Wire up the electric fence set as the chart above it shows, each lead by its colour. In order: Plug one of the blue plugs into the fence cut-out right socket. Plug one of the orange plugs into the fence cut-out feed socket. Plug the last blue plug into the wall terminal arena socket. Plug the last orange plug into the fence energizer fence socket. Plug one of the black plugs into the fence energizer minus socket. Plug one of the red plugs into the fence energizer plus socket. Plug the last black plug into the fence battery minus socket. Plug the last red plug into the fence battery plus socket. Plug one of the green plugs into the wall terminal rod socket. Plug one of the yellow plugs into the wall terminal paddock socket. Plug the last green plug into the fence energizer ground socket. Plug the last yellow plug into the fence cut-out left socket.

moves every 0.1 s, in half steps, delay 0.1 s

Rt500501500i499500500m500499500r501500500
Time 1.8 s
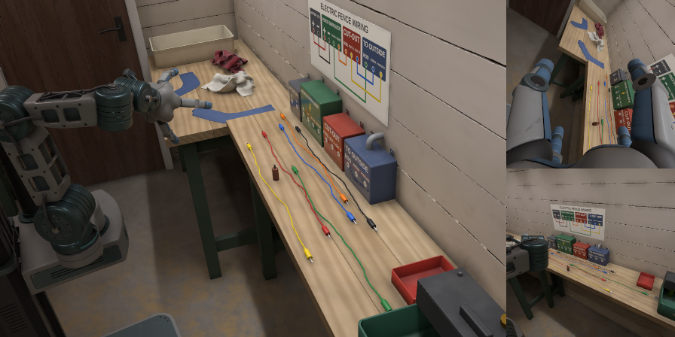C531 R433624553515550586598501483160t500407658i593500658m500593658r407500658e365588480

Rt500511501i497500500m500497500r503500500
Rt500533506i476500507m500476507r514500504
Rt500542506i476500506m500476506r515500504
Rt500540501i476500505m500476505r515500503
Rt500528497i476500503m500485502r511500502
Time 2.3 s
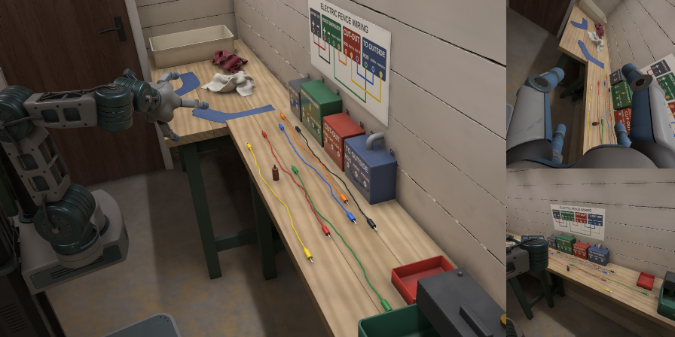C531 R433624553515550586598501483124t500434663i578500662m500578662r416500660e365588480

Rt500518494i476500501m500488500r509500500
Ri476500500m500490500r509500500
Ri476500498m500492499r508500500
Ri476500496m500492498r508500499
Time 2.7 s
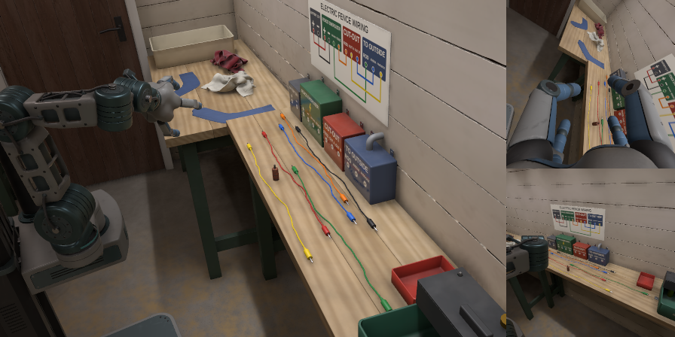C531 R433624553515550586598501483078t500464658i551500665m500561664r429500662e365588480

Ri477500495m500493498r508500499
Ri477500493m500493498r507500499
Ri478500491m500492497r507500498
Ri479500490m500493497r507500498
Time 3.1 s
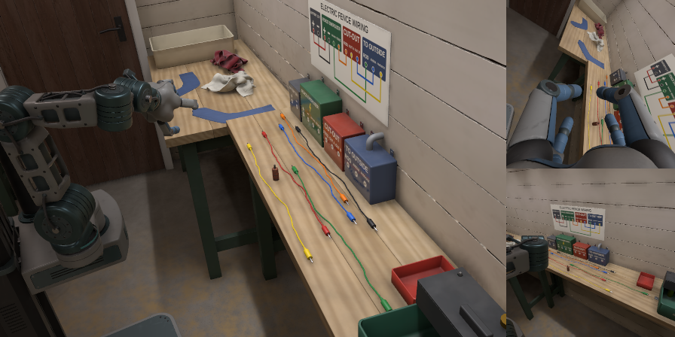C531 R433624553515550586598501483068t500465658i524500660m500552662r438500661e365588480

Ri480500489m500493497r507500498 B505500497
Ri481500487m500494497r506500498 B517500489
Ri482500486 B533499479
Ri483500485 B545499471
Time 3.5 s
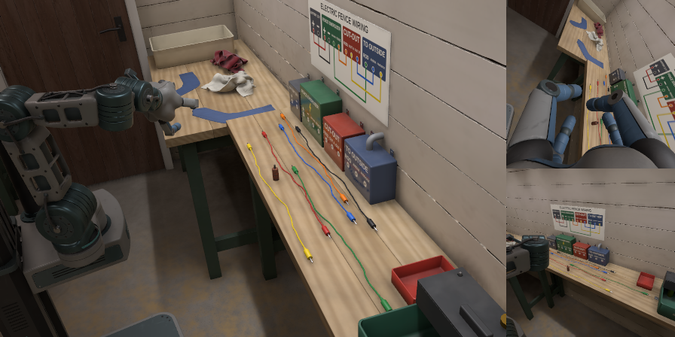C531 R436624553516550585598501482059t500465658i500500648m500544659r446500659e368588481

Ri484500484 B551499469
Ri488500485 B551499469
Ri492500488 B545499472
Ri495500490 B532499480
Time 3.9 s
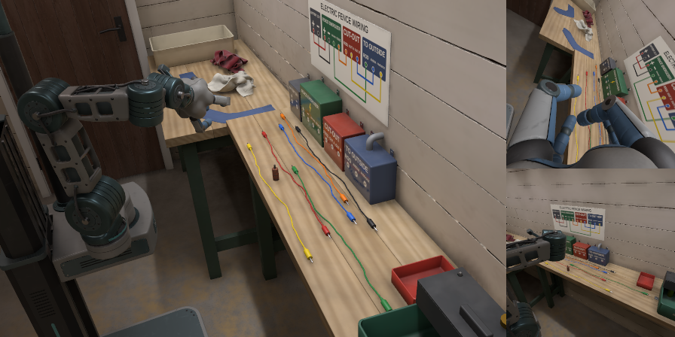C531 R460624553523550584596501473057t500465658i481500631m500541657r448500658e384588487

Ri497500491 B516500490
Ri498500492
Ri499500492
Ri499500492
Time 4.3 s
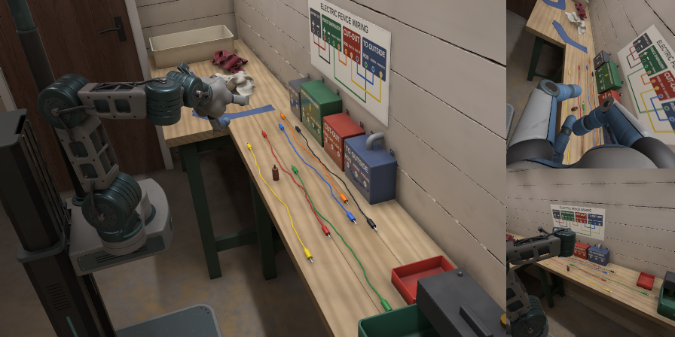C531 R469624551526550583595501469057t500465658i476500618m500541657r448500658e391588489

Ri499500492
Ri500500492
Ri500500492
Ri500500492
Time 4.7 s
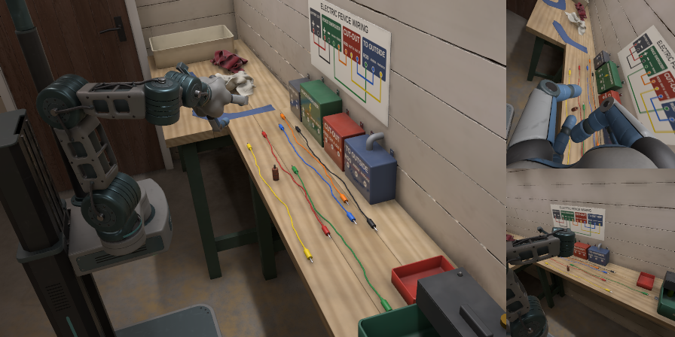C531 R469624552526550583595501469057t500465658i476500610m500541657r448500658e391588489

Ri501500492
Ri501500493
hold
Rr515500500
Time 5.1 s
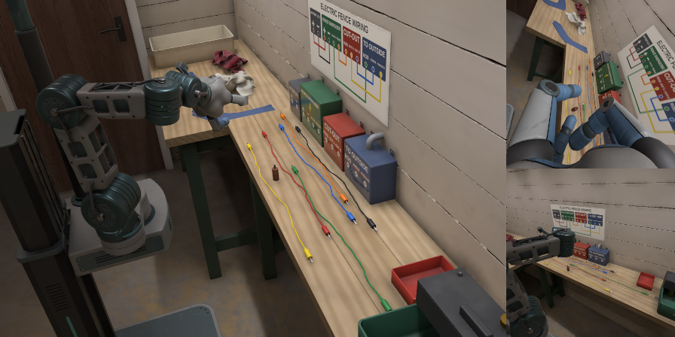C531 R469624552526550583595501469057t500465658i476500601m500541657r448500658e391588489

Rr509500503
Rr520500496
Rr522500494
Rr522500493
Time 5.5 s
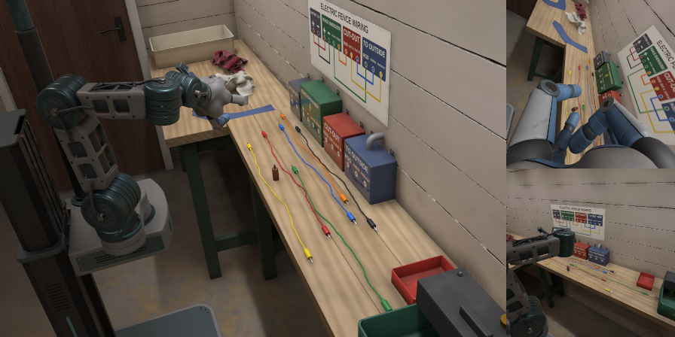C531 R469624552526550583595501469057t500465658i477500599m500541657r459500659e391588489

Rr521500492
Rr520500490
Rr519500489
Rr518500488
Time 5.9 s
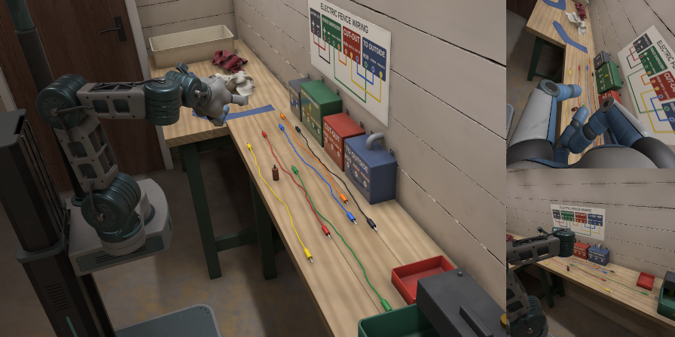C531 R469624552526550583595501469057t500465658i477500598m500541657r485500650e391588489

Rr517500486
Rr516500486
Rr514500485
Rr513500484
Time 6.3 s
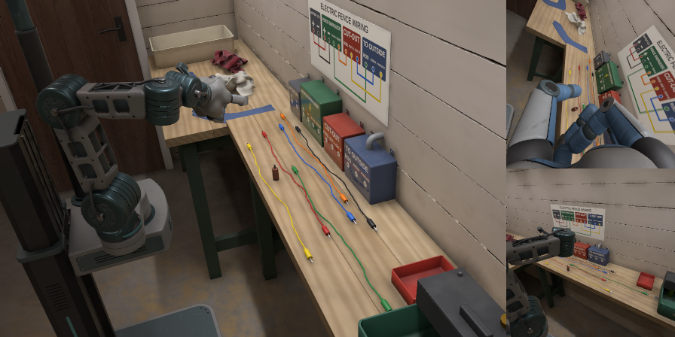C531 R469624552526550583595501469057t500465658i477500598m500541657r505500635e391588489

Rr512500483 E504503
Rr511500483 E523516
Rr510500482 E549533
Rr509500483 E568546
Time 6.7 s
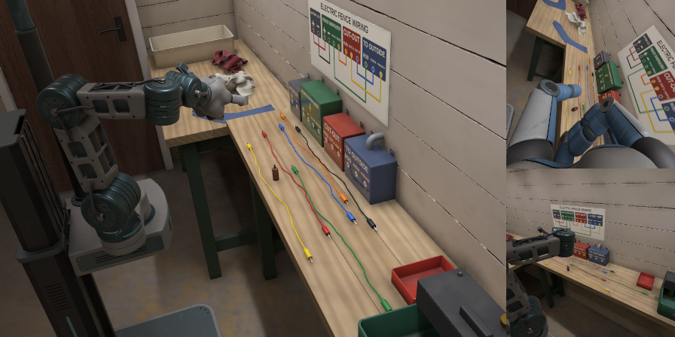C531 R469624552526550583595501469057t500465658i477500595m500541657r516500623e391588489

E566545
Rr508500483 E545531
hold
hold
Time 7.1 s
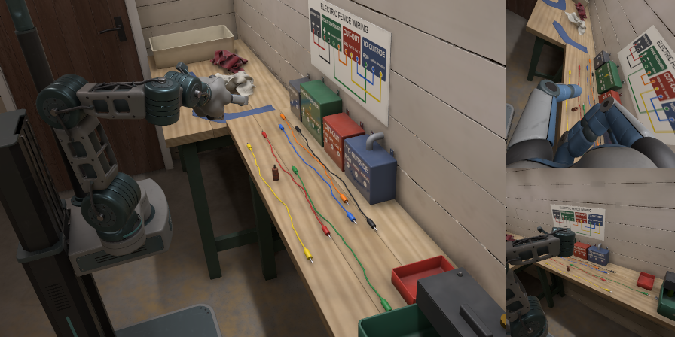C531 R469624552526550583595501469057t500465658i477500594m500541657r516500622e391588489

hold
hold
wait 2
Rm500489501
Rm500491502
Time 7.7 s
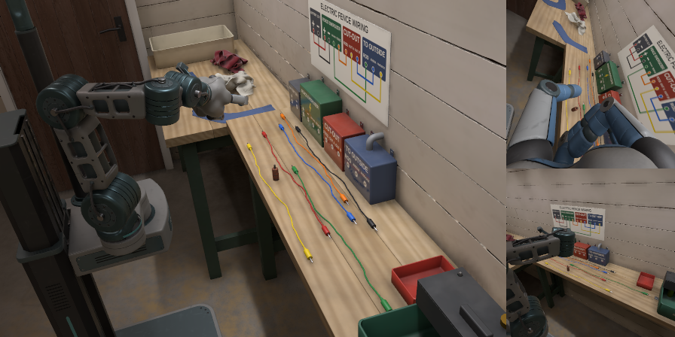C531 R469624552526550583595501469057t500465658i477500594m500541657r516500621e391588489

Rm500489501
Rm500487499
Rm500485497
Rm500485497
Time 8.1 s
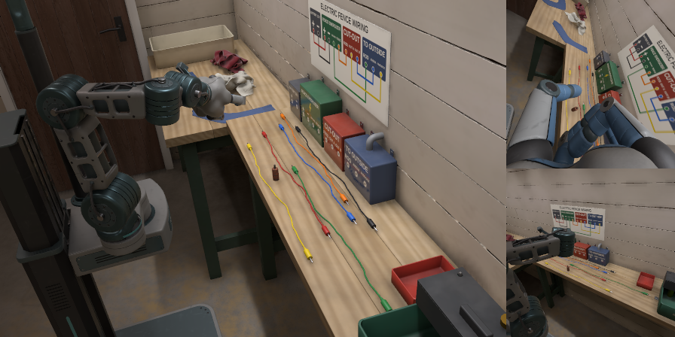C531 R469624552526550583595501469043t500465658i477500594m500527658r516500621e391588489

Rm500485496
Rm500485495
Rm500485494
Rm500486494
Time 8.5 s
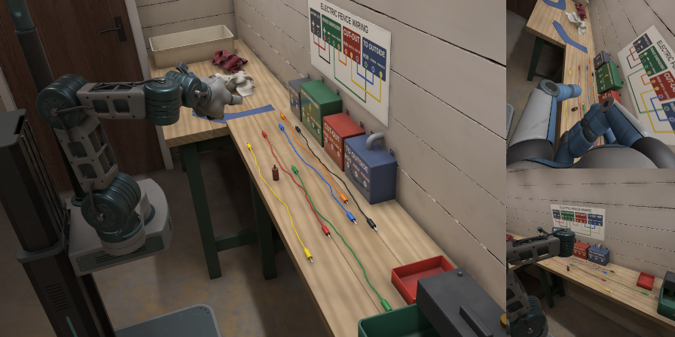C531 R469624552526550583595501469023t500465658i477500594m500508653r516500621e391588489

hold
hold
R502500500
R511502498502504502500
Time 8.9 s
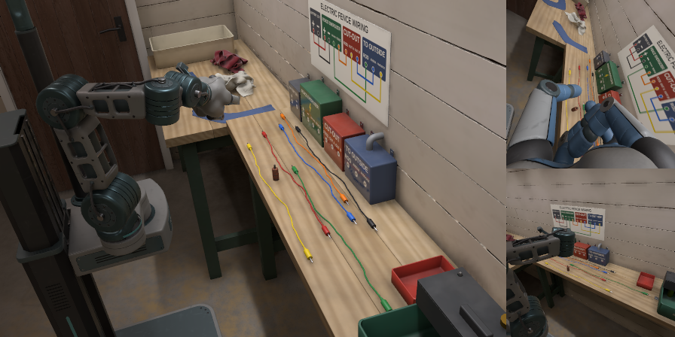C531 R469624552526550583595501469014t500465658i477500594m500498648r516500621e391588489

R529506498503510507500
R548514497503516513500
R569520495504524517500e535500508
R586526493505532522500e542500514
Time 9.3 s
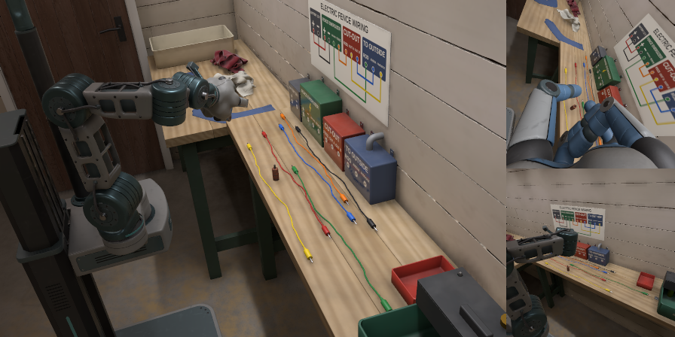C531 R476626551530550581592508461014t500465658i477500594m500498648r516500621e394588489

R603532490507538524500e549500517
R614540487508544528500e557498521
R622550485509552531500e562500526
R627558482509556533500e564500533
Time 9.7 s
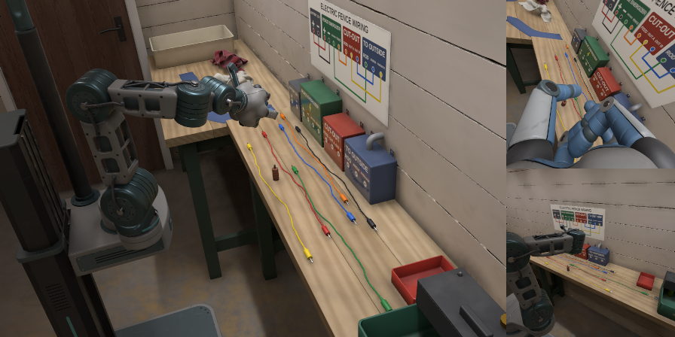C531 R502635548544554572570530435014t500465658i477500594m500498648r516500621e409588494

R626564477509560533500e567500540
R623572474509564533500e567500548
R613578470507568530500e563500555
R600580467506570528500e560500563
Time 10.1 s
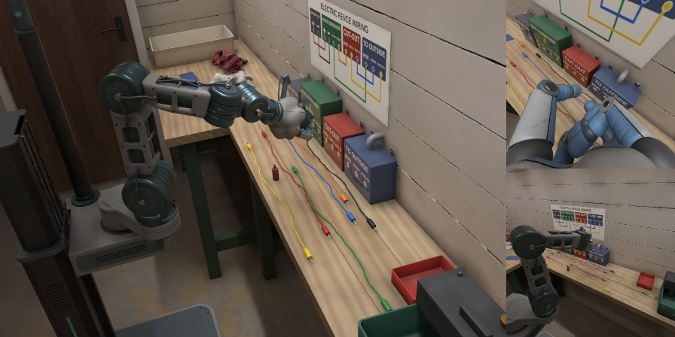C531 R529650542558562553526547416014t500465658i477500594m500498648r516500621e425588503

R582582465504570526500e554500568
R564580463503570523500e547502572
R546576461500570518500e540502575
R527568461496566516500e534502575
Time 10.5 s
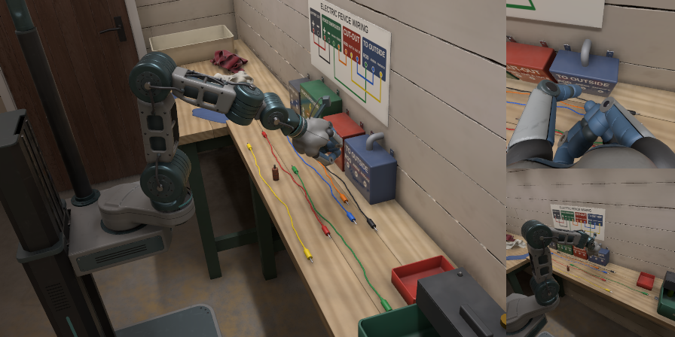C531 R542665535565571528481551416014t500465658i477500594m500498648r516500621e434588513

R511560461495562513500e528502574
R498550463494558509500e521502570
R486544464493554505500e516502567
R477534466491548502500e511502562
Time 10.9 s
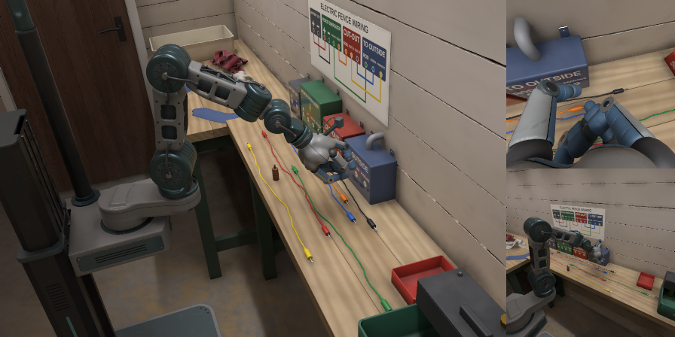C531 R544678526564577498443546432014t500465658i477500594m500498648r516500621e441589528

R472526471491542502500e507502553
R473518475492534500500e504502546
R476512478492528500500e502502537
R479508485494520501500e502502529
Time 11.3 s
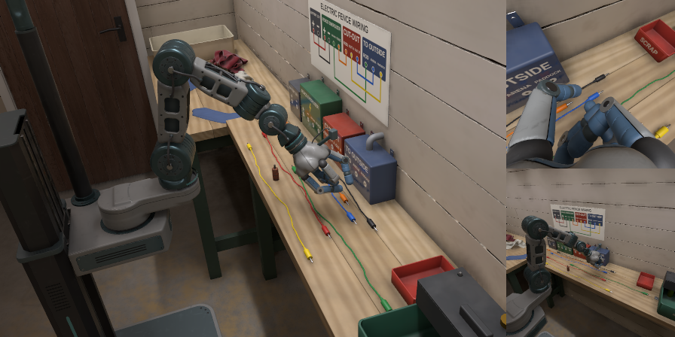C531 R539683520560577477426542448014t500465658i477500594m500498648r516500621e442589539

R486504491496514499500
R491502494498508500500
hold
hold
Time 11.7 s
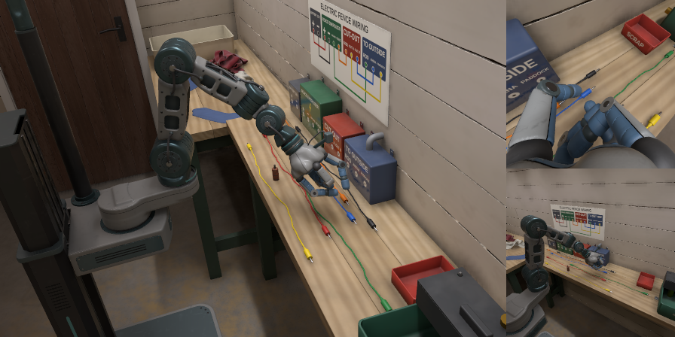C531 R536684517558576470422541453014t500465658i477500594m500498648r516500621e443589543

hold
R506508501
R510518502
R515530505
R517536506
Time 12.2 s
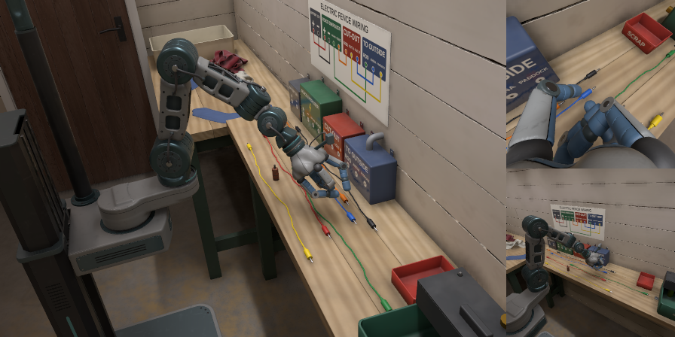C531 R537686518558576470422541454014t500465658i477500594m500498648r516500621e445590543

R517532506
R512524503498500498500
R506512501
hold
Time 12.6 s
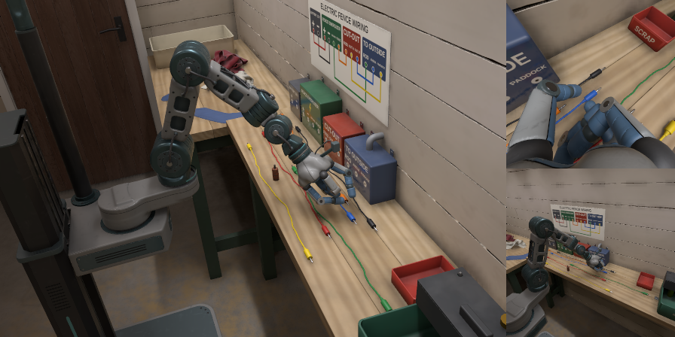C531 R540692519558576469422541453014t500465658i477500594m500498648r516500621e452592544

hold
hold
R501508496i499500503r504500493
R502518492
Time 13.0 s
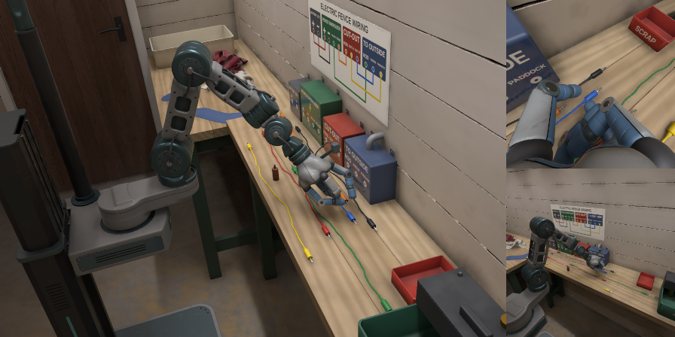C531 R540693518558575469422541453014t500465658i477500594m500498648r516500622e453593544

R503530486502502502500
R506536483r504500493
R505536487
R502532492
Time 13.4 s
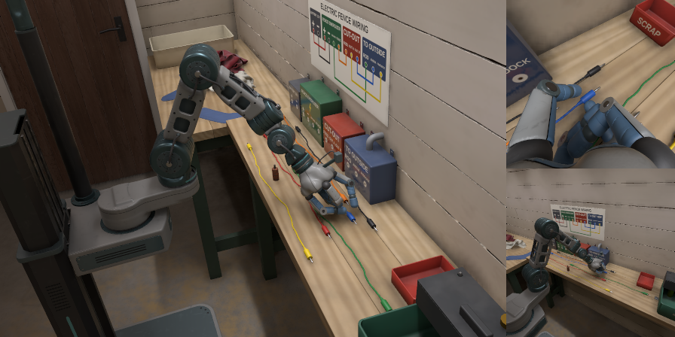C531 R541699516557576469421541454014t500465658i477500594m500498648r515500622e457595542

R500526498500502500500
R500518500
R500510500
Rm500504503
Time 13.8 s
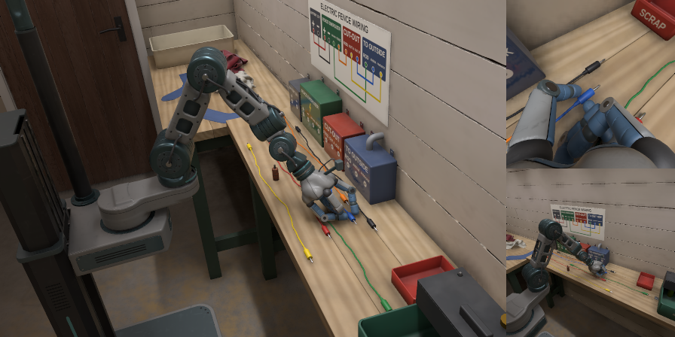C531 R541704515557576468421541455011t500465658i477500594m500495646r515500622e462597542

Rm500505504
Rm500507505
Rt500505501
Rt500505502m500508505
hold
R500506502t500505501
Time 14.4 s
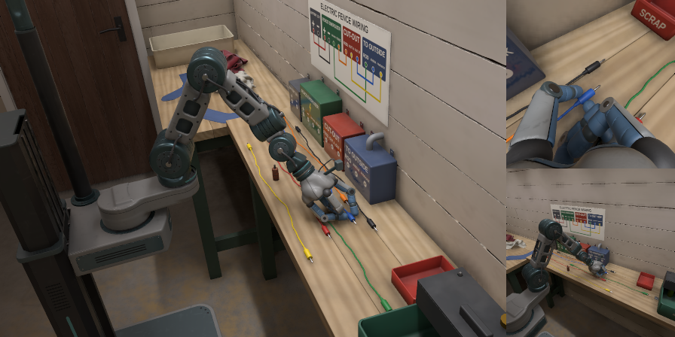C531 R541704515557576469421541455008t500469659i477500594m500496646r515500622e462597542

Rt500505501
Rt500505501
Rt500505501m500506504
Rt500505501m500505504
Rt500505501m500503503
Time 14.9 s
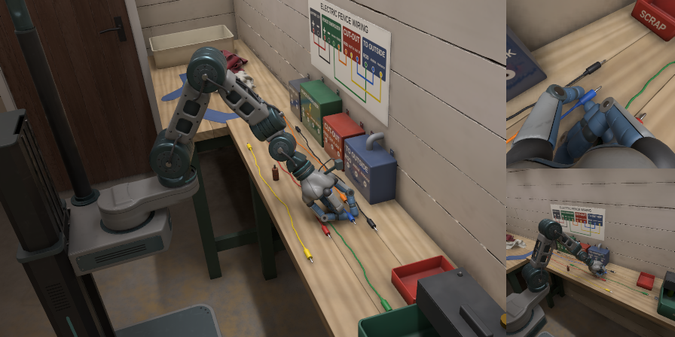C531 R542703515558575469421542455007t500472662i477500594m500498647r515500622e462597542

Rt500507500m500502502
Rt500510497m500500501
Rt500515494m500499501
Rm500498500
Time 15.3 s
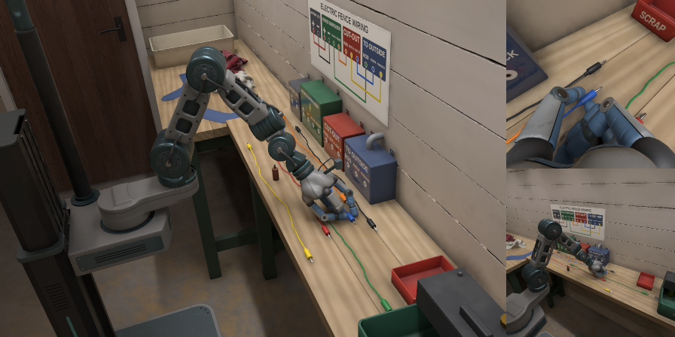C531 R542703516558575469421542455006t500474663i477500594m500498648r515500622e461597542

Rt500515494m500497500
Rm500493494
hold
hold
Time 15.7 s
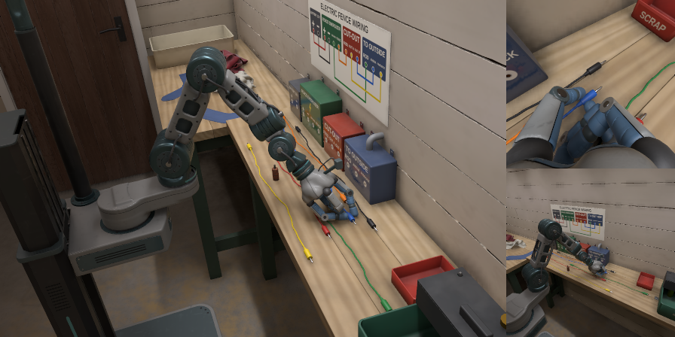C531 R542703516558575469421542455004t500474662i477500594m500498648r515500622e461597542

Rt500511496m500493495
hold
hold
hold
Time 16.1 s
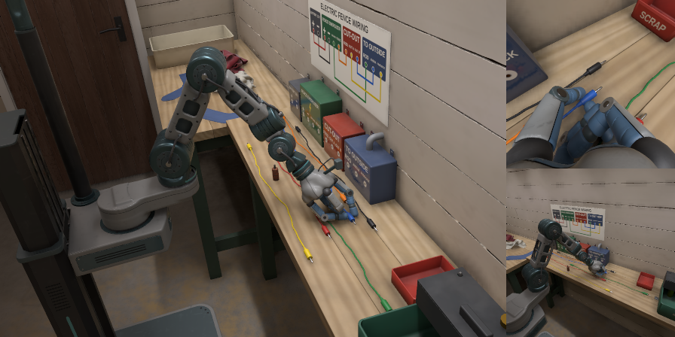C531 R542703515558575469422542455005t500474662i477500594m500498648r515500622e461597542

Rm500494495
Rt500509497
hold
Rm500494496
Rm500495496
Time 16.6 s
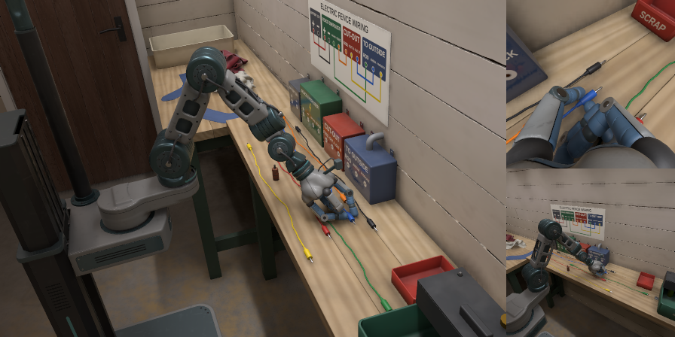C531 R542703515558575469422542455005t500474662i477500594m500497647r515500622e461597542

Rt500510496
Rt500509497
R498504500
R498496498
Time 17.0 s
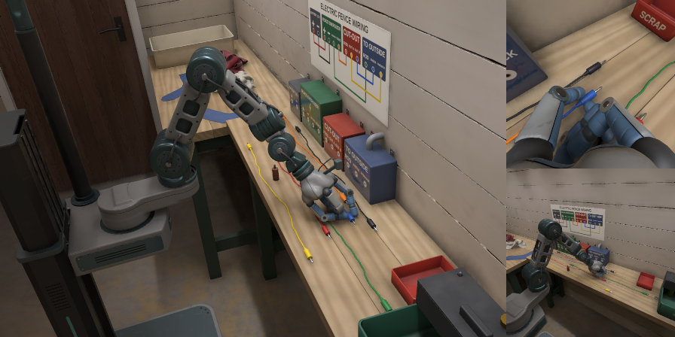C531 R542703515558575469421542455005t500473662i477500594m500497647r515500622e461597542

R500482492499498504500m500496497
R504464480500496502500
R510452463500492500500
R513446450500486500500
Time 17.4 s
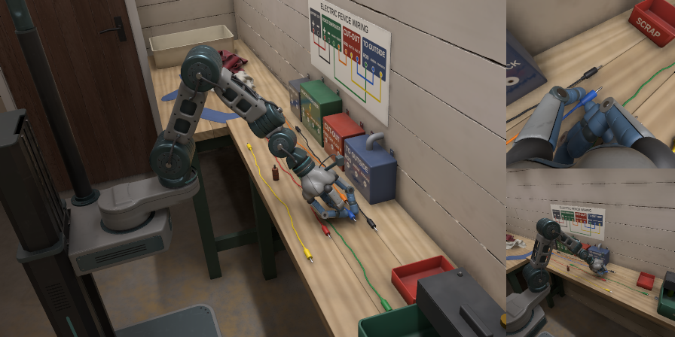C531 R543697511558576470422541452005t500475662i477500594m500498647r515500622e457594539

R513448450500480502500
R510456463497474505500
R504470499494468509500
R496482534491462512500
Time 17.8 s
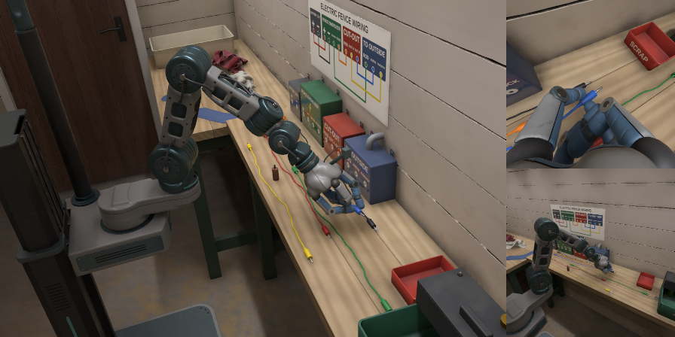C531 R545688505560578479431537438005t500475662i477500594m500498647r515500622e451591531

R488492569487456513500
R482500590487452513500
R479504602487450513500
R479504602487450513500
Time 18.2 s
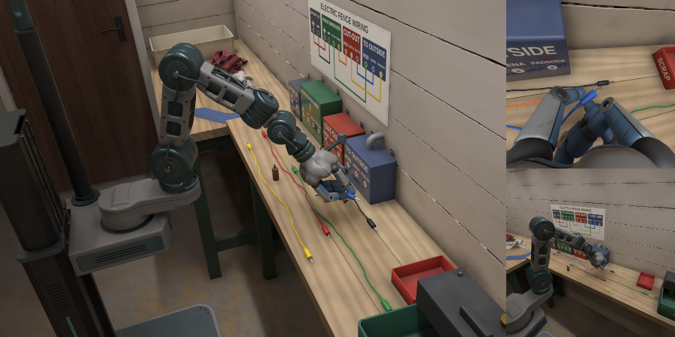C531 R542687520557581490450525417005t500475662i477500594m500498647r515500622e448590533

R479504602487450511500
R481502602488450509500
R481502602488450508500
R481504600490450506500
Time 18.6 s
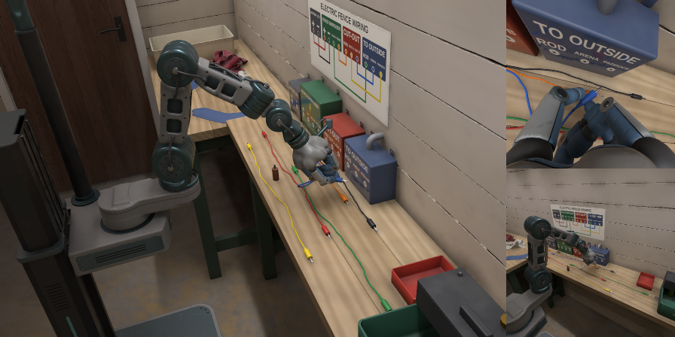C531 R537687542552585502482513403005t500475662i477500594m500498647r515500622e445590538

R481504600491448504500
R481502600491448502500
R483502593494452501500
R486502581494458499500
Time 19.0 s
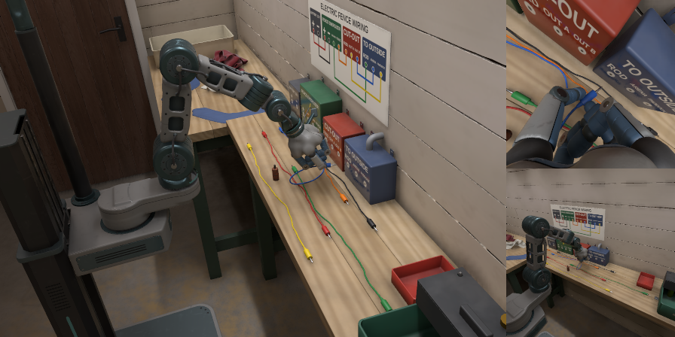C531 R533688564547587515519506402005t500475662i477500594m500498647r515500622e445590542

R493502558496470499500
R497502540498480500500
R499502520500490500500
hold
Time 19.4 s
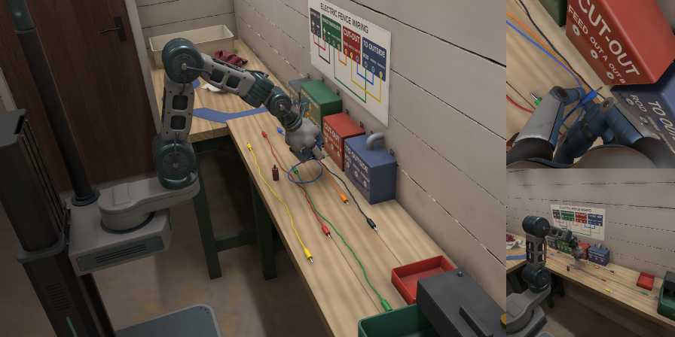C531 R531689575544587521539503408005t500475662i477500594m500498647r515500622e446590545

hold
hold
hold
hold
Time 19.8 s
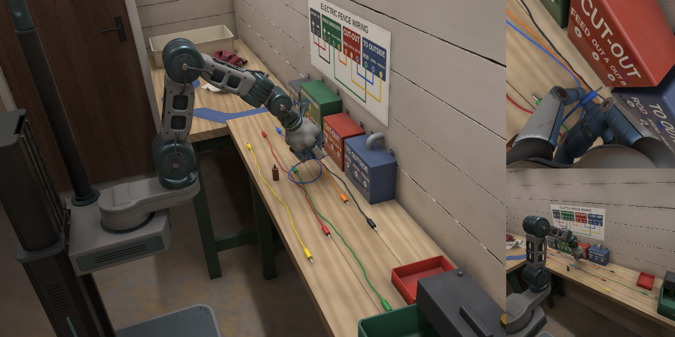C531 R532689576544587522539503408005t500475662i477500594m500498647r515500622e446590545

hold
hold
hold
hold
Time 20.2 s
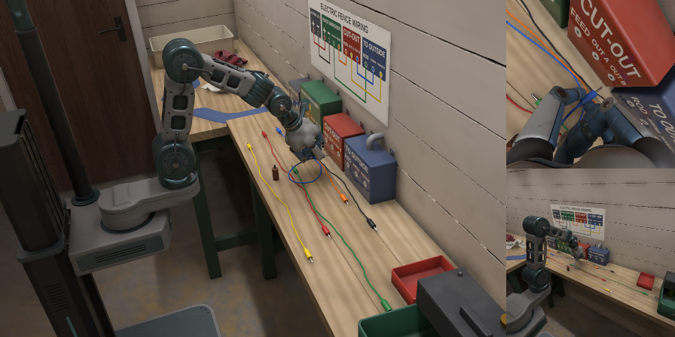C531 R532689576544587522539503408005t500475662i477500594m500498647r515500622e446590545

R518504500498490500500
R536508502498480502500
R536508502
R526502504500494500500
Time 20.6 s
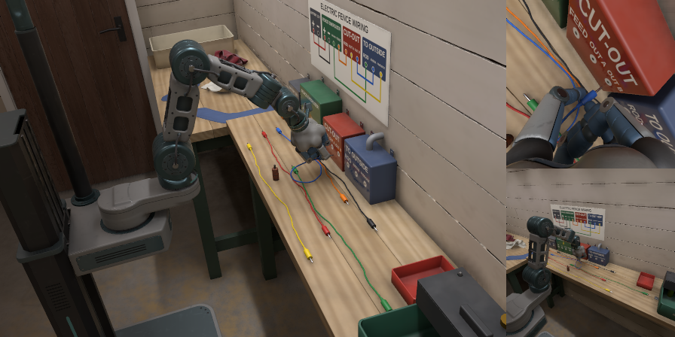C531 R537690576541588524547503412005t500475662i477500594m500498647r515500622e453592544

R517498506
R518498504
hold
R504500501
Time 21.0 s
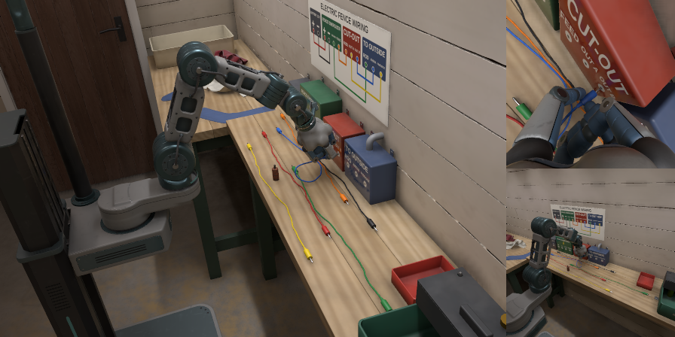C531 R540690577541588525548503412005t500475662i477500594m500498647r515500622e455593545

hold
hold
Ri499500504r506500489
R502500502m500494496
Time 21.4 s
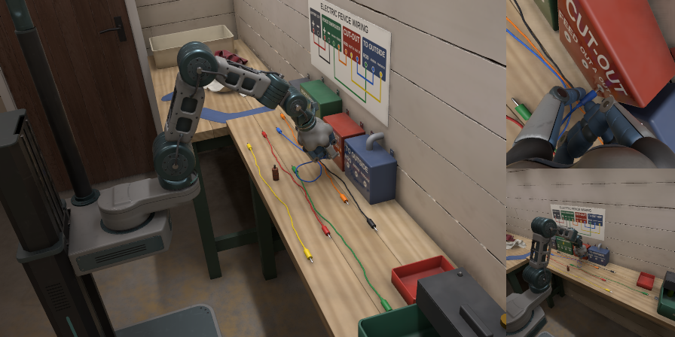C531 R540690577541588525548502412005t500475662i477500594m500498647r515500622e455593545

hold
Rm500494495
hold
R502500500
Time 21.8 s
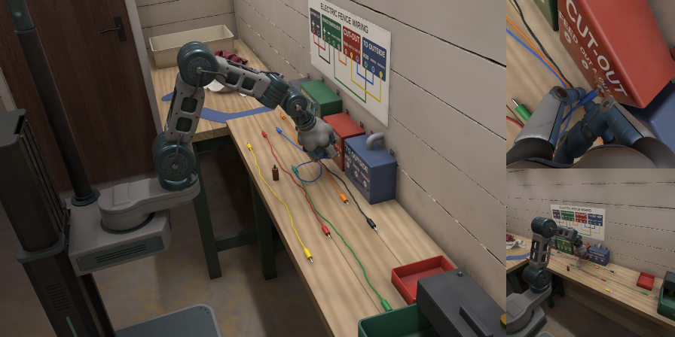C531 R540690577541588525548502412005t500475662i477500594m500498647r515500622e455594545

Rt500517495m500491492
Rt500518494m500489491
Rt500519493
Rt500522491
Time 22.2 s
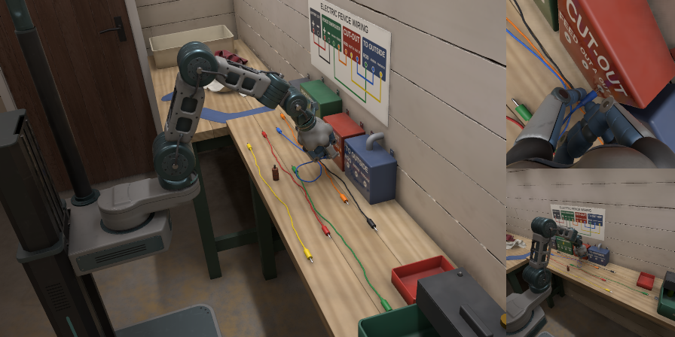C531 R540690577541588525548503412004t500477662i477500594m500499647r515500622e455594545

Rt500524489
hold
hold
hold
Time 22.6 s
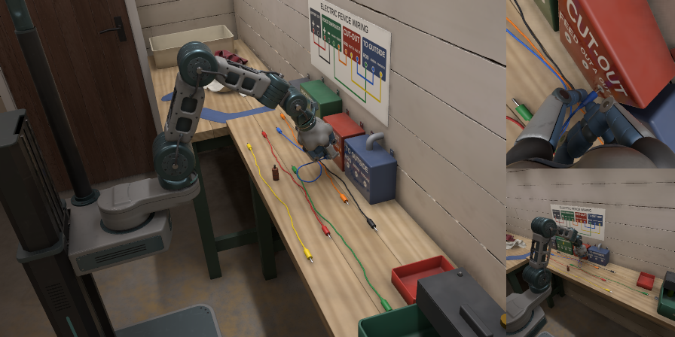C531 R540690577541588525548503412003t500479662i477500594m500501648r515500622e455594545

hold
hold
hold
R508500502
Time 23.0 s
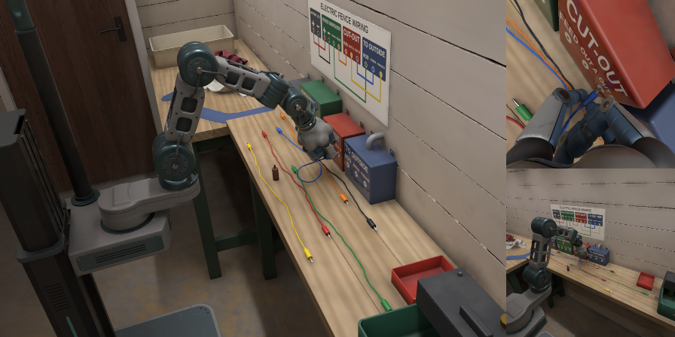C531 R540690577541588525548503412003t500479662i477500594m500501648r515500622e455594545

R512500503
R515498505500502498500
R519498506
hold
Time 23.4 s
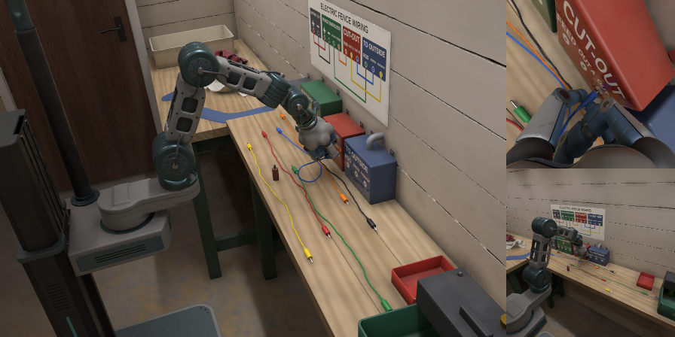C531 R542689578541588525547502412003t500479662i477500594m500501648r515500622e456594545

hold
hold
R508500502500500498500t500497499m500495499
Rt500492498m500494499
Rt500492498
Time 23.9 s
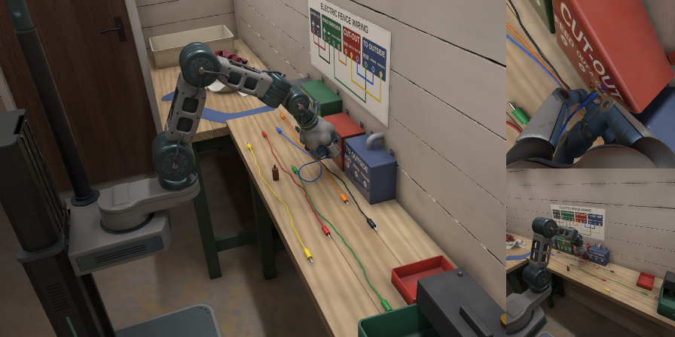C531 R542689578541588525548502412004t500478662i477500594m500501648r515500622e457594545

R504502501t500492498m500494499
Rt500492497
Rt500491500m500497501
Rt500495502m500502503
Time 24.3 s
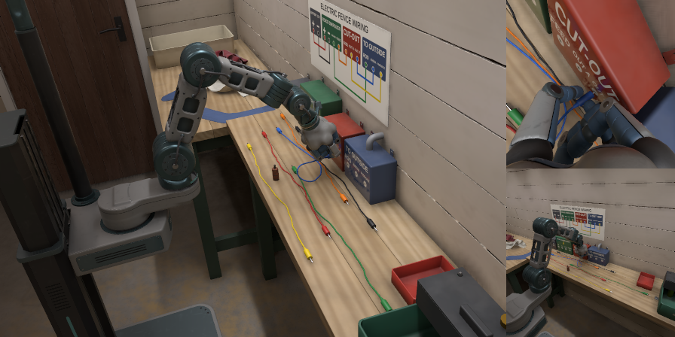C531 R543689577542587525547502412009t500468659i477500594m500496648r515500622e457594545

Rt500499503m500506504
Rm500510505
Rm500508503
Rm500506501
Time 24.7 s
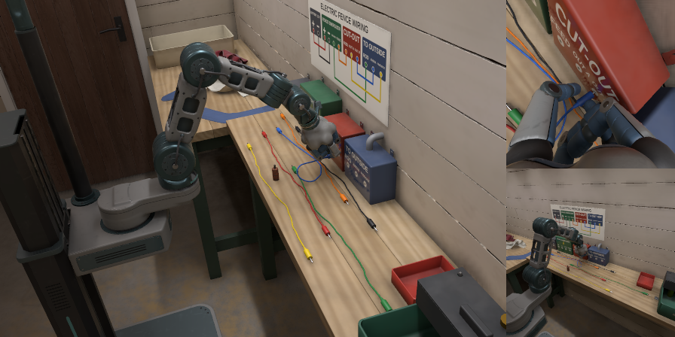C531 R543689578542587525547502412016t500463661i477500594m500499650r515500622e457594545

Rm500504500
R498500500m500498498r509500483
R491500494500498500500t500503498m500496498
R484502490500496500500t500505497
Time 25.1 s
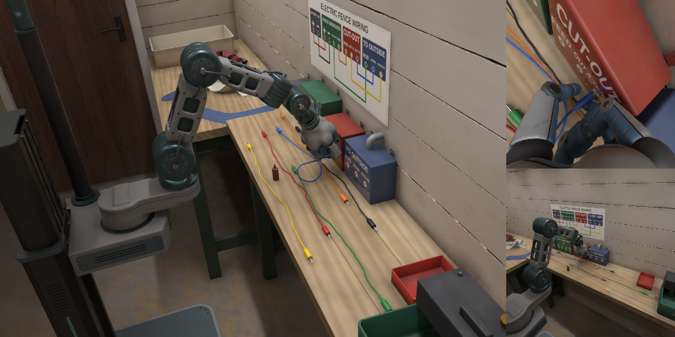C531 R543690578542587525548502412021t500464661i477500594m500504651r516500622e457594545

R479502491502494500500t500505498r509500483
R480504496t500504498m500498500
R486504497500498500500
hold
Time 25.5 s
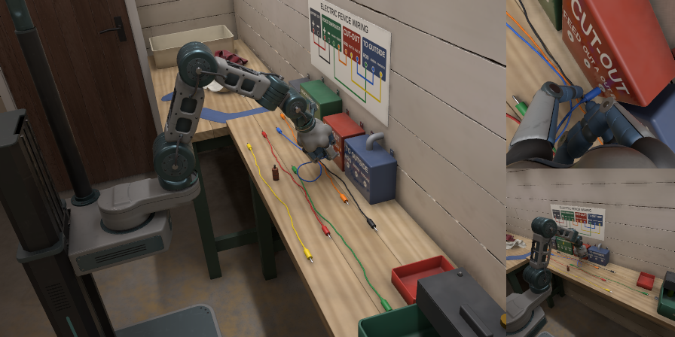C531 R539690577541587527550503414012t500469659i477500594m500501650r516500621e455593543

Rt500501500
hold
Rt500511500m500495495
Rt500516501
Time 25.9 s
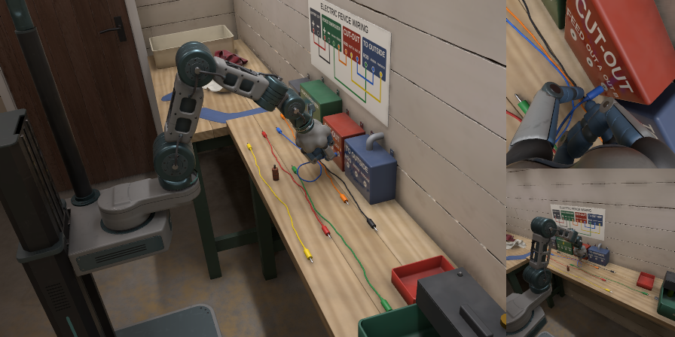C531 R539690576541587527551503414009t500471658i477500594m500500650r516500621e454593543

Rt500517500
Rt500516499m500493493
Rt500519496m500488490
Rt500523492m500484487
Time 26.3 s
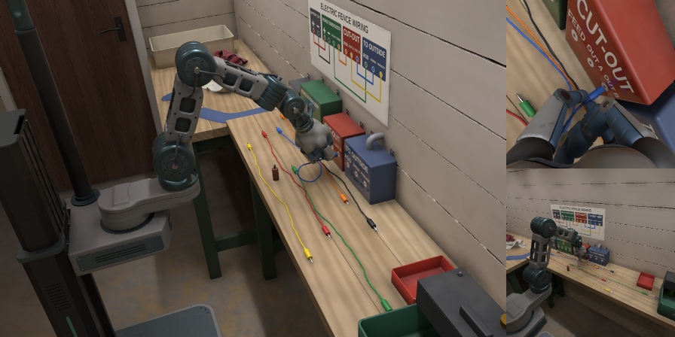C531 R538690577541587527551503414001t500482662i477500594m500502650r516500621e454593543

Rt500530485m500482485
Rt500533479m500482486
Rt500531481m500482486
hold
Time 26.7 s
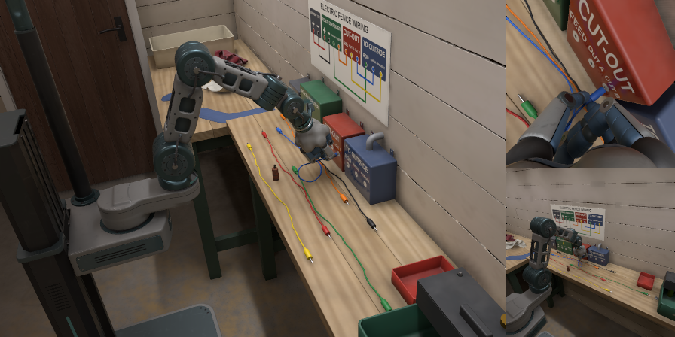C531 R538690577541587527551503414000t500486661i477500594m500504651r516500621e454593543

hold
R513500497500500498500
R519500496
R527498498
R533498499501502496500
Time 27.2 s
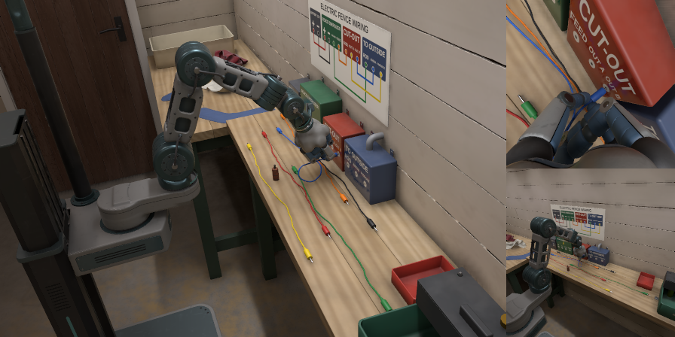C531 R538690577540587527551503414000t500487661i477500594m500505651r516500621e455593544

R539498501501502494500t500505495
R543496502502502492500t500507492
R542496503
Rt500519487
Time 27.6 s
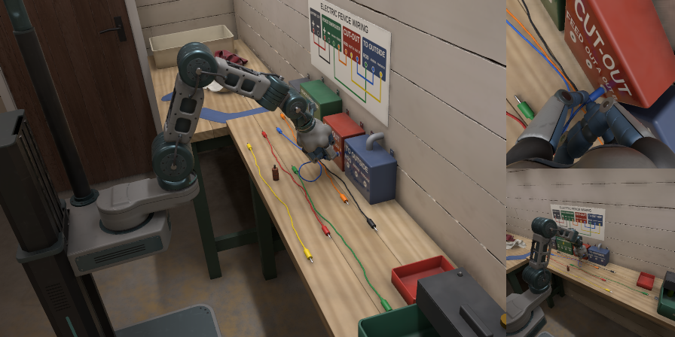C531 R540690577541587527551503414000t500480660i477500594m500499648r516500621e457594544

Rt500530482m500486488
Rt500530485m500486488
R523494505t500507498i500500503r503500495
R510496500500502498500t500503500m500490493
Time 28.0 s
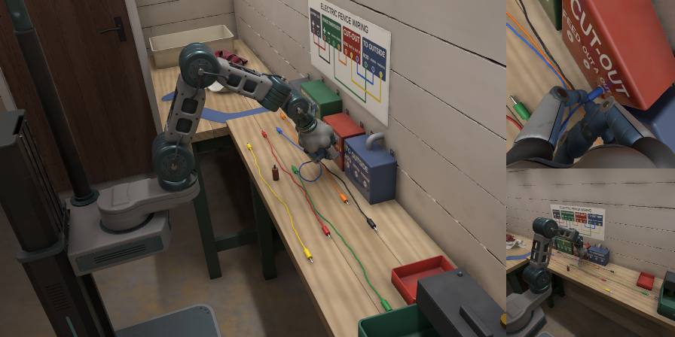C531 R541691577541587528552503414000t500480659i477500594m500499647r516500621e457594544

R497498497500500500500
R495500497r503500495
Rm500493494
Rt500506497
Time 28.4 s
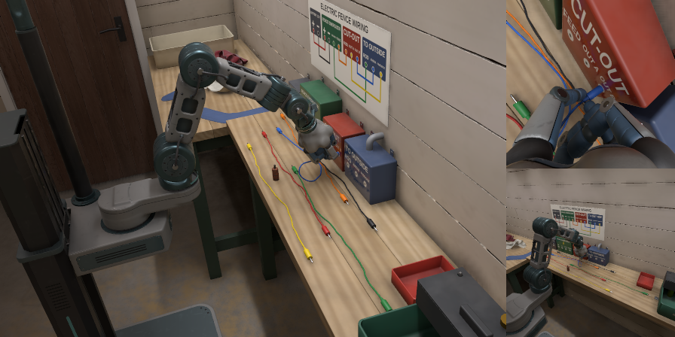C531 R540690576541587528552503414001t500477661i477500594m500497646r515500622e456594543

hold
Rt500497499m500499500
Rm500498499
Rt500497499
Rt500497499m500498499
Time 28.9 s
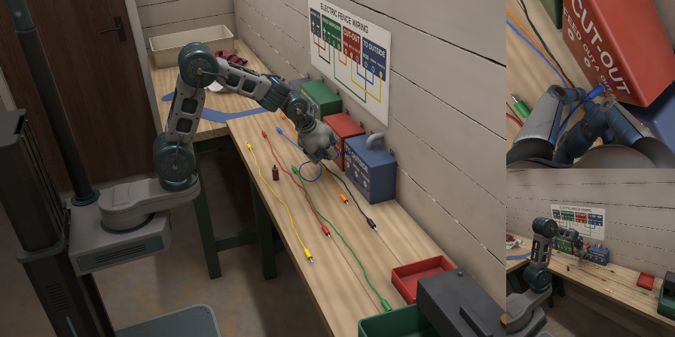C531 R540691576541587527552503414003t500475660i477500594m500497646r515500622e456594543

Rt500497499m500500501r503500495
Rt500497499
Rt500496499m500501501
Rt500495500m500501502
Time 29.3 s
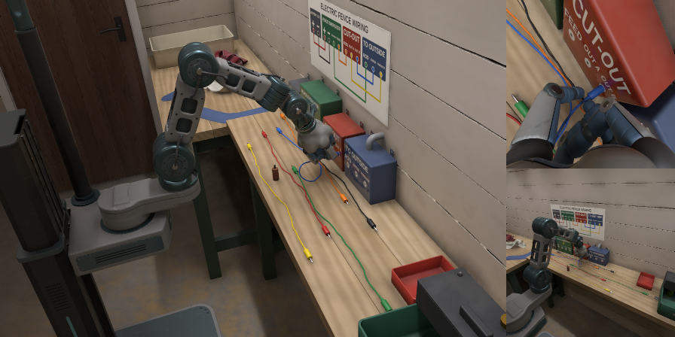C531 R540690576541587528552503414006t500471659i477500594m500497647r515500622e456594543

Rt500494500
Rt500493501
Rm500502502
Rm500503502
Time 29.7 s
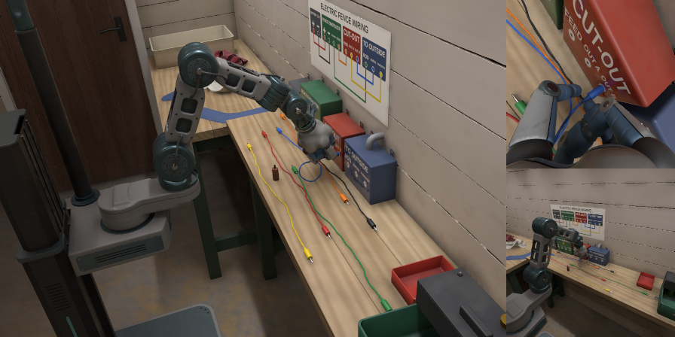C531 R540690576541587528552503414014t500464659i477500594m500497648r515500622e456594543

Rm500505503
R500500500
R498494500
R495486495m500503502
R490474490500506502500t500501499m500499499
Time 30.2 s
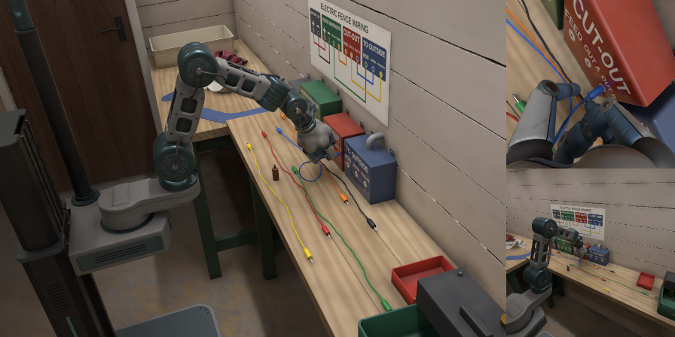C531 R540690576541587528552503414019t500462659i477500594m500500650r515500622e455593543

R490464481502512502500t500502498m500497498
R490460473503526503500
R492462463503542505500t500502499
R495474458505560505500e466492507
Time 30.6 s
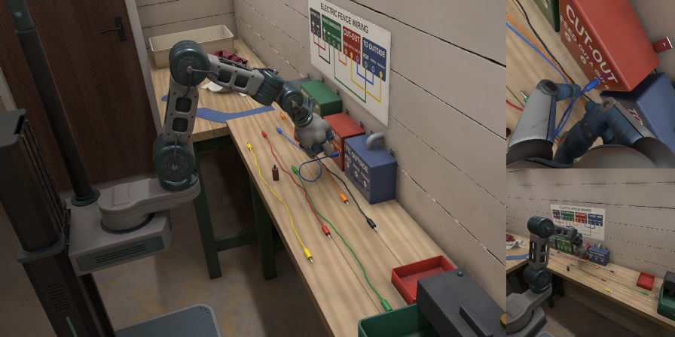C531 R538683573542587525543505410016t500464658i477500594m500499649r515500622e449591542

R500492453507572504500
R501510449508578500500
R501520449509580496500
R501526451510578490500
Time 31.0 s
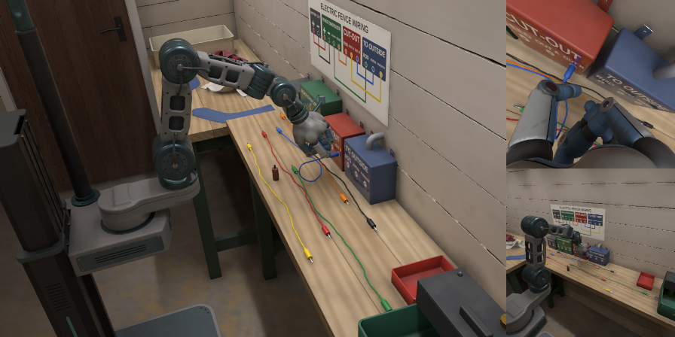C531 R537681561549587504488512401014t500465657i477500594m500498649r515500622e444590546

R501530449511578486500
R501532449512578482500
R503530449513576478500
R504528454514566476500
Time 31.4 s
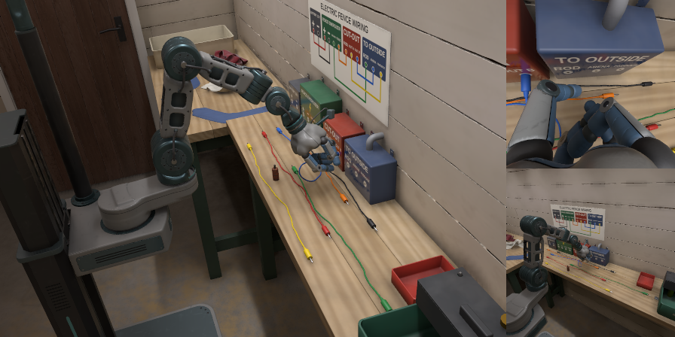C531 R538687551553583486444522421014t500465657i477500594m500498649r515500622e445591551

R504524462511556478500
R504518472508540483500
R504510484505526489500
R502504490
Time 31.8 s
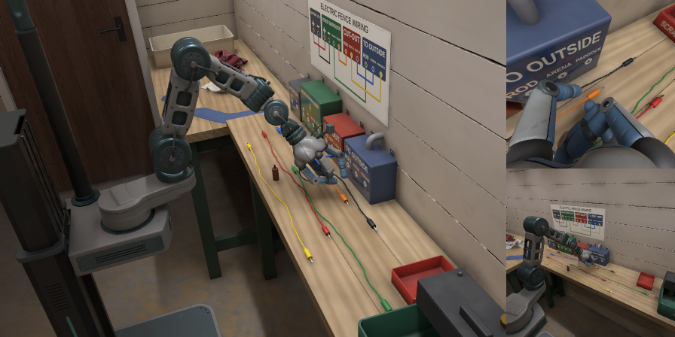C531 R539691542556577470421538452014t500465657i477500594m500498649r515500622e450594556

R500502498500504498500
hold
hold
hold
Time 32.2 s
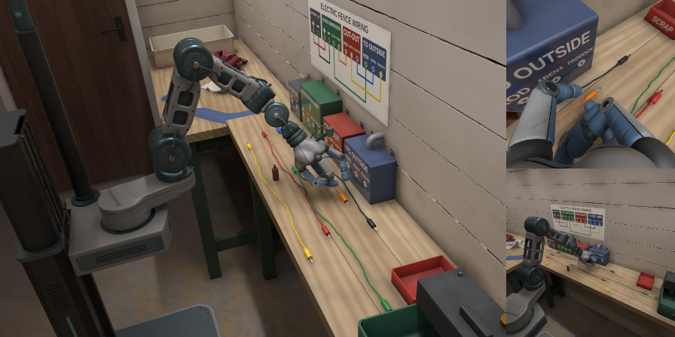C531 R539692541556576467420541457014t500465657i477500594m500498649r515500622e451594557

R503508497r504500493
R504518493
R505530487
R504536484500500498500
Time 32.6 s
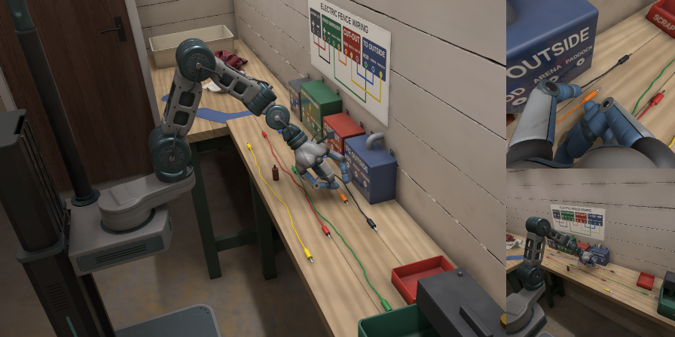C531 R540695540556576467420541457014t500465657i477500594m500498649r515500622e453595557

R503536488
R502532492
R501526496
R500518498
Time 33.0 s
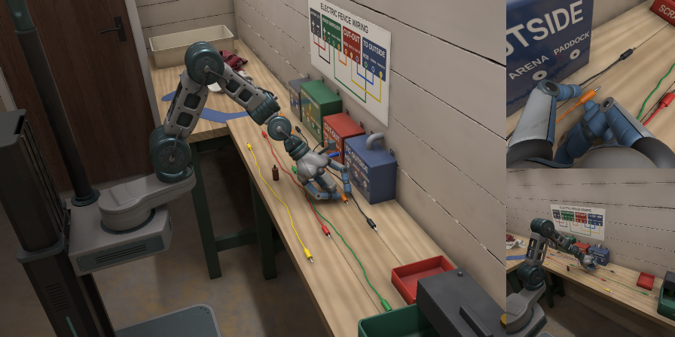C531 R540702538557576467420541457014t500465657i477500594m500498649r515500622e458598557

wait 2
R500502502m500503502
Rm500504503
Rt500505501m500505503
Rt500505502m500505504
Rm500506504
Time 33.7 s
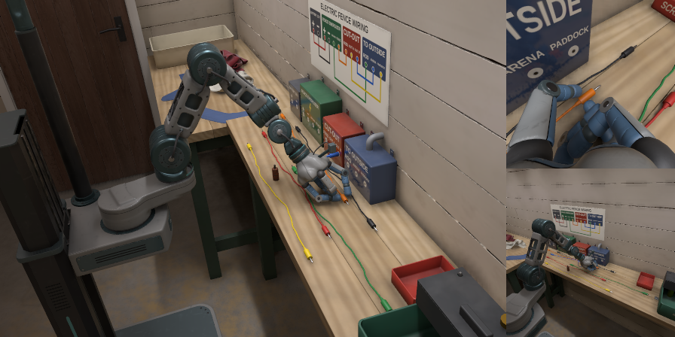C531 R540703538557576467420542457011t500467658i477500594m500497647r515500622e459598557

Rt500505501
Rt500505501m500506504
Rt500505501m500507504
Rt500505501m500506504
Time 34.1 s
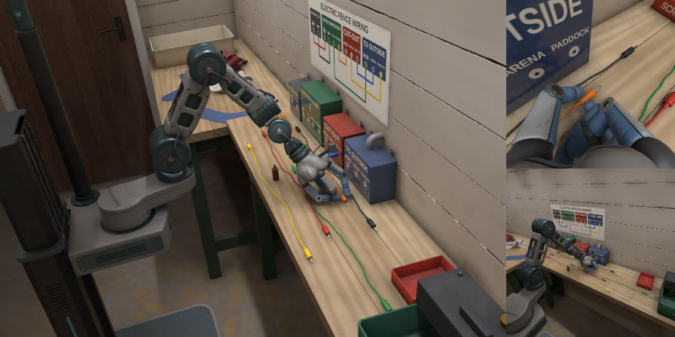C531 R540703538557575468420542457007t500472660i477500594m500498648r515500622e459598557

R498504500500502502500t500505501
Rt500505501m500505503
Rt500506500m500504503
Rt500510497m500503502
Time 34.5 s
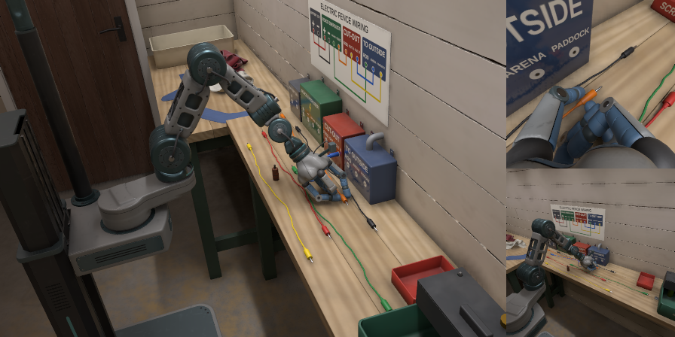C531 R541703538557575467420542457006t500474663i477500594m500499649r515500622e459598558

Rt500515494m500502502
Rt500515494m500500501
Rt500515494m500493494
hold
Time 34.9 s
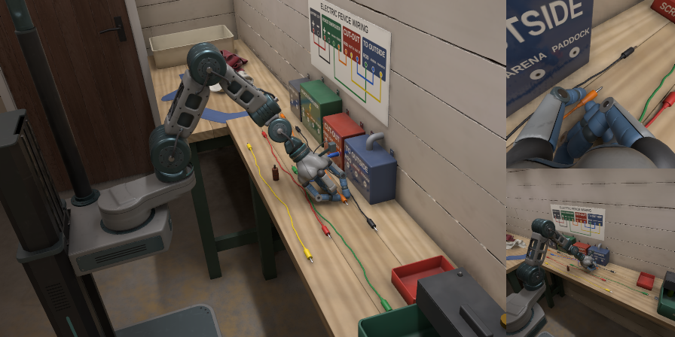C531 R541703538557575467420542457004t500476662i477500594m500499649r515500622e459598558

Rm500493495
hold
Rm500493495
hold
hold
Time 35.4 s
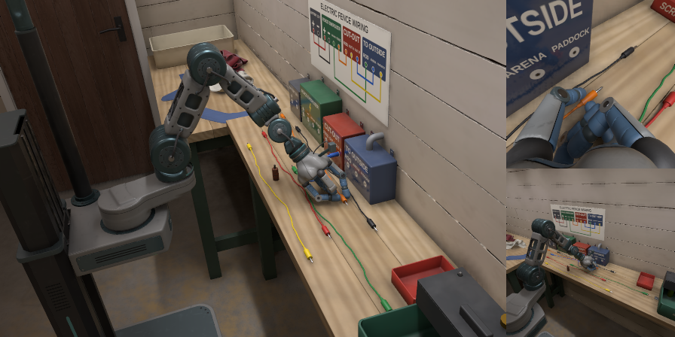C531 R541703538557575467420542457004t500476662i477500594m500499648r515500622e459598558

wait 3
R498506498498500510500
R498506498496500516500
hold
hold
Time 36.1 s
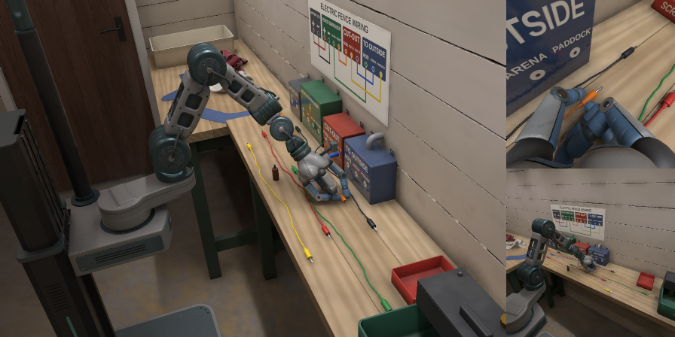C531 R541702538553578466418538457004t500476662i477500594m500499648r515500622e460599558

Rt500512496
hold
R496510499499500506500
hold
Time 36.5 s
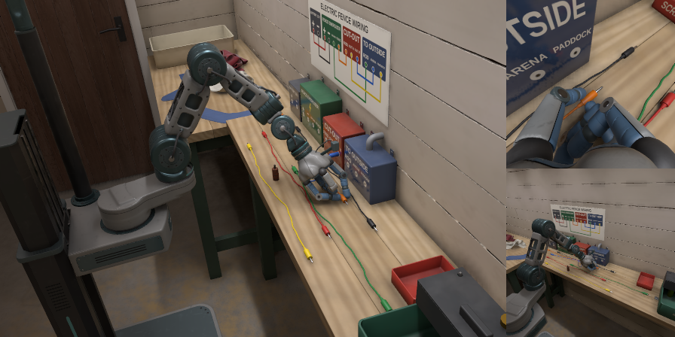C531 R541702538553578466418538457004t500476662i477500594m500499648r515500622e460599558

Rt500512495
R502500500500500500500t500510496
hold
hold
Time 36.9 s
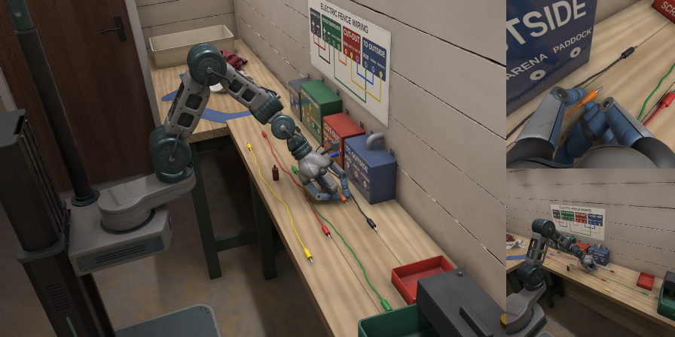C531 R541702538553578466418538457004t500476662i477500594m500499648r515500622e459599558

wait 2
Rt500512496
hold
Rt500514494
Rt500515494
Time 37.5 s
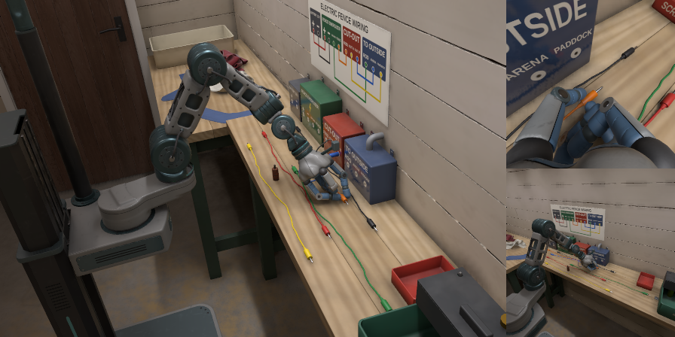C531 R541702538553578466418537457004t500477662i477500594m500500648r515500622e459599558

hold
hold
hold
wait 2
Rt500495499m500496499
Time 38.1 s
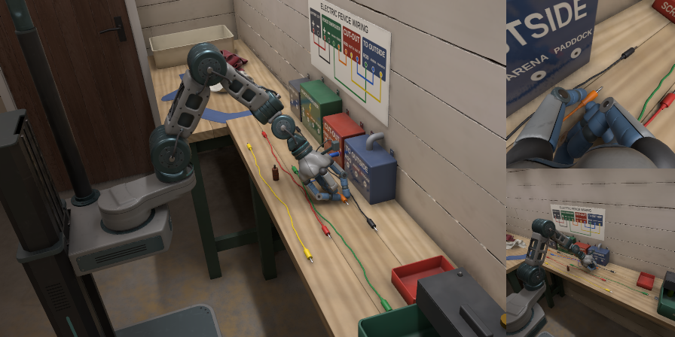C531 R541702538553578466418537457004t500477662i477500594m500500649r515500622e459599558

hold
Rt500495499
R500500500t500495498m500496499
Rt500495498
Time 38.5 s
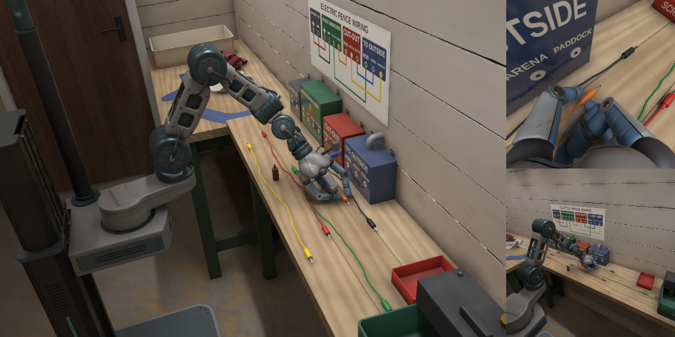C531 R541702538553578466418537457008t500471661i477500594m500498648r515500622e460599558

Rt500495498
Rt500493499m500500499
Rt500493499m500502500
Rt500497499
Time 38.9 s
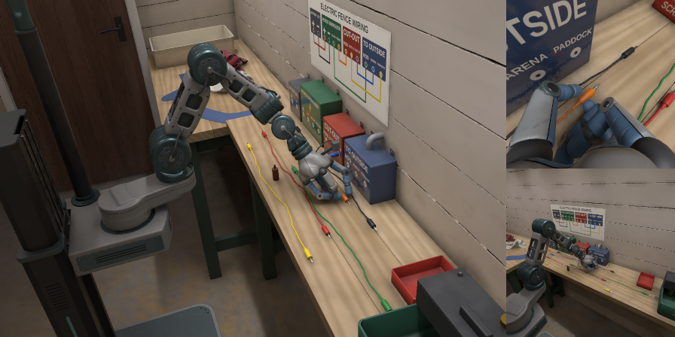C531 R541702538553578466418537457013t500464659i477500594m500496648r515500622e460599558

Rt500501499
Rt500503499
hold
hold
R498504498500498498500t500501500
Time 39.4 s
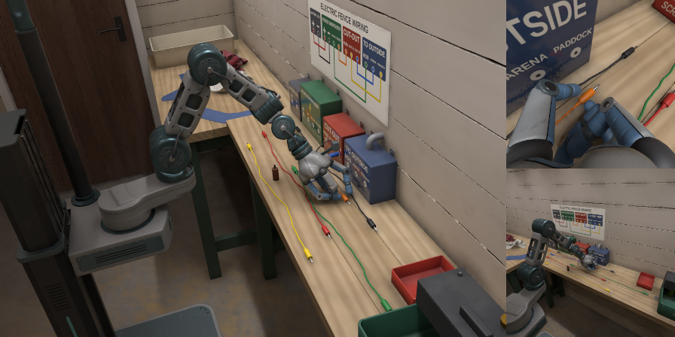C531 R541702538553578466418537457015t500464658i477500594m500498648r515500622e460599558

R499506496501494494500t500501500
R499508496501492494500
R498506498503492495500
R500506498m500502502
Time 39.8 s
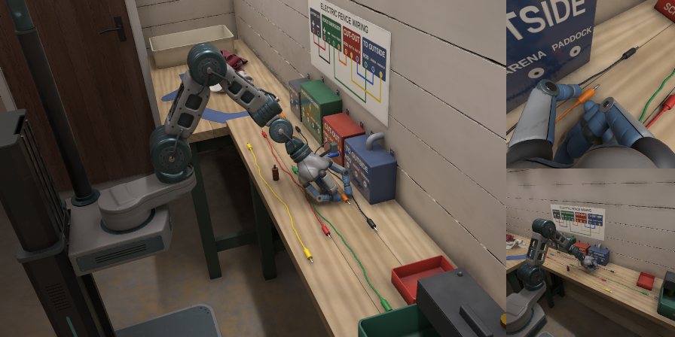C531 R541703538556576468421540454013t500465657i477500594m500497647r515500622e460598557

Rm500504503
R500504500m500505504
Rm500506504
Rt500505501m500507505
Rt500505502m500508505
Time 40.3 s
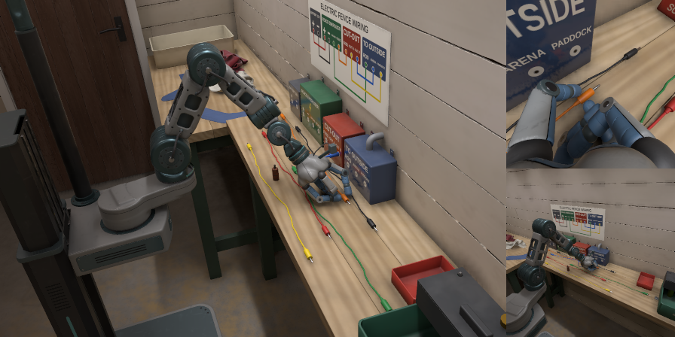C531 R541703538558576471422542453012t500465657i477500594m500496647r515500622e459598556

Rt500505502
Rt500505501
Rt500505501
Rt500505501
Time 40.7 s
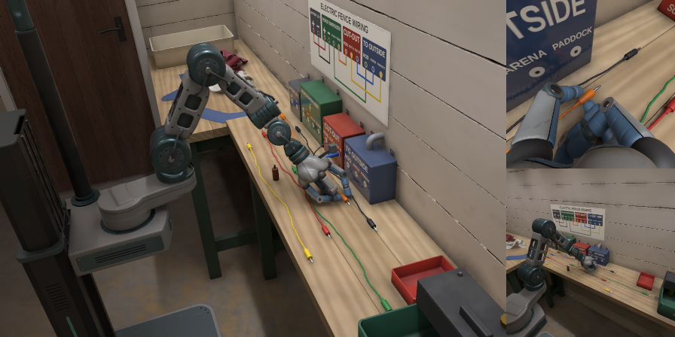C531 R541703538558576471422542453008t500470660i477500594m500497647r515500622e459598556

Rt500505501
Rt500505501m500506504
Rt500505501m500505504
Rt500507499m500504503
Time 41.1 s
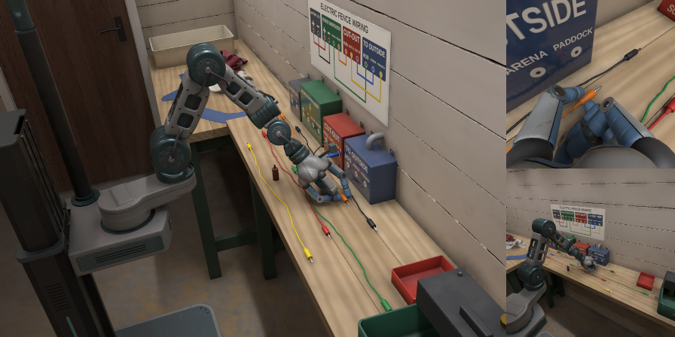C531 R541703538559575471422542453006t500472662i477500594m500498647r515500622e459598556

Rt500511497m500503502
Rt500515494m500502502
Rm500501501
Rt500515494m500493494
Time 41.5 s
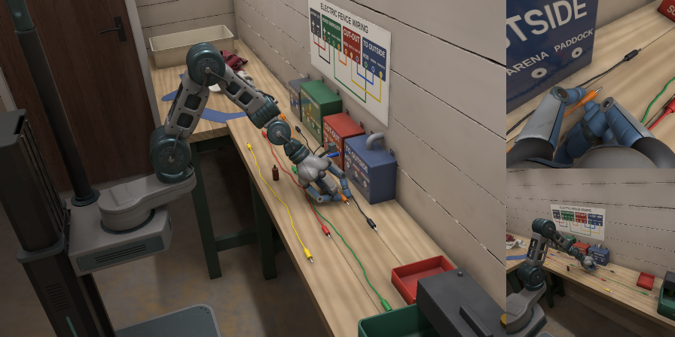C531 R541703538559575471423543453005t500475662i477500594m500499648r515500622e459598556

Rt500515494
hold
Rm500493495
hold
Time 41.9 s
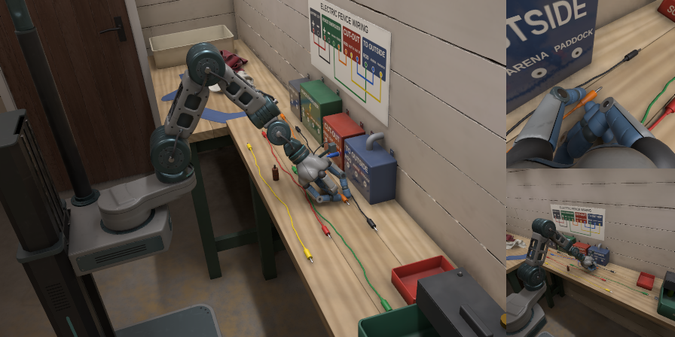C531 R541703538559575471423543453004t500476662i477500594m500499648r515500622e459598556

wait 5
R497502497
R497492497
R495472503497496503500
R495450511498492502500
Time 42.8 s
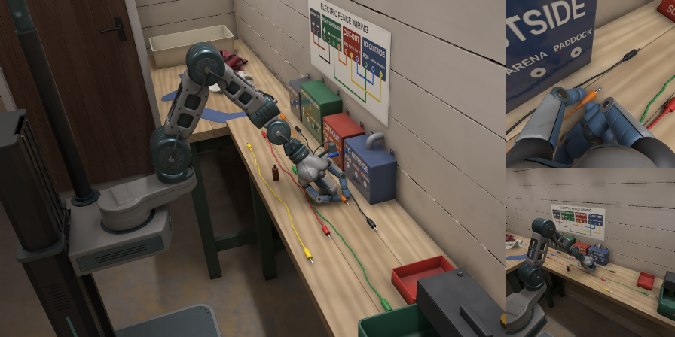C531 R541702538558576471422542453004t500477662i477500594m500500648r515500622e458597555

R489432522500484502500
R487424532500478502500
R486428546497468503500
R485440558494462507500
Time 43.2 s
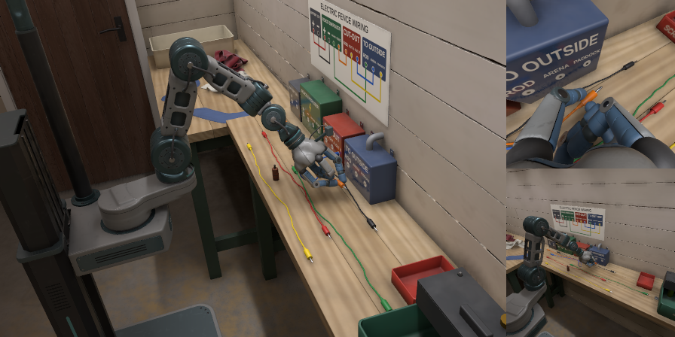C531 R539689542561576476427541444004t500477662i477500594m500500648r515500622e447592553

R483458566492456510500
R484472572489452514500
R483486576487450513500
R482492578487450513500
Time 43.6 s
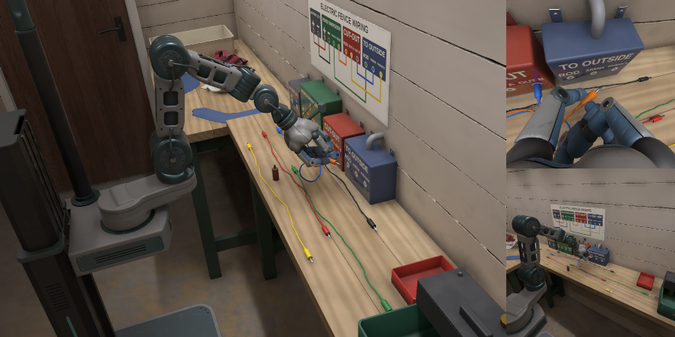C531 R535679556560579491446532422004t500477662i477500594m500500648r515500622e437589551

R480496578487448511500
R480498578488448509500
R480504578488448508500
R480512578490446506500
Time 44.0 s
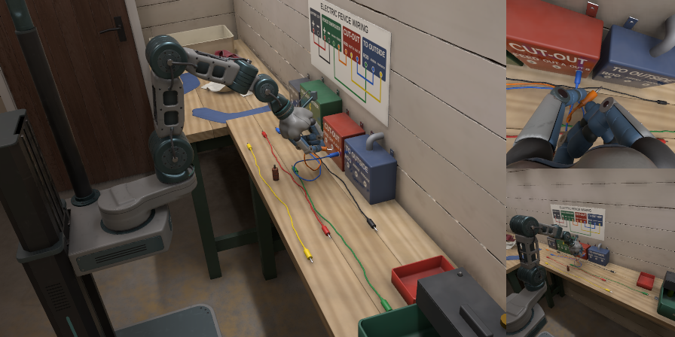C531 R531678573555584504477520405004t500477662i477500594m500500648r515500622e435589551

R482524578491446504500
R485532577491446502500
R488536571494452501500
R491534559496460499500
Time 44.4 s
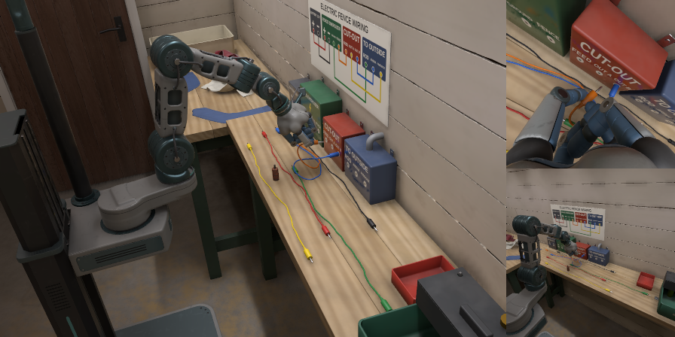C531 R527683590547586518516511402004t500477662i477500594m500500648r515500622e439590554

R495526542498470498500
R498516526500480498500
R499508512500490500500
hold
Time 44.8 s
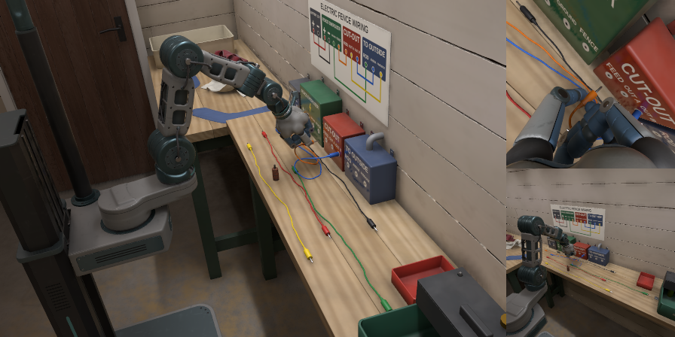C531 R525689600543586526538509408004t500477662i477500594m500500648r515500622e444591556

hold
hold
hold
hold
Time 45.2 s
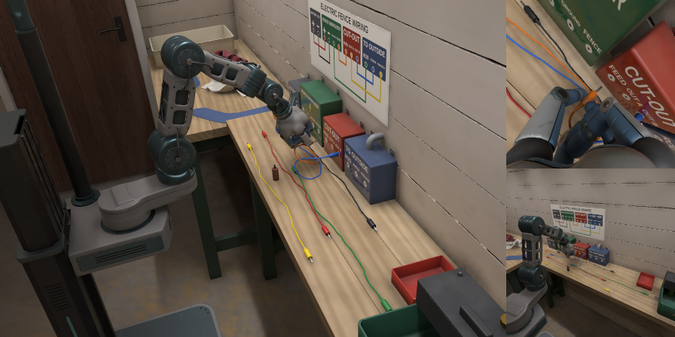C531 R525689601543587527539509409004t500477662i477500594m500500648r515500622e445591556

hold
hold
hold
hold
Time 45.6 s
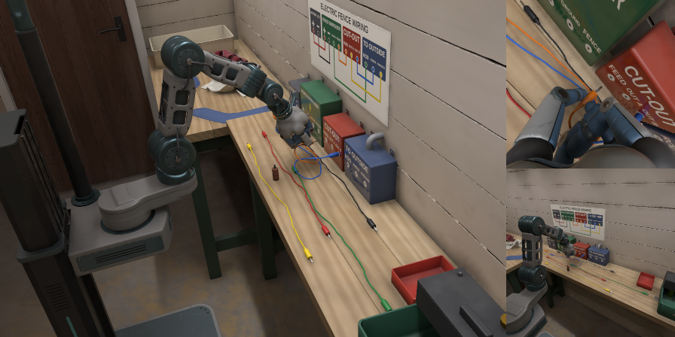C531 R525689600543587527539509408004t500477662i477500594m500500648r515500622e445591556

R504500501
R518504502500496500500
R532506503500492500500
R534504506
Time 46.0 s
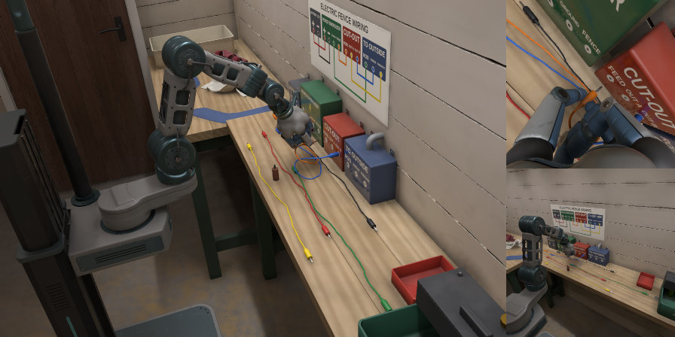C531 R527689601542587527540509409004t500477662i477500594m500500648r515500622e446592556

R525500506
R517500506
R516500504
R510500500
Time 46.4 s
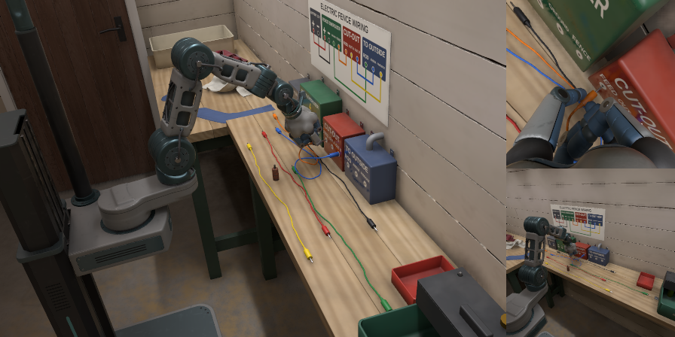C531 R532690602541587528543509410004t500477662i477500594m500500648r515500622e451594557

hold
hold
R502500500
Ri499500504r506500489
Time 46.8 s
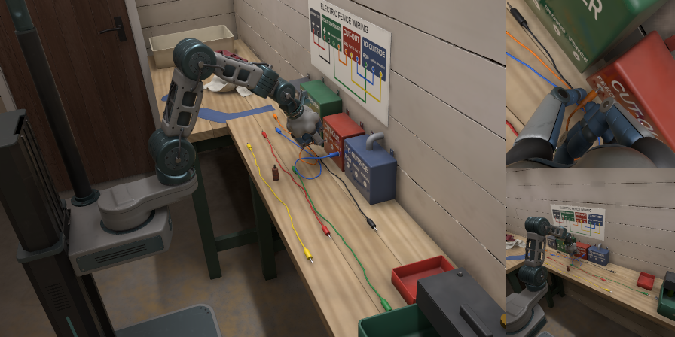C531 R533690602541587528543509410004t500477662i477500594m500500648r515500622e452594557

Rt500514494
R502500502
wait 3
Rt500517494m500489491
R502500500500498500500t500518494
hold
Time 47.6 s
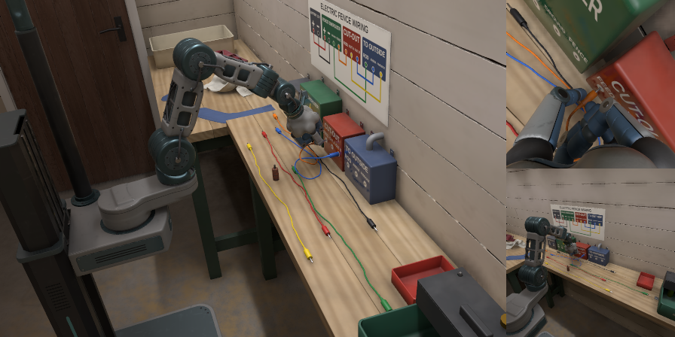C531 R533690602541587528543509410004t500477662i477500594m500500648r515500622e452594557

Rt500521491
Rt500524488
hold
hold
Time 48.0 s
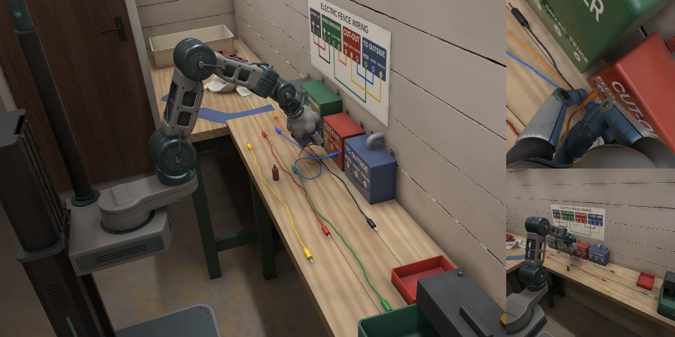C531 R533690602541587528544509410003t500479662i477500594m500501648r515500622e452594557

hold
hold
R508500502
R514500503500502498500
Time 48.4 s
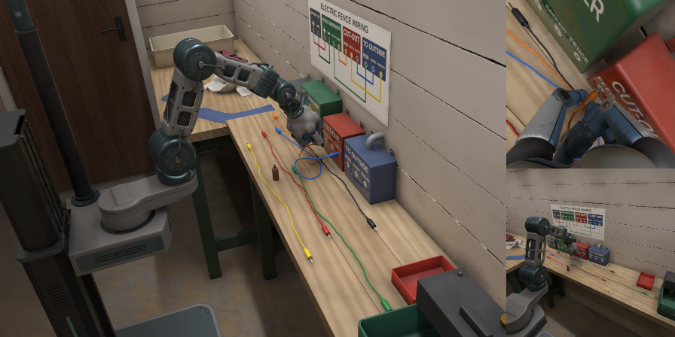C531 R533690602541587528544509410003t500480661i477500594m500502648r515500622e452594557

R518498504
R519498506
R514500503
Rt500512495
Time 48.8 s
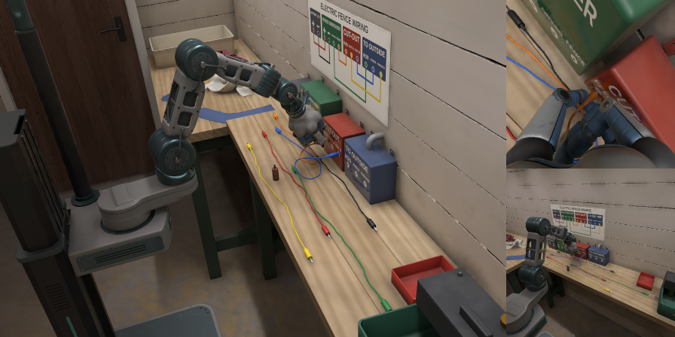C531 R535690603541587528543509410003t500480661i477500594m500502648r515500622e454595558

Rt500520491
Rt500522489
Rt500506495m500494499
Rt500492498
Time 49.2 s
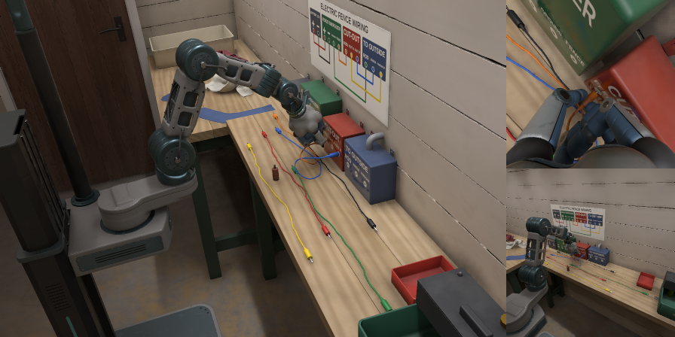C531 R535690603541587528543509410003t500480662i477500594m500502648r515500622e454595558

Rm500494499
Rt500492498m500494499
Rt500492497m500495499
Rt500489499m500497500
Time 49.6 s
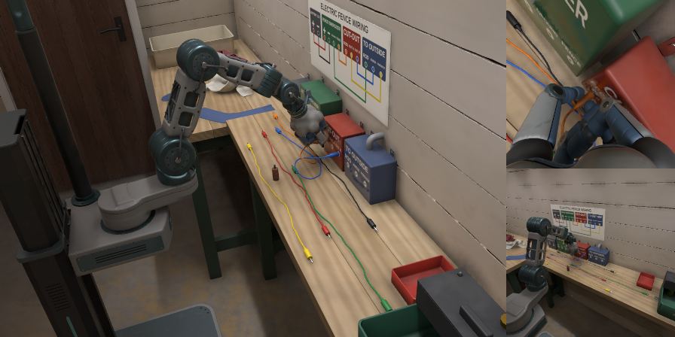C531 R537690603542586528543509410007t500471660i477500594m500497648r515500622e454595558

Rt500493502m500500502
Rt500498503m500504504
Rm500508505
Rt500502501m500509504
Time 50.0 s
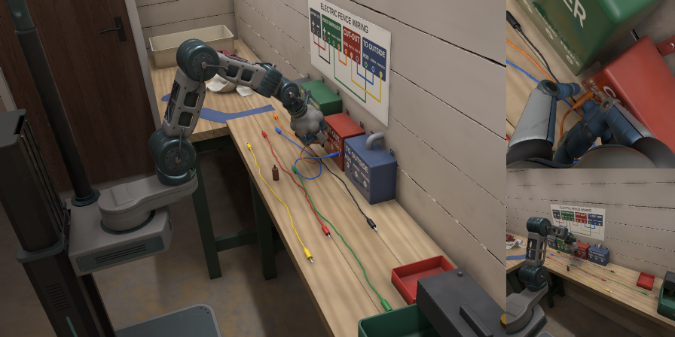C531 R537689603542586528543509410015t500462660i477500594m500496649r515500622e454595558

Rm500507502
Rm500506500
Rm500502499
R498500500m500497497r509500482
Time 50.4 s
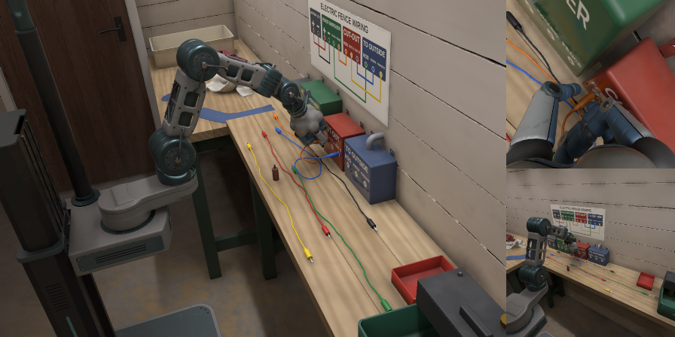C531 R536690603542586528543509410022t500464661i477500594m500505652r515500622e454595558

R493502494500496500500t500503499m500495498
R486502491500492500500t500505498
R480504489502490500500m500494499
R479504495502488498500t500504499m500497500
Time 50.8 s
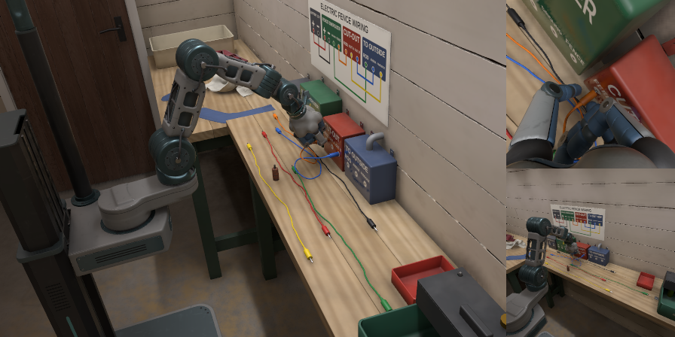C531 R535690602541586529545509411017t500466660i477500594m500502650r516500621e453595557

Rt500502499
R496500501
Rm500499499
hold
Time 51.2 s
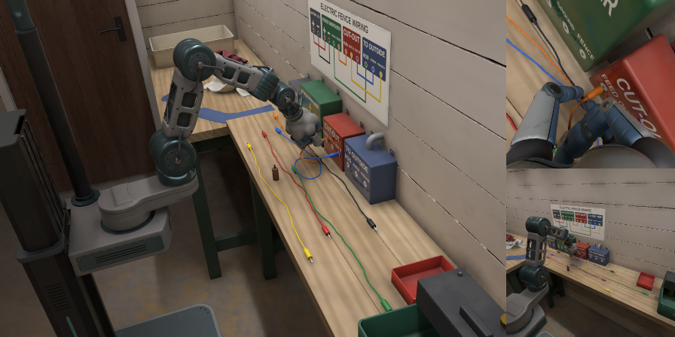C531 R532690602540586532550509414010t500470658i477500594m500499650r516500621e452594555

Rt500512499m500502500
Rt500517500m500494493
Rt500517500m500493493
Rt500516499m500490491
Rt500519497m500486488
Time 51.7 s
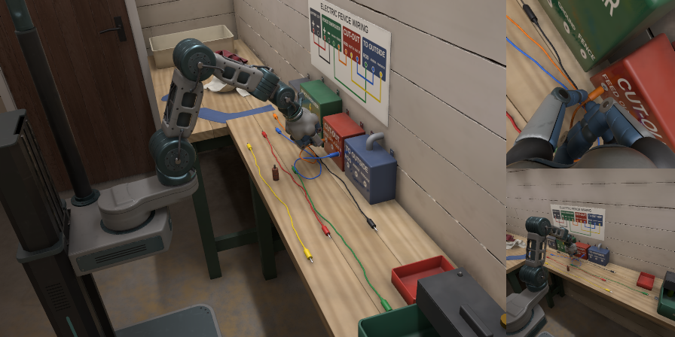C531 R532690602540586532550509414001t500481661i477500594m500501650r516500621e452594555

Rt500523493m500482486
Rt500530486m500482486
Rt500531482m500482486
Rt500526485m500482486
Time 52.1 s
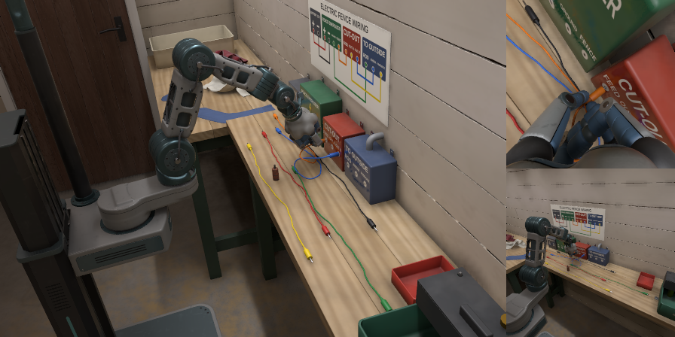C531 R531690602540586533550509414000t500485663i477500594m500503651r516500621e452594555

hold
hold
hold
R513502497
R521500499
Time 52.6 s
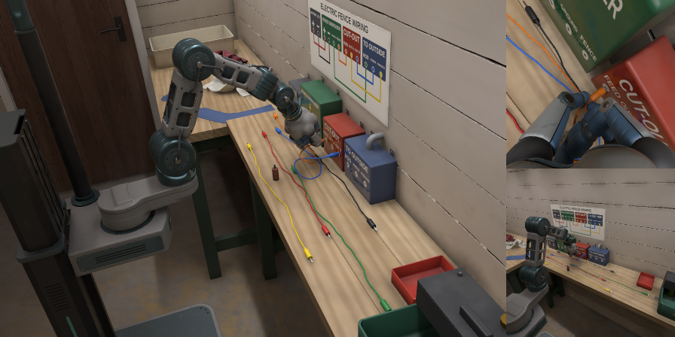C531 R531690602540586533550509414000t500486662i477500594m500504651r516500621e452594555

R527500498
R535498500501502494500
R539496501
R545496502
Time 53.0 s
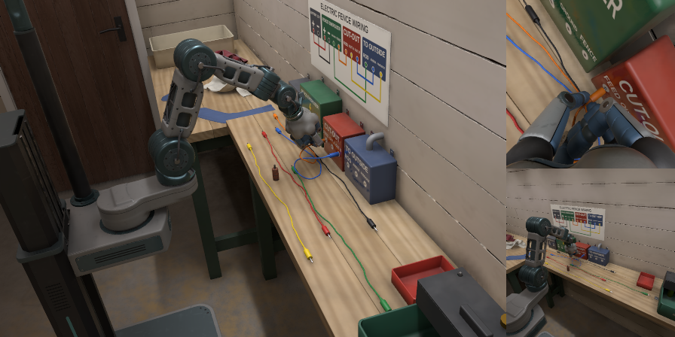C531 R532691602539586533551510414000t500485662i477500594m500504651r516500621e453594556

Rt500508493
R535500498501504494500t500506493
Rt500507493
R530494503t500517488
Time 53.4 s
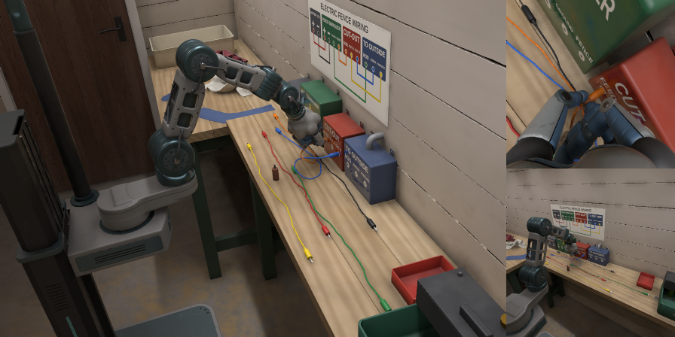C531 R534691602539586533551509414000t500481661i477500594m500500648r516500621e455595556

Rt500528484
R526494504t500510497i500500503r503500495
R510496500501502496500t500504499m500492494
R497498497500502500500
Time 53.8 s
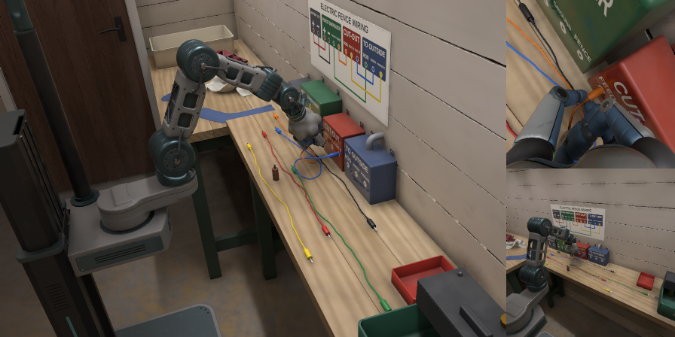C531 R534691602540586533551509414000t500480659i477500594m500498647r516500621e455595556

R495500497r503500495
R494500499
hold
hold
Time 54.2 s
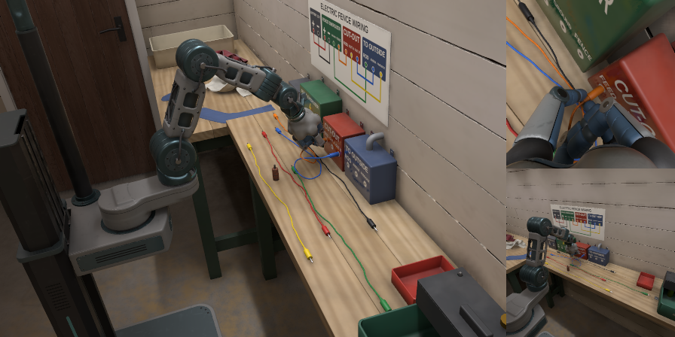C531 R534691602540586532550509414000t500478660i477500594m500497647r515500622e454594555

hold
Rt500497499m500500501
Rm500499500
Rt500497499m500498500
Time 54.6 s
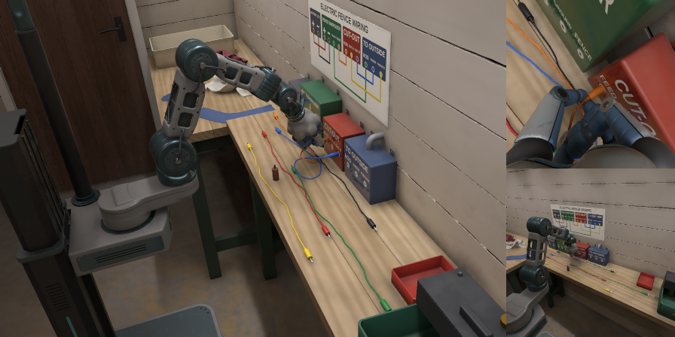C531 R533691602540586532550509414000t500478660i477500594m500498647r515500622e453594555

Rt500497499m500498500
Rt500497499r503500495
Rt500496500m500499500
R500500500t500494500
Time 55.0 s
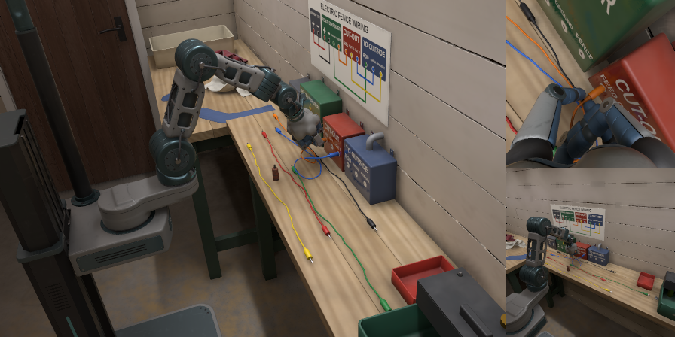C531 R533691602540586532550509414004t500474658i477500594m500497648r515500622e453594555

Rt500493501m500501500
Rt500493501
Rt500493501m500502500
Rm500502500
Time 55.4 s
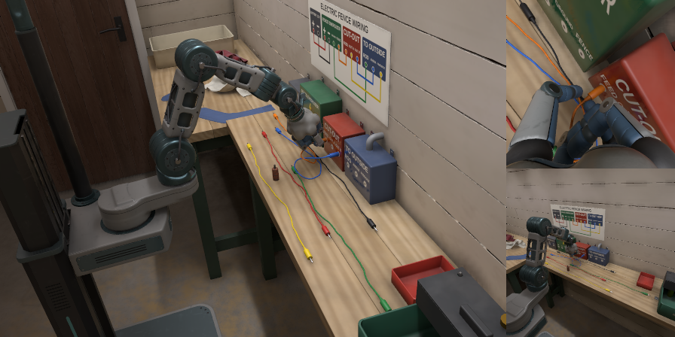C531 R533691602540586532550509414012t500467659i477500594m500498648r515500622e453594555

hold
R500498500m500501500
R498492498t500500499m500499500
R495486495500498500500t500502499
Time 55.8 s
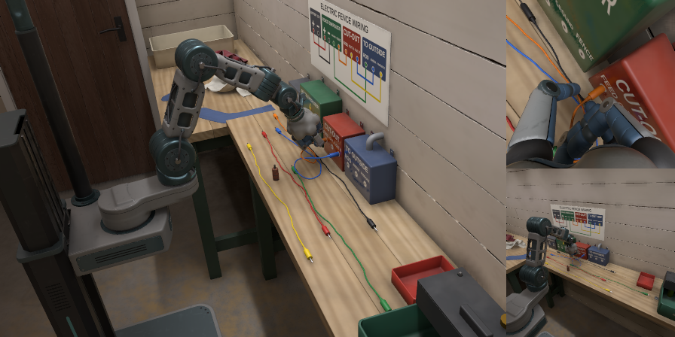C531 R533691602540586532550509414018t500462660i477500594m500499648r515500622e453594555

R489476493498494500500
R487468495497488497500t500502499
R483460502492476492500
R481462510487462487500t500501499
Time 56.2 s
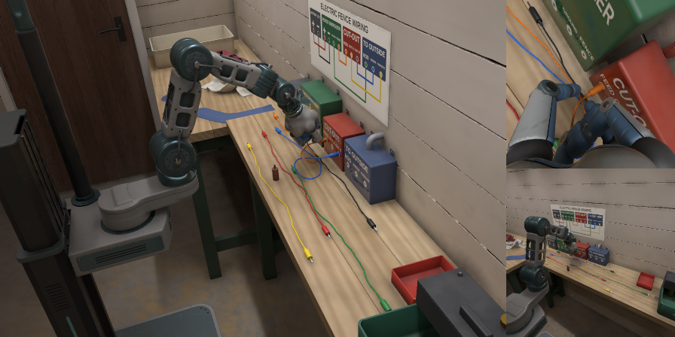C531 R531686601539586533554507416015t500464659i477500594m500498648r515500622e450593553

R481470520484446482500
R482482527478434479500
R483490529477430474500
R480498534478428472500
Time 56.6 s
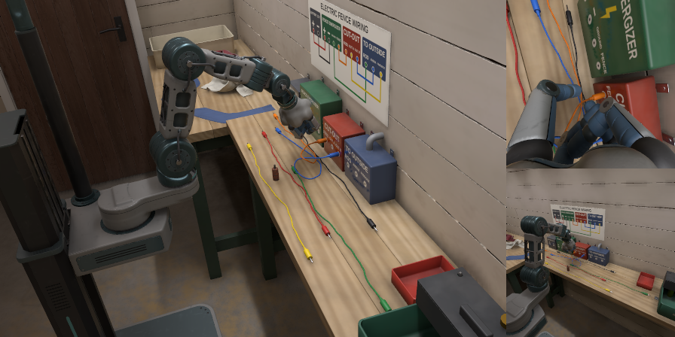C531 R527680604537585537581490442014t500465658i477500594m500498648r515500622e446591551

R480502532478426472500
R481504531478426470500
R481504531480428469500
R480504532480428469500
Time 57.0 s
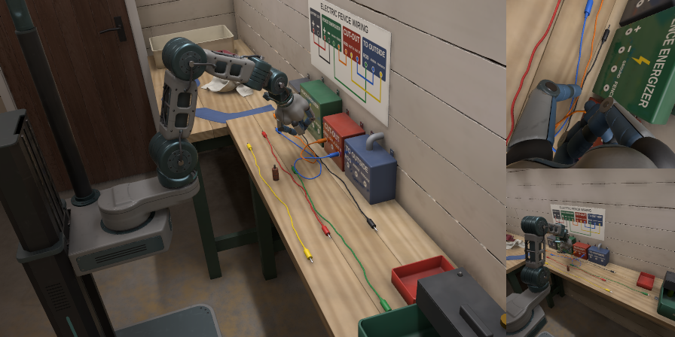C531 R523680611534584542594465494014t500465658i477500594m500498648r515500622e447591551

R482504533481428467500
R482504533481428467500
R480502532483430465500
R480502532484430463500
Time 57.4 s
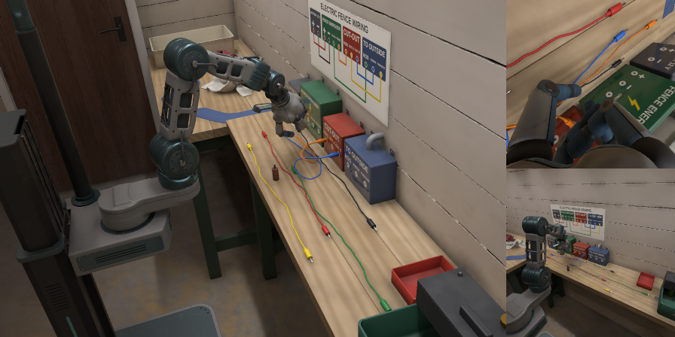C531 R518681620530583547567446551014t500465658i477500594m500498648r515500622e448592552

R481504531484430463500
R480506532484430462500
R480506532485430460500
R480508532486430460500
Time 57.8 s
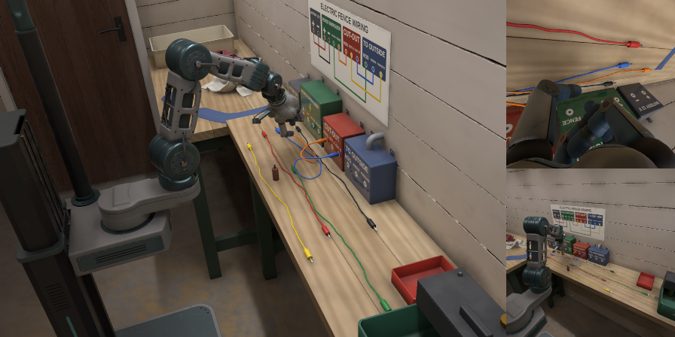C531 R515681626527581552524442578014t500465658i477500594m500498648r515500622e449593552

R480510532486430460500
R481514531487432458500
R483514531489432457500
R481514531489432457500
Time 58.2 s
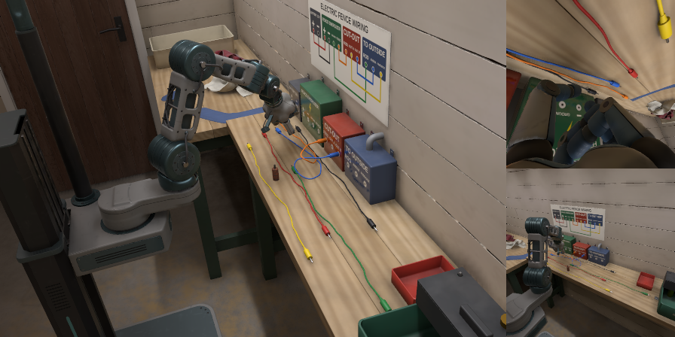C531 R510683633523579557465452581014t500465658i477500594m500498648r515500622e451594554

R480514532490434455500
R480514532490434453500
R482514533490434453500
R482514533492436453500
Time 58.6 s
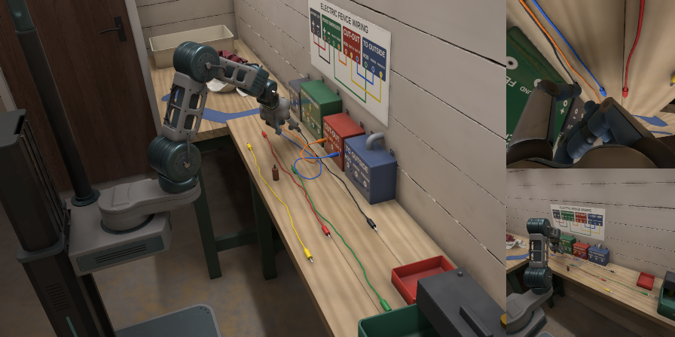C531 R506687640520576561419478554014t500465658i477500594m500498648r515500622e454596557

R480516532493436451500
R481514531495438450500
R484512527496444456500
R485510523496452462500
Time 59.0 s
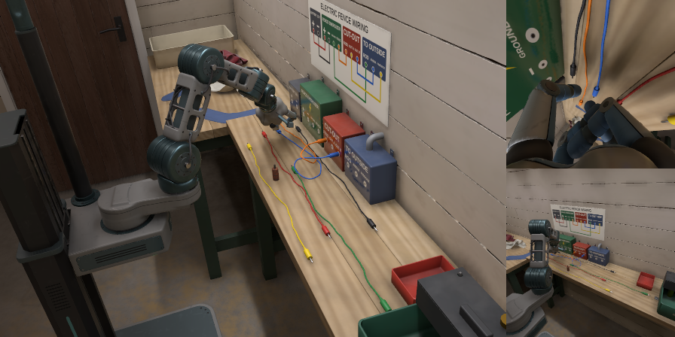C531 R502690647517573566401513511014t500465658i477500594m500498648r515500622e456599560

R490508518496466470500
R493506511498478481500
R497502505500488492500
hold
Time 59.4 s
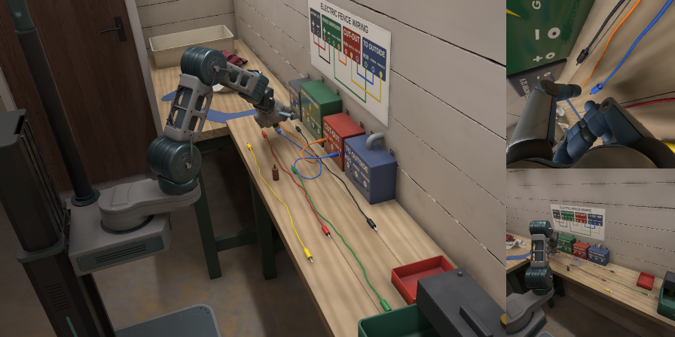C531 R500692651514572568407534484014t500465658i477500594m500498648r515500622e457601562

R500500500500500500500
hold
hold
R499514496500504500500i500500504r504500493
R497530493500506500500
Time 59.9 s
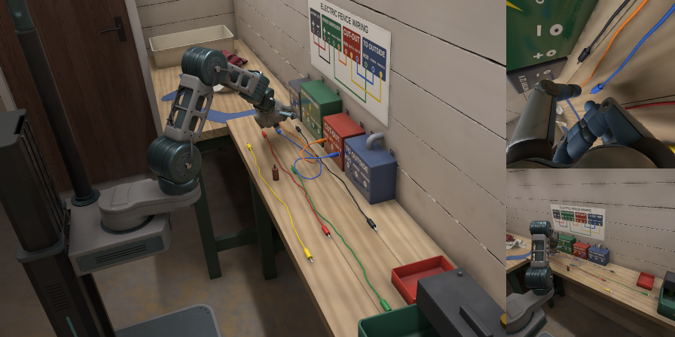C531 R500692651514572568408535482014t500465658i477500594m500498648r515500622e457601562

R495540495500506500500
R497542497
R498534498
R500524500
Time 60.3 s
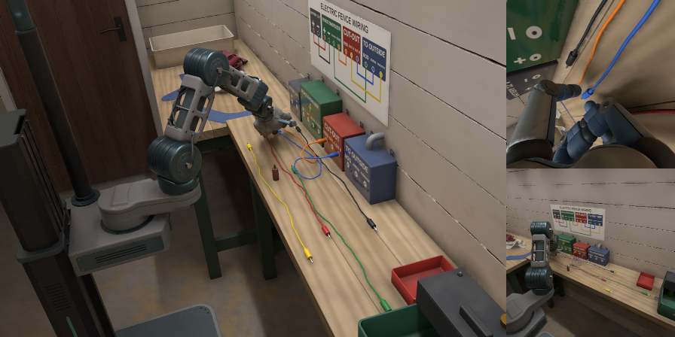C531 R499699650516572568407535485014t500465658i477500594m500498648r515500622e458603564

R498514510
R494506519
R496504518
R498506510
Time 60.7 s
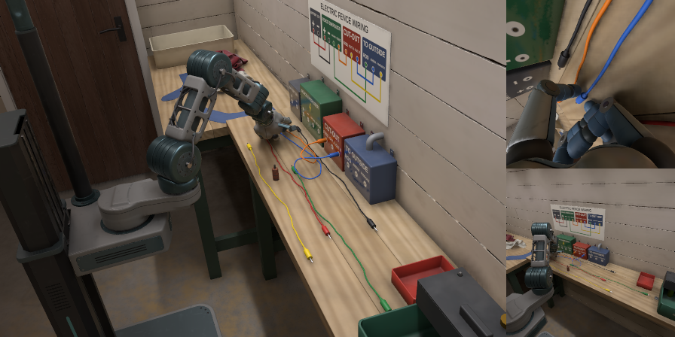C531 R498703652516572568407535486014t500465658i477500594m500498648r515500622e459605567

hold
Rm500502502
R500502500m500503503
Rm500504503
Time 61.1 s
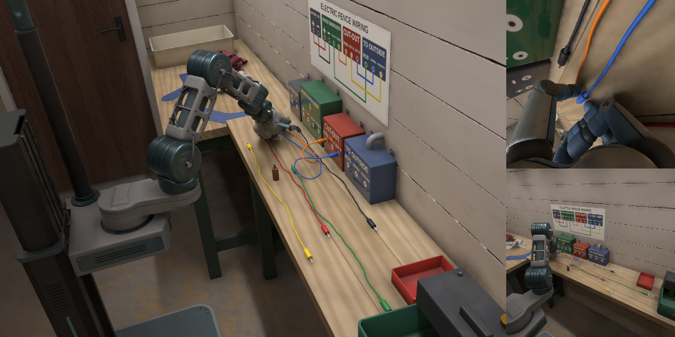C531 R498703653516572568407535486013t500465658i477500594m500497647r515500622e459605568

Rm500505504
Rt500502500m500506504
Rt500505502m500507504
Rm500506503
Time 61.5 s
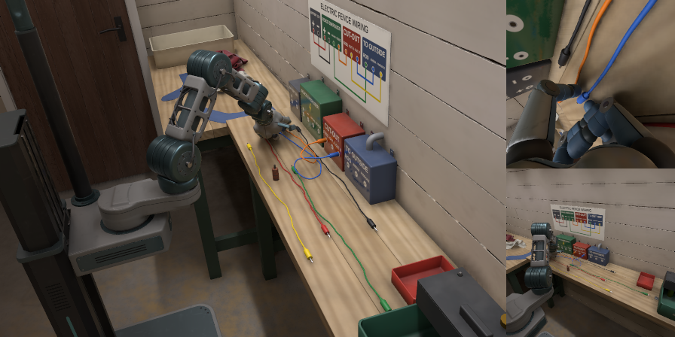C531 R498703653516572568407535486013t500465658i477500594m500497648r515500622e459605568

Rt500505502
Rt500505501
Rt500505501
Rt500505501
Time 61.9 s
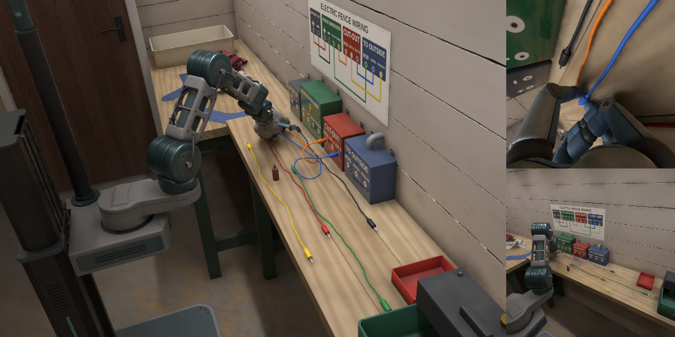C531 R499703653517571568407535486009t500471660i477500594m500498648r515500622e459605568

Rt500505501m500504503
Rt500505501m500502503
Rt500506500m500501502
Rt500509498m500499501
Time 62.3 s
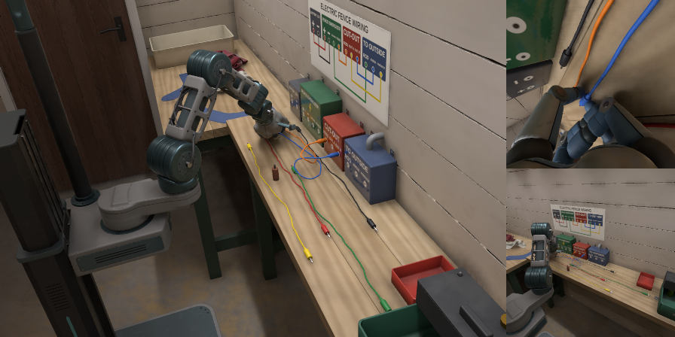C531 R499703653517571568407535486007t500473662i477500594m500499649r515500622e459605568

Rt500514495m500498499
Rt500515494m500497498
Rt500515494m500497497
Rt500515494
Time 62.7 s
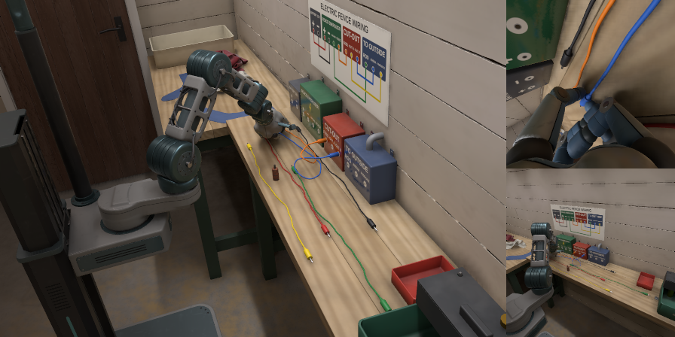C531 R499702653517571568408536486005t500476662i477500594m500499650r515500622e459605568

Rm500493495
Rt500515494
Rm500492495
hold
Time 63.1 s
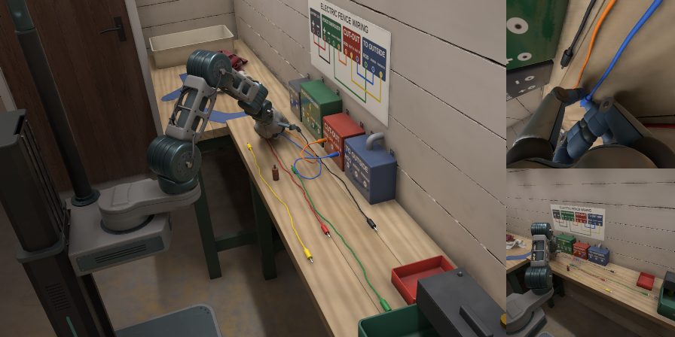C531 R499702653517571568408536486005t500476662i477500594m500500649r515500622e459605568

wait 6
R496500499
R496492499
R500474492
R506456483500504500500
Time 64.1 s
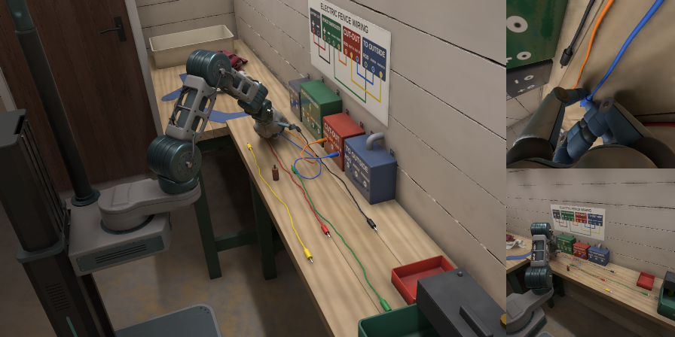C531 R498702653516572568407535486004t500477662i477500594m500500650r515500622e459605567

R514442466500508500500
R520434455500512500500
R528428441498516500500
R532426431498518502500
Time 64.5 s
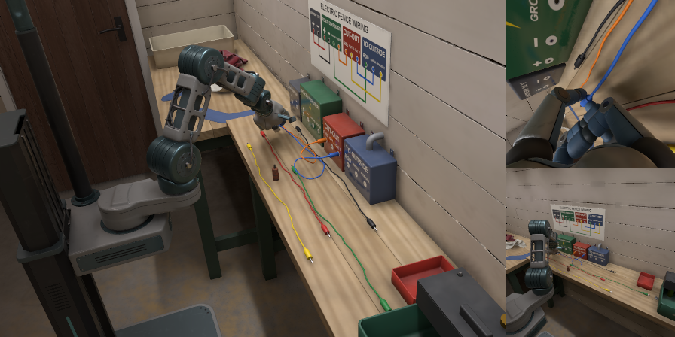C531 R501691647520571567407535491004t500477662i477500594m500501650r515500622e455599559

R533430427500520502500
R534438424500524502500
R533452419499528506500
R534468415497532512500
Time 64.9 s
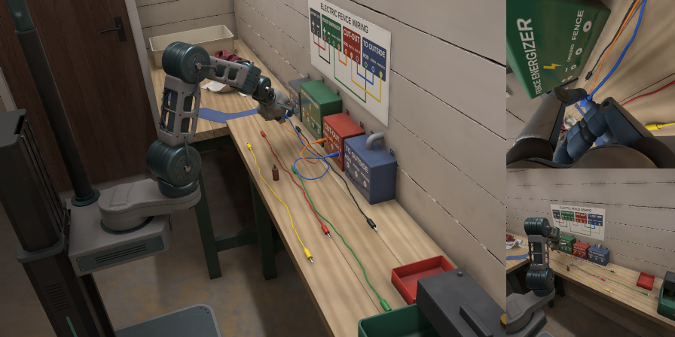C531 R508676632530572563406534505004t500477662i477500594m500501650r515500622e447592546

R535488409498540516500
R534502405498544518500
R534510403498548518500
R535514401498550516500
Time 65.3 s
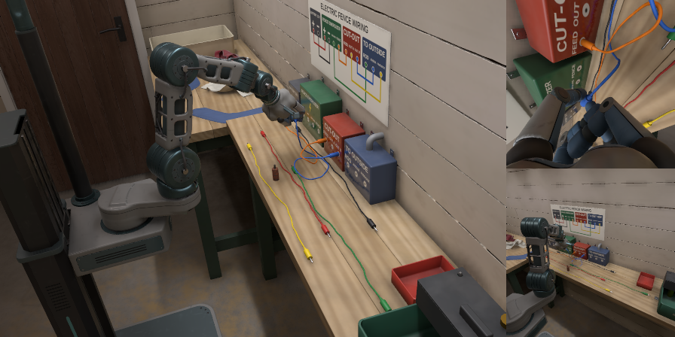C531 R515672612538576553408525531004t500477662i477500594m500501650r515500622e442590537

R535516401499550514500
R532516403499550512500
R533516401502552511500
R534518403502552509500
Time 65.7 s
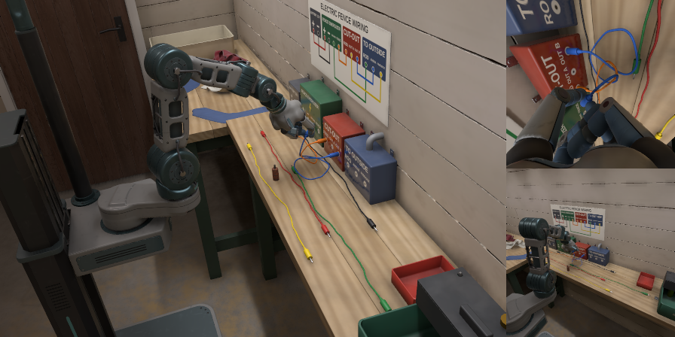C531 R523675591546581537423515562004t500477662i477500594m500501650r515500622e439589532

R534522403505552505500
R534528405505552503500
R532532405506552501500
R533536407504550499500
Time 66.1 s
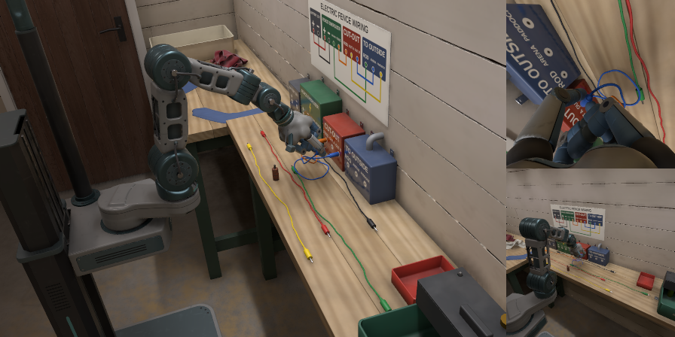C531 R531681567554582519456509589004t500477662i477500594m500501650r515500622e441589530

R531536419505544497500
R526532432505536497500
R520524449503526497500
R513516468502518498500
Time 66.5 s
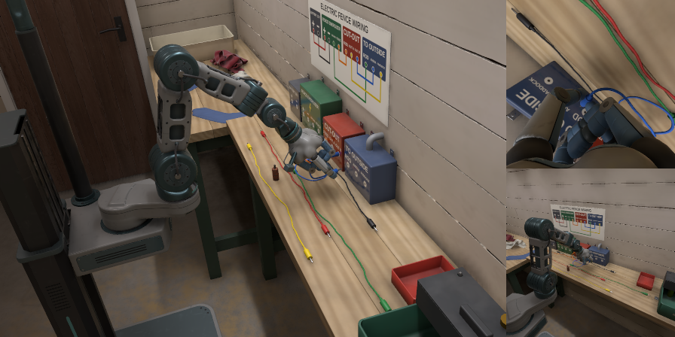C531 R537688552558581506482505598004t500477662i477500594m500501650r515500622e445590531

R507506485
hold
hold
hold
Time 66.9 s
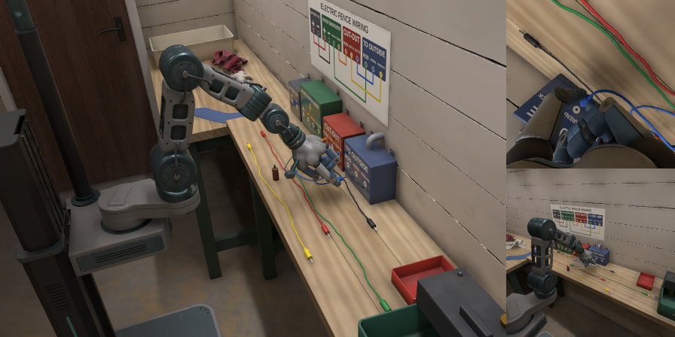C531 R539690547559581502490504599004t500477662i477500594m500501650r515500622e447590531

hold
R514494509499508504500
R527488516499516506500
R529494517497512505500
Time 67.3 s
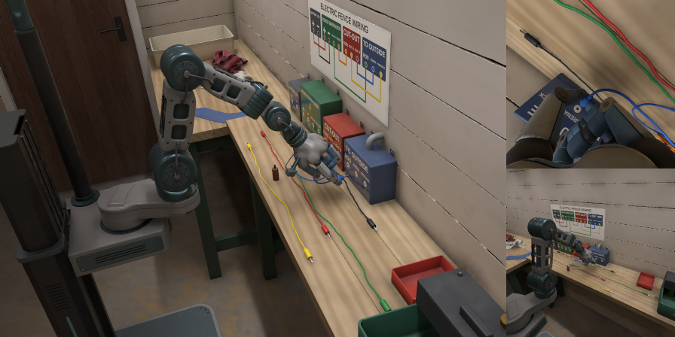C531 R541689548558582500494504600004t500477662i477500594m500501650r515500622e448591532

R523504509
R520506504
R515504505
R509502504
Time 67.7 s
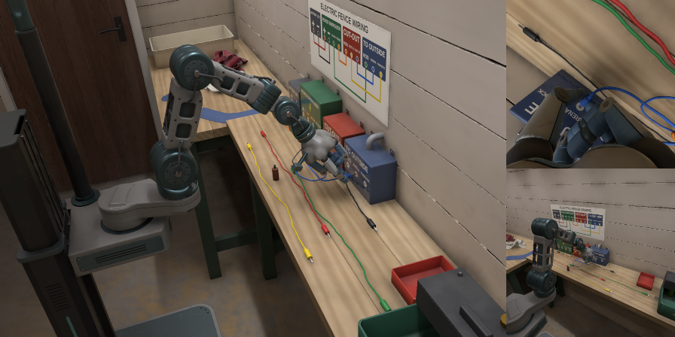C531 R545689550556583497497506600004t500477662i477500594m500501650r515500622e453592536

hold
hold
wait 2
Rt500518493r506500489
R500500498t500520492
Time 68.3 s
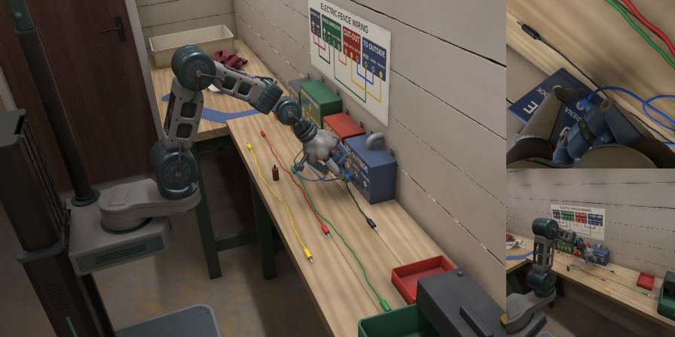C531 R546689550556582497497506600004t500477662i477500594m500501650r515500622e454593537

Rt500521491
Rt500522489r506500489
Rt500523488
Rt500523488
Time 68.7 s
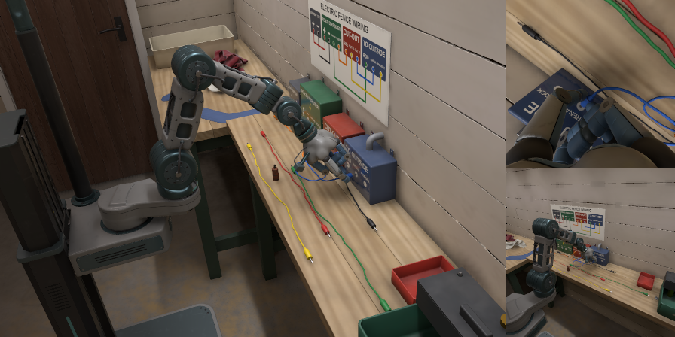C531 R546689550556582497497506600004t500479662i477500594m500502651r515500622e454593536

hold
R502500500
R506500501
R512498503
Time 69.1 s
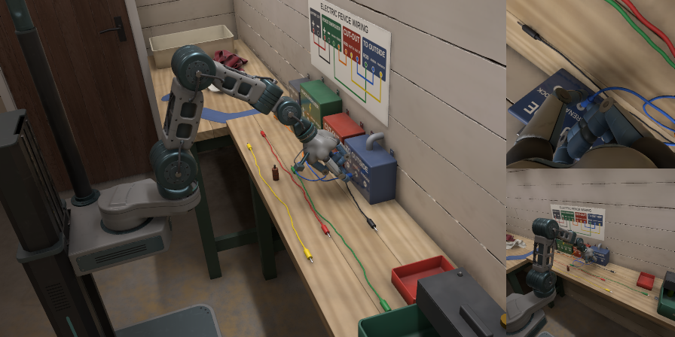C531 R546689550556582497497506600004t500481661i477500594m500504651r515500622e454593536

R514498503
R514498503502500498500
R510500502
R508500502500500498500
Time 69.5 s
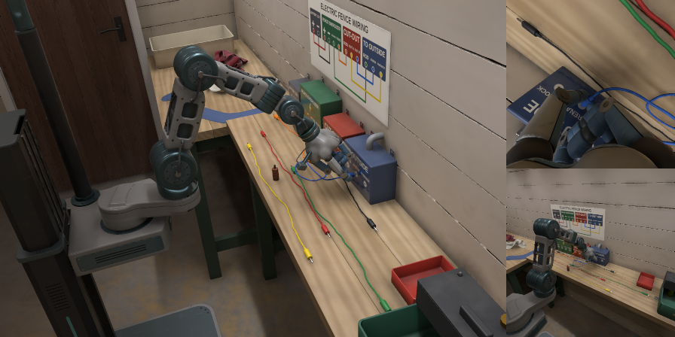C531 R548689551556583497497505600004t500481661i477500594m500504651r515500622e455594537

R506500501
hold
Rt500496499m500495498
Rt500492498m500493498
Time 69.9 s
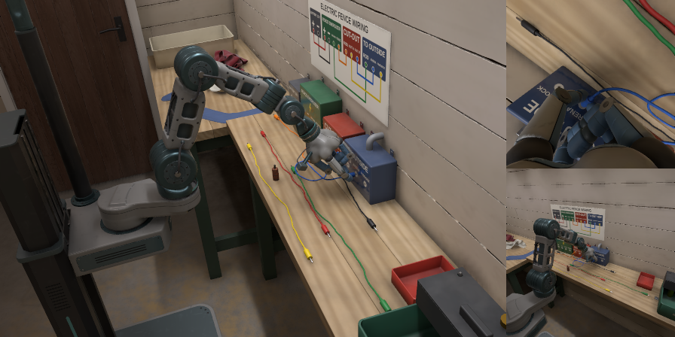C531 R548689551557582497497505600004t500481661i477500594m500504651r515500622e455594537

Rt500492498m500494499
Rt500492498m500494499
Rt500492497m500495498
Rt500491500m500496498
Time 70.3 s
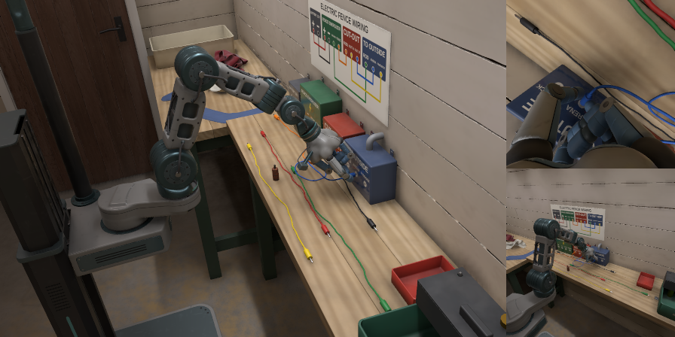C531 R549689551557582498497505600008t500471659i477500594m500499651r515500622e456594537

Rt500496501m500498497
Rt500499503m500502499
Rt500502502m500505501
Rm500506501
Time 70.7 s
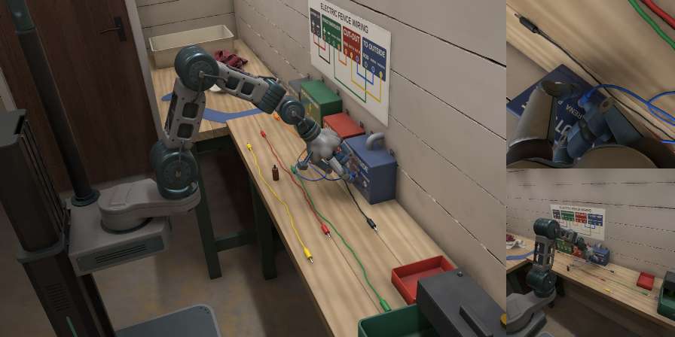C531 R549689551557582498497505600015t500464659i477500594m500498650r515500622e456594537

Rm500505501
hold
Rm500499500
R500500502500502500500m500496500r509500483
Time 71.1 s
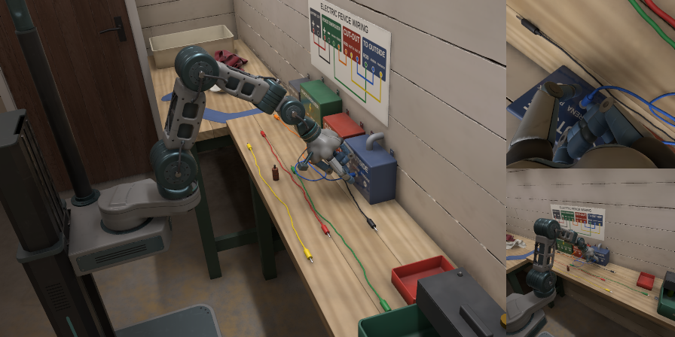C531 R549689551557582497497505600019t500466661i477500594m500504651r515500622e456594537

R493502503500506498500
R487506503499512496500m500494499r509500483
R482506500499514494500i499500505m500492498
R484506496501512494500m500492497
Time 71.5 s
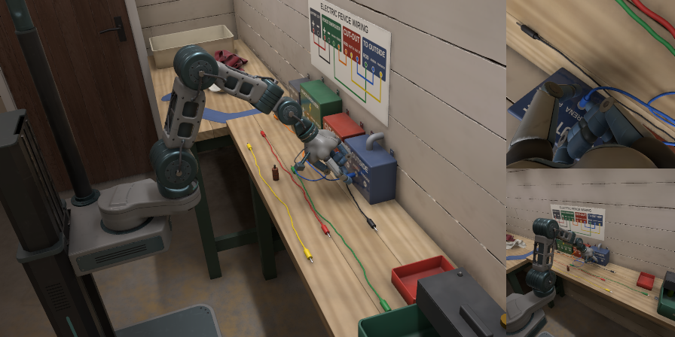C531 R547690551558581494503505600015t500466661i477500593m500500651r516500621e455594538

R491504494501508496500m500493496
R497502495m500496496
Rm500501498
Rm500506500
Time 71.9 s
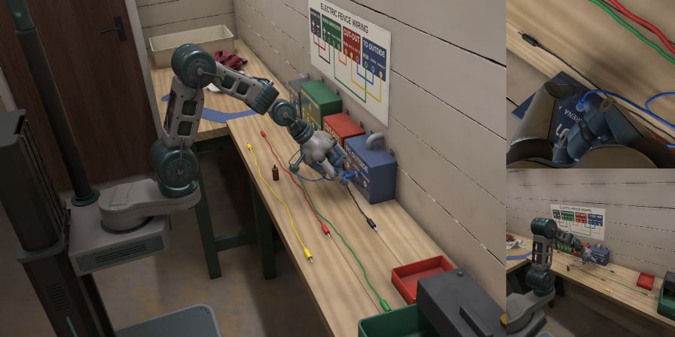C531 R545690551560580492508505600012t500466661i477500594m500496649r516500621e454593540

Rm500509501
Rt500516497m500506501
Rt500520498m500494494
Rt500520498m500491495
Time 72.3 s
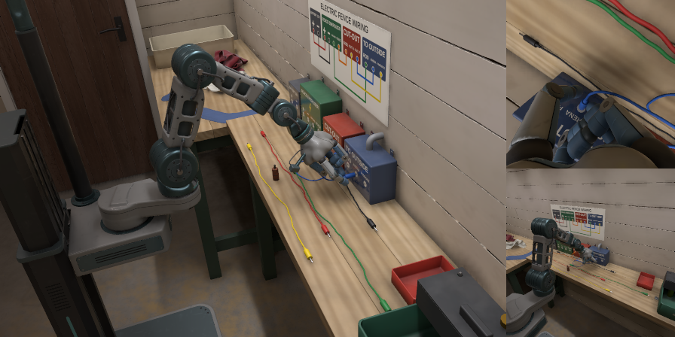C531 R546690550560580491508505600012t500473660i477500594m500504650r516500621e454593540

Rt500515498m500491495
Rt500521495m500486492
Rt500524492m500485491
Rt500528488m500484489
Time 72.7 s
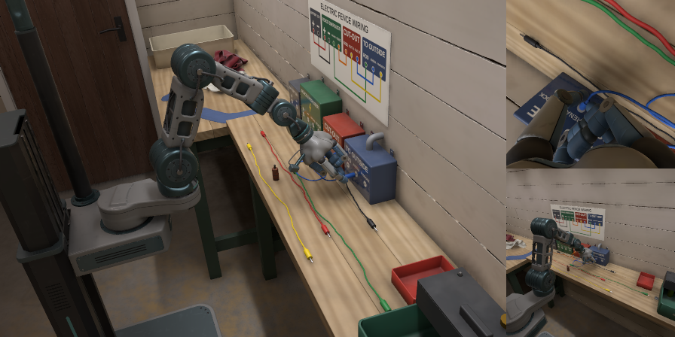C531 R545690550560580491508505600001t500482662i477500594m500503650r516500621e453593540

Rt500534479m500482486
Rt500532480
Rt500529481
hold
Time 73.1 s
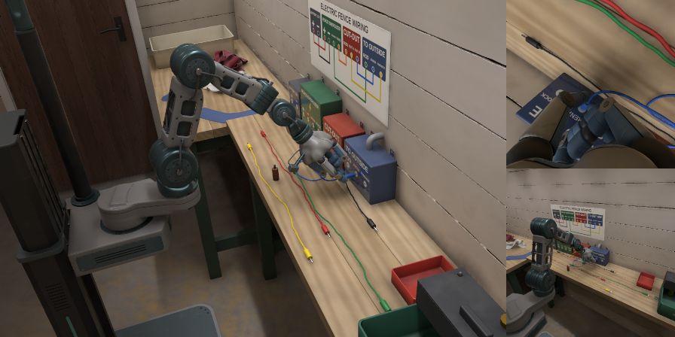C531 R545690550560579491508505600000t500486662i477500594m500505651r516500621e453593540

hold
hold
R510504508
R518502510
R524502512502500498500
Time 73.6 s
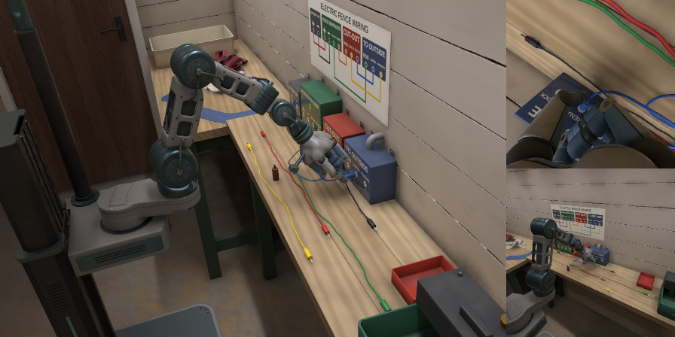C531 R545690550559580491508505600001t500484661i477500594m500504650r516500621e454593540

R530500513
R533500516501498496500t500508495
R531502515501498494500t500513491
R529502515t500519487
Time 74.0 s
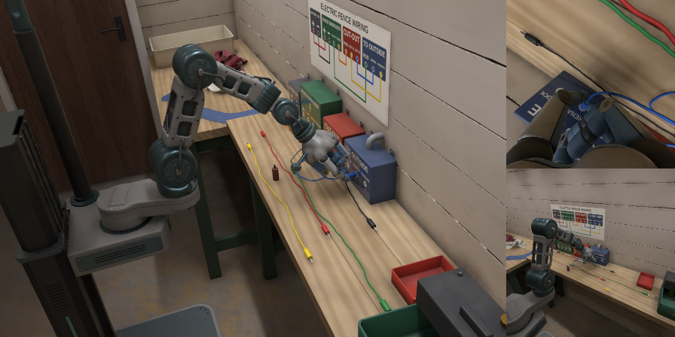C531 R547690551560580491508505600001t500481661i477500594m500502649r516500621e455594540

Rt500529482
Rt500534480
Rt500532482
R524500510t500510497i500500503r503500496
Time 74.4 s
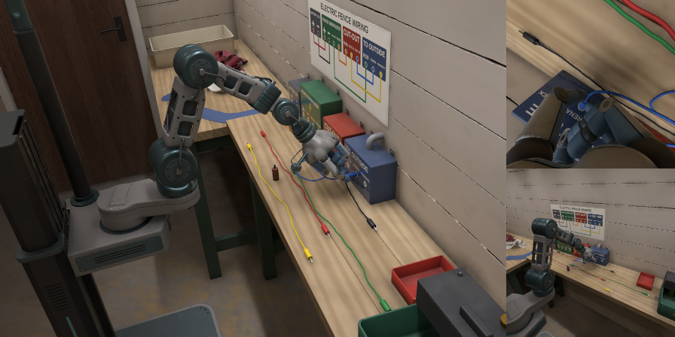C531 R547690551560579491509505599001t500480660i477500594m500500648r516500621e455594541

R511500507500498498500t500504498m500490493r503500495
R496500501500500500500t500505498r503500495
R492500498m500492494r503500495
Rm500493495
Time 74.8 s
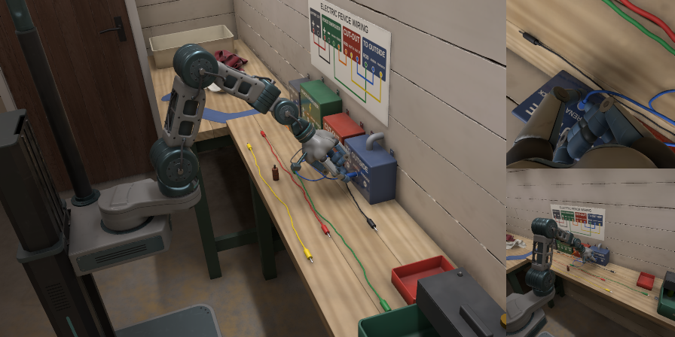C531 R547690551560579490510505599002t500478661i477500594m500499647r516500622e454594541

hold
hold
Rt500497499m500498499
hold
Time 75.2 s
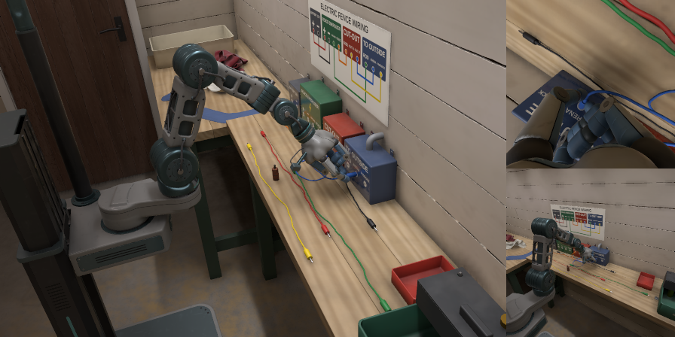C531 R547690551560579491509505599002t500478661i477500594m500499647r516500622e454593541

Rt500497499
Rt500497499
Rt500497499m500498499
Rt500497499m500498500
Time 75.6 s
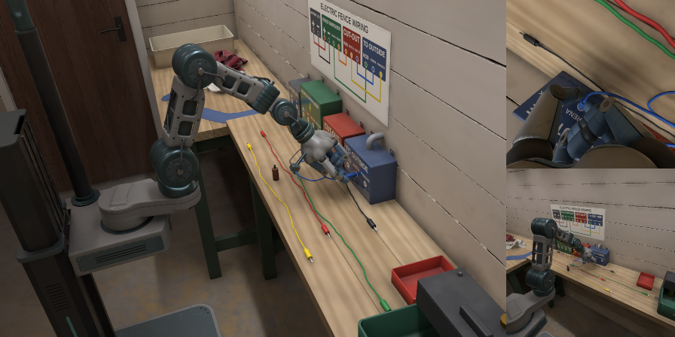C531 R546690551560579491509505599005t500473659i477500594m500497647r516500622e454593541

Rt500497499m500500501
Rt500497499
Rt500497499m500501501
Rt500496499m500501501
Rt500495500
hold
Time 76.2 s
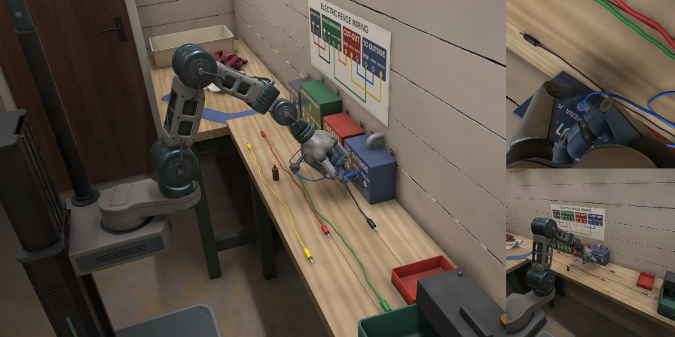C531 R546690551560579491509505599009t500469658i477500594m500497647r516500622e454593541

hold
R498494502
R493486503t500499500
R486476509498498500500
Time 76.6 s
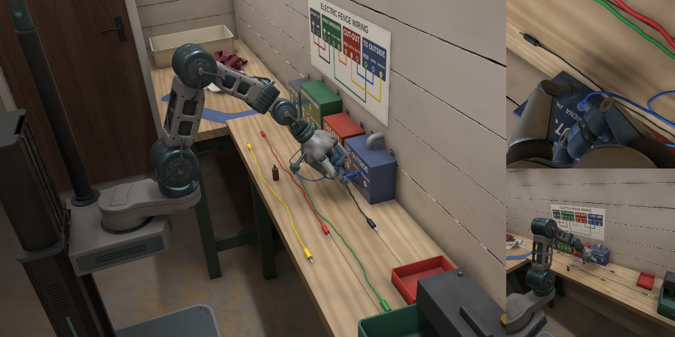C531 R546690551560579491509505599013t500465658i477500594m500497648r516500622e454593541

R480468518498494502500
R475464537497486503500t500501499e470490489
R471464555497480505500
R469472575496470507500t500501500
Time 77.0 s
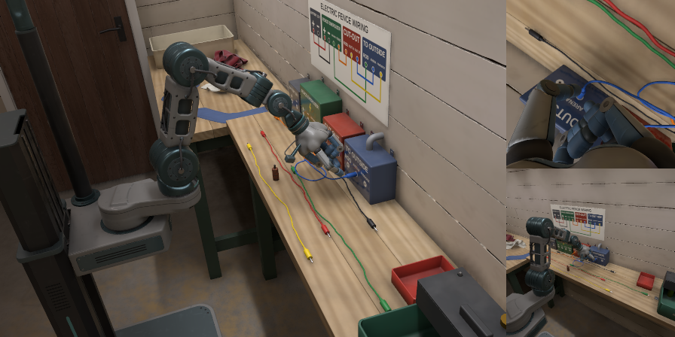C531 R542683555560580493504506600014t500465658i477500594m500497648r516500622e448591539

R466482595494464509500
R467492601494460507500
R466496603494458507500
R466498603497458505500
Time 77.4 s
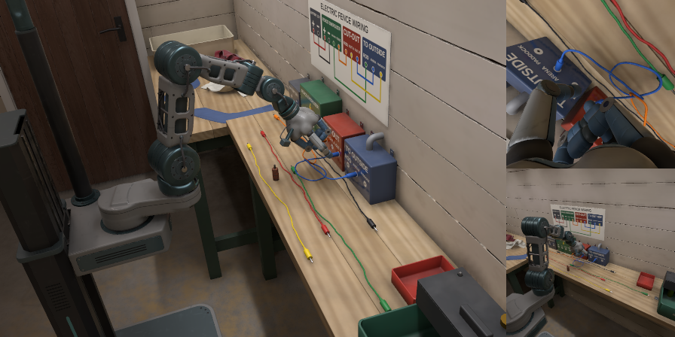C531 R535679574556583504479510597013t500466658i477500594m500497648r516500622e444590541

R466500603497456503500
R466504603498456502500
R467506601498458500500
R466508605498458498500
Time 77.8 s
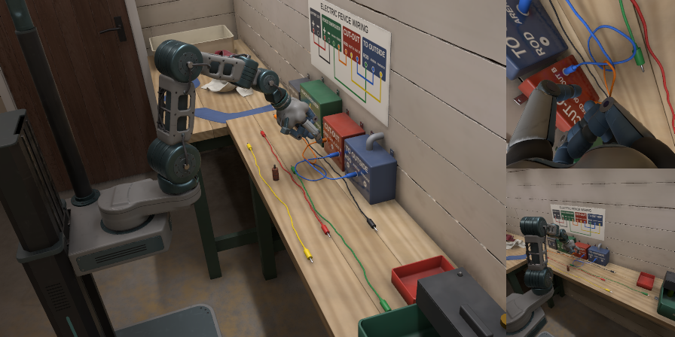C531 R528679596550585518450512586013t500466658i477500594m500497648r516500622e444591546

R464510603498458498500
R464512603499456496500
R467516601501458494500
R467518601501458494500
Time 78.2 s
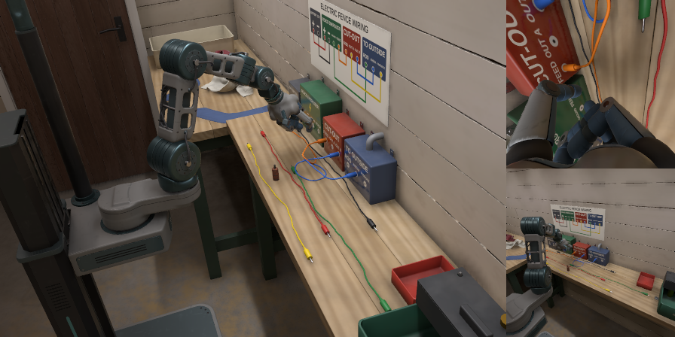C531 R520681619544584531426514566013t500466658i477500594m500497648r516500622e446592554

R467518601502458492500
R467518601502460490500
R465518601505460489500
R465518601505460487500
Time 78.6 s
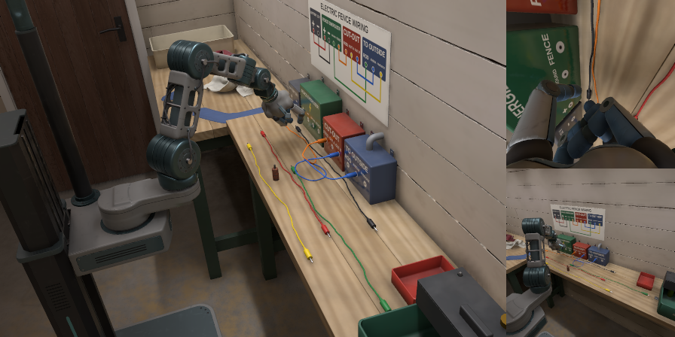C531 R513685641537582544411519540013t500466658i477500594m500497648r516500622e449596564

R467518601505460485500
R467518601506460483500
R467518601508462483500
R471516590507466485500
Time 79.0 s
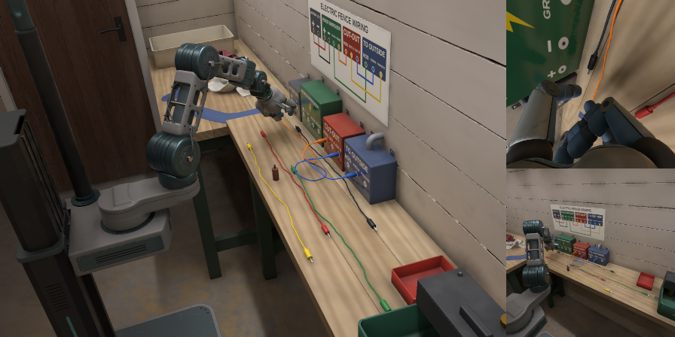C531 R505689663530576557405528513013t500466658i477500594m500497648r516500622e451602575

R477514575507472487500
R484510554505480489500
R488506534504488493500
R494502517503494497500
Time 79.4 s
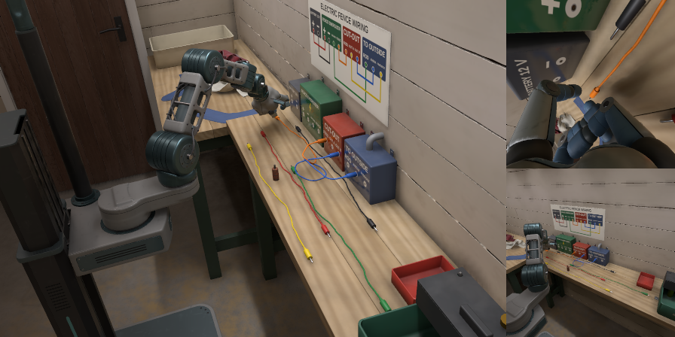C531 R499692681524571566407537493013t500466658i477500594m500497648r516500622e453609584

hold
hold
hold
hold
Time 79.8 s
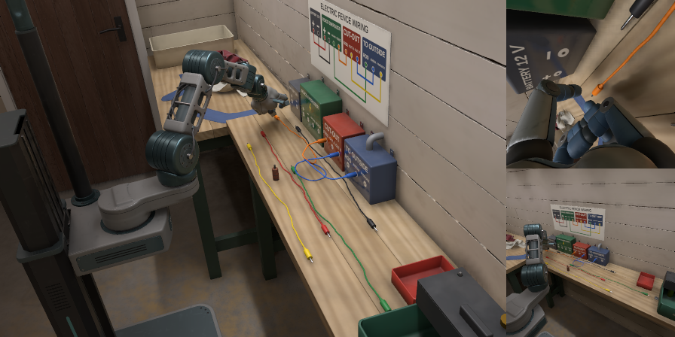C531 R499692682524570567408538492013t500466658i477500594m500497648r516500622e453609585

R500508500r504500493
R500518502
R497530503
R497536505
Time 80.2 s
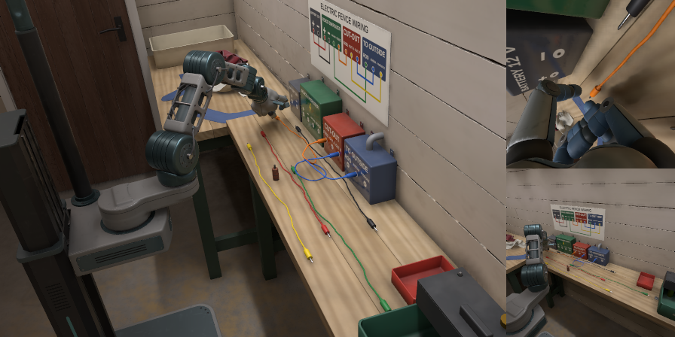C531 R499696683524570567408538492013t500466658i477500594m500497648r516500622e454611586

R497536503
R500532502
R500524500
R500516500
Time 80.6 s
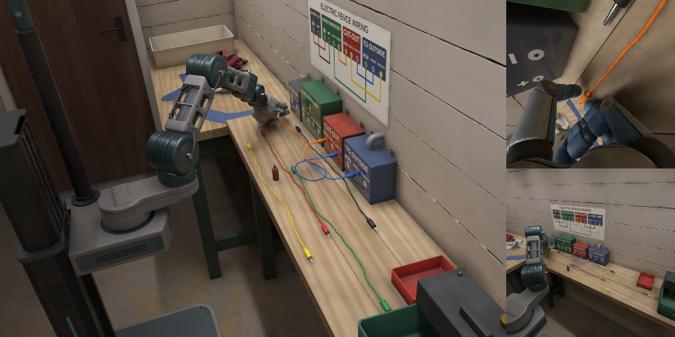C531 R498702683524571567408538492013t500466658i477500594m500497648r516500622e455614588

hold
R500504498500500500500m500502502
Rm500504503
Rm500505504
Rt500506501m500506504
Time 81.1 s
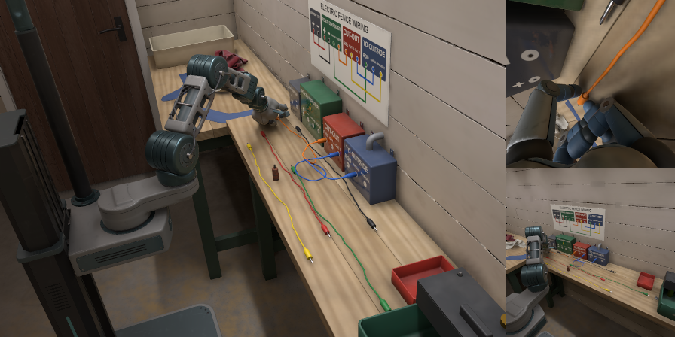C531 R498703683524570567408538493012t500466658i477500594m500496647r516500622e455615589

Rt500505501m500507504
Rt500505502m500507505
Rt500505501
Rt500505501
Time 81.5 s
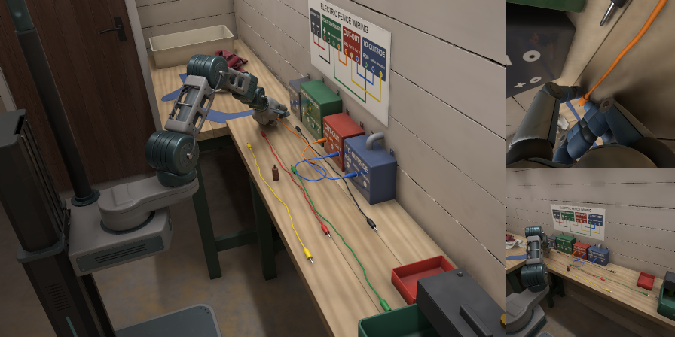C531 R499703683524570567408539493009t500470659i477500594m500498648r516500622e455614589

Rt500505501m500506504
Rt500505501
Rt500505501m500505503
Rm500504502
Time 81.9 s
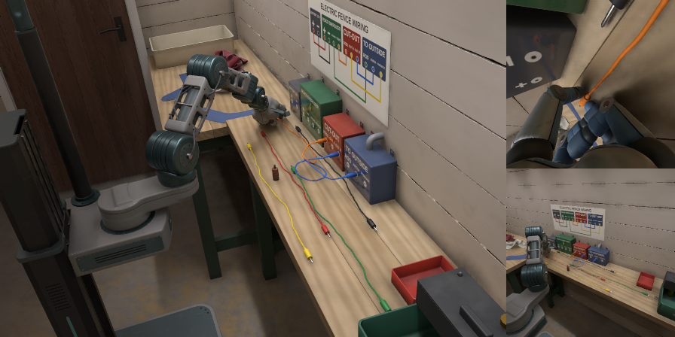C531 R499703683524570567408539493007t500473662i477500594m500499649r516500622e455614589

Rt500508499m500503502
Rt500511497m500502501
Rt500515494m500501501
Rt500515494m500499500
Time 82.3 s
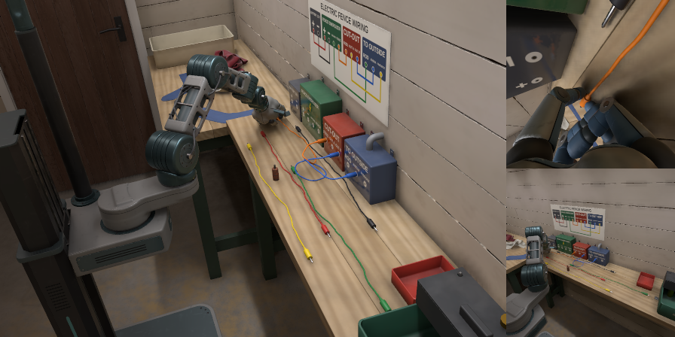C531 R499703683524570568408539493005t500475662i477500594m500500649r516500622e455614589

Rt500515494m500493495
Rt500515494
hold
hold
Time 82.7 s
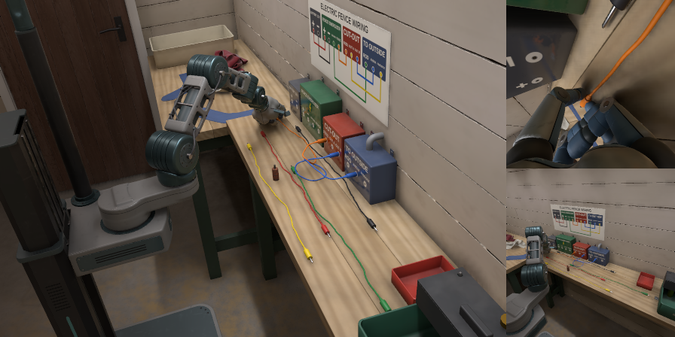C531 R499703683524570568408539493004t500477662i477500594m500500649r516500622e455614589

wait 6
R496502501
R496492499
R495474493500504502500
R499452485500510500500
R500432471500516500500
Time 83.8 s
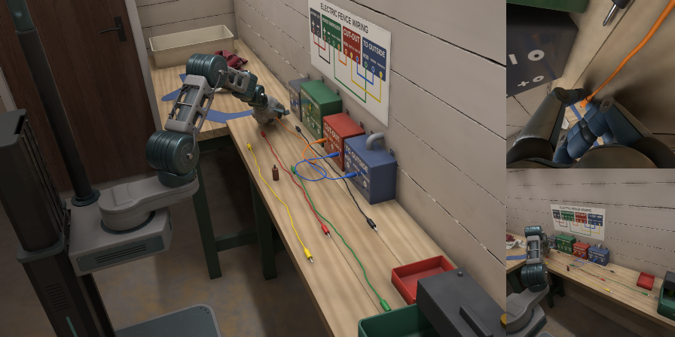C531 R498701683524570567408538494004t500478662i477500594m500501650r516500622e454613588

R499424459500524502500
R502424445500532502500
R504430439499538504500
R510448437502542511500
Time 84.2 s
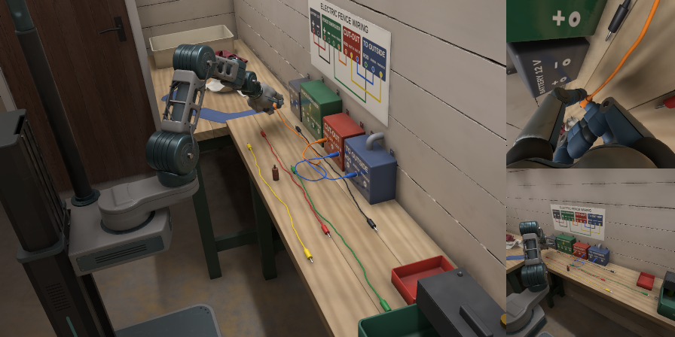C531 R499685674535570562408537509004t500478662i477500594m500501650r516500622e447602580

R517470436505544515500
R523494435506546520500
R525508436507548522500
R527516436507548522500
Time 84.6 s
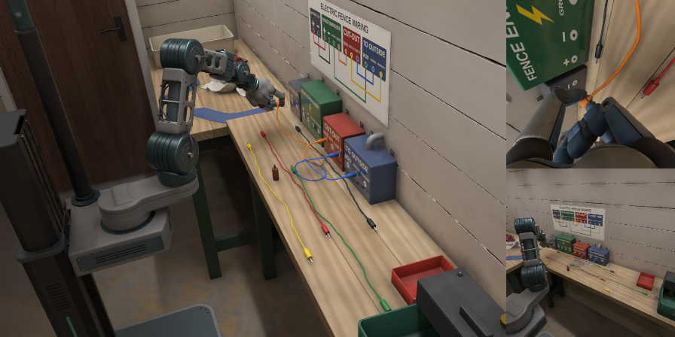C531 R502678660545573552412527539004t500478662i477500594m500501650r516500622e441596572

R529518437507550522500
R529516437510550521500
R526518438510550519500
R527518436511550515500
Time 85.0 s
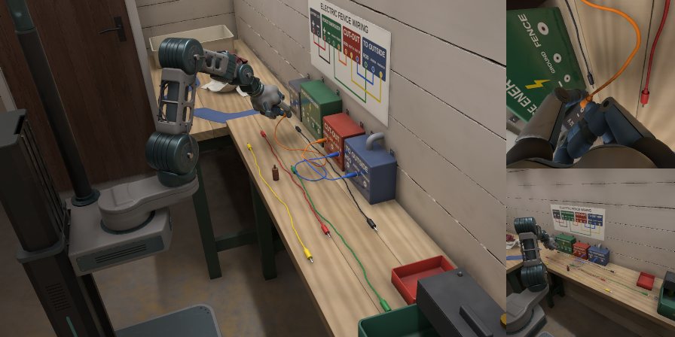C531 R508682647550577539429510569004t500478662i477500594m500501650r516500622e442595569

R527518436511550515500
R529516437513550513500
R528518439514550511500
R527516445510546509500
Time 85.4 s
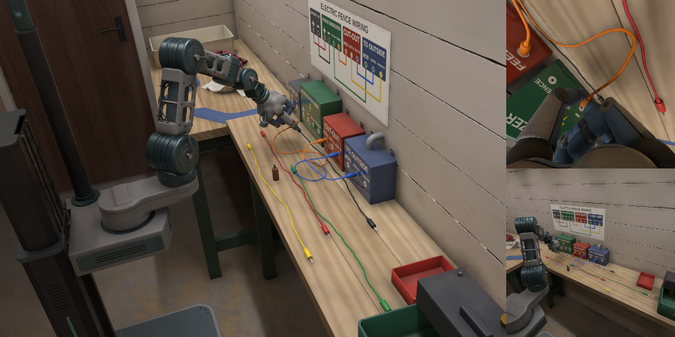C531 R514686633553580527459496591004t500478662i477500594m500501650r516500622e442594568

R523514454509540506500
R518510467507528504500
R513506478503518503500
hold
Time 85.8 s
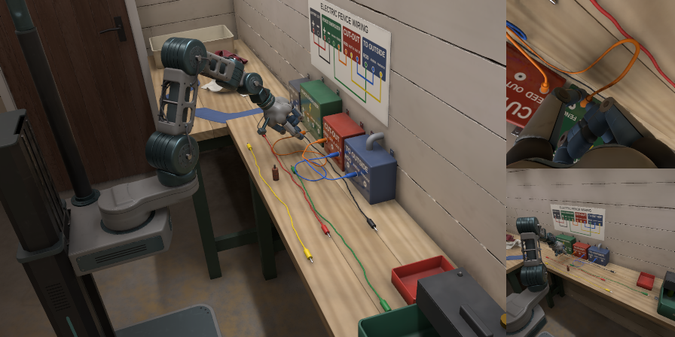C531 R519689623556581518486488598004t500478662i477500594m500501650r516500622e444595568

R502500498500502500500
R500500500
hold
hold
hold
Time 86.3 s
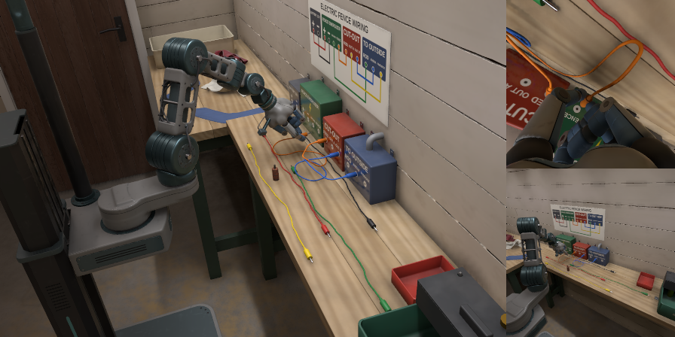C531 R520689621556581516490487599004t500478662i477500594m500501650r516500622e444595568

R513494507499512506500
R526488514499520512500
R527494516500516510500
R523504507
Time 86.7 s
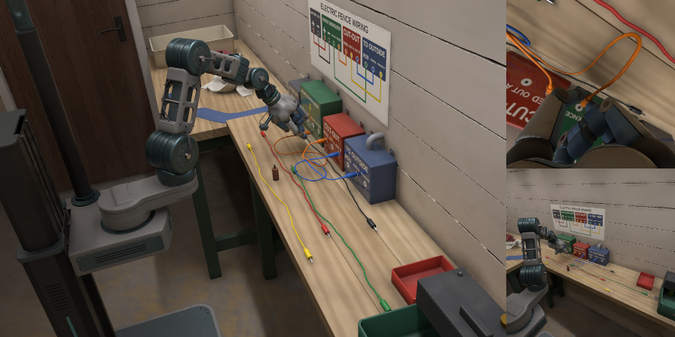C531 R523688623553584511500487599004t500478662i477500594m500501650r516500622e446596571

R520506504
R517504506
R509502504
hold
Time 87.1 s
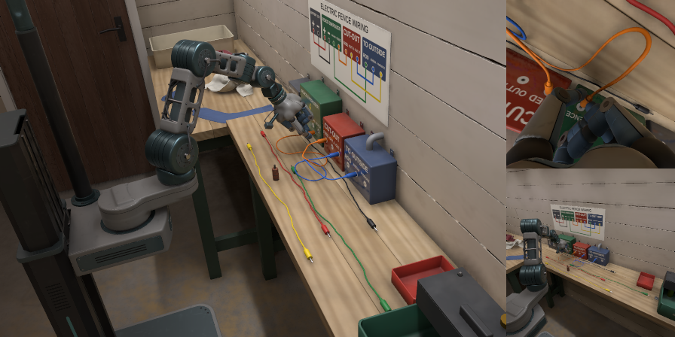C531 R527689624552585510501488599004t500478662i477500594m500501650r516500622e449599574

hold
hold
R500500498t500519493i499500505r506500489
R502500498t500520492
Rt500521491
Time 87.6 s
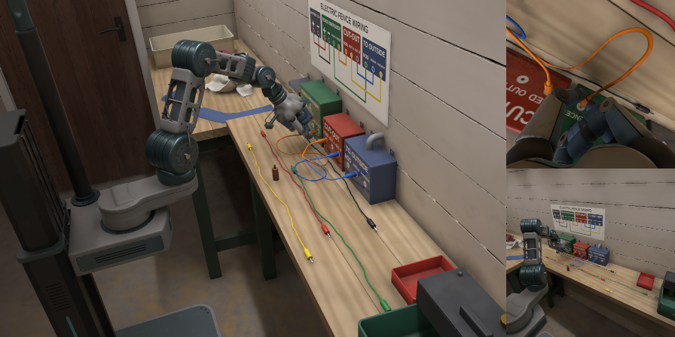C531 R527689624552585510501487599004t500478662i477500594m500502650r516500622e449599574

Rt500523488
Rt500523488
Rt500523488
hold
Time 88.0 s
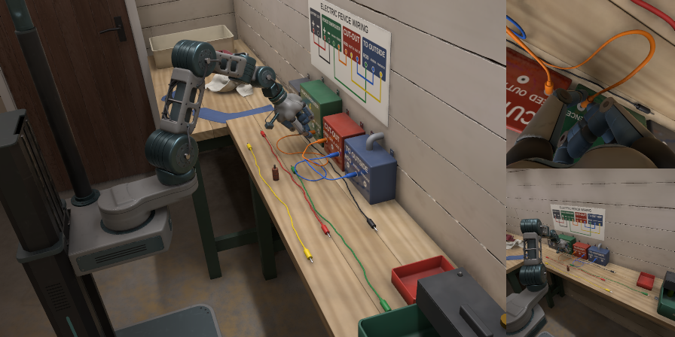C531 R527689624552585510501487599004t500481661i477500594m500504651r516500622e449599574

R502500500
R506500501
R512500501
R516500502500500498500
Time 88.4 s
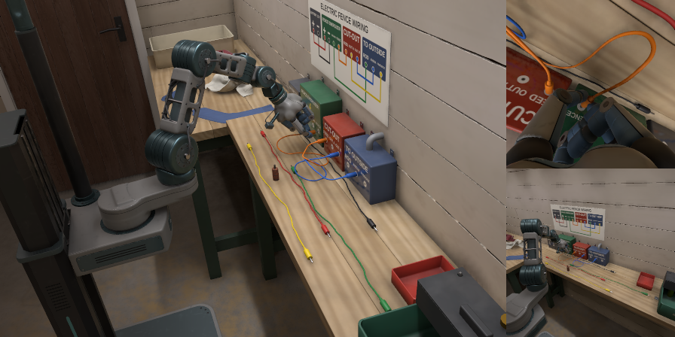C531 R527689624552585510501487599004t500481661i477500594m500504651r516500622e449599574

R516498502
hold
R508500500
hold
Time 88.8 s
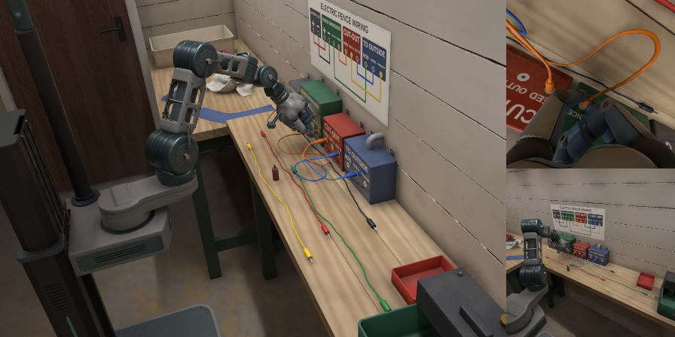C531 R529689624553584510501488599004t500481661i477500594m500504651r516500622e450600574

hold
Rt500495499m500494499
Rt500492498
Rt500492498
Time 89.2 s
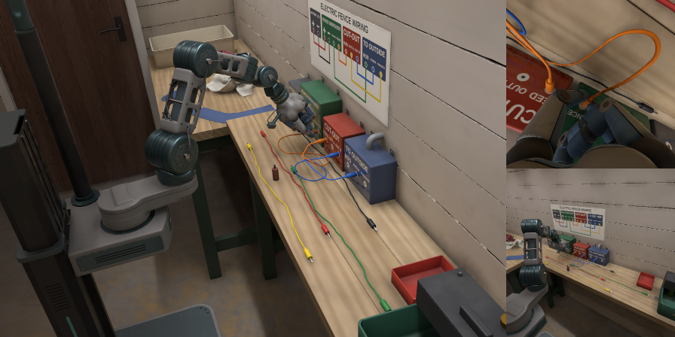C531 R529689624553584510501487599006t500478661i477500594m500503651r516500622e450600574

Rt500492498m500494499
Rt500491498m500494499
Rt500492501m500495498
Rt500496502
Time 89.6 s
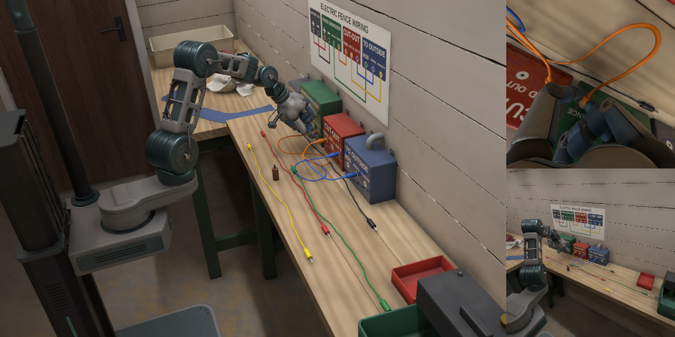C531 R530688625553584511501487599011t500469659i477500594m500499651r516500622e450600574

Rt500500502m500499497
Rm500502499
Rm500505500
Rm500505500
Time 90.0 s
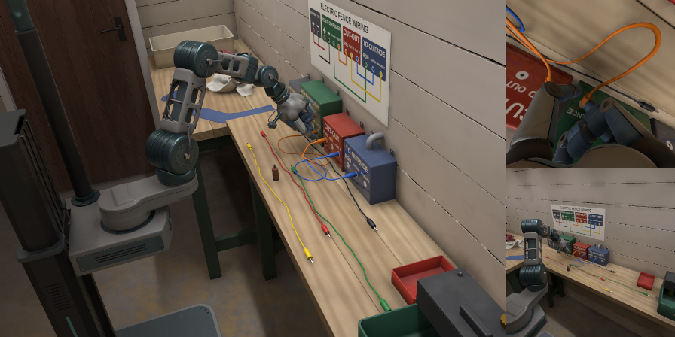C531 R530689625553584510501487599015t500466660i477500594m500500650r516500622e450600574

hold
R500502500m500501500r509500483
R491502502500504498500m500497501
R485504505501508496500m500492499
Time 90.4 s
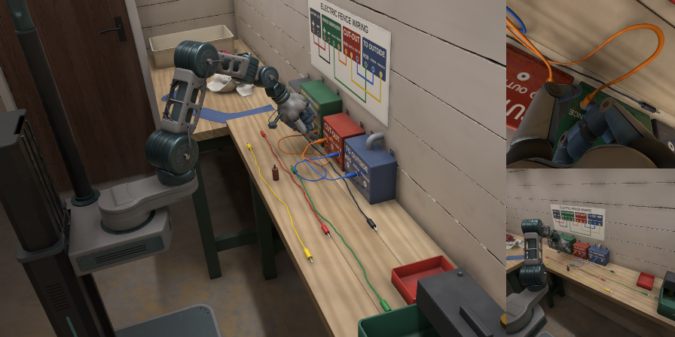C531 R530689624554584510502487599018t500466660i477500594m500503650r516500622e450600575

R481506504499510496500m500491498
R484506498498510498500m500491498
R491504496m500492497
Rm500495498
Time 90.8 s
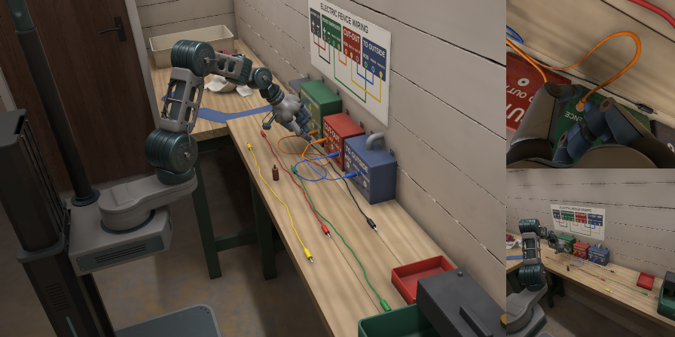C531 R526690625556583506507487599012t500466660i477500594m500497650r516500622e448600577

Rm500499497
R501500496m500505499
Rt500516497
Rt500520499m500500497
Rt500520498m500496494
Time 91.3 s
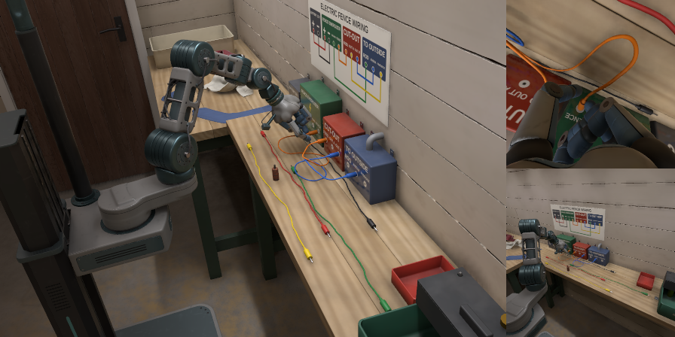C531 R526690624556583506508487599007t500474659i477500594m500500649r516500622e448599577

Rt500518497m500492492
Rt500522494m500486488
Rt500524491m500483485
Rt500528486
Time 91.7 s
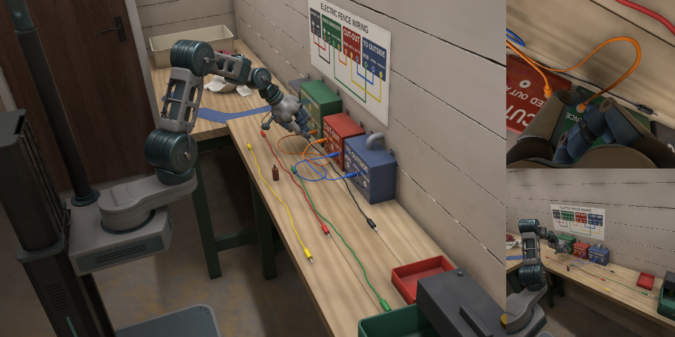C531 R526690624556583506508488599001t500483661i477500594m500503650r516500622e448599577

Rt500533479m500482486
Rt500531480m500482486
hold
hold
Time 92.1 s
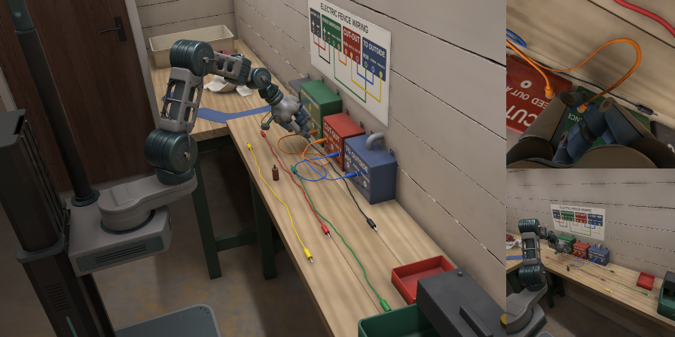C531 R526690624556583506508488599000t500486661i477500594m500505650r516500622e448599577

R511502507500502498500
R517502508
R523500509
R528496511505500497500
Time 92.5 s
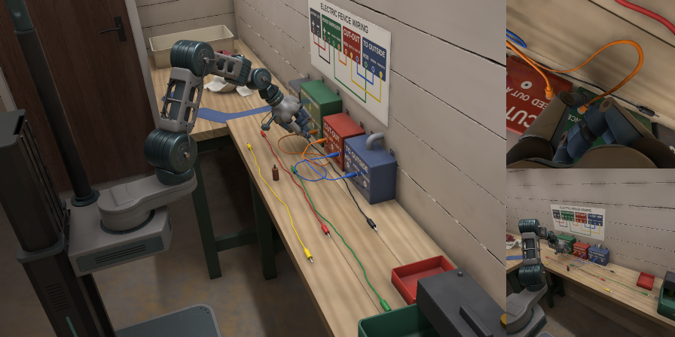C531 R526690624556583505508488599000t500488660i477500594m500506650r516500622e448600577

R534496512t500505495
R538496513t500508492
Rt500510490
R526494504t500521486
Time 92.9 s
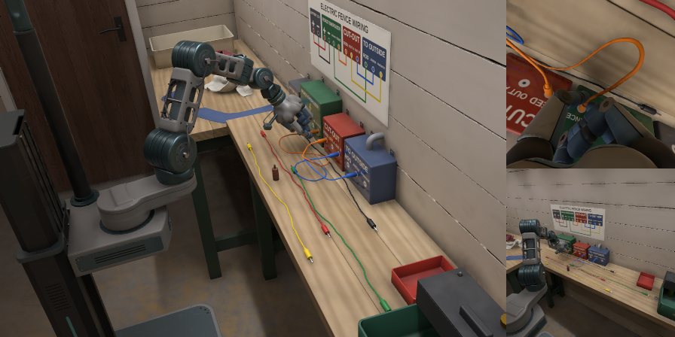C531 R528691625555583506508488599000t500481660i477500594m500500647r516500622e449601578

Rt500530483m500486488
R525492499t500527487m500486488
R523492499t500503501i500500503r503500495
R510496500501500496500t500501500m500490493
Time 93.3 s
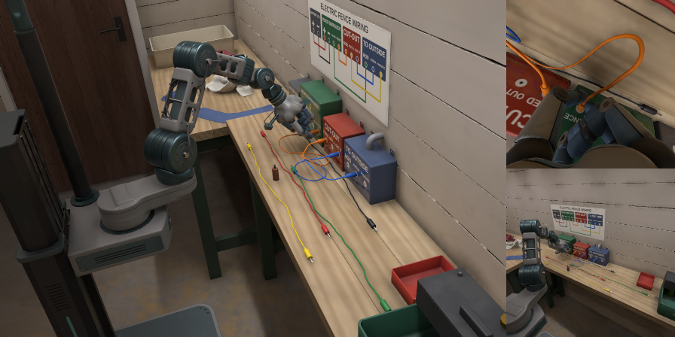C531 R528691625555583506509487599000t500482659i477500594m500500647r516500622e450601578

R496500501500500500500
R492500498m500492494r503500495
R494500499t500505498m500493494
hold
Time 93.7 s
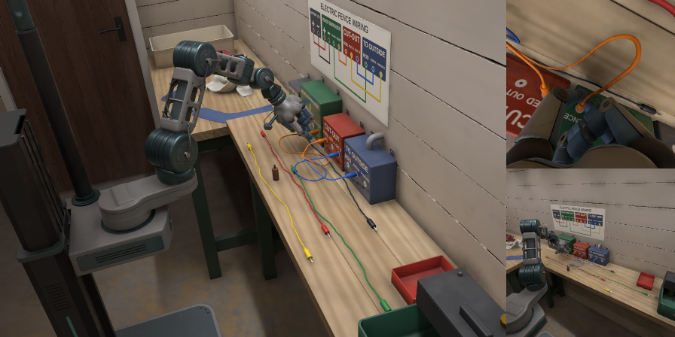C531 R528691625555583506509487599000t500479660i477500594m500498646r515500622e449600578

hold
R498498500500498500500t500497499m500498499
hold
Rt500497499
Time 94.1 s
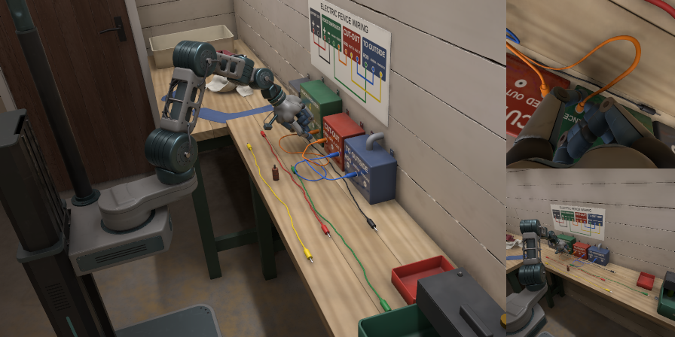C531 R528691625555583506508487599000t500479660i477500594m500498645r515500622e449600578

R498500500t500497499m500498500
Rt500497499m500498500r503500495
Rt500497499m500499500
R500500498t500496500m500500501
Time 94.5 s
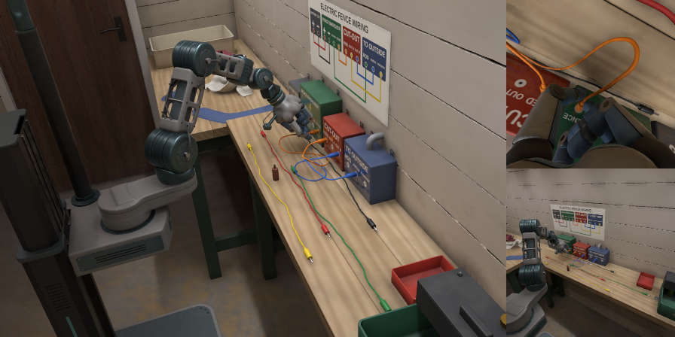C531 R527691626555583506508487599003t500474658i477500594m500496646r515500622e449600578

Rt500494500
Rt500494501m500500501
Rt500494501
Rt500493501
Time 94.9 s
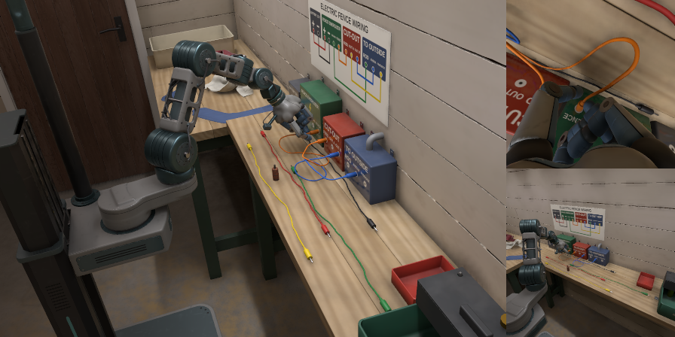C531 R527691625555583506508487599010t500467659i477500594m500497647r515500622e449600578

Rt500494500
Rt500495500m500499501
R498494500
R494486501m500500501
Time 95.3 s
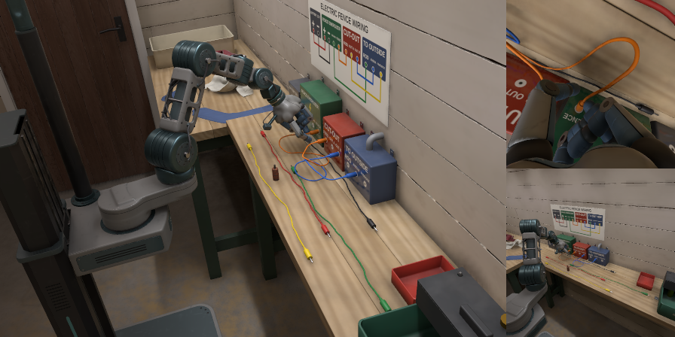C531 R527691625555583506508487599016t500461659i477500594m500496647r515500622e449600578

R487474505500496500500m500501501
R481462510498488500500t500502499
R480456516494474499500t500503499
R479458522490458500500t500504499m500501500
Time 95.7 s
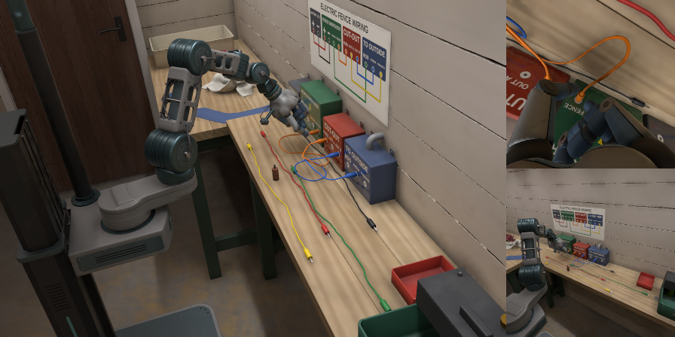C531 R524683628555583510498489599016t500462658i477500594m500497648r515500623e445597574

R479470528488440497500
R480484532487428493500
R480504534486424489500
R479518536487422485500
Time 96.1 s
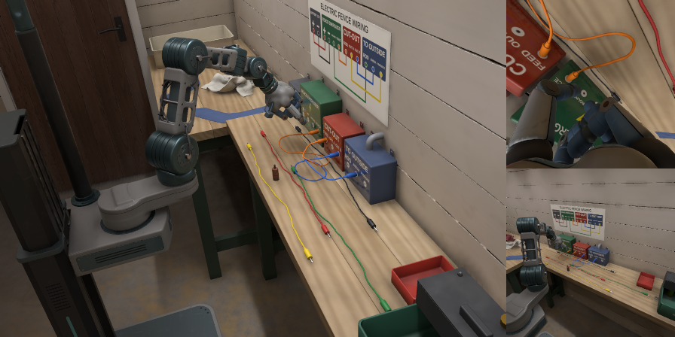C531 R520679634550583525458498591014t500465658i477500594m500498648r515500623e444595569

R479528538490422481500
R482532535493424478500
R487534538494424472500
R494534538494426470500
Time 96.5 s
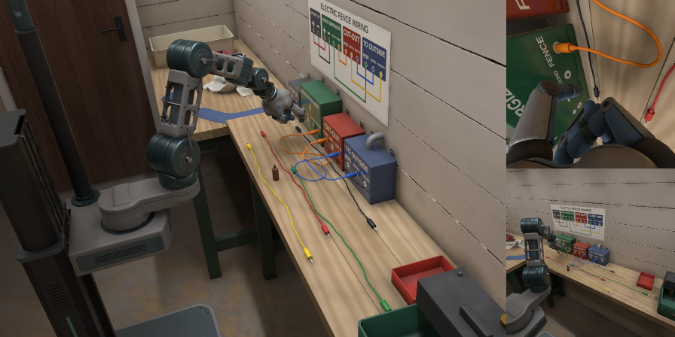C531 R515685642543578545417514554014t500465658i477500594m500498648r515500623e448596565

R500530537496434470500
R507526532498446473500
R511520525501460478500
R511512517501474486500
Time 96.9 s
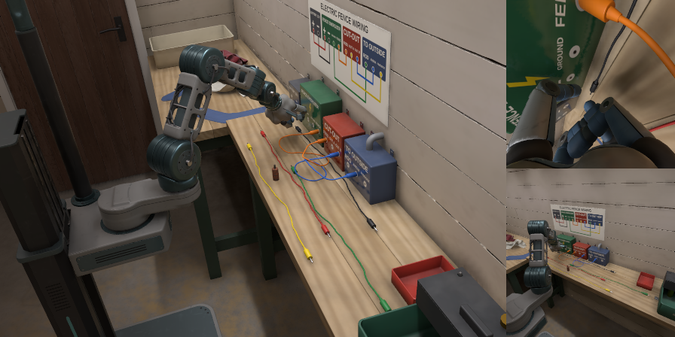C531 R515691650534572560407534512014t500465658i477500594m500498648r515500623e455601566

R507504506502488492500
R502502502
hold
hold
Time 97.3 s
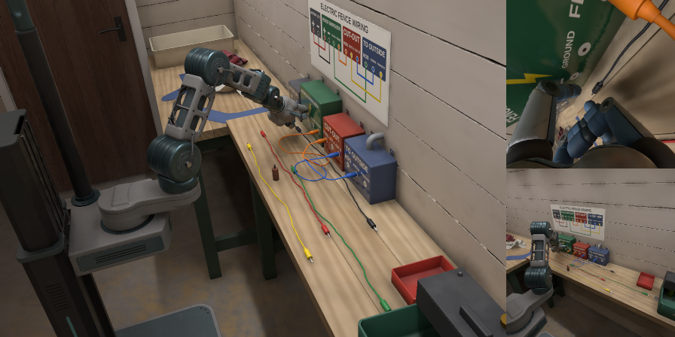C531 R516692652533570564408539505014t500465658i477500594m500498648r515500623e458603566

hold
R500508500r504500493
R502518502
R503530507500498500500
R503536507
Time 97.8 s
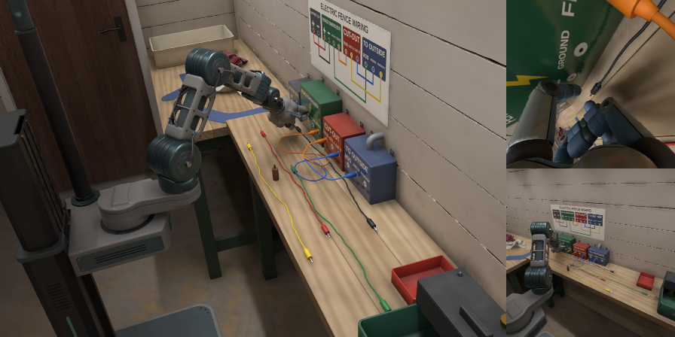C531 R517694652533570564408539505014t500465658i477500594m500498648r515500622e460605567

R501536504
R500532502
R498524502
R500516500
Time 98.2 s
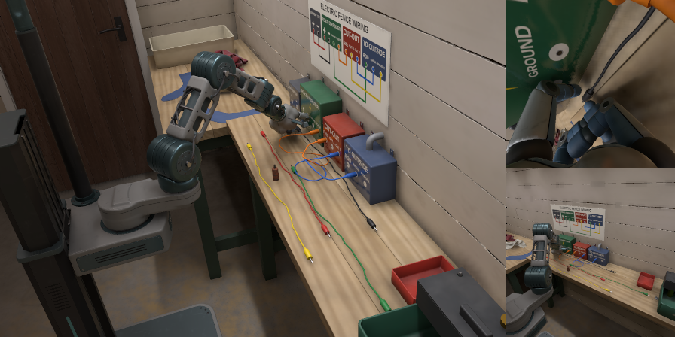C531 R517701653532570564408539504014t500465658i477500594m500498648r515500622e462608570

hold
hold
R500502500m500501501
Rm500502501
Rt500506501m500503502
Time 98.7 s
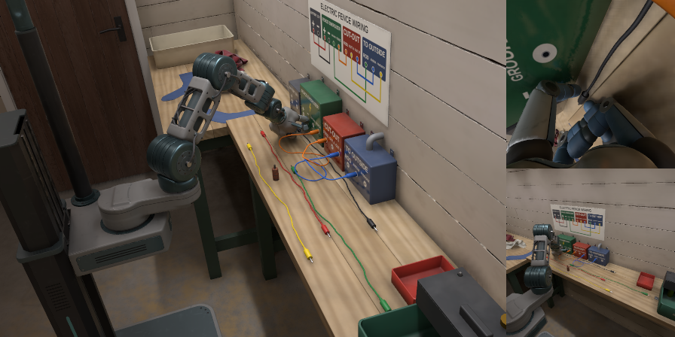C531 R517703653532570564408539504013t500465658i477500594m500497648r515500622e462609570

Rt500505502m500504503
hold
Rt500505501
Rt500505501m500505503
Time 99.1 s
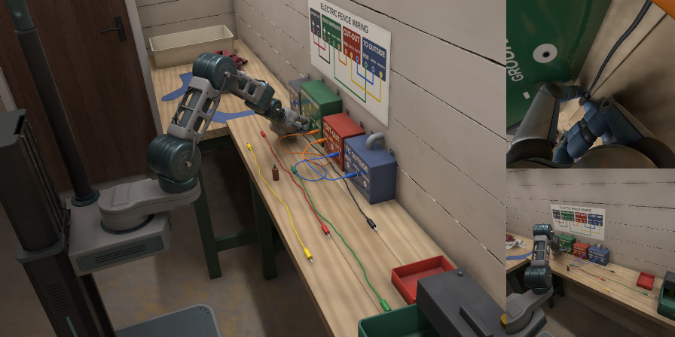C531 R517703653532570564408539504009t500470660i477500594m500497648r515500622e462609570

Rt500505501m500505503
Rt500505501
Rt500505501
Rt500506500m500503502
Rt500509499m500501502
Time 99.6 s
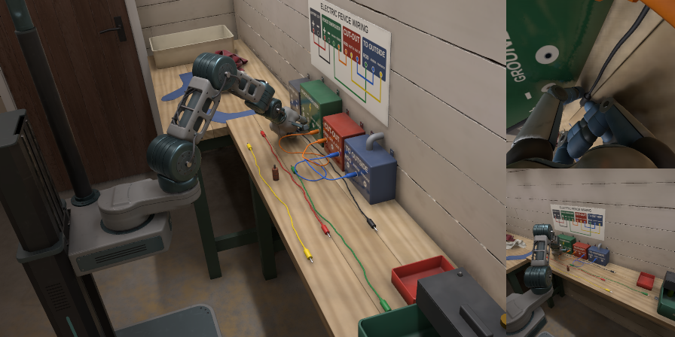C531 R517703653533569564408539504007t500473662i477500594m500499649r515500622e462609570

Rt500513495m500500501
Rt500515494m500499500
Rt500515494m500497499
Rt500515494m500496498
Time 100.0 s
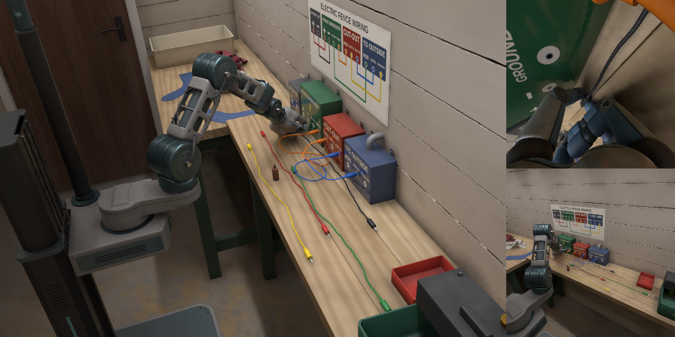C531 R517702653533569564408539505005t500476662i477500594m500500650r515500622e462609570

Rm500493495
hold
hold
hold
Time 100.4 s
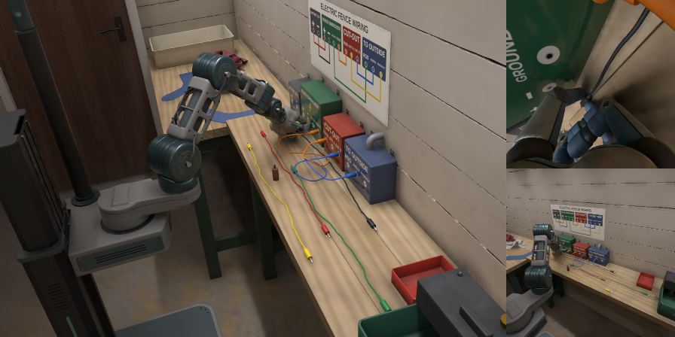C531 R517703653533569564408539504004t500476662i477500594m500499649r515500622e462609570

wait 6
R496498501
R496490501500500502500
R496476499499504504500
R495464497501510506500
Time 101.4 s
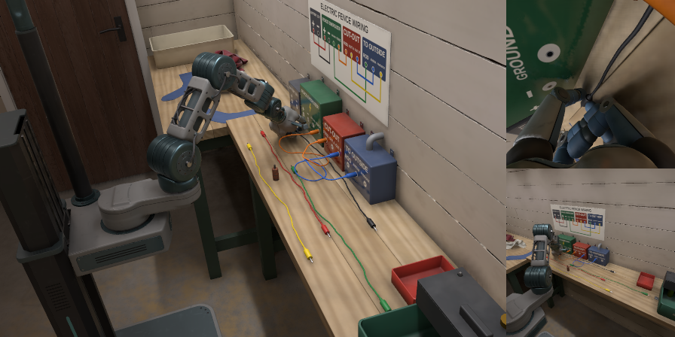C531 R516702653532570564408539504005t500477662i477500594m500501650r515500622e462608570

R489458495502520511500
R485460495502528517500
R483468492503536521500
R486476491503544523500
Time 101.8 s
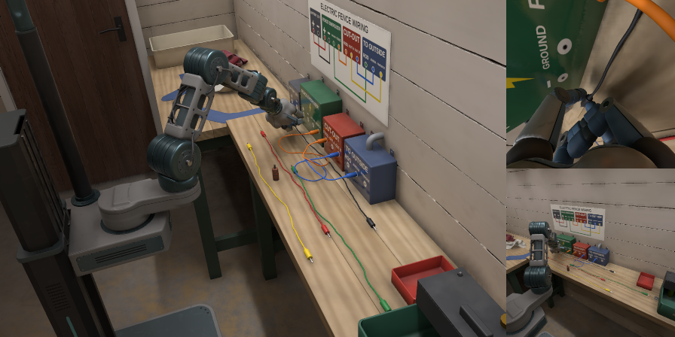C531 R514694652535572560406531517005t500477662i477500594m500501650r515500622e456603568

R490486491503548523500
R493492494505548522500
R497496495508548520500
R499496496508548520500
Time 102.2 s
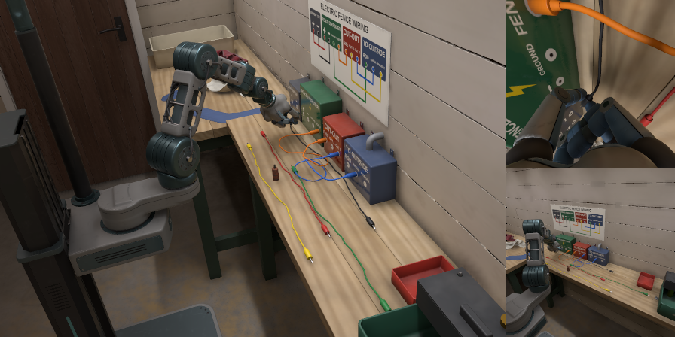C531 R512690650541577549416512552005t500477662i477500594m500501650r515500622e449599571

R499496496506550518500
R499496496507550516500
R499494496509550512500
R499494496511550513500
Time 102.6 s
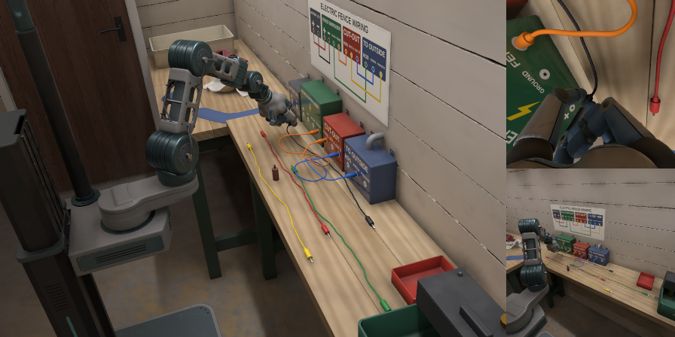C531 R512690649546580539435500576005t500477662i477500594m500501650r515500622e446598575

R501496496512550511500
R501498496510550509500
R503498497511546507500
R505498497509538506500
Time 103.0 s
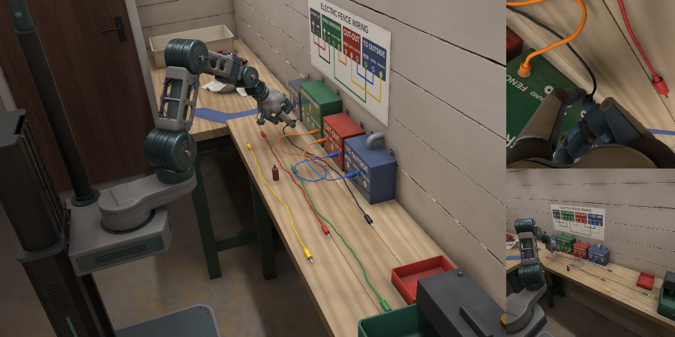C531 R512689647553581526472488595005t500477662i477500594m500501650r515500622e442599581

R507500497507528504500
R506500499504518501500
R502500498502510500500
R500500500
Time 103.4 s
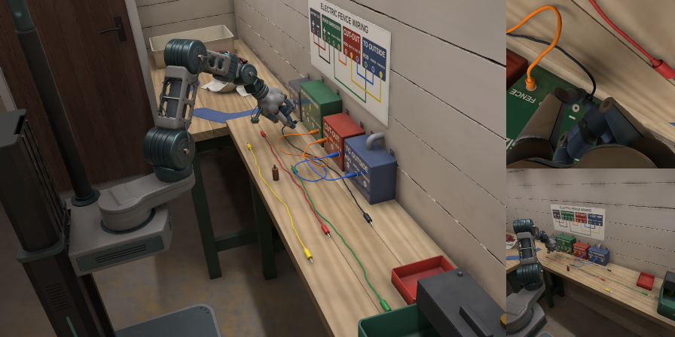C531 R514689647555581520489483598005t500477662i477500594m500501650r515500622e442600584

hold
hold
hold
R515494507499512506500
R528490512497522512500
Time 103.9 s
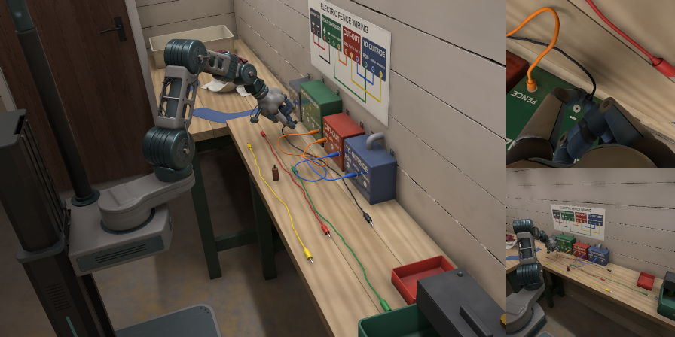C531 R514689647555581520491483598005t500477662i477500594m500501650r515500622e442600584

R528496512498516510500
R523502509
R517504506
R515506505
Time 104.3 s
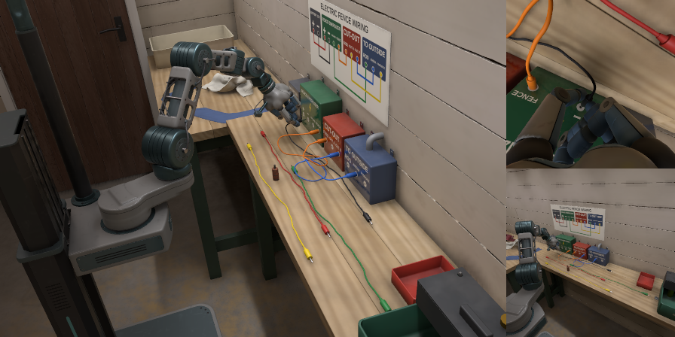C531 R519688649552585513502484599005t500477662i477500594m500501650r515500622e445604590

R509502504
hold
hold
hold
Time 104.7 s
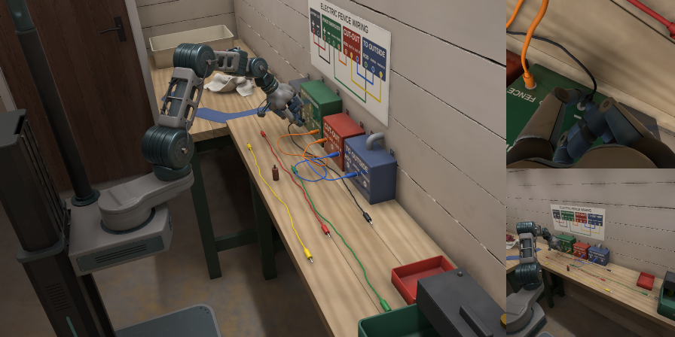C531 R521689650552585513502484599005t500477662i477500594m500501650r515500622e446606591

R500500500t500519493i499500504r506500489
Rt500520492
R502498498t500521490
Rt500523488m500491494
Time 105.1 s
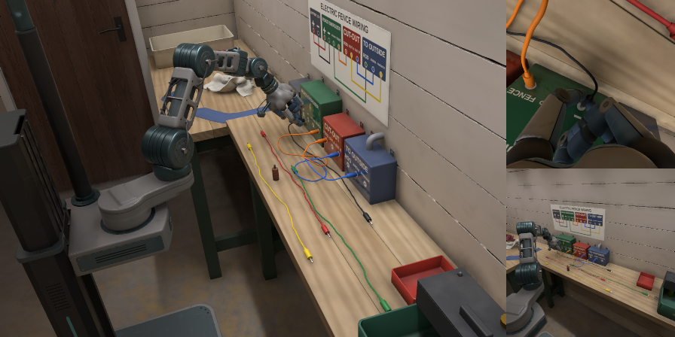C531 R521689650552585513502484599004t500479662i477500594m500502651r516500622e446606591

Rt500523488
Rt500523488
hold
hold
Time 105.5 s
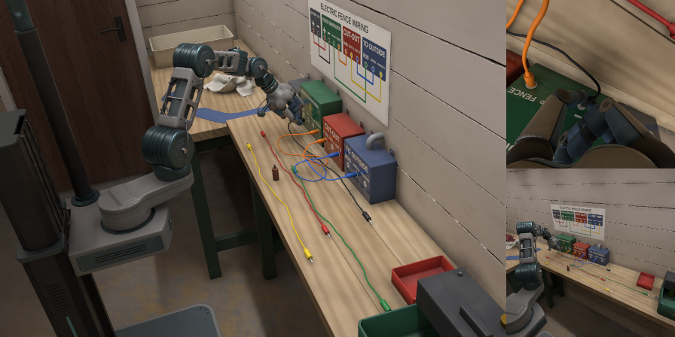C531 R521688650552585513502484599005t500483660i477500594m500507653r516500622e446606590

R506502501
R510502500500502500500
R515500499
R518500500
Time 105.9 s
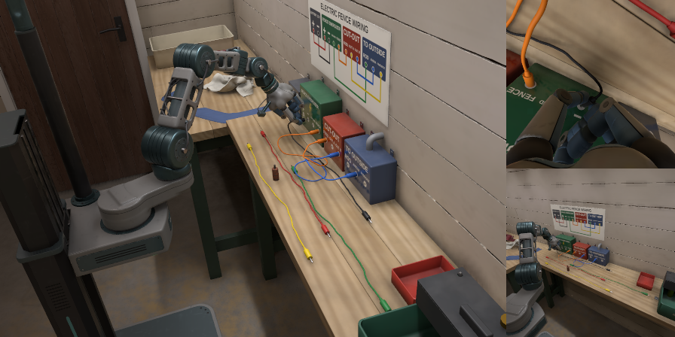C531 R521689650552585513502484599005t500484660i477500594m500508653r516500622e447606591

R518500500
hold
hold
R519502498t500492498m500492497
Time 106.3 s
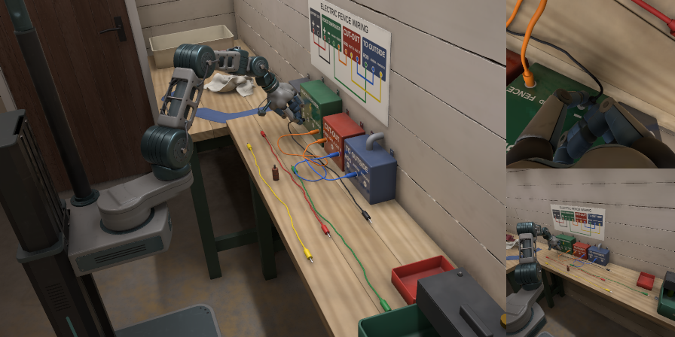C531 R521689650551585512502484599005t500484660i477500594m500507653r516500622e447607591

hold
Rt500492498m500493498
R500502500t500492498m500494498
R498498502500500498500t500488500m500498499r506500489
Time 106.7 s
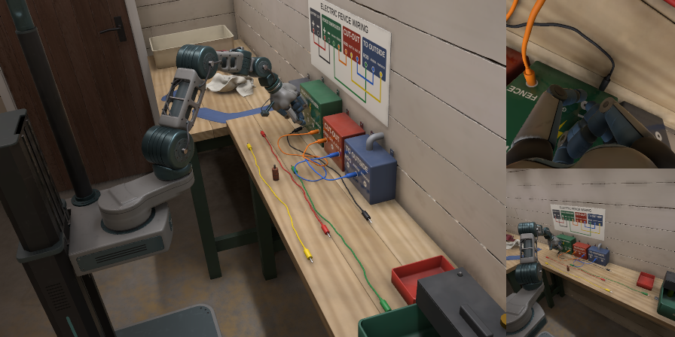C531 R524689649552585512503484599005t500477658i477500594m500500650r516500622e448607591

Rt500488500m500500499
R498500502t500492501
Rt500498500
hold
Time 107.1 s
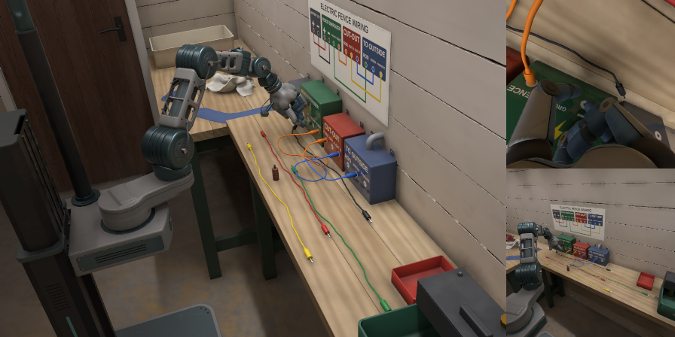C531 R524689650552584513503483599016t500464657i477500594m500499649r516500622e448607591

hold
R503500497
hold
hold
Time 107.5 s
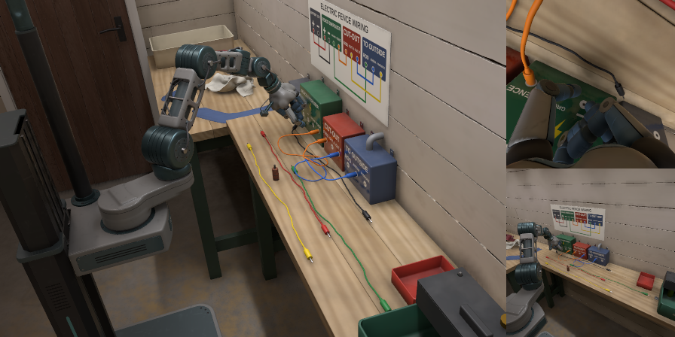C531 R524689650552584513503484599016t500465657i477500594m500500649r516500622e448607591

hold
R497500503r509500482
R492500506r509500482
R480504506500502498500r509500483
R471508502498506498500
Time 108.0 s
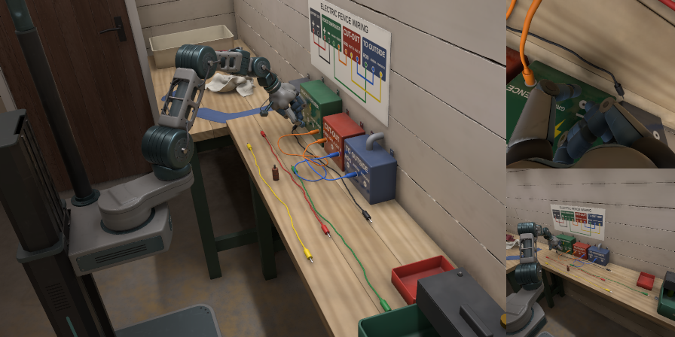C531 R523689650552584513503483599016t500465657i477500594m500500649r516500622e447607592

R474508498498508498500
R484504496500508498500
R495502497500504498500
hold
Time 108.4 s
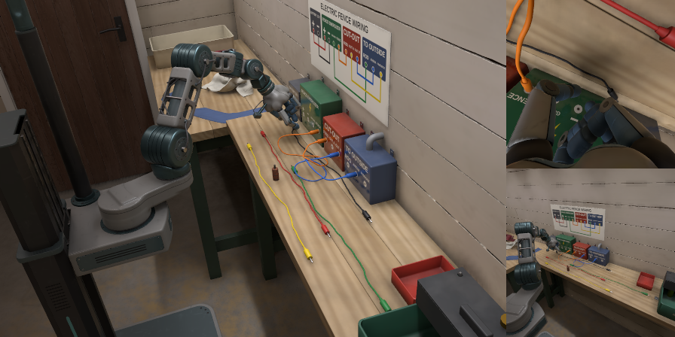C531 R519690650554583510507484598016t500465657i477500594m500500649r516500622e444606593

hold
hold
Rt500509500m500495495
Rt500513504
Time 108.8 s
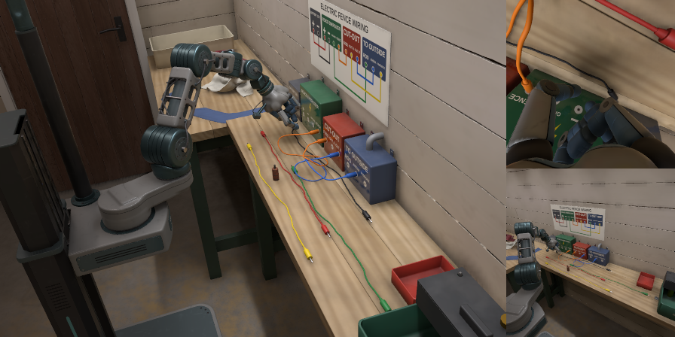C531 R518690650555583510507484598016t500465657i477500594m500500649r516500622e444606593

Rt500513503
Rt500517500
Rt500515497
hold
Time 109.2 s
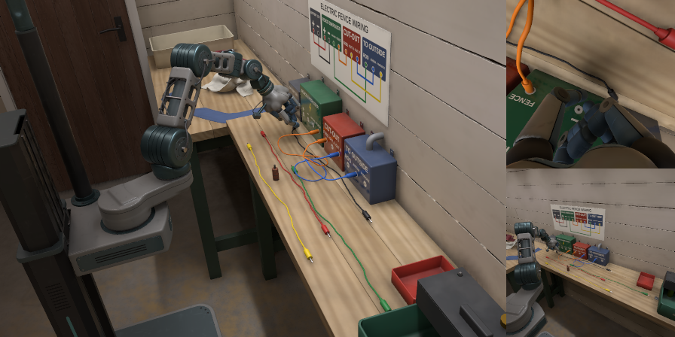C531 R518690650555583510507484598000t500483660i477500594m500496645r516500621e444606593

hold
Rm500498499
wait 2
Rt500487497m500505505
hold
Rt500485498m500505505
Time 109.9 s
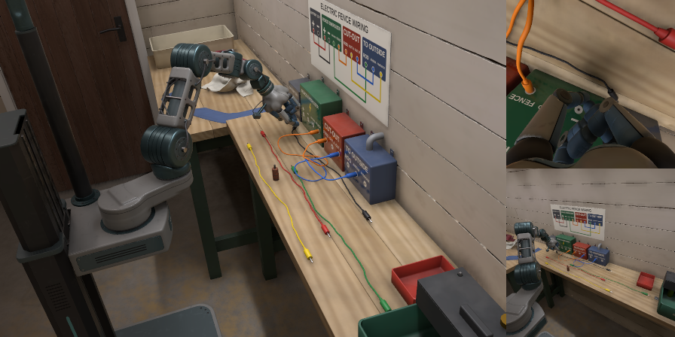C531 R518690650555583510507484598000t500482658i477500594m500498647r516500621e444606593

Rt500487501
Rt500491501
hold
hold
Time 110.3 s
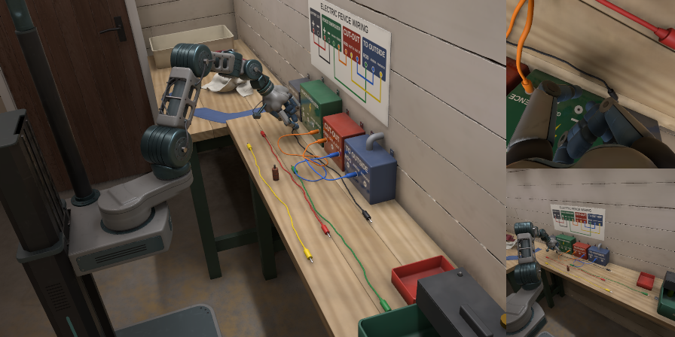C531 R518690650555583510507484598016t500466658i477500594m500501651r516500621e444606593

Rm500500501
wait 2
R494496499
R490492498498498500500
R485490501497490497500
R483492504491480494500
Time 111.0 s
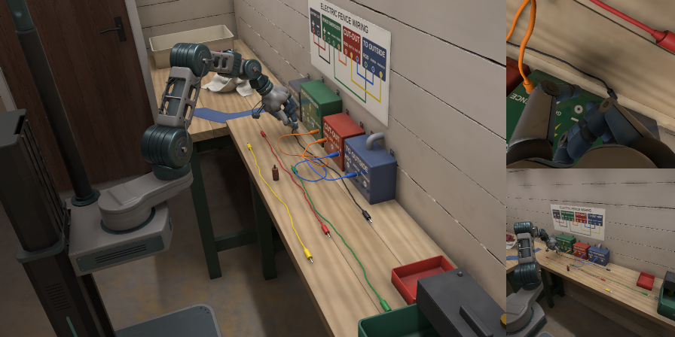C531 R517689650555583510507484599017t500465658i477500594m500501652r516500621e443605593

R484496509486466491500
R486500515481454485500
R492506519475444482500
R495508523472438479500
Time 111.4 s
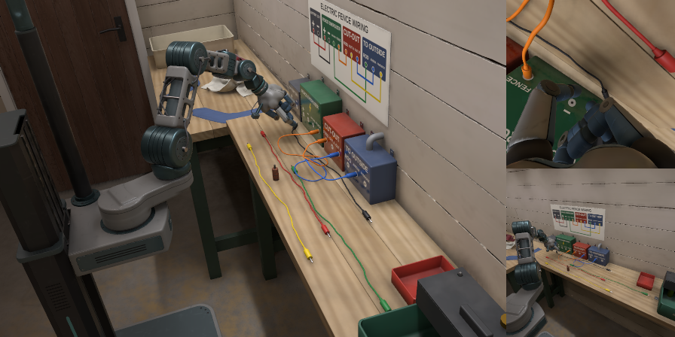C531 R514689652558580515483494598017t500465658i477500594m500501652r516500621e441603591

R496510526470438477500
R497510524471440475500
R497510522475446476500
R500508518478456479500
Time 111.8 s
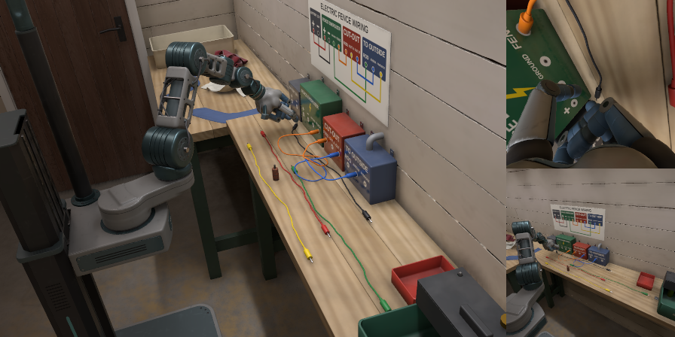C531 R513691658562574527440523576017t500465658i477500594m500501652r516500621e441604591

R501506515483468484500
R502504511489478487500
hold
R500500500
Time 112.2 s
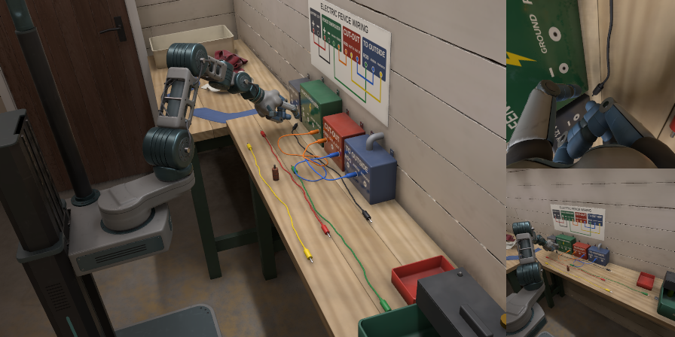C531 R513692661564570532429538559017t500465658i477500594m500501652r516500621e441605591

hold
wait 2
Rm500493493
hold
Rm500493493
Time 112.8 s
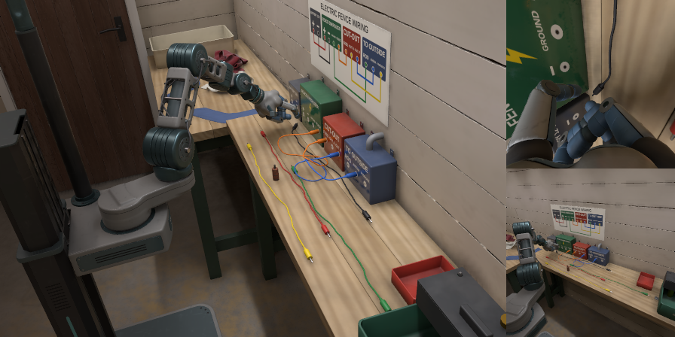C531 R513692661564570532429538559014t500465658i477500594m500499649r516500621e441605591

Rm500496495
hold
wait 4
R502510502i500500504r504500493
R503520505
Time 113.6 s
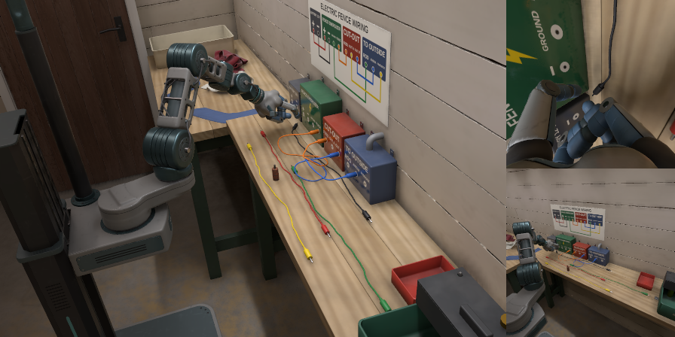C531 R513692661564570532429538559010t500465658i477500594m500495644r516500621e441605591

R503532507
R502538509r504500493
R503540507
R501536504
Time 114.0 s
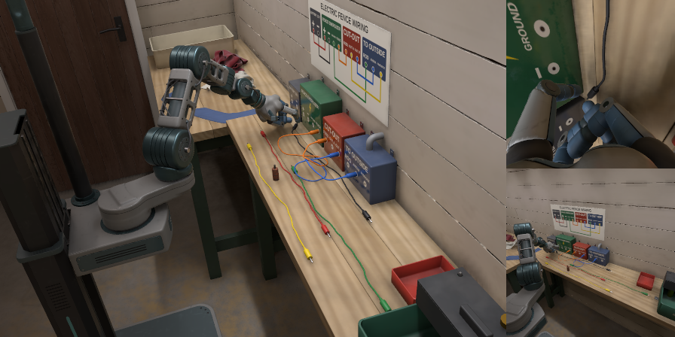C531 R514698662564570532429538559011t500465658i477500594m500495644r516500622e443608595

R502526500
R500518500
hold
Rm500498499
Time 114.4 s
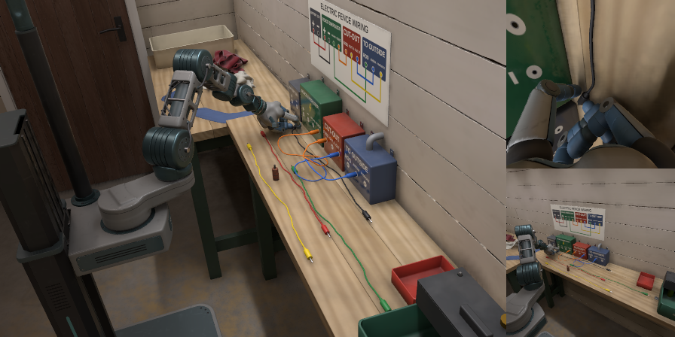C531 R514704663564570532429538559010t500465658i477500594m500495644r516500622e444612597

R500502498m500497498
Rm500495498
R500502498500500502500t500505501m500498499
Rt500505502m500497498
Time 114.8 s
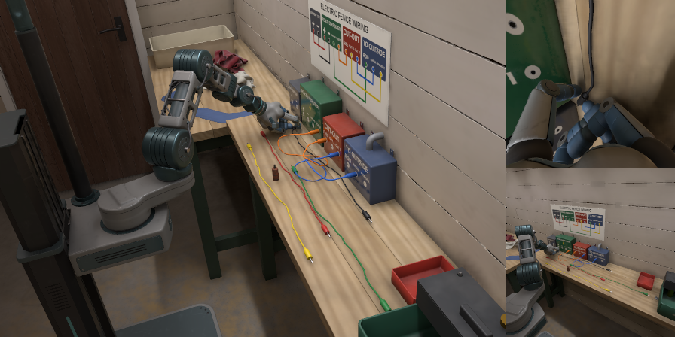C531 R514704663564570532429538559010t500465658i477500594m500494644r516500622e444612597

Rm500496497
Rt500505502m500495496
Rt500505501m500495495
Rt500505501m500494495
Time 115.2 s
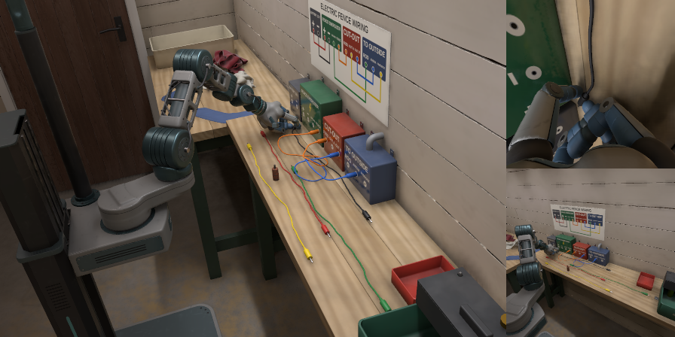C531 R514704663564570532429538559007t500469660i477500594m500494645r516500622e444611597

Rt500505501m500494494
Rt500505501m500493494
Rt500505501
Rt500508499
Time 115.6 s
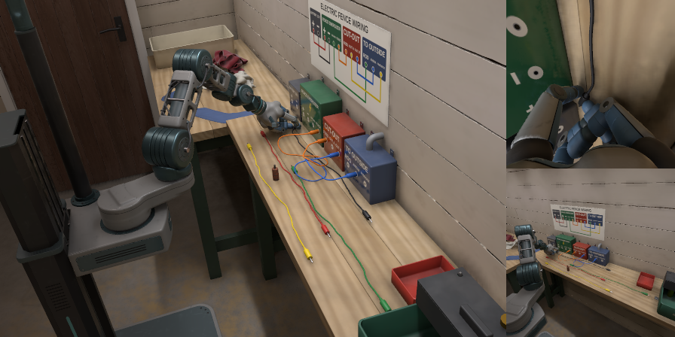C531 R514703662564570532429538559005t500470662i477500594m500494644r516500622e444611597

Rt500512497
Rt500515494
R500510502t500515494
hold
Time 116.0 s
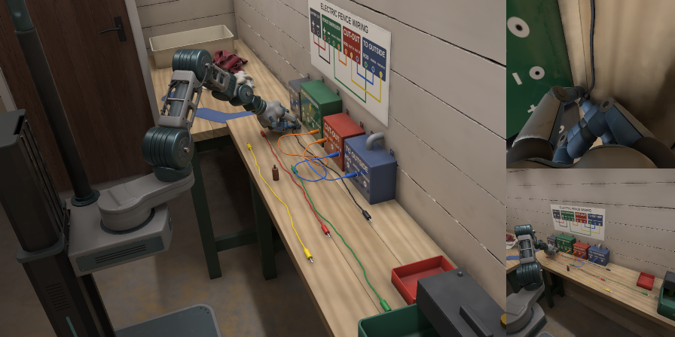C531 R515703662564570532429539559003t500472663i477500594m500494644r516500622e444611597

Rt500515494m500493494
hold
hold
hold
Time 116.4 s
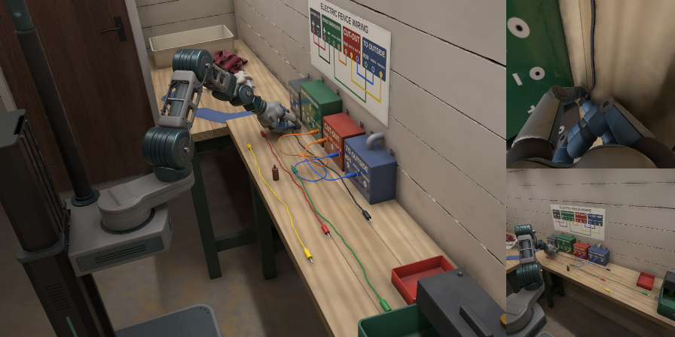C531 R515703662565570532429539559003t500473662i477500594m500495644r516500622e444611597

Rm500493494
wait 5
R497504503
R495494503
R494480499503502505500
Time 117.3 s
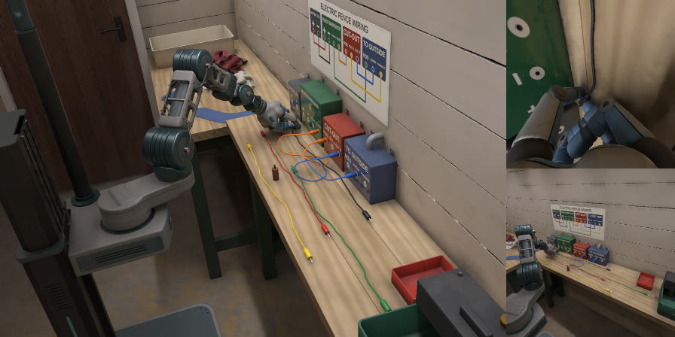C531 R515703663564570532429539559003t500473662i477500594m500495644r516500622e444611597

R494464492507508506500
R489456483512518511500
R486458478515526516500
R486464472520532519500
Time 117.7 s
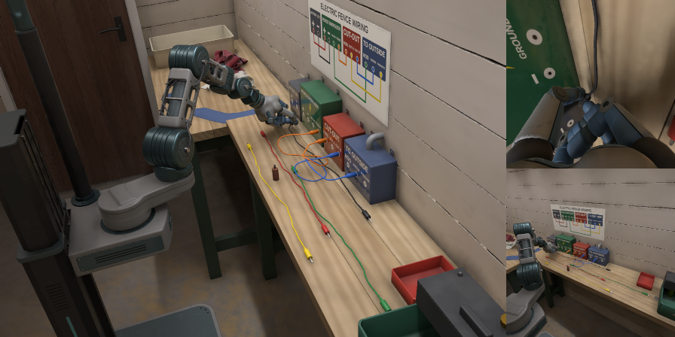C531 R512696660563572531432530567003t500474662i477500594m500496645r516500622e442607594

R491472469524538522500
R497480469524542522500
R500488471524542522500
R504490472524542520500
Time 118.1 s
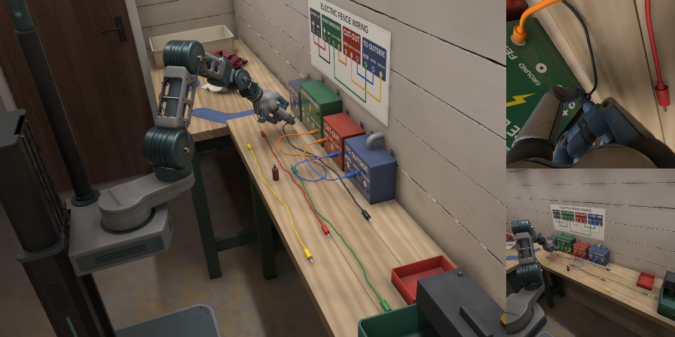C531 R511690654559576526451508587003t500474662i477500594m500496645r516500622e440602588

R509492471522542519500
R510494476521540517500
R510496482517534514500
R511498486512524511500
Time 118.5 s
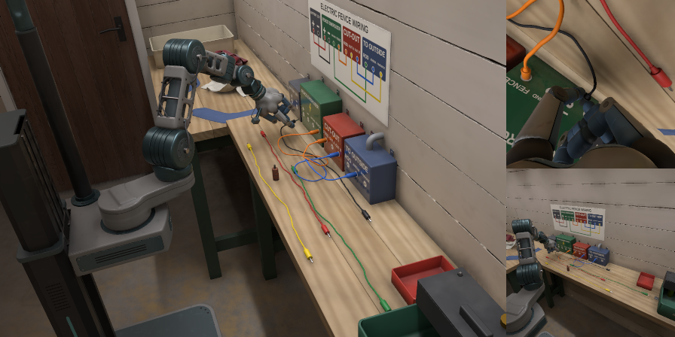C531 R512689648556580522479488597003t500474662i477500594m500496645r516500622e441600585

R510500492506516508500
R505500495
hold
R500500500
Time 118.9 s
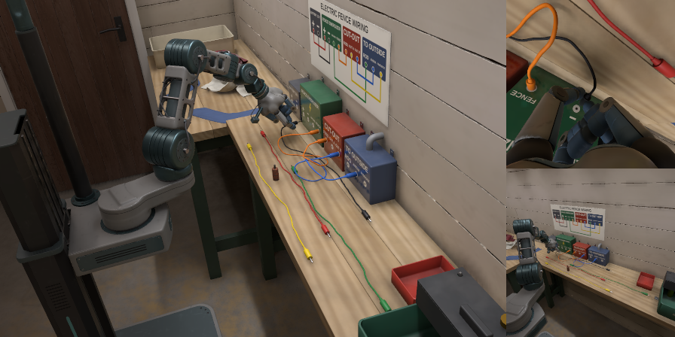C531 R514689647554582520490483598003t500474662i477500594m500496645r516500622e442600584

hold
hold
hold
hold
R514494509501510504500
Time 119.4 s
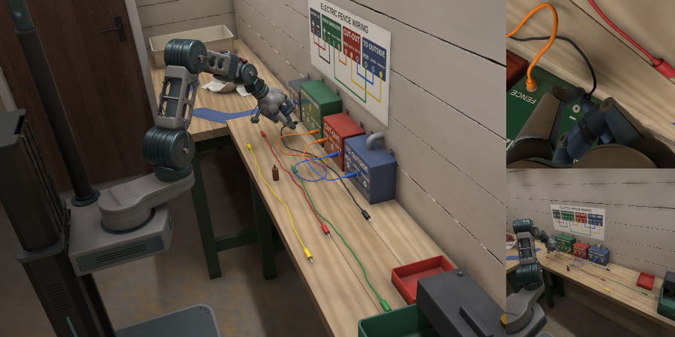C531 R514689647554582520490483598003t500474662i477500594m500496645r516500622e442600585

R529490519500520508500
R531496519499516506500
R524504512500506502500
R517504506
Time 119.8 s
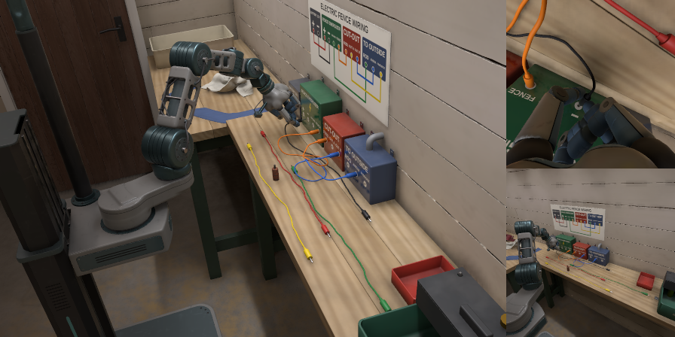C531 R519688650553584514500483599003t500474662i477500594m500496645r516500622e444604589

R516504504
R509502504
hold
hold
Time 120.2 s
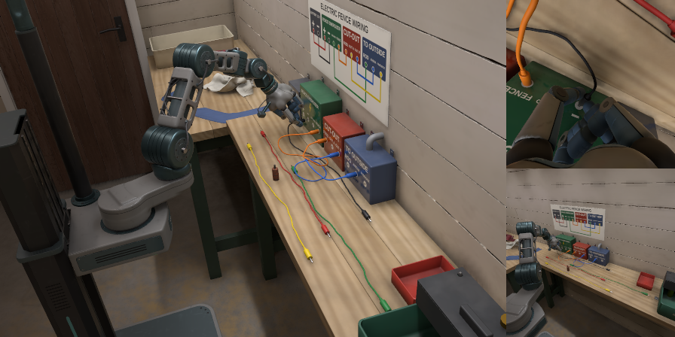C531 R521689651553584514500483599003t500474662i477500594m500496645r516500622e446606591

Rm500491492r506500489
R502498498m500489491
hold
Rt500514494
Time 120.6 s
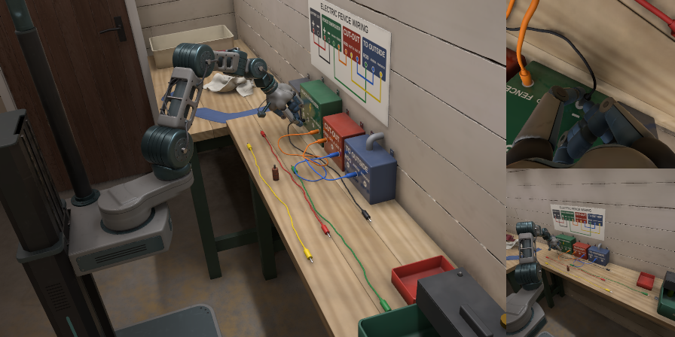C531 R521689651553584515500483599003t500474662i477500594m500496644r516500622e446606591

hold
hold
Rt500515497m500490491
Rt500514497
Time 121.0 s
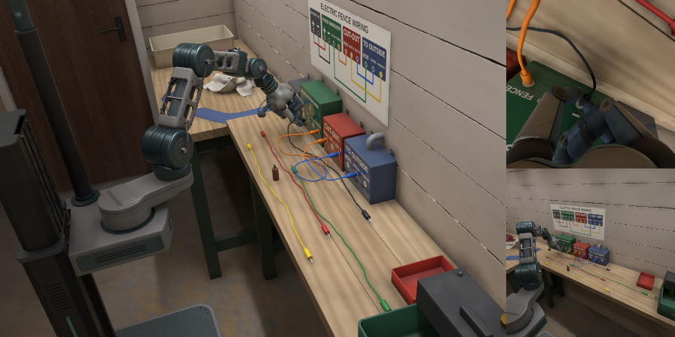C531 R521689651553584515500483599003t500474661i477500594m500496644r516500622e446606591

Rt500514497
Rt500519494
Rt500523491
R502500502t500524489
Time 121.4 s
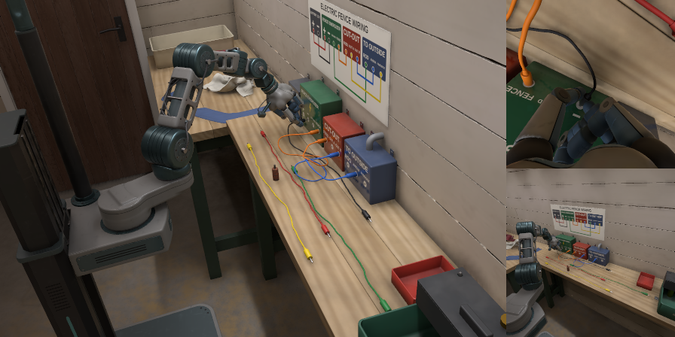C531 R521689650553584514500483599002t500476663i477500594m500497645r516500622e446606591

hold
hold
Rt500521491m500490492
Rt500524489
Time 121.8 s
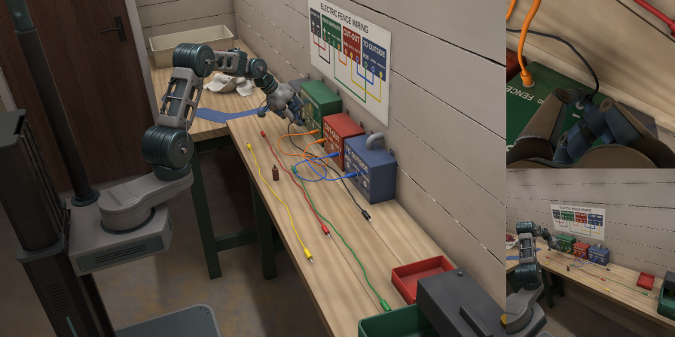C531 R521689650553584514500483599003t500478662i477500594m500499646r516500622e446606591

hold
Rt500524488
hold
R504500501t500523488
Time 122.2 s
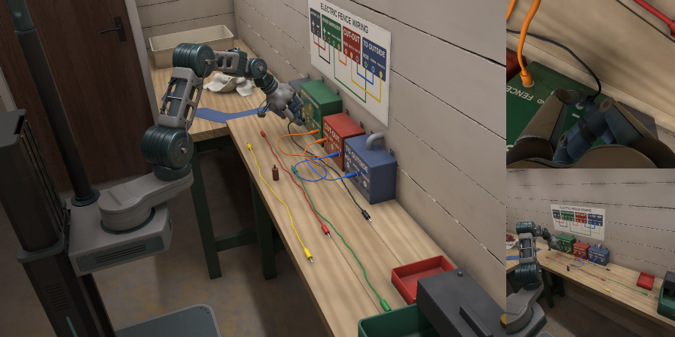C531 R521689650553584514500483599003t500480661i477500594m500502648r516500622e446606591

R508500502
R514500501
R518498502
R522498503
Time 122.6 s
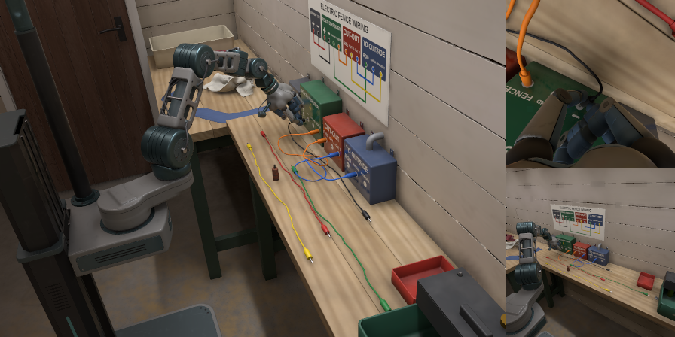C531 R521689651552584514500483599003t500481661i477500594m500503648r516500622e446606591

R520498502
R514498503502500498500
hold
hold
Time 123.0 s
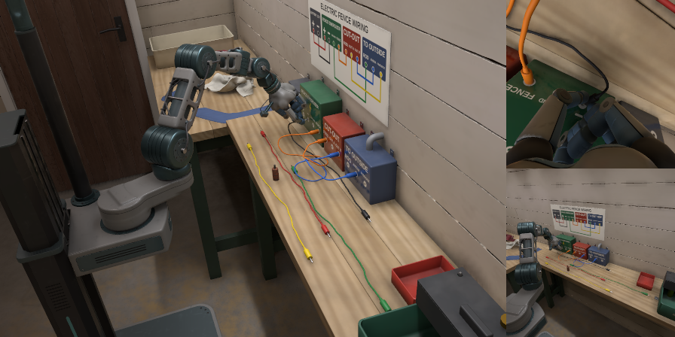C531 R523689650552584514501483599002t500484660i477500594m500505650r516500622e447607591

R506498499501490496500
R506496493503482495500
R507496489503480495500
R507496487503480495500
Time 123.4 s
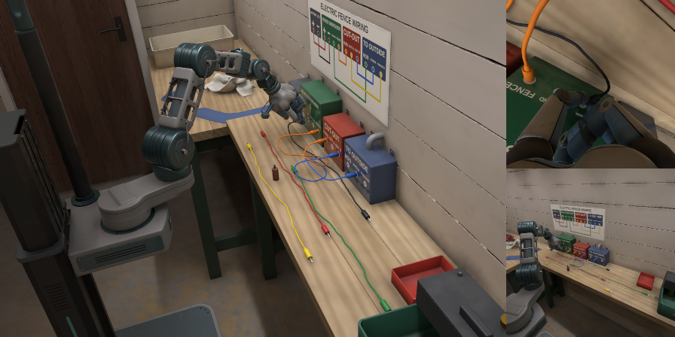C531 R523688649553583519493482598002t500485659i477500594m500506651r516500622e448605588

hold
hold
hold
hold
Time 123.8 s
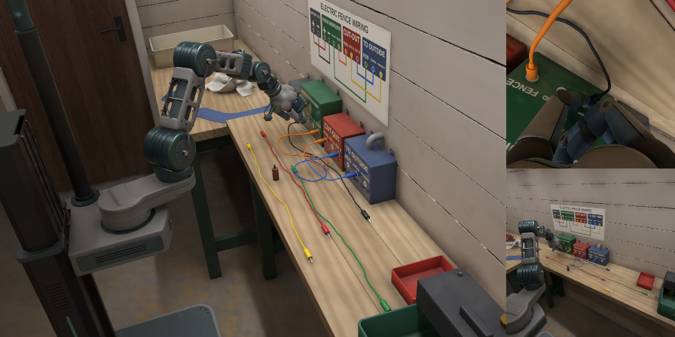C531 R524688648553582523485482597001t500487658i477500594m500507651r516500622e448603584

R507498497501500496500
R509496498504500493500
R511498498
R508500502t500499501
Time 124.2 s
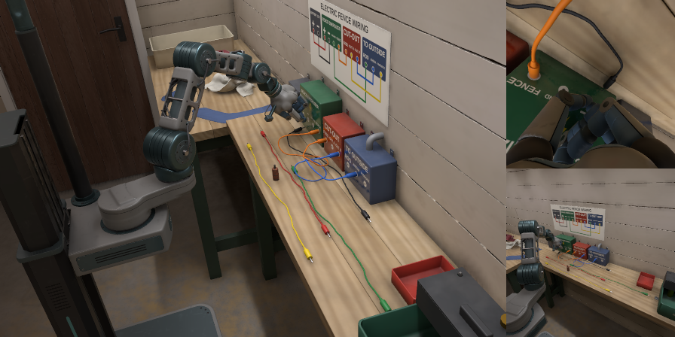C531 R525687648555580525485480597000t500491656i477500594m500503648r516500622e448603584

R506500501
R504500501r506500489
Ri499500505
R500500500
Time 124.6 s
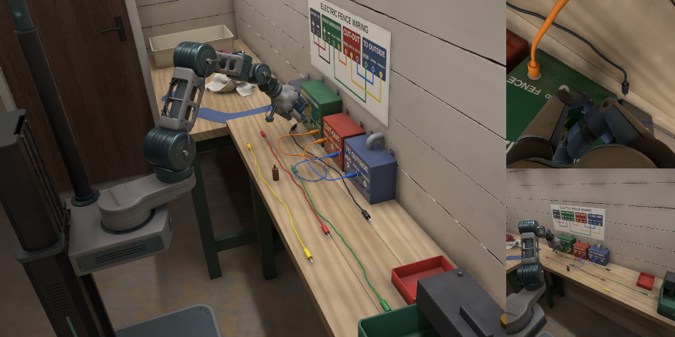C531 R526688648556579525485480597000t500487659i477500594m500497645r516500622e448603584

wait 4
Rt500500499m500500502
Rt500492499
Rt500492499m500501503
Rt500492498m500502503
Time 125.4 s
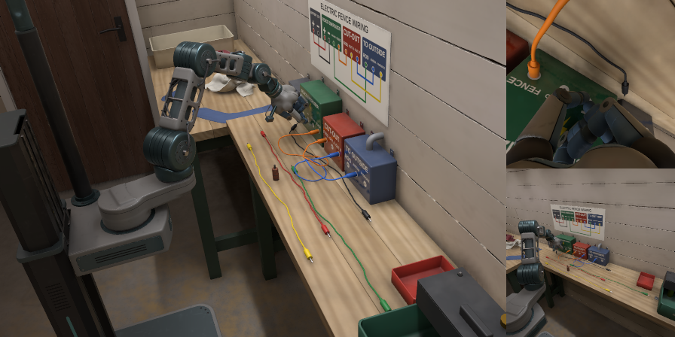C531 R526688648555579525485480597000t500481658i477500594m500496646r516500622e448603584

Rt500491498
Rt500489499
Rt500489501
Rt500492501
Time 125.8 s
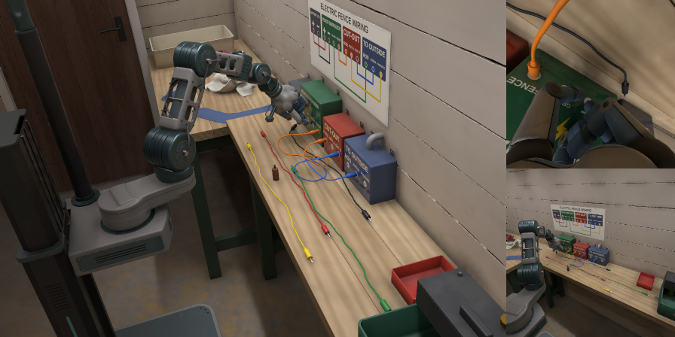C531 R526688648555579525485480597008t500471657i477500594m500498648r516500622e448603584

hold
hold
hold
R498496500
R492490498
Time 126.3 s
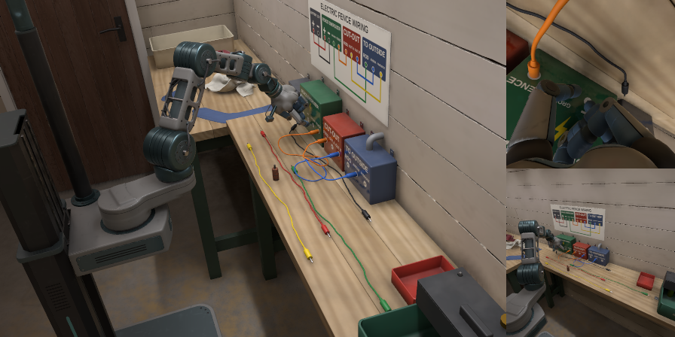C531 R525687648555579525485480597014t500465657i477500594m500498648r516500622e448603584

R482482496
R476476497498496498500
R471480502491488494500
R469490509484478488500
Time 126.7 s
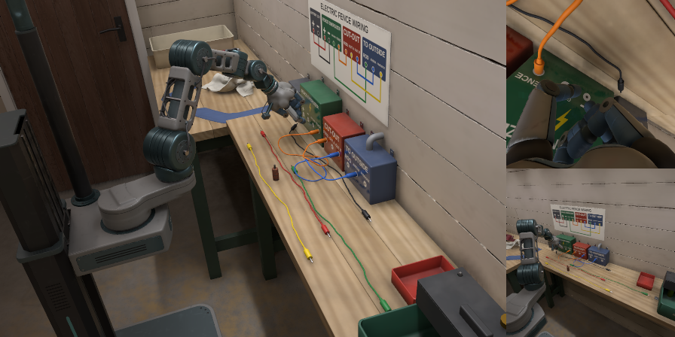C531 R522683647556579525482481597014t500465657i477500594m500498648r516500622e446600582

R471504520477466483500
R475516529470456477500
R478528534465452474500
R479532536463450471500
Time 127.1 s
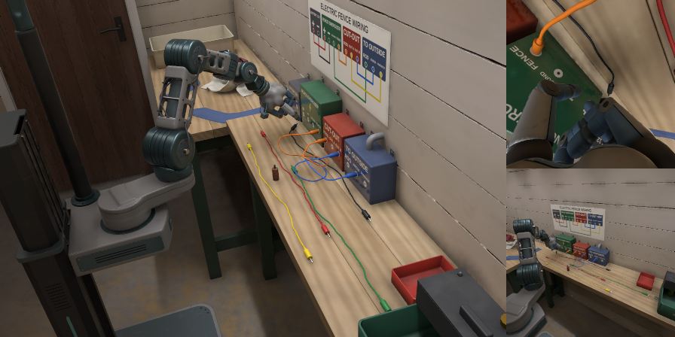C531 R516685652560576527456503590014t500465657i477500594m500498648r516500622e442600584

R482530533465454474500
R486524527468460476500
R489518520477472483500
R493512513486482489500
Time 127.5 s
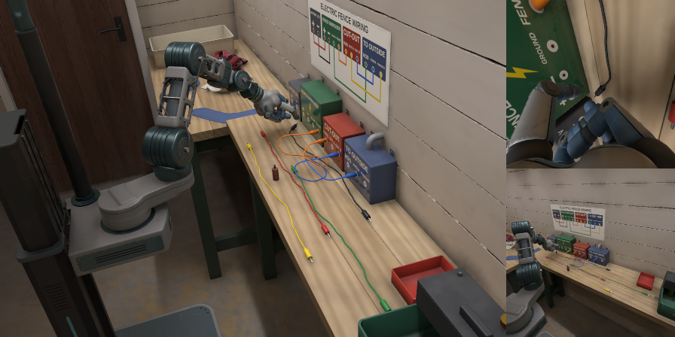C531 R513691659564571528434533567014t500465657i477500594m500498648r516500622e440604591

R496506507
hold
R500500500500500500500
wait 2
R500508500500502500500i500500504
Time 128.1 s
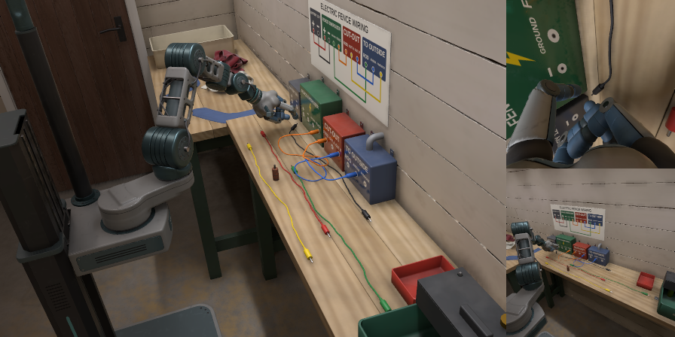C531 R512692660565570529431538562014t500465657i477500594m500498648r516500622e440605593

R502518502500504500500
R503530505500506500500
R505536505500508500500
R503536505500506500500
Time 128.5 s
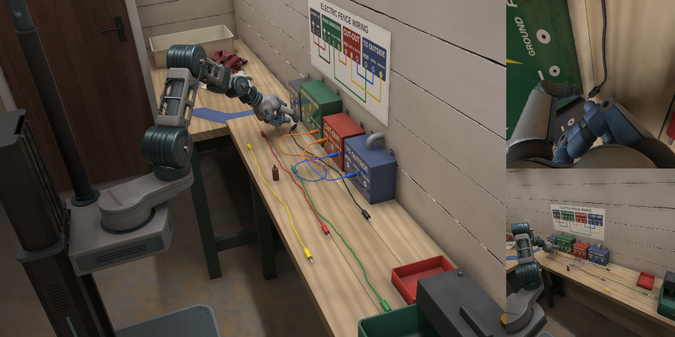C531 R513698661566570526434538565014t500465657i477500594m500498648r516500622e440609597

R500532502
R500522500
R500516500
hold
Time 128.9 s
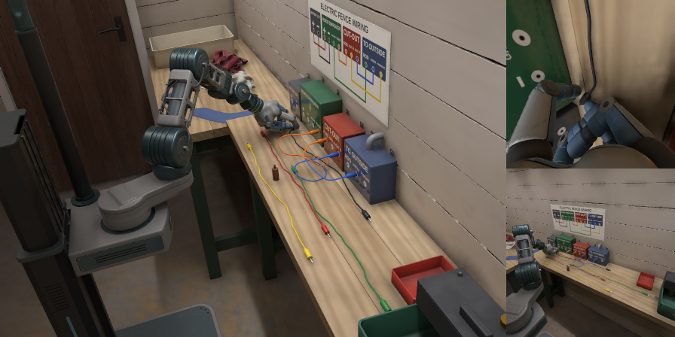C531 R513703661567570525435538565014t500465657i477500594m500498648r516500622e441611600

hold
Rm500502502
hold
Rt500505502m500503503
hold
Rm500504503
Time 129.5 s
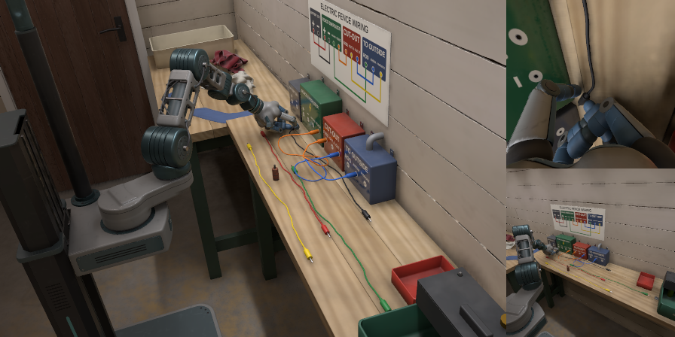C531 R513703661567570525435538565012t500466658i477500594m500497648r516500622e441612600

Rt500505502m500505504
Rt500505502
Rm500506503
Rt500505501
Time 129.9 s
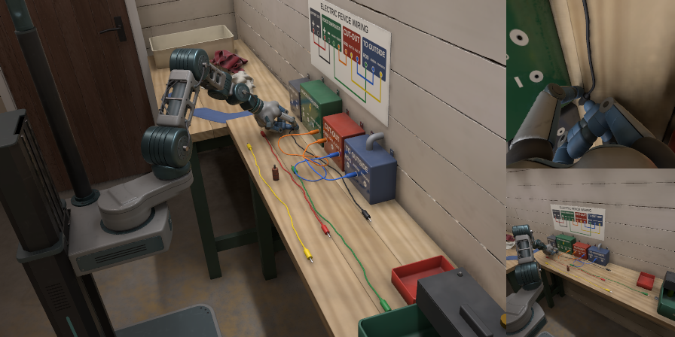C531 R513703661567570525435538566008t500471661i477500594m500498649r516500622e441611600

Rt500506501m500504502
Rt500508499m500503501
Rt500512496
Rt500515494m500501501
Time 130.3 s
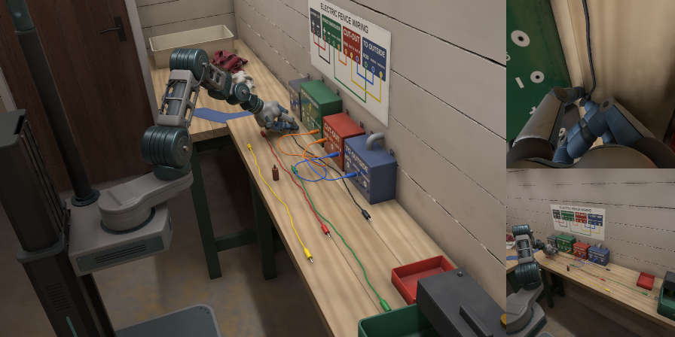C531 R513703661567570525435538566006t500474663i477500594m500499649r516500622e441611600

Rt500515494m500499501
Rt500515494m500496500
hold
Rt500504497r499500500
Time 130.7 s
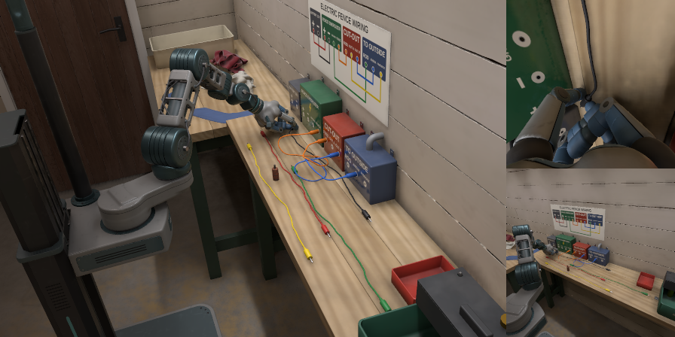C531 R513702661567570525435538566004t500476662i477500594m500500649r516500622e441611600

Rt500498499r500500501
Rt500495499m500498499r500500499
Rt500495499
Rr501500498
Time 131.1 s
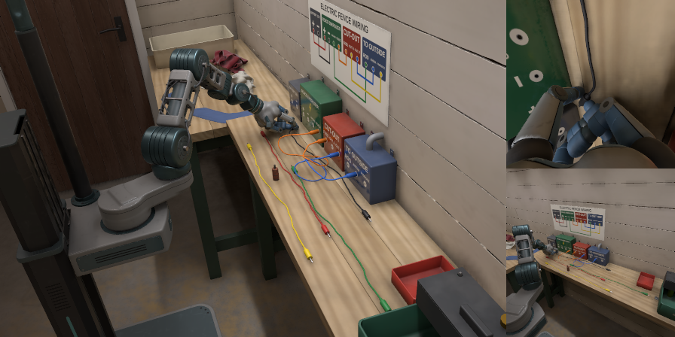C531 R513703661567570525435538565006t500472662i477500595m500497648r514500624e441611600

Rt500499499
Rt500502500
Rt500503501m500499500
Rt500503501
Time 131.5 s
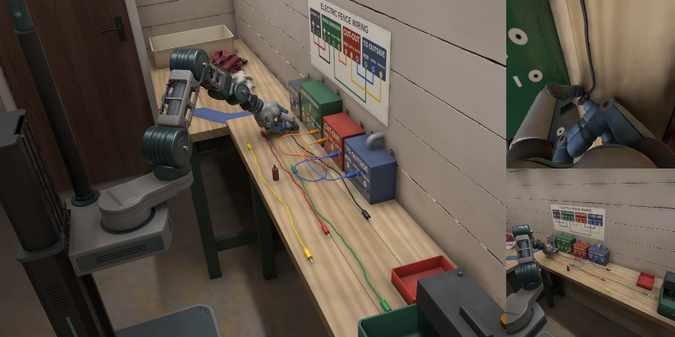C531 R513703662567570526435538565009t500469661i477500595m500496648r514500624e441612600

Rt500505501
Rt500506500m500498499
Rt500507500
Rt500507498
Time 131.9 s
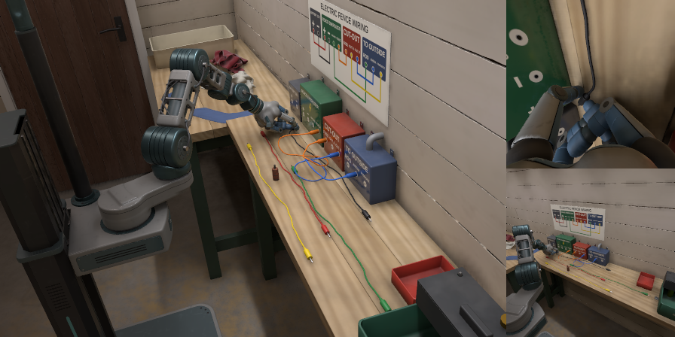C531 R513703661567570525435538566006t500472663i477500595m500496648r514500624e441611600

hold
R500498502t500503497
R498490500t500501498
R497476497503504503500t500499498
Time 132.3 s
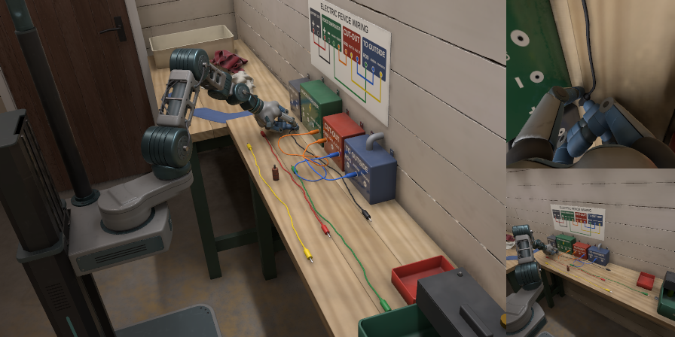C531 R513703661567570525435538565005t500473663i477500595m500497649r514500624e441611600

R495464493507508506500t500500498
R492460488510514509500
R490460479516520512500
R491466475521528515500
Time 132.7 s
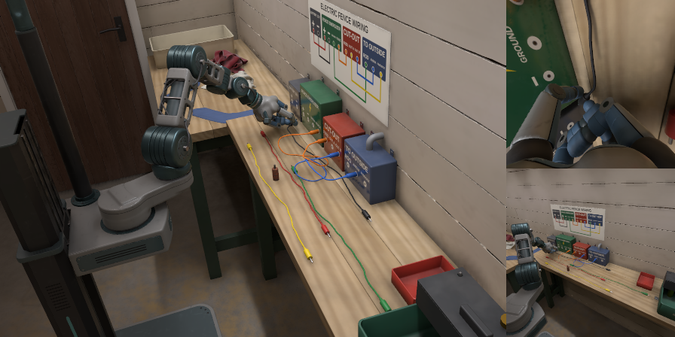C531 R511695659565572524438531572007t500470661i477500595m500496649r514500624e439606595

R494472472525534518500
R500482471526536520500
R505486470526538520500
R509490471526538520500
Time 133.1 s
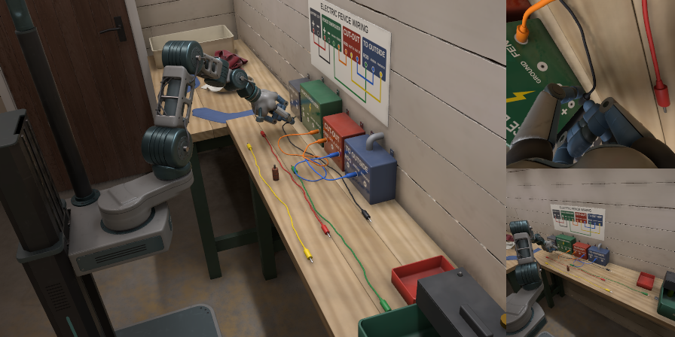C531 R510691654562575523453512587007t500470660i477500595m500496649r514500624e439602590

R510492476524536520500
R511496478521534517500
R513496480517530514500
R509498488512520511500
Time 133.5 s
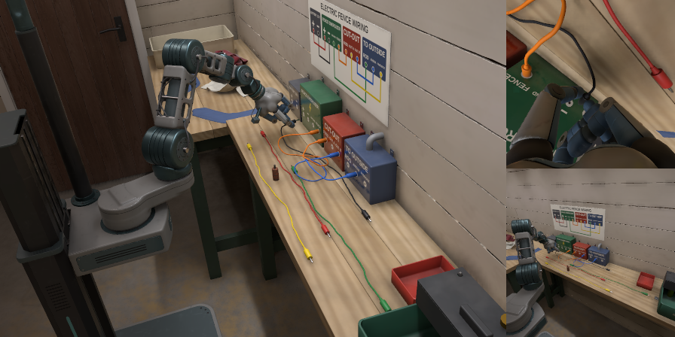C531 R512689649557579521478491597007t500470660i477500595m500496649r514500624e440600586

R508500492509512506500
R505500495503506503500
R500500498
R498500500500500500500
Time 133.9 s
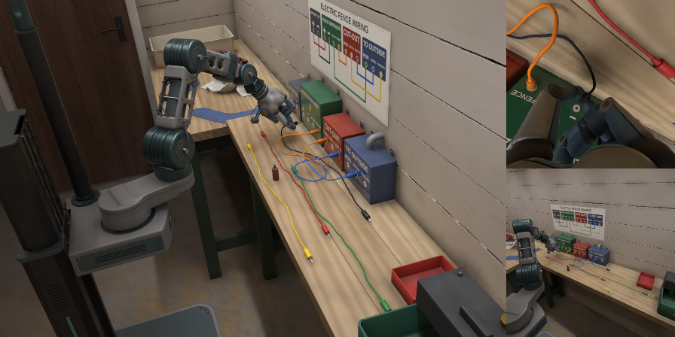C531 R514689647555581520490483598007t500470660i477500595m500496649r514500624e442600584

hold
hold
Rt500511497m500498497
Rt500512496
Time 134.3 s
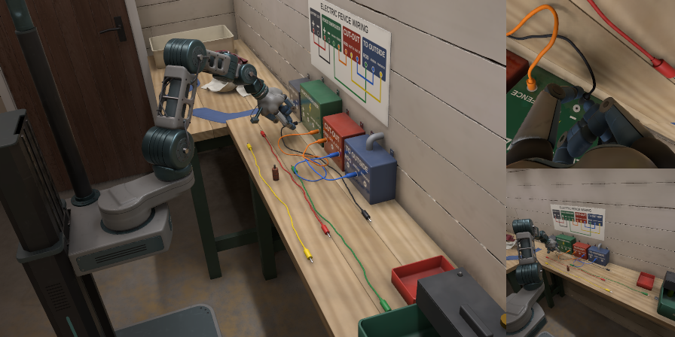C531 R514689647555581520490483598007t500470660i477500595m500496649r514500624e442600584

Rt500513495
Rt500514494i500500503
hold
Rt500513495
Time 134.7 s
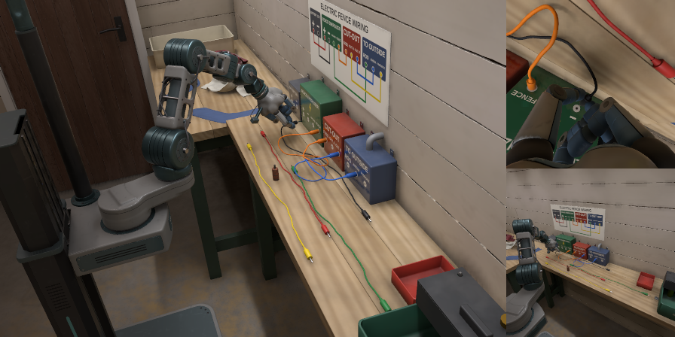C531 R514689647555581520490483598005t500476659i477500595m500500649r514500624e442600584

Rt500513495
hold
hold
R515498507502506502500
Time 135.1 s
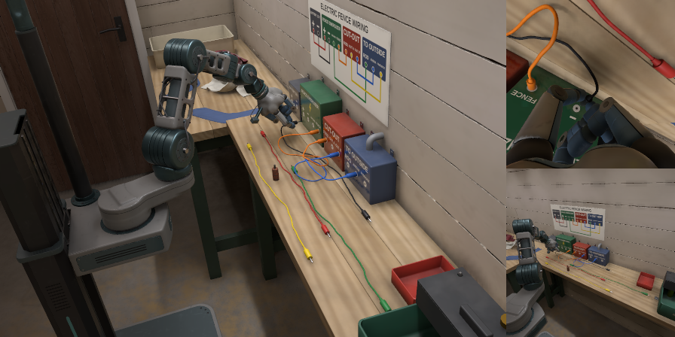C531 R514689647555581520490483598005t500477659i477500595m500501649r514500624e442600584

R527496514501510504500
R529498515499508504500
R523502509
R517502506
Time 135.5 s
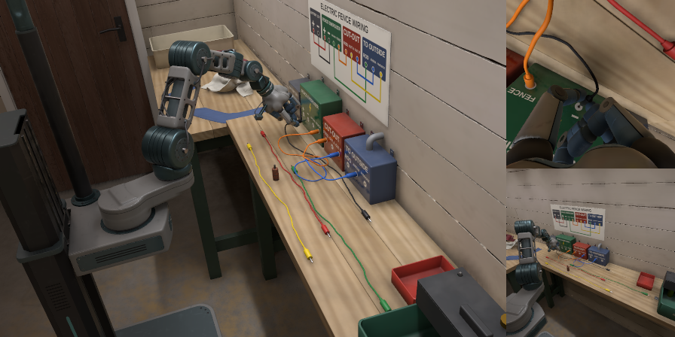C531 R518689649554583517495483598005t500477659i477500595m500501650r514500624e444602588

R515502505
R510500502
hold
hold
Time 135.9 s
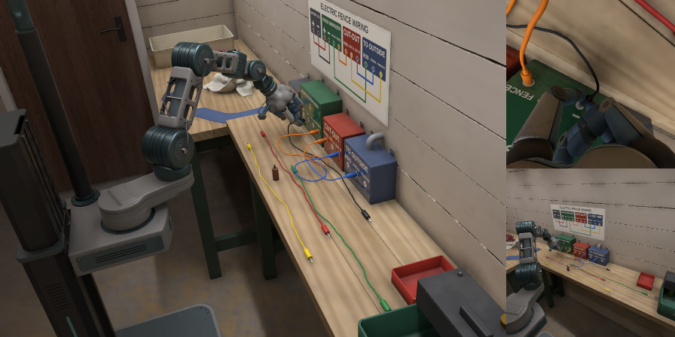C531 R521689650554583517495483598005t500477659i477500595m500501650r514500624e446604589

R504500501
R506498501
R508498502
R510500502
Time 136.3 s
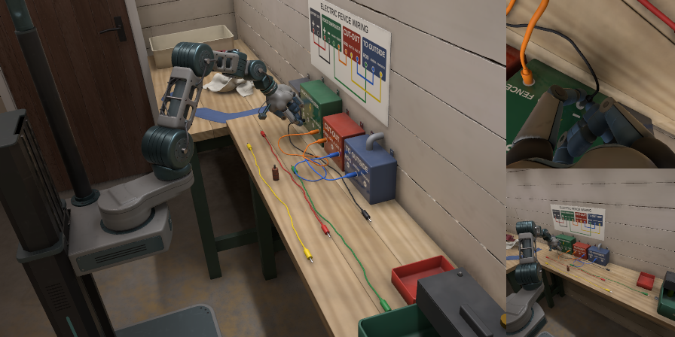C531 R521689650554583517495483598005t500477659i477500595m500501649r514500624e446604589

hold
R508498502502500498500
hold
hold
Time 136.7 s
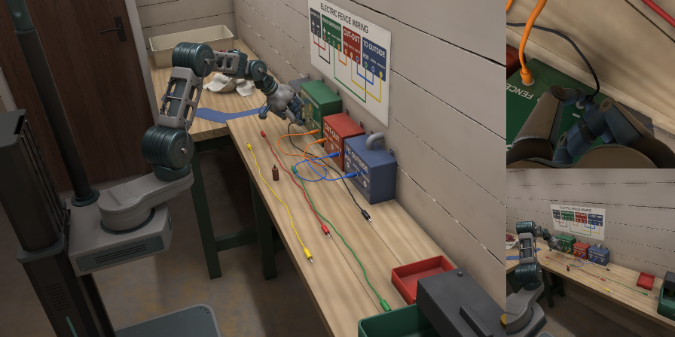C531 R521689650554583517495483598005t500477659i477500595m500501649r514500624e446605589

R506500499t500507498
R507500497t500512496
Rt500515495
Rt500517493
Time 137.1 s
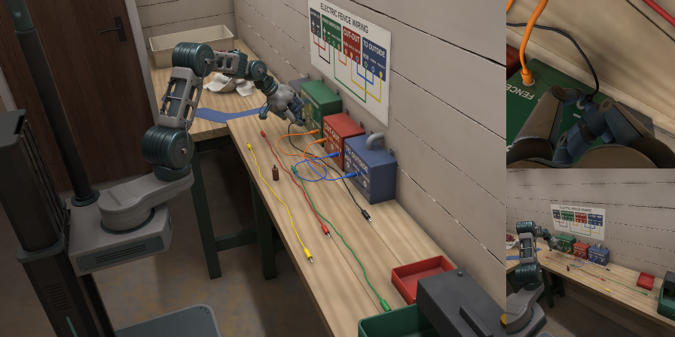C531 R522689650554582517495482598005t500477660i477500595m500500649r514500624e446604589

Rt500519491
Rt500520490
hold
R510498500500502498500
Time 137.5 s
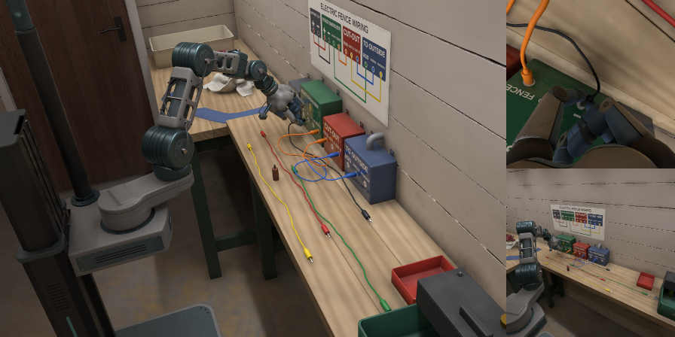C531 R522689650554582517495482598004t500479659i477500595m500502650r514500624e446604589

R513498499
hold
hold
hold
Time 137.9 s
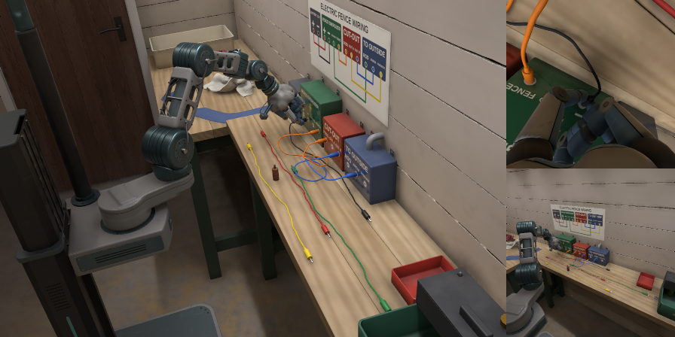C531 R523689650554582517496482598004t500480659i477500595m500504651r514500624e446605589

hold
R508500500
R508500502
R508500502
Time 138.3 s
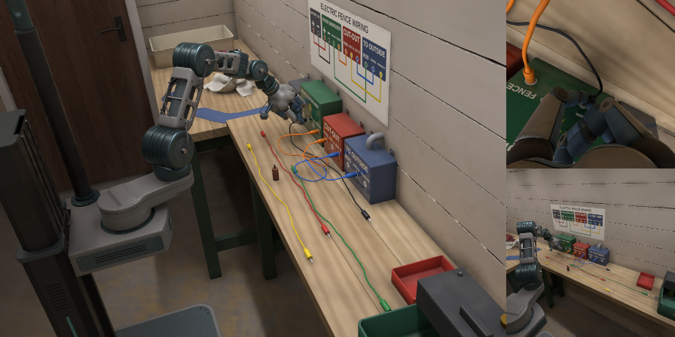C531 R523689649554582517496483598003t500482658i477500595m500504651r514500624e447605589

hold
R508502502
hold
Rt500491499m500494498r499500500
Rt500493498m500495499r500500501
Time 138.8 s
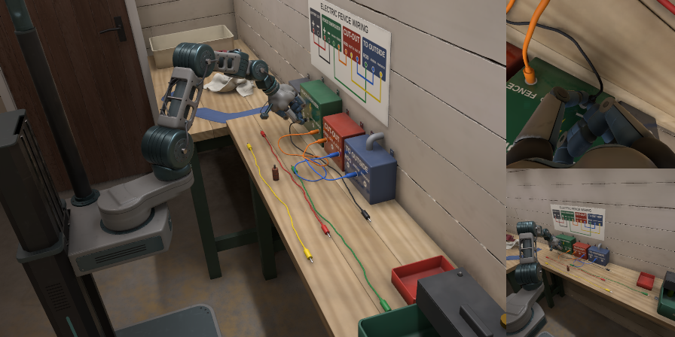C531 R523689649554582517496483598003t500483658i477500595m500504651r514500624e447605589

Rt500493498m500495499r501500500
Rt500493498m500495499r501500499
Rt500493500m500495499
Rt500496502
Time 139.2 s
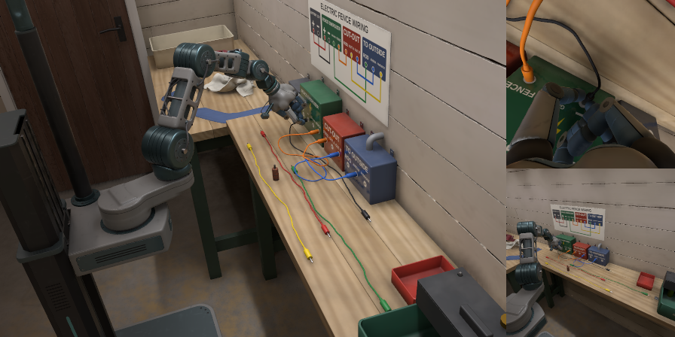C531 R524688650555582517495482598006t500474655i476500596m500500650r513500626e447605589

Rt500500502
Rt500502502m500498498
Rm500501499
Rm500505500
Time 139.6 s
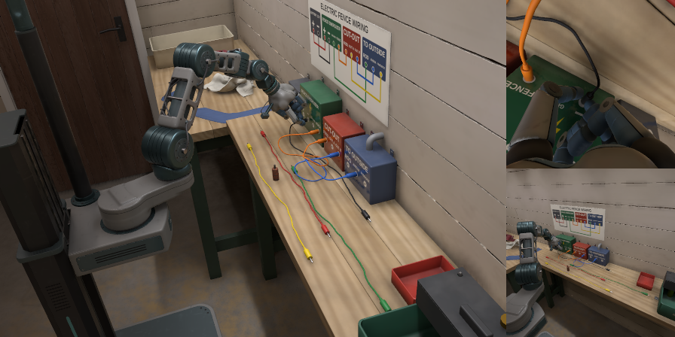C531 R524688650555582518495482598008t500471657i476500596m500498650r513500625e447605589

hold
Rm500505501
Rm500503501
Rm500500501
R491502502500506502500m500497501
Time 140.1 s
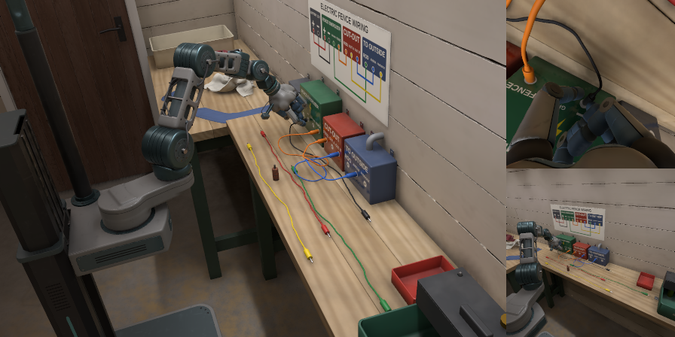C531 R524689650555582517496482598012t500472658i476500596m500503650r513500625e447605589

R485504505500514502500m500494500
R481506504500518502500m500491499
R482508500498518502500m500491497
R489504495m500491496
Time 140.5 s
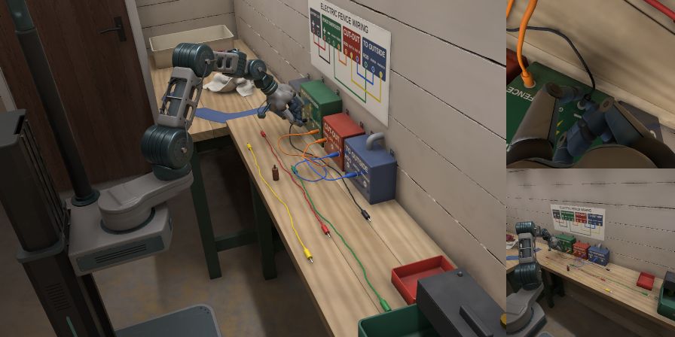C531 R521689650555583513504482598009t500472658i476500596m500500652r513500625e445606592

Rm500493494
R501500496500502500500m500499497
Rm500506500
Rt500511500m500504499
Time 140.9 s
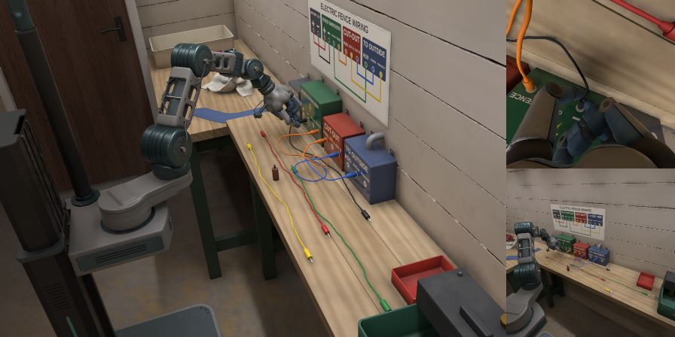C531 R520690650555583509508483598007t500472658i476500596m500497651r513500625e444606594

Rt500516501m500499496
Rt500517500m500495494
Rt500517498m500490491
Rt500520495m500483487
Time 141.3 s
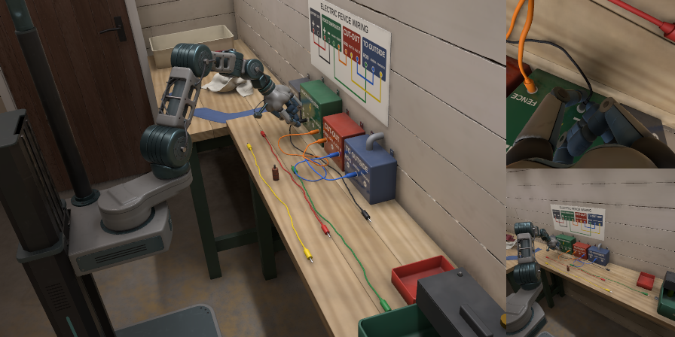C531 R520690650555583509509483598003t500481660i476500596m500503650r513500625e444606594

Rt500524491m500482486
Rt500530485
Rt500533479
Rt500530481
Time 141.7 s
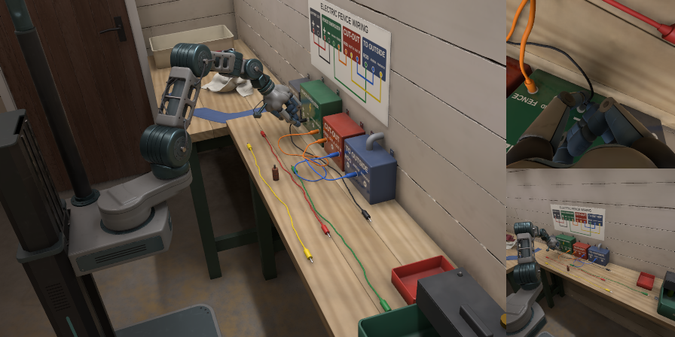C531 R519690649555583509509484598000t500485662i476500596m500504651r513500625e444606594

hold
hold
hold
hold
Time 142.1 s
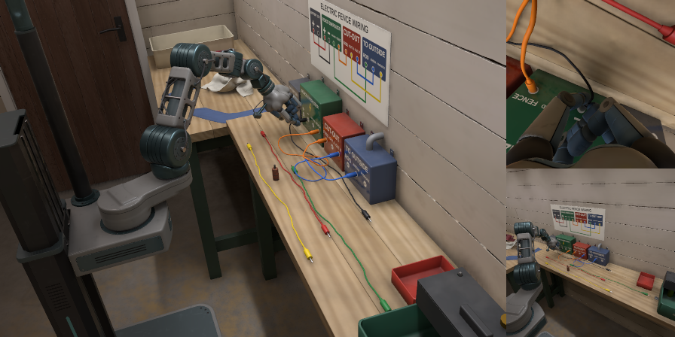C531 R519690649555583509509484598000t500487661i476500596m500505651r513500625e444606593

R513502505
R519502506
R525500506502502498500
R531500507
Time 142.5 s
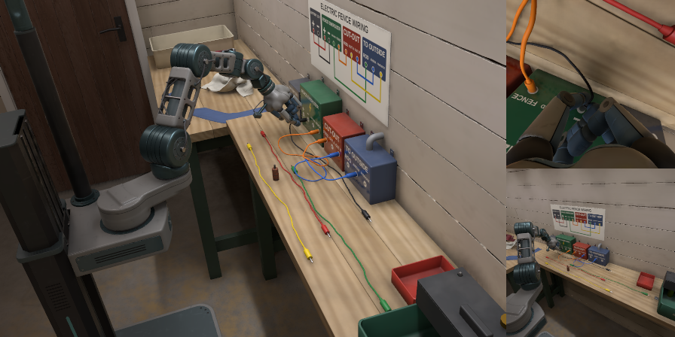C531 R519690649555583509509484598000t500487661i476500596m500505650r513500625e444606594

R537500506t500505496
R542500505503502497500t500509492
R540500503t500512490
R529498498t500522486
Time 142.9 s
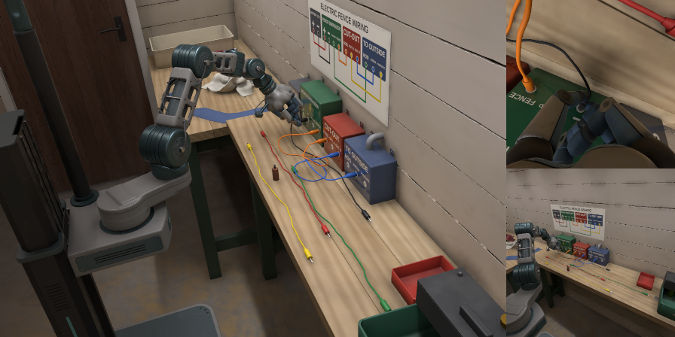C531 R522690651554584509509484598000t500480661i476500596m500499647r513500625e446608595

Rt500532481
Rt500531483
hold
R525496498t500503500
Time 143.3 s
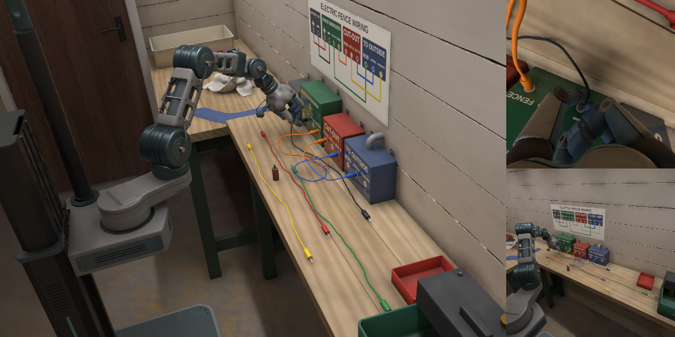C531 R522690651554584509509484598000t500481659i476500596m500500647r513500625e446608595

R511498498t500502500m500491494
R498500500500500500500
R495500497500500502500
R496500499
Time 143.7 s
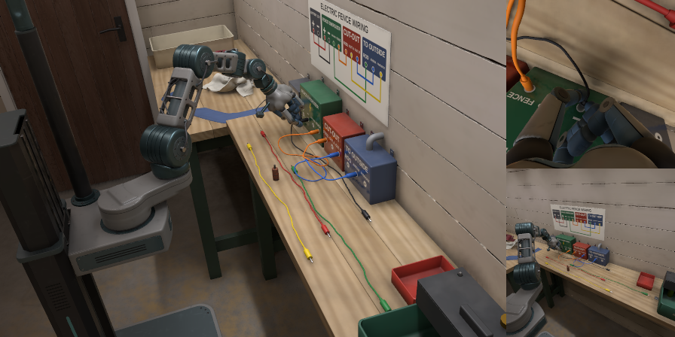C531 R521690651555583509510483598001t500479661i476500596m500499647r513500625e445608595

hold
R498500500
R496500499t500497499m500498500r501500500
R496500501r501500500
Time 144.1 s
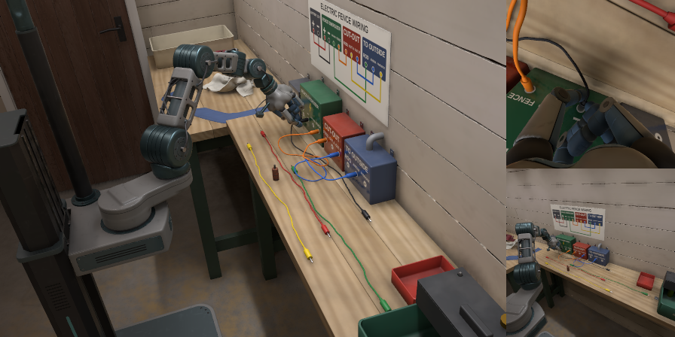C531 R521690650554584509510483598002t500479661i476500596m500499647r513500625e445607594

Rt500497499r500500499
R500500500t500497499m500498500r500500499
Rt500497499
Rt500497499m500499500
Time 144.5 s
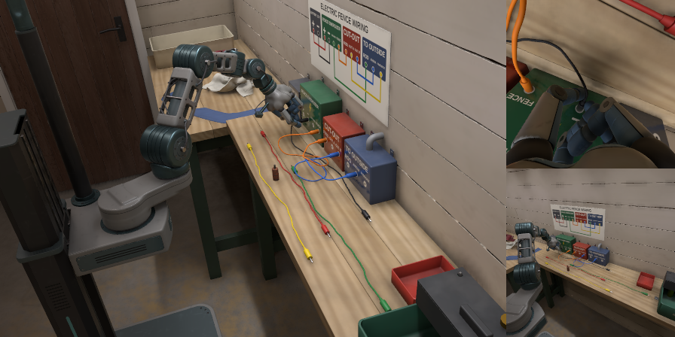C531 R521690651554584509510483598004t500475659i476500596m500498648r513500626e445607595

R502498498t500497499
Rt500496499
R500500498t500496500
Rt500494500
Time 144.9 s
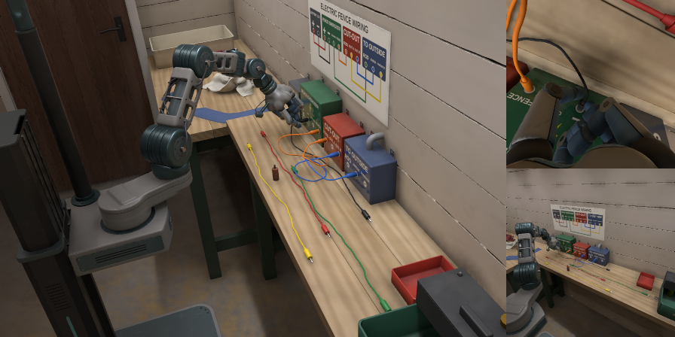C531 R521690651554584509510483598008t500471658i476500596m500498649r513500626e445607595

Rt500494500
Rt500494500
hold
R500498500m500498499
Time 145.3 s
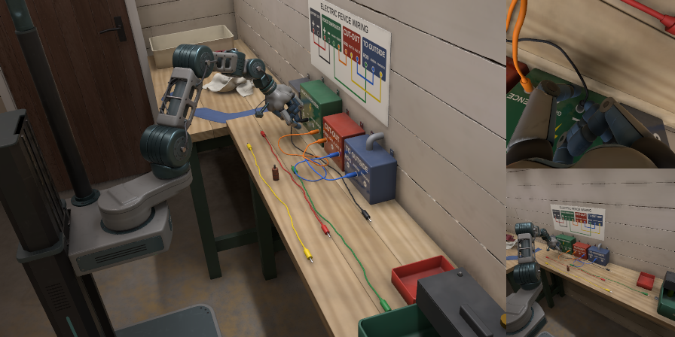C531 R521690650554584509510483598015t500464658i476500596m500498649r513500626e445607594

R498492502
R491486502500498500500
R483474502498494500500
R475466501496486499500t500501500m500500499
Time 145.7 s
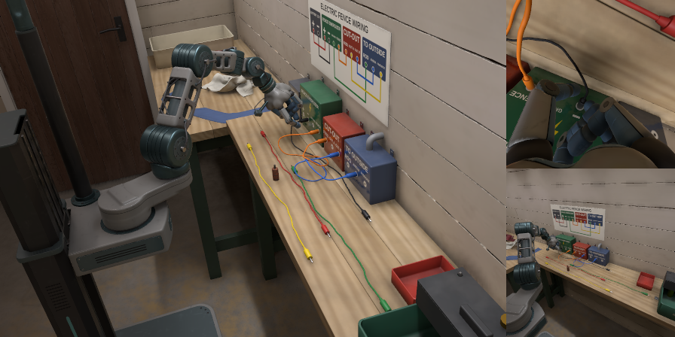C531 R520688651554584509509483598016t500463658i476500596m500498648r513500626e444607594

R467462501494470499500t500502499m500500499
R460464497490454498500m500501500
R452474495487438493500m500500501
R448488494486426491500m500499500
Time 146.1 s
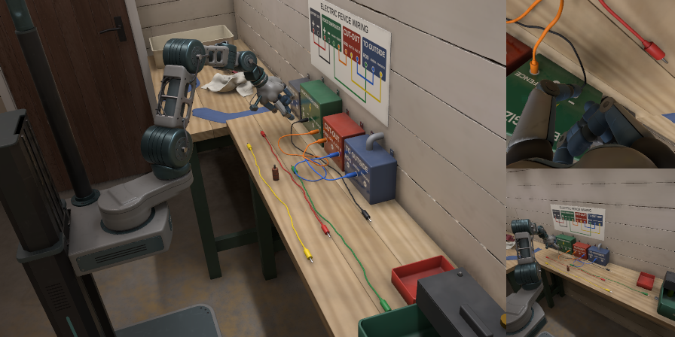C531 R510680651552583521476491597015t500465658i476500596m500499648r513500626e439598584

R446498492485420486500m500499500
R446504492486420482500
R444508493486420478500
R446510494490422473500
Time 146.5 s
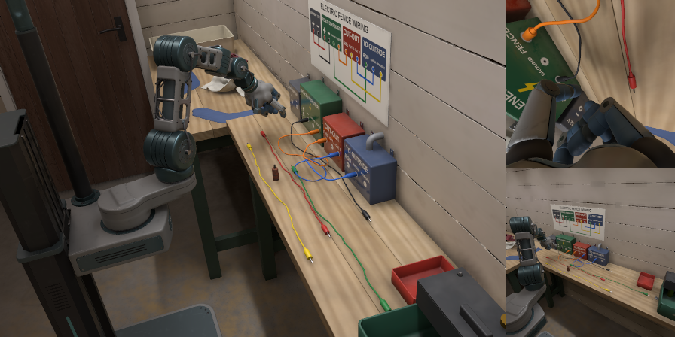C531 R500680650545580538431504573014t500465657i476500596m500498649r513500626e438594573

R448518492493424470500
R450526493493428468500
R456534496494438470500
R464540496497450475500
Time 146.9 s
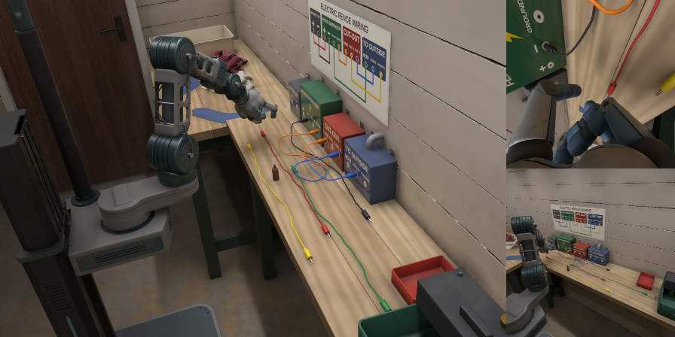C531 R489685649538574556407527527014t500465657i476500596m500498649r513500626e437592564

R476538497500466484500
R486530497500480490500
R492516500
hold
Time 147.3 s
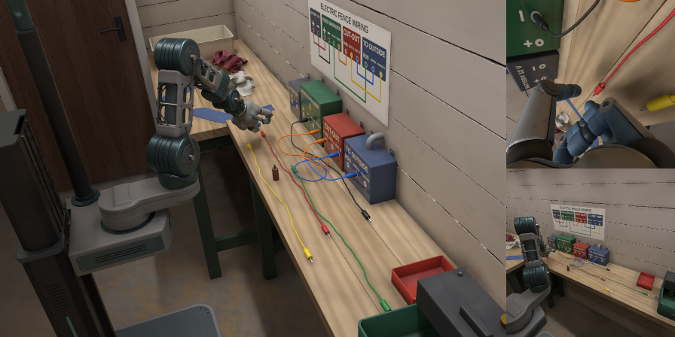C531 R484692649533570563408538506014t500465657i476500596m500498649r513500626e440593564

R500500498500500500500
hold
hold
hold
R502508502
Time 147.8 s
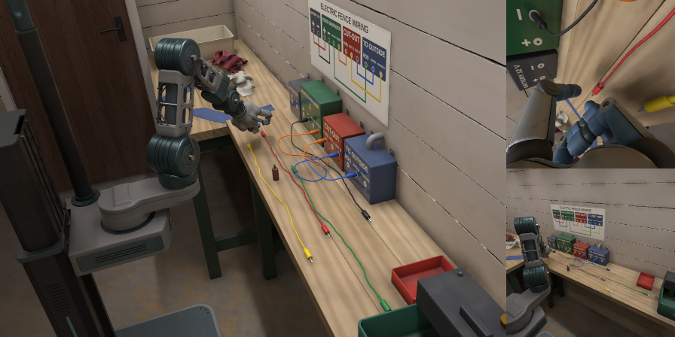C531 R484692649532570564408538505014t500465657i476500596m500498649r513500626e440593564

R501518504
R501530506500498500500
R501536506
R501536504500498500500
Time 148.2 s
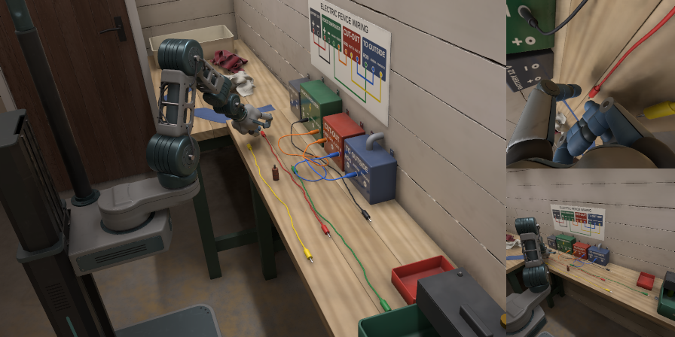C531 R484696650532570564408538505014t500465657i476500596m500498649r513500626e442595567

R499532504
R500524500
R500516500
hold
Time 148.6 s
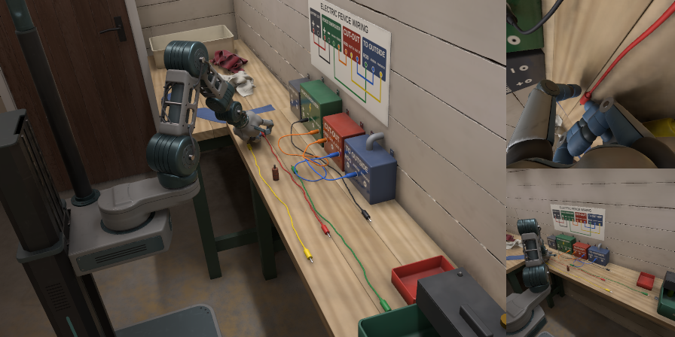C531 R484703651531570564408538504014t500465657i476500596m500498648r513500626e445598572

hold
R500502500m500501500
hold
Rt500505502
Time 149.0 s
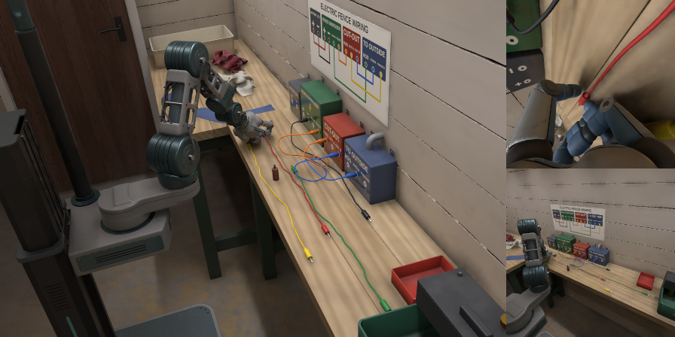C531 R484703651532570564408538504014t500465657i476500596m500497648r513500625e445598572

Rm500502502
hold
Rt500505501
Rt500505501m500503503
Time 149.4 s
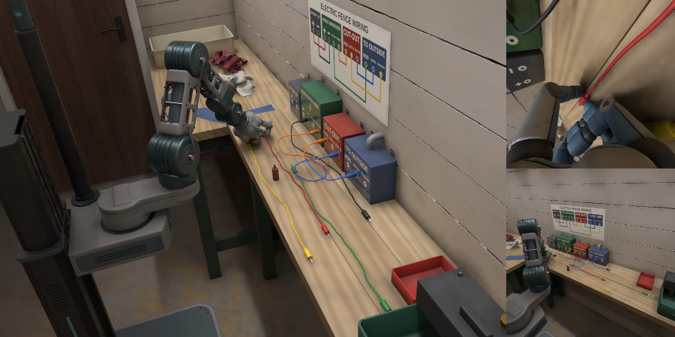C531 R484703651532570564408538504009t500469659i476500596m500498648r513500625e445598572

Rt500505501
Rt500505501
Rt500505501
Rt500505501m500502501
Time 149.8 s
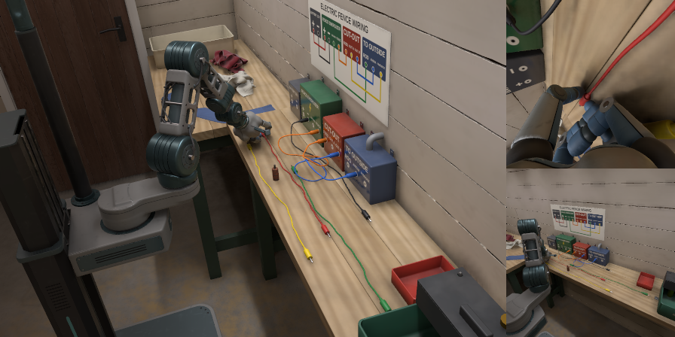C531 R484703651532570564408538504007t500473662i476500596m500498649r513500626e445598572

Rt500508499
Rt500512497m500501500
R498504500498500500500t500515494m500500499
Rt500515494
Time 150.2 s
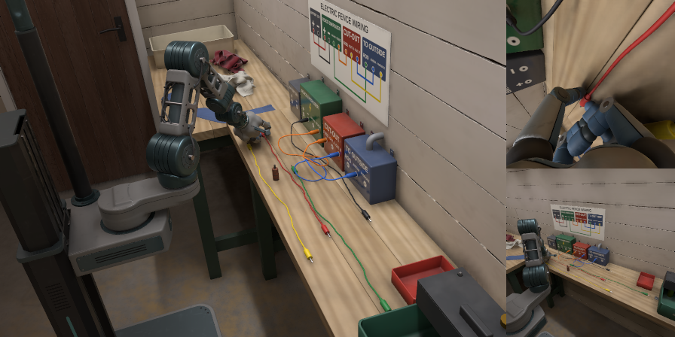C531 R484703650532570564408538504005t500475663i476500596m500499649r513500626e445598572

Rt500515494m500497498
Rm500495497
R498506500t500515494m500493495
hold
hold
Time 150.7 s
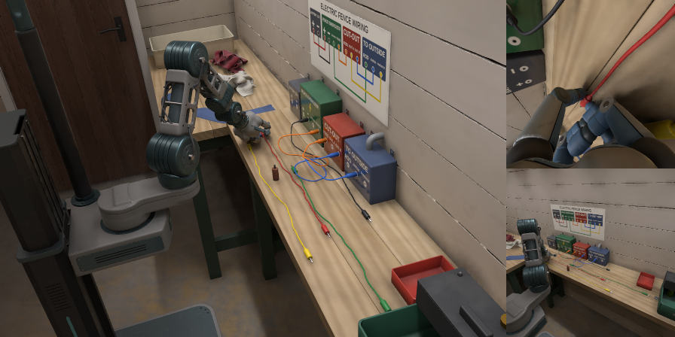C531 R484703651532570564408539504004t500477662i476500596m500500649r513500626e444598572

hold
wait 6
R498498500
R498488500
R502468502502502502500
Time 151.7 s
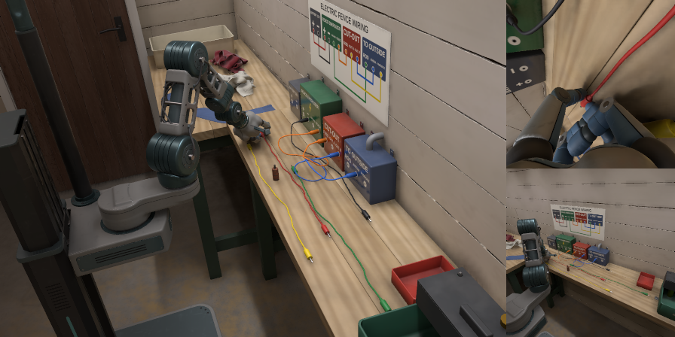C531 R484702650532570563408539504004t500478662i476500596m500502649r513500626e444598572

R505448503501508506500
R511434505502518511500
R517430506501526515500
R523438509502534519500
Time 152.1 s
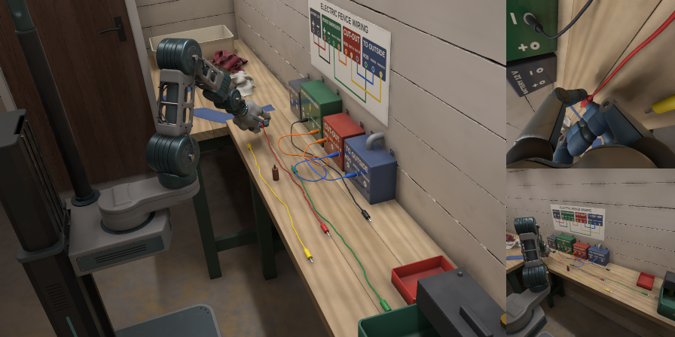C531 R486691651534572561407533513004t500479662i476500596m500502649r513500626e441594566

R528450511503542521500
R530466513505548524500
R532478513505550524500
R532486511508550520500
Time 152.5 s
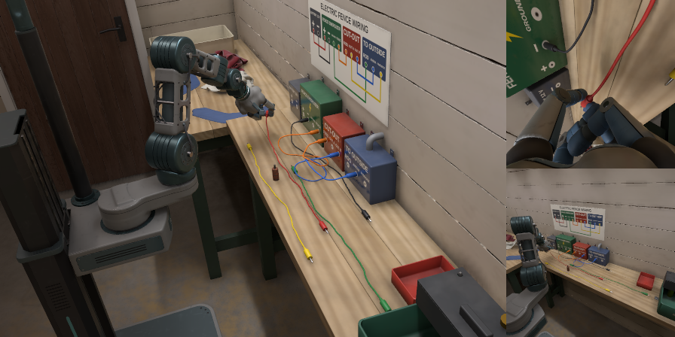C531 R492682653539576552411517542004t500479662i476500596m500502649r513500626e437592566

R532490511508550518500
R532492513509550516500
R532496513509552516500
R532498511509552514500
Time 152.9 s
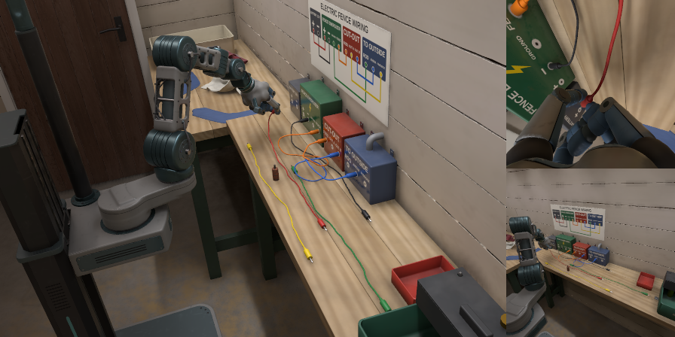C531 R500680656546580539435501576004t500479662i476500596m500502649r513500626e437595576

R532500511511552513500
R530510511512552509500
R530520511513550507500
R526530510511544507500
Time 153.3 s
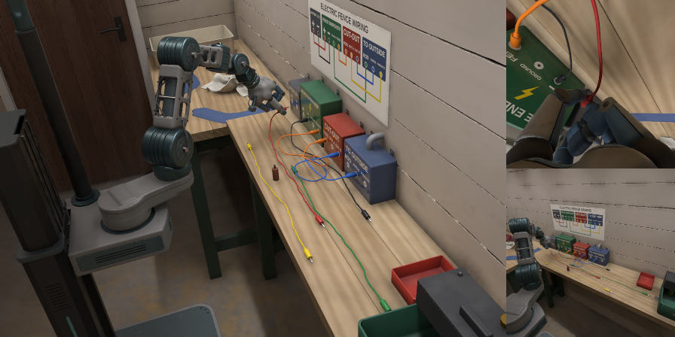C531 R506681658551581528464490593004t500479662i476500596m500502649r513500626e438597583

R523534507509538504500
R517532506508528502500
R509526504504518501500
R504514501502508500500
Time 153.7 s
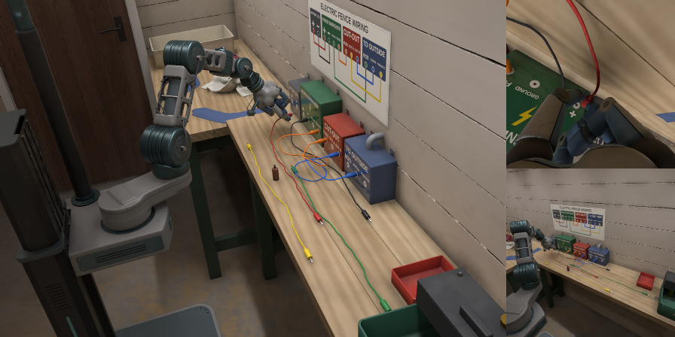C531 R510688659555581520488484598004t500479662i476500596m500502649r513500626e439603592

hold
hold
hold
hold
R516494504499512506500
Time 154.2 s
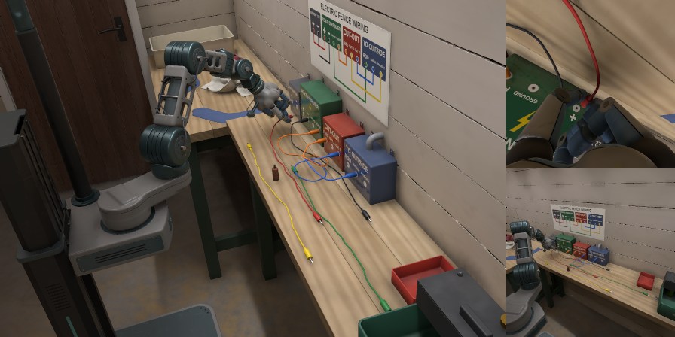C531 R510689659555581519490483598004t500479662i476500596m500502649r513500626e439604594

R527490508499520512500
R526496510500516510500
R523504507
R519506506
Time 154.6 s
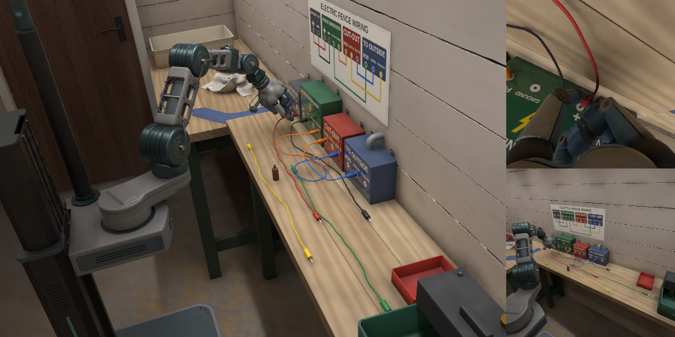C531 R515688660552584514501483599004t500479662i476500596m500502649r513500626e442608598

R515504507
R507502504
hold
hold
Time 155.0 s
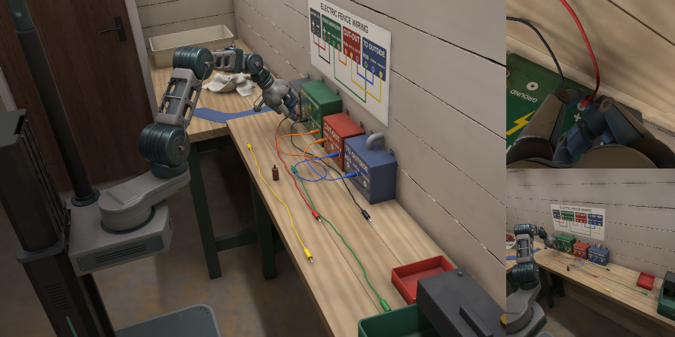C531 R518689662552584513501483599004t500479662i476500596m500502649r513500626e444610600

hold
R506498499t500515494
R512498501t500516493
R514500501t500517492
R514500501
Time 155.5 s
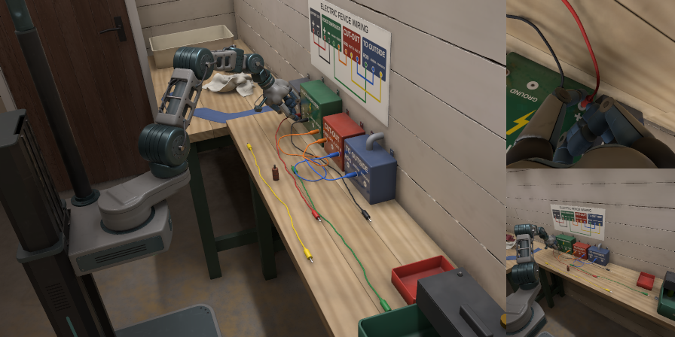C531 R518689662552584514501483599004t500479662i476500596m500502649r513500626e444611600

Rt500517492
R506500499t500517492
hold
hold
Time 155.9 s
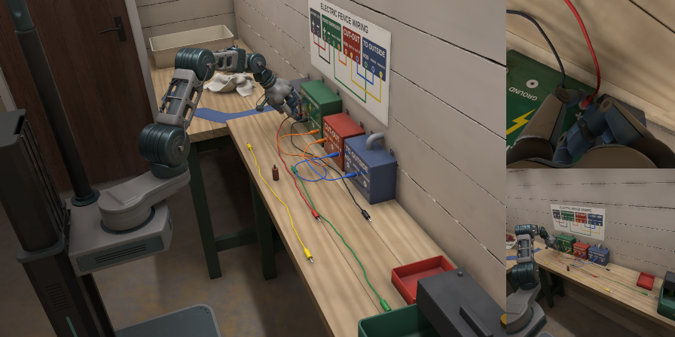C531 R520689662552584514501483599004t500480661i476500596m500503650r513500626e445612600

Rt500494499m500496500
hold
Rt500494499
Rt500494498m500496499
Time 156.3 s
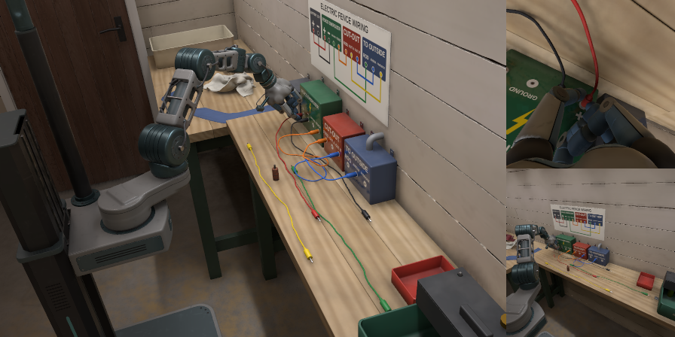C531 R520689662552584514501483599008t500474660i476500596m500501650r513500626e445612600

Rt500494498m500496499
Rt500491500m500496499
Rt500494501m500496499
Rt500497502
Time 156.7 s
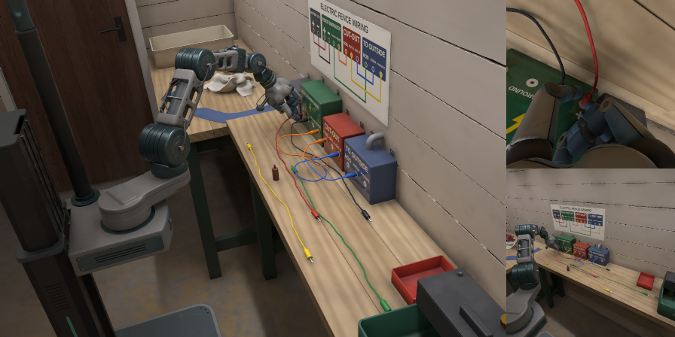C531 R520688662552584514501483599014t500466659i476500596m500499651r513500626e445612600

Rm500497498
Rm500499498
Rm500502500
Rm500504500
R500502498m500503500
R494504501500504498500m500502499
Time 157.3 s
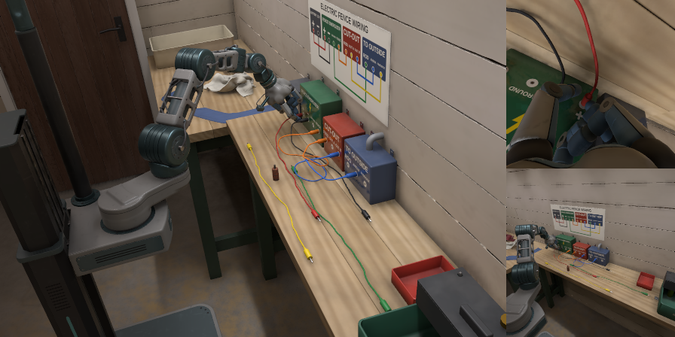C531 R520689662552584514501483599017t500465661i476500596m500501650r513500626e445612600

R487504505500508498500m500499499
R483506504498510498500m500497499
R486506499499510496500m500495499
R493502496t500502499m500497500
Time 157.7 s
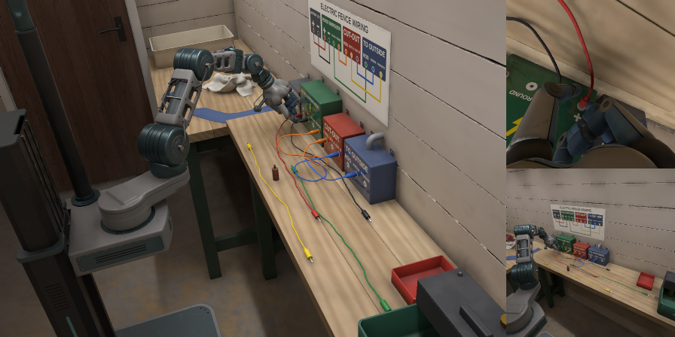C531 R518689662554584511506483598018t500465661i476500596m500501650r513500626e443612602

Rm500497500
Rm500496500
Rm500496499
Rt500516497m500499500
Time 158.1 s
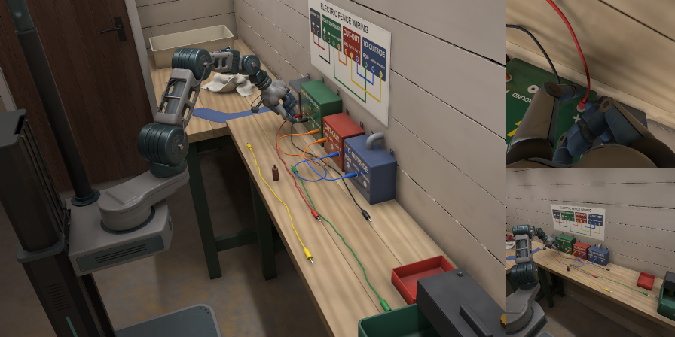C531 R517690662555583510508483598014t500467660i476500596m500499651r513500626e442612603

R500502498t500519499m500494494
Rt500519499m500496494
Rt500517499
Rt500519496m500493492
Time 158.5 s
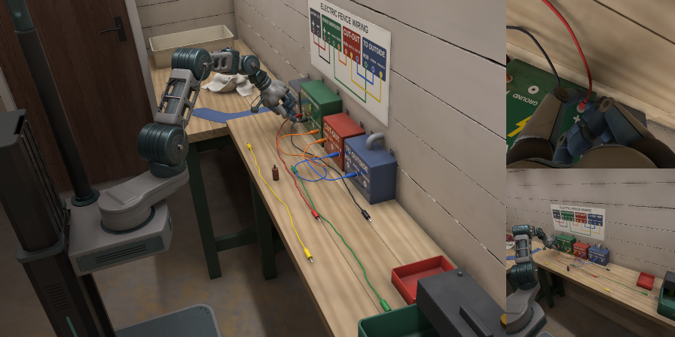C531 R517690662555583509508484598003t500479661i476500596m500500650r513500626e442612603

Rt500523493m500488489
Rt500529486m500482485
Rt500534479m500482486
Rt500532480m500482486
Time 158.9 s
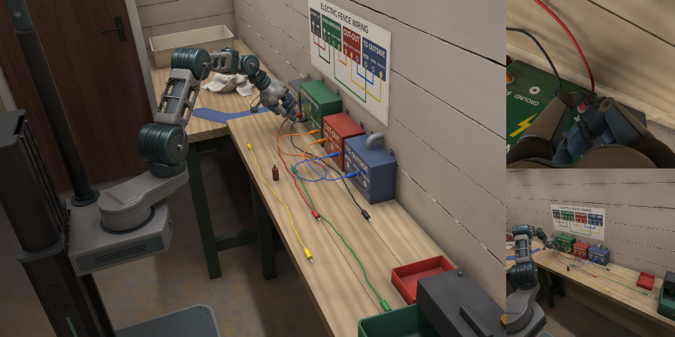C531 R516690661555583509508484598000t500484662i476500596m500503650r513500626e442612603

hold
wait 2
R513502505
R519502506
R527502506502502498500
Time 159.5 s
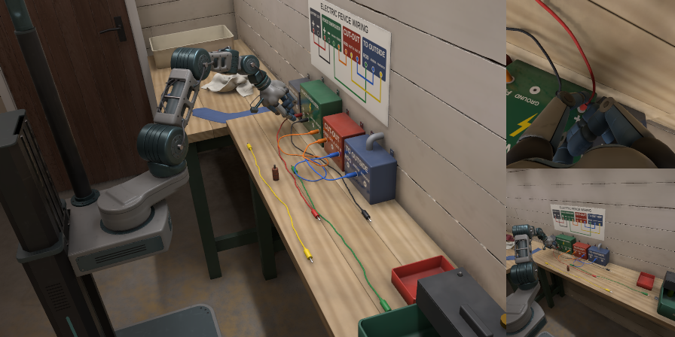C531 R516690661555583509508484598000t500485662i476500596m500504650r513500626e442612602

R533502508
R537502508503502497500t500510491
R544502506
R544500504505502495500t500514489
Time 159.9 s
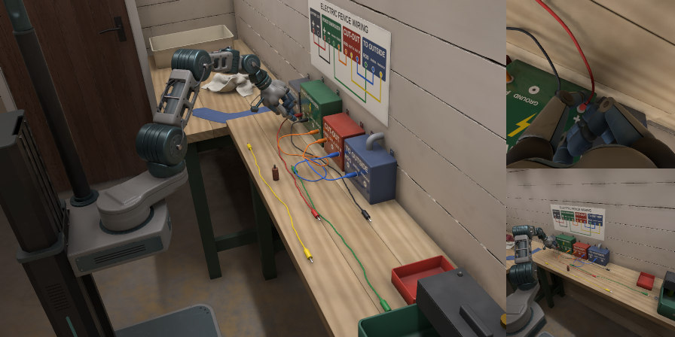C531 R517690662554584508509485598000t500483662i476500596m500502648r513500626e442614604

Rt500527483
Rt500532482m500486489
Rt500530485
R528500496t500503500
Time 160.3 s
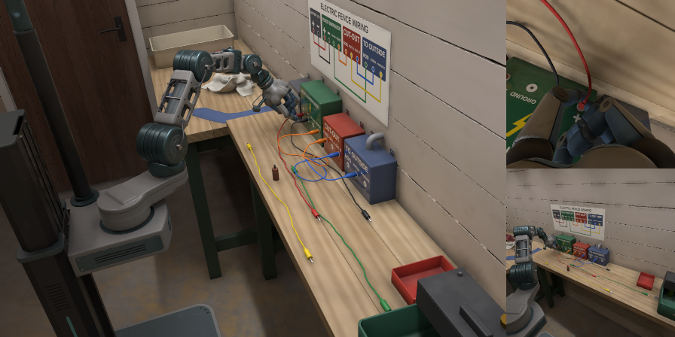C531 R519690663555583509509483598001t500479659i476500596m500499646r513500626e443614604

R513500499500500498500t500502500m500491493
R498500500500500500500
R495502497m500492494
R496502499
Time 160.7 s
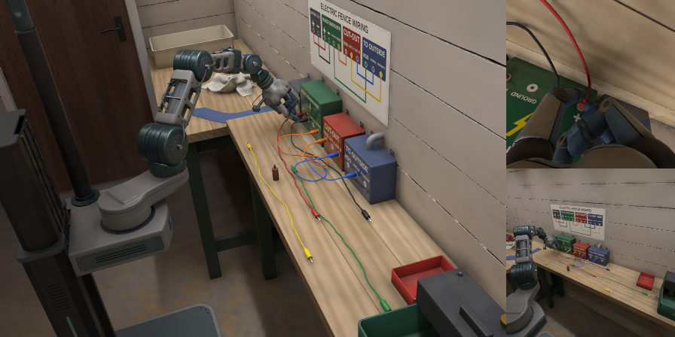C531 R519690663555583509510483598002t500477661i476500596m500498646r513500625e443614604

hold
R498502500
Rt500497499m500498500
hold
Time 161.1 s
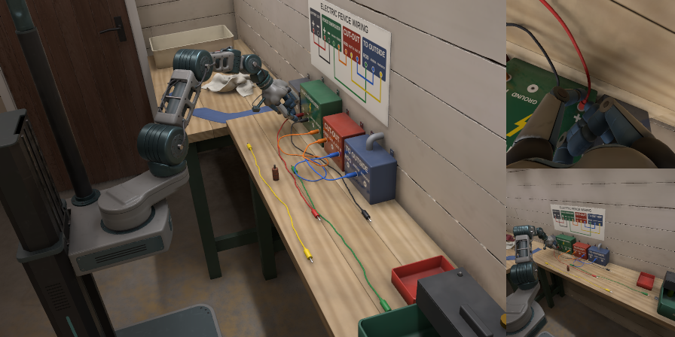C531 R518690662555583509510483598002t500477661i476500596m500498646r513500625e443613604

Rt500497499
Rt500497499
Rt500497499m500498500
Rt500497499m500498500
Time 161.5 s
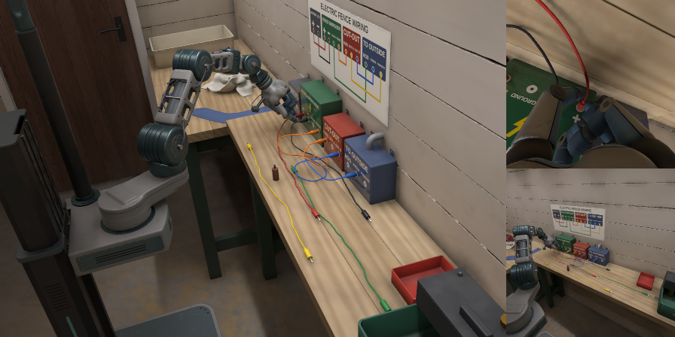C531 R518690663555583509510483598005t500474660i476500596m500498647r513500626e442613604

R502498498t500497499m500499500
Rt500497499m500500501
Rt500497499
Rt500496499
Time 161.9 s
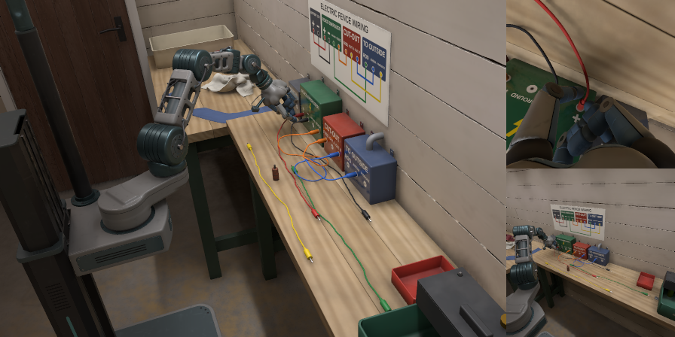C531 R518690663555583509510483598009t500470658i476500596m500497648r513500626e442613604

Rt500495500
Rm500500501
hold
hold
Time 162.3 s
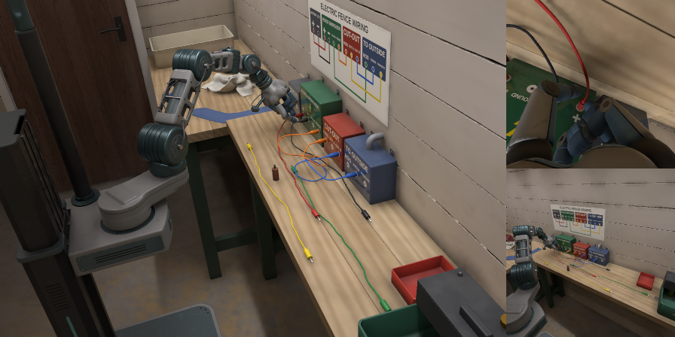C531 R518690663555583509510483598013t500465658i476500596m500497648r513500625e442613604

R498494500m500501501
R496486499m500502501
R491474496502504500500
R488464489506510501500
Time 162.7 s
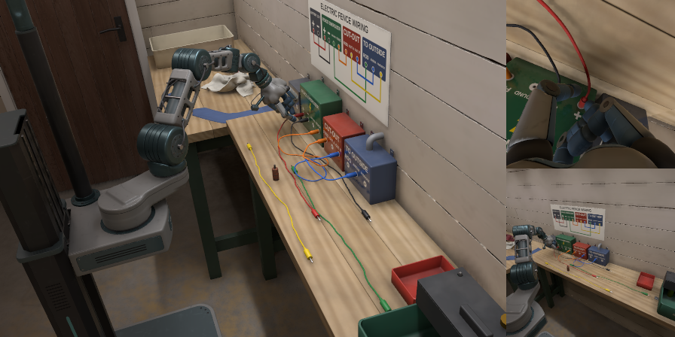C531 R517688662555583509510483598015t500465658i476500596m500499649r513500626e442613603

R492456472512522503500m500499499
R501454451520536502500t500501500
R510462426528552504500
R516472409534564504500
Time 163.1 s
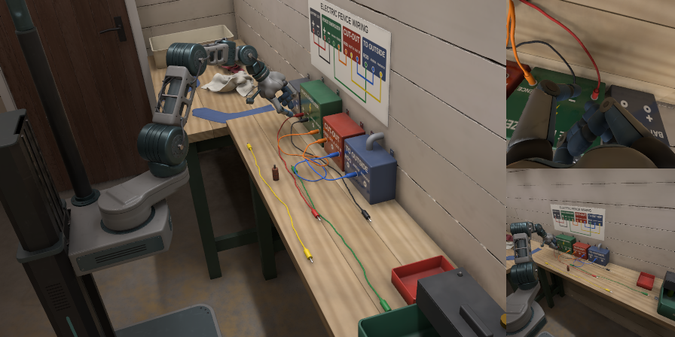C531 R516679655556583507529472591015t500465658i476500596m500499649r513500626e440607598

R522484402536570502500
R523492399536572502500
R523498397539572501500
R523498399539572499500
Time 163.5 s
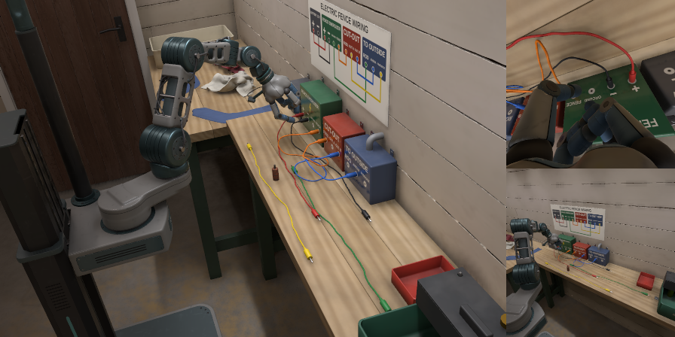C531 R521676634556583501569452555014t500465658i476500596m500499649r513500626e440599586

R523498399539572499500
R523498399539572499500
R525498397540572497500
R523498399540572495500
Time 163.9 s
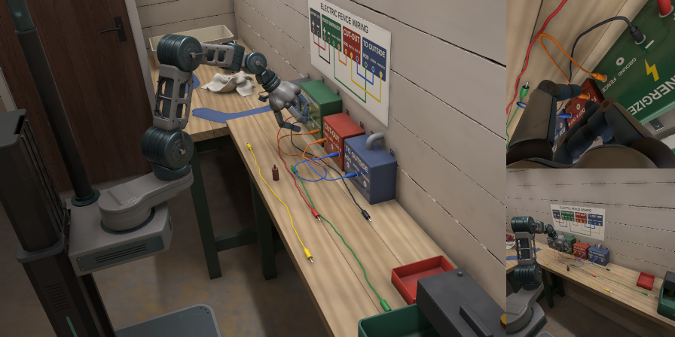C531 R526675612557582495582443498014t500465658i476500596m500499649r513500626e440594575

R523498399541572493500
R523498399541572491500
R523500397539572490500
R523502399539570490500
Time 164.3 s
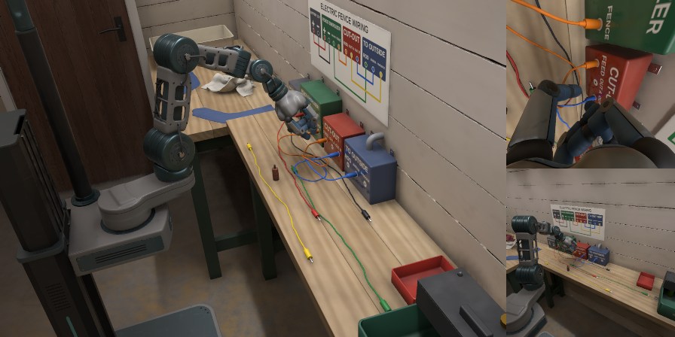C531 R531675587558581489558450436014t500465658i476500596m500499649r513500626e439591563

R523502399540570488500
R523504399542570487500
R523506399540570485500
R523510399540570485500
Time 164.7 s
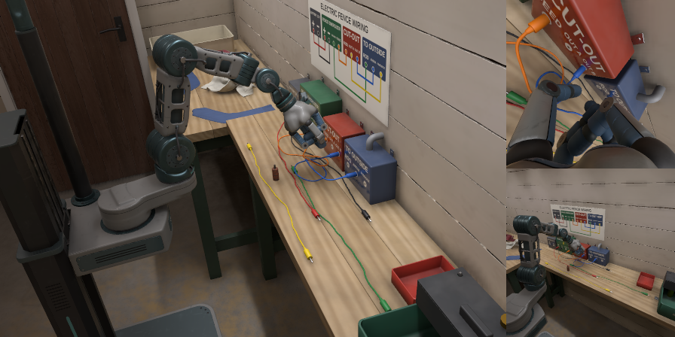C531 R536676566558580483512471405014t500465658i476500596m500499649r513500626e440590555

R523512399541570483500
R523514399541568481500e518500465
R523516399541568481500
R523520399539568480500
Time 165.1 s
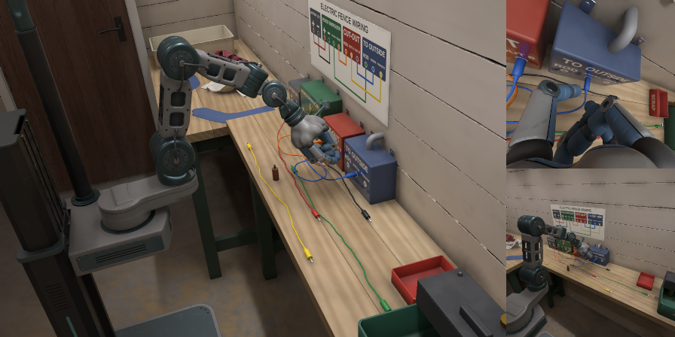C531 R541678547558578478467498406014t500465658i476500596m500499649r513500626e443590551

R528528406538564478500
R532536413537560480500
R533542426533552483500
R532544442524540485500
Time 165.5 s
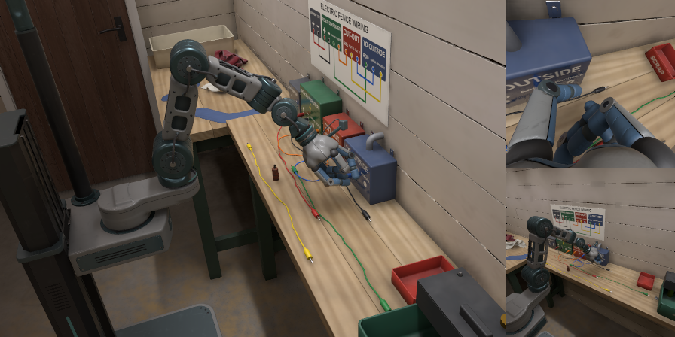C531 R547685527558577473430529434014t500465658i476500596m500499649r513500626e450592545

R523536462515528487500
R515526477510518492500
R509512490
hold
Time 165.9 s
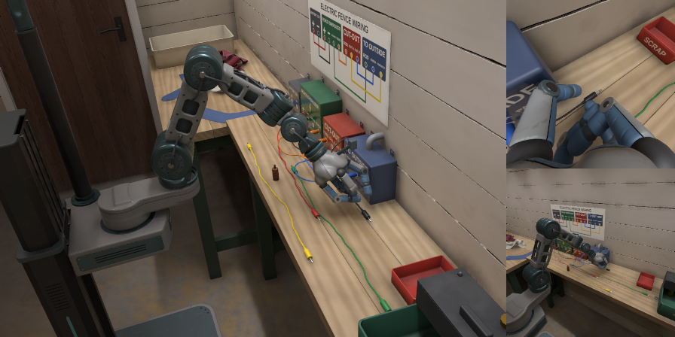C531 R552692519558576470422541452014t500465658i476500596m500499649r513500626e460596542

hold
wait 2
R500508498
R501518494
R502530490502500498500
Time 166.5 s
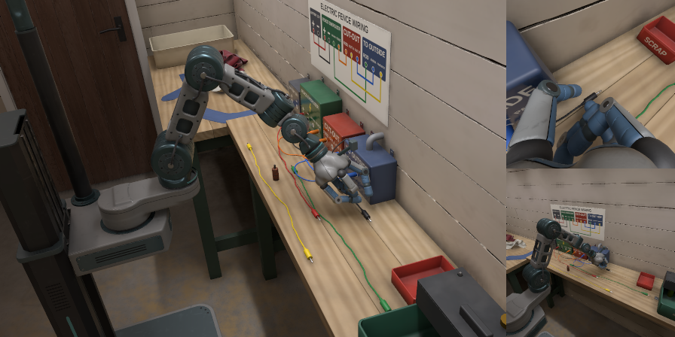C531 R552692519558576470422541452014t500465658i476500596m500499649r513500626e460596542

R502536490502498498500
R500536492
R501532494
R500524498
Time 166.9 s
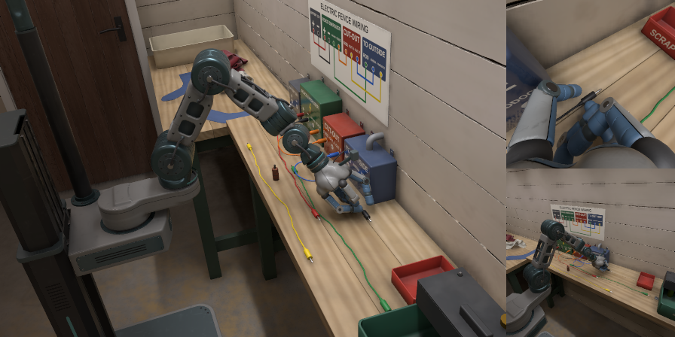C531 R552699517559576471423542452014t500465658i476500596m500499649r513500626e464598540

R500518500
hold
hold
hold
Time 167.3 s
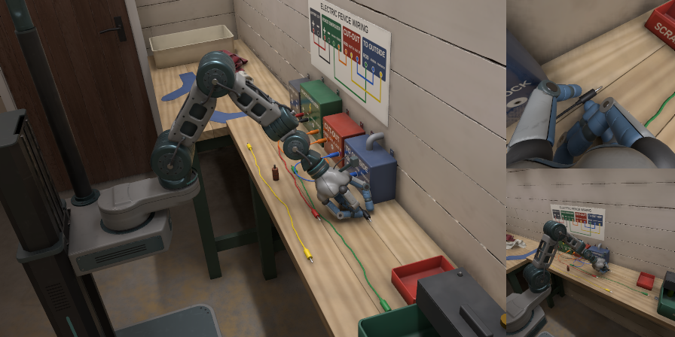C531 R552703517559575471423542452013t500465658i476500596m500498648r513500626e467600540

Rt500505502m500501501
hold
Rm500502502
Rt500505501
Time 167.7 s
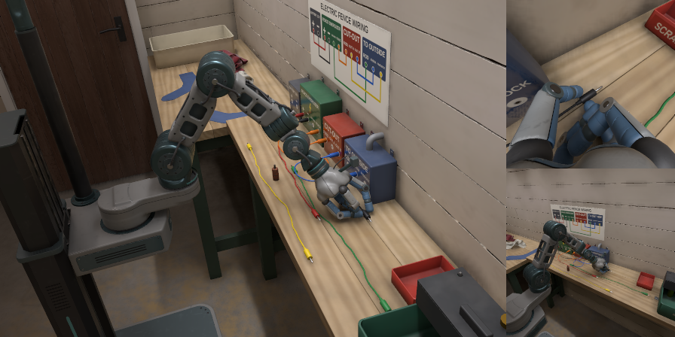C531 R552703517559575471423542452009t500469660i476500596m500498648r513500626e467600540

Rt500505501
Rt500505501
R498504500t500505501
Rt500505501m500501501
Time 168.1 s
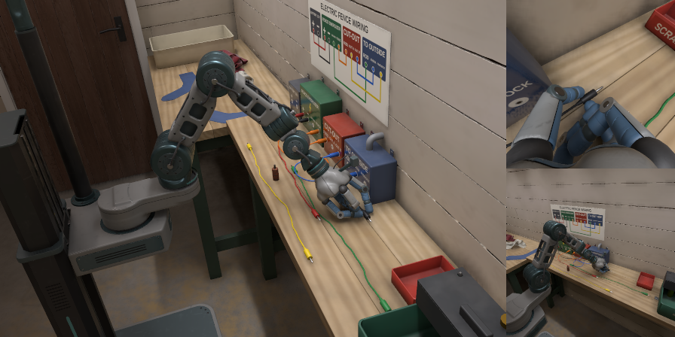C531 R552703517559575471423542452007t500472662i476500596m500498649r513500626e467600540

Rt500507499
Rt500512497m500501500
Rt500515494m500500499
Rt500515494m500499499
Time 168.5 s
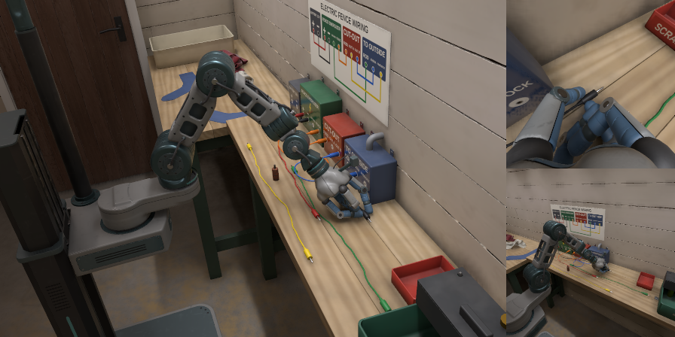C531 R552703517559575471423542452005t500475663i476500596m500499649r513500626e467600540

Rt500515494m500493495
Rt500515494
hold
hold
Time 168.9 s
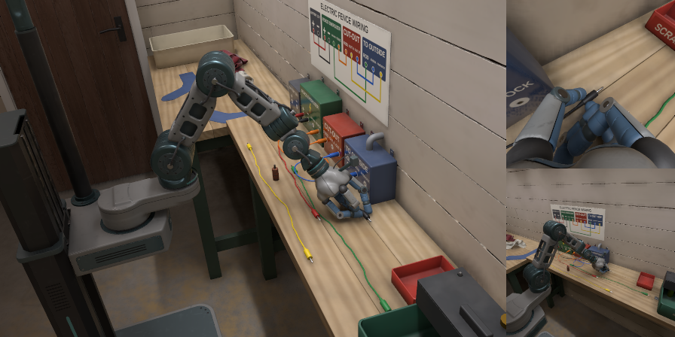C531 R552703517559575471423542452004t500476662i476500596m500500649r513500626e467600540

hold
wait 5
R498494500
R496482501500498502500
R490462508500496502500
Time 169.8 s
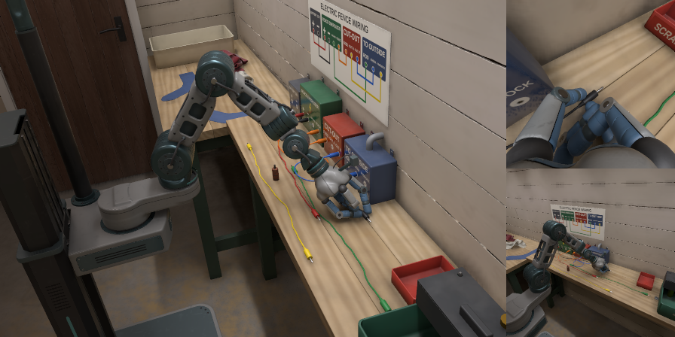C531 R552702517559576471423542452004t500477662i476500596m500501649r513500626e466600540

R484446515500492502500
R475438529502486502500
R466438542502480502500
R457444556501472504500
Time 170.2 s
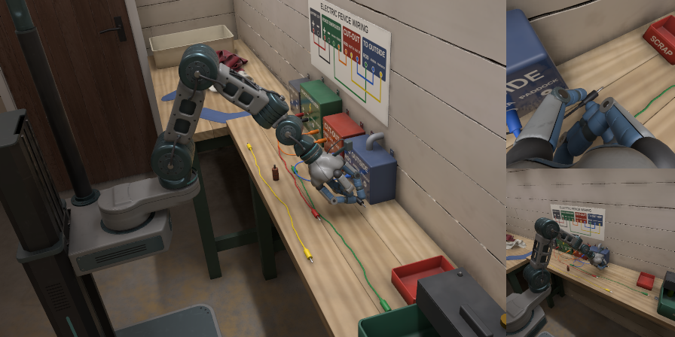C531 R548691522560576476427541446004t500477662i476500596m500501649r513500626e457594540

R450454569501464504500
R443464579502460502500
R442472585500458500500
R443476590500458500500e428494490
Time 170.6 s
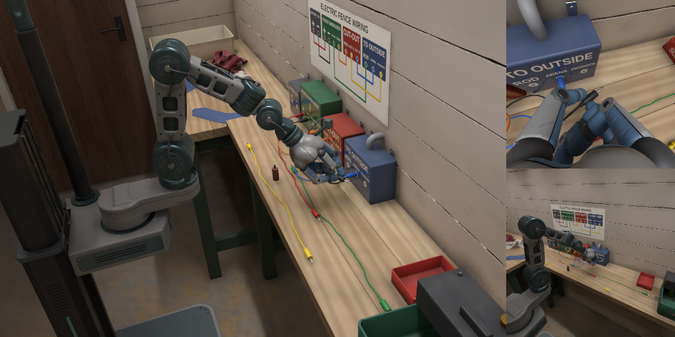C531 R537681537563577493442540429004t500477662i476500596m500501649r513500626e439589541

R447480590500458500500
R451484591500462500500
R457488599498464498500
R466492603498468500500
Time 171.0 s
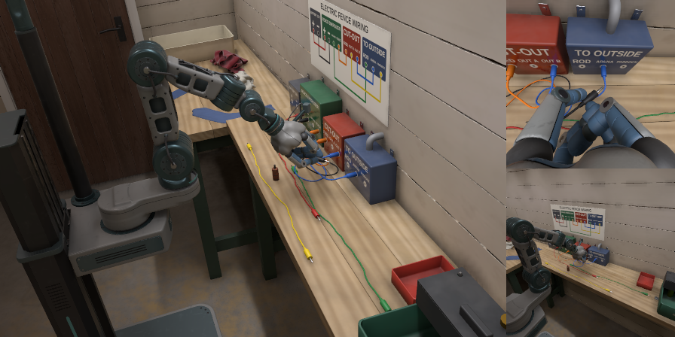C531 R526677557563577510466540415004t500477662i476500596m500501649r513500626e426588540

R473496602496474501500
R478500606495478503500
R482502609495478503500
R485502603495480503500
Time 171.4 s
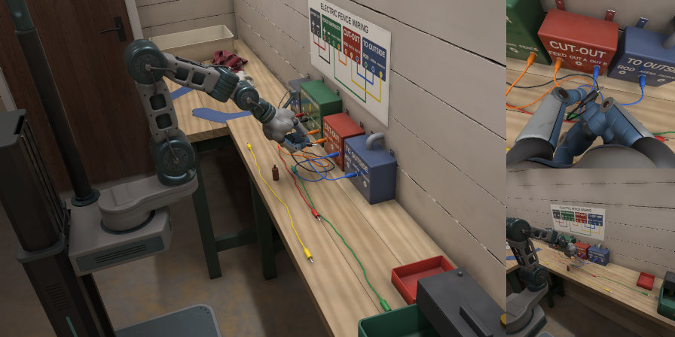C531 R520677579560578519482537409004t500477662i476500596m500501650r513500626e423588544

R485502601495482503500
R486500599496482501500
R487500595496482501500
R488502588496484501500
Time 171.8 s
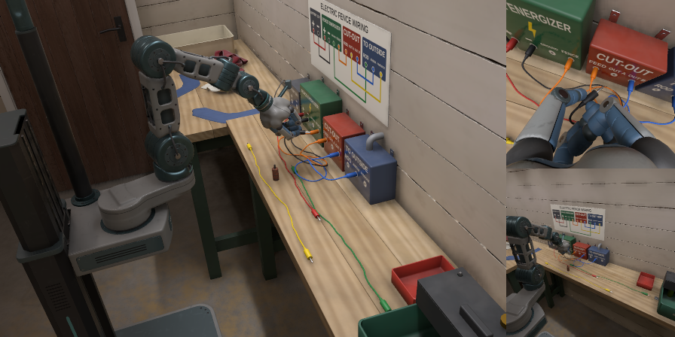C531 R517677601555580524494533406004t500478662i476500596m500501650r513500626e427588552

R489502584496484501500
R488502581496484501500
R489500577498486500500
R490500573498486500500
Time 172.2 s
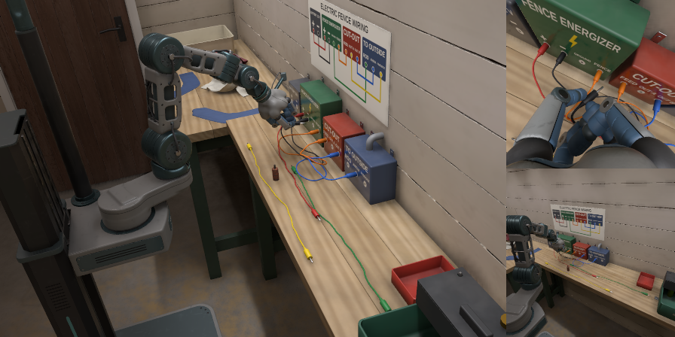C531 R514677619552581528505529405004t500478662i476500596m500501650r513500626e430589561

R488500571498486500500
R489500567498486502500
R491502568498488502500
R491502568498488500500
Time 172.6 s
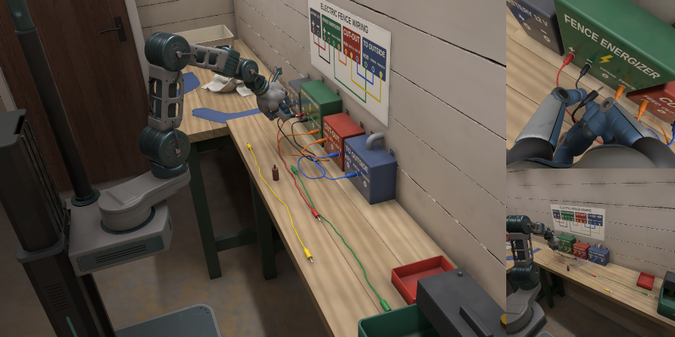C531 R512678634548582531514527405004t500478662i476500596m500501650r513500626e433591569

R488502569498486500500
R489502567498486500500
R491506568500488500500
R491510566500488500500
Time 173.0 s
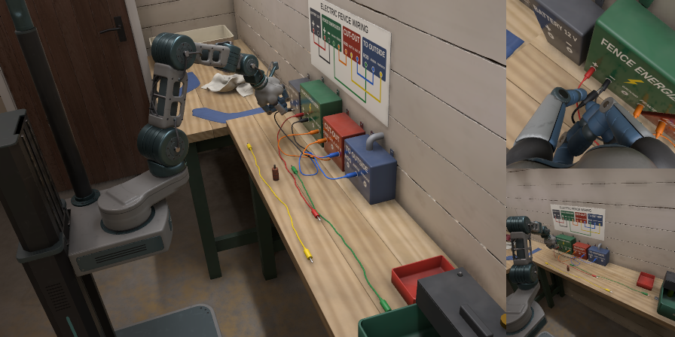C531 R510678648545583534523526406004t500478662i476500596m500501650r513500626e436593577

R491514566498488500500
R492520564498488498500
R492524564500488498500
R495530560500488500500
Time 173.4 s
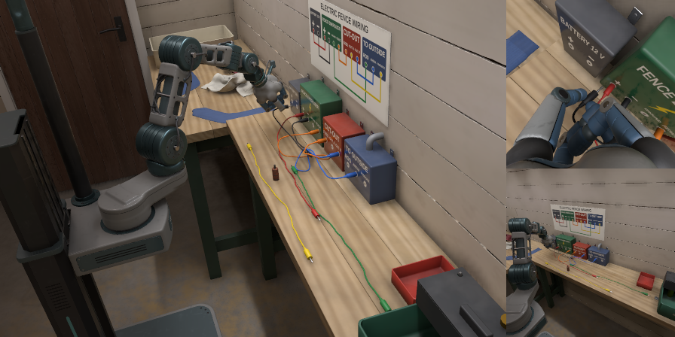C531 R508682662543583536531524408004t500478662i476500596m500501650r513500626e438598587

R496532554498488500500
R497528542
R496520526500496498500
R499510512
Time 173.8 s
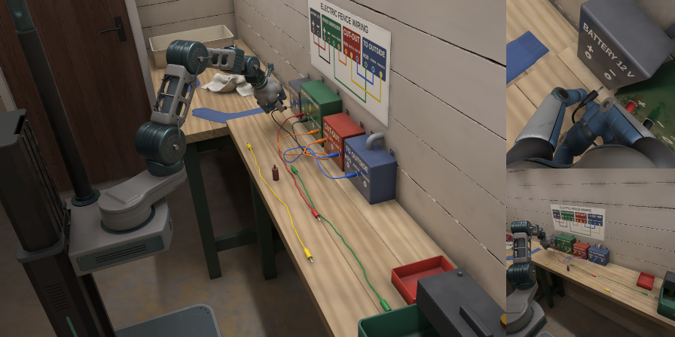C531 R507688673540583538538523410004t500478662i476500596m500501650r513500626e441604595

R501502504502498500500
hold
hold
hold
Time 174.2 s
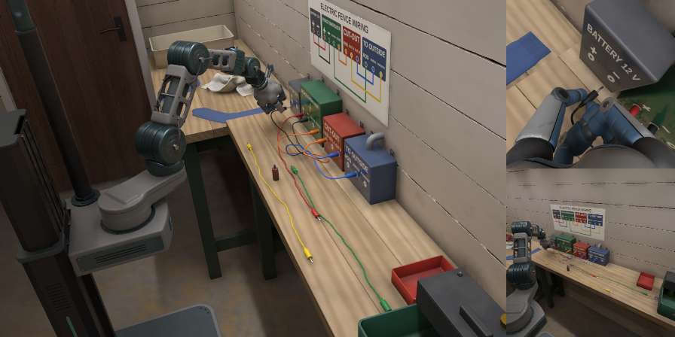C531 R507689674540583539539524411004t500478662i476500596m500501650r513500626e441605596

hold
hold
R516502500498492502500
R531504501497486503500
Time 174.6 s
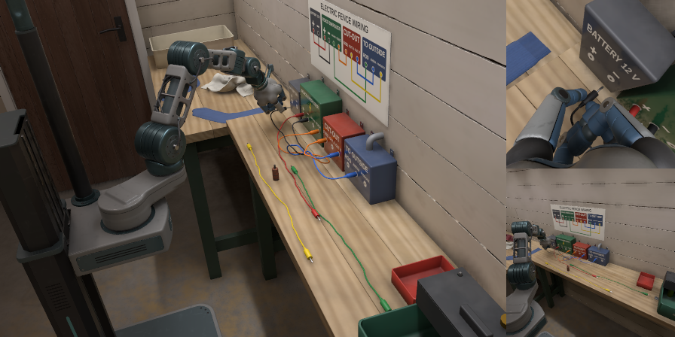C531 R507689674539583539539524411004t500478662i476500596m500501650r513500626e442605596

R534506502497490503500
R523502505
R517498506
R518500502
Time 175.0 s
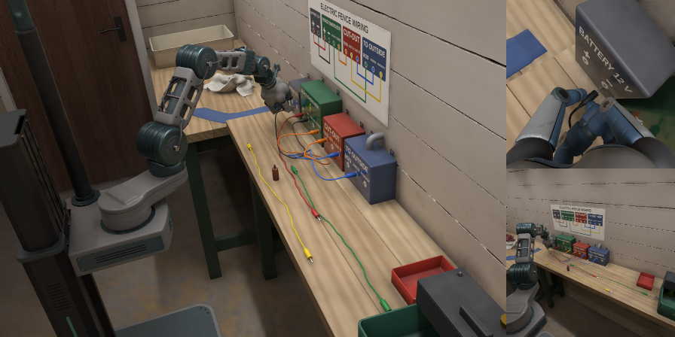C531 R513690675535585540544523413004t500478662i476500596m500501650r513500626e448609596

R512500501
hold
hold
hold
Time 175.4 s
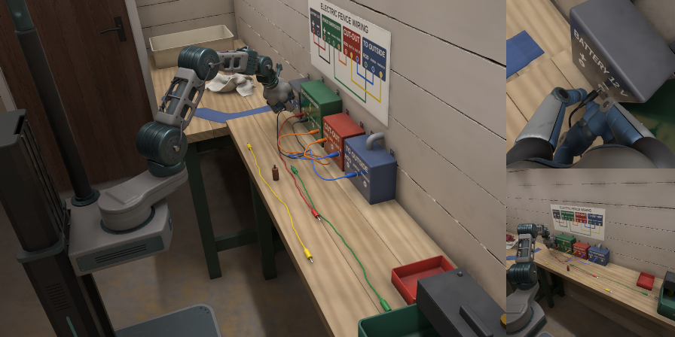C531 R514690675535584540544523413004t500478662i476500596m500501650r513500626e448610597

R506500501t500514495
R512498503t500515494
R516498504t500516493
R516500502502502500500t500517492
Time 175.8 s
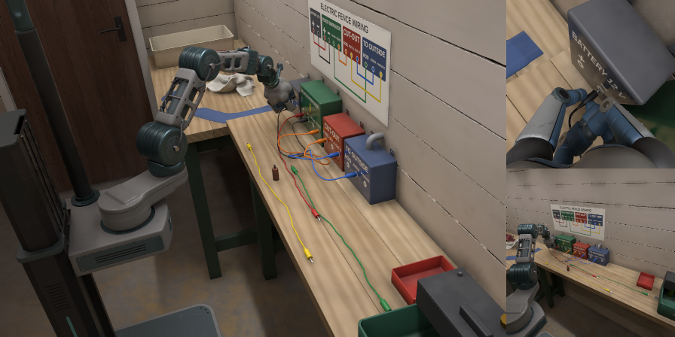C531 R515690676535585540544523413004t500478662i476500596m500501650r513500626e449611597

R510500500
Rt500517492
hold
hold
Rt500494499m500496499
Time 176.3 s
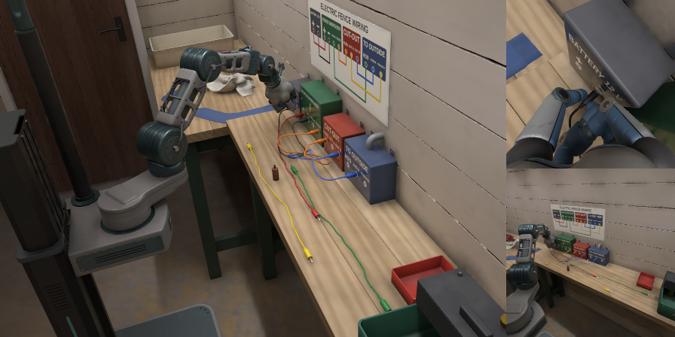C531 R516690676535584541544523413004t500479661i476500596m500502650r513500626e450611597

hold
Rt500494499
Rt500494498m500496499
Rt500494498m500498500
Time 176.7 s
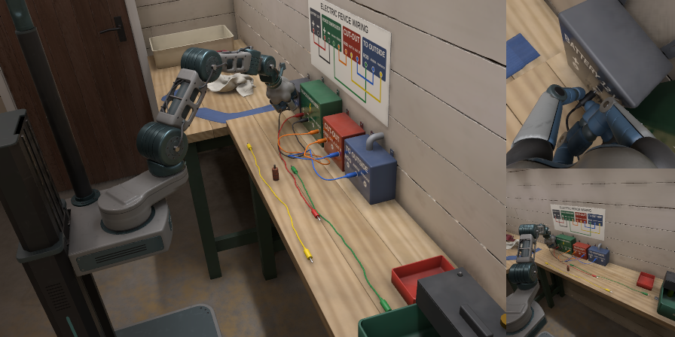C531 R517690676535584541543524413006t500473660i476500596m500498649r513500626e450612597

Rt500491500m500499501
Rm500502502
Rt500496502m500504502
Rt500499501m500505502
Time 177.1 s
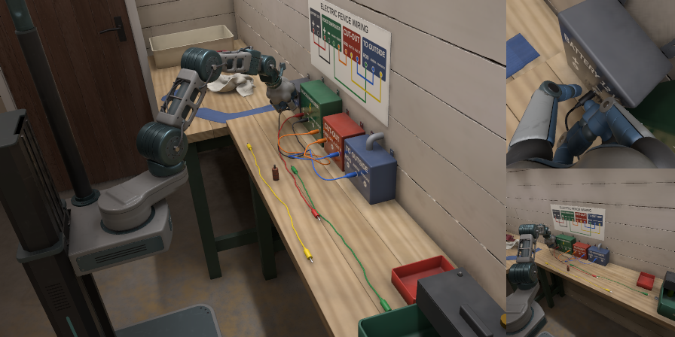C531 R517690676535584541543524413014t500465660i476500596m500498650r513500626e450612597

Rm500504501
Rt500501500m500504500
hold
Rm500499499
R493502496501496496500t500503499m500497499
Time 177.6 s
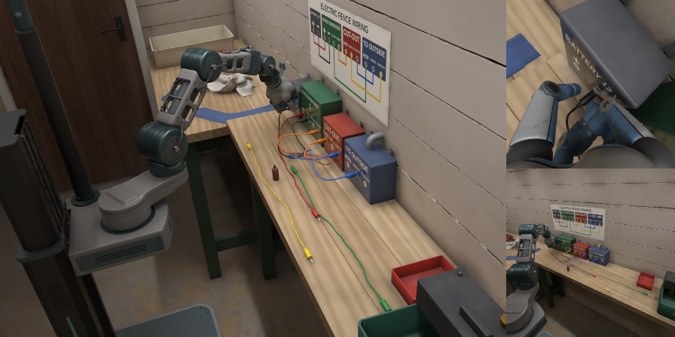C531 R517690676535584541544524413020t500464660i476500596m500503651r513500626e450612597

R485504493501494494500t500505498
R481504494501492494500t500505498
R480504498501492494500
Rm500499500
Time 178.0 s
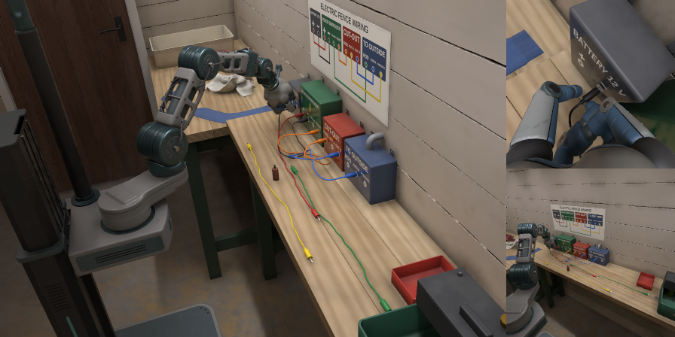C531 R515690675537583543548523415013t500468659i476500596m500501650r513500626e448609596

Rt500501500m500498500
Rm500499500
Rt500501500
Rt500513499m500502501
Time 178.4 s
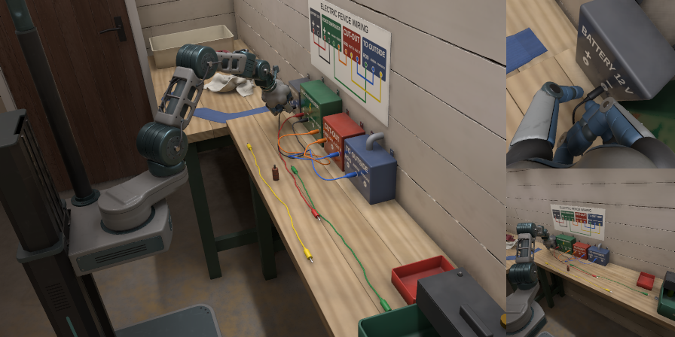C531 R513691675537582544550522416011t500470658i476500596m500499650r513500626e447608595

Rt500517500m500494493
Rt500517499m500493492
Rt500518498m500491492
Rt500519496m500486488
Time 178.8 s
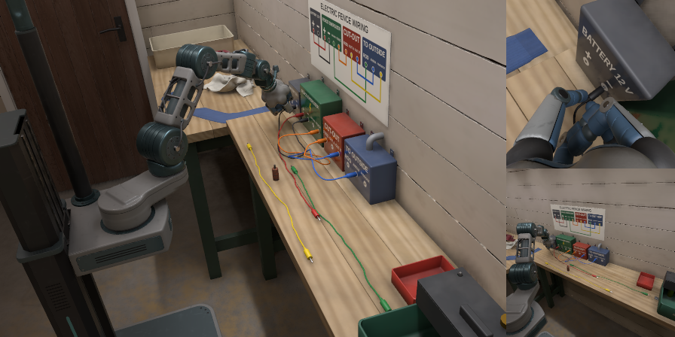C531 R513691675537582544550522416002t500481660i476500596m500501650r513500626e447608595

R500502498t500522493m500482485
Rt500529487m500482486
Rt500534479
Rt500532480m500483485
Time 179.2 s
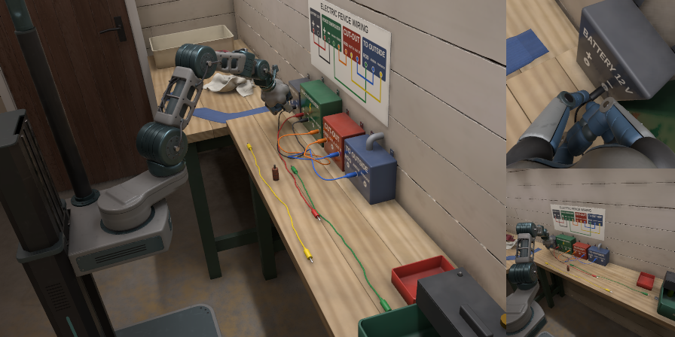C531 R513690675537582544550523416000t500484663i476500596m500502650r513500626e447608595

hold
hold
hold
R513506497500500500500
R521506497
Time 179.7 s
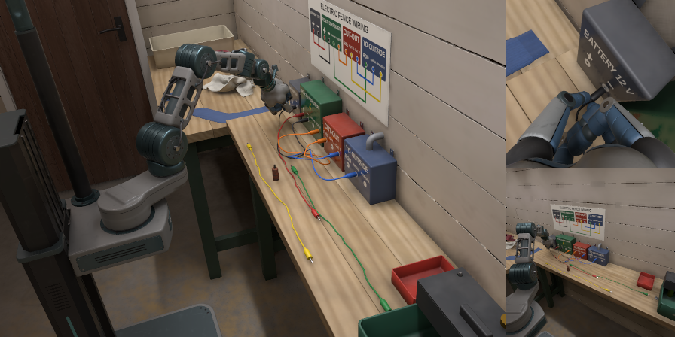C531 R512690676537582544550523416000t500486661i476500596m500504649r513500626e447608595

R530504496500502498500
R536504496
R543502493500504498500
R549504493t500506494
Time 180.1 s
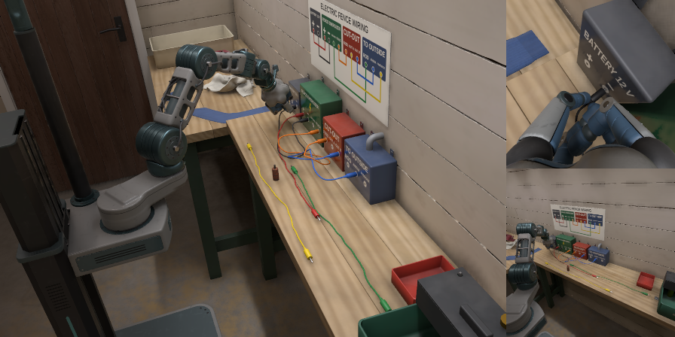C531 R513690676537582544550523417000t500487661i476500596m500506650r513500626e448609596

R549502493503506497500t500508492
R547504492t500509491
Rt500521486m500486490
R534500495t500530483m500488491
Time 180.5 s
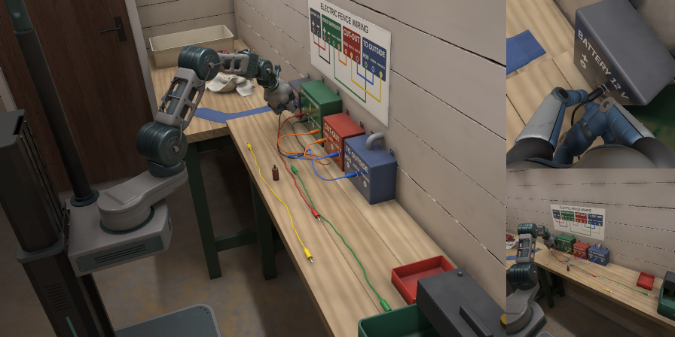C531 R515691676536582545551523417001t500480660i476500596m500500647r513500626e449610596

R530498495t500508498m500489492
R513500495500504498500t500503500m500493495
R499500496500502500500
R495500497m500494496
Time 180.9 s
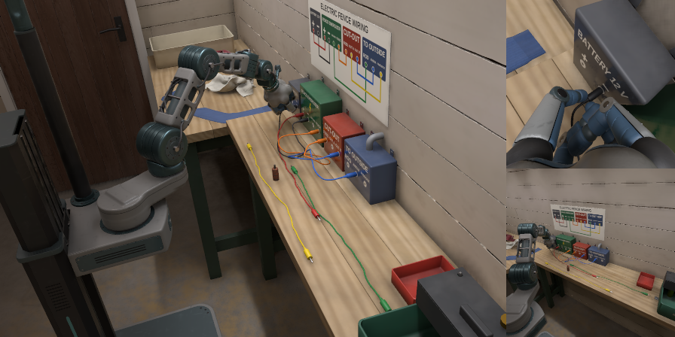C531 R515690675537581545551523417001t500478660i476500596m500499646r513500626e449609595

R496502499500500500500
R498502500m500495496
R498502502
Rt500497499m500498499
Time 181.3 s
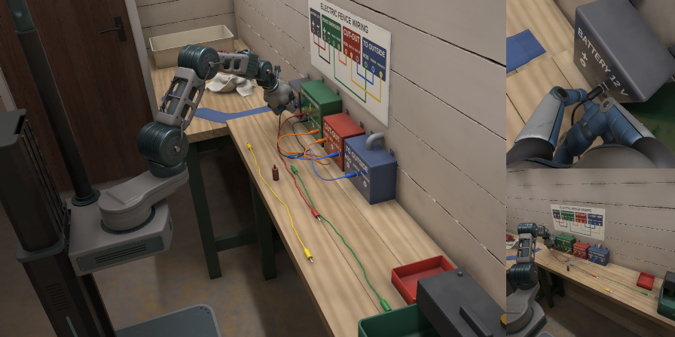C531 R515690675537581545551523417001t500478660i476500596m500498646r513500625e449609595

hold
Rt500497499
Rt500497499m500498500
R502498498t500497499
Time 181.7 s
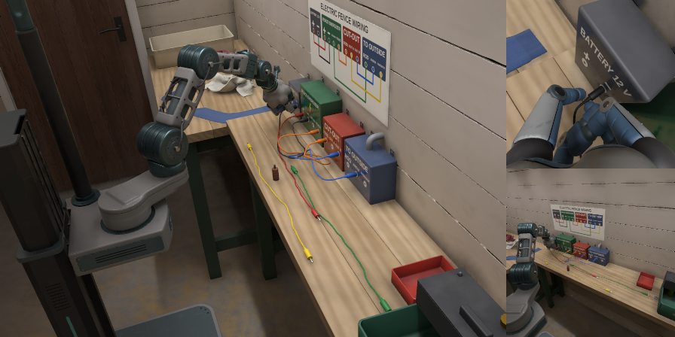C531 R514691676537582545551523417004t500475659i476500596m500498646r513500625e448609595

Rt500497499
R503498497t500497499m500499500
Rt500497499m500499501
R502500498t500497499
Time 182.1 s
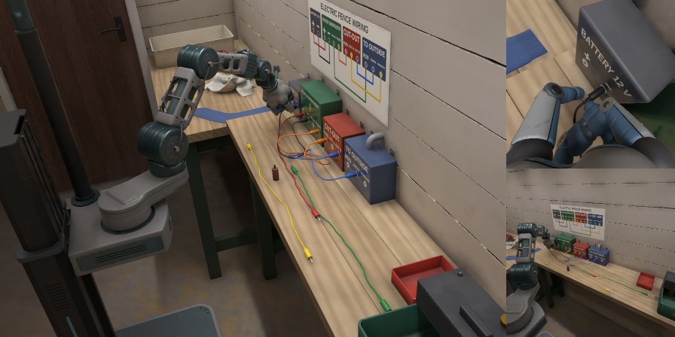C531 R514691675537581545551523417007t500472658i476500596m500498647r513500625e448608595

Rt500496500m500500501
Rt500495500
Rm500500501
R500500500
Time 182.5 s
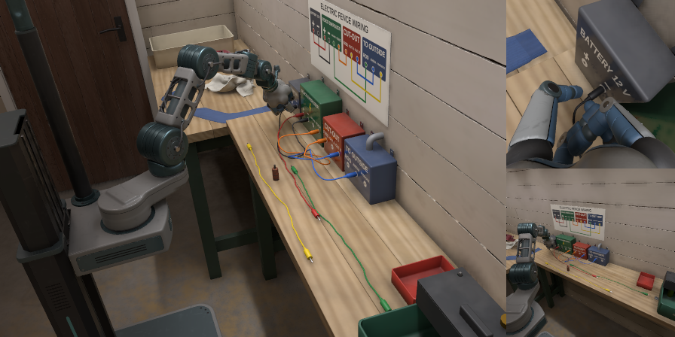C531 R514691675537582545551523417011t500467658i476500596m500498648r513500626e448609595

hold
R498494498
R495486495
R491476486498502502500
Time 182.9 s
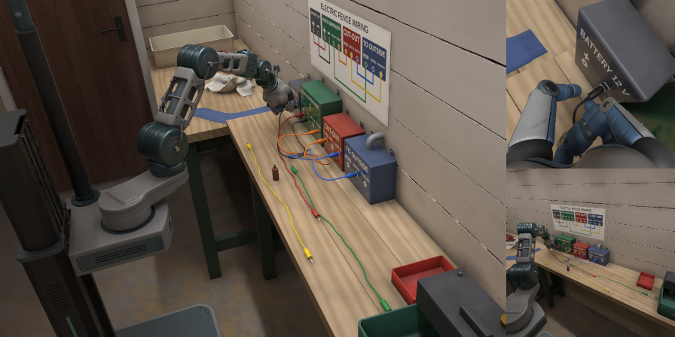C531 R514690675537581545551523417014t500465658i476500596m500498649r513500626e448608595

R489468475498506502500
R490468455499512504500m500500499
R492470435499518504500
R497478413499524506500
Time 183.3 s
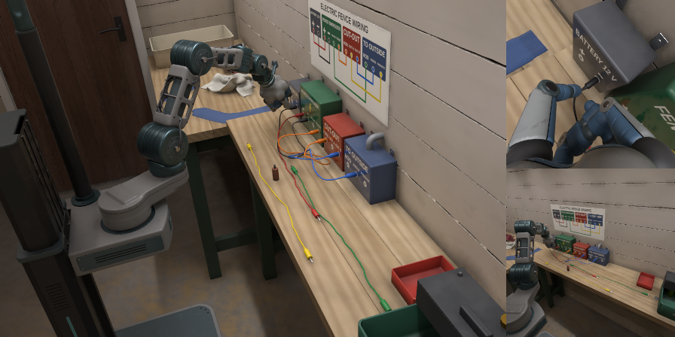C531 R512684668538582542545523414014t500465658i476500596m500498649r513500626e445603590

R500486400496530507500
R504494392496532507500
R504498390496534507500
R505500388499534506500
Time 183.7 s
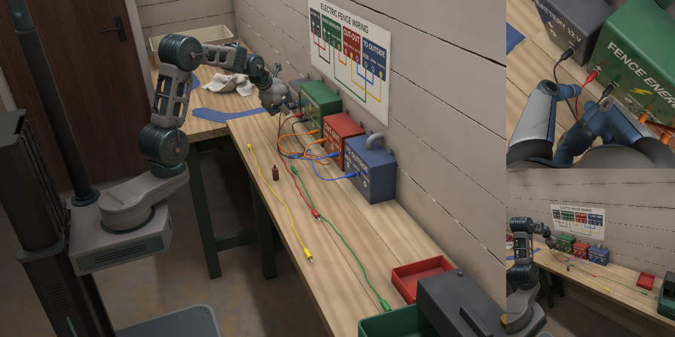C531 R512681646542585533525524406014t500465658i476500596m500498648r513500626e439596580

R503500388499534506500
R503502388497536503500
R502502390497536503500
R504500390498534502500
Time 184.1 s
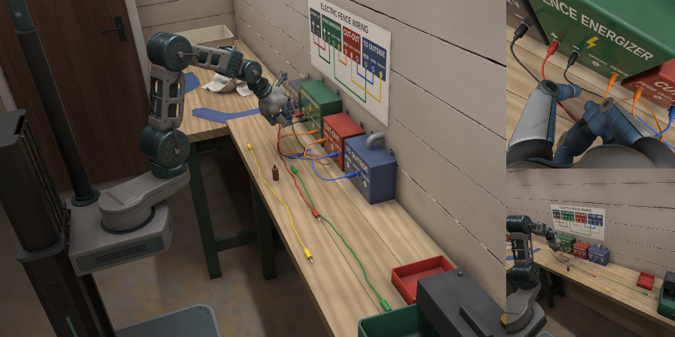C531 R513681622547586521500524403014t500465658i476500596m500498648r513500626e434591570

R504500390500534500500
R504502390500536500500e481492459
R502502390500536498500
R502502390500534498500
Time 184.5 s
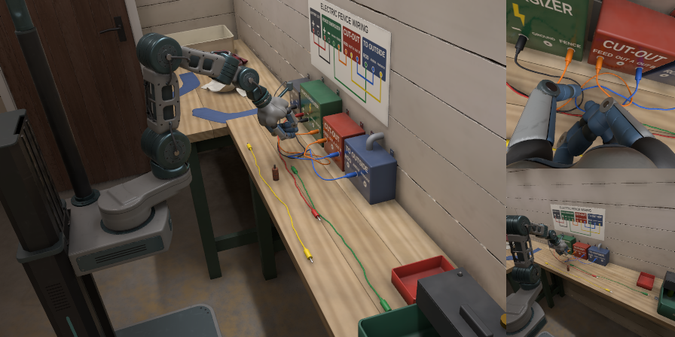C531 R514681599550586509475524406014t500465658i476500596m500498648r513500626e429589561

R502500390501534496500
R504500390501534496500
R504502390501534494500
R504504392501534494500
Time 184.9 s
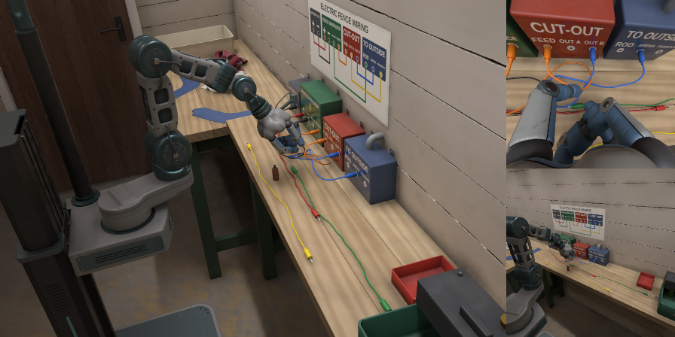C531 R514681575554584497454527416014t500465658i476500596m500498648r513500626e424588554

R502504392502534492500
R502504390502534490500
R502506390502532490500
R503514394502530490500
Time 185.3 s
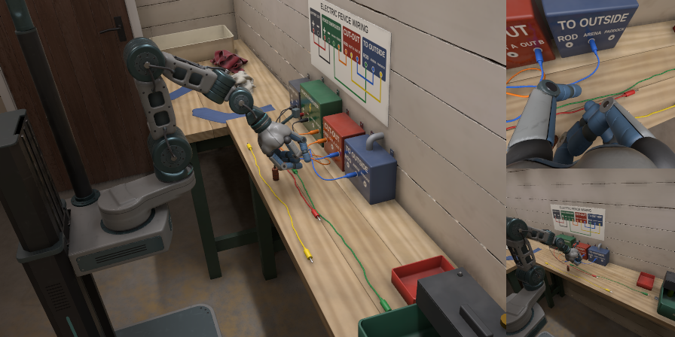C531 R515682551557581485436532430014t500465658i476500596m500498648r513500626e421588549

R504522400503530488500e516498512
R503530413502526490500e526498529
R499534430502520492500e535500524
R501528451501514494500e534502514
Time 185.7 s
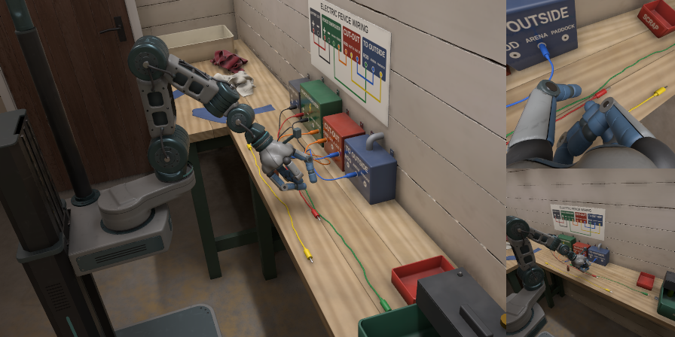C531 R516687531558577475426538445014t500465658i476500596m500498648r513500626e424588550

R501522469501510496500e525502508
R501512488498504498500
R499504496
hold
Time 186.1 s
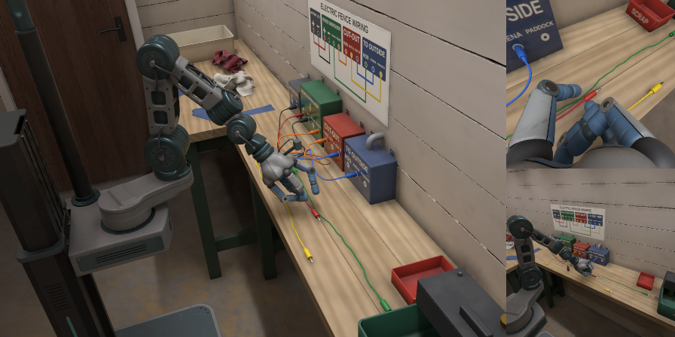C531 R516691525559576472424541449014t500465658i476500596m500498648r513500626e430588552

hold
hold
R509522490499508506500
R515542481497516512500e565516513
R514548485497516514500e563520518
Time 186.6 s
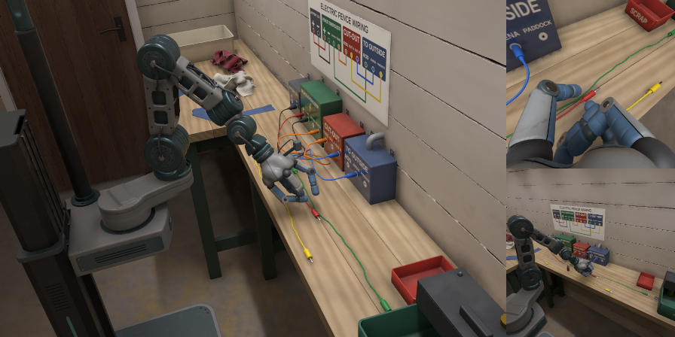C531 R516693524557577471423539450014t500465658i476500596m500498648r513500626e433589552

R501538496497510512500
R494526499498506508500
R492516498
R484506496
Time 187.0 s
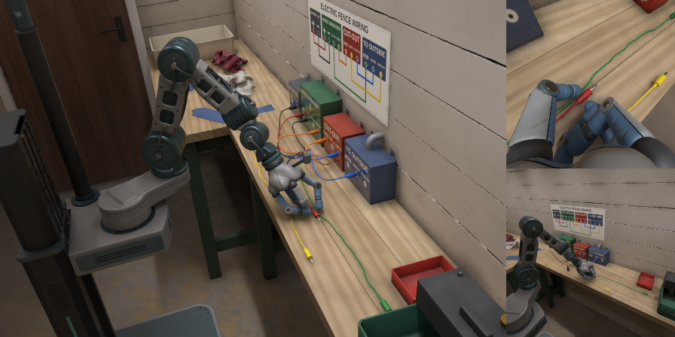C531 R517701522548581465415531457014t500465658i476500596m500498648r513500626e443592554

R477502493500498498500e483498504
R486506497503496488500e485502503
R499508504505494479500t500501499e495504495
R503508503504496482500t500502499e499504494
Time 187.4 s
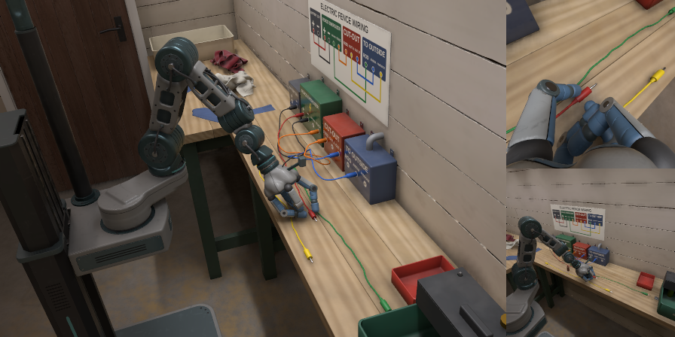C531 R514702521551579466417534456015t500465658i476500596m500498648r513500626e441592555

Rt500501500
Rm500500501
hold
Rt500505501m500499501
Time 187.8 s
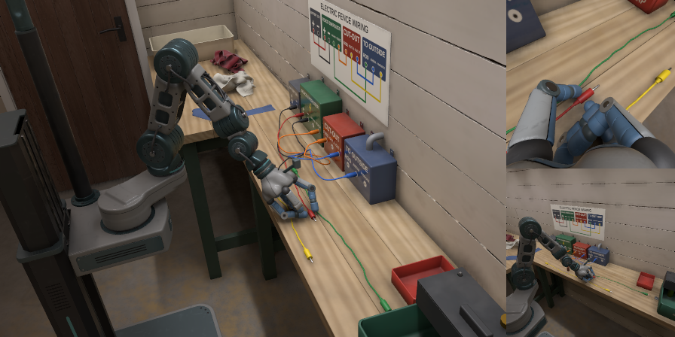C531 R515703522558575468421541455013t500466657i476500596m500498648r513500626e441593554

Rt500505502m500500501
Rm500501501
Rt500505501m500502501
Rt500505501
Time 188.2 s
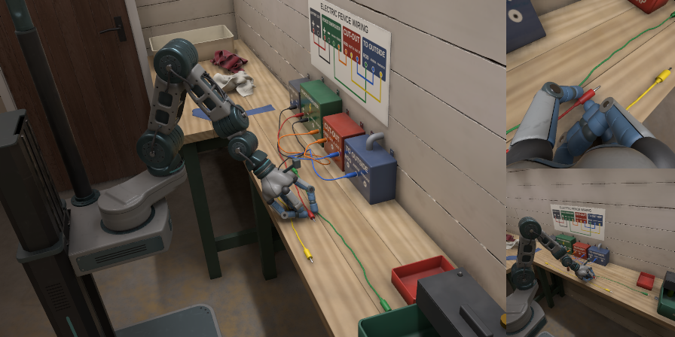C531 R515703522558575468421542455008t500470660i476500596m500497648r513500626e441593554

Rt500505501m500503501
Rt500505501
Rt500505501
Rt500505501
Rt500507500m500501502
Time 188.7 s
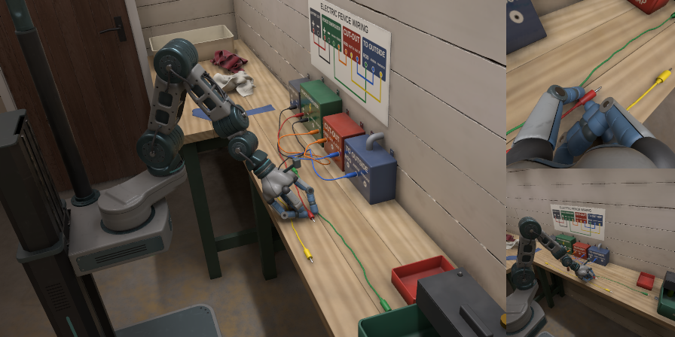C531 R515703522558575468421542455007t500473662i476500596m500499648r513500626e441593554

Rt500511497m500499501
Rt500515494m500498500
R498504498t500515494m500497499
Rt500515494m500493494
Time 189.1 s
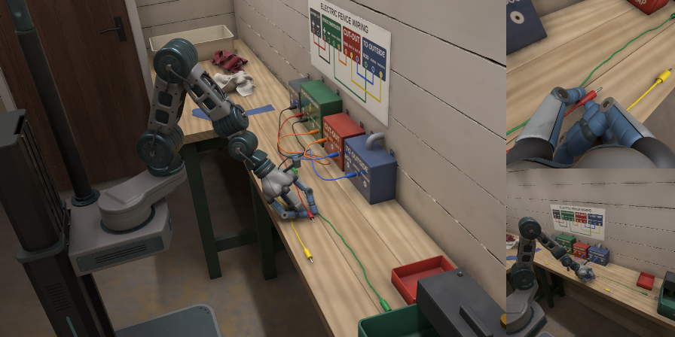C531 R515703522558575469421542455005t500475663i476500596m500499649r513500626e441593554

hold
Rt500515494
hold
hold
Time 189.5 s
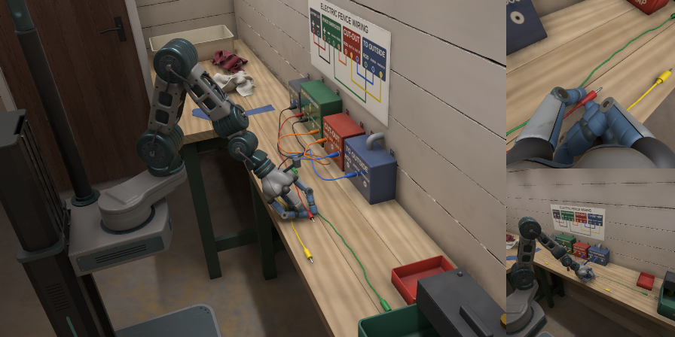C531 R515703522558575469421542455004t500476662i476500596m500499649r513500626e441593554

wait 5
R498496498
R498486498
R503468503e468494515
R511450513500498500500e455492525
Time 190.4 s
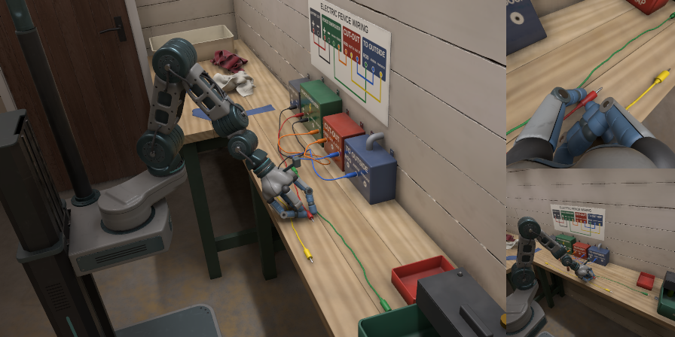C531 R515702522558575468421542455004t500477662i476500596m500500649r513500626e439592554

R522432530500496500500
R532424540500494502500
R543424553500492502500
R551426565500490500500
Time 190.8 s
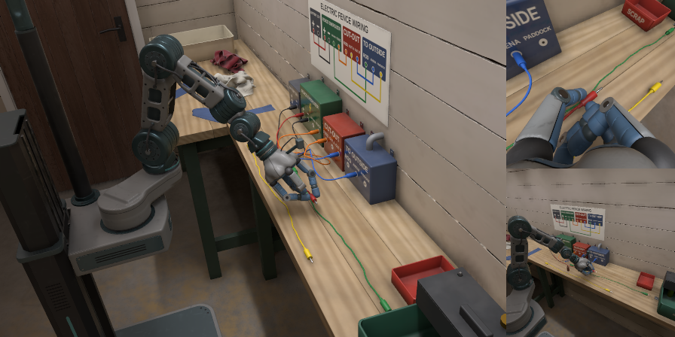C531 R519689527558576470422541453004t500477662i476500596m500500649r513500626e430590559

R555430574500488500500
R554436578500488500500
R543446583500488500500
R527456590500486500500
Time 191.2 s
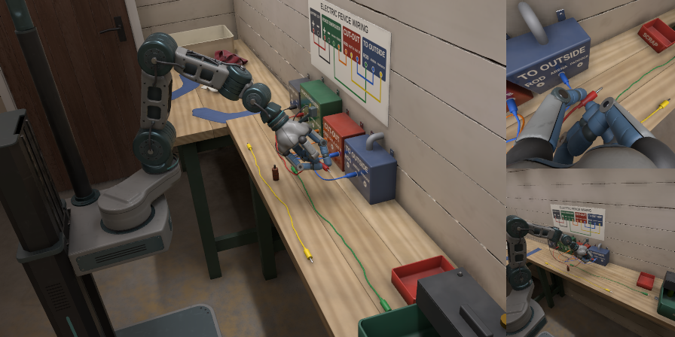C531 R530674542560576475426541447004t500477662i476500596m500500649r513500626e428590563

R508470598500486500500
R495482605500486500500
R483490611500486500500
R476492614500484500500
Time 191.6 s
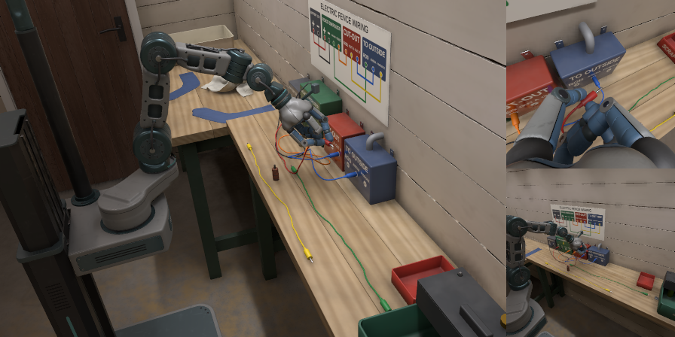C531 R533667563562576481431540440004t500477662i476500596m500500649r513500626e427590568

R474494613502484500500
R476494614502484500500
R476494614500484500500
R476494614500484500500
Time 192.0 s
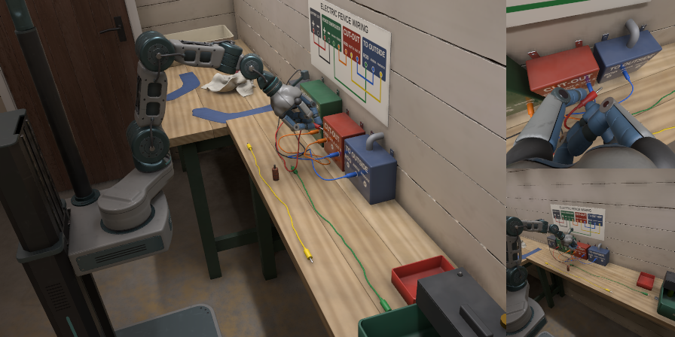C531 R528665587563577489438541432004t500477662i476500596m500500649r513500626e423591575

R474494613500484500500
R476494614500484500500
R476494614500484498500
R476494614500484498500
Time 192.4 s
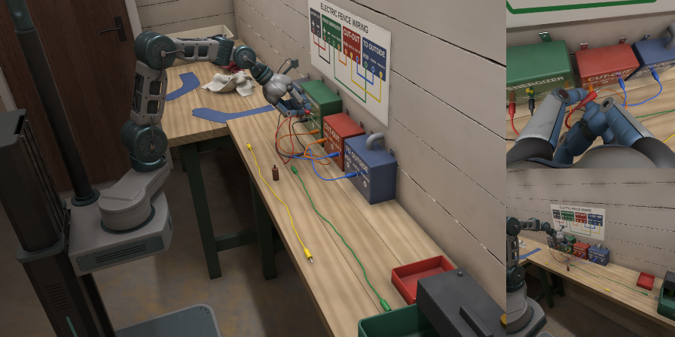C531 R523664612564577496447540426004t500477662i476500596m500500649r513500626e422593583

R475496611500482500500
R475502609498480502500
R474510605495472503500
R471520602493464505500
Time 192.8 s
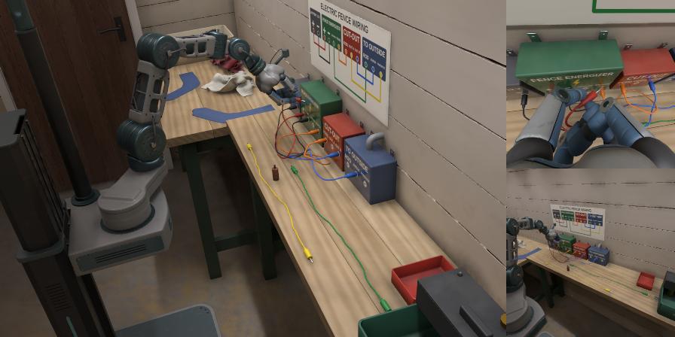C531 R517663636564577503457540419004t500477662i476500596m500500649r513500626e422596592

R468528597490456506500
R468536595490450508500
R471540594490446506500
R472542594491444504500
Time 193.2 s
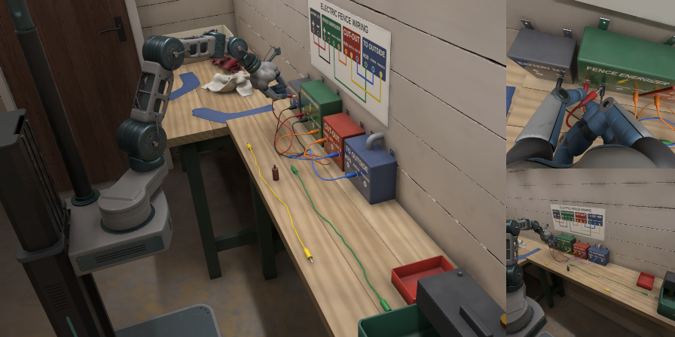C531 R510669658557580516482532407004t500477662i476500596m500500649r513500626e424600598

R475548593491444502500
R480554588494448501500
R487556575498456500500
R492552562498464500500
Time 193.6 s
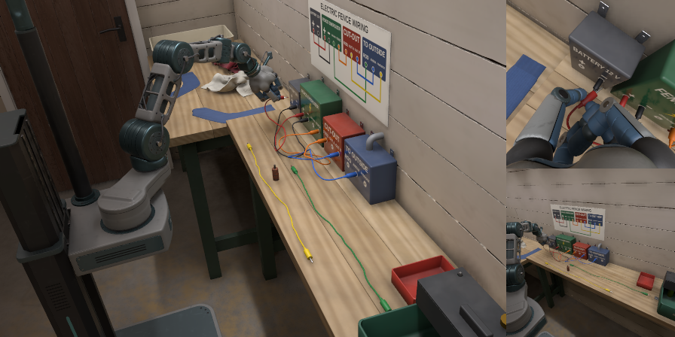C531 R505679678546583531519525405004t500477662i476500596m500500649r513500626e430606604

R499542543500474500500
R502530527502484498500
R504514509
R500504502
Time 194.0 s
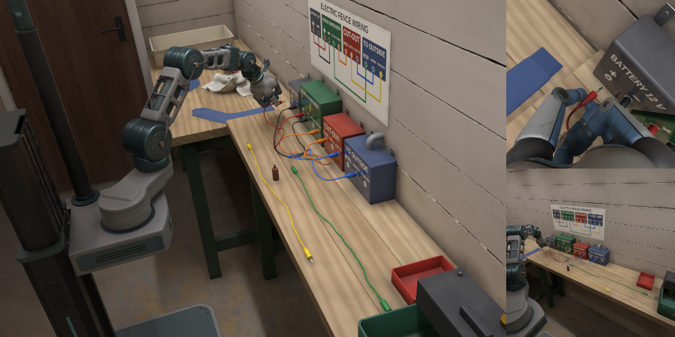C531 R504689688540583539538524411004t500477662i476500596m500500649r513500626e435613609

R500500500500500500500
hold
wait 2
R515502499500492502500
R528504502499484504500
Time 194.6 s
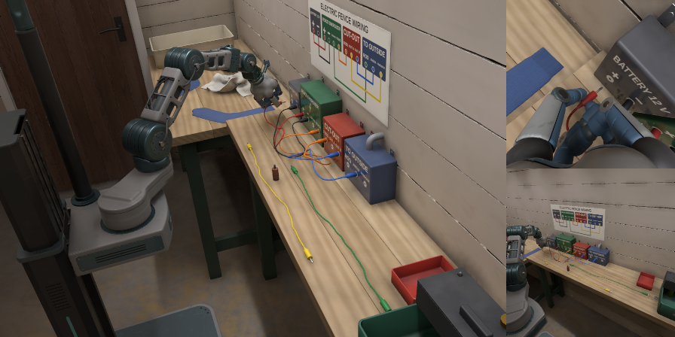C531 R504689689540583539538524411004t500477662i476500596m500500649r513500626e435613609

R533504501499488504500
R523500505
R517498508
R518500504
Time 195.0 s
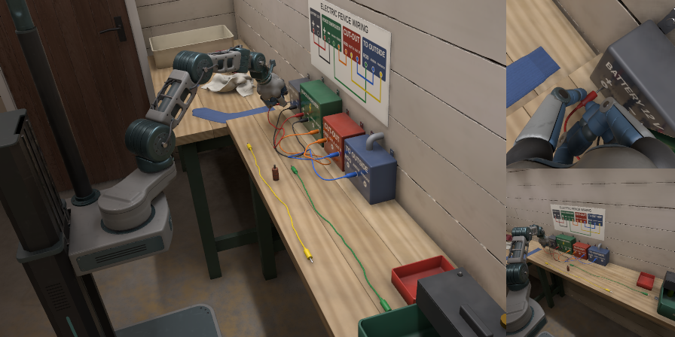C531 R509690689535584541544524414004t500477662i476500596m500500649r513500626e442617608

hold
hold
R500498500
hold
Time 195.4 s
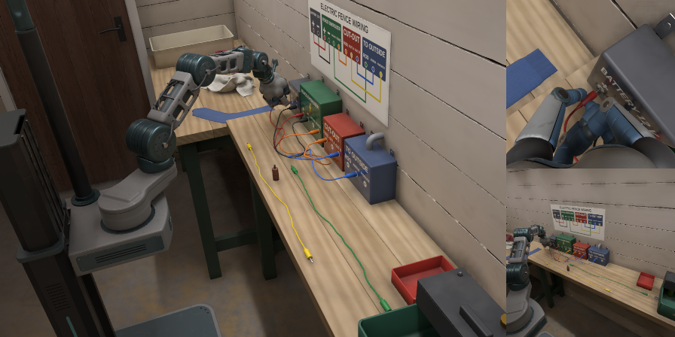C531 R511690690535584541545524414004t500477662i476500596m500500649r513500626e443619609

Rt500515495
R506498501t500516493m500492494
R512500503t500517492
R516500502t500517492
R516500502t500517492
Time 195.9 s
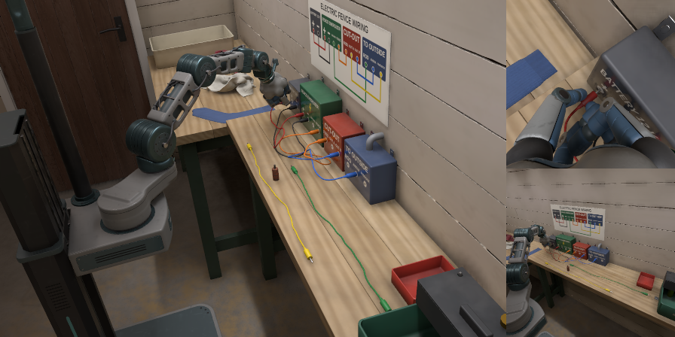C531 R511690690535584542545524414004t500478662i476500596m500501649r513500626e444620609

R516500502t500517492
hold
hold
R507500497
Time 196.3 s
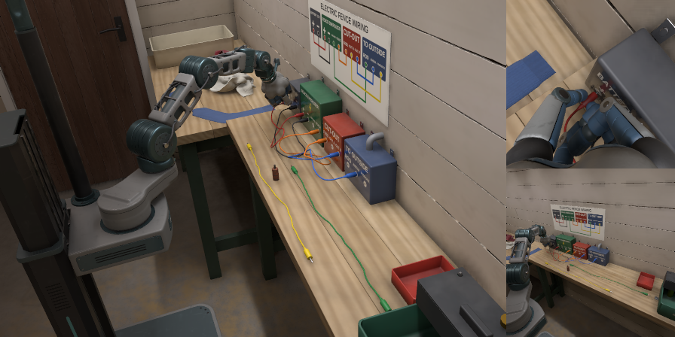C531 R513690691535584542545524414004t500480661i476500596m500503650r513500626e445621609

hold
hold
Rt500503498m500496499
Rt500494499
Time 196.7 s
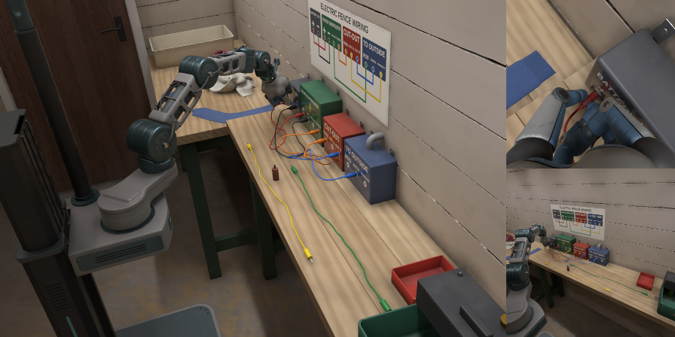C531 R513690691535584542545524414004t500480661i476500596m500503650r513500626e445621609

hold
Rt500494499m500496500
R500500500500502500500t500494498m500496499
Rt500494498m500496499
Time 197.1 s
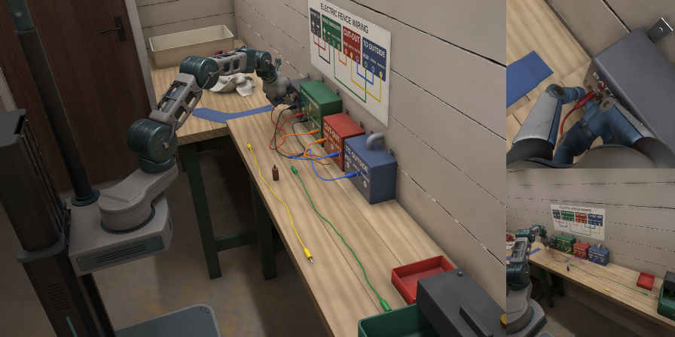C531 R514690690535584541544524414008t500472660i476500596m500499649r513500626e446621609

Rt500492499m500498500
Rt500495501m500499501
Rm500501501
Rt500500501m500503501
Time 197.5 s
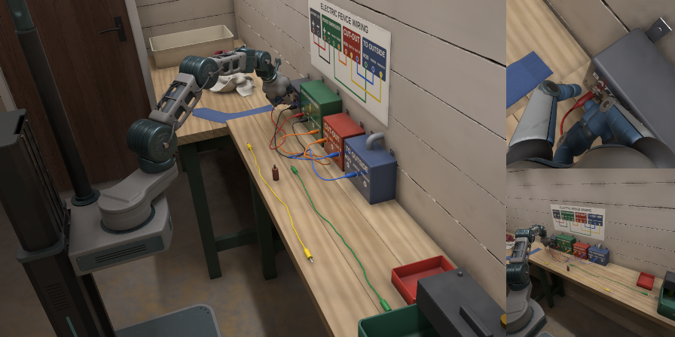C531 R514689690536584541544524413015t500464660i476500596m500498650r513500626e445621609

R500502500m500504501
Rm500504500
Rm500504500
hold
R497500497500498498500t500501500m500499500
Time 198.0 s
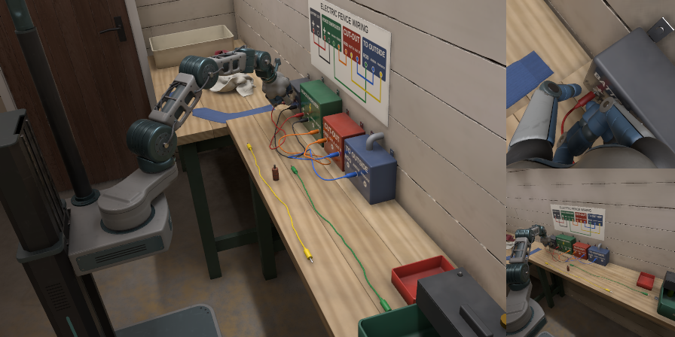C531 R514690691535584541544524413018t500465660i476500596m500502651r513500626e445621609

R489502493501496496500t500504499m500497500
R481504492503492497500t500505498
R479504495503492495500t500505498e479480495
R484502498501494494500
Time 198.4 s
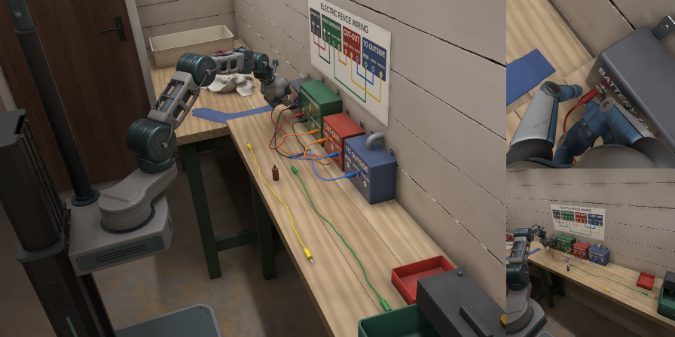C531 R511690690536583543547524415014t500468659i476500596m500501651r513500626e444618608

hold
Rt500501500m500499499
R502502498m500498498
hold
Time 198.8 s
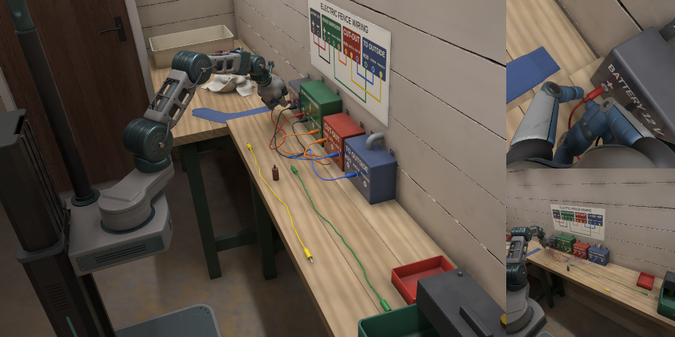C531 R509691690537582545550523417010t500471658i476500596m500500650r513500626e441616608

Rt500516501m500495494
Rm500492492
Rt500517499m500491491
Rt500521495m500487488
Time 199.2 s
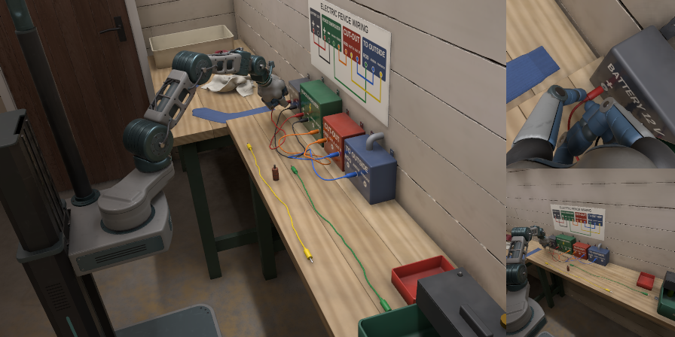C531 R509691690537582545550523417002t500478660i476500596m500499648r513500626e441616608

Rt500524492m500483485
Rt500527489
Rt500533481m500483485
Rt500535478m500483485
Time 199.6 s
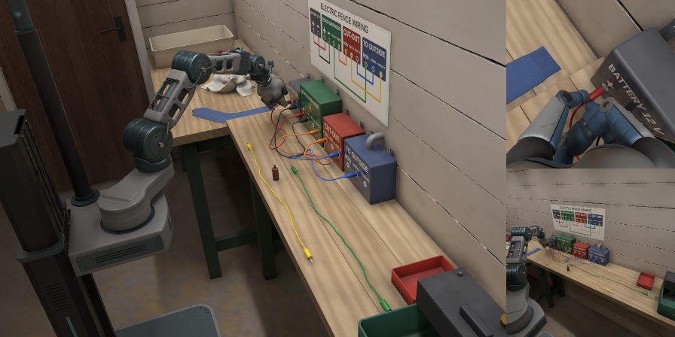C531 R509690690537582545550523417000t500482663i476500596m500501649r513500626e441616608

Rm500483486
hold
hold
R513504497
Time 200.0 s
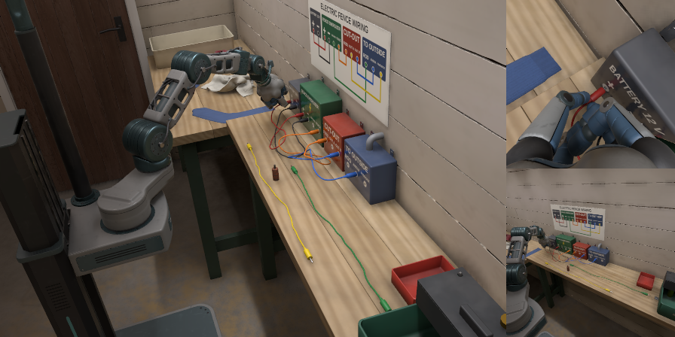C531 R509690690537581545550524417000t500486661i476500596m500504649r513500626e440616608

R521504497500502500500
R530504496
R538504496
R545502492502504498500t500505496
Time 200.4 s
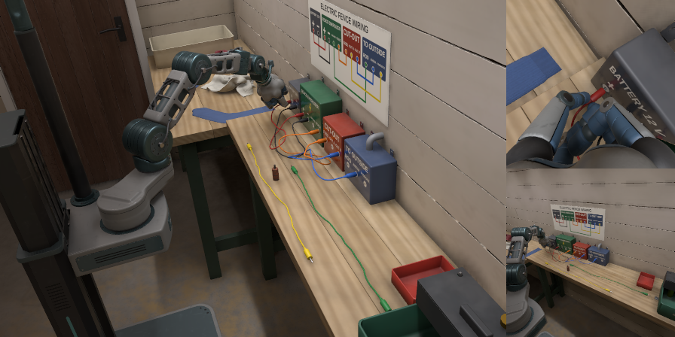C531 R509690690536582545550524417000t500487660i476500596m500506650r513500626e441617608

R551502491503506497500t500508493
R551502491t500512490
Rt500521486m500485489
Rt500531482m500488492
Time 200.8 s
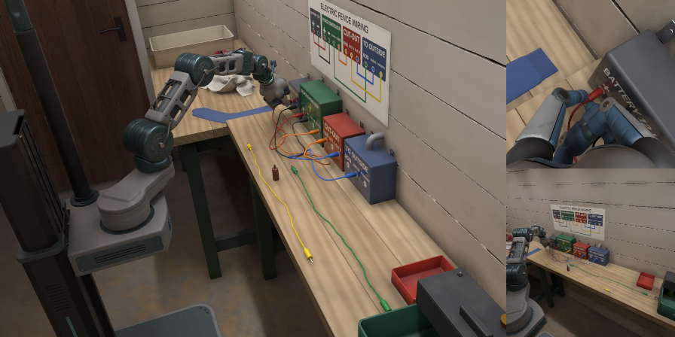C531 R511690690536582545551524417001t500480660i476500596m500500647r513500626e443619608

Rt500530484
hold
R532502493t500503500
R515502495500504498500t500502500m500492495
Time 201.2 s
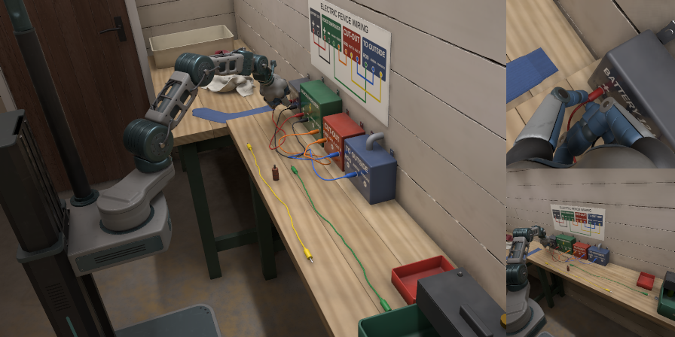C531 R511690690536581545551524417001t500481659i476500596m500501647r513500626e443618608

R499502496500500500500
R495502497m500494496
R496502499m500496497
R498502500
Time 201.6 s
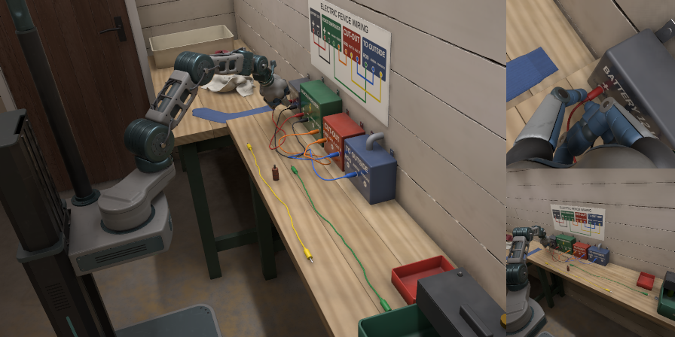C531 R511690690536581546551524417001t500478661i476500596m500498646r513500626e443617607

R498502502
Rt500497499m500498500
hold
Rt500497499
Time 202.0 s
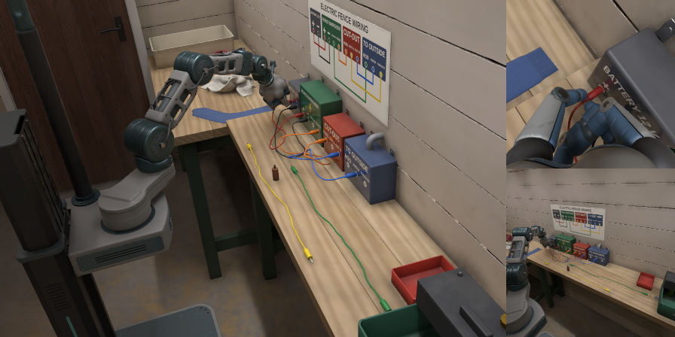C531 R511691690536581545550524417003t500477661i476500596m500499647r513500626e442617608

Rt500497499
R500498502t500497499m500498500
R500498500t500497499m500498500
R503498497t500497499
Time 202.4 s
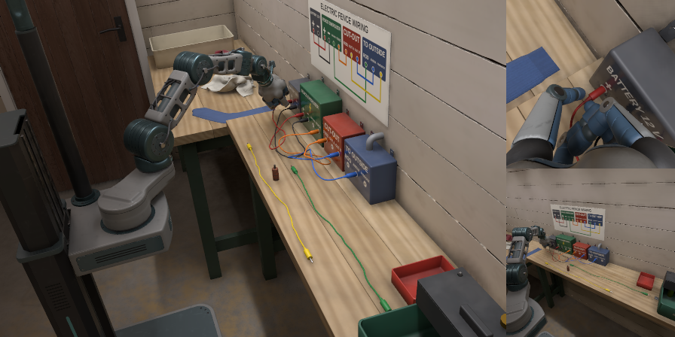C531 R510691690536581545551524417006t500474660i476500596m500498648r513500626e442617608

Rt500496500
Rt500495500m500498500
Rt500494501
Rt500494500
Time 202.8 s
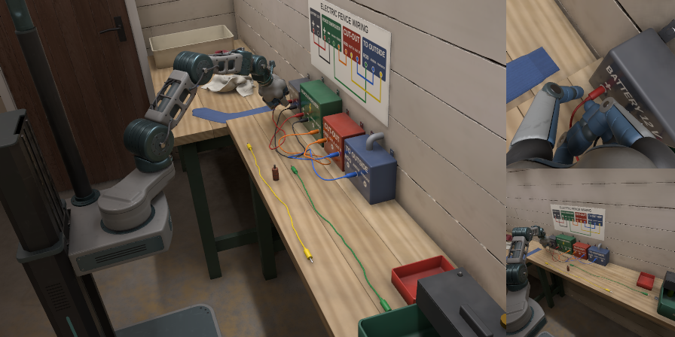C531 R510690690536581545551524417009t500469659i476500596m500498648r513500626e442617608

Rt500494500m500499499
Rt500495500m500500499
Rm500502500
R498494498m500502500
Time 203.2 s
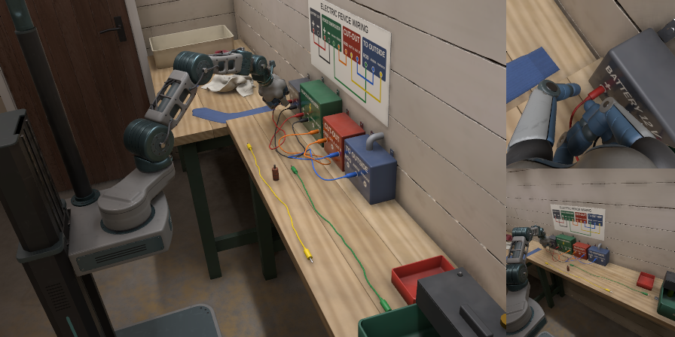C531 R510690690536581545551524417017t500462659i476500596m500498649r513500626e442617607

R495486493m500501500
R493476484500502502500t500501499m500500499
R492470472t500503499m500499499
R495468452500506502500
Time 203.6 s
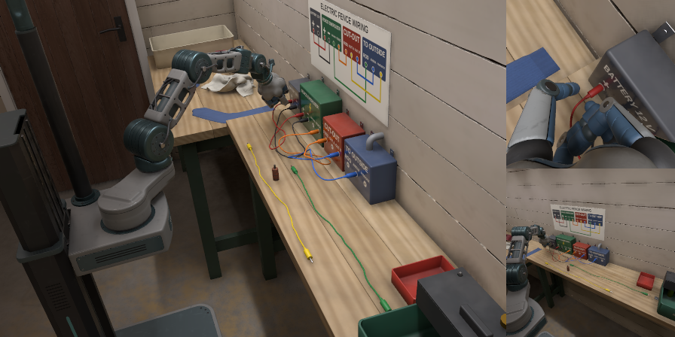C531 R509687688536582545550524417019t500461659i476500596m500499649r513500626e440613605

R499468430499512504500t500503499m500499500
R508476410497516505500
R515488397497518505500
R517496389497520505500
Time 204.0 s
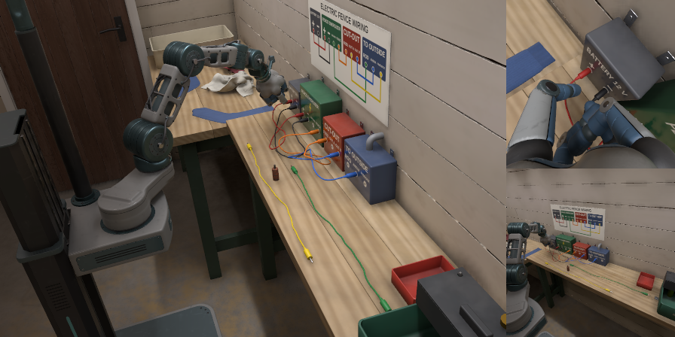C531 R509681674538583542543524413015t500464658i476500596m500499648r513500626e437605598

R517498387499520506500
R517500387497520505500
R517500387497522505500
R517500387497522505500
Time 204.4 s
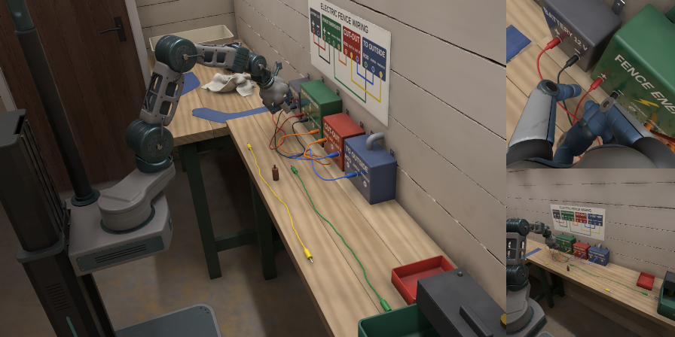C531 R513681651540584536530525408015t500465658i476500596m500498649r513500626e434598587

R517500387497520503500
R517502387499520504500
R517502387499522504500
R517500387497522503500
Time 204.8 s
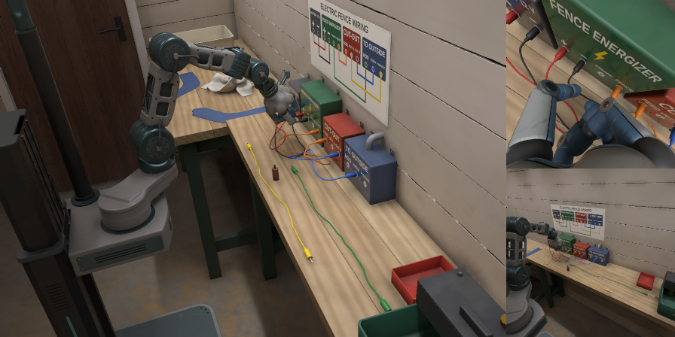C531 R517681623543586528512525404015t500465658i476500596m500498649r513500626e431592575

R517500389498520502500
R517502387500522502500e492494472
R517502387500522502500
R517502389498520502500
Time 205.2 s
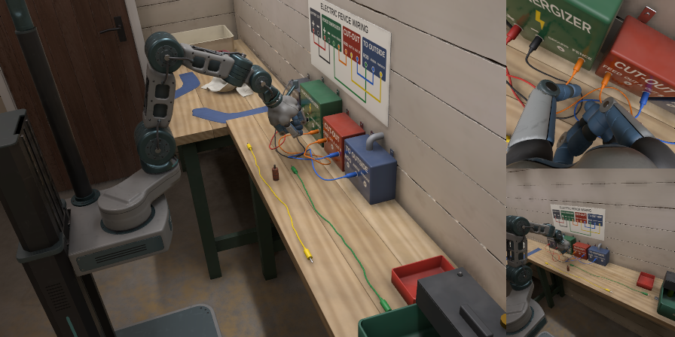C531 R521681599546586520496525403015t500465658i476500596m500498649r513500626e430591568

R517502387498520502500
R517502387500522500500
R517500389500522500500
R517500387500522500500
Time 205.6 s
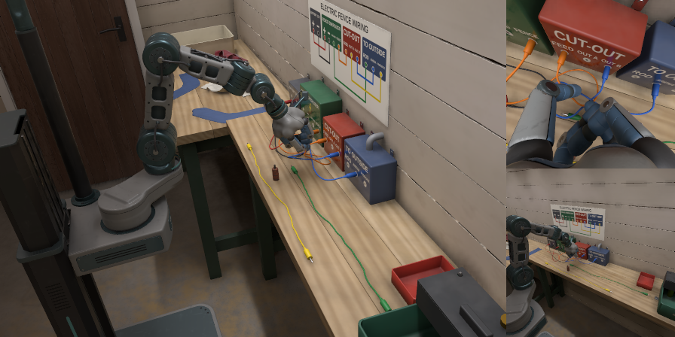C531 R524682578548587514484524404015t500465658i476500596m500498649r513500626e430590563

R517500387500522500500
R517502387500520498500
R517502389498520498500
R517502387498522498500
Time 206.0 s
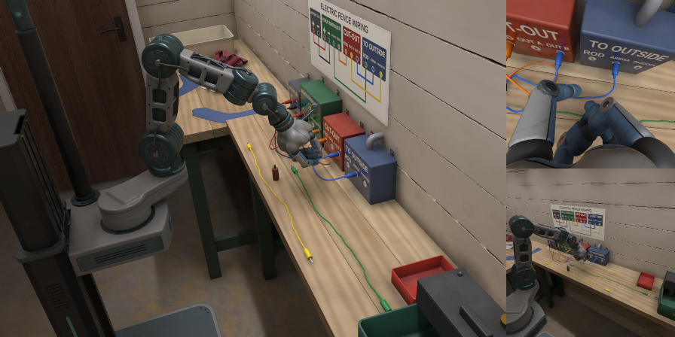C531 R528682554550586506469525408015t500465658i476500596m500498649r513500626e433590556

R517502387500522498500
R517506387501520496500
R517508389501520496500
R517508389501520496500
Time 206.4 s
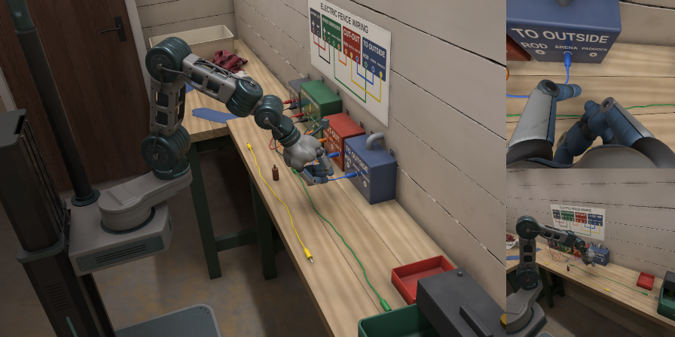C531 R532683530552585499456526414015t500465658i476500596m500498649r513500626e438590548

R515510389501522494500
R515512387501522494500
R517510389501520494500
R517512389501520494500
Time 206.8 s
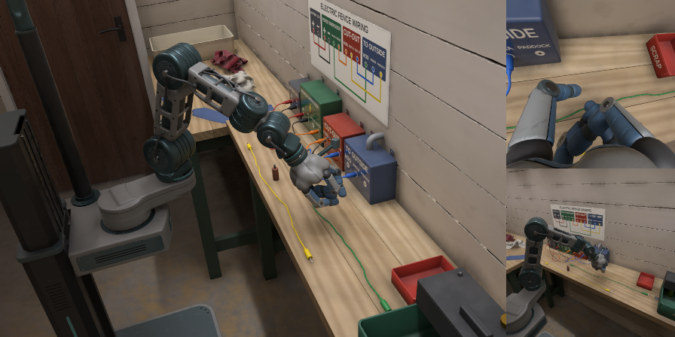C531 R535685506554584491444528422015t500465658i476500596m500498649r513500626e445592538

R517512389501520494500
R517512389501520494500
R517512389500520492500
R515512389500520492500
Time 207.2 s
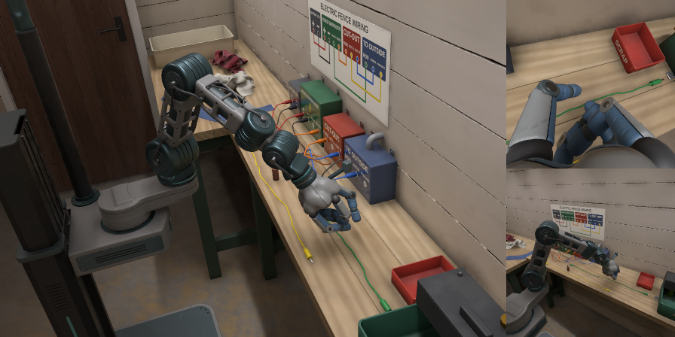C531 R539687482555582485434531431015t500465658i476500596m500498649r513500626e452595525

R515512389502520492500
R517512389502520492500
R517512391502518492500
R516510403500516492500
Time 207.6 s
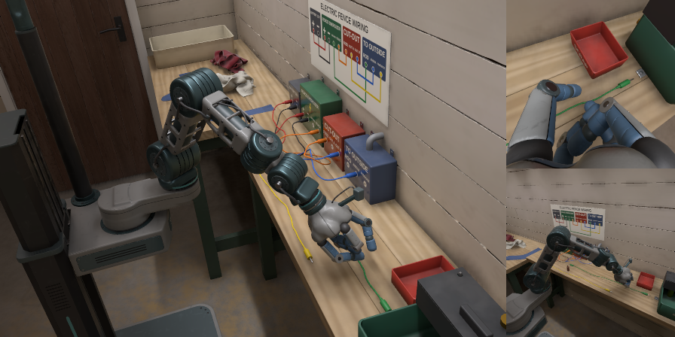C531 R542690457557579477427536442015t500465658i476500596m500498649r513500626e458601511

R513510417500514492500
R509508441499510494500
R506504462501506496500
R502500482500504498500
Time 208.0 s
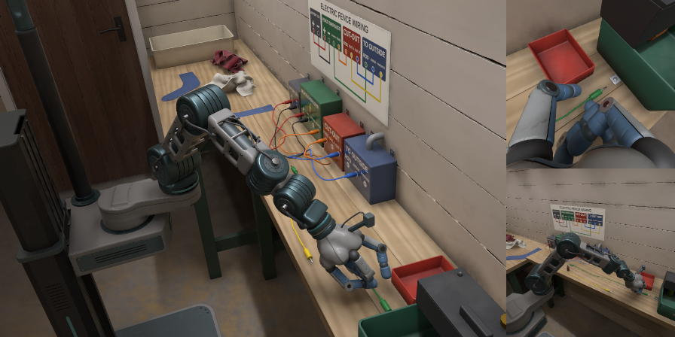C531 R545692439558577472423540450015t500465658i476500596m500498649r513500626e461606500

hold
hold
hold
R500500500
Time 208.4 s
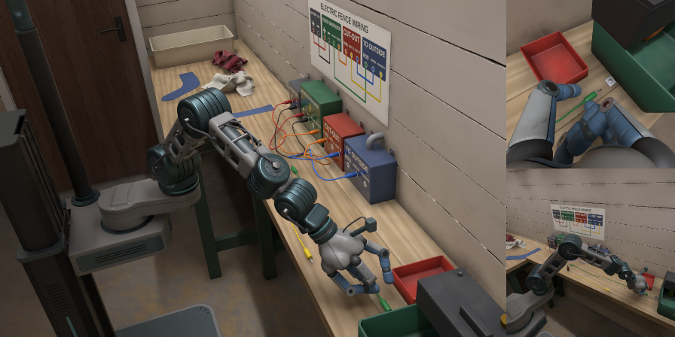C531 R545692437558576471423541451015t500465658i476500596m500498649r513500626e462607498

hold
R500502500
R500508498500502498500
R501518494500504498500
R502528490500506500500
R503534488498508500500
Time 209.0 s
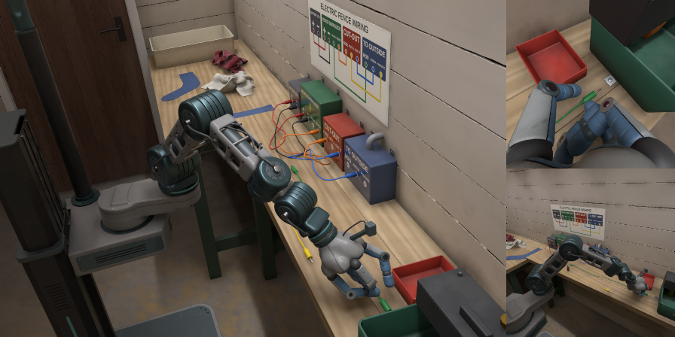C531 R546695436558576470422541453015t500465658i476500596m500498649r513500626e462608498

R502534492e513524499
R500530498500504500500
R500524500
R500518498
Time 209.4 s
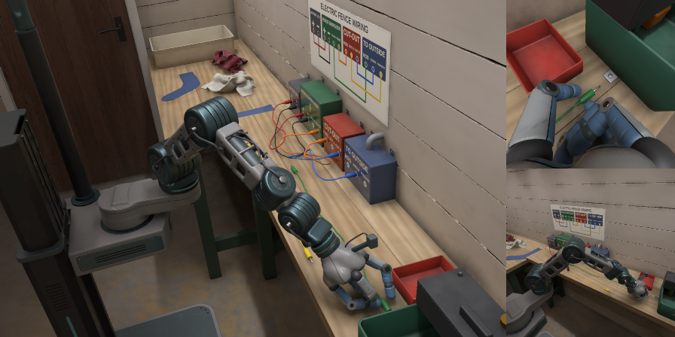C531 R546702435557576468420541456015t500465658i476500596m500498649r513500626e465612497

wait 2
R500502500500500500500m500501501
hold
Rt500506501m500502502
Rt500505502
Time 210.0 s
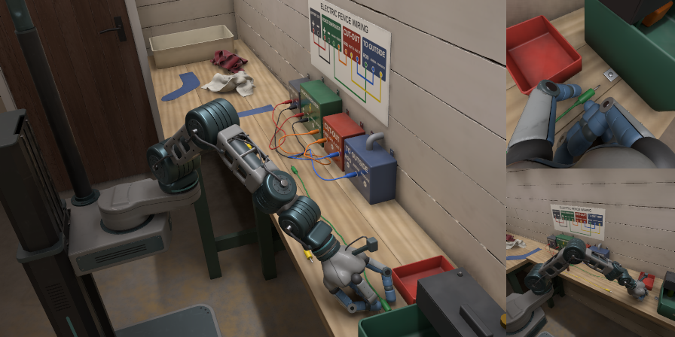C531 R546703435557576468420541456014t500465658i476500596m500497648r513500626e466613496

Rt500505502m500503503
Rt500505501
Rt500505501
R500504500t500505501m500503502
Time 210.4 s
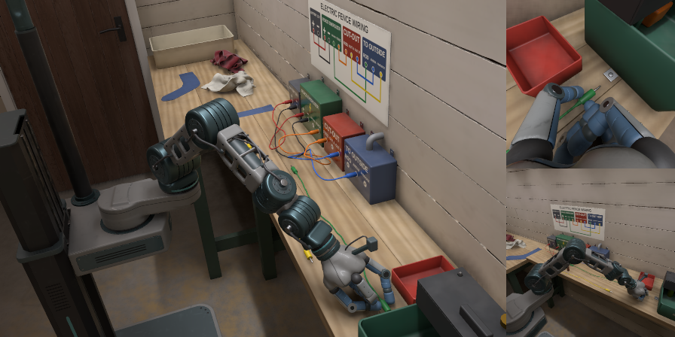C531 R546703435557575468420541456008t500471660i476500596m500498649r513500626e466613496

Rt500505501m500503502
Rt500505501m500503501
Rt500506500
Rt500508499m500502500
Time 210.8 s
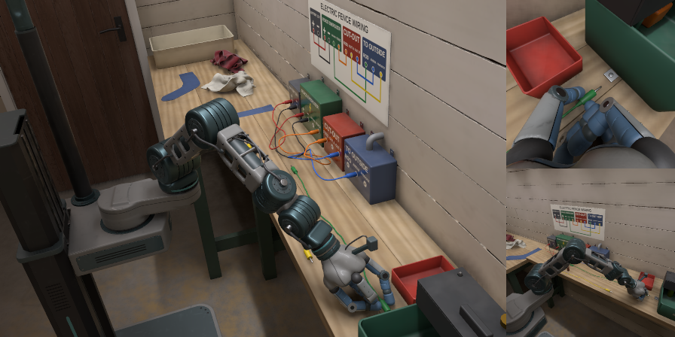C531 R546703435557575468420541456007t500473662i476500596m500499649r513500626e466613496

Rt500513496m500501500
Rt500515494m500500499
Rt500515494m500498499
Rt500515494m500493495
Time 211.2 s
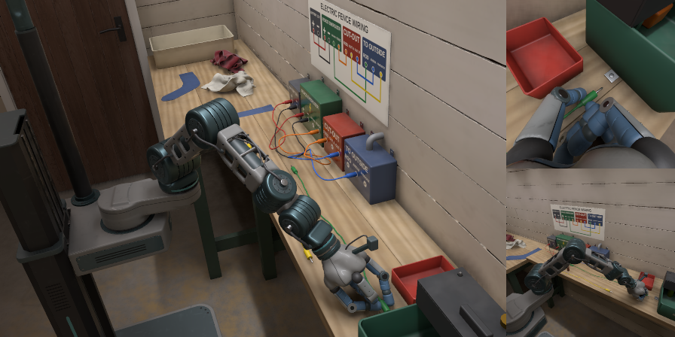C531 R547703435557575468421542456005t500477662i476500596m500500649r513500626e466613497

Rt500515494
hold
hold
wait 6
R496498499
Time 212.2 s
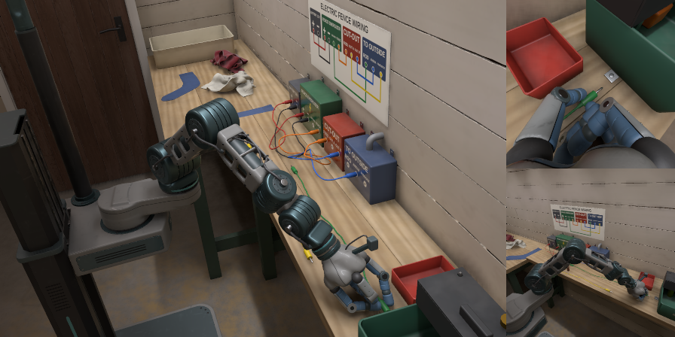C531 R547703435558575468421542456004t500477662i476500596m500500648r513500626e466613496

R496490499
R498472498
R500456498
R500438498
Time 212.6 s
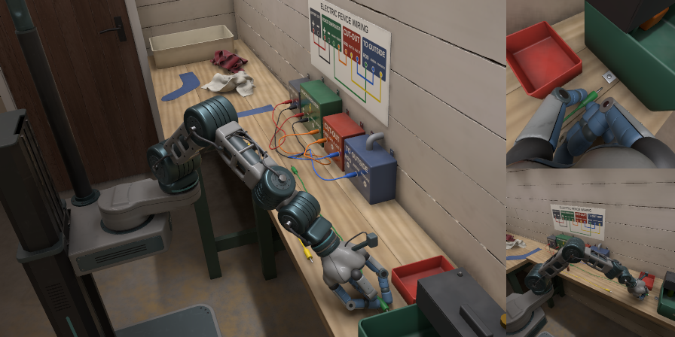C531 R546699434557576468420541456004t500478662i476500596m500502649r513500626e465612497

R501424496
R504410493
R505402489
R506398481
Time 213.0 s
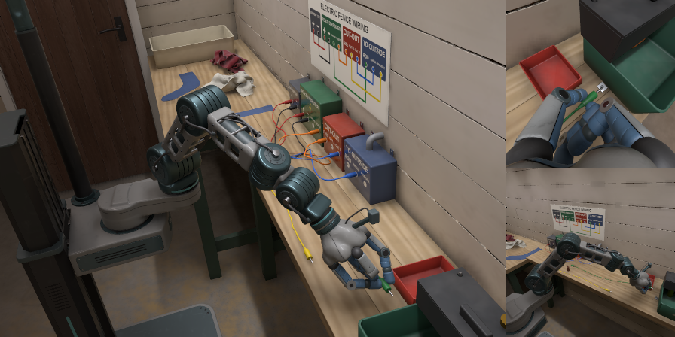C531 R546682434557576467420541456004t500478662i476500596m500502649r513500626e461606500

R507400477
R509422477500498500500
R514452483500496500500
R516484504500494500500
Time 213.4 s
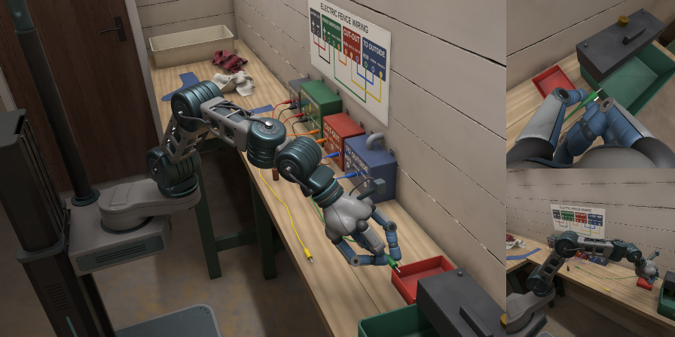C531 R548664429557576468420541455004t500478662i476500596m500502649r513500626e459603499

R516504530500490500500
R516510567500484500500
R512510593500480500500
R510510609502478502500
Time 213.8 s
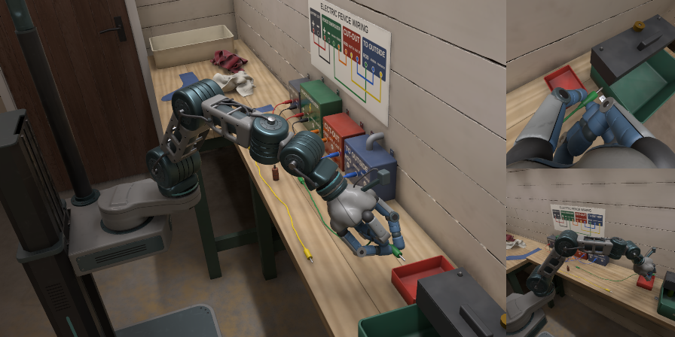C531 R551664438559576473425541448004t500478662i476500596m500502649r513500626e459602500

R509508613502478502500
R511508613500478500500
R511508615500478500500
R509508615500478500500
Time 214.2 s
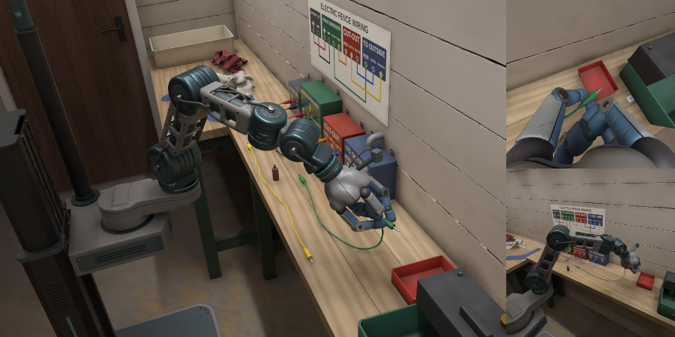C531 R554666463563576483434541437004t500478662i476500596m500502649r513500626e457598512

R507508614500476500500
R501508613496474501500
R493510611493470505500
R484514609488464508500
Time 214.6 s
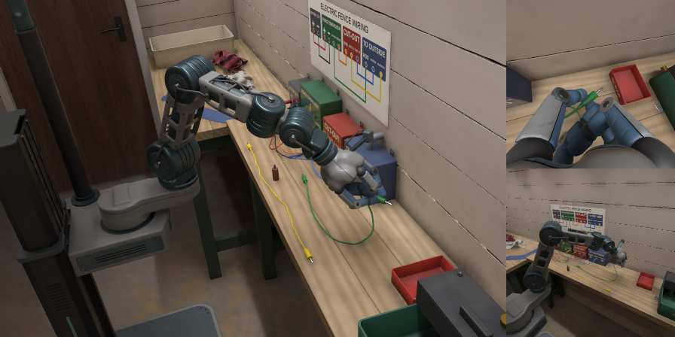C531 R555668487564576493446539425004t500478662i476500596m500502649r513500626e454595523

R476518607483460511500
R469518608479456510500
R465518609479454510500
R464518607479454510500
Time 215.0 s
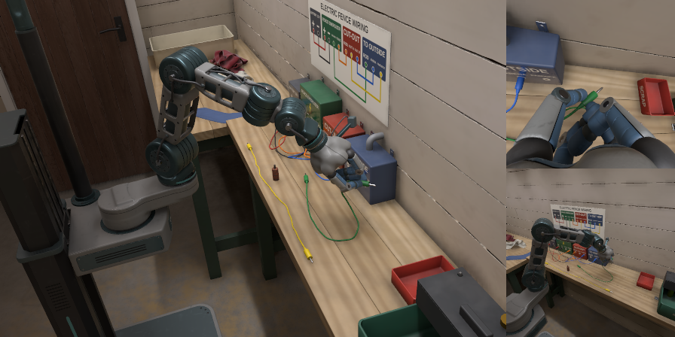C531 R548672513560580503473523406004t500478662i476500596m500502649r513500626e447592535

R464520607479452510500
R467520607482452508500e482498543
R469522608482452508500
R472528604484454507500
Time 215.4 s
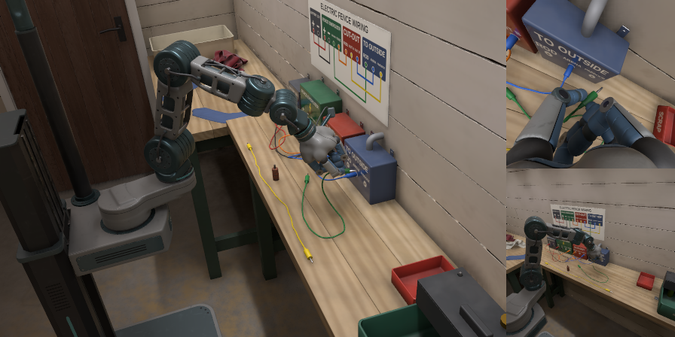C531 R541675534553584510503510400004t500478662i476500596m500502649r513500626e444591542

R477536599487456505500
R483544582489462504500
R489546565491470502500
R495538542494480501500
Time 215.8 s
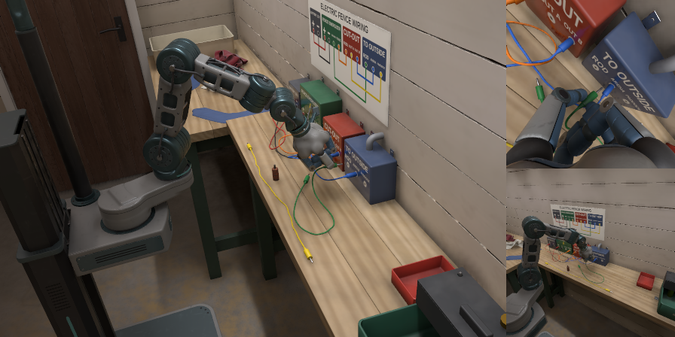C531 R537684553547587516532500405004t500478662i476500596m500502649r513500626e444592548

R499528524498488502500
R499516512
hold
hold
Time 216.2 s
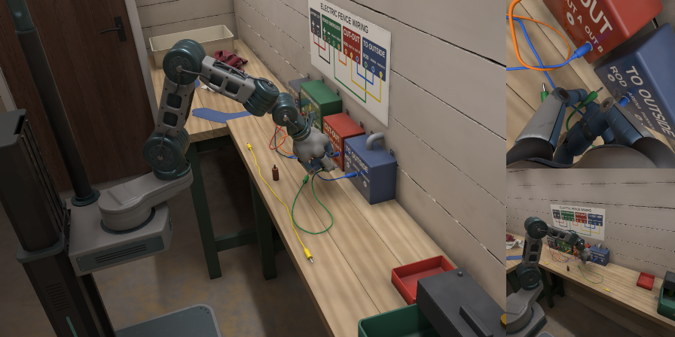C531 R536689558545588518539498408004t500478662i476500596m500502649r513500626e447593550

hold
hold
hold
hold
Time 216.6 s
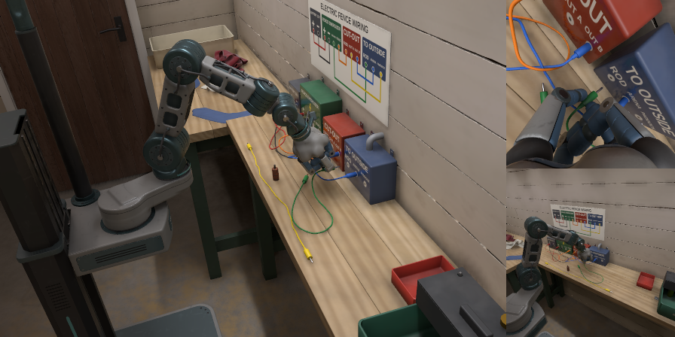C531 R536689558545588518539499408004t500478662i476500596m500502649r513500626e447593550

hold
hold
hold
R516500504498494502500
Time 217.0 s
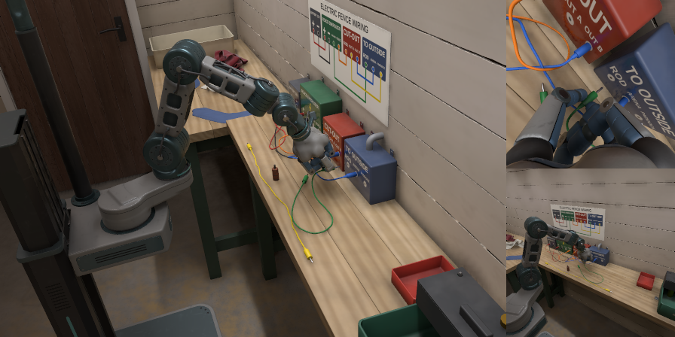C531 R536689558545588518539499408004t500478662i476500596m500502649r513500626e447593550

R529502507497490503500
R531504507500492502500
R525502506
R520498504
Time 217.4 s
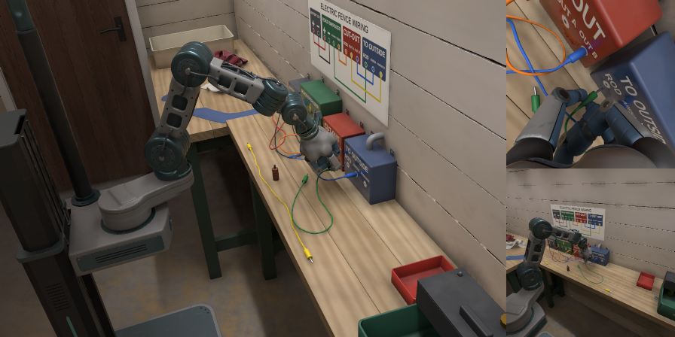C531 R541689559543588519544498410004t500478662i476500596m500502649r513500626e452595549

R516498504
R510500502
hold
hold
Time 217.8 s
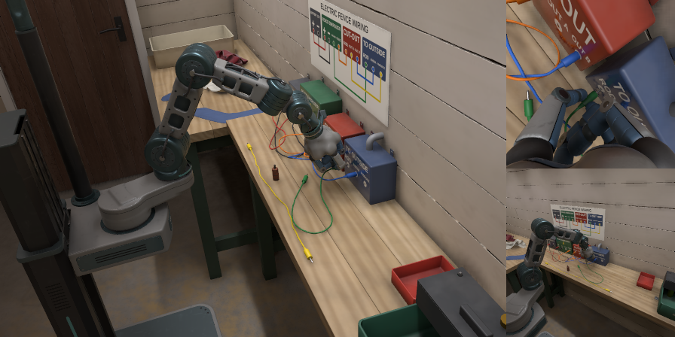C531 R544689560543588519544498410004t500478662i476500596m500502649r513500626e454596549

hold
hold
R504498501t500515494
R510498502t500516493
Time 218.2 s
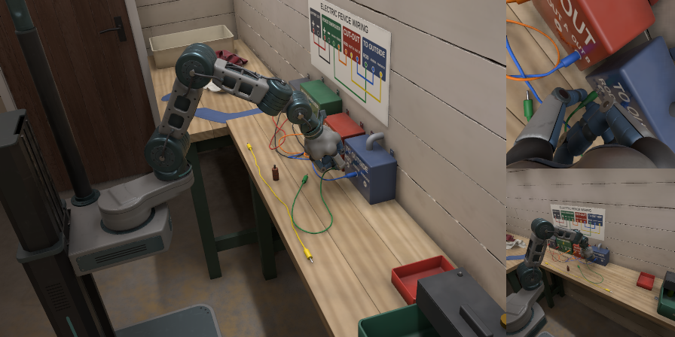C531 R544689560543588519544498410004t500478662i476500596m500502649r513500626e454596549

R513500505t500517492
R513500505
Rt500517492
R506498501t500517492
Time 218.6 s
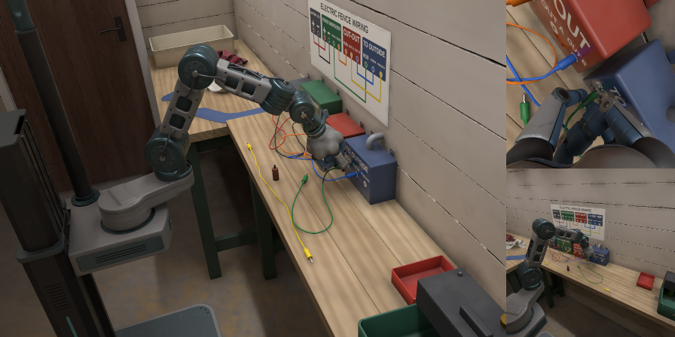C531 R546689561542588519544499410004t500479661i476500596m500502649r513500626e456597549

hold
hold
Rt500498499m500496500
Rt500494499
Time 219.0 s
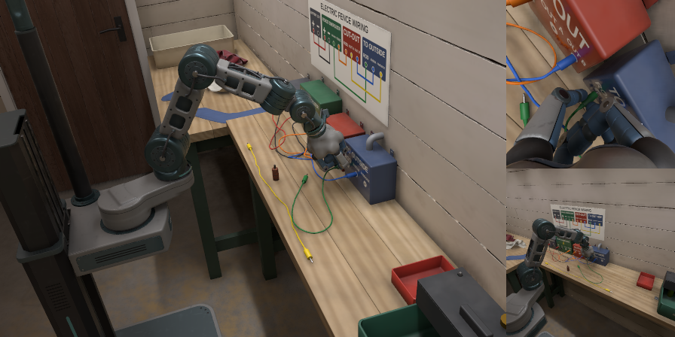C531 R546689561542588519544499410004t500479661i476500596m500502649r513500626e456597549

Rt500494499
Rt500494498m500496499
Rt500494498
Rt500492499m500497500
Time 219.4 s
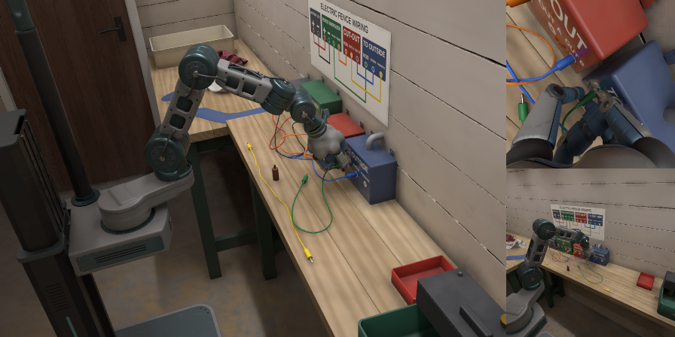C531 R547689560543588519544498410009t500471660i476500596m500499650r513500626e456597549

Rt500493501m500498500
Rt500496501m500499500
Rt500499501m500501500
hold
Rm500503500
R500502502m500504500
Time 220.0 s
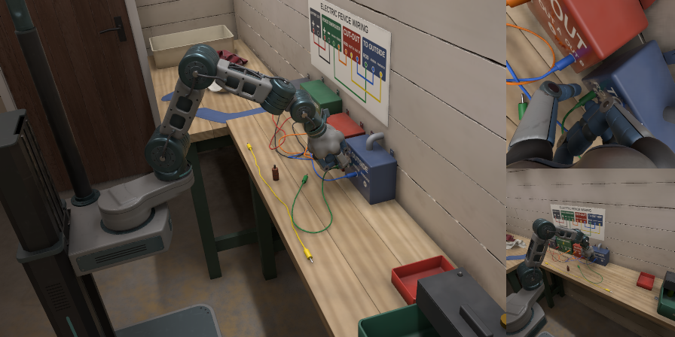C531 R547689560543588519544498410016t500464660i476500596m500499650r513500626e456597549

hold
R493502494500496498500
R488504489500492498500m500500501
R484506488500490498500m500497500
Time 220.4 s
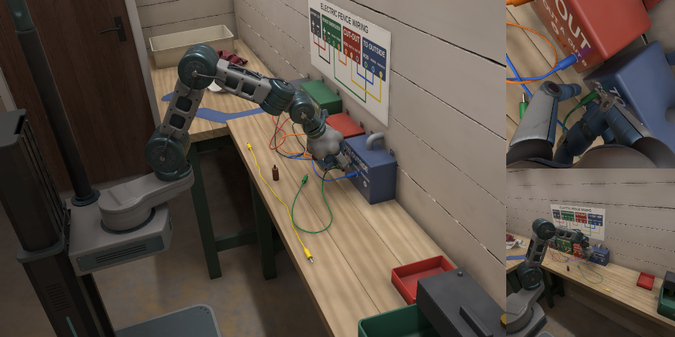C531 R546689560543588520546498411019t500464660i476500596m500503650r513500626e456597548

R483504492500492498500t500502500
R488502497500494500500t500504499
Rm500498499
Rt500503498m500499500
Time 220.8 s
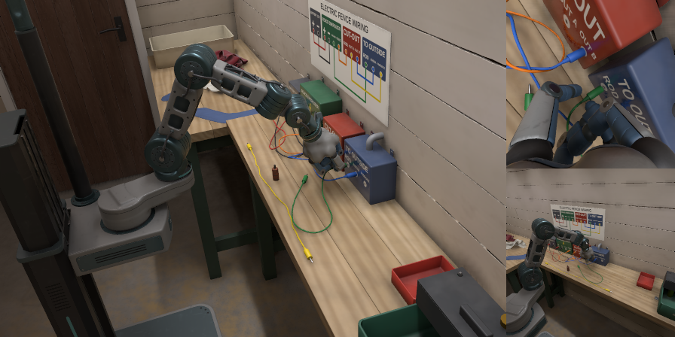C531 R543690559543588523551498414013t500468659i476500596m500500650r513500626e454596547

Rt500503499
Rt500514498m500494494
Rt500516501m500494493
Rt500517500m500495495
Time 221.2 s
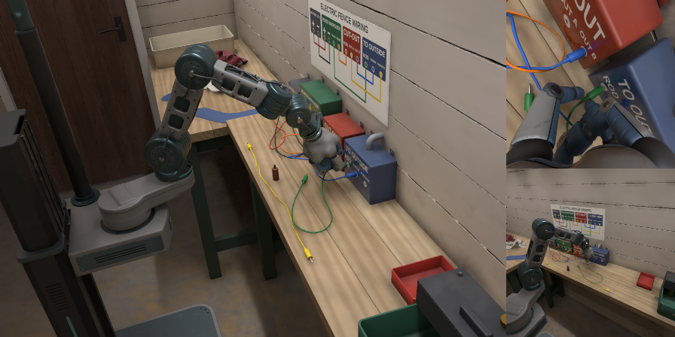C531 R543690559542588523551498414003t500477659i476500596m500499648r513500626e454596547

Rt500515500m500493493
Rt500519497m500488490
Rt500523493m500484486
Rt500531485m500483485
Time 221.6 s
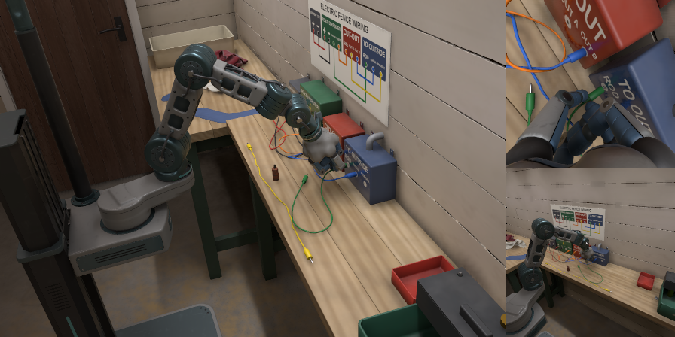C531 R543690559542588523551498414000t500482663i476500596m500501649r513500626e454596547

Rt500533480
Rt500529483
hold
hold
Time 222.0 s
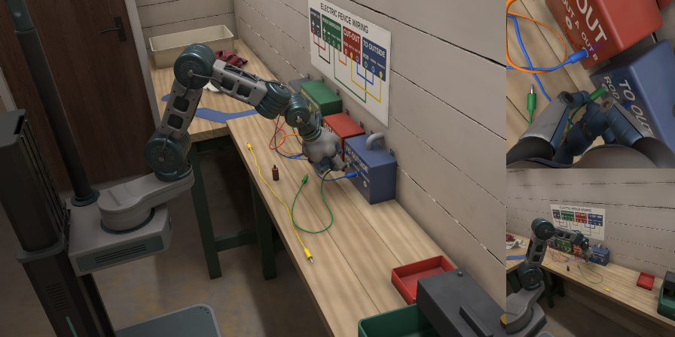C531 R543690559542588523551498414000t500484662i476500596m500502649r513500626e454596547

hold
R511502498500500498500
R516502500
R522502501
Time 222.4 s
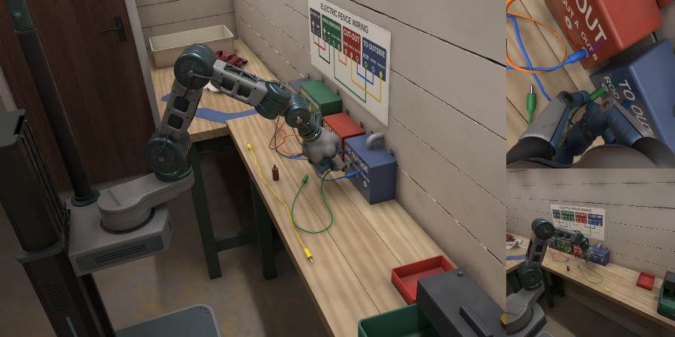C531 R543690559542587523551498414000t500484662i476500596m500502648r513500626e454596547

R528500502
R534500504499502494500
R538500504
R533500501t500512491m500489496
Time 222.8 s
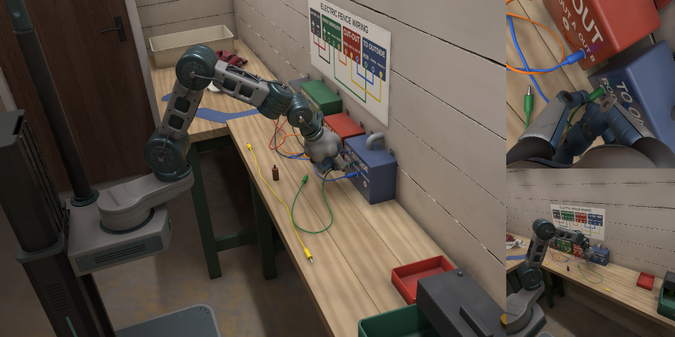C531 R544690560542588523551498414000t500483663i476500596m500501647r513500626e456596547

R531502501m500491498
Rt500514490m500491498
Rt500525484m500491498
R521500505t500510496m500497498
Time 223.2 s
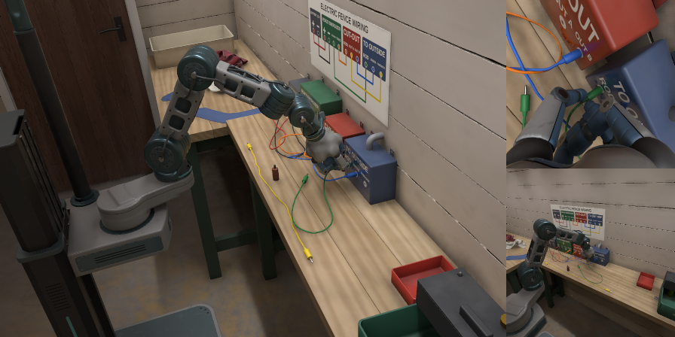C531 R545690559542588523551498414001t500478661i476500596m500498648r513500626e457597546

R508500502500502498500t500506498m500498498
R495498495
R493500494500500500500
hold
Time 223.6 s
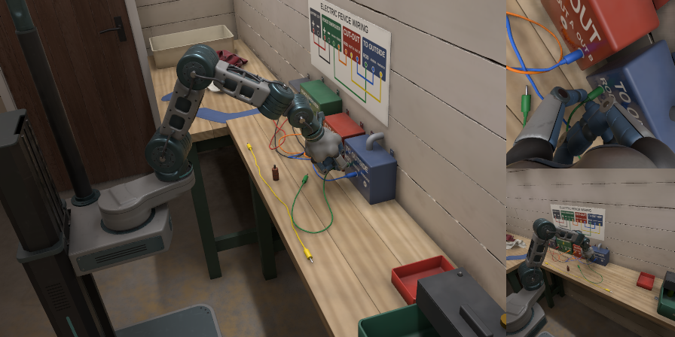C531 R544690559543587523551498414002t500479660i476500596m500500649r513500626e455596546

hold
R498498498
Rt500497499m500497499
hold
Rt500497499m500498500
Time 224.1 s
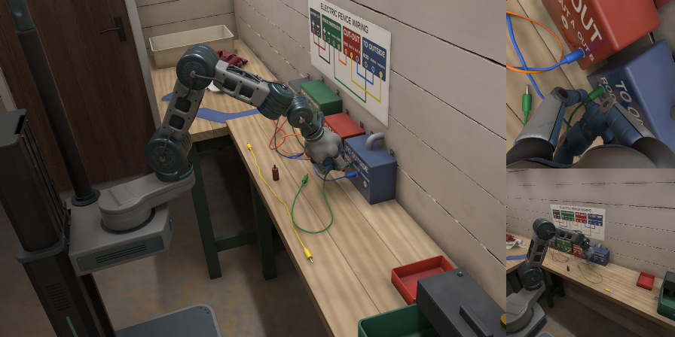C531 R544690559542587523551498414002t500479660i476500596m500500649r513500626e455596546

Rt500497499m500497499
Rt500497499m500497499
Rt500497499m500498499
Rt500497499m500499498
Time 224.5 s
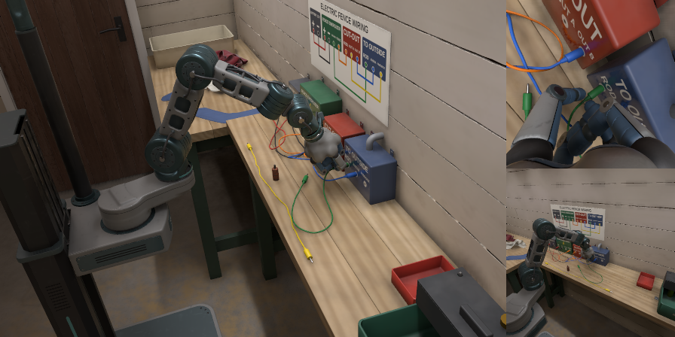C531 R544690559542588523551498414004t500474659i476500596m500498649r513500626e455596546

Rt500496499m500500499
Rt500495500
Rt500495500
Rt500495500
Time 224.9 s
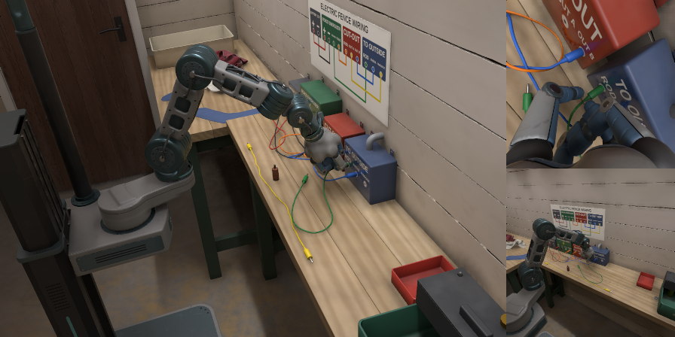C531 R544690559542588523551498414009t500470658i476500596m500498648r513500626e455596546

hold
hold
R497490497
R492480492500502500500
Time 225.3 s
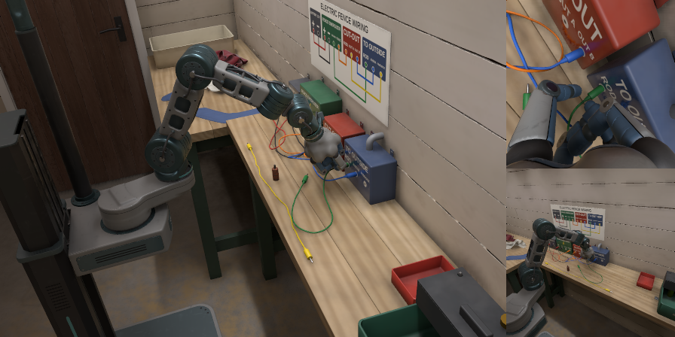C531 R544690559542588523551498414014t500465658i476500596m500498648r513500626e455596546

R482466480500508502500
R473458465499516504500
R461462444498536508500
R453472426498556510500
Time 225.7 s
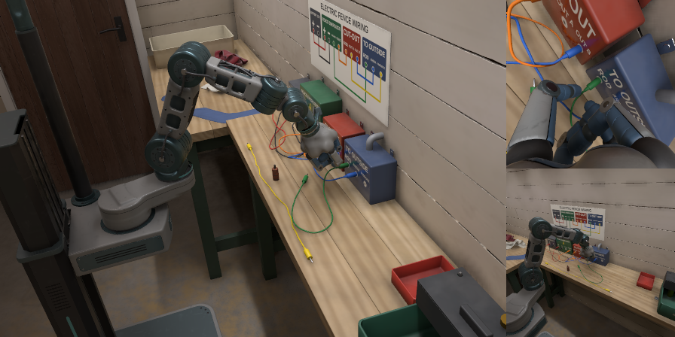C531 R541683555543588521546498411014t500465658i476500596m500498648r513500626e449593546

R448486414498568508500
R445496408499574506500
R446508406497576503500
R447520408496576499500
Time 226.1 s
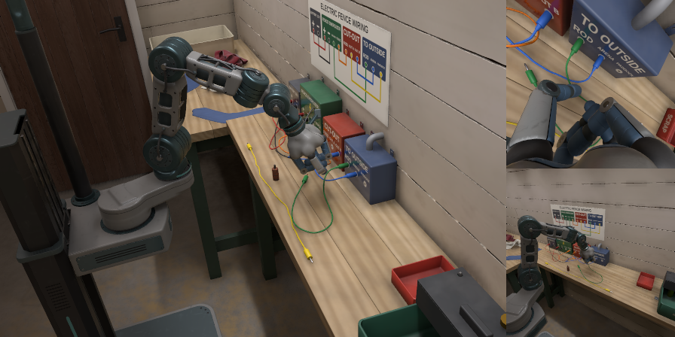C531 R530679537543590500502499400014t500465658i476500596m500498648r513500626e438590549

R450536413495572495500
R453550418496566491500
R459560427496556491500
R467560439496546491500
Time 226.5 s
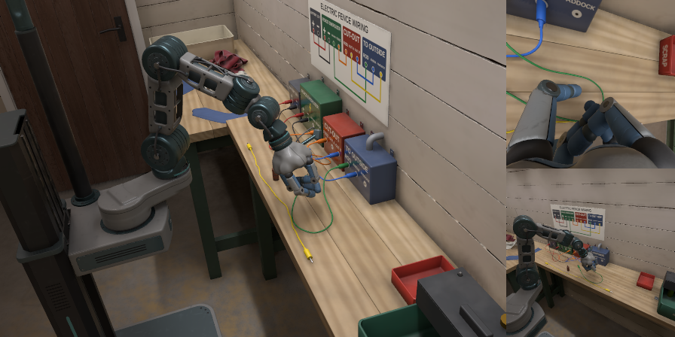C531 R519686518540589477452499412014t500465658i476500596m500498648r513500626e435590551

R477556456495528493500
R490548471497514495500
R497534477
R501524476
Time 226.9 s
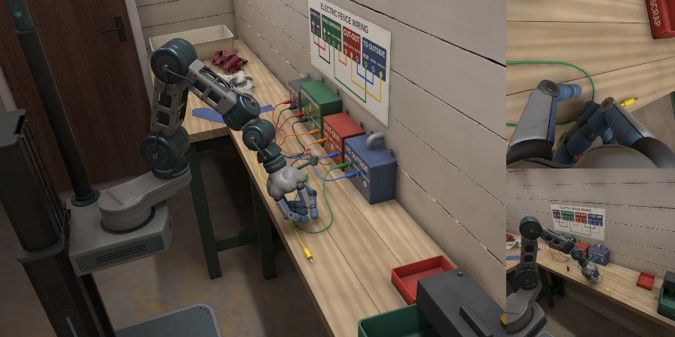C531 R514698507538586467434500425014t500465658i476500596m500498648r513500626e441592548

R504512472
R509504469
R512504466
R515504462500500502500t500500499
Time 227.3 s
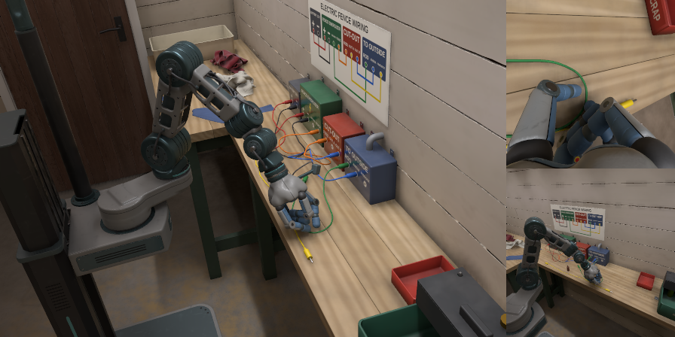C531 R515700502539586466433501426014t500465658i476500596m500498648r513500626e445593545

R515504462
R515504462
R511502470
R509502479t500500501
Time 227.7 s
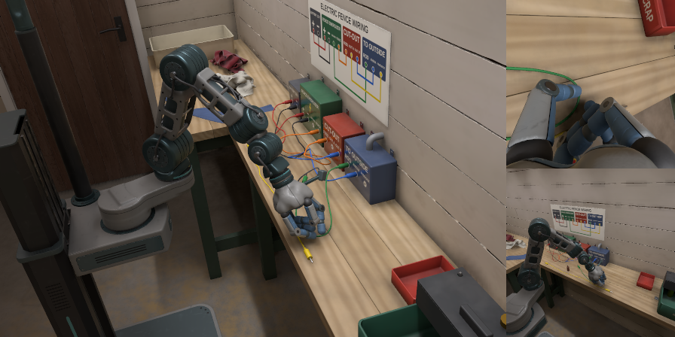C531 R518701494538586466433501426014t500465657i476500596m500498648r513500626e448594540

R505502489t500501502
Rt500503501
Rt500503501
hold
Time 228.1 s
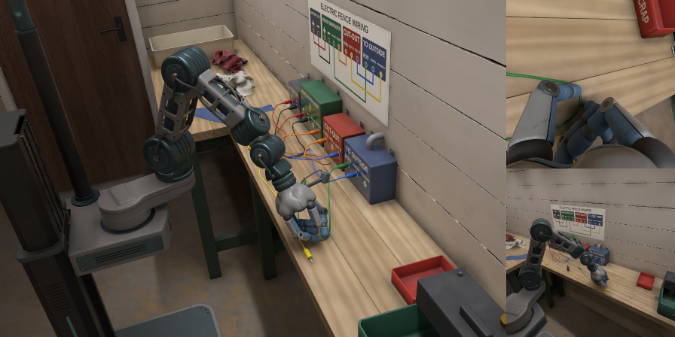C531 R519700492538586467433501425014t500465658i476500596m500498648r513500626e449594538

Rt500502500
Rt500500499
Rt500499498
R498500498t500497499
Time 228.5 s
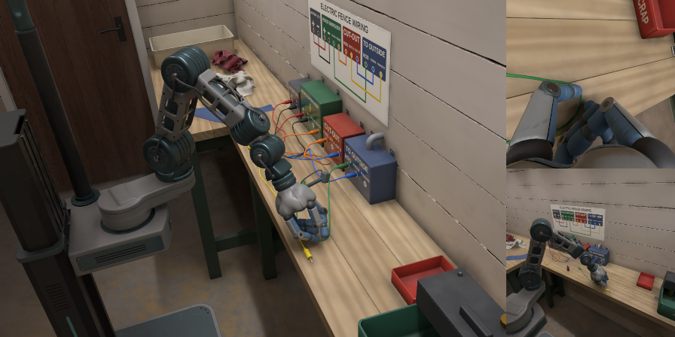C531 R519700492539586467433501425013t500466658i476500596m500498648r513500626e449594538

R498492500t500497499
R495480497501504496500t500499500
R485472493507510489500t500501500
R473472484513518478500
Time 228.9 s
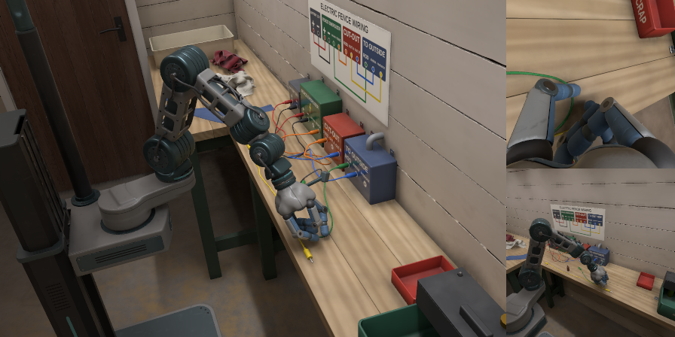C531 R519699491539586466432501426016t500463657i476500596m500498648r513500626e447593539

R463474475517526469500
R459482474520530466500
R459488474522528466500
R468496480518522473500e476500497
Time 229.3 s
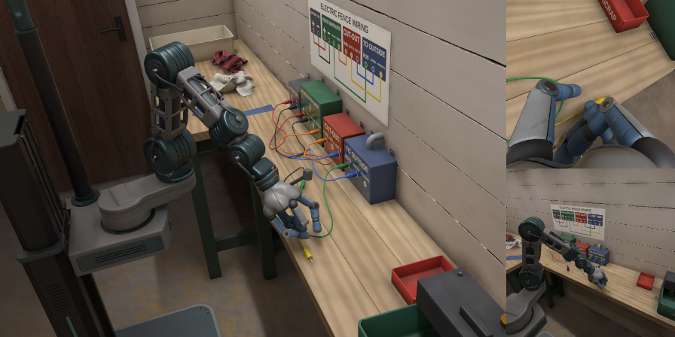C531 R512693487550581468423524440015t500465657i476500596m500498648r513500626e438590539

R479498485512514482500e485504503
R489500495506508491500
hold
hold
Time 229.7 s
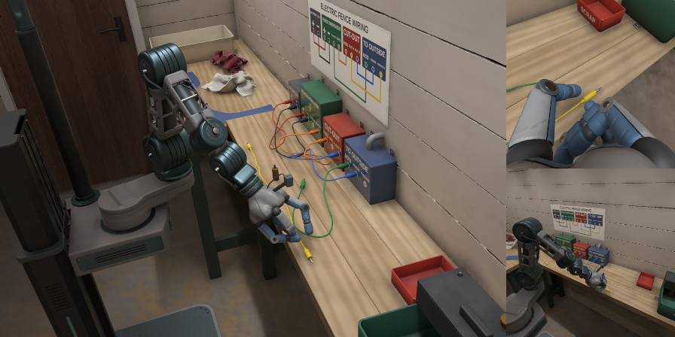C531 R507692484558576469422541453015t500465657i476500596m500498648r513500626e434590538

hold
hold
hold
R503508497
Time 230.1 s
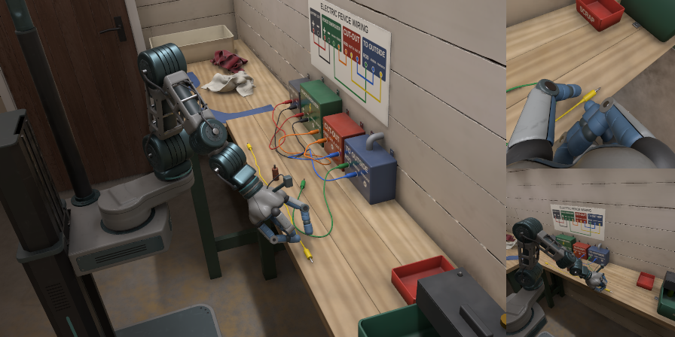C531 R507692484557576469421540453015t500465657i476500596m500498648r513500626e435590538

R504518493500502498500
R507528489500506498500
R507534489500506500500
R506534493500504500500
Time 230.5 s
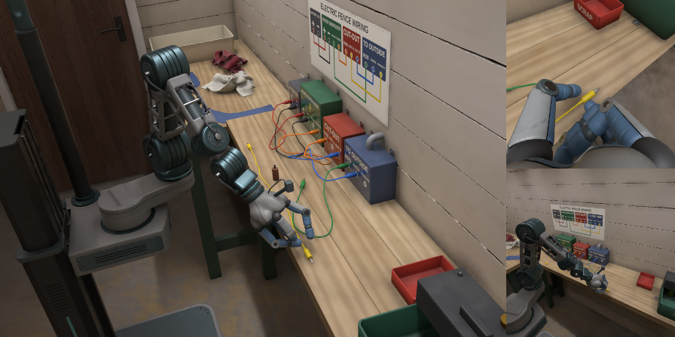C531 R508696483557576468421541455015t500465657i476500596m500498648r513500626e437591535

R501530494
R500522498
R500516502
R500508502
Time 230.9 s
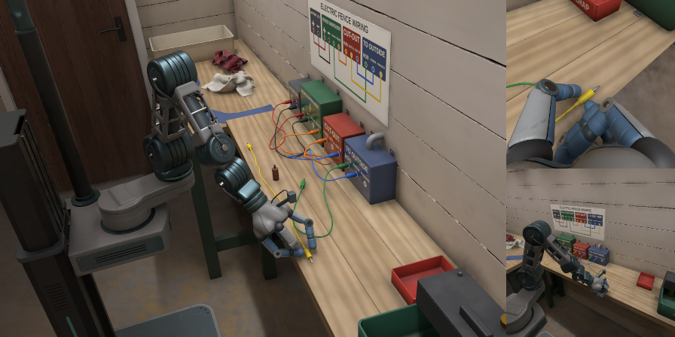C531 R509702481557576467420541456015t500465657i476500596m500498648r513500626e442594531

hold
R500502500m500501501
hold
Rt500505502m500501502
Rm500502502
hold
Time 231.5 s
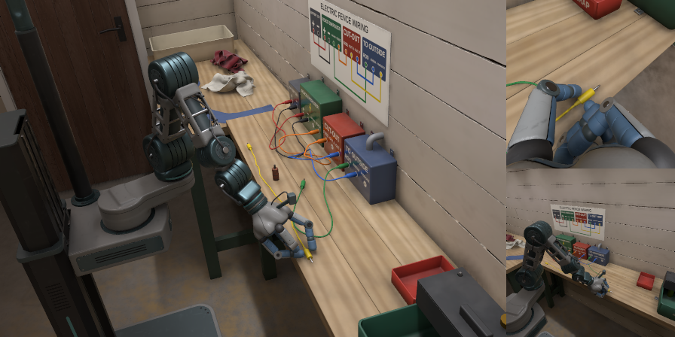C531 R508703481557576467420541456012t500467658i476500596m500497648r513500626e442594530

Rt500505501m500503502
Rt500505501
Rt500505501m500504502
Rt500505501m500504502
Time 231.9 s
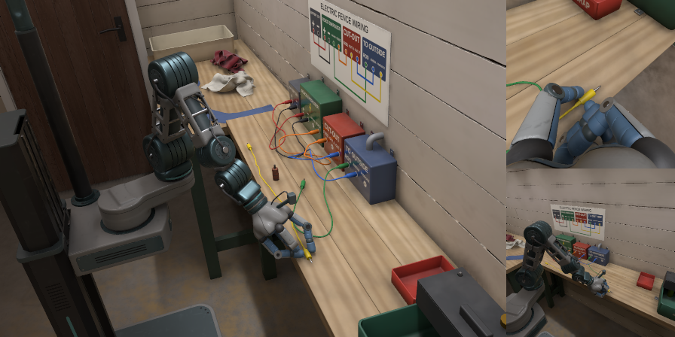C531 R509703481557576467420541456008t500471660i476500596m500498649r513500626e442594530

Rt500505501
Rt500505501m500503502
Rt500505501m500502502
Rt500508499m500501502
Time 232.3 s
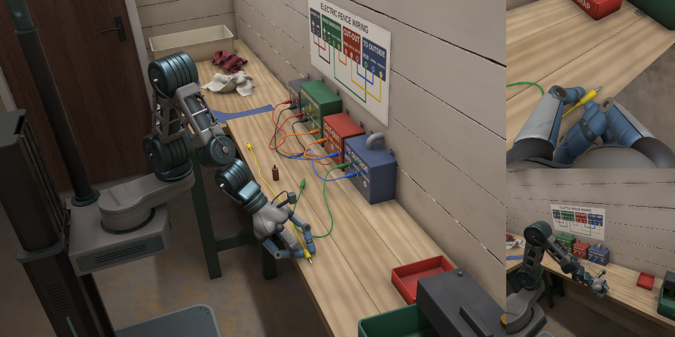C531 R509703482557575468420541456007t500473662i476500596m500499649r513500626e442594530

Rt500513496m500500501
Rt500515494m500499500
Rt500515494m500493494
Rt500515494
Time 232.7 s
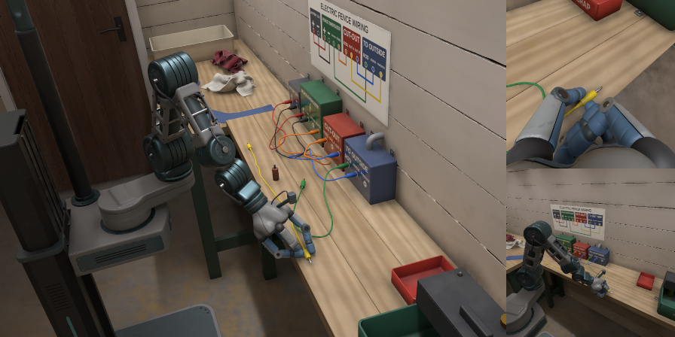C531 R509703482557575468420542456004t500476662i476500596m500499649r513500626e442594530

hold
Rt500515494m500492495
hold
hold
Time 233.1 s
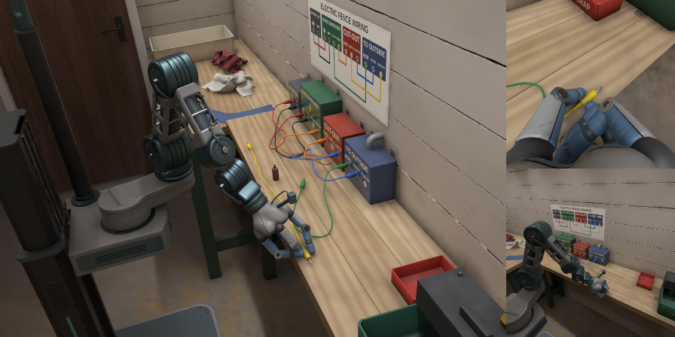C531 R509703482557575468421542456004t500476662i476500596m500499649r513500626e442594530

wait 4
R498498500
R498490500
R503476505497496503500
R509464512497490505500
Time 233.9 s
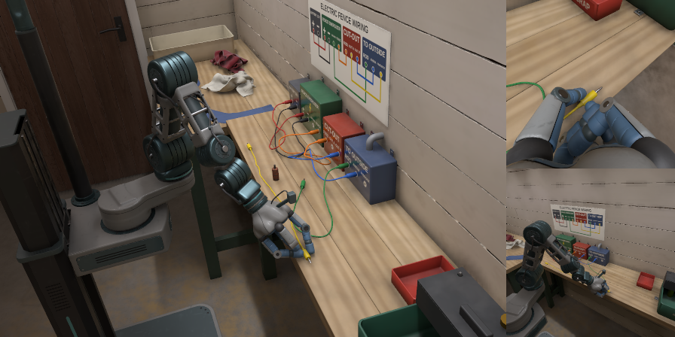C531 R509701482557576468420541456004t500477662i476500596m500500649r513500626e440593532

R519458525494480509500
R527458535491470512500
R535466545486460515500
R539476552486454517500
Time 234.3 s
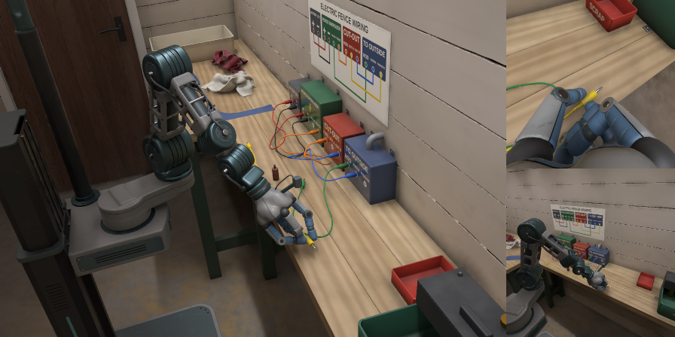C531 R512694486556578472425534444004t500477662i476500596m500500649r513500626e438591537

R541484554486452517500
R541488554486452515500
R541490556485450513500
R543492557485450511500
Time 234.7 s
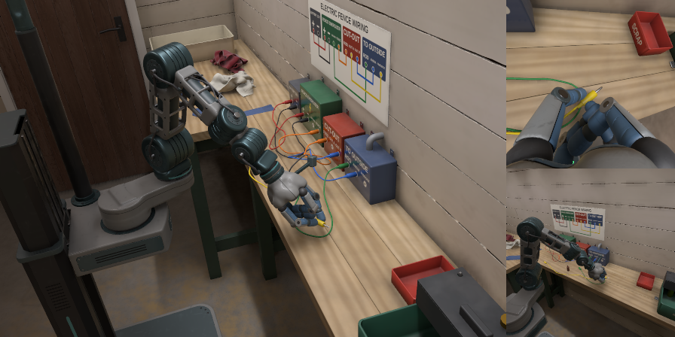C531 R520690498554582482446518418004t500477662i476500596m500500649r513500626e438591540

R543494557487450511500
R543494555488448509500
R541494554488448508500
R541496554488448506500
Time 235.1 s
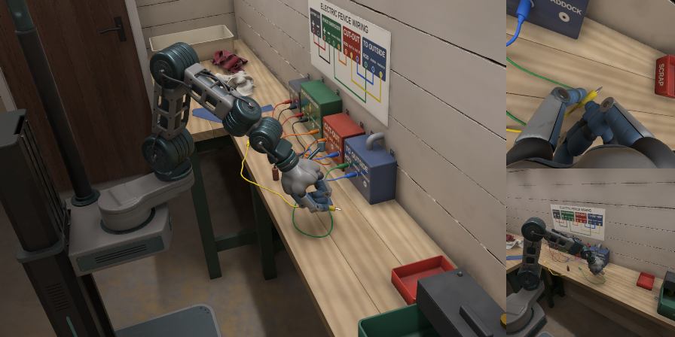C531 R529688511552585493479505402004t500477662i476500596m500500649r513500626e442592540

R541498556489448504500
R541500556489450504500
R536500549489454502500
R532502540492460500500
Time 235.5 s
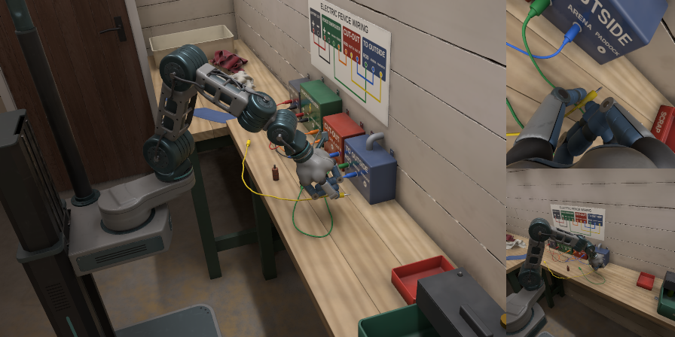C531 R538688523549587505517496401004t500477662i476500596m500500649r513500626e449594540

R522502528496472499500
R514502520498482500500
R506500510
hold
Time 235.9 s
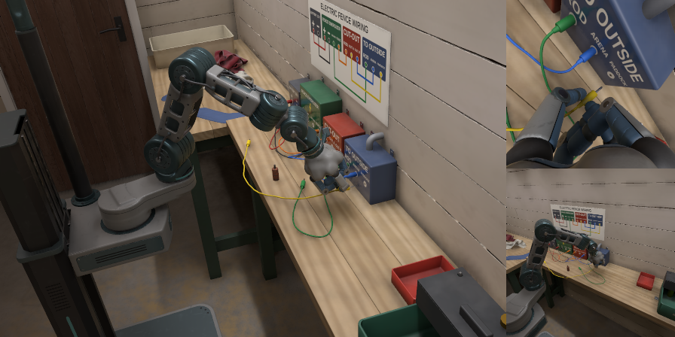C531 R543688530546588512538492408004t500477662i476500596m500500649r513500626e453595538

R500500500500500498500
hold
R500500500
hold
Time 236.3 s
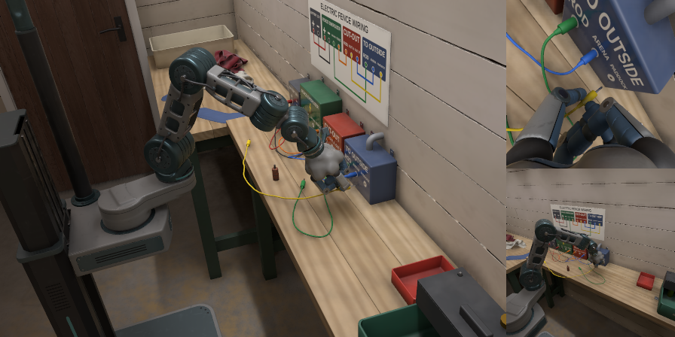C531 R543688530547587512539492408004t500477662i476500596m500500649r513500626e453595538

hold
R516502502499494506500
R532504503496490507500
R534504504497492505500
R525500506
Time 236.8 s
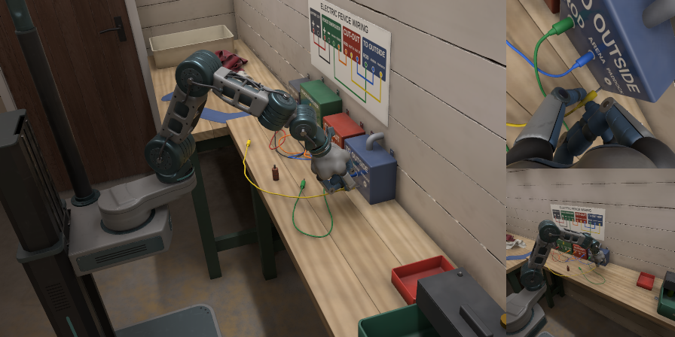C531 R548689531543589513544492410004t500477662i476500596m500500649r513500626e457597537

R519498506
R515500505
R510500502
hold
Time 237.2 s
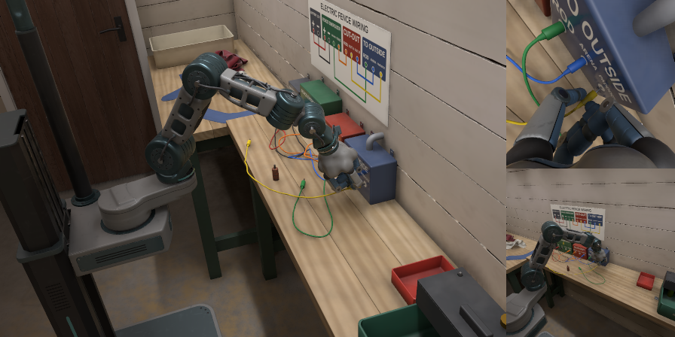C531 R551689532543589513544492411004t500477662i476500596m500500649r513500626e460599537

hold
R505500503t500515494
R509500504t500517493
R513500505
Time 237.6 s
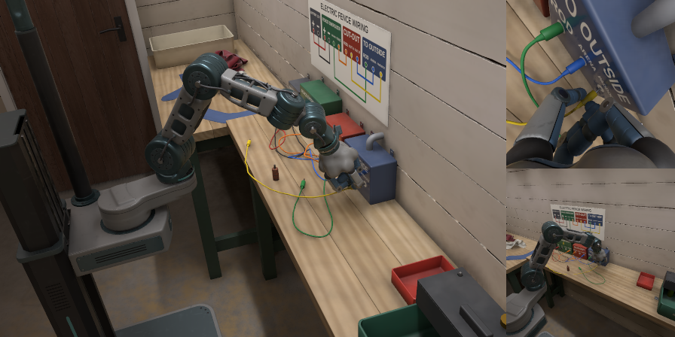C531 R552689532543589513544492411004t500477662i476500596m500500649r513500626e461599537

R515498505
R513498505t500518492
hold
hold
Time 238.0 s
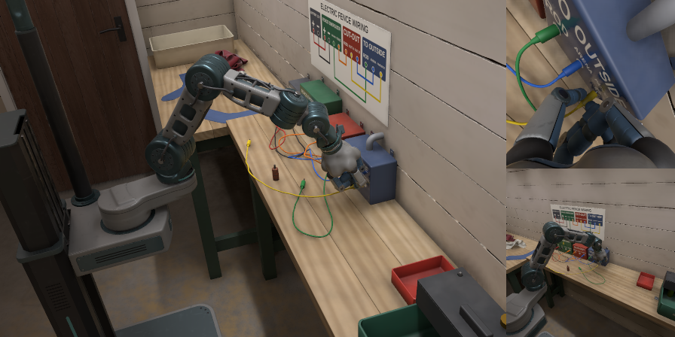C531 R553689532543590513544492411004t500477662i476500596m500500649r513500626e462600537

Rt500494499m500499501
Rm500497500
Rt500494499m500496500
Rt500494498
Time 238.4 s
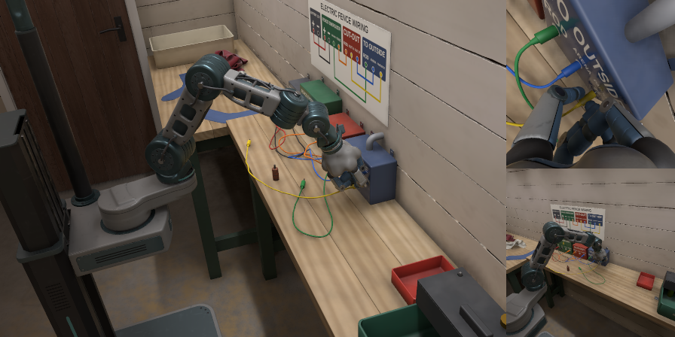C531 R554689532543589513544492411008t500472661i476500596m500499650r513500626e462600537

Rt500492500m500499500
Rm500501500
Rm500502500
Rt500499501m500504501
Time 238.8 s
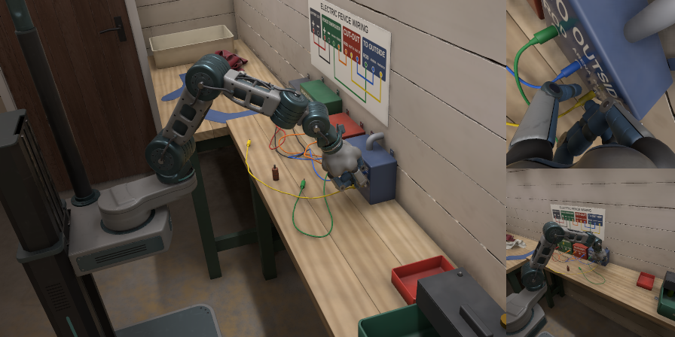C531 R554689532543589513544492411015t500465661i476500596m500499650r513500626e462600537

Rm500504501
Rm500504500
Rm500502500
Rm500499499
Rm500498500
R493502494500496500500m500497500
R486504491500492498500
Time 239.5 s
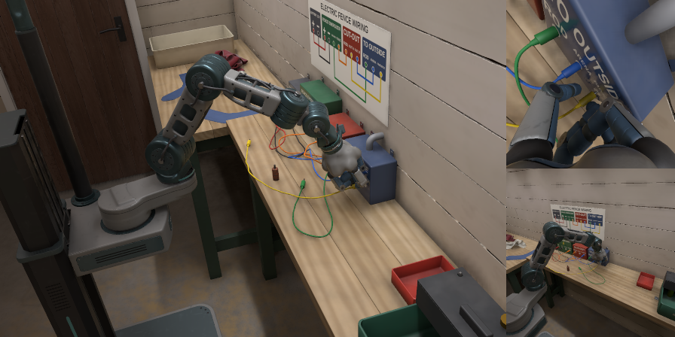C531 R554689533543589513544492411019t500464662i476500596m500502650r513500626e462600537

R482506490502490498500m500496499
R481506494502490498500m500496498
Rm500495498
Rm500496498
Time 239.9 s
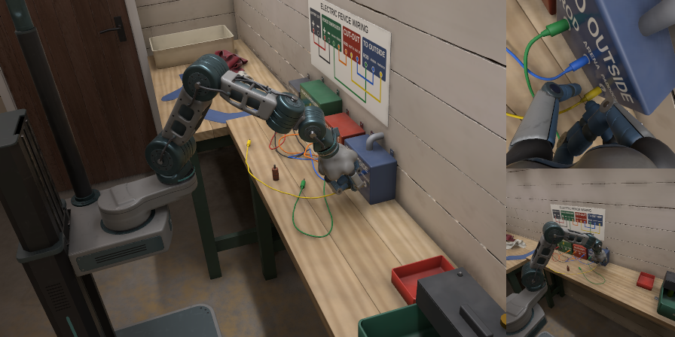C531 R551690531543589517550492414016t500464662i476500596m500499650r513500626e461599535

R500500500m500498498
Rm500500499
Rt500517496m500502500
Rt500522497m500496494
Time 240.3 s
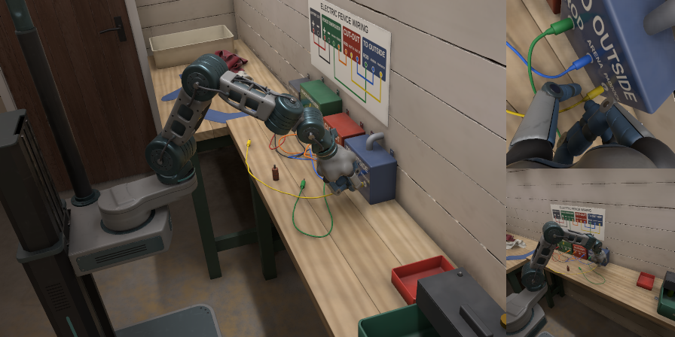C531 R550690531543589517551492414015t500464662i476500596m500498649r513500626e461599534

Rt500522497
Rt500518497m500493493
Rt500522494m500488489
Rt500524491m500483485
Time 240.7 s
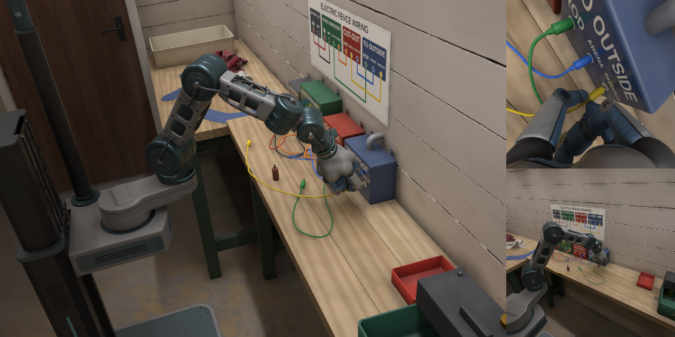C531 R550690531543589517551492414001t500482661i476500596m500502649r513500626e461599534

Rt500529486m500483485
Rt500533480m500482486
Rt500533478m500482486
Rt500531479
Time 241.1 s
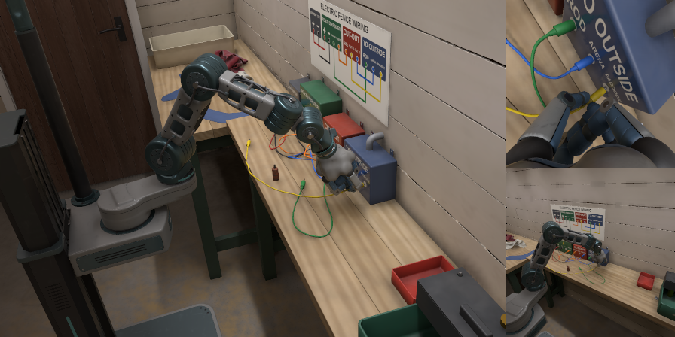C531 R549690531543589517551492414000t500487661i476500596m500505650r513500626e460599535

hold
hold
R511500496500500498500
R519498498
R525498499499500496500
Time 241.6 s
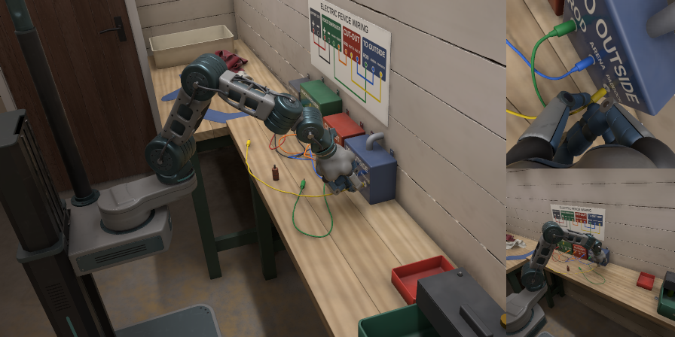C531 R549690532543589517551493414000t500488660i476500596m500505650r513500626e461599535

R531498501t500504496
R536496502t500507493
R540496505t500510491
R533496509499498494500t500519487
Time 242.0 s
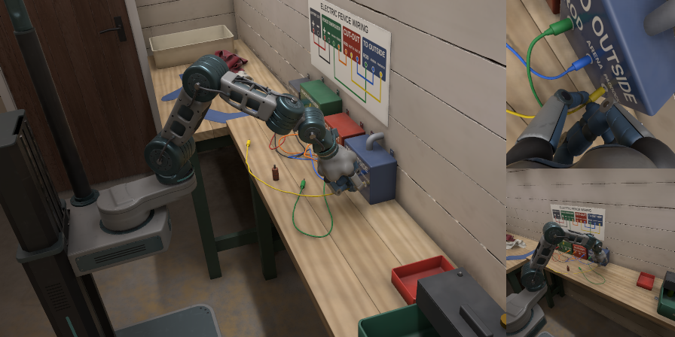C531 R552690531542589517551492414000t500481660i476500596m500499647r513500626e463601534

Rt500528484m500486488
Rt500527488
R523492505
R521492505t500503500
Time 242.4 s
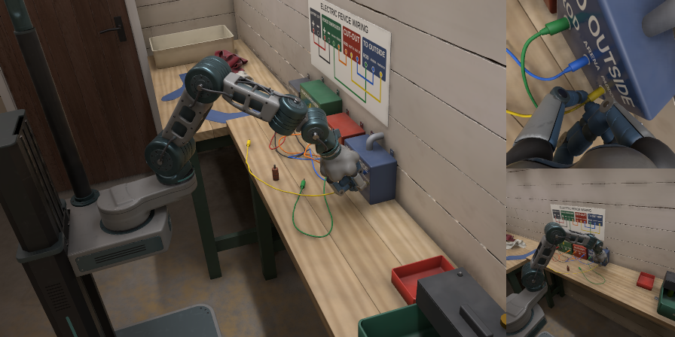C531 R552691531542589517552492415000t500482659i476500596m500499647r513500626e463601534

R510496500500502498500t500501499m500490493
R497500495500500500500
R494502499500500502500m500492494
Rt500505498
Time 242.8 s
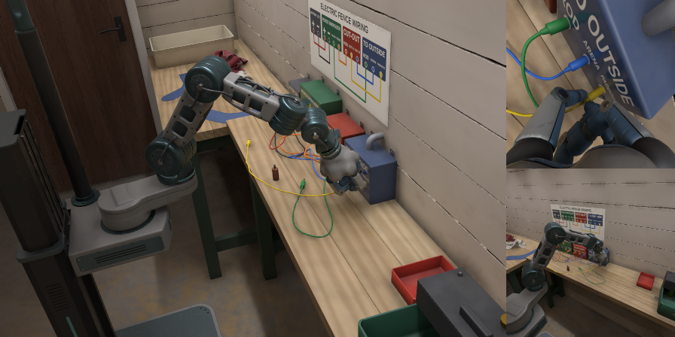C531 R552691531542589517552492415000t500480660i476500596m500498646r513500626e462600534

hold
R498500500
Rt500497499m500498500
hold
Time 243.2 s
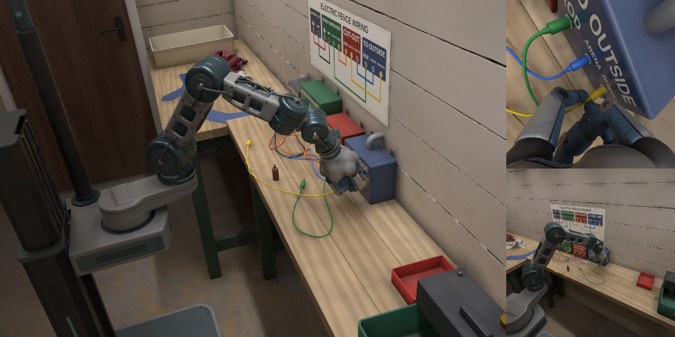C531 R552691531542589517551492415000t500480660i476500596m500498646r513500626e463600534

Rt500497499
Rt500497499
Rt500497499m500498500
Rt500497499
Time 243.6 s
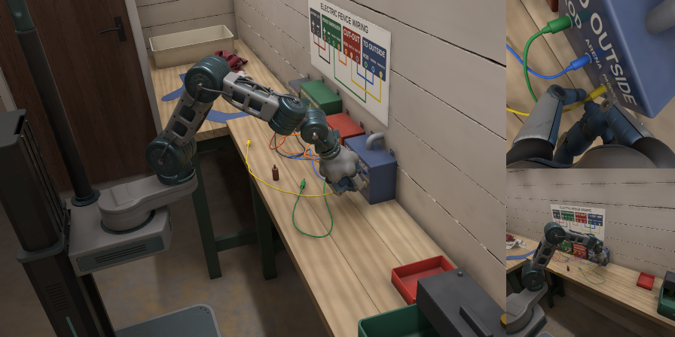C531 R551691531542589517551492415003t500476658i476500596m500498648r513500626e462600534

Rt500496500
Rt500494500m500498500
Rt500494501
Rt500493501
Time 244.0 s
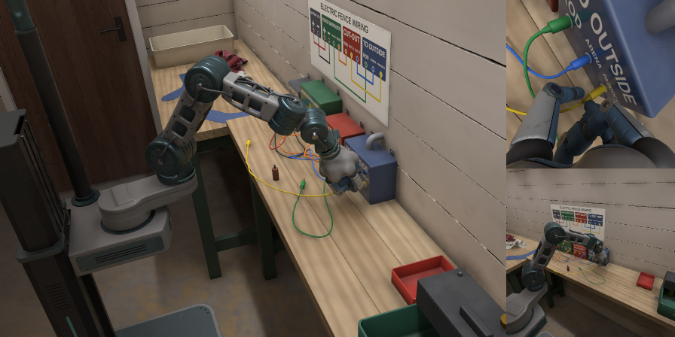C531 R551691531542589517551492415008t500471658i476500596m500498649r513500626e462600534

Rt500493501
Rt500493501m500499499
Rm500501499
R498498500m500502500
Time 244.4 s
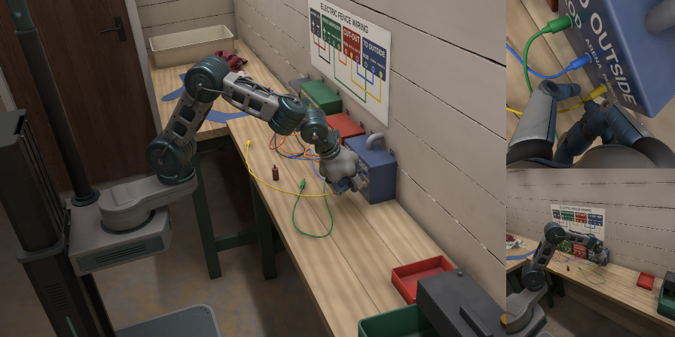C531 R551691531542589517551492415016t500463659i476500596m500498649r513500626e462600534

R497494497t500499500m500502500
R495486495498498500500
R489472493497494497500t500501499m500499499
R483460494495488497500t500503498
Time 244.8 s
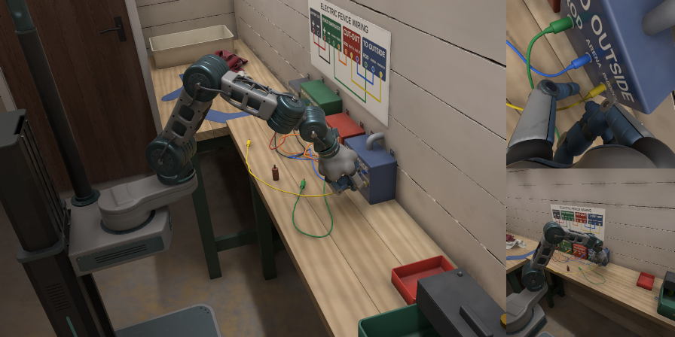C531 R551689530542589517553491415020t500461660i476500596m500500649r513500626e461600534

R478454499489472493500
R476454507482458488500t500503499m500499500
R472462514477442484500
R471472520471432481500
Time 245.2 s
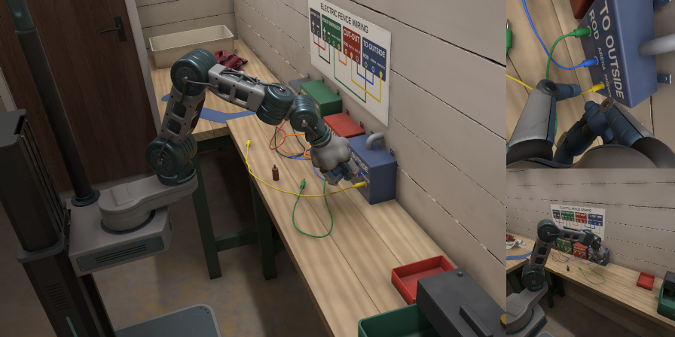C531 R546679531544588518570479431015t500464658i476500596m500499648r513500626e455595535

R472482522468428478500e467488519
R472488524466426478500
R469490528466426478500
R470494524465426476500
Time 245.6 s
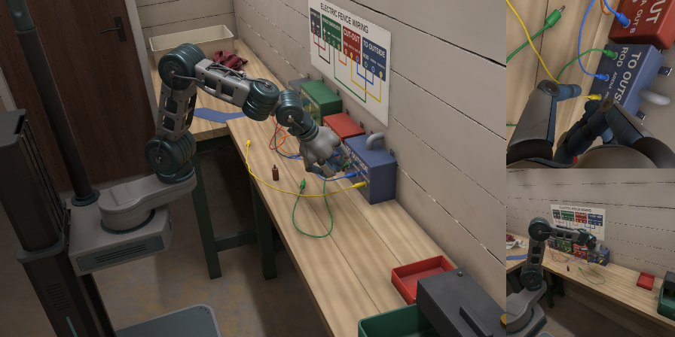C531 R540676536547585522588456483014t500465658i476500596m500499649r513500626e447592538

R470496522465426474500
R472496524463428475500
R472498524463428473500
R470502526461428473500
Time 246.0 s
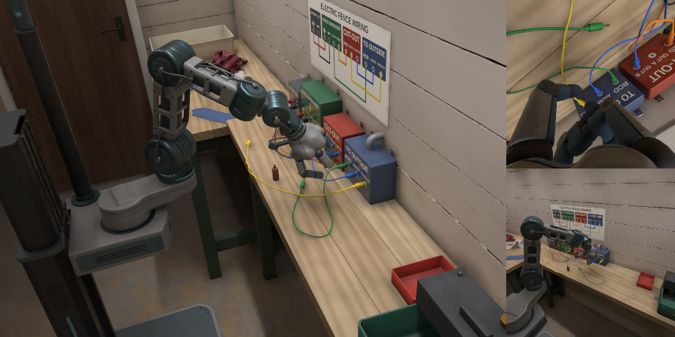C531 R534675541550582526572443541014t500465658i476500596m500499649r513500626e441590541

R470504522461430473500
R472506524462430471500
R472508524460432470500
R470510524460432470500
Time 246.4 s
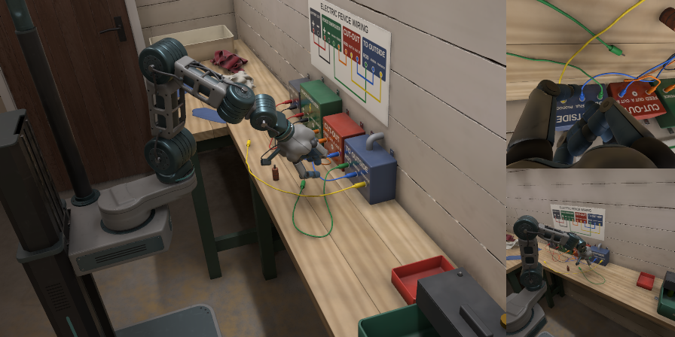C531 R527676546553579530527451583014t500465658i476500596m500499649r513500626e435589543

R470512526458432468500
R470514524458434468500
R470516524458434468500
R472520524457434466500e493500515
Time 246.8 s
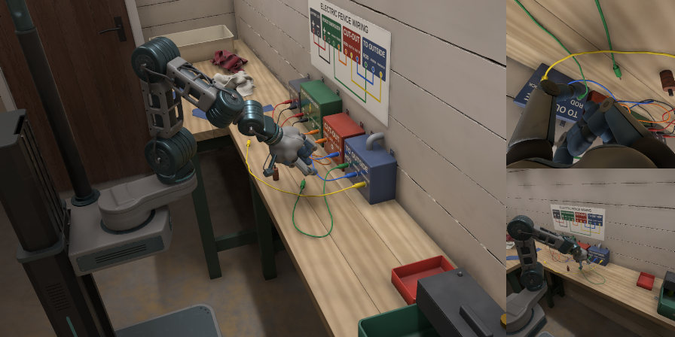C531 R521678552556576533474479594014t500465658i476500596m500499649r513500626e430588545

R472528522457436466500e503502521
R470538526457438466500e508506518
R473544521460444468500e515510507
R480542518465452472500e516514502
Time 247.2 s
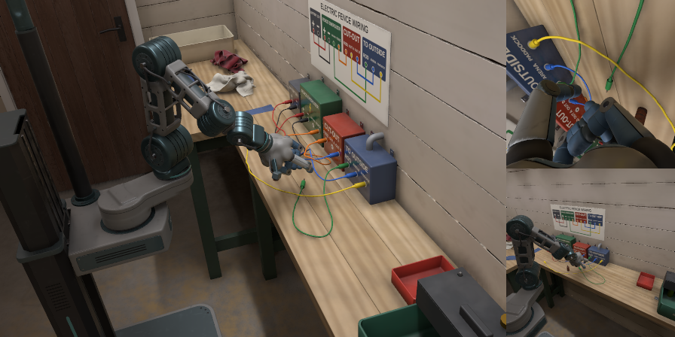C531 R514686557559572537431522569014t500465658i476500596m500499649r513500626e431589548

R488532516476468480500e506522508
R494522509486482489500
R491516502491490494500e471538510
R497512495495494497500e467536509
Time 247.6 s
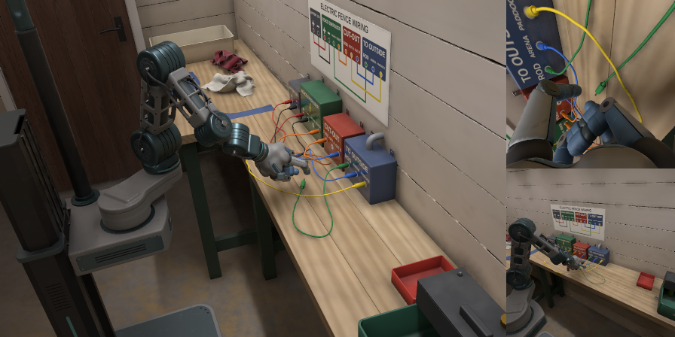C531 R513691560560570538424537553014t500465658i476500596m500499649r513500626e432592549

Re477524503
hold
hold
hold
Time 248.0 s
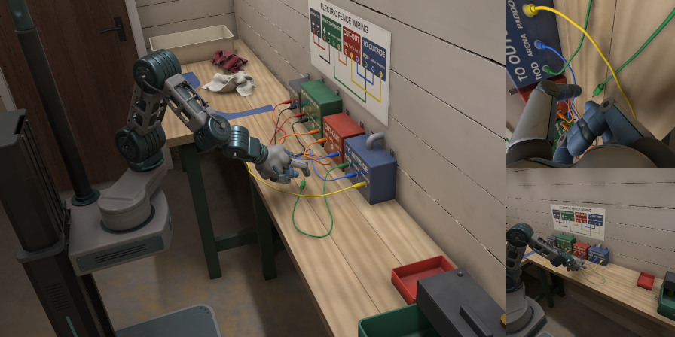C531 R512692559560570539423538551014t500465658i476500596m500499649r513500626e428597550

hold
R500502500
R500508502500498500500
R502518502500496500500
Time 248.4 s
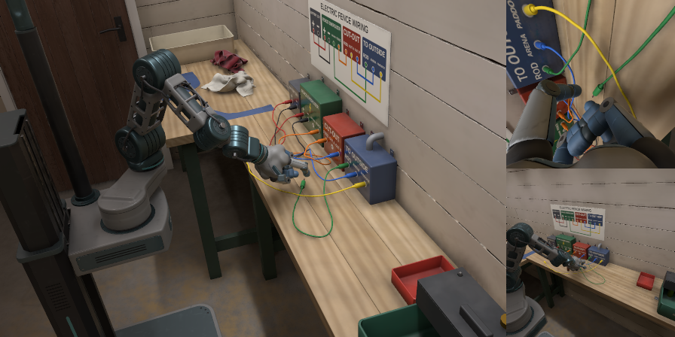C531 R512692560560570538423538551014t500465658i476500596m500499649r513500626e428597550

R503528503500494500500e511526488
R505536505500494500500e505538489
R501534504500496500500e500538490
R502530502500498500500e502528492
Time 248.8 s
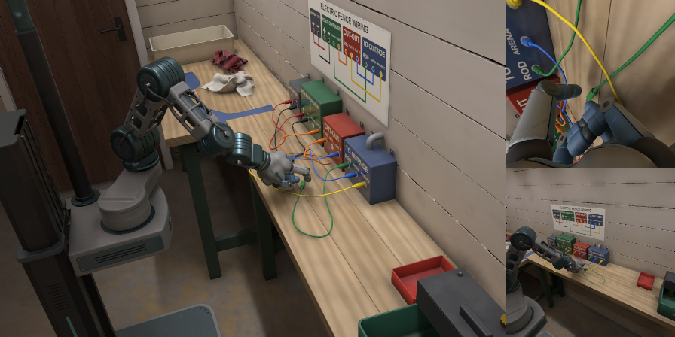C531 R513699561558570541421538547014t500465658i476500596m500499649r513500626e430602548

R500524500e501520494
R500516500e501516496
R500508500
hold
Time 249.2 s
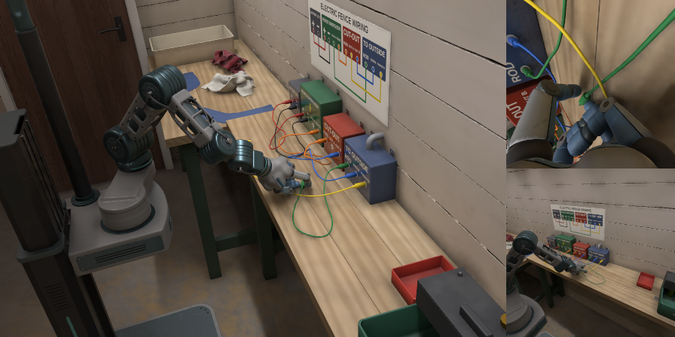C531 R513703561558570542420538547014t500465658i476500596m500498648r513500626e430607546

hold
hold
Rt500505502m500500501
hold
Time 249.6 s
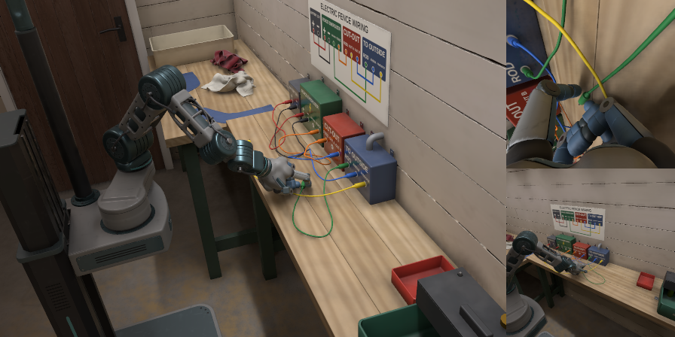C531 R513703561558570541420538547013t500465658i476500596m500498648r513500626e430607546

hold
Rt500505501m500501501
Rt500505501m500502501
Rt500505501
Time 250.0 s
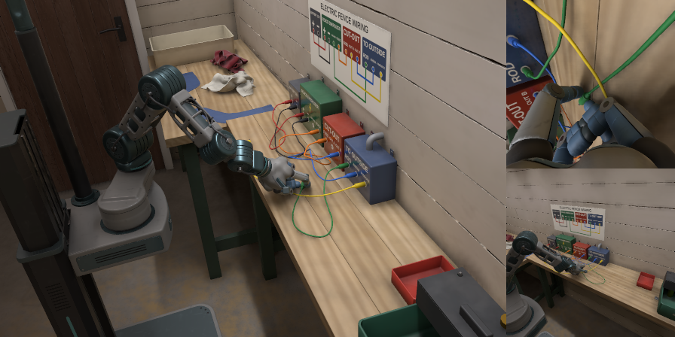C531 R513703561558570541420538547008t500470660i476500596m500498649r513500626e430607546

Rt500505501
Rt500505501
Rt500506500m500501500
Rt500509498m500500499
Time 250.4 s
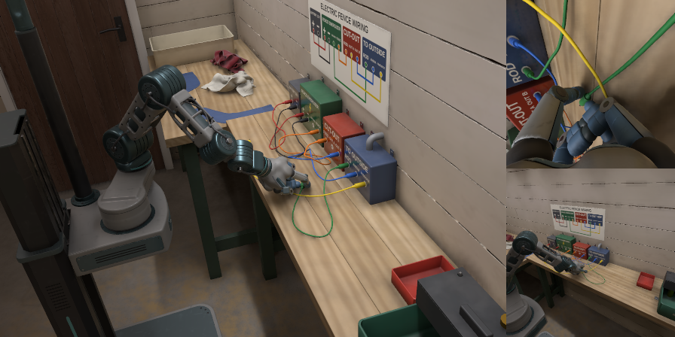C531 R513703561558570541421538547007t500473663i476500596m500499649r513500626e430607546

Rt500514495
Rt500515494m500498499
Rt500515494m500493495
Rt500515494
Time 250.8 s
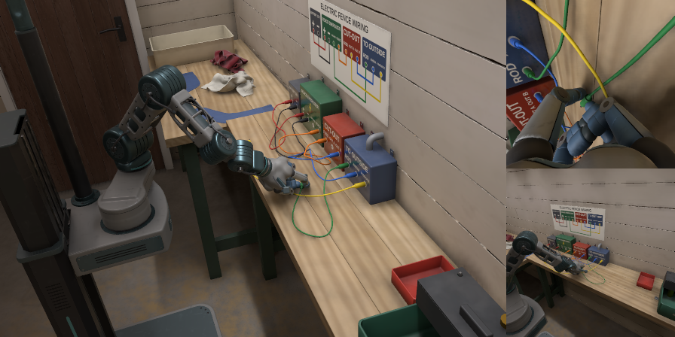C531 R513703561559570541421539547005t500476662i476500596m500500649r513500626e430607546

hold
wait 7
R498496502
R498486502
R499466504
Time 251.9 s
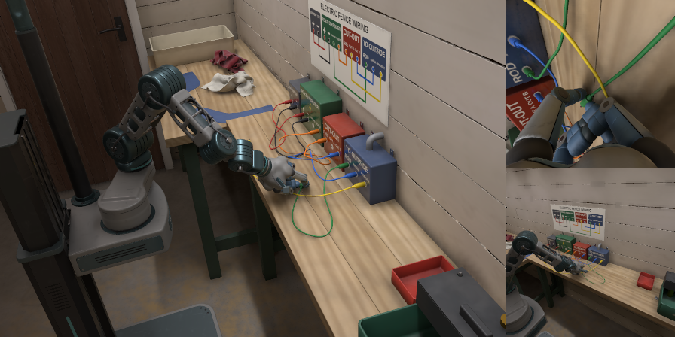C531 R513702561558570541420538547004t500477662i476500596m500501649r513500626e430607546

R505448507
R510434519500504500500
R519428533500508500500
R523436554500512500500
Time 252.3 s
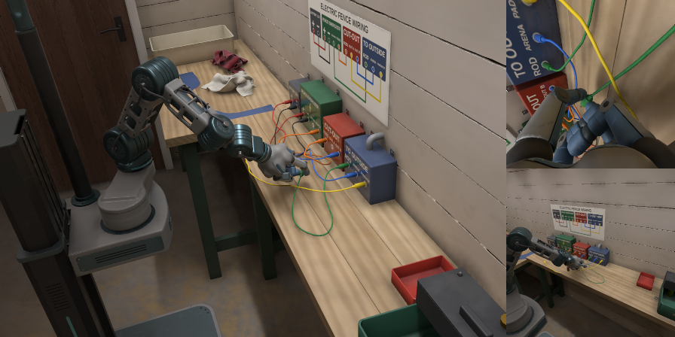C531 R514691563559570540421538549004t500478662i476500596m500501649r513500626e425602550

R526450574500516502500
R522468593500522502500
R517482604498526500500
R510490611498528500500
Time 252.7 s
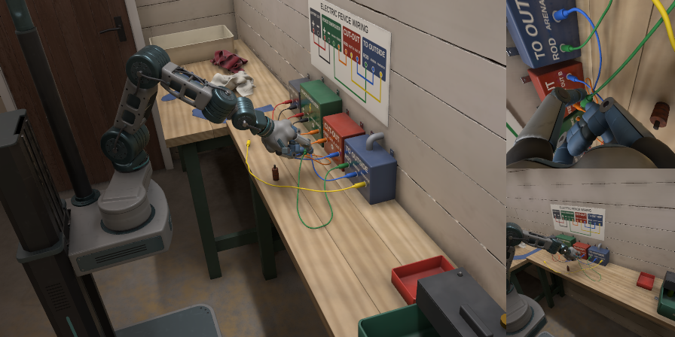C531 R520681583564571530430537560004t500478662i476500596m500501649r513500626e419597565

R505492614500530500500
R500494611504532501500
R497494606509532504500
R495494593516534510500
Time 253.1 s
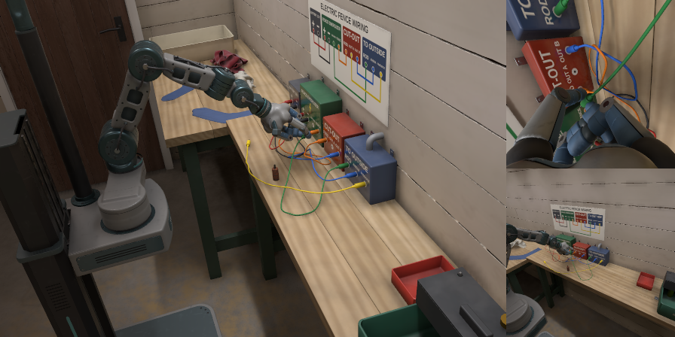C531 R520680603568571519442535574004t500478662i476500596m500501649r513500626e416597575

R492496580524534514500e501516541
R488498571529536517500e501516533
R487500565532536520500e508518528
R490510561534536520500e515516526
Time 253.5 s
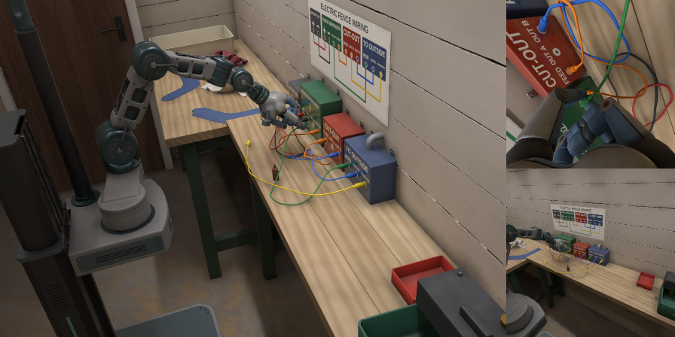C531 R518679620564575515461515591004t500478662i476500596m500501649r513500626e416600584

R493522558532536520500
R495532548527532518500
R497538538521524515500
R501536525514516509500
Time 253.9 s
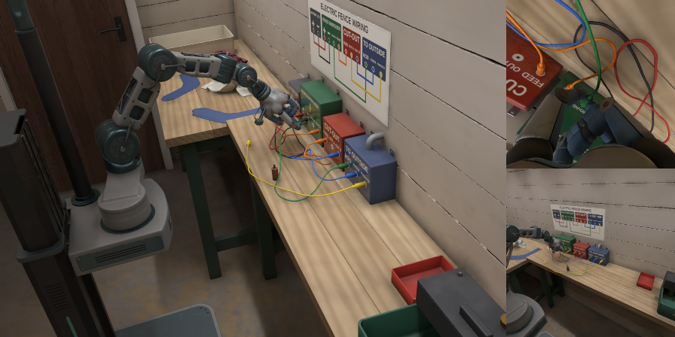C531 R517684631557580517484491598004t500478662i476500596m500501649r513500626e419604590

R501528515509508504500
R500516508
hold
R500500500500500500500
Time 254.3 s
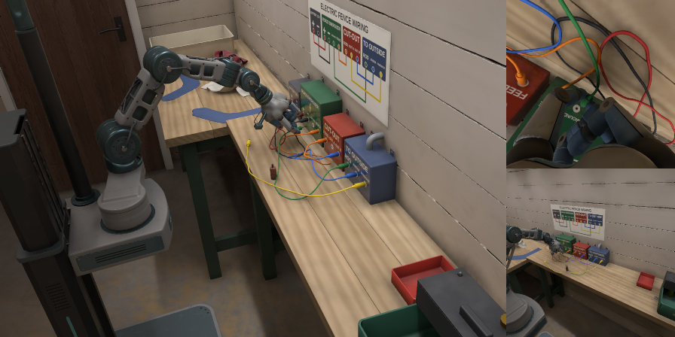C531 R517689634556581518490484598004t500478662i476500596m500501649r513500626e422606592

hold
hold
R514494503498512508500
R527490508497522514500
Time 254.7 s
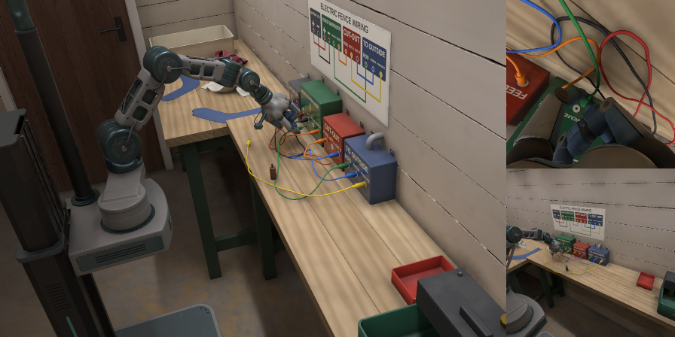C531 R518689634554582516493485599004t500478662i476500596m500501649r513500626e424607593

R530496511498516510500
R523504509
R517504508
R515504505
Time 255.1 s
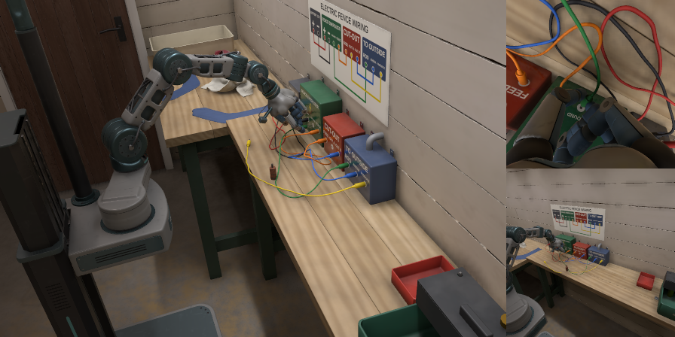C531 R522689636552585512501486599004t500478662i476500596m500501649r513500626e428610596

R509502504
hold
hold
R506500499t500514495
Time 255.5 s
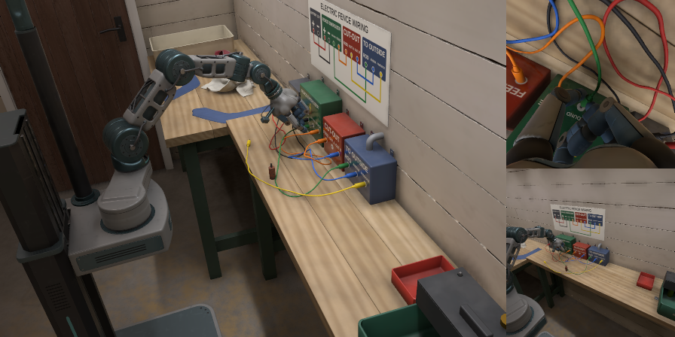C531 R524689637552585512501486599004t500478662i476500596m500501649r513500626e430611597

R512498501t500515494
R514500501t500516493
R514500501t500517492
hold
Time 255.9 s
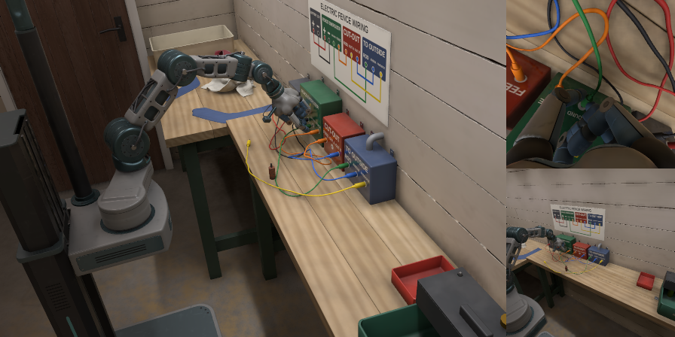C531 R526689637552585512501486599004t500478662i476500596m500501649r513500626e432612597

Rt500517492
hold
hold
R502500498500502500500t500494499m500496500
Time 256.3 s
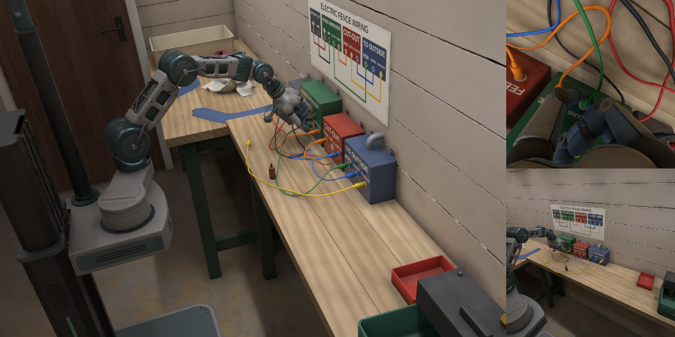C531 R526689637552585512501486599004t500479661i476500596m500502650r513500626e432612597

hold
Rt500494499
Rt500494498m500496499
R503500497t500494498m500496499
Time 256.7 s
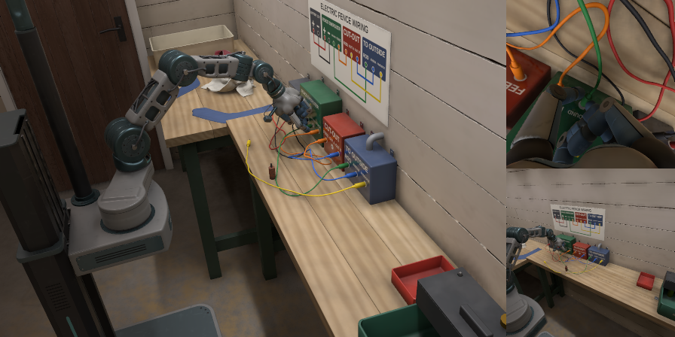C531 R526689638552585512501486599008t500473660i476500596m500500650r513500626e432612597

Rt500491500
Rt500494501
Rm500498498
Rm500499498
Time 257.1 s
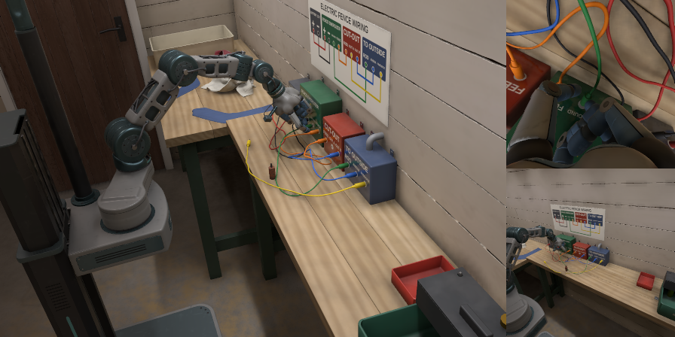C531 R526689638552585512501486599016t500464660i476500596m500499651r513500626e432612597

Rm500501499
Rm500502499
hold
R500502498
R494502501500504498500m500499500
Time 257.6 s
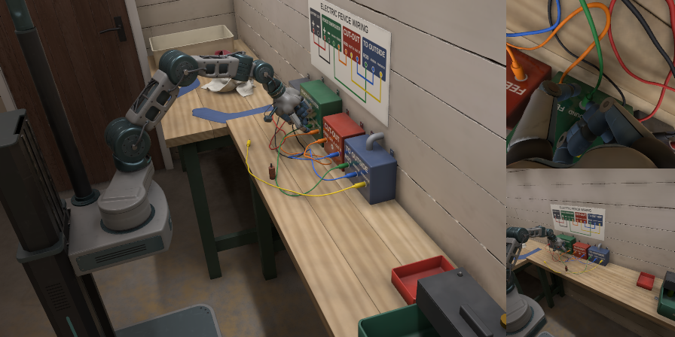C531 R527689637552585511502486599019t500464660i476500596m500501650r513500626e433612597

R485504503498508498500m500497501
R482506500499510496500m500495501
R484506498501510496500m500493500
R491504494m500493499
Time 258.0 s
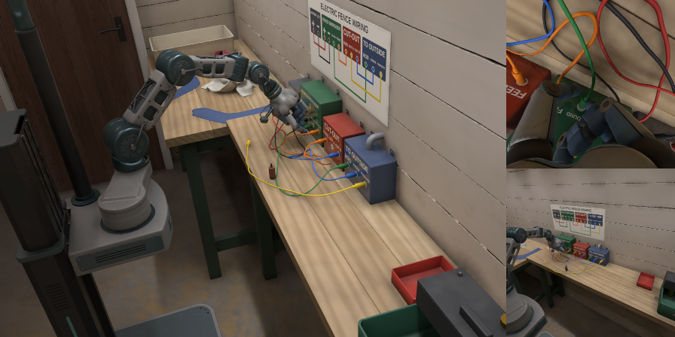C531 R524690637555583508507486599018t500464660i476500596m500500652r513500626e430612598

Rm500493496
Rm500495495
Rm500503498
Rt500514498
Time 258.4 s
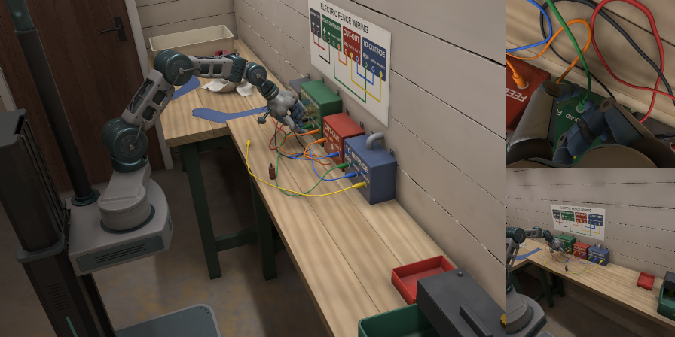C531 R523690637555583508508485599015t500464660i476500596m500498651r513500626e428612599

Rt500518500m500499496
Rt500518500m500496494
Rt500517498m500492492
Rt500520495m500489490
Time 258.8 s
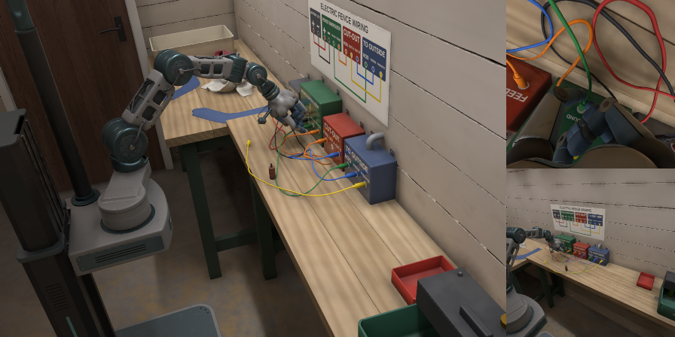C531 R523690637555583508508485599002t500479661i476500596m500500649r513500626e429612598

Rt500524492m500484486
Rt500526489
Rt500531483
Rt500532478m500482486
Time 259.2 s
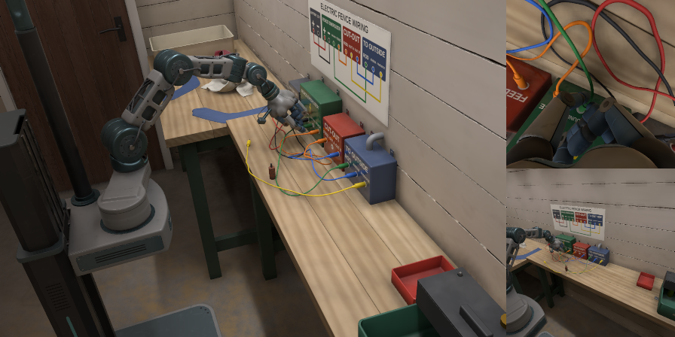C531 R523690637555583508508486599000t500487661i476500596m500504650r513500626e429612598

Rt500529480m500482486
hold
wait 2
R512496503
R518494504500502498500
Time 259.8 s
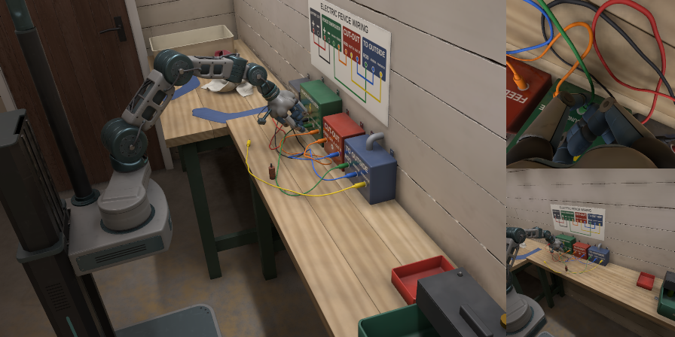C531 R523690637554584508508486599000t500489659i476500596m500504649r513500626e429612598

R523494505501502496500
R530492505
R536492506503500495500
R540490505t500504496
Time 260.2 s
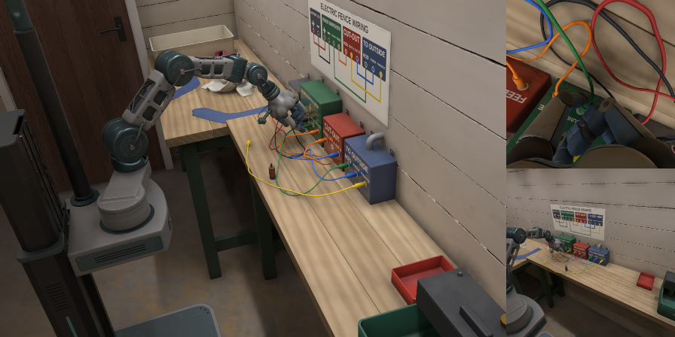C531 R523691637554584507509486599000t500488659i476500596m500503648r513500626e430612599

R540490505504502493500t500507494
R540490503t500510492
Rt500519489
Rt500527486
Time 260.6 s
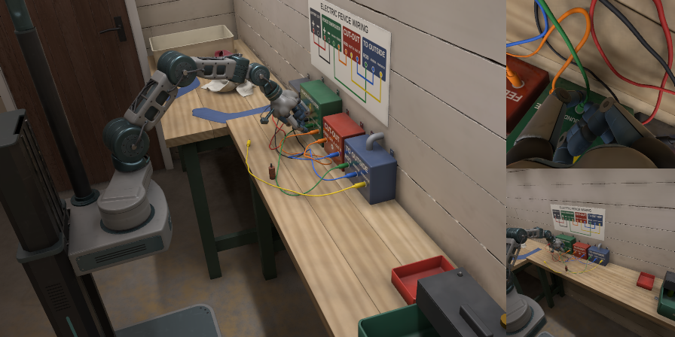C531 R525691638555583507509485599000t500482660i476500596m500497645r513500625e431613600

Rt500528487
R526488496
R527490500
R526492502
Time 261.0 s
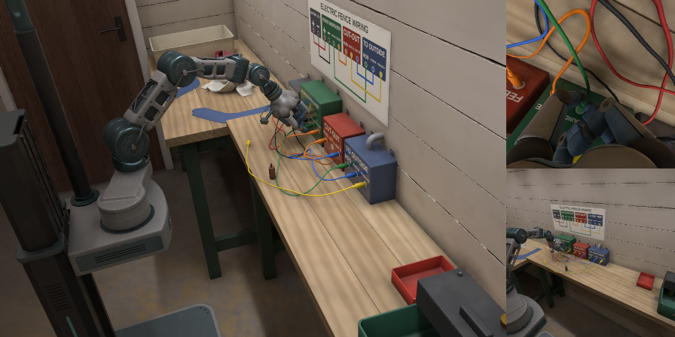C531 R525691638555583507509485598000t500484660i476500596m500499646r513500625e431613600

hold
R526492502
hold
R524492501t500507497
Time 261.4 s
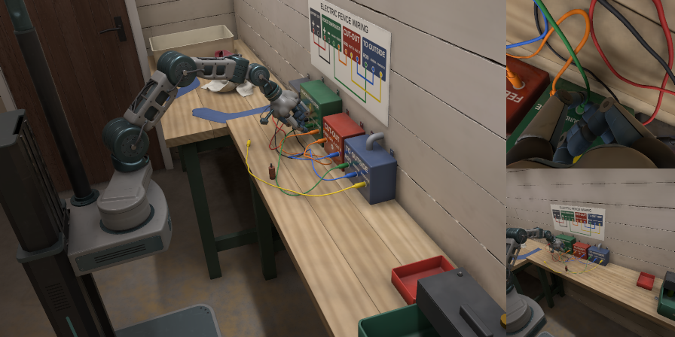C531 R525691638555583507510485598000t500484660i476500596m500499645r513500625e431614600

R511494498500500498500t500504498m500492494
R497498495500500502500m500492495
R493500494m500493495
hold
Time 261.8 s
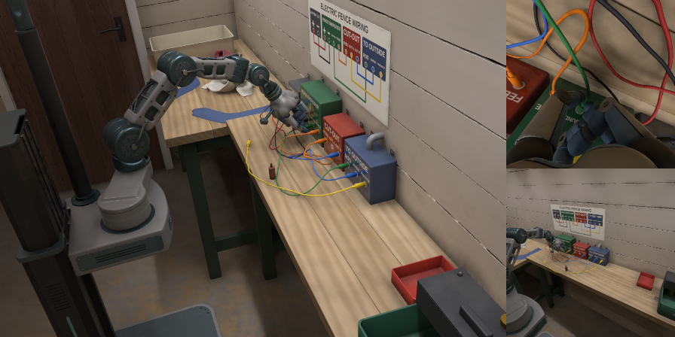C531 R525691638555583507510485598000t500483661i476500596m500498645r513500625e431613600

Rm500492494
R498500500
Rt500497500m500498500e494508501
hold
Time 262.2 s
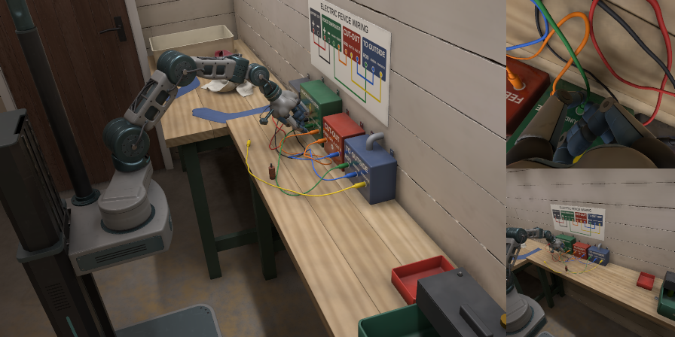C531 R525692638555583507510485598000t500483660i476500596m500498646r513500625e431613600

Rt500497500
Rt500497500
R500498498t500497500m500498500
R500498498t500497499
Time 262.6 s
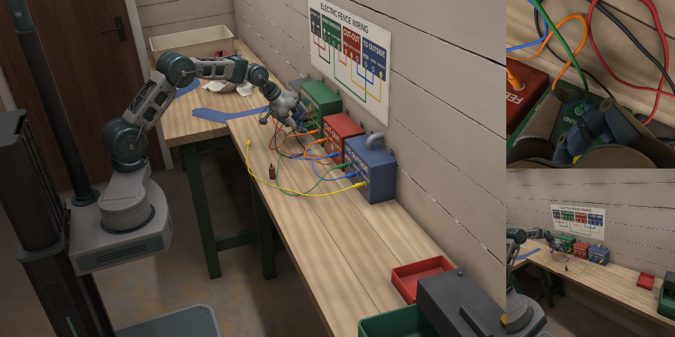C531 R524692638555584507510485598000t500479660i476500596m500498647r513500625e430614600

Rt500497499
Rt500497499
R500500498t500497499m500498500
Rt500497499
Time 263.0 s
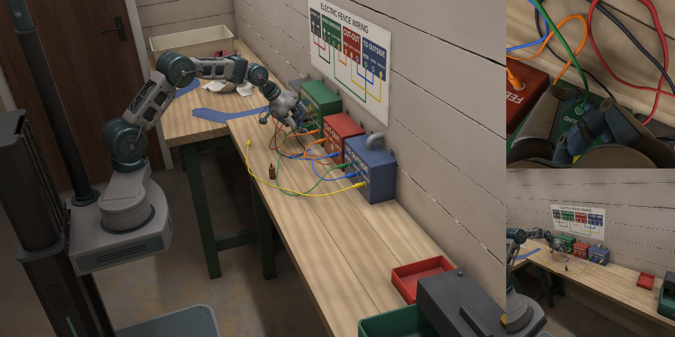C531 R524691638554584507510486598004t500475659i476500596m500498648r513500626e430614600

Rt500497499
Rt500496500
Rt500494500
Rt500494501
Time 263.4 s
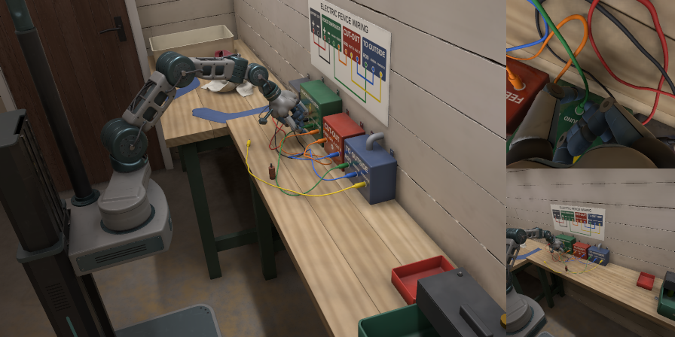C531 R524691638554584507510486598007t500472658i476500596m500498649r513500626e430614600

R498494500t500494501m500497498
R494486501t500493501
R483474502498496500500t500494500
R471466502496488499500t500495500m500499498
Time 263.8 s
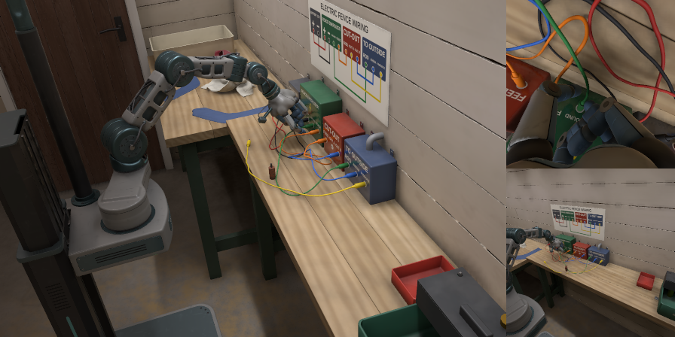C531 R523689638554584507510486598015t500464659i476500596m500497648r513500626e429613599

R451460499493474496500t500500499m500500499
R433460497489460493500t500502499m500501500
R417472494484446490500t500504499
R407486493481434485500t500503499
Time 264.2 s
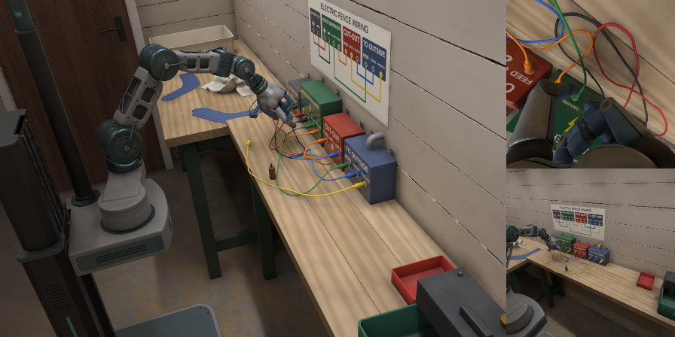C531 R512681638555582514487492599017t500463659i476500596m500498648r513500625e419605595

R400504490480428481500
R398518489480426479500
R398530489479426477500
R402536490478430472500
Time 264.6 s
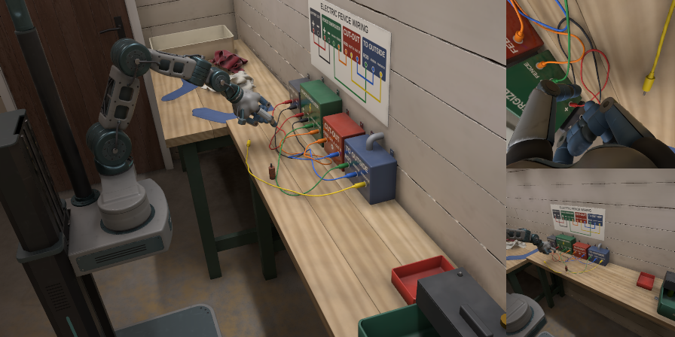C531 R491683636555577532439512578014t500465658i476500596m500498648r513500626e403596585

R410536490482438471500e455494471
R426534493485448476500
R448528494489464483500
R468520497492478488500
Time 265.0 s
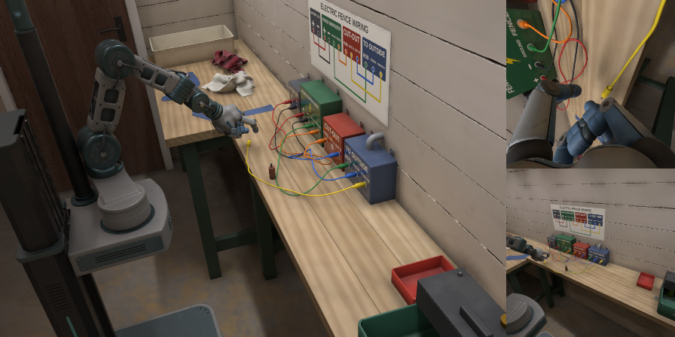C531 R473690635553571546417534544014t500465658i476500596m500498648r513500626e393594578

R484510498
R494504499498496498500
hold
hold
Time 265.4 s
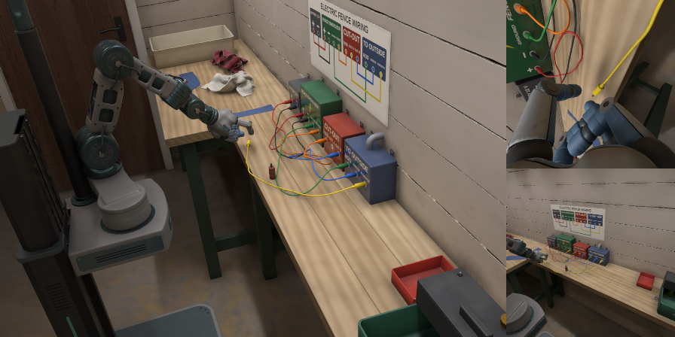C531 R470692635553570548416539537014t500465658i476500596m500498648r513500626e393594577

hold
R500508500
R502518502500498502500
R502530502502494502500
R502536502502494500500
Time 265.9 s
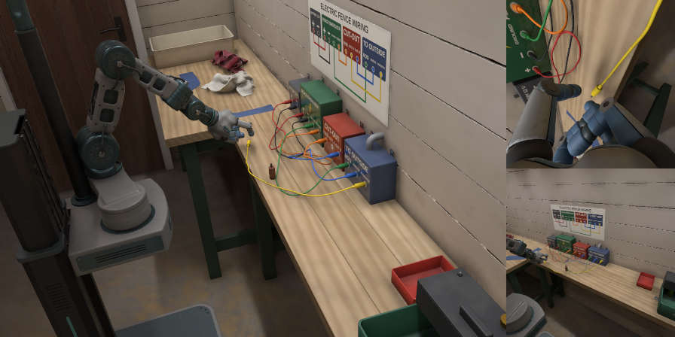C531 R470694635552571548415538536014t500465658i476500596m500498648r513500626e396596579

R500536502
R500532502500498500500
R500524500
R500516500
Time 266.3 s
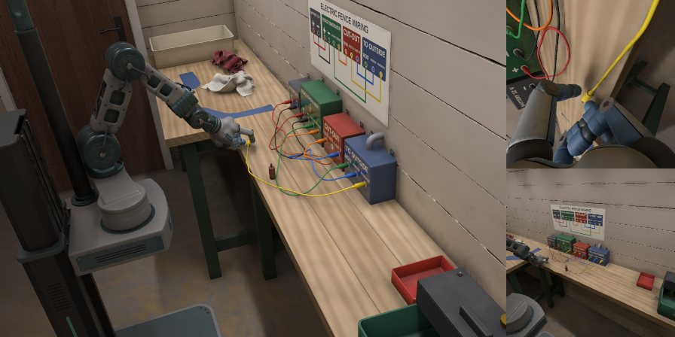C531 R470701636551570550414538534014t500465658i476500596m500498648r513500626e400598580

hold
hold
R500502498m500500501
hold
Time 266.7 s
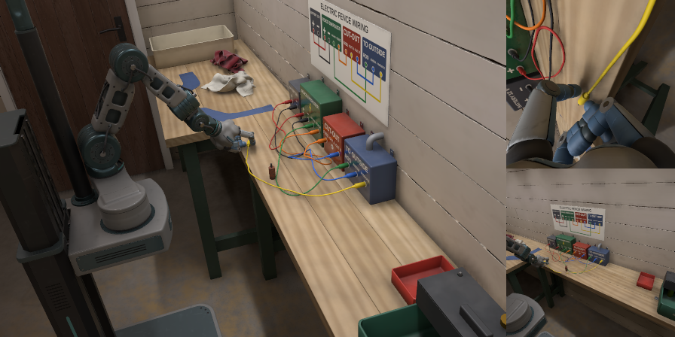C531 R470703636550570550414538534014t500465658i476500596m500498648r513500625e401599581

Rt500506501
Rt500505502m500501501
Rt500505502
Rt500505501m500502501
Rt500505501
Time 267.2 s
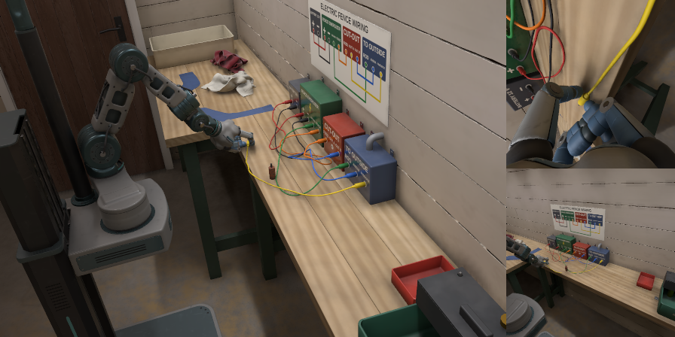C531 R470703636551570550414538534009t500470660i476500596m500498648r513500626e401599581

Rt500505501
Rt500505501
Rt500505501
Rt500506500m500500501
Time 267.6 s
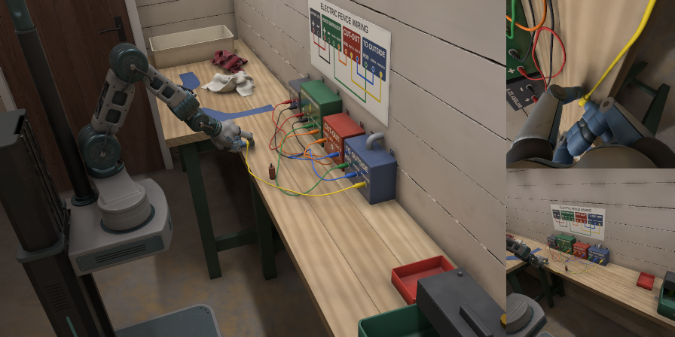C531 R470703636551570550414538534007t500472662i476500596m500499649r513500626e401599581

Rt500509499
Rt500513496m500499500
Rt500515494m500498499
Rt500515494m500497498
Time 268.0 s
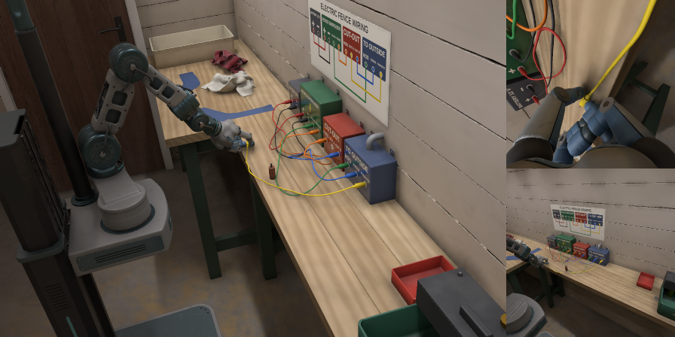C531 R470703635551570550414538534005t500475663i476500596m500499649r513500626e401599581

R498506502t500515494m500493495
hold
hold
hold
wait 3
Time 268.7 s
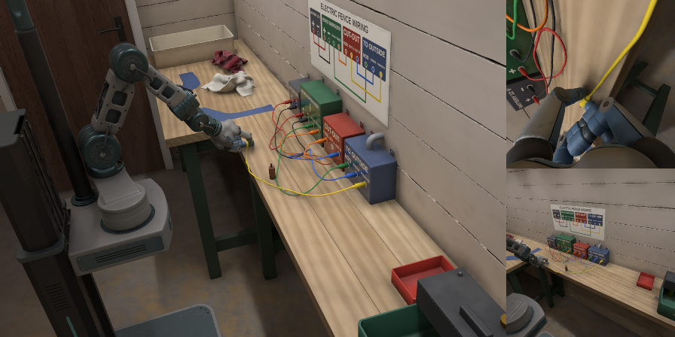C531 R470703635551570550414538534004t500476662i476500596m500499649r513500626e401599581

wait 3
R498498502
R498490500
R498478489500498502500
R499468475501496504500
R502466453500492508500
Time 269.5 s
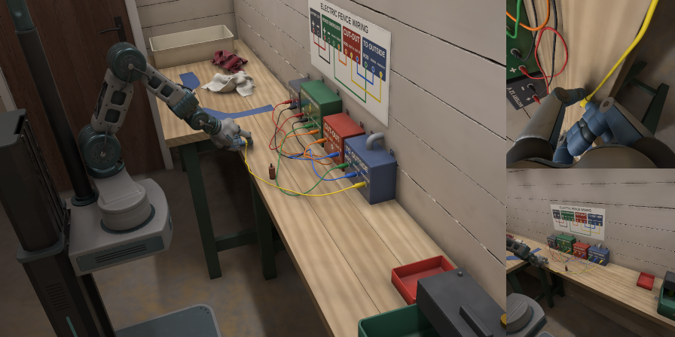C531 R470700635550571550414538534004t500477662i476500596m500500650r513500626e400597579

R503466433499486512500
R501472412501482515500
R500476400502480517500e512494449
R503478396502480517500
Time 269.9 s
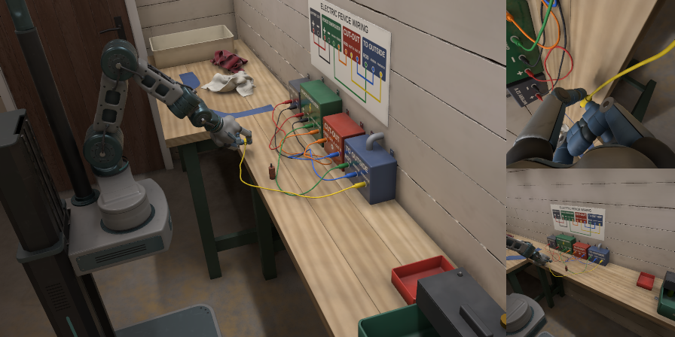C531 R469694622540574554408531526004t500477662i476500596m500500650r513500626e399593571

R505478395500480516500
R512480394499482514500
R518482393499484512500
R522482394500488510500
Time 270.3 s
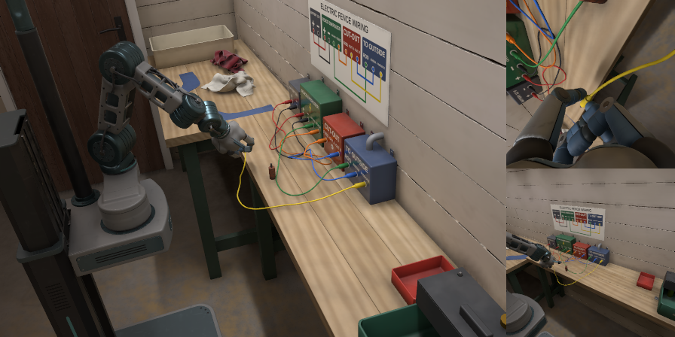C531 R470689600525577559403520514004t500477662i476500596m500500650r513500626e403593562

R528484396500490508500
R532486396501494506500
R537490400501498504500
R545494412500504502500
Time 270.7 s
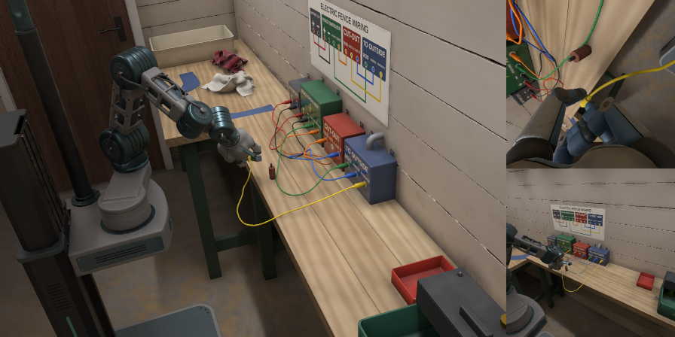C531 R476685575516578560401514507004t500477662i476500596m500500650r513500626e416596551

R556496426498510498500
R569494448499516494500
R583492468500522490500
R594492484499526487500
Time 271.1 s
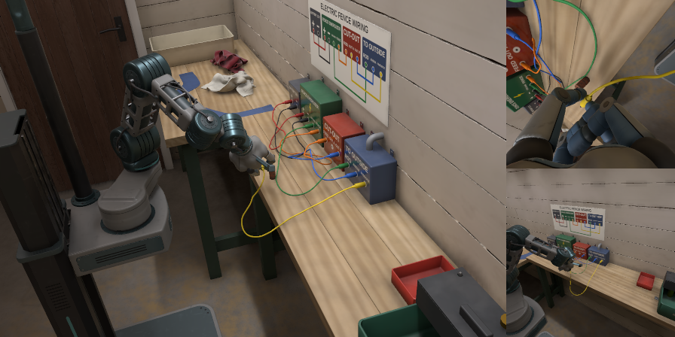C531 R489684561523578558403517515004t500477662i476500596m500500650r513500626e425599546

R599490496497528485500
R592490502499528485500e514510509
R580492502499526487500
R555494502498518489500
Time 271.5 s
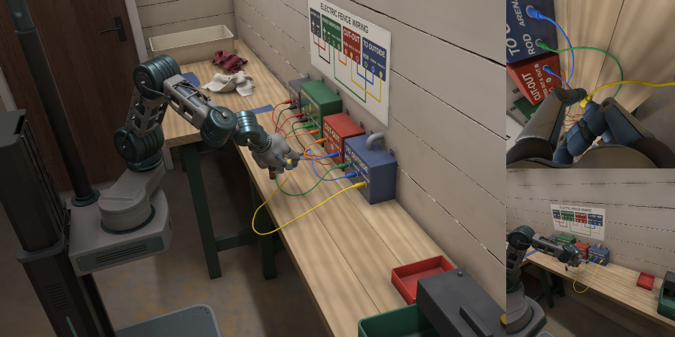C531 R509682560540576552409525533004t500477662i476500596m500500650r513500626e429601547

R536494502500512492500
R518496500
hold
hold
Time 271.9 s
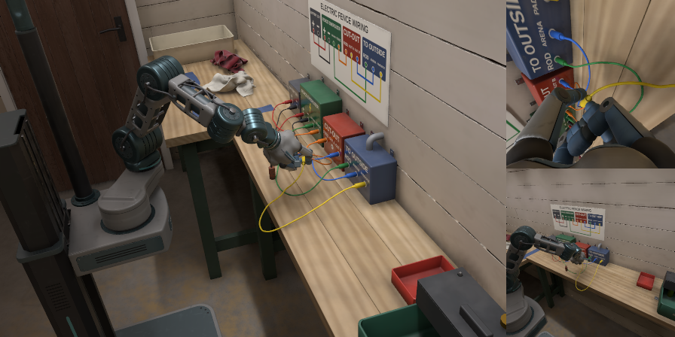C531 R516681560546574549413529539004t500477662i476500596m500500650r513500626e430601547

R500500502
R500500502498502500500
R503500507498506500500
R506498512498512498500
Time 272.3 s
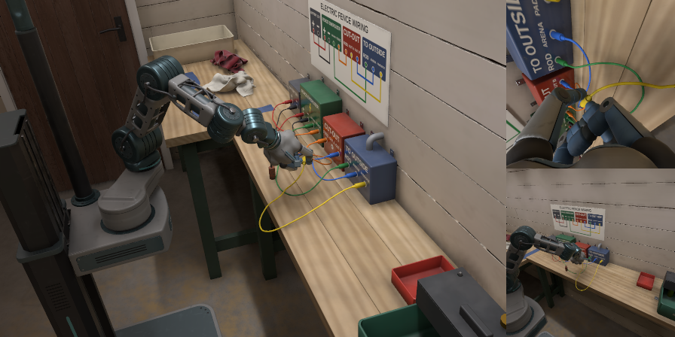C531 R516681560547574548413530540004t500477662i476500596m500500650r513500626e430601548

R510498521498520498500
R512498529498530498500
R516498538497538495500
R519498543495544493500
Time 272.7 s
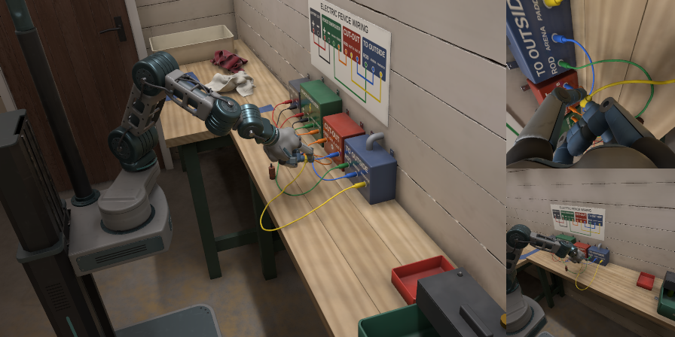C531 R519681565556574538422531554004t500477662i476500596m500500650r513500626e423598556

R520496546497548493500
R518496545499548496500
R517498543502544500500
R517498541507540504500
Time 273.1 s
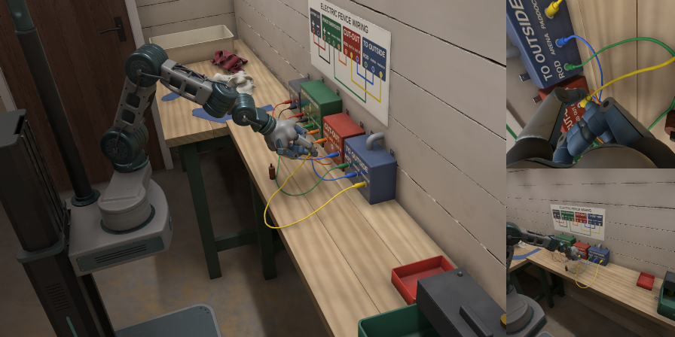C531 R523681574567572517445534576004t500477662i476500596m500500650r513500626e418597567

R518500539516536510500
R516502537523532515500
R515504532529530519500
R514506530531528519500
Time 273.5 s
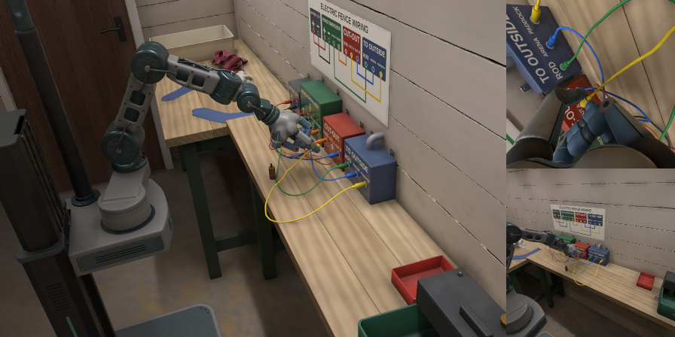C531 R526681580565575509462522590004t500477662i476500596m500500650r513500626e420597571

R512514529529526517500
R510520529524524514500
R506526526516522510500
R503530521511518507500
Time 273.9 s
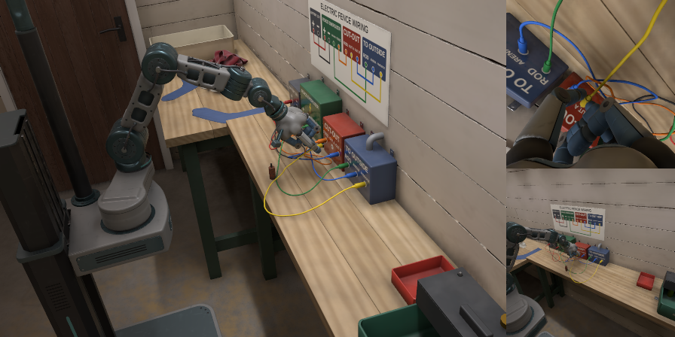C531 R529684588557581513482498598004t500477662i476500596m500500650r513500626e428600573

R502526517506512501500
R502520511502508500500
hold
hold
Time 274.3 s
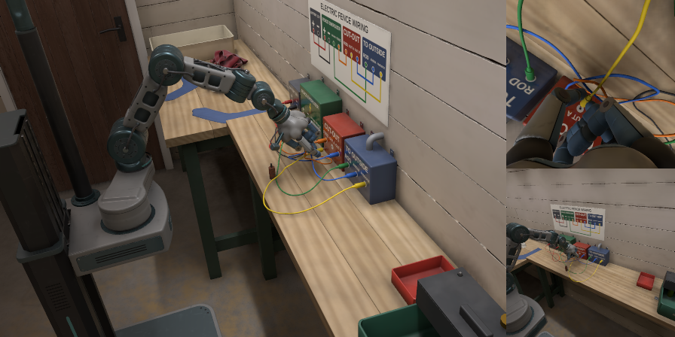C531 R529689591557582511490494599004t500477662i476500596m500500650r513500626e429602575

hold
hold
hold
R506494510499510504500
R512488519498520508500
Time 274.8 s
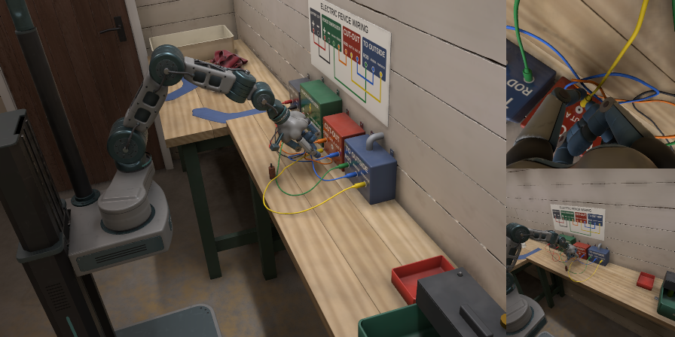C531 R529689591557582511490494599004t500477662i476500596m500500650r513500626e429602575

R518494520498516508500e516518522
R518504510
R518506504
R517504506
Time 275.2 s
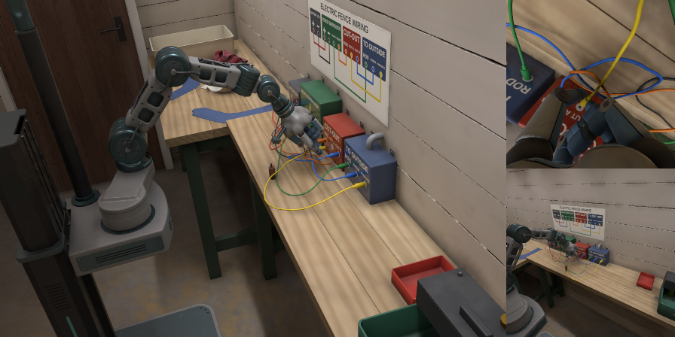C531 R532689594553584505500494600004t500477662i476500596m500500650r513500626e433605579

hold
R504500501
hold
hold
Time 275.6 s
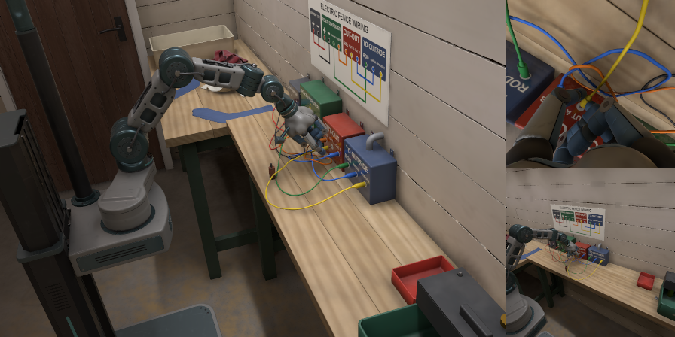C531 R535689594554584505500494600004t500477662i476500596m500500650r513500626e435606579

R504500501
R510500502t500514494
R514500501500500498500
R516498502
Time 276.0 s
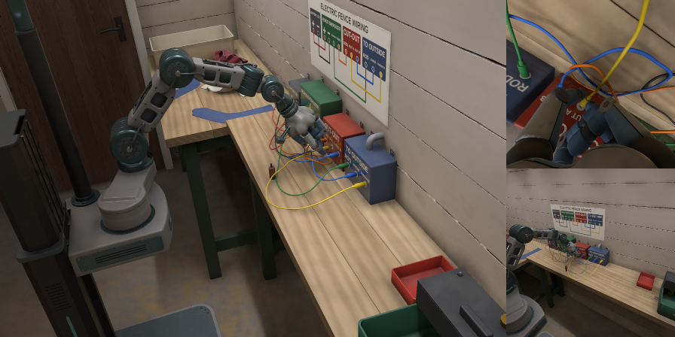C531 R535689595553584505500495600004t500477662i476500596m500500650r513500626e435606579

hold
hold
hold
hold
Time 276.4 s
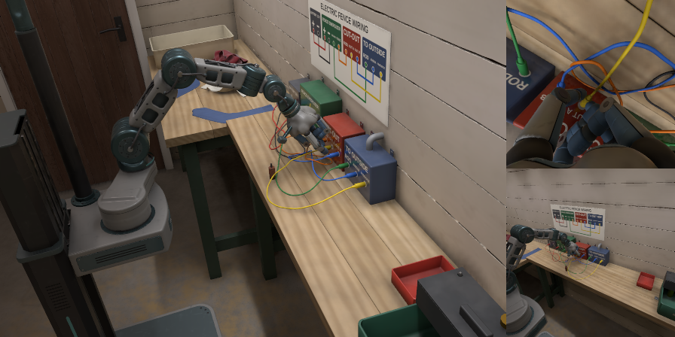C531 R537689595554584505500494600004t500477662i476500596m500501650r513500626e436606579

Rt500497499m500499501
Rt500494499m500498500
Rt500494499m500496500
Rt500494498
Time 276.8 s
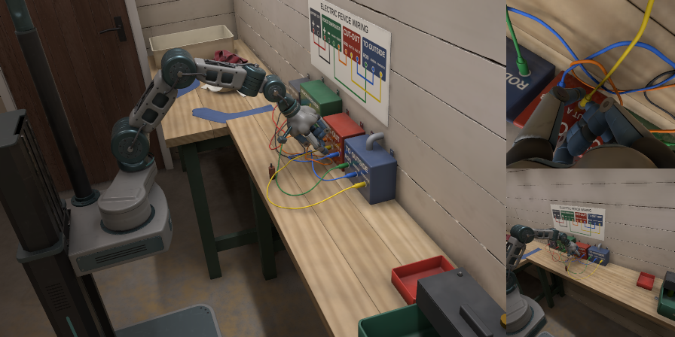C531 R537689595554584505500494600007t500474662i476500596m500500650r513500626e436606579

Rt500492499
Rt500493500m500499499
Rt500496501m500500499
Rm500503500
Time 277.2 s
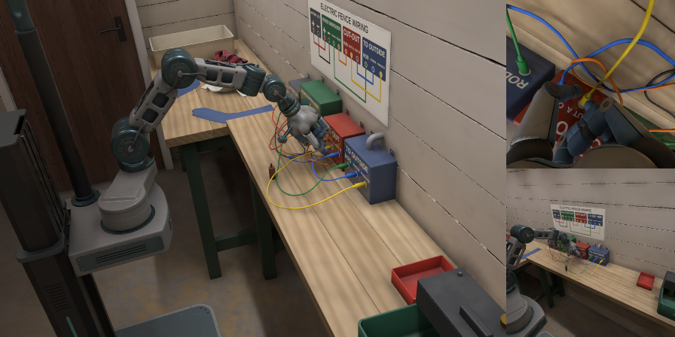C531 R537689595554584505500494600014t500466660i476500596m500498650r513500626e436606579

Rt500500501m500504500
Rm500504501
hold
Rm500501501
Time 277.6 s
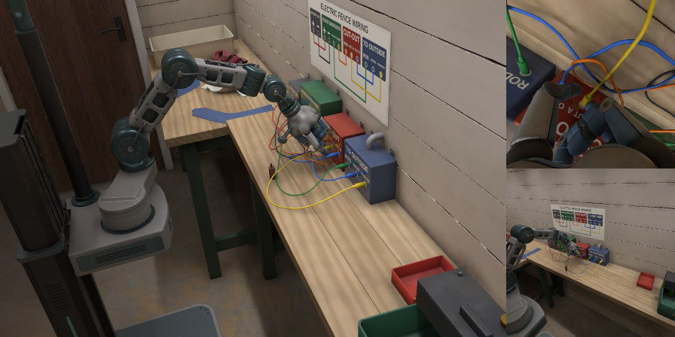C531 R537689595554584505500494600018t500464661i476500596m500502650r513500626e436606579

Rm500499500
R494504501500504498500m500496500
R485506501499508496500m500494499
R482506500499510496500m500493498
R487506495499512496500m500493497
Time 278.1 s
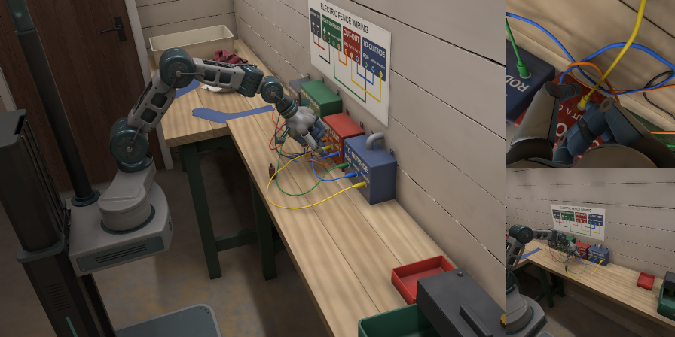C531 R535689595556583503503495600016t500464661i476500596m500500651r513500626e435606580

R493504494m500494496
Rm500496496
Rm500499496
Rm500503498
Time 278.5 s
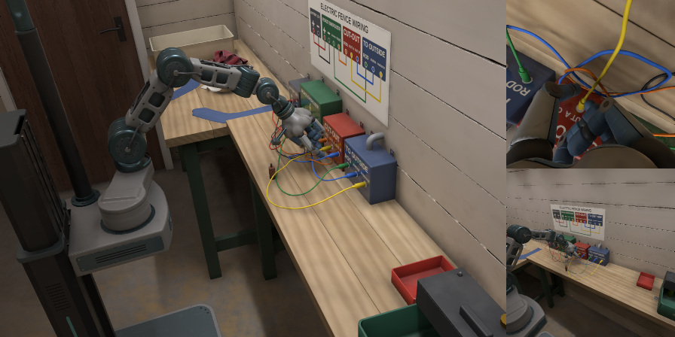C531 R534690595557582500508495600014t500464661i476500596m500498650r513500626e433606581

Rt500517496
Rt500522497m500494493
Rt500522497m500489490
Rt500516498m500485487
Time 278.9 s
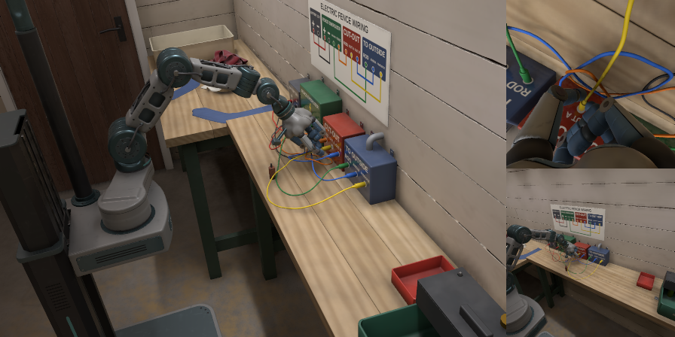C531 R534690594557582500508495600003t500479660i476500596m500500648r513500626e433606581

Rt500522494m500483486
Rt500525491
Rt500530486m500484487
Rt500535478m500483486
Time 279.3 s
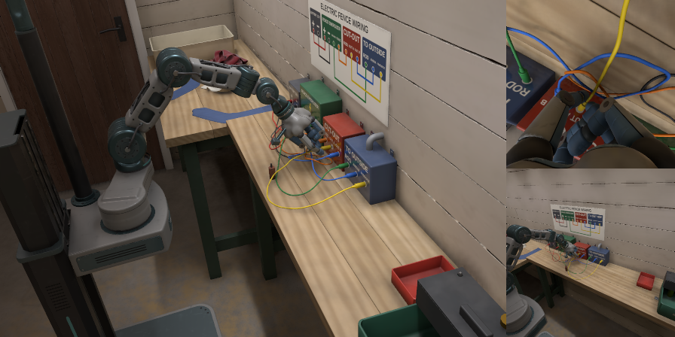C531 R533690595557582500507495600000t500485662i476500596m500502649r513500626e433606581

Rt500531480
Rt500527482m500482486
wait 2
R511494505501500496500
R517494506
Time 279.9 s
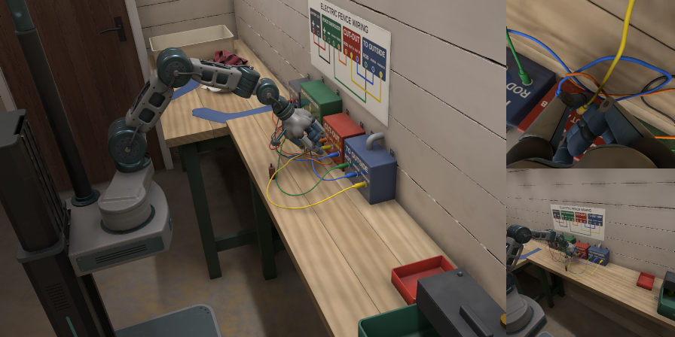C531 R533691594557582500508495600000t500488660i476500596m500504649r513500626e433606581

R523492507
R529492509
R532490511501498494500
R536490512502498492500
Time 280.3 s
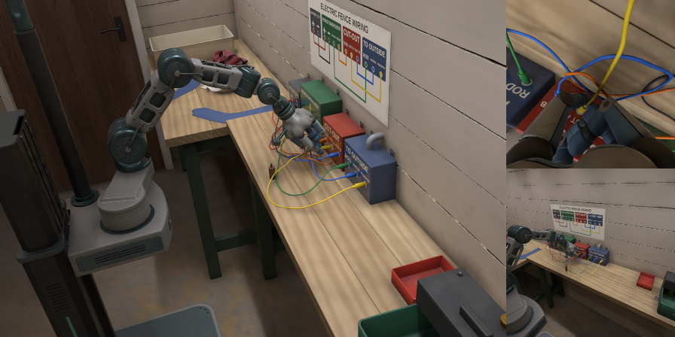C531 R534691594556583499508495600000t500488659i476500596m500503649r513500626e434607581

R536488512t500504496
Rt500506494
Rt500510492
R529484500t500518488
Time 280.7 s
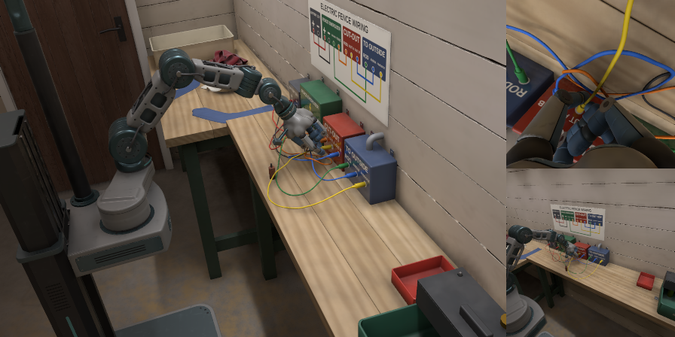C531 R535692596556583500508495600000t500483660i476500596m500497645r513500625e435607582

R529484498t500526486
R533484501502500492500t500528486
R534486504
R536486504
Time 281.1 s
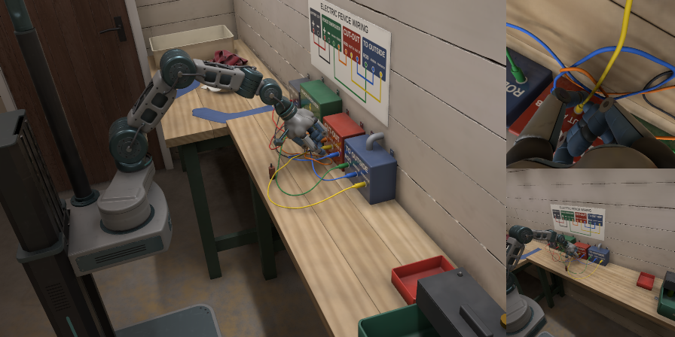C531 R535692596557582500508494599000t500483659i476500596m500496644r513500624e435608582

hold
R530484505
hold
R528486504t500507498
R512492501501498496500t500504498m500493495
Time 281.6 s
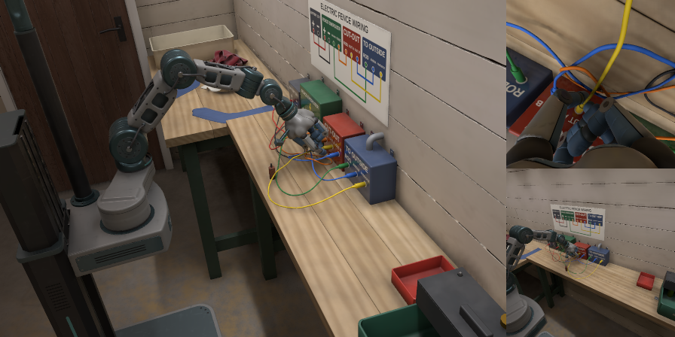C531 R536692596557582500509494599000t500484660i476500596m500497644r513500624e436608582

R497500497500500500500t500505498
R493502496
hold
R496500499t500505498
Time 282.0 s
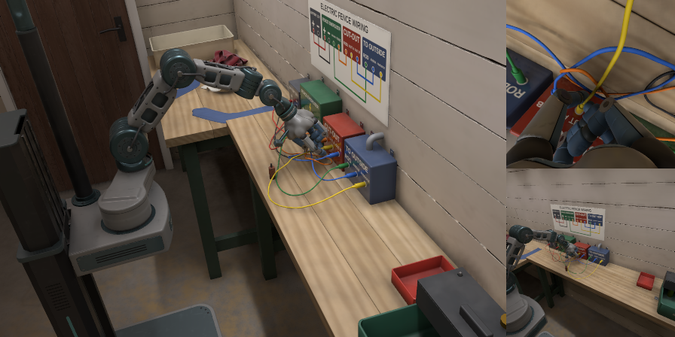C531 R536692596558582500509494599000t500483660i476500596m500497645r513500624e435607582

R496500501
Rt500497499m500502502
Rm500503502
Rt500497499m500503502
Rt500497499m500501501
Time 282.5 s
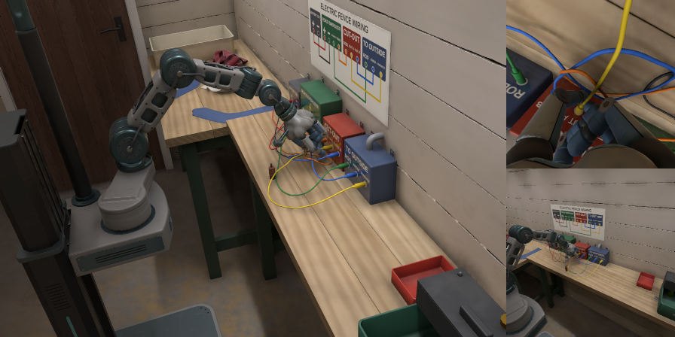C531 R535692596557582500509494599000t500481659i476500596m500498646r513500625e435607582

R500500500t500497499
Rt500497499m500499499
Rt500497499m500499500
Rt500497499m500498500
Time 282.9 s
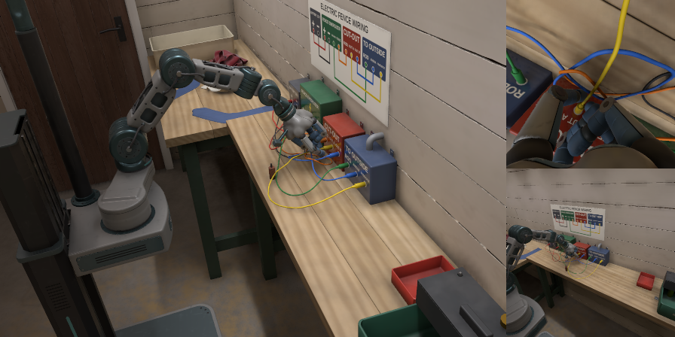C531 R535692596557582500509494599003t500478658i476500596m500500647r513500626e434607582

Rt500497499m500498500
Rt500497499m500498500
Rt500496499
Rt500495500m500499500
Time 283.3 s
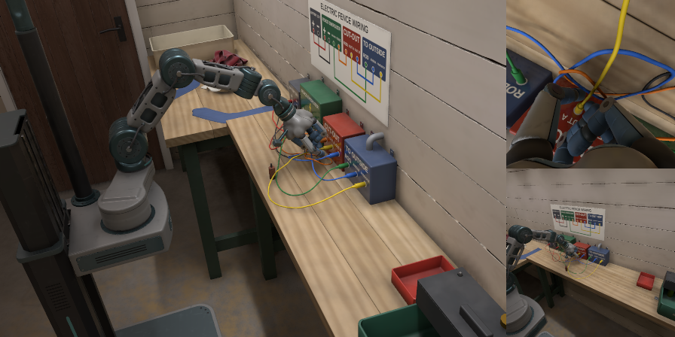C531 R535692596557582500509494599005t500474657i476500596m500498647r513500626e434607582

Rt500494500m500499500
Rt500493501m500500501
R498494500
R494486501
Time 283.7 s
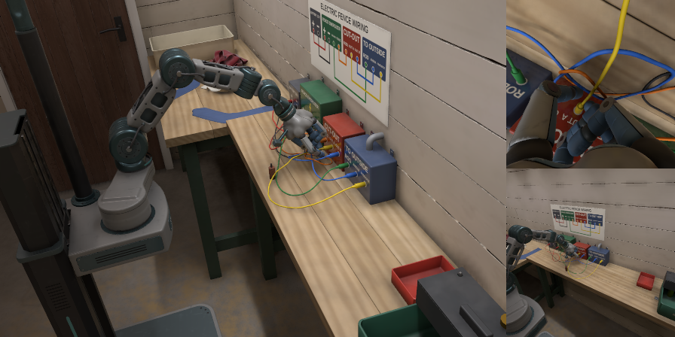C531 R535692596557582500509494599011t500468657i476500596m500498648r513500626e434607582

R484472500t500499500
R473458500
R460444495
R449436490
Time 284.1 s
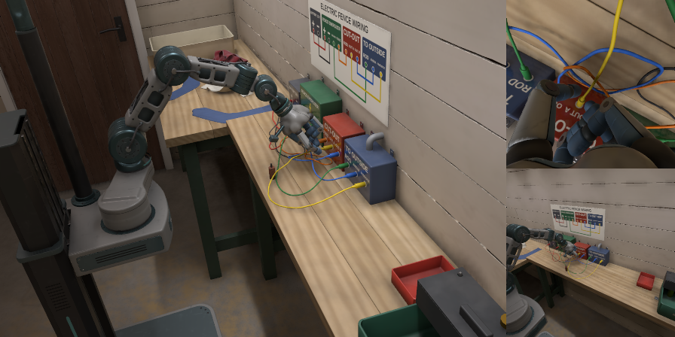C531 R532687596557582500509494599015t500465657i476500596m500499649r513500626e430604581

R437428488
R432426485
R436432483
R444442485
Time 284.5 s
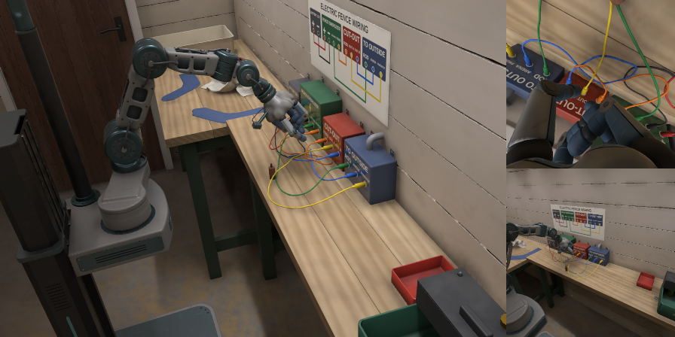C531 R517670593558582500509494599015t500465657i476500596m500499649r513500626e411594577

R459458489
R475474492
R489488495
hold
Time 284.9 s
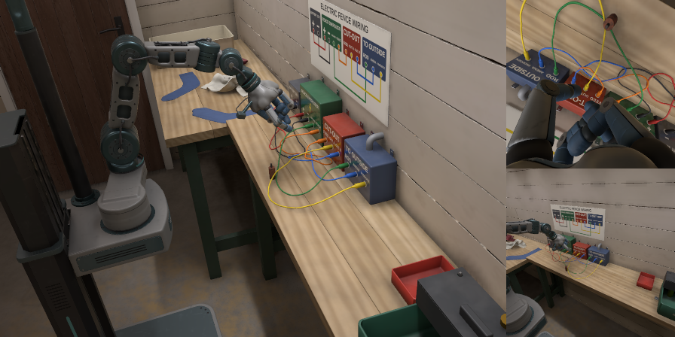C531 R510662591558582500509494599015t500465657i476500596m500499649r513500626e404592576

hold
hold
Rt500495500i535500550m500537508r452500531
Rt500483500i571500561m500551509r438500531
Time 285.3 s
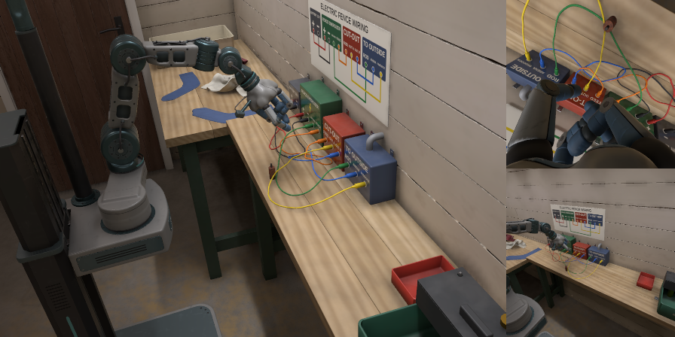C531 R509662591557582500509494599015t500465657i476500597m500499649r512500626e404592575

Rt500477501i581500557m500557507r437500526
Rt500467500i583500529m500552501r446500508
Rt500464500i563500506m500543500r455500503
Rt500465499i542500501m500535500r461500501
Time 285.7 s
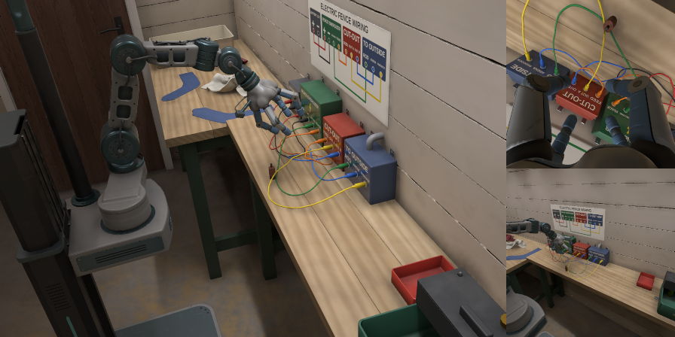C531 R509662591557582500509494599107t500436658i558500659m500562659r442500658e404592575

Rt500477499
hold
Ri507500499m500507499r492500499
Ri504500499m500505499r495500499
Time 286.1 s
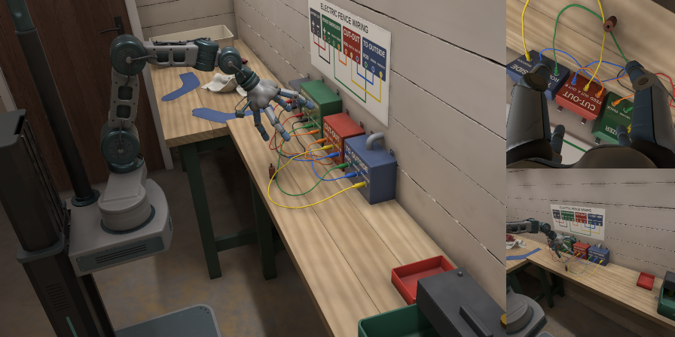C531 R509662591557582500509494599160t500407657i590500659m500589658r411500659e404592575

hold
hold
hold
hold
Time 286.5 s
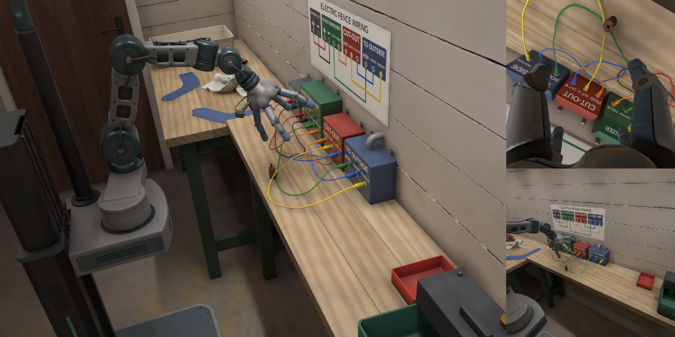C531 R509662591557582500509494599160t500407657i593500658m500594657r407500658e404592575

hold
hold
hold
hold
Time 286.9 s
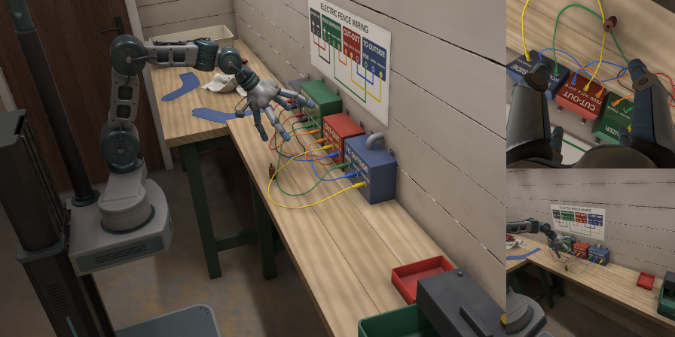C531 R509662591557582500509494599160t500407657i593500658m500594657r407500658e404592575

done
